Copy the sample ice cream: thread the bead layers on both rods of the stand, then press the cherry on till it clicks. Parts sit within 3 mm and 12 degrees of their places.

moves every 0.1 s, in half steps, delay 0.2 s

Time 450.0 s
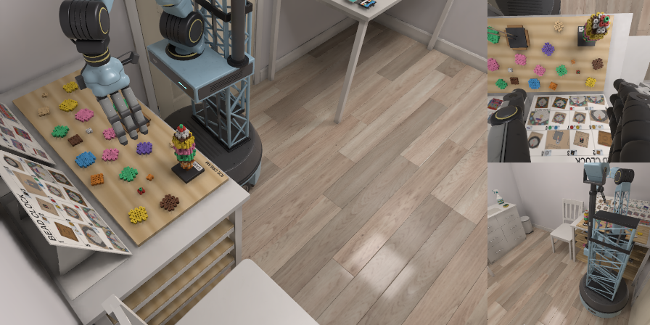C550 R418683445500600500564501423153t500408676i530590678m500590678r470590678e424597559

hold
Ri500503499r500503499
Ri500513494r500513494
Ri500520490r500520490
Ri500527483r500527483
Ri500521485r500521485
Ri500514489r500514489
Ri500507494r500507494
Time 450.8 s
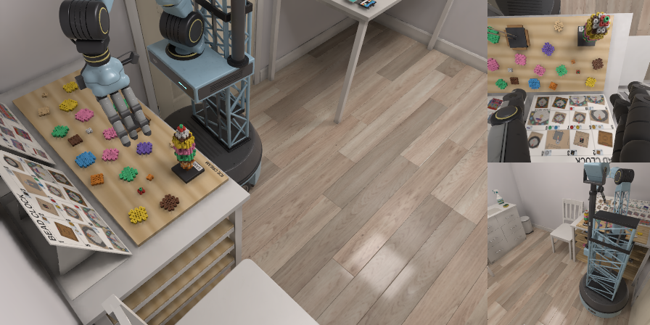C550 R417683445500600500564501423153t500407676i530615665m500590678r470615665e424597559

hold
hold
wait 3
Re498492499
hold
Re500486497
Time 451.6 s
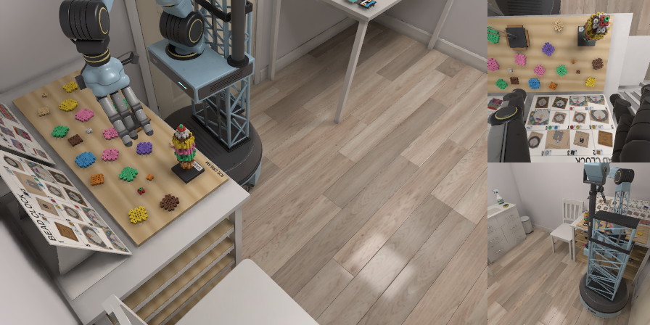C550 R417683445500600500564501423153t500407676i530625657m500590678r470625657e424597559

R499502502e500484497
Re500480497
Re497482498
Re497480498
Re498478496
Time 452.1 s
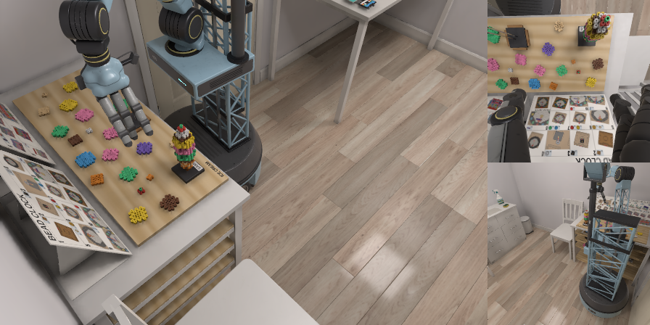C550 R417684445500600501564501423153t500407676i530625657m500590678r470625657e424593558

Re498476496
Re496476495
Re498474493
Re498470493
Re496470492
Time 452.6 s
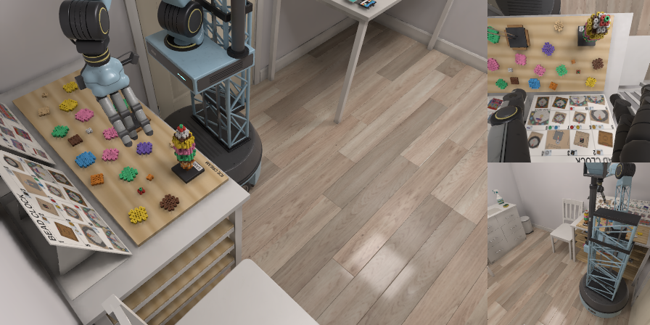C550 R417684445500600501564501423153t500407676i530625657m500590678r470625657e423588557

Re496468492
Re494468491
R502500501e494466491
Re496466489
Re496466489
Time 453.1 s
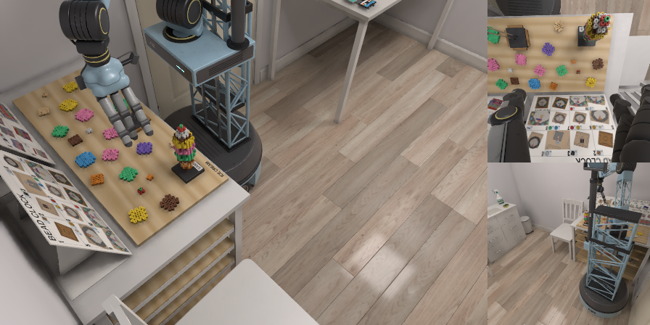C550 R417684445500600501564501423153t500407676i530625657m500590678r470625657e422579554

Re494466488
Re495466486
Re495466486
Re495466486
Re494466485
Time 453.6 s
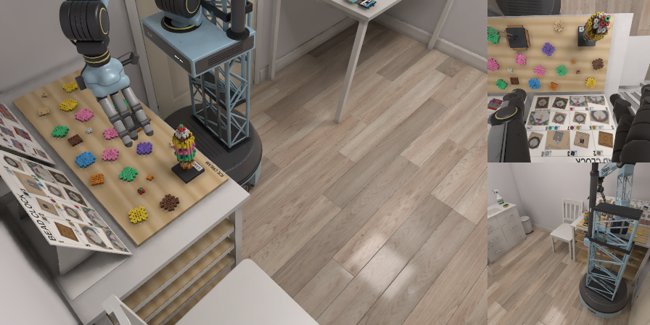C550 R417684445500600501564501423153t500407676i530625657m500590678r470625657e421570551

Re494466485
Re494468485
Re494468485
Re495468484
Re493468482
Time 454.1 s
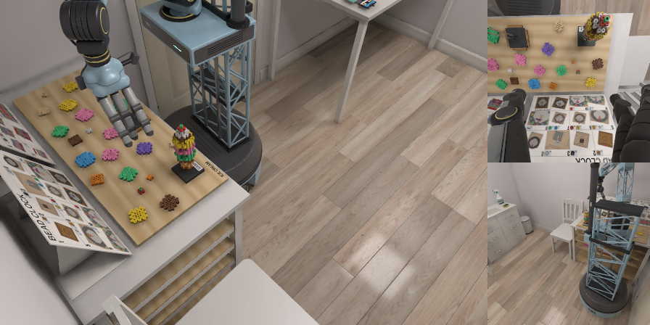C550 R418684445500600501564501423153t500407676i530625657m500590678r470625657e419561547

Re493468482
Re493468482
Re494470481
Re494470481
Re494470481
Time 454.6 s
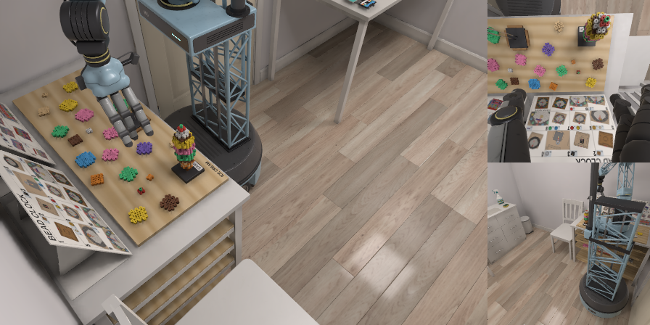C550 R417684445500600501564501423153t500407676i530625657m500590678r470625657e417553542

Re494472481
Re494472481
Re494472481
Re494472481
Re494474481
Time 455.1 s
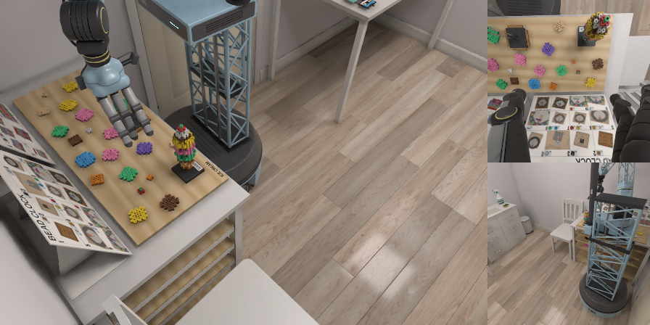C550 R417684445500600501564501423153t500407676i530625657m500590678r470625657e415545537

Re496474479
Re496474479
Re496474479
Re496476479
Re497476480
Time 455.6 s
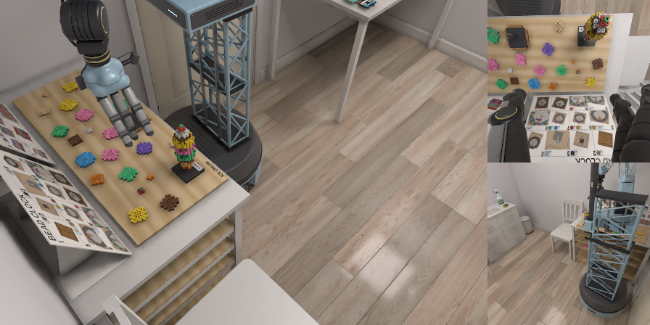C550 R418684445500600501564501423153t500407676i530625657m500590678r470625657e414538531

Re497476480
Re497478480
Re498480483
R499498502e498484486
Re498486486
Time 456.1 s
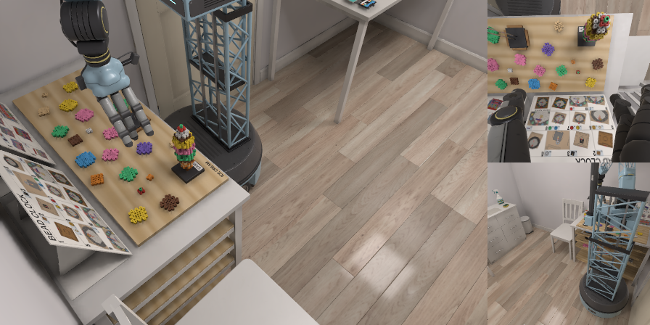C550 R418684445500600501564501423153t500407676i530625657m500590678r470625657e413532525

Re498486489
Re498488489
Re500490490
Re500490490
hold
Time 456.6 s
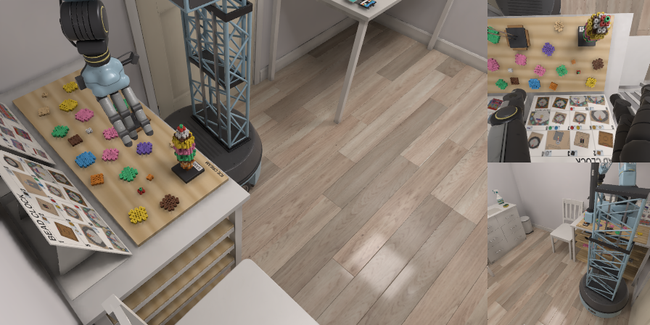C550 R417684445500600501564501423153t500407676i530625657m500590678r470625657e412528521

Re500492493
hold
Re499494494
hold
hold
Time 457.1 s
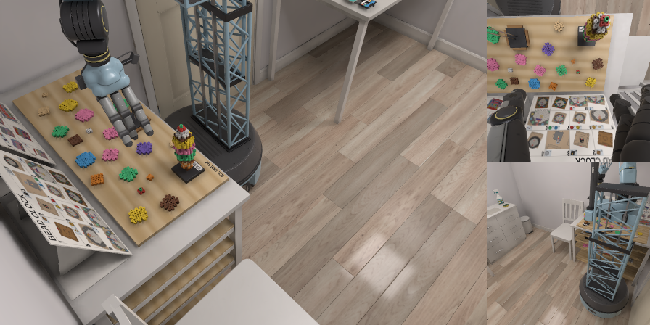C550 R418684445500600500564501423153t500407676i530625657m500590678r470625657e412526519

hold
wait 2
Re500496497
hold
R500500500e500494490
Re500490487
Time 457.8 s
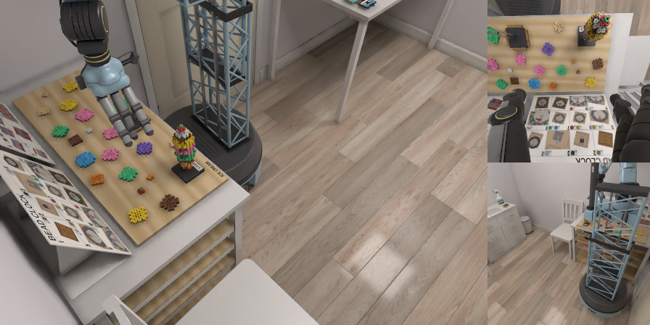C550 R417684445500600500564500423153t500407676i530625657m500590678r470625657e412526518

Re499488484
R499502502e499488482
Re500486480
Re500484480
Re500484480
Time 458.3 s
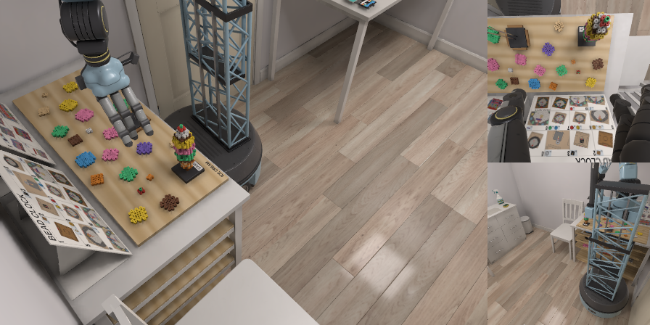C550 R417684445500600501564501423153t500407676i530625657m500590678r470625657e411523515

Re501484478
Re501484478
Re501484478
Re501484478
Re501486478
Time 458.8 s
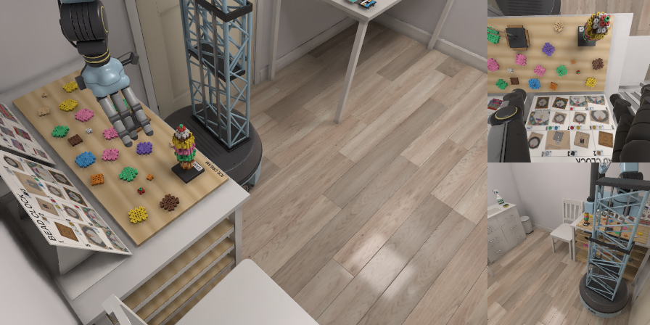C550 R417684445500600501564501423153t500407676i530625657m500590678r470625657e411519509

Re503486480
Re502486481
R502498501e502486481
Re502488484
R500498500e503492490
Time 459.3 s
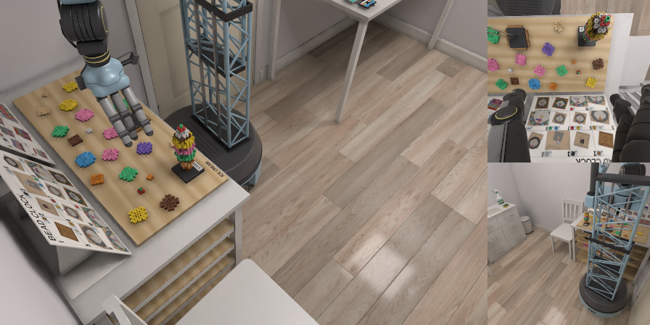C550 R417684445500600501564501423153t500407676i530625657m500590678r470625657e411515503

Re500494493
hold
Re501494496
R499498502
hold
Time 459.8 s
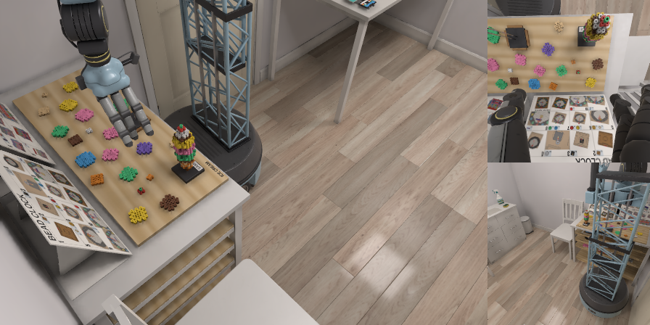C550 R418684445500600500564500423153t500407676i530625657m500590678r470625657e411513500

hold
hold
hold
R493500512t500502500m500498500
R486500529499500502500t500506500m500494500
R471502553496498502500t500509500m500491500
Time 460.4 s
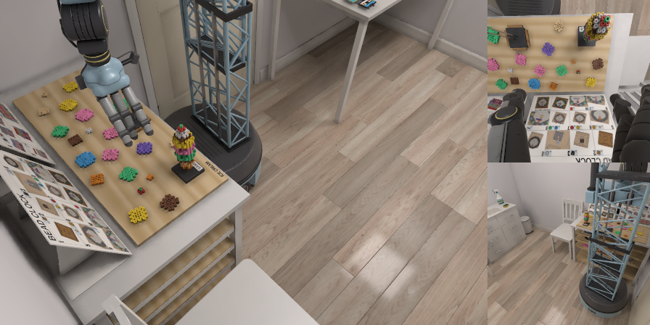C550 R417684445500600500564500423153t500407676i530625657m500590678r470625657e411513500

R463504573496498502500t500510500m500490500
R455504584496498502500t500510499m500490499
R453504587496496502500t500509499m500490499
R453504590496496502500t500507500m500490500
R454504588495498504500t500506500m500490500
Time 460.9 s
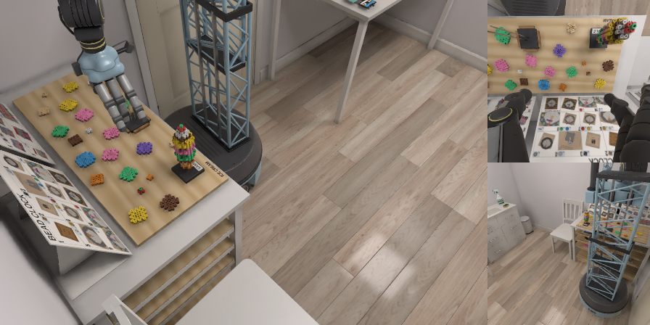C550 R410684460498600497565499424134t500420676i530625657m500577678r470625657e410508504

R454506588495498504500t500506500m500490500
R454506588498498503500t500507500m500489500
R454504585498496503500t500508499m500489500
R457504578496496502500t500508499m500489500
R470504557t500509500m500489500
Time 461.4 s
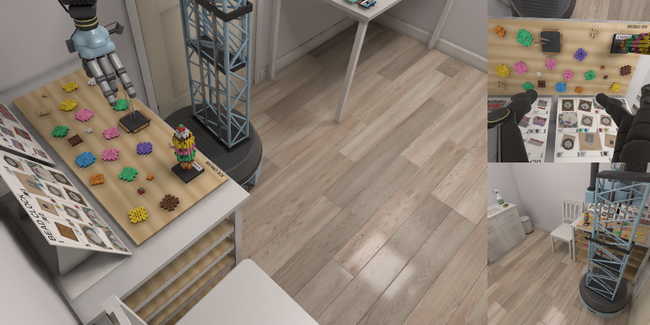C550 R397686484496600493567497426108t500430676i530625657m500561678r470625657e408503508

R480502537499500502500t500509500m500489494
R491500518t500509500m500488489
R498500506t500509500m500489485
Rt500509500m500490488
Rt500510496m500491493
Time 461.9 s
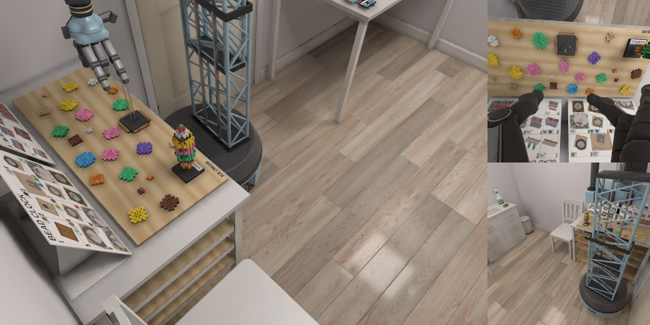C550 R390687498495599490569496427077t500442676i530625657m500542672r470625657e406503509

Rt500511491m500490497
Rt500511486m500490499
Rt500510486m500490500
Rt500510490m500495500
Rt500508495m500496500
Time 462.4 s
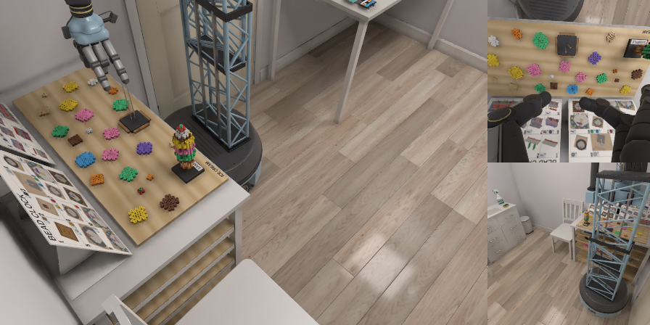C550 R390687498495599490569496427045t500458668i530625657m500526660r470625657e407503508

Rt500507499
Rt500505501
Rt500505501
Rt500506500
Rt500506500
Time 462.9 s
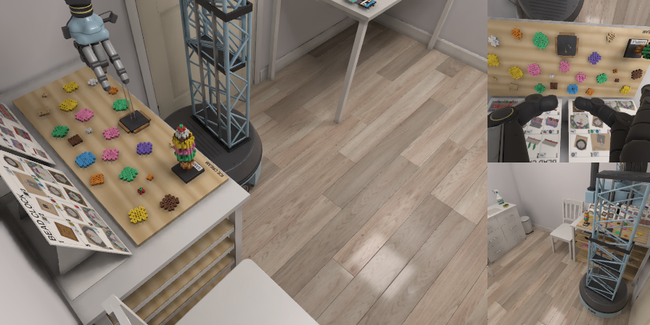C550 R390687498495599490569496427026t500470658i530625657m500519660r470625657e407503508

Rt500505500
R502502497500502500500t500501499m500498499
R508506489500508500500t500502498i500496504m500493497r500496504
R520522473501520498500t500502500i500500501m500500501r500500501
R536546452501534498500t500502499i500499501m500498499r500499501
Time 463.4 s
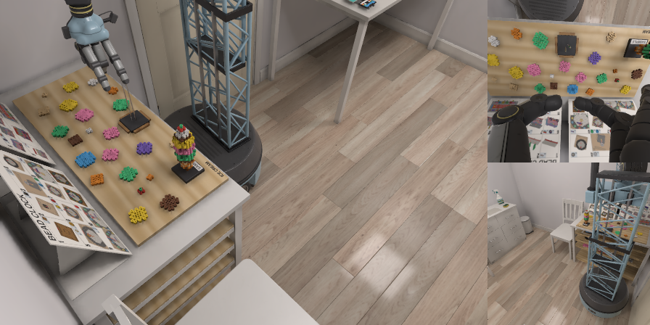C550 R390687498495599490568496427019t500477658i530625657m500519660r470625657e407504508

R548568436502546497500t500501501i500501499m500503502r500501499
R554582428502552497500i500502498r500502498
R558590426501552496500
R558592426498552496500
R556590425498554496500m500501500
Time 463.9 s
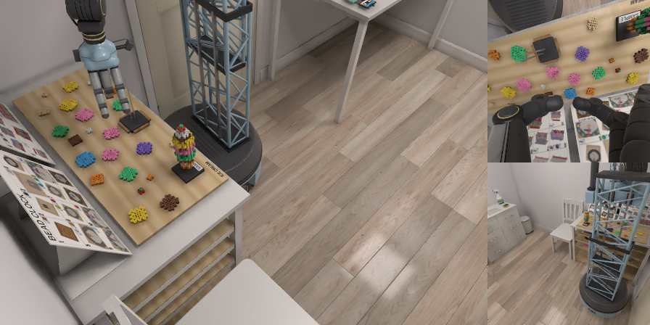C550 R400701484495600494539497408016t500479658i530622659m500517660r470622659e414517496

R557590423498554496500
R558590426498554496500
R557592427496554495500
R554590428495552496500
R549588431495548496500
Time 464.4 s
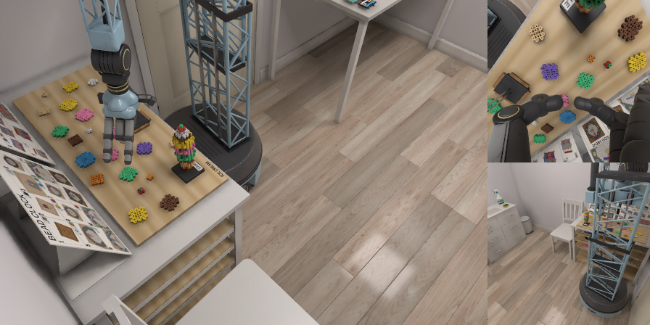C550 R415726463496600497488496401017t500479658i530623659m500519660r470623659e426543483

R541572445497538498500
R526548465497526498500
R514526481496514499500
R505512494
R501504498
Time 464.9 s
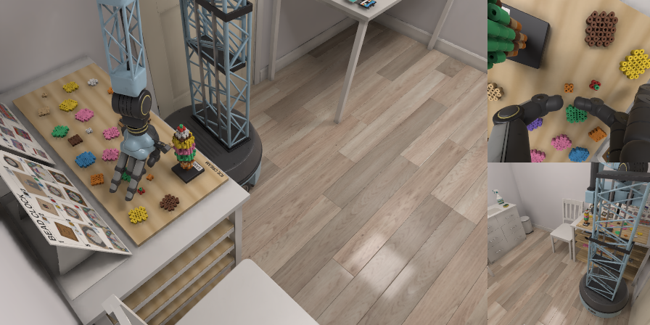C550 R428747447497600497450496413017t500479658i530623659m500519660r470623659e437566477

hold
R500500500
R500500500500502500500
hold
hold
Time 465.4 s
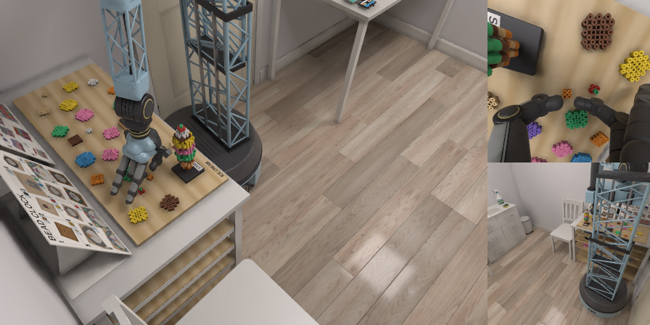C550 R428749446497600496448495415017t500479658i530623659m500519660r470623659e438568477

R498508503500498500500
R496520505500496500500
R498530503500496500500
R499532502
R499524502
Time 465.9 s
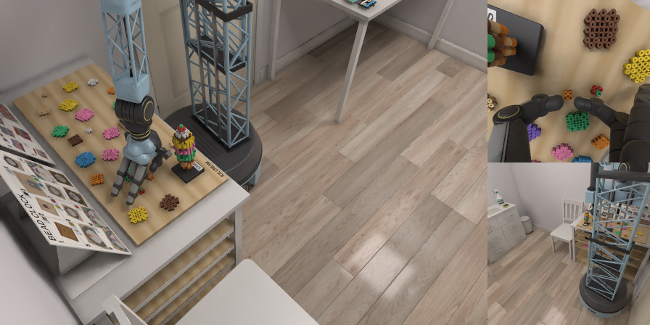C550 R428752446497600496449495414017t500479658i530623659m500519660r470623659e438570477

R499514502
hold
hold
Rt500501500i500502498m500498499r500502498
Rt500503499i500500499m500495498r500500499
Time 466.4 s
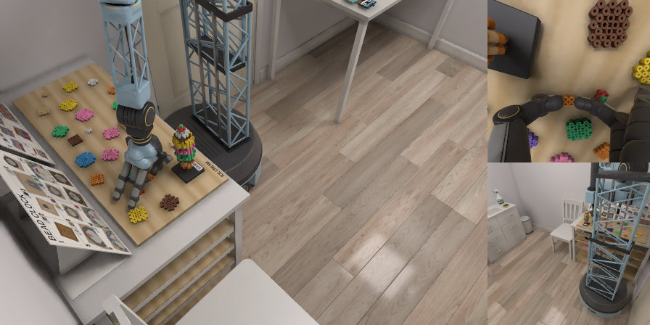C550 R428757446497600496449495414017t500479658i530623659m500519660r470623659e437575477

Ri500496504m500494497r500496504
Ri500494505m500495498r500494505
R500500500500498500500t500503498i500494504r500494504
Ri500495504r500495504
Rt500503499i500494504r500494504
Ri500494504r500494504
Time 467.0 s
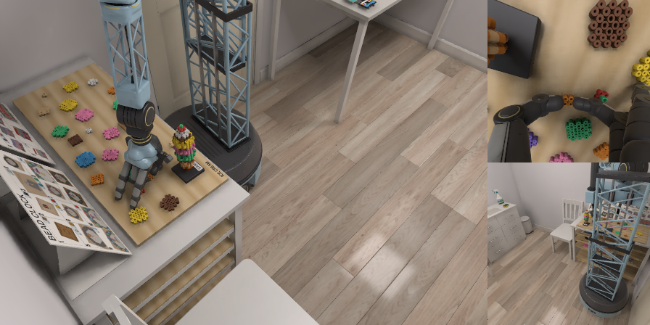C550 R428756446497600496450495413013t500480657i530614666m500517659r470614666e437575477

R500498500i500496502r500496502
R500496500i500496502r500496502
R499496502t500503499i500495503r500495503
R499494502i500494503r500494503
R500488500
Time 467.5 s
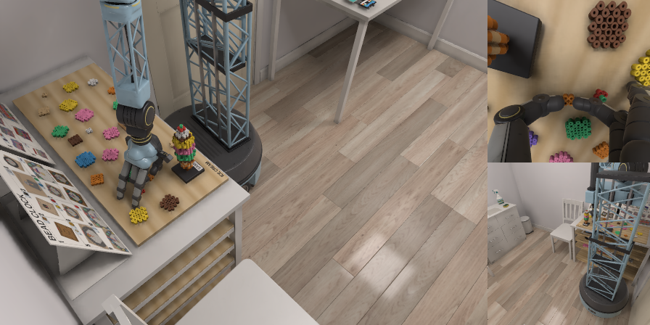C550 R428756446497600496450495413013t500481657i530607670m500516659r470607670e437575477

R499480502i500496502m500496499r500496502
R496458509500494500500
R490434520500488500500
R482420541500476500500
R475414561500466500500
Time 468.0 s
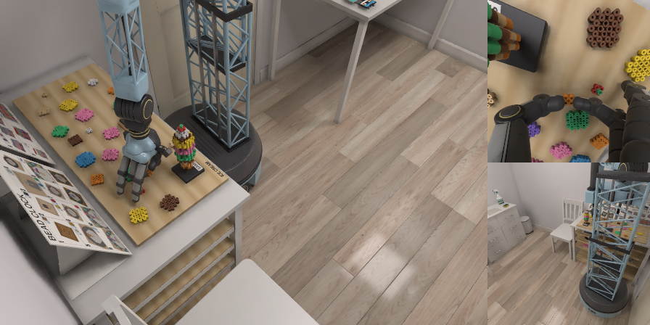C550 R427749448497600495453495412012t500481657i530601673m500517660r470601673e436569477

R468416573500458500500
R465422581503452500500
R462426584503450500500
R461426586503450500500
R461426589503450500500
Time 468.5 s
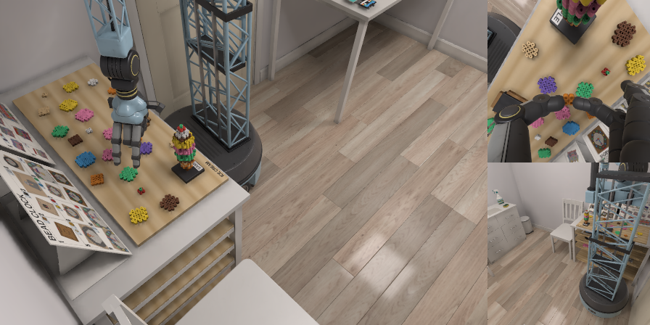C550 R420726466499600494488494401012t500481657i530601673m500517660r470601673e425545483

R461428589503448500500
R460434590503446500500
R459442592503446500500
R458456593502446501500
R460470590500448500500
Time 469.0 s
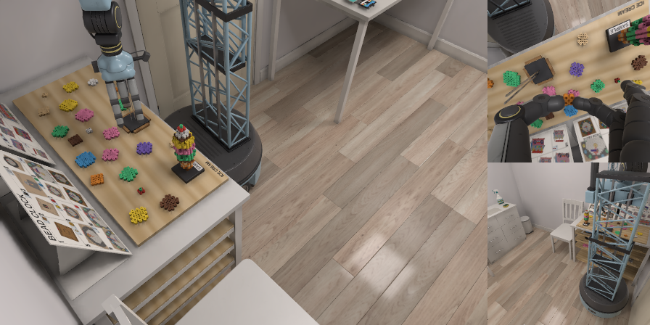C550 R410707490502600495537494407012t500481657i530601673m500517660r470601673e412524493

R470484570503460500500
R480492547503474500500
R489496522502486501500
R497498508
hold
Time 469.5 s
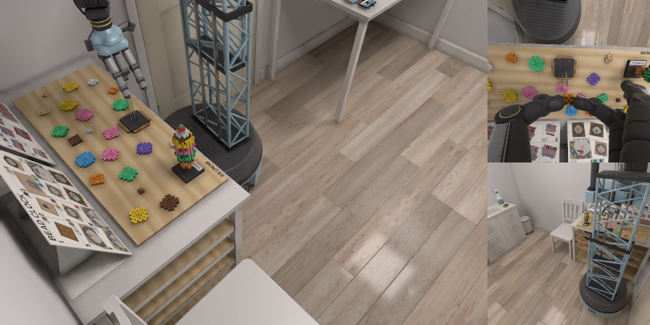C550 R402701509504600496568494427012t500481657i530601673m500517660r470601673e404517500

hold
hold
hold
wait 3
R507506510
R511512518
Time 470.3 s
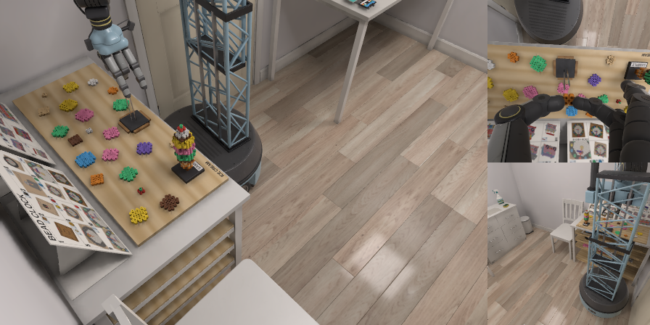C550 R402701509503600496569495428012t500481657i530601673m500517660r470601673e405517500

R509512514
R504510508
R502512504
R502514501
R500512500
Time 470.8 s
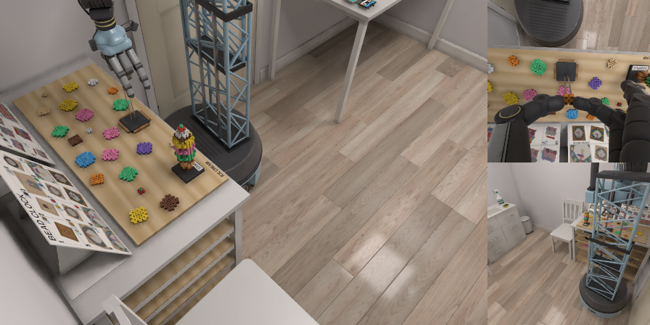C550 R404703512503600496569495428012t500481657i530601673m500517660r470601673e407520497

R500510500
hold
hold
hold
R500508500
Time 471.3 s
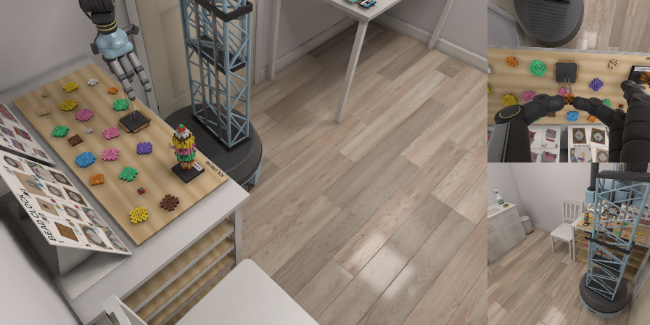C550 R404706512503600496569495428012t500481657i530601673m500517660r470601673e407523495

R500518500499500502500
R502534501491500508500e543548465
R503548502482502517500e573576449
R505552504476502525500e592596444
R502548504470502530500e592610447
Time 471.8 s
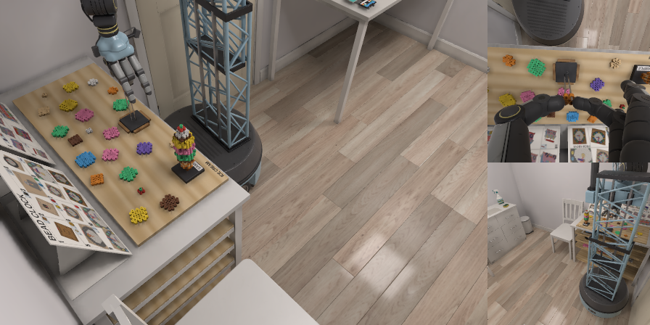C550 R404710512501600494569495428012t500481657i530601673m500517660r470601673e411529492

R502546504468502533500e576620455
R501548506470502533500e555630466
R501550506472502531500e535636476
R501558506474500525500e519638484
R501576506479500514500t500503499i500499500m500495498r500499500
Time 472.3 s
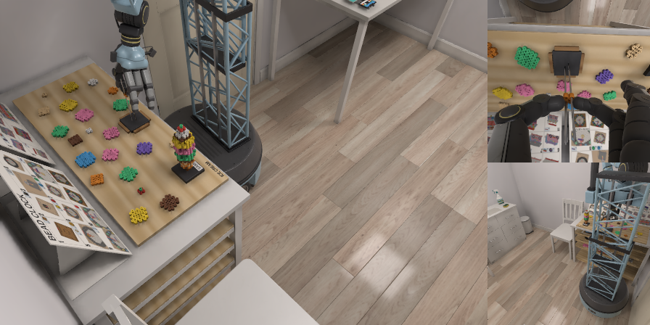C550 R404724511476593470568494427012t500481657i530601673m500516660r470601673e429557479

R499590504486500505500
R499594504491500498500
R499580504492500497500
R499552504495500496500
R500526503t500501499m500497498
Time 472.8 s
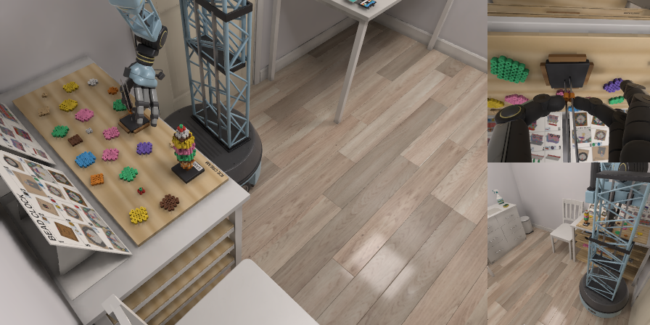C550 R404744512466584457568490428012t500482658i530600674m500517660r470599674e431590478

R499510502t500500499m500499500
R499504502t500499500m500501500
hold
Rt500498501m500501500
R500500500t500498500m500501500
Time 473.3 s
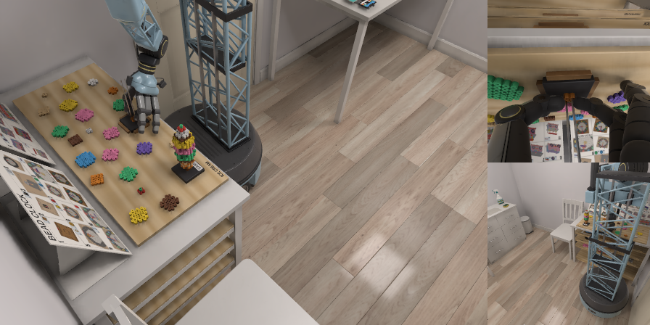C550 R404752512467583455568488428013t500481657i530600674m500518661r470600674e429598479

hold
Rt500499500
Ri500505498r500505498
Ri500513493r500513493
Ri500516490m500500499r500518488
R500490500i500516489r500516489e493492500
R500472500i500512491r500512491
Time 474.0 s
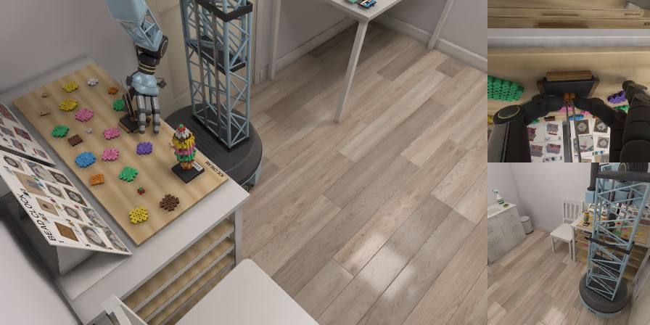C550 R404752512467583455568488428017t500479657i530605671m500519661r470605671e429598479

R500444500i500508494r500507494
R500412500501500498500r500503497
R498400499506498492500e500384493
R497410498515496484500i500501499r500501499e517368498
R498424496521496478500r500501499e522370507
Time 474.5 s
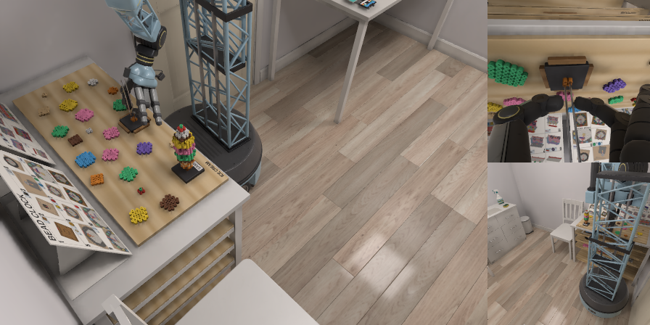C550 R404740512468584455568488428017t500479657i530624658m500519660r470623658e428587478

R498438496525496476500i500502498e508372513
R498448496528496473500e480380523
R497456498529496472500e434384535
R494454498529496472500i500503497e401382549
R492442497524496475500e412386554
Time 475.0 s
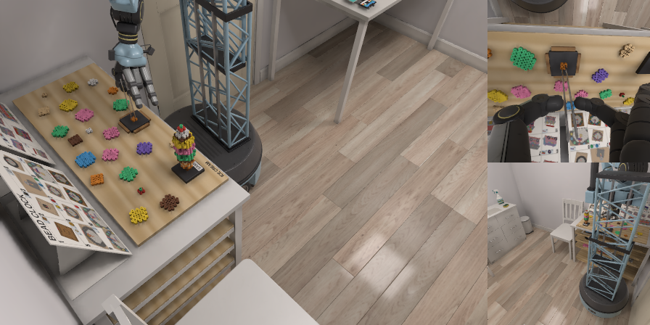C550 R404721512487595471569487428017t500479657i530623659m500519660r470624657e430553480

R494430498520496480500e430390560
R489428502516492485500e431396566
R468428509510478493500e429406569
R444442518505462496500e424428565
R421468529504446498500
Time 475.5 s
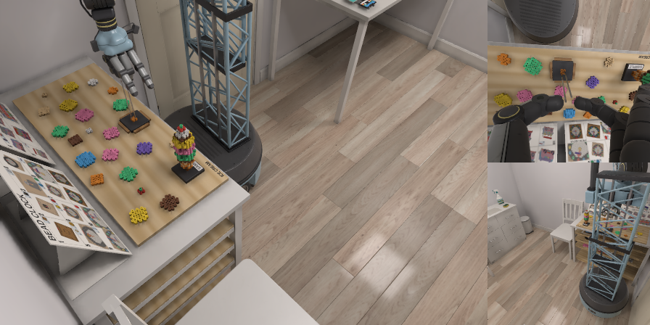C550 R403704512507599489570488430017t500479657i530622659m500519660r470624657e412524494

R405492534503434500500
R395502537502428501500
R394510538500428503500e438516523
R397522541500428503500e454534505
R401540539500428503500e452552497
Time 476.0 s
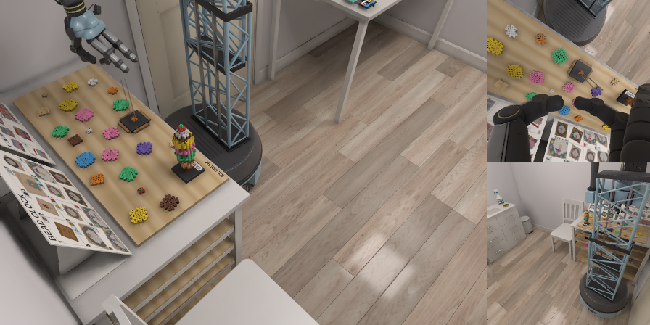C550 R382697520510599497596489474017t500479657i530622659m500519660r470624657e391514508

R401558536500430503500
R401572539500432503500
R403580537499432504500
R403582537498432503500
R403582537498432503500
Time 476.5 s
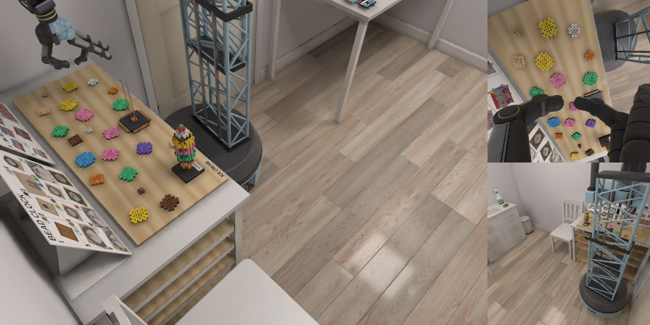C550 R355709531509600504591490541017t500479657i530622659m500519660r470624657e376530509

R401582536496432505500
R402584534496432505500
R405582534498434503500
R409578532496436502500
R420566527496444502500
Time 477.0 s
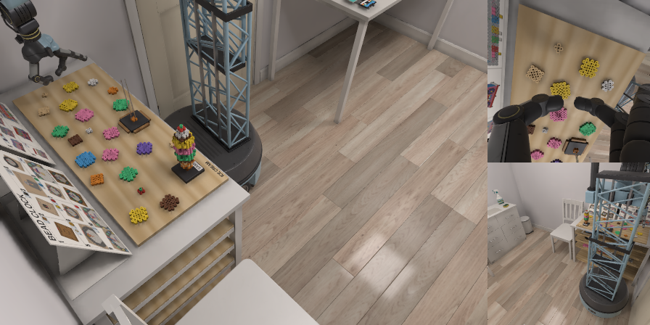C550 R328732542504600506547493588017t500479657i530622659m500519660r470624657e356554516

R442546521498462503500
R466526509498478503500
R484512501498490503500
hold
R500502500
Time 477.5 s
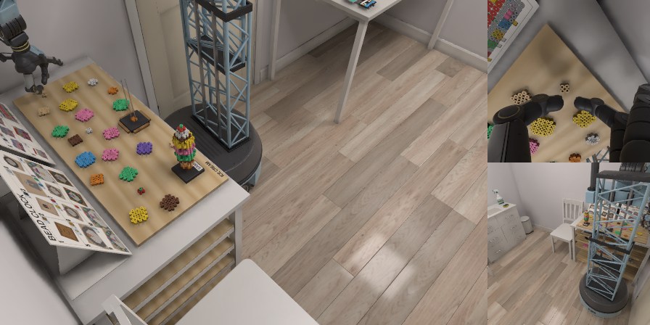C550 R310747549501600506504494600017t500479657i530622659m500519660r470624657e345570525

hold
hold
hold
R498504499500496500500
R498510496500494500500
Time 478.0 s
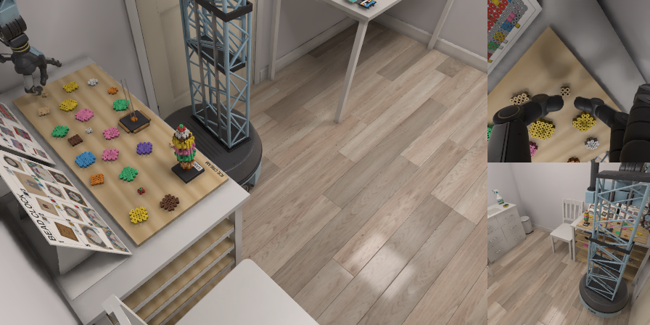C550 R309748549500600505503495600017t500479657i530622659m500519660r470624657e344570527

R499518494500492500500
R500522493500490500500
R499526494500492500500
R500526497
R501520498
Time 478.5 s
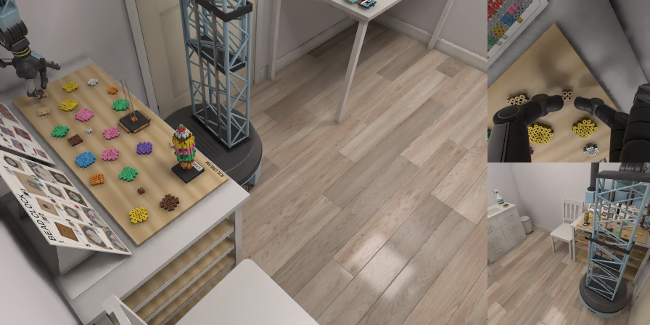C550 R309752548500600505496495600017t500479657i530622659m500519660r470624657e344574526

R498510499
R500504500
hold
hold
R500500500t500501500i500502498m500498500
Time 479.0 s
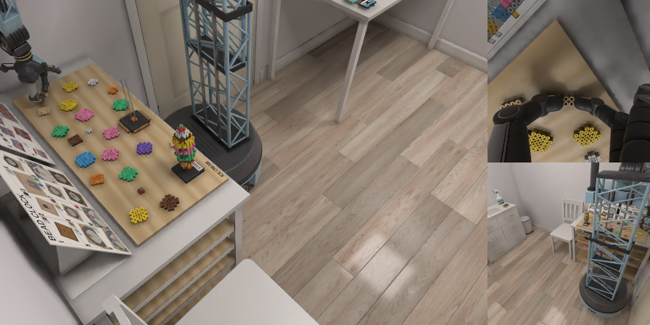C550 R309756548500600505495495600017t500479657i530622659m500519660r470624657e343578527

Rt500505500m500495500
hold
Rt500499500m500499500
Rt500500499i500502498m500496498r500497503
Rt500501498i500497502m500495497r500494505
Rt500503499i500495504r500493506
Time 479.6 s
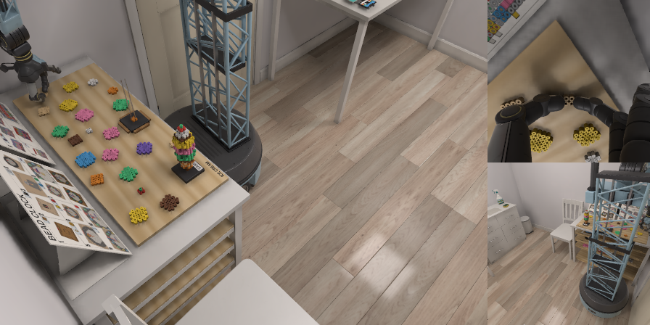C550 R309756548500600505495495600013t500481658i530621660m500517660r470624657e343578527

Ri500495504r500492506
Ri500497502r500492506
Rr500492506
Rr500492505
Ri500502499r500492505
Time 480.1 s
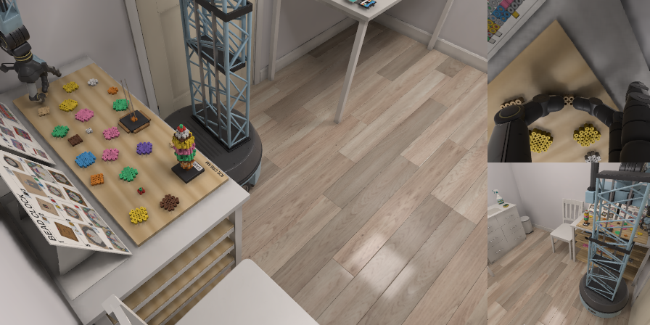C550 R309756548500600505495495600013t500481657i530610669m500517660r470614666e343578527

R500500500r500492505
R500496500r500493504
R500488500
R503478500500502500500
R516454495500512500500
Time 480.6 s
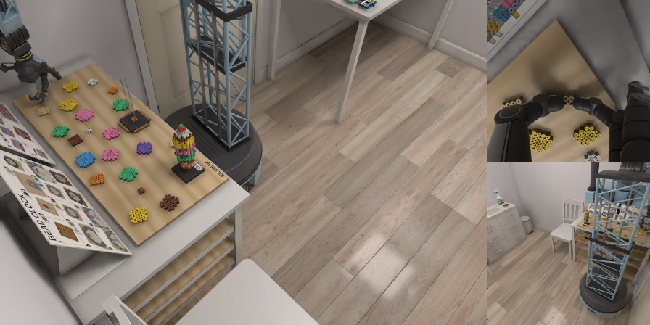C550 R309755548500600505495495600013t500481658i530611668m500517660r470603672e343578526

R534434488500524500500
R562424477500544500500
R586422469500562500500
R596422465500570500500
R602424464501574498500
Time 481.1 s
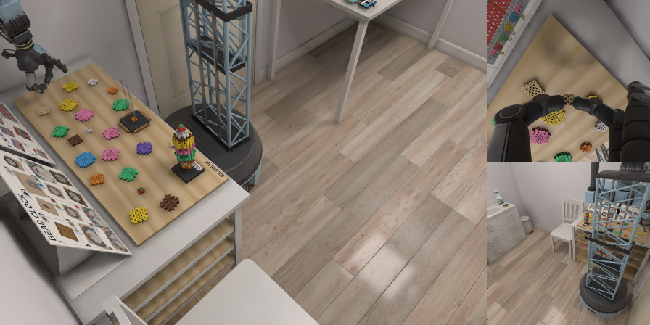C550 R319740544501600505520495598012t500481658i530611668m500516660r470601673e347563524

R605426463501574498500
R605428463501574498500
R605428463500576497500
R606428464500576497500
R606428464500574497500
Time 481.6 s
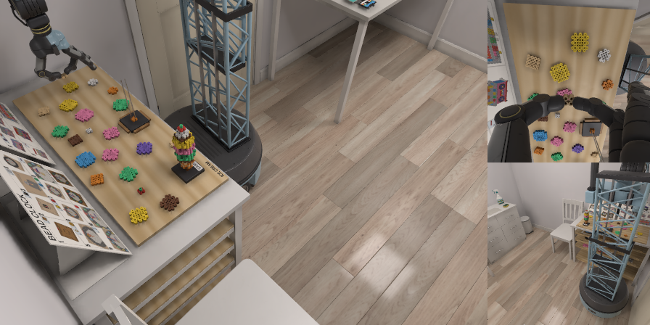C550 R346719533503600503579496562012t500481658i530611668m500516660r470601673e361539517

R607432463501574498500
R605446463501574498500
R605462463500574497500
R603480462500574497500
R602494464501572498500
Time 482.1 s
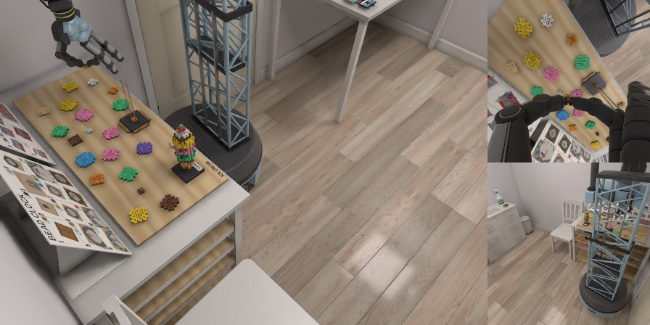C550 R374702523504600499600496495012t500481658i530611668m500516660r470601673e379519513

R598500466501570498500
R591502468500564497500
R566502475498548499500
R541502485500530500500
R520502493498514499500
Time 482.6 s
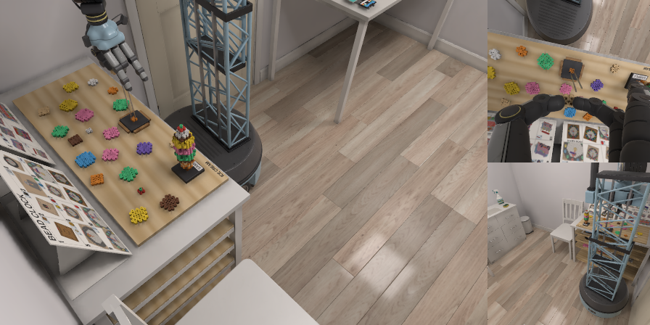C550 R400700513504600497576495435012t500481658i530611668m500516660r470601673e398516503

R507500498
hold
R500500500
hold
R500500500
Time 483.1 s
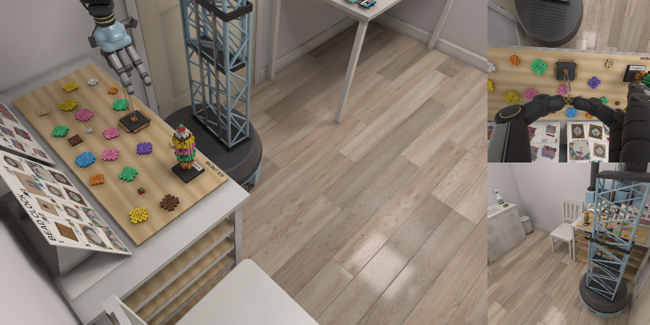C550 R404700512504600496569494428012t500481658i530611668m500516660r470601673e403517501

R499500502502500501500
R499506502506500505500
R500512500508500509500
R503514500507500508500
R502512501
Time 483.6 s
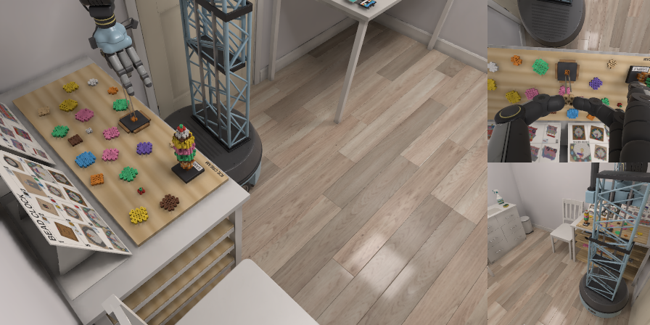C550 R404701512501600499570498428012t500481658i530611668m500516660r470601673e405517499

R499512502502500501500
R497512500
R501512498t500504498m500496499
R503510500
hold
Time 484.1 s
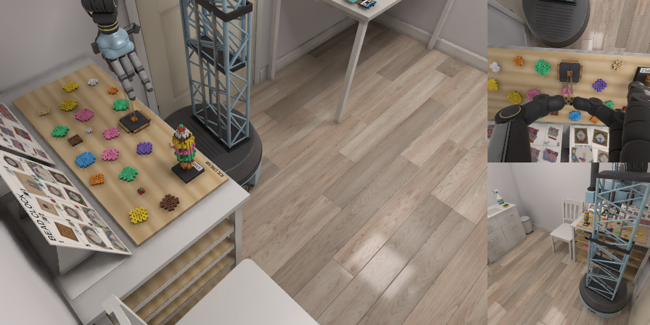C550 R404705512499600501569502428012t500481658i530611668m500516660r470601673e411521495

R499502502
hold
hold
R500506500
R502516501499500502500
R502536501491500508500e549548464
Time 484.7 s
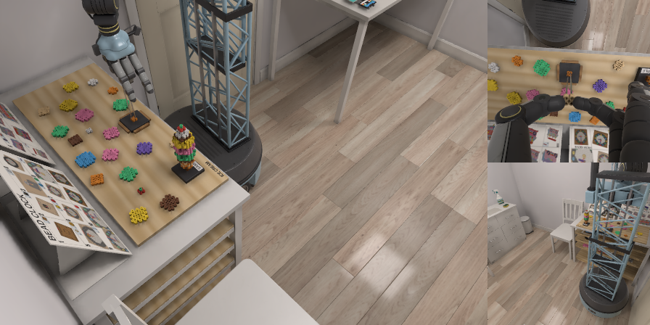C550 R404706512499600501569502428012t500482658i530611668m500517660r470601673e411523494

R502552501482500517500e588578446
R505554504474500528500e611602441
R505550504468498533500e611618448
R502548504467498535500e591628458
R499548504468498536500e568634469
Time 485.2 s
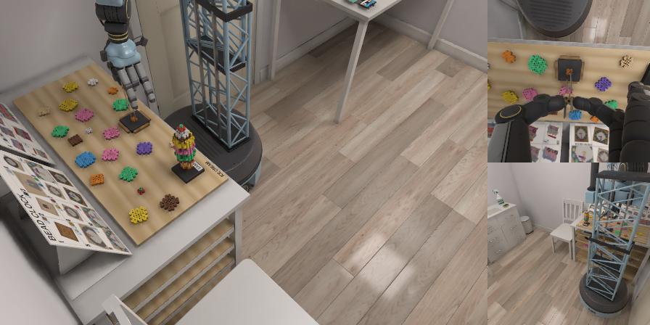C550 R405716512488599490569501428012t500482658i530611668m500517660r470601673e425538485

R499552504470498533500e548634476
R499566504478500523500e538634486
R499580504486500515500
R500586503
R500582503498498503500
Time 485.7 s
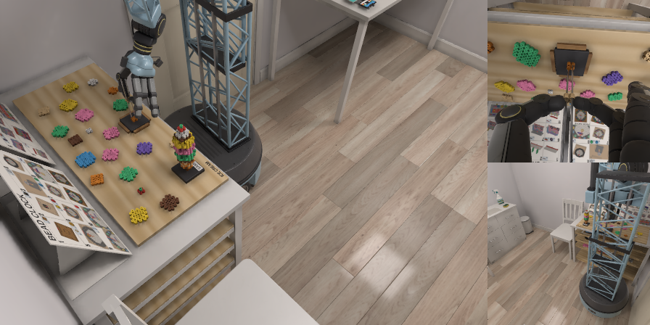C550 R404731512463586466569502428012t500482658i530611668m500517661r470601673e441572477

R500560503
R500534503t500502499m500496498
R500514500t500501500m500498500
Rt500499500m500501500
hold
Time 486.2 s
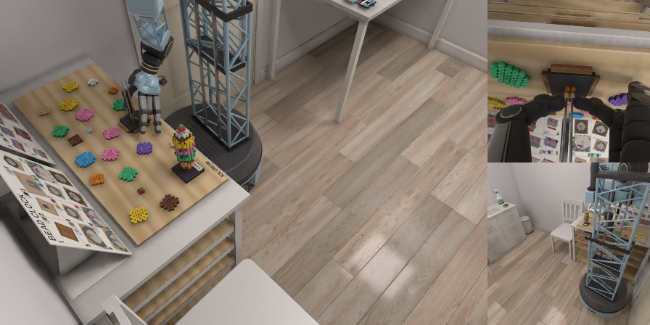C550 R404749512460584464570502428012t500482657i530611668m500518661r470601673e445593477

Rt500498500
Rt500498500m500502500
Rt500498500i500505496m500501500r500509495
Ri500508493r500515491
Ri500509493m500500499r500516489
Ri500509493r500514490
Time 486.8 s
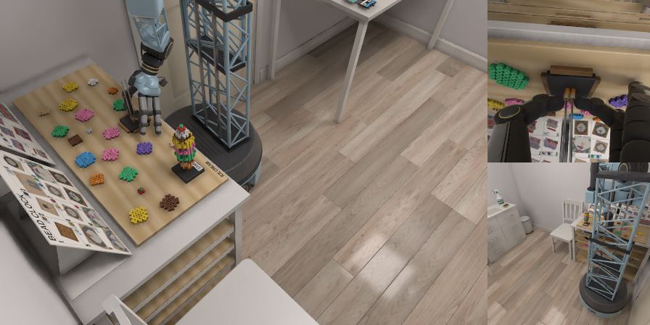C550 R404749512460584464570502428016t500480658i530612668m500519661r470602673e444593478

Ri500506495r500510492
R499498502t500498500i500503497m500501500r500506495e491496498
R499482502t500494500m500505500r500502498
R500460500t500491500i500503497m500508500r500504496
R501428498501500498500t500491501i500505496m500508500
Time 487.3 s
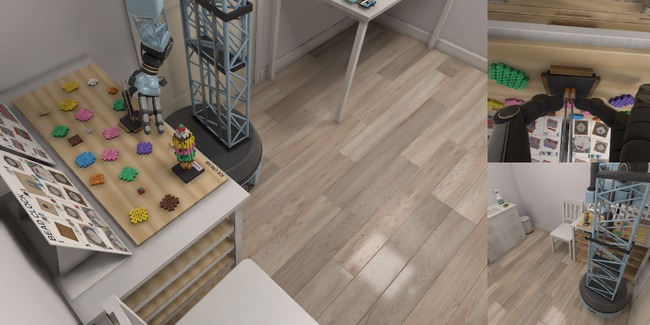C550 R404749512460584464570502428017t500479657i530622659m500519660r470622660e444593477

R500406500504500495500t500494500
R498412499511502488500i500503497r500505496e486378502
R497430498519502482500e463372510
R497440498522502477500r500503497e436372519
R497448498526502472500e414366528
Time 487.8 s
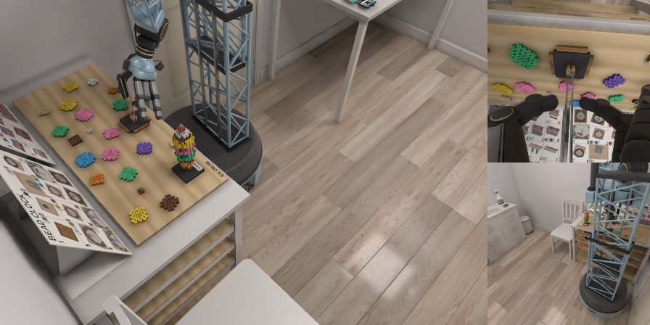C550 R404730512463587467570502428035t500470657i530625657m500528660r470622659e442571477

R496452499530502470500e396372542
R495452496531500468500
R494440498529500472500
R492424501525498476500
R488422513516488482500
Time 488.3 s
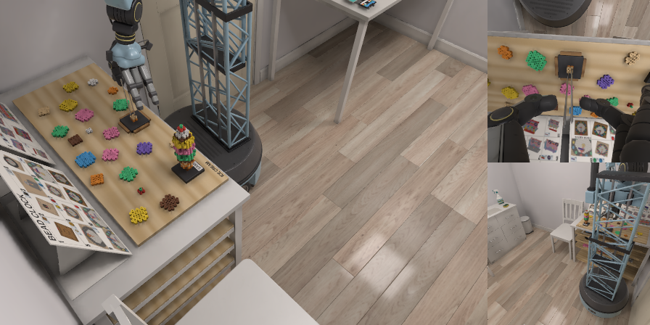C550 R405716512486598489570502428037t500469657i530625657m500528660r470625656e420538486

R474434531508472489500
R461466553504454495500
R450500570501440496500r500499501
R448536576501436496500
R446564572500436497500
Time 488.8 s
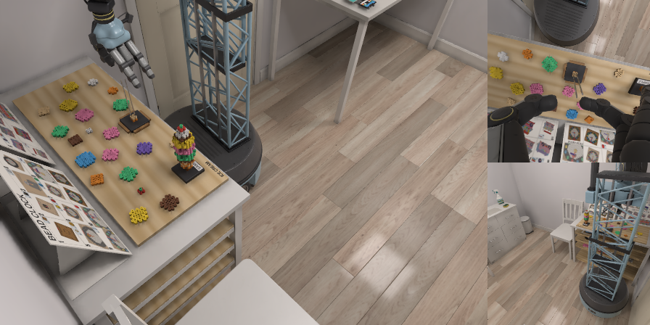C550 R399700519499600500583501445037t500469657i530625656m500528660r470625656e403516501

R451584569500440497500e440612473
R457596565500446497500e413620493
R455602564500448497500e406620509
R457602561498450499500e410618520
R463598557500452500500e439616512
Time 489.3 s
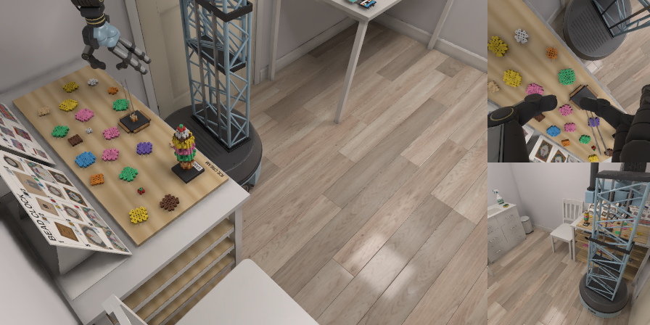C550 R386717538503600500600497500037t500469657i530625656m500528660r470624657e385540498

R464594555501452498500
R468578546501460498500
R477552530500474500500
R487528518499486502500
R496512509500494503500
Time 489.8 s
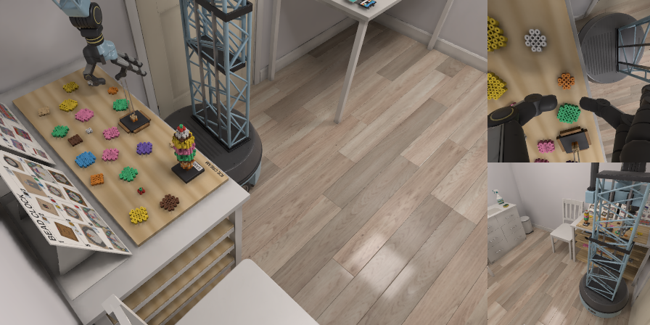C550 R376743553505600502590494543037t500469657i530625656m500528660r470624657e370571501

R498504503502498501500
R500502500
R500500500500500500500
R500500500
hold
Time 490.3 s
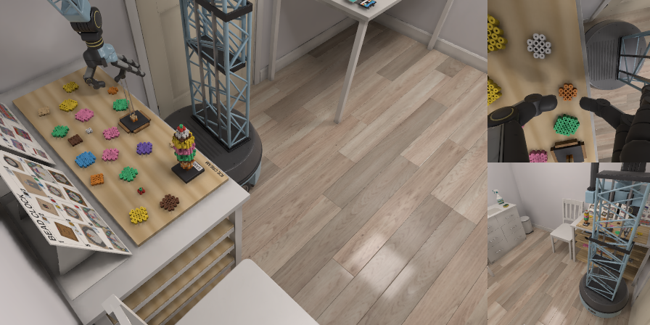C550 R374748556505600503587495550037t500469657i530625656m500528660r470624657e371576500

hold
hold
R501510498
R501522498500502500500
R501532498
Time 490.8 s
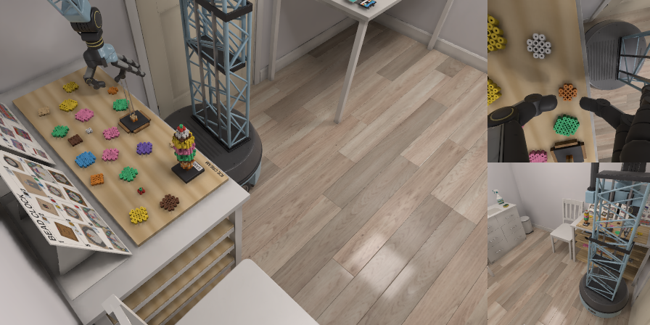C550 R374748556505600503587495550037t500469657i530625656m500528660r470624657e371576500

R501534498
R501526498
R500514500
hold
R500502500
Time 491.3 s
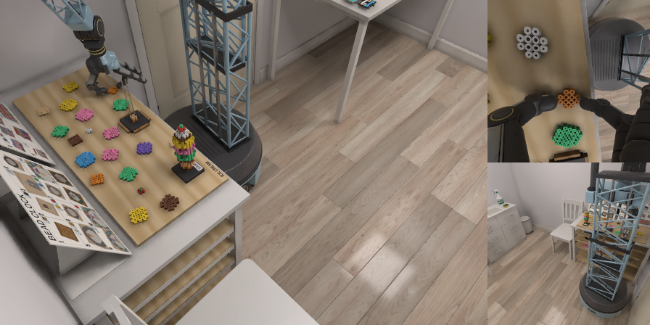C550 R375755555505600503587495549037t500469657i530625656m500528660r470624657e371583500

Rt500502501m500498500
R500500500t500505501m500495500
Rt500505500m500495500
Rt500500499i500499501m500499499
Rt500501499i500496504m500496498r500497503
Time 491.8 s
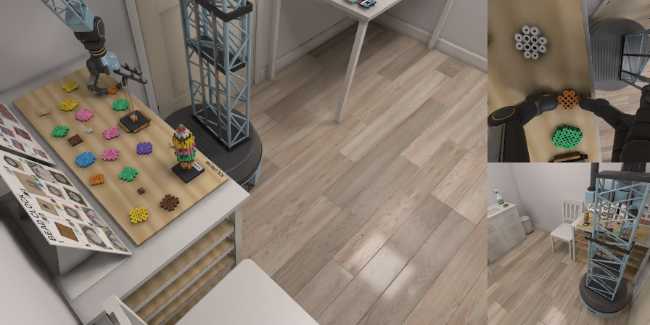C550 R375756555505600503587495549033t500471658i530625656m500527660r470624657e371584500

Rt500502499i500493506m500495498r500493506
Ri500493506r500493506
Ri500492506r500492506
Ri500492506r500492506
Ri500492506r500492506
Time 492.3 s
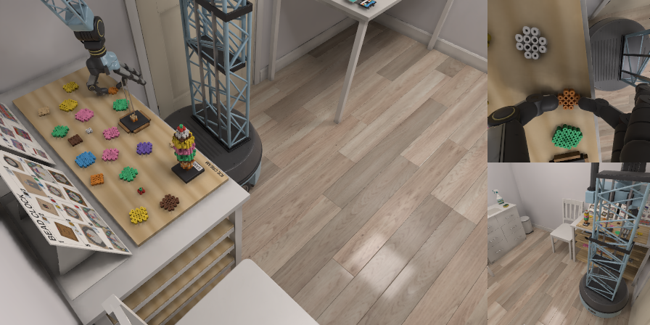C550 R375756555505600503587495549032t500471658i530618662m500526660r470618663e371584500

Ri500492505r500492505
hold
R500500500i500496503
R500496500i500495503r500495502
R500488500
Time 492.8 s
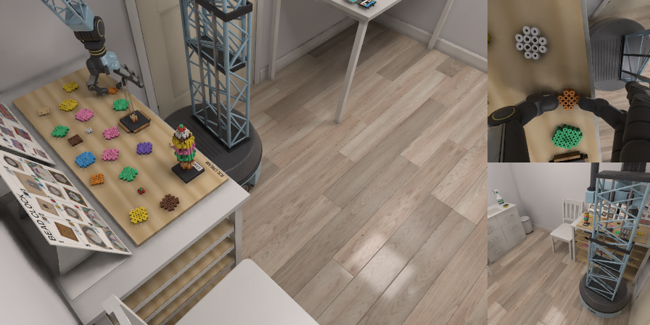C550 R375756555505600503587495549032t500471658i530607670m500526660r470606671e371584500

R501476498500502500500t500503499i500499500r500495503
R507450490500510500500i500499500m500495498
R514424481500520500500
R525408464500532500500i500497501
R533400452500542500500e516378505
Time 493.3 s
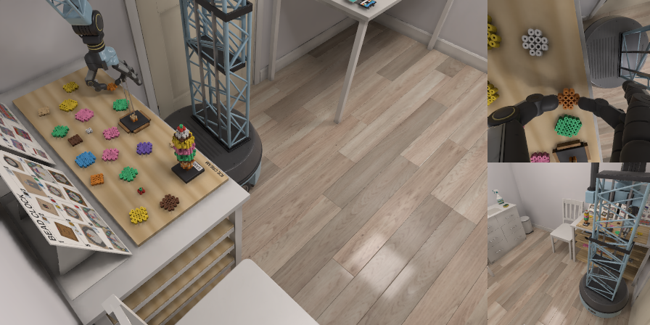C550 R376747553504600502589495544032t500471658i530603673m500526660r470601674e372578499

R539398444500548500500e549380491
R544396441500552500500e568378489
R545398439501552498500e576380495
R543402439500552497500e583384499
R543416435500556500500e568394513
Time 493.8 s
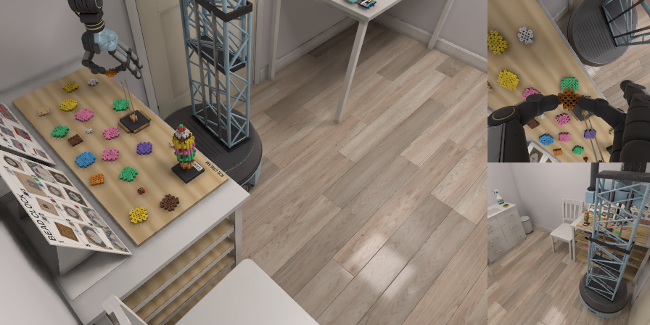C550 R385720539504600500600496504032t500471658i530600673m500526660r470600674e381546498

R549434427500562500500e538406529
R553454425501566498500
R552474424501566498500
R546488432500556500500
R533496452500540500500
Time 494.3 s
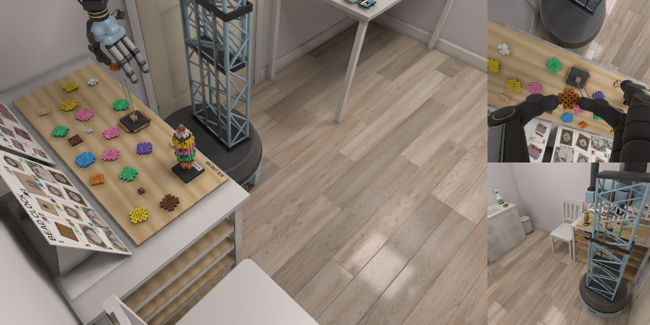C550 R398701521503600498586497449032t500471658i530600673m500526660r470600674e397520501

R518498473498522499500
R504498491
R501500498
hold
R502500501500500500500
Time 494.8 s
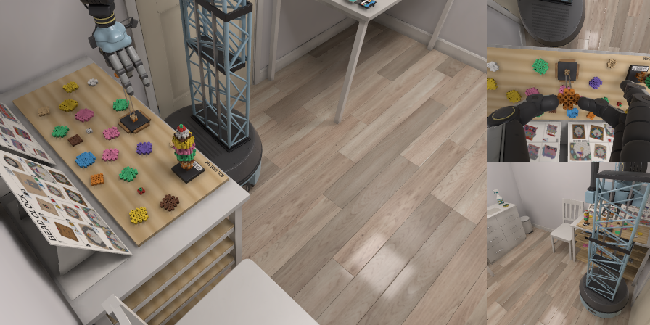C550 R404700512502600497570497428032t500471658i530600673m500526660r470600674e402516501

hold
hold
R500500500
R500502500
R500510500
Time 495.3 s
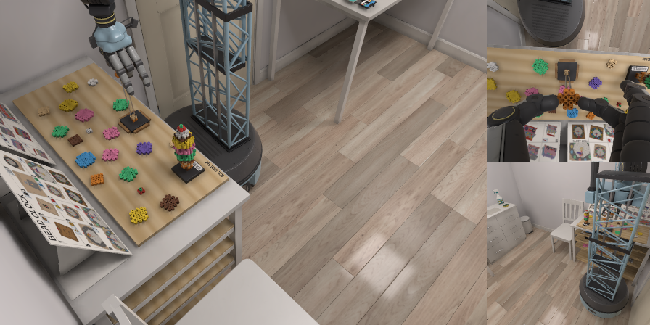C550 R404700512502600497570496428032t500471658i530600673m500526660r470600674e402516501

R497518500
R497520500
R500518500
R502514501
R500508500
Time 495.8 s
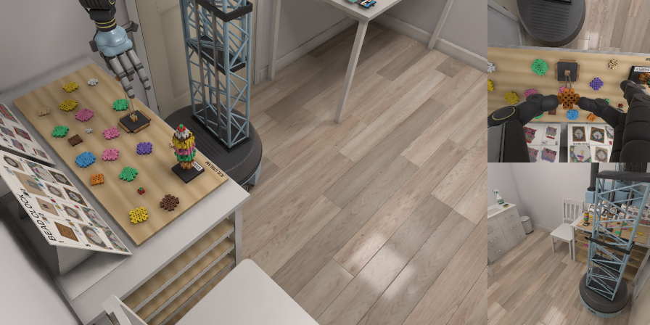C550 R404704512502600498570497428032t500471658i530600673m500526660r470600674e402520500

hold
R499502502
hold
hold
R500506500
R500516500499500502500
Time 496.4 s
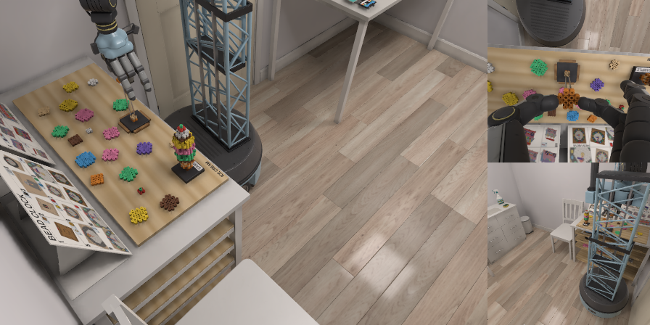C550 R404706512502600497570496428032t500471658i530600673m500526660r470600674e402522498

R500536500492502507500
R502550501485502514500
R503554502478502523500e591592435
R504550505472502531500e593608439
R501544506468500533500e575618449
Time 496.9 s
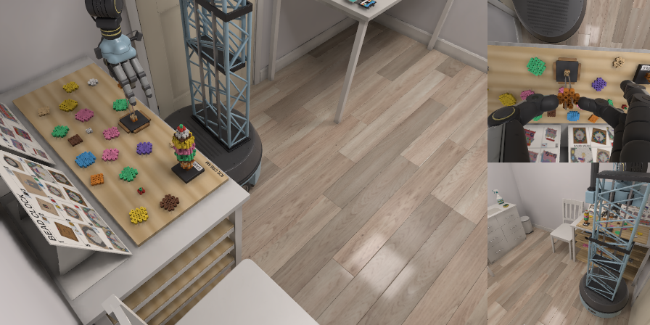C550 R404713511498600492569496428032t500471658i530600673m500526660r470600674e408531491

R501542506468500533500e553622459
R502542504472500531500e556628469
R501556506477500528500e556632475
R502570504482500521500e549636484
R500580503489500512500e534620495
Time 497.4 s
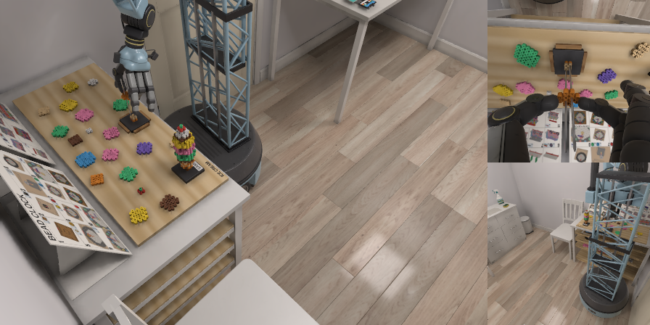C550 R404725512471590468569496428032t500471658i530600673m500526660r470600674e425561479

R499580502e516596502
R500562503e502566504
R500536503t500503498m500496499
R499516502t500501499m500498499
Rt500499500m500500499
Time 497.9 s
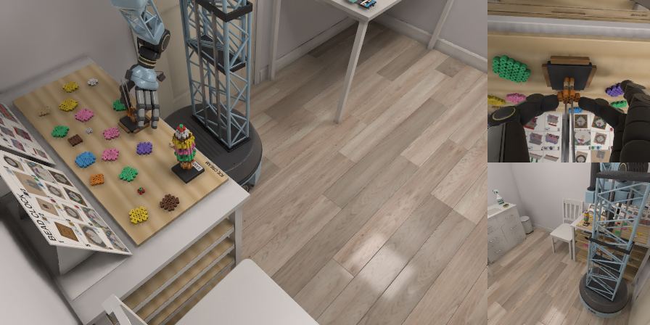C550 R404745512463584460569497428032t500471658i530600673m500526660r470600674e432589478

Rm500501500
Rt500498500
Rt500498500m500502500
Ri500508496r500508495
Ri500516490r500516490
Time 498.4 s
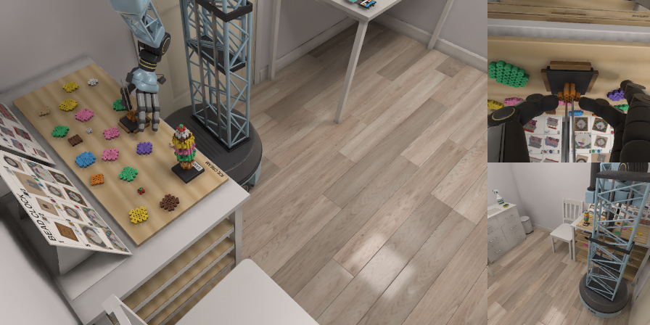C550 R404747512463584460569497428033t500471658i530600673m500527660r470600674e432591478

Ri500518488r500516490
Ri500514490r500514490
Ri500509493r500510492
Ri500506495
Rr500504496
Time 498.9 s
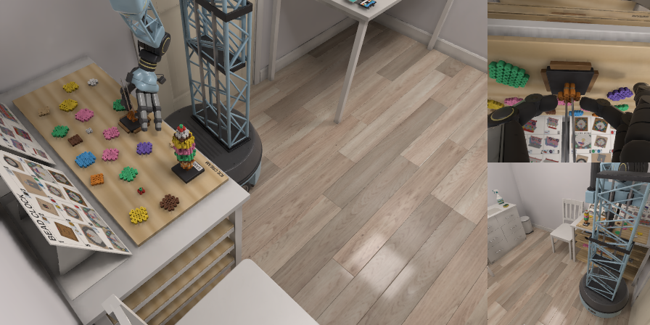C550 R404747512463584460569497428036t500469658i530618662m500529660r470617663e432591478

hold
R500486500
R500466500r500501499
R500436500502500497500
R500412500505500494500
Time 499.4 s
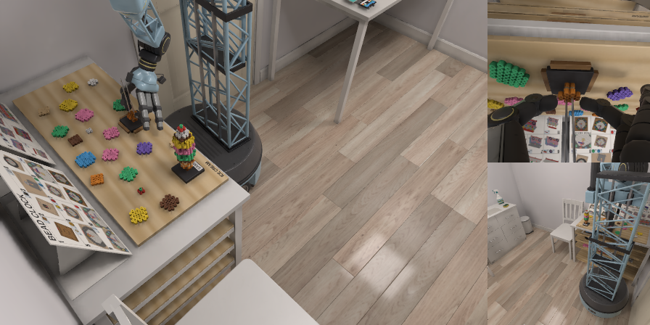C550 R404745512463584460569497428036t500469658i530624657m500529660r470624657e432590478

R497414498512500487500e484374505
R498432496521500478500e485370514
R498444496525500474500e481368518
R498446496529498472500e463368530
R495446496531498468500e439370542
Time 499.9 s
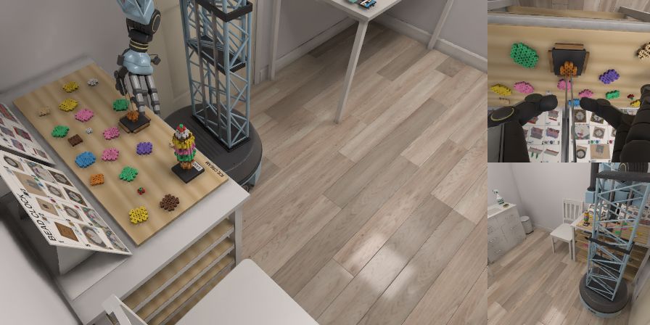C550 R404726512472590468569496428036t500469658i530624657m500529660r470624657e429563478

R495444496532498467500e417376555
R499436494530494473500
R504430491523484480500
R520444483513466490500
R535466473505450496500
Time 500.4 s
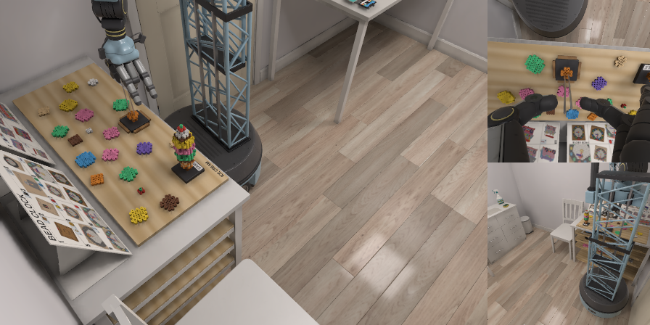C550 R405711511497600492571497429036t500469658i530624657m500529660r470624657e415530490

R550488467502440497500
R552502464501434498500
R550520467500430500500
R551536468500430500500
R553558465501432498500
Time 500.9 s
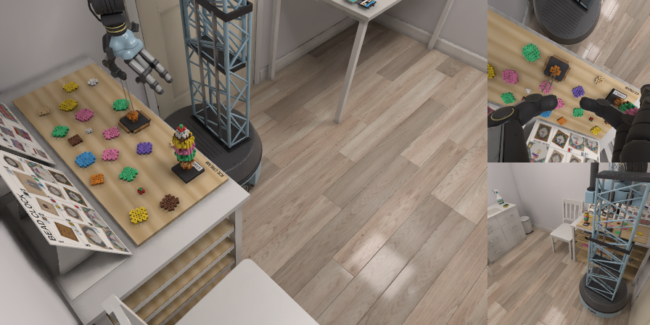C550 R414703505504600499595496470036t500469658i530624657m500529660r470624657e419519494

R552576467500432497500
R551584468498432499500
R552586467497432500500
R555586466499430502500
R551584468500432500500
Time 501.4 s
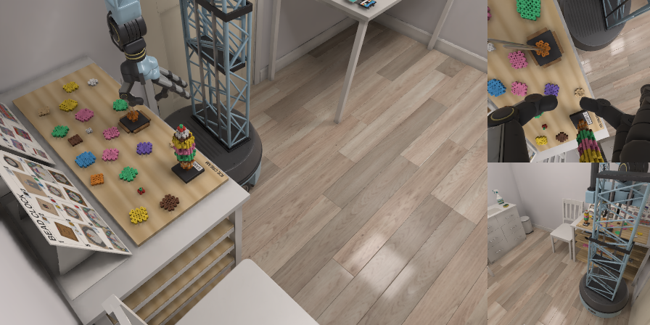C550 R428720495505600502594495535036t500469658i530624657m500529660r470624657e438536484

R548582469500434500500
R544576471498440499500
R534554478498456499500
R520532487499474502500
R509514494499488502500
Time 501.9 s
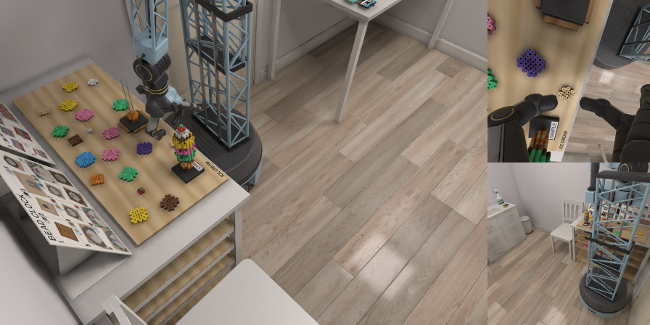C550 R442743486503600505554494584036t500469658i530624657m500529660r470624657e456560479

R506506499498494499500
R501502498
hold
hold
hold
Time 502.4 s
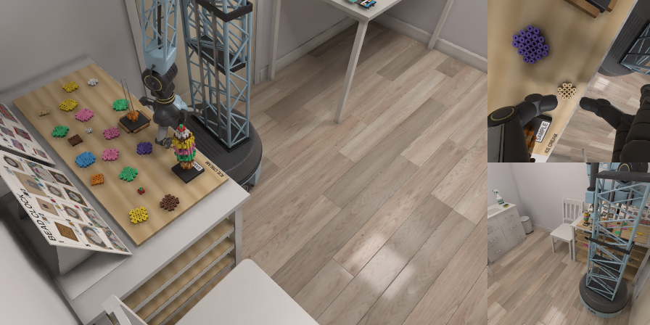C550 R445748485502600505542495591036t500469658i530624657m500529660r470624657e461565479

R498510499
R497522498500502500500
R497532498
R497534500500502500500
R499526502
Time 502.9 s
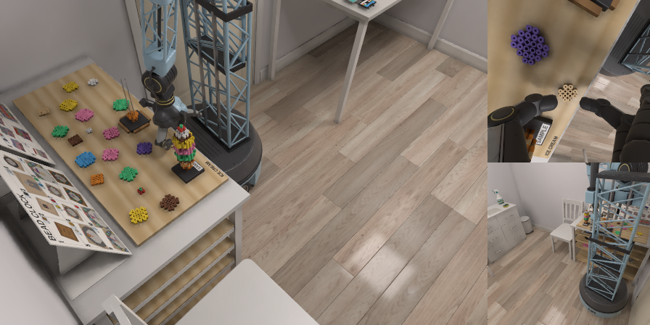C550 R444750484502600505543495590036t500469658i530624657m500529660r470624657e461567478

R500514500
hold
hold
hold
Rt500502500m500498500
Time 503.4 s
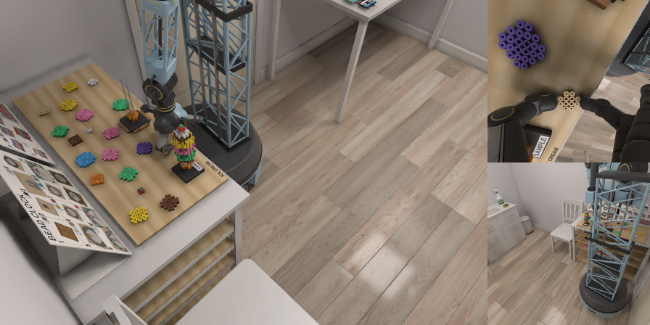C550 R444756484503600505544495590036t500469658i530624657m500529660r470624657e461573478

Rt500505500m500495500
hold
Rt500499500m500499500
Rt500501499i500498502m500497498r500497503
Ri500493506m500495498r500494505
Rt500503499r500493506
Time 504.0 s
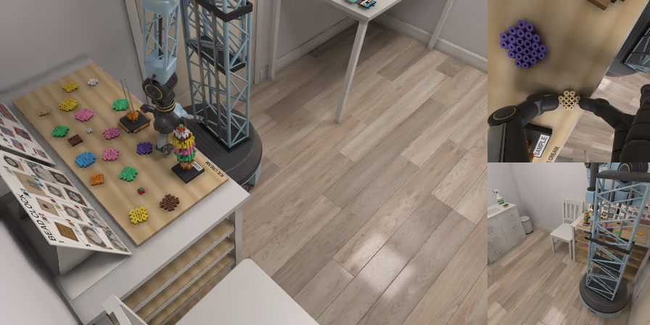C550 R444755484503600505544495590032t500472658i530624657m500527660r470624657e461572478

Ri500492506r500492506
Ri500492506r500492506
Ri500492506r500492506
Ri500492505r500492505
Ri500492505r500492505
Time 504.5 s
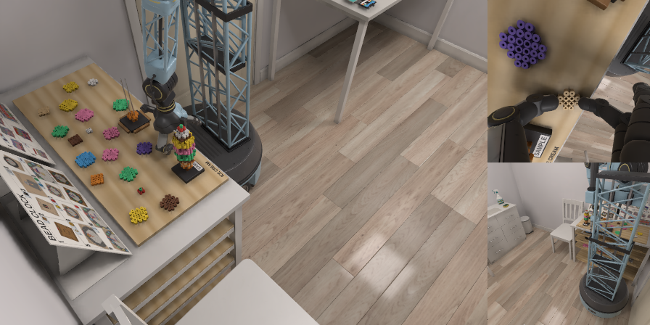C550 R444756484503600505544495590032t500471658i530615665m500526660r470615665e461572478

R500500500i500494504r500492505
R500496500i500494503r500493504
R499490502
R499480502500502500500
R494458505500510500500
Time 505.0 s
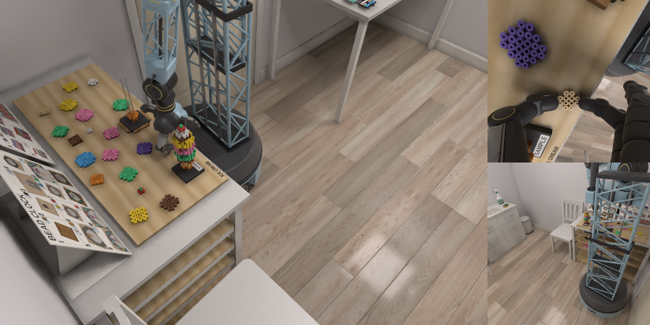C550 R444755484502600505544495590032t500471658i530604672m500526660r470603673e461572478

R484434511500520500500
R471420518500536500500
R460416527500552500500
R453416533500562500500
R450416533502566501500
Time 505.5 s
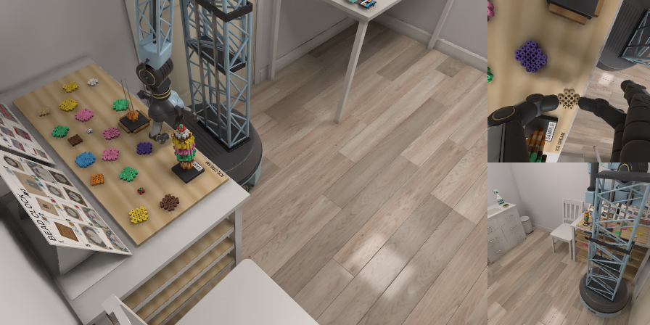C550 R441742486503600504557495582032t500471658i530601673m500526660r470601674e458559479

R449416535503568500500
R449418535501568498500
R449418535500568500500
R450422533502568501500
R450432533503568500500
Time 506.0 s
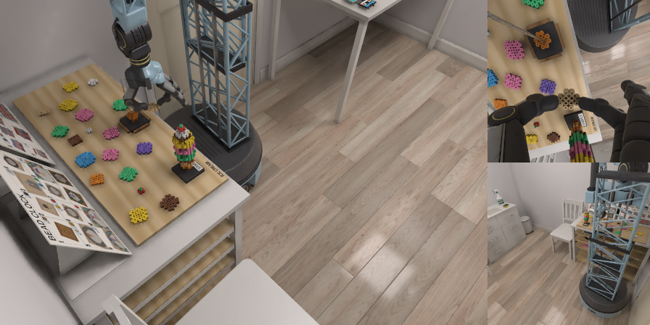C550 R428719495504600501594496533032t500471658i530601673m500526660r470601674e439536484

R448446533501566498500
R448466533500566500500
R450480533500568500500
R453490533503564500500
R454494531503558500500
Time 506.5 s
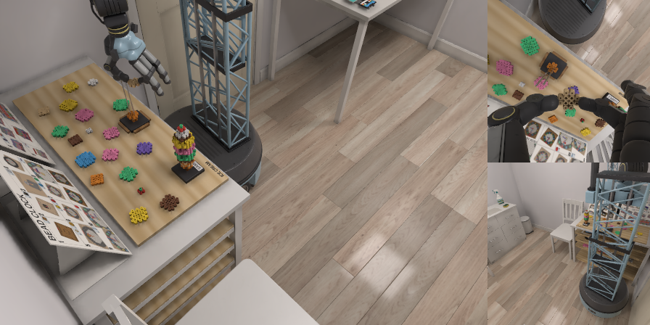C550 R414702504503600498595496470032t500471658i530601673m500526660r470601674e419518495

R466496522500544500500
R480496513500528500500
R491498506500512500500
R496500502500504500500
hold
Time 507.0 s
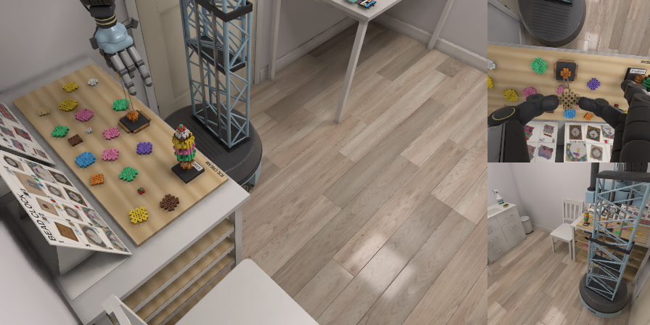C550 R404701511503600497571496429032t500471658i530601673m500526660r470601674e405517500

hold
hold
R499510502500498500500
R499520504
R500522503
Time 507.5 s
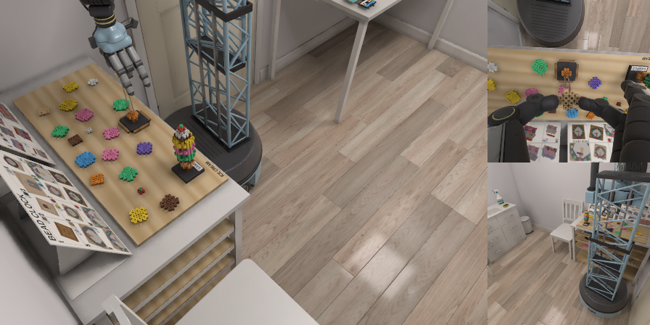C550 R404701511503600497569496428032t500471658i530601673m500526660r470601674e405517500

R500518500
R500512500
R500508500
hold
R500502500
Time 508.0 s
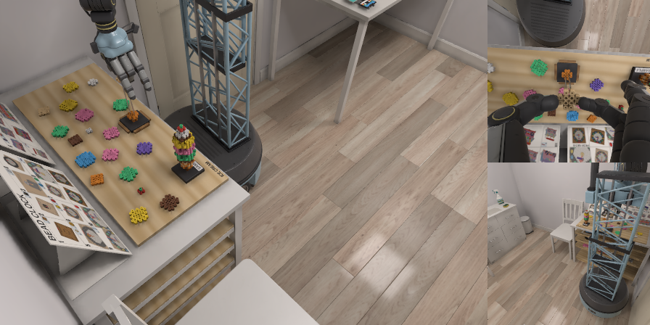C550 R404705512503600497570496428032t500471658i530601673m500526660r470601674e405522497

hold
hold
R500506500
R500516500499500502500
R502532501492500507500
R502546501488500513500
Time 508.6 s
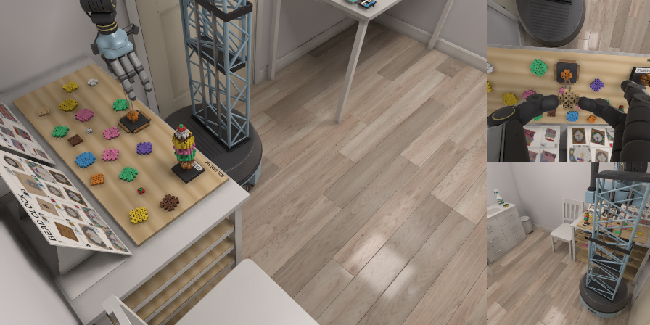C550 R404706512503600497570496429032t500471658i530601673m500526660r470601674e405523496

R505550504479500522500e601590438
R505548504470502530500e607606440
R502546504468502533500e591620451
R501544506468500533500e569626461
R501546506470500533500e550634473
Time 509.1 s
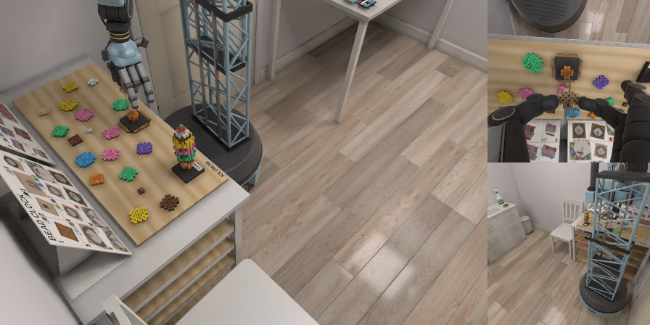C550 R404718512488598483570496428032t500471658i530601673m500526660r470600674e423542484

R499558504474500528500
R500570503480500520500
R502576504489500512500
R500572503
R500550503
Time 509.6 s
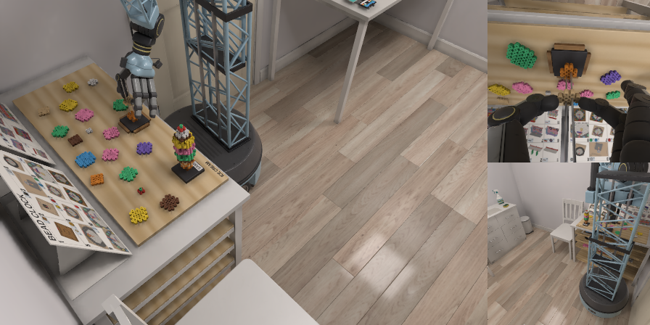C550 R404733512465585461570496429032t500472658i530601673m500526660r470600674e437576477

R500526503t500502499i500499500m500496499
R499512502t500501500i500499500m500499500
Rt500499500i500501500m500501500
Ri500501500
Rt500498500m500501500
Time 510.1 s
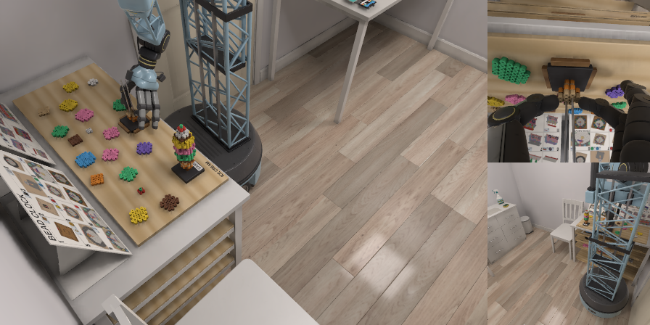C550 R404744512463584460570497429032t500472658i530600673m500527660r470600674e438589477

Rt500498500m500501500
Rt500498500i500505497r500506497
Ri500514491r500514491
Ri500518488r500516490
Ri500516489r500515489
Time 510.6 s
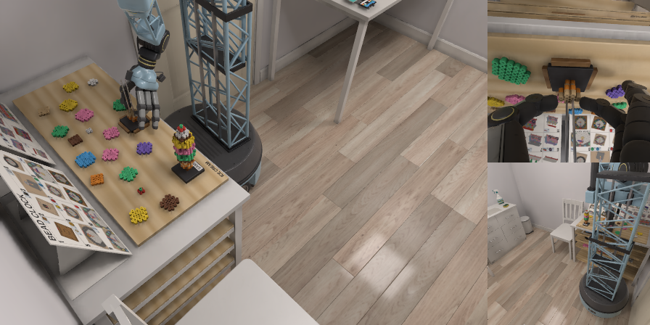C550 R404744512463584460570496429035t500470658i530604672m500528660r470604672e438589477

Rr500511492
R500496500i500505496r500507494
R500478500i500503498
R500458500i500502498r500502498
R500434500505500494500e508424496
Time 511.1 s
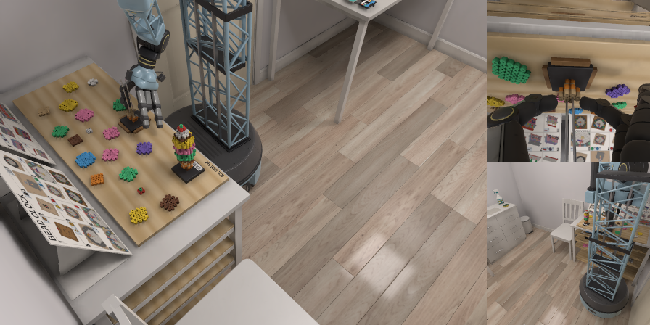C550 R404744512463584460570496429036t500469658i530623659m500528660r470623659e438589477

R500420500511500488500i500501499e493386500
R498426499518500483500i500504496
R496442499524500478500
R495452496528498473500
R495450496528498473500i500503497
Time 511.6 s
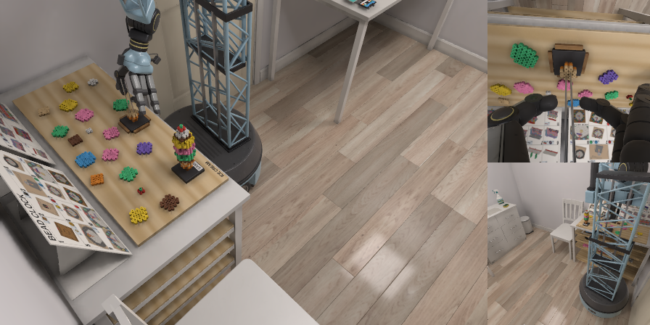C550 R404726512472590468570496429036t500469658i530622659m500528660r470624657e436566477

R495446496529500472500e406376552
R496444495530500470500i500503497e407382561
R493440490525492474500e411394566
R492436481519480482500e420406567
R487452468510462490500i500503497
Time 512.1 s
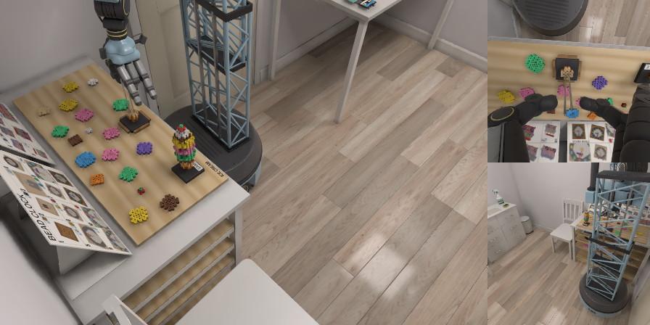C550 R404712511496600491571496429036t500469658i530621660m500528660r470624657e415534488

R484484451505444494500
R483516440502434497500
R480534433500430497500i500503497
R485544434500428497500
R482546437500428497500i500503497
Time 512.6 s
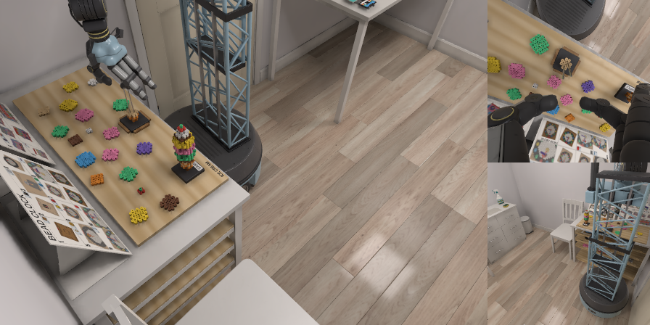C550 R401707500504600499595495469036t500469658i530620661m500528660r470624657e402521498

R482548437500430497500i500503497
R483548435499430494500i500503497
R482548434501428496500i500503497e392576534
R479546434500428497500e414582528
R483548435500430497500e430588523
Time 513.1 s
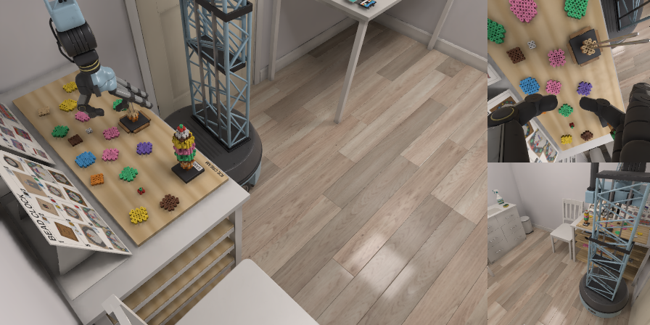C550 R396720482507600504593492536036t500469658i530617664m500528660r470624657e381536502

R485548434500430497500e448588516
R483548435498428499500i500506495e464590508
R483548435498428499500e479588502
R483548435500428500500e495586494
R485548434500428500500i500505496e512578484
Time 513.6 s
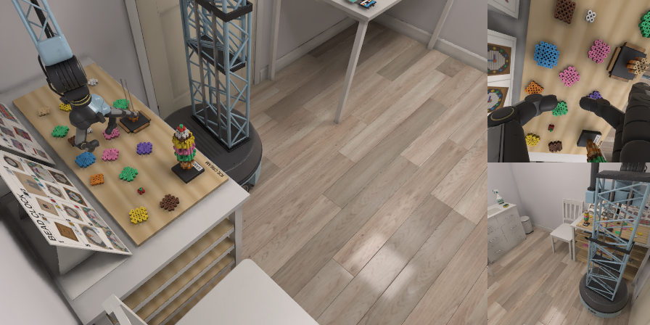C550 R390733465505599510548489587036t500469658i530617664m500528660r470624657e362561508

R485548436500430500500i500505496
R485544439500432500500i500505496
R490536450499444502500i500504496
R495524466499462502500
R496514482498480503500i500503497e508522496
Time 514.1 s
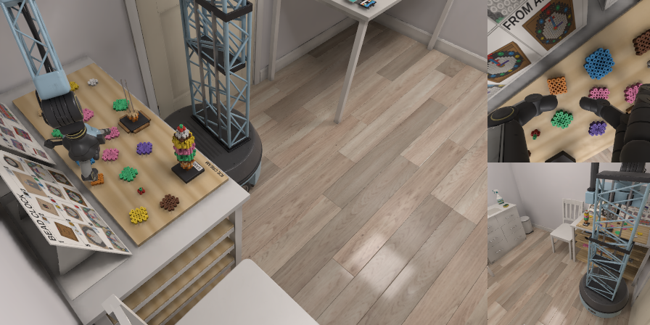C550 R385745448499599513485487598036t500469658i530623659m500528660r470624657e363584506

R499506492498492503500e500510503
R500502497499496502500
Ri500504496
Ri500504496
hold
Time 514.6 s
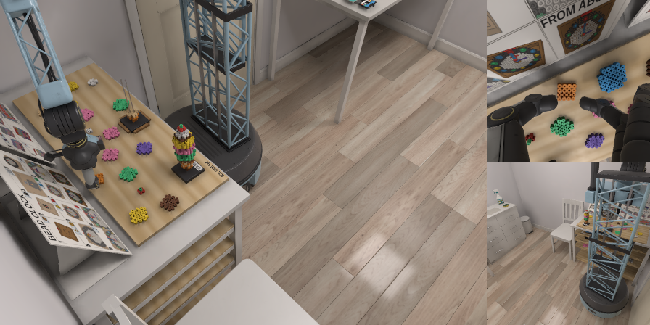C550 R384748444496599513470487595036t500469658i530622659m500528660r470624657e365590505

R500500500e492508507
Re492508507
hold
hold
hold
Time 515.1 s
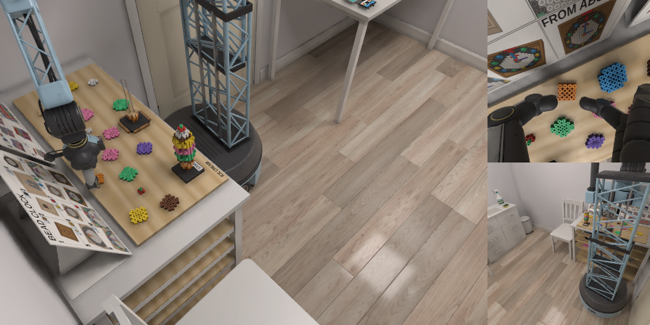C550 R385748444496599513471487595036t500469658i530622659m500528660r470624657e364591506

R500510500
R500522500500502500500
R500532500500504500500
R500534500
R500526503
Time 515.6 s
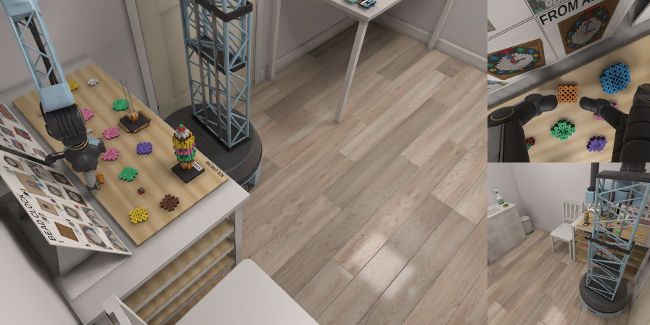C550 R385751444496599513472487595036t500469658i530622659m500528660r470624657e365593505

R499514502
hold
hold
hold
Rt500501501i500503497m500498500
Rt500505501m500495500
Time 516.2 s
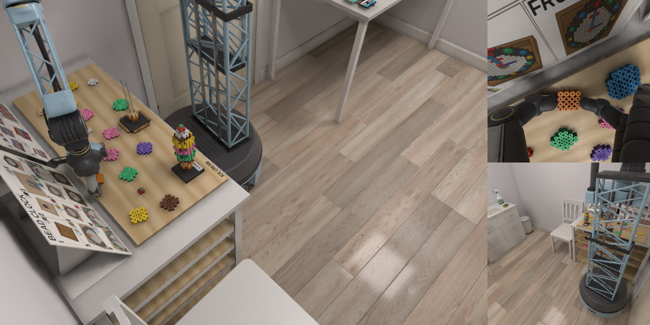C550 R384756444496599512472487595036t500469657i530622660m500528660r470624657e366598505

Rm500495500
Rt500500499i500503497m500499499
Rt500501498i500501499m500496497r500497503
Rt500502498i500497502m500495497r500493506
Ri500495504r500493506
Ri500495504m500495499r500492506
Ri500498502r500492506
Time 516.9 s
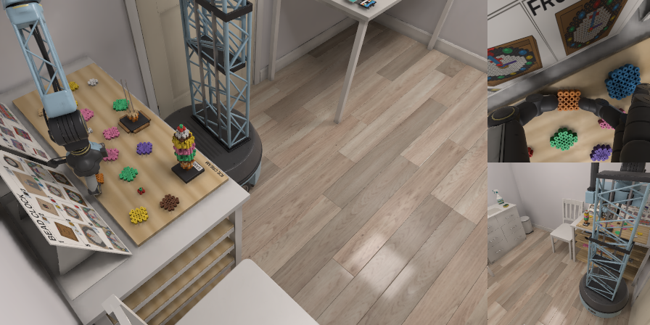C550 R384756444496599513472487595032t500471657i530618663m500526660r470622660e366598505

Ri500499501r500492506
Rr500492505
Ri500499501r500493504
R500500500
R500496500r500494503
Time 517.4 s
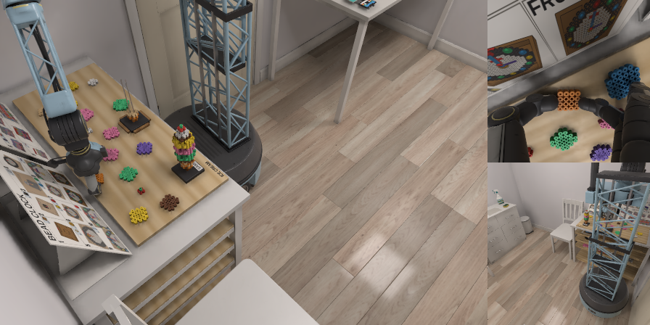C550 R384756444496599513472487595032t500471657i530612668m500526660r470610669e366598505

R500488500r500494504
R502478501498502499500
R504460511498512499500
R503442522500524500500
R509436539500544500500t500504499m500495498r500501499e468432519
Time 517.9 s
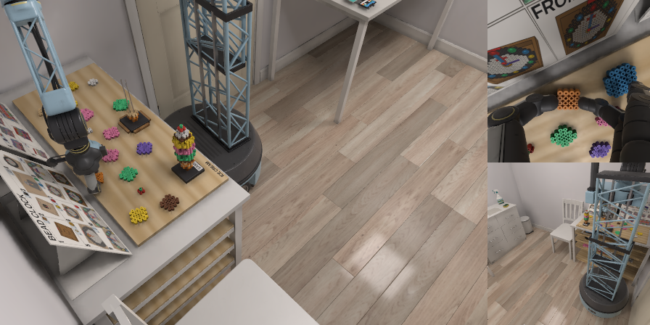C550 R385753444496599512473487595032t500471658i530611668m500526660r470602673e366595505

R513440552498560499500e466424525
R515444564498568499500
R517446565498572499500r500498500
R518450566498572499500
R518450563500570500500e496418515
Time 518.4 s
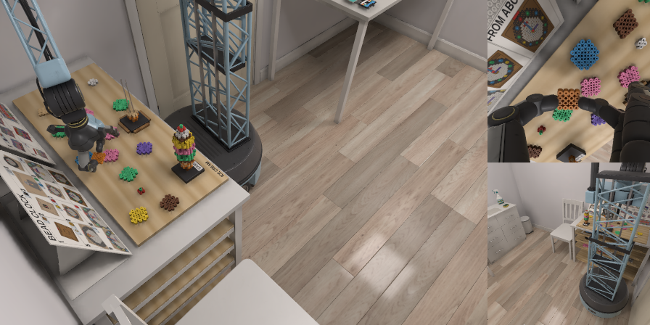C550 R388738455501599510516490598032t500471658i530611668m500526660r470602673e359575509

R516450562500570500500e504422511
R516452562500568500500e516420505
R516454562500566500500e544412488
R517454560500566500500e573408472
R517452558502566501500e586414469
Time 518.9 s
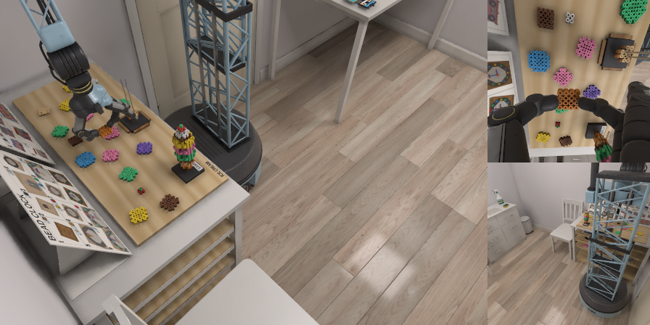C550 R393724472506600505574492567032t500471658i530611668m500526660r470600673e361552511

R516454559502564501500e596422469
R516454562502566501500
R518450563502570501500
R517450565503572502500
R515458566503572502500
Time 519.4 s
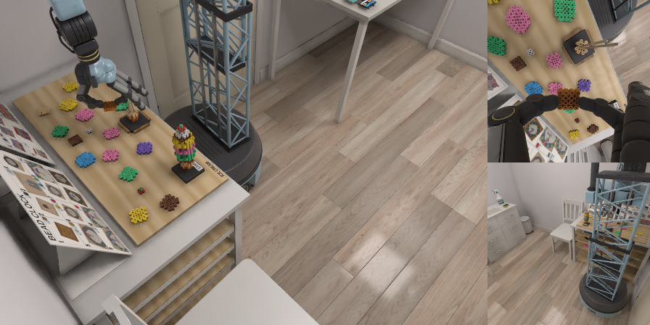C550 R398712488507600500599493510032t500471658i530611668m500526660r470600673e387528502

R515468566503570502500
R516478562502566504500
R515488554503558502500
R510494537502542501500
R503498522502524501500
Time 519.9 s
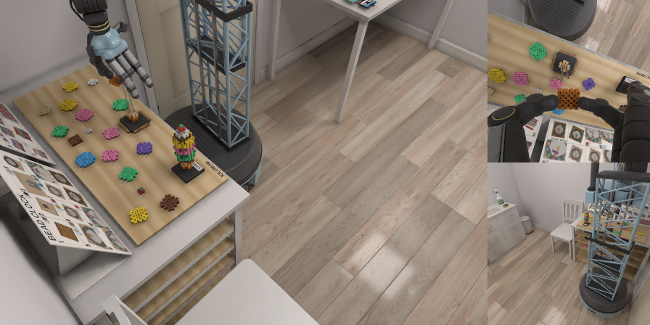C550 R402701506504600497583495445032t500471658i530611668m500526660r470600673e406517499

R503498510502510501500
hold
R502500501
hold
hold
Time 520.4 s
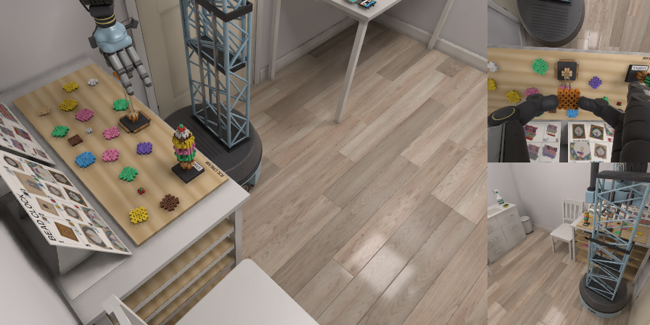C550 R404700511502600497569497428032t500471658i530611668m500526660r470600673e409517499

hold
R500510500
R499520502
R499520502
R499516502
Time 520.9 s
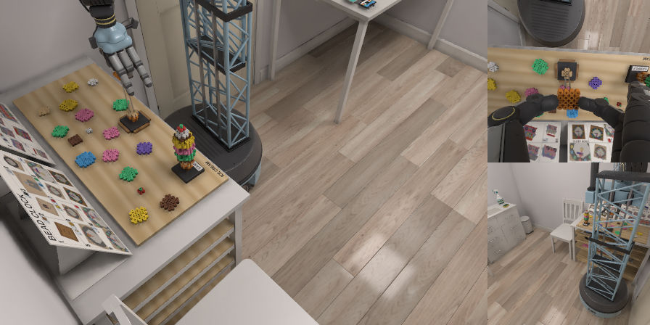C550 R404701511502600497569497428032t500471658i530611668m500526660r470600673e409518498

R500512500
R500510500
hold
hold
hold
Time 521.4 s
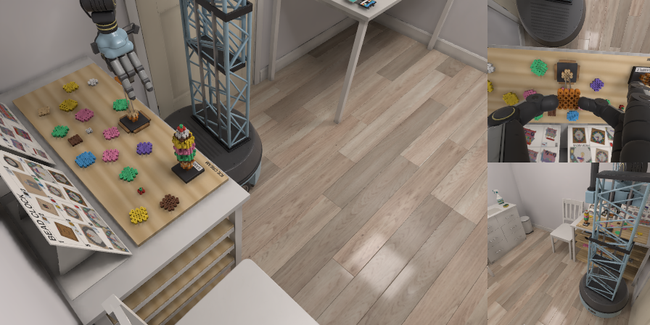C550 R404706512502600498569497428032t500471658i530611668m500526660r470600673e409523495

R499508502
R500520500497500500500
R502536501491500508500e538550466
R503548502484500515500e574574448
R505552504476502525500e596596442
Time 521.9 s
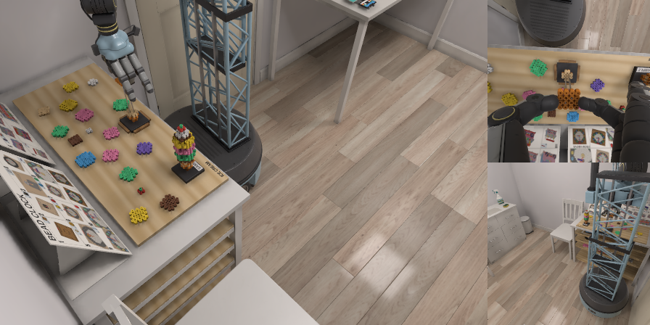C550 R404708512502600497569496428032t500471658i530611668m500526660r470600673e410525494

R503550502470502530500e598610446
R500546503468500533500e582624457
R501548506469500534500e558630466
R501552506470500533500e539636474
R502558504475500526500e524636485
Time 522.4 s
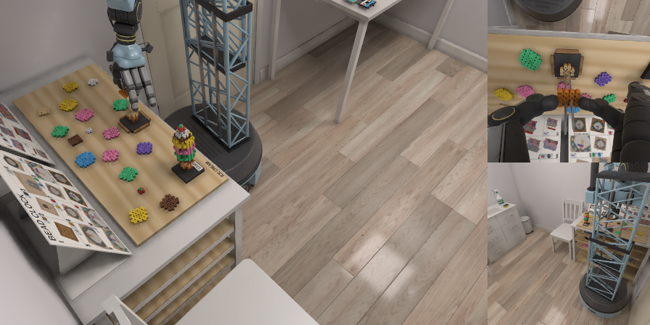C550 R404721511481595476569496428032t500471658i530611668m500526660r470600673e429550481

R502572504482500517500
R502574504491500508500
R500556503
R500528503t500502499m500497499
R500512503t500501500m500499500
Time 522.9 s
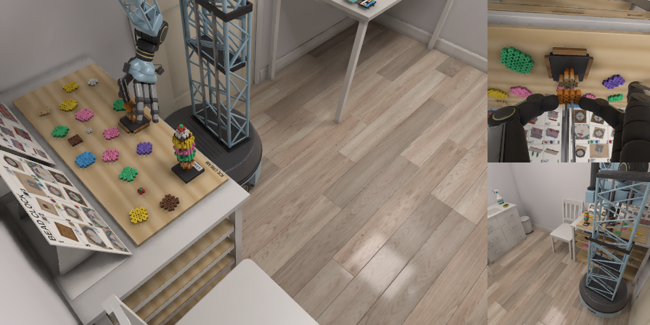C550 R404738512463584460570497428032t500472658i530611668m500526660r470600673e435582477

Rt500499500m500501500
hold
Rt500498500m500501500
Rt500497500i500504497m500502500r500507496
Rt500498500i500508493r500516491
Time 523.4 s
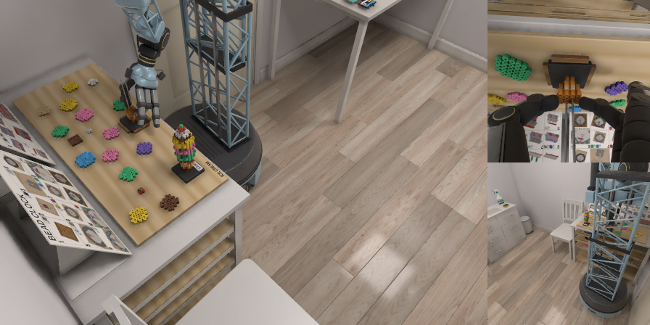C550 R404742512463584460570497428032t500471658i530611668m500527661r470600673e436587477

Ri500508494r500518489
Ri500509492r500515490
Ri500507494r500510492
Rr500506495
hold
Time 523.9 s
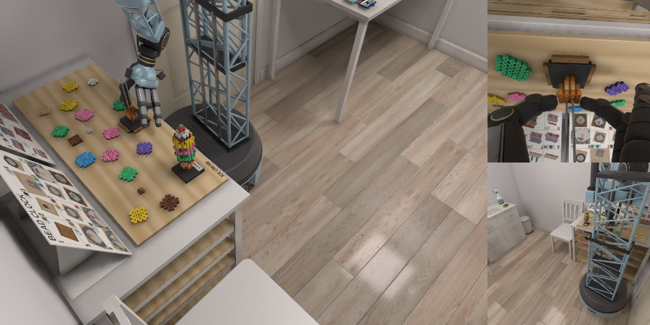C550 R404742512463584460570497428036t500469658i530620661m500529661r470618663e436587477

Rr500502498
R500492500
R500476500
R500454500502500497500
R498430499510500490500
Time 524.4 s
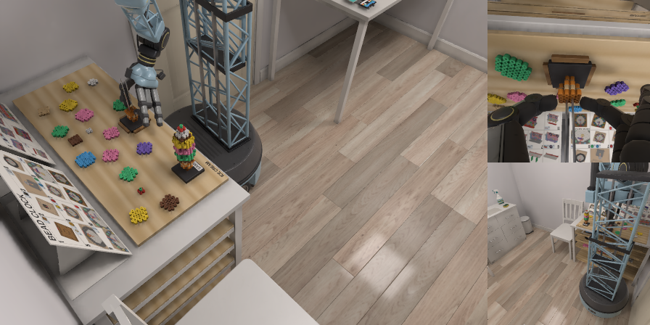C550 R404741512463584460570497428037t500469658i530624658m500529661r470624657e436586477

R497420498516500482500e553380502
R496432495522500477500e558376509
R504444495528498473500e497376518
R495450496530500470500e428370529
R488450499529500472500
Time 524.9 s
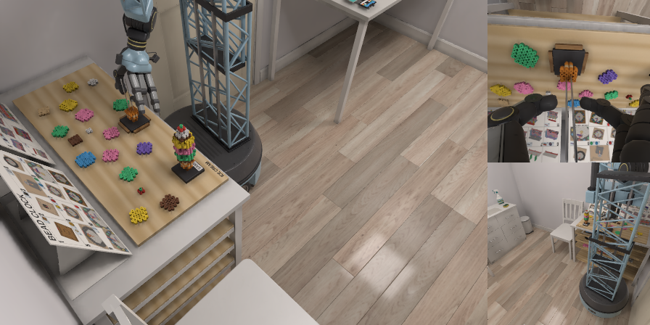C550 R405725512474591469570496428037t500469658i530624657m500529661r470625657e441562478

R494448498528500473500e385382551
R497444498525502476500e385392561
R481442498519514482500e383404567
R466446502510530487500
R452468504504548491500
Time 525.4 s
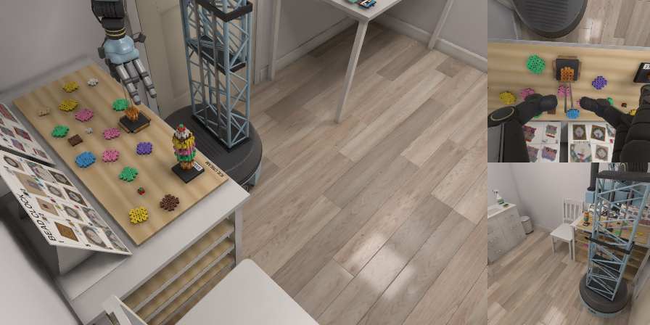C550 R404711512497600492569497428037t500469658i530624657m500529661r470625657e419531489

R444496505501564496500
R436516505500570497500
R436528509501570498500
R436532509500572500500
R434534511498572499500
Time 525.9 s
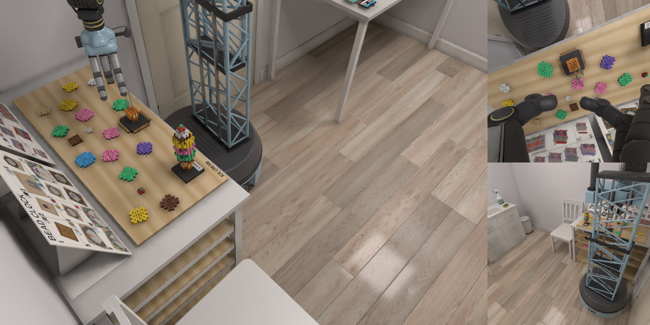C550 R391705513501600496528496404037t500469658i530624657m500529661r470625657e393521502

R436534509498570499500
R436536509500570500500
R436534509499570502500
R438534509499570502500
R436534509499570502500
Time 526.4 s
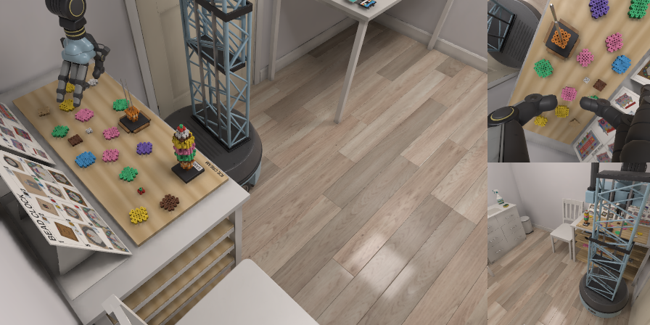C550 R374715516499600497461497408037t500469658i530624657m500529661r470625657e372530511

R434536511499570502500
R436536509499570502500
R438534509500570500500
R437534508499570502500
R436534509499570502500
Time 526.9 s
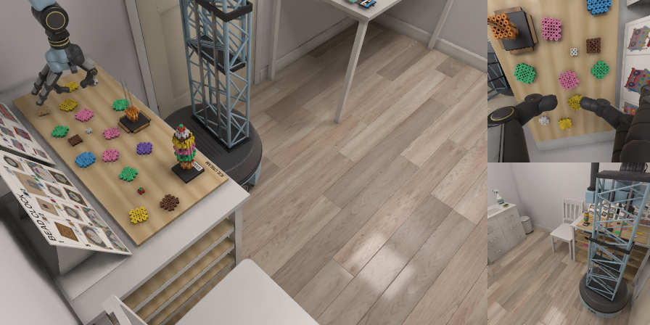C550 R356725519496600498412496453037t500469658i530624657m500529661r470625657e358540519

R437534511499570502500
R437534511499570502500
R436536509499570502500
R437536508500570500500
R438534509500570500500
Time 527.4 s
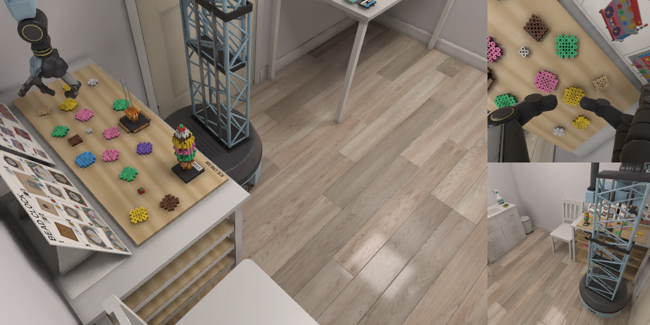C550 R339734521496600501402495519037t500469658i530624657m500529661r470625657e349550524

R438534509500570503500
R440534510500566503500
R442530507499562502500
R456522505499546502500
R475514504502528501500
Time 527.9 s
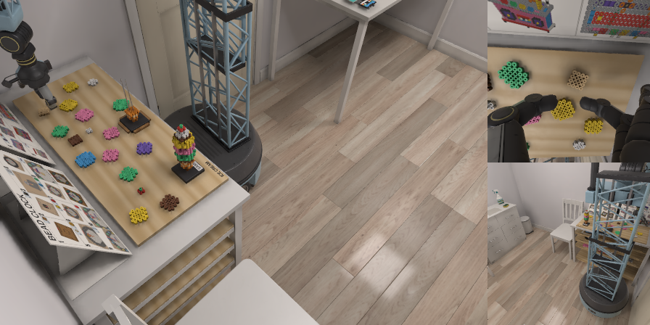C550 R322744524497600504435495576037t500469658i530624657m500529661r470625657e348562522

R487506500502514501500
R497502500500506500500
R497502500499502502500
R498500503
hold
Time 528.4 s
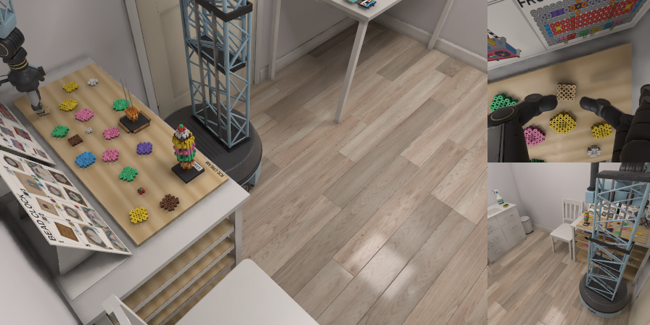C550 R315748525499600505458495590037t500469658i530624657m500529661r470625657e350568519

hold
R500500500
hold
hold
R501504498
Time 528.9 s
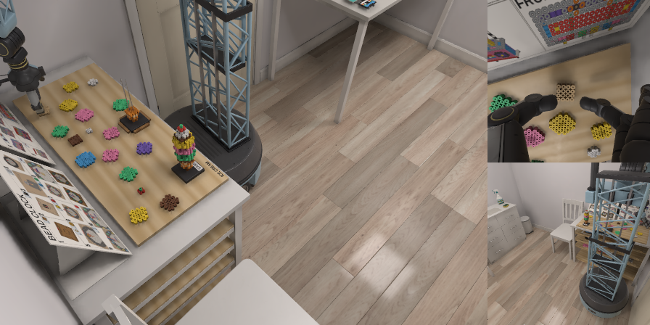C550 R315748525498600504458495590037t500469658i530624657m500529661r470625657e349568520

R504510498500502500500
R505518496
R505522496500502500500
R504524498
R503526500
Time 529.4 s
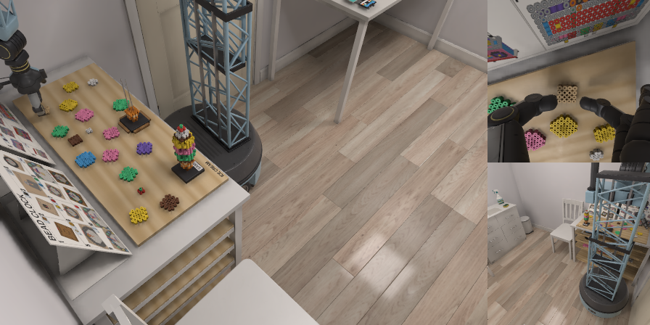C550 R316750524498600504459495591037t500469658i530624657m500529661r470625657e350570519

R500520500
R498512499
R500506500
hold
Rt500502500m500498499
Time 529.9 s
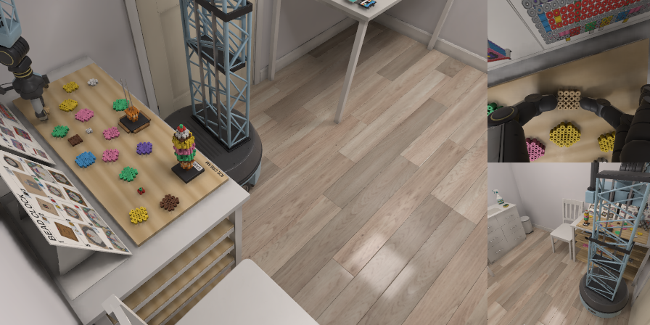C550 R316756524498600505459495591037t500469658i530624657m500529661r470625657e350575519

Rt500505500m500494499
hold
Rt500499500m500499500
Rt500501499i500498502m500497499r500498502
Ri500493506m500496498r500493506
Rt500502499r500493506
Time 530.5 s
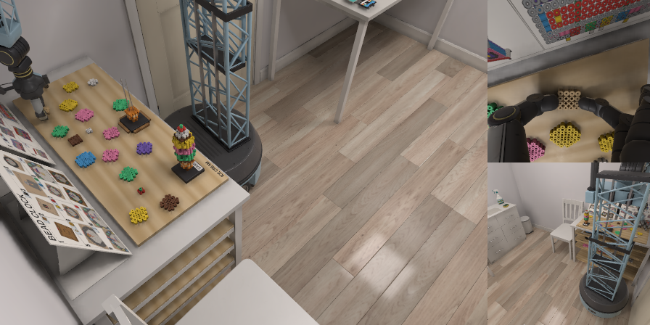C550 R316755524498600504459495591032t500471658i530624657m500526660r470625657e350575519

Rt500503499i500492506m500495498r500492506
Ri500492506r500492506
Ri500492506r500492506
Ri500492505r500492505
Ri500494504r500492505
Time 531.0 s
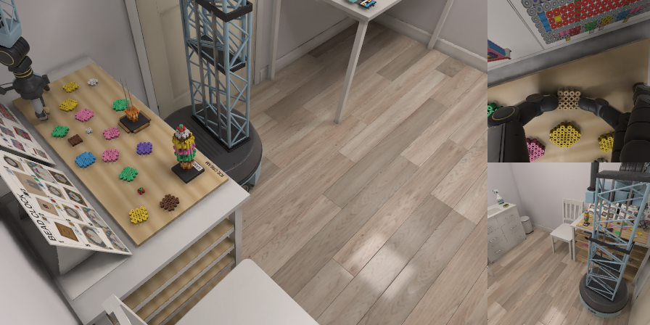C550 R316756524498600505459495591032t500471658i530614665m500526660r470615665e349575519

R502500501i500495503r500492505
R502496501i500495503r500493504
R500490500
R500480500
R508464499500490500500
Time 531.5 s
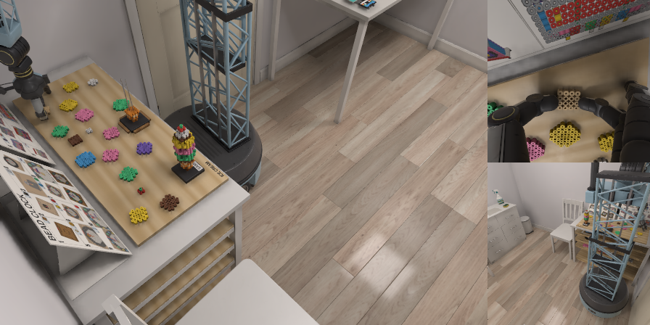C550 R316755524498600505459495591032t500471658i530605672m500526660r470604672e349575519

R518448496500478500500
R535444496500460500500
R552450494501442498500
R560458493501432498500
R563462489500428500500
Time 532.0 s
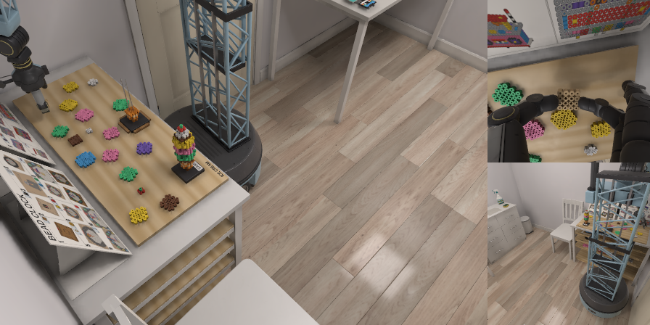C550 R320745524497600504444495583032t500471658i530603673m500526660r470601673e349563521

R564462491500428500500
R563462492501428498500
R564464491500428497500
R564464491500428497500
R563464492501428498500
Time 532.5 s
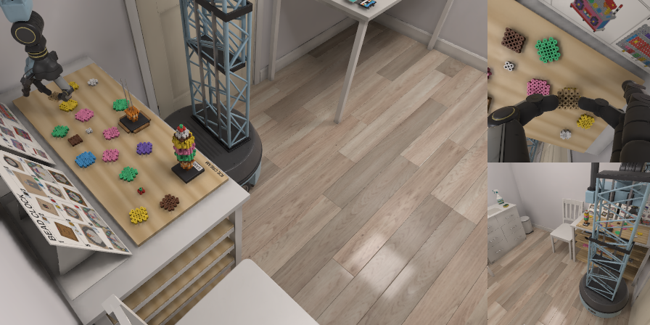C550 R337734521494600501405494529032t500471658i530603673m500526660r470601673e350550524

R564462491501428498500
R564464491501428498500
R563464492501430498500
R563464492501430498500
R564462491501428498500
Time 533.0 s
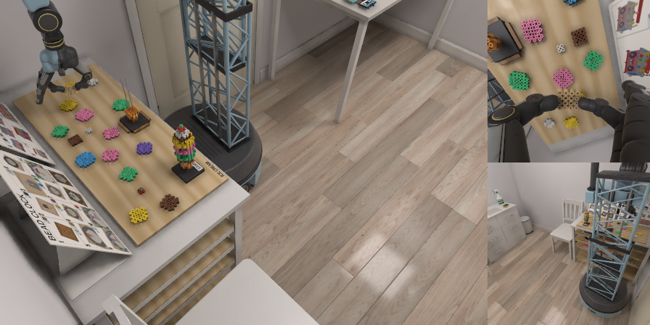C550 R355724518496600498408495461032t500471658i530603673m500526660r470601673e357539520

R566462492500428500500
R564462491500428500500
R565464493501428498500
R565464493503428500500
R564464491502428501500
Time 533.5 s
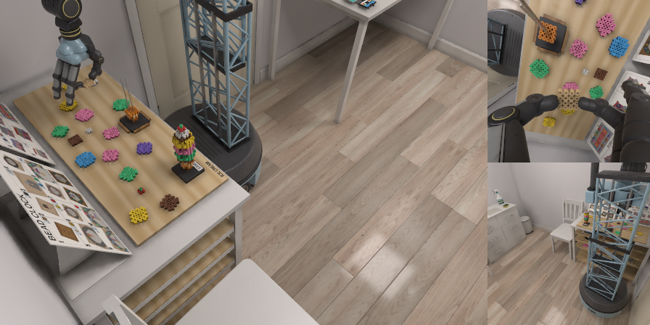C550 R372713516498600496454495411032t500471658i530603673m500526660r470601673e371529512

R566464489500428500500
R566466492501428498500
R564472495503430500500
R560482493502432501500
R559490491500436500500
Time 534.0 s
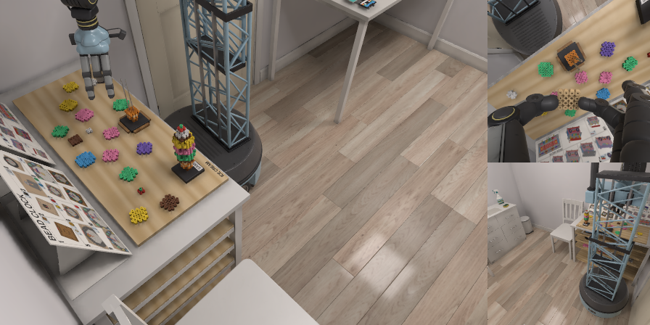C550 R390704513501600496522496403032t500471658i530603673m500526660r470601673e390520505

R545494493500450500500
R527496498500468500500
R513498500501484498500
R506498499
hold
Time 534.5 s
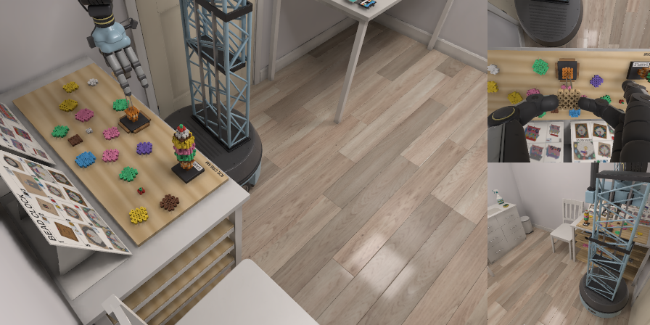C550 R403701511502600497568496427032t500471658i530603673m500526660r470601673e408517499

hold
R500510503500500500500
R499520504500498500500
R499522502
R500518500
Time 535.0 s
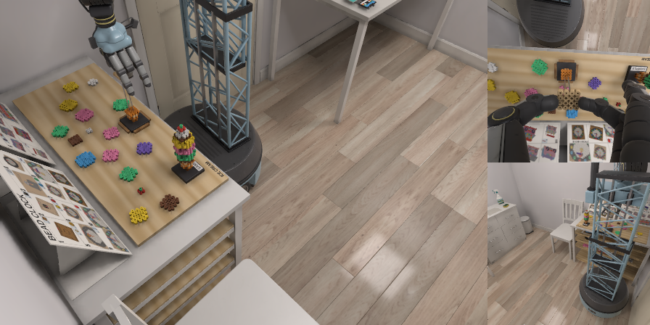C550 R404701511503600497569496428032t500471658i530603673m500526660r470601673e407518498

R500514500
R500510500499500502500
hold
hold
hold
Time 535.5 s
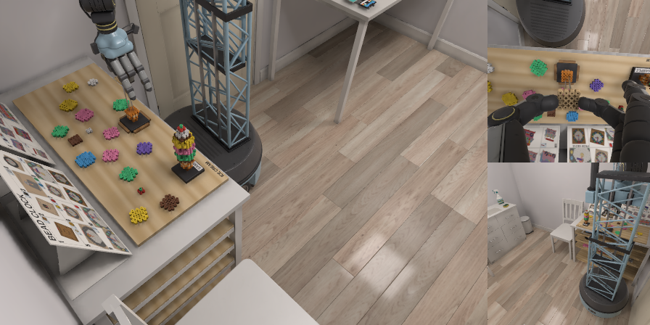C550 R404706512503600497570496429032t500471658i530603673m500526660r470601673e408523495

hold
hold
R500508500
R499518502499500502500
R502534501491500508500e545548466
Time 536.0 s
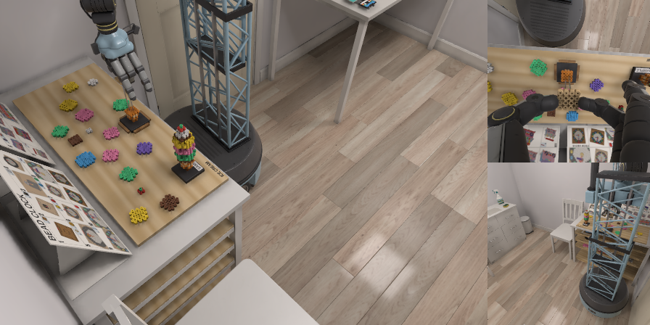C550 R404706512502600497570496429032t500471658i530603673m500526660r470601673e409523495

R503550502484500515500e577576447
R505554504476502525500e596598442
R503550502469502532500e595612446
R502546504468500533500e577622457
R501546506469500532500i500499500m500496499e557630467
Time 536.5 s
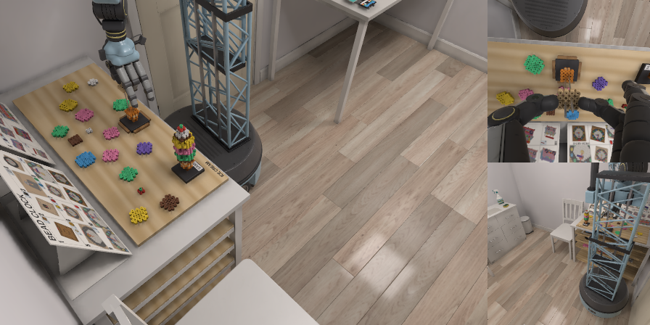C550 R405716512492599487570496428032t500471658i530603673m500526660r470601673e421538485

R501548506469500532500e539636474
R502556504475500526500i500498501e532632484
R502570504484500518500
R502564504491500508500
R500542503t500503499
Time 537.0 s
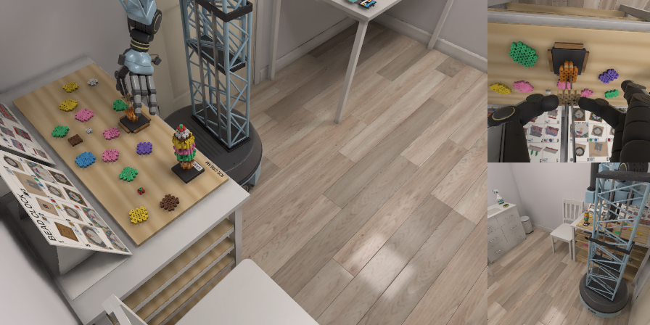C550 R404729512467587463570496429032t500471658i530601673m500526660r470601673e434571477

R499522502t500502499m500498499
Rt500499500m500499500
Ri500501500m500501500
Rt500498500
Rt500498500m500502500
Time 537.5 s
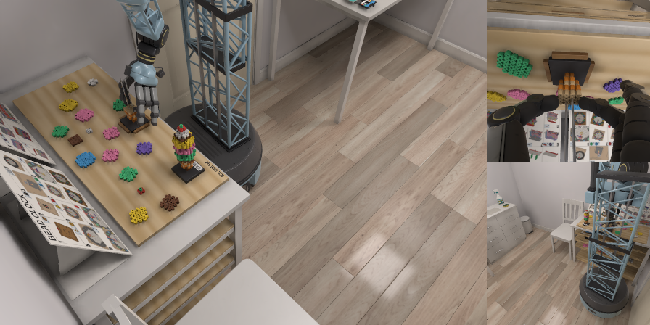C550 R404740512464584460570496429032t500472658i530600674m500527660r470601673e437585477

Ri500511493m500502500r500512493
Ri500517489r500516490
Ri500517488r500517488
Ri500511492r500513490
Ri500505496r500509493
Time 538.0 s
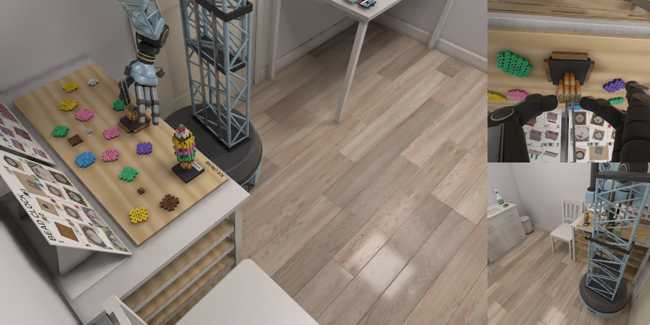C550 R404739512464584460570496429036t500470657i530611668m500529661r470610668e437585477

Ri500505496
Ri500504496r500502498
hold
R500490500t500496500m500503499
R500472500t500495500m500505499
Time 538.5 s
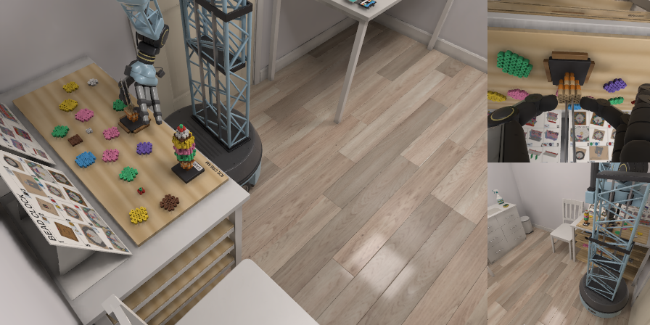C550 R404739512464584460570496429036t500469657i530622659m500529661r470624658e437585477

R500452500506500495500m500504500
R498436499514500488500e526402502
R497432498519500482500e517382508
R500442497524500475500e460372517
R497454498529500472500e413372530
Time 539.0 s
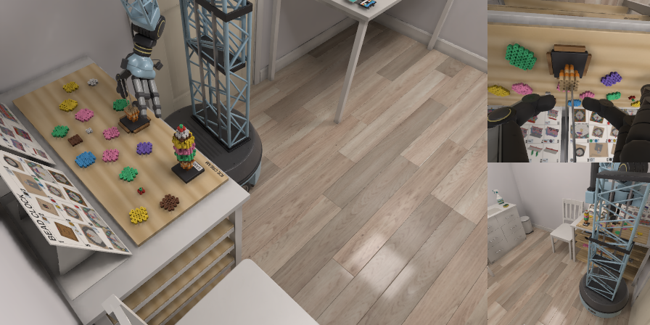C550 R404730512467587464570496429045t500465657i530624657m500533660r470624657e438572477

R492456497530498470500e392372542
R495446496529498472500e381374556
R499436494528498473500e388376566
R500430490524498475500t500497503m500503502e406386572
R506428475518492483500t500496505m500504504
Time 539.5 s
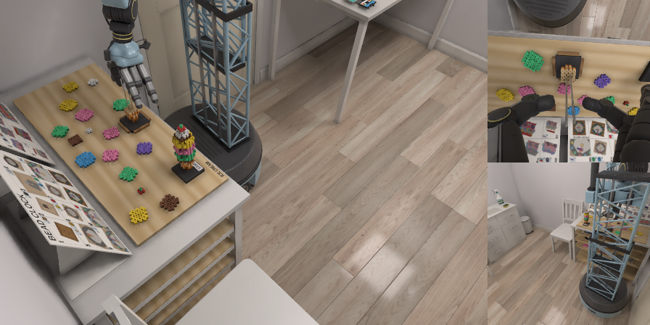C550 R404716512490598485570497429045t500465657i530624657m500533660r470624657e419539485

R520434453509482492500
R539456421504472495500
R551478398502464497500t500499501
R555490386501462498500
R557494383498460499500
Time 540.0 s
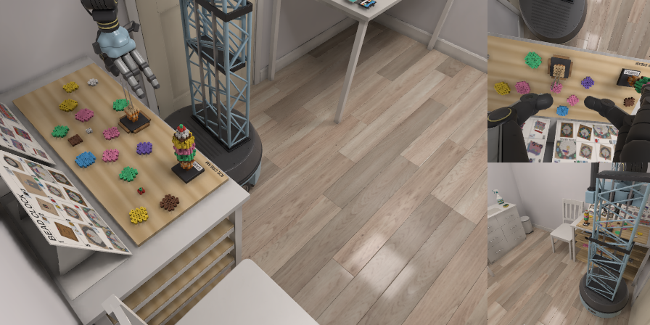C550 R409699502502600497579496438053t500461662i530624657m500537664r470624657e410515499

R559496384498458499500
R558496386500458497500
R556498385500460497500
R556500385498460499500
R558502386498460499500
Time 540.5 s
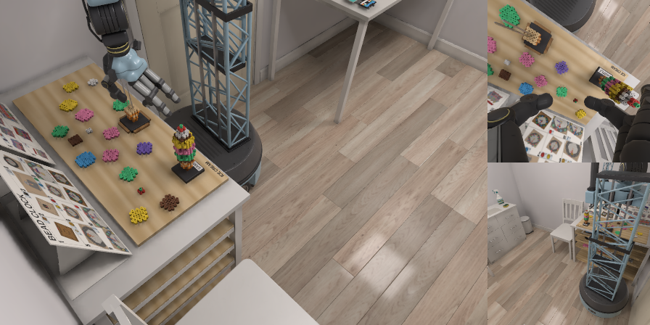C550 R424698470504600499596496473054t500460663i530624657m500537664r470624657e413516497

R555508389498462499500
R548526399498464499500
R544550411498468499500
R537580427498474499500
R529604444498480499500
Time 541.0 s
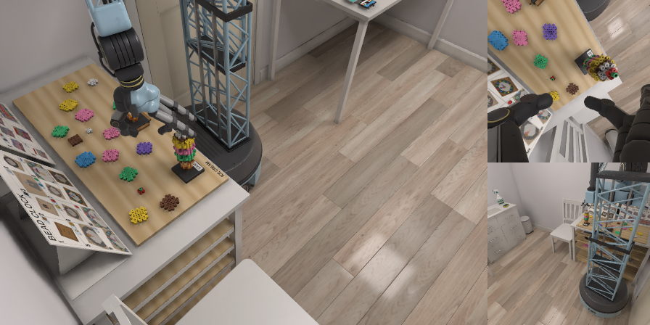C550 R438700440504600501599495510054t500460662i530624657m500537664r470624657e410531491

R520618460497486498500
R514622471496490499500
R511620478497492500500
R510610483497494500500
R506580489497496500500
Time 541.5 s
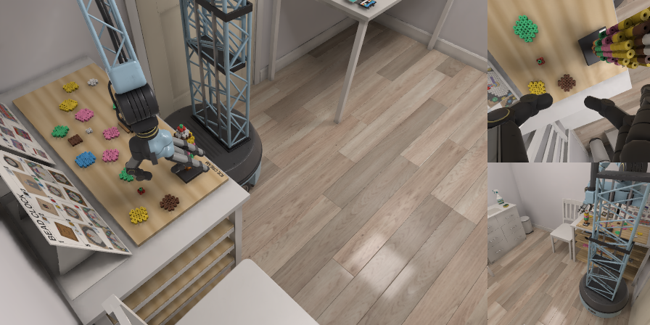C550 R445727425505600503596494528054t500460662i530624657m500537664r470624657e413563481

R502546494
R501522498
R502510501497498500500
R502506501
hold
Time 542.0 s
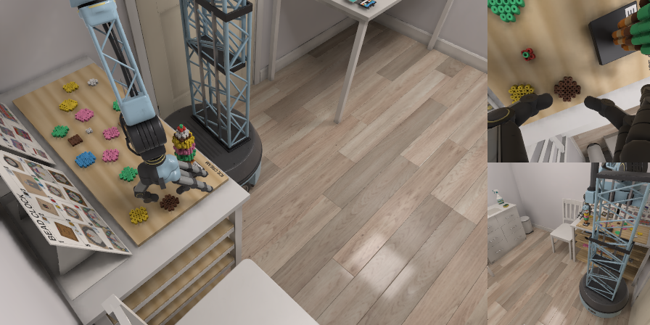C550 R447746422505600503595494531054t500460662i530624657m500537664r470624657e416582480

hold
R499502502
R499510502500502500500
R499522502
R497532500
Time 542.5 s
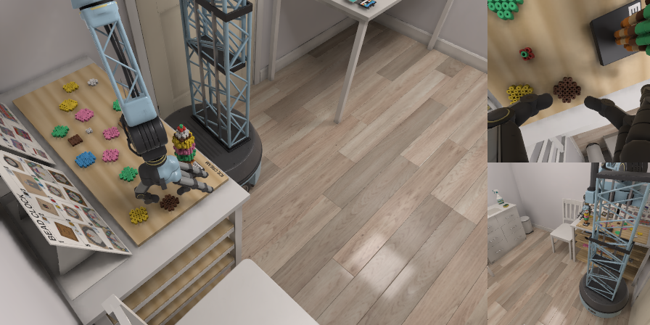C550 R447747422505600502595495532054t500460662i530624657m500537664r470624657e416583480

R498534499
R499528502498502499500
R500516500
hold
hold
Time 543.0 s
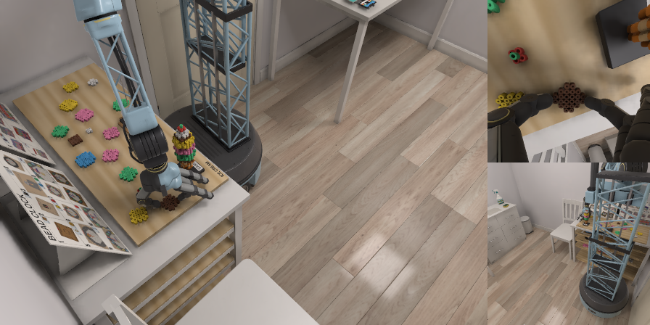C550 R446755422505600502595494530054t500460662i530624657m500537664r470624657e417590480

hold
Rt500503498i500499501m500497499r500499501
Rt500504498i500494505m500494498r500495505
Ri500493506r500493506
R499496502i500492506r500492506
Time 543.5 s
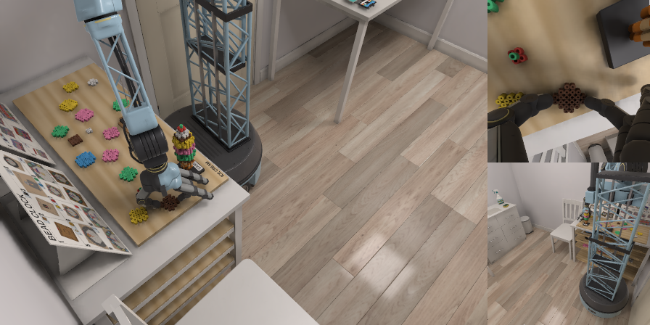C550 R447755422505600501595495530053t500461662i530624657m500537664r470624657e417590480

R499494502i500492506r500492506
Ri500492506r500492506
Ri500492505r500492505
Rt500502500i500492505m500496499r500492505
Ri500492505r500493504
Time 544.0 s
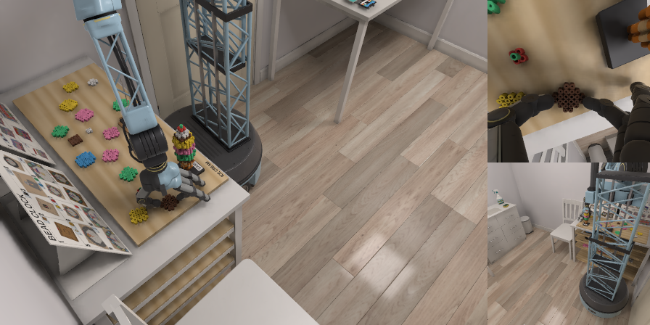C550 R446754422505600501595495530049t500463660i530612667m500535663r470612667e417589480

R500494500t500503499i500493504r500493504
R502486501m500496498r500494503
R499464502i500497502
R496432505500502500500
R494402511500504500500
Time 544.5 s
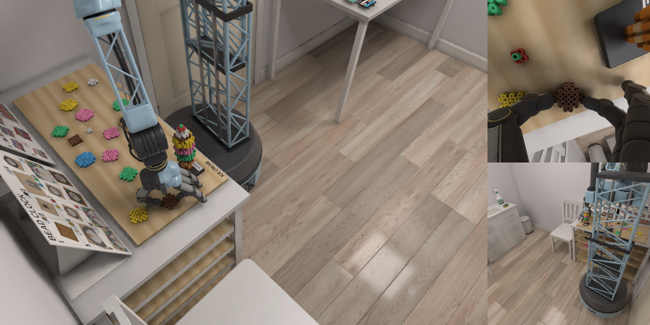C550 R447752422505600501595495530049t500463660i530601673m500535663r470601673e417588480

R492386517502506501500
R489376522502506501500
R488372523503508500500
R484374531503512500500
R480380540503514500500
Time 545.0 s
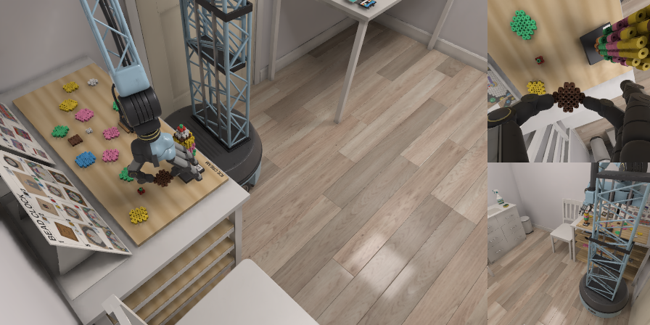C550 R445724426505600500596496526049t500463660i530600674m500535662r470600674e415561481

R474398555503520500500
R463426577503528500500
R451456596503534500500
R446480609502538501500
R443494617502540501500
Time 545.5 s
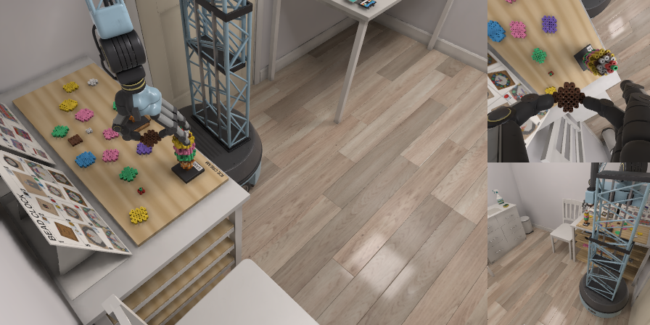C550 R437698441505600499600495506049t500463660i530600674m500535662r470600674e411530491

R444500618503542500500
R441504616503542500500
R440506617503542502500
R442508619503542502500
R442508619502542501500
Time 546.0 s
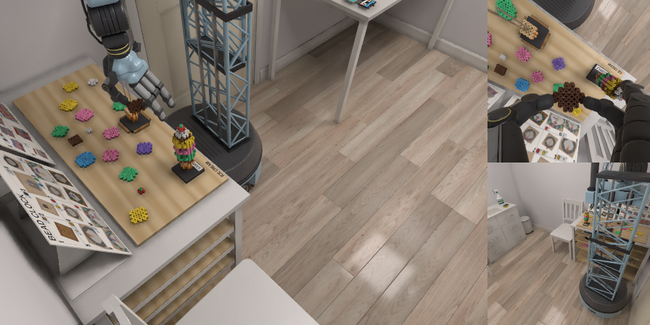C550 R422697473504600498595495468049t500463660i530600674m500535662r470600674e412516498

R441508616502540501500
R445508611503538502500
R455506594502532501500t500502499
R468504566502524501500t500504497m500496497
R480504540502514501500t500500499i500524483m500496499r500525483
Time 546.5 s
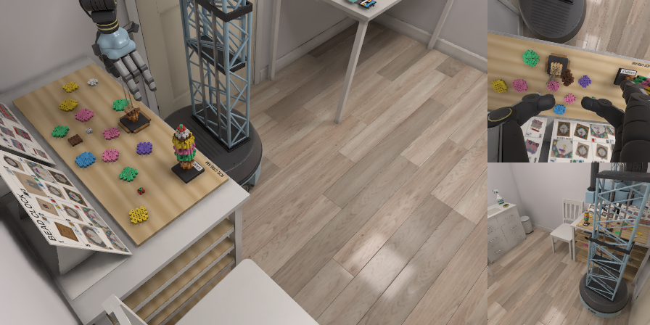C550 R408699504503600498576497435043t500465659i530600674m500531661r470600674e410514500

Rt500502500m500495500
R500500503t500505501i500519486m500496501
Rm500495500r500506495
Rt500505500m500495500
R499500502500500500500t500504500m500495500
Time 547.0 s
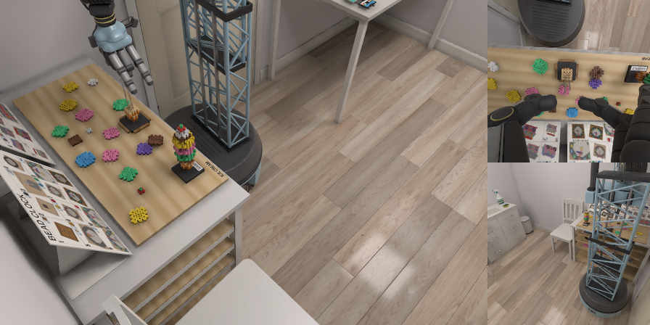C550 R404700511502600498569497428033t500469658i530624658m500525660r470624658e406516500

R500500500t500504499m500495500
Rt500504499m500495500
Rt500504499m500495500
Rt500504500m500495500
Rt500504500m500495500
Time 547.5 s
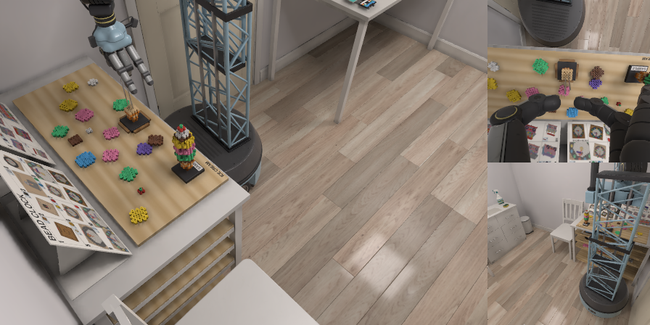C550 R404700511502600498569497428020t500475658i530625657m500518660r470625657e406516500

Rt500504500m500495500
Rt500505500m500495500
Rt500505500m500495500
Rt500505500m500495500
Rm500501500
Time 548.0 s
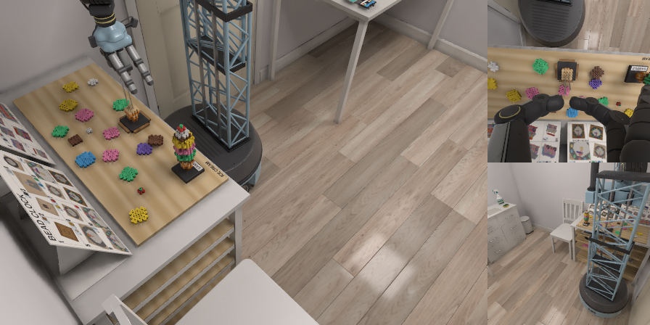C550 R404700511502600498569497428007t500481658i530625657m500510660r470625657e406516500

R505498496t500498500m500509500
R514494488498498499500t500494499m500513500
R531498468498494499500t500490500m500513500
R551506448498490499500t500488501m500512500
R562524437497488498500t500488500m500512500
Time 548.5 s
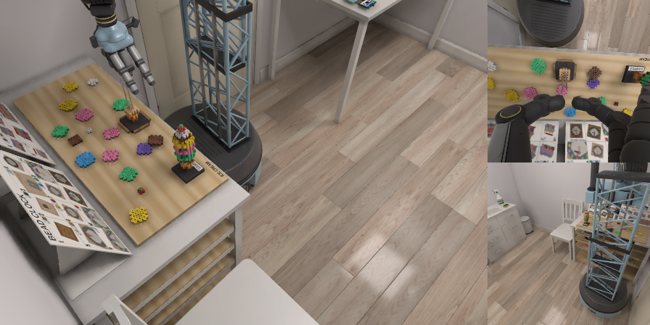C550 R406699509502600497570496429014t500480658i530625657m500517660r470625657e407515500

R565544433498488496500t500488500m500512500
R553568445498490496500t500489504m500511504
R537590460497492498500t500492504
R526606475498494499500
R520612480498496499500
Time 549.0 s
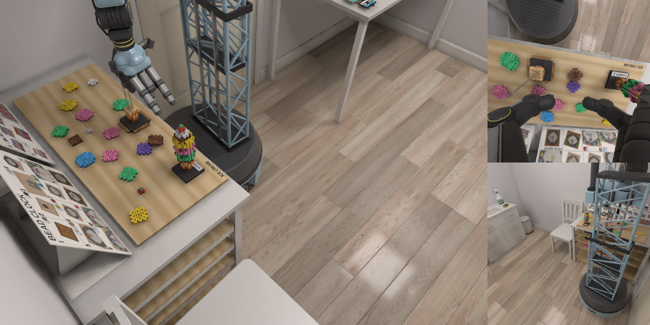C550 R421711493505600496577494436048t500464660i530625657m500535662r470625657e418524492

R516612485
R515608486496496499500
R511586488
R508554493
R502526497
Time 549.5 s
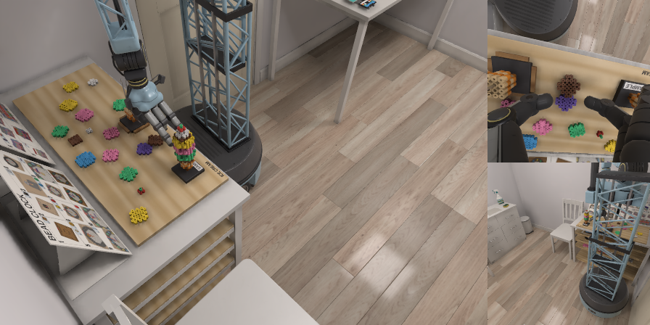C550 R426741488506600496579492440053t500461662i530625657m500537664r470625657e423554481

R502512501
R500506500
hold
R500500500
R500500500
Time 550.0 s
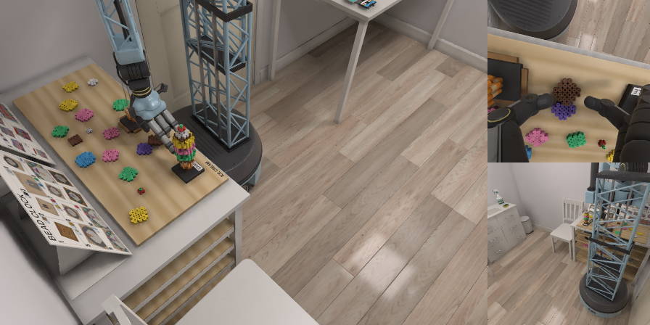C550 R427747487506600495579492440053t500461662i530625657m500537664r470625657e425563479

hold
hold
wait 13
R502508504494502508500e553512492
R504516505485504516500e607528487
R504524505483506520500e624544490
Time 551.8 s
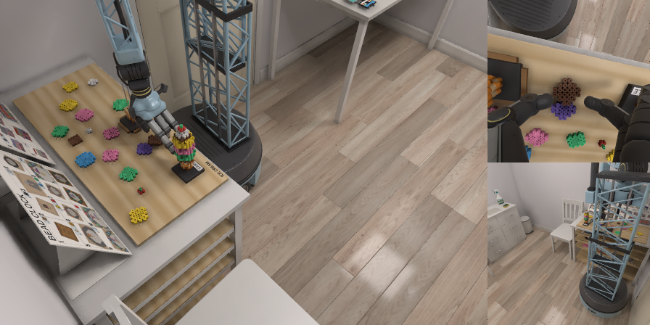C550 R427747487506600494579492439053t500461662i530625657m500537664r470625657e425563479

R499530502485504516500e608552496
R496526499492502511500e568538499
R497516498
R497508500
hold
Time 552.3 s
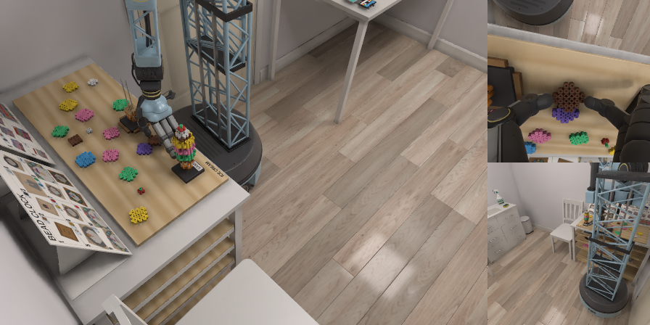C550 R427753487493598484578495437053t500461662i530625657m500537664r470625657e448572477

hold
Rt500505496
Rt500506496
Rt500503497
Rt500499500i500499501m500495499r500499501
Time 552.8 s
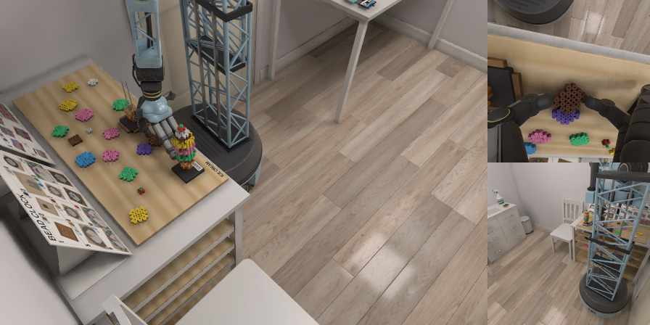C550 R427754487492598484578496437052t500463661i530625657m500537664r470625657e449574477

Rt500500501i500495504m500492498r500495505
Ri500492507r500493506
R500498500t500502500i500493506m500495498r500492507
R500494500i500492506r500492506
Rt500503499r500492506
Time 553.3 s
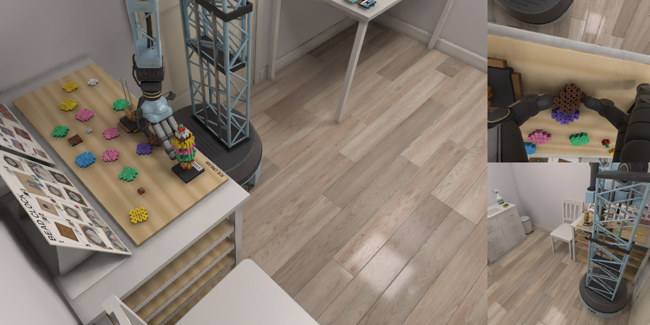C550 R427754487492598484578496437051t500462660i530619662m500536664r470619662e449574477

Ri500495503
Ri500494504r500494504
Ri500493504m500495498
Ri500493504
R500494500i500495503r500497502
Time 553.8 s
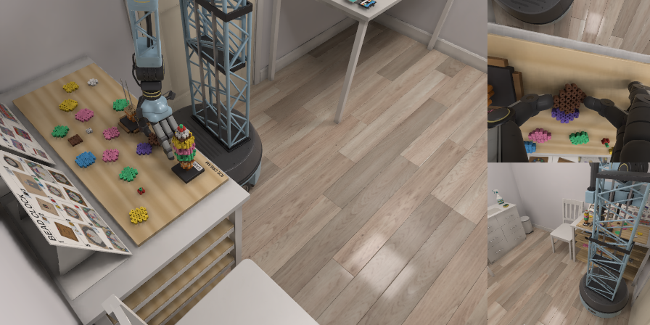C550 R427753487492598484578496437051t500463660i530609669m500536664r470609669e449573477

R500484500i500495503
R498462503
R495432506
R491404508501502498500
R488390513e484384518
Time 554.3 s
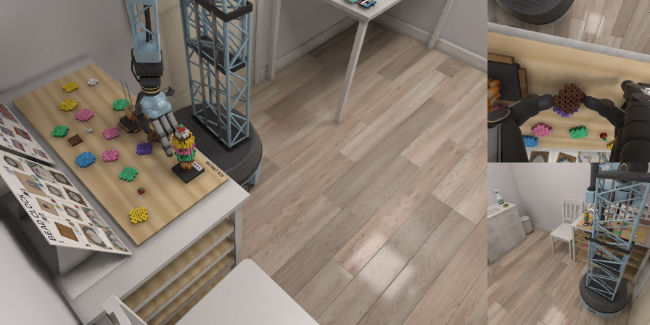C550 R427747488492598484578496438051t500463660i530601674m500536664r470606671e449569477

R482384517504502498500e482380527
R481382518505504496500e482378534
R478386523505504496500e483382540
R463398537508506496500e452392544
R448416553512508494500e411406546
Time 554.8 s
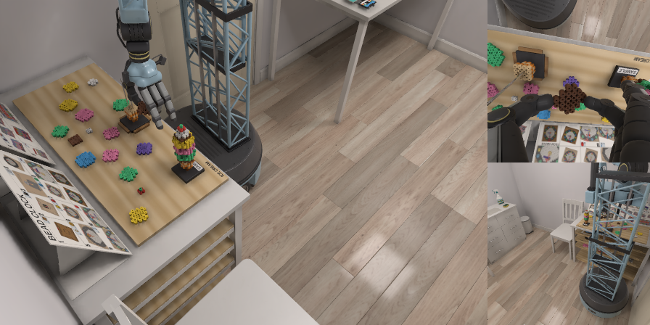C550 R423717492494599486576495435051t500463660i530601674m500536664r470606672e445539483

R430442567514510491500e393436540
R425468574513510490500e394464531
R441484559512508491500e405482527
R461492539509506494500e426490522
R481498518e458494513
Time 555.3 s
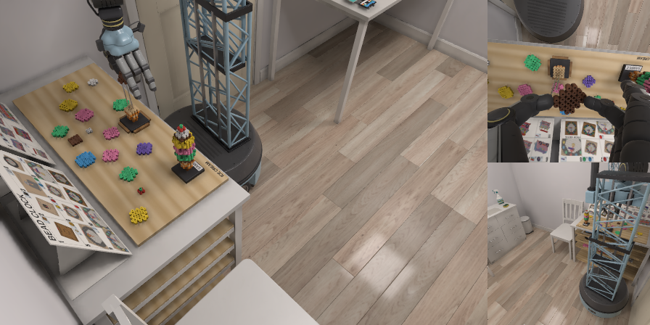C550 R407700508500600495571497430051t500463660i530601674m500536664r470606672e425518494

R494500508501502498500e481498506
R500500500
hold
hold
R499502502498500499500
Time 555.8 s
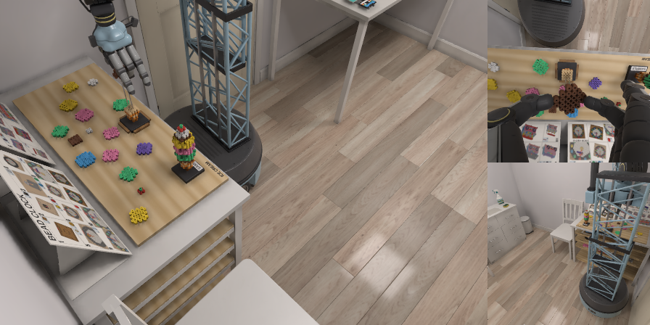C550 R404699511502600498569497428051t500463660i530601674m500536664r470606672e415517497

R498508503484500491500
R494514505470500483500
R490516507469500482500
R492512507475500486500
R499510504483500492500
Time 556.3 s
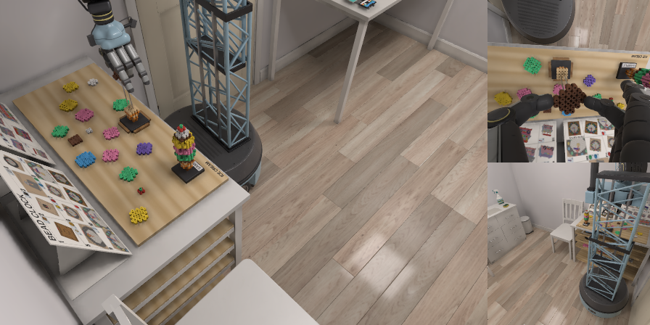C550 R403702512510598484568482429051t500463660i530601674m500536664r470605672e409520497

R502510501491500496500
R499512502
R499514502
R500514500
R500510500
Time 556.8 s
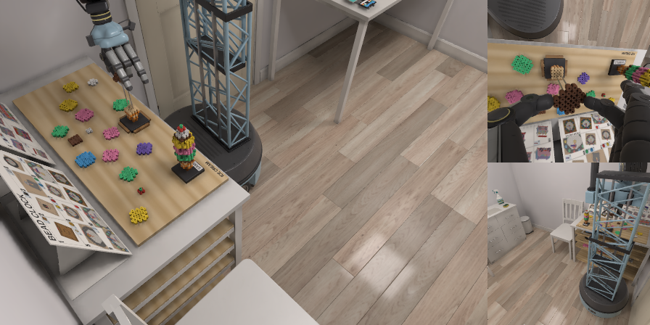C550 R403705512515595474567471432051t500463660i530601674m500536664r470605672e399528496

R500506500
Rt500502499i500499500m500497499
hold
Rt500504498m500496497
Rt500500499i500525483m500495498r500519485
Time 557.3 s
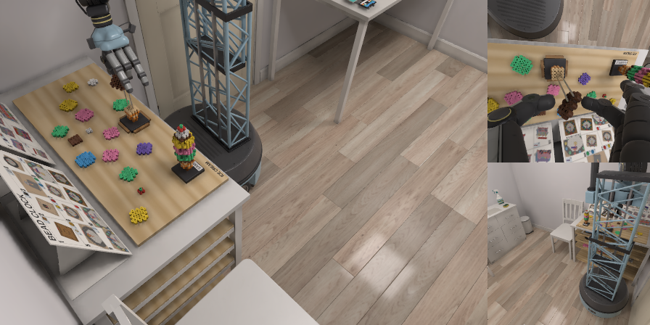C550 R403707512515595474567471432043t500465659i530600674m500531662r470605672e398531495

Rt500503500m500494499
Rt500505500m500495500
Rm500495500
Rt500505500m500495500
Rt500504500m500495500
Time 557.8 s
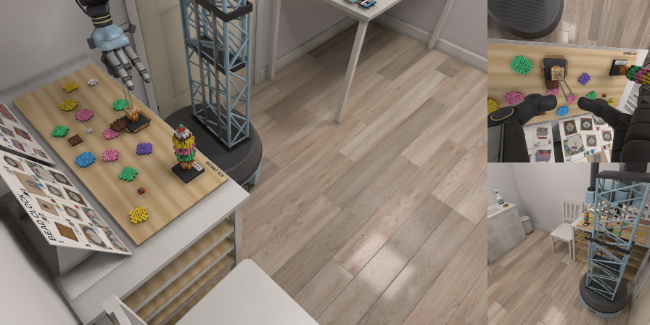C550 R403707512515595474567471432032t500469658i530623658m500524660r470623658e399530495

Rt500504500m500495500
Rt500504500m500495500
Rt500504500m500495500
Rt500504499m500495500
Rt500505499m500495500
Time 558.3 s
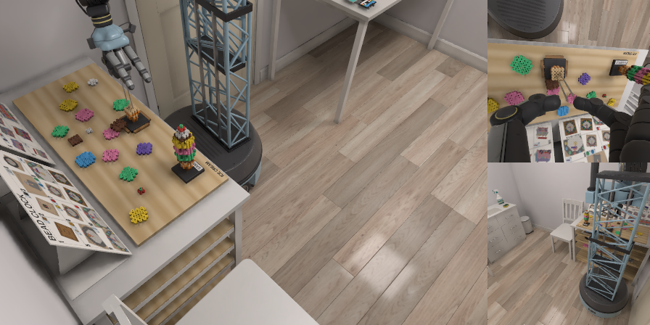C550 R403707512515595474567471432019t500475658i530624657m500517660r470624657e399530495

Rt500505500m500495500
Rt500504500m500495500
Rt500505500m500495500
Rt500505500
Rt500505500
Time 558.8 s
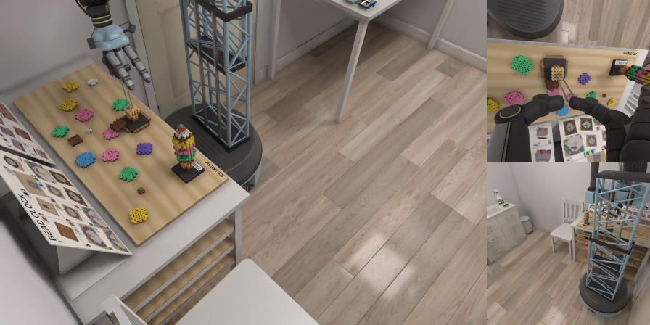C550 R403707512515595474567471432006t500481658i530624657m500510660r470624657e399530495

R500498500501498498500t500500499m500507500
R500494500505494496500t500495500m500512500
R498490499506486495500t500491500m500514500
R494488495508470496500t500489501m500513500
R490488493506454499500t500488500m500511500
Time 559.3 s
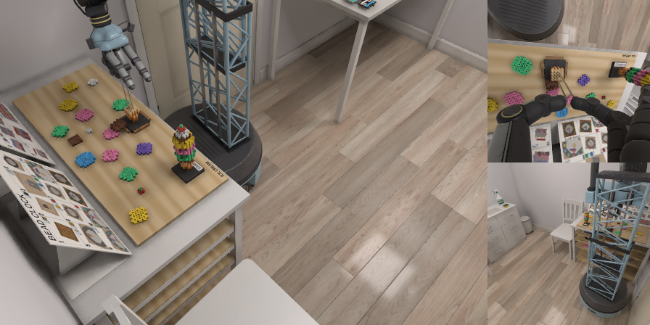C550 R403706512517596477569471434010t500482658i530624657m500515660r470624657e397529497

R489492492502442504500t500488501m500511500
R489496492501434506500t500488502m500511503e516488499
R490498490500432507500t500489505m500510506
R488498489498434506500m500507505
R489498492498434506500
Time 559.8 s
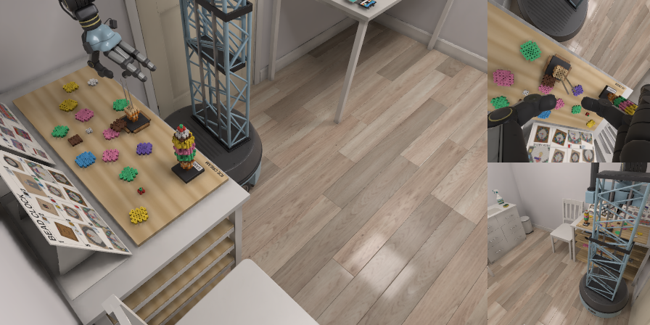C550 R401704510523597490593475475045t500466659i530624657m500533662r470624657e396523500

R489498492495434506500
R489498492495434506500
R490498490496434505500
R489498492495434504500
R489498492493434502500
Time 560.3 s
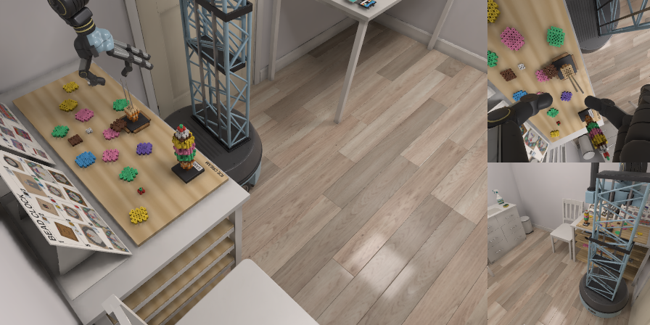C550 R397703508521598501591481537055t500460664i530624657m500538666r470624657e403522498

R488498493493434502500
R489502492493434502500
R489508492494434501500
R489524492493436500500
R490552493494438498500
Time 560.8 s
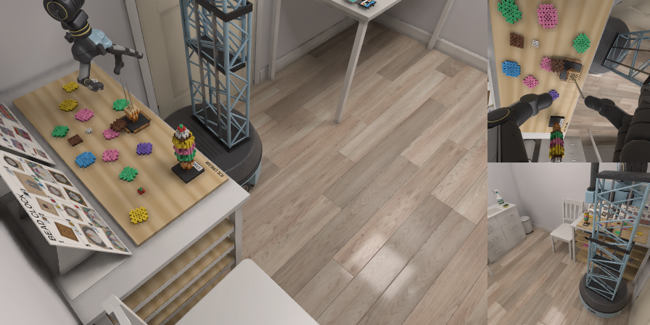C550 R394703506516598506551486585055t500460663i530624657m500538666r470624657e406522497

R488582493494444498500
R492606494496452499500
R494618495496462499500
R495616496496472499500
R497600498496482499500
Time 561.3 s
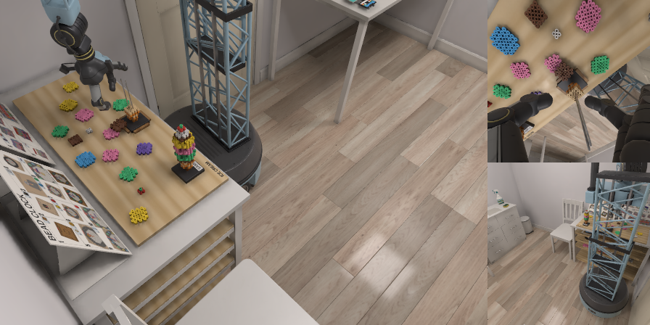C550 R391724504514599510499490599055t500460663i530624657m500538666r470624657e397538493

R498568499497490500500
R498536499
R500516497500498500500
R500508500
R500504500
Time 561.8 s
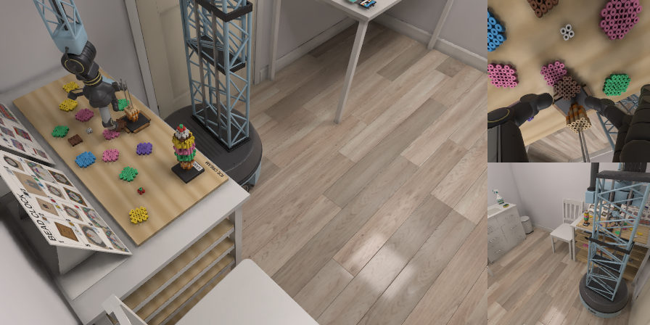C550 R390743503513599510486491599055t500460663i530624657m500538666r470624657e386559492

hold
hold
hold
R501510498499500502500
R500520497500502503500
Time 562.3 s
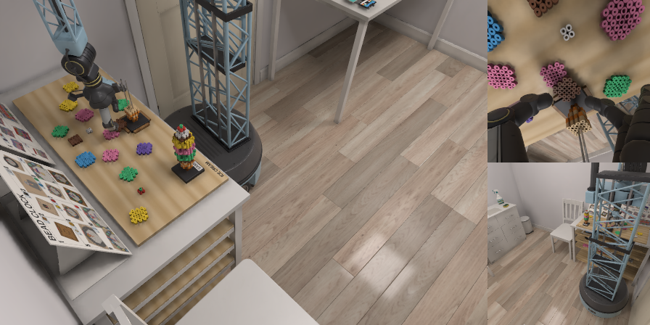C550 R390744504513599511486491599055t500460663i530624657m500538666r470624657e387561491

R500528500
R503530500
R500524503
R497512500499500502500
hold
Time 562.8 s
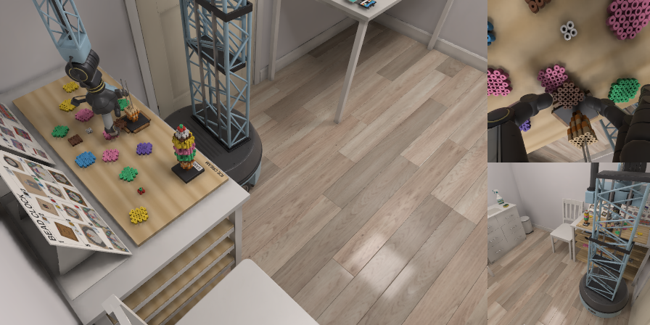C550 R391751503512599511487491599055t500460663i530624657m500538666r470624657e387566491

hold
hold
Rt500502497m500498497
Rt500506495m500495495
Rt500505495m500495495
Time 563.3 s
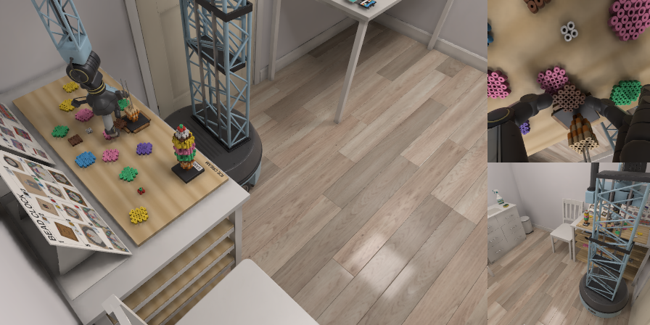C550 R390751503511599511487491599055t500460663i530624657m500538665r470624657e385568492

Rm500496497
Rt500498502m500499500r500500501
Rt500500503i500496504m500496499r500497503
Ri500493506m500495499r500493506
R502498501t500503499i500493506m500495497r500493506
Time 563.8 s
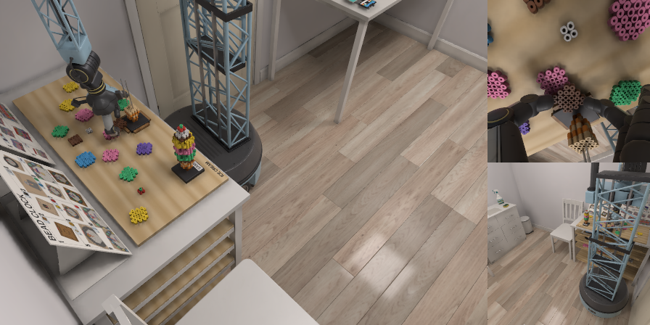C550 R390751503511599511487491599049t500462659i530624657m500535661r470625657e385568492

R502494501i500492506r500492506
Rt500504498i500492506r500492506
Ri500492505r500492506
Ri500493505m500496499r500492505
Ri500494504r500492505
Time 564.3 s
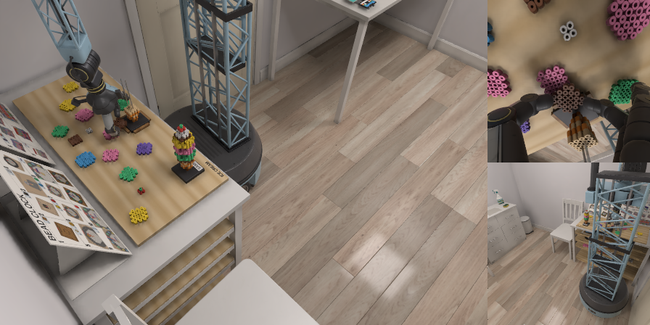C550 R391751503511599511487491599049t500462661i530613667m500534660r470613666e385567492

Ri500494503r500494504
R500494500i500497501r500494503
R500490500i500498501r500496502
R498484499i500496502
R497482500r500498501
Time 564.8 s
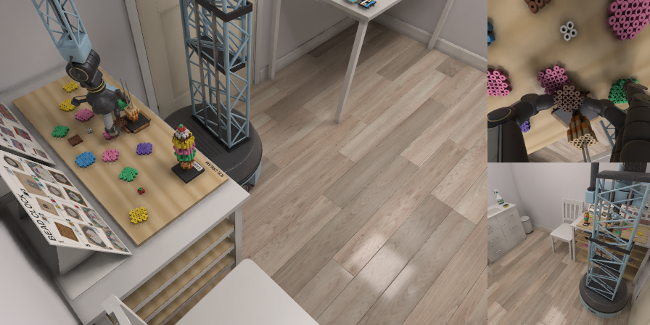C550 R391750503511599511487491599049t500462661i530604672m500534660r470602673e385566492

R499484502
R500486503
R500490500
hold
hold
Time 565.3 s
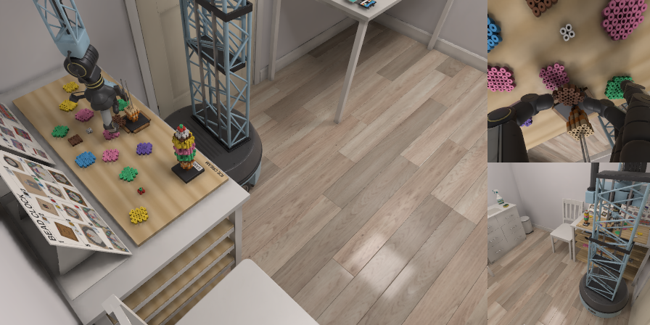C550 R390746503511599511487491599049t500462661i530600674m500534660r470600674e386562492

R494498505
R489498512
R478498519499500502500
R470496527
R467496530496500502500
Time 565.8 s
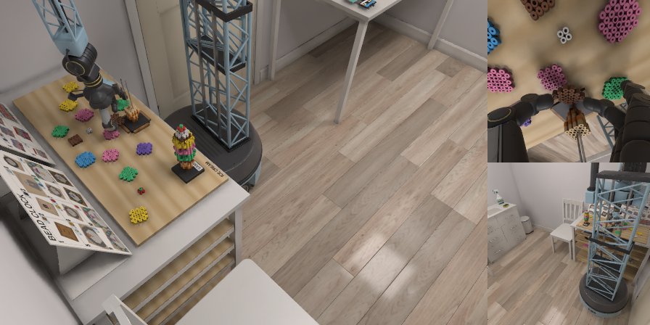C550 R389745505511599511486491599049t500462661i530600674m500534660r470600674e385562493

R469498532496500502500
R468500536496500505500
R472502534496500509500e407512578
R475502534494500511500e413516580
R473506532494500511500e424520575
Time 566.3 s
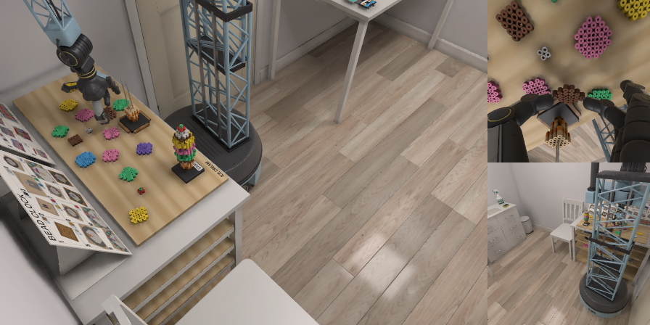C550 R380745514507599508487493599049t500462661i530600674m500534660r470600674e362561508

R478514529497500508500e444528558
R486524522499500504500e464534538
R490526513
R495524506499500502500
R498520503
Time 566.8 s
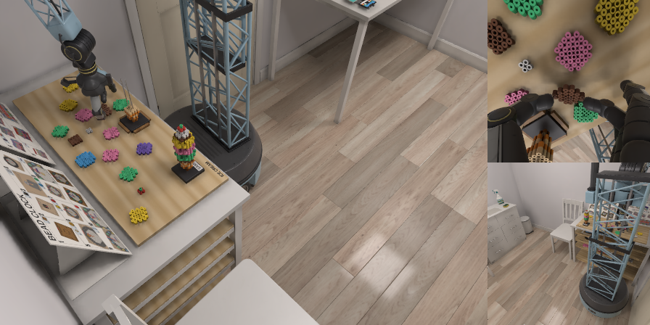C550 R374749521500600505487495599049t500462661i530600674m500534660r470600674e346567524

R499516502
R500512500
R500508500t500503498m500497499
Rt500501500m500499500
Rt500498502i500506497m500503503r500506497
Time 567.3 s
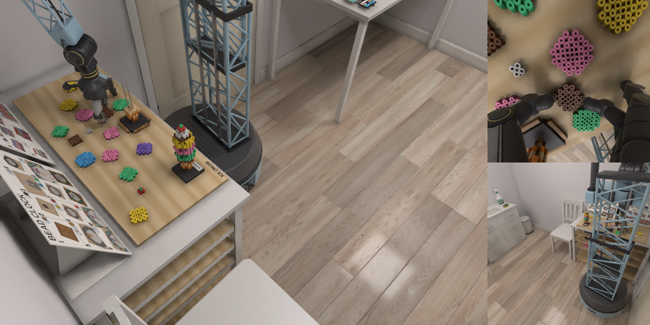C550 R374754521499600505487495599049t500462660i530600674m500534660r470600674e344573526

Rt500496503i500514491m500505505r500515491
Ri500516490r500516490
Ri500515489r500515489
Ri500511492r500511491
Ri500508494
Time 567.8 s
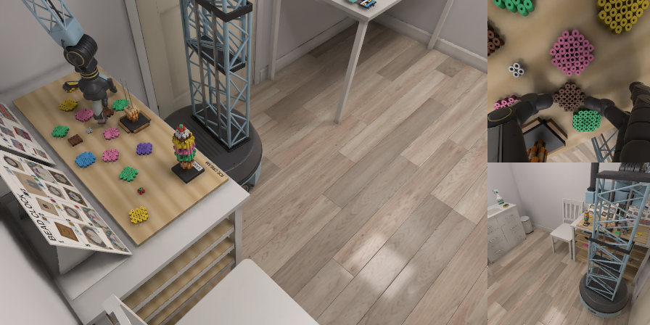C550 R374754521499600505487495599053t500461662i530614665m500537664r470615665e344574526

Rr500504496
Rr500502498
hold
Ri500501499
R500502503
R500504503500502500500r500501500
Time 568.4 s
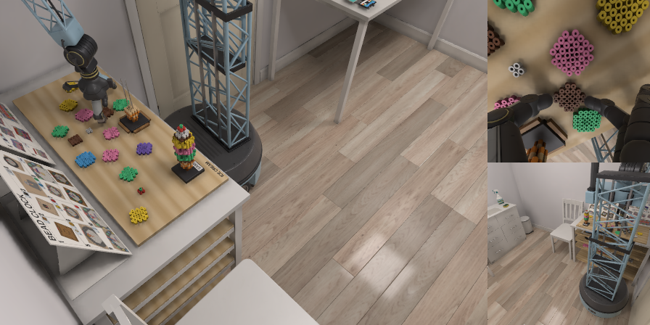C550 R374754521499600505487495599054t500460663i530624658m500537665r470624657e344574526

R500506503i500502498
R500506503
hold
hold
Rt500501500i500502498m500499500
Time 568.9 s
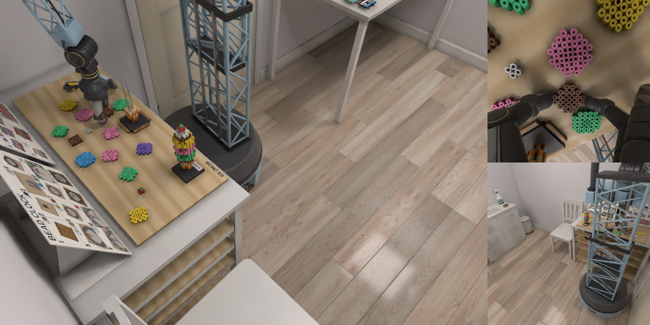C550 R374755522499600505487495599054t500460662i530623659m500537665r470625657e343575527

Rt500503499i500499500m500495499r500498502
Rt500504499i500495504m500494498r500493506
R500498500i500494505r500492507
R500494500i500496503r500492507
Rt500503499i500497502r500493506
hold
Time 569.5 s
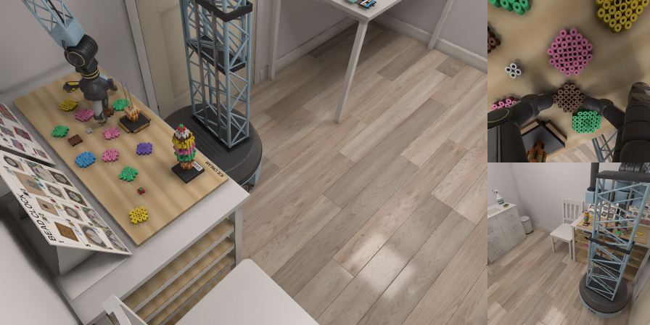C550 R374754522499600505488495599049t500462662i530614666m500535663r470618663e343575527

Rr500496503
Rt500502499i500502498
R500498500i500503498m500497498
R500490500
R501480498500502500500
R504458498500510500500
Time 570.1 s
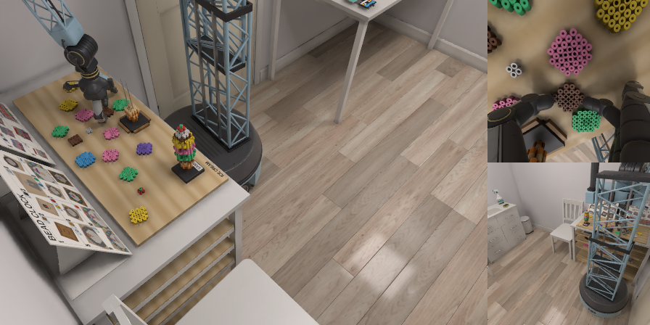C550 R374754522499600505488495599048t500463661i530607671m500534663r470611668e343574527

R510438497500522500500
R515424496500540500500
R522422494501554498500
R528424493501564498500
R532424491500568500500e474454555
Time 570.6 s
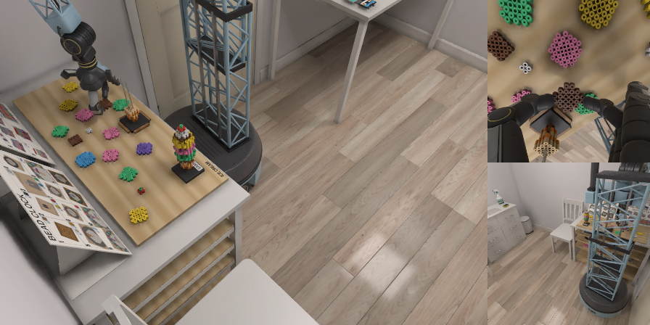C550 R376741521500600504505496600049t500463661i530610669m500534663r470611668e342562531

R530424490500570500500e472458561
R529426492500570500500e477460558
R530428490500568500500e481460553
R530426490500568500500e485464551
R530430490500570500500
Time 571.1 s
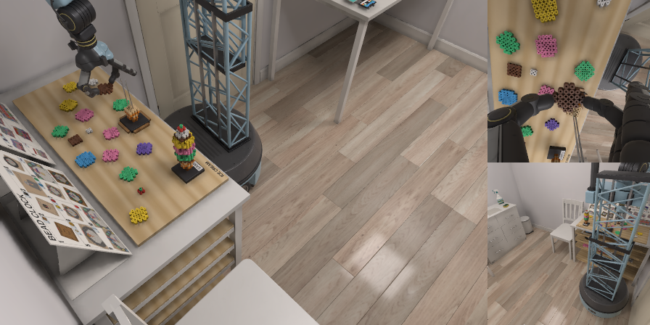C550 R384720519502600503563496577049t500463661i530611669m500534663r470611668e336549545

R529440492498570499500
R530458490500570497500
R530474490501570498500e483518530
R530486490502568501500e480536523
R530492490500568500500
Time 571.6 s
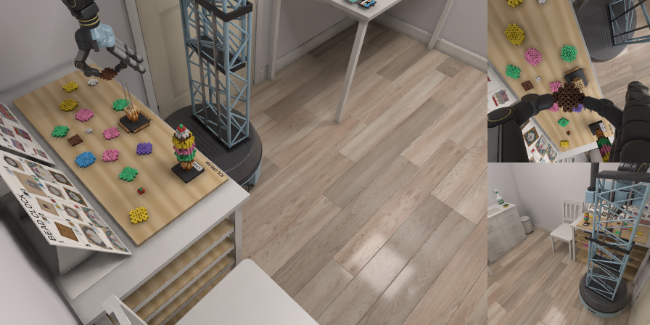C550 R392703516504600500597496523049t500463661i530611669m500534663r470611668e332542557

R530496490500568500500
R530496490500568500500e483546512
R529496492500566500500e485550514
R526496492500560500500e486544512
R519496494500544500500e494534505
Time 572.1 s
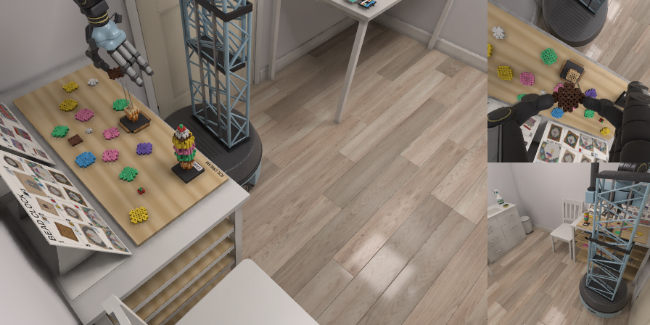C550 R400700513503600499591497458049t500463661i530611669m500534663r470611668e328553562

R512498497500528500500e495520504
R507500498500514500500e499514502
hold
hold
hold
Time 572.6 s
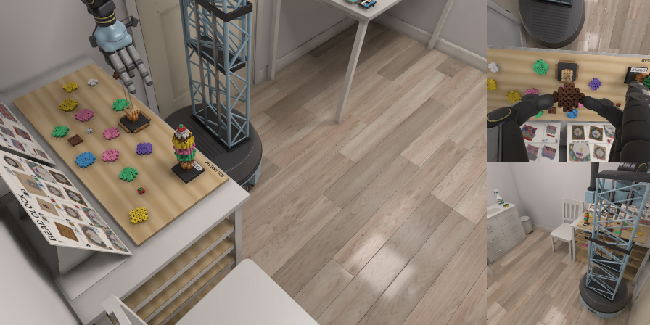C550 R404700511502600498569497428049t500463661i530611669m500534663r470611668e325561564

R500500500500500500500
hold
hold
Re514470475
Re529440452
Re536432445
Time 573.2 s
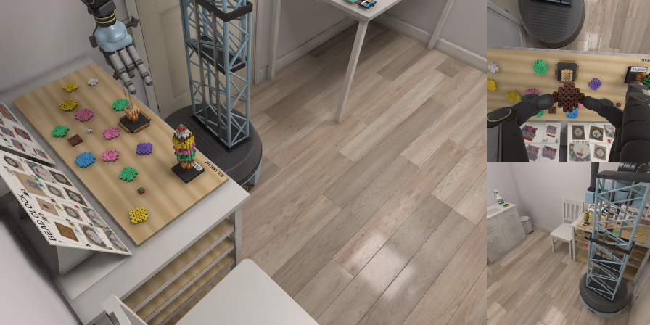C550 R404700512502600498569497428049t500463661i530611669m500534663r470611668e326561564

Re541436445
Re543436445
Re545440446
Re547446447
Re551450448
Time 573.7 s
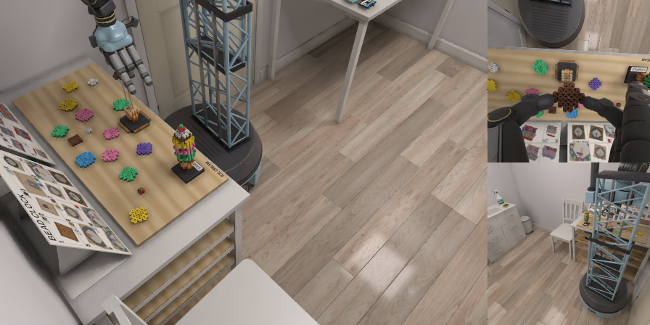C550 R404700511502600498569497428049t500463661i530611669m500534663r470611668e335545550

Re553452449
Re553456452
Re552460454
Re553464455
Re555466456
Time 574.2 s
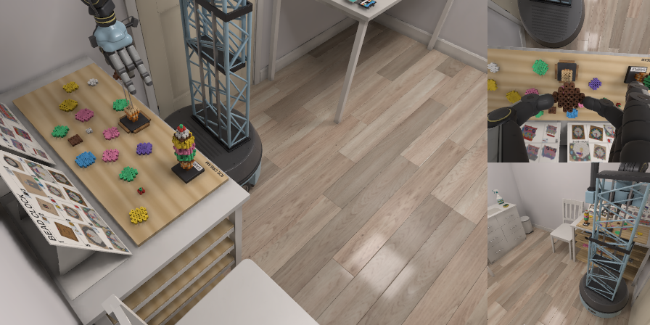C550 R404700511502600498569497428049t500463661i530611669m500534663r470611668e348532536

R499500502e554470458
Re554474461
Re549478464
Re547480467
R500498500502500501500e546482469
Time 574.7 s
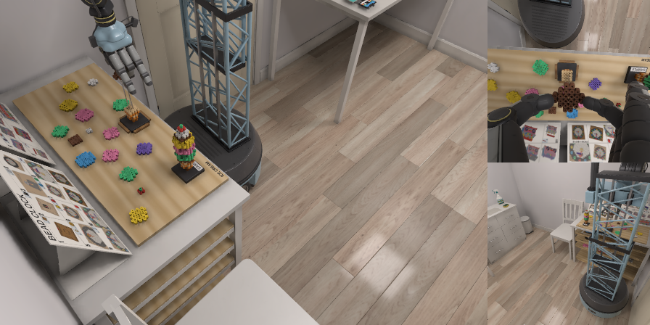C550 R404700511502600498569497428049t500463661i530611669m500534663r470611668e361523525

Re547486470
Re542486474
R499500502e540490477
Re536490479
Re534492481
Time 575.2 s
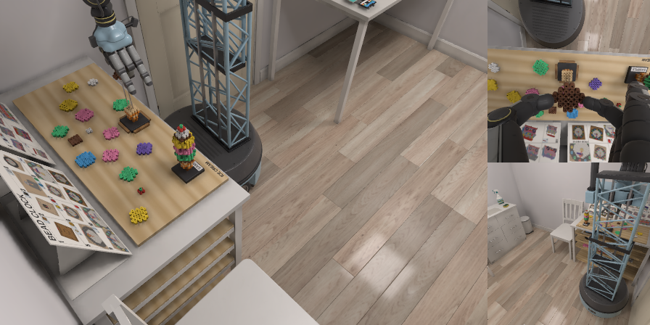C550 R404699511502600498569497428049t500463661i530611669m500534663r470611668e373519518

Re530494483
hold
hold
hold
R499508502
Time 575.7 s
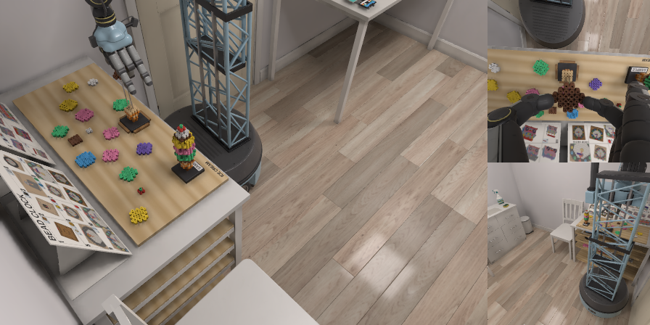C550 R404700511502600498569497428049t500463661i530611669m500534663r470611668e380517513

R500518503500498500500
R500520503
R499516502
R500514500
R502520501499500502500e492524491
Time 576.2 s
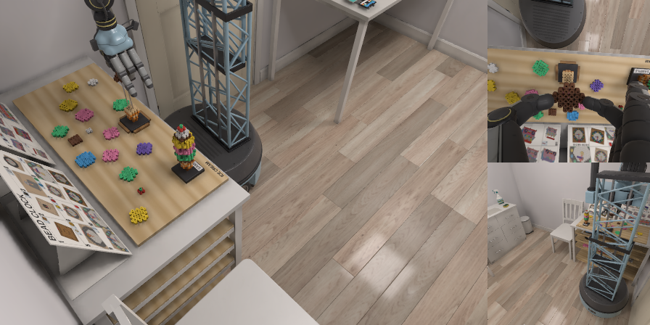C550 R404703512502600498570497429049t500463661i530611669m500534663r470611668e378521512

R502542501494500505500e464556495
R502564501489500512500e428596503
R499566502483500520500t500504498m500494498e430610500
R499550504475500524500m500497499e464604485
R506544505470500527500t500500498i500514488m500497499r500514489e499606462
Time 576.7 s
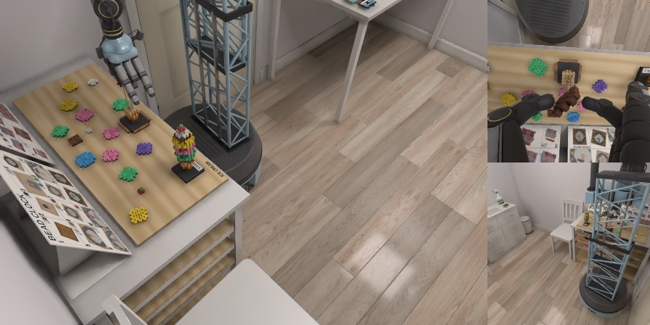C550 R404713512496600493570498429045t500464660i530611669m500532661r470611668e370532512

R508542503470500530500t500502499m500495500e534610441
R504526501480500520500t500503500m500495500e537574453
R503508500t500506500m500495500e520530480
Rt500506500m500495500e506506495
Rm500495500
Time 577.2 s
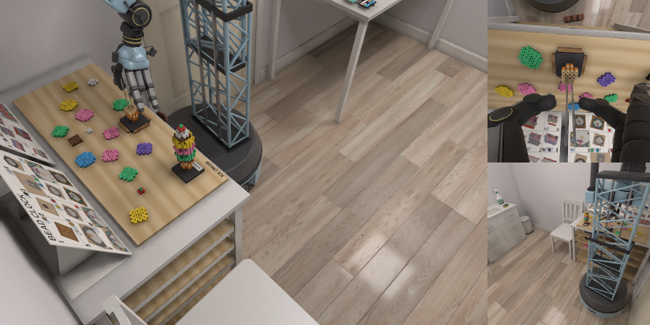C550 R404722512476593473570498429035t500467658i530619662m500526660r470622660e370557503

Rt500504500m500495500
Rt500503500m500495500
Rt500499500i500505496m500506500
Rt500494500m500511500
Rt500490500i500505496m500514500
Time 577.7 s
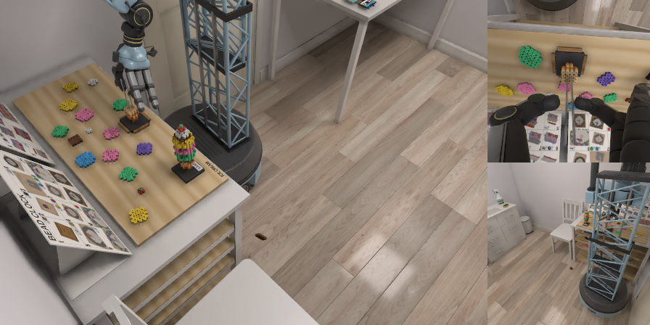C550 R404722512476593473570498429022t500473658i530619662m500519660r470622659e371558502

Rt500489504i500504496m500513504
Rt500491506i500502498m500510507
hold
hold
Rt500499501
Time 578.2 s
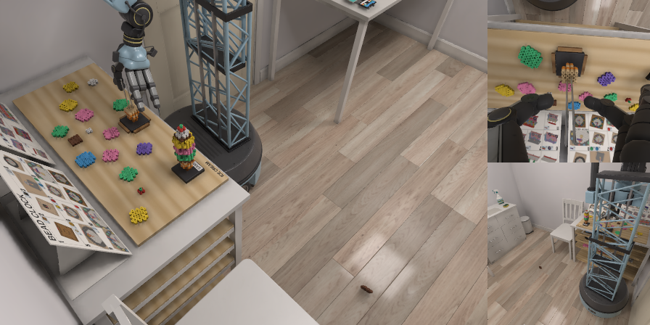C550 R404722512476593473570498429054t500461662i530624657m500538666r470622659e371558502

hold
hold
Rt500499500
hold
hold
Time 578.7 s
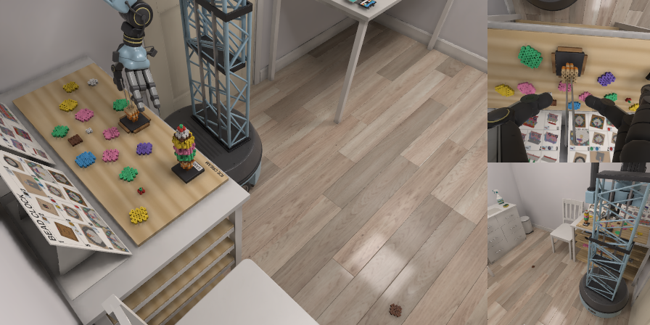C550 R404722512476593473570498429057t500459665i530625657m500539667r470622659e371558502

hold
R498490499509500492500
R498476499518500483500
R497462498525500476500e481404543
R496454499529500472500e482398551
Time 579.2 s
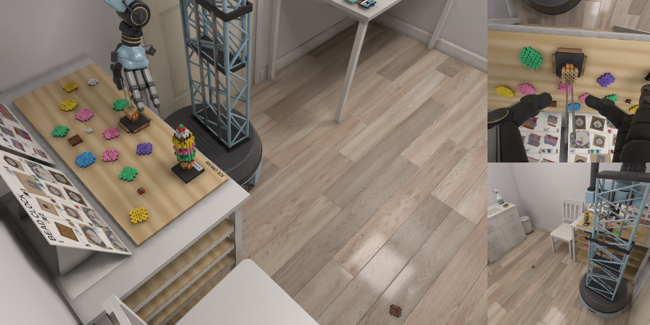C550 R404721512479595477570498429058t500458665i530625657m500539667r470622659e371555503

R495442496526500472500e497394548
R501422496520500477500e511390546
R504404495511500486500e524384548
R501396498504500491500e529384554
R500402500e535394551
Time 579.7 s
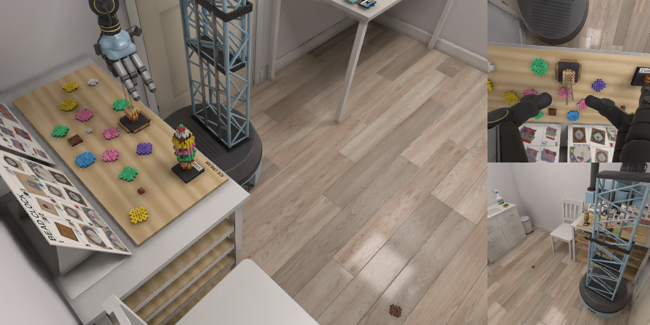C550 R404705512500600496570498429058t500458665i530625657m500539667r470623659e369529514

R498426499e543416532
R500454500
R503478500
hold
hold
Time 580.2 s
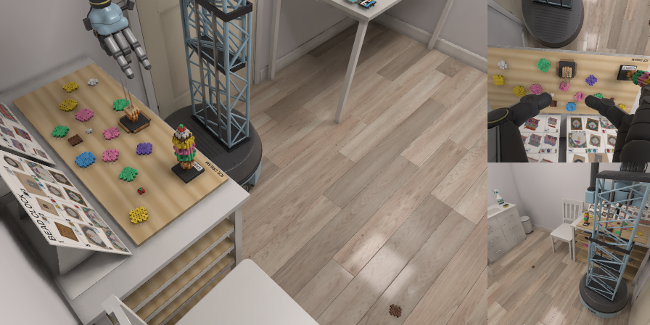C550 R404685512502600497570496429058t500458665i530625657m500539667r470623659e378505525

hold
hold
hold
B500500502
B500500506
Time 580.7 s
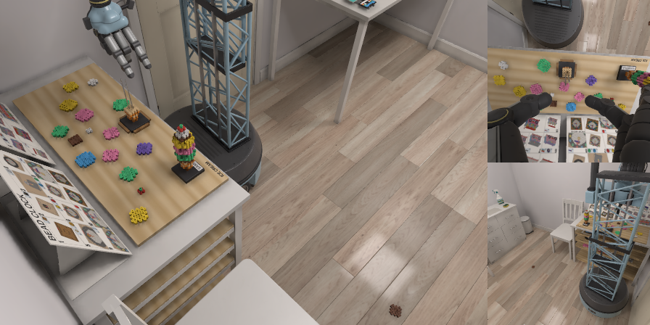C550 R404685512503600498570497429058t500458665i530625657m500539667r470623659e379503525

B500500512
R500500500 B500500518
B500500524
B500500529
B500500534
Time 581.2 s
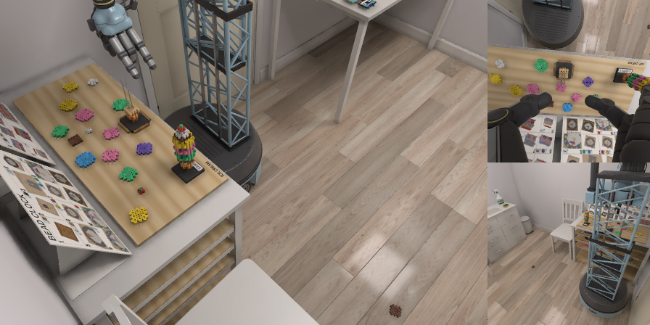C550 R408685510503600498573497432058t500458665i530625657m500539667r470623659e382503523

B500500539
B500500545
R503500500 B500500549
B500500554
B500500558
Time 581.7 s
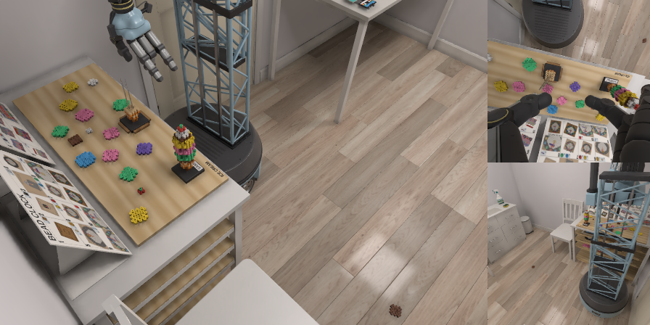C550 R424685504503600498582497443058t500458665i530625657m500539667r470623659e395503513

B500500562
B500500565
B500500569
B500500572
B500500574
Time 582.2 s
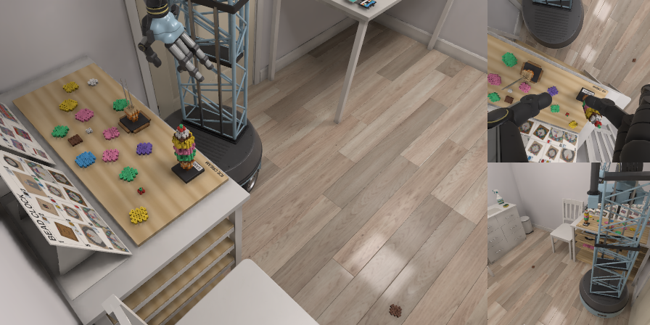C550 R449685500503600499593497464058t500458665i530625657m500539667r470623659e419503502

B500500576
B500500578
B500500579
B500500580
B500500581
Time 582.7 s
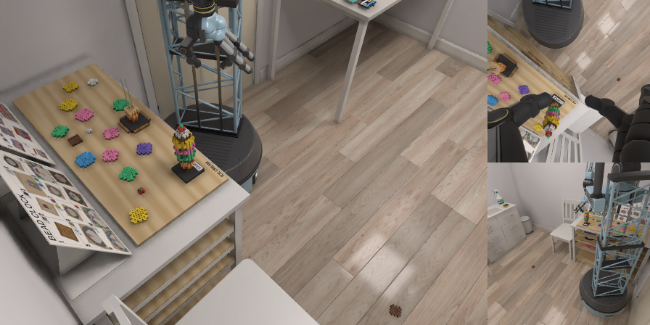C550 R481685503503600500600497492058t500458665i530625657m500539667r470623659e451503497

B500500582
B500500581
B500500580
B500500579
B500500578
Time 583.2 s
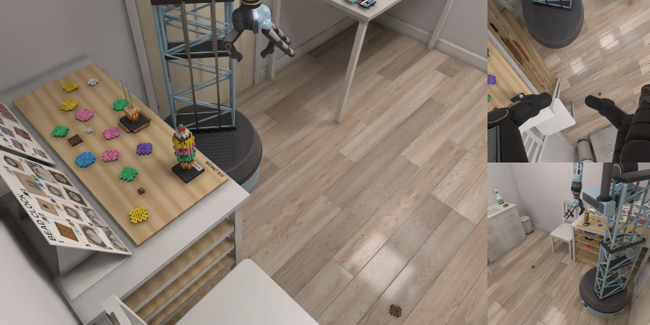C550 R513685516503600501597497522058t500458665i530625657m500539667r470623659e486503501

B500500576
B500500573
B500500570
B500500568
B500500565
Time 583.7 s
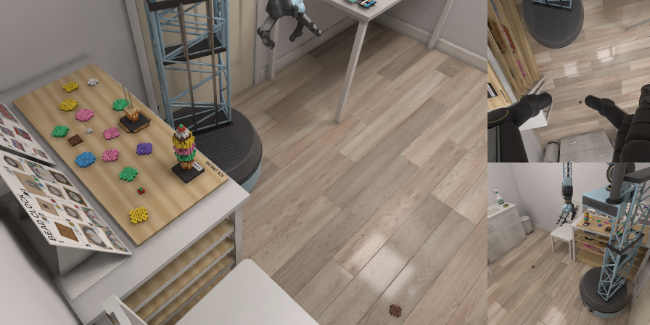C550 R538685536503600502587497549058t500458665i530625657m500539667r470623659e516503514

B500500561
B500500556
B500500552
B500500548
B500500543
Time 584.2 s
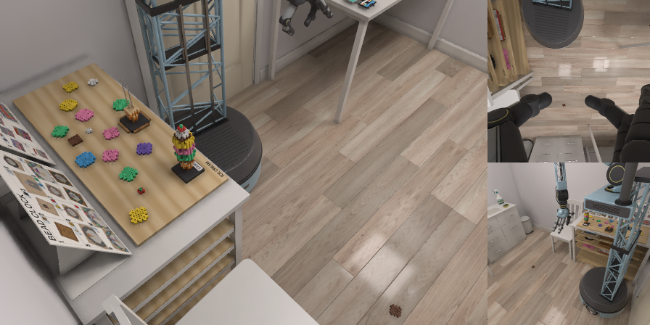C550 R553685557502600502573497568058t500458665i530625657m500539667r470623659e538503532

B500500538
B500500533
B500500528
R500500497 B500500522
B500500516
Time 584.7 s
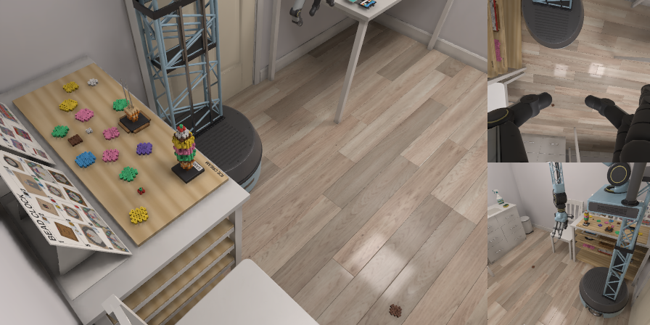C550 R560685573502600503563497578058t500458665i530625657m500539667r470623659e549503546

B500500510
R498498499
B503500501
B510500500
B518500500
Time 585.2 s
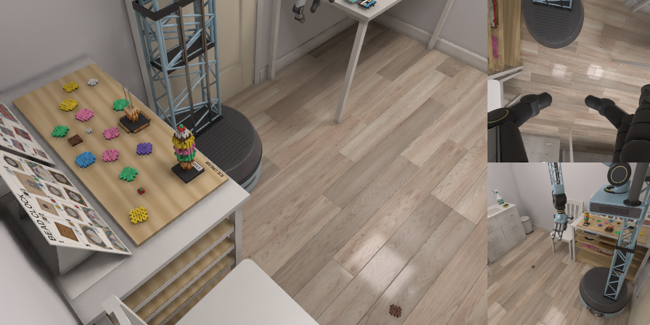C550 R562685577502600503559497581058t500458665i530625657m500539667r470623659e552503551

B526500499
R501502498 B533500499
B541500500
B548500500
B554500500
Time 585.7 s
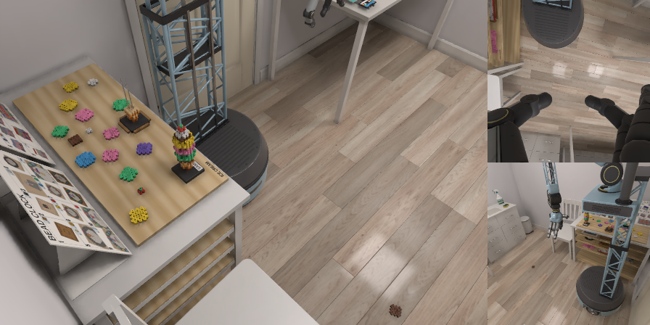C550 R571685568502600503559497581058t500458665i530625657m500539667r470623659e561503543

B558500500
B563500500
B566500500
B569500500
B571500500
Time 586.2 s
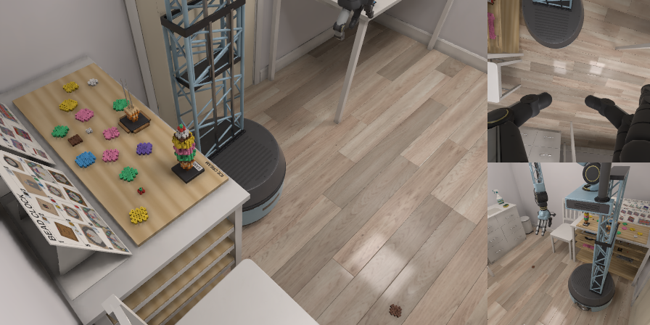C550 R595685548502600503559497581058t500458665i530625657m500539667r470623659e583503524

B571500500
B570500500
B569500500
B567500500
B563500500
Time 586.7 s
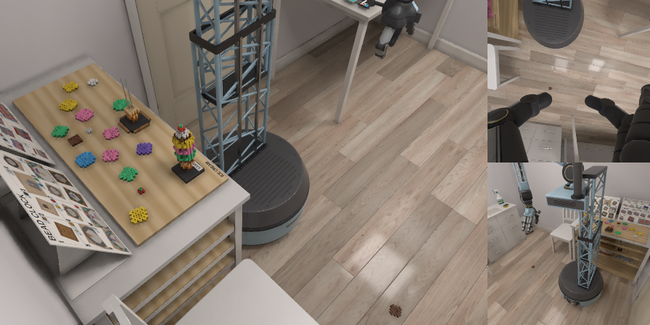C550 R624685523502600503559497581058t500458665i530625657m500539667r470623659e612503499

B559500500
B554500500
B548500500
B541500500
B534500500
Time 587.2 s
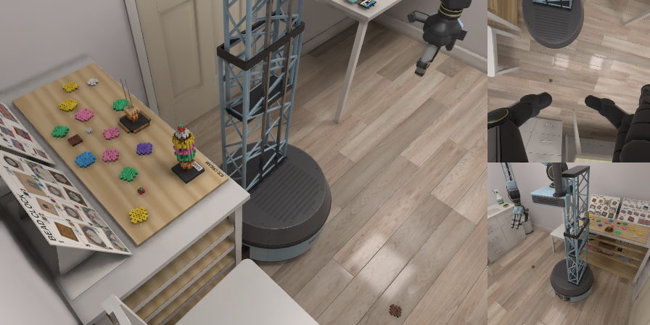C550 R648685501502600503559497581058t500458665i530625657m500539667r470623659e637503477

B526500500
B518500500
B510500500
hold
hold
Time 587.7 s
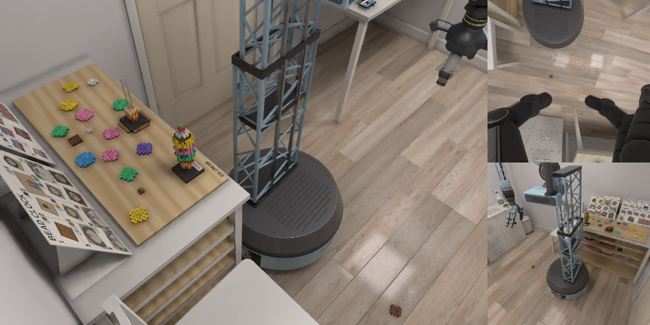C550 R660685491502600503559497581058t500458665i530625657m500539667r470623659e650503466

hold
hold
hold
R500502500
R500508500e500508500
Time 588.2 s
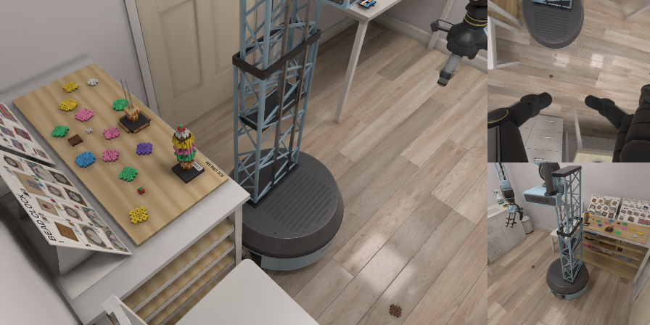C550 R660685491502600503559497581058t500458665i530625657m500539667r470623659e651503465

R500516500e499516502
R500522500e499522502
R500526500e499526502
R498532499e499532502
R498540499e500540500
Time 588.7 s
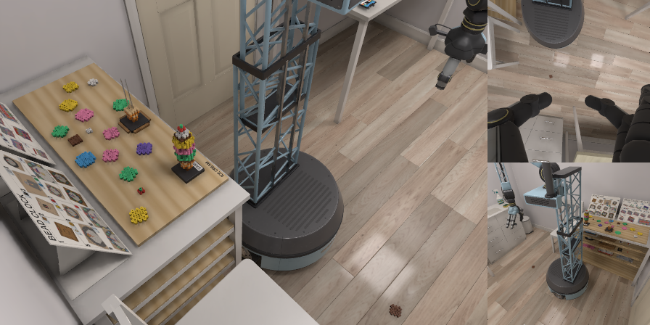C550 R660689491502600503559497581058t500458665i530625657m500539667r470623659e651507465

R500546500e501546496
R500550500e502552491
R500552500e503554490
R500548500e503550492
R500542500e501544496
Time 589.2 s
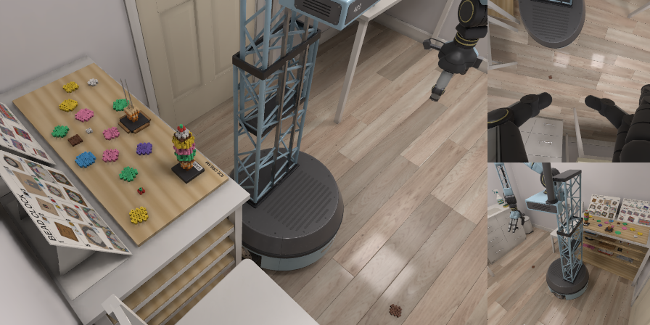C550 R660701491502600503559497581058t500458665i530625657m500539667r470623659e651518464

R499536502e497538500
R499540502e498542499
R500540500e499540502
R500542500e499540502
R500542500e499542502
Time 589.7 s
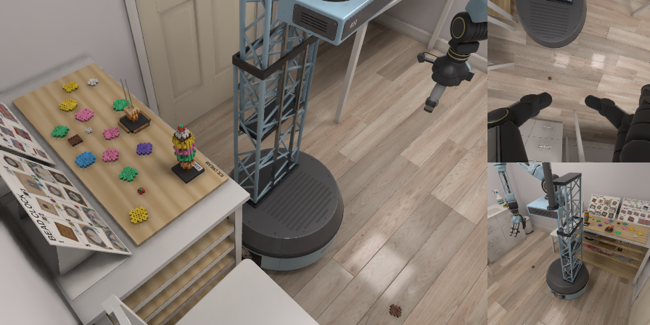C550 R660713492502600503559497581058t500458665i530625657m500539667r470623659e651531463

R498544499e500544500
R500544500e501546498
R500542500e501542498
R500540500e500540500
R500538500e499538502
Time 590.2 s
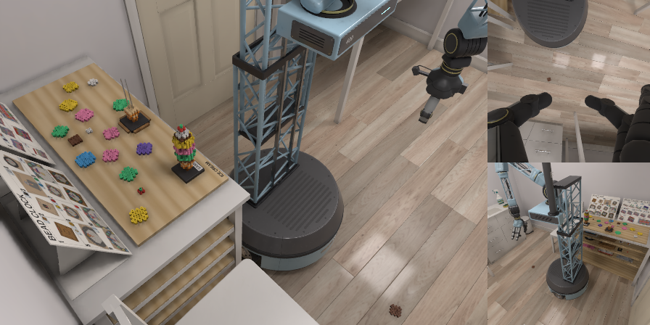C550 R660725492502600503559497581058t500458665i530625657m500539667r470623659e651542463

R500538500e499538502
R498538499e499538502
R498544499e501544496
R500544500e501544496
R500540500e500540500
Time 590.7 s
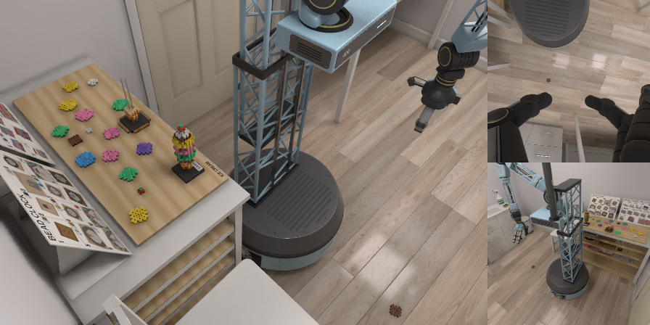C550 R660736491502600503559497581058t500458665i530625657m500539667r470623659e651553463

R500538500e499538502
R499538502e499538502
R500542500e500542500
R500540500e499540502
R500542500e500542500
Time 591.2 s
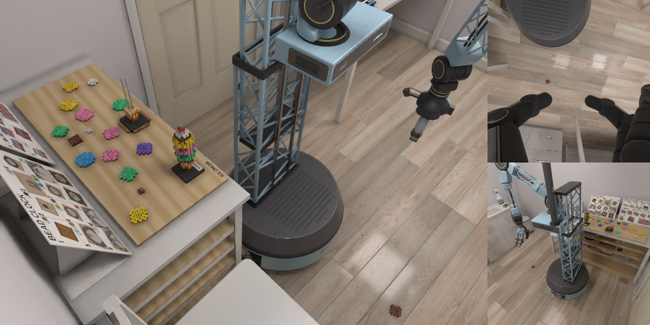C550 R660747491502600503559497581058t500458665i530625657m500539667r470623659e651565463

R500542500e501544498
R500540500e500540500
R500538500e499538502
R498540499e500540500
R498540499e500540500
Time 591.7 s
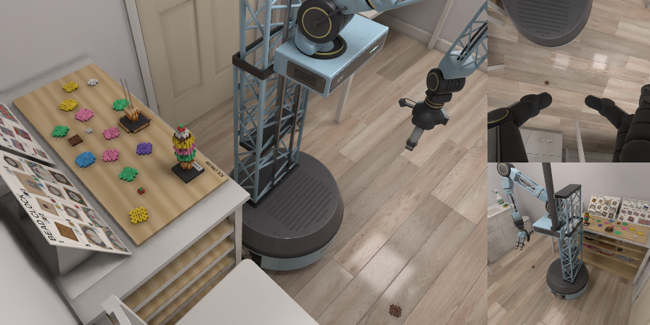C550 R660758491502600503559497581058t500458665i530625657m500539667r470623659e651576463

R500542500e500542497
R500542500e500542497
R500540500e500540500
R500538500e499538502
R500540500e500540500
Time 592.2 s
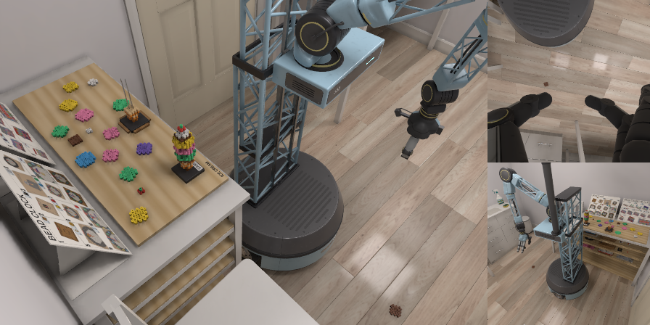C550 R660770491502600503559497581058t500458665i530625657m500539667r470623659e651587463

R500540500e500542500
R500540500e499540502
R499536502e497534508
R500528500e496526515
R500522500e497520510
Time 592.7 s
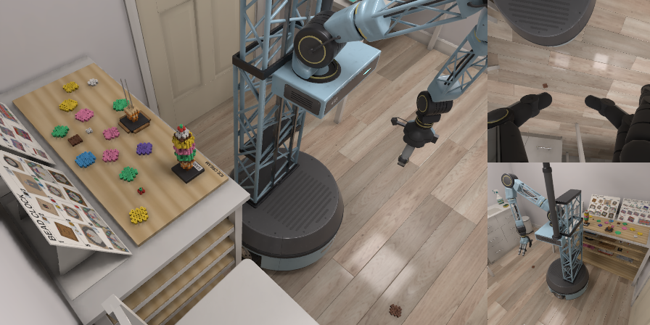C550 R660780491502600503559497581058t500458665i530625657m500539667r470623659e651598463

R500516500e499516504
R500510500e500510500
hold
hold
hold
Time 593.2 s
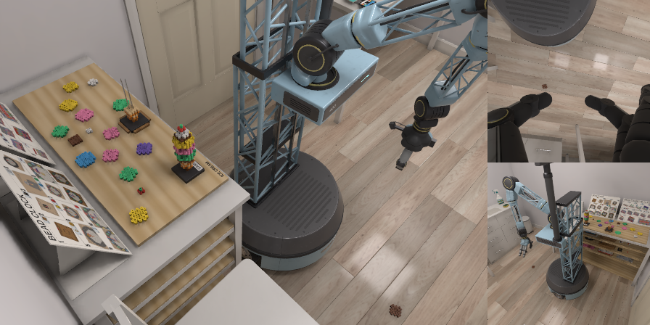C550 R660785492502600503559497581058t500458665i530625657m500539667r470623659e650603465

R498504499
R498510499e501510498
R500518500e500518503
R500526500e500526503
R500534500e499534502
R500540500e500542500
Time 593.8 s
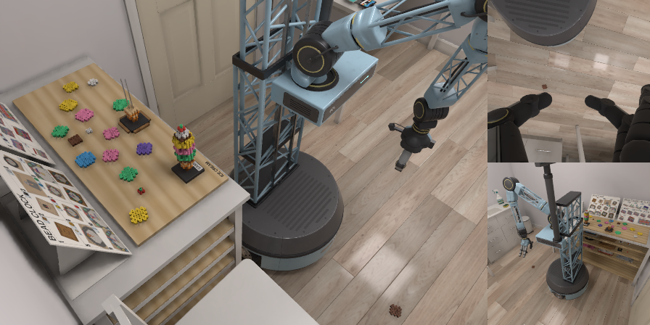C550 R660787491502600503559497581058t500458665i530625657m500539667r470623659e651605465

R500546500e502548494
R500550500e504554485
R500550500e502552487
R500542500e500544497
R500538500e499540502
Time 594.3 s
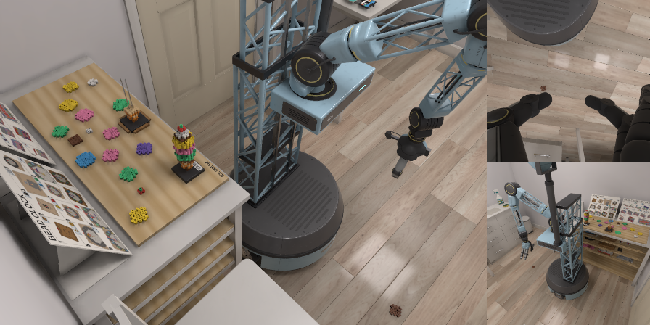C550 R660799491502600503559497581058t500458665i530625657m500539667r470623659e651617464

R500540500e500542497
R500540500e498540499
R500540500e499540502
R500542500e500544500
R500546500e501546496
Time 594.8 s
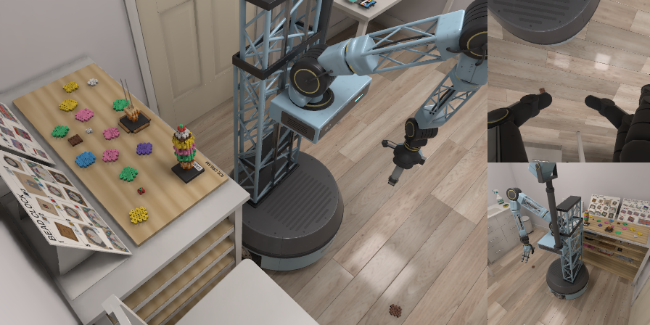C550 R660810491502600503559497581058t500458665i530625657m500539667r470623659e651629463

R498542499e500542500
R500538500e499538502
R500540500e501542498
R500542500e502542497
R500536500e499536502
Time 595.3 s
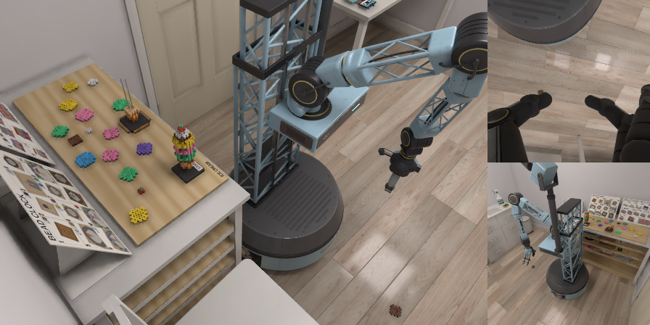C550 R660821491502600503559497581058t500458665i530625657m500539667r470623659e651640463

R500538500e497538500
R500542500e498544499
R500544500e501544498
R500540500e502540501
R500540500e500540500
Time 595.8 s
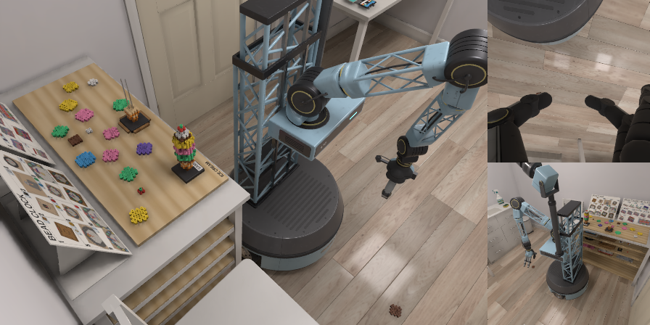C550 R660833491502600503559497581058t500458665i530625657m500539667r470623659e651651463

R500540500e499540502
R500542500e500542500
R499540502e499540502
R498540499e499540502
R500540500e500542500
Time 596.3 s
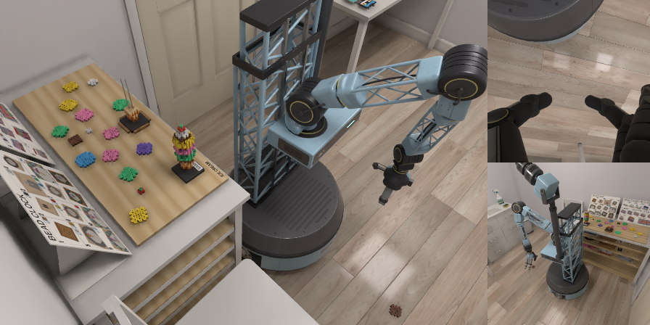C550 R660844491502600503559497581058t500458665i530625657m500539667r470623659e651663463

R500540500e500540500
R500540500e500540500
R500536500e498536503
R500530500e496528512
R500522500e496518512
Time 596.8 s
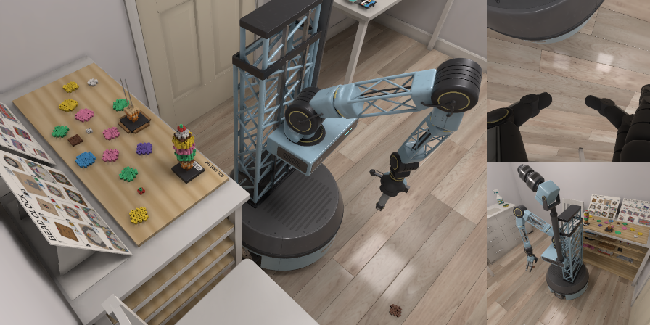C550 R660855491502600503559497581058t500458665i530625657m500539667r470623659e651674463

R500512500e498512506
Re500504500
R500502500
hold
hold
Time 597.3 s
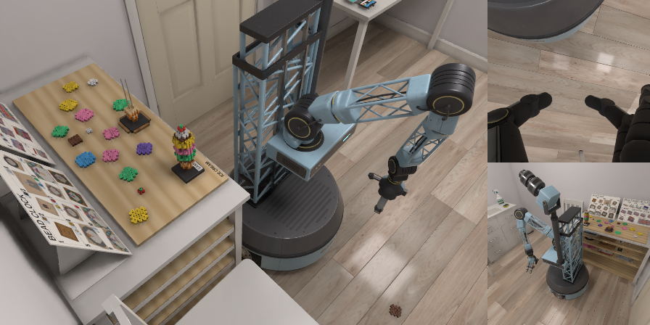C550 R660860492502600503559497581058t500458665i530625657m500539667r470623659e650678465

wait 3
R501504496
R503506492500502500500
R508508489e505508496
R511510486499504502500e506510495
R512514484499504502500e506516489
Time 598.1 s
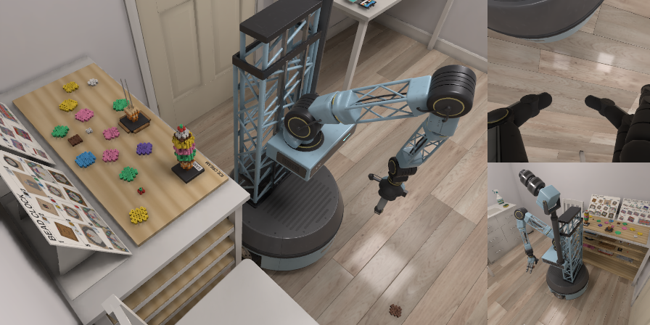C550 R660861491502600503560497580058t500458665i530625657m500539667r470623659e651679464

R513518480499504502500e507518488
R515520476499506502500e506520485
R518522473499506502500e506522482
R517524470499506502500e507524480
R518528466499508502500e508528479
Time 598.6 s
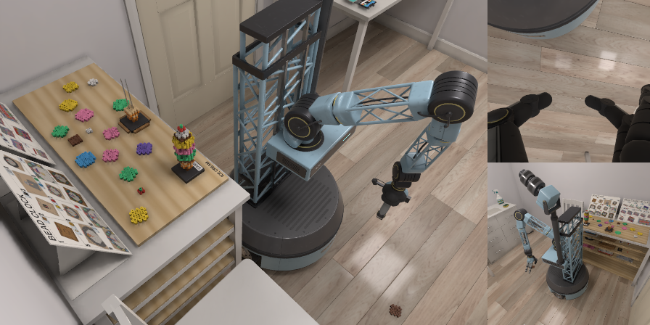C550 R663865486500600502563498578058t500458665i530625657m500539667r470623659e652683462

R520530463498508503500e508530476
R520532463498508503500e508532476
R520532460499508502500e506532475
R521534456499508502500e506534475
R520536453499510502500e506536475
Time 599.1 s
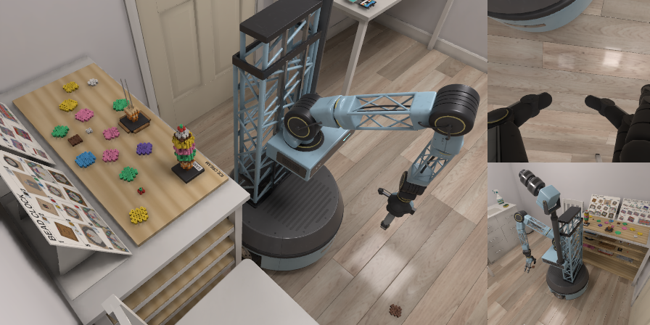C550 R668873476498600501568501573058t500458665i530625657m500539667r470623659e655690457

R519540454500510503500e508540476
R520540453502510501500e508540479
R520542450500510500500e508540479
R518542449500510500500e509542482
R517544448500510500500e509542484
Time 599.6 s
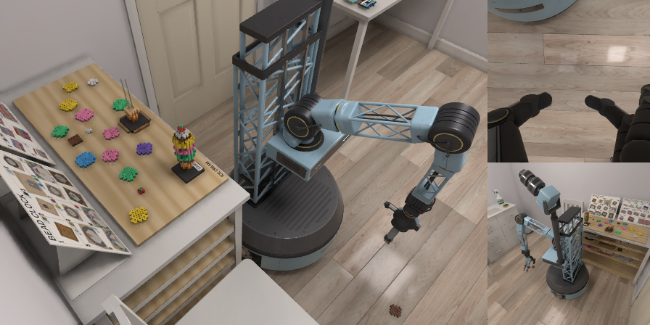C550 R673883464495600502575503567058t500458665i530625657m500539667r470623659e656701449

R515544449500510500500e508544483
R515544449500510500500e508544483
R515546449500508500500e508544486
R514546448501508498500e505546484
R511544448500510497500e502544481
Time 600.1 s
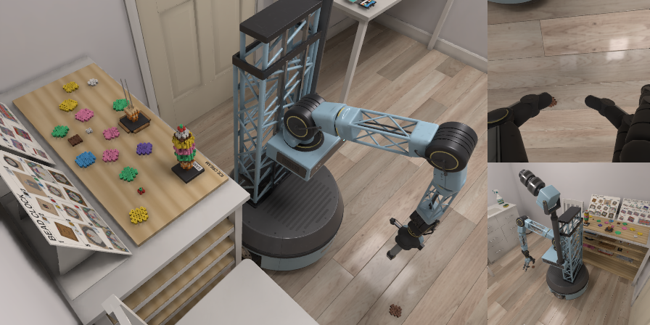C550 R677895450494600503581503559058t500458665i530625657m500539667r470623659e657713442

R511542448500510497500e500542483
R510544450500508497500e502542487
R509544452500508497500e499544484
R509540452499508494500e498544483
R506540455499508494500e496540485
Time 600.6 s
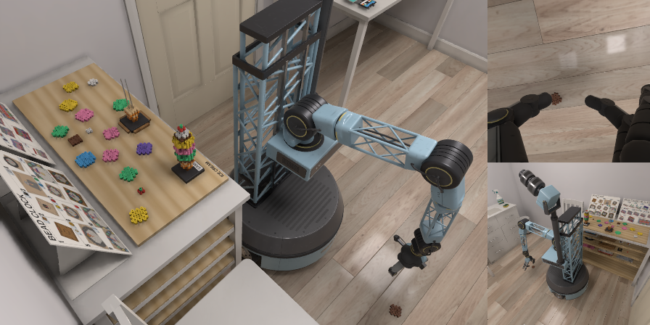C550 R680908436495600504585502552058t500458665i530625657m500539667r470623659e657726436

R506536455498506496500e497536488
R505536456498506496500e495538486
R504534461499506494500e497534490
R503530462499506494500e496534489
R503528465e494528491
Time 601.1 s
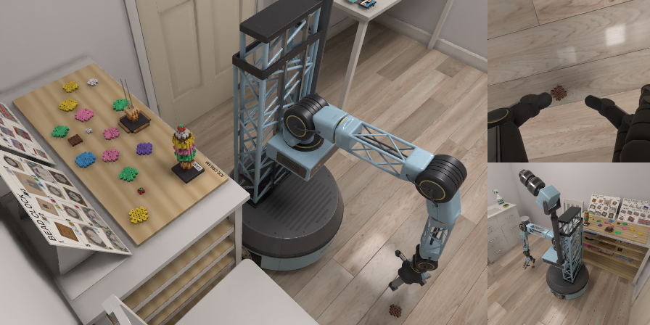C550 R682918424499600504589499546058t500458665i530625657m500539667r470623659e655738431

R502526467498504496500e493526490
R502524471498504496500e496528492
R500520473e495520494
R501516478500502497500e498520496
R502514481498504496500e496516495
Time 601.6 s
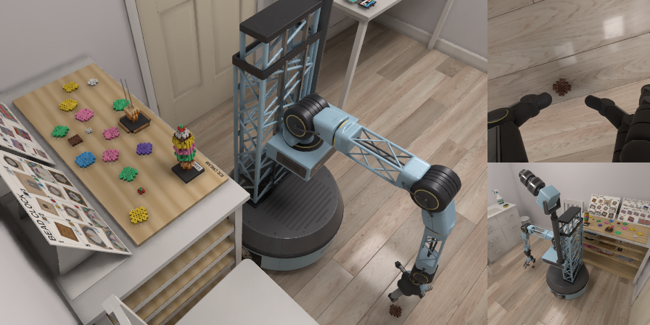C550 R683926414503600503591496542058t500458665i530625657m500539667r470623659e654746429

R502512484
R501508486
R499506492
R498504496
hold
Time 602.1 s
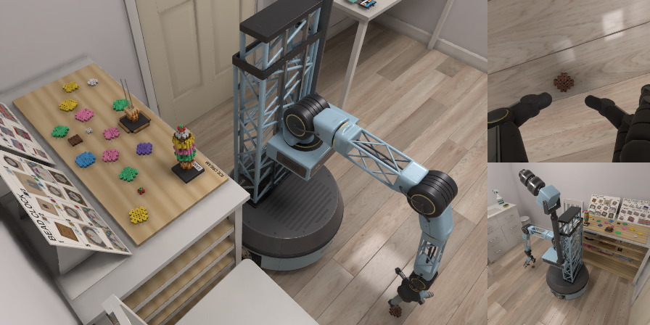C550 R684930409505600502591495540058t500458665i530625657m500539667r470623659e652750427

hold
R500500500t500501499
R500510500t500502499m500498499
R498522499t500504499i500497503m500494499r500500499
R498538496t500501500i500499500m500499500r500502498
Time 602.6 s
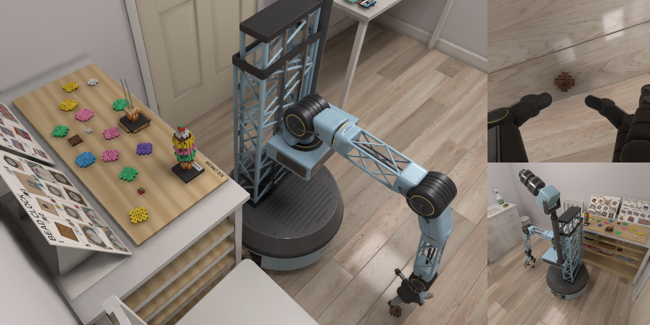C550 R683930409505600502591495541057t500459665i530625657m500539667r470623659e652751427

R496550495t500503499i500498502m500496499r500501499
R495558496500502500500t500504499i500495504m500493498r500499501
R496554495t500505498i500493505m500491497r500494504
R498540496t500498499i500504496m500504499r500505495
R498524499r500507494
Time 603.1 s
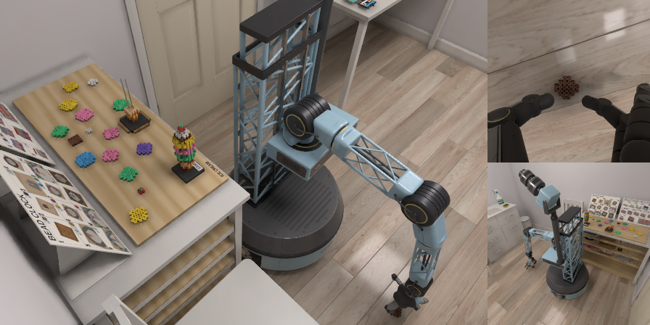C550 R683943408504600503592495540045t500464663i530619662m500532665r470619662e651762426

R498512499
R498506499
Rt500499500
R500502500
hold
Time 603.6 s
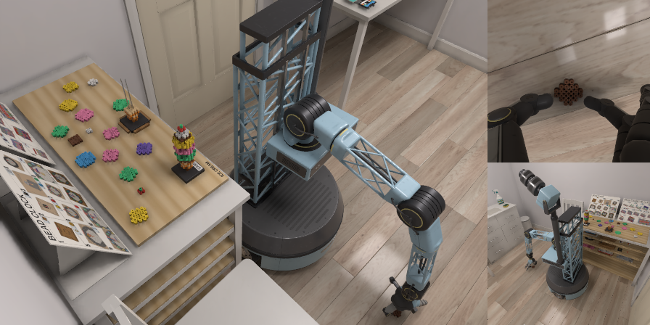C550 R682948407504600502592495540053t500461662i530624657m500537665r470625657e650769426

Rt500499500
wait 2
R502508501
R502516501
R502524501
R500524500
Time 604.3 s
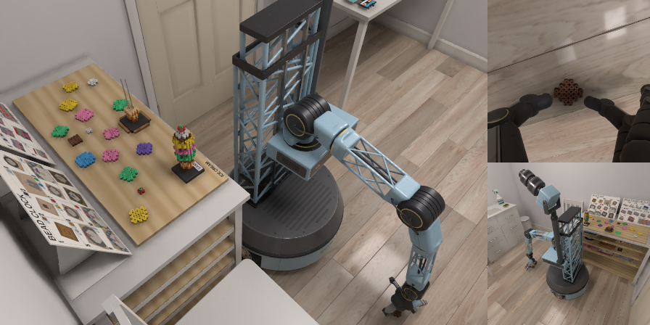C550 R682949407505600502592495540054t500460662i530624657m500537665r470625657e650770427

R500518500
R500510500
R500504500t500501500
hold
Rt500502500m500499500
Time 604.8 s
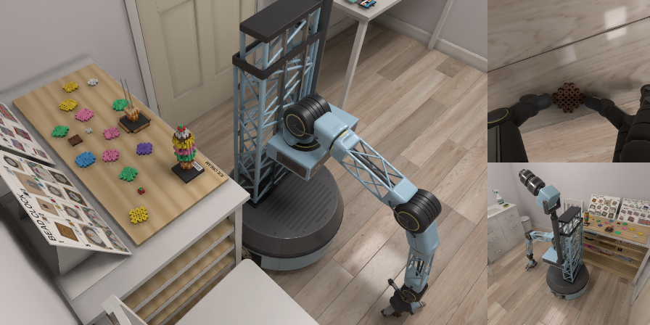C550 R682954407504600502592495540054t500460662i530624657m500537665r470625657e650775427

Rt500504499i500497503m500495499r500498502
Ri500493506m500494498r500493506
R500500500i500493506r500491508
R500496500i500492506m500495499r500491507
Ri500492506r500493505
Rt500503499i500492506r500496503
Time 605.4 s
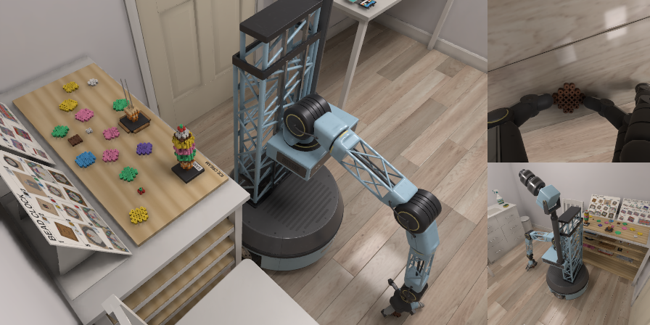C550 R682954407504600502592495540051t500461661i530618663m500535663r470618663e650775427

Ri500492505m500497499
Ri500493504r500502498
R499500502i500495503m500496498
R499496502i500494503
R500490500
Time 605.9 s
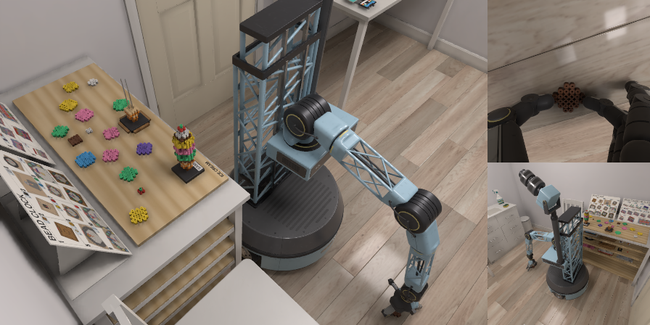C550 R682953407505600502592495540049t500463660i530606671m500535663r470608670e650774427

R501474498
R500456503
R499434512500498500500
R494420521500494500500
R492406534500492500500
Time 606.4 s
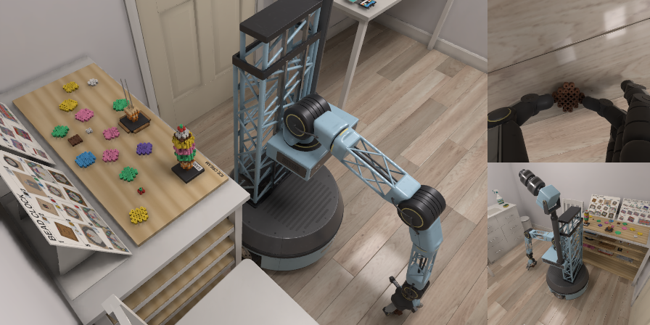C550 R682946408505600502592495540049t500462661i530601673m500534663r470605672e651768427

R489402544502490501500
R489398552500488503500
R487398558500488503500
R487398560500488503500t500503498i500499501r500506496
R486398559500486503500
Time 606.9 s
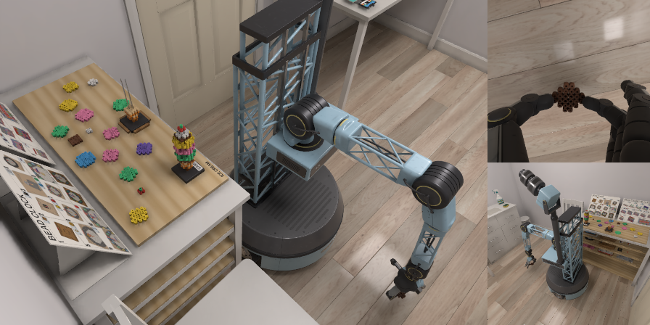C550 R680920419505600502587495548049t500462661i530601673m500534663r470605672e654741429

R489398559502486501500
R486398559502486501500
R485404564500486503500
R485408571500484503500
R483418580502482504500
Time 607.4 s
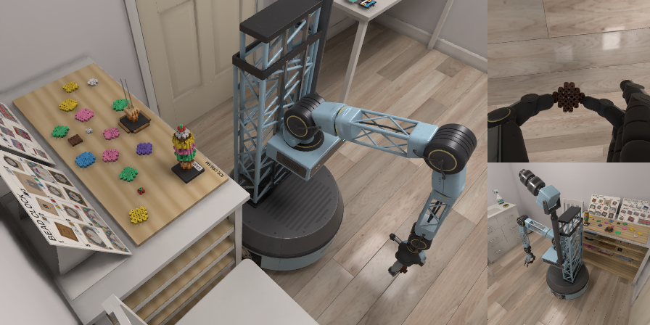C550 R676892436505600502581495559049t500463660i530600674m500535663r470608670e655712440

R481424586500482503500
R481430593500480503500
R479432594500480503500
R482440584500482503500
R485450571500484503500
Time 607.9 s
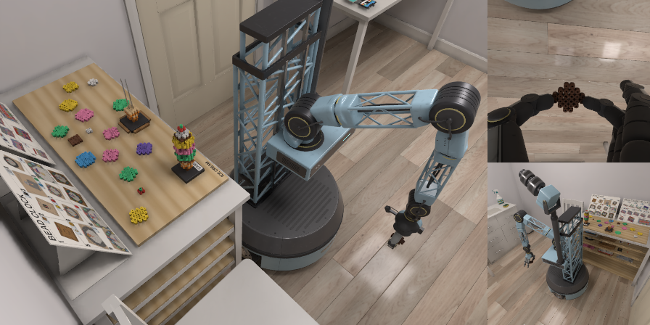C550 R671870459503600502569497572049t500463660i530600674m500535663r470608670e655689459

R487466550500488503500
R492478531502492501500
R496490515
hold
R502500501
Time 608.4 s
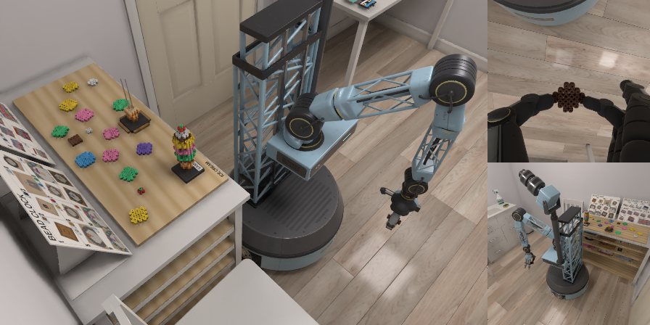C550 R668860473502600502560497580049t500463660i530600674m500535663r470608670e654676474

hold
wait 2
R500498500
R500494500
R499486502e500488507
R500480500e502480507
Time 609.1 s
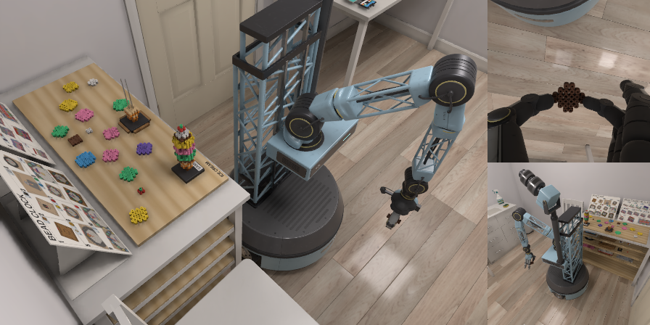C550 R668860473502600502560497580049t500463660i530600674m500535663r470608670e654676474

R500474500e503474502
R500470500e503470500
R500462500e502462501
R500456500e500456503
R500450500e498452503
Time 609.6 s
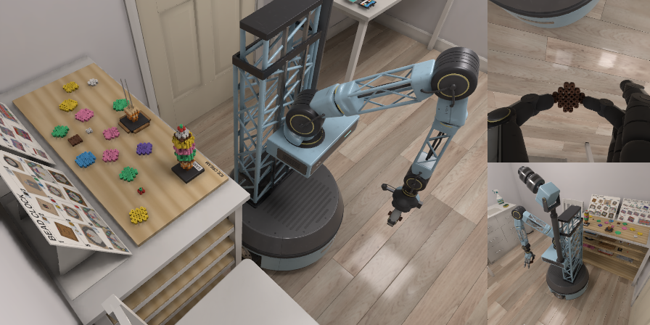C550 R668854474502600503560497580049t500463660i530600674m500535663r470608670e653670475

R500446500e494448505
R500454500e496454502
R500462500e501462498
R500460500e500460500
R500456500e497456500
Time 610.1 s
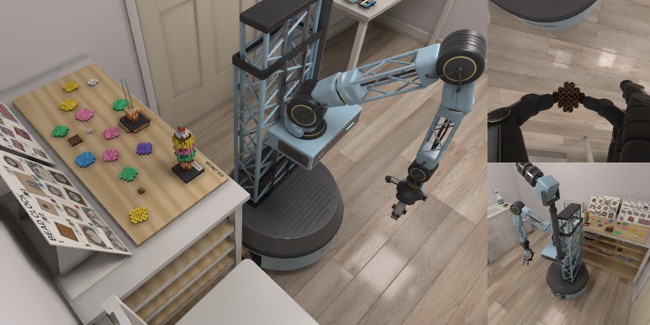C550 R668841474502600503560497580049t500463660i530600674m500535663r470608670e653657476

R498460499e500460497
R500462500e501462498
R500462500e501462498
R500458500e500458500
R500460500e500460500
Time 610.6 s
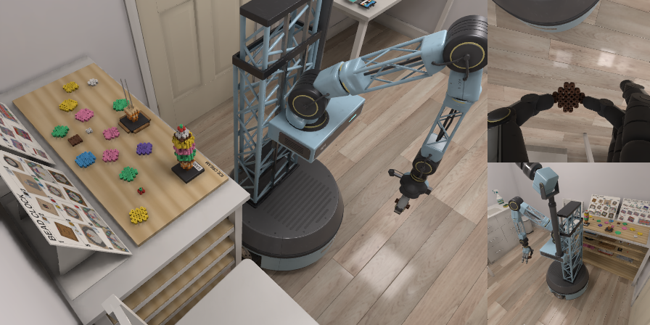C550 R668830473502600503560497580049t500463660i530600674m500535663r470608670e652646475

R500460500e500460500
R500462500e501462498
R500458500e500458500
R500458500e500458500
R500458500e500458500
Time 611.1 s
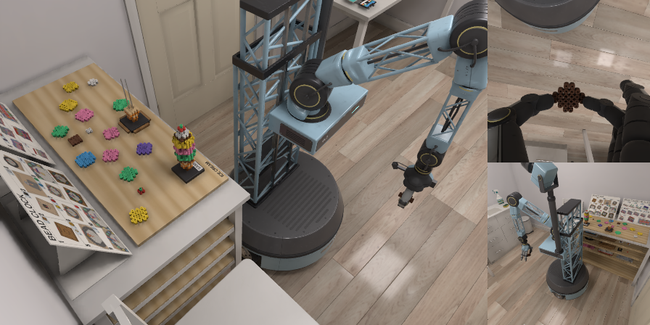C550 R668819473502600503560497580049t500463660i530600674m500535663r470608670e652635475

R500460500e501460498
R500458500e500458500
R499458502e500458500
R499460502e500460500
R500462500e500462500
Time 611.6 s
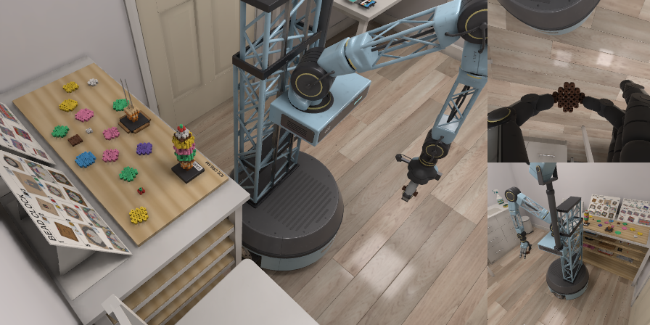C550 R668807473502600503560497580049t500463660i530600674m500535663r470608670e652624475

R500460500e500460500
R500456500e500458500
R500456500e500456500
R500460500e500460500
R498462499e500462500
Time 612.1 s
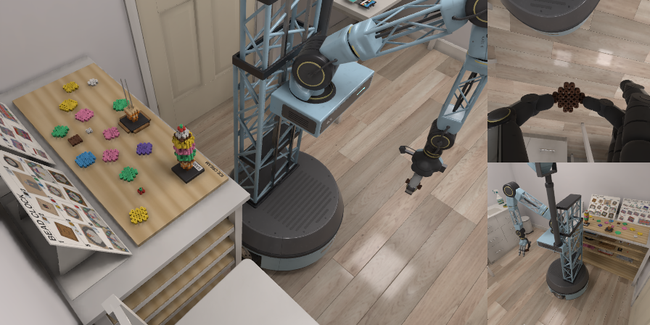C550 R668796474502600502560497580049t500463660i530600674m500535663r470608670e652613475

R498460499e500460500
R500458500e500458500
R500458500e500458500
R500460500e502460501
R500460500e502460501
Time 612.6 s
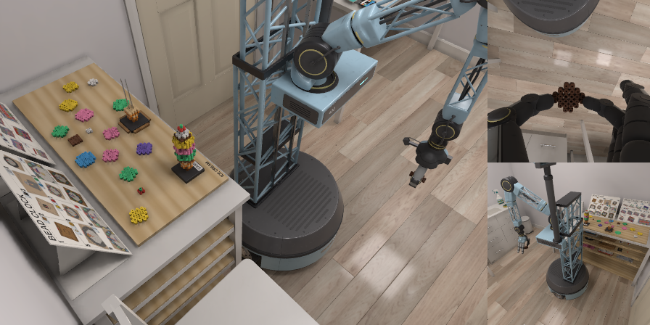C550 R668785474502600503560497580049t500463660i530600674m500535663r470608670e652601475

R500458500e500458500
R500458500e500458500
R500460500e500460500
R500462500e500462500
R500460500e500460500
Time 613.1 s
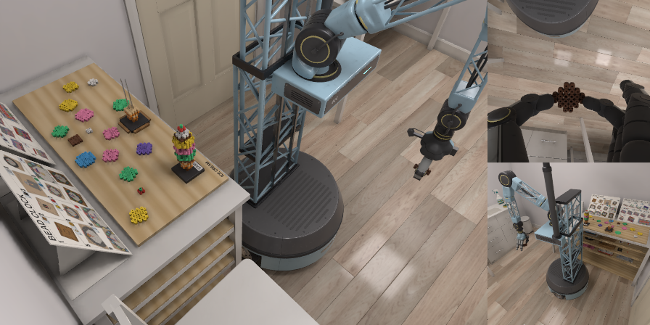C550 R668774474502600503560497580049t500463660i530600674m500535663r470608670e652590475

R500460500e501460498
R500464500e504464498
R500472500e510470497
R500478500e506478499
R500484500e502484501
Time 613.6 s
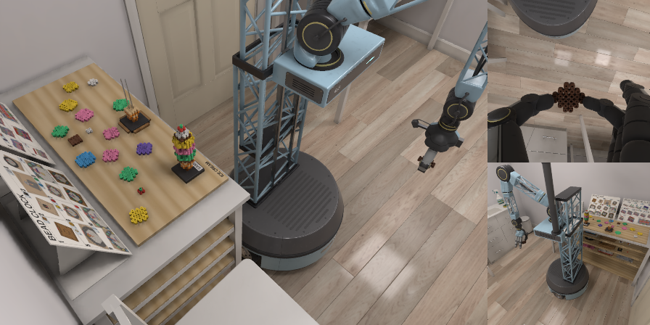C550 R668764474502600503560497580049t500463660i530600674m500535663r470608670e653580475

R498490499e497490500
Re498494499
R500498500
hold
hold
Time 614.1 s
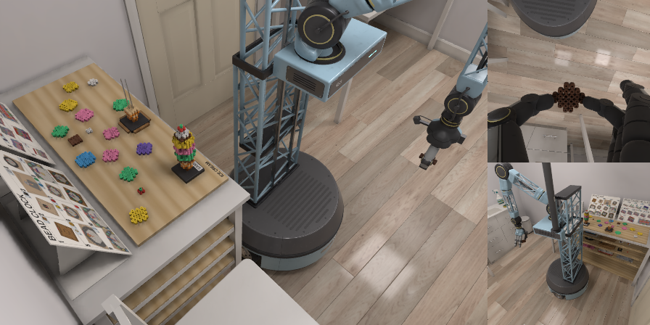C550 R668760474502600503560497580049t500463660i530600674m500535663r470608670e654576475

hold
R500496500
R500492500e500492503
R500486500e502486504
R500478500e502478501
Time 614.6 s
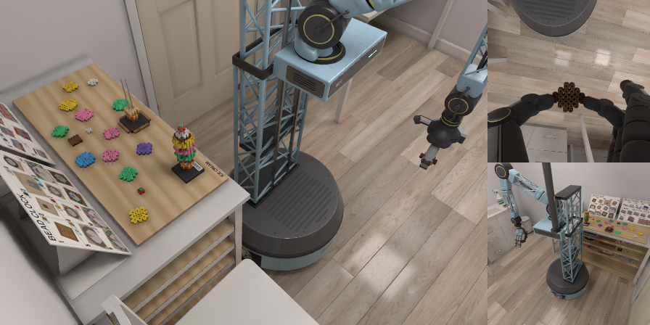C550 R668760474502600503560497580049t500463660i530600674m500535663r470608670e654576475

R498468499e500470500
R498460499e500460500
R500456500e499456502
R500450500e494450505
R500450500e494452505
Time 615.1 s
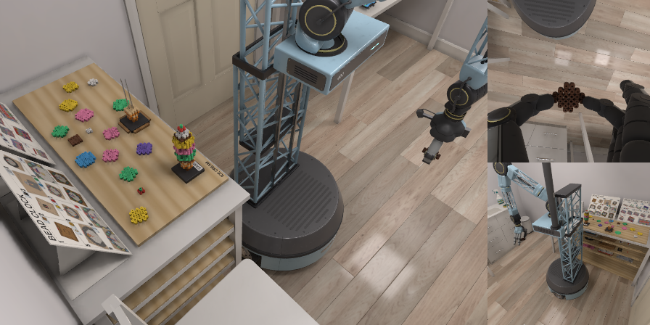C550 R668752474502600503560497580049t500463660i530600674m500535663r470608670e654569475

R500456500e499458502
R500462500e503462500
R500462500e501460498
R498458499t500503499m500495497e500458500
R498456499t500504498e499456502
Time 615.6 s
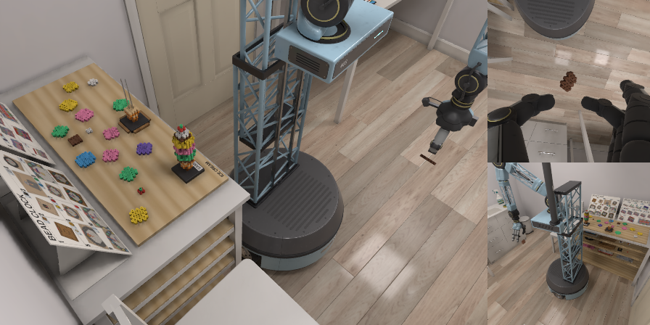C550 R668739474502600503560497580044t500465659i530600674m500531662r470608670e653557476

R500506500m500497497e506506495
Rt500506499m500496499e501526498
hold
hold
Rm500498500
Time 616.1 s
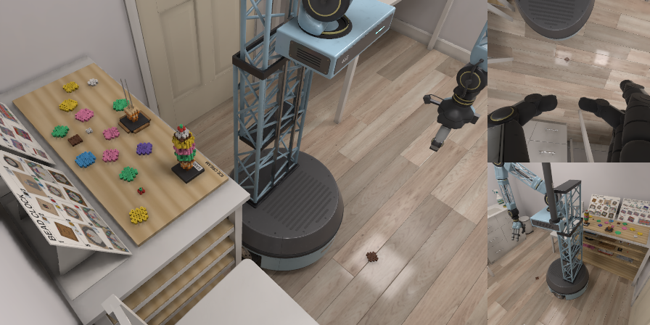C550 R668737473502600503560497580033t500470657i530600674m500526658r470608670e654554475

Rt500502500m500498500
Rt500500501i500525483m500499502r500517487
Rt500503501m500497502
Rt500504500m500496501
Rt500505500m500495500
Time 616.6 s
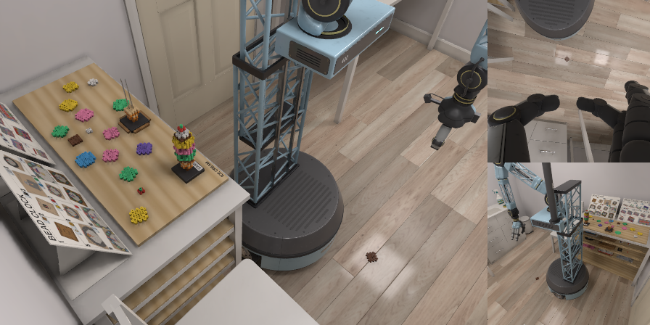C550 R668737474502600503560497580027t500473658i530614666m500523660r470615665e653553476

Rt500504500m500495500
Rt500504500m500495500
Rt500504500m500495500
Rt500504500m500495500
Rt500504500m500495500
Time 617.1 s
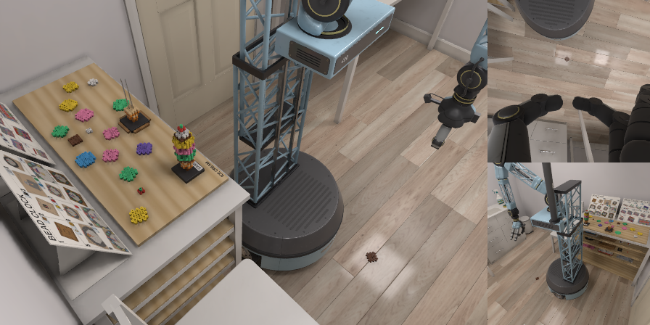C550 R668737474502600503560497580015t500478658i530624658m500516660r470623659e653553476

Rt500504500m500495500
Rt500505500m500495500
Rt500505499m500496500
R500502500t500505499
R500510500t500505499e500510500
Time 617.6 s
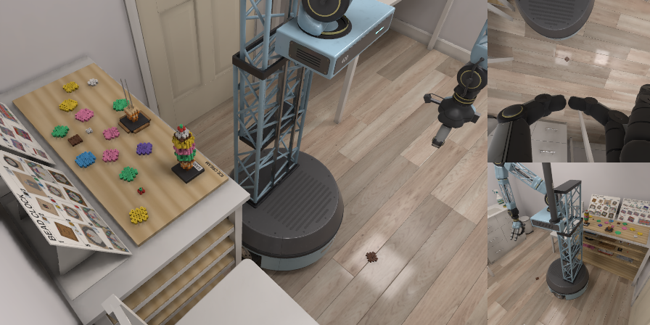C550 R668737474502600503560497580001t500484659i530624658m500509660r470623659e653553476

R500520500t500505500e499522502
R500530500t500501499m500497499e499530502
R500538500t500501499i500498502m500496498r500499501e500538500
R500546500t500501498i500496503r500497503e502546497
R500552500i500495504m500496498r500496504e505550494
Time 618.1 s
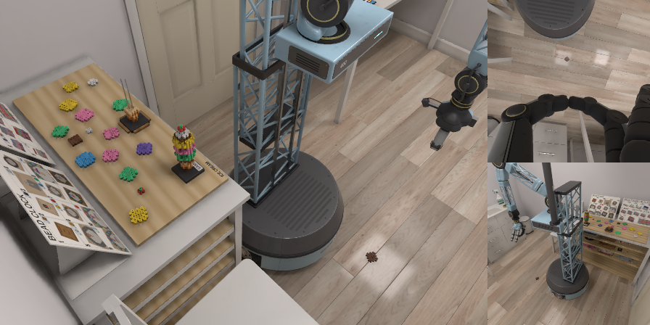C550 R668742474502600503560497580000t500488659i530624658m500508661r470623659e653557476

R500546500i500496503r500496503e502546497
R500542500i500494505r500497503e501542498
R500538500i500494505e497538500
R500542500i500495503m500497498r500501499e498542499
R498540499t500501499i500499500e499540502
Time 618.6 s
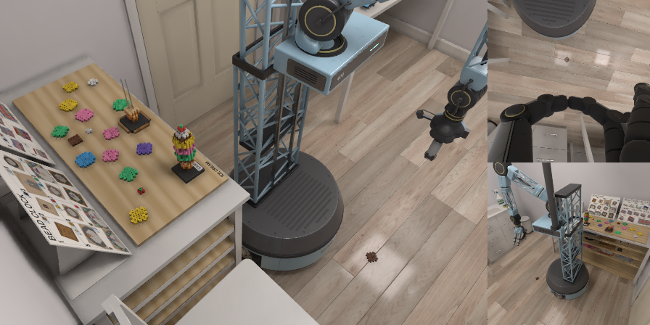C550 R668755474502600503560497580000t500487658i530616664m500507660r470616664e654570475

R500540500i500500499r500498501e500540500
R500538500i500498501r500497502e500540500
R500538500r500496502e499538502
R499540502m500498499r500496503e500540500
R499540502i500499501r500497502e500540500
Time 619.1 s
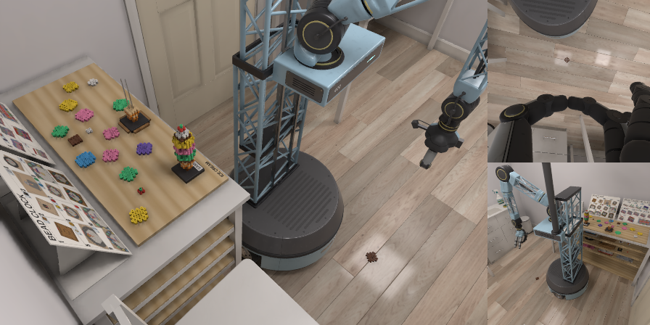C550 R668766473502600503560497580000t500487658i530612666m500507660r470614665e654581475

R500540500t500501499e500540500
R500540500e500540500
R500538500e497538500
R500540500e498540499
R498540499e500540500
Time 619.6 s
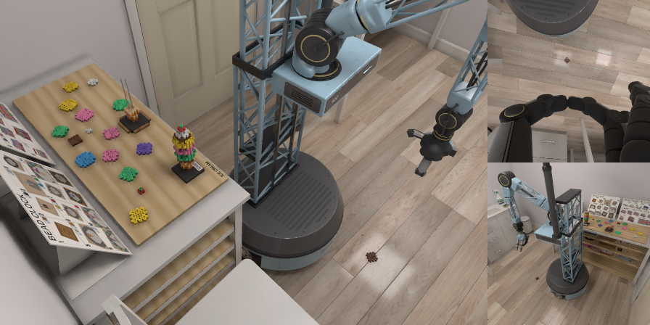C550 R668777474502600503560497580000t500487658i530611668m500507660r470610668e654592475

R500540500e500540500
R500540500e500540500
R500540500e500540500
R500538500e499540502
R500534500e496534505
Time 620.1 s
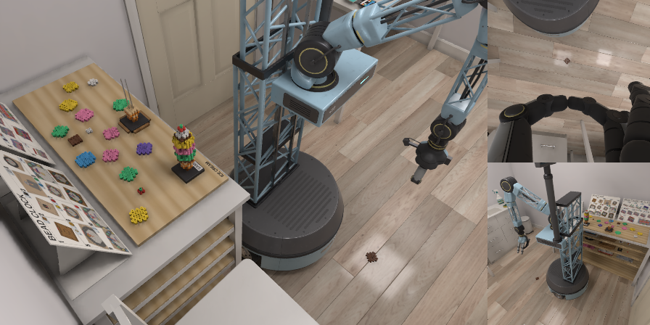C550 R668788474502600503560497580000t500487658i530611668m500507660r470610668e654603475

R500526500e492528507
R500516500e495518504
Rt500501499e499508502
R498502499
hold
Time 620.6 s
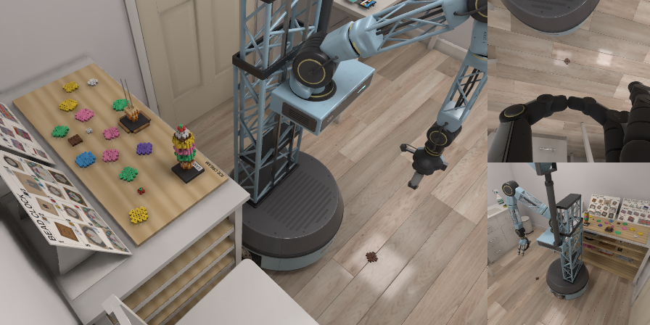C550 R668795474502600503560497580000t500487658i530611668m500507660r470610668e653611476

R500502500
hold
R500504500m500499499
R500518500t500494501i500503498m500507501r500504498
R500536500t500482504i500510493m500521504r500510493
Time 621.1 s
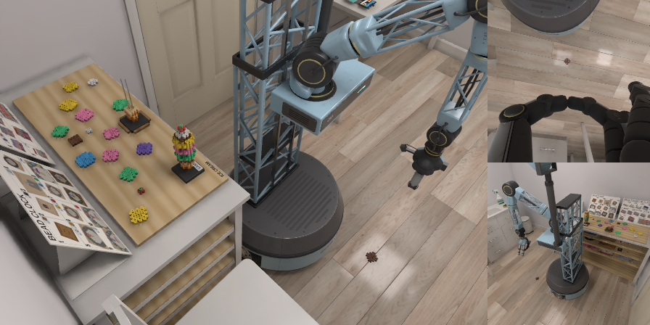C550 R668795474502600503560497580000t500487658i530611668m500507660r470610668e653611476

R500568500t500474505i500513490m500530505r500512490
R500594500t500478504i500510492m500525504r500507494
R502608501501498498500m500514502r500505496
R500610500r500505496e537612443
R500614500i500501499r500504496e534616448
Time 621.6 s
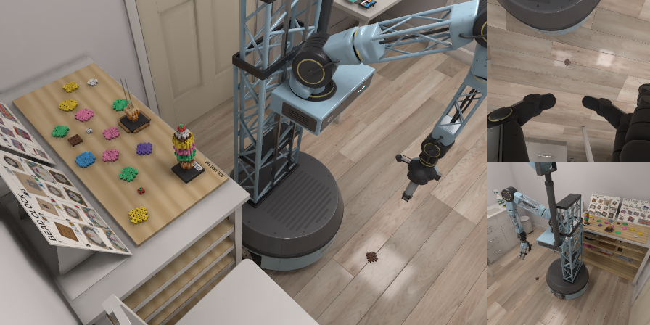C550 R668812474501600503560497580050t500463662i530623658m500536665r470619662e660625470

R500616500t500499501m500500499e531620456
R499618502500498497500r500503497e527620463
R500620500r500503497e521626466
R500622500e514628471
R500626500501498498500m500500501e510630477
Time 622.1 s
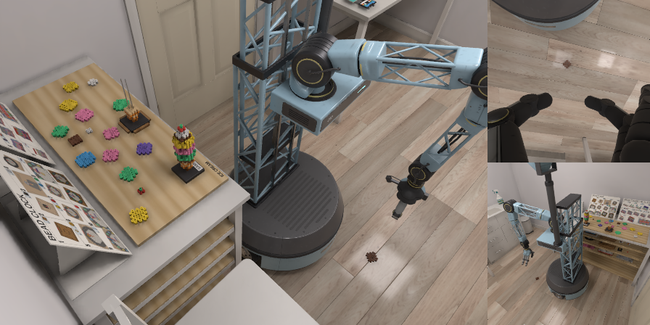C550 R668844474502600503559496581056t500459664i530625657m500538665r470621660e670657458

R502628501r500503497e505632484
R502628501
R499626502r500503497
R499626502500498497500e488626499
R500628500r500503497e482626501
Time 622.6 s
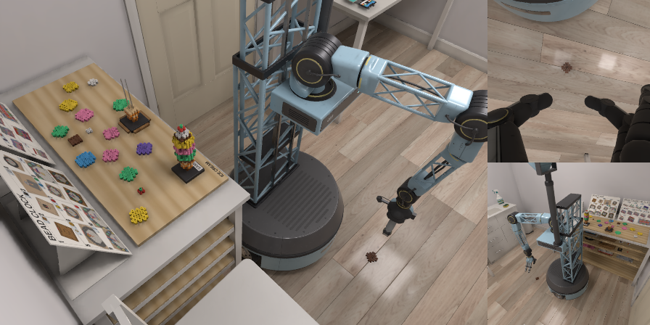C550 R669879474502600504558496581055t500460663i530625657m500538666r470619662e673692454

R500628500r500503497e477626508
R502626501500498497500r500506494e472624514
R502624501e467620520
R500616500
R500578500
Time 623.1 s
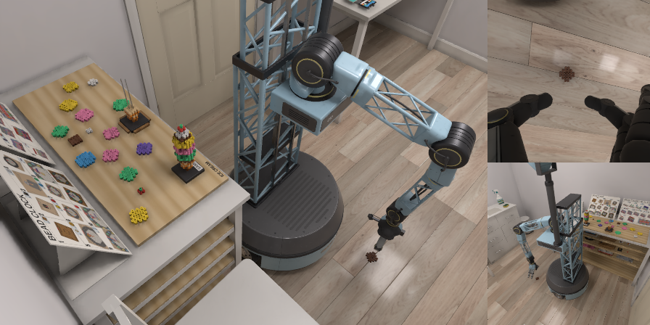C550 R669914474502600504557495582056t500460663i530625657m500538666r470618663e669727458

R500530500
hold
hold
R500500500
hold
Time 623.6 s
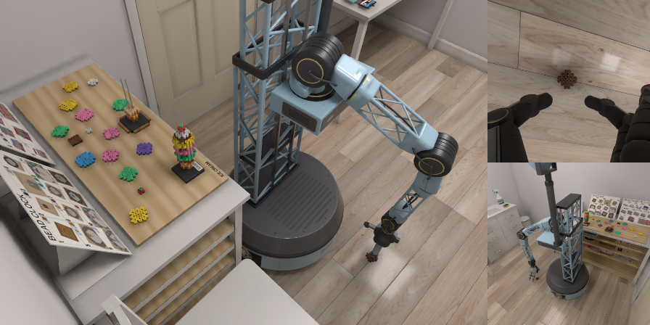C550 R669928474503600504557495582056t500460663i530625657m500538666r470619662e664744462

hold
R500498500
Re503500492
hold
Re506500492
Re509498492
Re510500490
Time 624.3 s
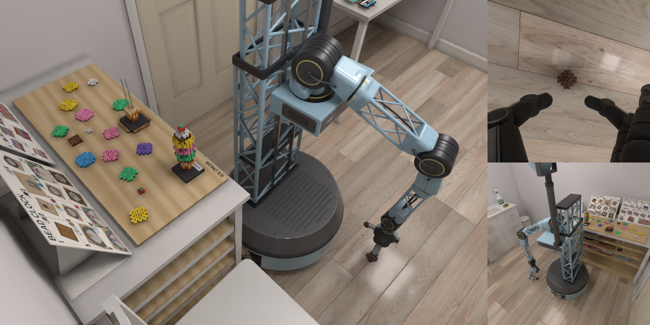C550 R669928474503600504557495582056t500460663i530625657m500538666r470619662e664744461

Re510498490
Re510500490
Re510500490
R500498500e512500491
Re510500493
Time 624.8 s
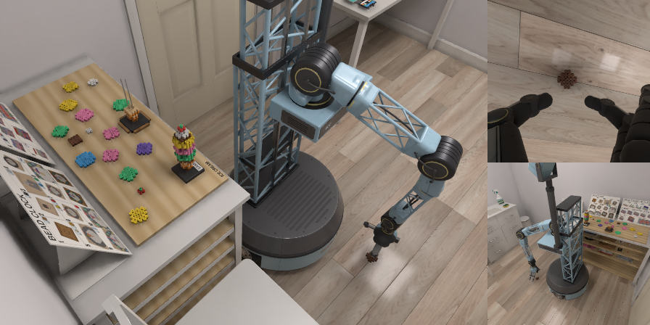C550 R669928474503600504557495582056t500460663i530625657m500538666r470619662e667744458

Re509500494
Re509500494
Re509502494
Re508502493
Re506502495
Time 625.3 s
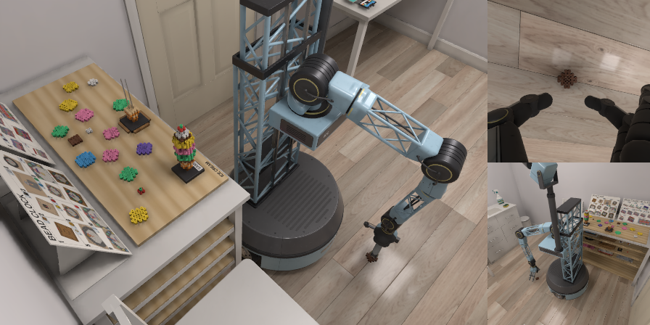C550 R669927474503600504557495582056t500460663i530625657m500538666r470619662e669744456

Re507502498
R500502500e507502498
Re505502496
Re505502496
R501500498e505500496
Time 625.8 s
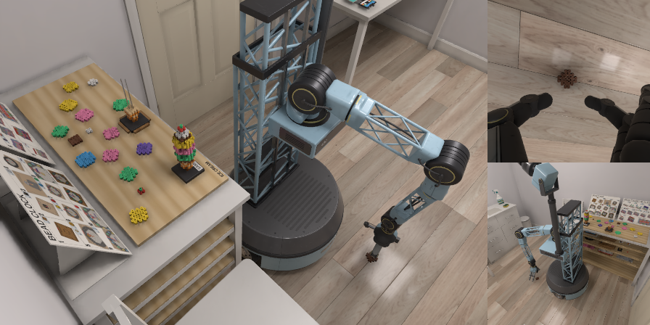C550 R669927474503600504557495582056t500460663i530625657m500538666r470619662e671744454

Re502502497
Re501500498
hold
Re502502501
hold
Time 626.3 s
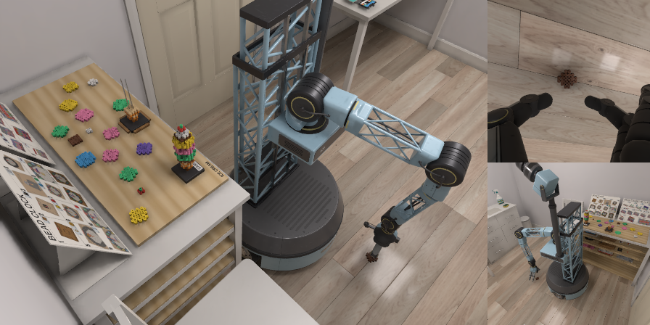C550 R669927474503600504557495582056t500460663i530625657m500538666r470619662e672744453

hold
hold
R500502503
R502502504500498500500 B500500497
R502500504 B500500494
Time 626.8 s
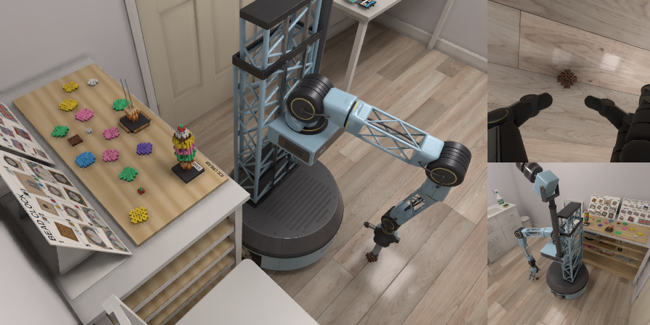C550 R669928474503600504557495582056t500460663i530625657m500538666r470619662e672745453

R502500507 B500500491
R504500511500498500500 B500500488
R505500514500496500500 B500500485
R508500516500496500500 B500500482
R510500520500494500500 B500500480
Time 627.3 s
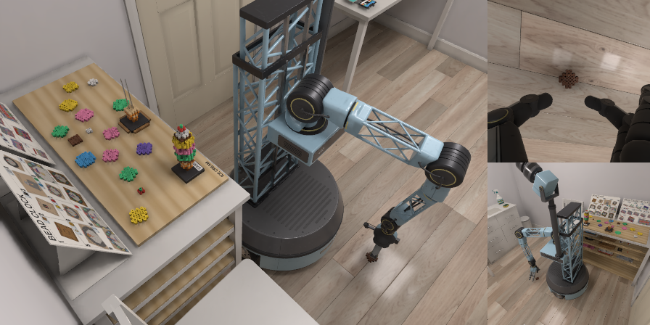C550 R669928473503600504558495581056t500460663i530625657m500538666r470619662e671745452

R511500526500494500500 B500500479
R513500530500494500500 B500500478
R513500532500492500500 B500500478
R515500534500490500500 B500500478
R515500534500492500500 B500500478
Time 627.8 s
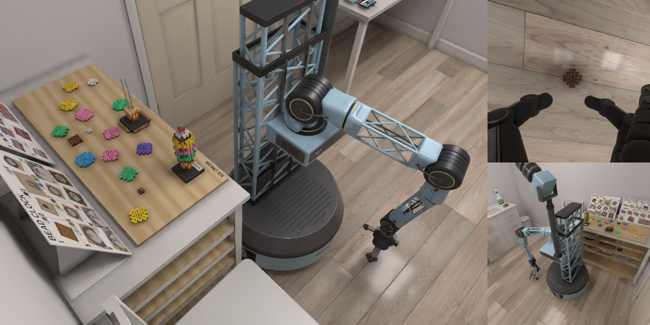C550 R667928470503600504560495580056t500460663i530625657m500538666r470619662e669745450

R516500532500492500500 B500500479
R516500532500492500500 B500500480
R516500532500492500500 B500500482
R514500531501492498500 B500500484
R511500528501494498500 B500500487
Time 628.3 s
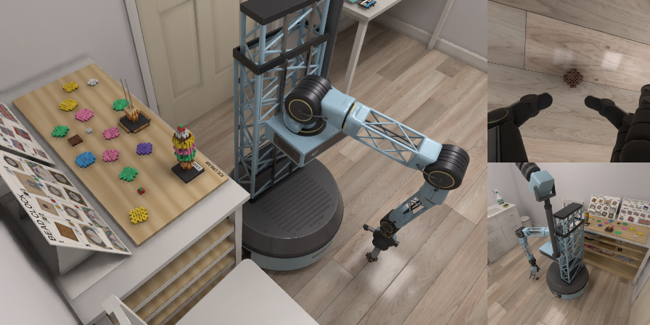C550 R667928470503600504560495580056t500460663i530625657m500538666r470619662e669745450

R509500524500494500500 B500500490
R509500522 B500500494
R508500516500496500500 B500500497
R506500512
R504500508500498500500
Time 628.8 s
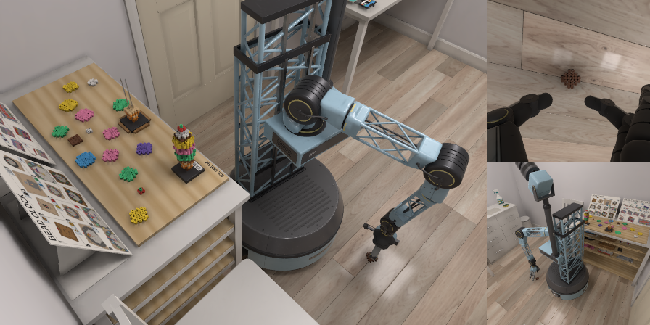C550 R668928472503600504558495581056t500460663i530625657m500538666r470619662e670745452

R502500507500498500500
R502500504
hold
hold
R502500501 B500500499
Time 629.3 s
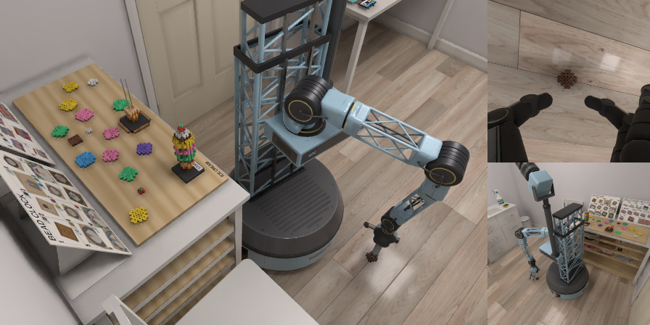C550 R669928474503600504557495582056t500460663i530625657m500538666r470619662e671745454

R502500504500498500500 B500500496
R502500507 B500500492
R502500507 B500500488
R502500507500498500500 B500500488
R502500507 B500500491
R504498511500498500500
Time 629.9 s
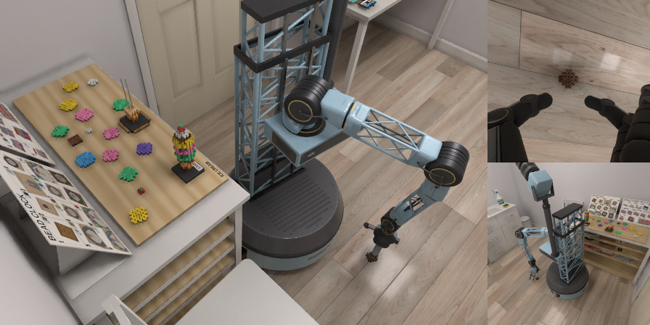C550 R669928473503600504558495581056t500460663i530625657m500538666r470619662e670745453

R506498512500498500500
R504500511500498500500
R504500508500498500500
R502500504
hold
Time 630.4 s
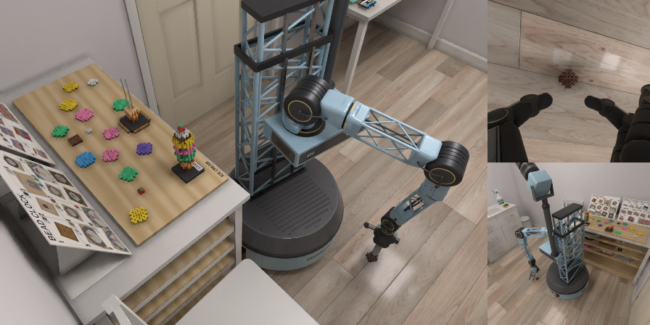C550 R669928474503600504557495582056t500460663i530625657m500538666r470619662e670745454

hold
hold
B500500497
B500500485
B500500468
R500500497 B500500454
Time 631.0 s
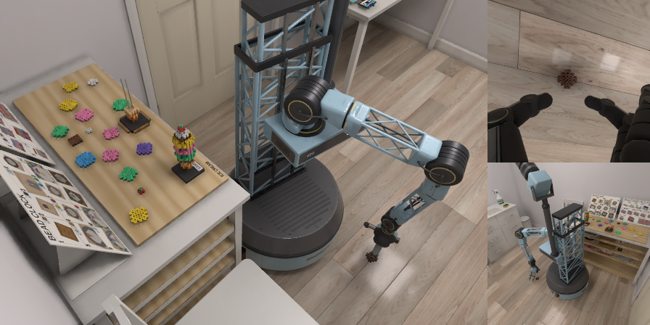C550 R669928474503600504557495582056t500460663i530625657m500538666r470619662e671745454

B500500448
R498500499 B500500450
B500500461
B500500478
hold
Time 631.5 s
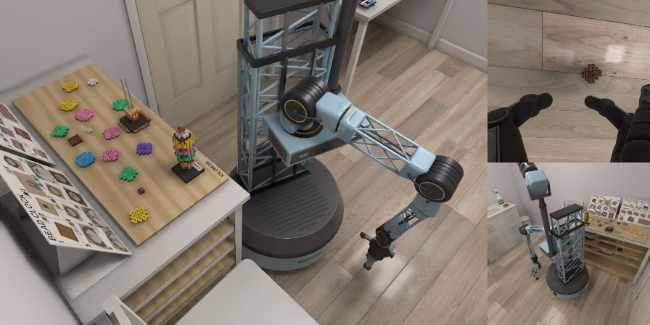C550 R659928456504600503569495572056t500460663i530625657m500538666r470619662e658745436

R503500502
R502500501
hold
hold
hold
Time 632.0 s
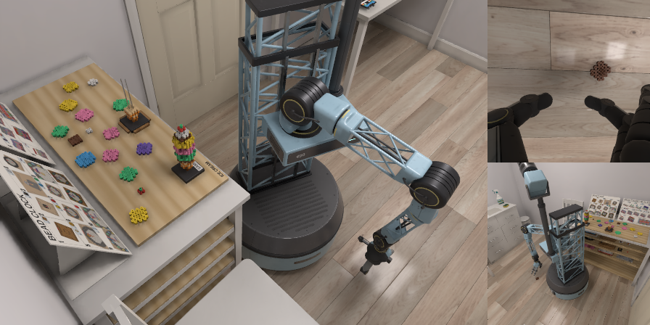C550 R657928452504600503572495569056t500460663i530625657m500538666r470619662e654745432

hold
Re488502486
Re480506477
Re478508476
Re476508475
Re475506474
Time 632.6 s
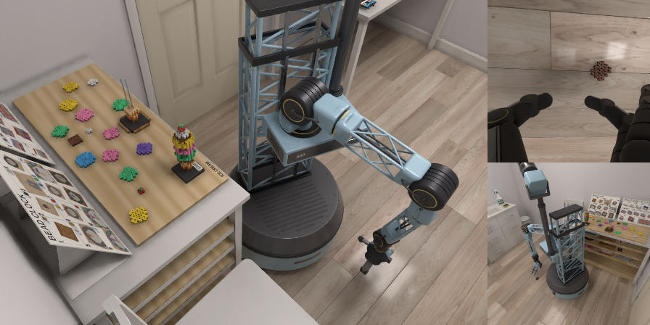C550 R656928452504600503572495569056t500460663i530625657m500538666r470619662e652745430

Re473506472
Re470506470
Re469512472
Re464510468
R499500502e461516469
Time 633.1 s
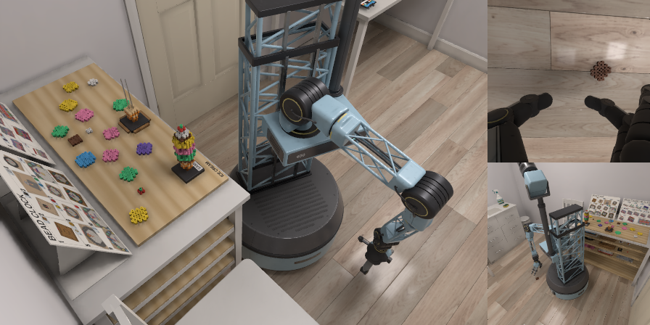C550 R657928452504600503572495569056t500460663i530625657m500538666r470619662e645747423

R501504506500498500500e474518481
R510510517500496500500e497518500
R518524533500492500500e519524522
R528534553500486500500e538532543
R535542563500482500500
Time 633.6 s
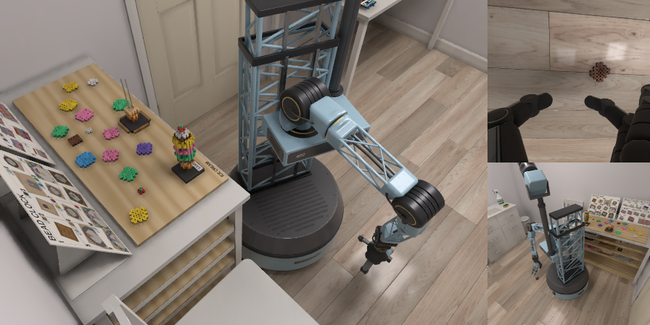C550 R657929454504600503571495570056t500460663i530625657m500538666r470619662e639751418

R537544567500482500500
R535544561500484500500e540542560
R527544550500488500500e517548540
R518536533501492498500e498542516
R508522519501496498500e488528499
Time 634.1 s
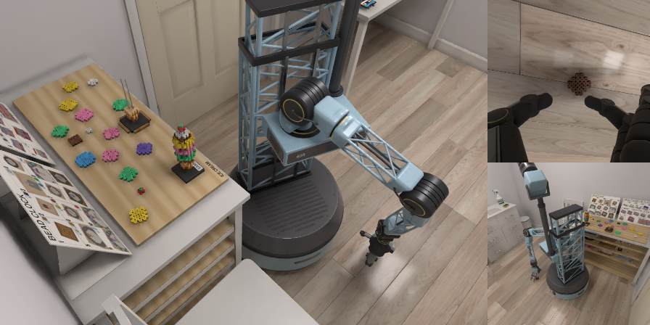C550 R666940469503600504560495580056t500460663i530625657m500538666r470619662e652761434

R502512504e488518493
R500508500e490508493
hold
hold
R502500501
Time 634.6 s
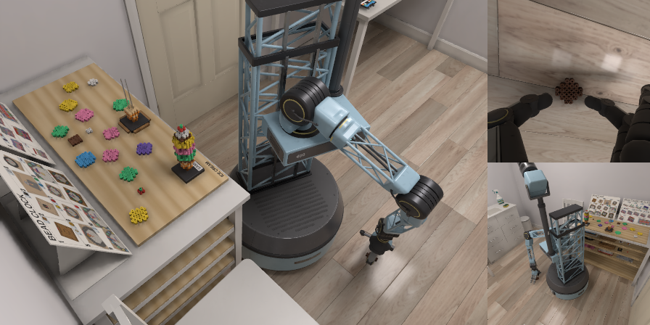C550 R669946474503600505557495582056t500460663i530625657m500538666r470619662e651768437

hold
R500500500
hold
hold
hold
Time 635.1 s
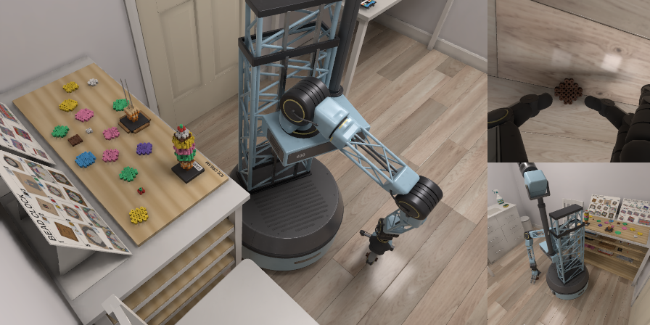C550 R669947474503600505557495582056t500460663i530625657m500538666r470619662e651769437

R502510501
R502520501
R502528501e487530500
R500532500500502500500
R500524500
R502514501
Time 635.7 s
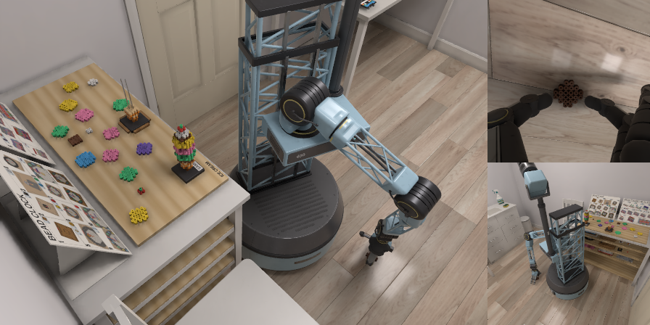C550 R669950474503600505557495582056t500460663i530625657m500538666r470619662e651772438

hold
Rt500502498
Rt500505495
hold
Rt500501502i500499501m500496499r500505495
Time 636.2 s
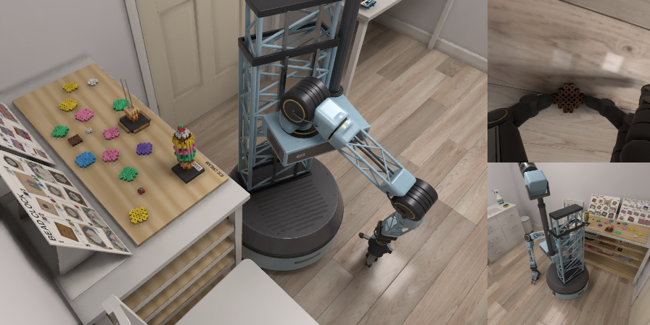C550 R669954474502600504558495582056t500459662i530625657m500538666r470619662e650775439

Rt500500504i500494505m500492498r500502498
Ri500493506r500498501
Rt500502501i500492506m500493498r500496503
R498498499i500492506r500497502
R498496499i500492506r500499500
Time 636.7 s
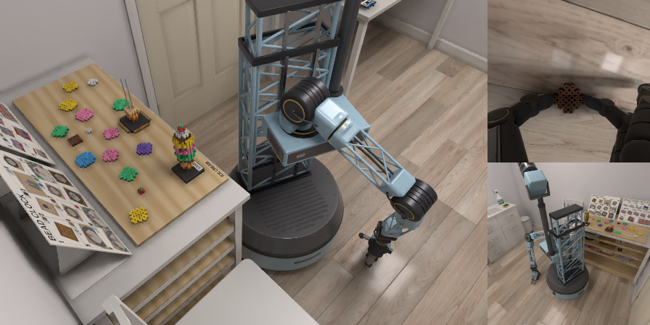C550 R669954474503600504558495582053t500461662i530620661m500537665r470616664e650775439

Rt500503499i500492505r500501499
R500500500t500503498i500492505m500497499r500503498
Ri500493504r500504497
Ri500493504
R500500500i500494503
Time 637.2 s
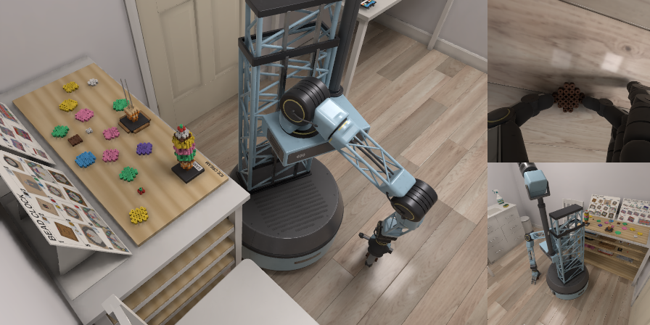C550 R669953474503600505558495582049t500463661i530608669m500534664r470607671e650775438

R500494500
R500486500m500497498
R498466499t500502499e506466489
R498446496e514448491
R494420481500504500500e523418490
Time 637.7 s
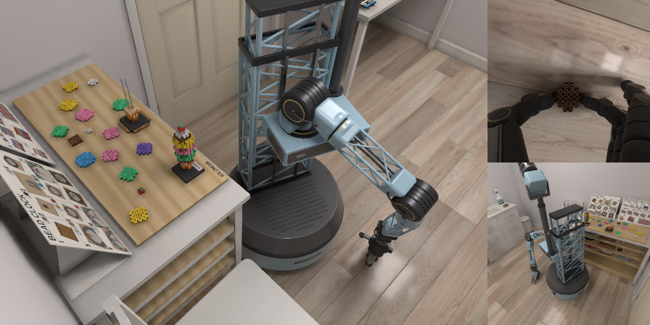C550 R669952474503600505558495582048t500463661i530600673m500534664r470606671e650773438

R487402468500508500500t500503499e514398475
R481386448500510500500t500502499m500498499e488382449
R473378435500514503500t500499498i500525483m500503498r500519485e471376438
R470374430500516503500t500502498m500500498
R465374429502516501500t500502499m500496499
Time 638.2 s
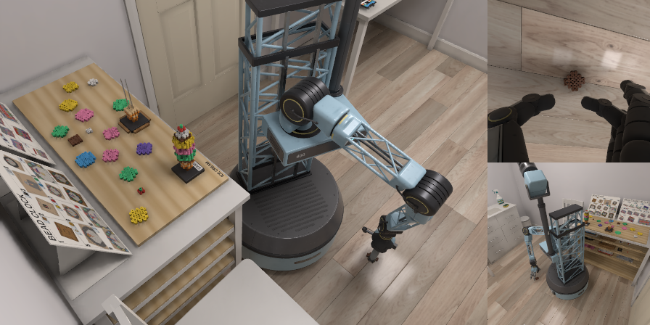C550 R667929468504600504561494579043t500465659i530600673m500531662r470606671e650751429

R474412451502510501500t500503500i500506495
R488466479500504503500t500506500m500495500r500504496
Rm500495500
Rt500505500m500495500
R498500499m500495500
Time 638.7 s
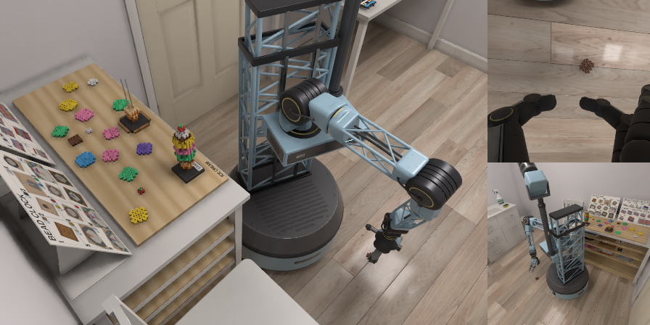C550 R660904454504600504569494572037t500468658i530625657m500528660r470622660e642725419

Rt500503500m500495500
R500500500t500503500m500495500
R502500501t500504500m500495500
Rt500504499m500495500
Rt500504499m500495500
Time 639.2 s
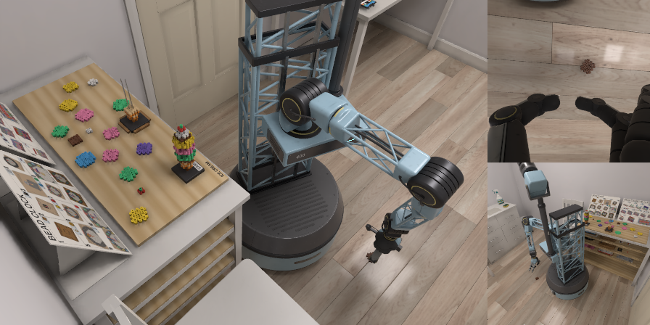C550 R660904454503600504569495572024t500473658i530625657m500520660r470620661e643725420

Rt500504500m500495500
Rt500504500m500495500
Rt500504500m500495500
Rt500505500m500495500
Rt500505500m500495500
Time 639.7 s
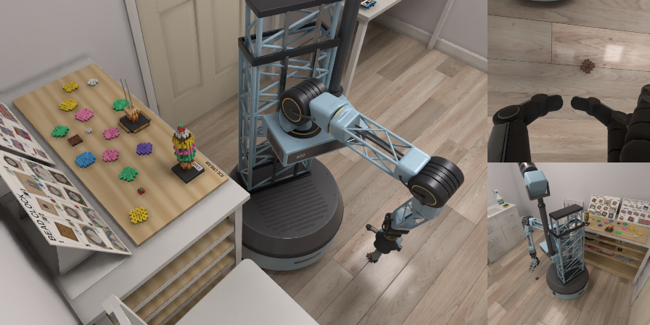C550 R660904454503600504569495572011t500479658i530625657m500513660r470620661e643725420

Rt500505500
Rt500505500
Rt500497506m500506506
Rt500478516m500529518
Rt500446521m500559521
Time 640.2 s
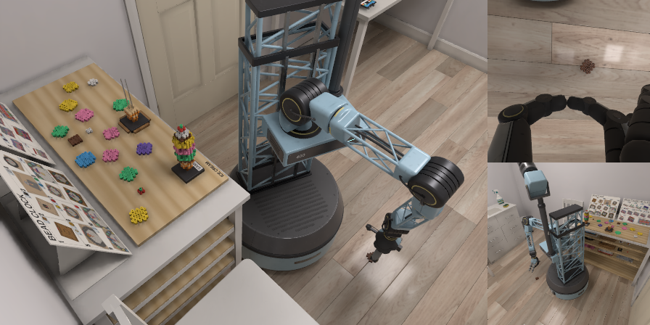C550 R660904454503600504569495572000t500485659i530625657m500507660r470620661e643725420

Rt500434513m500568512
Rt500447503m500550500
Rt500467495
Rm500512496
Rt500492497m500507498
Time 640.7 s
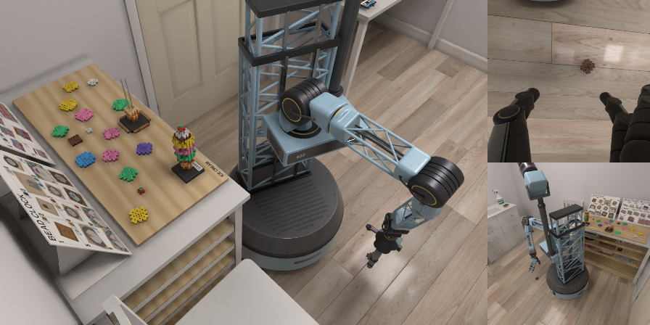C550 R660904454503600504569495572132t500423681i530625657m500578682r470620661e643725420

Rt500498499m500502499
R500504503t500503499m500496500
R502510507500498500500t500507500m500491500
R506520512500496500500t500509499m500490499
R510528517500494500500t500509499m500490499
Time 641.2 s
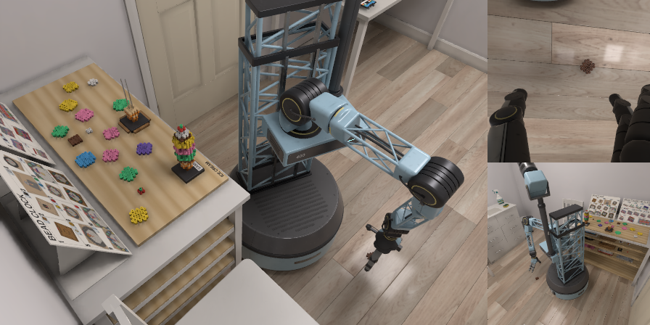C550 R660904454503600504569495572153t500410677i530625657m500587679r470620661e643725420

R510536523500492500500t500509499m500490499
R510540527497492500500t500508500m500490500
R512542527497492500500t500507500m500490500e519546522
R512542527500492500500t500507500m500489500
R514542525500492500500t500507499m500489500
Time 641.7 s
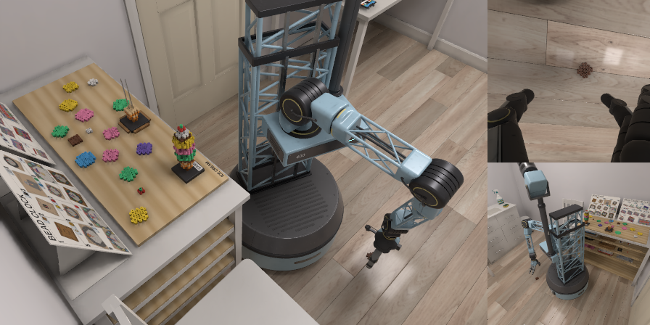C550 R663913459503600504565496576124t500424676i530625657m500570678r470620661e648733425

R512542527498492499500t500508499m500489500
R511540528498492499500t500508499m500489500
R512540527500492500500t500509500m500489500e512544521
R512542527499492502500t500509500m500495500e502548511
R511542526500492500500t500510500m500495500e495554506
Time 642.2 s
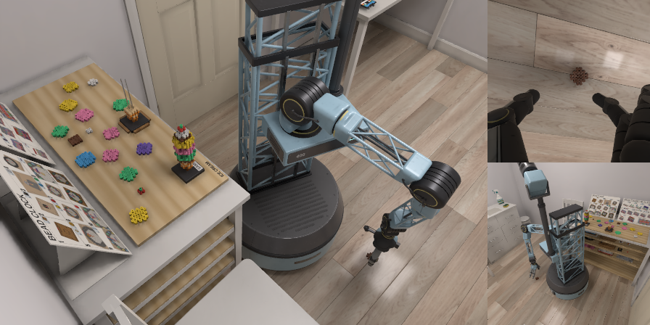C550 R666924466502600503559496580096t500434676i530625657m500554678r470620661e654745432

R512540524498492499500t500510500m500495500e490550503
R510540523498492499500t500509500e487552500
R507538518t500505500e489546502
R506536512500498500500t500505500e486544499
R502532507500498500500t500505500e487540500
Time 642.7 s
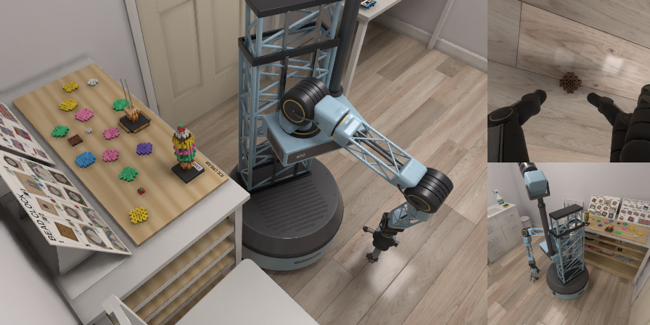C550 R669936473501600502553497585074t500447676i530625657m500545678r470620661e654758435

R500530500t500502500m500497500e490528500
R500520500t500505500i500497502m500490499r500502498e495524504
R500512500t500502500i500499500m500501500r500505496
R500506500i500501499m500503500
R500504500r500505496
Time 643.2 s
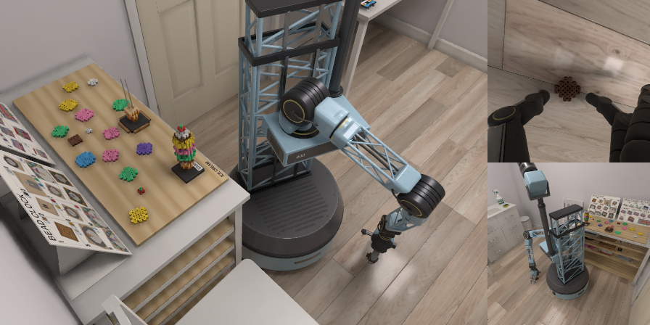C550 R670944475501600502552498586065t500453676i530624658m500540678r470619662e652767437

Rr500504496
Rr500502498
hold
hold
R501506498
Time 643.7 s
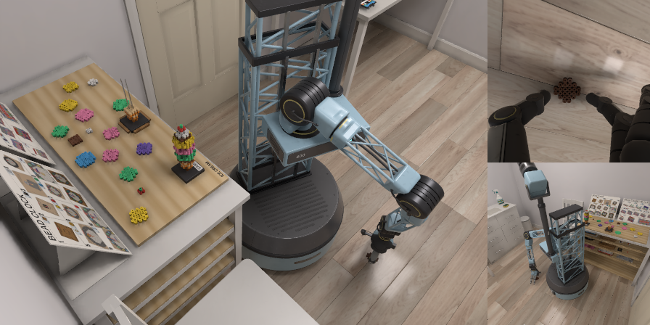C550 R670945475501600502552497586066t500454676i530625657m500543678r470624657e652768437

R500512497
R500516497
R500518497
R498518499e488520496
R498516499e481522488
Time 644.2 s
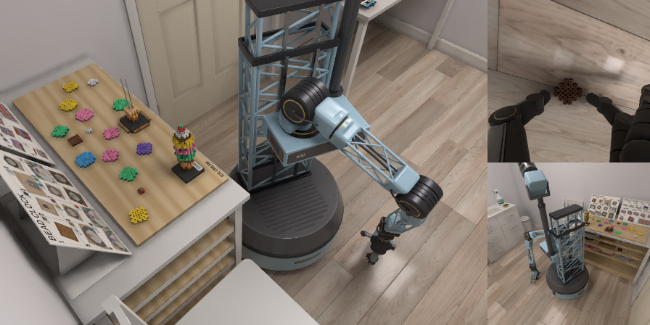C550 R670948474501600502552497586066t500454676i530625657m500543678r470625657e652769438

R500510500
R500506500
R500506500
hold
hold
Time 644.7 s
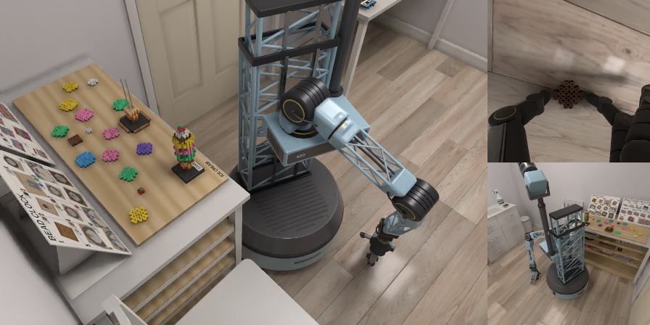C550 R670951474501600502552498586066t500454675i530625657m500543678r470625657e650773438

Rt500503500m500497500
Rt500505500m500495500
hold
Rm500495500
hold
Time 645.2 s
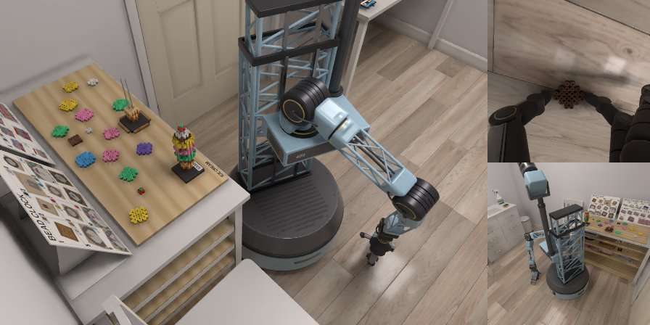C550 R670951474501600501552499586062t500456675i530625657m500540678r470625657e651773438

Rt500505500m500496500
Rm500496500
Rm500496500
Rm500496500
Rt500502500i500499501m500498500
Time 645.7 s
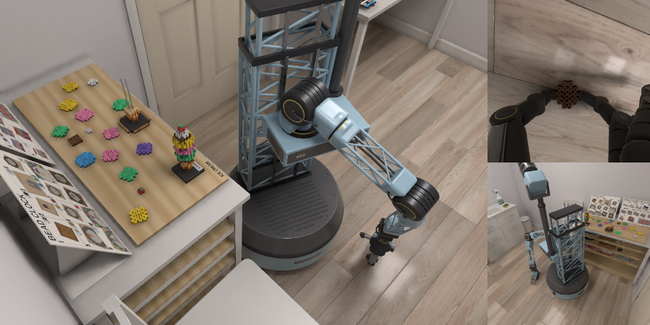C550 R670951474501600501552499585056t500456676i530625657m500535678r470625657e651773438

Rt500505500i500495504m500494499r500496504
Ri500493506m500493499r500493506
Rt500506500i500493506r500493506
Ri500492506r500492506
Rt500507499i500492506r500493506
Ri500492505r500493505
Ri500493505r500494504
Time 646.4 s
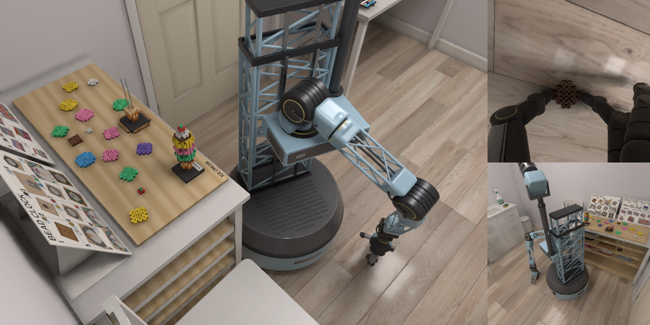C550 R670951474501600501552499585054t500456676i530615665m500533678r470616665e651773438

R502502504i500494504r500497502
R502498504i500495503r500497502
R500492503
R500488500e502484494
R500488500t500505500i500499500m500494499e507484500
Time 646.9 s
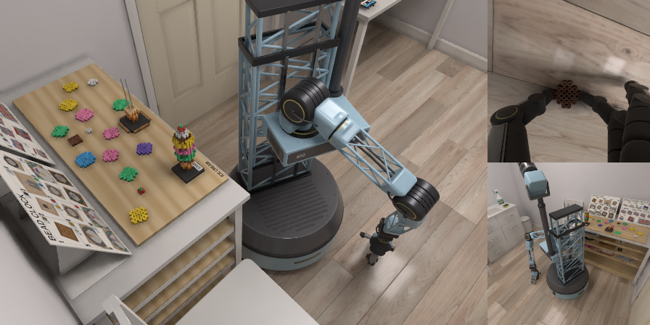C550 R670950474501600502552498586052t500458675i530605671m500533678r470609669e651773438

R500488500t500505500m500494499e506484499
R500492500t500505500i500497502m500493499r500498501e503492500
Rt500499501i500521485m500502501r500517487e500496500
R500500500t500501501m500500502
Rt500503501m500498502
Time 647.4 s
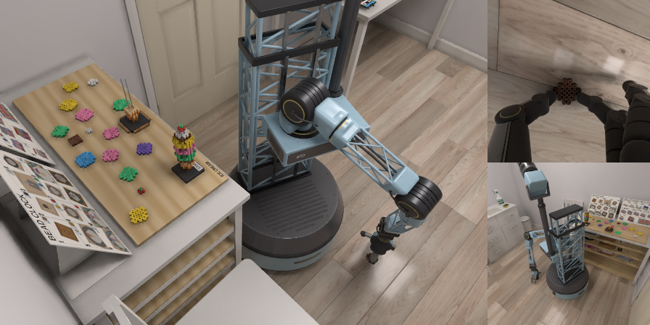C550 R670947474501600502552497586035t500465675i530604672m500524676r470607670e651770437

R500500500t500504500
Rt500505500m500494500
Rt500505500m500494500
Rt500505500m500494500
Rt500505500m500494500
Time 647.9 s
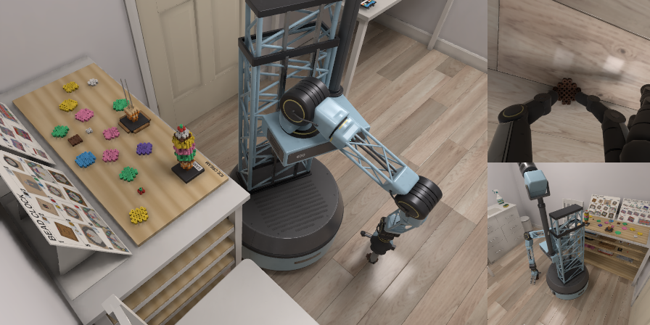C550 R670947474501600502552497586029t500469676i530624657m500521678r470624657e651770437

Rt500505500m500494499
Rt500505500m500494499
Rt500505500m500494500
Rt500505500m500495500
Rt500504500m500496500
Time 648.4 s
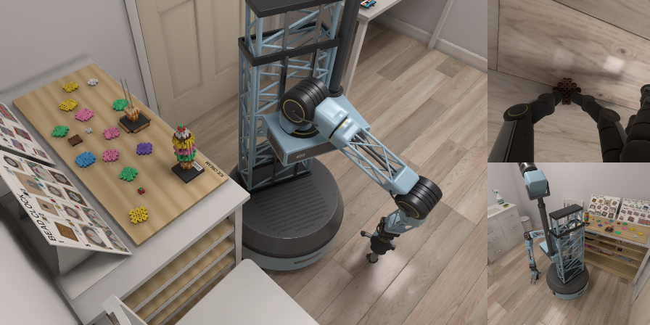C550 R670947474501600502552497586013t500476676i530624657m500512678r470624657e651770437

Rt500496503m500506503
Rt500473508m500530508
Rt500450506m500558506
Rt500442501m500565499
Rt500452494m500545495
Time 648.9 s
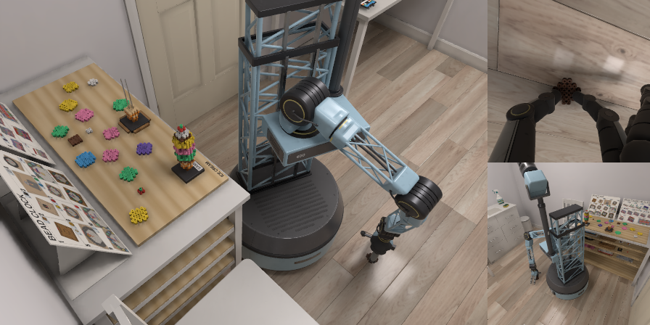C550 R670947474501600502552497586035t500467681i530624657m500525684r470624657e652770437

Rm500530492
Rt500484494
Rt500491496
Rt500497498m500502499
R500498500t500502499m500496500
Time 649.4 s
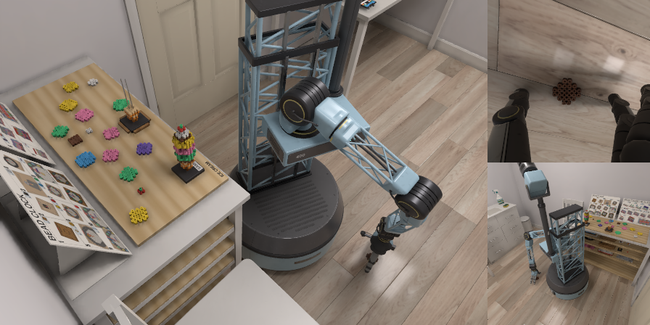C550 R670947474501600502552497586153t500411678i530624657m500589679r470624657e652770437

R500496500t500507499m500492500
Rt500509499m500490499
Rt500510499m500490499
Rt500509500m500490500
Rt500508500m500490500
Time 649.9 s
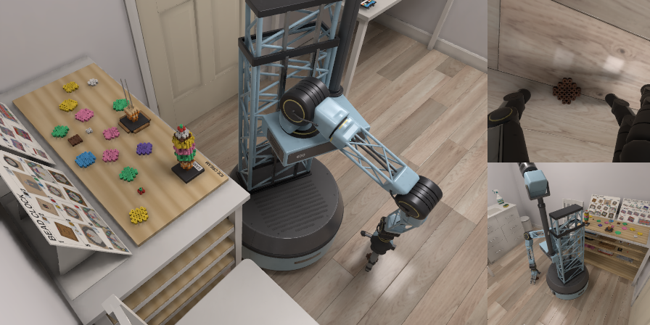C550 R670947474501600502552497586139t500417676i530624657m500579678r470624657e652769437

Rt500507500m500490500
Rt500506500m500489500
Rt500507500m500489500
Rt500508500m500489500
Rt500508500m500489500
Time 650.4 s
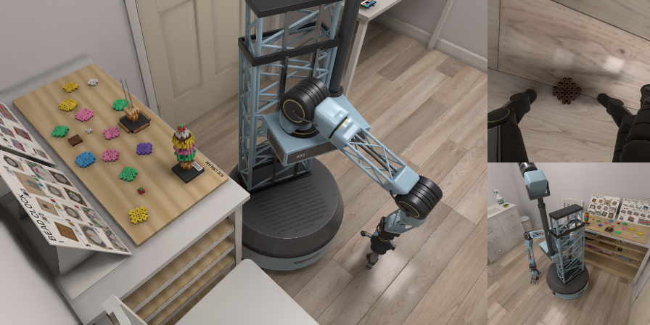C550 R670947474501600502552497586112t500428676i530624657m500563678r470624657e652769437

Rt500508500m500489500
Rt500509500m500489496
Rt500509499m500489490
Rt500509500m500493493
Rt500509500m500495493
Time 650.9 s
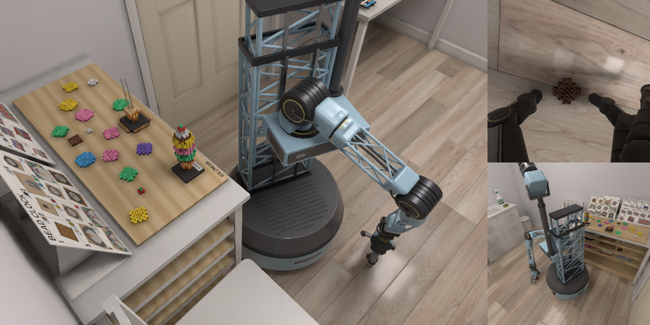C550 R670947474501600502552497586083t500439676i530624657m500545676r470624657e652769437

Rt500509498m500498496
Rt500510493
Rt500511488
Rt500505500i500499501m500494498r500499500
Rt500498502i500501500m500500499r500500499
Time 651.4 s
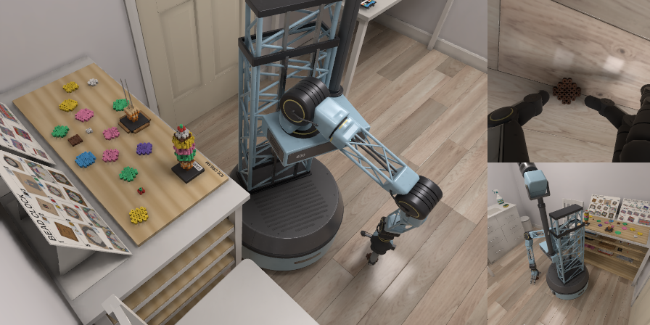C550 R670947474501600502552497586062t500454672i530624657m500538666r470624657e652769437

Rt500501496m500501500r500501499
Rt500504497i500499501m500497500r500500501
Rt500502495i500499500m500502501r500501500
Rt500500497
Ri500501499
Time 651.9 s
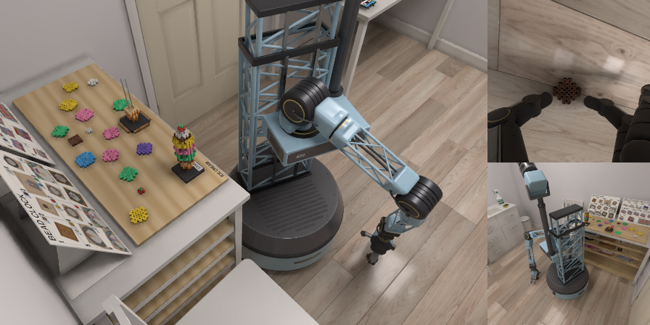C550 R670947474501600502552497586053t500459667i530624658m500536665r470625657e652769437

Rt500500498
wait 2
R498506499
R497516498
R497524498
R498524496
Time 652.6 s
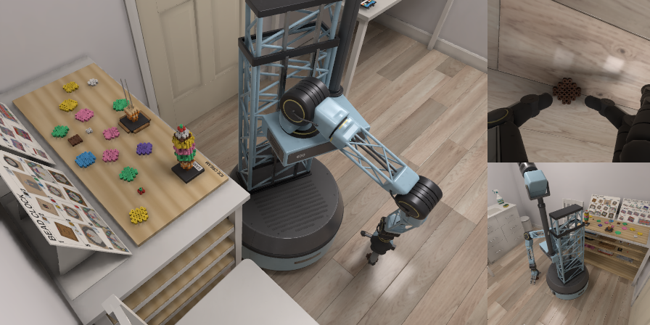C550 R670947474501600502552497586056t500460664i530625657m500539666r470625657e651770437

R500518497e486522495
R500512500e479516484
Re487510490
hold
hold
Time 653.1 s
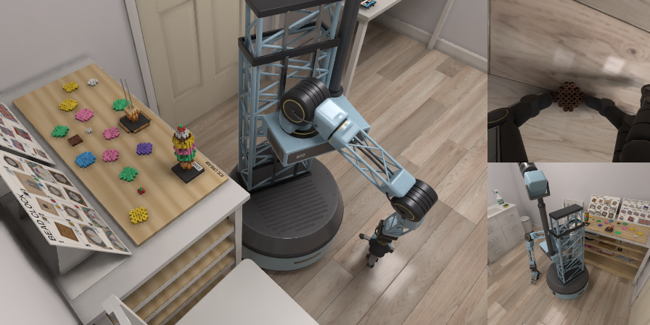C550 R669953473501600502552497586056t500460664i530624657m500539666r470625657e649775438

Rt500501497m500498497
Rt500505494m500495494
hold
Rm500496497
Rm500496499
Rt500498503i500499501m500498499r500499500
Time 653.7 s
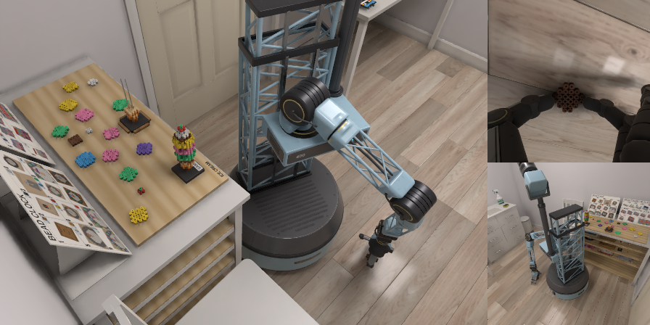C550 R669953473501600502552497586047t500464658i530624657m500534661r470625657e649775438

Rt500501501i500495504m500495498r500496503
Rt500501500i500501500m500497500r500501499
Rt500504499m500496500
Rm500496501
Rt500504500m500496501
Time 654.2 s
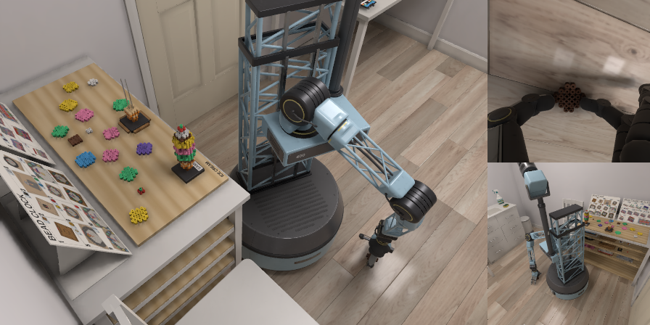C550 R669953473501600502552497586041t500465658i530623658m500529659r470624658e649775437

Rt500506500m500495500
Rm500495500
Rt500504500m500495500
Rt500504500m500495500
Rt500504500m500495500
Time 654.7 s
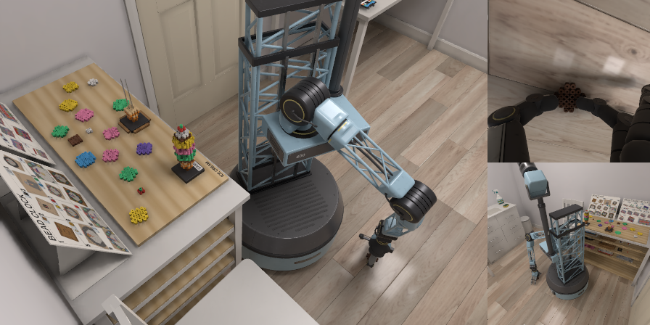C550 R669953473501600502552497586028t500471658i530625657m500522660r470625656e649775438

Rt500504500m500495500
Rt500504500m500495500
Rt500505500m500495500
Rt500505500m500495500
Rt500505500m500495500
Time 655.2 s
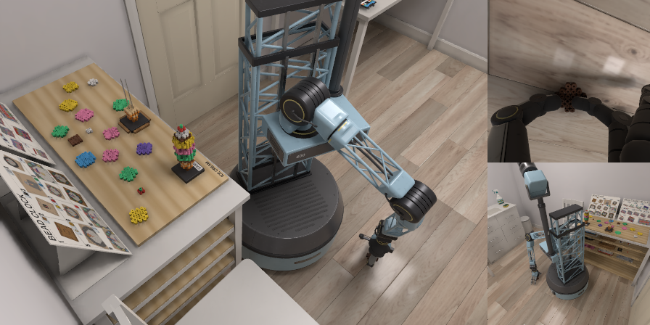C550 R669953473501600502552497586015t500476658i530625657m500515660r470625656e649775437

Rt500505499m500495500
Rt500505499m500496500
Rt500505500m500497500
Rt500505500
Rt500505500
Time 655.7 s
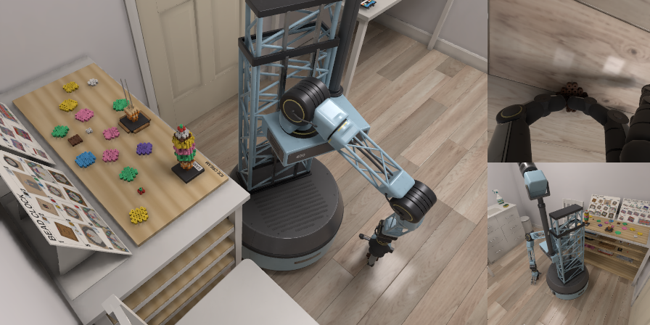C550 R669953473501600502552497586001t500483658i530625657m500508660r470625656e649775438

Rt500505500
Rt500501499m500498499r500499501
Rt500501499i500496504m500496498r500496504
Rt500501498i500493506r500493506
R500496500i500493506r500493506e505494504
R500492500i500495504e509486504
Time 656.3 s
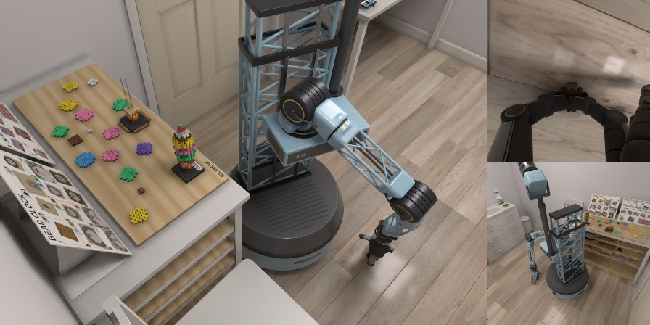C550 R669953473501600502552497586000t500487658i530624657m500507661r470624657e649775437

R500488500t500502499i500495504r500495504e509482502
R500486500e506486499
R500486500i500497502r500497502e502488497
R500490500e501490496
Rt500501499i500498501r500498501e501496498
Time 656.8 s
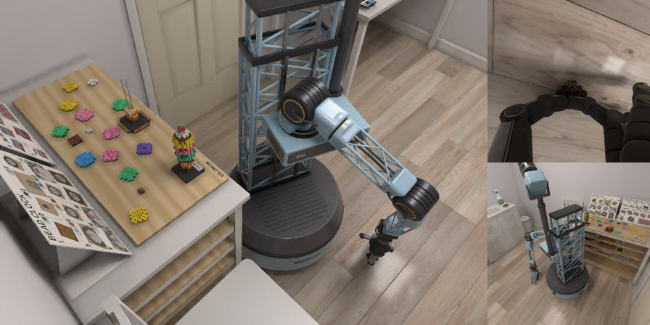C550 R670951473501600502552497586000t500487658i530615665m500507660r470615665e650773438

R500498500i500497502r500497502
Ri500497502m500498498r500497502
hold
Rt500501499
R500496500t500494501i500503498m500506501r500503498
R500492500t500482504i500509493m500521504r500509493
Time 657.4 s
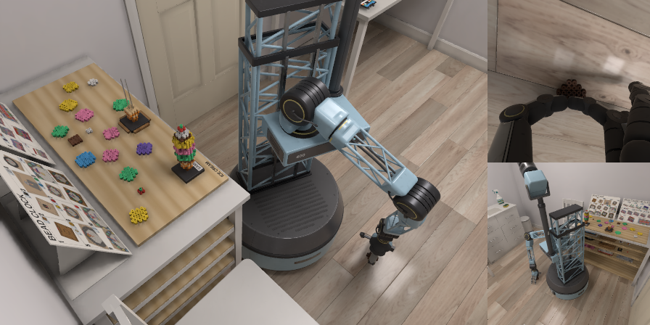C550 R670949473501600502552497586000t500487658i530611668m500507660r470611668e651772437

Rt500476505i500513490m500529505r500513490
Rt500478504i500511491m500525504r500511491
Rt500487502i500506495m500514502r500506495
hold
hold
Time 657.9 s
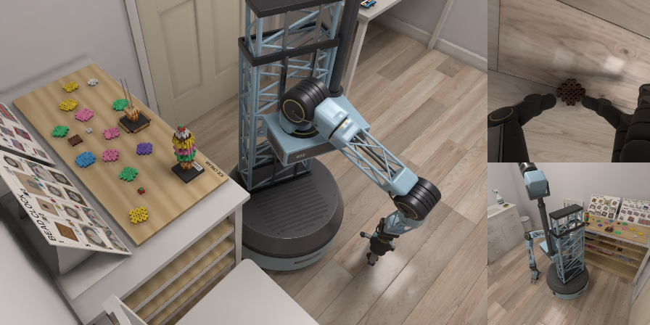C550 R670948473501600502552497586048t500464662i530623658m500535665r470624658e651771437

R500504503501500498500t500499500
R502512507503498500500t500500499
R502520507503496500500t500500499
R502524504e489526502
R502520501
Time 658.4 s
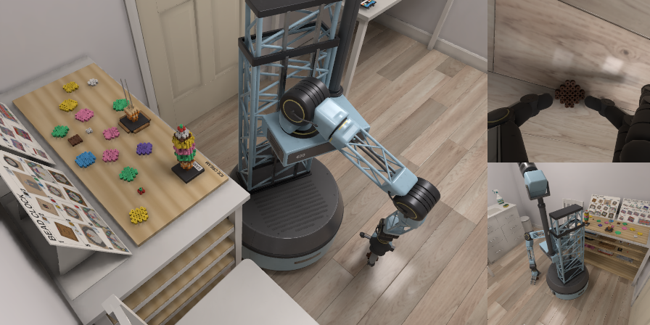C550 R670950474502600503551496586054t500461663i530625657m500538665r470625657e651772438

R500512500
hold
R500502500t500500501
Rt500499501m500499500
Rt500500501m500498500
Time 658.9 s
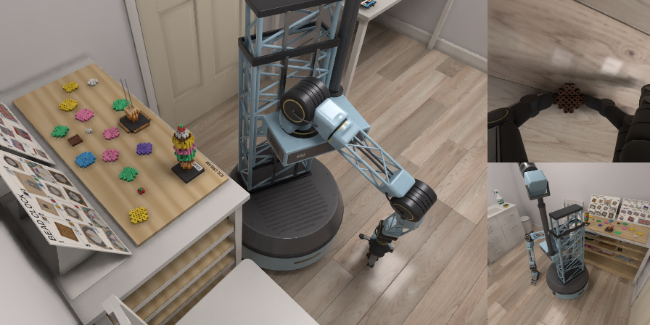C550 R670954475502600504550496586055t500460662i530625657m500539665r470625657e650776439

Rt500503500i500496503m500494499r500496503
Rt500504499i500493506m500493498r500493506
Ri500493506r500493506
R500500500i500492506m500496499r500492506
R500498500i500492506r500492506
R500498500i500492506r500492506
Ri500492505m500497499r500492505
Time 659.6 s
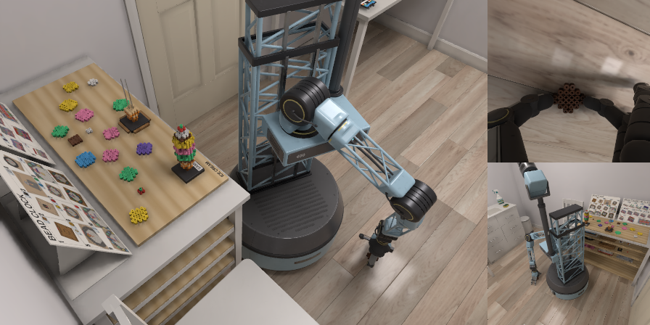C550 R670953475502600504550496586050t500462662i530615665m500535664r470615664e650776438

R500498500t500502499i500493505m500497499r500493505
Ri500495503r500495503
R500498500i500496502m500497498r500496502
R500498500i500498501r500498501
R500496500t500502499i500498501r500498501
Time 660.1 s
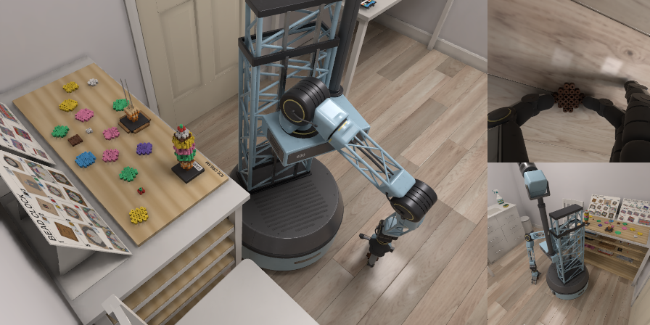C550 R670953475502600504550496586048t500463661i530605672m500534664r470605672e650775438

R500494500i500497501r500497501
R500494500e506490502
R500496500i500498501r500498501e508494506
Re503496502
hold
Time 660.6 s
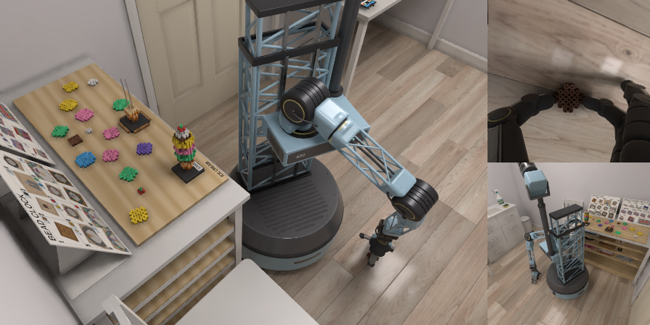C550 R670952475502600504550496586049t500463660i530600673m500535663r470600673e650774438

hold
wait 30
R500494500
R500484500
R501466498e506466489
R499446494e514448491
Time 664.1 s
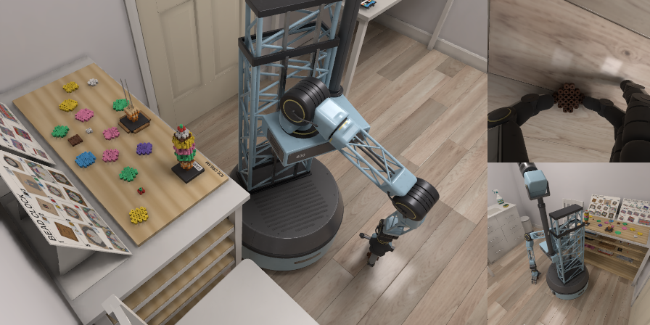C550 R670951475502600504550496586049t500463660i530600674m500535663r470600674e651773438

R493420482500504500500e520418487
R487402468500508500500e516394479
R479386447500512500500
R473380435502516501500
R469376427502516501500e460370440
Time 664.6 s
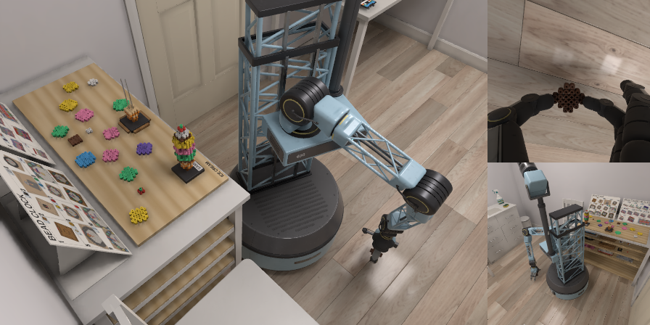C550 R668931470503600503553496584049t500463660i530600674m500535663r470600674e653756433

R465376427502516501500
R461378429502518501500e453370460
R460380430502518501500e452370471
R459382432500516503500e455370487
R459386435500516503500e462370501
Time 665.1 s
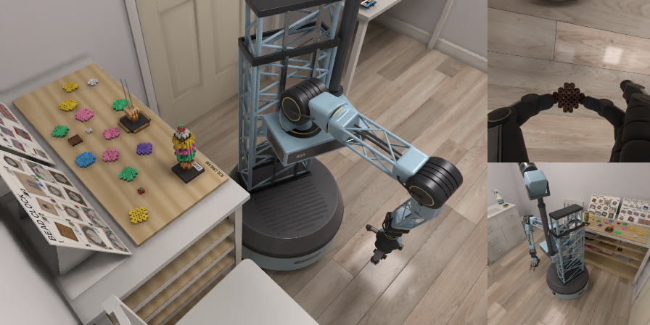C550 R659897451504600504566495575049t500463660i530600674m500535663r470600674e640722417

R458390436500516503500
R457392438502516501500
R453394440502516501500
R445396437500518503500
R441394436500518503500
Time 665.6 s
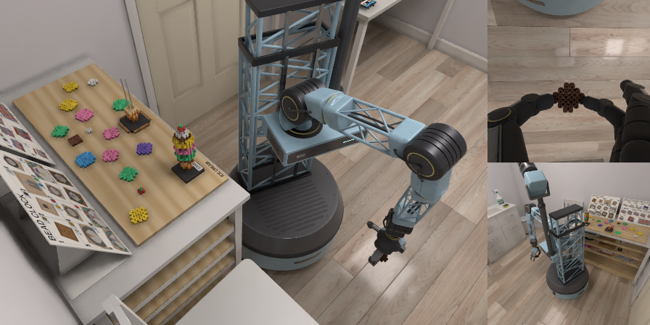C550 R647867434505600503576494564049t500463660i530600674m500535663r470600674e627688416

R436390435499518502500
R431386431499520502500e503396590
R429386432502520501500t500503498e513408597
R426388435502520501500e507420590
R421390439500520503500e493430577
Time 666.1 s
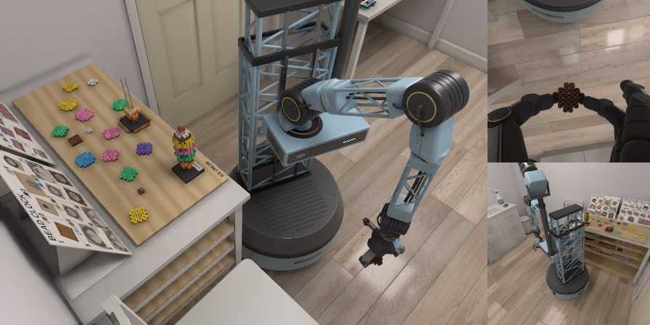C550 R629837416505600502586495550049t500463660i530600674m500535663r470600674e621657432

R417392441499520502500e481436566
R410394443499522502500
R408394446500522503500
R407394448500522503500
R404396451500522503500e465458541
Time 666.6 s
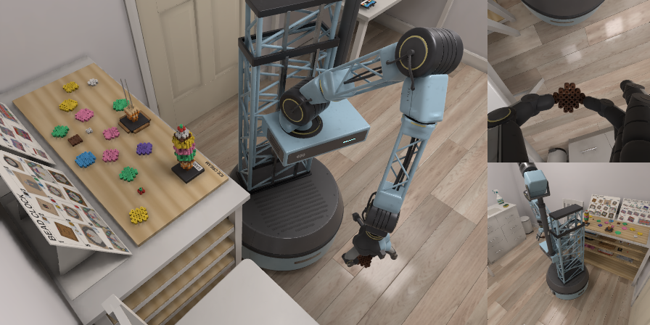C550 R606808401506600501594494533049t500464659i530600674m500535663r470600674e615637450

R399398455500522503500e465464537
R395402460500522503500e460468530
R387404464500522503500e455470527
R384406468500522503500e456474522
R384408471500522503500e457478518
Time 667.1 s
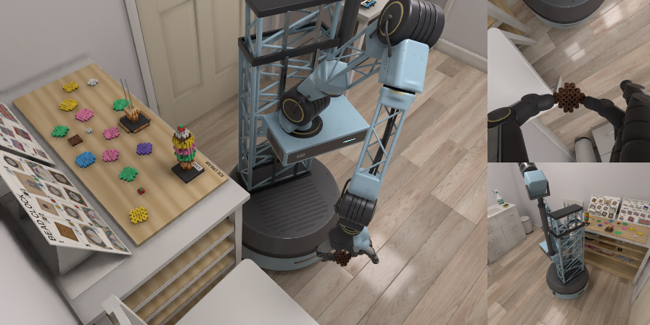C550 R579780390505600500599495513049t500464659i530600674m500535663r470600674e602625461

R382412474502524501500e459482512
R377416481502524501500e461486506
R371422489500524503500e463488503
R366428495500526503500e462492497
R364436501500526503500e464496488
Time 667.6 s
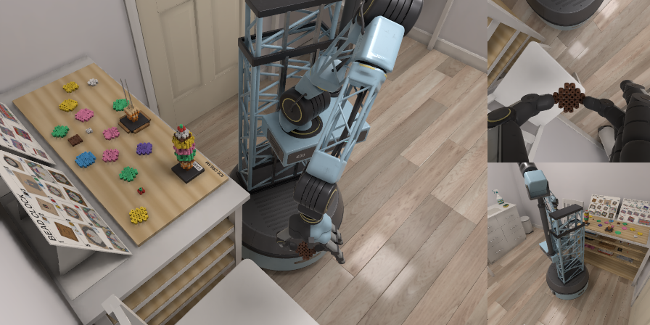C550 R547756384505600499599495491049t500464659i530600674m500535663r470600674e589618466

R361444509502526501500e466500482
R361454516502526501500e465504474
R359470525500526503500e464508468
R359482535500526503500e461512461
R362490542500526503500e457516458
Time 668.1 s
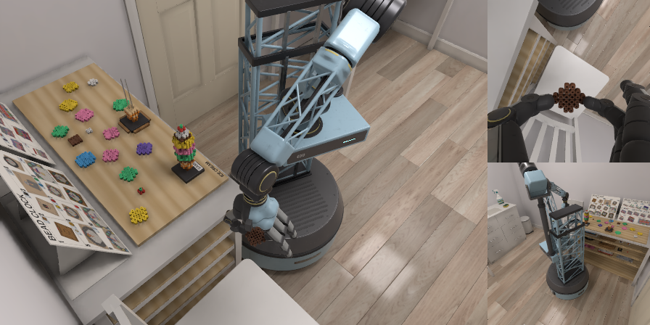C550 R510741387504600499594495467049t500464659i530600674m500535663r470600674e578617463

R367494545499526502500e453518455
R380502548499524502500
R394506548502522501500
R406510549502520501500
R413512550500518503500e458516473
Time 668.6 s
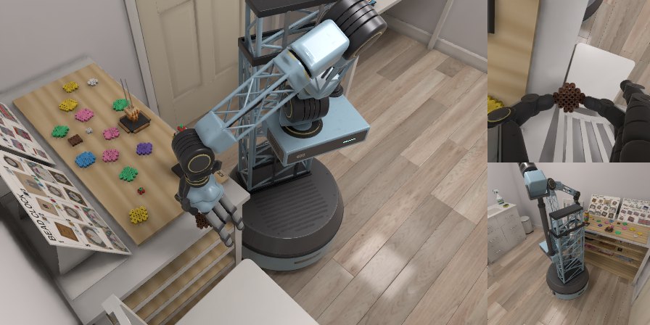C550 R475740400504600498584495446049t500464659i530600674m500535663r470600674e566621452

R419516552500518503500e459518472
R426520549500516503500e458518473
R434526545499514502500e458518476
R447530541499512502500
R463534533502508501500
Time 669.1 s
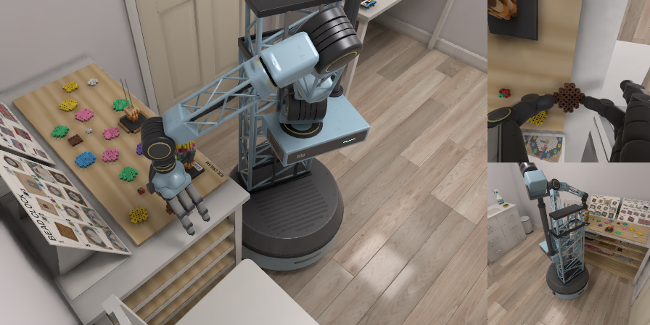C550 R452744413503600498574496433049t500464659i530600674m500535663r470600674e553626444

R476532522502506501500
R487528510
R495520506
R499514504
R500508500t500501500m500497499
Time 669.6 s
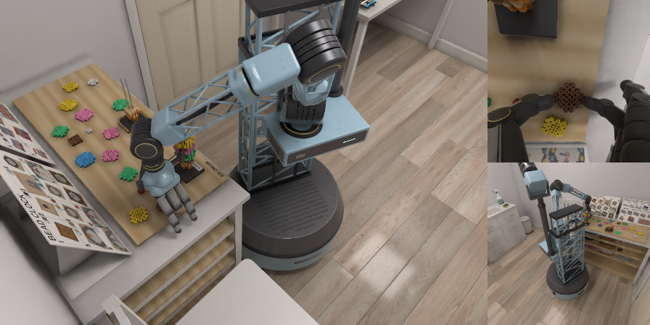C550 R445753420503600498570496428049t500464659i530600674m500535663r470600674e544630440

Rm500499500
Rt500500501m500500501
Rt500499500m500501502
Rt500499501m500502503
Rt500496505i500510494m500503503r500510494
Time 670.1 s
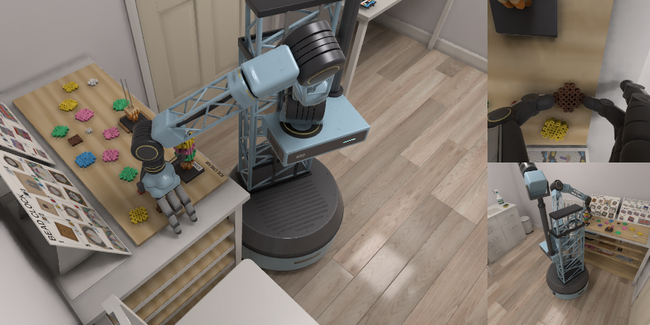C550 R445754420503600498570497428049t500463660i530600674m500535664r470600674e543631439

Ri500515490r500515490
Ri500515491r500514491
Rt500499501i500512492r500512492
Ri500509493r500509494
Ri500506495r500507494
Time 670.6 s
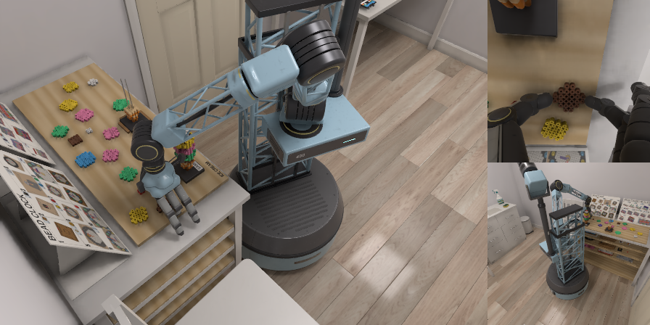C550 R445754420503600498570497428056t500459665i530616664m500539667r470615665e544630439

hold
Ri500505496r500504497
Rr500503497
R500496500r500504496
R500488500r500502498e502490497
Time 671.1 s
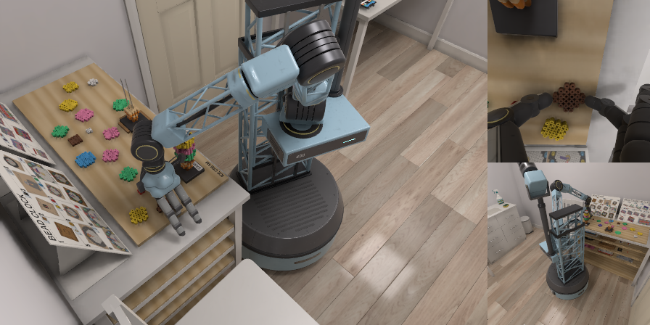C550 R445754420503600498570497428056t500459665i530623658m500539667r470622659e544630439

R502482501e501482496
R502476501e500474497
R499470502e500470500
R500464500e500464500
R500460500e500460500
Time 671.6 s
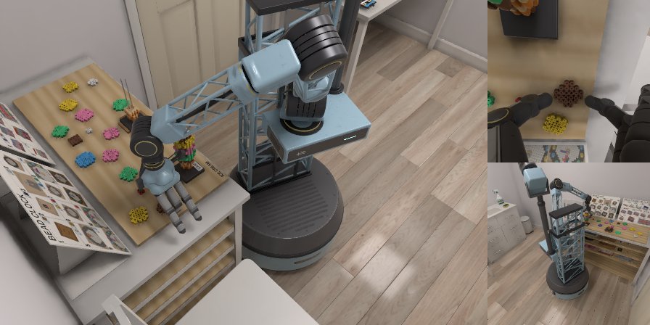C550 R445750420503600498570497428056t500459665i530625657m500539667r470624657e544627439

R500452500e500456503
R500446500e504454505
R500450500e502456504
R500460500e500460500
R500464500e498462499
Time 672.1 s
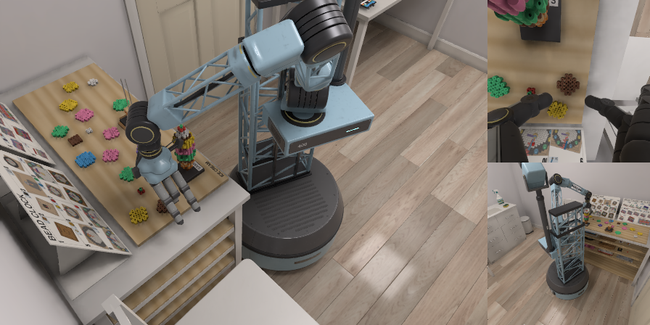C550 R445737420502600498570497428056t500459665i530625657m500539667r470624657e544616439

R500460500e500460500
R500458500e500460500
R500462500e501460498
R502462501e500460500
R500460503e500460500
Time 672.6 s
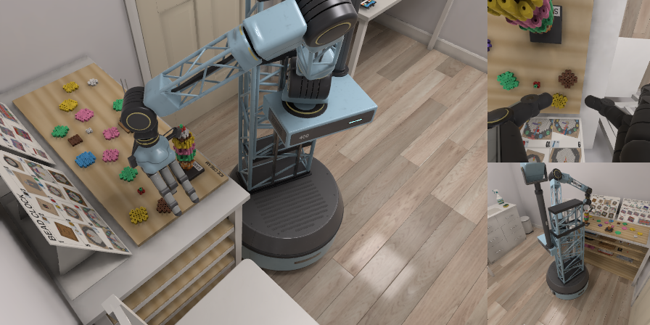C550 R445726420502600498570497428056t500459665i530625657m500539667r470624657e544605440

R499456502e500460500
R500460500e500460500
R500462500e500460500
R500462500e500460500
R500460500e500460500
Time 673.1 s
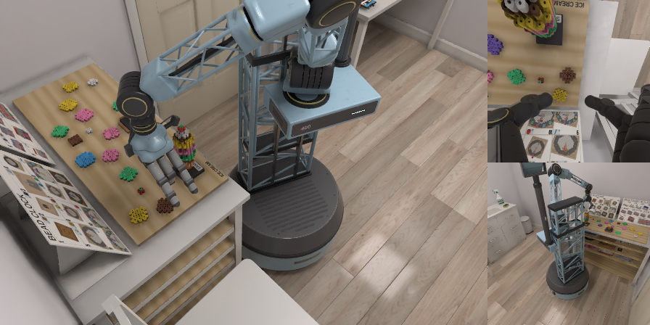C550 R445715420502600498570497428056t500459665i530625657m500539667r470624657e544594439

R500460500e501460498
R500460500e501460498
R500460500e500460500
R500460500e500460500
R500458500e502458501
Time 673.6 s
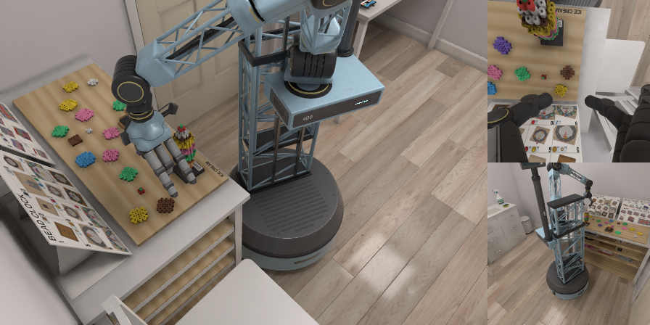C550 R445704420502600498570497428056t500459665i530625657m500539667r470624657e544583439

R500458500e500458500
R500460500e500458500
R500458500e500458500
R500458500e500458500
R502456501e500458500
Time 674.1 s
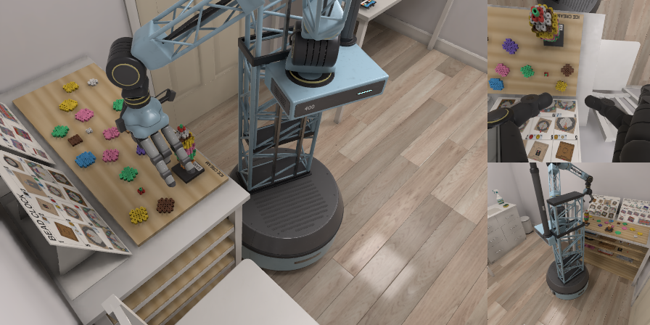C550 R445693420502600498570497428056t500459665i530625657m500539667r470624657e544572439

R502460501e501460498
R500460500e500460500
R500458500e500460500
R500458500e500458500
R500460500e498458499
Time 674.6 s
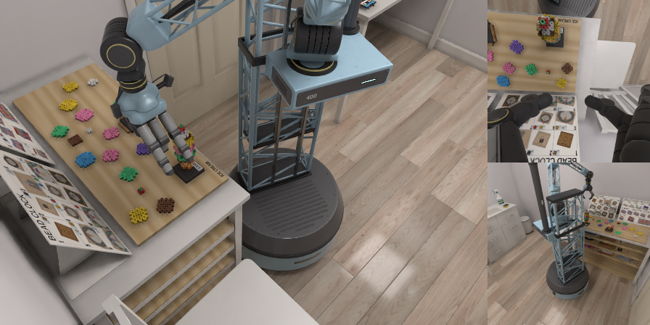C550 R445682420502600498570497428056t500459665i530625657m500539667r470624657e544560439

R500458500e500458500
R500456500e502458501
R500458500e500458500
R500458500e500458500
R500460500e500460500
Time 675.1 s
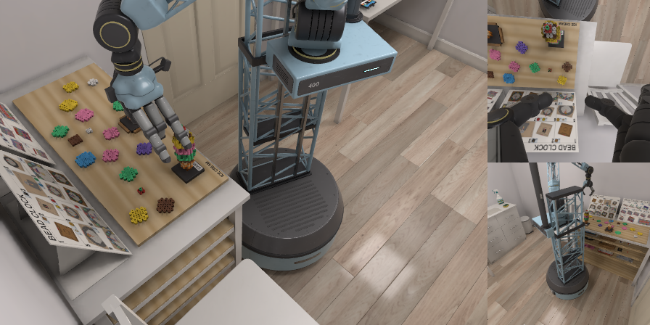C550 R445670420502600498570497428056t500459665i530625657m500539667r470624657e544549439

R500462500e500460500
R500462500e498460499
R500462500e500460497
R502468501e499462494
R502474501e498470496
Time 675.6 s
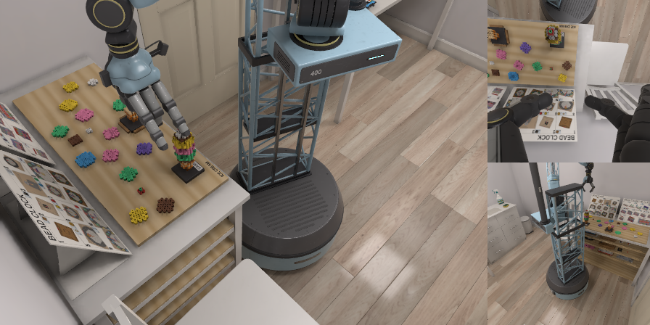C550 R444660420502600498570497428056t500459665i530625657m500539667r470624657e544538439

R500482500e498478499
R500488500e500488500
hold
hold
hold
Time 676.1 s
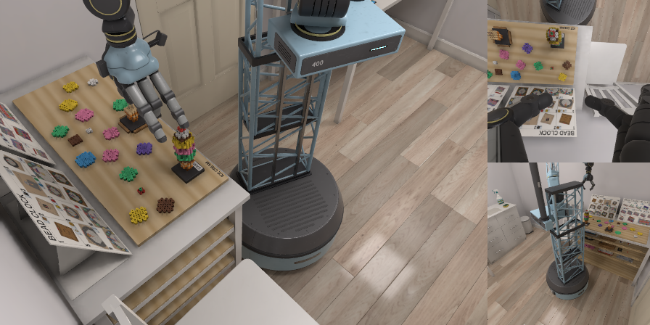C550 R445654420503600498569497428056t500459665i530625657m500539667r470624657e544531438

hold
R500496500
R500488500e500490500
R500478500e500478500
R500468500e498468499
R500460500e500460500
R500452500e500454503
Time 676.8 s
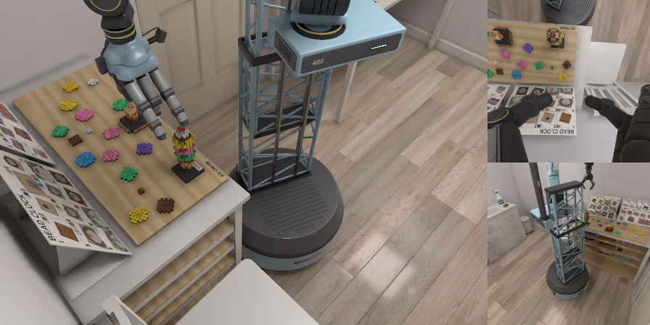C550 R445652420502600498570497428056t500459665i530625657m500539667r470624657e544528439

R500446500e502452504
R500448500e502454504
R500454500e502458501
R500458500e500460500
R500462500e500460500
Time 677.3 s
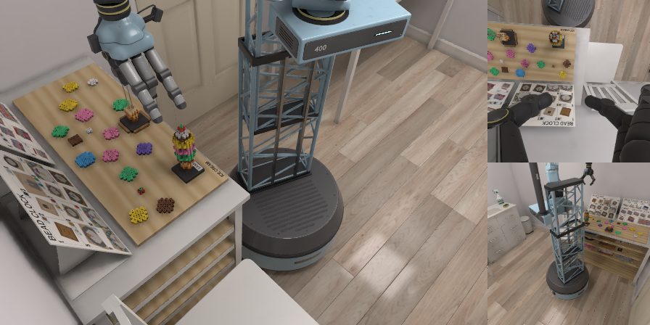C550 R445639420502600498570497428056t500459665i530625657m500539667r470624657e544516439

R502460501e500460500
R502460501e500460500
R500460500e500460500
R500462500e498462499
R500460500e500460500
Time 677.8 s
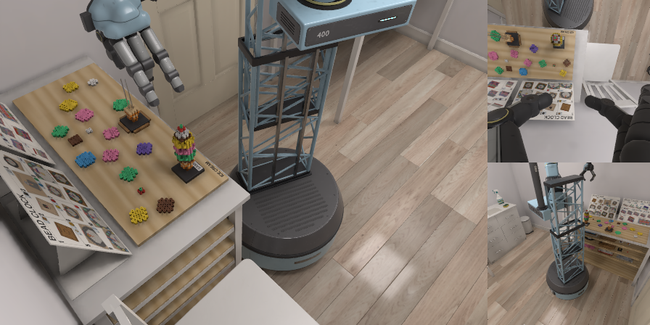C550 R445628420502600498570497428056t500459665i530625657m500539667r470624657e544505439

R500460500e500460500
R500460500e500460500
R500462500e500460497
R500456500e500458500
R502458501e500458500
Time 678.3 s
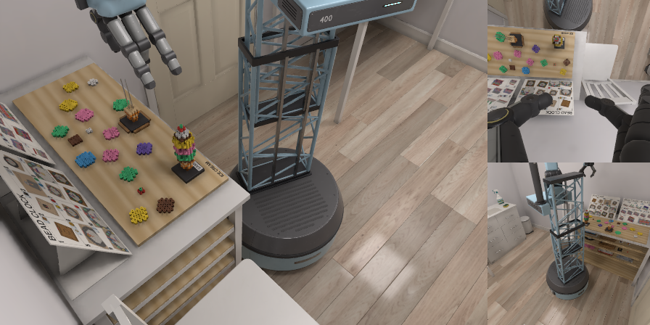C550 R445617420502600498570497428056t500459665i530625657m500539667r470624657e544495439

R502460501e500458500
R500464500e498460496
R498472499e498466493
R500484500e498480496
Re500492500
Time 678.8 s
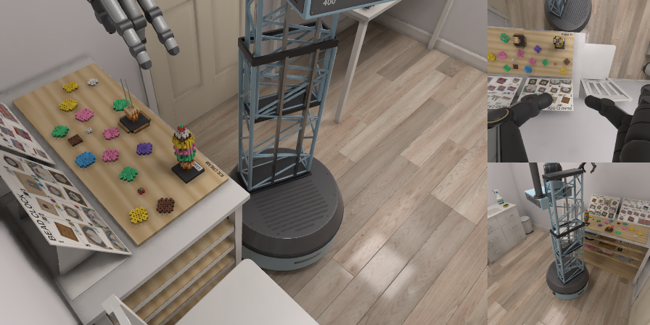C550 R445606420502600498570497428056t500459665i530625657m500539667r470624657e544483439

hold
hold
hold
R501500498
R506504495
R514512488502498501500
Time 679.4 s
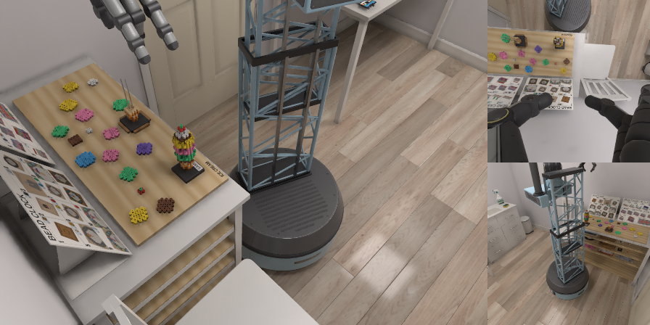C550 R445604420503600498570497428056t500459665i530625657m500539667r470624657e544481438

R526522479504496501500e512504494
R536530472506492502500e516504492
R546538465508490503500e521506488
R555546459508490503500e525508486
R566552455509488504500e529510484
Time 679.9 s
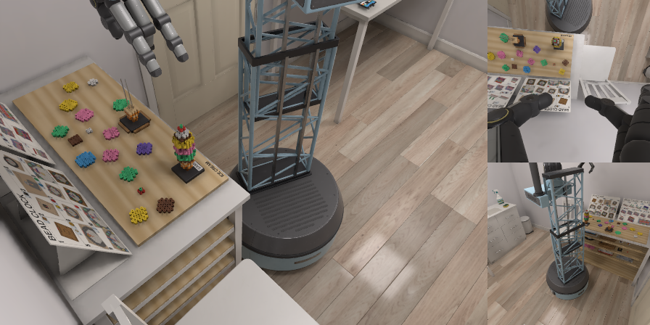C550 R450609416502600500572499430056t500459665i530625657m500539667r470624657e546481437

R577558450509484504500e534510485
R589562447509482504500e538512483
R601566448508480506500e542512484
R611570448507478508500e548512486
R621572451507476508500e551514485
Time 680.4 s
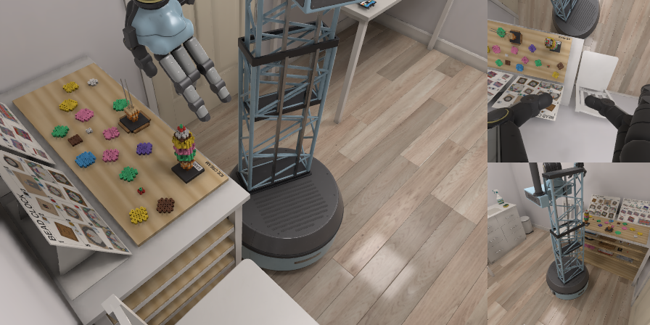C550 R468624403498600509580508441056t500459665i530625657m500539667r470624657e555485432

R631574455505472506500e554514488
R641574461502470507500e557514490
R651574468501470506500e559514494
R658572476499470504500e561514495
R664570485498468503500e561514498
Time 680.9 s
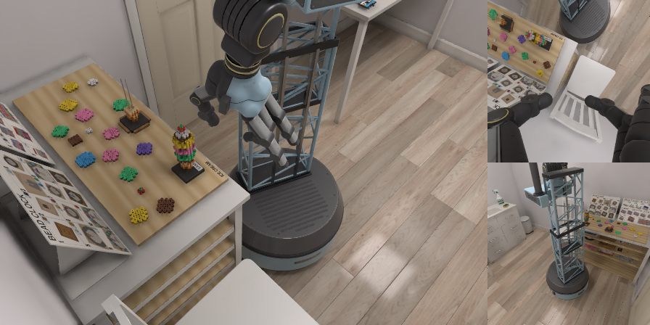C550 R502644390487598514591517462056t500459665i530625657m500539667r470624657e569489428

R669568494497466500500e560512503
R672564506495466496500e559514504
R672560521494468495500e557512507
R670556532493468492500e554510511
R668552543494468491500e552512511
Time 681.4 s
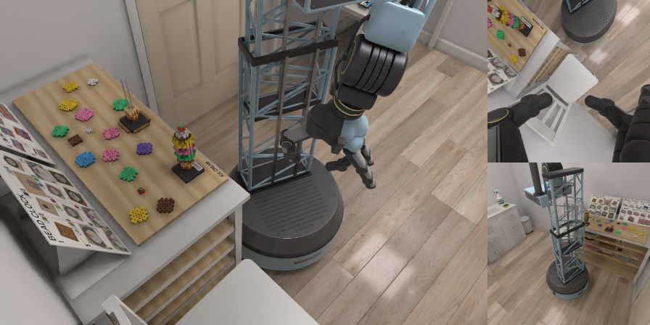C550 R546663386481598508598520491056t500459665i530625657m500539667r470624657e588494427

R662546551496470489500e548512513
R652540561495472486500e545510513
R640534567496474485500e539508514
R629528571498476486500e533508512
R616524572501478486500e529508512
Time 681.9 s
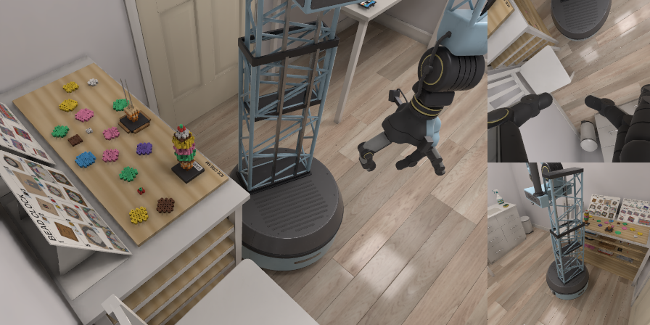C550 R591677397487599498597513519056t500459665i530625657m500539667r470624657e605498431

R600518570501480486500e526506509
R585514566501484486500
R571510558501486488500
R556508549502488491500
R543506539502492491500
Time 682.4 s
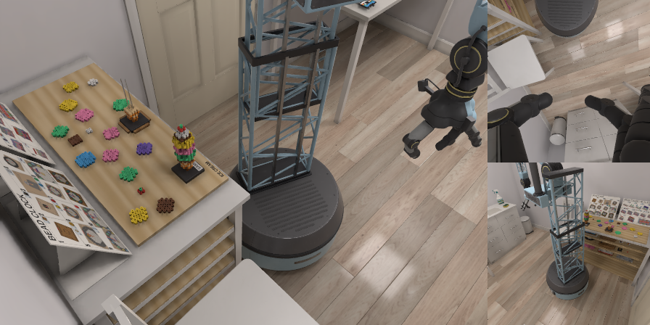C550 R622684416499600496593502538056t500459665i530625657m500539667r470624657e616500435

R528502529502496494500
R512500514501498496500
R504500505
hold
hold
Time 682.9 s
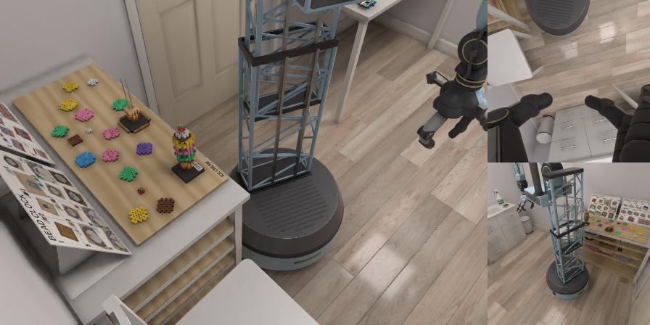C550 R633685425505600496590497544056t500459665i530625657m500539667r470624657e620501437

hold
R500500500
B500500504
B500500515
B500500530
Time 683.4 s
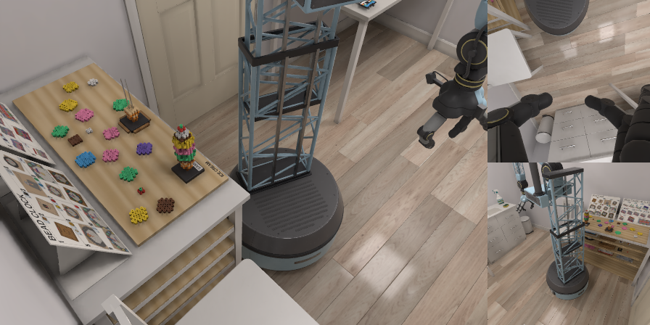C550 R633685425506600497590497544056t500459665i530625657m500539667r470624657e619501437

B500500544
R503500502 B500500555
R503500502500498500500 B500500563
B500500566
B500500565
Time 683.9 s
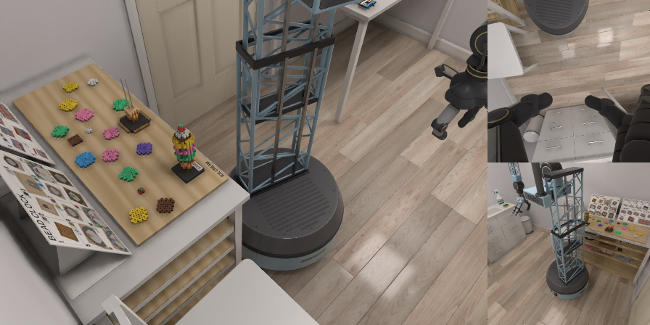C550 R646685436506600497583496555056t500459665i530625657m500539667r470624657e630501446

B500500561
B500500554
B500500543
R497500498 B500500529
B500500513
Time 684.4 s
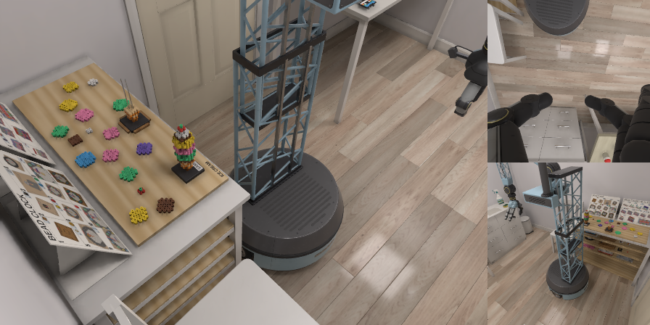C550 R664685460506600499568496573056t500459665i530625657m500539667r470624657e647501466

R498500496 B497500503
B490500499
B481500499
B472500499
B464500500
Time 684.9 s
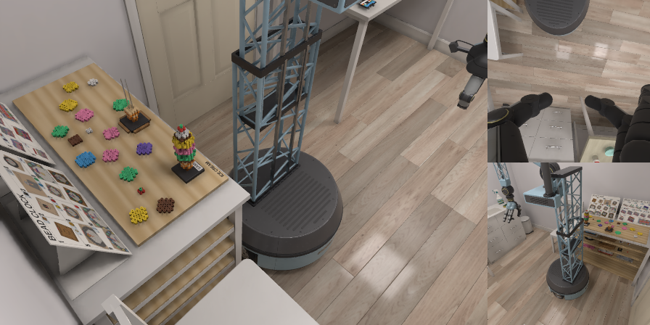C550 R666685467506600499564496577056t500459665i530625657m500539667r470624657e648501472

B456500500
B450500500
B444500500
B439500500
B435500500
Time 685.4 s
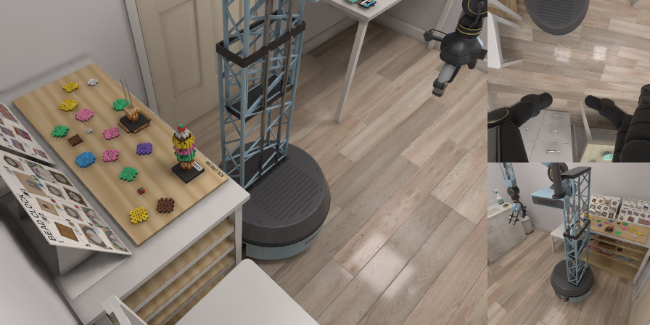C550 R651685482506600499564496577056t500459665i530625657m500539667r470624657e633501486

B432500500
B430500500
B430500500
B430500500
B431500500
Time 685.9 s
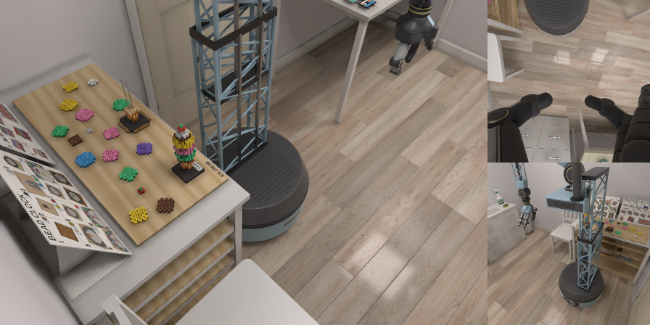C550 R625685506506600499564496577056t500459665i530625657m500539667r470624657e608501511

B434500501
B439500501
B444500500
B449500500
B455500500
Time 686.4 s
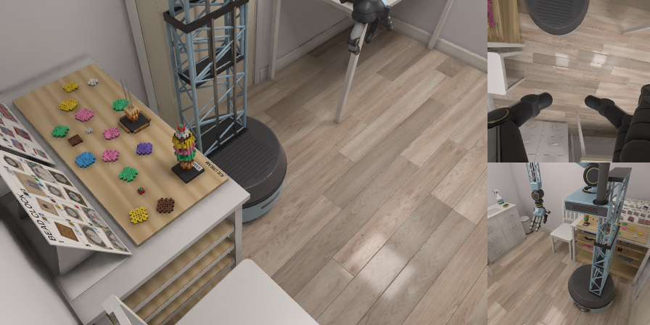C550 R599685532507600499564496577056t500459665i530625657m500539667r470624657e582501536

B463500500
R501500498 B471500500
B479500500
B488500500
B496500499
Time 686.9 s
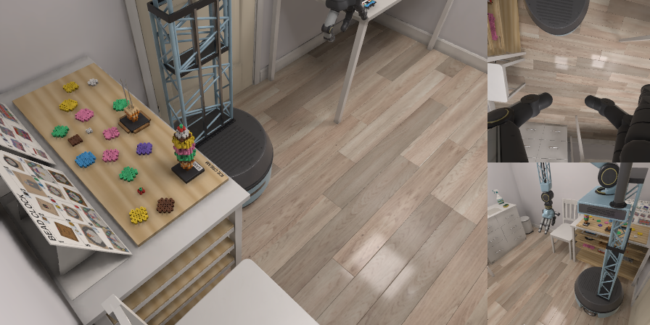C550 R583685548507600499564496577056t500459665i530625657m500539667r470624657e565501552

B500500496
B501500490
B501500484
B500500478
R498500499500502500500 B500500472
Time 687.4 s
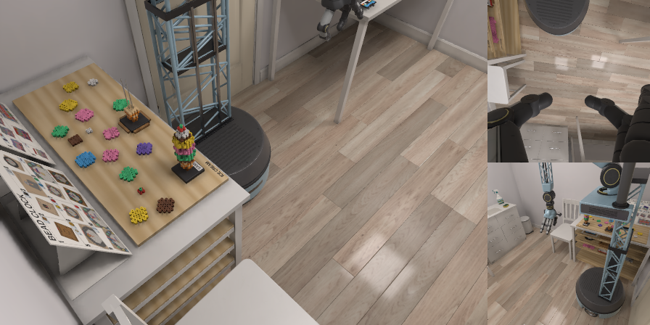C550 R580685548506600499565496576056t500459665i530625657m500539667r470624657e562501553

B500500467
R498500499 B500500462
B500500457
B500500452
R500500497 B500500447
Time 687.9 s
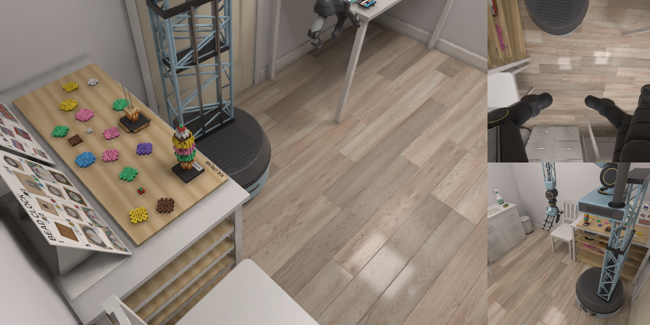C550 R572685536506600498573497568056t500459665i530625657m500539667r470624657e556501543

B500500442
B500500438
B500500435
B500500432
B500500429
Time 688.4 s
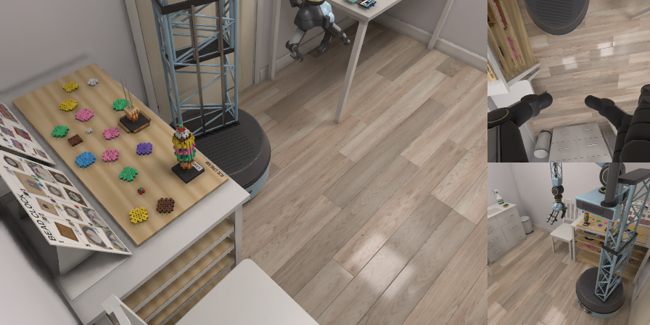C550 R555685515506600497586496551056t500459665i530625657m500539667r470624657e540501525

B500500426
B500500424
B500500422
B500500420
B500500419
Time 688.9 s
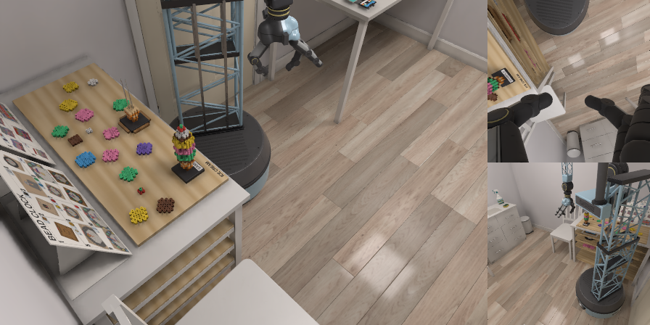C550 R526685495505600496596496526056t500459665i530625657m500539667r470624657e514501509

B500500419
B500500420
B500500420
B500500420
B500500421
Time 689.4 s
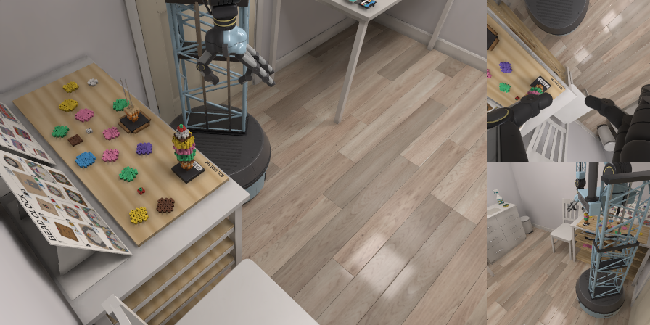C550 R489685482503600495600496496056t500459665i530625657m500539667r470624657e482501499

B500500423
B500500426
B500500428
B500500431
B500500434
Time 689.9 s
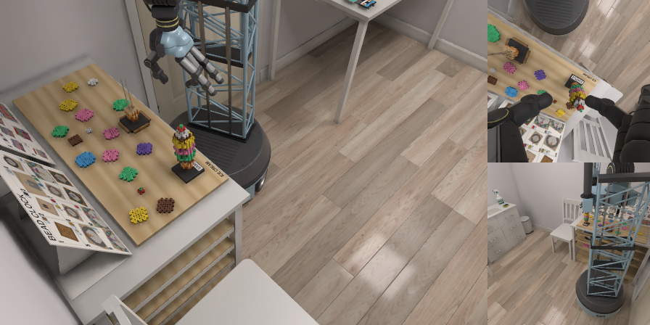C550 R451685481502600494594496467056t500459665i530625657m500539667r470624657e449501499

B500500437
B500500441
B500500446
B500500451
B500500455
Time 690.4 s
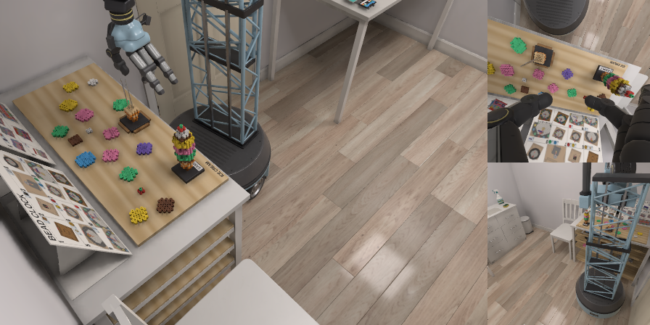C550 R420685489500600493584496445056t500459665i530625657m500539667r470624657e423501507

B500500460
B500500465
B500500471
R503500500 B500500477
B500500482
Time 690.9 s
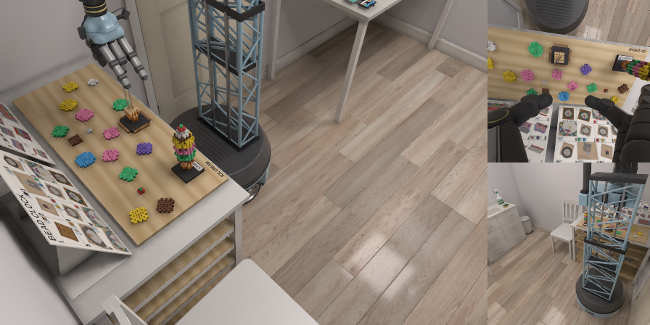C550 R401685498499600494573496432056t500459665i530625657m500539667r470624657e407501516

B500500488
B500500494
hold
hold
R501500498
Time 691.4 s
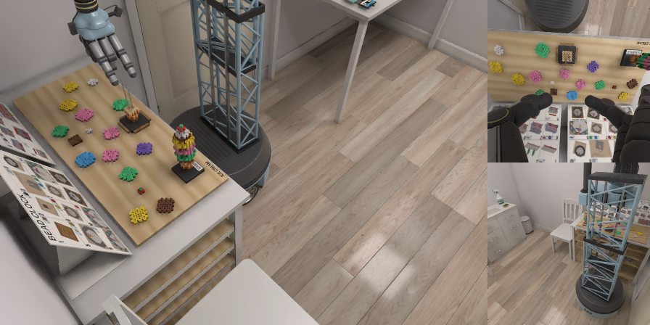C550 R395685502499600494569496428056t500459665i530625657m500539667r470624657e401501519

R507500490t500501500m500498500
R514504478t500503499i500497503m500494499r500496503
R529518452t500501500i500499500m500499500r500501500
R545534426501500498500t500503499i500498501m500496499r500498502
R555548409t500505498i500495504m500494498r500494505
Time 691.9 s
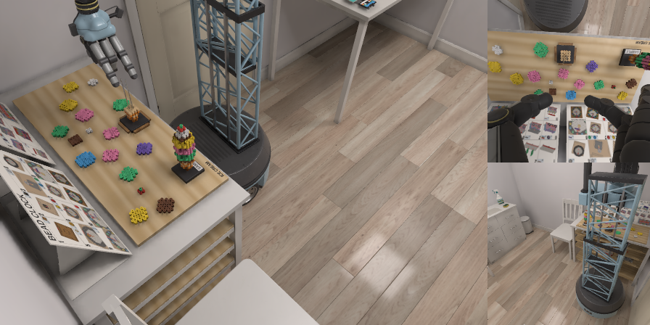C550 R397685500499600494569496428054t500460664i530624657m500537667r470623658e403502518

R559556404501500498500t500505498i500492506m500492497
R560558403m500495498r500492506
R561558401t500496500i500506495m500507500r500507495
R561558401500498497500i500508494
R563558402i500507494
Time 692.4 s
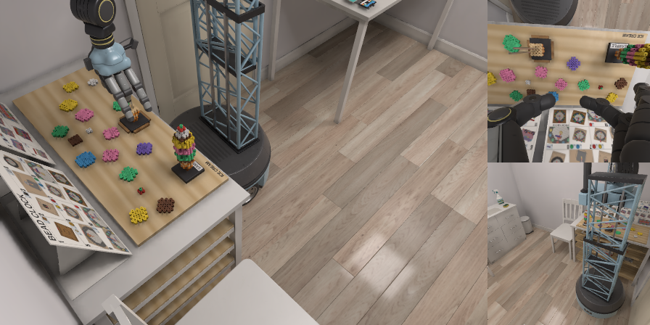C550 R411698476500600495569497428040t500466662i530616664m500529664r470616664e417516500

R560558403t500498500i500503498
R563560402498500499500
R561560401e564578458
R557560403498500499500
R555568409
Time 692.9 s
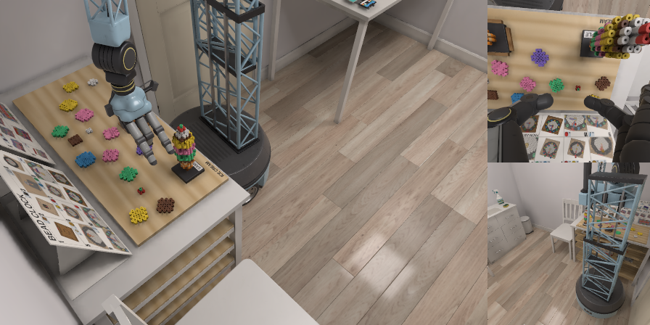C550 R427715449502600496569496428053t500461662i530625657m500537665r470624657e433535485

R551580418498500499500
R540590433
R529592447498498499500
R520570467
R512542481
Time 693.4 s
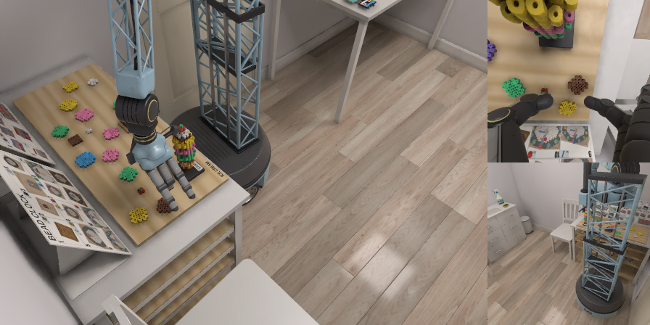C550 R441735425502600497569496428053t500461662i530625657m500537665r470624657e448562476

R504520491
R500510497
R498504499
hold
R497500500
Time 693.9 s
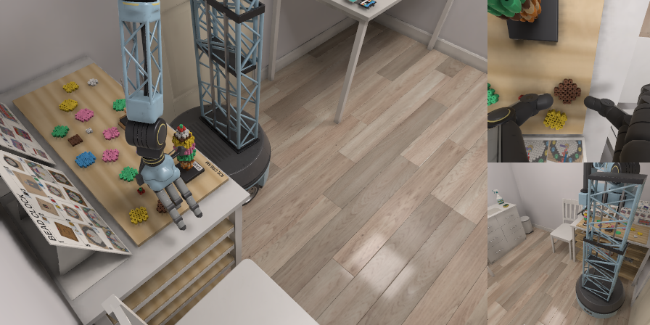C550 R445747420503600497570496428053t500461662i530625657m500537665r470624657e450575475

hold
hold
hold
hold
hold
hold
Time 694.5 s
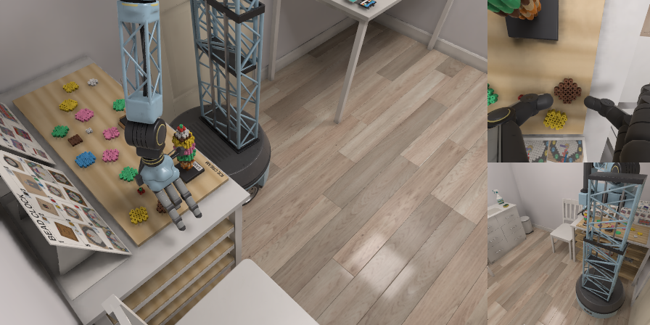C550 R444747420503600497570496429053t500461662i530625657m500537665r470624657e449575475

hold
hold
R503498500
hold
R500500500
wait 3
R499498502
hold
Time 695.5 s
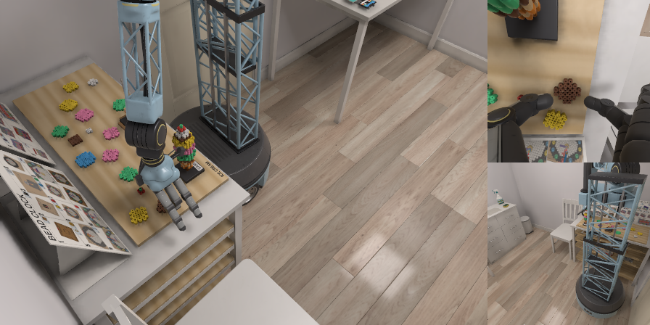C550 R445747419503600497570496429053t500461662i530625657m500537665r470624657e450575475

hold
hold
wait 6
R498510499500502500500
R497522498
R497532498
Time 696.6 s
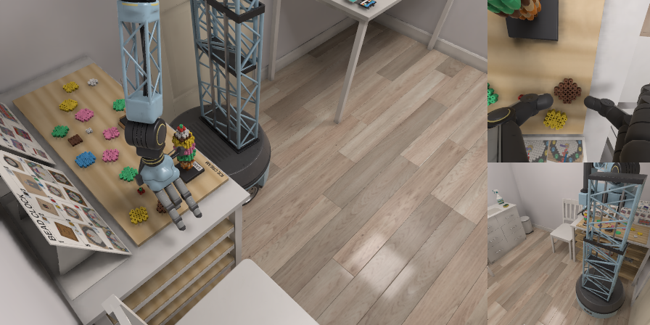C550 R444747420503600497570496429053t500461662i530625657m500537665r470624657e449575475

R498534499
R499528502
R499516502
hold
hold
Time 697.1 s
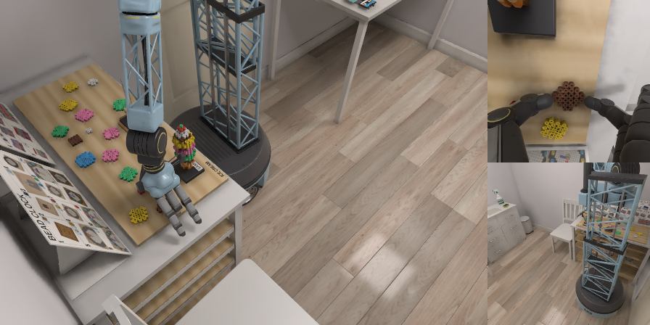C550 R444754419503600497569496428053t500461662i530625657m500537665r470624657e449583475

hold
Rt500502498m500498499
Rt500504498i500498502m500495499r500497503
R500500500t500504498i500494506m500494499r500493506
Ri500492507m500494499r500493506
R500498500i500492506r500492506
R500498500i500492506r500492506
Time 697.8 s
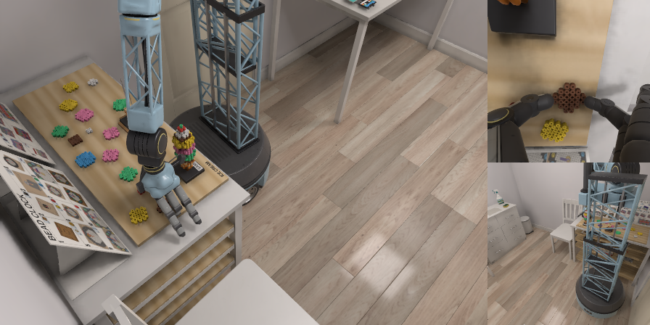C550 R444755419503600497569495428051t500463660i530622659m500537664r470622659e449583475

R500498500i500493505r500492506
Ri500492505r500492505
R499498502r500493504
Ri500495503m500497499r500494503
R500496500t500503499i500495503r500494503
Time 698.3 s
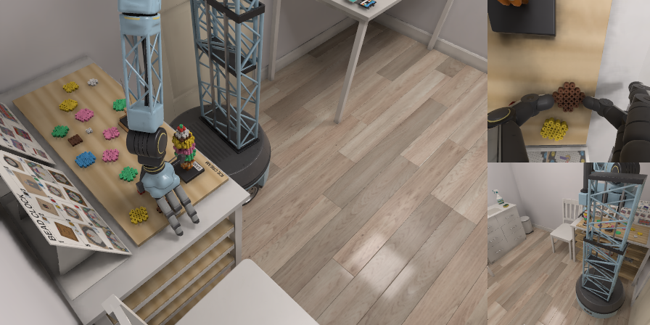C550 R444754419503600497569496428049t500463660i530610668m500535664r470610669e449583475

R500496500i500495503r500495503
R500496500
R499496502
R500494500t500502499
Ri500499500m500496498
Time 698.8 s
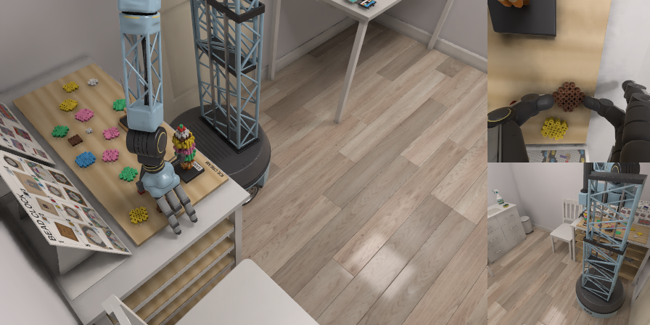C550 R444754419503600497569496428049t500463660i530602673m500535664r470601673e449582475

hold
Ri500499500
R499498502
hold
R500492500
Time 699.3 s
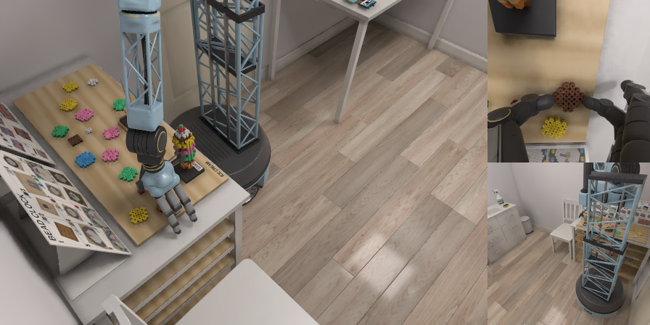C550 R444753419503600497569496428049t500463660i530601673m500535663r470600674e449581475

R499480502
R496454509
R490428517e496422505
R482410534e493400510
R473404550
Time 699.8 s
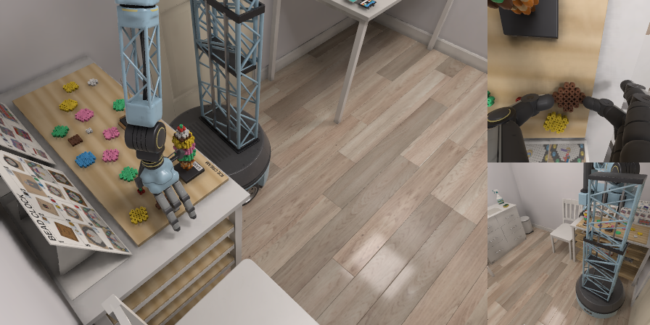C550 R443748420503600496569495428049t500463660i530600674m500535663r470600674e448576475

R465408564
R457420578503500500500
R453432587
R449440592
R447444595504500501500
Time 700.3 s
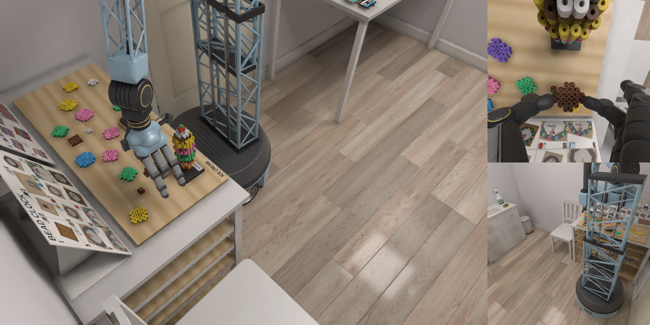C550 R436724434503600496569495428049t500463660i530600673m500535663r470600674e441548480

R445448597
R446456599
R445462601
R442470604
R441476606
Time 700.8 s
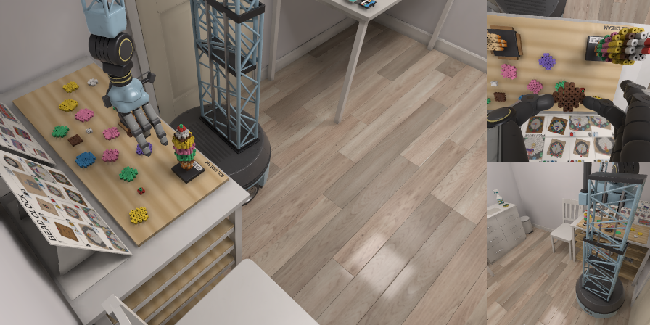C550 R422709460502600497569496428049t500463660i530600673m500535663r470600674e426528490

R443480607
R442480604502500501500
R445480601
R451480593
R462486571
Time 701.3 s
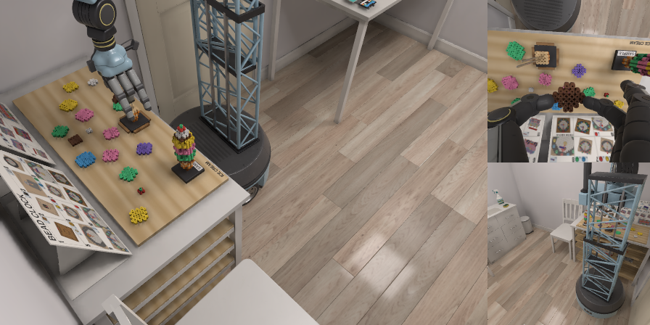C550 R407702489502600497569496428049t500463660i530600673m500535663r470600674e407518502

R475492544
R489496522
hold
R499500502
R497500500502500501500
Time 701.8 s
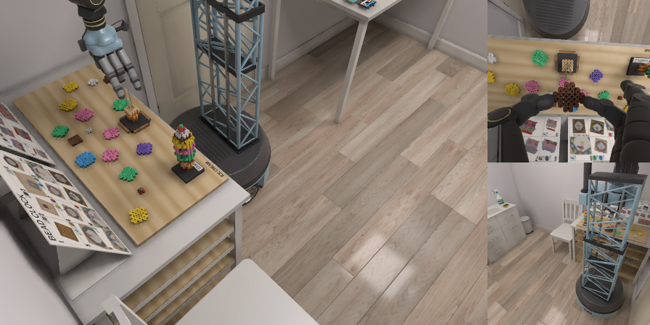C550 R398699506502600497569497428049t500463660i530600673m500535663r470600674e396514512

hold
hold
hold
R500500500
hold
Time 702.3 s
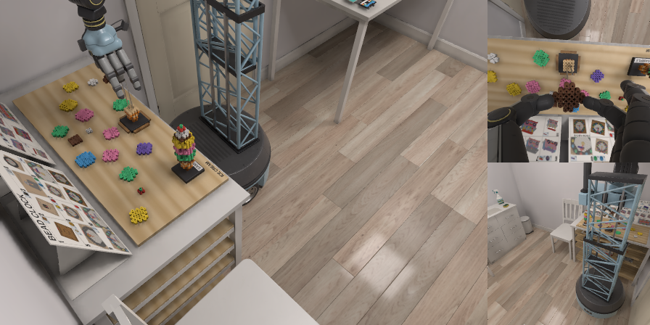C550 R398699506502600498569498428049t500463660i530600673m500535663r470600674e397514511

hold
hold
hold
hold
R510504510
R520506517
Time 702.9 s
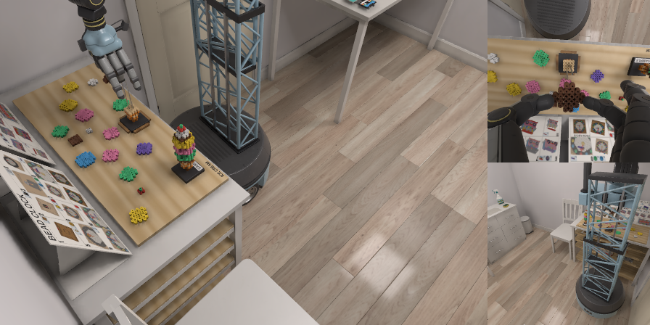C550 R398699506501600498569498428049t500463660i530600673m500535663r470600674e397514511

R522506521
R520506520500498500500e496506499
R515504516e496506499
R510504513
R508504506
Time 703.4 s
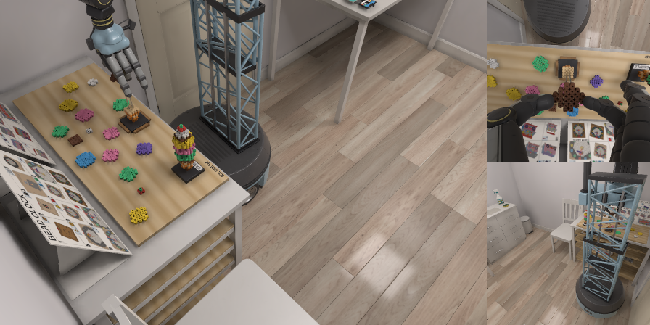C550 R403701510501600498570498429049t500463660i530600673m500535663r470600674e397516510

R505508504
R502512501
R500514500
R500512500
R502508501
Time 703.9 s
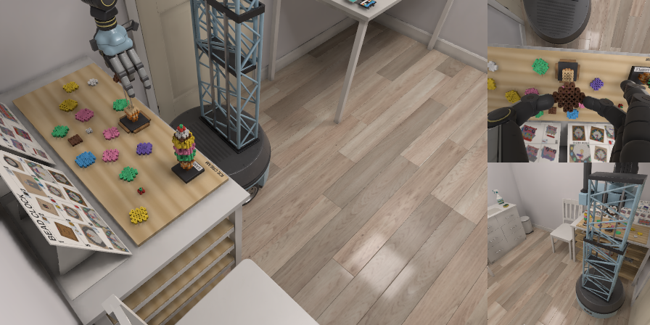C550 R404703511502600498570497429049t500463660i530600673m500535663r470600674e397518508

hold
hold
hold
R499506502
R499516502
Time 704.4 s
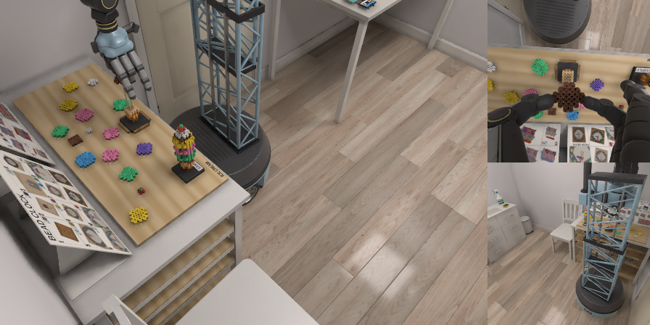C550 R404704511502600498570497429049t500463660i530600673m500535663r470600674e396520507

R500536500494500505500
R502554501488500513500
R503554502480500520500
R502548504474502525500
R502544504470502530500
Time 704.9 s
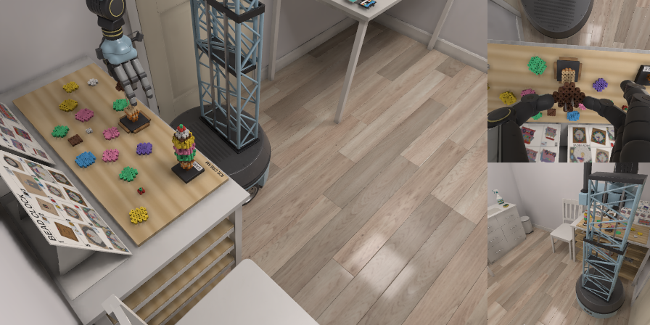C550 R404713511496600492570497429049t500463660i530600673m500535663r470600674e396528502

R502542504470500530500
R504540505471500528500m500495498e530622453
R502546504474500528500e531630458
R502556504478500523500
R502556504484500518500
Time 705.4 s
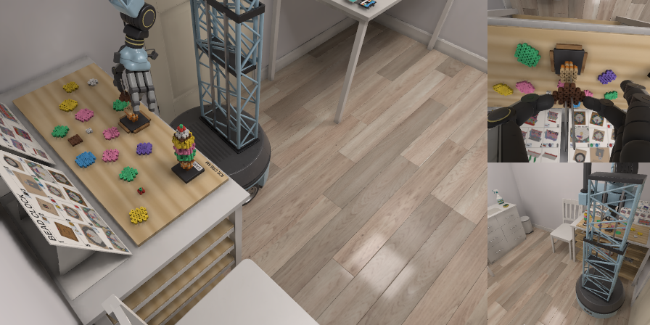C550 R404725512472590468570497429049t500463660i530600673m500535663r470600674e403555489

R500542503
R499524502t500501500m500497499
Rt500501500m500499500
R500502500t500499501m500500501
Rt500499502m500501502
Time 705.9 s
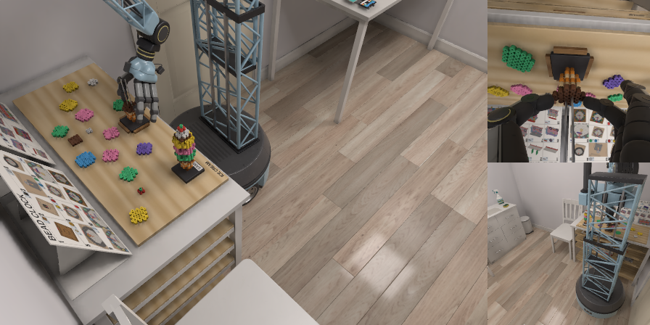C550 R404736512463584460570498429049t500463660i530600673m500535663r470600674e408578484

Rt500498503m500502503
Rt500497504i500512493m500503503r500512493
Ri500516490r500516490
Rt500498502i500516489r500516489
Ri500513491m500501500r500513490
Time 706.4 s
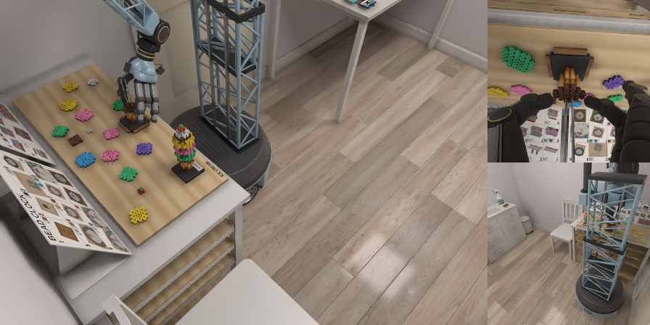C550 R404736512463584460570498429054t500460663i530607670m500538666r470607670e408579484

Ri500509493r500509493
Ri500506495r500506495
hold
hold
R499484502501500498500r500503497
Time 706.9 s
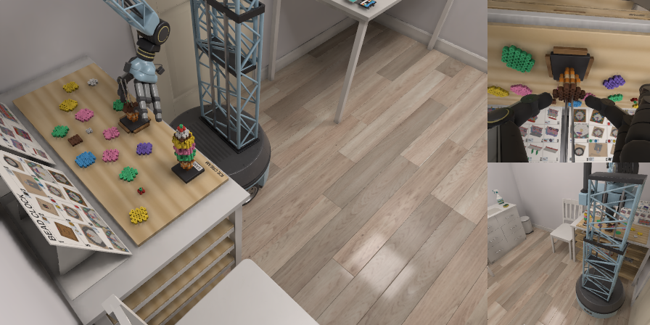C550 R404736512463584460570498429057t500459665i530624658m500539667r470624658e408579484

R499466502504500495500
R498454499511500488500
R497448498519500482500
R497446498521500478500
R500452497525500474500e463374547
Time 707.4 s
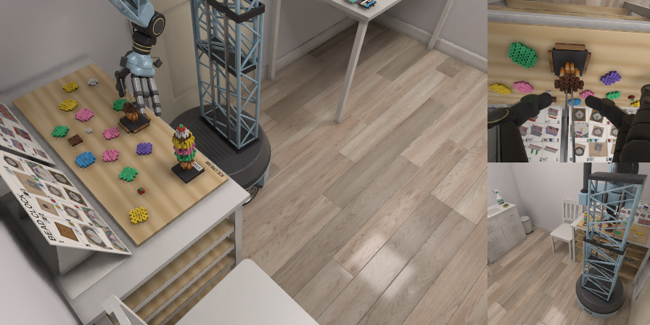C550 R404728512468588465570498429057t500459665i530624657m500539667r470622659e407569485

R498456496530500470500e461380556
R496454495530498470500
R496440492529496472500
R497426490528494473500t500501498m500499498r500503497
R500432470519484482500t500502499i500499501m500497499r500502498
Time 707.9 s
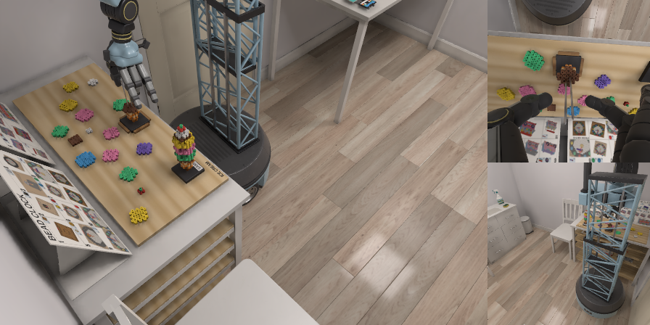C550 R404716511490599487570498429057t500459665i530624657m500539667r470622659e399537496

R503450445510470490500t500500499i500501500m500499499r500503497
R509492422504458495500r500504496
R511534406501448496500t500500499m500500499
R510564403500446497500r500505496
R508576406500448497500r500503497
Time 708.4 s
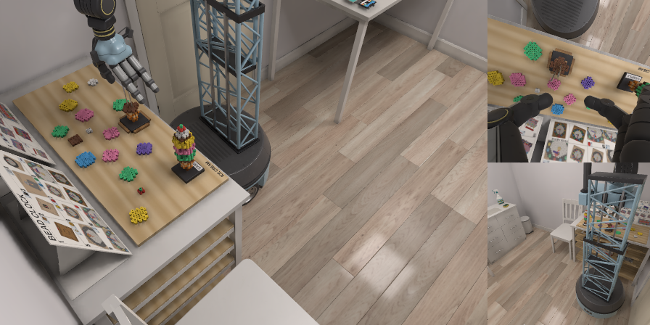C550 R405705498503600498586497450054t500460663i530625657m500537665r470621660e402519505

R511582408500448497500r500503497
R511582408498448499500r500501499
R511582408497450498500
R513582410497450498500
R509580414498450499500
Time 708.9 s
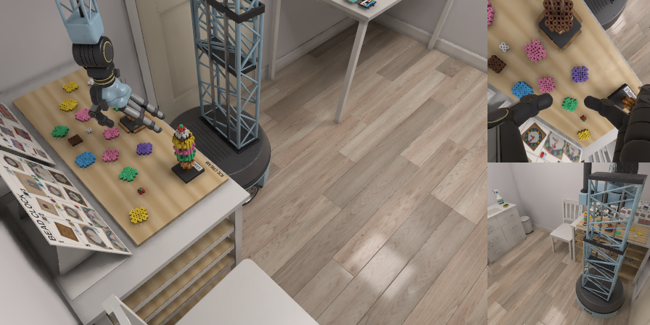C550 R407726473506600501600494498054t500460662i530624658m500537665r470625657e403541493

R508574419498454499500e495592484
R508556436498466499500e498572489
R504536461498478499500e500550493
R502516481497488500500
R502506491
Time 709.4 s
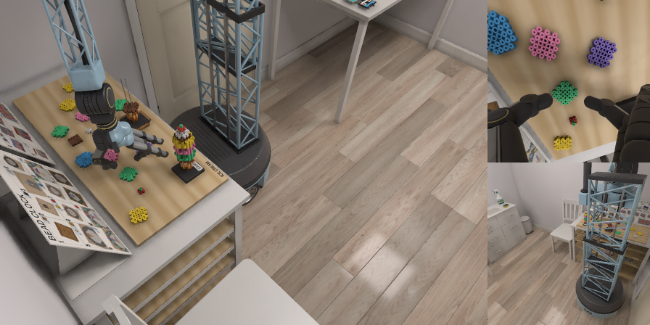C550 R409745452507600504592492538054t500460663i530624658m500537665r470625657e400566488

R501502496
R500502500498500499500
hold
R500500500500500500500
hold
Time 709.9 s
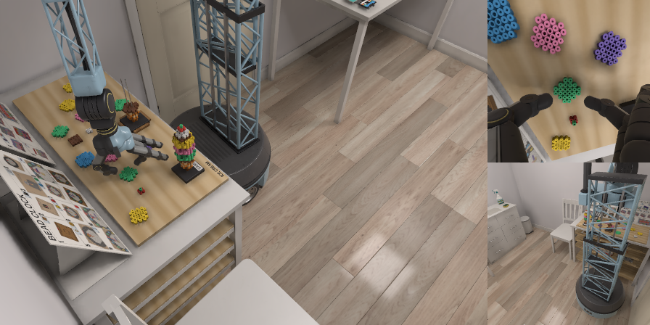C550 R409747450507600503591492541054t500460663i530624658m500537665r470625657e400570488

hold
R499510502
R499522502
R500532500500502500500
R500534497
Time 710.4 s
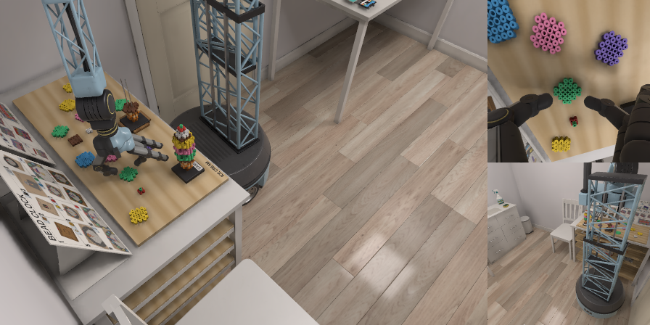C550 R409748450507600503591492541054t500460663i530624658m500537665r470625657e400571488

R500526500
R498514499
R500506500
hold
hold
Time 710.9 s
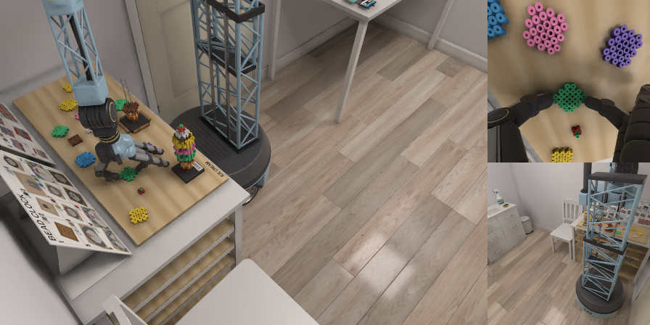C550 R409755450507600503591492540053t500461662i530624658m500537664r470625657e400577487

Rt500501498
Rt500504496
hold
Rt500500501i500500499m500497499r500499501
Rt500501502i500497503m500493498r500494505
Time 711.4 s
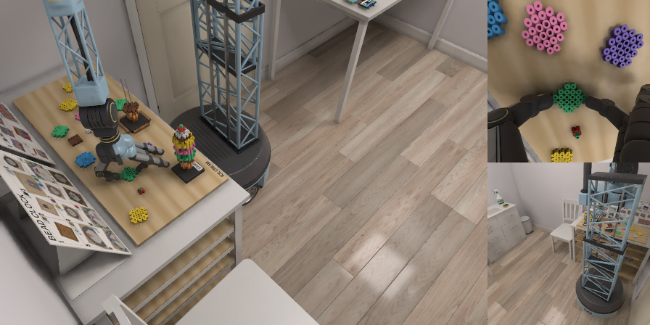C550 R409755450507600503591492540052t500463660i530624658m500538664r470625657e401578487

Ri500493505r500493506
Ri500493505m500494498r500493506
R499500502t500502500i500493506r500492506
Ri500492505r500492506
R497498500t500503499i500492505r500492506
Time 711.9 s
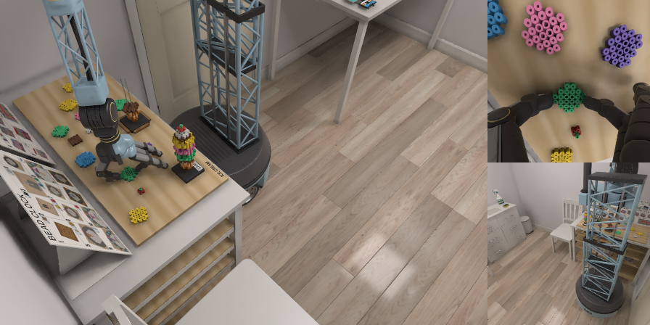C550 R409755450507600503591492540050t500462661i530615664m500535663r470618663e400578487

Ri500493504r500492505
R500498500i500492504r500495503
R502498501
Rt500502499i500495503r500496502
R501498498
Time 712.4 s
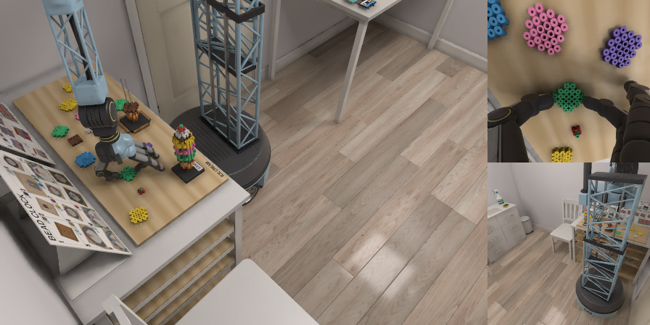C550 R409754450507600503591492540049t500463660i530603672m500535663r470606671e400577487

R501496498
Rm500496498r500496502
R500494500
R500494500
hold
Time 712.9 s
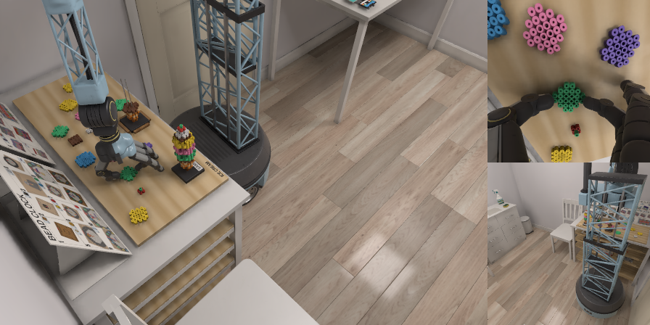C550 R410754450507600503591492540049t500463660i530600674m500535663r470601673e400576487

R500498500
hold
hold
R500490500
R499478502500502500500
R496454515500508500500
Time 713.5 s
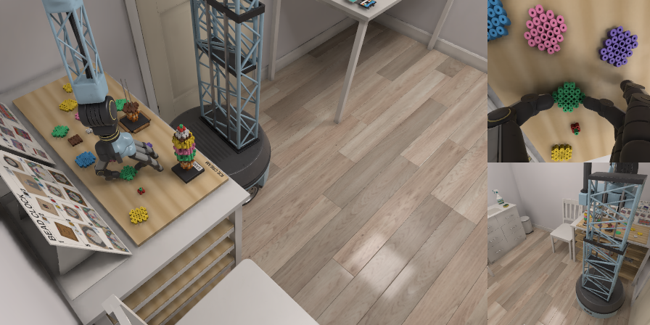C550 R410753450507600503591492540049t500463660i530600674m500535662r470600674e400576487

R497432535500518500500
R494416558499532502500
R493414580500544503500
R492414591502552501500
R490414597502554501500
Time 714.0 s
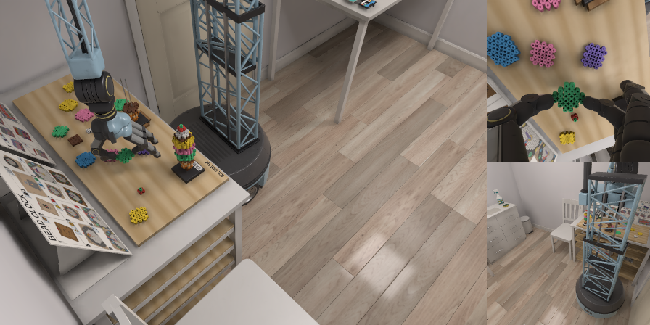C550 R409736459506600501597494523049t500463660i530600674m500535662r470600674e401559489

R488416600502556501500
R490416600502556501500
R491418598502556501500
R490422600504556501500
R489434602504556501500
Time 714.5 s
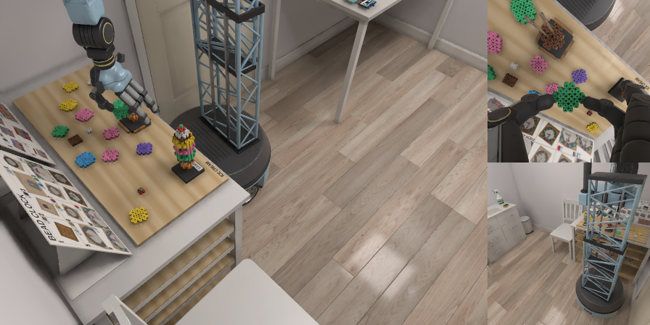C550 R407713485504600497596495471049t500463660i530600674m500535662r470600674e403532497

R490450597503554502500
R493470577503542500500
R493486552503528500500
R495496526503514500500
hold
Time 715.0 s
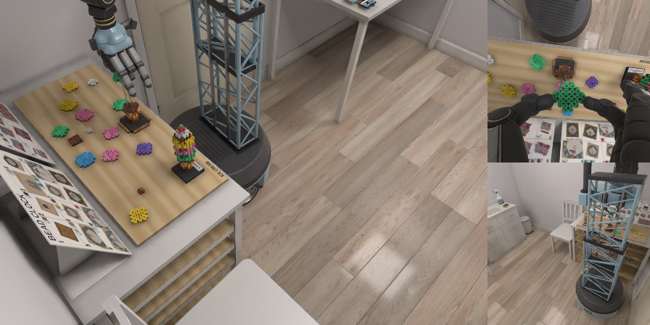C550 R405699509502600497572497431049t500463660i530600674m500535662r470600674e400515509

R500502500
R499502502500500500500
R499500502
hold
hold
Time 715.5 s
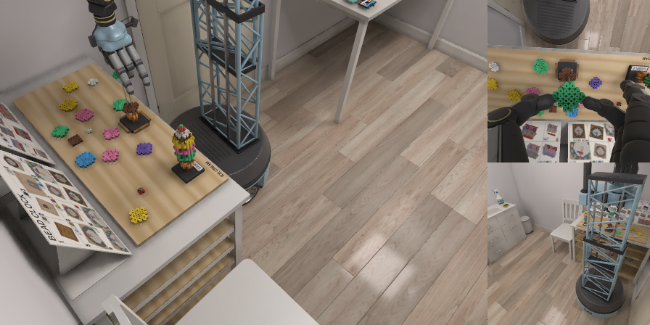C550 R404699511502600498569497428049t500463660i530600674m500535662r470600674e399515510

R501500498
R501500498
R501500498
hold
hold
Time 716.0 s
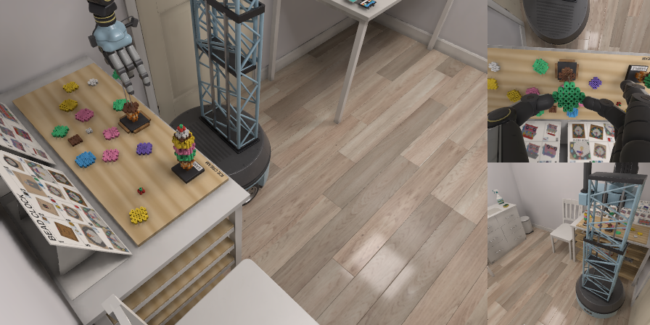C550 R404699511502600498569497428049t500463660i530600674m500535662r470600674e399515510

hold
R499512502
R497522500500498500500
R497522500e490524490
R500516500e490518493
R502512501e494514495
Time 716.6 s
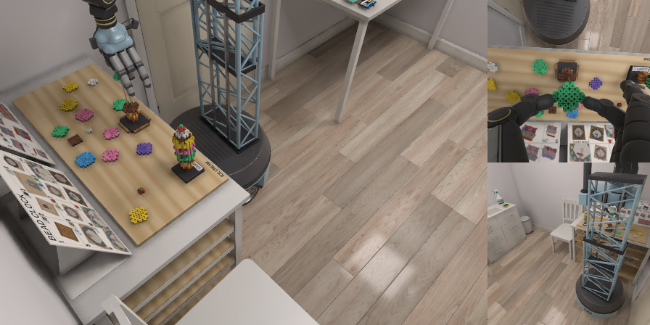C550 R404702511502600498570497428049t500463660i530600674m500535662r470600674e398517508

R500508500t500503498e498508496
Re498504499
hold
hold
R500506500
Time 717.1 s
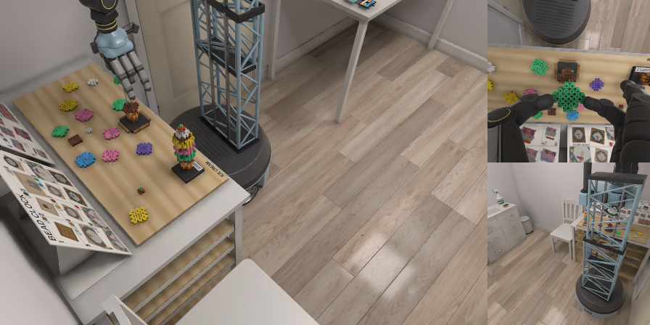C550 R404705511502600498570497428049t500462660i530600674m500534662r470600674e397520507

R500516500499500502500
R502534501495500506500
R502550501489500512500
R503552502481500518500
R503548502474502525500e524582448
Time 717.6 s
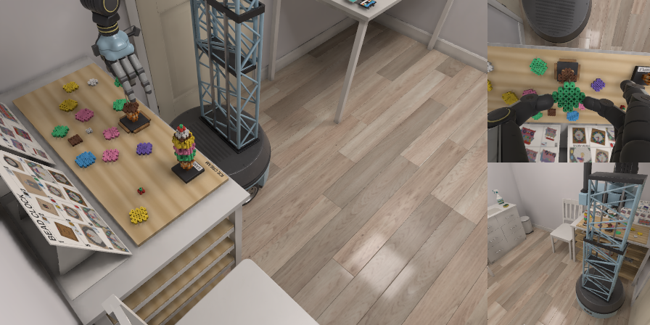C550 R404708511500600497570497429049t500462659i530600674m500535662r470600674e397524504

R504542505471502528500
R502542504470500530500
R503542502472500531500
R503546502473500530500
R502554504475500526500
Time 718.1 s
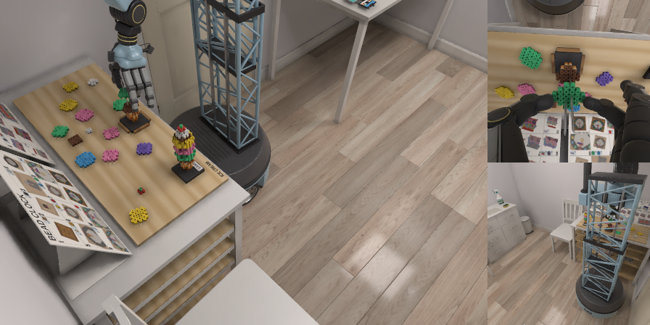C550 R404721511479595475570497428049t500463659i530600674m500535662r470600674e403548491

R502548504482500517500e518606479
R502532504m500497499e502560494
R502516501t500501500m500499500
Rt500500501m500500501
Rm500501501
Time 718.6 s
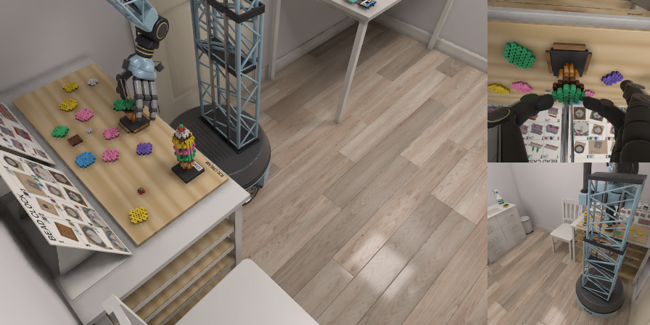C550 R404733511463584461570497429049t500463659i530600674m500535662r470600674e409575483

Rt500499501m500501502
Rt500498502m500502503
Rt500497504i500507496m500503503r500507496
R497500500i500515491r500515491
Ri500516490r500516490
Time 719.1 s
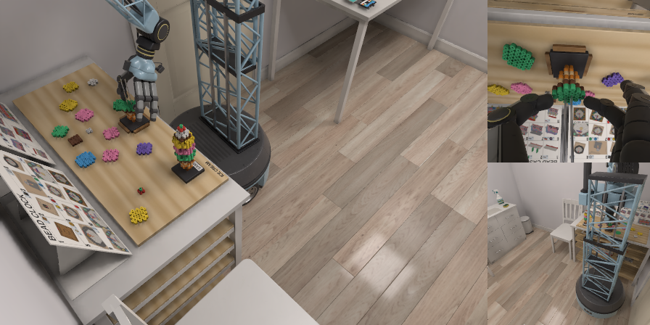C550 R404734511463584460570497429052t500462661i530600674m500536665r470600674e409577483

Ri500515489m500501501r500515489
Ri500510492r500511492
Rt500499500i500507494r500507494
Rr500504497
Ri500502498r500502498
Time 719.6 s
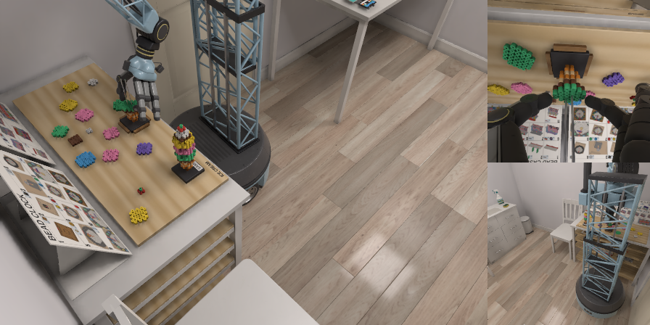C550 R404734511463584460570497429057t500459665i530620661m500539667r470620661e409577483

R503500500
Ri500501499
R500488500501500498500t500501500
R497474500505500496500
R498462499511500488500
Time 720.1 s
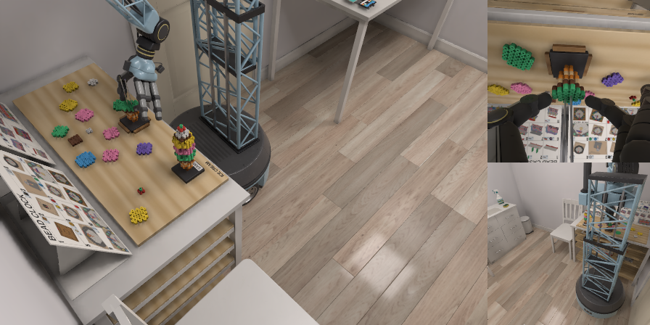C550 R405734511463584460570497429058t500458665i530624657m500539667r470624657e410577483

R498454499520500480500
R497450498525500476500
R497450498528500473500
R498452496528500469500
R495452496530500467500
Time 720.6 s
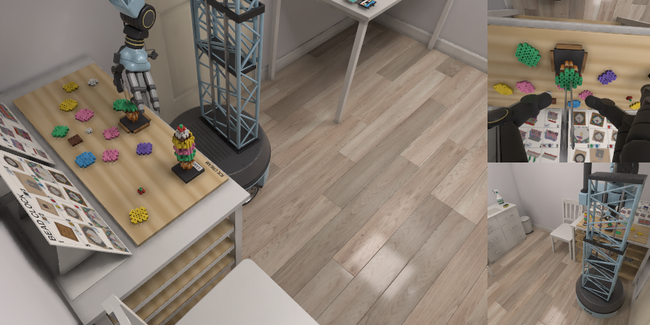C550 R404723511476593473570498429057t500459665i530624657m500539667r470624657e406554488

R493444500529496472500
R492428504525490476500
R485428516518478483500t500501500m500499500
R472448534509460492500t500504499i500498502m500494499r500498502
R463480547504446495500t500501499i500501500m500499500r500501500
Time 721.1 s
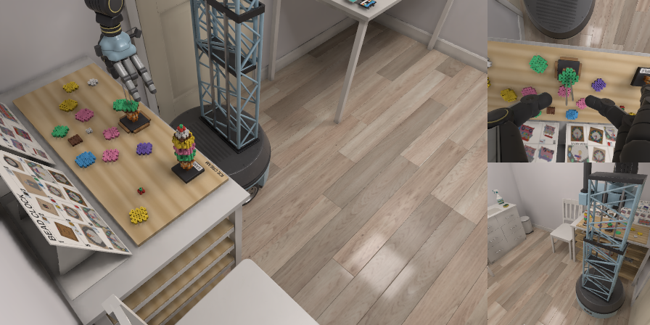C550 R403707512499600496574498433057t500459665i530624657m500539667r470624657e398525503

R460512550501440498500t500503499i500498502m500495499r500498502
R462546551501440498500t500505499i500493506m500492498r500493506
R467578545501444498500t500506498i500491508m500491497r500491508e456586479
R470600537500454500500i500492506r500492506
R476608532500464500500t500496500i500508493m500508500r500508493e473620462
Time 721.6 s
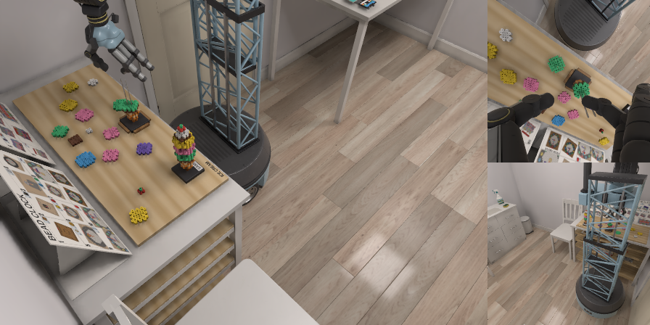C550 R394709525504600499598496478045t500464663i530618663m500531665r470618663e389523511

R482610527500470500500i500508494e476622469
R482610524499472502500t500495501i500509492e487624470
R486598519499476502500t500497500e498610473
R492568514499484502500i500504497
R494538508499492502500t500499500i500503497r500501499
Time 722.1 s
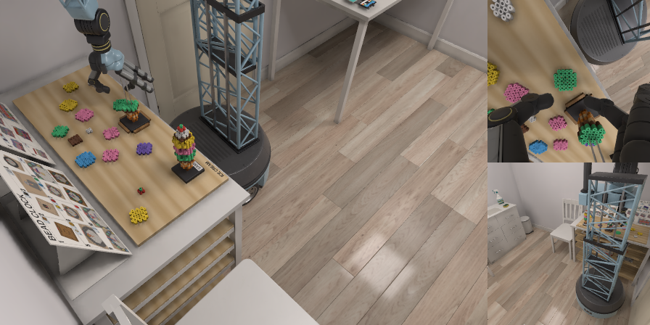C550 R388739533505600501599495511052t500462662i530621660m500537665r470624658e379555503

R496518505i500504497
R499508502
R502504501500500500500
hold
hold
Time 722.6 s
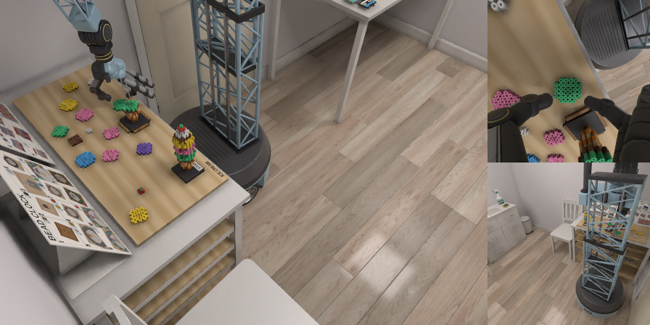C550 R387747534505600500598495517054t500460663i530625657m500537665r470625657e379567501

hold
hold
hold
R499498502
hold
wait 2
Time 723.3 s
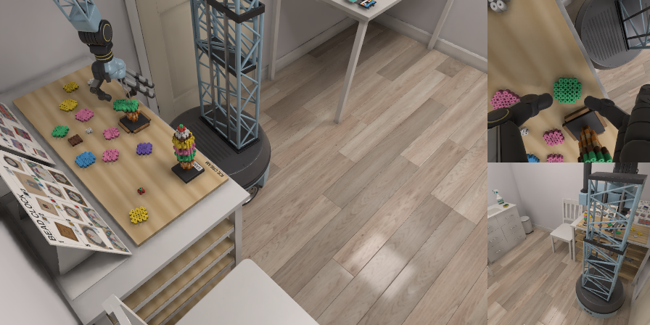C550 R387747535505600500598495517054t500460663i530624658m500537665r470625657e379567501

R500512500
R498524499
R498532499
R498534499
R500526500
R500514500
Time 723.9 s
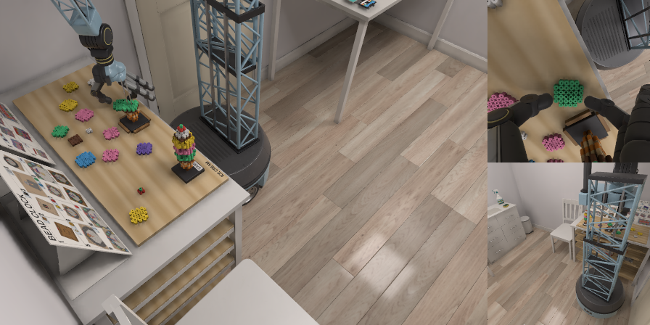C550 R387751534505600500598495517054t500460663i530624658m500537665r470625657e379571501

hold
hold
Rt500501500m500498500
Rt500503499i500499501m500495499r500496503
Rt500504499i500494505m500494499r500493506
Ri500492507r500493506
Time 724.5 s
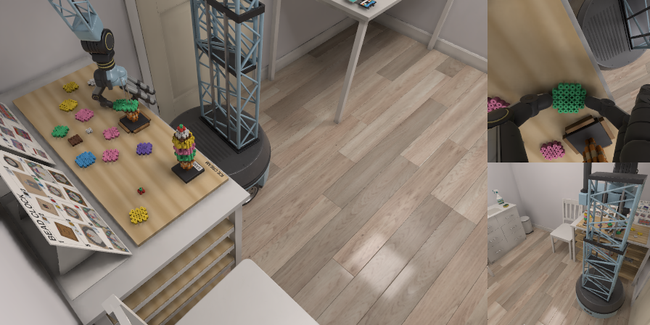C550 R387755534505600500598495517054t500460662i530624658m500537665r470625657e379575501

R500498500i500491507r500492506
Ri500493506m500496499r500492506
R500498500i500494504r500492506
Rm500497499r500492505
R500498500t500502499i500499501r500493505
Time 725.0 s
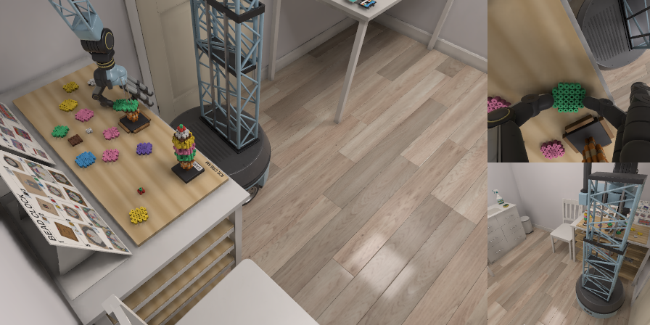C550 R387754534505600500598495517049t500463661i530614666m500535664r470613666e379575501

Rm500497498r500495503
R500498500r500496502
Rr500498501
R500496500t500502499r500498501
R500494500r500497501
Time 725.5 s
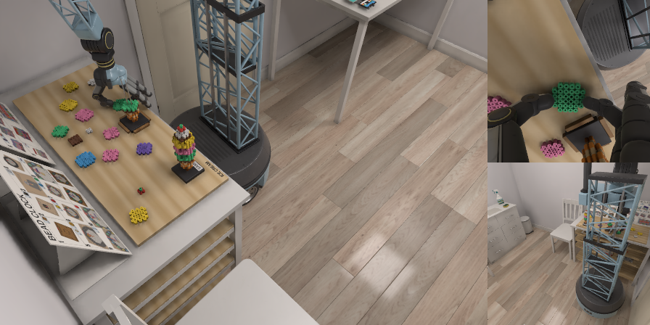C550 R387754534505600500598495517048t500463661i530609669m500534663r470603672e379574500

R499494502m500497498
Rr500498501
hold
Rt500503499
hold
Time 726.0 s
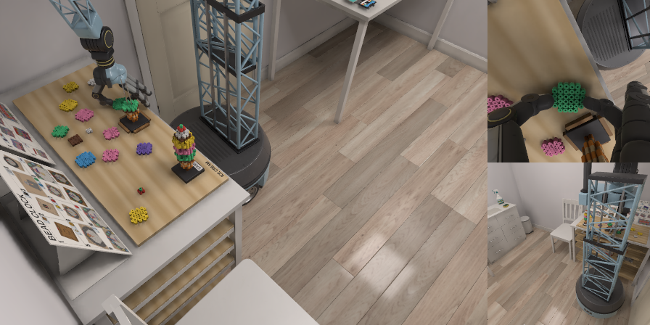C550 R387753534505600500598495517049t500463661i530610669m500534662r470600674e379573501

hold
R500504500
R500506500
R500506500
R500504500t500502499
Rt500501500i500501500m500499500
Rt500500501m500500501
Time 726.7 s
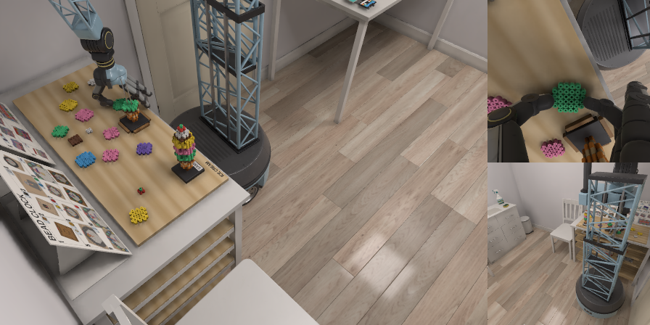C550 R387754534505600500598495517049t500463660i530610669m500535662r470600674e379574501

R500504500m500501501
R500506500t500500499i500515488m500500499r500524483
R500506500t500502498i500511491m500496498r500521486
Rt500503498i500501499m500495498r500508495
R500502500i500492506m500495499r500493505
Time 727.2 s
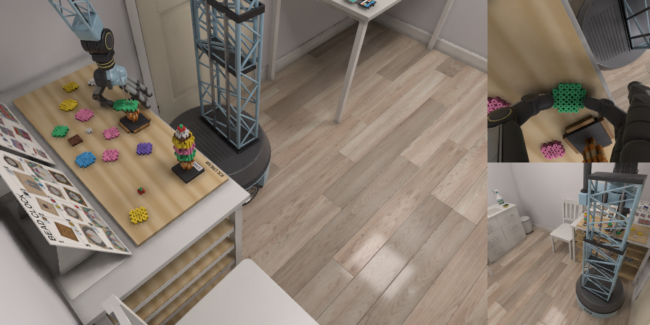C550 R387755534505600500598495517050t500463661i530613667m500536663r470605671e379575500

R500500500r500492506
R500498500i500492505r500492505
Ri500492505r500492505
R500498500i500492505r500492505
R500496500i500493504r500493504
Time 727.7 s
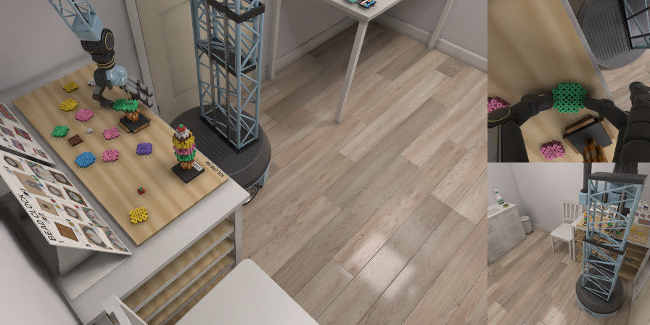C550 R387755534505600500598495517049t500463659i530611668m500535662r470610668e379575500

hold
R502498501
R502498501
R500496500
R500494500
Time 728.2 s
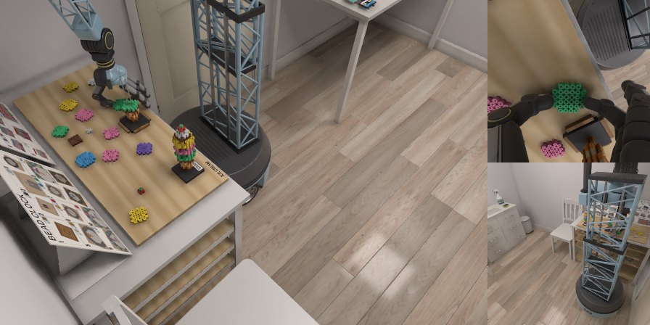C550 R387754534505600500598495517049t500463660i530602673m500535662r470601673e379575500

R500494500
hold
hold
hold
R499492502
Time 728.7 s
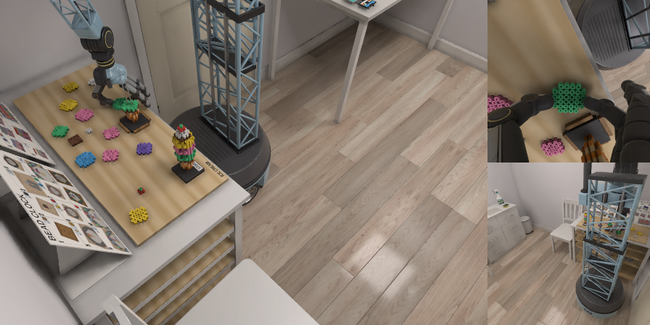C550 R387753534505600500598495517049t500463660i530601673m500535662r470601673e379573500

R500478500500502500500
R502450497500504500500
R505424494500508500500e503420510
R508402489502514501500e503396520
R514390485500518500500e509380524
R516386482500522500500e528376519
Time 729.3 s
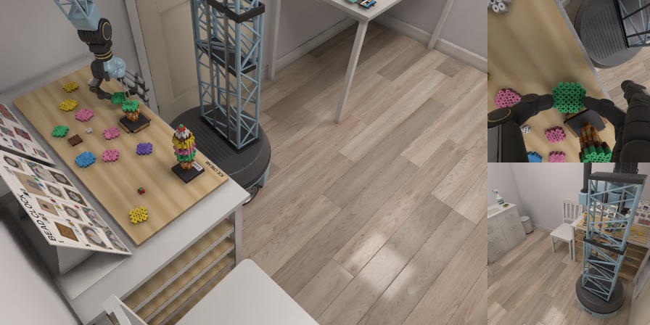C550 R387743534504600500599496514049t500463660i530601673m500535662r470601673e380563501

R516386479501526498500e545378516
R520394473501532498500
R527404468500540500500
R533426460500552500500
R538452449501562498500
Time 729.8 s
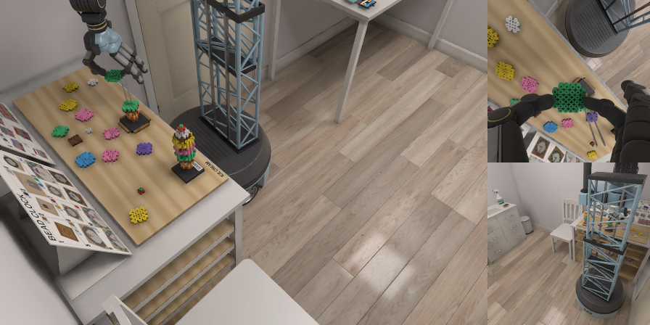C550 R392713528504600499600496491049t500463660i530601673m500535662r470601673e388530507

R542474447503564500500
R539484447502562501500
R533490460500548500500
R521494476498530499500
R508498489498516499500
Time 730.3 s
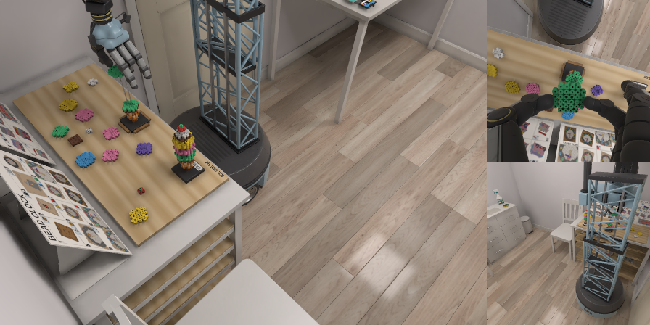C550 R401700515502600499579498439049t500463660i530601673m500535662r470601673e399516509

R502500494
hold
hold
hold
R499510502
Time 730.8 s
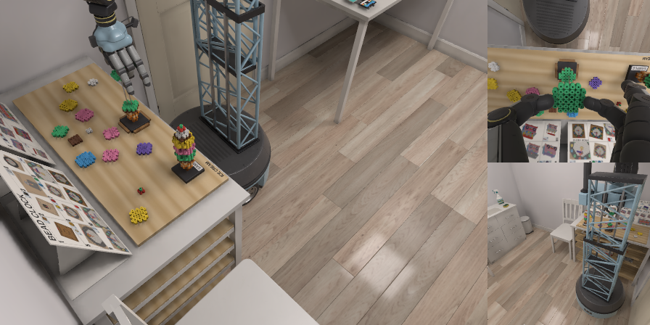C550 R404699511502600498569497428049t500463660i530601673m500535662r470601673e401515508

R500520503500498500500
R499522502
R499516502
R499512502
R499506502
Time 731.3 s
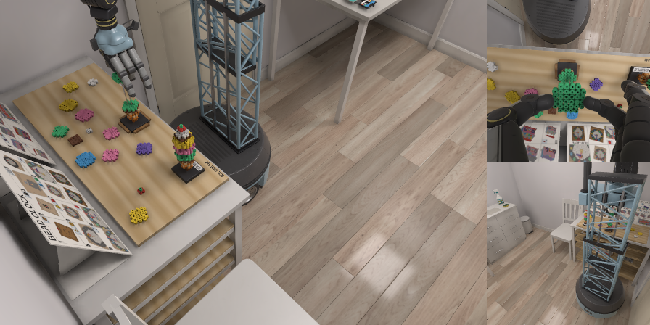C550 R404703511502600498570497429049t500463660i530601673m500535662r470601673e400518506

R500504500
hold
hold
hold
R500504500
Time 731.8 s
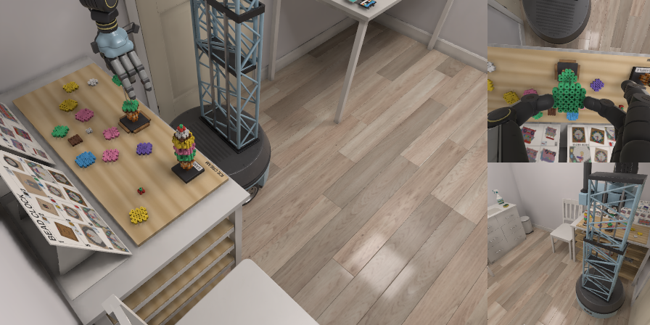C550 R404705512502600498570497429049t500463660i530601673m500535662r470601673e399520505

R500514500
R500532503496500505500
R500546503490500510500
R504550501482502517500i500499501m500495498r500499500e539570444
R503548502475502526500e557584433
R502544504470500530500e570602430
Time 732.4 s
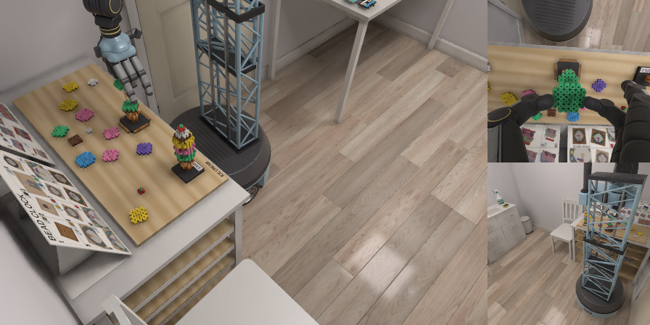C550 R404711512499600495570497429049t500463660i530601673m500535662r470601673e401528500

R502544504469500532500i500499500e566618435
R502544504469502532500e547630447
R502544504472500531500e539632457
R502544504475500526500
R502534504484500518500
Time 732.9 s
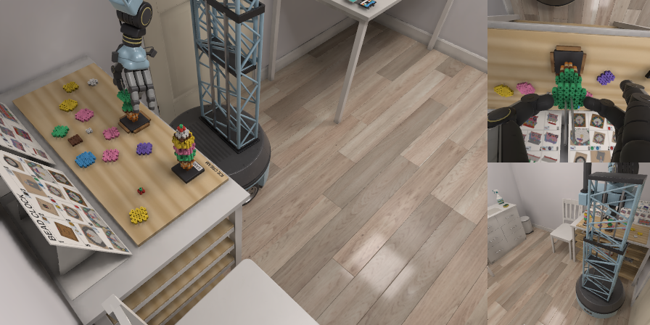C550 R404724512474592471569497428049t500463660i530600674m500535662r470600673e414555484

R502522501t500502499m500496499
R499510502t500501500m500499500
Rt500500501m500500501
R500500500t500499500m500501501
Rt500498502m500501502
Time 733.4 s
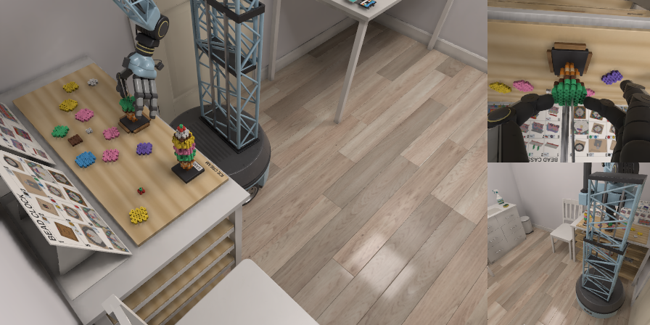C550 R404731512463584461570498428049t500463660i530600674m500535662r470600673e419574480

Rt500496505i500507496m500503504r500507496
Ri500515491r500516491
Ri500519488r500518489
Rt500499501i500515489r500515489
Ri500510492r500509492
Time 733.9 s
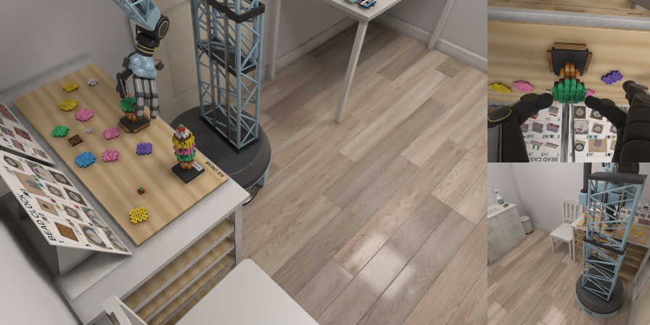C550 R404731512463584461570498429056t500460664i530607670m500539666r470607670e420575480

Rr500506495
Ri500504497r500504497
hold
hold
R500488500504500495500
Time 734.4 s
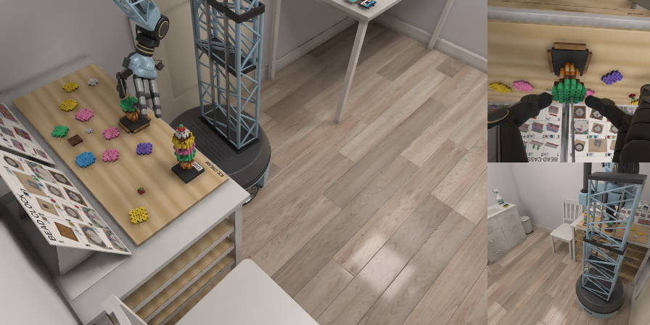C550 R404731512463584461570498429057t500459665i530625657m500539667r470624657e420575480

R498474499507500490500
R497462498516500482500e493404512
R498458499524500475500e505382516
R500454497528498473500e498372526
R498450496530498470500e486374539
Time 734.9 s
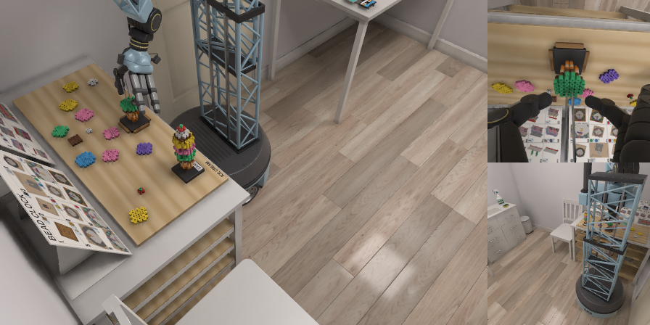C550 R404725512471590468570497429057t500459665i530625657m500539667r470624657e418564481

R495448496532500467500e466378552
R492442497532500471500e439384569
R484430495525500476500e415388587
R468432493517500480500t500501499m500499500e410408590
R441460489510502490500t500503499i500499501m500495499r500498502e411448576
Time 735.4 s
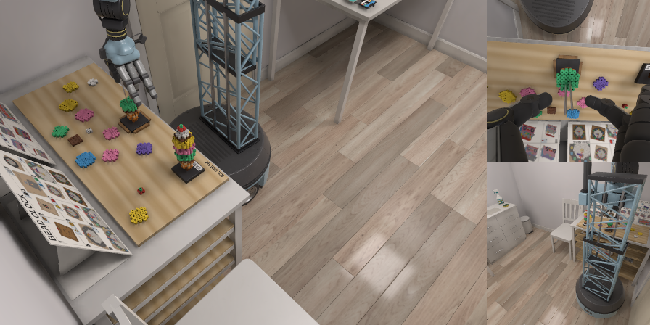C550 R404711511496600492570498429057t500459665i530625657m500539667r470624657e413532492

R420500483t500501499i500500499m500499500r500500499
R408540479500504497500t500502500i500499501m500496499r500498501
R403562480t500504499i500496504m500493498r500496504
R402572481498504499500t500505498i500493506m500492497r500494505
R406574479498504499500t500498499i500499500m500504499r500503497
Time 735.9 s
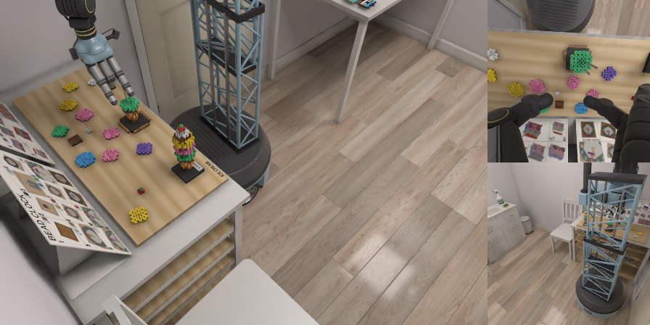C550 R385710508502600498569497427051t500461664i530622660m500535666r470620661e390523509

R407574481498504499500t500497499i500505495r500506494
R406574479i500505496
R406574479497504500500i500507494
R407574481i500505496
R412570481499504502500i500503497
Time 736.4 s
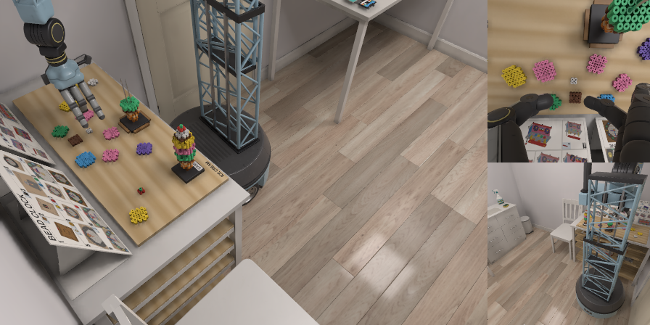C550 R359730503503600498567496425053t500461662i530620661m500537664r470623658e365545520

R425560484r500501500
R451540489497502500500i500502498
R472522494i500504496
R487510498
R494506498
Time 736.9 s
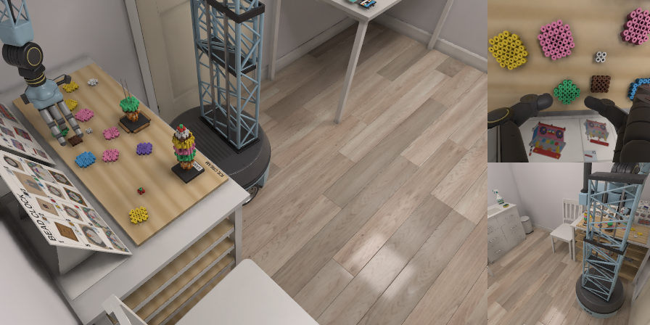C550 R340746499504600497564495424054t500461662i530622660m500537664r470625656e351566532

hold
R497500500
R499498502
hold
hold
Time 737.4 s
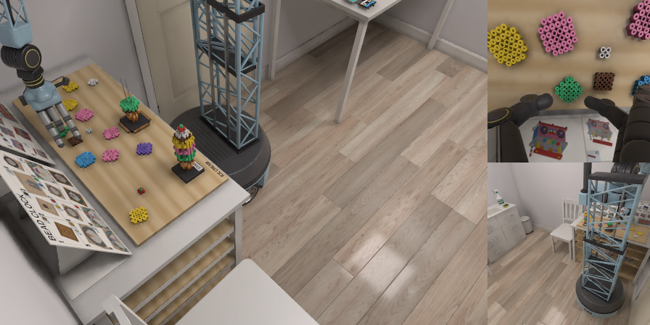C550 R338747499503600497564495424054t500461662i530622659m500537664r470625657e350568533

hold
R503512500
R503522500500502500500
R503532500
R501534498
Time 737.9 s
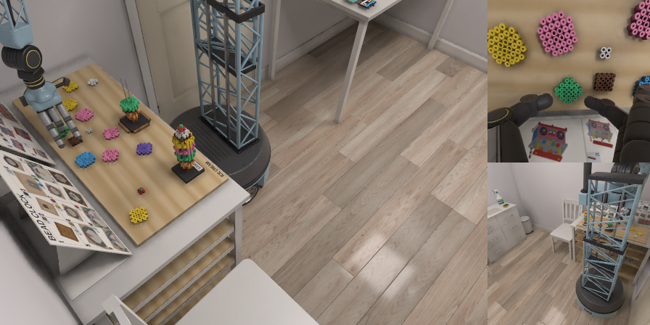C550 R339748498503600497564495424054t500461662i530622659m500537664r470625657e350568533

R503526500
R500514500
R500506500
hold
Rt500501500i500503498m500498500
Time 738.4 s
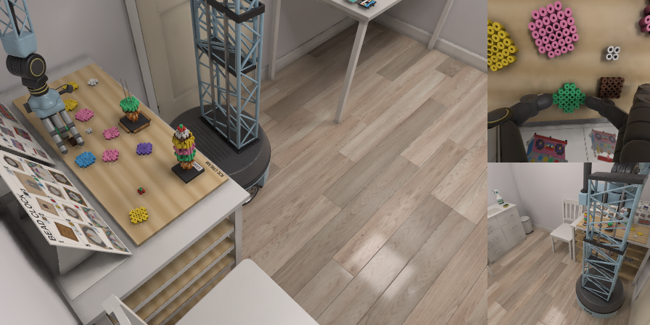C550 R339755498503600497564495423054t500461662i530622659m500538664r470625657e350575532

Rt500503499i500501499m500495499r500498502
Rt500504499i500495504m500493498r500493506
Ri500493506r500491508
R500498500i500492506m500496499r500491507
Rt500503499i500492506r500493505
R500498500i500492506r500496503
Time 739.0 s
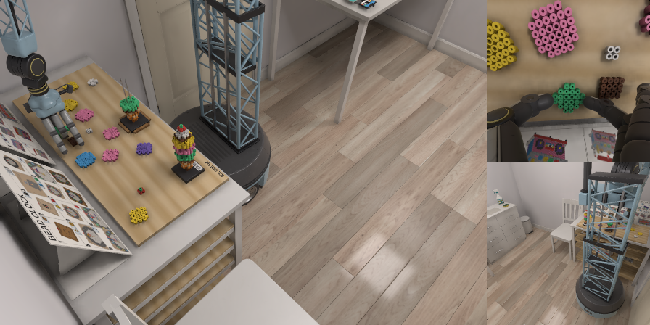C550 R339755498503600497564495423050t500462661i530619662m500535663r470619662e350575532

Ri500492505m500496499
R500498500m500496498r500502498
Rt500502499
R500498500i500495502
R502496501i500495503
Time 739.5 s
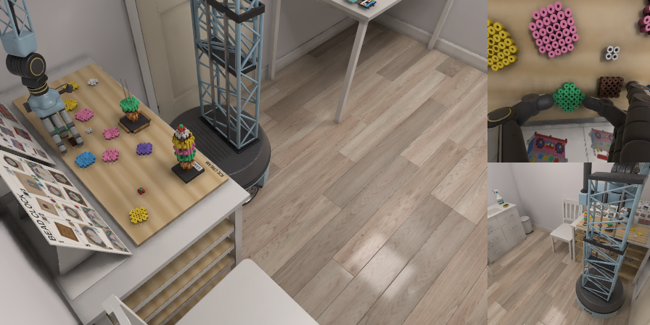C550 R339754498503600497564496423048t500463661i530607670m500534663r470609670e350575532

Ri500495503
R500494500
R500494500
hold
hold
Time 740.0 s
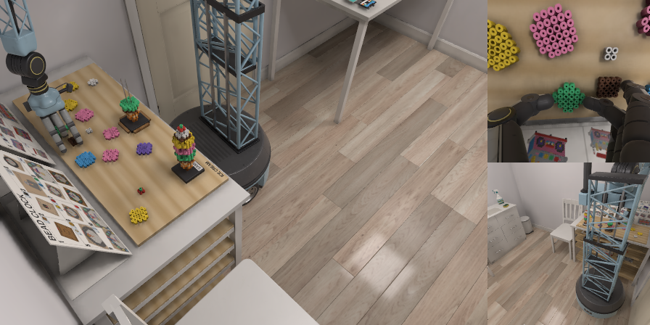C550 R339753498503600497564495423049t500463661i530601674m500534663r470605672e350574532

hold
R500490500
R503478500
R513456502
R529436504
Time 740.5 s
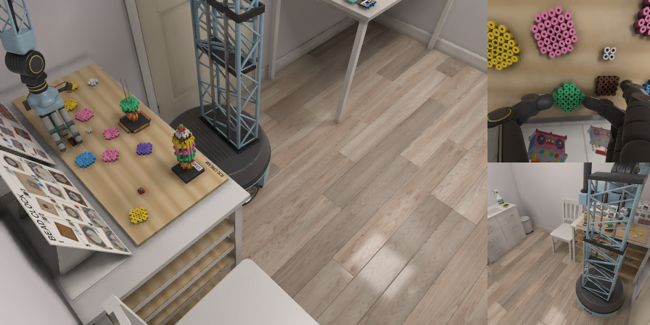C550 R339751498503600497564495423049t500463661i530600674m500534663r470605672e350573532

R555424506502498501500
R577420510502496501500
R590420513
R595422513503496500500
R596424515
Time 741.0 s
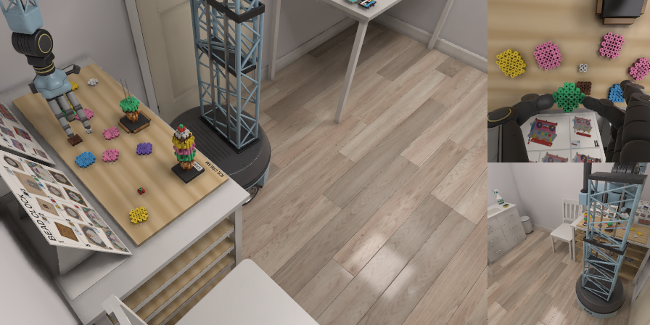C550 R353733500502600496565496424049t500463661i530600674m500534663r470605672e358553525

R598424513503496500500
R598424513
R599424511501496498500
R596430512503496500500
R590438513503496500500
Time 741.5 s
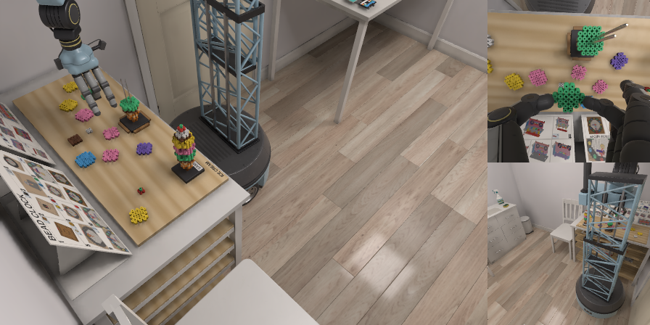C550 R379712503502600497567497426049t500463661i530600674m500534663r470605672e381530513

R570456510
R544476505
R519490502501498498500
R506496502
hold
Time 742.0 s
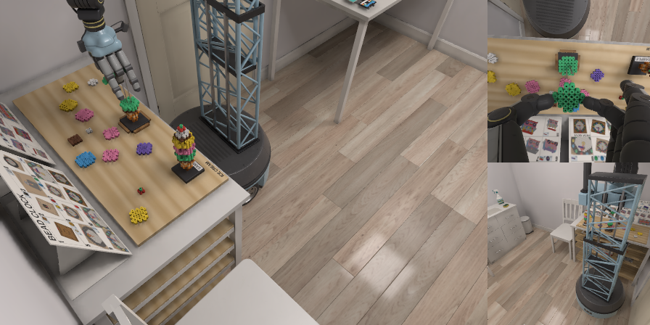C550 R398699505501600498569497428049t500463661i530600674m500534663r470605672e400515508

hold
hold
hold
hold
R500500500
hold
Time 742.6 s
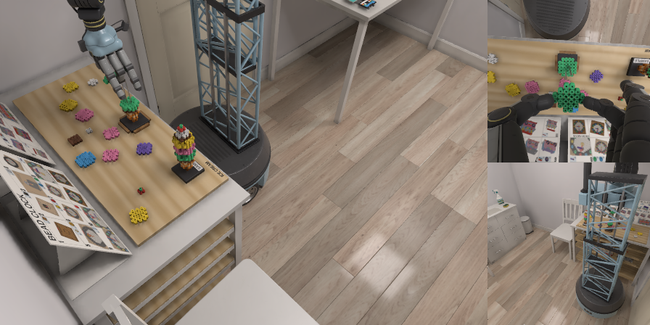C550 R398699505502600498569497428049t500463661i530600674m500534663r470605672e400515509

hold
R509502512
R517506520
R520506523
R520506520
R515504516
R512504511500498500500
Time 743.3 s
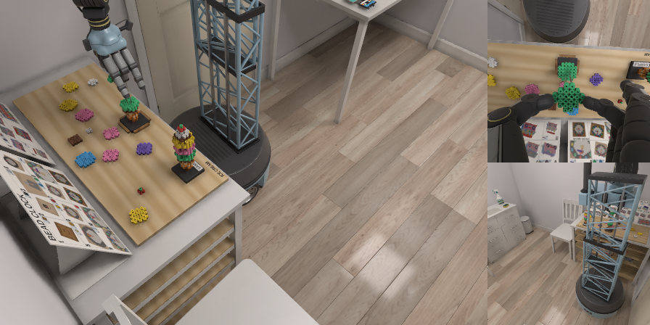C550 R401700509502600498569497428049t500463661i530600674m500534663r470605672e402516507

R507504508
R504508505
R502512504
R502514501
R500512500
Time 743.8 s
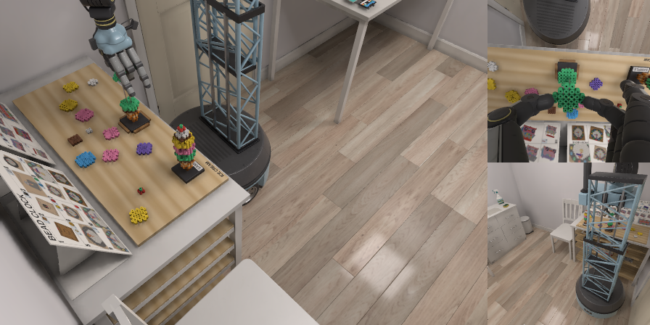C550 R404702511502600498570497429049t500463661i530600674m500534663r470605672e405517504

R500508500
hold
hold
hold
R500508500
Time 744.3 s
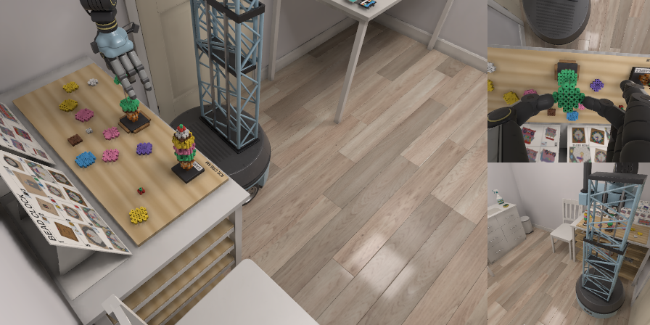C550 R404705512502600498570497429049t500463661i530600674m500534663r470605672e405520502

R500520500
R500548500
R500572500
R500588500
R500586500499500502500
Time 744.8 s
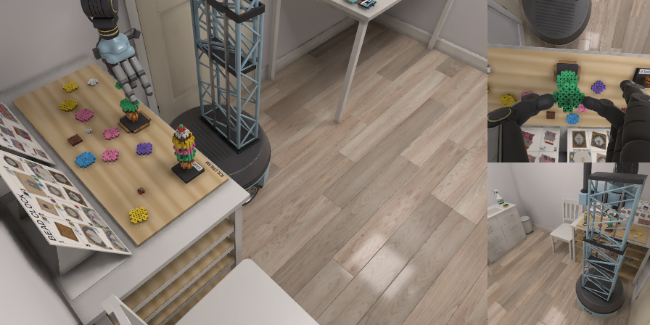C550 R404712512502600498570497429049t500463661i530600674m500534663r470605672e405526499

R499562502e502570474
R499534502m500497499r500505497e496538489
R499514502t500501500m500499500r500502499e499516494
Rt500500501m500500501r500499500
Rt500499500m500501501r500498501
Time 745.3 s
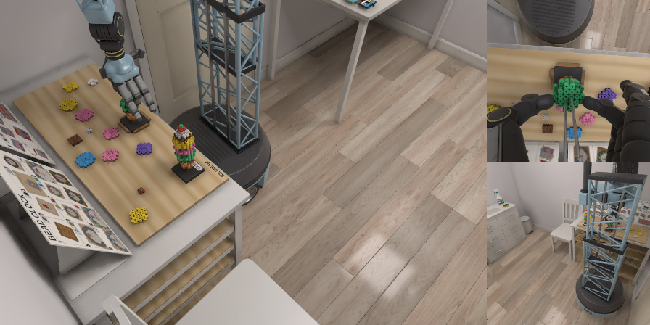C550 R404729512502600498570497429049t500463661i530600674m500534663r470606671e404546491

Rt500499501m500501502
R500500500t500496505i500510494m500503504r500508495
Rt500496504i500516490m500503503r500514490
Ri500516489r500515489
Ri500514490m500501500r500510492
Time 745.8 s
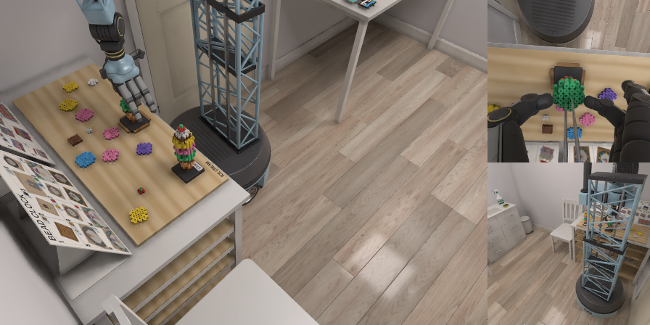C550 R404729511502600498570497429054t500460664i530605671m500537666r470609669e404546490

Ri500510492m500501500r500509493
hold
Ri500502498
Ri500505496r500502498
R499498502r500502498
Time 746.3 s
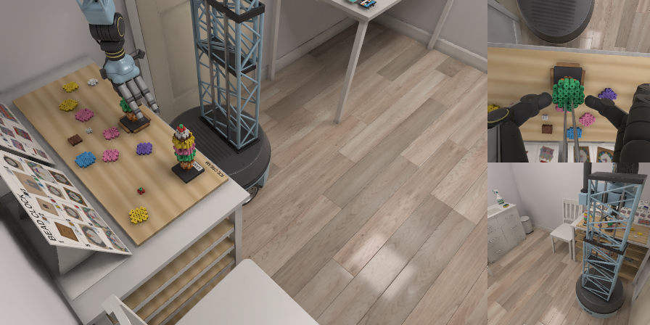C550 R404729511502600498570497429057t500458665i530621661m500539667r470622659e404546490

R500482500500504500500i500503497
R498458499500512500500r500503497
R494426495500526500500
R489402492500540500500t500502497m500499498r500503497
R486400489499554502500t500503499i500499501m500497499r500502498
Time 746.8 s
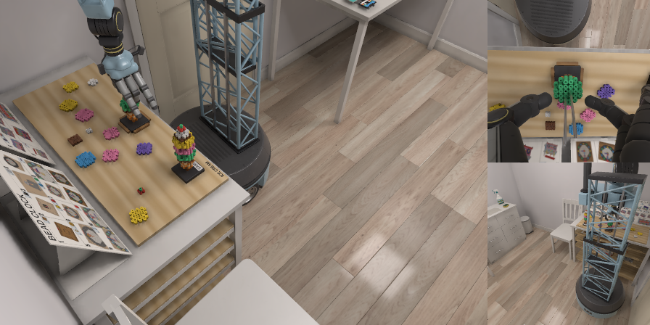C550 R404723511501600498565497424057t500459665i530625657m500539667r470622659e404542492

R484414488499562502500t500501498i500500501m500499498r500503497
R484444485500566500500t500501500i500499501m500497499r500503497
R484472485498570499500t500503500i500496504m500494499r500500499
R482492484500570500500t500500499i500500499m500501500r500505496
R482498484499570502500i500502498r500505496
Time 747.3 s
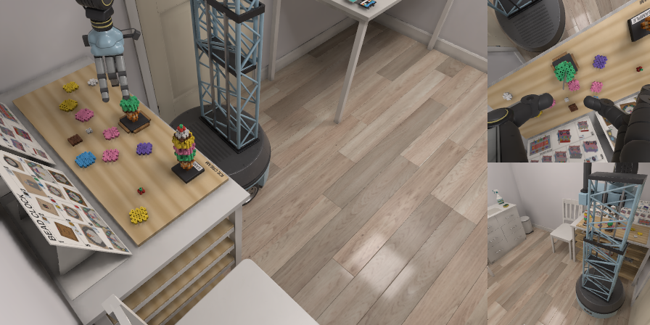C550 R400701508498600497516497401052t500461663i530624658m500536665r470621661e402517506

R482500484499570502500t500498500r500505496
R482500487500570503500r500503497
R481500486500570503500
R484500485500568503500r500502498
R484500485502568501500r500504496
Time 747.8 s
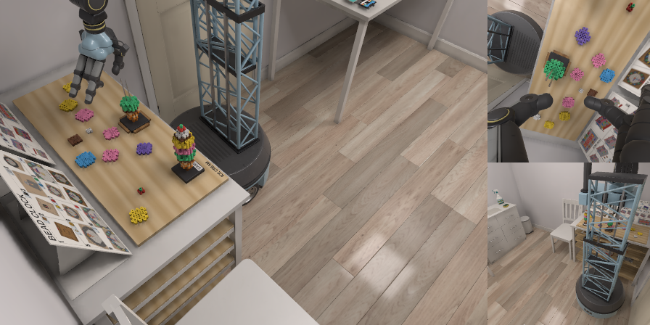C550 R395701504495600499450496413054t500460662i530625657m500537665r470623659e401516507

R484502485502568501500r500504496
R484512485502568501500
R485530486500564503500r500504496
R484562488500558503500r500503497
R486592489500552500500
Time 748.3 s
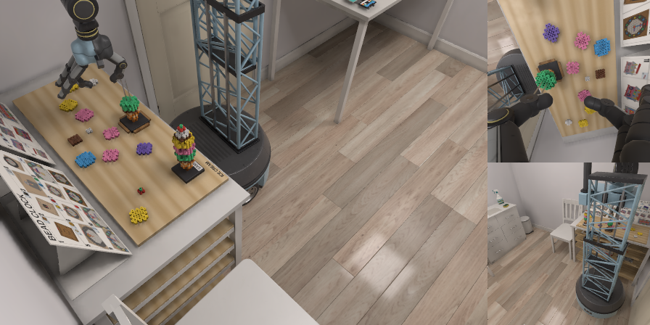C550 R390703500495600504407496462054t500460663i530625657m500537665r470622660e405518503

R487612490500548500500
R489622492502544501500
R492620494500538503500
R492610494499534502500r500503497
R494580495497524500500
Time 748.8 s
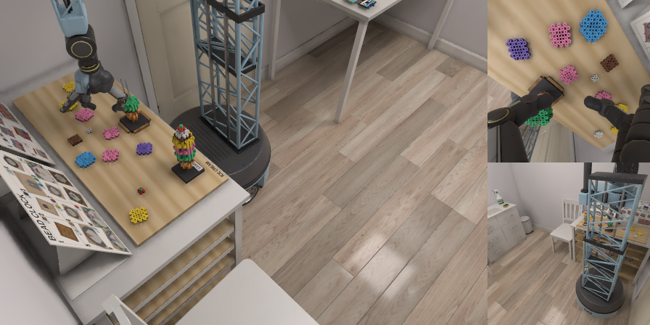C550 R386731497497600508400496509054t500460663i530625657m500537665r470621660e400543493

R496548499497514500500
R497522500499506502500r500503497
R498510499499502502500
R500504500r500503497
Rr500503497
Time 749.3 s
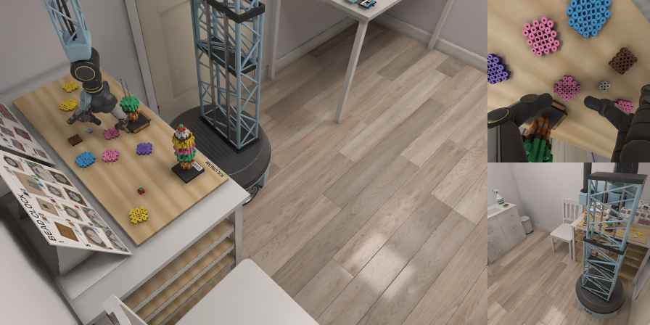C550 R385746496497600508403495525054t500460663i530625657m500537665r470619662e396562491

Rr500503497
Rr500507494
R503500500
Rr500507493
R500500500r500503497
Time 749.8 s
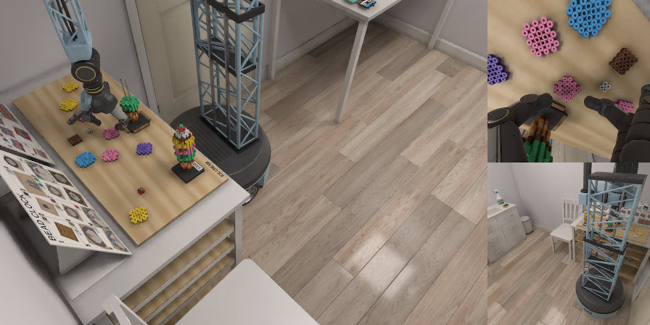C550 R385747496497600508403495526054t500460663i530625657m500537665r470620661e395563491

hold
R500506500
R503516500r500504496
R504526498
R502534497500502500500
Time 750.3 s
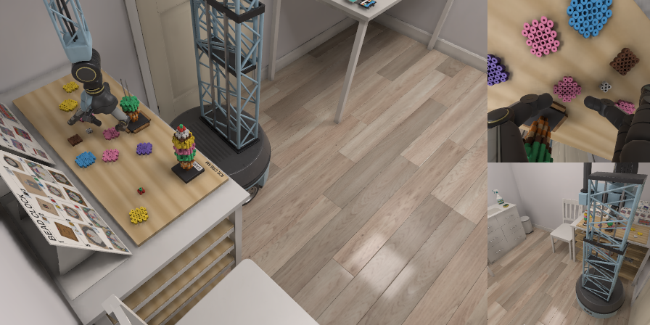C550 R385748496497600508403495526054t500460663i530625657m500537665r470622660e395563491

R501532498r500503497
R500520500
R500510500r500503497
hold
hold
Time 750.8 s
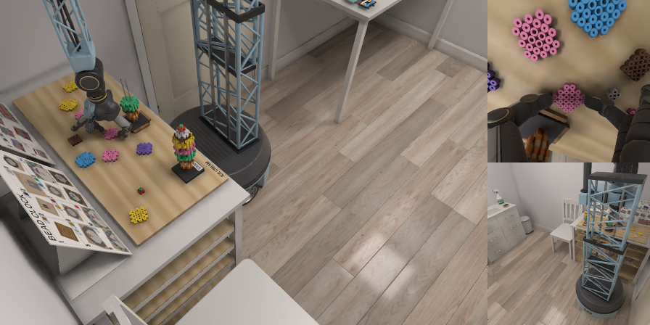C550 R386755496497600508404495526054t500460662i530625657m500537665r470621660e395570490

Rr500503497
Rt500503496
Rt500505496r500504496
Rt500503498m500499500
Rt500500502i500498502m500495499r500503497
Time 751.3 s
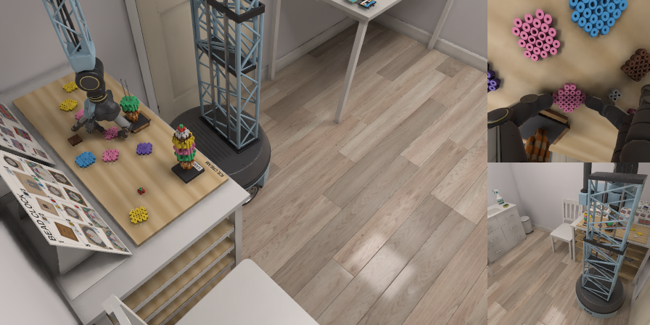C550 R386755496498600508404496526053t500462661i530625657m500538665r470620661e395571491

Rt500500502i500493506m500493498r500499501
Rt500501502i500493506r500496503
R500500500t500502500i500492506m500494498r500495504
R500500500i500492506r500495504
R500500500t500503499i500492506m500496499r500494504
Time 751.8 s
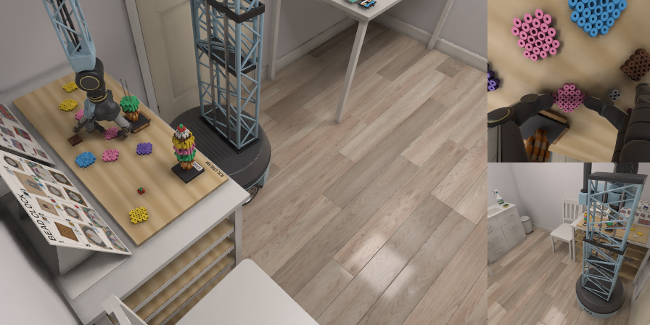C550 R386755496497600508404495526050t500462661i530619662m500535663r470617664e395571490

R500498500i500492505r500497502
Ri500493504r500498501
R500498500i500495503m500496498r500496502
R500498500i500494503r500495503
R500498500t500502499i500494503r500495503
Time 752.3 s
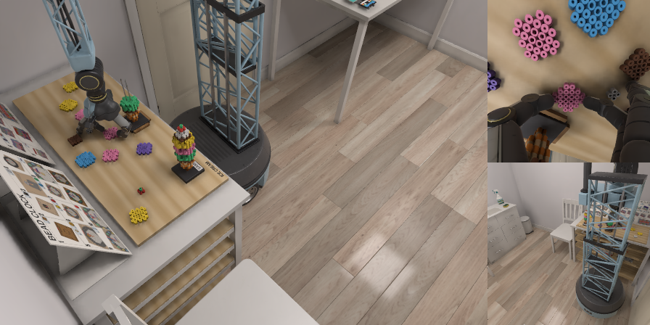C550 R386754496497600508404495526049t500463660i530606670m500535663r470611668e395570490

R500496500r500495503
hold
R500496500
R502494501r500497501
hold
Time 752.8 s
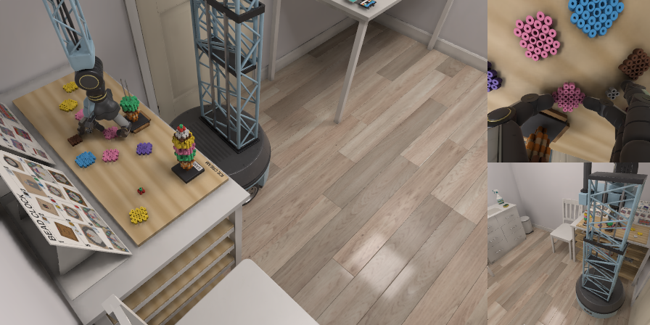C550 R386754496497600508404495526049t500463660i530600673m500534662r470603672e395569490

hold
hold
R498490499
R500476500500498500500
R500446503500492500500
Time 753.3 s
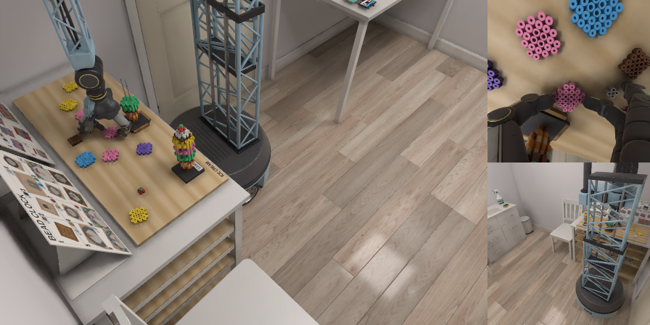C550 R386753496497600508404495526049t500463660i530600673m500534662r470601673e395569490

R504418505500484500500
R506392505501472498500
R510378507501462498500
R511374508501458498500
R510378513503456500500
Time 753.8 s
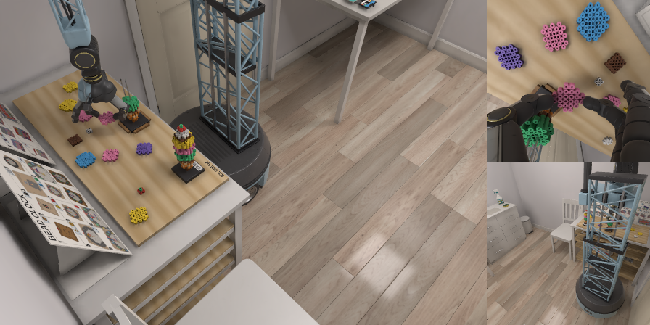C550 R387732496496600507401496510049t500463660i530600673m500534662r470601673e398551492

R510394513503450500500
R514412511503444500500
R515442514503438500500
R515470516501432498500
R517488518501430498500
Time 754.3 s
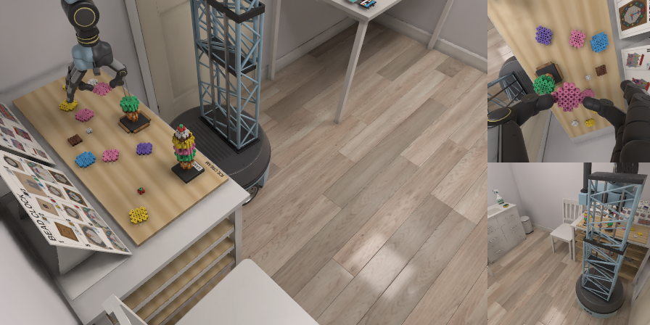C550 R390704499493600504407495464049t500463660i530600673m500534662r470601673e408522500

R516494515503430500500
R518498513503430500500
R519498514501430498500
R517498518500430500500
R516496519500430500500
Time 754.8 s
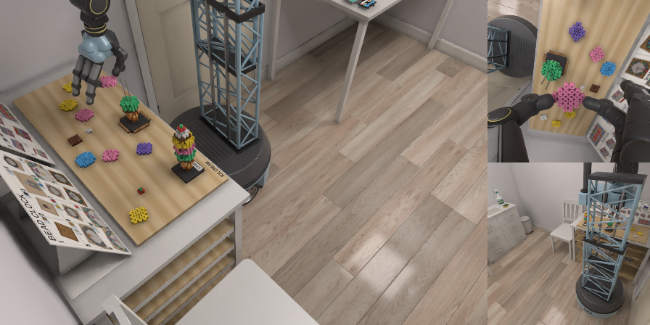C550 R395701503492600501450497413049t500463660i530600673m500534662r470601673e408517503

R518496516500430500500
R516496515500430500500e504498501
R516496515500430500500e508498499
R518496516502430501500e514500495
R518498516502432501500e516500492
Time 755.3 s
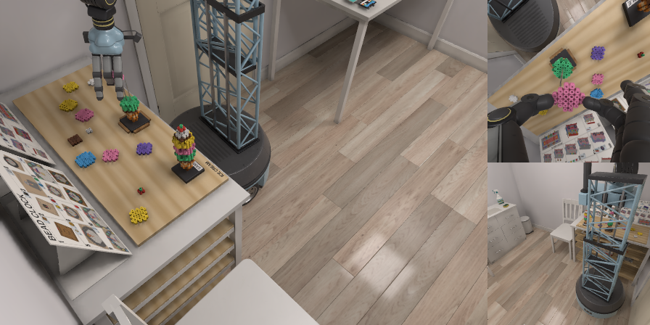C550 R400700508494600495516497401049t500463660i530600673m500534662r470601673e409516503

R516498515502438501500e519502492
R512498511500452500500e515500494
R507498508500470500500e511500496
R502500504500486500500e505500496
Rt500503498m500497499r500499501
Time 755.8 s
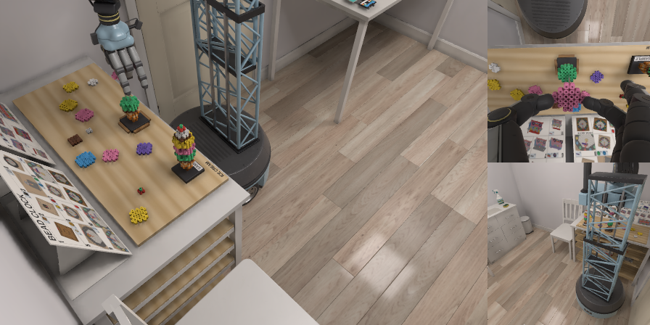C550 R404699511496600493566497425049t500463660i530600673m500534662r470601673e413516501

R500500500500500500500
hold
hold
R499510502500498500500
R499522502
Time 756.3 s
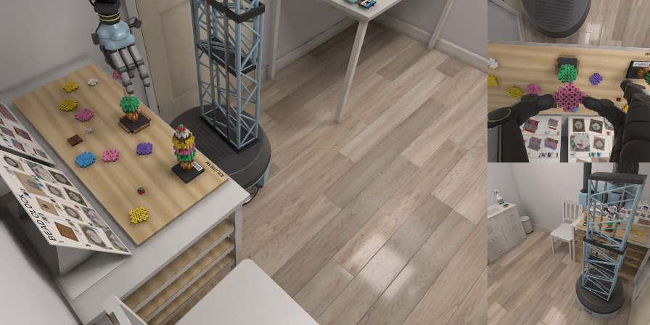C550 R404699511496600493569497427049t500463660i530600673m500535663r470600674e414516501

R500524500500498500500
R500518500
R500510500
R499506502
R500504500
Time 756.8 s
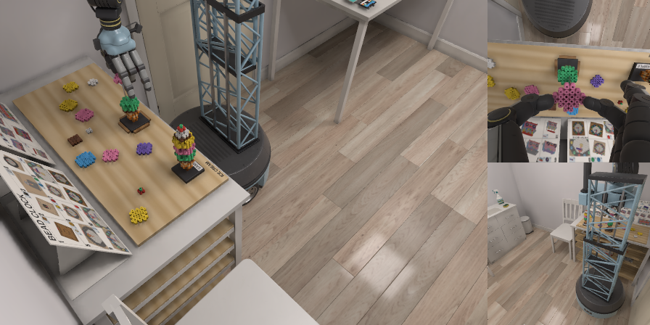C550 R404704511497600493570497429049t500463660i530600673m500535663r470600674e413521498

hold
hold
hold
R500506500
R500518500
R500542500
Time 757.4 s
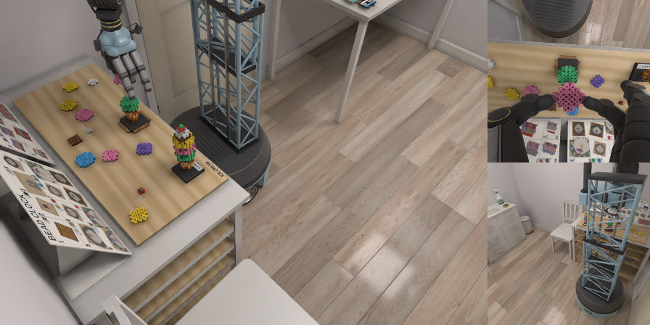C550 R404705511497600493570497428049t500463659i530600673m500535663r470600674e414522497

R500566500
R500580500
R500578500
R500556500m500496499
R500532500t500502499m500497499
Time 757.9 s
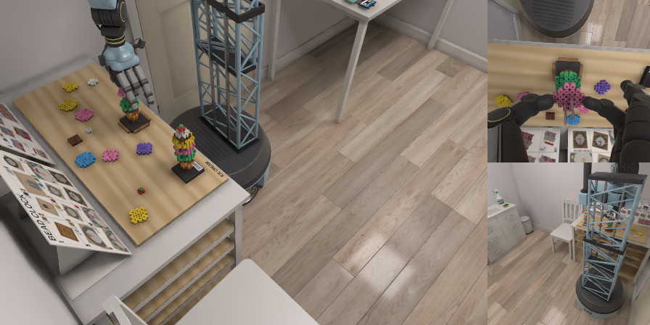C550 R404720511497600493570497428049t500463659i530600673m500535662r470600674e413537491

R500514500t500501500m500499500
Rt500500501m500500501
Rt500499501m500501501
Rt500499502m500502502
Rt500498503i500502499m500502503r500502499
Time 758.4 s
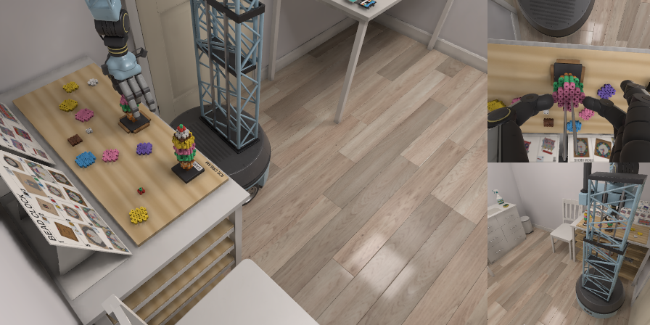C550 R404727511497600493570497428049t500462660i530600673m500535663r470600674e412546487

Rt500498503i500513493m500503503r500513492
R499500502i500516490r500516490
Ri500516489r500516489
Ri500512491r500513490
Ri500508493r500509493
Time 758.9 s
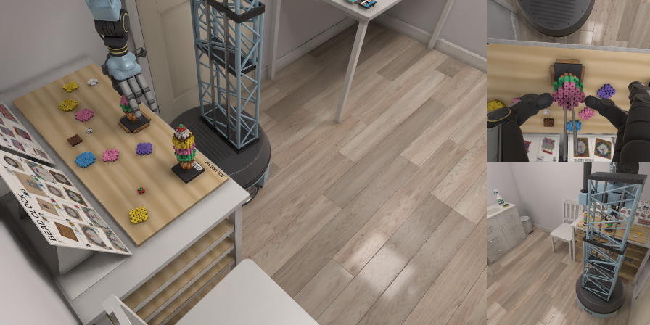C550 R404727511497600493570497429055t500460664i530613666m500538667r470613666e412546487

Rt500499501i500505496r500506495
hold
hold
R500486500501500498500
R500470500502500497500
R500446500506500495500
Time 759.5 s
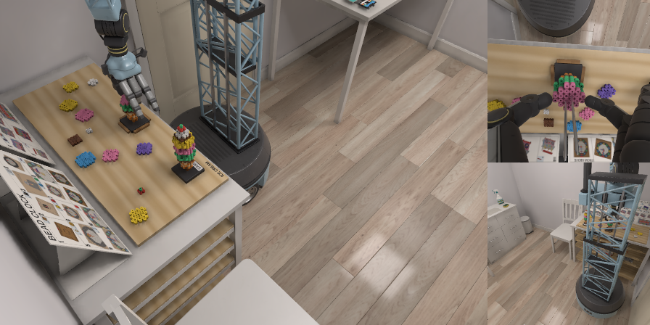C550 R404727511497600493570497428057t500459665i530625657m500538667r470624657e412546487

R499426502508500493500
R492412501505506494500
R480416503504514495500t500502497m500499498
R458444506501530496500t500503498m500497499r500499501
R436484509500546497500t500501498m500499498r500501500
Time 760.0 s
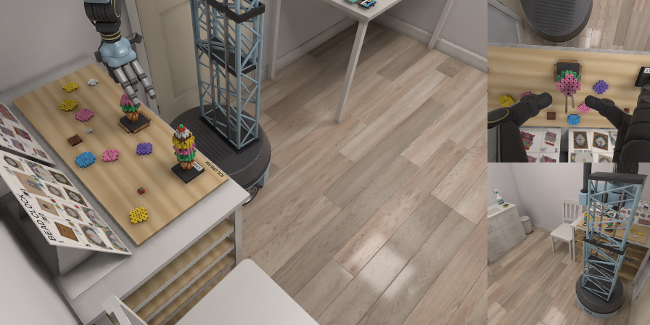C550 R403711512500600497569497427057t500459665i530625657m500539667r470624657e406528497

R420530513498558496500m500500499
R416564512497562498500
R415586514497564498500
R415596514497562500500
R415598517497562500500
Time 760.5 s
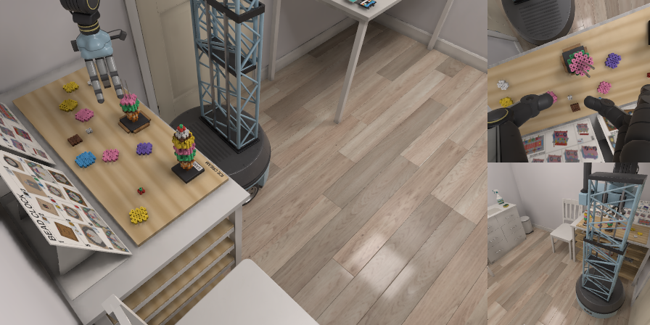C550 R386711514501600496531496405053t500461662i530625657m500537664r470624657e385526511

R416596515496562502500
R419594515496560502500
R428586513496554502500
R447564511496540502500
R468538506498524503500
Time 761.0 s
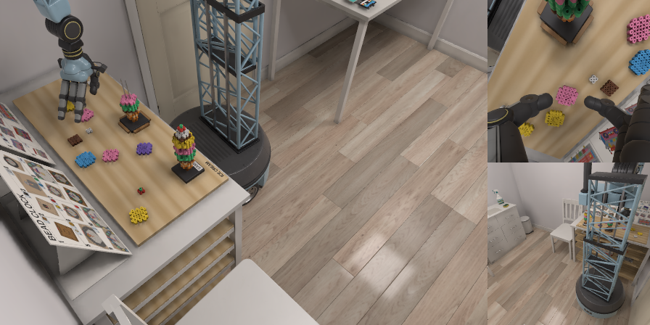C550 R364737518499600494473494404054t500460662i530625657m500537664r470624658e362552521

R484518501499512502500
R494506501499504502500
R497502500
hold
R500500500500500500500
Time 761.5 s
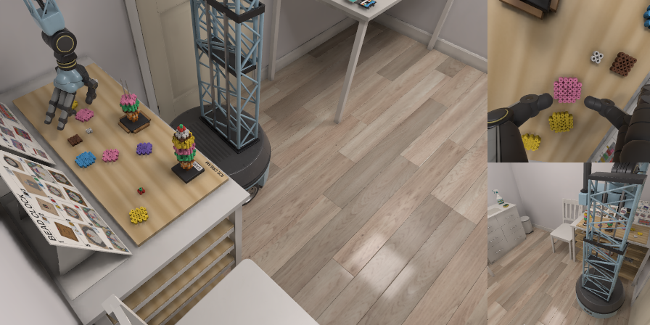C550 R355747520496600493452492412054t500460662i530625657m500537664r470624658e356562525

R500500500
hold
hold
R501512498
R503522500500502500500
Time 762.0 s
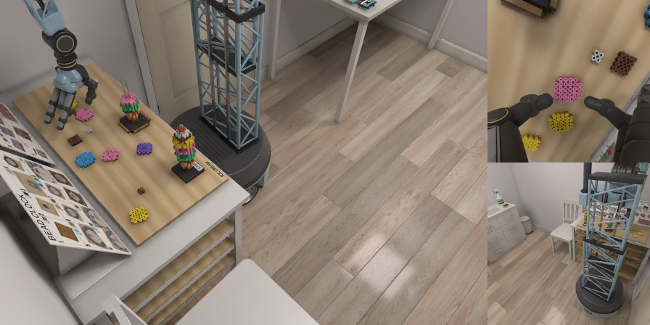C550 R355747520496600493452492412054t500460662i530625657m500537664r470624658e356563525

R503532500
R500534500500502500500
R502526501
R500514500
hold
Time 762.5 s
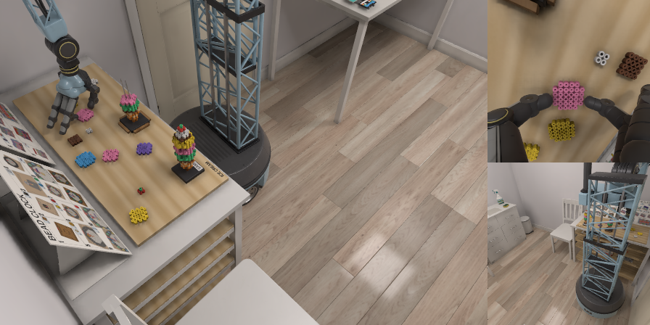C550 R355753520496600493451493413054t500460662i530625657m500537664r470624658e356569524

R500504500
Rt500501498
Rt500504496
Rt500504497
Rt500500502i500499501m500496499r500499500
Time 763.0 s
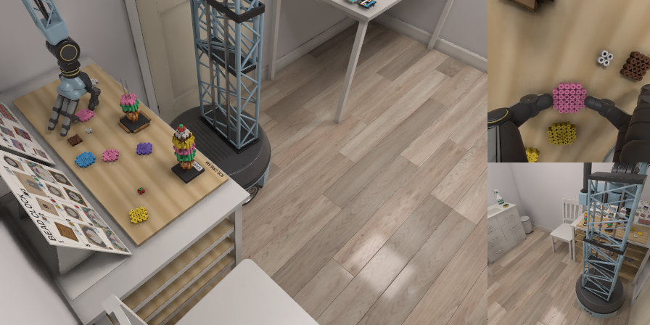C550 R355755520497600494451493413053t500461661i530625657m500537664r470624658e356570524

Rt500501503i500495504m500493498r500496503
R500500500i500492507r500493506
R500498500t500502500i500493506m500494498r500495504
Rt500503499i500492506r500496503
R500498500
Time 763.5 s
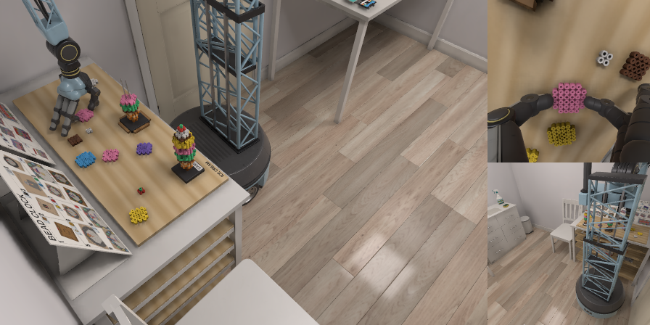C550 R355755520496600493451492413050t500462661i530620661m500536663r470616664e356570524

Ri500496503r500497502
R502498501i500494504r500497502
R502498501r500497502
R500498500t500502499i500497502r500497502
R500498500i500498501m500496498r500497502
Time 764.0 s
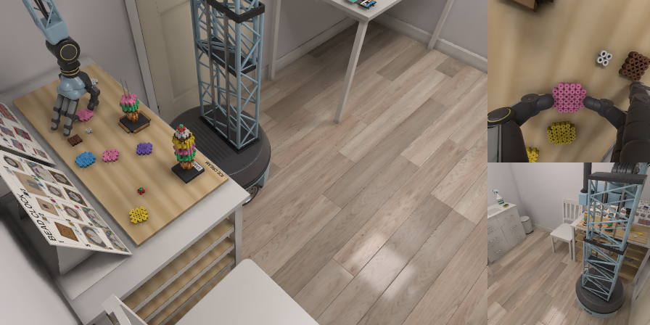C550 R355754520496600493451492413049t500463661i530611668m500535663r470611668e356570524

R500498500
R500494500
R500494500i500497501r500498501
R500496500
Rt500503499i500496502
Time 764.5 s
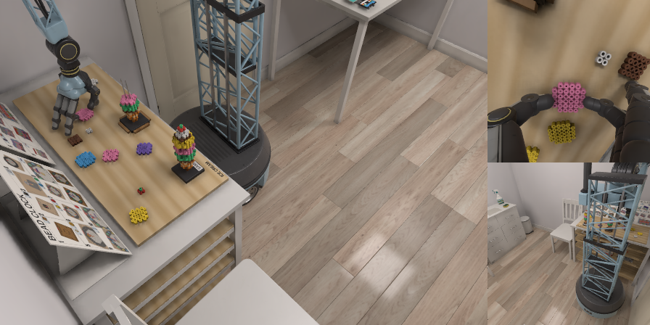C550 R356754520496600493451492413049t500463660i530606671m500535662r470608670e356569524

Ri500496502r500498501
hold
R500498500
R500492500r500498501
R502480501
R511454498500492500500
R524430495500482500500r500498501
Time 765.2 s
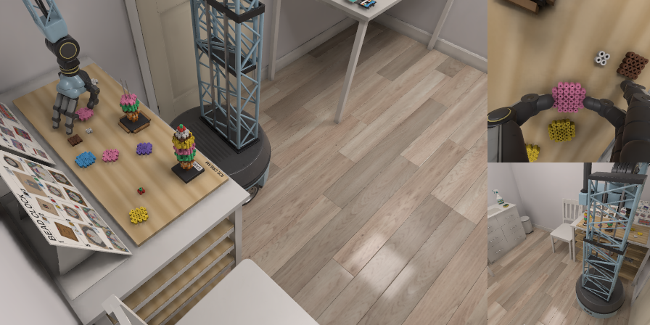C550 R356752520496600493451492413049t500463660i530600674m500535662r470604672e356568524

R543412492501466498500
R563404489503454500500
R571402488503446500500r500498501
R577404487504442498500
R578404489504442498500
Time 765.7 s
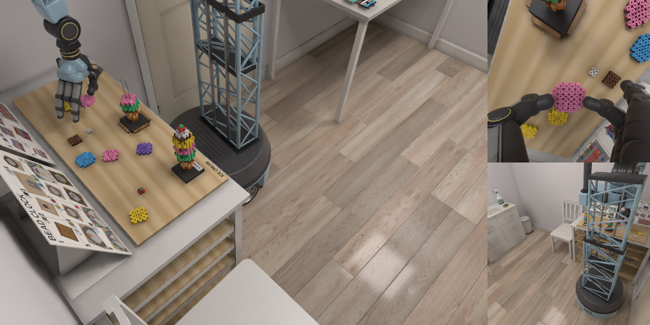C550 R364733518498600493473492404049t500463660i530600674m500535662r470602673e363549521

R578406489504442501500
R581414485504440501500
R584428485504438501500
R584450485504438501500
R580470487503440500500
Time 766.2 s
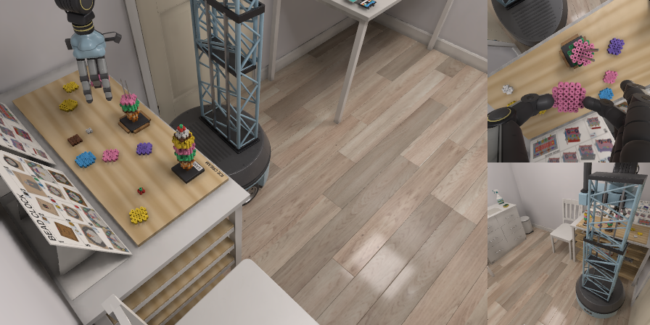C550 R386708515501600495527495404049t500463660i530600674m500535662r470601674e385523513

R562486491503454500500
R538494493503472500500
R517498498503486500500
R506498499
hold
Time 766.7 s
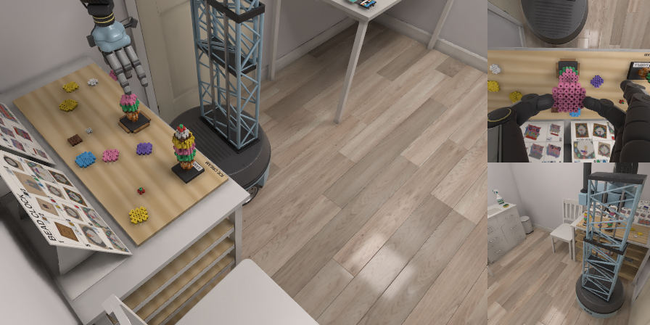C550 R404700511502600498568497426049t500463660i530600674m500535662r470601674e405515505

hold
hold
R499510502
R499520502498498499500
R497522500
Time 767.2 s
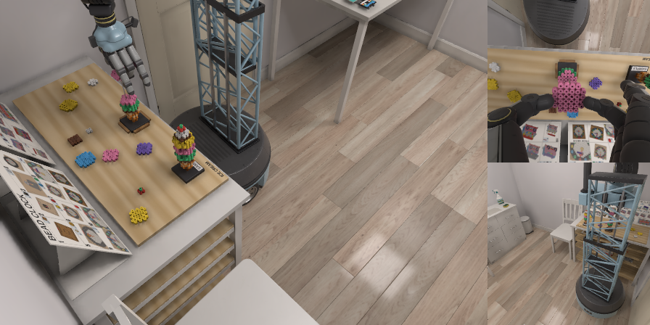C550 R404700511502600499569498428049t500463660i530600674m500535662r470601674e406515505

R497518500
R500512503
R502506501
R500502500
hold
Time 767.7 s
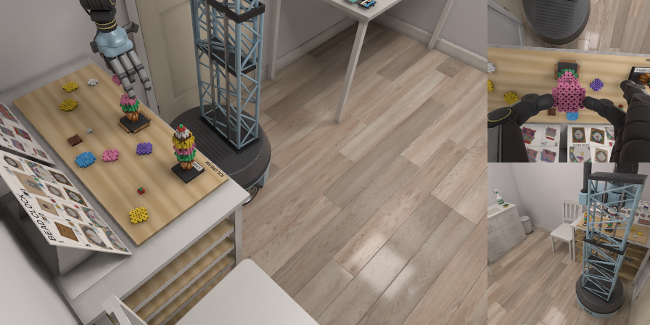C550 R404704512502600498570497428049t500463660i530600674m500535662r470601674e405520502

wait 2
R500506500
R500516500
R500538500
R500558500
R500570500t500503498
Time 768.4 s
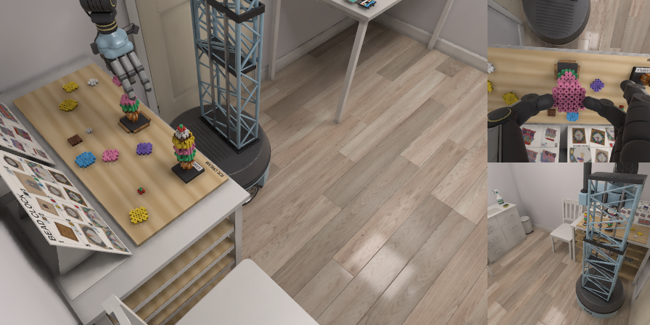C550 R404706512502600498570497428049t500463660i530600674m500535662r470601674e405522501

R500570500499500502500
R502552501
R500528500t500502499m500497499
R500510500t500501500m500499500
Rt500500501m500500501
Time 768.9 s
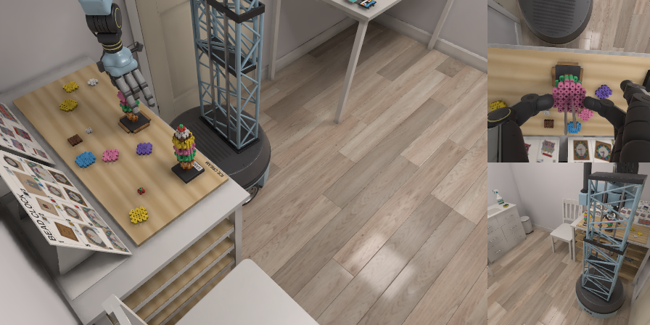C550 R404723511502600498570497428049t500463660i530600674m500535662r470601674e405540492

R500500500t500499502m500501502
Rt500499502m500502502
Rt500498504i500508496m500503504r500508495
Rt500498503i500515491r500516490
Ri500516490m500502502r500516489
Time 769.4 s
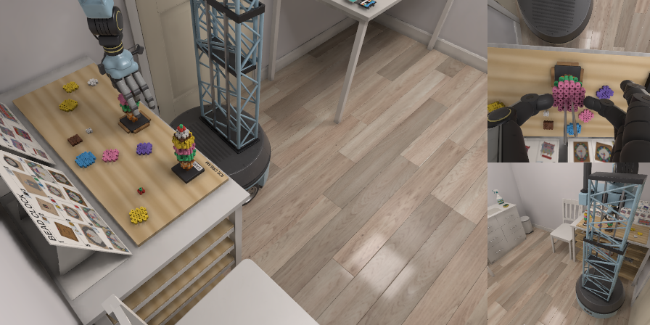C550 R404724511502600498570497428051t500462661i530600674m500536664r470601674e405541492

Ri500515489r500514490
Ri500510492r500510492
Rt500499500i500507494
R499500502
hold
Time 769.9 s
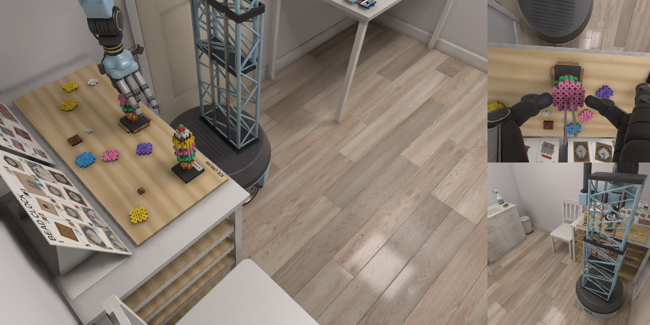C550 R404724511502600498570497428056t500460665i530621660m500539667r470621660e405541492

R500498500r500501499
R499486494
R496474485500498500500t500501497m500499497
R487472460t500502499i500499500m500497499r500500501
R479478432500496500500t500501498i500501499m500499498r500501500
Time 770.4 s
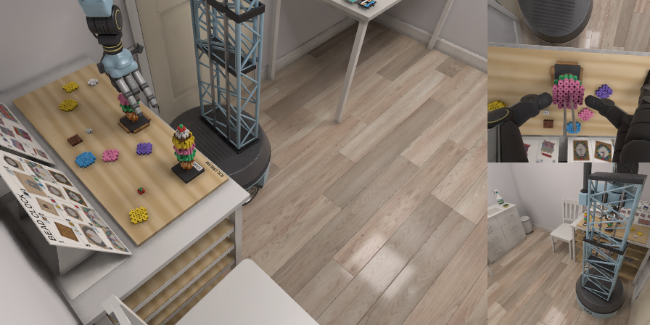C550 R404722510502600498570497429057t500459665i530624657m500539667r470624657e405540492

R469504407501494498500i500501499
R468534399500494497500
R467564403498494499500
R471582411498494499500
R476590422
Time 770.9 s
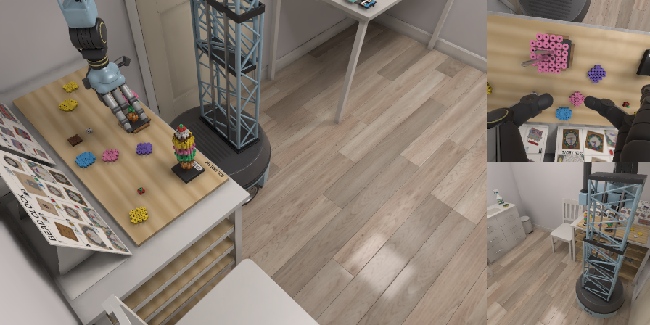C550 R397724489503600498573497432054t500461662i530625657m500537665r470625657e399538497

R478588436497498500500
R485566456497498500500
R494538475
R497518488497498500500
R499510494
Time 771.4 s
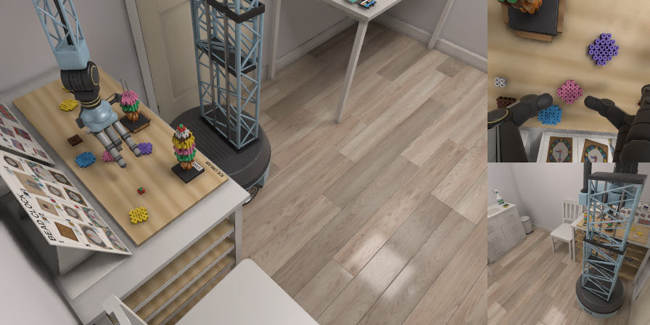C550 R391745472503600498575496434054t500460662i530625657m500537665r470625657e390561494

R498504496
hold
R500500500
hold
hold
R500512500
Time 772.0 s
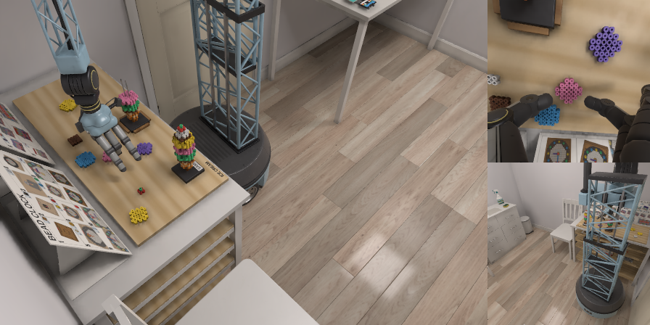C550 R390747470503600497576496435054t500460662i530625657m500537665r470625657e390564494

R500522500
R501532498
R501534498
R500526500
R500516503
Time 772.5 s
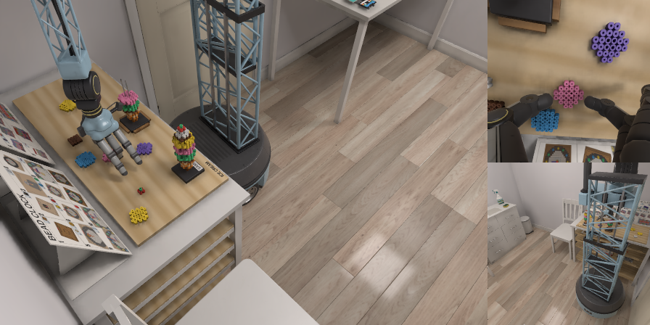C550 R390752470503600497576496435054t500460662i530625657m500537665r470625657e390569494

R500506500
hold
Rm500498500
Rt500503500i500496503m500495499r500496503
Rt500504500i500493506m500494499r500493506
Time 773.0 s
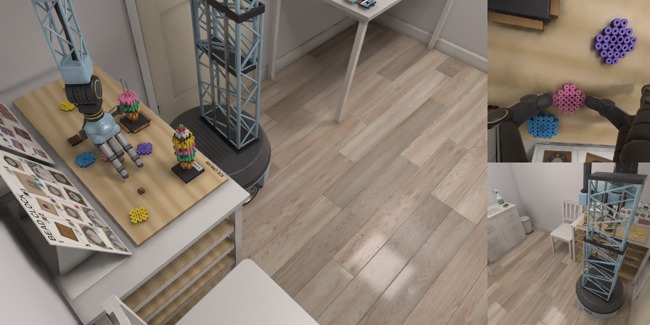C550 R390755470503600497576496435054t500460662i530625657m500538664r470625657e390572493

R500500500i500492506m500494498r500492506
R500498500i500492506r500492506
R500498500t500503499i500492506r500492506
R500498500t500504498i500492505r500492505
R500498500i500492505r500492505
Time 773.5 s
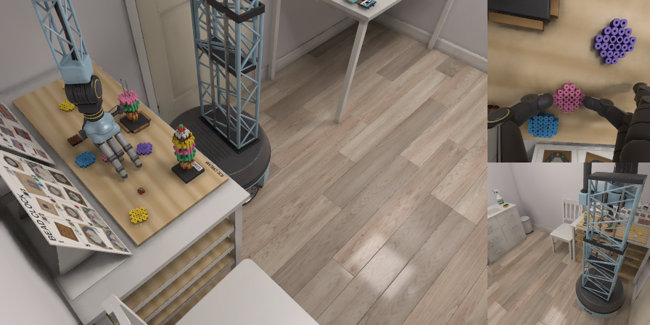C550 R390755470503600497576496435050t500462662i530615664m500535663r470615664e390572493

R500498500i500492505r500492505
R500498500
R500498500i500495503m500496498r500494504
R500496500i500495503
hold
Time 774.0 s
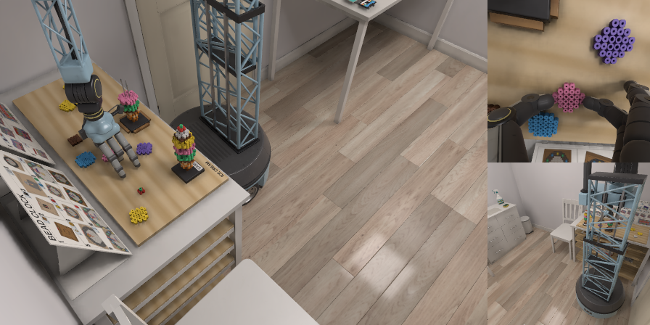C550 R390754470503600497576496435048t500463661i530604671m500534663r470604671e390571493

R499494502
R499494502
R500496500
hold
hold
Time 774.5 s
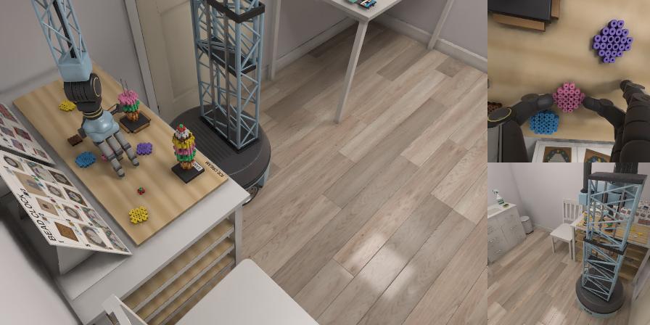C550 R390753470503600497576496435048t500463661i530600674m500534663r470601674e390570493

R500490500
R500476503
R503450512
R506424525
R515404544500502500500
R520394560502504501500
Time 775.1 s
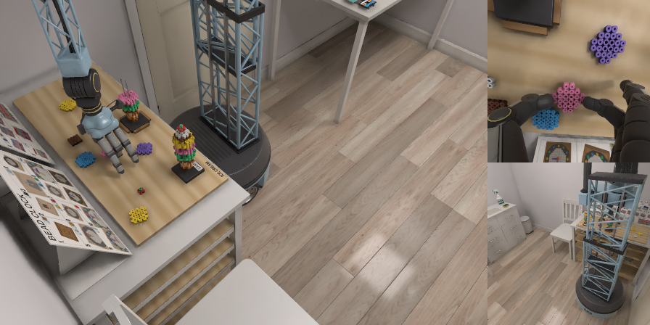C550 R391747471503600497576496435048t500463661i530600674m500534663r470601674e391565494

R521392568502506501500
R523392572503506500500
R523396577503504500500
R523400580503504500500
R528418583503506500500
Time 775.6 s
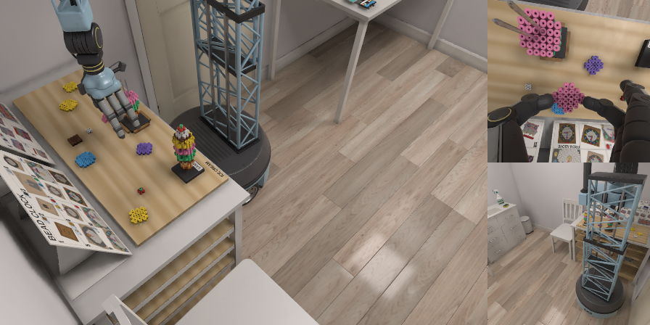C550 R396719487502600497573496432048t500463661i530600674m500534663r470601674e398535498

R528442586503506500500t500503498m500497499r500499500
R523468572503506500500
R516486549
R508496523
R503498510
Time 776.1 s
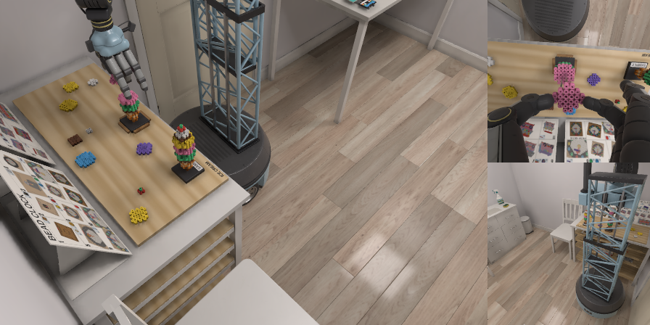C550 R403700508502600497570497428049t500463661i530600674m500535663r470599674e406516505

hold
hold
hold
R499512502
R499522502e491522488
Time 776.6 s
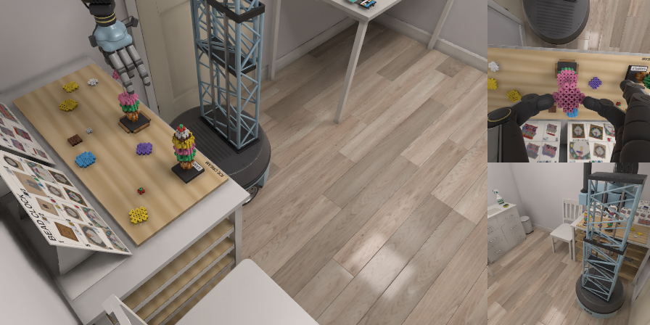C550 R404699511502600498569497428049t500463660i530600674m500535663r470600674e407515505

R497522500500498500500
R497516500
R500512503
R502508501
hold
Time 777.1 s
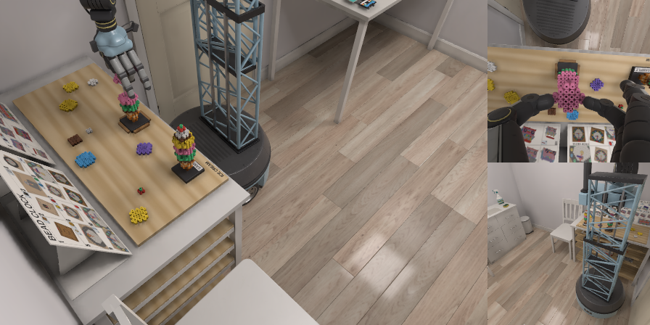C550 R404704512502600498570497429049t500463660i530600674m500535663r470600674e405519503

hold
hold
R500504500
R500514500
R500534500
R500550500
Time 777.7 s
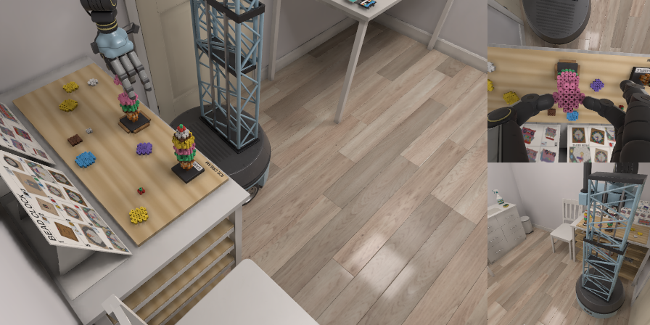C550 R404705512502600498570497429049t500463660i530600674m500535663r470600674e405521502

R500562500
R500562500
R500544500
R499524502t500502499m500497499
R499510502t500501500m500499500
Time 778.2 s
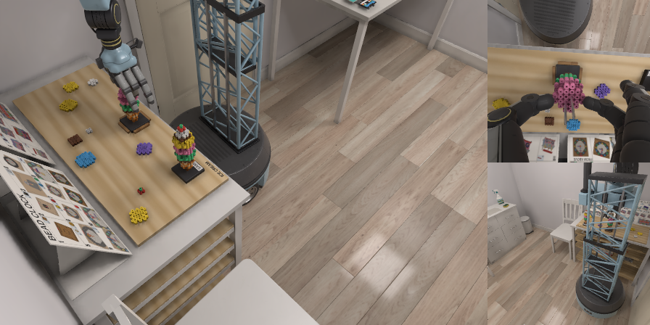C550 R404720511502600498570497429049t500463660i530600674m500535663r470600674e405535494

Rt500500501m500500501
R500500500m500501501
Rt500499501m500501502
Rt500496504i500510494m500503503r500510494
Ri500516490m500503503r500515491
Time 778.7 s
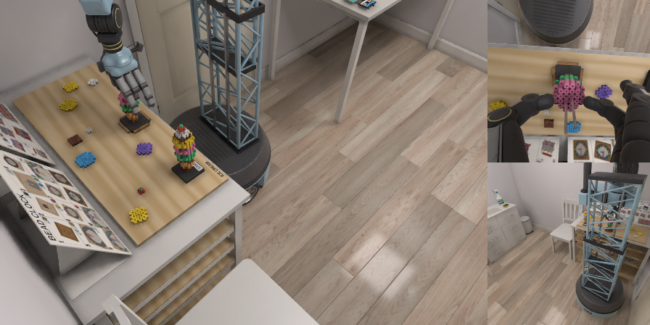C550 R404722511502600498570497429049t500463661i530600674m500535664r470600674e405539493

Ri500516490r500516490
Ri500513491m500501501r500512491
Ri500510492r500510492
Rr500508494
Ri500504496r500504497
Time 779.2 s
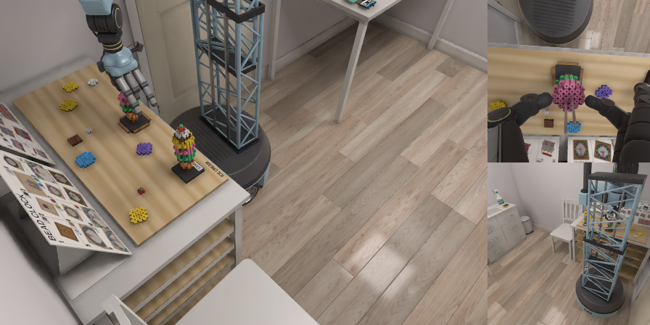C550 R404722511502600498570497429057t500459666i530619662m500539667r470618662e405539493

Ri500502498r500502499
hold
Rr500501499
R500496500
R501482498
R502460494
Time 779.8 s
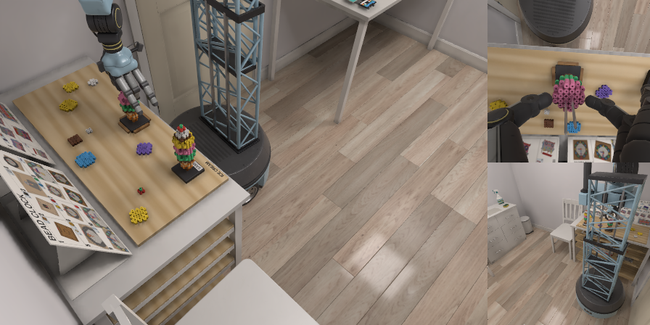C550 R404722512502600498570497429057t500459665i530624657m500539667r470624657e405539493

R504432481500498500500
R507414463500496500500t500501498m500498498
R513426440500492500500t500502499i500500501m500497499r500499501
R518456416501490498500t500501498i500501500m500499498r500501500
R522492394501486498500t500501500i500499501m500497500r500499501
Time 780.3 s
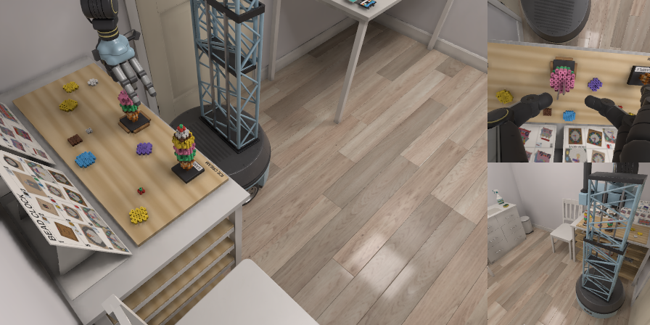C550 R405706506502600498572497430055t500460664i530624657m500538666r470624657e407524499

R523518382500486500500t500504499i500496504m500494498r500495504
R525532379498486499500t500500499i500501499m500501499r500500499
R525536379498486499500r500505496
R523538382498484499500t500498500i500503497r500503497
R526544385498484499500r500505496
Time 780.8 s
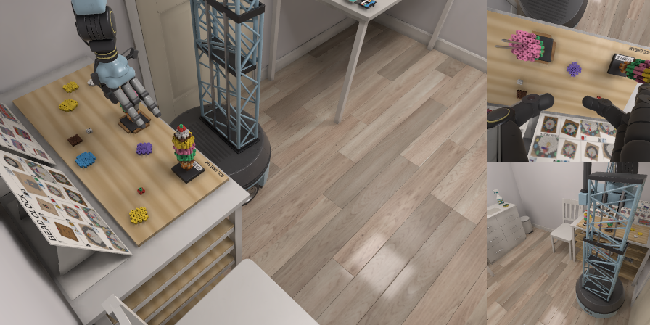C550 R411708476502600498580497440049t500462662i530623659m500535664r470619662e410523498

R526554388498486499500
R526562392498488499500
R520566396497486500500
R519570397497486500500
R524572398497488500500
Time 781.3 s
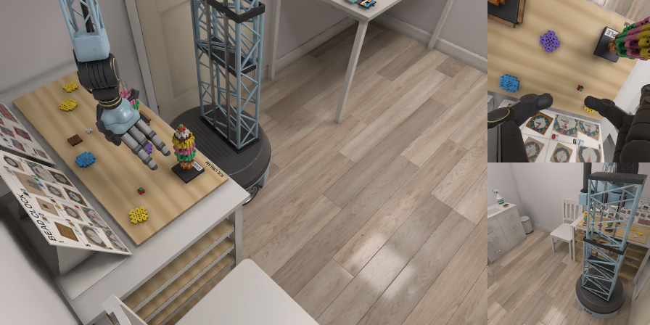C550 R417722445503600500587497452054t500461662i530625657m500537664r470625657e409543490

R524572398496488499500
R521570401496486499500
R519564412497488500500
R513546435497492500500
R507528460
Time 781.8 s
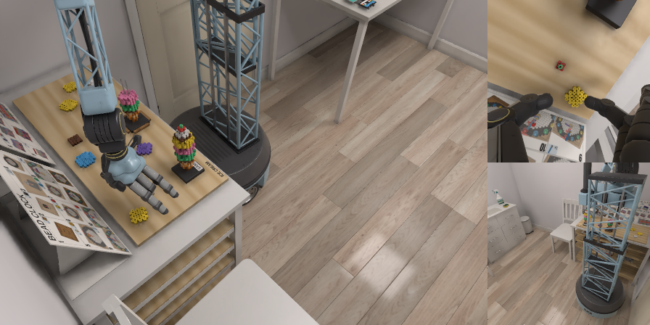C550 R423741417504600500593496463054t500461662i530625657m500537664r470625657e411574483

R503512480496498499500
R503506492497498500500
R502502497497498500500
hold
R498500499
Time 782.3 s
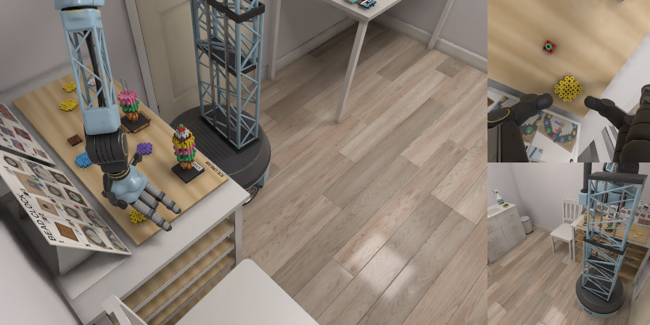C550 R424747409504600499594496466054t500461662i530625657m500537664r470625657e414587482

hold
hold
hold
R500504503500502500500
R499510504500504500500
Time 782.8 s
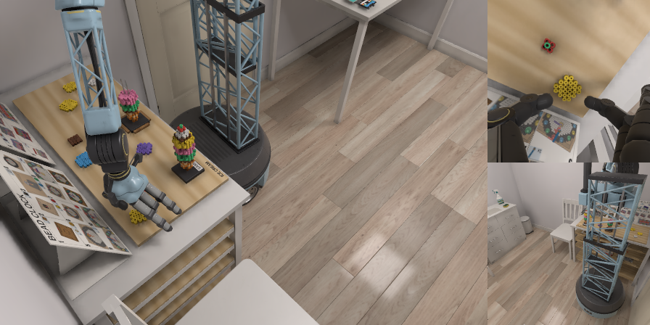C550 R424747409504600498594496466054t500461662i530625657m500537664r470625657e414588482

R499518504500506500500
R500524507500506500500
R500528507500504500500
R499526502
R500518500500502500500
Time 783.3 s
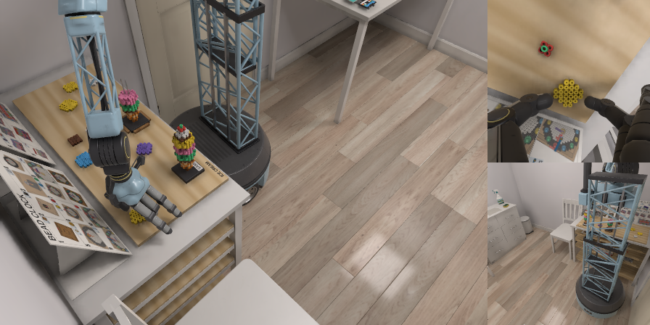C550 R424751410504600498593496463054t500461662i530625657m500537664r470625657e415590482

R500512500
R500504500
hold
hold
Rt500501499m500498500
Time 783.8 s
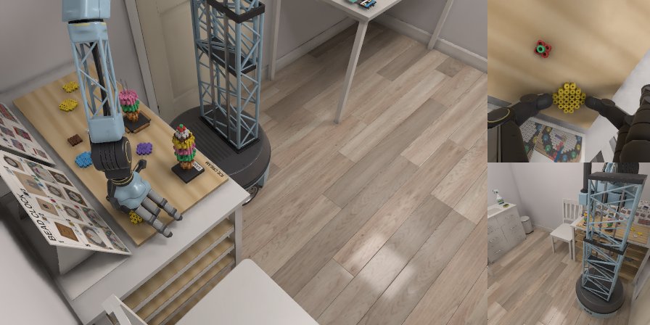C550 R424755410504600498592496461054t500461662i530625657m500538664r470625657e415595482

Rt500504498i500496503m500494499r500497503
Ri500493506r500493506
Ri500492506m500494498r500493506
R500498500i500492506r500492506
Ri500492506m500495499r500492506
R499498502i500492505r500492506
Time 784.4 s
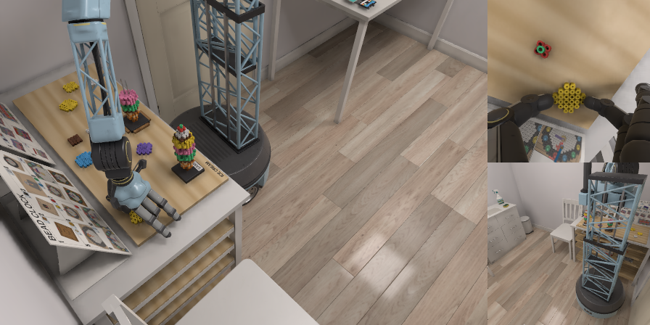C550 R424755410504600498592496462050t500462661i530617663m500536663r470618663e415595482

R499498502i500492505r500492505
R498498499i500492505m500496499
Rt500502499i500494504
R500498500i500494504r500495503
R500496500r500494503
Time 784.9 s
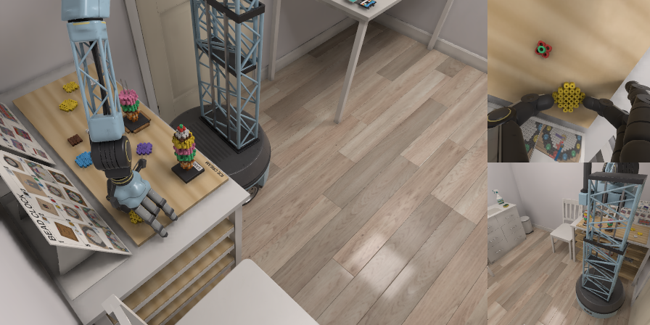C550 R424754410504600498592496462049t500463660i530605671m500534664r470607670e415594482

R500494500m500496498
R500494500
R499494502i500499500
hold
hold
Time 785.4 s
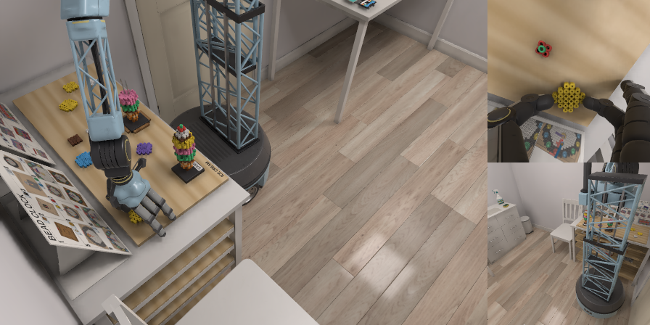C550 R424753410504600498592496462049t500463660i530601674m500534663r470600674e415593482

hold
R500492500
R500480503
R496460515500502500500
R493442532500504500500
R487436560500506500500
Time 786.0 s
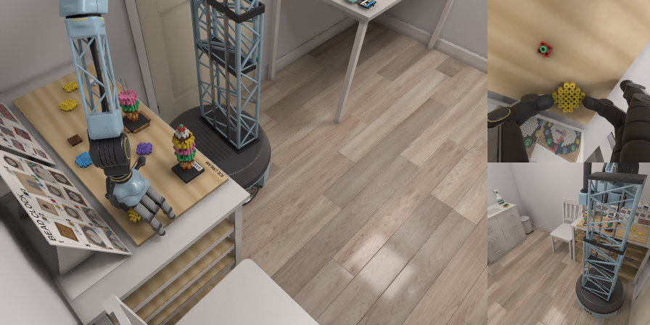C550 R424751410504600498592496462049t500463660i530600674m500534663r470600674e415590482

R481438586500510500500
R479442599502512501500
R478446606503512500500
R478448610503512500500
R476448609503512500500
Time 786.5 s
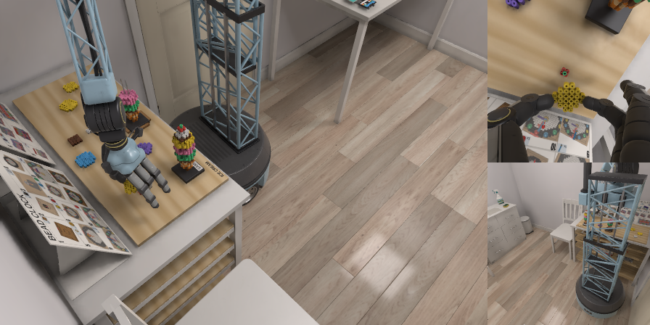C550 R421735428503600497589496455049t500463660i530600674m500534663r470600673e412564484

R476448609503512500500
R476448609503512500500
R476448609503512500500
R477448608504512501500
R477448608504512501500
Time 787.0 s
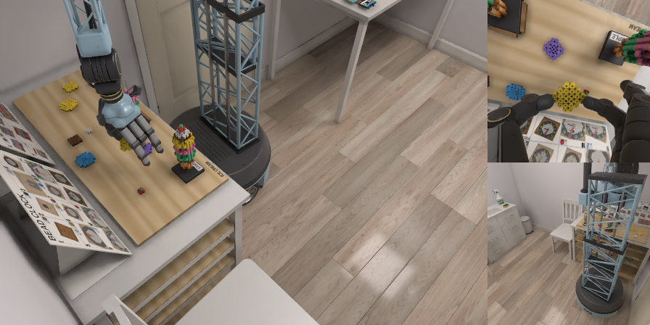C550 R415721458503600497583496445049t500463660i530600674m500534663r470600673e410540490

R477448608502514501500
R478450610502514501500
R478452610503512500500
R477460608503512500500
R478470600503512500500
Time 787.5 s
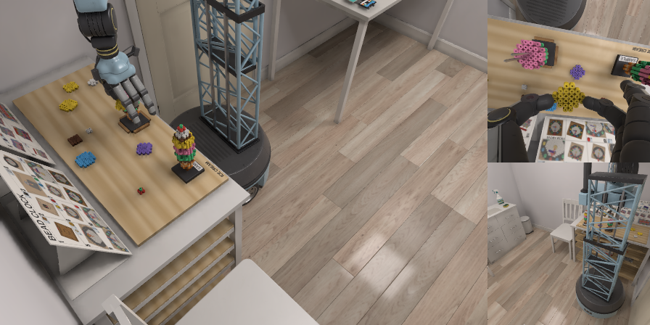C550 R409707487502600497576497435049t500463660i530600674m500534663r470600673e411522498

R484482575503508500500
R490492547502504501500
R495498524502502501500
hold
R499498502
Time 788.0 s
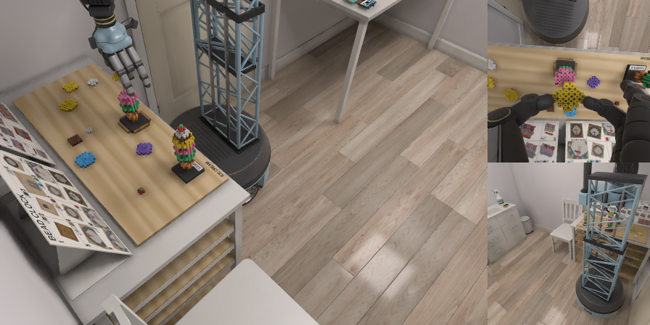C550 R404699510502600497570497429049t500463660i530600674m500534663r470600673e407515505

hold
R500500500
hold
hold
hold
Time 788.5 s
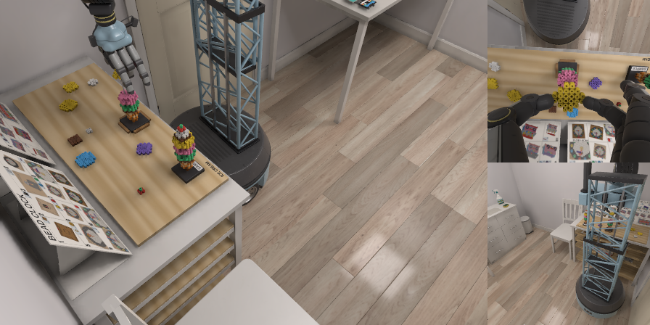C550 R404699511502600498570498428049t500463660i530600674m500534663r470600673e407515505

R500510500
R497520500
R498522499500498500500
R500516500
R500510503
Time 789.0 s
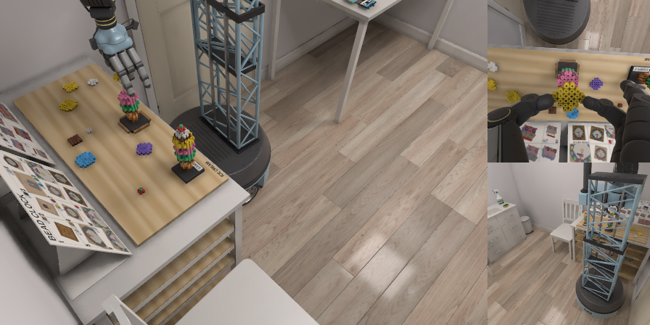C550 R404702511502600498570498428049t500463660i530600674m500534663r470600673e407517503

R499506502
R500504500
hold
hold
hold
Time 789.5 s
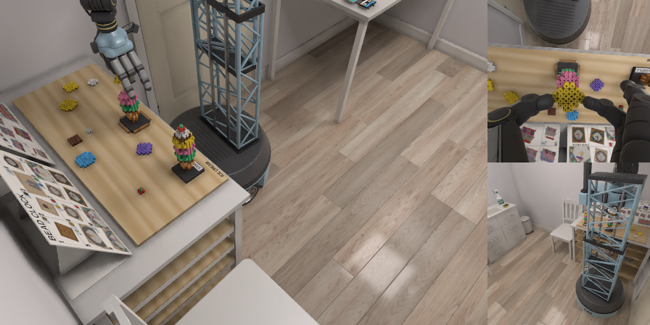C550 R404705511502600498570498429049t500463660i530600674m500534663r470600673e407520501

R499504502
R500512500
R500528500
R500542500
R500552500
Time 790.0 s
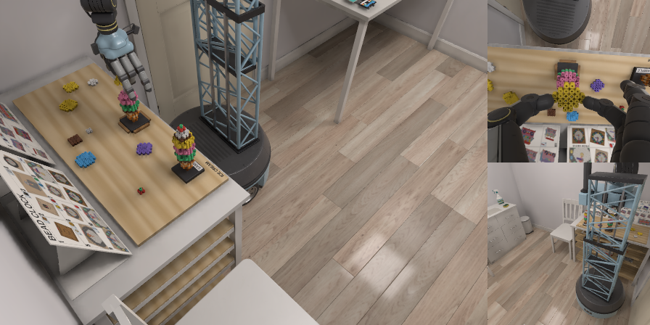C550 R404706511502600498570498429049t500463660i530600674m500534663r470600673e407522500

R499554502e494558475
R500540500
R502522501m500497498
R500508500t500501500m500499500
Rt500500501m500500501
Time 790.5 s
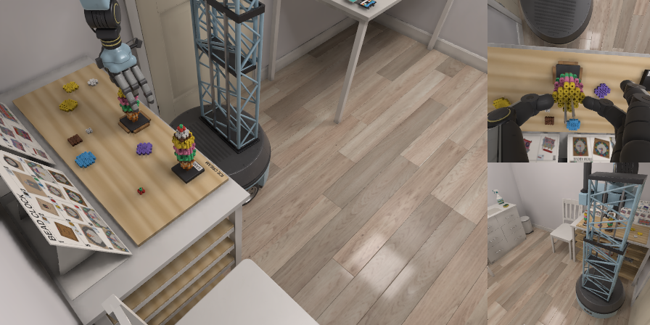C550 R404719511502600498570498429049t500463660i530600674m500534663r470600673e405535494

Rm500501502
Rt500499501m500501503
Rt500496504i500510494m500503503r500510494
Ri500515491m500503502r500515491
Ri500516490r500516490
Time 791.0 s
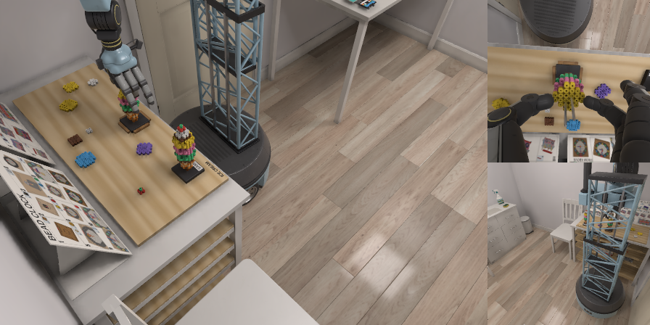C550 R404719511502600498570498429051t500462661i530600673m500536665r470601673e406536494

Ri500512491r500513491
Ri500510492r500510492
Ri500507494
Ri500505496
Rr500502498
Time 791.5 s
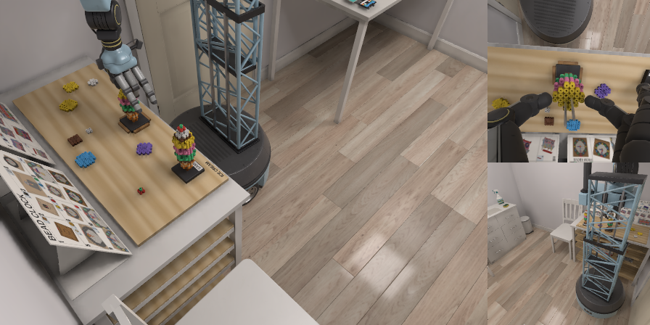C550 R404719511502600498570498429057t500459665i530621660m500538667r470622659e406536494

R500498500m500501500
R499482502
R495462504
R485436506500498500500
R470418510500494500500t500502498m500499498
R445426517498490499500t500503499i500499501m500496499r500499501
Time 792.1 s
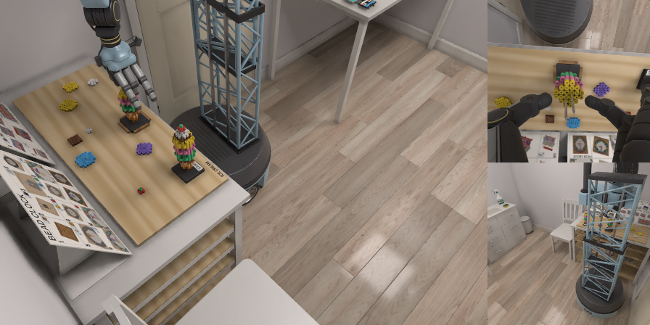C550 R403715511502600498570498429057t500459665i530625657m500539667r470625657e406532496

R424448525500488497500t500501498i500501500m500499498r500500501
R411476529501486498500m500500499
R407496528501484498500
R410508527500484500500
R408516529500486500500r500501499
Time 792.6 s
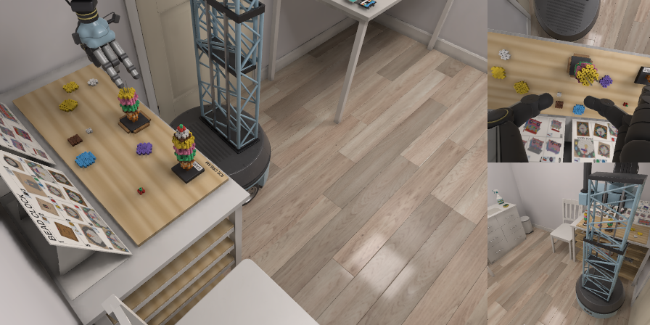C550 R388699517502600498577497436053t500461663i530626656m500537665r470625657e391515515

R411528529498486499500
R415552527498488499500
R424576525500488500500
R432590521500488500500
R437596518499490502500
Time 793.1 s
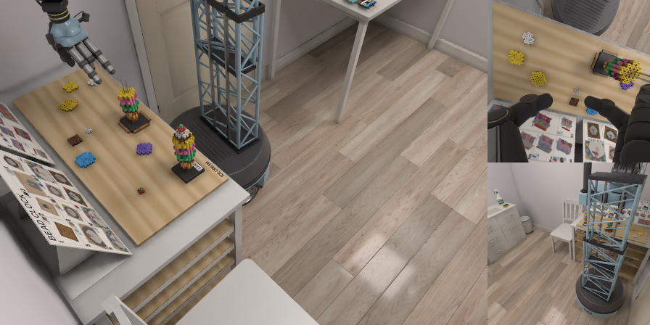C550 R364706525503600498585496447054t500460662i530624658m500537665r470623658e366522534

R437598521499490502500
R437598521499490502500
R440594520499490502500
R448582516497490500500
R464556511
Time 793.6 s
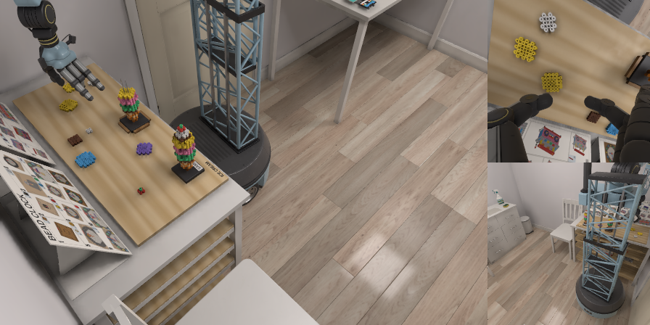C550 R346733530504600499590496457054t500460662i530624658m500538665r470623658e348549543

R478532506499498502500
R490514500
R496508499
hold
R499500502
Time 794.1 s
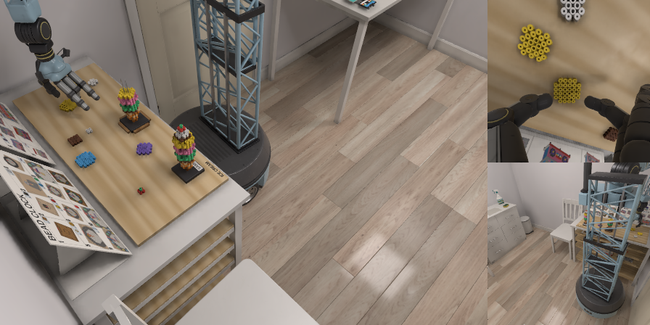C550 R337746533504600498592495461054t500460662i530624658m500538665r470623658e340564553

R500500500
R500500500
R500500500500498500500
hold
hold
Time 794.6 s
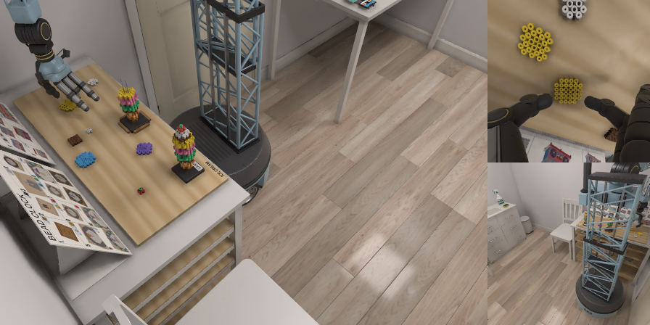C550 R336747533504600498592496461054t500460662i530624658m500538665r470623658e340564553

R501510498
R500522500
R500532500
R500534500
R500526500
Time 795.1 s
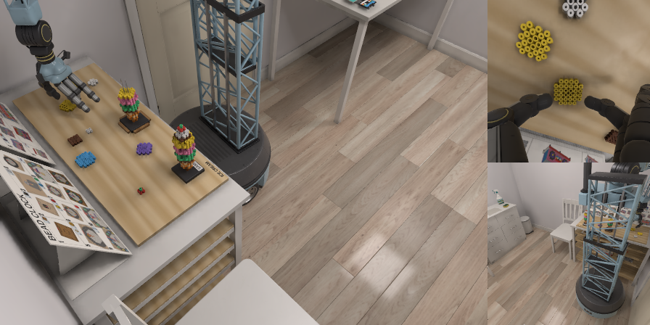C550 R336749533504600498592496462054t500460662i530624658m500537665r470623658e340566553

R502516501
hold
hold
hold
Rt500501500i500501499m500498500
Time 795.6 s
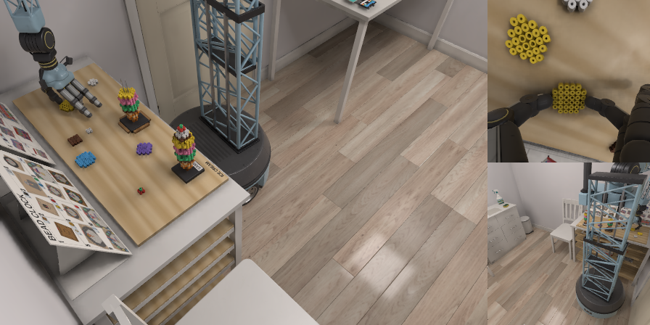C550 R337755533504600498592496462055t500460662i530624658m500538664r470623658e340572551

Rt500503499i500499501m500495499r500499500
Rt500504499i500495504m500493498r500495504
Ri500492506r500493506
R500498500i500492506m500495499r500495504
Ri500492506r500497502
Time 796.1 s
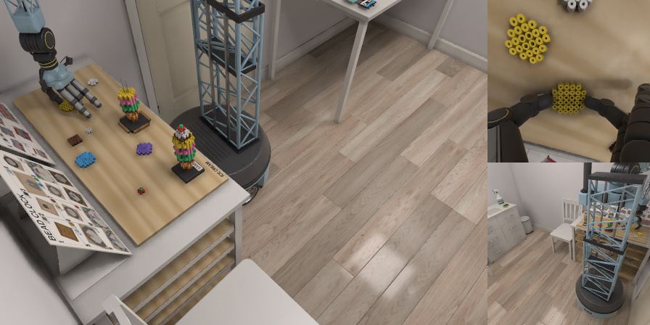C550 R337755533504600498592496462052t500461662i530620661m500536664r470617664e340572551

R499498502t500503499i500492505r500497502
R499498502i500492505m500497499r500497502
R500498500i500493504r500496503
Ri500493504m500496498
R500498500t500502499i500494503r500498501
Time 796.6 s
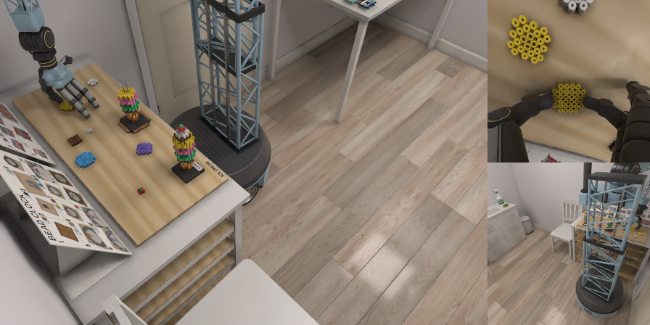C550 R336754533504600498592496462048t500463660i530607670m500535664r470611668e340571551

R500496500r500501499
R500496500i500498501
R500496500r500498501
R500494500
hold
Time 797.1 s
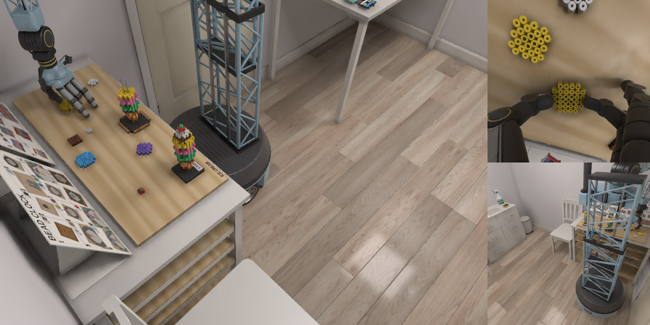C550 R336754533504600498592496462049t500463660i530601673m500534663r470610669e340570551

Rr500496502
R502500501
hold
Rr500496502
hold
R500496500
R500486500
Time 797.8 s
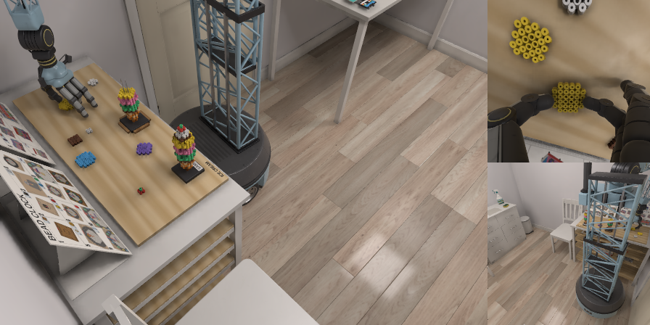C550 R336753533504600498592496462049t500463660i530600674m500534663r470602673e340570552

R507466498
R516438495500502500500
R534414488500506500500
R553402482500510500500
R568398479503512500500
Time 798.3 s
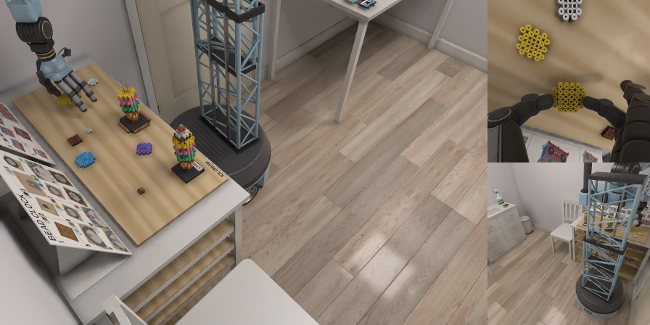C550 R339743533504600498592496461049t500463660i530600674m500534663r470601674e342562550

R575396476503514500500
R577398477501514498500
R578398479501512498500
R582406477501514498500
R593422469501516498500
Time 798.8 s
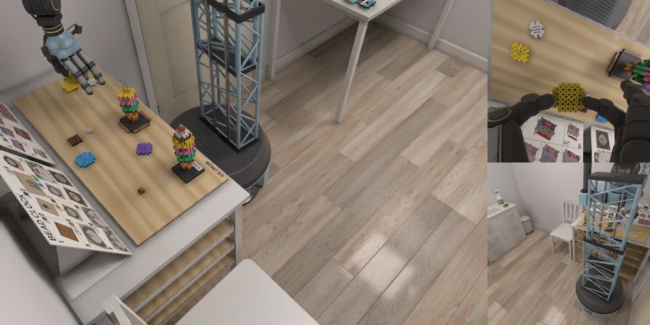C550 R358715526503600497587496450049t500463660i530600674m500534663r470601674e359533535

R600446467503516500500
R600472470503516500500e588470436
R600490470501518498500e578488439
R600496470500518500500e584496438
R600500470500516500500
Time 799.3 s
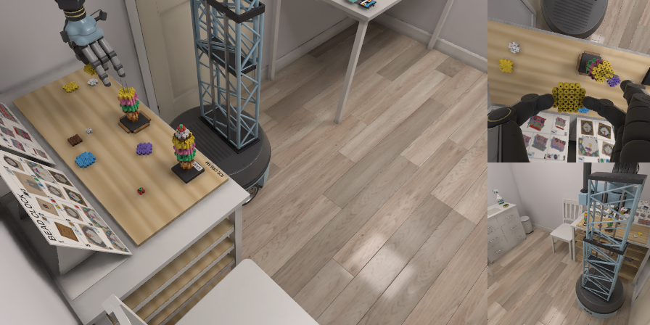C550 R383699518502600498578497437049t500463660i530600674m500534663r470601674e383515521

R584500475501512498500
R555500483501508498500
R525500494500504500500
R508502499500502500500
hold
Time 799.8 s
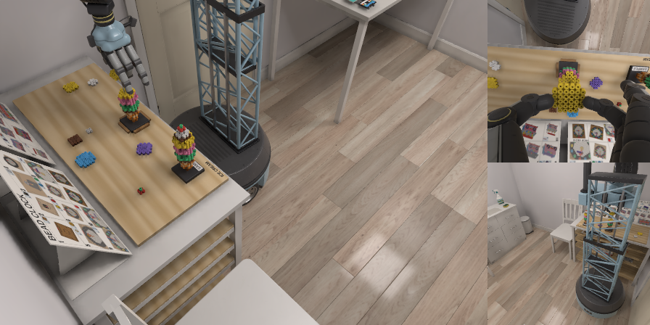C550 R404699512502600498570497428049t500463660i530600674m500534663r470601674e403515507

hold
hold
R500498500
R501500498
R500508500
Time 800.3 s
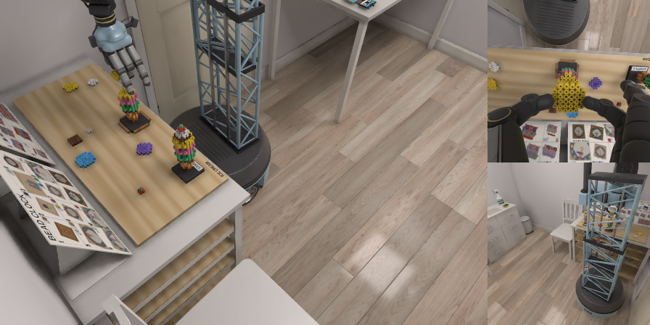C550 R404700511502600498569497428049t500463660i530600674m500534663r470601674e404515506

R498518503500498500500
R498520503
R500518500
R500512500
R500508500
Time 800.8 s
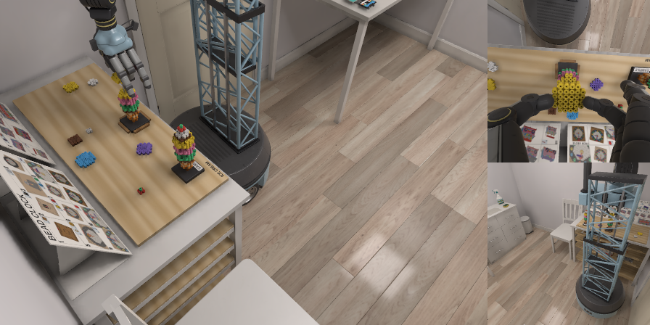C550 R404703512502600498570497429049t500463660i530600674m500534663r470601674e404518504

hold
hold
hold
R502508501
R502518501
R500540500
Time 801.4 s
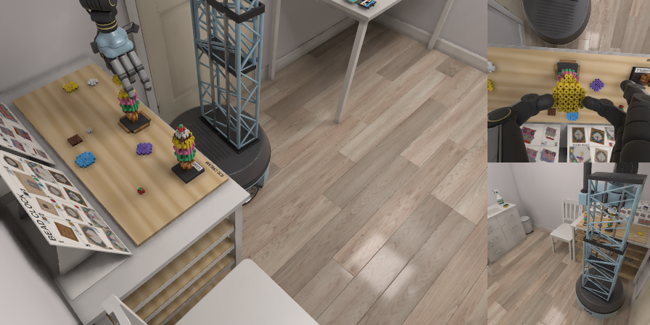C550 R404705512502600498570497429049t500463660i530600674m500534663r470601674e403520503

R500558500
R500550500
R499530502t500502499m500497498
R499512502t500501500m500499500
Rt500500501m500500501
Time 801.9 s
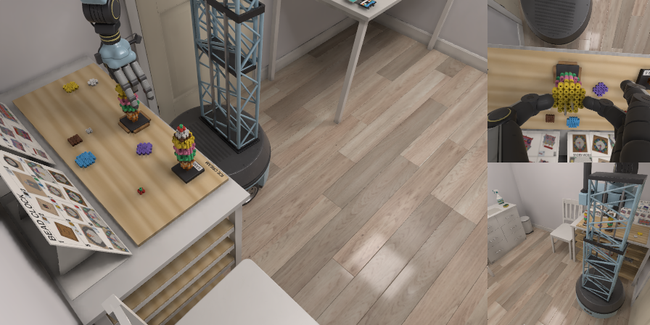C550 R404715511502600498570497429049t500463660i530600674m500534663r470601674e403531497

R500500500t500499500m500501502
Rt500499501m500501502
R500500500t500496504i500511494m500503503r500511494
Ri500517489r500516490
Ri500517488m500502502r500516489
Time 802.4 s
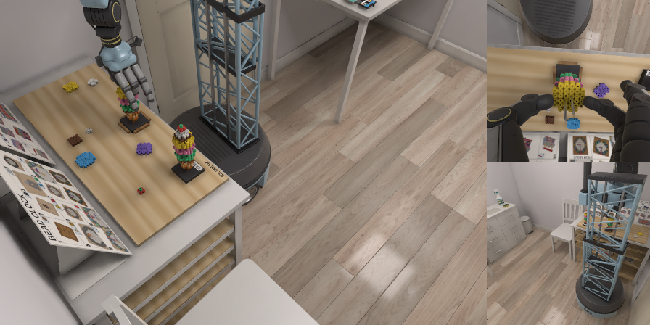C550 R404717512502600498570497429050t500462661i530600674m500536664r470601674e403533496

Ri500513490m500501501r500512491
Ri500508494m500501500r500509493
Ri500505496r500506495
Ri500503498
Rr500501499
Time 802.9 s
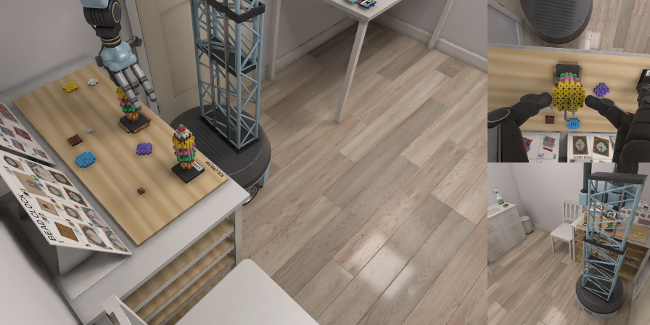C550 R404717512502600498570497429057t500459665i530621659m500539667r470621660e403533496

R500496500r500502498
R499480502
R496460505500502500500t500502498m500499498
R484434511500506500500t500502499m500496499r500502498
R467416520500510500500t500501498m500499498
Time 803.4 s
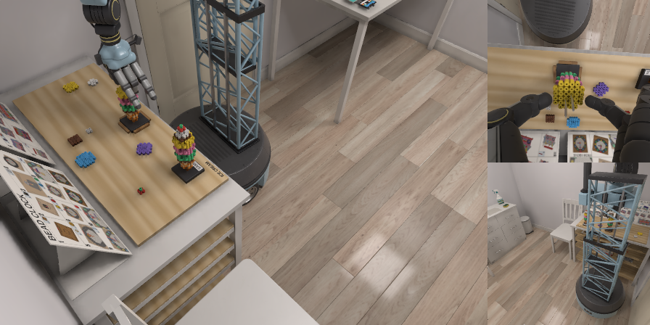C550 R404714512502600498570497429057t500459665i530625657m500539667r470622659e403531497

R441430539500516500500t500501500m500497500r500502498
R418456556498524499500t500503499i500497503m500495498r500499500
R401486563500530497500t500500499i500500499m500501499r500504496e402484584
R394510568501532498500i500501499m500503500r500505496e403508573
R398534566500532500500t500498500r500508493e405534561
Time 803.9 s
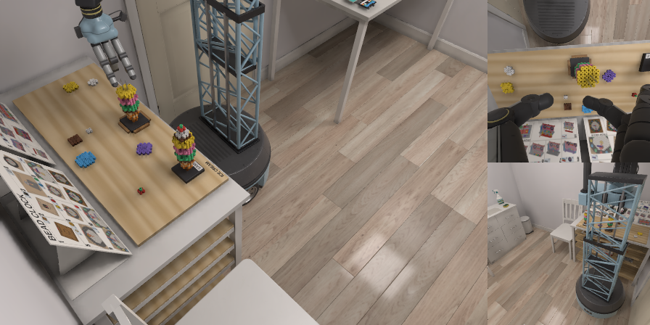C550 R389698521501600497558497419049t500462663i530623659m500534664r470619662e392514515

R406552562500530500500r500504496e405554554
R411570559500526500500e410572547
R415584557500526500500e413584547
R418588553499524502500e417590551
R418588553499524502500e421588559
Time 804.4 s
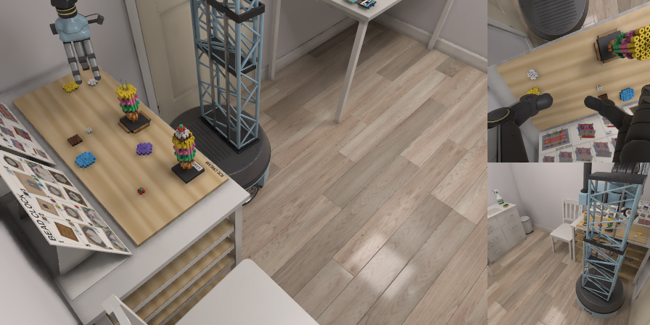C550 R364711539502600497534497406054t500460662i530625657m500537665r470624657e366524532

R421588553499524502500e428588563
R421588553499524502500e435588567
R423584550499524502500e442582574
R429576545499522502500e451576576
R448554533499516502500e470554550
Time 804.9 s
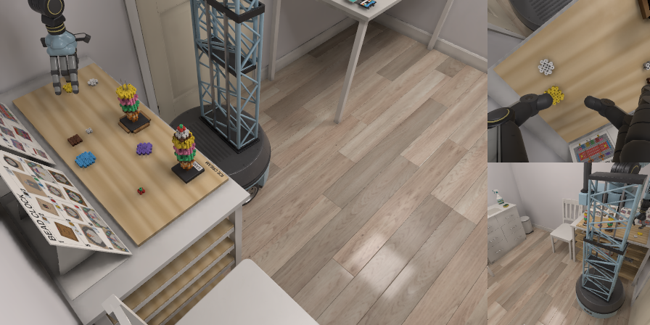C550 R342736553501600497511496401054t500460662i530625657m500538665r470625657e345549550

R470532520499508502500
R487516508499504502500
R494506505
R496502505
R499502502
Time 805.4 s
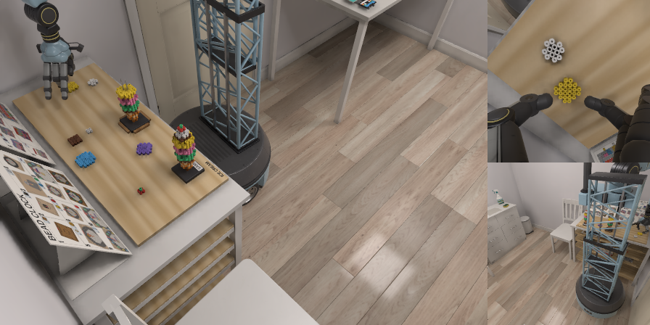C550 R331747560500600496500496400054t500460662i530625657m500538665r470625657e337562564

hold
R501500498
hold
hold
R501510498
R503522500500502500500
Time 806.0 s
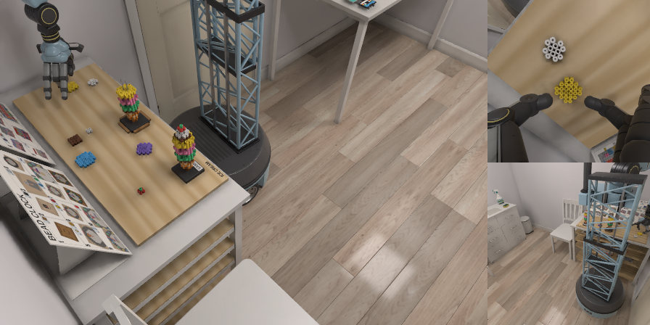C550 R331747560500600496500496400054t500460662i530625657m500538665r470625657e337562564

R503532500
R498534499
R500526500
R500514500
hold
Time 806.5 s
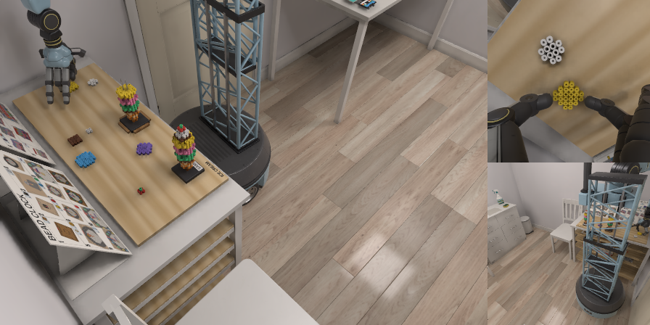C550 R332753560500600496499496400054t500460662i530625657m500538665r470625657e336569563

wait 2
Rt500502499m500498500
Rt500504498i500497503m500495499r500496503
Rt500504498i500493506m500494499r500493506
Ri500493506r500492506
R500498500i500492506m500495499r500492506
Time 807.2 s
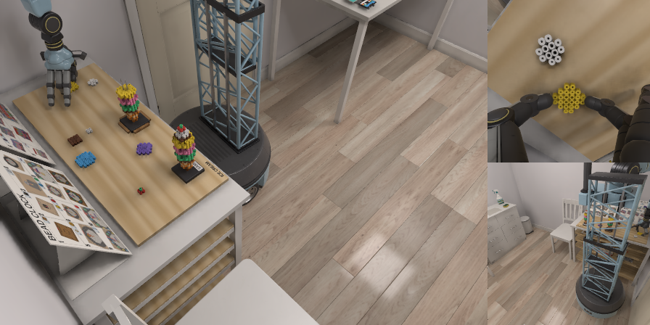C550 R331755560500600496499496400053t500461662i530625657m500537665r470624658e336570563

Ri500492506r500492506
R500498500i500492506r500492505
Ri500492505m500497499r500492505
Ri500494504r500492505
R500498500t500502499i500495503m500497498
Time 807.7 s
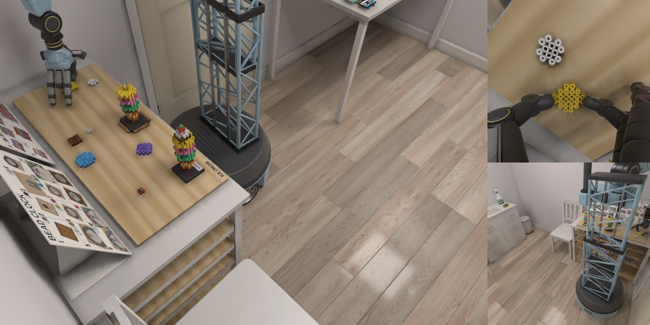C550 R332754560500600496499496400048t500463660i530612667m500534664r470611667e336570563

Ri500495503r500495503
R500496500r500495503
R500496500
R500494500i500498501
R500494500
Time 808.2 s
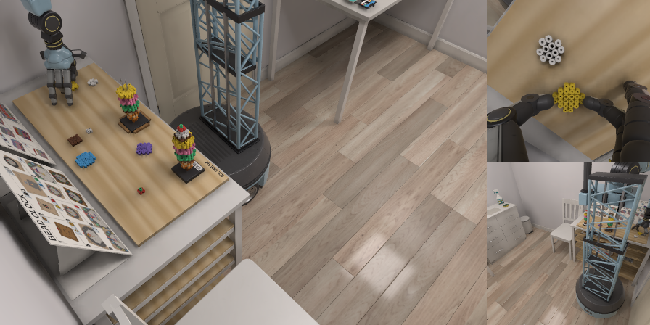C550 R332754560500600496499496400049t500463660i530604672m500535663r470602673e336569563

hold
hold
Ri500498501m500496498
hold
R500498500
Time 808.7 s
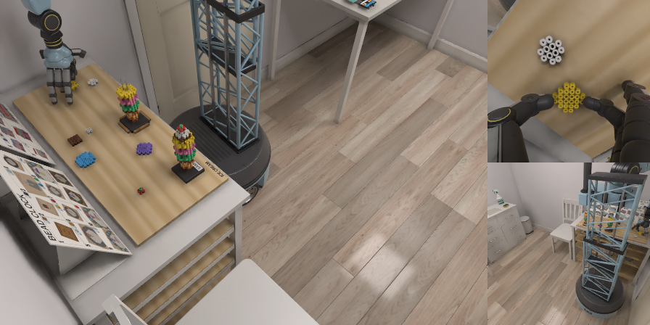C550 R332753560500600496499496400049t500463660i530602673m500535663r470600674e336568563

R500490500
R501480498
R513456492500496500500
R528436483500492500500
R546422469500486500500
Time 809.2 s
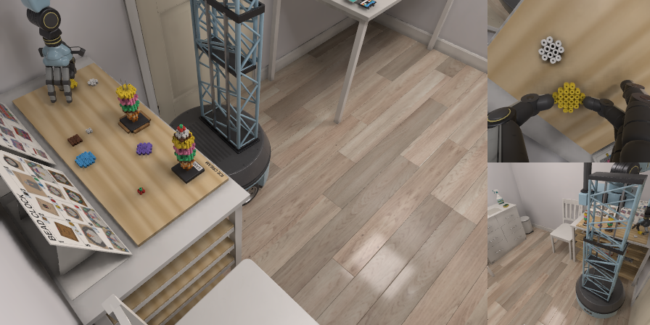C550 R332750560500600496499496400049t500463660i530600674m500535663r470600674e336566563

R565418456501480498500
R577418450503476500500
R581420448503476500500
R583420445501476498500
R582420447501474498500
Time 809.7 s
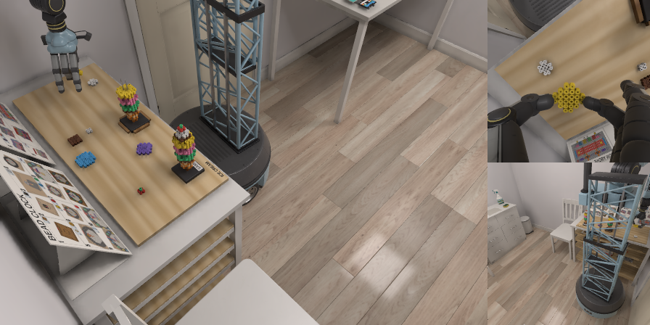C550 R347728549500600496516496401049t500463660i530600674m500535663r470600674e347546548

R582420447501474498500
R585422443501474498500
R587430443501474498500
R589442441500474500500
R593462439502472501500e589462444
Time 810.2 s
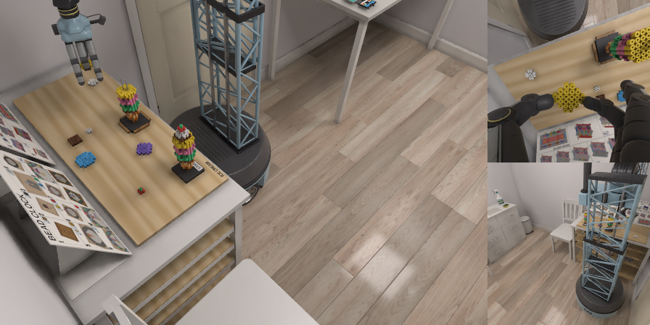C550 R370706534501600496539496408049t500463660i530600674m500535663r470600674e368524530

R597480437503470500500e587480440
R597494437501470498500e588494436
R593500439500472500500
R573500452500480500500
R548500469500486500500
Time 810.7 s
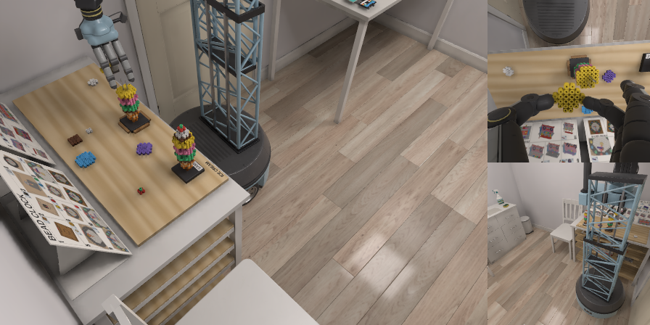C550 R395699517502600498562497422049t500463660i530600674m500535663r470600674e393515513

R522500487
R505500496
R501500498
hold
hold
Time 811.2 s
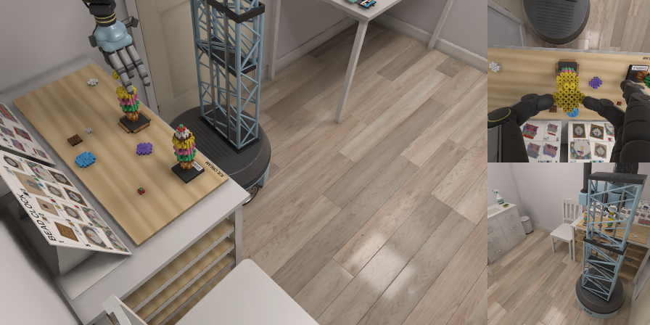C550 R404699511501600498569498428049t500463660i530600674m500535663r470600674e406515505

hold
R499510502500498500500
R498520503500496500500
R498522503
R497516500
R500512500
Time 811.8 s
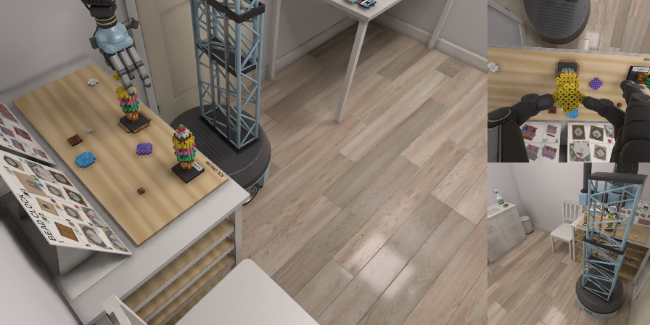C550 R404702512502600498570497429049t500463660i530600674m500535663r470600674e406517504

R502508501
hold
hold
hold
R500506500
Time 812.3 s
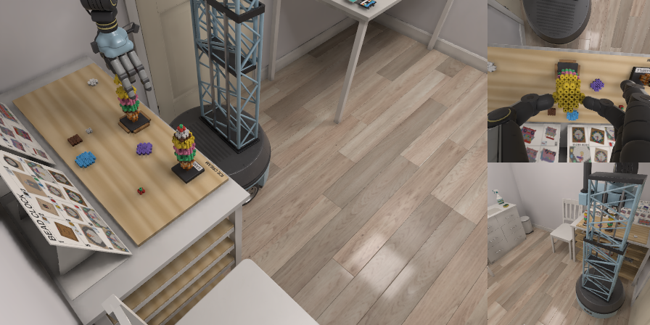C550 R404705512502600498570497429049t500463660i530600674m500535663r470600674e405520502

R500514500
R500532500
R500546500
R500540500
R500524500m500497499
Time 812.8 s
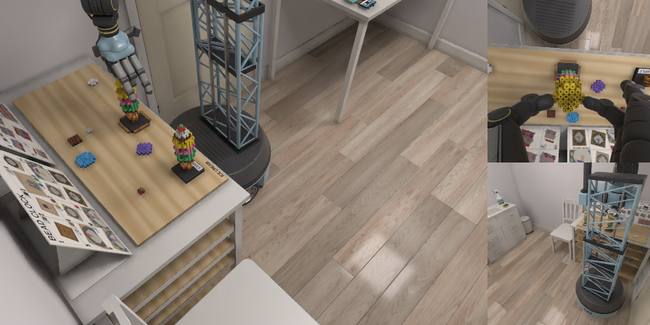C550 R404710512502600498570497429049t500463660i530600674m500535663r470600674e405524500

R500510500t500501500m500499500
Rt500500501m500500501
Rm500501501
R500500500t500499501m500502502
Rt500496504i500511494m500503503r500511494
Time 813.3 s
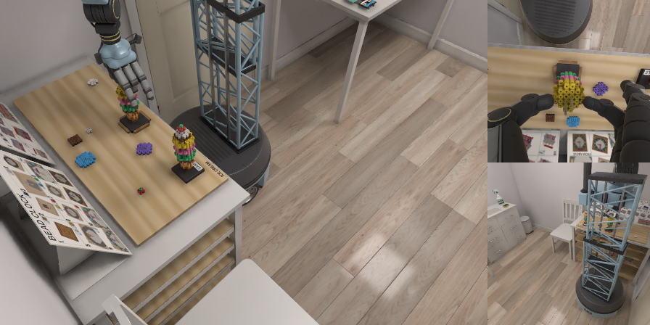C550 R404714512502600498570497429049t500463660i530600674m500535663r470600674e405531496

Rt500496504i500516490m500503503r500516490
Ri500515490r500516489
Ri500510492r500514490
Ri500509492r500510492
Ri500507494r500506495
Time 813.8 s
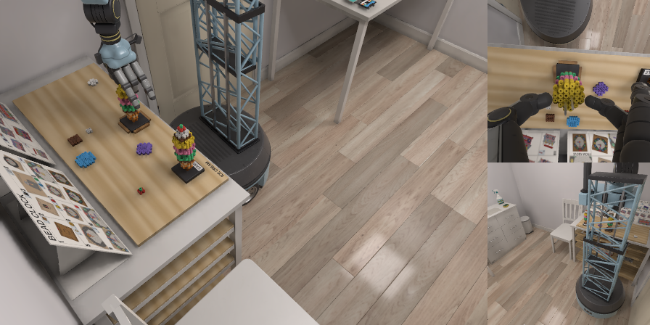C550 R404714511502600498570497429057t500459665i530616664m500539667r470616664e405531496

hold
Rr500505496
R500498500
R494484498500496500500r500503497
R486466495500488500500t500502497m500499497
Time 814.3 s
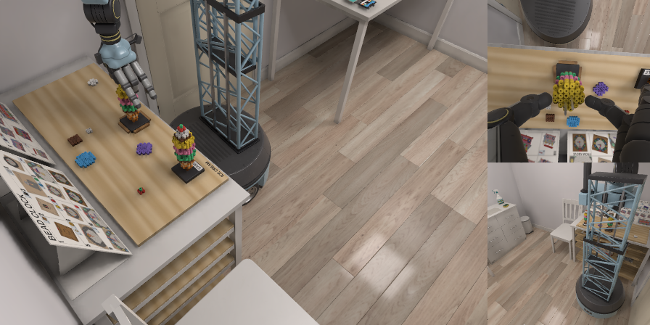C550 R404714511502600498570497429057t500459665i530624657m500539667r470623659e405531496

R469452484500472500500t500505493m500495493
R451448476501456498500t500508494
R437464468500444497500t500505496m500496497
R431482466500440497500t500501498m500496499
R427494463500438500500m500495500
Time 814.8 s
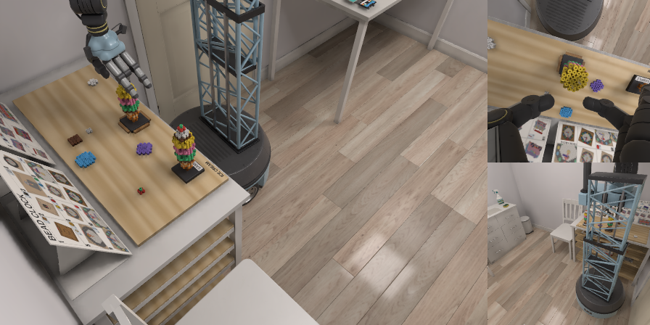C550 R396704507502600498586497449046t500465659i530624657m500534661r470624657e401521504

R427498463500438500500t500500501e407510568
R427506463500436497500t500502501e404524568
R425516464500436497500e405538567
R425538464498436499500t500502500
R434570468498444499500t500503500
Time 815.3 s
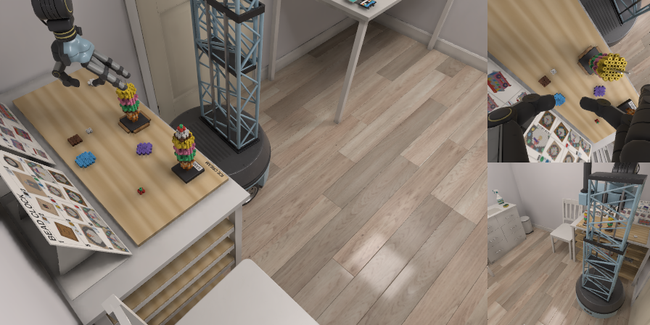C550 R377704498504600501600496506040t500466658i530624657m500529660r470624657e377521522

R448598473498454499500t500502500
R460612477497462500500
R467618480499468502500
R472618484499472502500
R475604486499476502500
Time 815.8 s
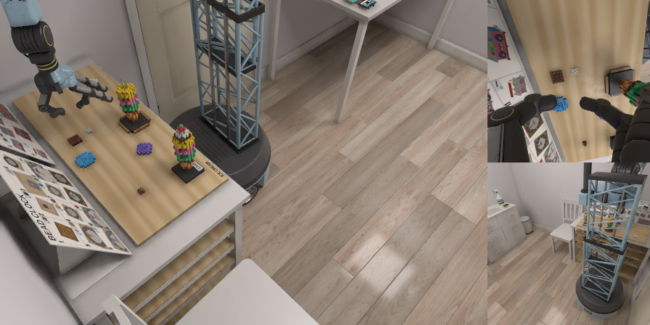C550 R361726491505600503586494551037t500469658i530624657m500529660r470624657e356547531

R483572492499484502500
R492542494499492502500
R498520496499496502500
R500508497
R500502500
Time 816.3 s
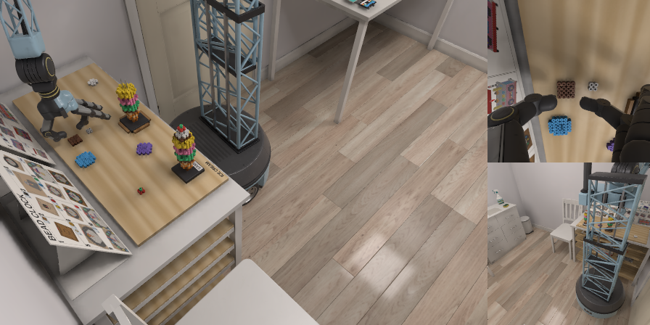C550 R356747488504600504576494565037t500469658i530624657m500529660r470624657e351571531

hold
hold
hold
R498512499500498500500
R497522500500496500500
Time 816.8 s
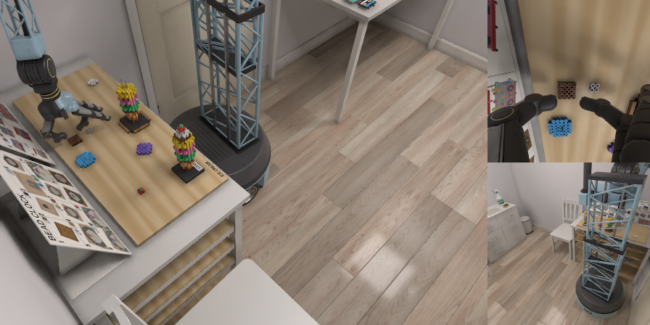C550 R356747488504600504576495565037t500469658i530624657m500529660r470624657e352572530

R499532502
R497534500497498500500
R497526500
R499516502
hold
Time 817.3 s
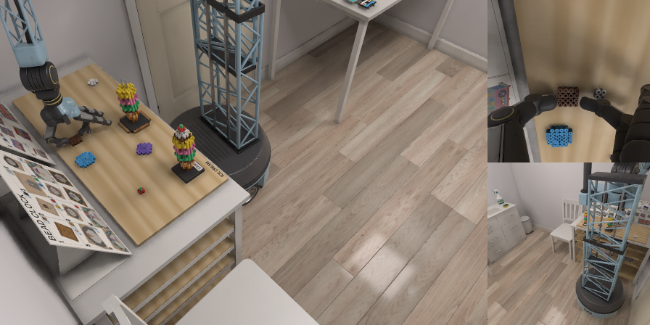C550 R355754488504600503574495567037t500469658i530624657m500529660r470624657e352578530

hold
hold
Rt500501500m500498500
Rt500505500m500495500
Rm500495500
Rt500501500m500498500
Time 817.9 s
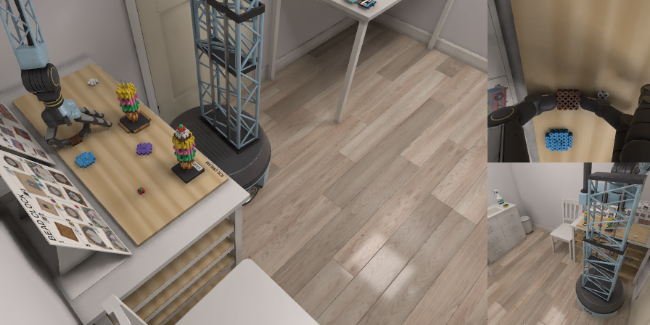C550 R355756488504600503574495567037t500469658i530624657m500528660r470624657e352580529

Rt500500499i500499501m500497498r500499501
Rt500501498i500494505m500495497r500493506
Ri500493506
Rt500503499i500492506r500492506
Ri500492506r500492506
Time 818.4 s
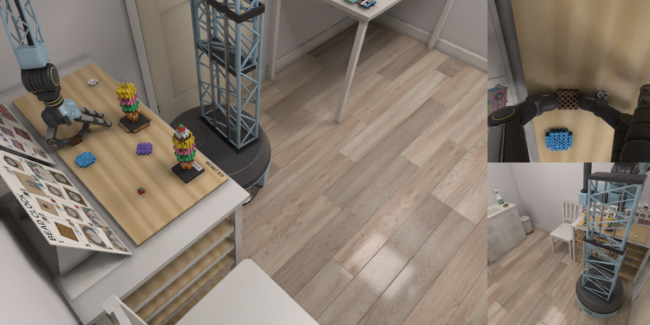C550 R355755488504600503574495567032t500470658i530623659m500525660r470623659e352579529

Ri500492506r500492506
Ri500492505m500495499r500492505
Ri500492505r500492505
R500498500r500493504
R500496500i500494503r500493504
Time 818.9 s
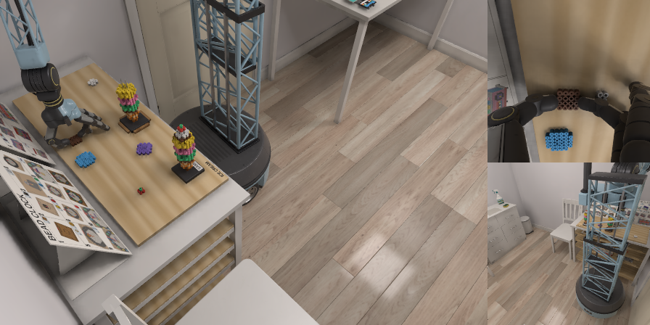C550 R355756488504600503574495567032t500470657i530610668m500525660r470610668e352579529

R500490500
R502478501i500495502
R506452502500504500500
R514424505500510500500
R520400510500520500500
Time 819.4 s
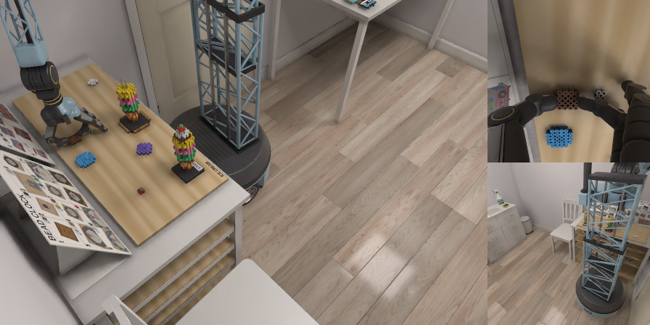C550 R355753488504600503574495567032t500470658i530601673m500525660r470601673e352577529

R531386516503528500500
R536382519503532500500
R538382519501534498500
R542386521501538498500
R545392526501542498500
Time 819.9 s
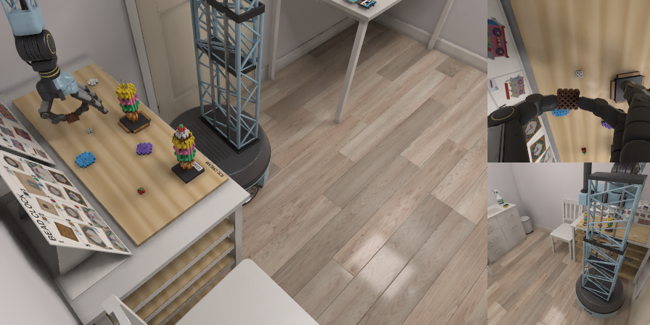C550 R361726491503600502586496550032t500470658i530599674m500525660r470601673e358548528

R556414529501548498500
R566440532501556498500
R572468534501562498500
R573488537503566500500
R574500538503568500500
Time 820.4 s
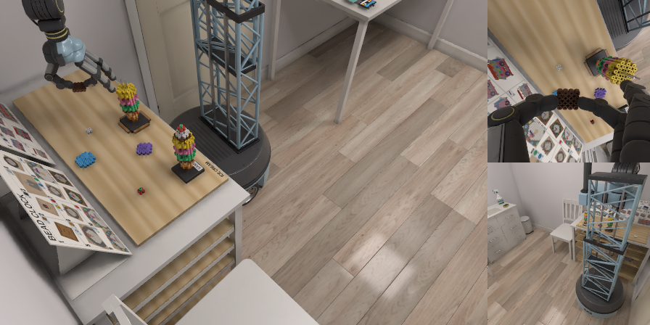C550 R375701498504600499599496510032t500470658i530599674m500525660r470601673e373520527

R574502538503568500500
R573502537503564500500
R567502535502560501500
R552504527500546500500
R535502516500528500500
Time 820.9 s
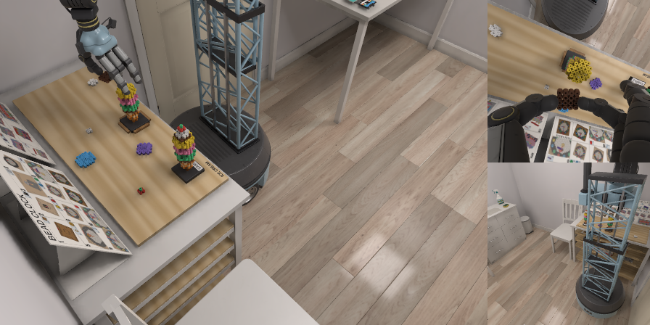C550 R396700507503600498586496448032t500470658i530599674m500525660r470601673e396515511

R516500509501514498500
R506500505
R502500501500500500500
R500500500
hold
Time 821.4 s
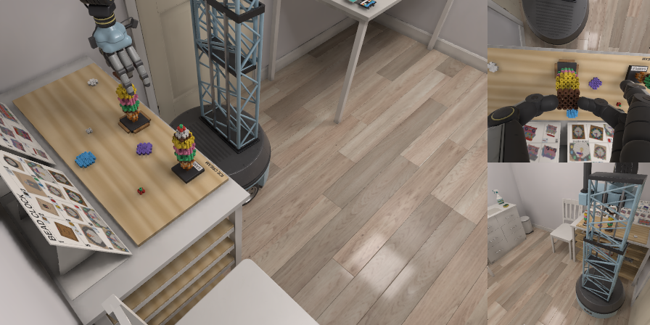C550 R404700511503600498569496428032t500470658i530599674m500525660r470601673e402516507

hold
R499510502
R500520500500498500500
R500522500
R499518502
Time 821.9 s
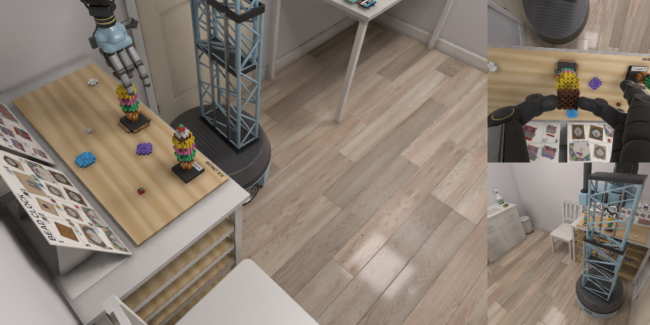C550 R404701511502600498570497428032t500470658i530599674m500525660r470601673e402517506

R500512503
R502508501
R500506500
hold
hold
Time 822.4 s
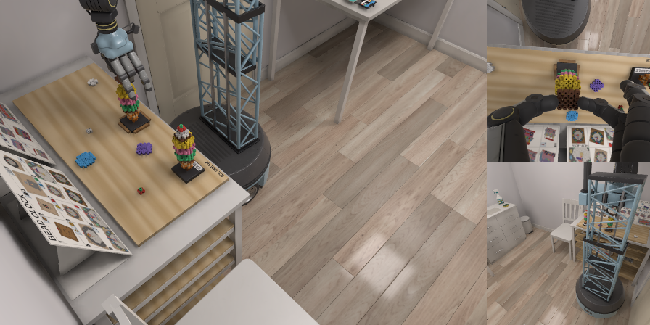C550 R404706511502600498570497429032t500470658i530599674m500525660r470601673e402521503

hold
R500504500
R500510500
R500524500
R500534500
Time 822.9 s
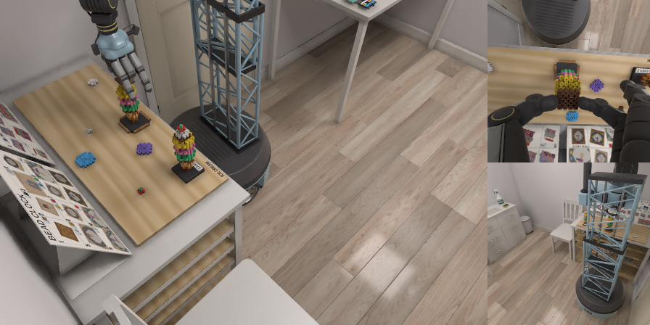C550 R404707511502600498570497429032t500471658i530599674m500525660r470601673e402522503

R500528500
R500518500t500502499m500496498
Rt500501500m500499500
Rt500499500m500501500
R500500500
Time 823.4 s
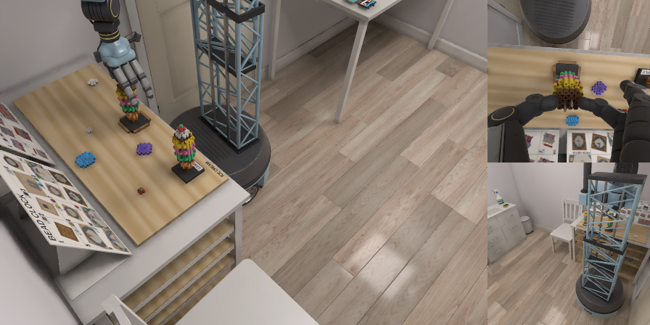C550 R404713511503600498570497429032t500470658i530599674m500525660r470601673e401529499

Rt500498500m500502500
Ri500512493m500503500r500512493
Rt500499500i500518489r500516490
Ri500518488r500516489
Ri500513491r500513490
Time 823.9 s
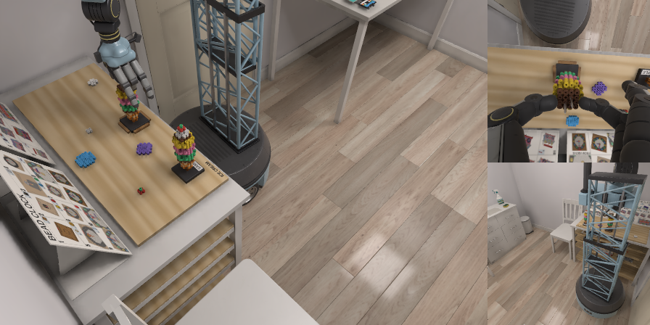C550 R404713511502600498570497429036t500469658i530606670m500528660r470607670e401529499

Ri500508494
Ri500505496r500506495
hold
hold
R499482502
R496464505500502500500
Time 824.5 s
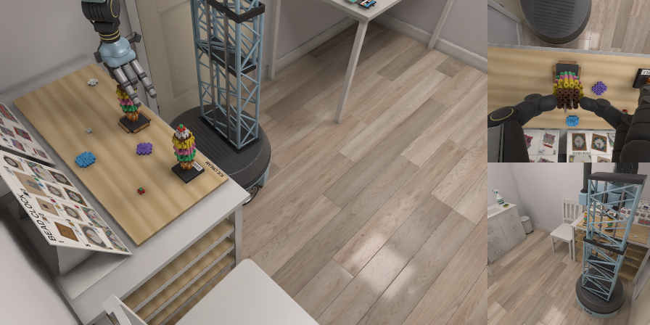C550 R404713511502600498570497429037t500469658i530624658m500529660r470624658e401529499

R484444518500504500500
R467436535500506500500
R445450557498510499500
R429474575498512499500
R419490585501514498500
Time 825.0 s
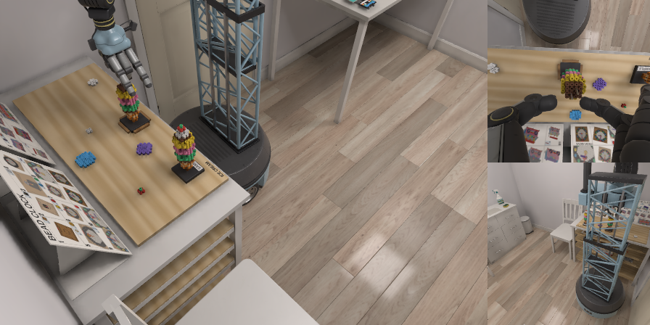C550 R401702515502600497568497427037t500469658i530624657m500529660r470624657e399518507

R415500587501514498500
R419516585500514500500
R427534578500514500500
R435560567500512500500
R443580560500510500500e418586536
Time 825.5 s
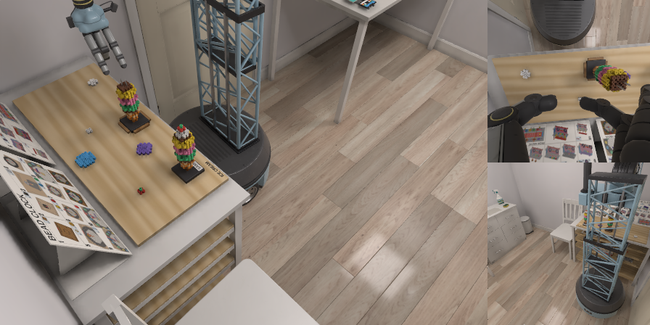C550 R380700537503600496559496419037t500469658i530624657m500529660r470624657e376516528

R448592556500510500500
R449596555499510502500
R451596553499508502500
R452596551499508502500
R453592550499508502500
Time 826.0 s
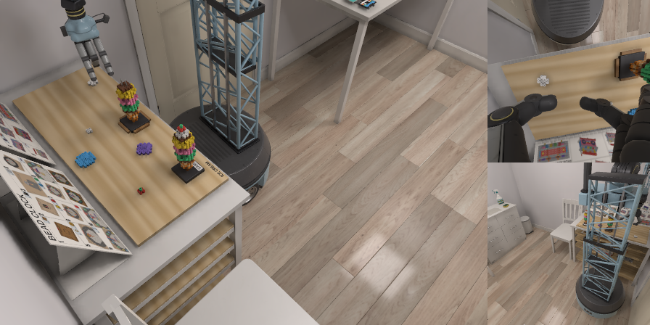C550 R365722554503600496550495414037t500469658i530624657m500529660r470624657e354539539

R457584545499508502500
R469560532500506500500
R484536518
R491518508
R496508505
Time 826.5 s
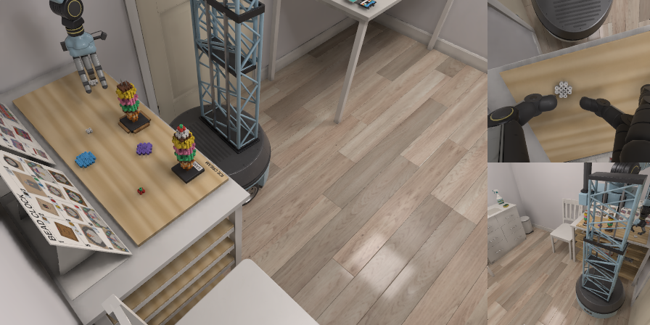C550 R353745566503600495544494410037t500469658i530624657m500529660r470624657e341562552

R498502503
R499502502499502502500
hold
hold
hold
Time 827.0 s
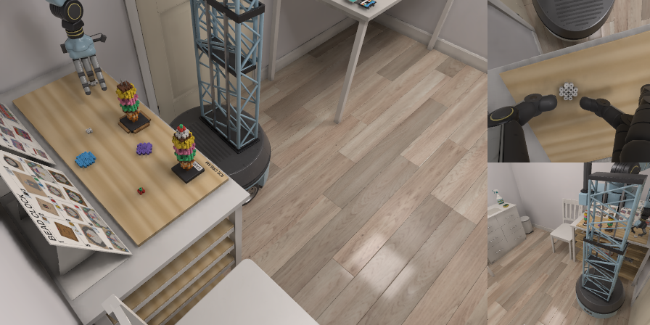C550 R352748568502600495543494410037t500469658i530624657m500529660r470624657e340565553

R501510498
R501522498
R503530500
R500532500
R500526500500502500500
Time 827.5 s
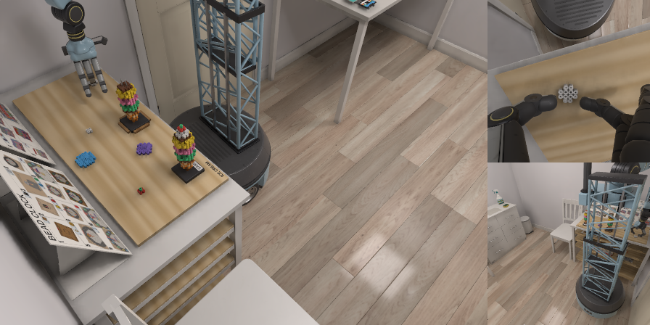C550 R352751568502600495543494410037t500469658i530624657m500529660r470624657e340567553

R500516500
hold
hold
R502500501t500502500m500498499
Rt500505500m500494499
Rt500505500m500495500
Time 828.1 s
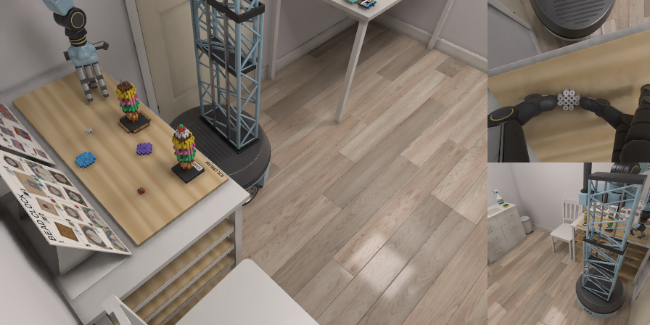C550 R352756567502600495542494410037t500469658i530624657m500529660r470624657e340573552

Rt500499500m500500501
Rt500501500i500499501m500497499r500498502
Rt500502499i500493506m500495498r500493506
hold
Rt500503499i500492506m500495498r500492506
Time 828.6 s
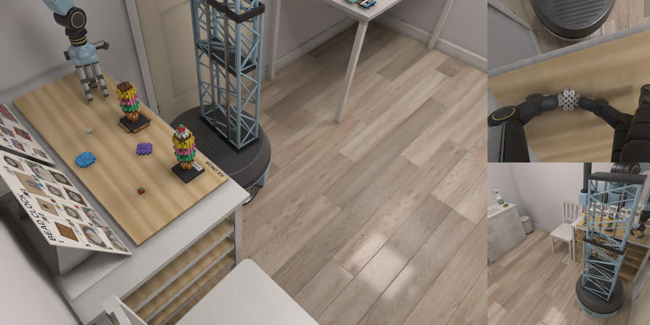C550 R352756568502600495542494410032t500471658i530624657m500526660r470624657e340573552

Ri500492506r500492506
Ri500492506r500492506
Ri500492505r500492505
Ri500493504r500494504
R500500500i500495503r500495503
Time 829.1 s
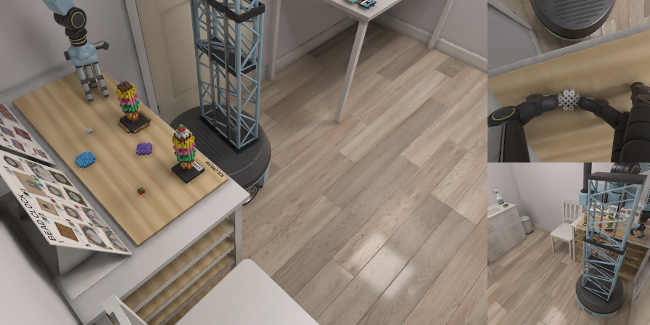C550 R352756568502600495542494410032t500471658i530612667m500526660r470612667e340573552

R500496500i500494503r500495503
R500490500
R501480498
R506458492500498500500
R516434482500496500500i500499501m500495498r500498501
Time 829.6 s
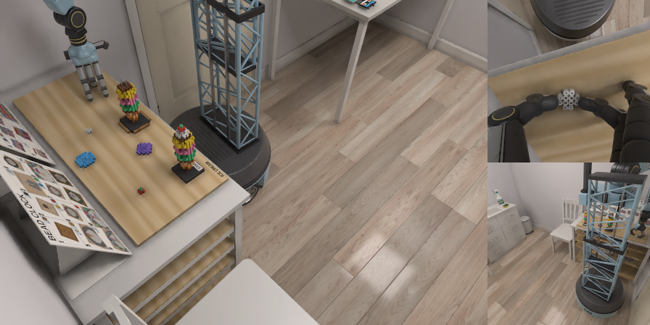C550 R352755568502600495542494410032t500471658i530602673m500526660r470604672e340572552

R531418468502494501500
R543410455502492501500
R549408447501492498500
R553410445501492498500
R555410443501490498500
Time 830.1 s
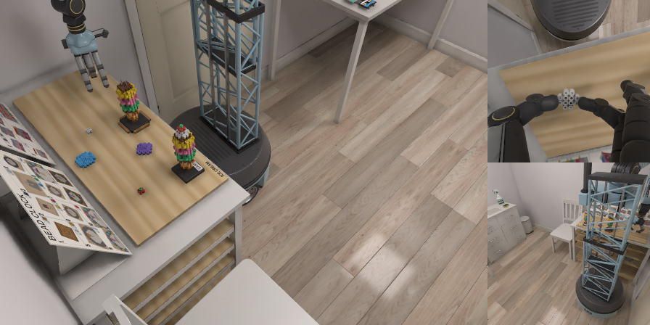C550 R358737561501600495546495411032t500471658i530601674m500526660r470602673e347554543

R557410440501490498500
R557412440500490500500
R560416440500490500500
R563428435501488498500
R569446427501488498500
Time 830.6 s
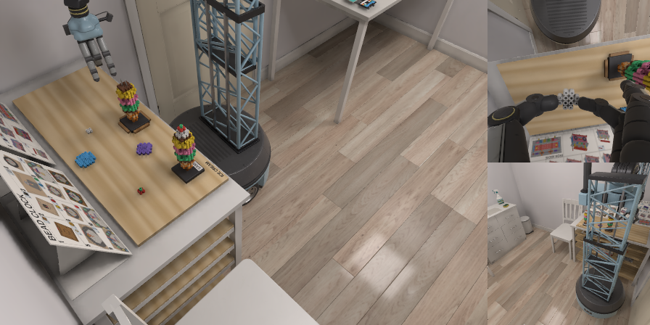C550 R372712545502600496553495416032t500471658i530600674m500526660r470602673e365529530

R574470421503486500500
R579488414503486500500
R581500415500486500500
R572504424500486500500
R553504445500490500500
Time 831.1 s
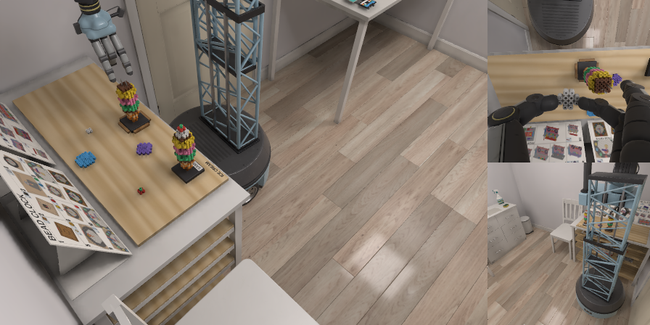C550 R391700525502600497563497422032t500471658i530600674m500526660r470602673e389515516

R536502465498494499500
R518502483498496499500
R504500495
hold
hold
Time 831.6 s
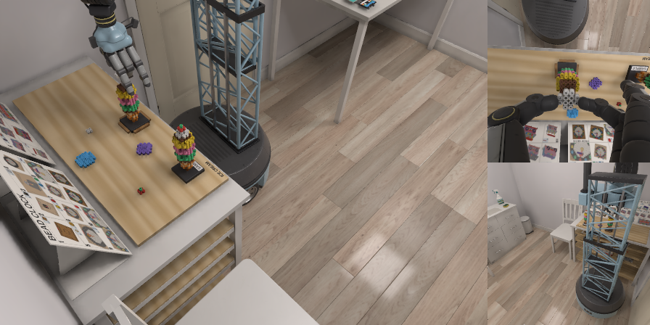C550 R404700511502600497569497428032t500471658i530600674m500526660r470602673e403516506

R500500500
hold
R500502500
R499510502
R499518502500498500500
R499520502
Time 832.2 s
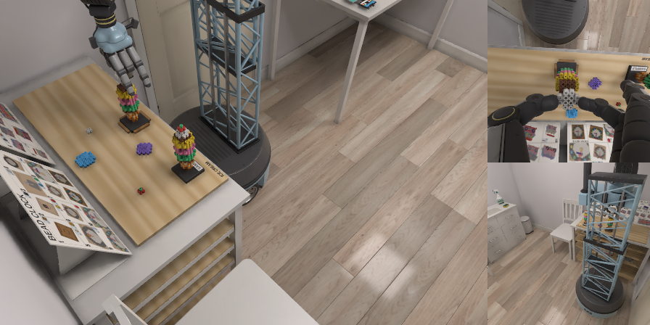C550 R404701511502600497569496428032t500471658i530600674m500526660r470602673e403516506

R500518500
R500514500
R500510500
hold
hold
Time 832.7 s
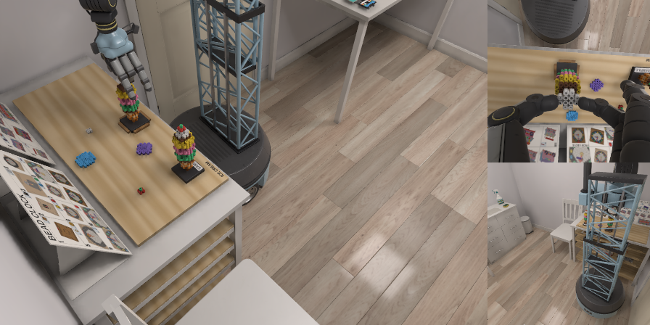C550 R404706511503600497570496429032t500471658i530600674m500526660r470602673e402521503

hold
R502504501
R502508501
R500516500
R500520500
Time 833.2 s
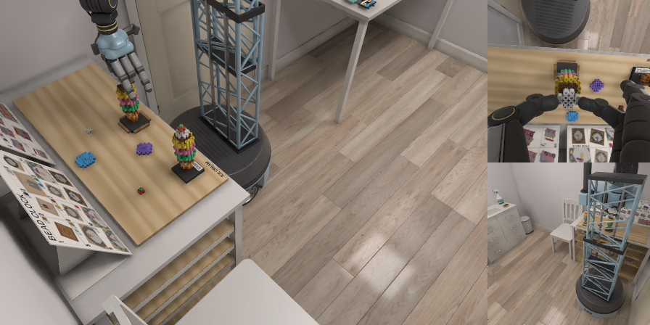C550 R404707512503600497570496429032t500471658i530600674m500526660r470602673e402522503

R500518500
R500512500m500496499r500499500
R500506500t500501500m500499500
Rt500499500m500501500r500501500
Rr500501500
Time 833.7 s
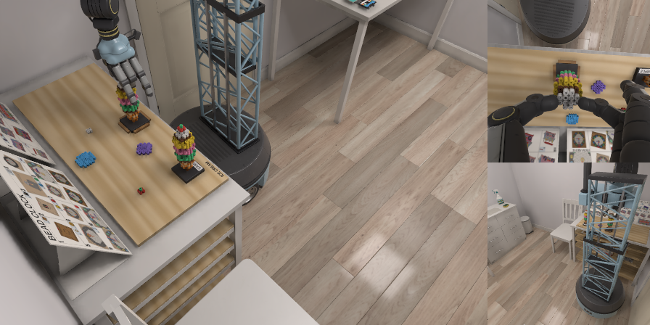C550 R404711511503600497570496429032t500471658i530600674m500526660r470601674e402527500

Rt500498500m500502500
Rt500498500i500506497m500503500r500505497
Ri500515491r500514491
Ri500516490r500515490
Ri500513491r500514490
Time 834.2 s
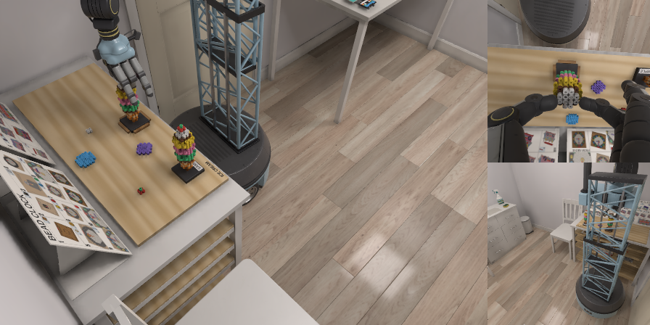C550 R404711511503600497570496429036t500469658i530604672m500528660r470604672e402527500

Ri500509493r500510492
Ri500506495r500507494
Ri500505496
Ri500503497
R499498502r500501499
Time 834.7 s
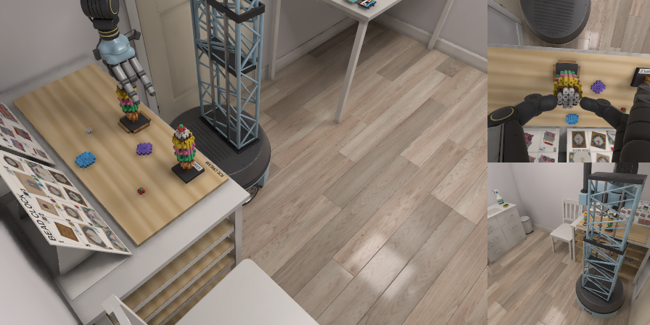C550 R404711511503600497570496429037t500469658i530622660m500529660r470623659e402527500

R499484502i500503497r500501499
R497468500500504500500t500502500m500498500
R488456496500514500500t500506500m500495500
R477458490500528500500t500509500m500495500
R464478488500546500500t500504500m500495500
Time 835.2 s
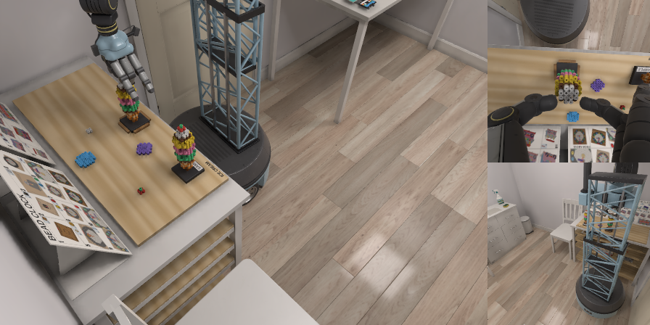C550 R404706511502600497568496427036t500469658i530621660m500528660r470625657e402523502

R454504485500558500500t500502500m500495500
R448530483500562497500t500502500i500503497m500495500
R446550482498564499500
R445566484498564499500t500503500
R448576483498564499500t500501498i500503497m500496498r500499501
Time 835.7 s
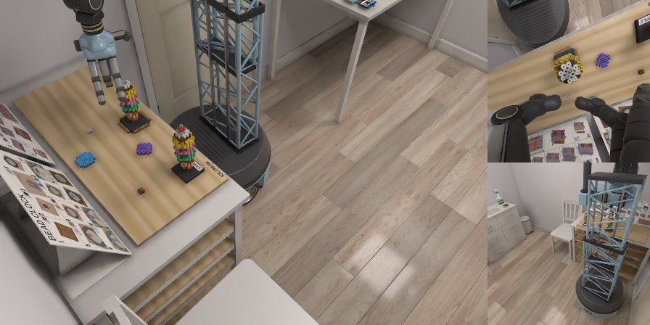C550 R392706508501600496526496403021t500476658i530621660m500520660r470625657e393520510

R446582485499566502500t500500499i500504496m500499500r500500501
R445582484499566502500t500500499m500499500
R448582483499564502500t500503499i500502498m500495498r500497502
R446582485499564502500t500502501i500505496m500501501r500500499
R449580485498562503500m500502501r500503497
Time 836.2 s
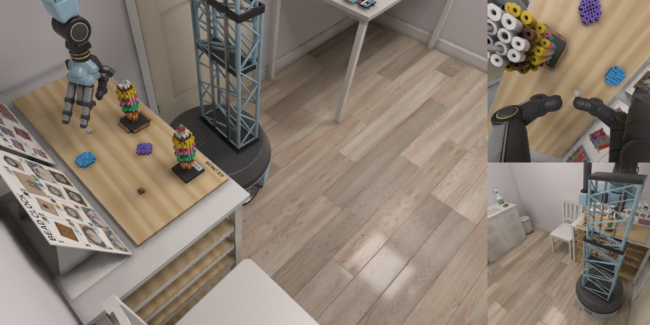C550 R377727503499600496464496407017t500477657i530620661m500518660r470624658e379541509

R454574485498556503500r500503497
R467554490497540500500i500504496
R480532493497524500500r500503497
R490514497499512502500r500503497
R496506499499504502500i500504496r500506494
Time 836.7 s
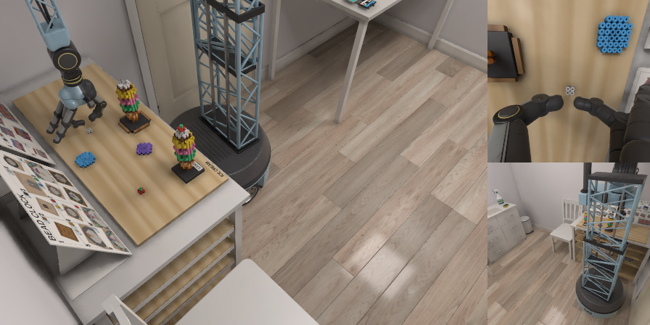C550 R366746499497600497424496435016t500479658i530623659m500518660r470618662e372561508

R500502500499502502500
hold
hold
hold
R501510498
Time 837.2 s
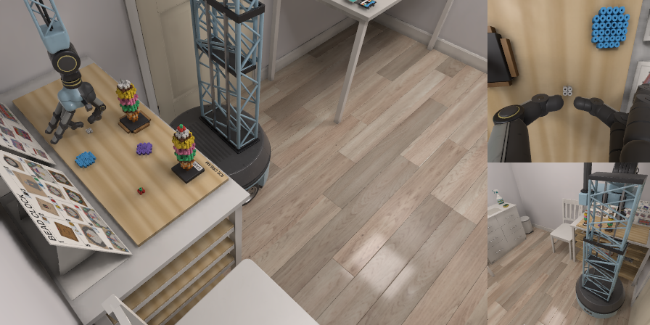C550 R365748499496600497421495438016t500479658i530622660m500518660r470619662e371563508

R503522500500498500500
R502532501
R500534500
R502528501
R500516500
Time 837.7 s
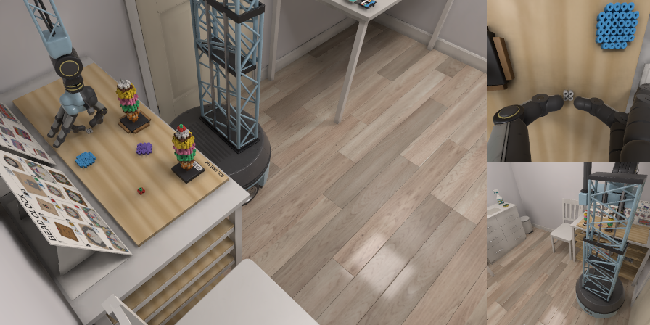C550 R365753499496600497422495438016t500479658i530622659m500518660r470619662e371567508

R500506500
hold
Rt500502500i500503497m500498500
Rt500505500m500495500
Rt500505500
Rt500501499i500503497m500498499
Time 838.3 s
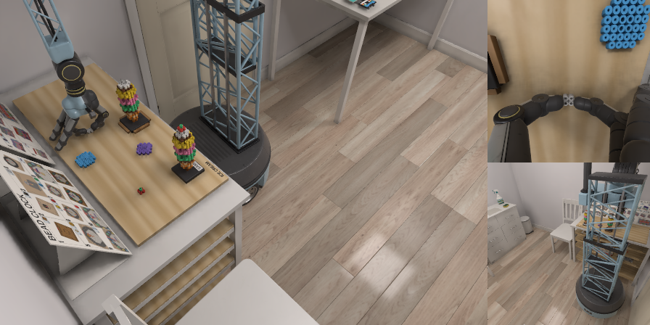C550 R365756499496600497422495438015t500480658i530622660m500518660r470619662e371572508

Rt500501498i500500499m500496497r500503497
Rt500502498i500496503r500499501
Ri500495504m500495498r500496503
Rt500503499i500496503r500496503
Ri500498501r500496503
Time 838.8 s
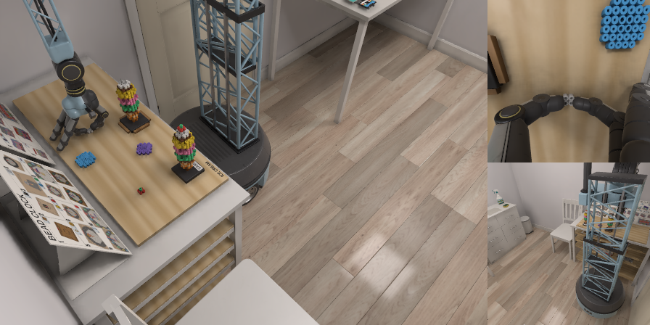C550 R365756499496600497422495438013t500481658i530615665m500517660r470617664e371571508

Rr500495503
hold
Ri500503498r500496502
R500498500r500495503
R500496500r500494504
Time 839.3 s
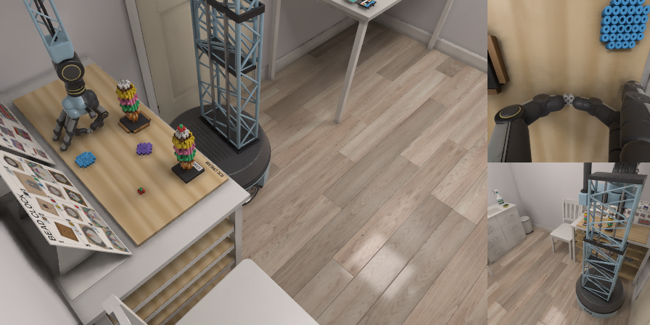C550 R365756499496600496422494438012t500481658i530607671m500516660r470609669e371571508

R500490500r500494503
R502480501500498500500
R508458503500490500500
R516436505500480500500r500498501
R528422509500464500500
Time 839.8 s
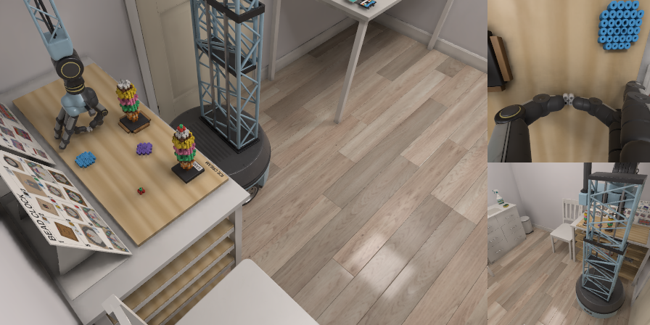C550 R366752499496600496423494436012t500481658i530608670m500516660r470602673e371569508

R542418514501448498500
R551418515503438500500
R554418518502434501500e530418503
R556420519500432500500e530420507
R553420519501432498500e538420506
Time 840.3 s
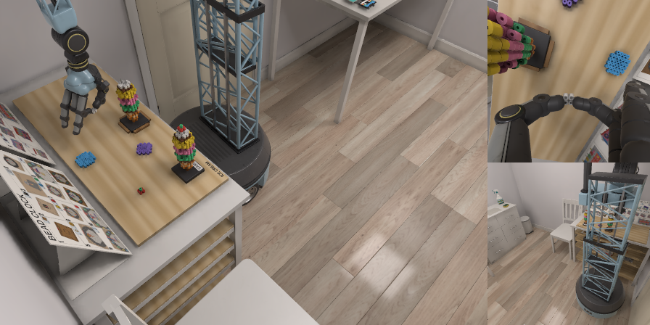C550 R376731502497600495457494410012t500481658i530608670m500516660r470600674e376549508

R556420519503432500500e546420505
R558422516503432500500e548420506
R557428517501432498500e551428505
R553438519501434498500e550438503
R551456518503436500500e547458497
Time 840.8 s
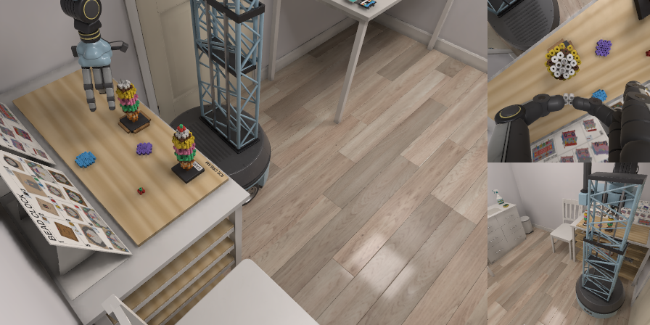C550 R391709507500600494521494402012t500481658i530608670m500516660r470600674e387527510

R549474514503440500500e543476489
R539490511501456498500
R522496507500472500500
R509498504500486500500
hold
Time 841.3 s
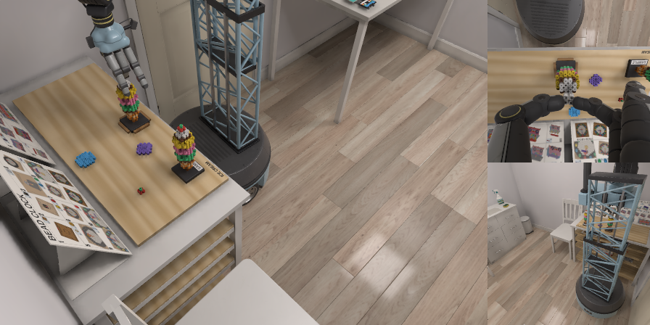C550 R403701511503600496566495425012t500481658i530608670m500516660r470600674e398516509

hold
R500500500
hold
hold
R500508500506498505500
R500514500508498509500
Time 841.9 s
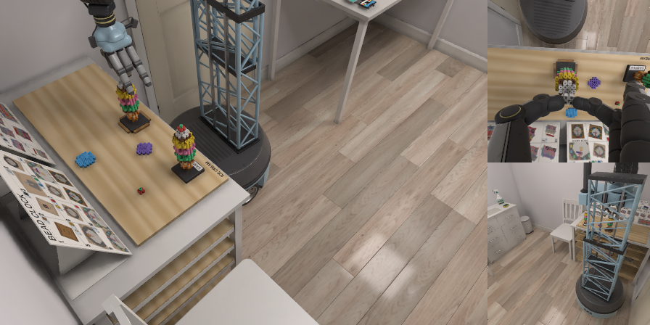C550 R404700511504600496569495428012t500481658i530608670m500516660r470600674e400516508

R501514498507500508500
R500510500505500504500
R498512503
R499514502
R501512498
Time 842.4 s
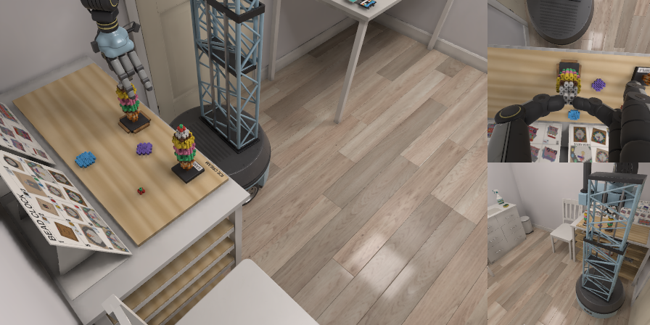C550 R404703511499600501570501428012t500481658i530608670m500516660r470600674e408519502

R501508498
hold
R500502500
hold
hold
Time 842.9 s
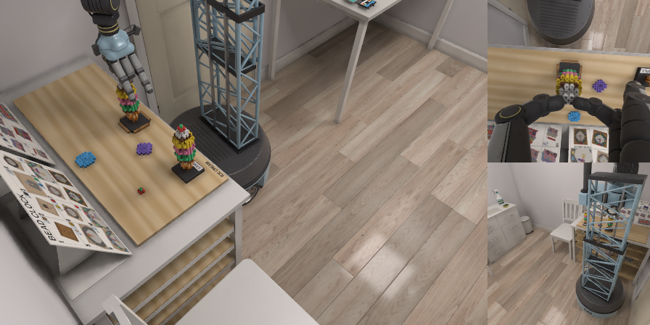C550 R404706511499600501570501428012t500481658i530608670m500516660r470600674e408522500

R500504500
R500510500
R500512500
R500510500t500502499m500496498
Rt500501500i500501499m500499500
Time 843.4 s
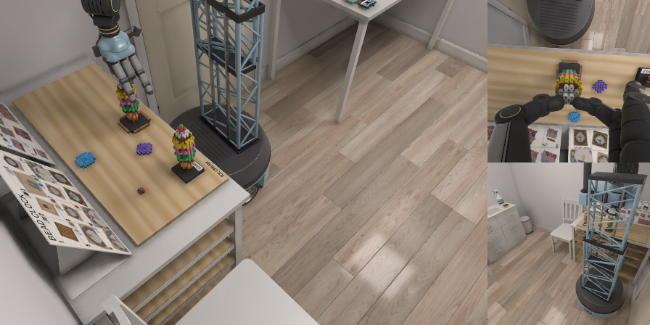C550 R404707511499600501570501428012t500481658i530608670m500516660r470600674e408523499

R500502500t500499500i500501500m500501500
Ri500501500
Rt500498500m500502500
Ri500507495m500502500r500509495
Ri500511492r500516490
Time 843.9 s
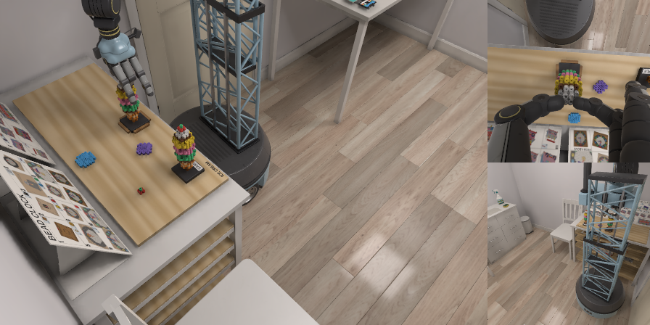C550 R404708511499600501570501428014t500480658i530608670m500517660r470600674e408524498

Rr500516490
Ri500505496r500514490
Ri500505496r500510492
Ri500505496
R500498500r500504497
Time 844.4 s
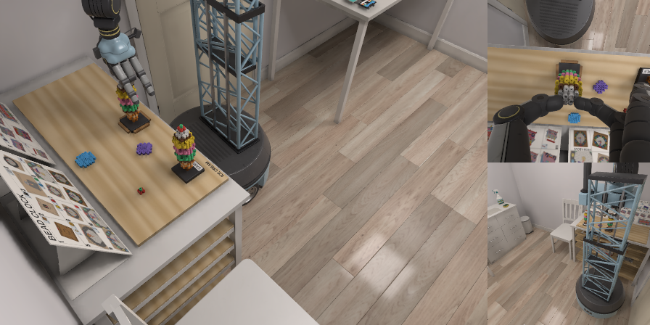C550 R404708511499600501570501428016t500479658i530616664m500518660r470619662e408524498

R501486498i500505495r500502498
R503474490i500504496
R510468463i500504496
R516474435498502499500i500503497
R521500411
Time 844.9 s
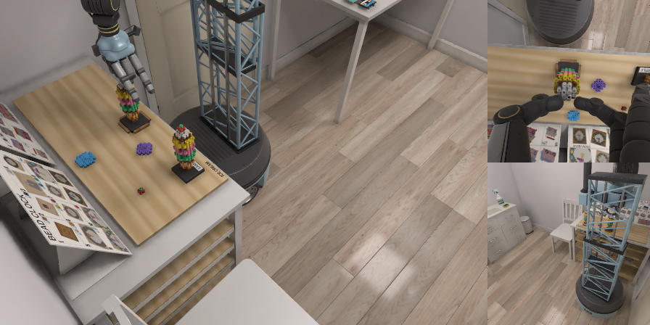C550 R405705509499600501570501428016t500479658i530620661m500518660r470624657e409521500

R524532398498504499500
R526556395498504499500i500503497
R526566398497504498500i500503497
R526570402i500503497
R527570400497502498500i500504497
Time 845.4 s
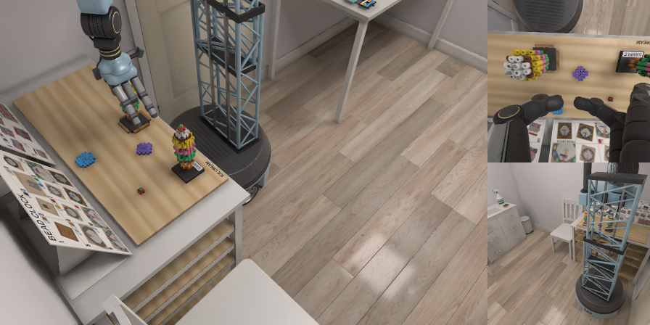C550 R411711484500600500568500426017t500479658i530618663m500518660r470624657e414525495

R527570400497502498500
R524572401496502499500
R526572402496504499500i500505496
R526570402494504498500i500505496
R523568405
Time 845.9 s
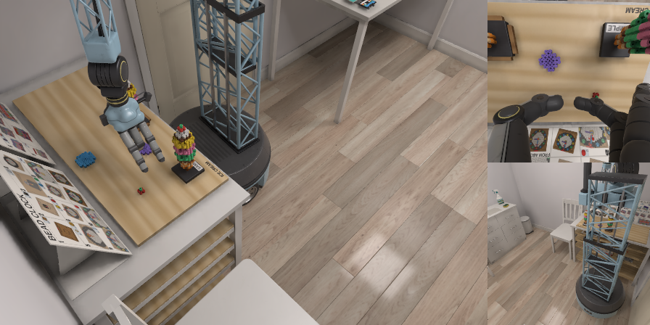C550 R417731456502600499566498425017t500479658i530620661m500518660r470624657e418547485

R520562413496502499500i500502498
R517544438i500502498
R510526463
R503512482496500499500i500503497
R500506493
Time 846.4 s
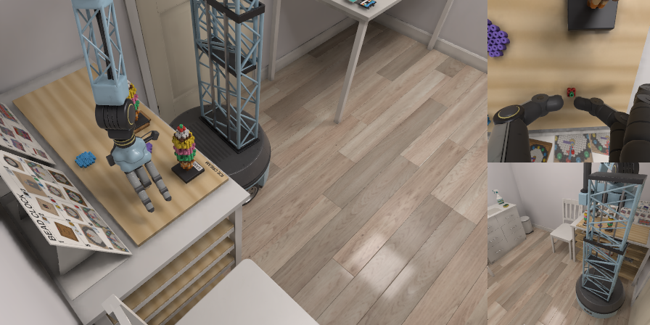C550 R423746434503600497564496423017t500479658i530622659m500519660r470624657e423569479

R500502497
R501500498500500500500
R500500500
hold
hold
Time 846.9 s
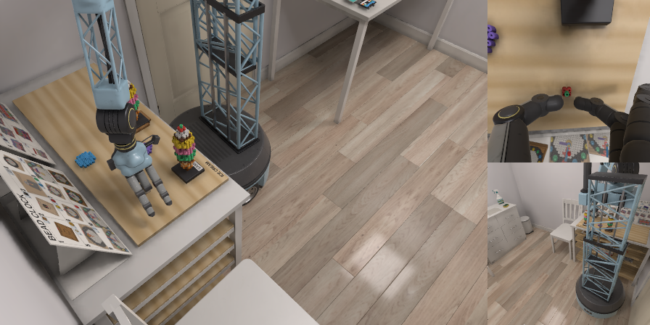C550 R423747432503600496564495423017t500479658i530622659m500519660r470624657e423572479

hold
R497510500
R496522502500498500500
R496532505
R498534503500498500500
R499528502
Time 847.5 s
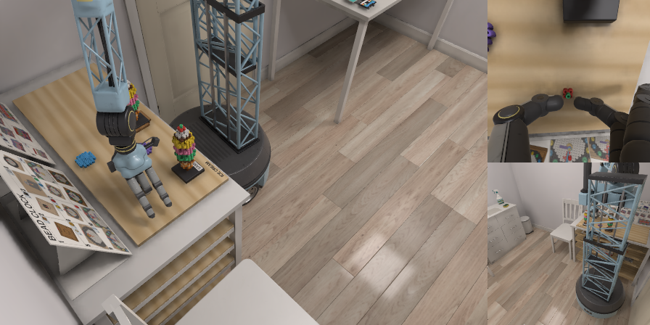C550 R423751433503600496564495424017t500479658i530622659m500519660r470624657e422574479

R501516498i500504496
R503506500
hold
hold
Rt500502500i500502498m500498500
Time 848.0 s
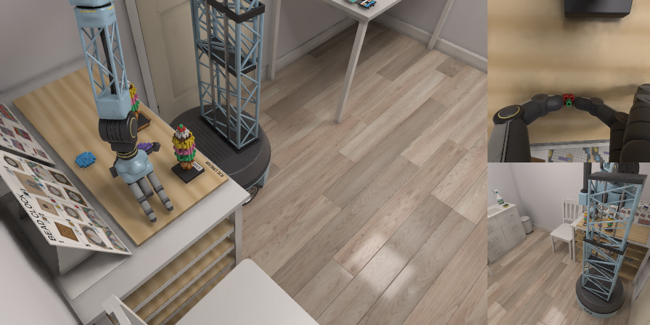C550 R423756433503600496565495424017t500479658i530622659m500519660r470624657e422580479

Rt500505500m500495500
Rm500495500
Rt500501499m500498499r500499501
Rt500502497i500499500m500495496r500495504
Ri500496503r500493506
Rt500504498i500495504m500494497r500492506
Ri500497503m500495499r500492506
Ri500498501r500492506
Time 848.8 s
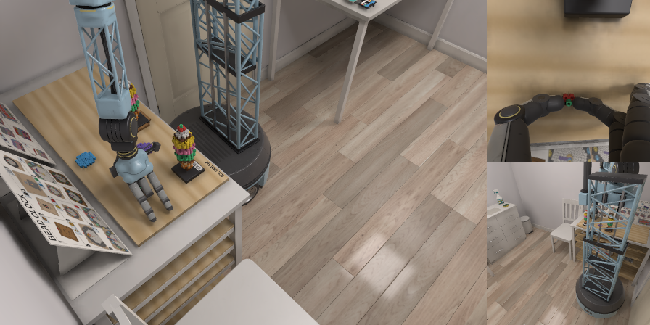C550 R423756433503600496565495424013t500481657i530616664m500516659r470620660e422580479

Rr500492505
Ri500497502r500492505
Ri500494504r500492505
R500500500
R500496500r500494503
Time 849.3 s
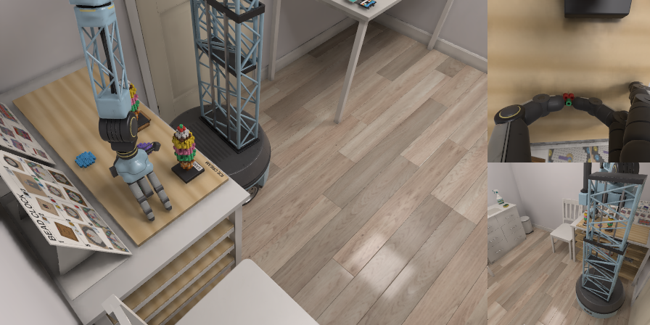C550 R423756433503600496565495424012t500481658i530611668m500516660r470608669e422580479

R499490502
R499478504
R495456516
R491436536
R483424562500498500500
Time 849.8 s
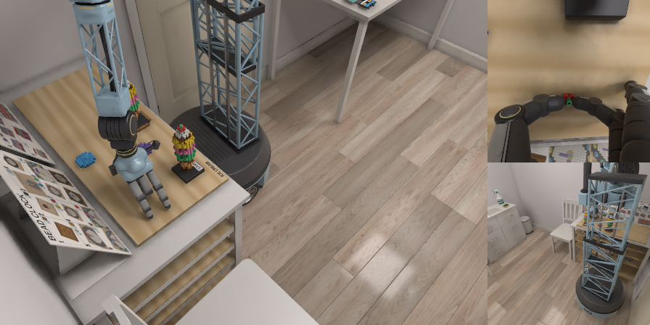C550 R423753433503600496565495424012t500481658i530606671m500516660r470600673e422577479

R477422588
R473424600500498500500
R472426604
R473426607503498500500
R473426607503496500500
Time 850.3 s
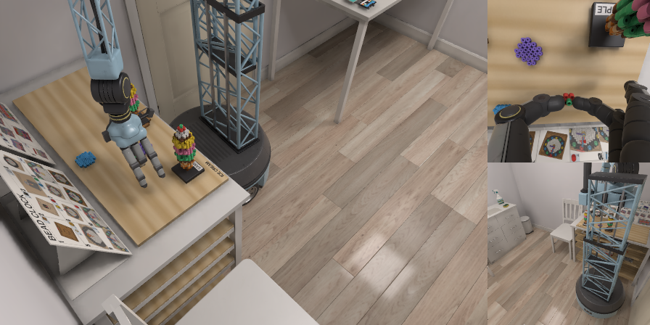C550 R418734451503600495566494425012t500481658i530606671m500516660r470600673e417553484

R473428607
R472428608
R472430608503498500500
R473434610
R473448610503498500500
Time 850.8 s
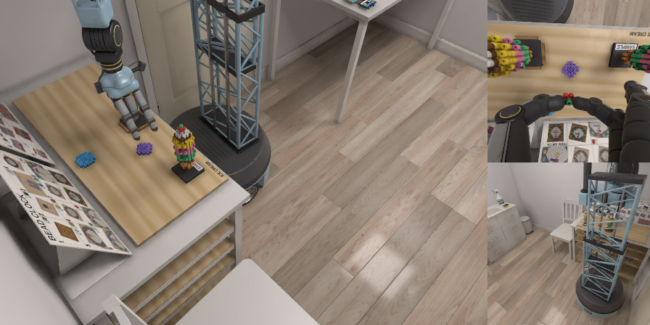C550 R411714481503600495567494426012t500481658i530606671m500516660r470600673e410530495

R472462604501498498500
R479478579501498498500e462478534
R486490552e476490519
R494496525e491496508
R497498508e498498503
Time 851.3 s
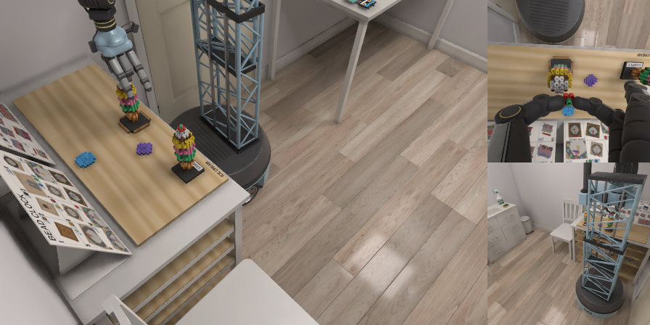C550 R405701508504600495569494428012t500481658i530606671m500516660r470600673e401516507

Re499500502
hold
hold
hold
hold
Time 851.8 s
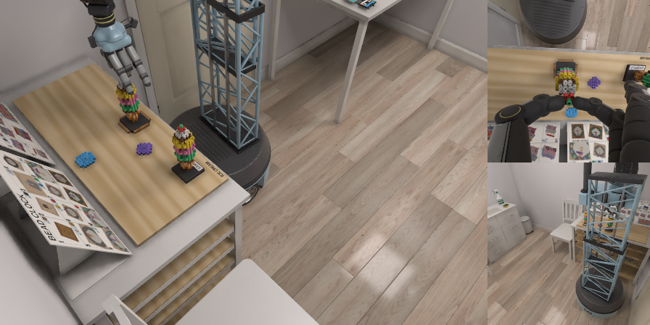C550 R404700511504600496569494428012t500481658i530606671m500516660r470600673e400516508

R499510502500498500500
R499520502
R499522502500498500500
R500518503
R502512501
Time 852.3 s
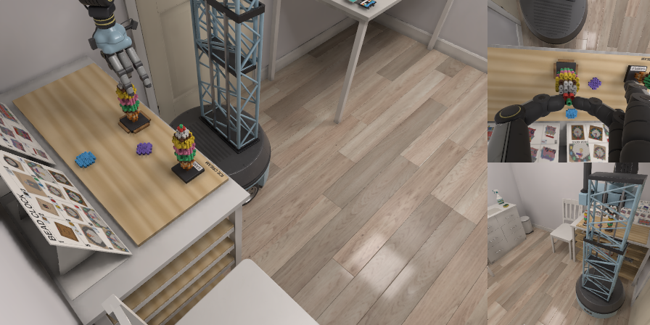C550 R404702511504600496570494428012t500481658i530606671m500516660r470600673e399518507

R500508500
R500504500
hold
Rt500503499i500499500m500494497
hold
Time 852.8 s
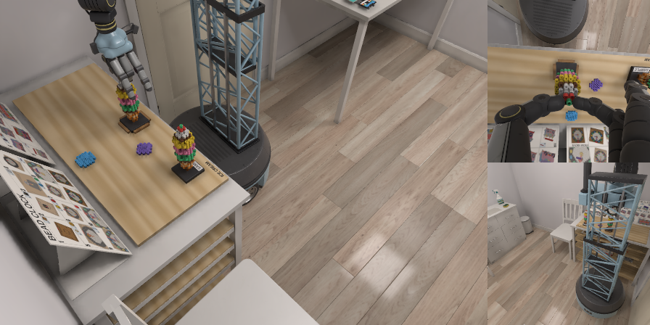C550 R404706511504600496570494429012t500481658i530606671m500516660r470600673e399521505

Ri500499500m500493496r500501500
R500502500t500506497i500497501m500490494
R500504500t500507496i500495503m500488493r500498502
R499508502t500508496i500493503r500495502
R499510502i500494503r500495502
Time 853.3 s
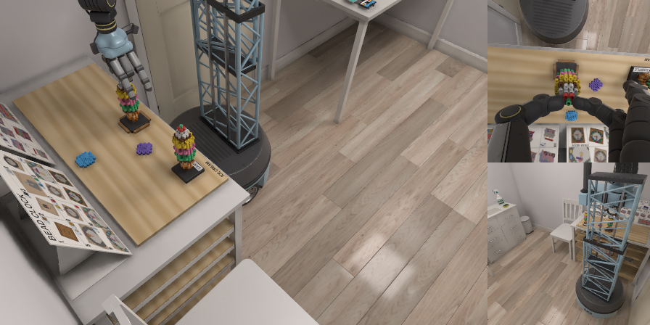C550 R404706511504600496570494429012t500481658i530603672m500516660r470601673e399522505

R500512500
R500516500t500507497i500498501r500498501
R499516502
R500516500
hold
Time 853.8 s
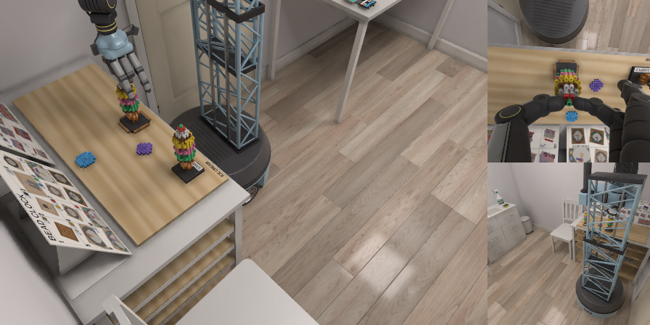C550 R404707511504600496570495429013t500482657i530596676m500517659r470596675e399523504

hold
R500510500t500506498i500499500m500489497
R500506500t500505499m500490498
R500500500m500491498
R500494500t500504499m500492498
R500492500
R500492500m500493497
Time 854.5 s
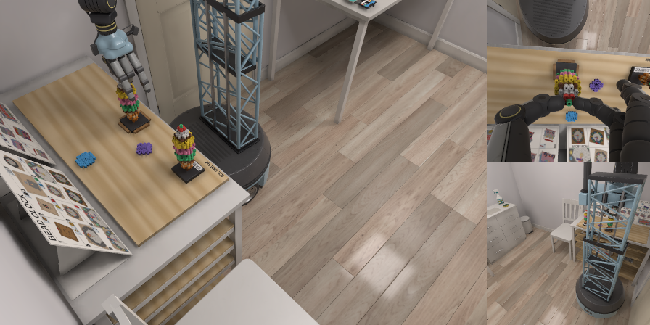C550 R404707511504600496570494429012t500481658i530594676m500517660r470595676e399523504

R500492500
Ri500501500r500501500
Ri500502499m500494497r500502499
Ri500502499r500502499
R502498501i500502499r500502499
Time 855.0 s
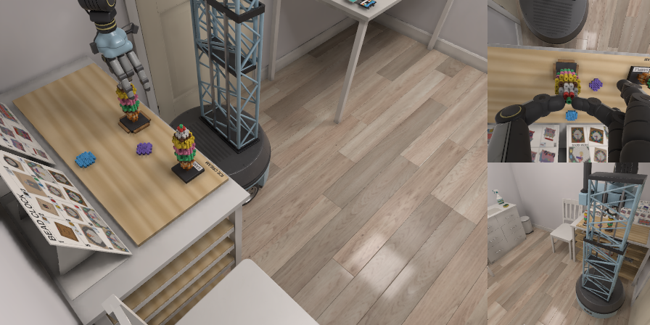C550 R404705511504600496570495429009t500482658i530595676m500514659r470595676e399521505

Ri500502499r500502499
Rt500503498m500497499
R500498500t500501500i500500501m500499500r500499500
Rt500499500i500499501m500501500
hold
Rt500497501i500499500m500502500
Rm500502500
R499500502t500496500m500503500
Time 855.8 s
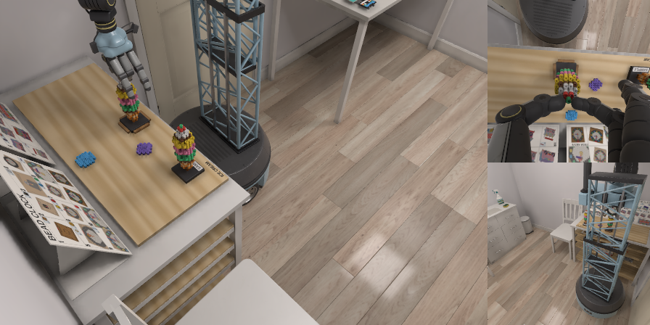C550 R404705511504600496570494429010t500482658i530597675m500515659r470596675e399521505

Rt500493500i500514492m500507500r500514493
Rt500491500i500520489m500510500r500520489
Rt500489501i500520488m500512500
Ri500514490m500509501r500515489
Rt500495500i500507494r500510492
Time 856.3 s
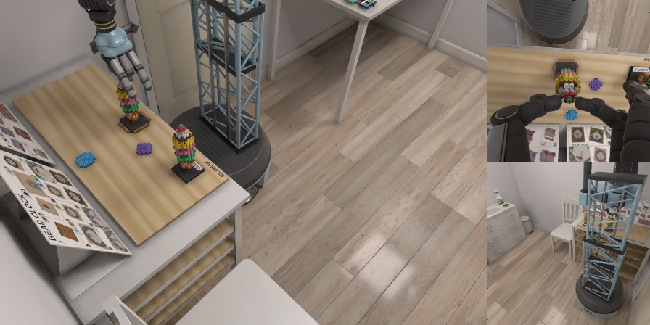C550 R404705512504600496570494429024t500475658i530609669m500522659r470608669e399521505

Ri500505495r500507494
Rt500499499i500504496
Rr500502498
hold
R500498500
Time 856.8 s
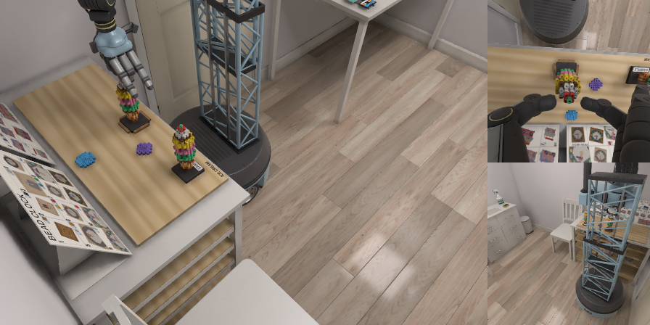C550 R404705512504600496570494429040t500467658i530620661m500530660r470624658e399521505

R503492500
R502482501i500505496
R502466501
R503452502
R507446508i500501499
R510446510
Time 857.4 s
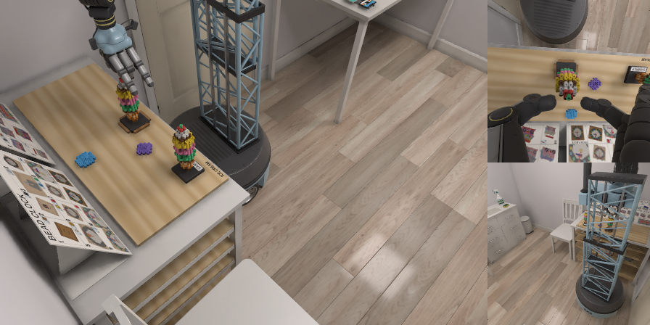C550 R404701512504600496570494429040t500467658i530624658m500530660r470624657e400516508

R512448511
R513452512
R510464507
R506478505
R502490501
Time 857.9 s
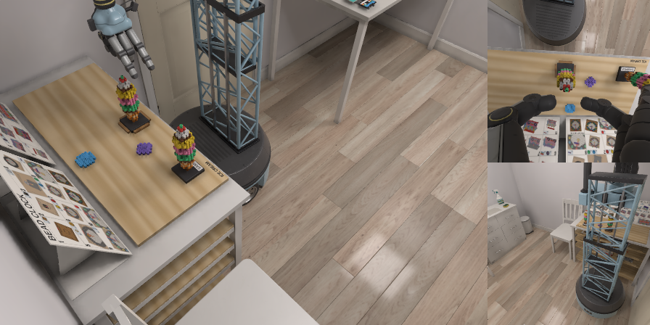C550 R407687514504600496570494429040t500467658i530625657m500530660r470624657e404502517

R502496501
hold
hold
hold
hold
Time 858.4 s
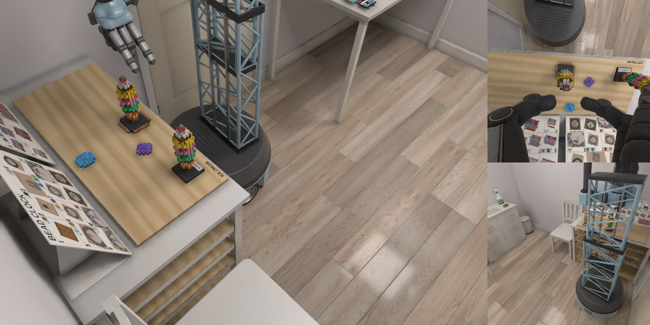C550 R408683515504600496570494429040t500467658i530625657m500530660r470624657e405499519

hold
hold
hold
hold
hold
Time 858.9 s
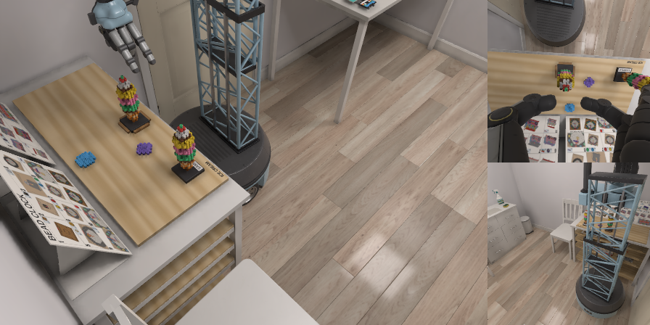C550 R408684515504600496570494429040t500467658i530625657m500530660r470624657e405499519

hold
hold
hold
hold
hold
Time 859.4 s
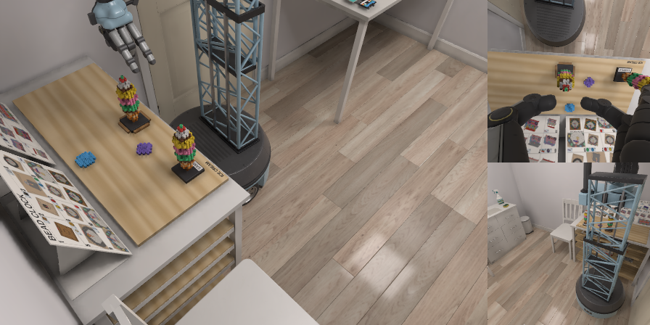C550 R408684515504600496570495429040t500467658i530625657m500530660r470624657e405499519

done
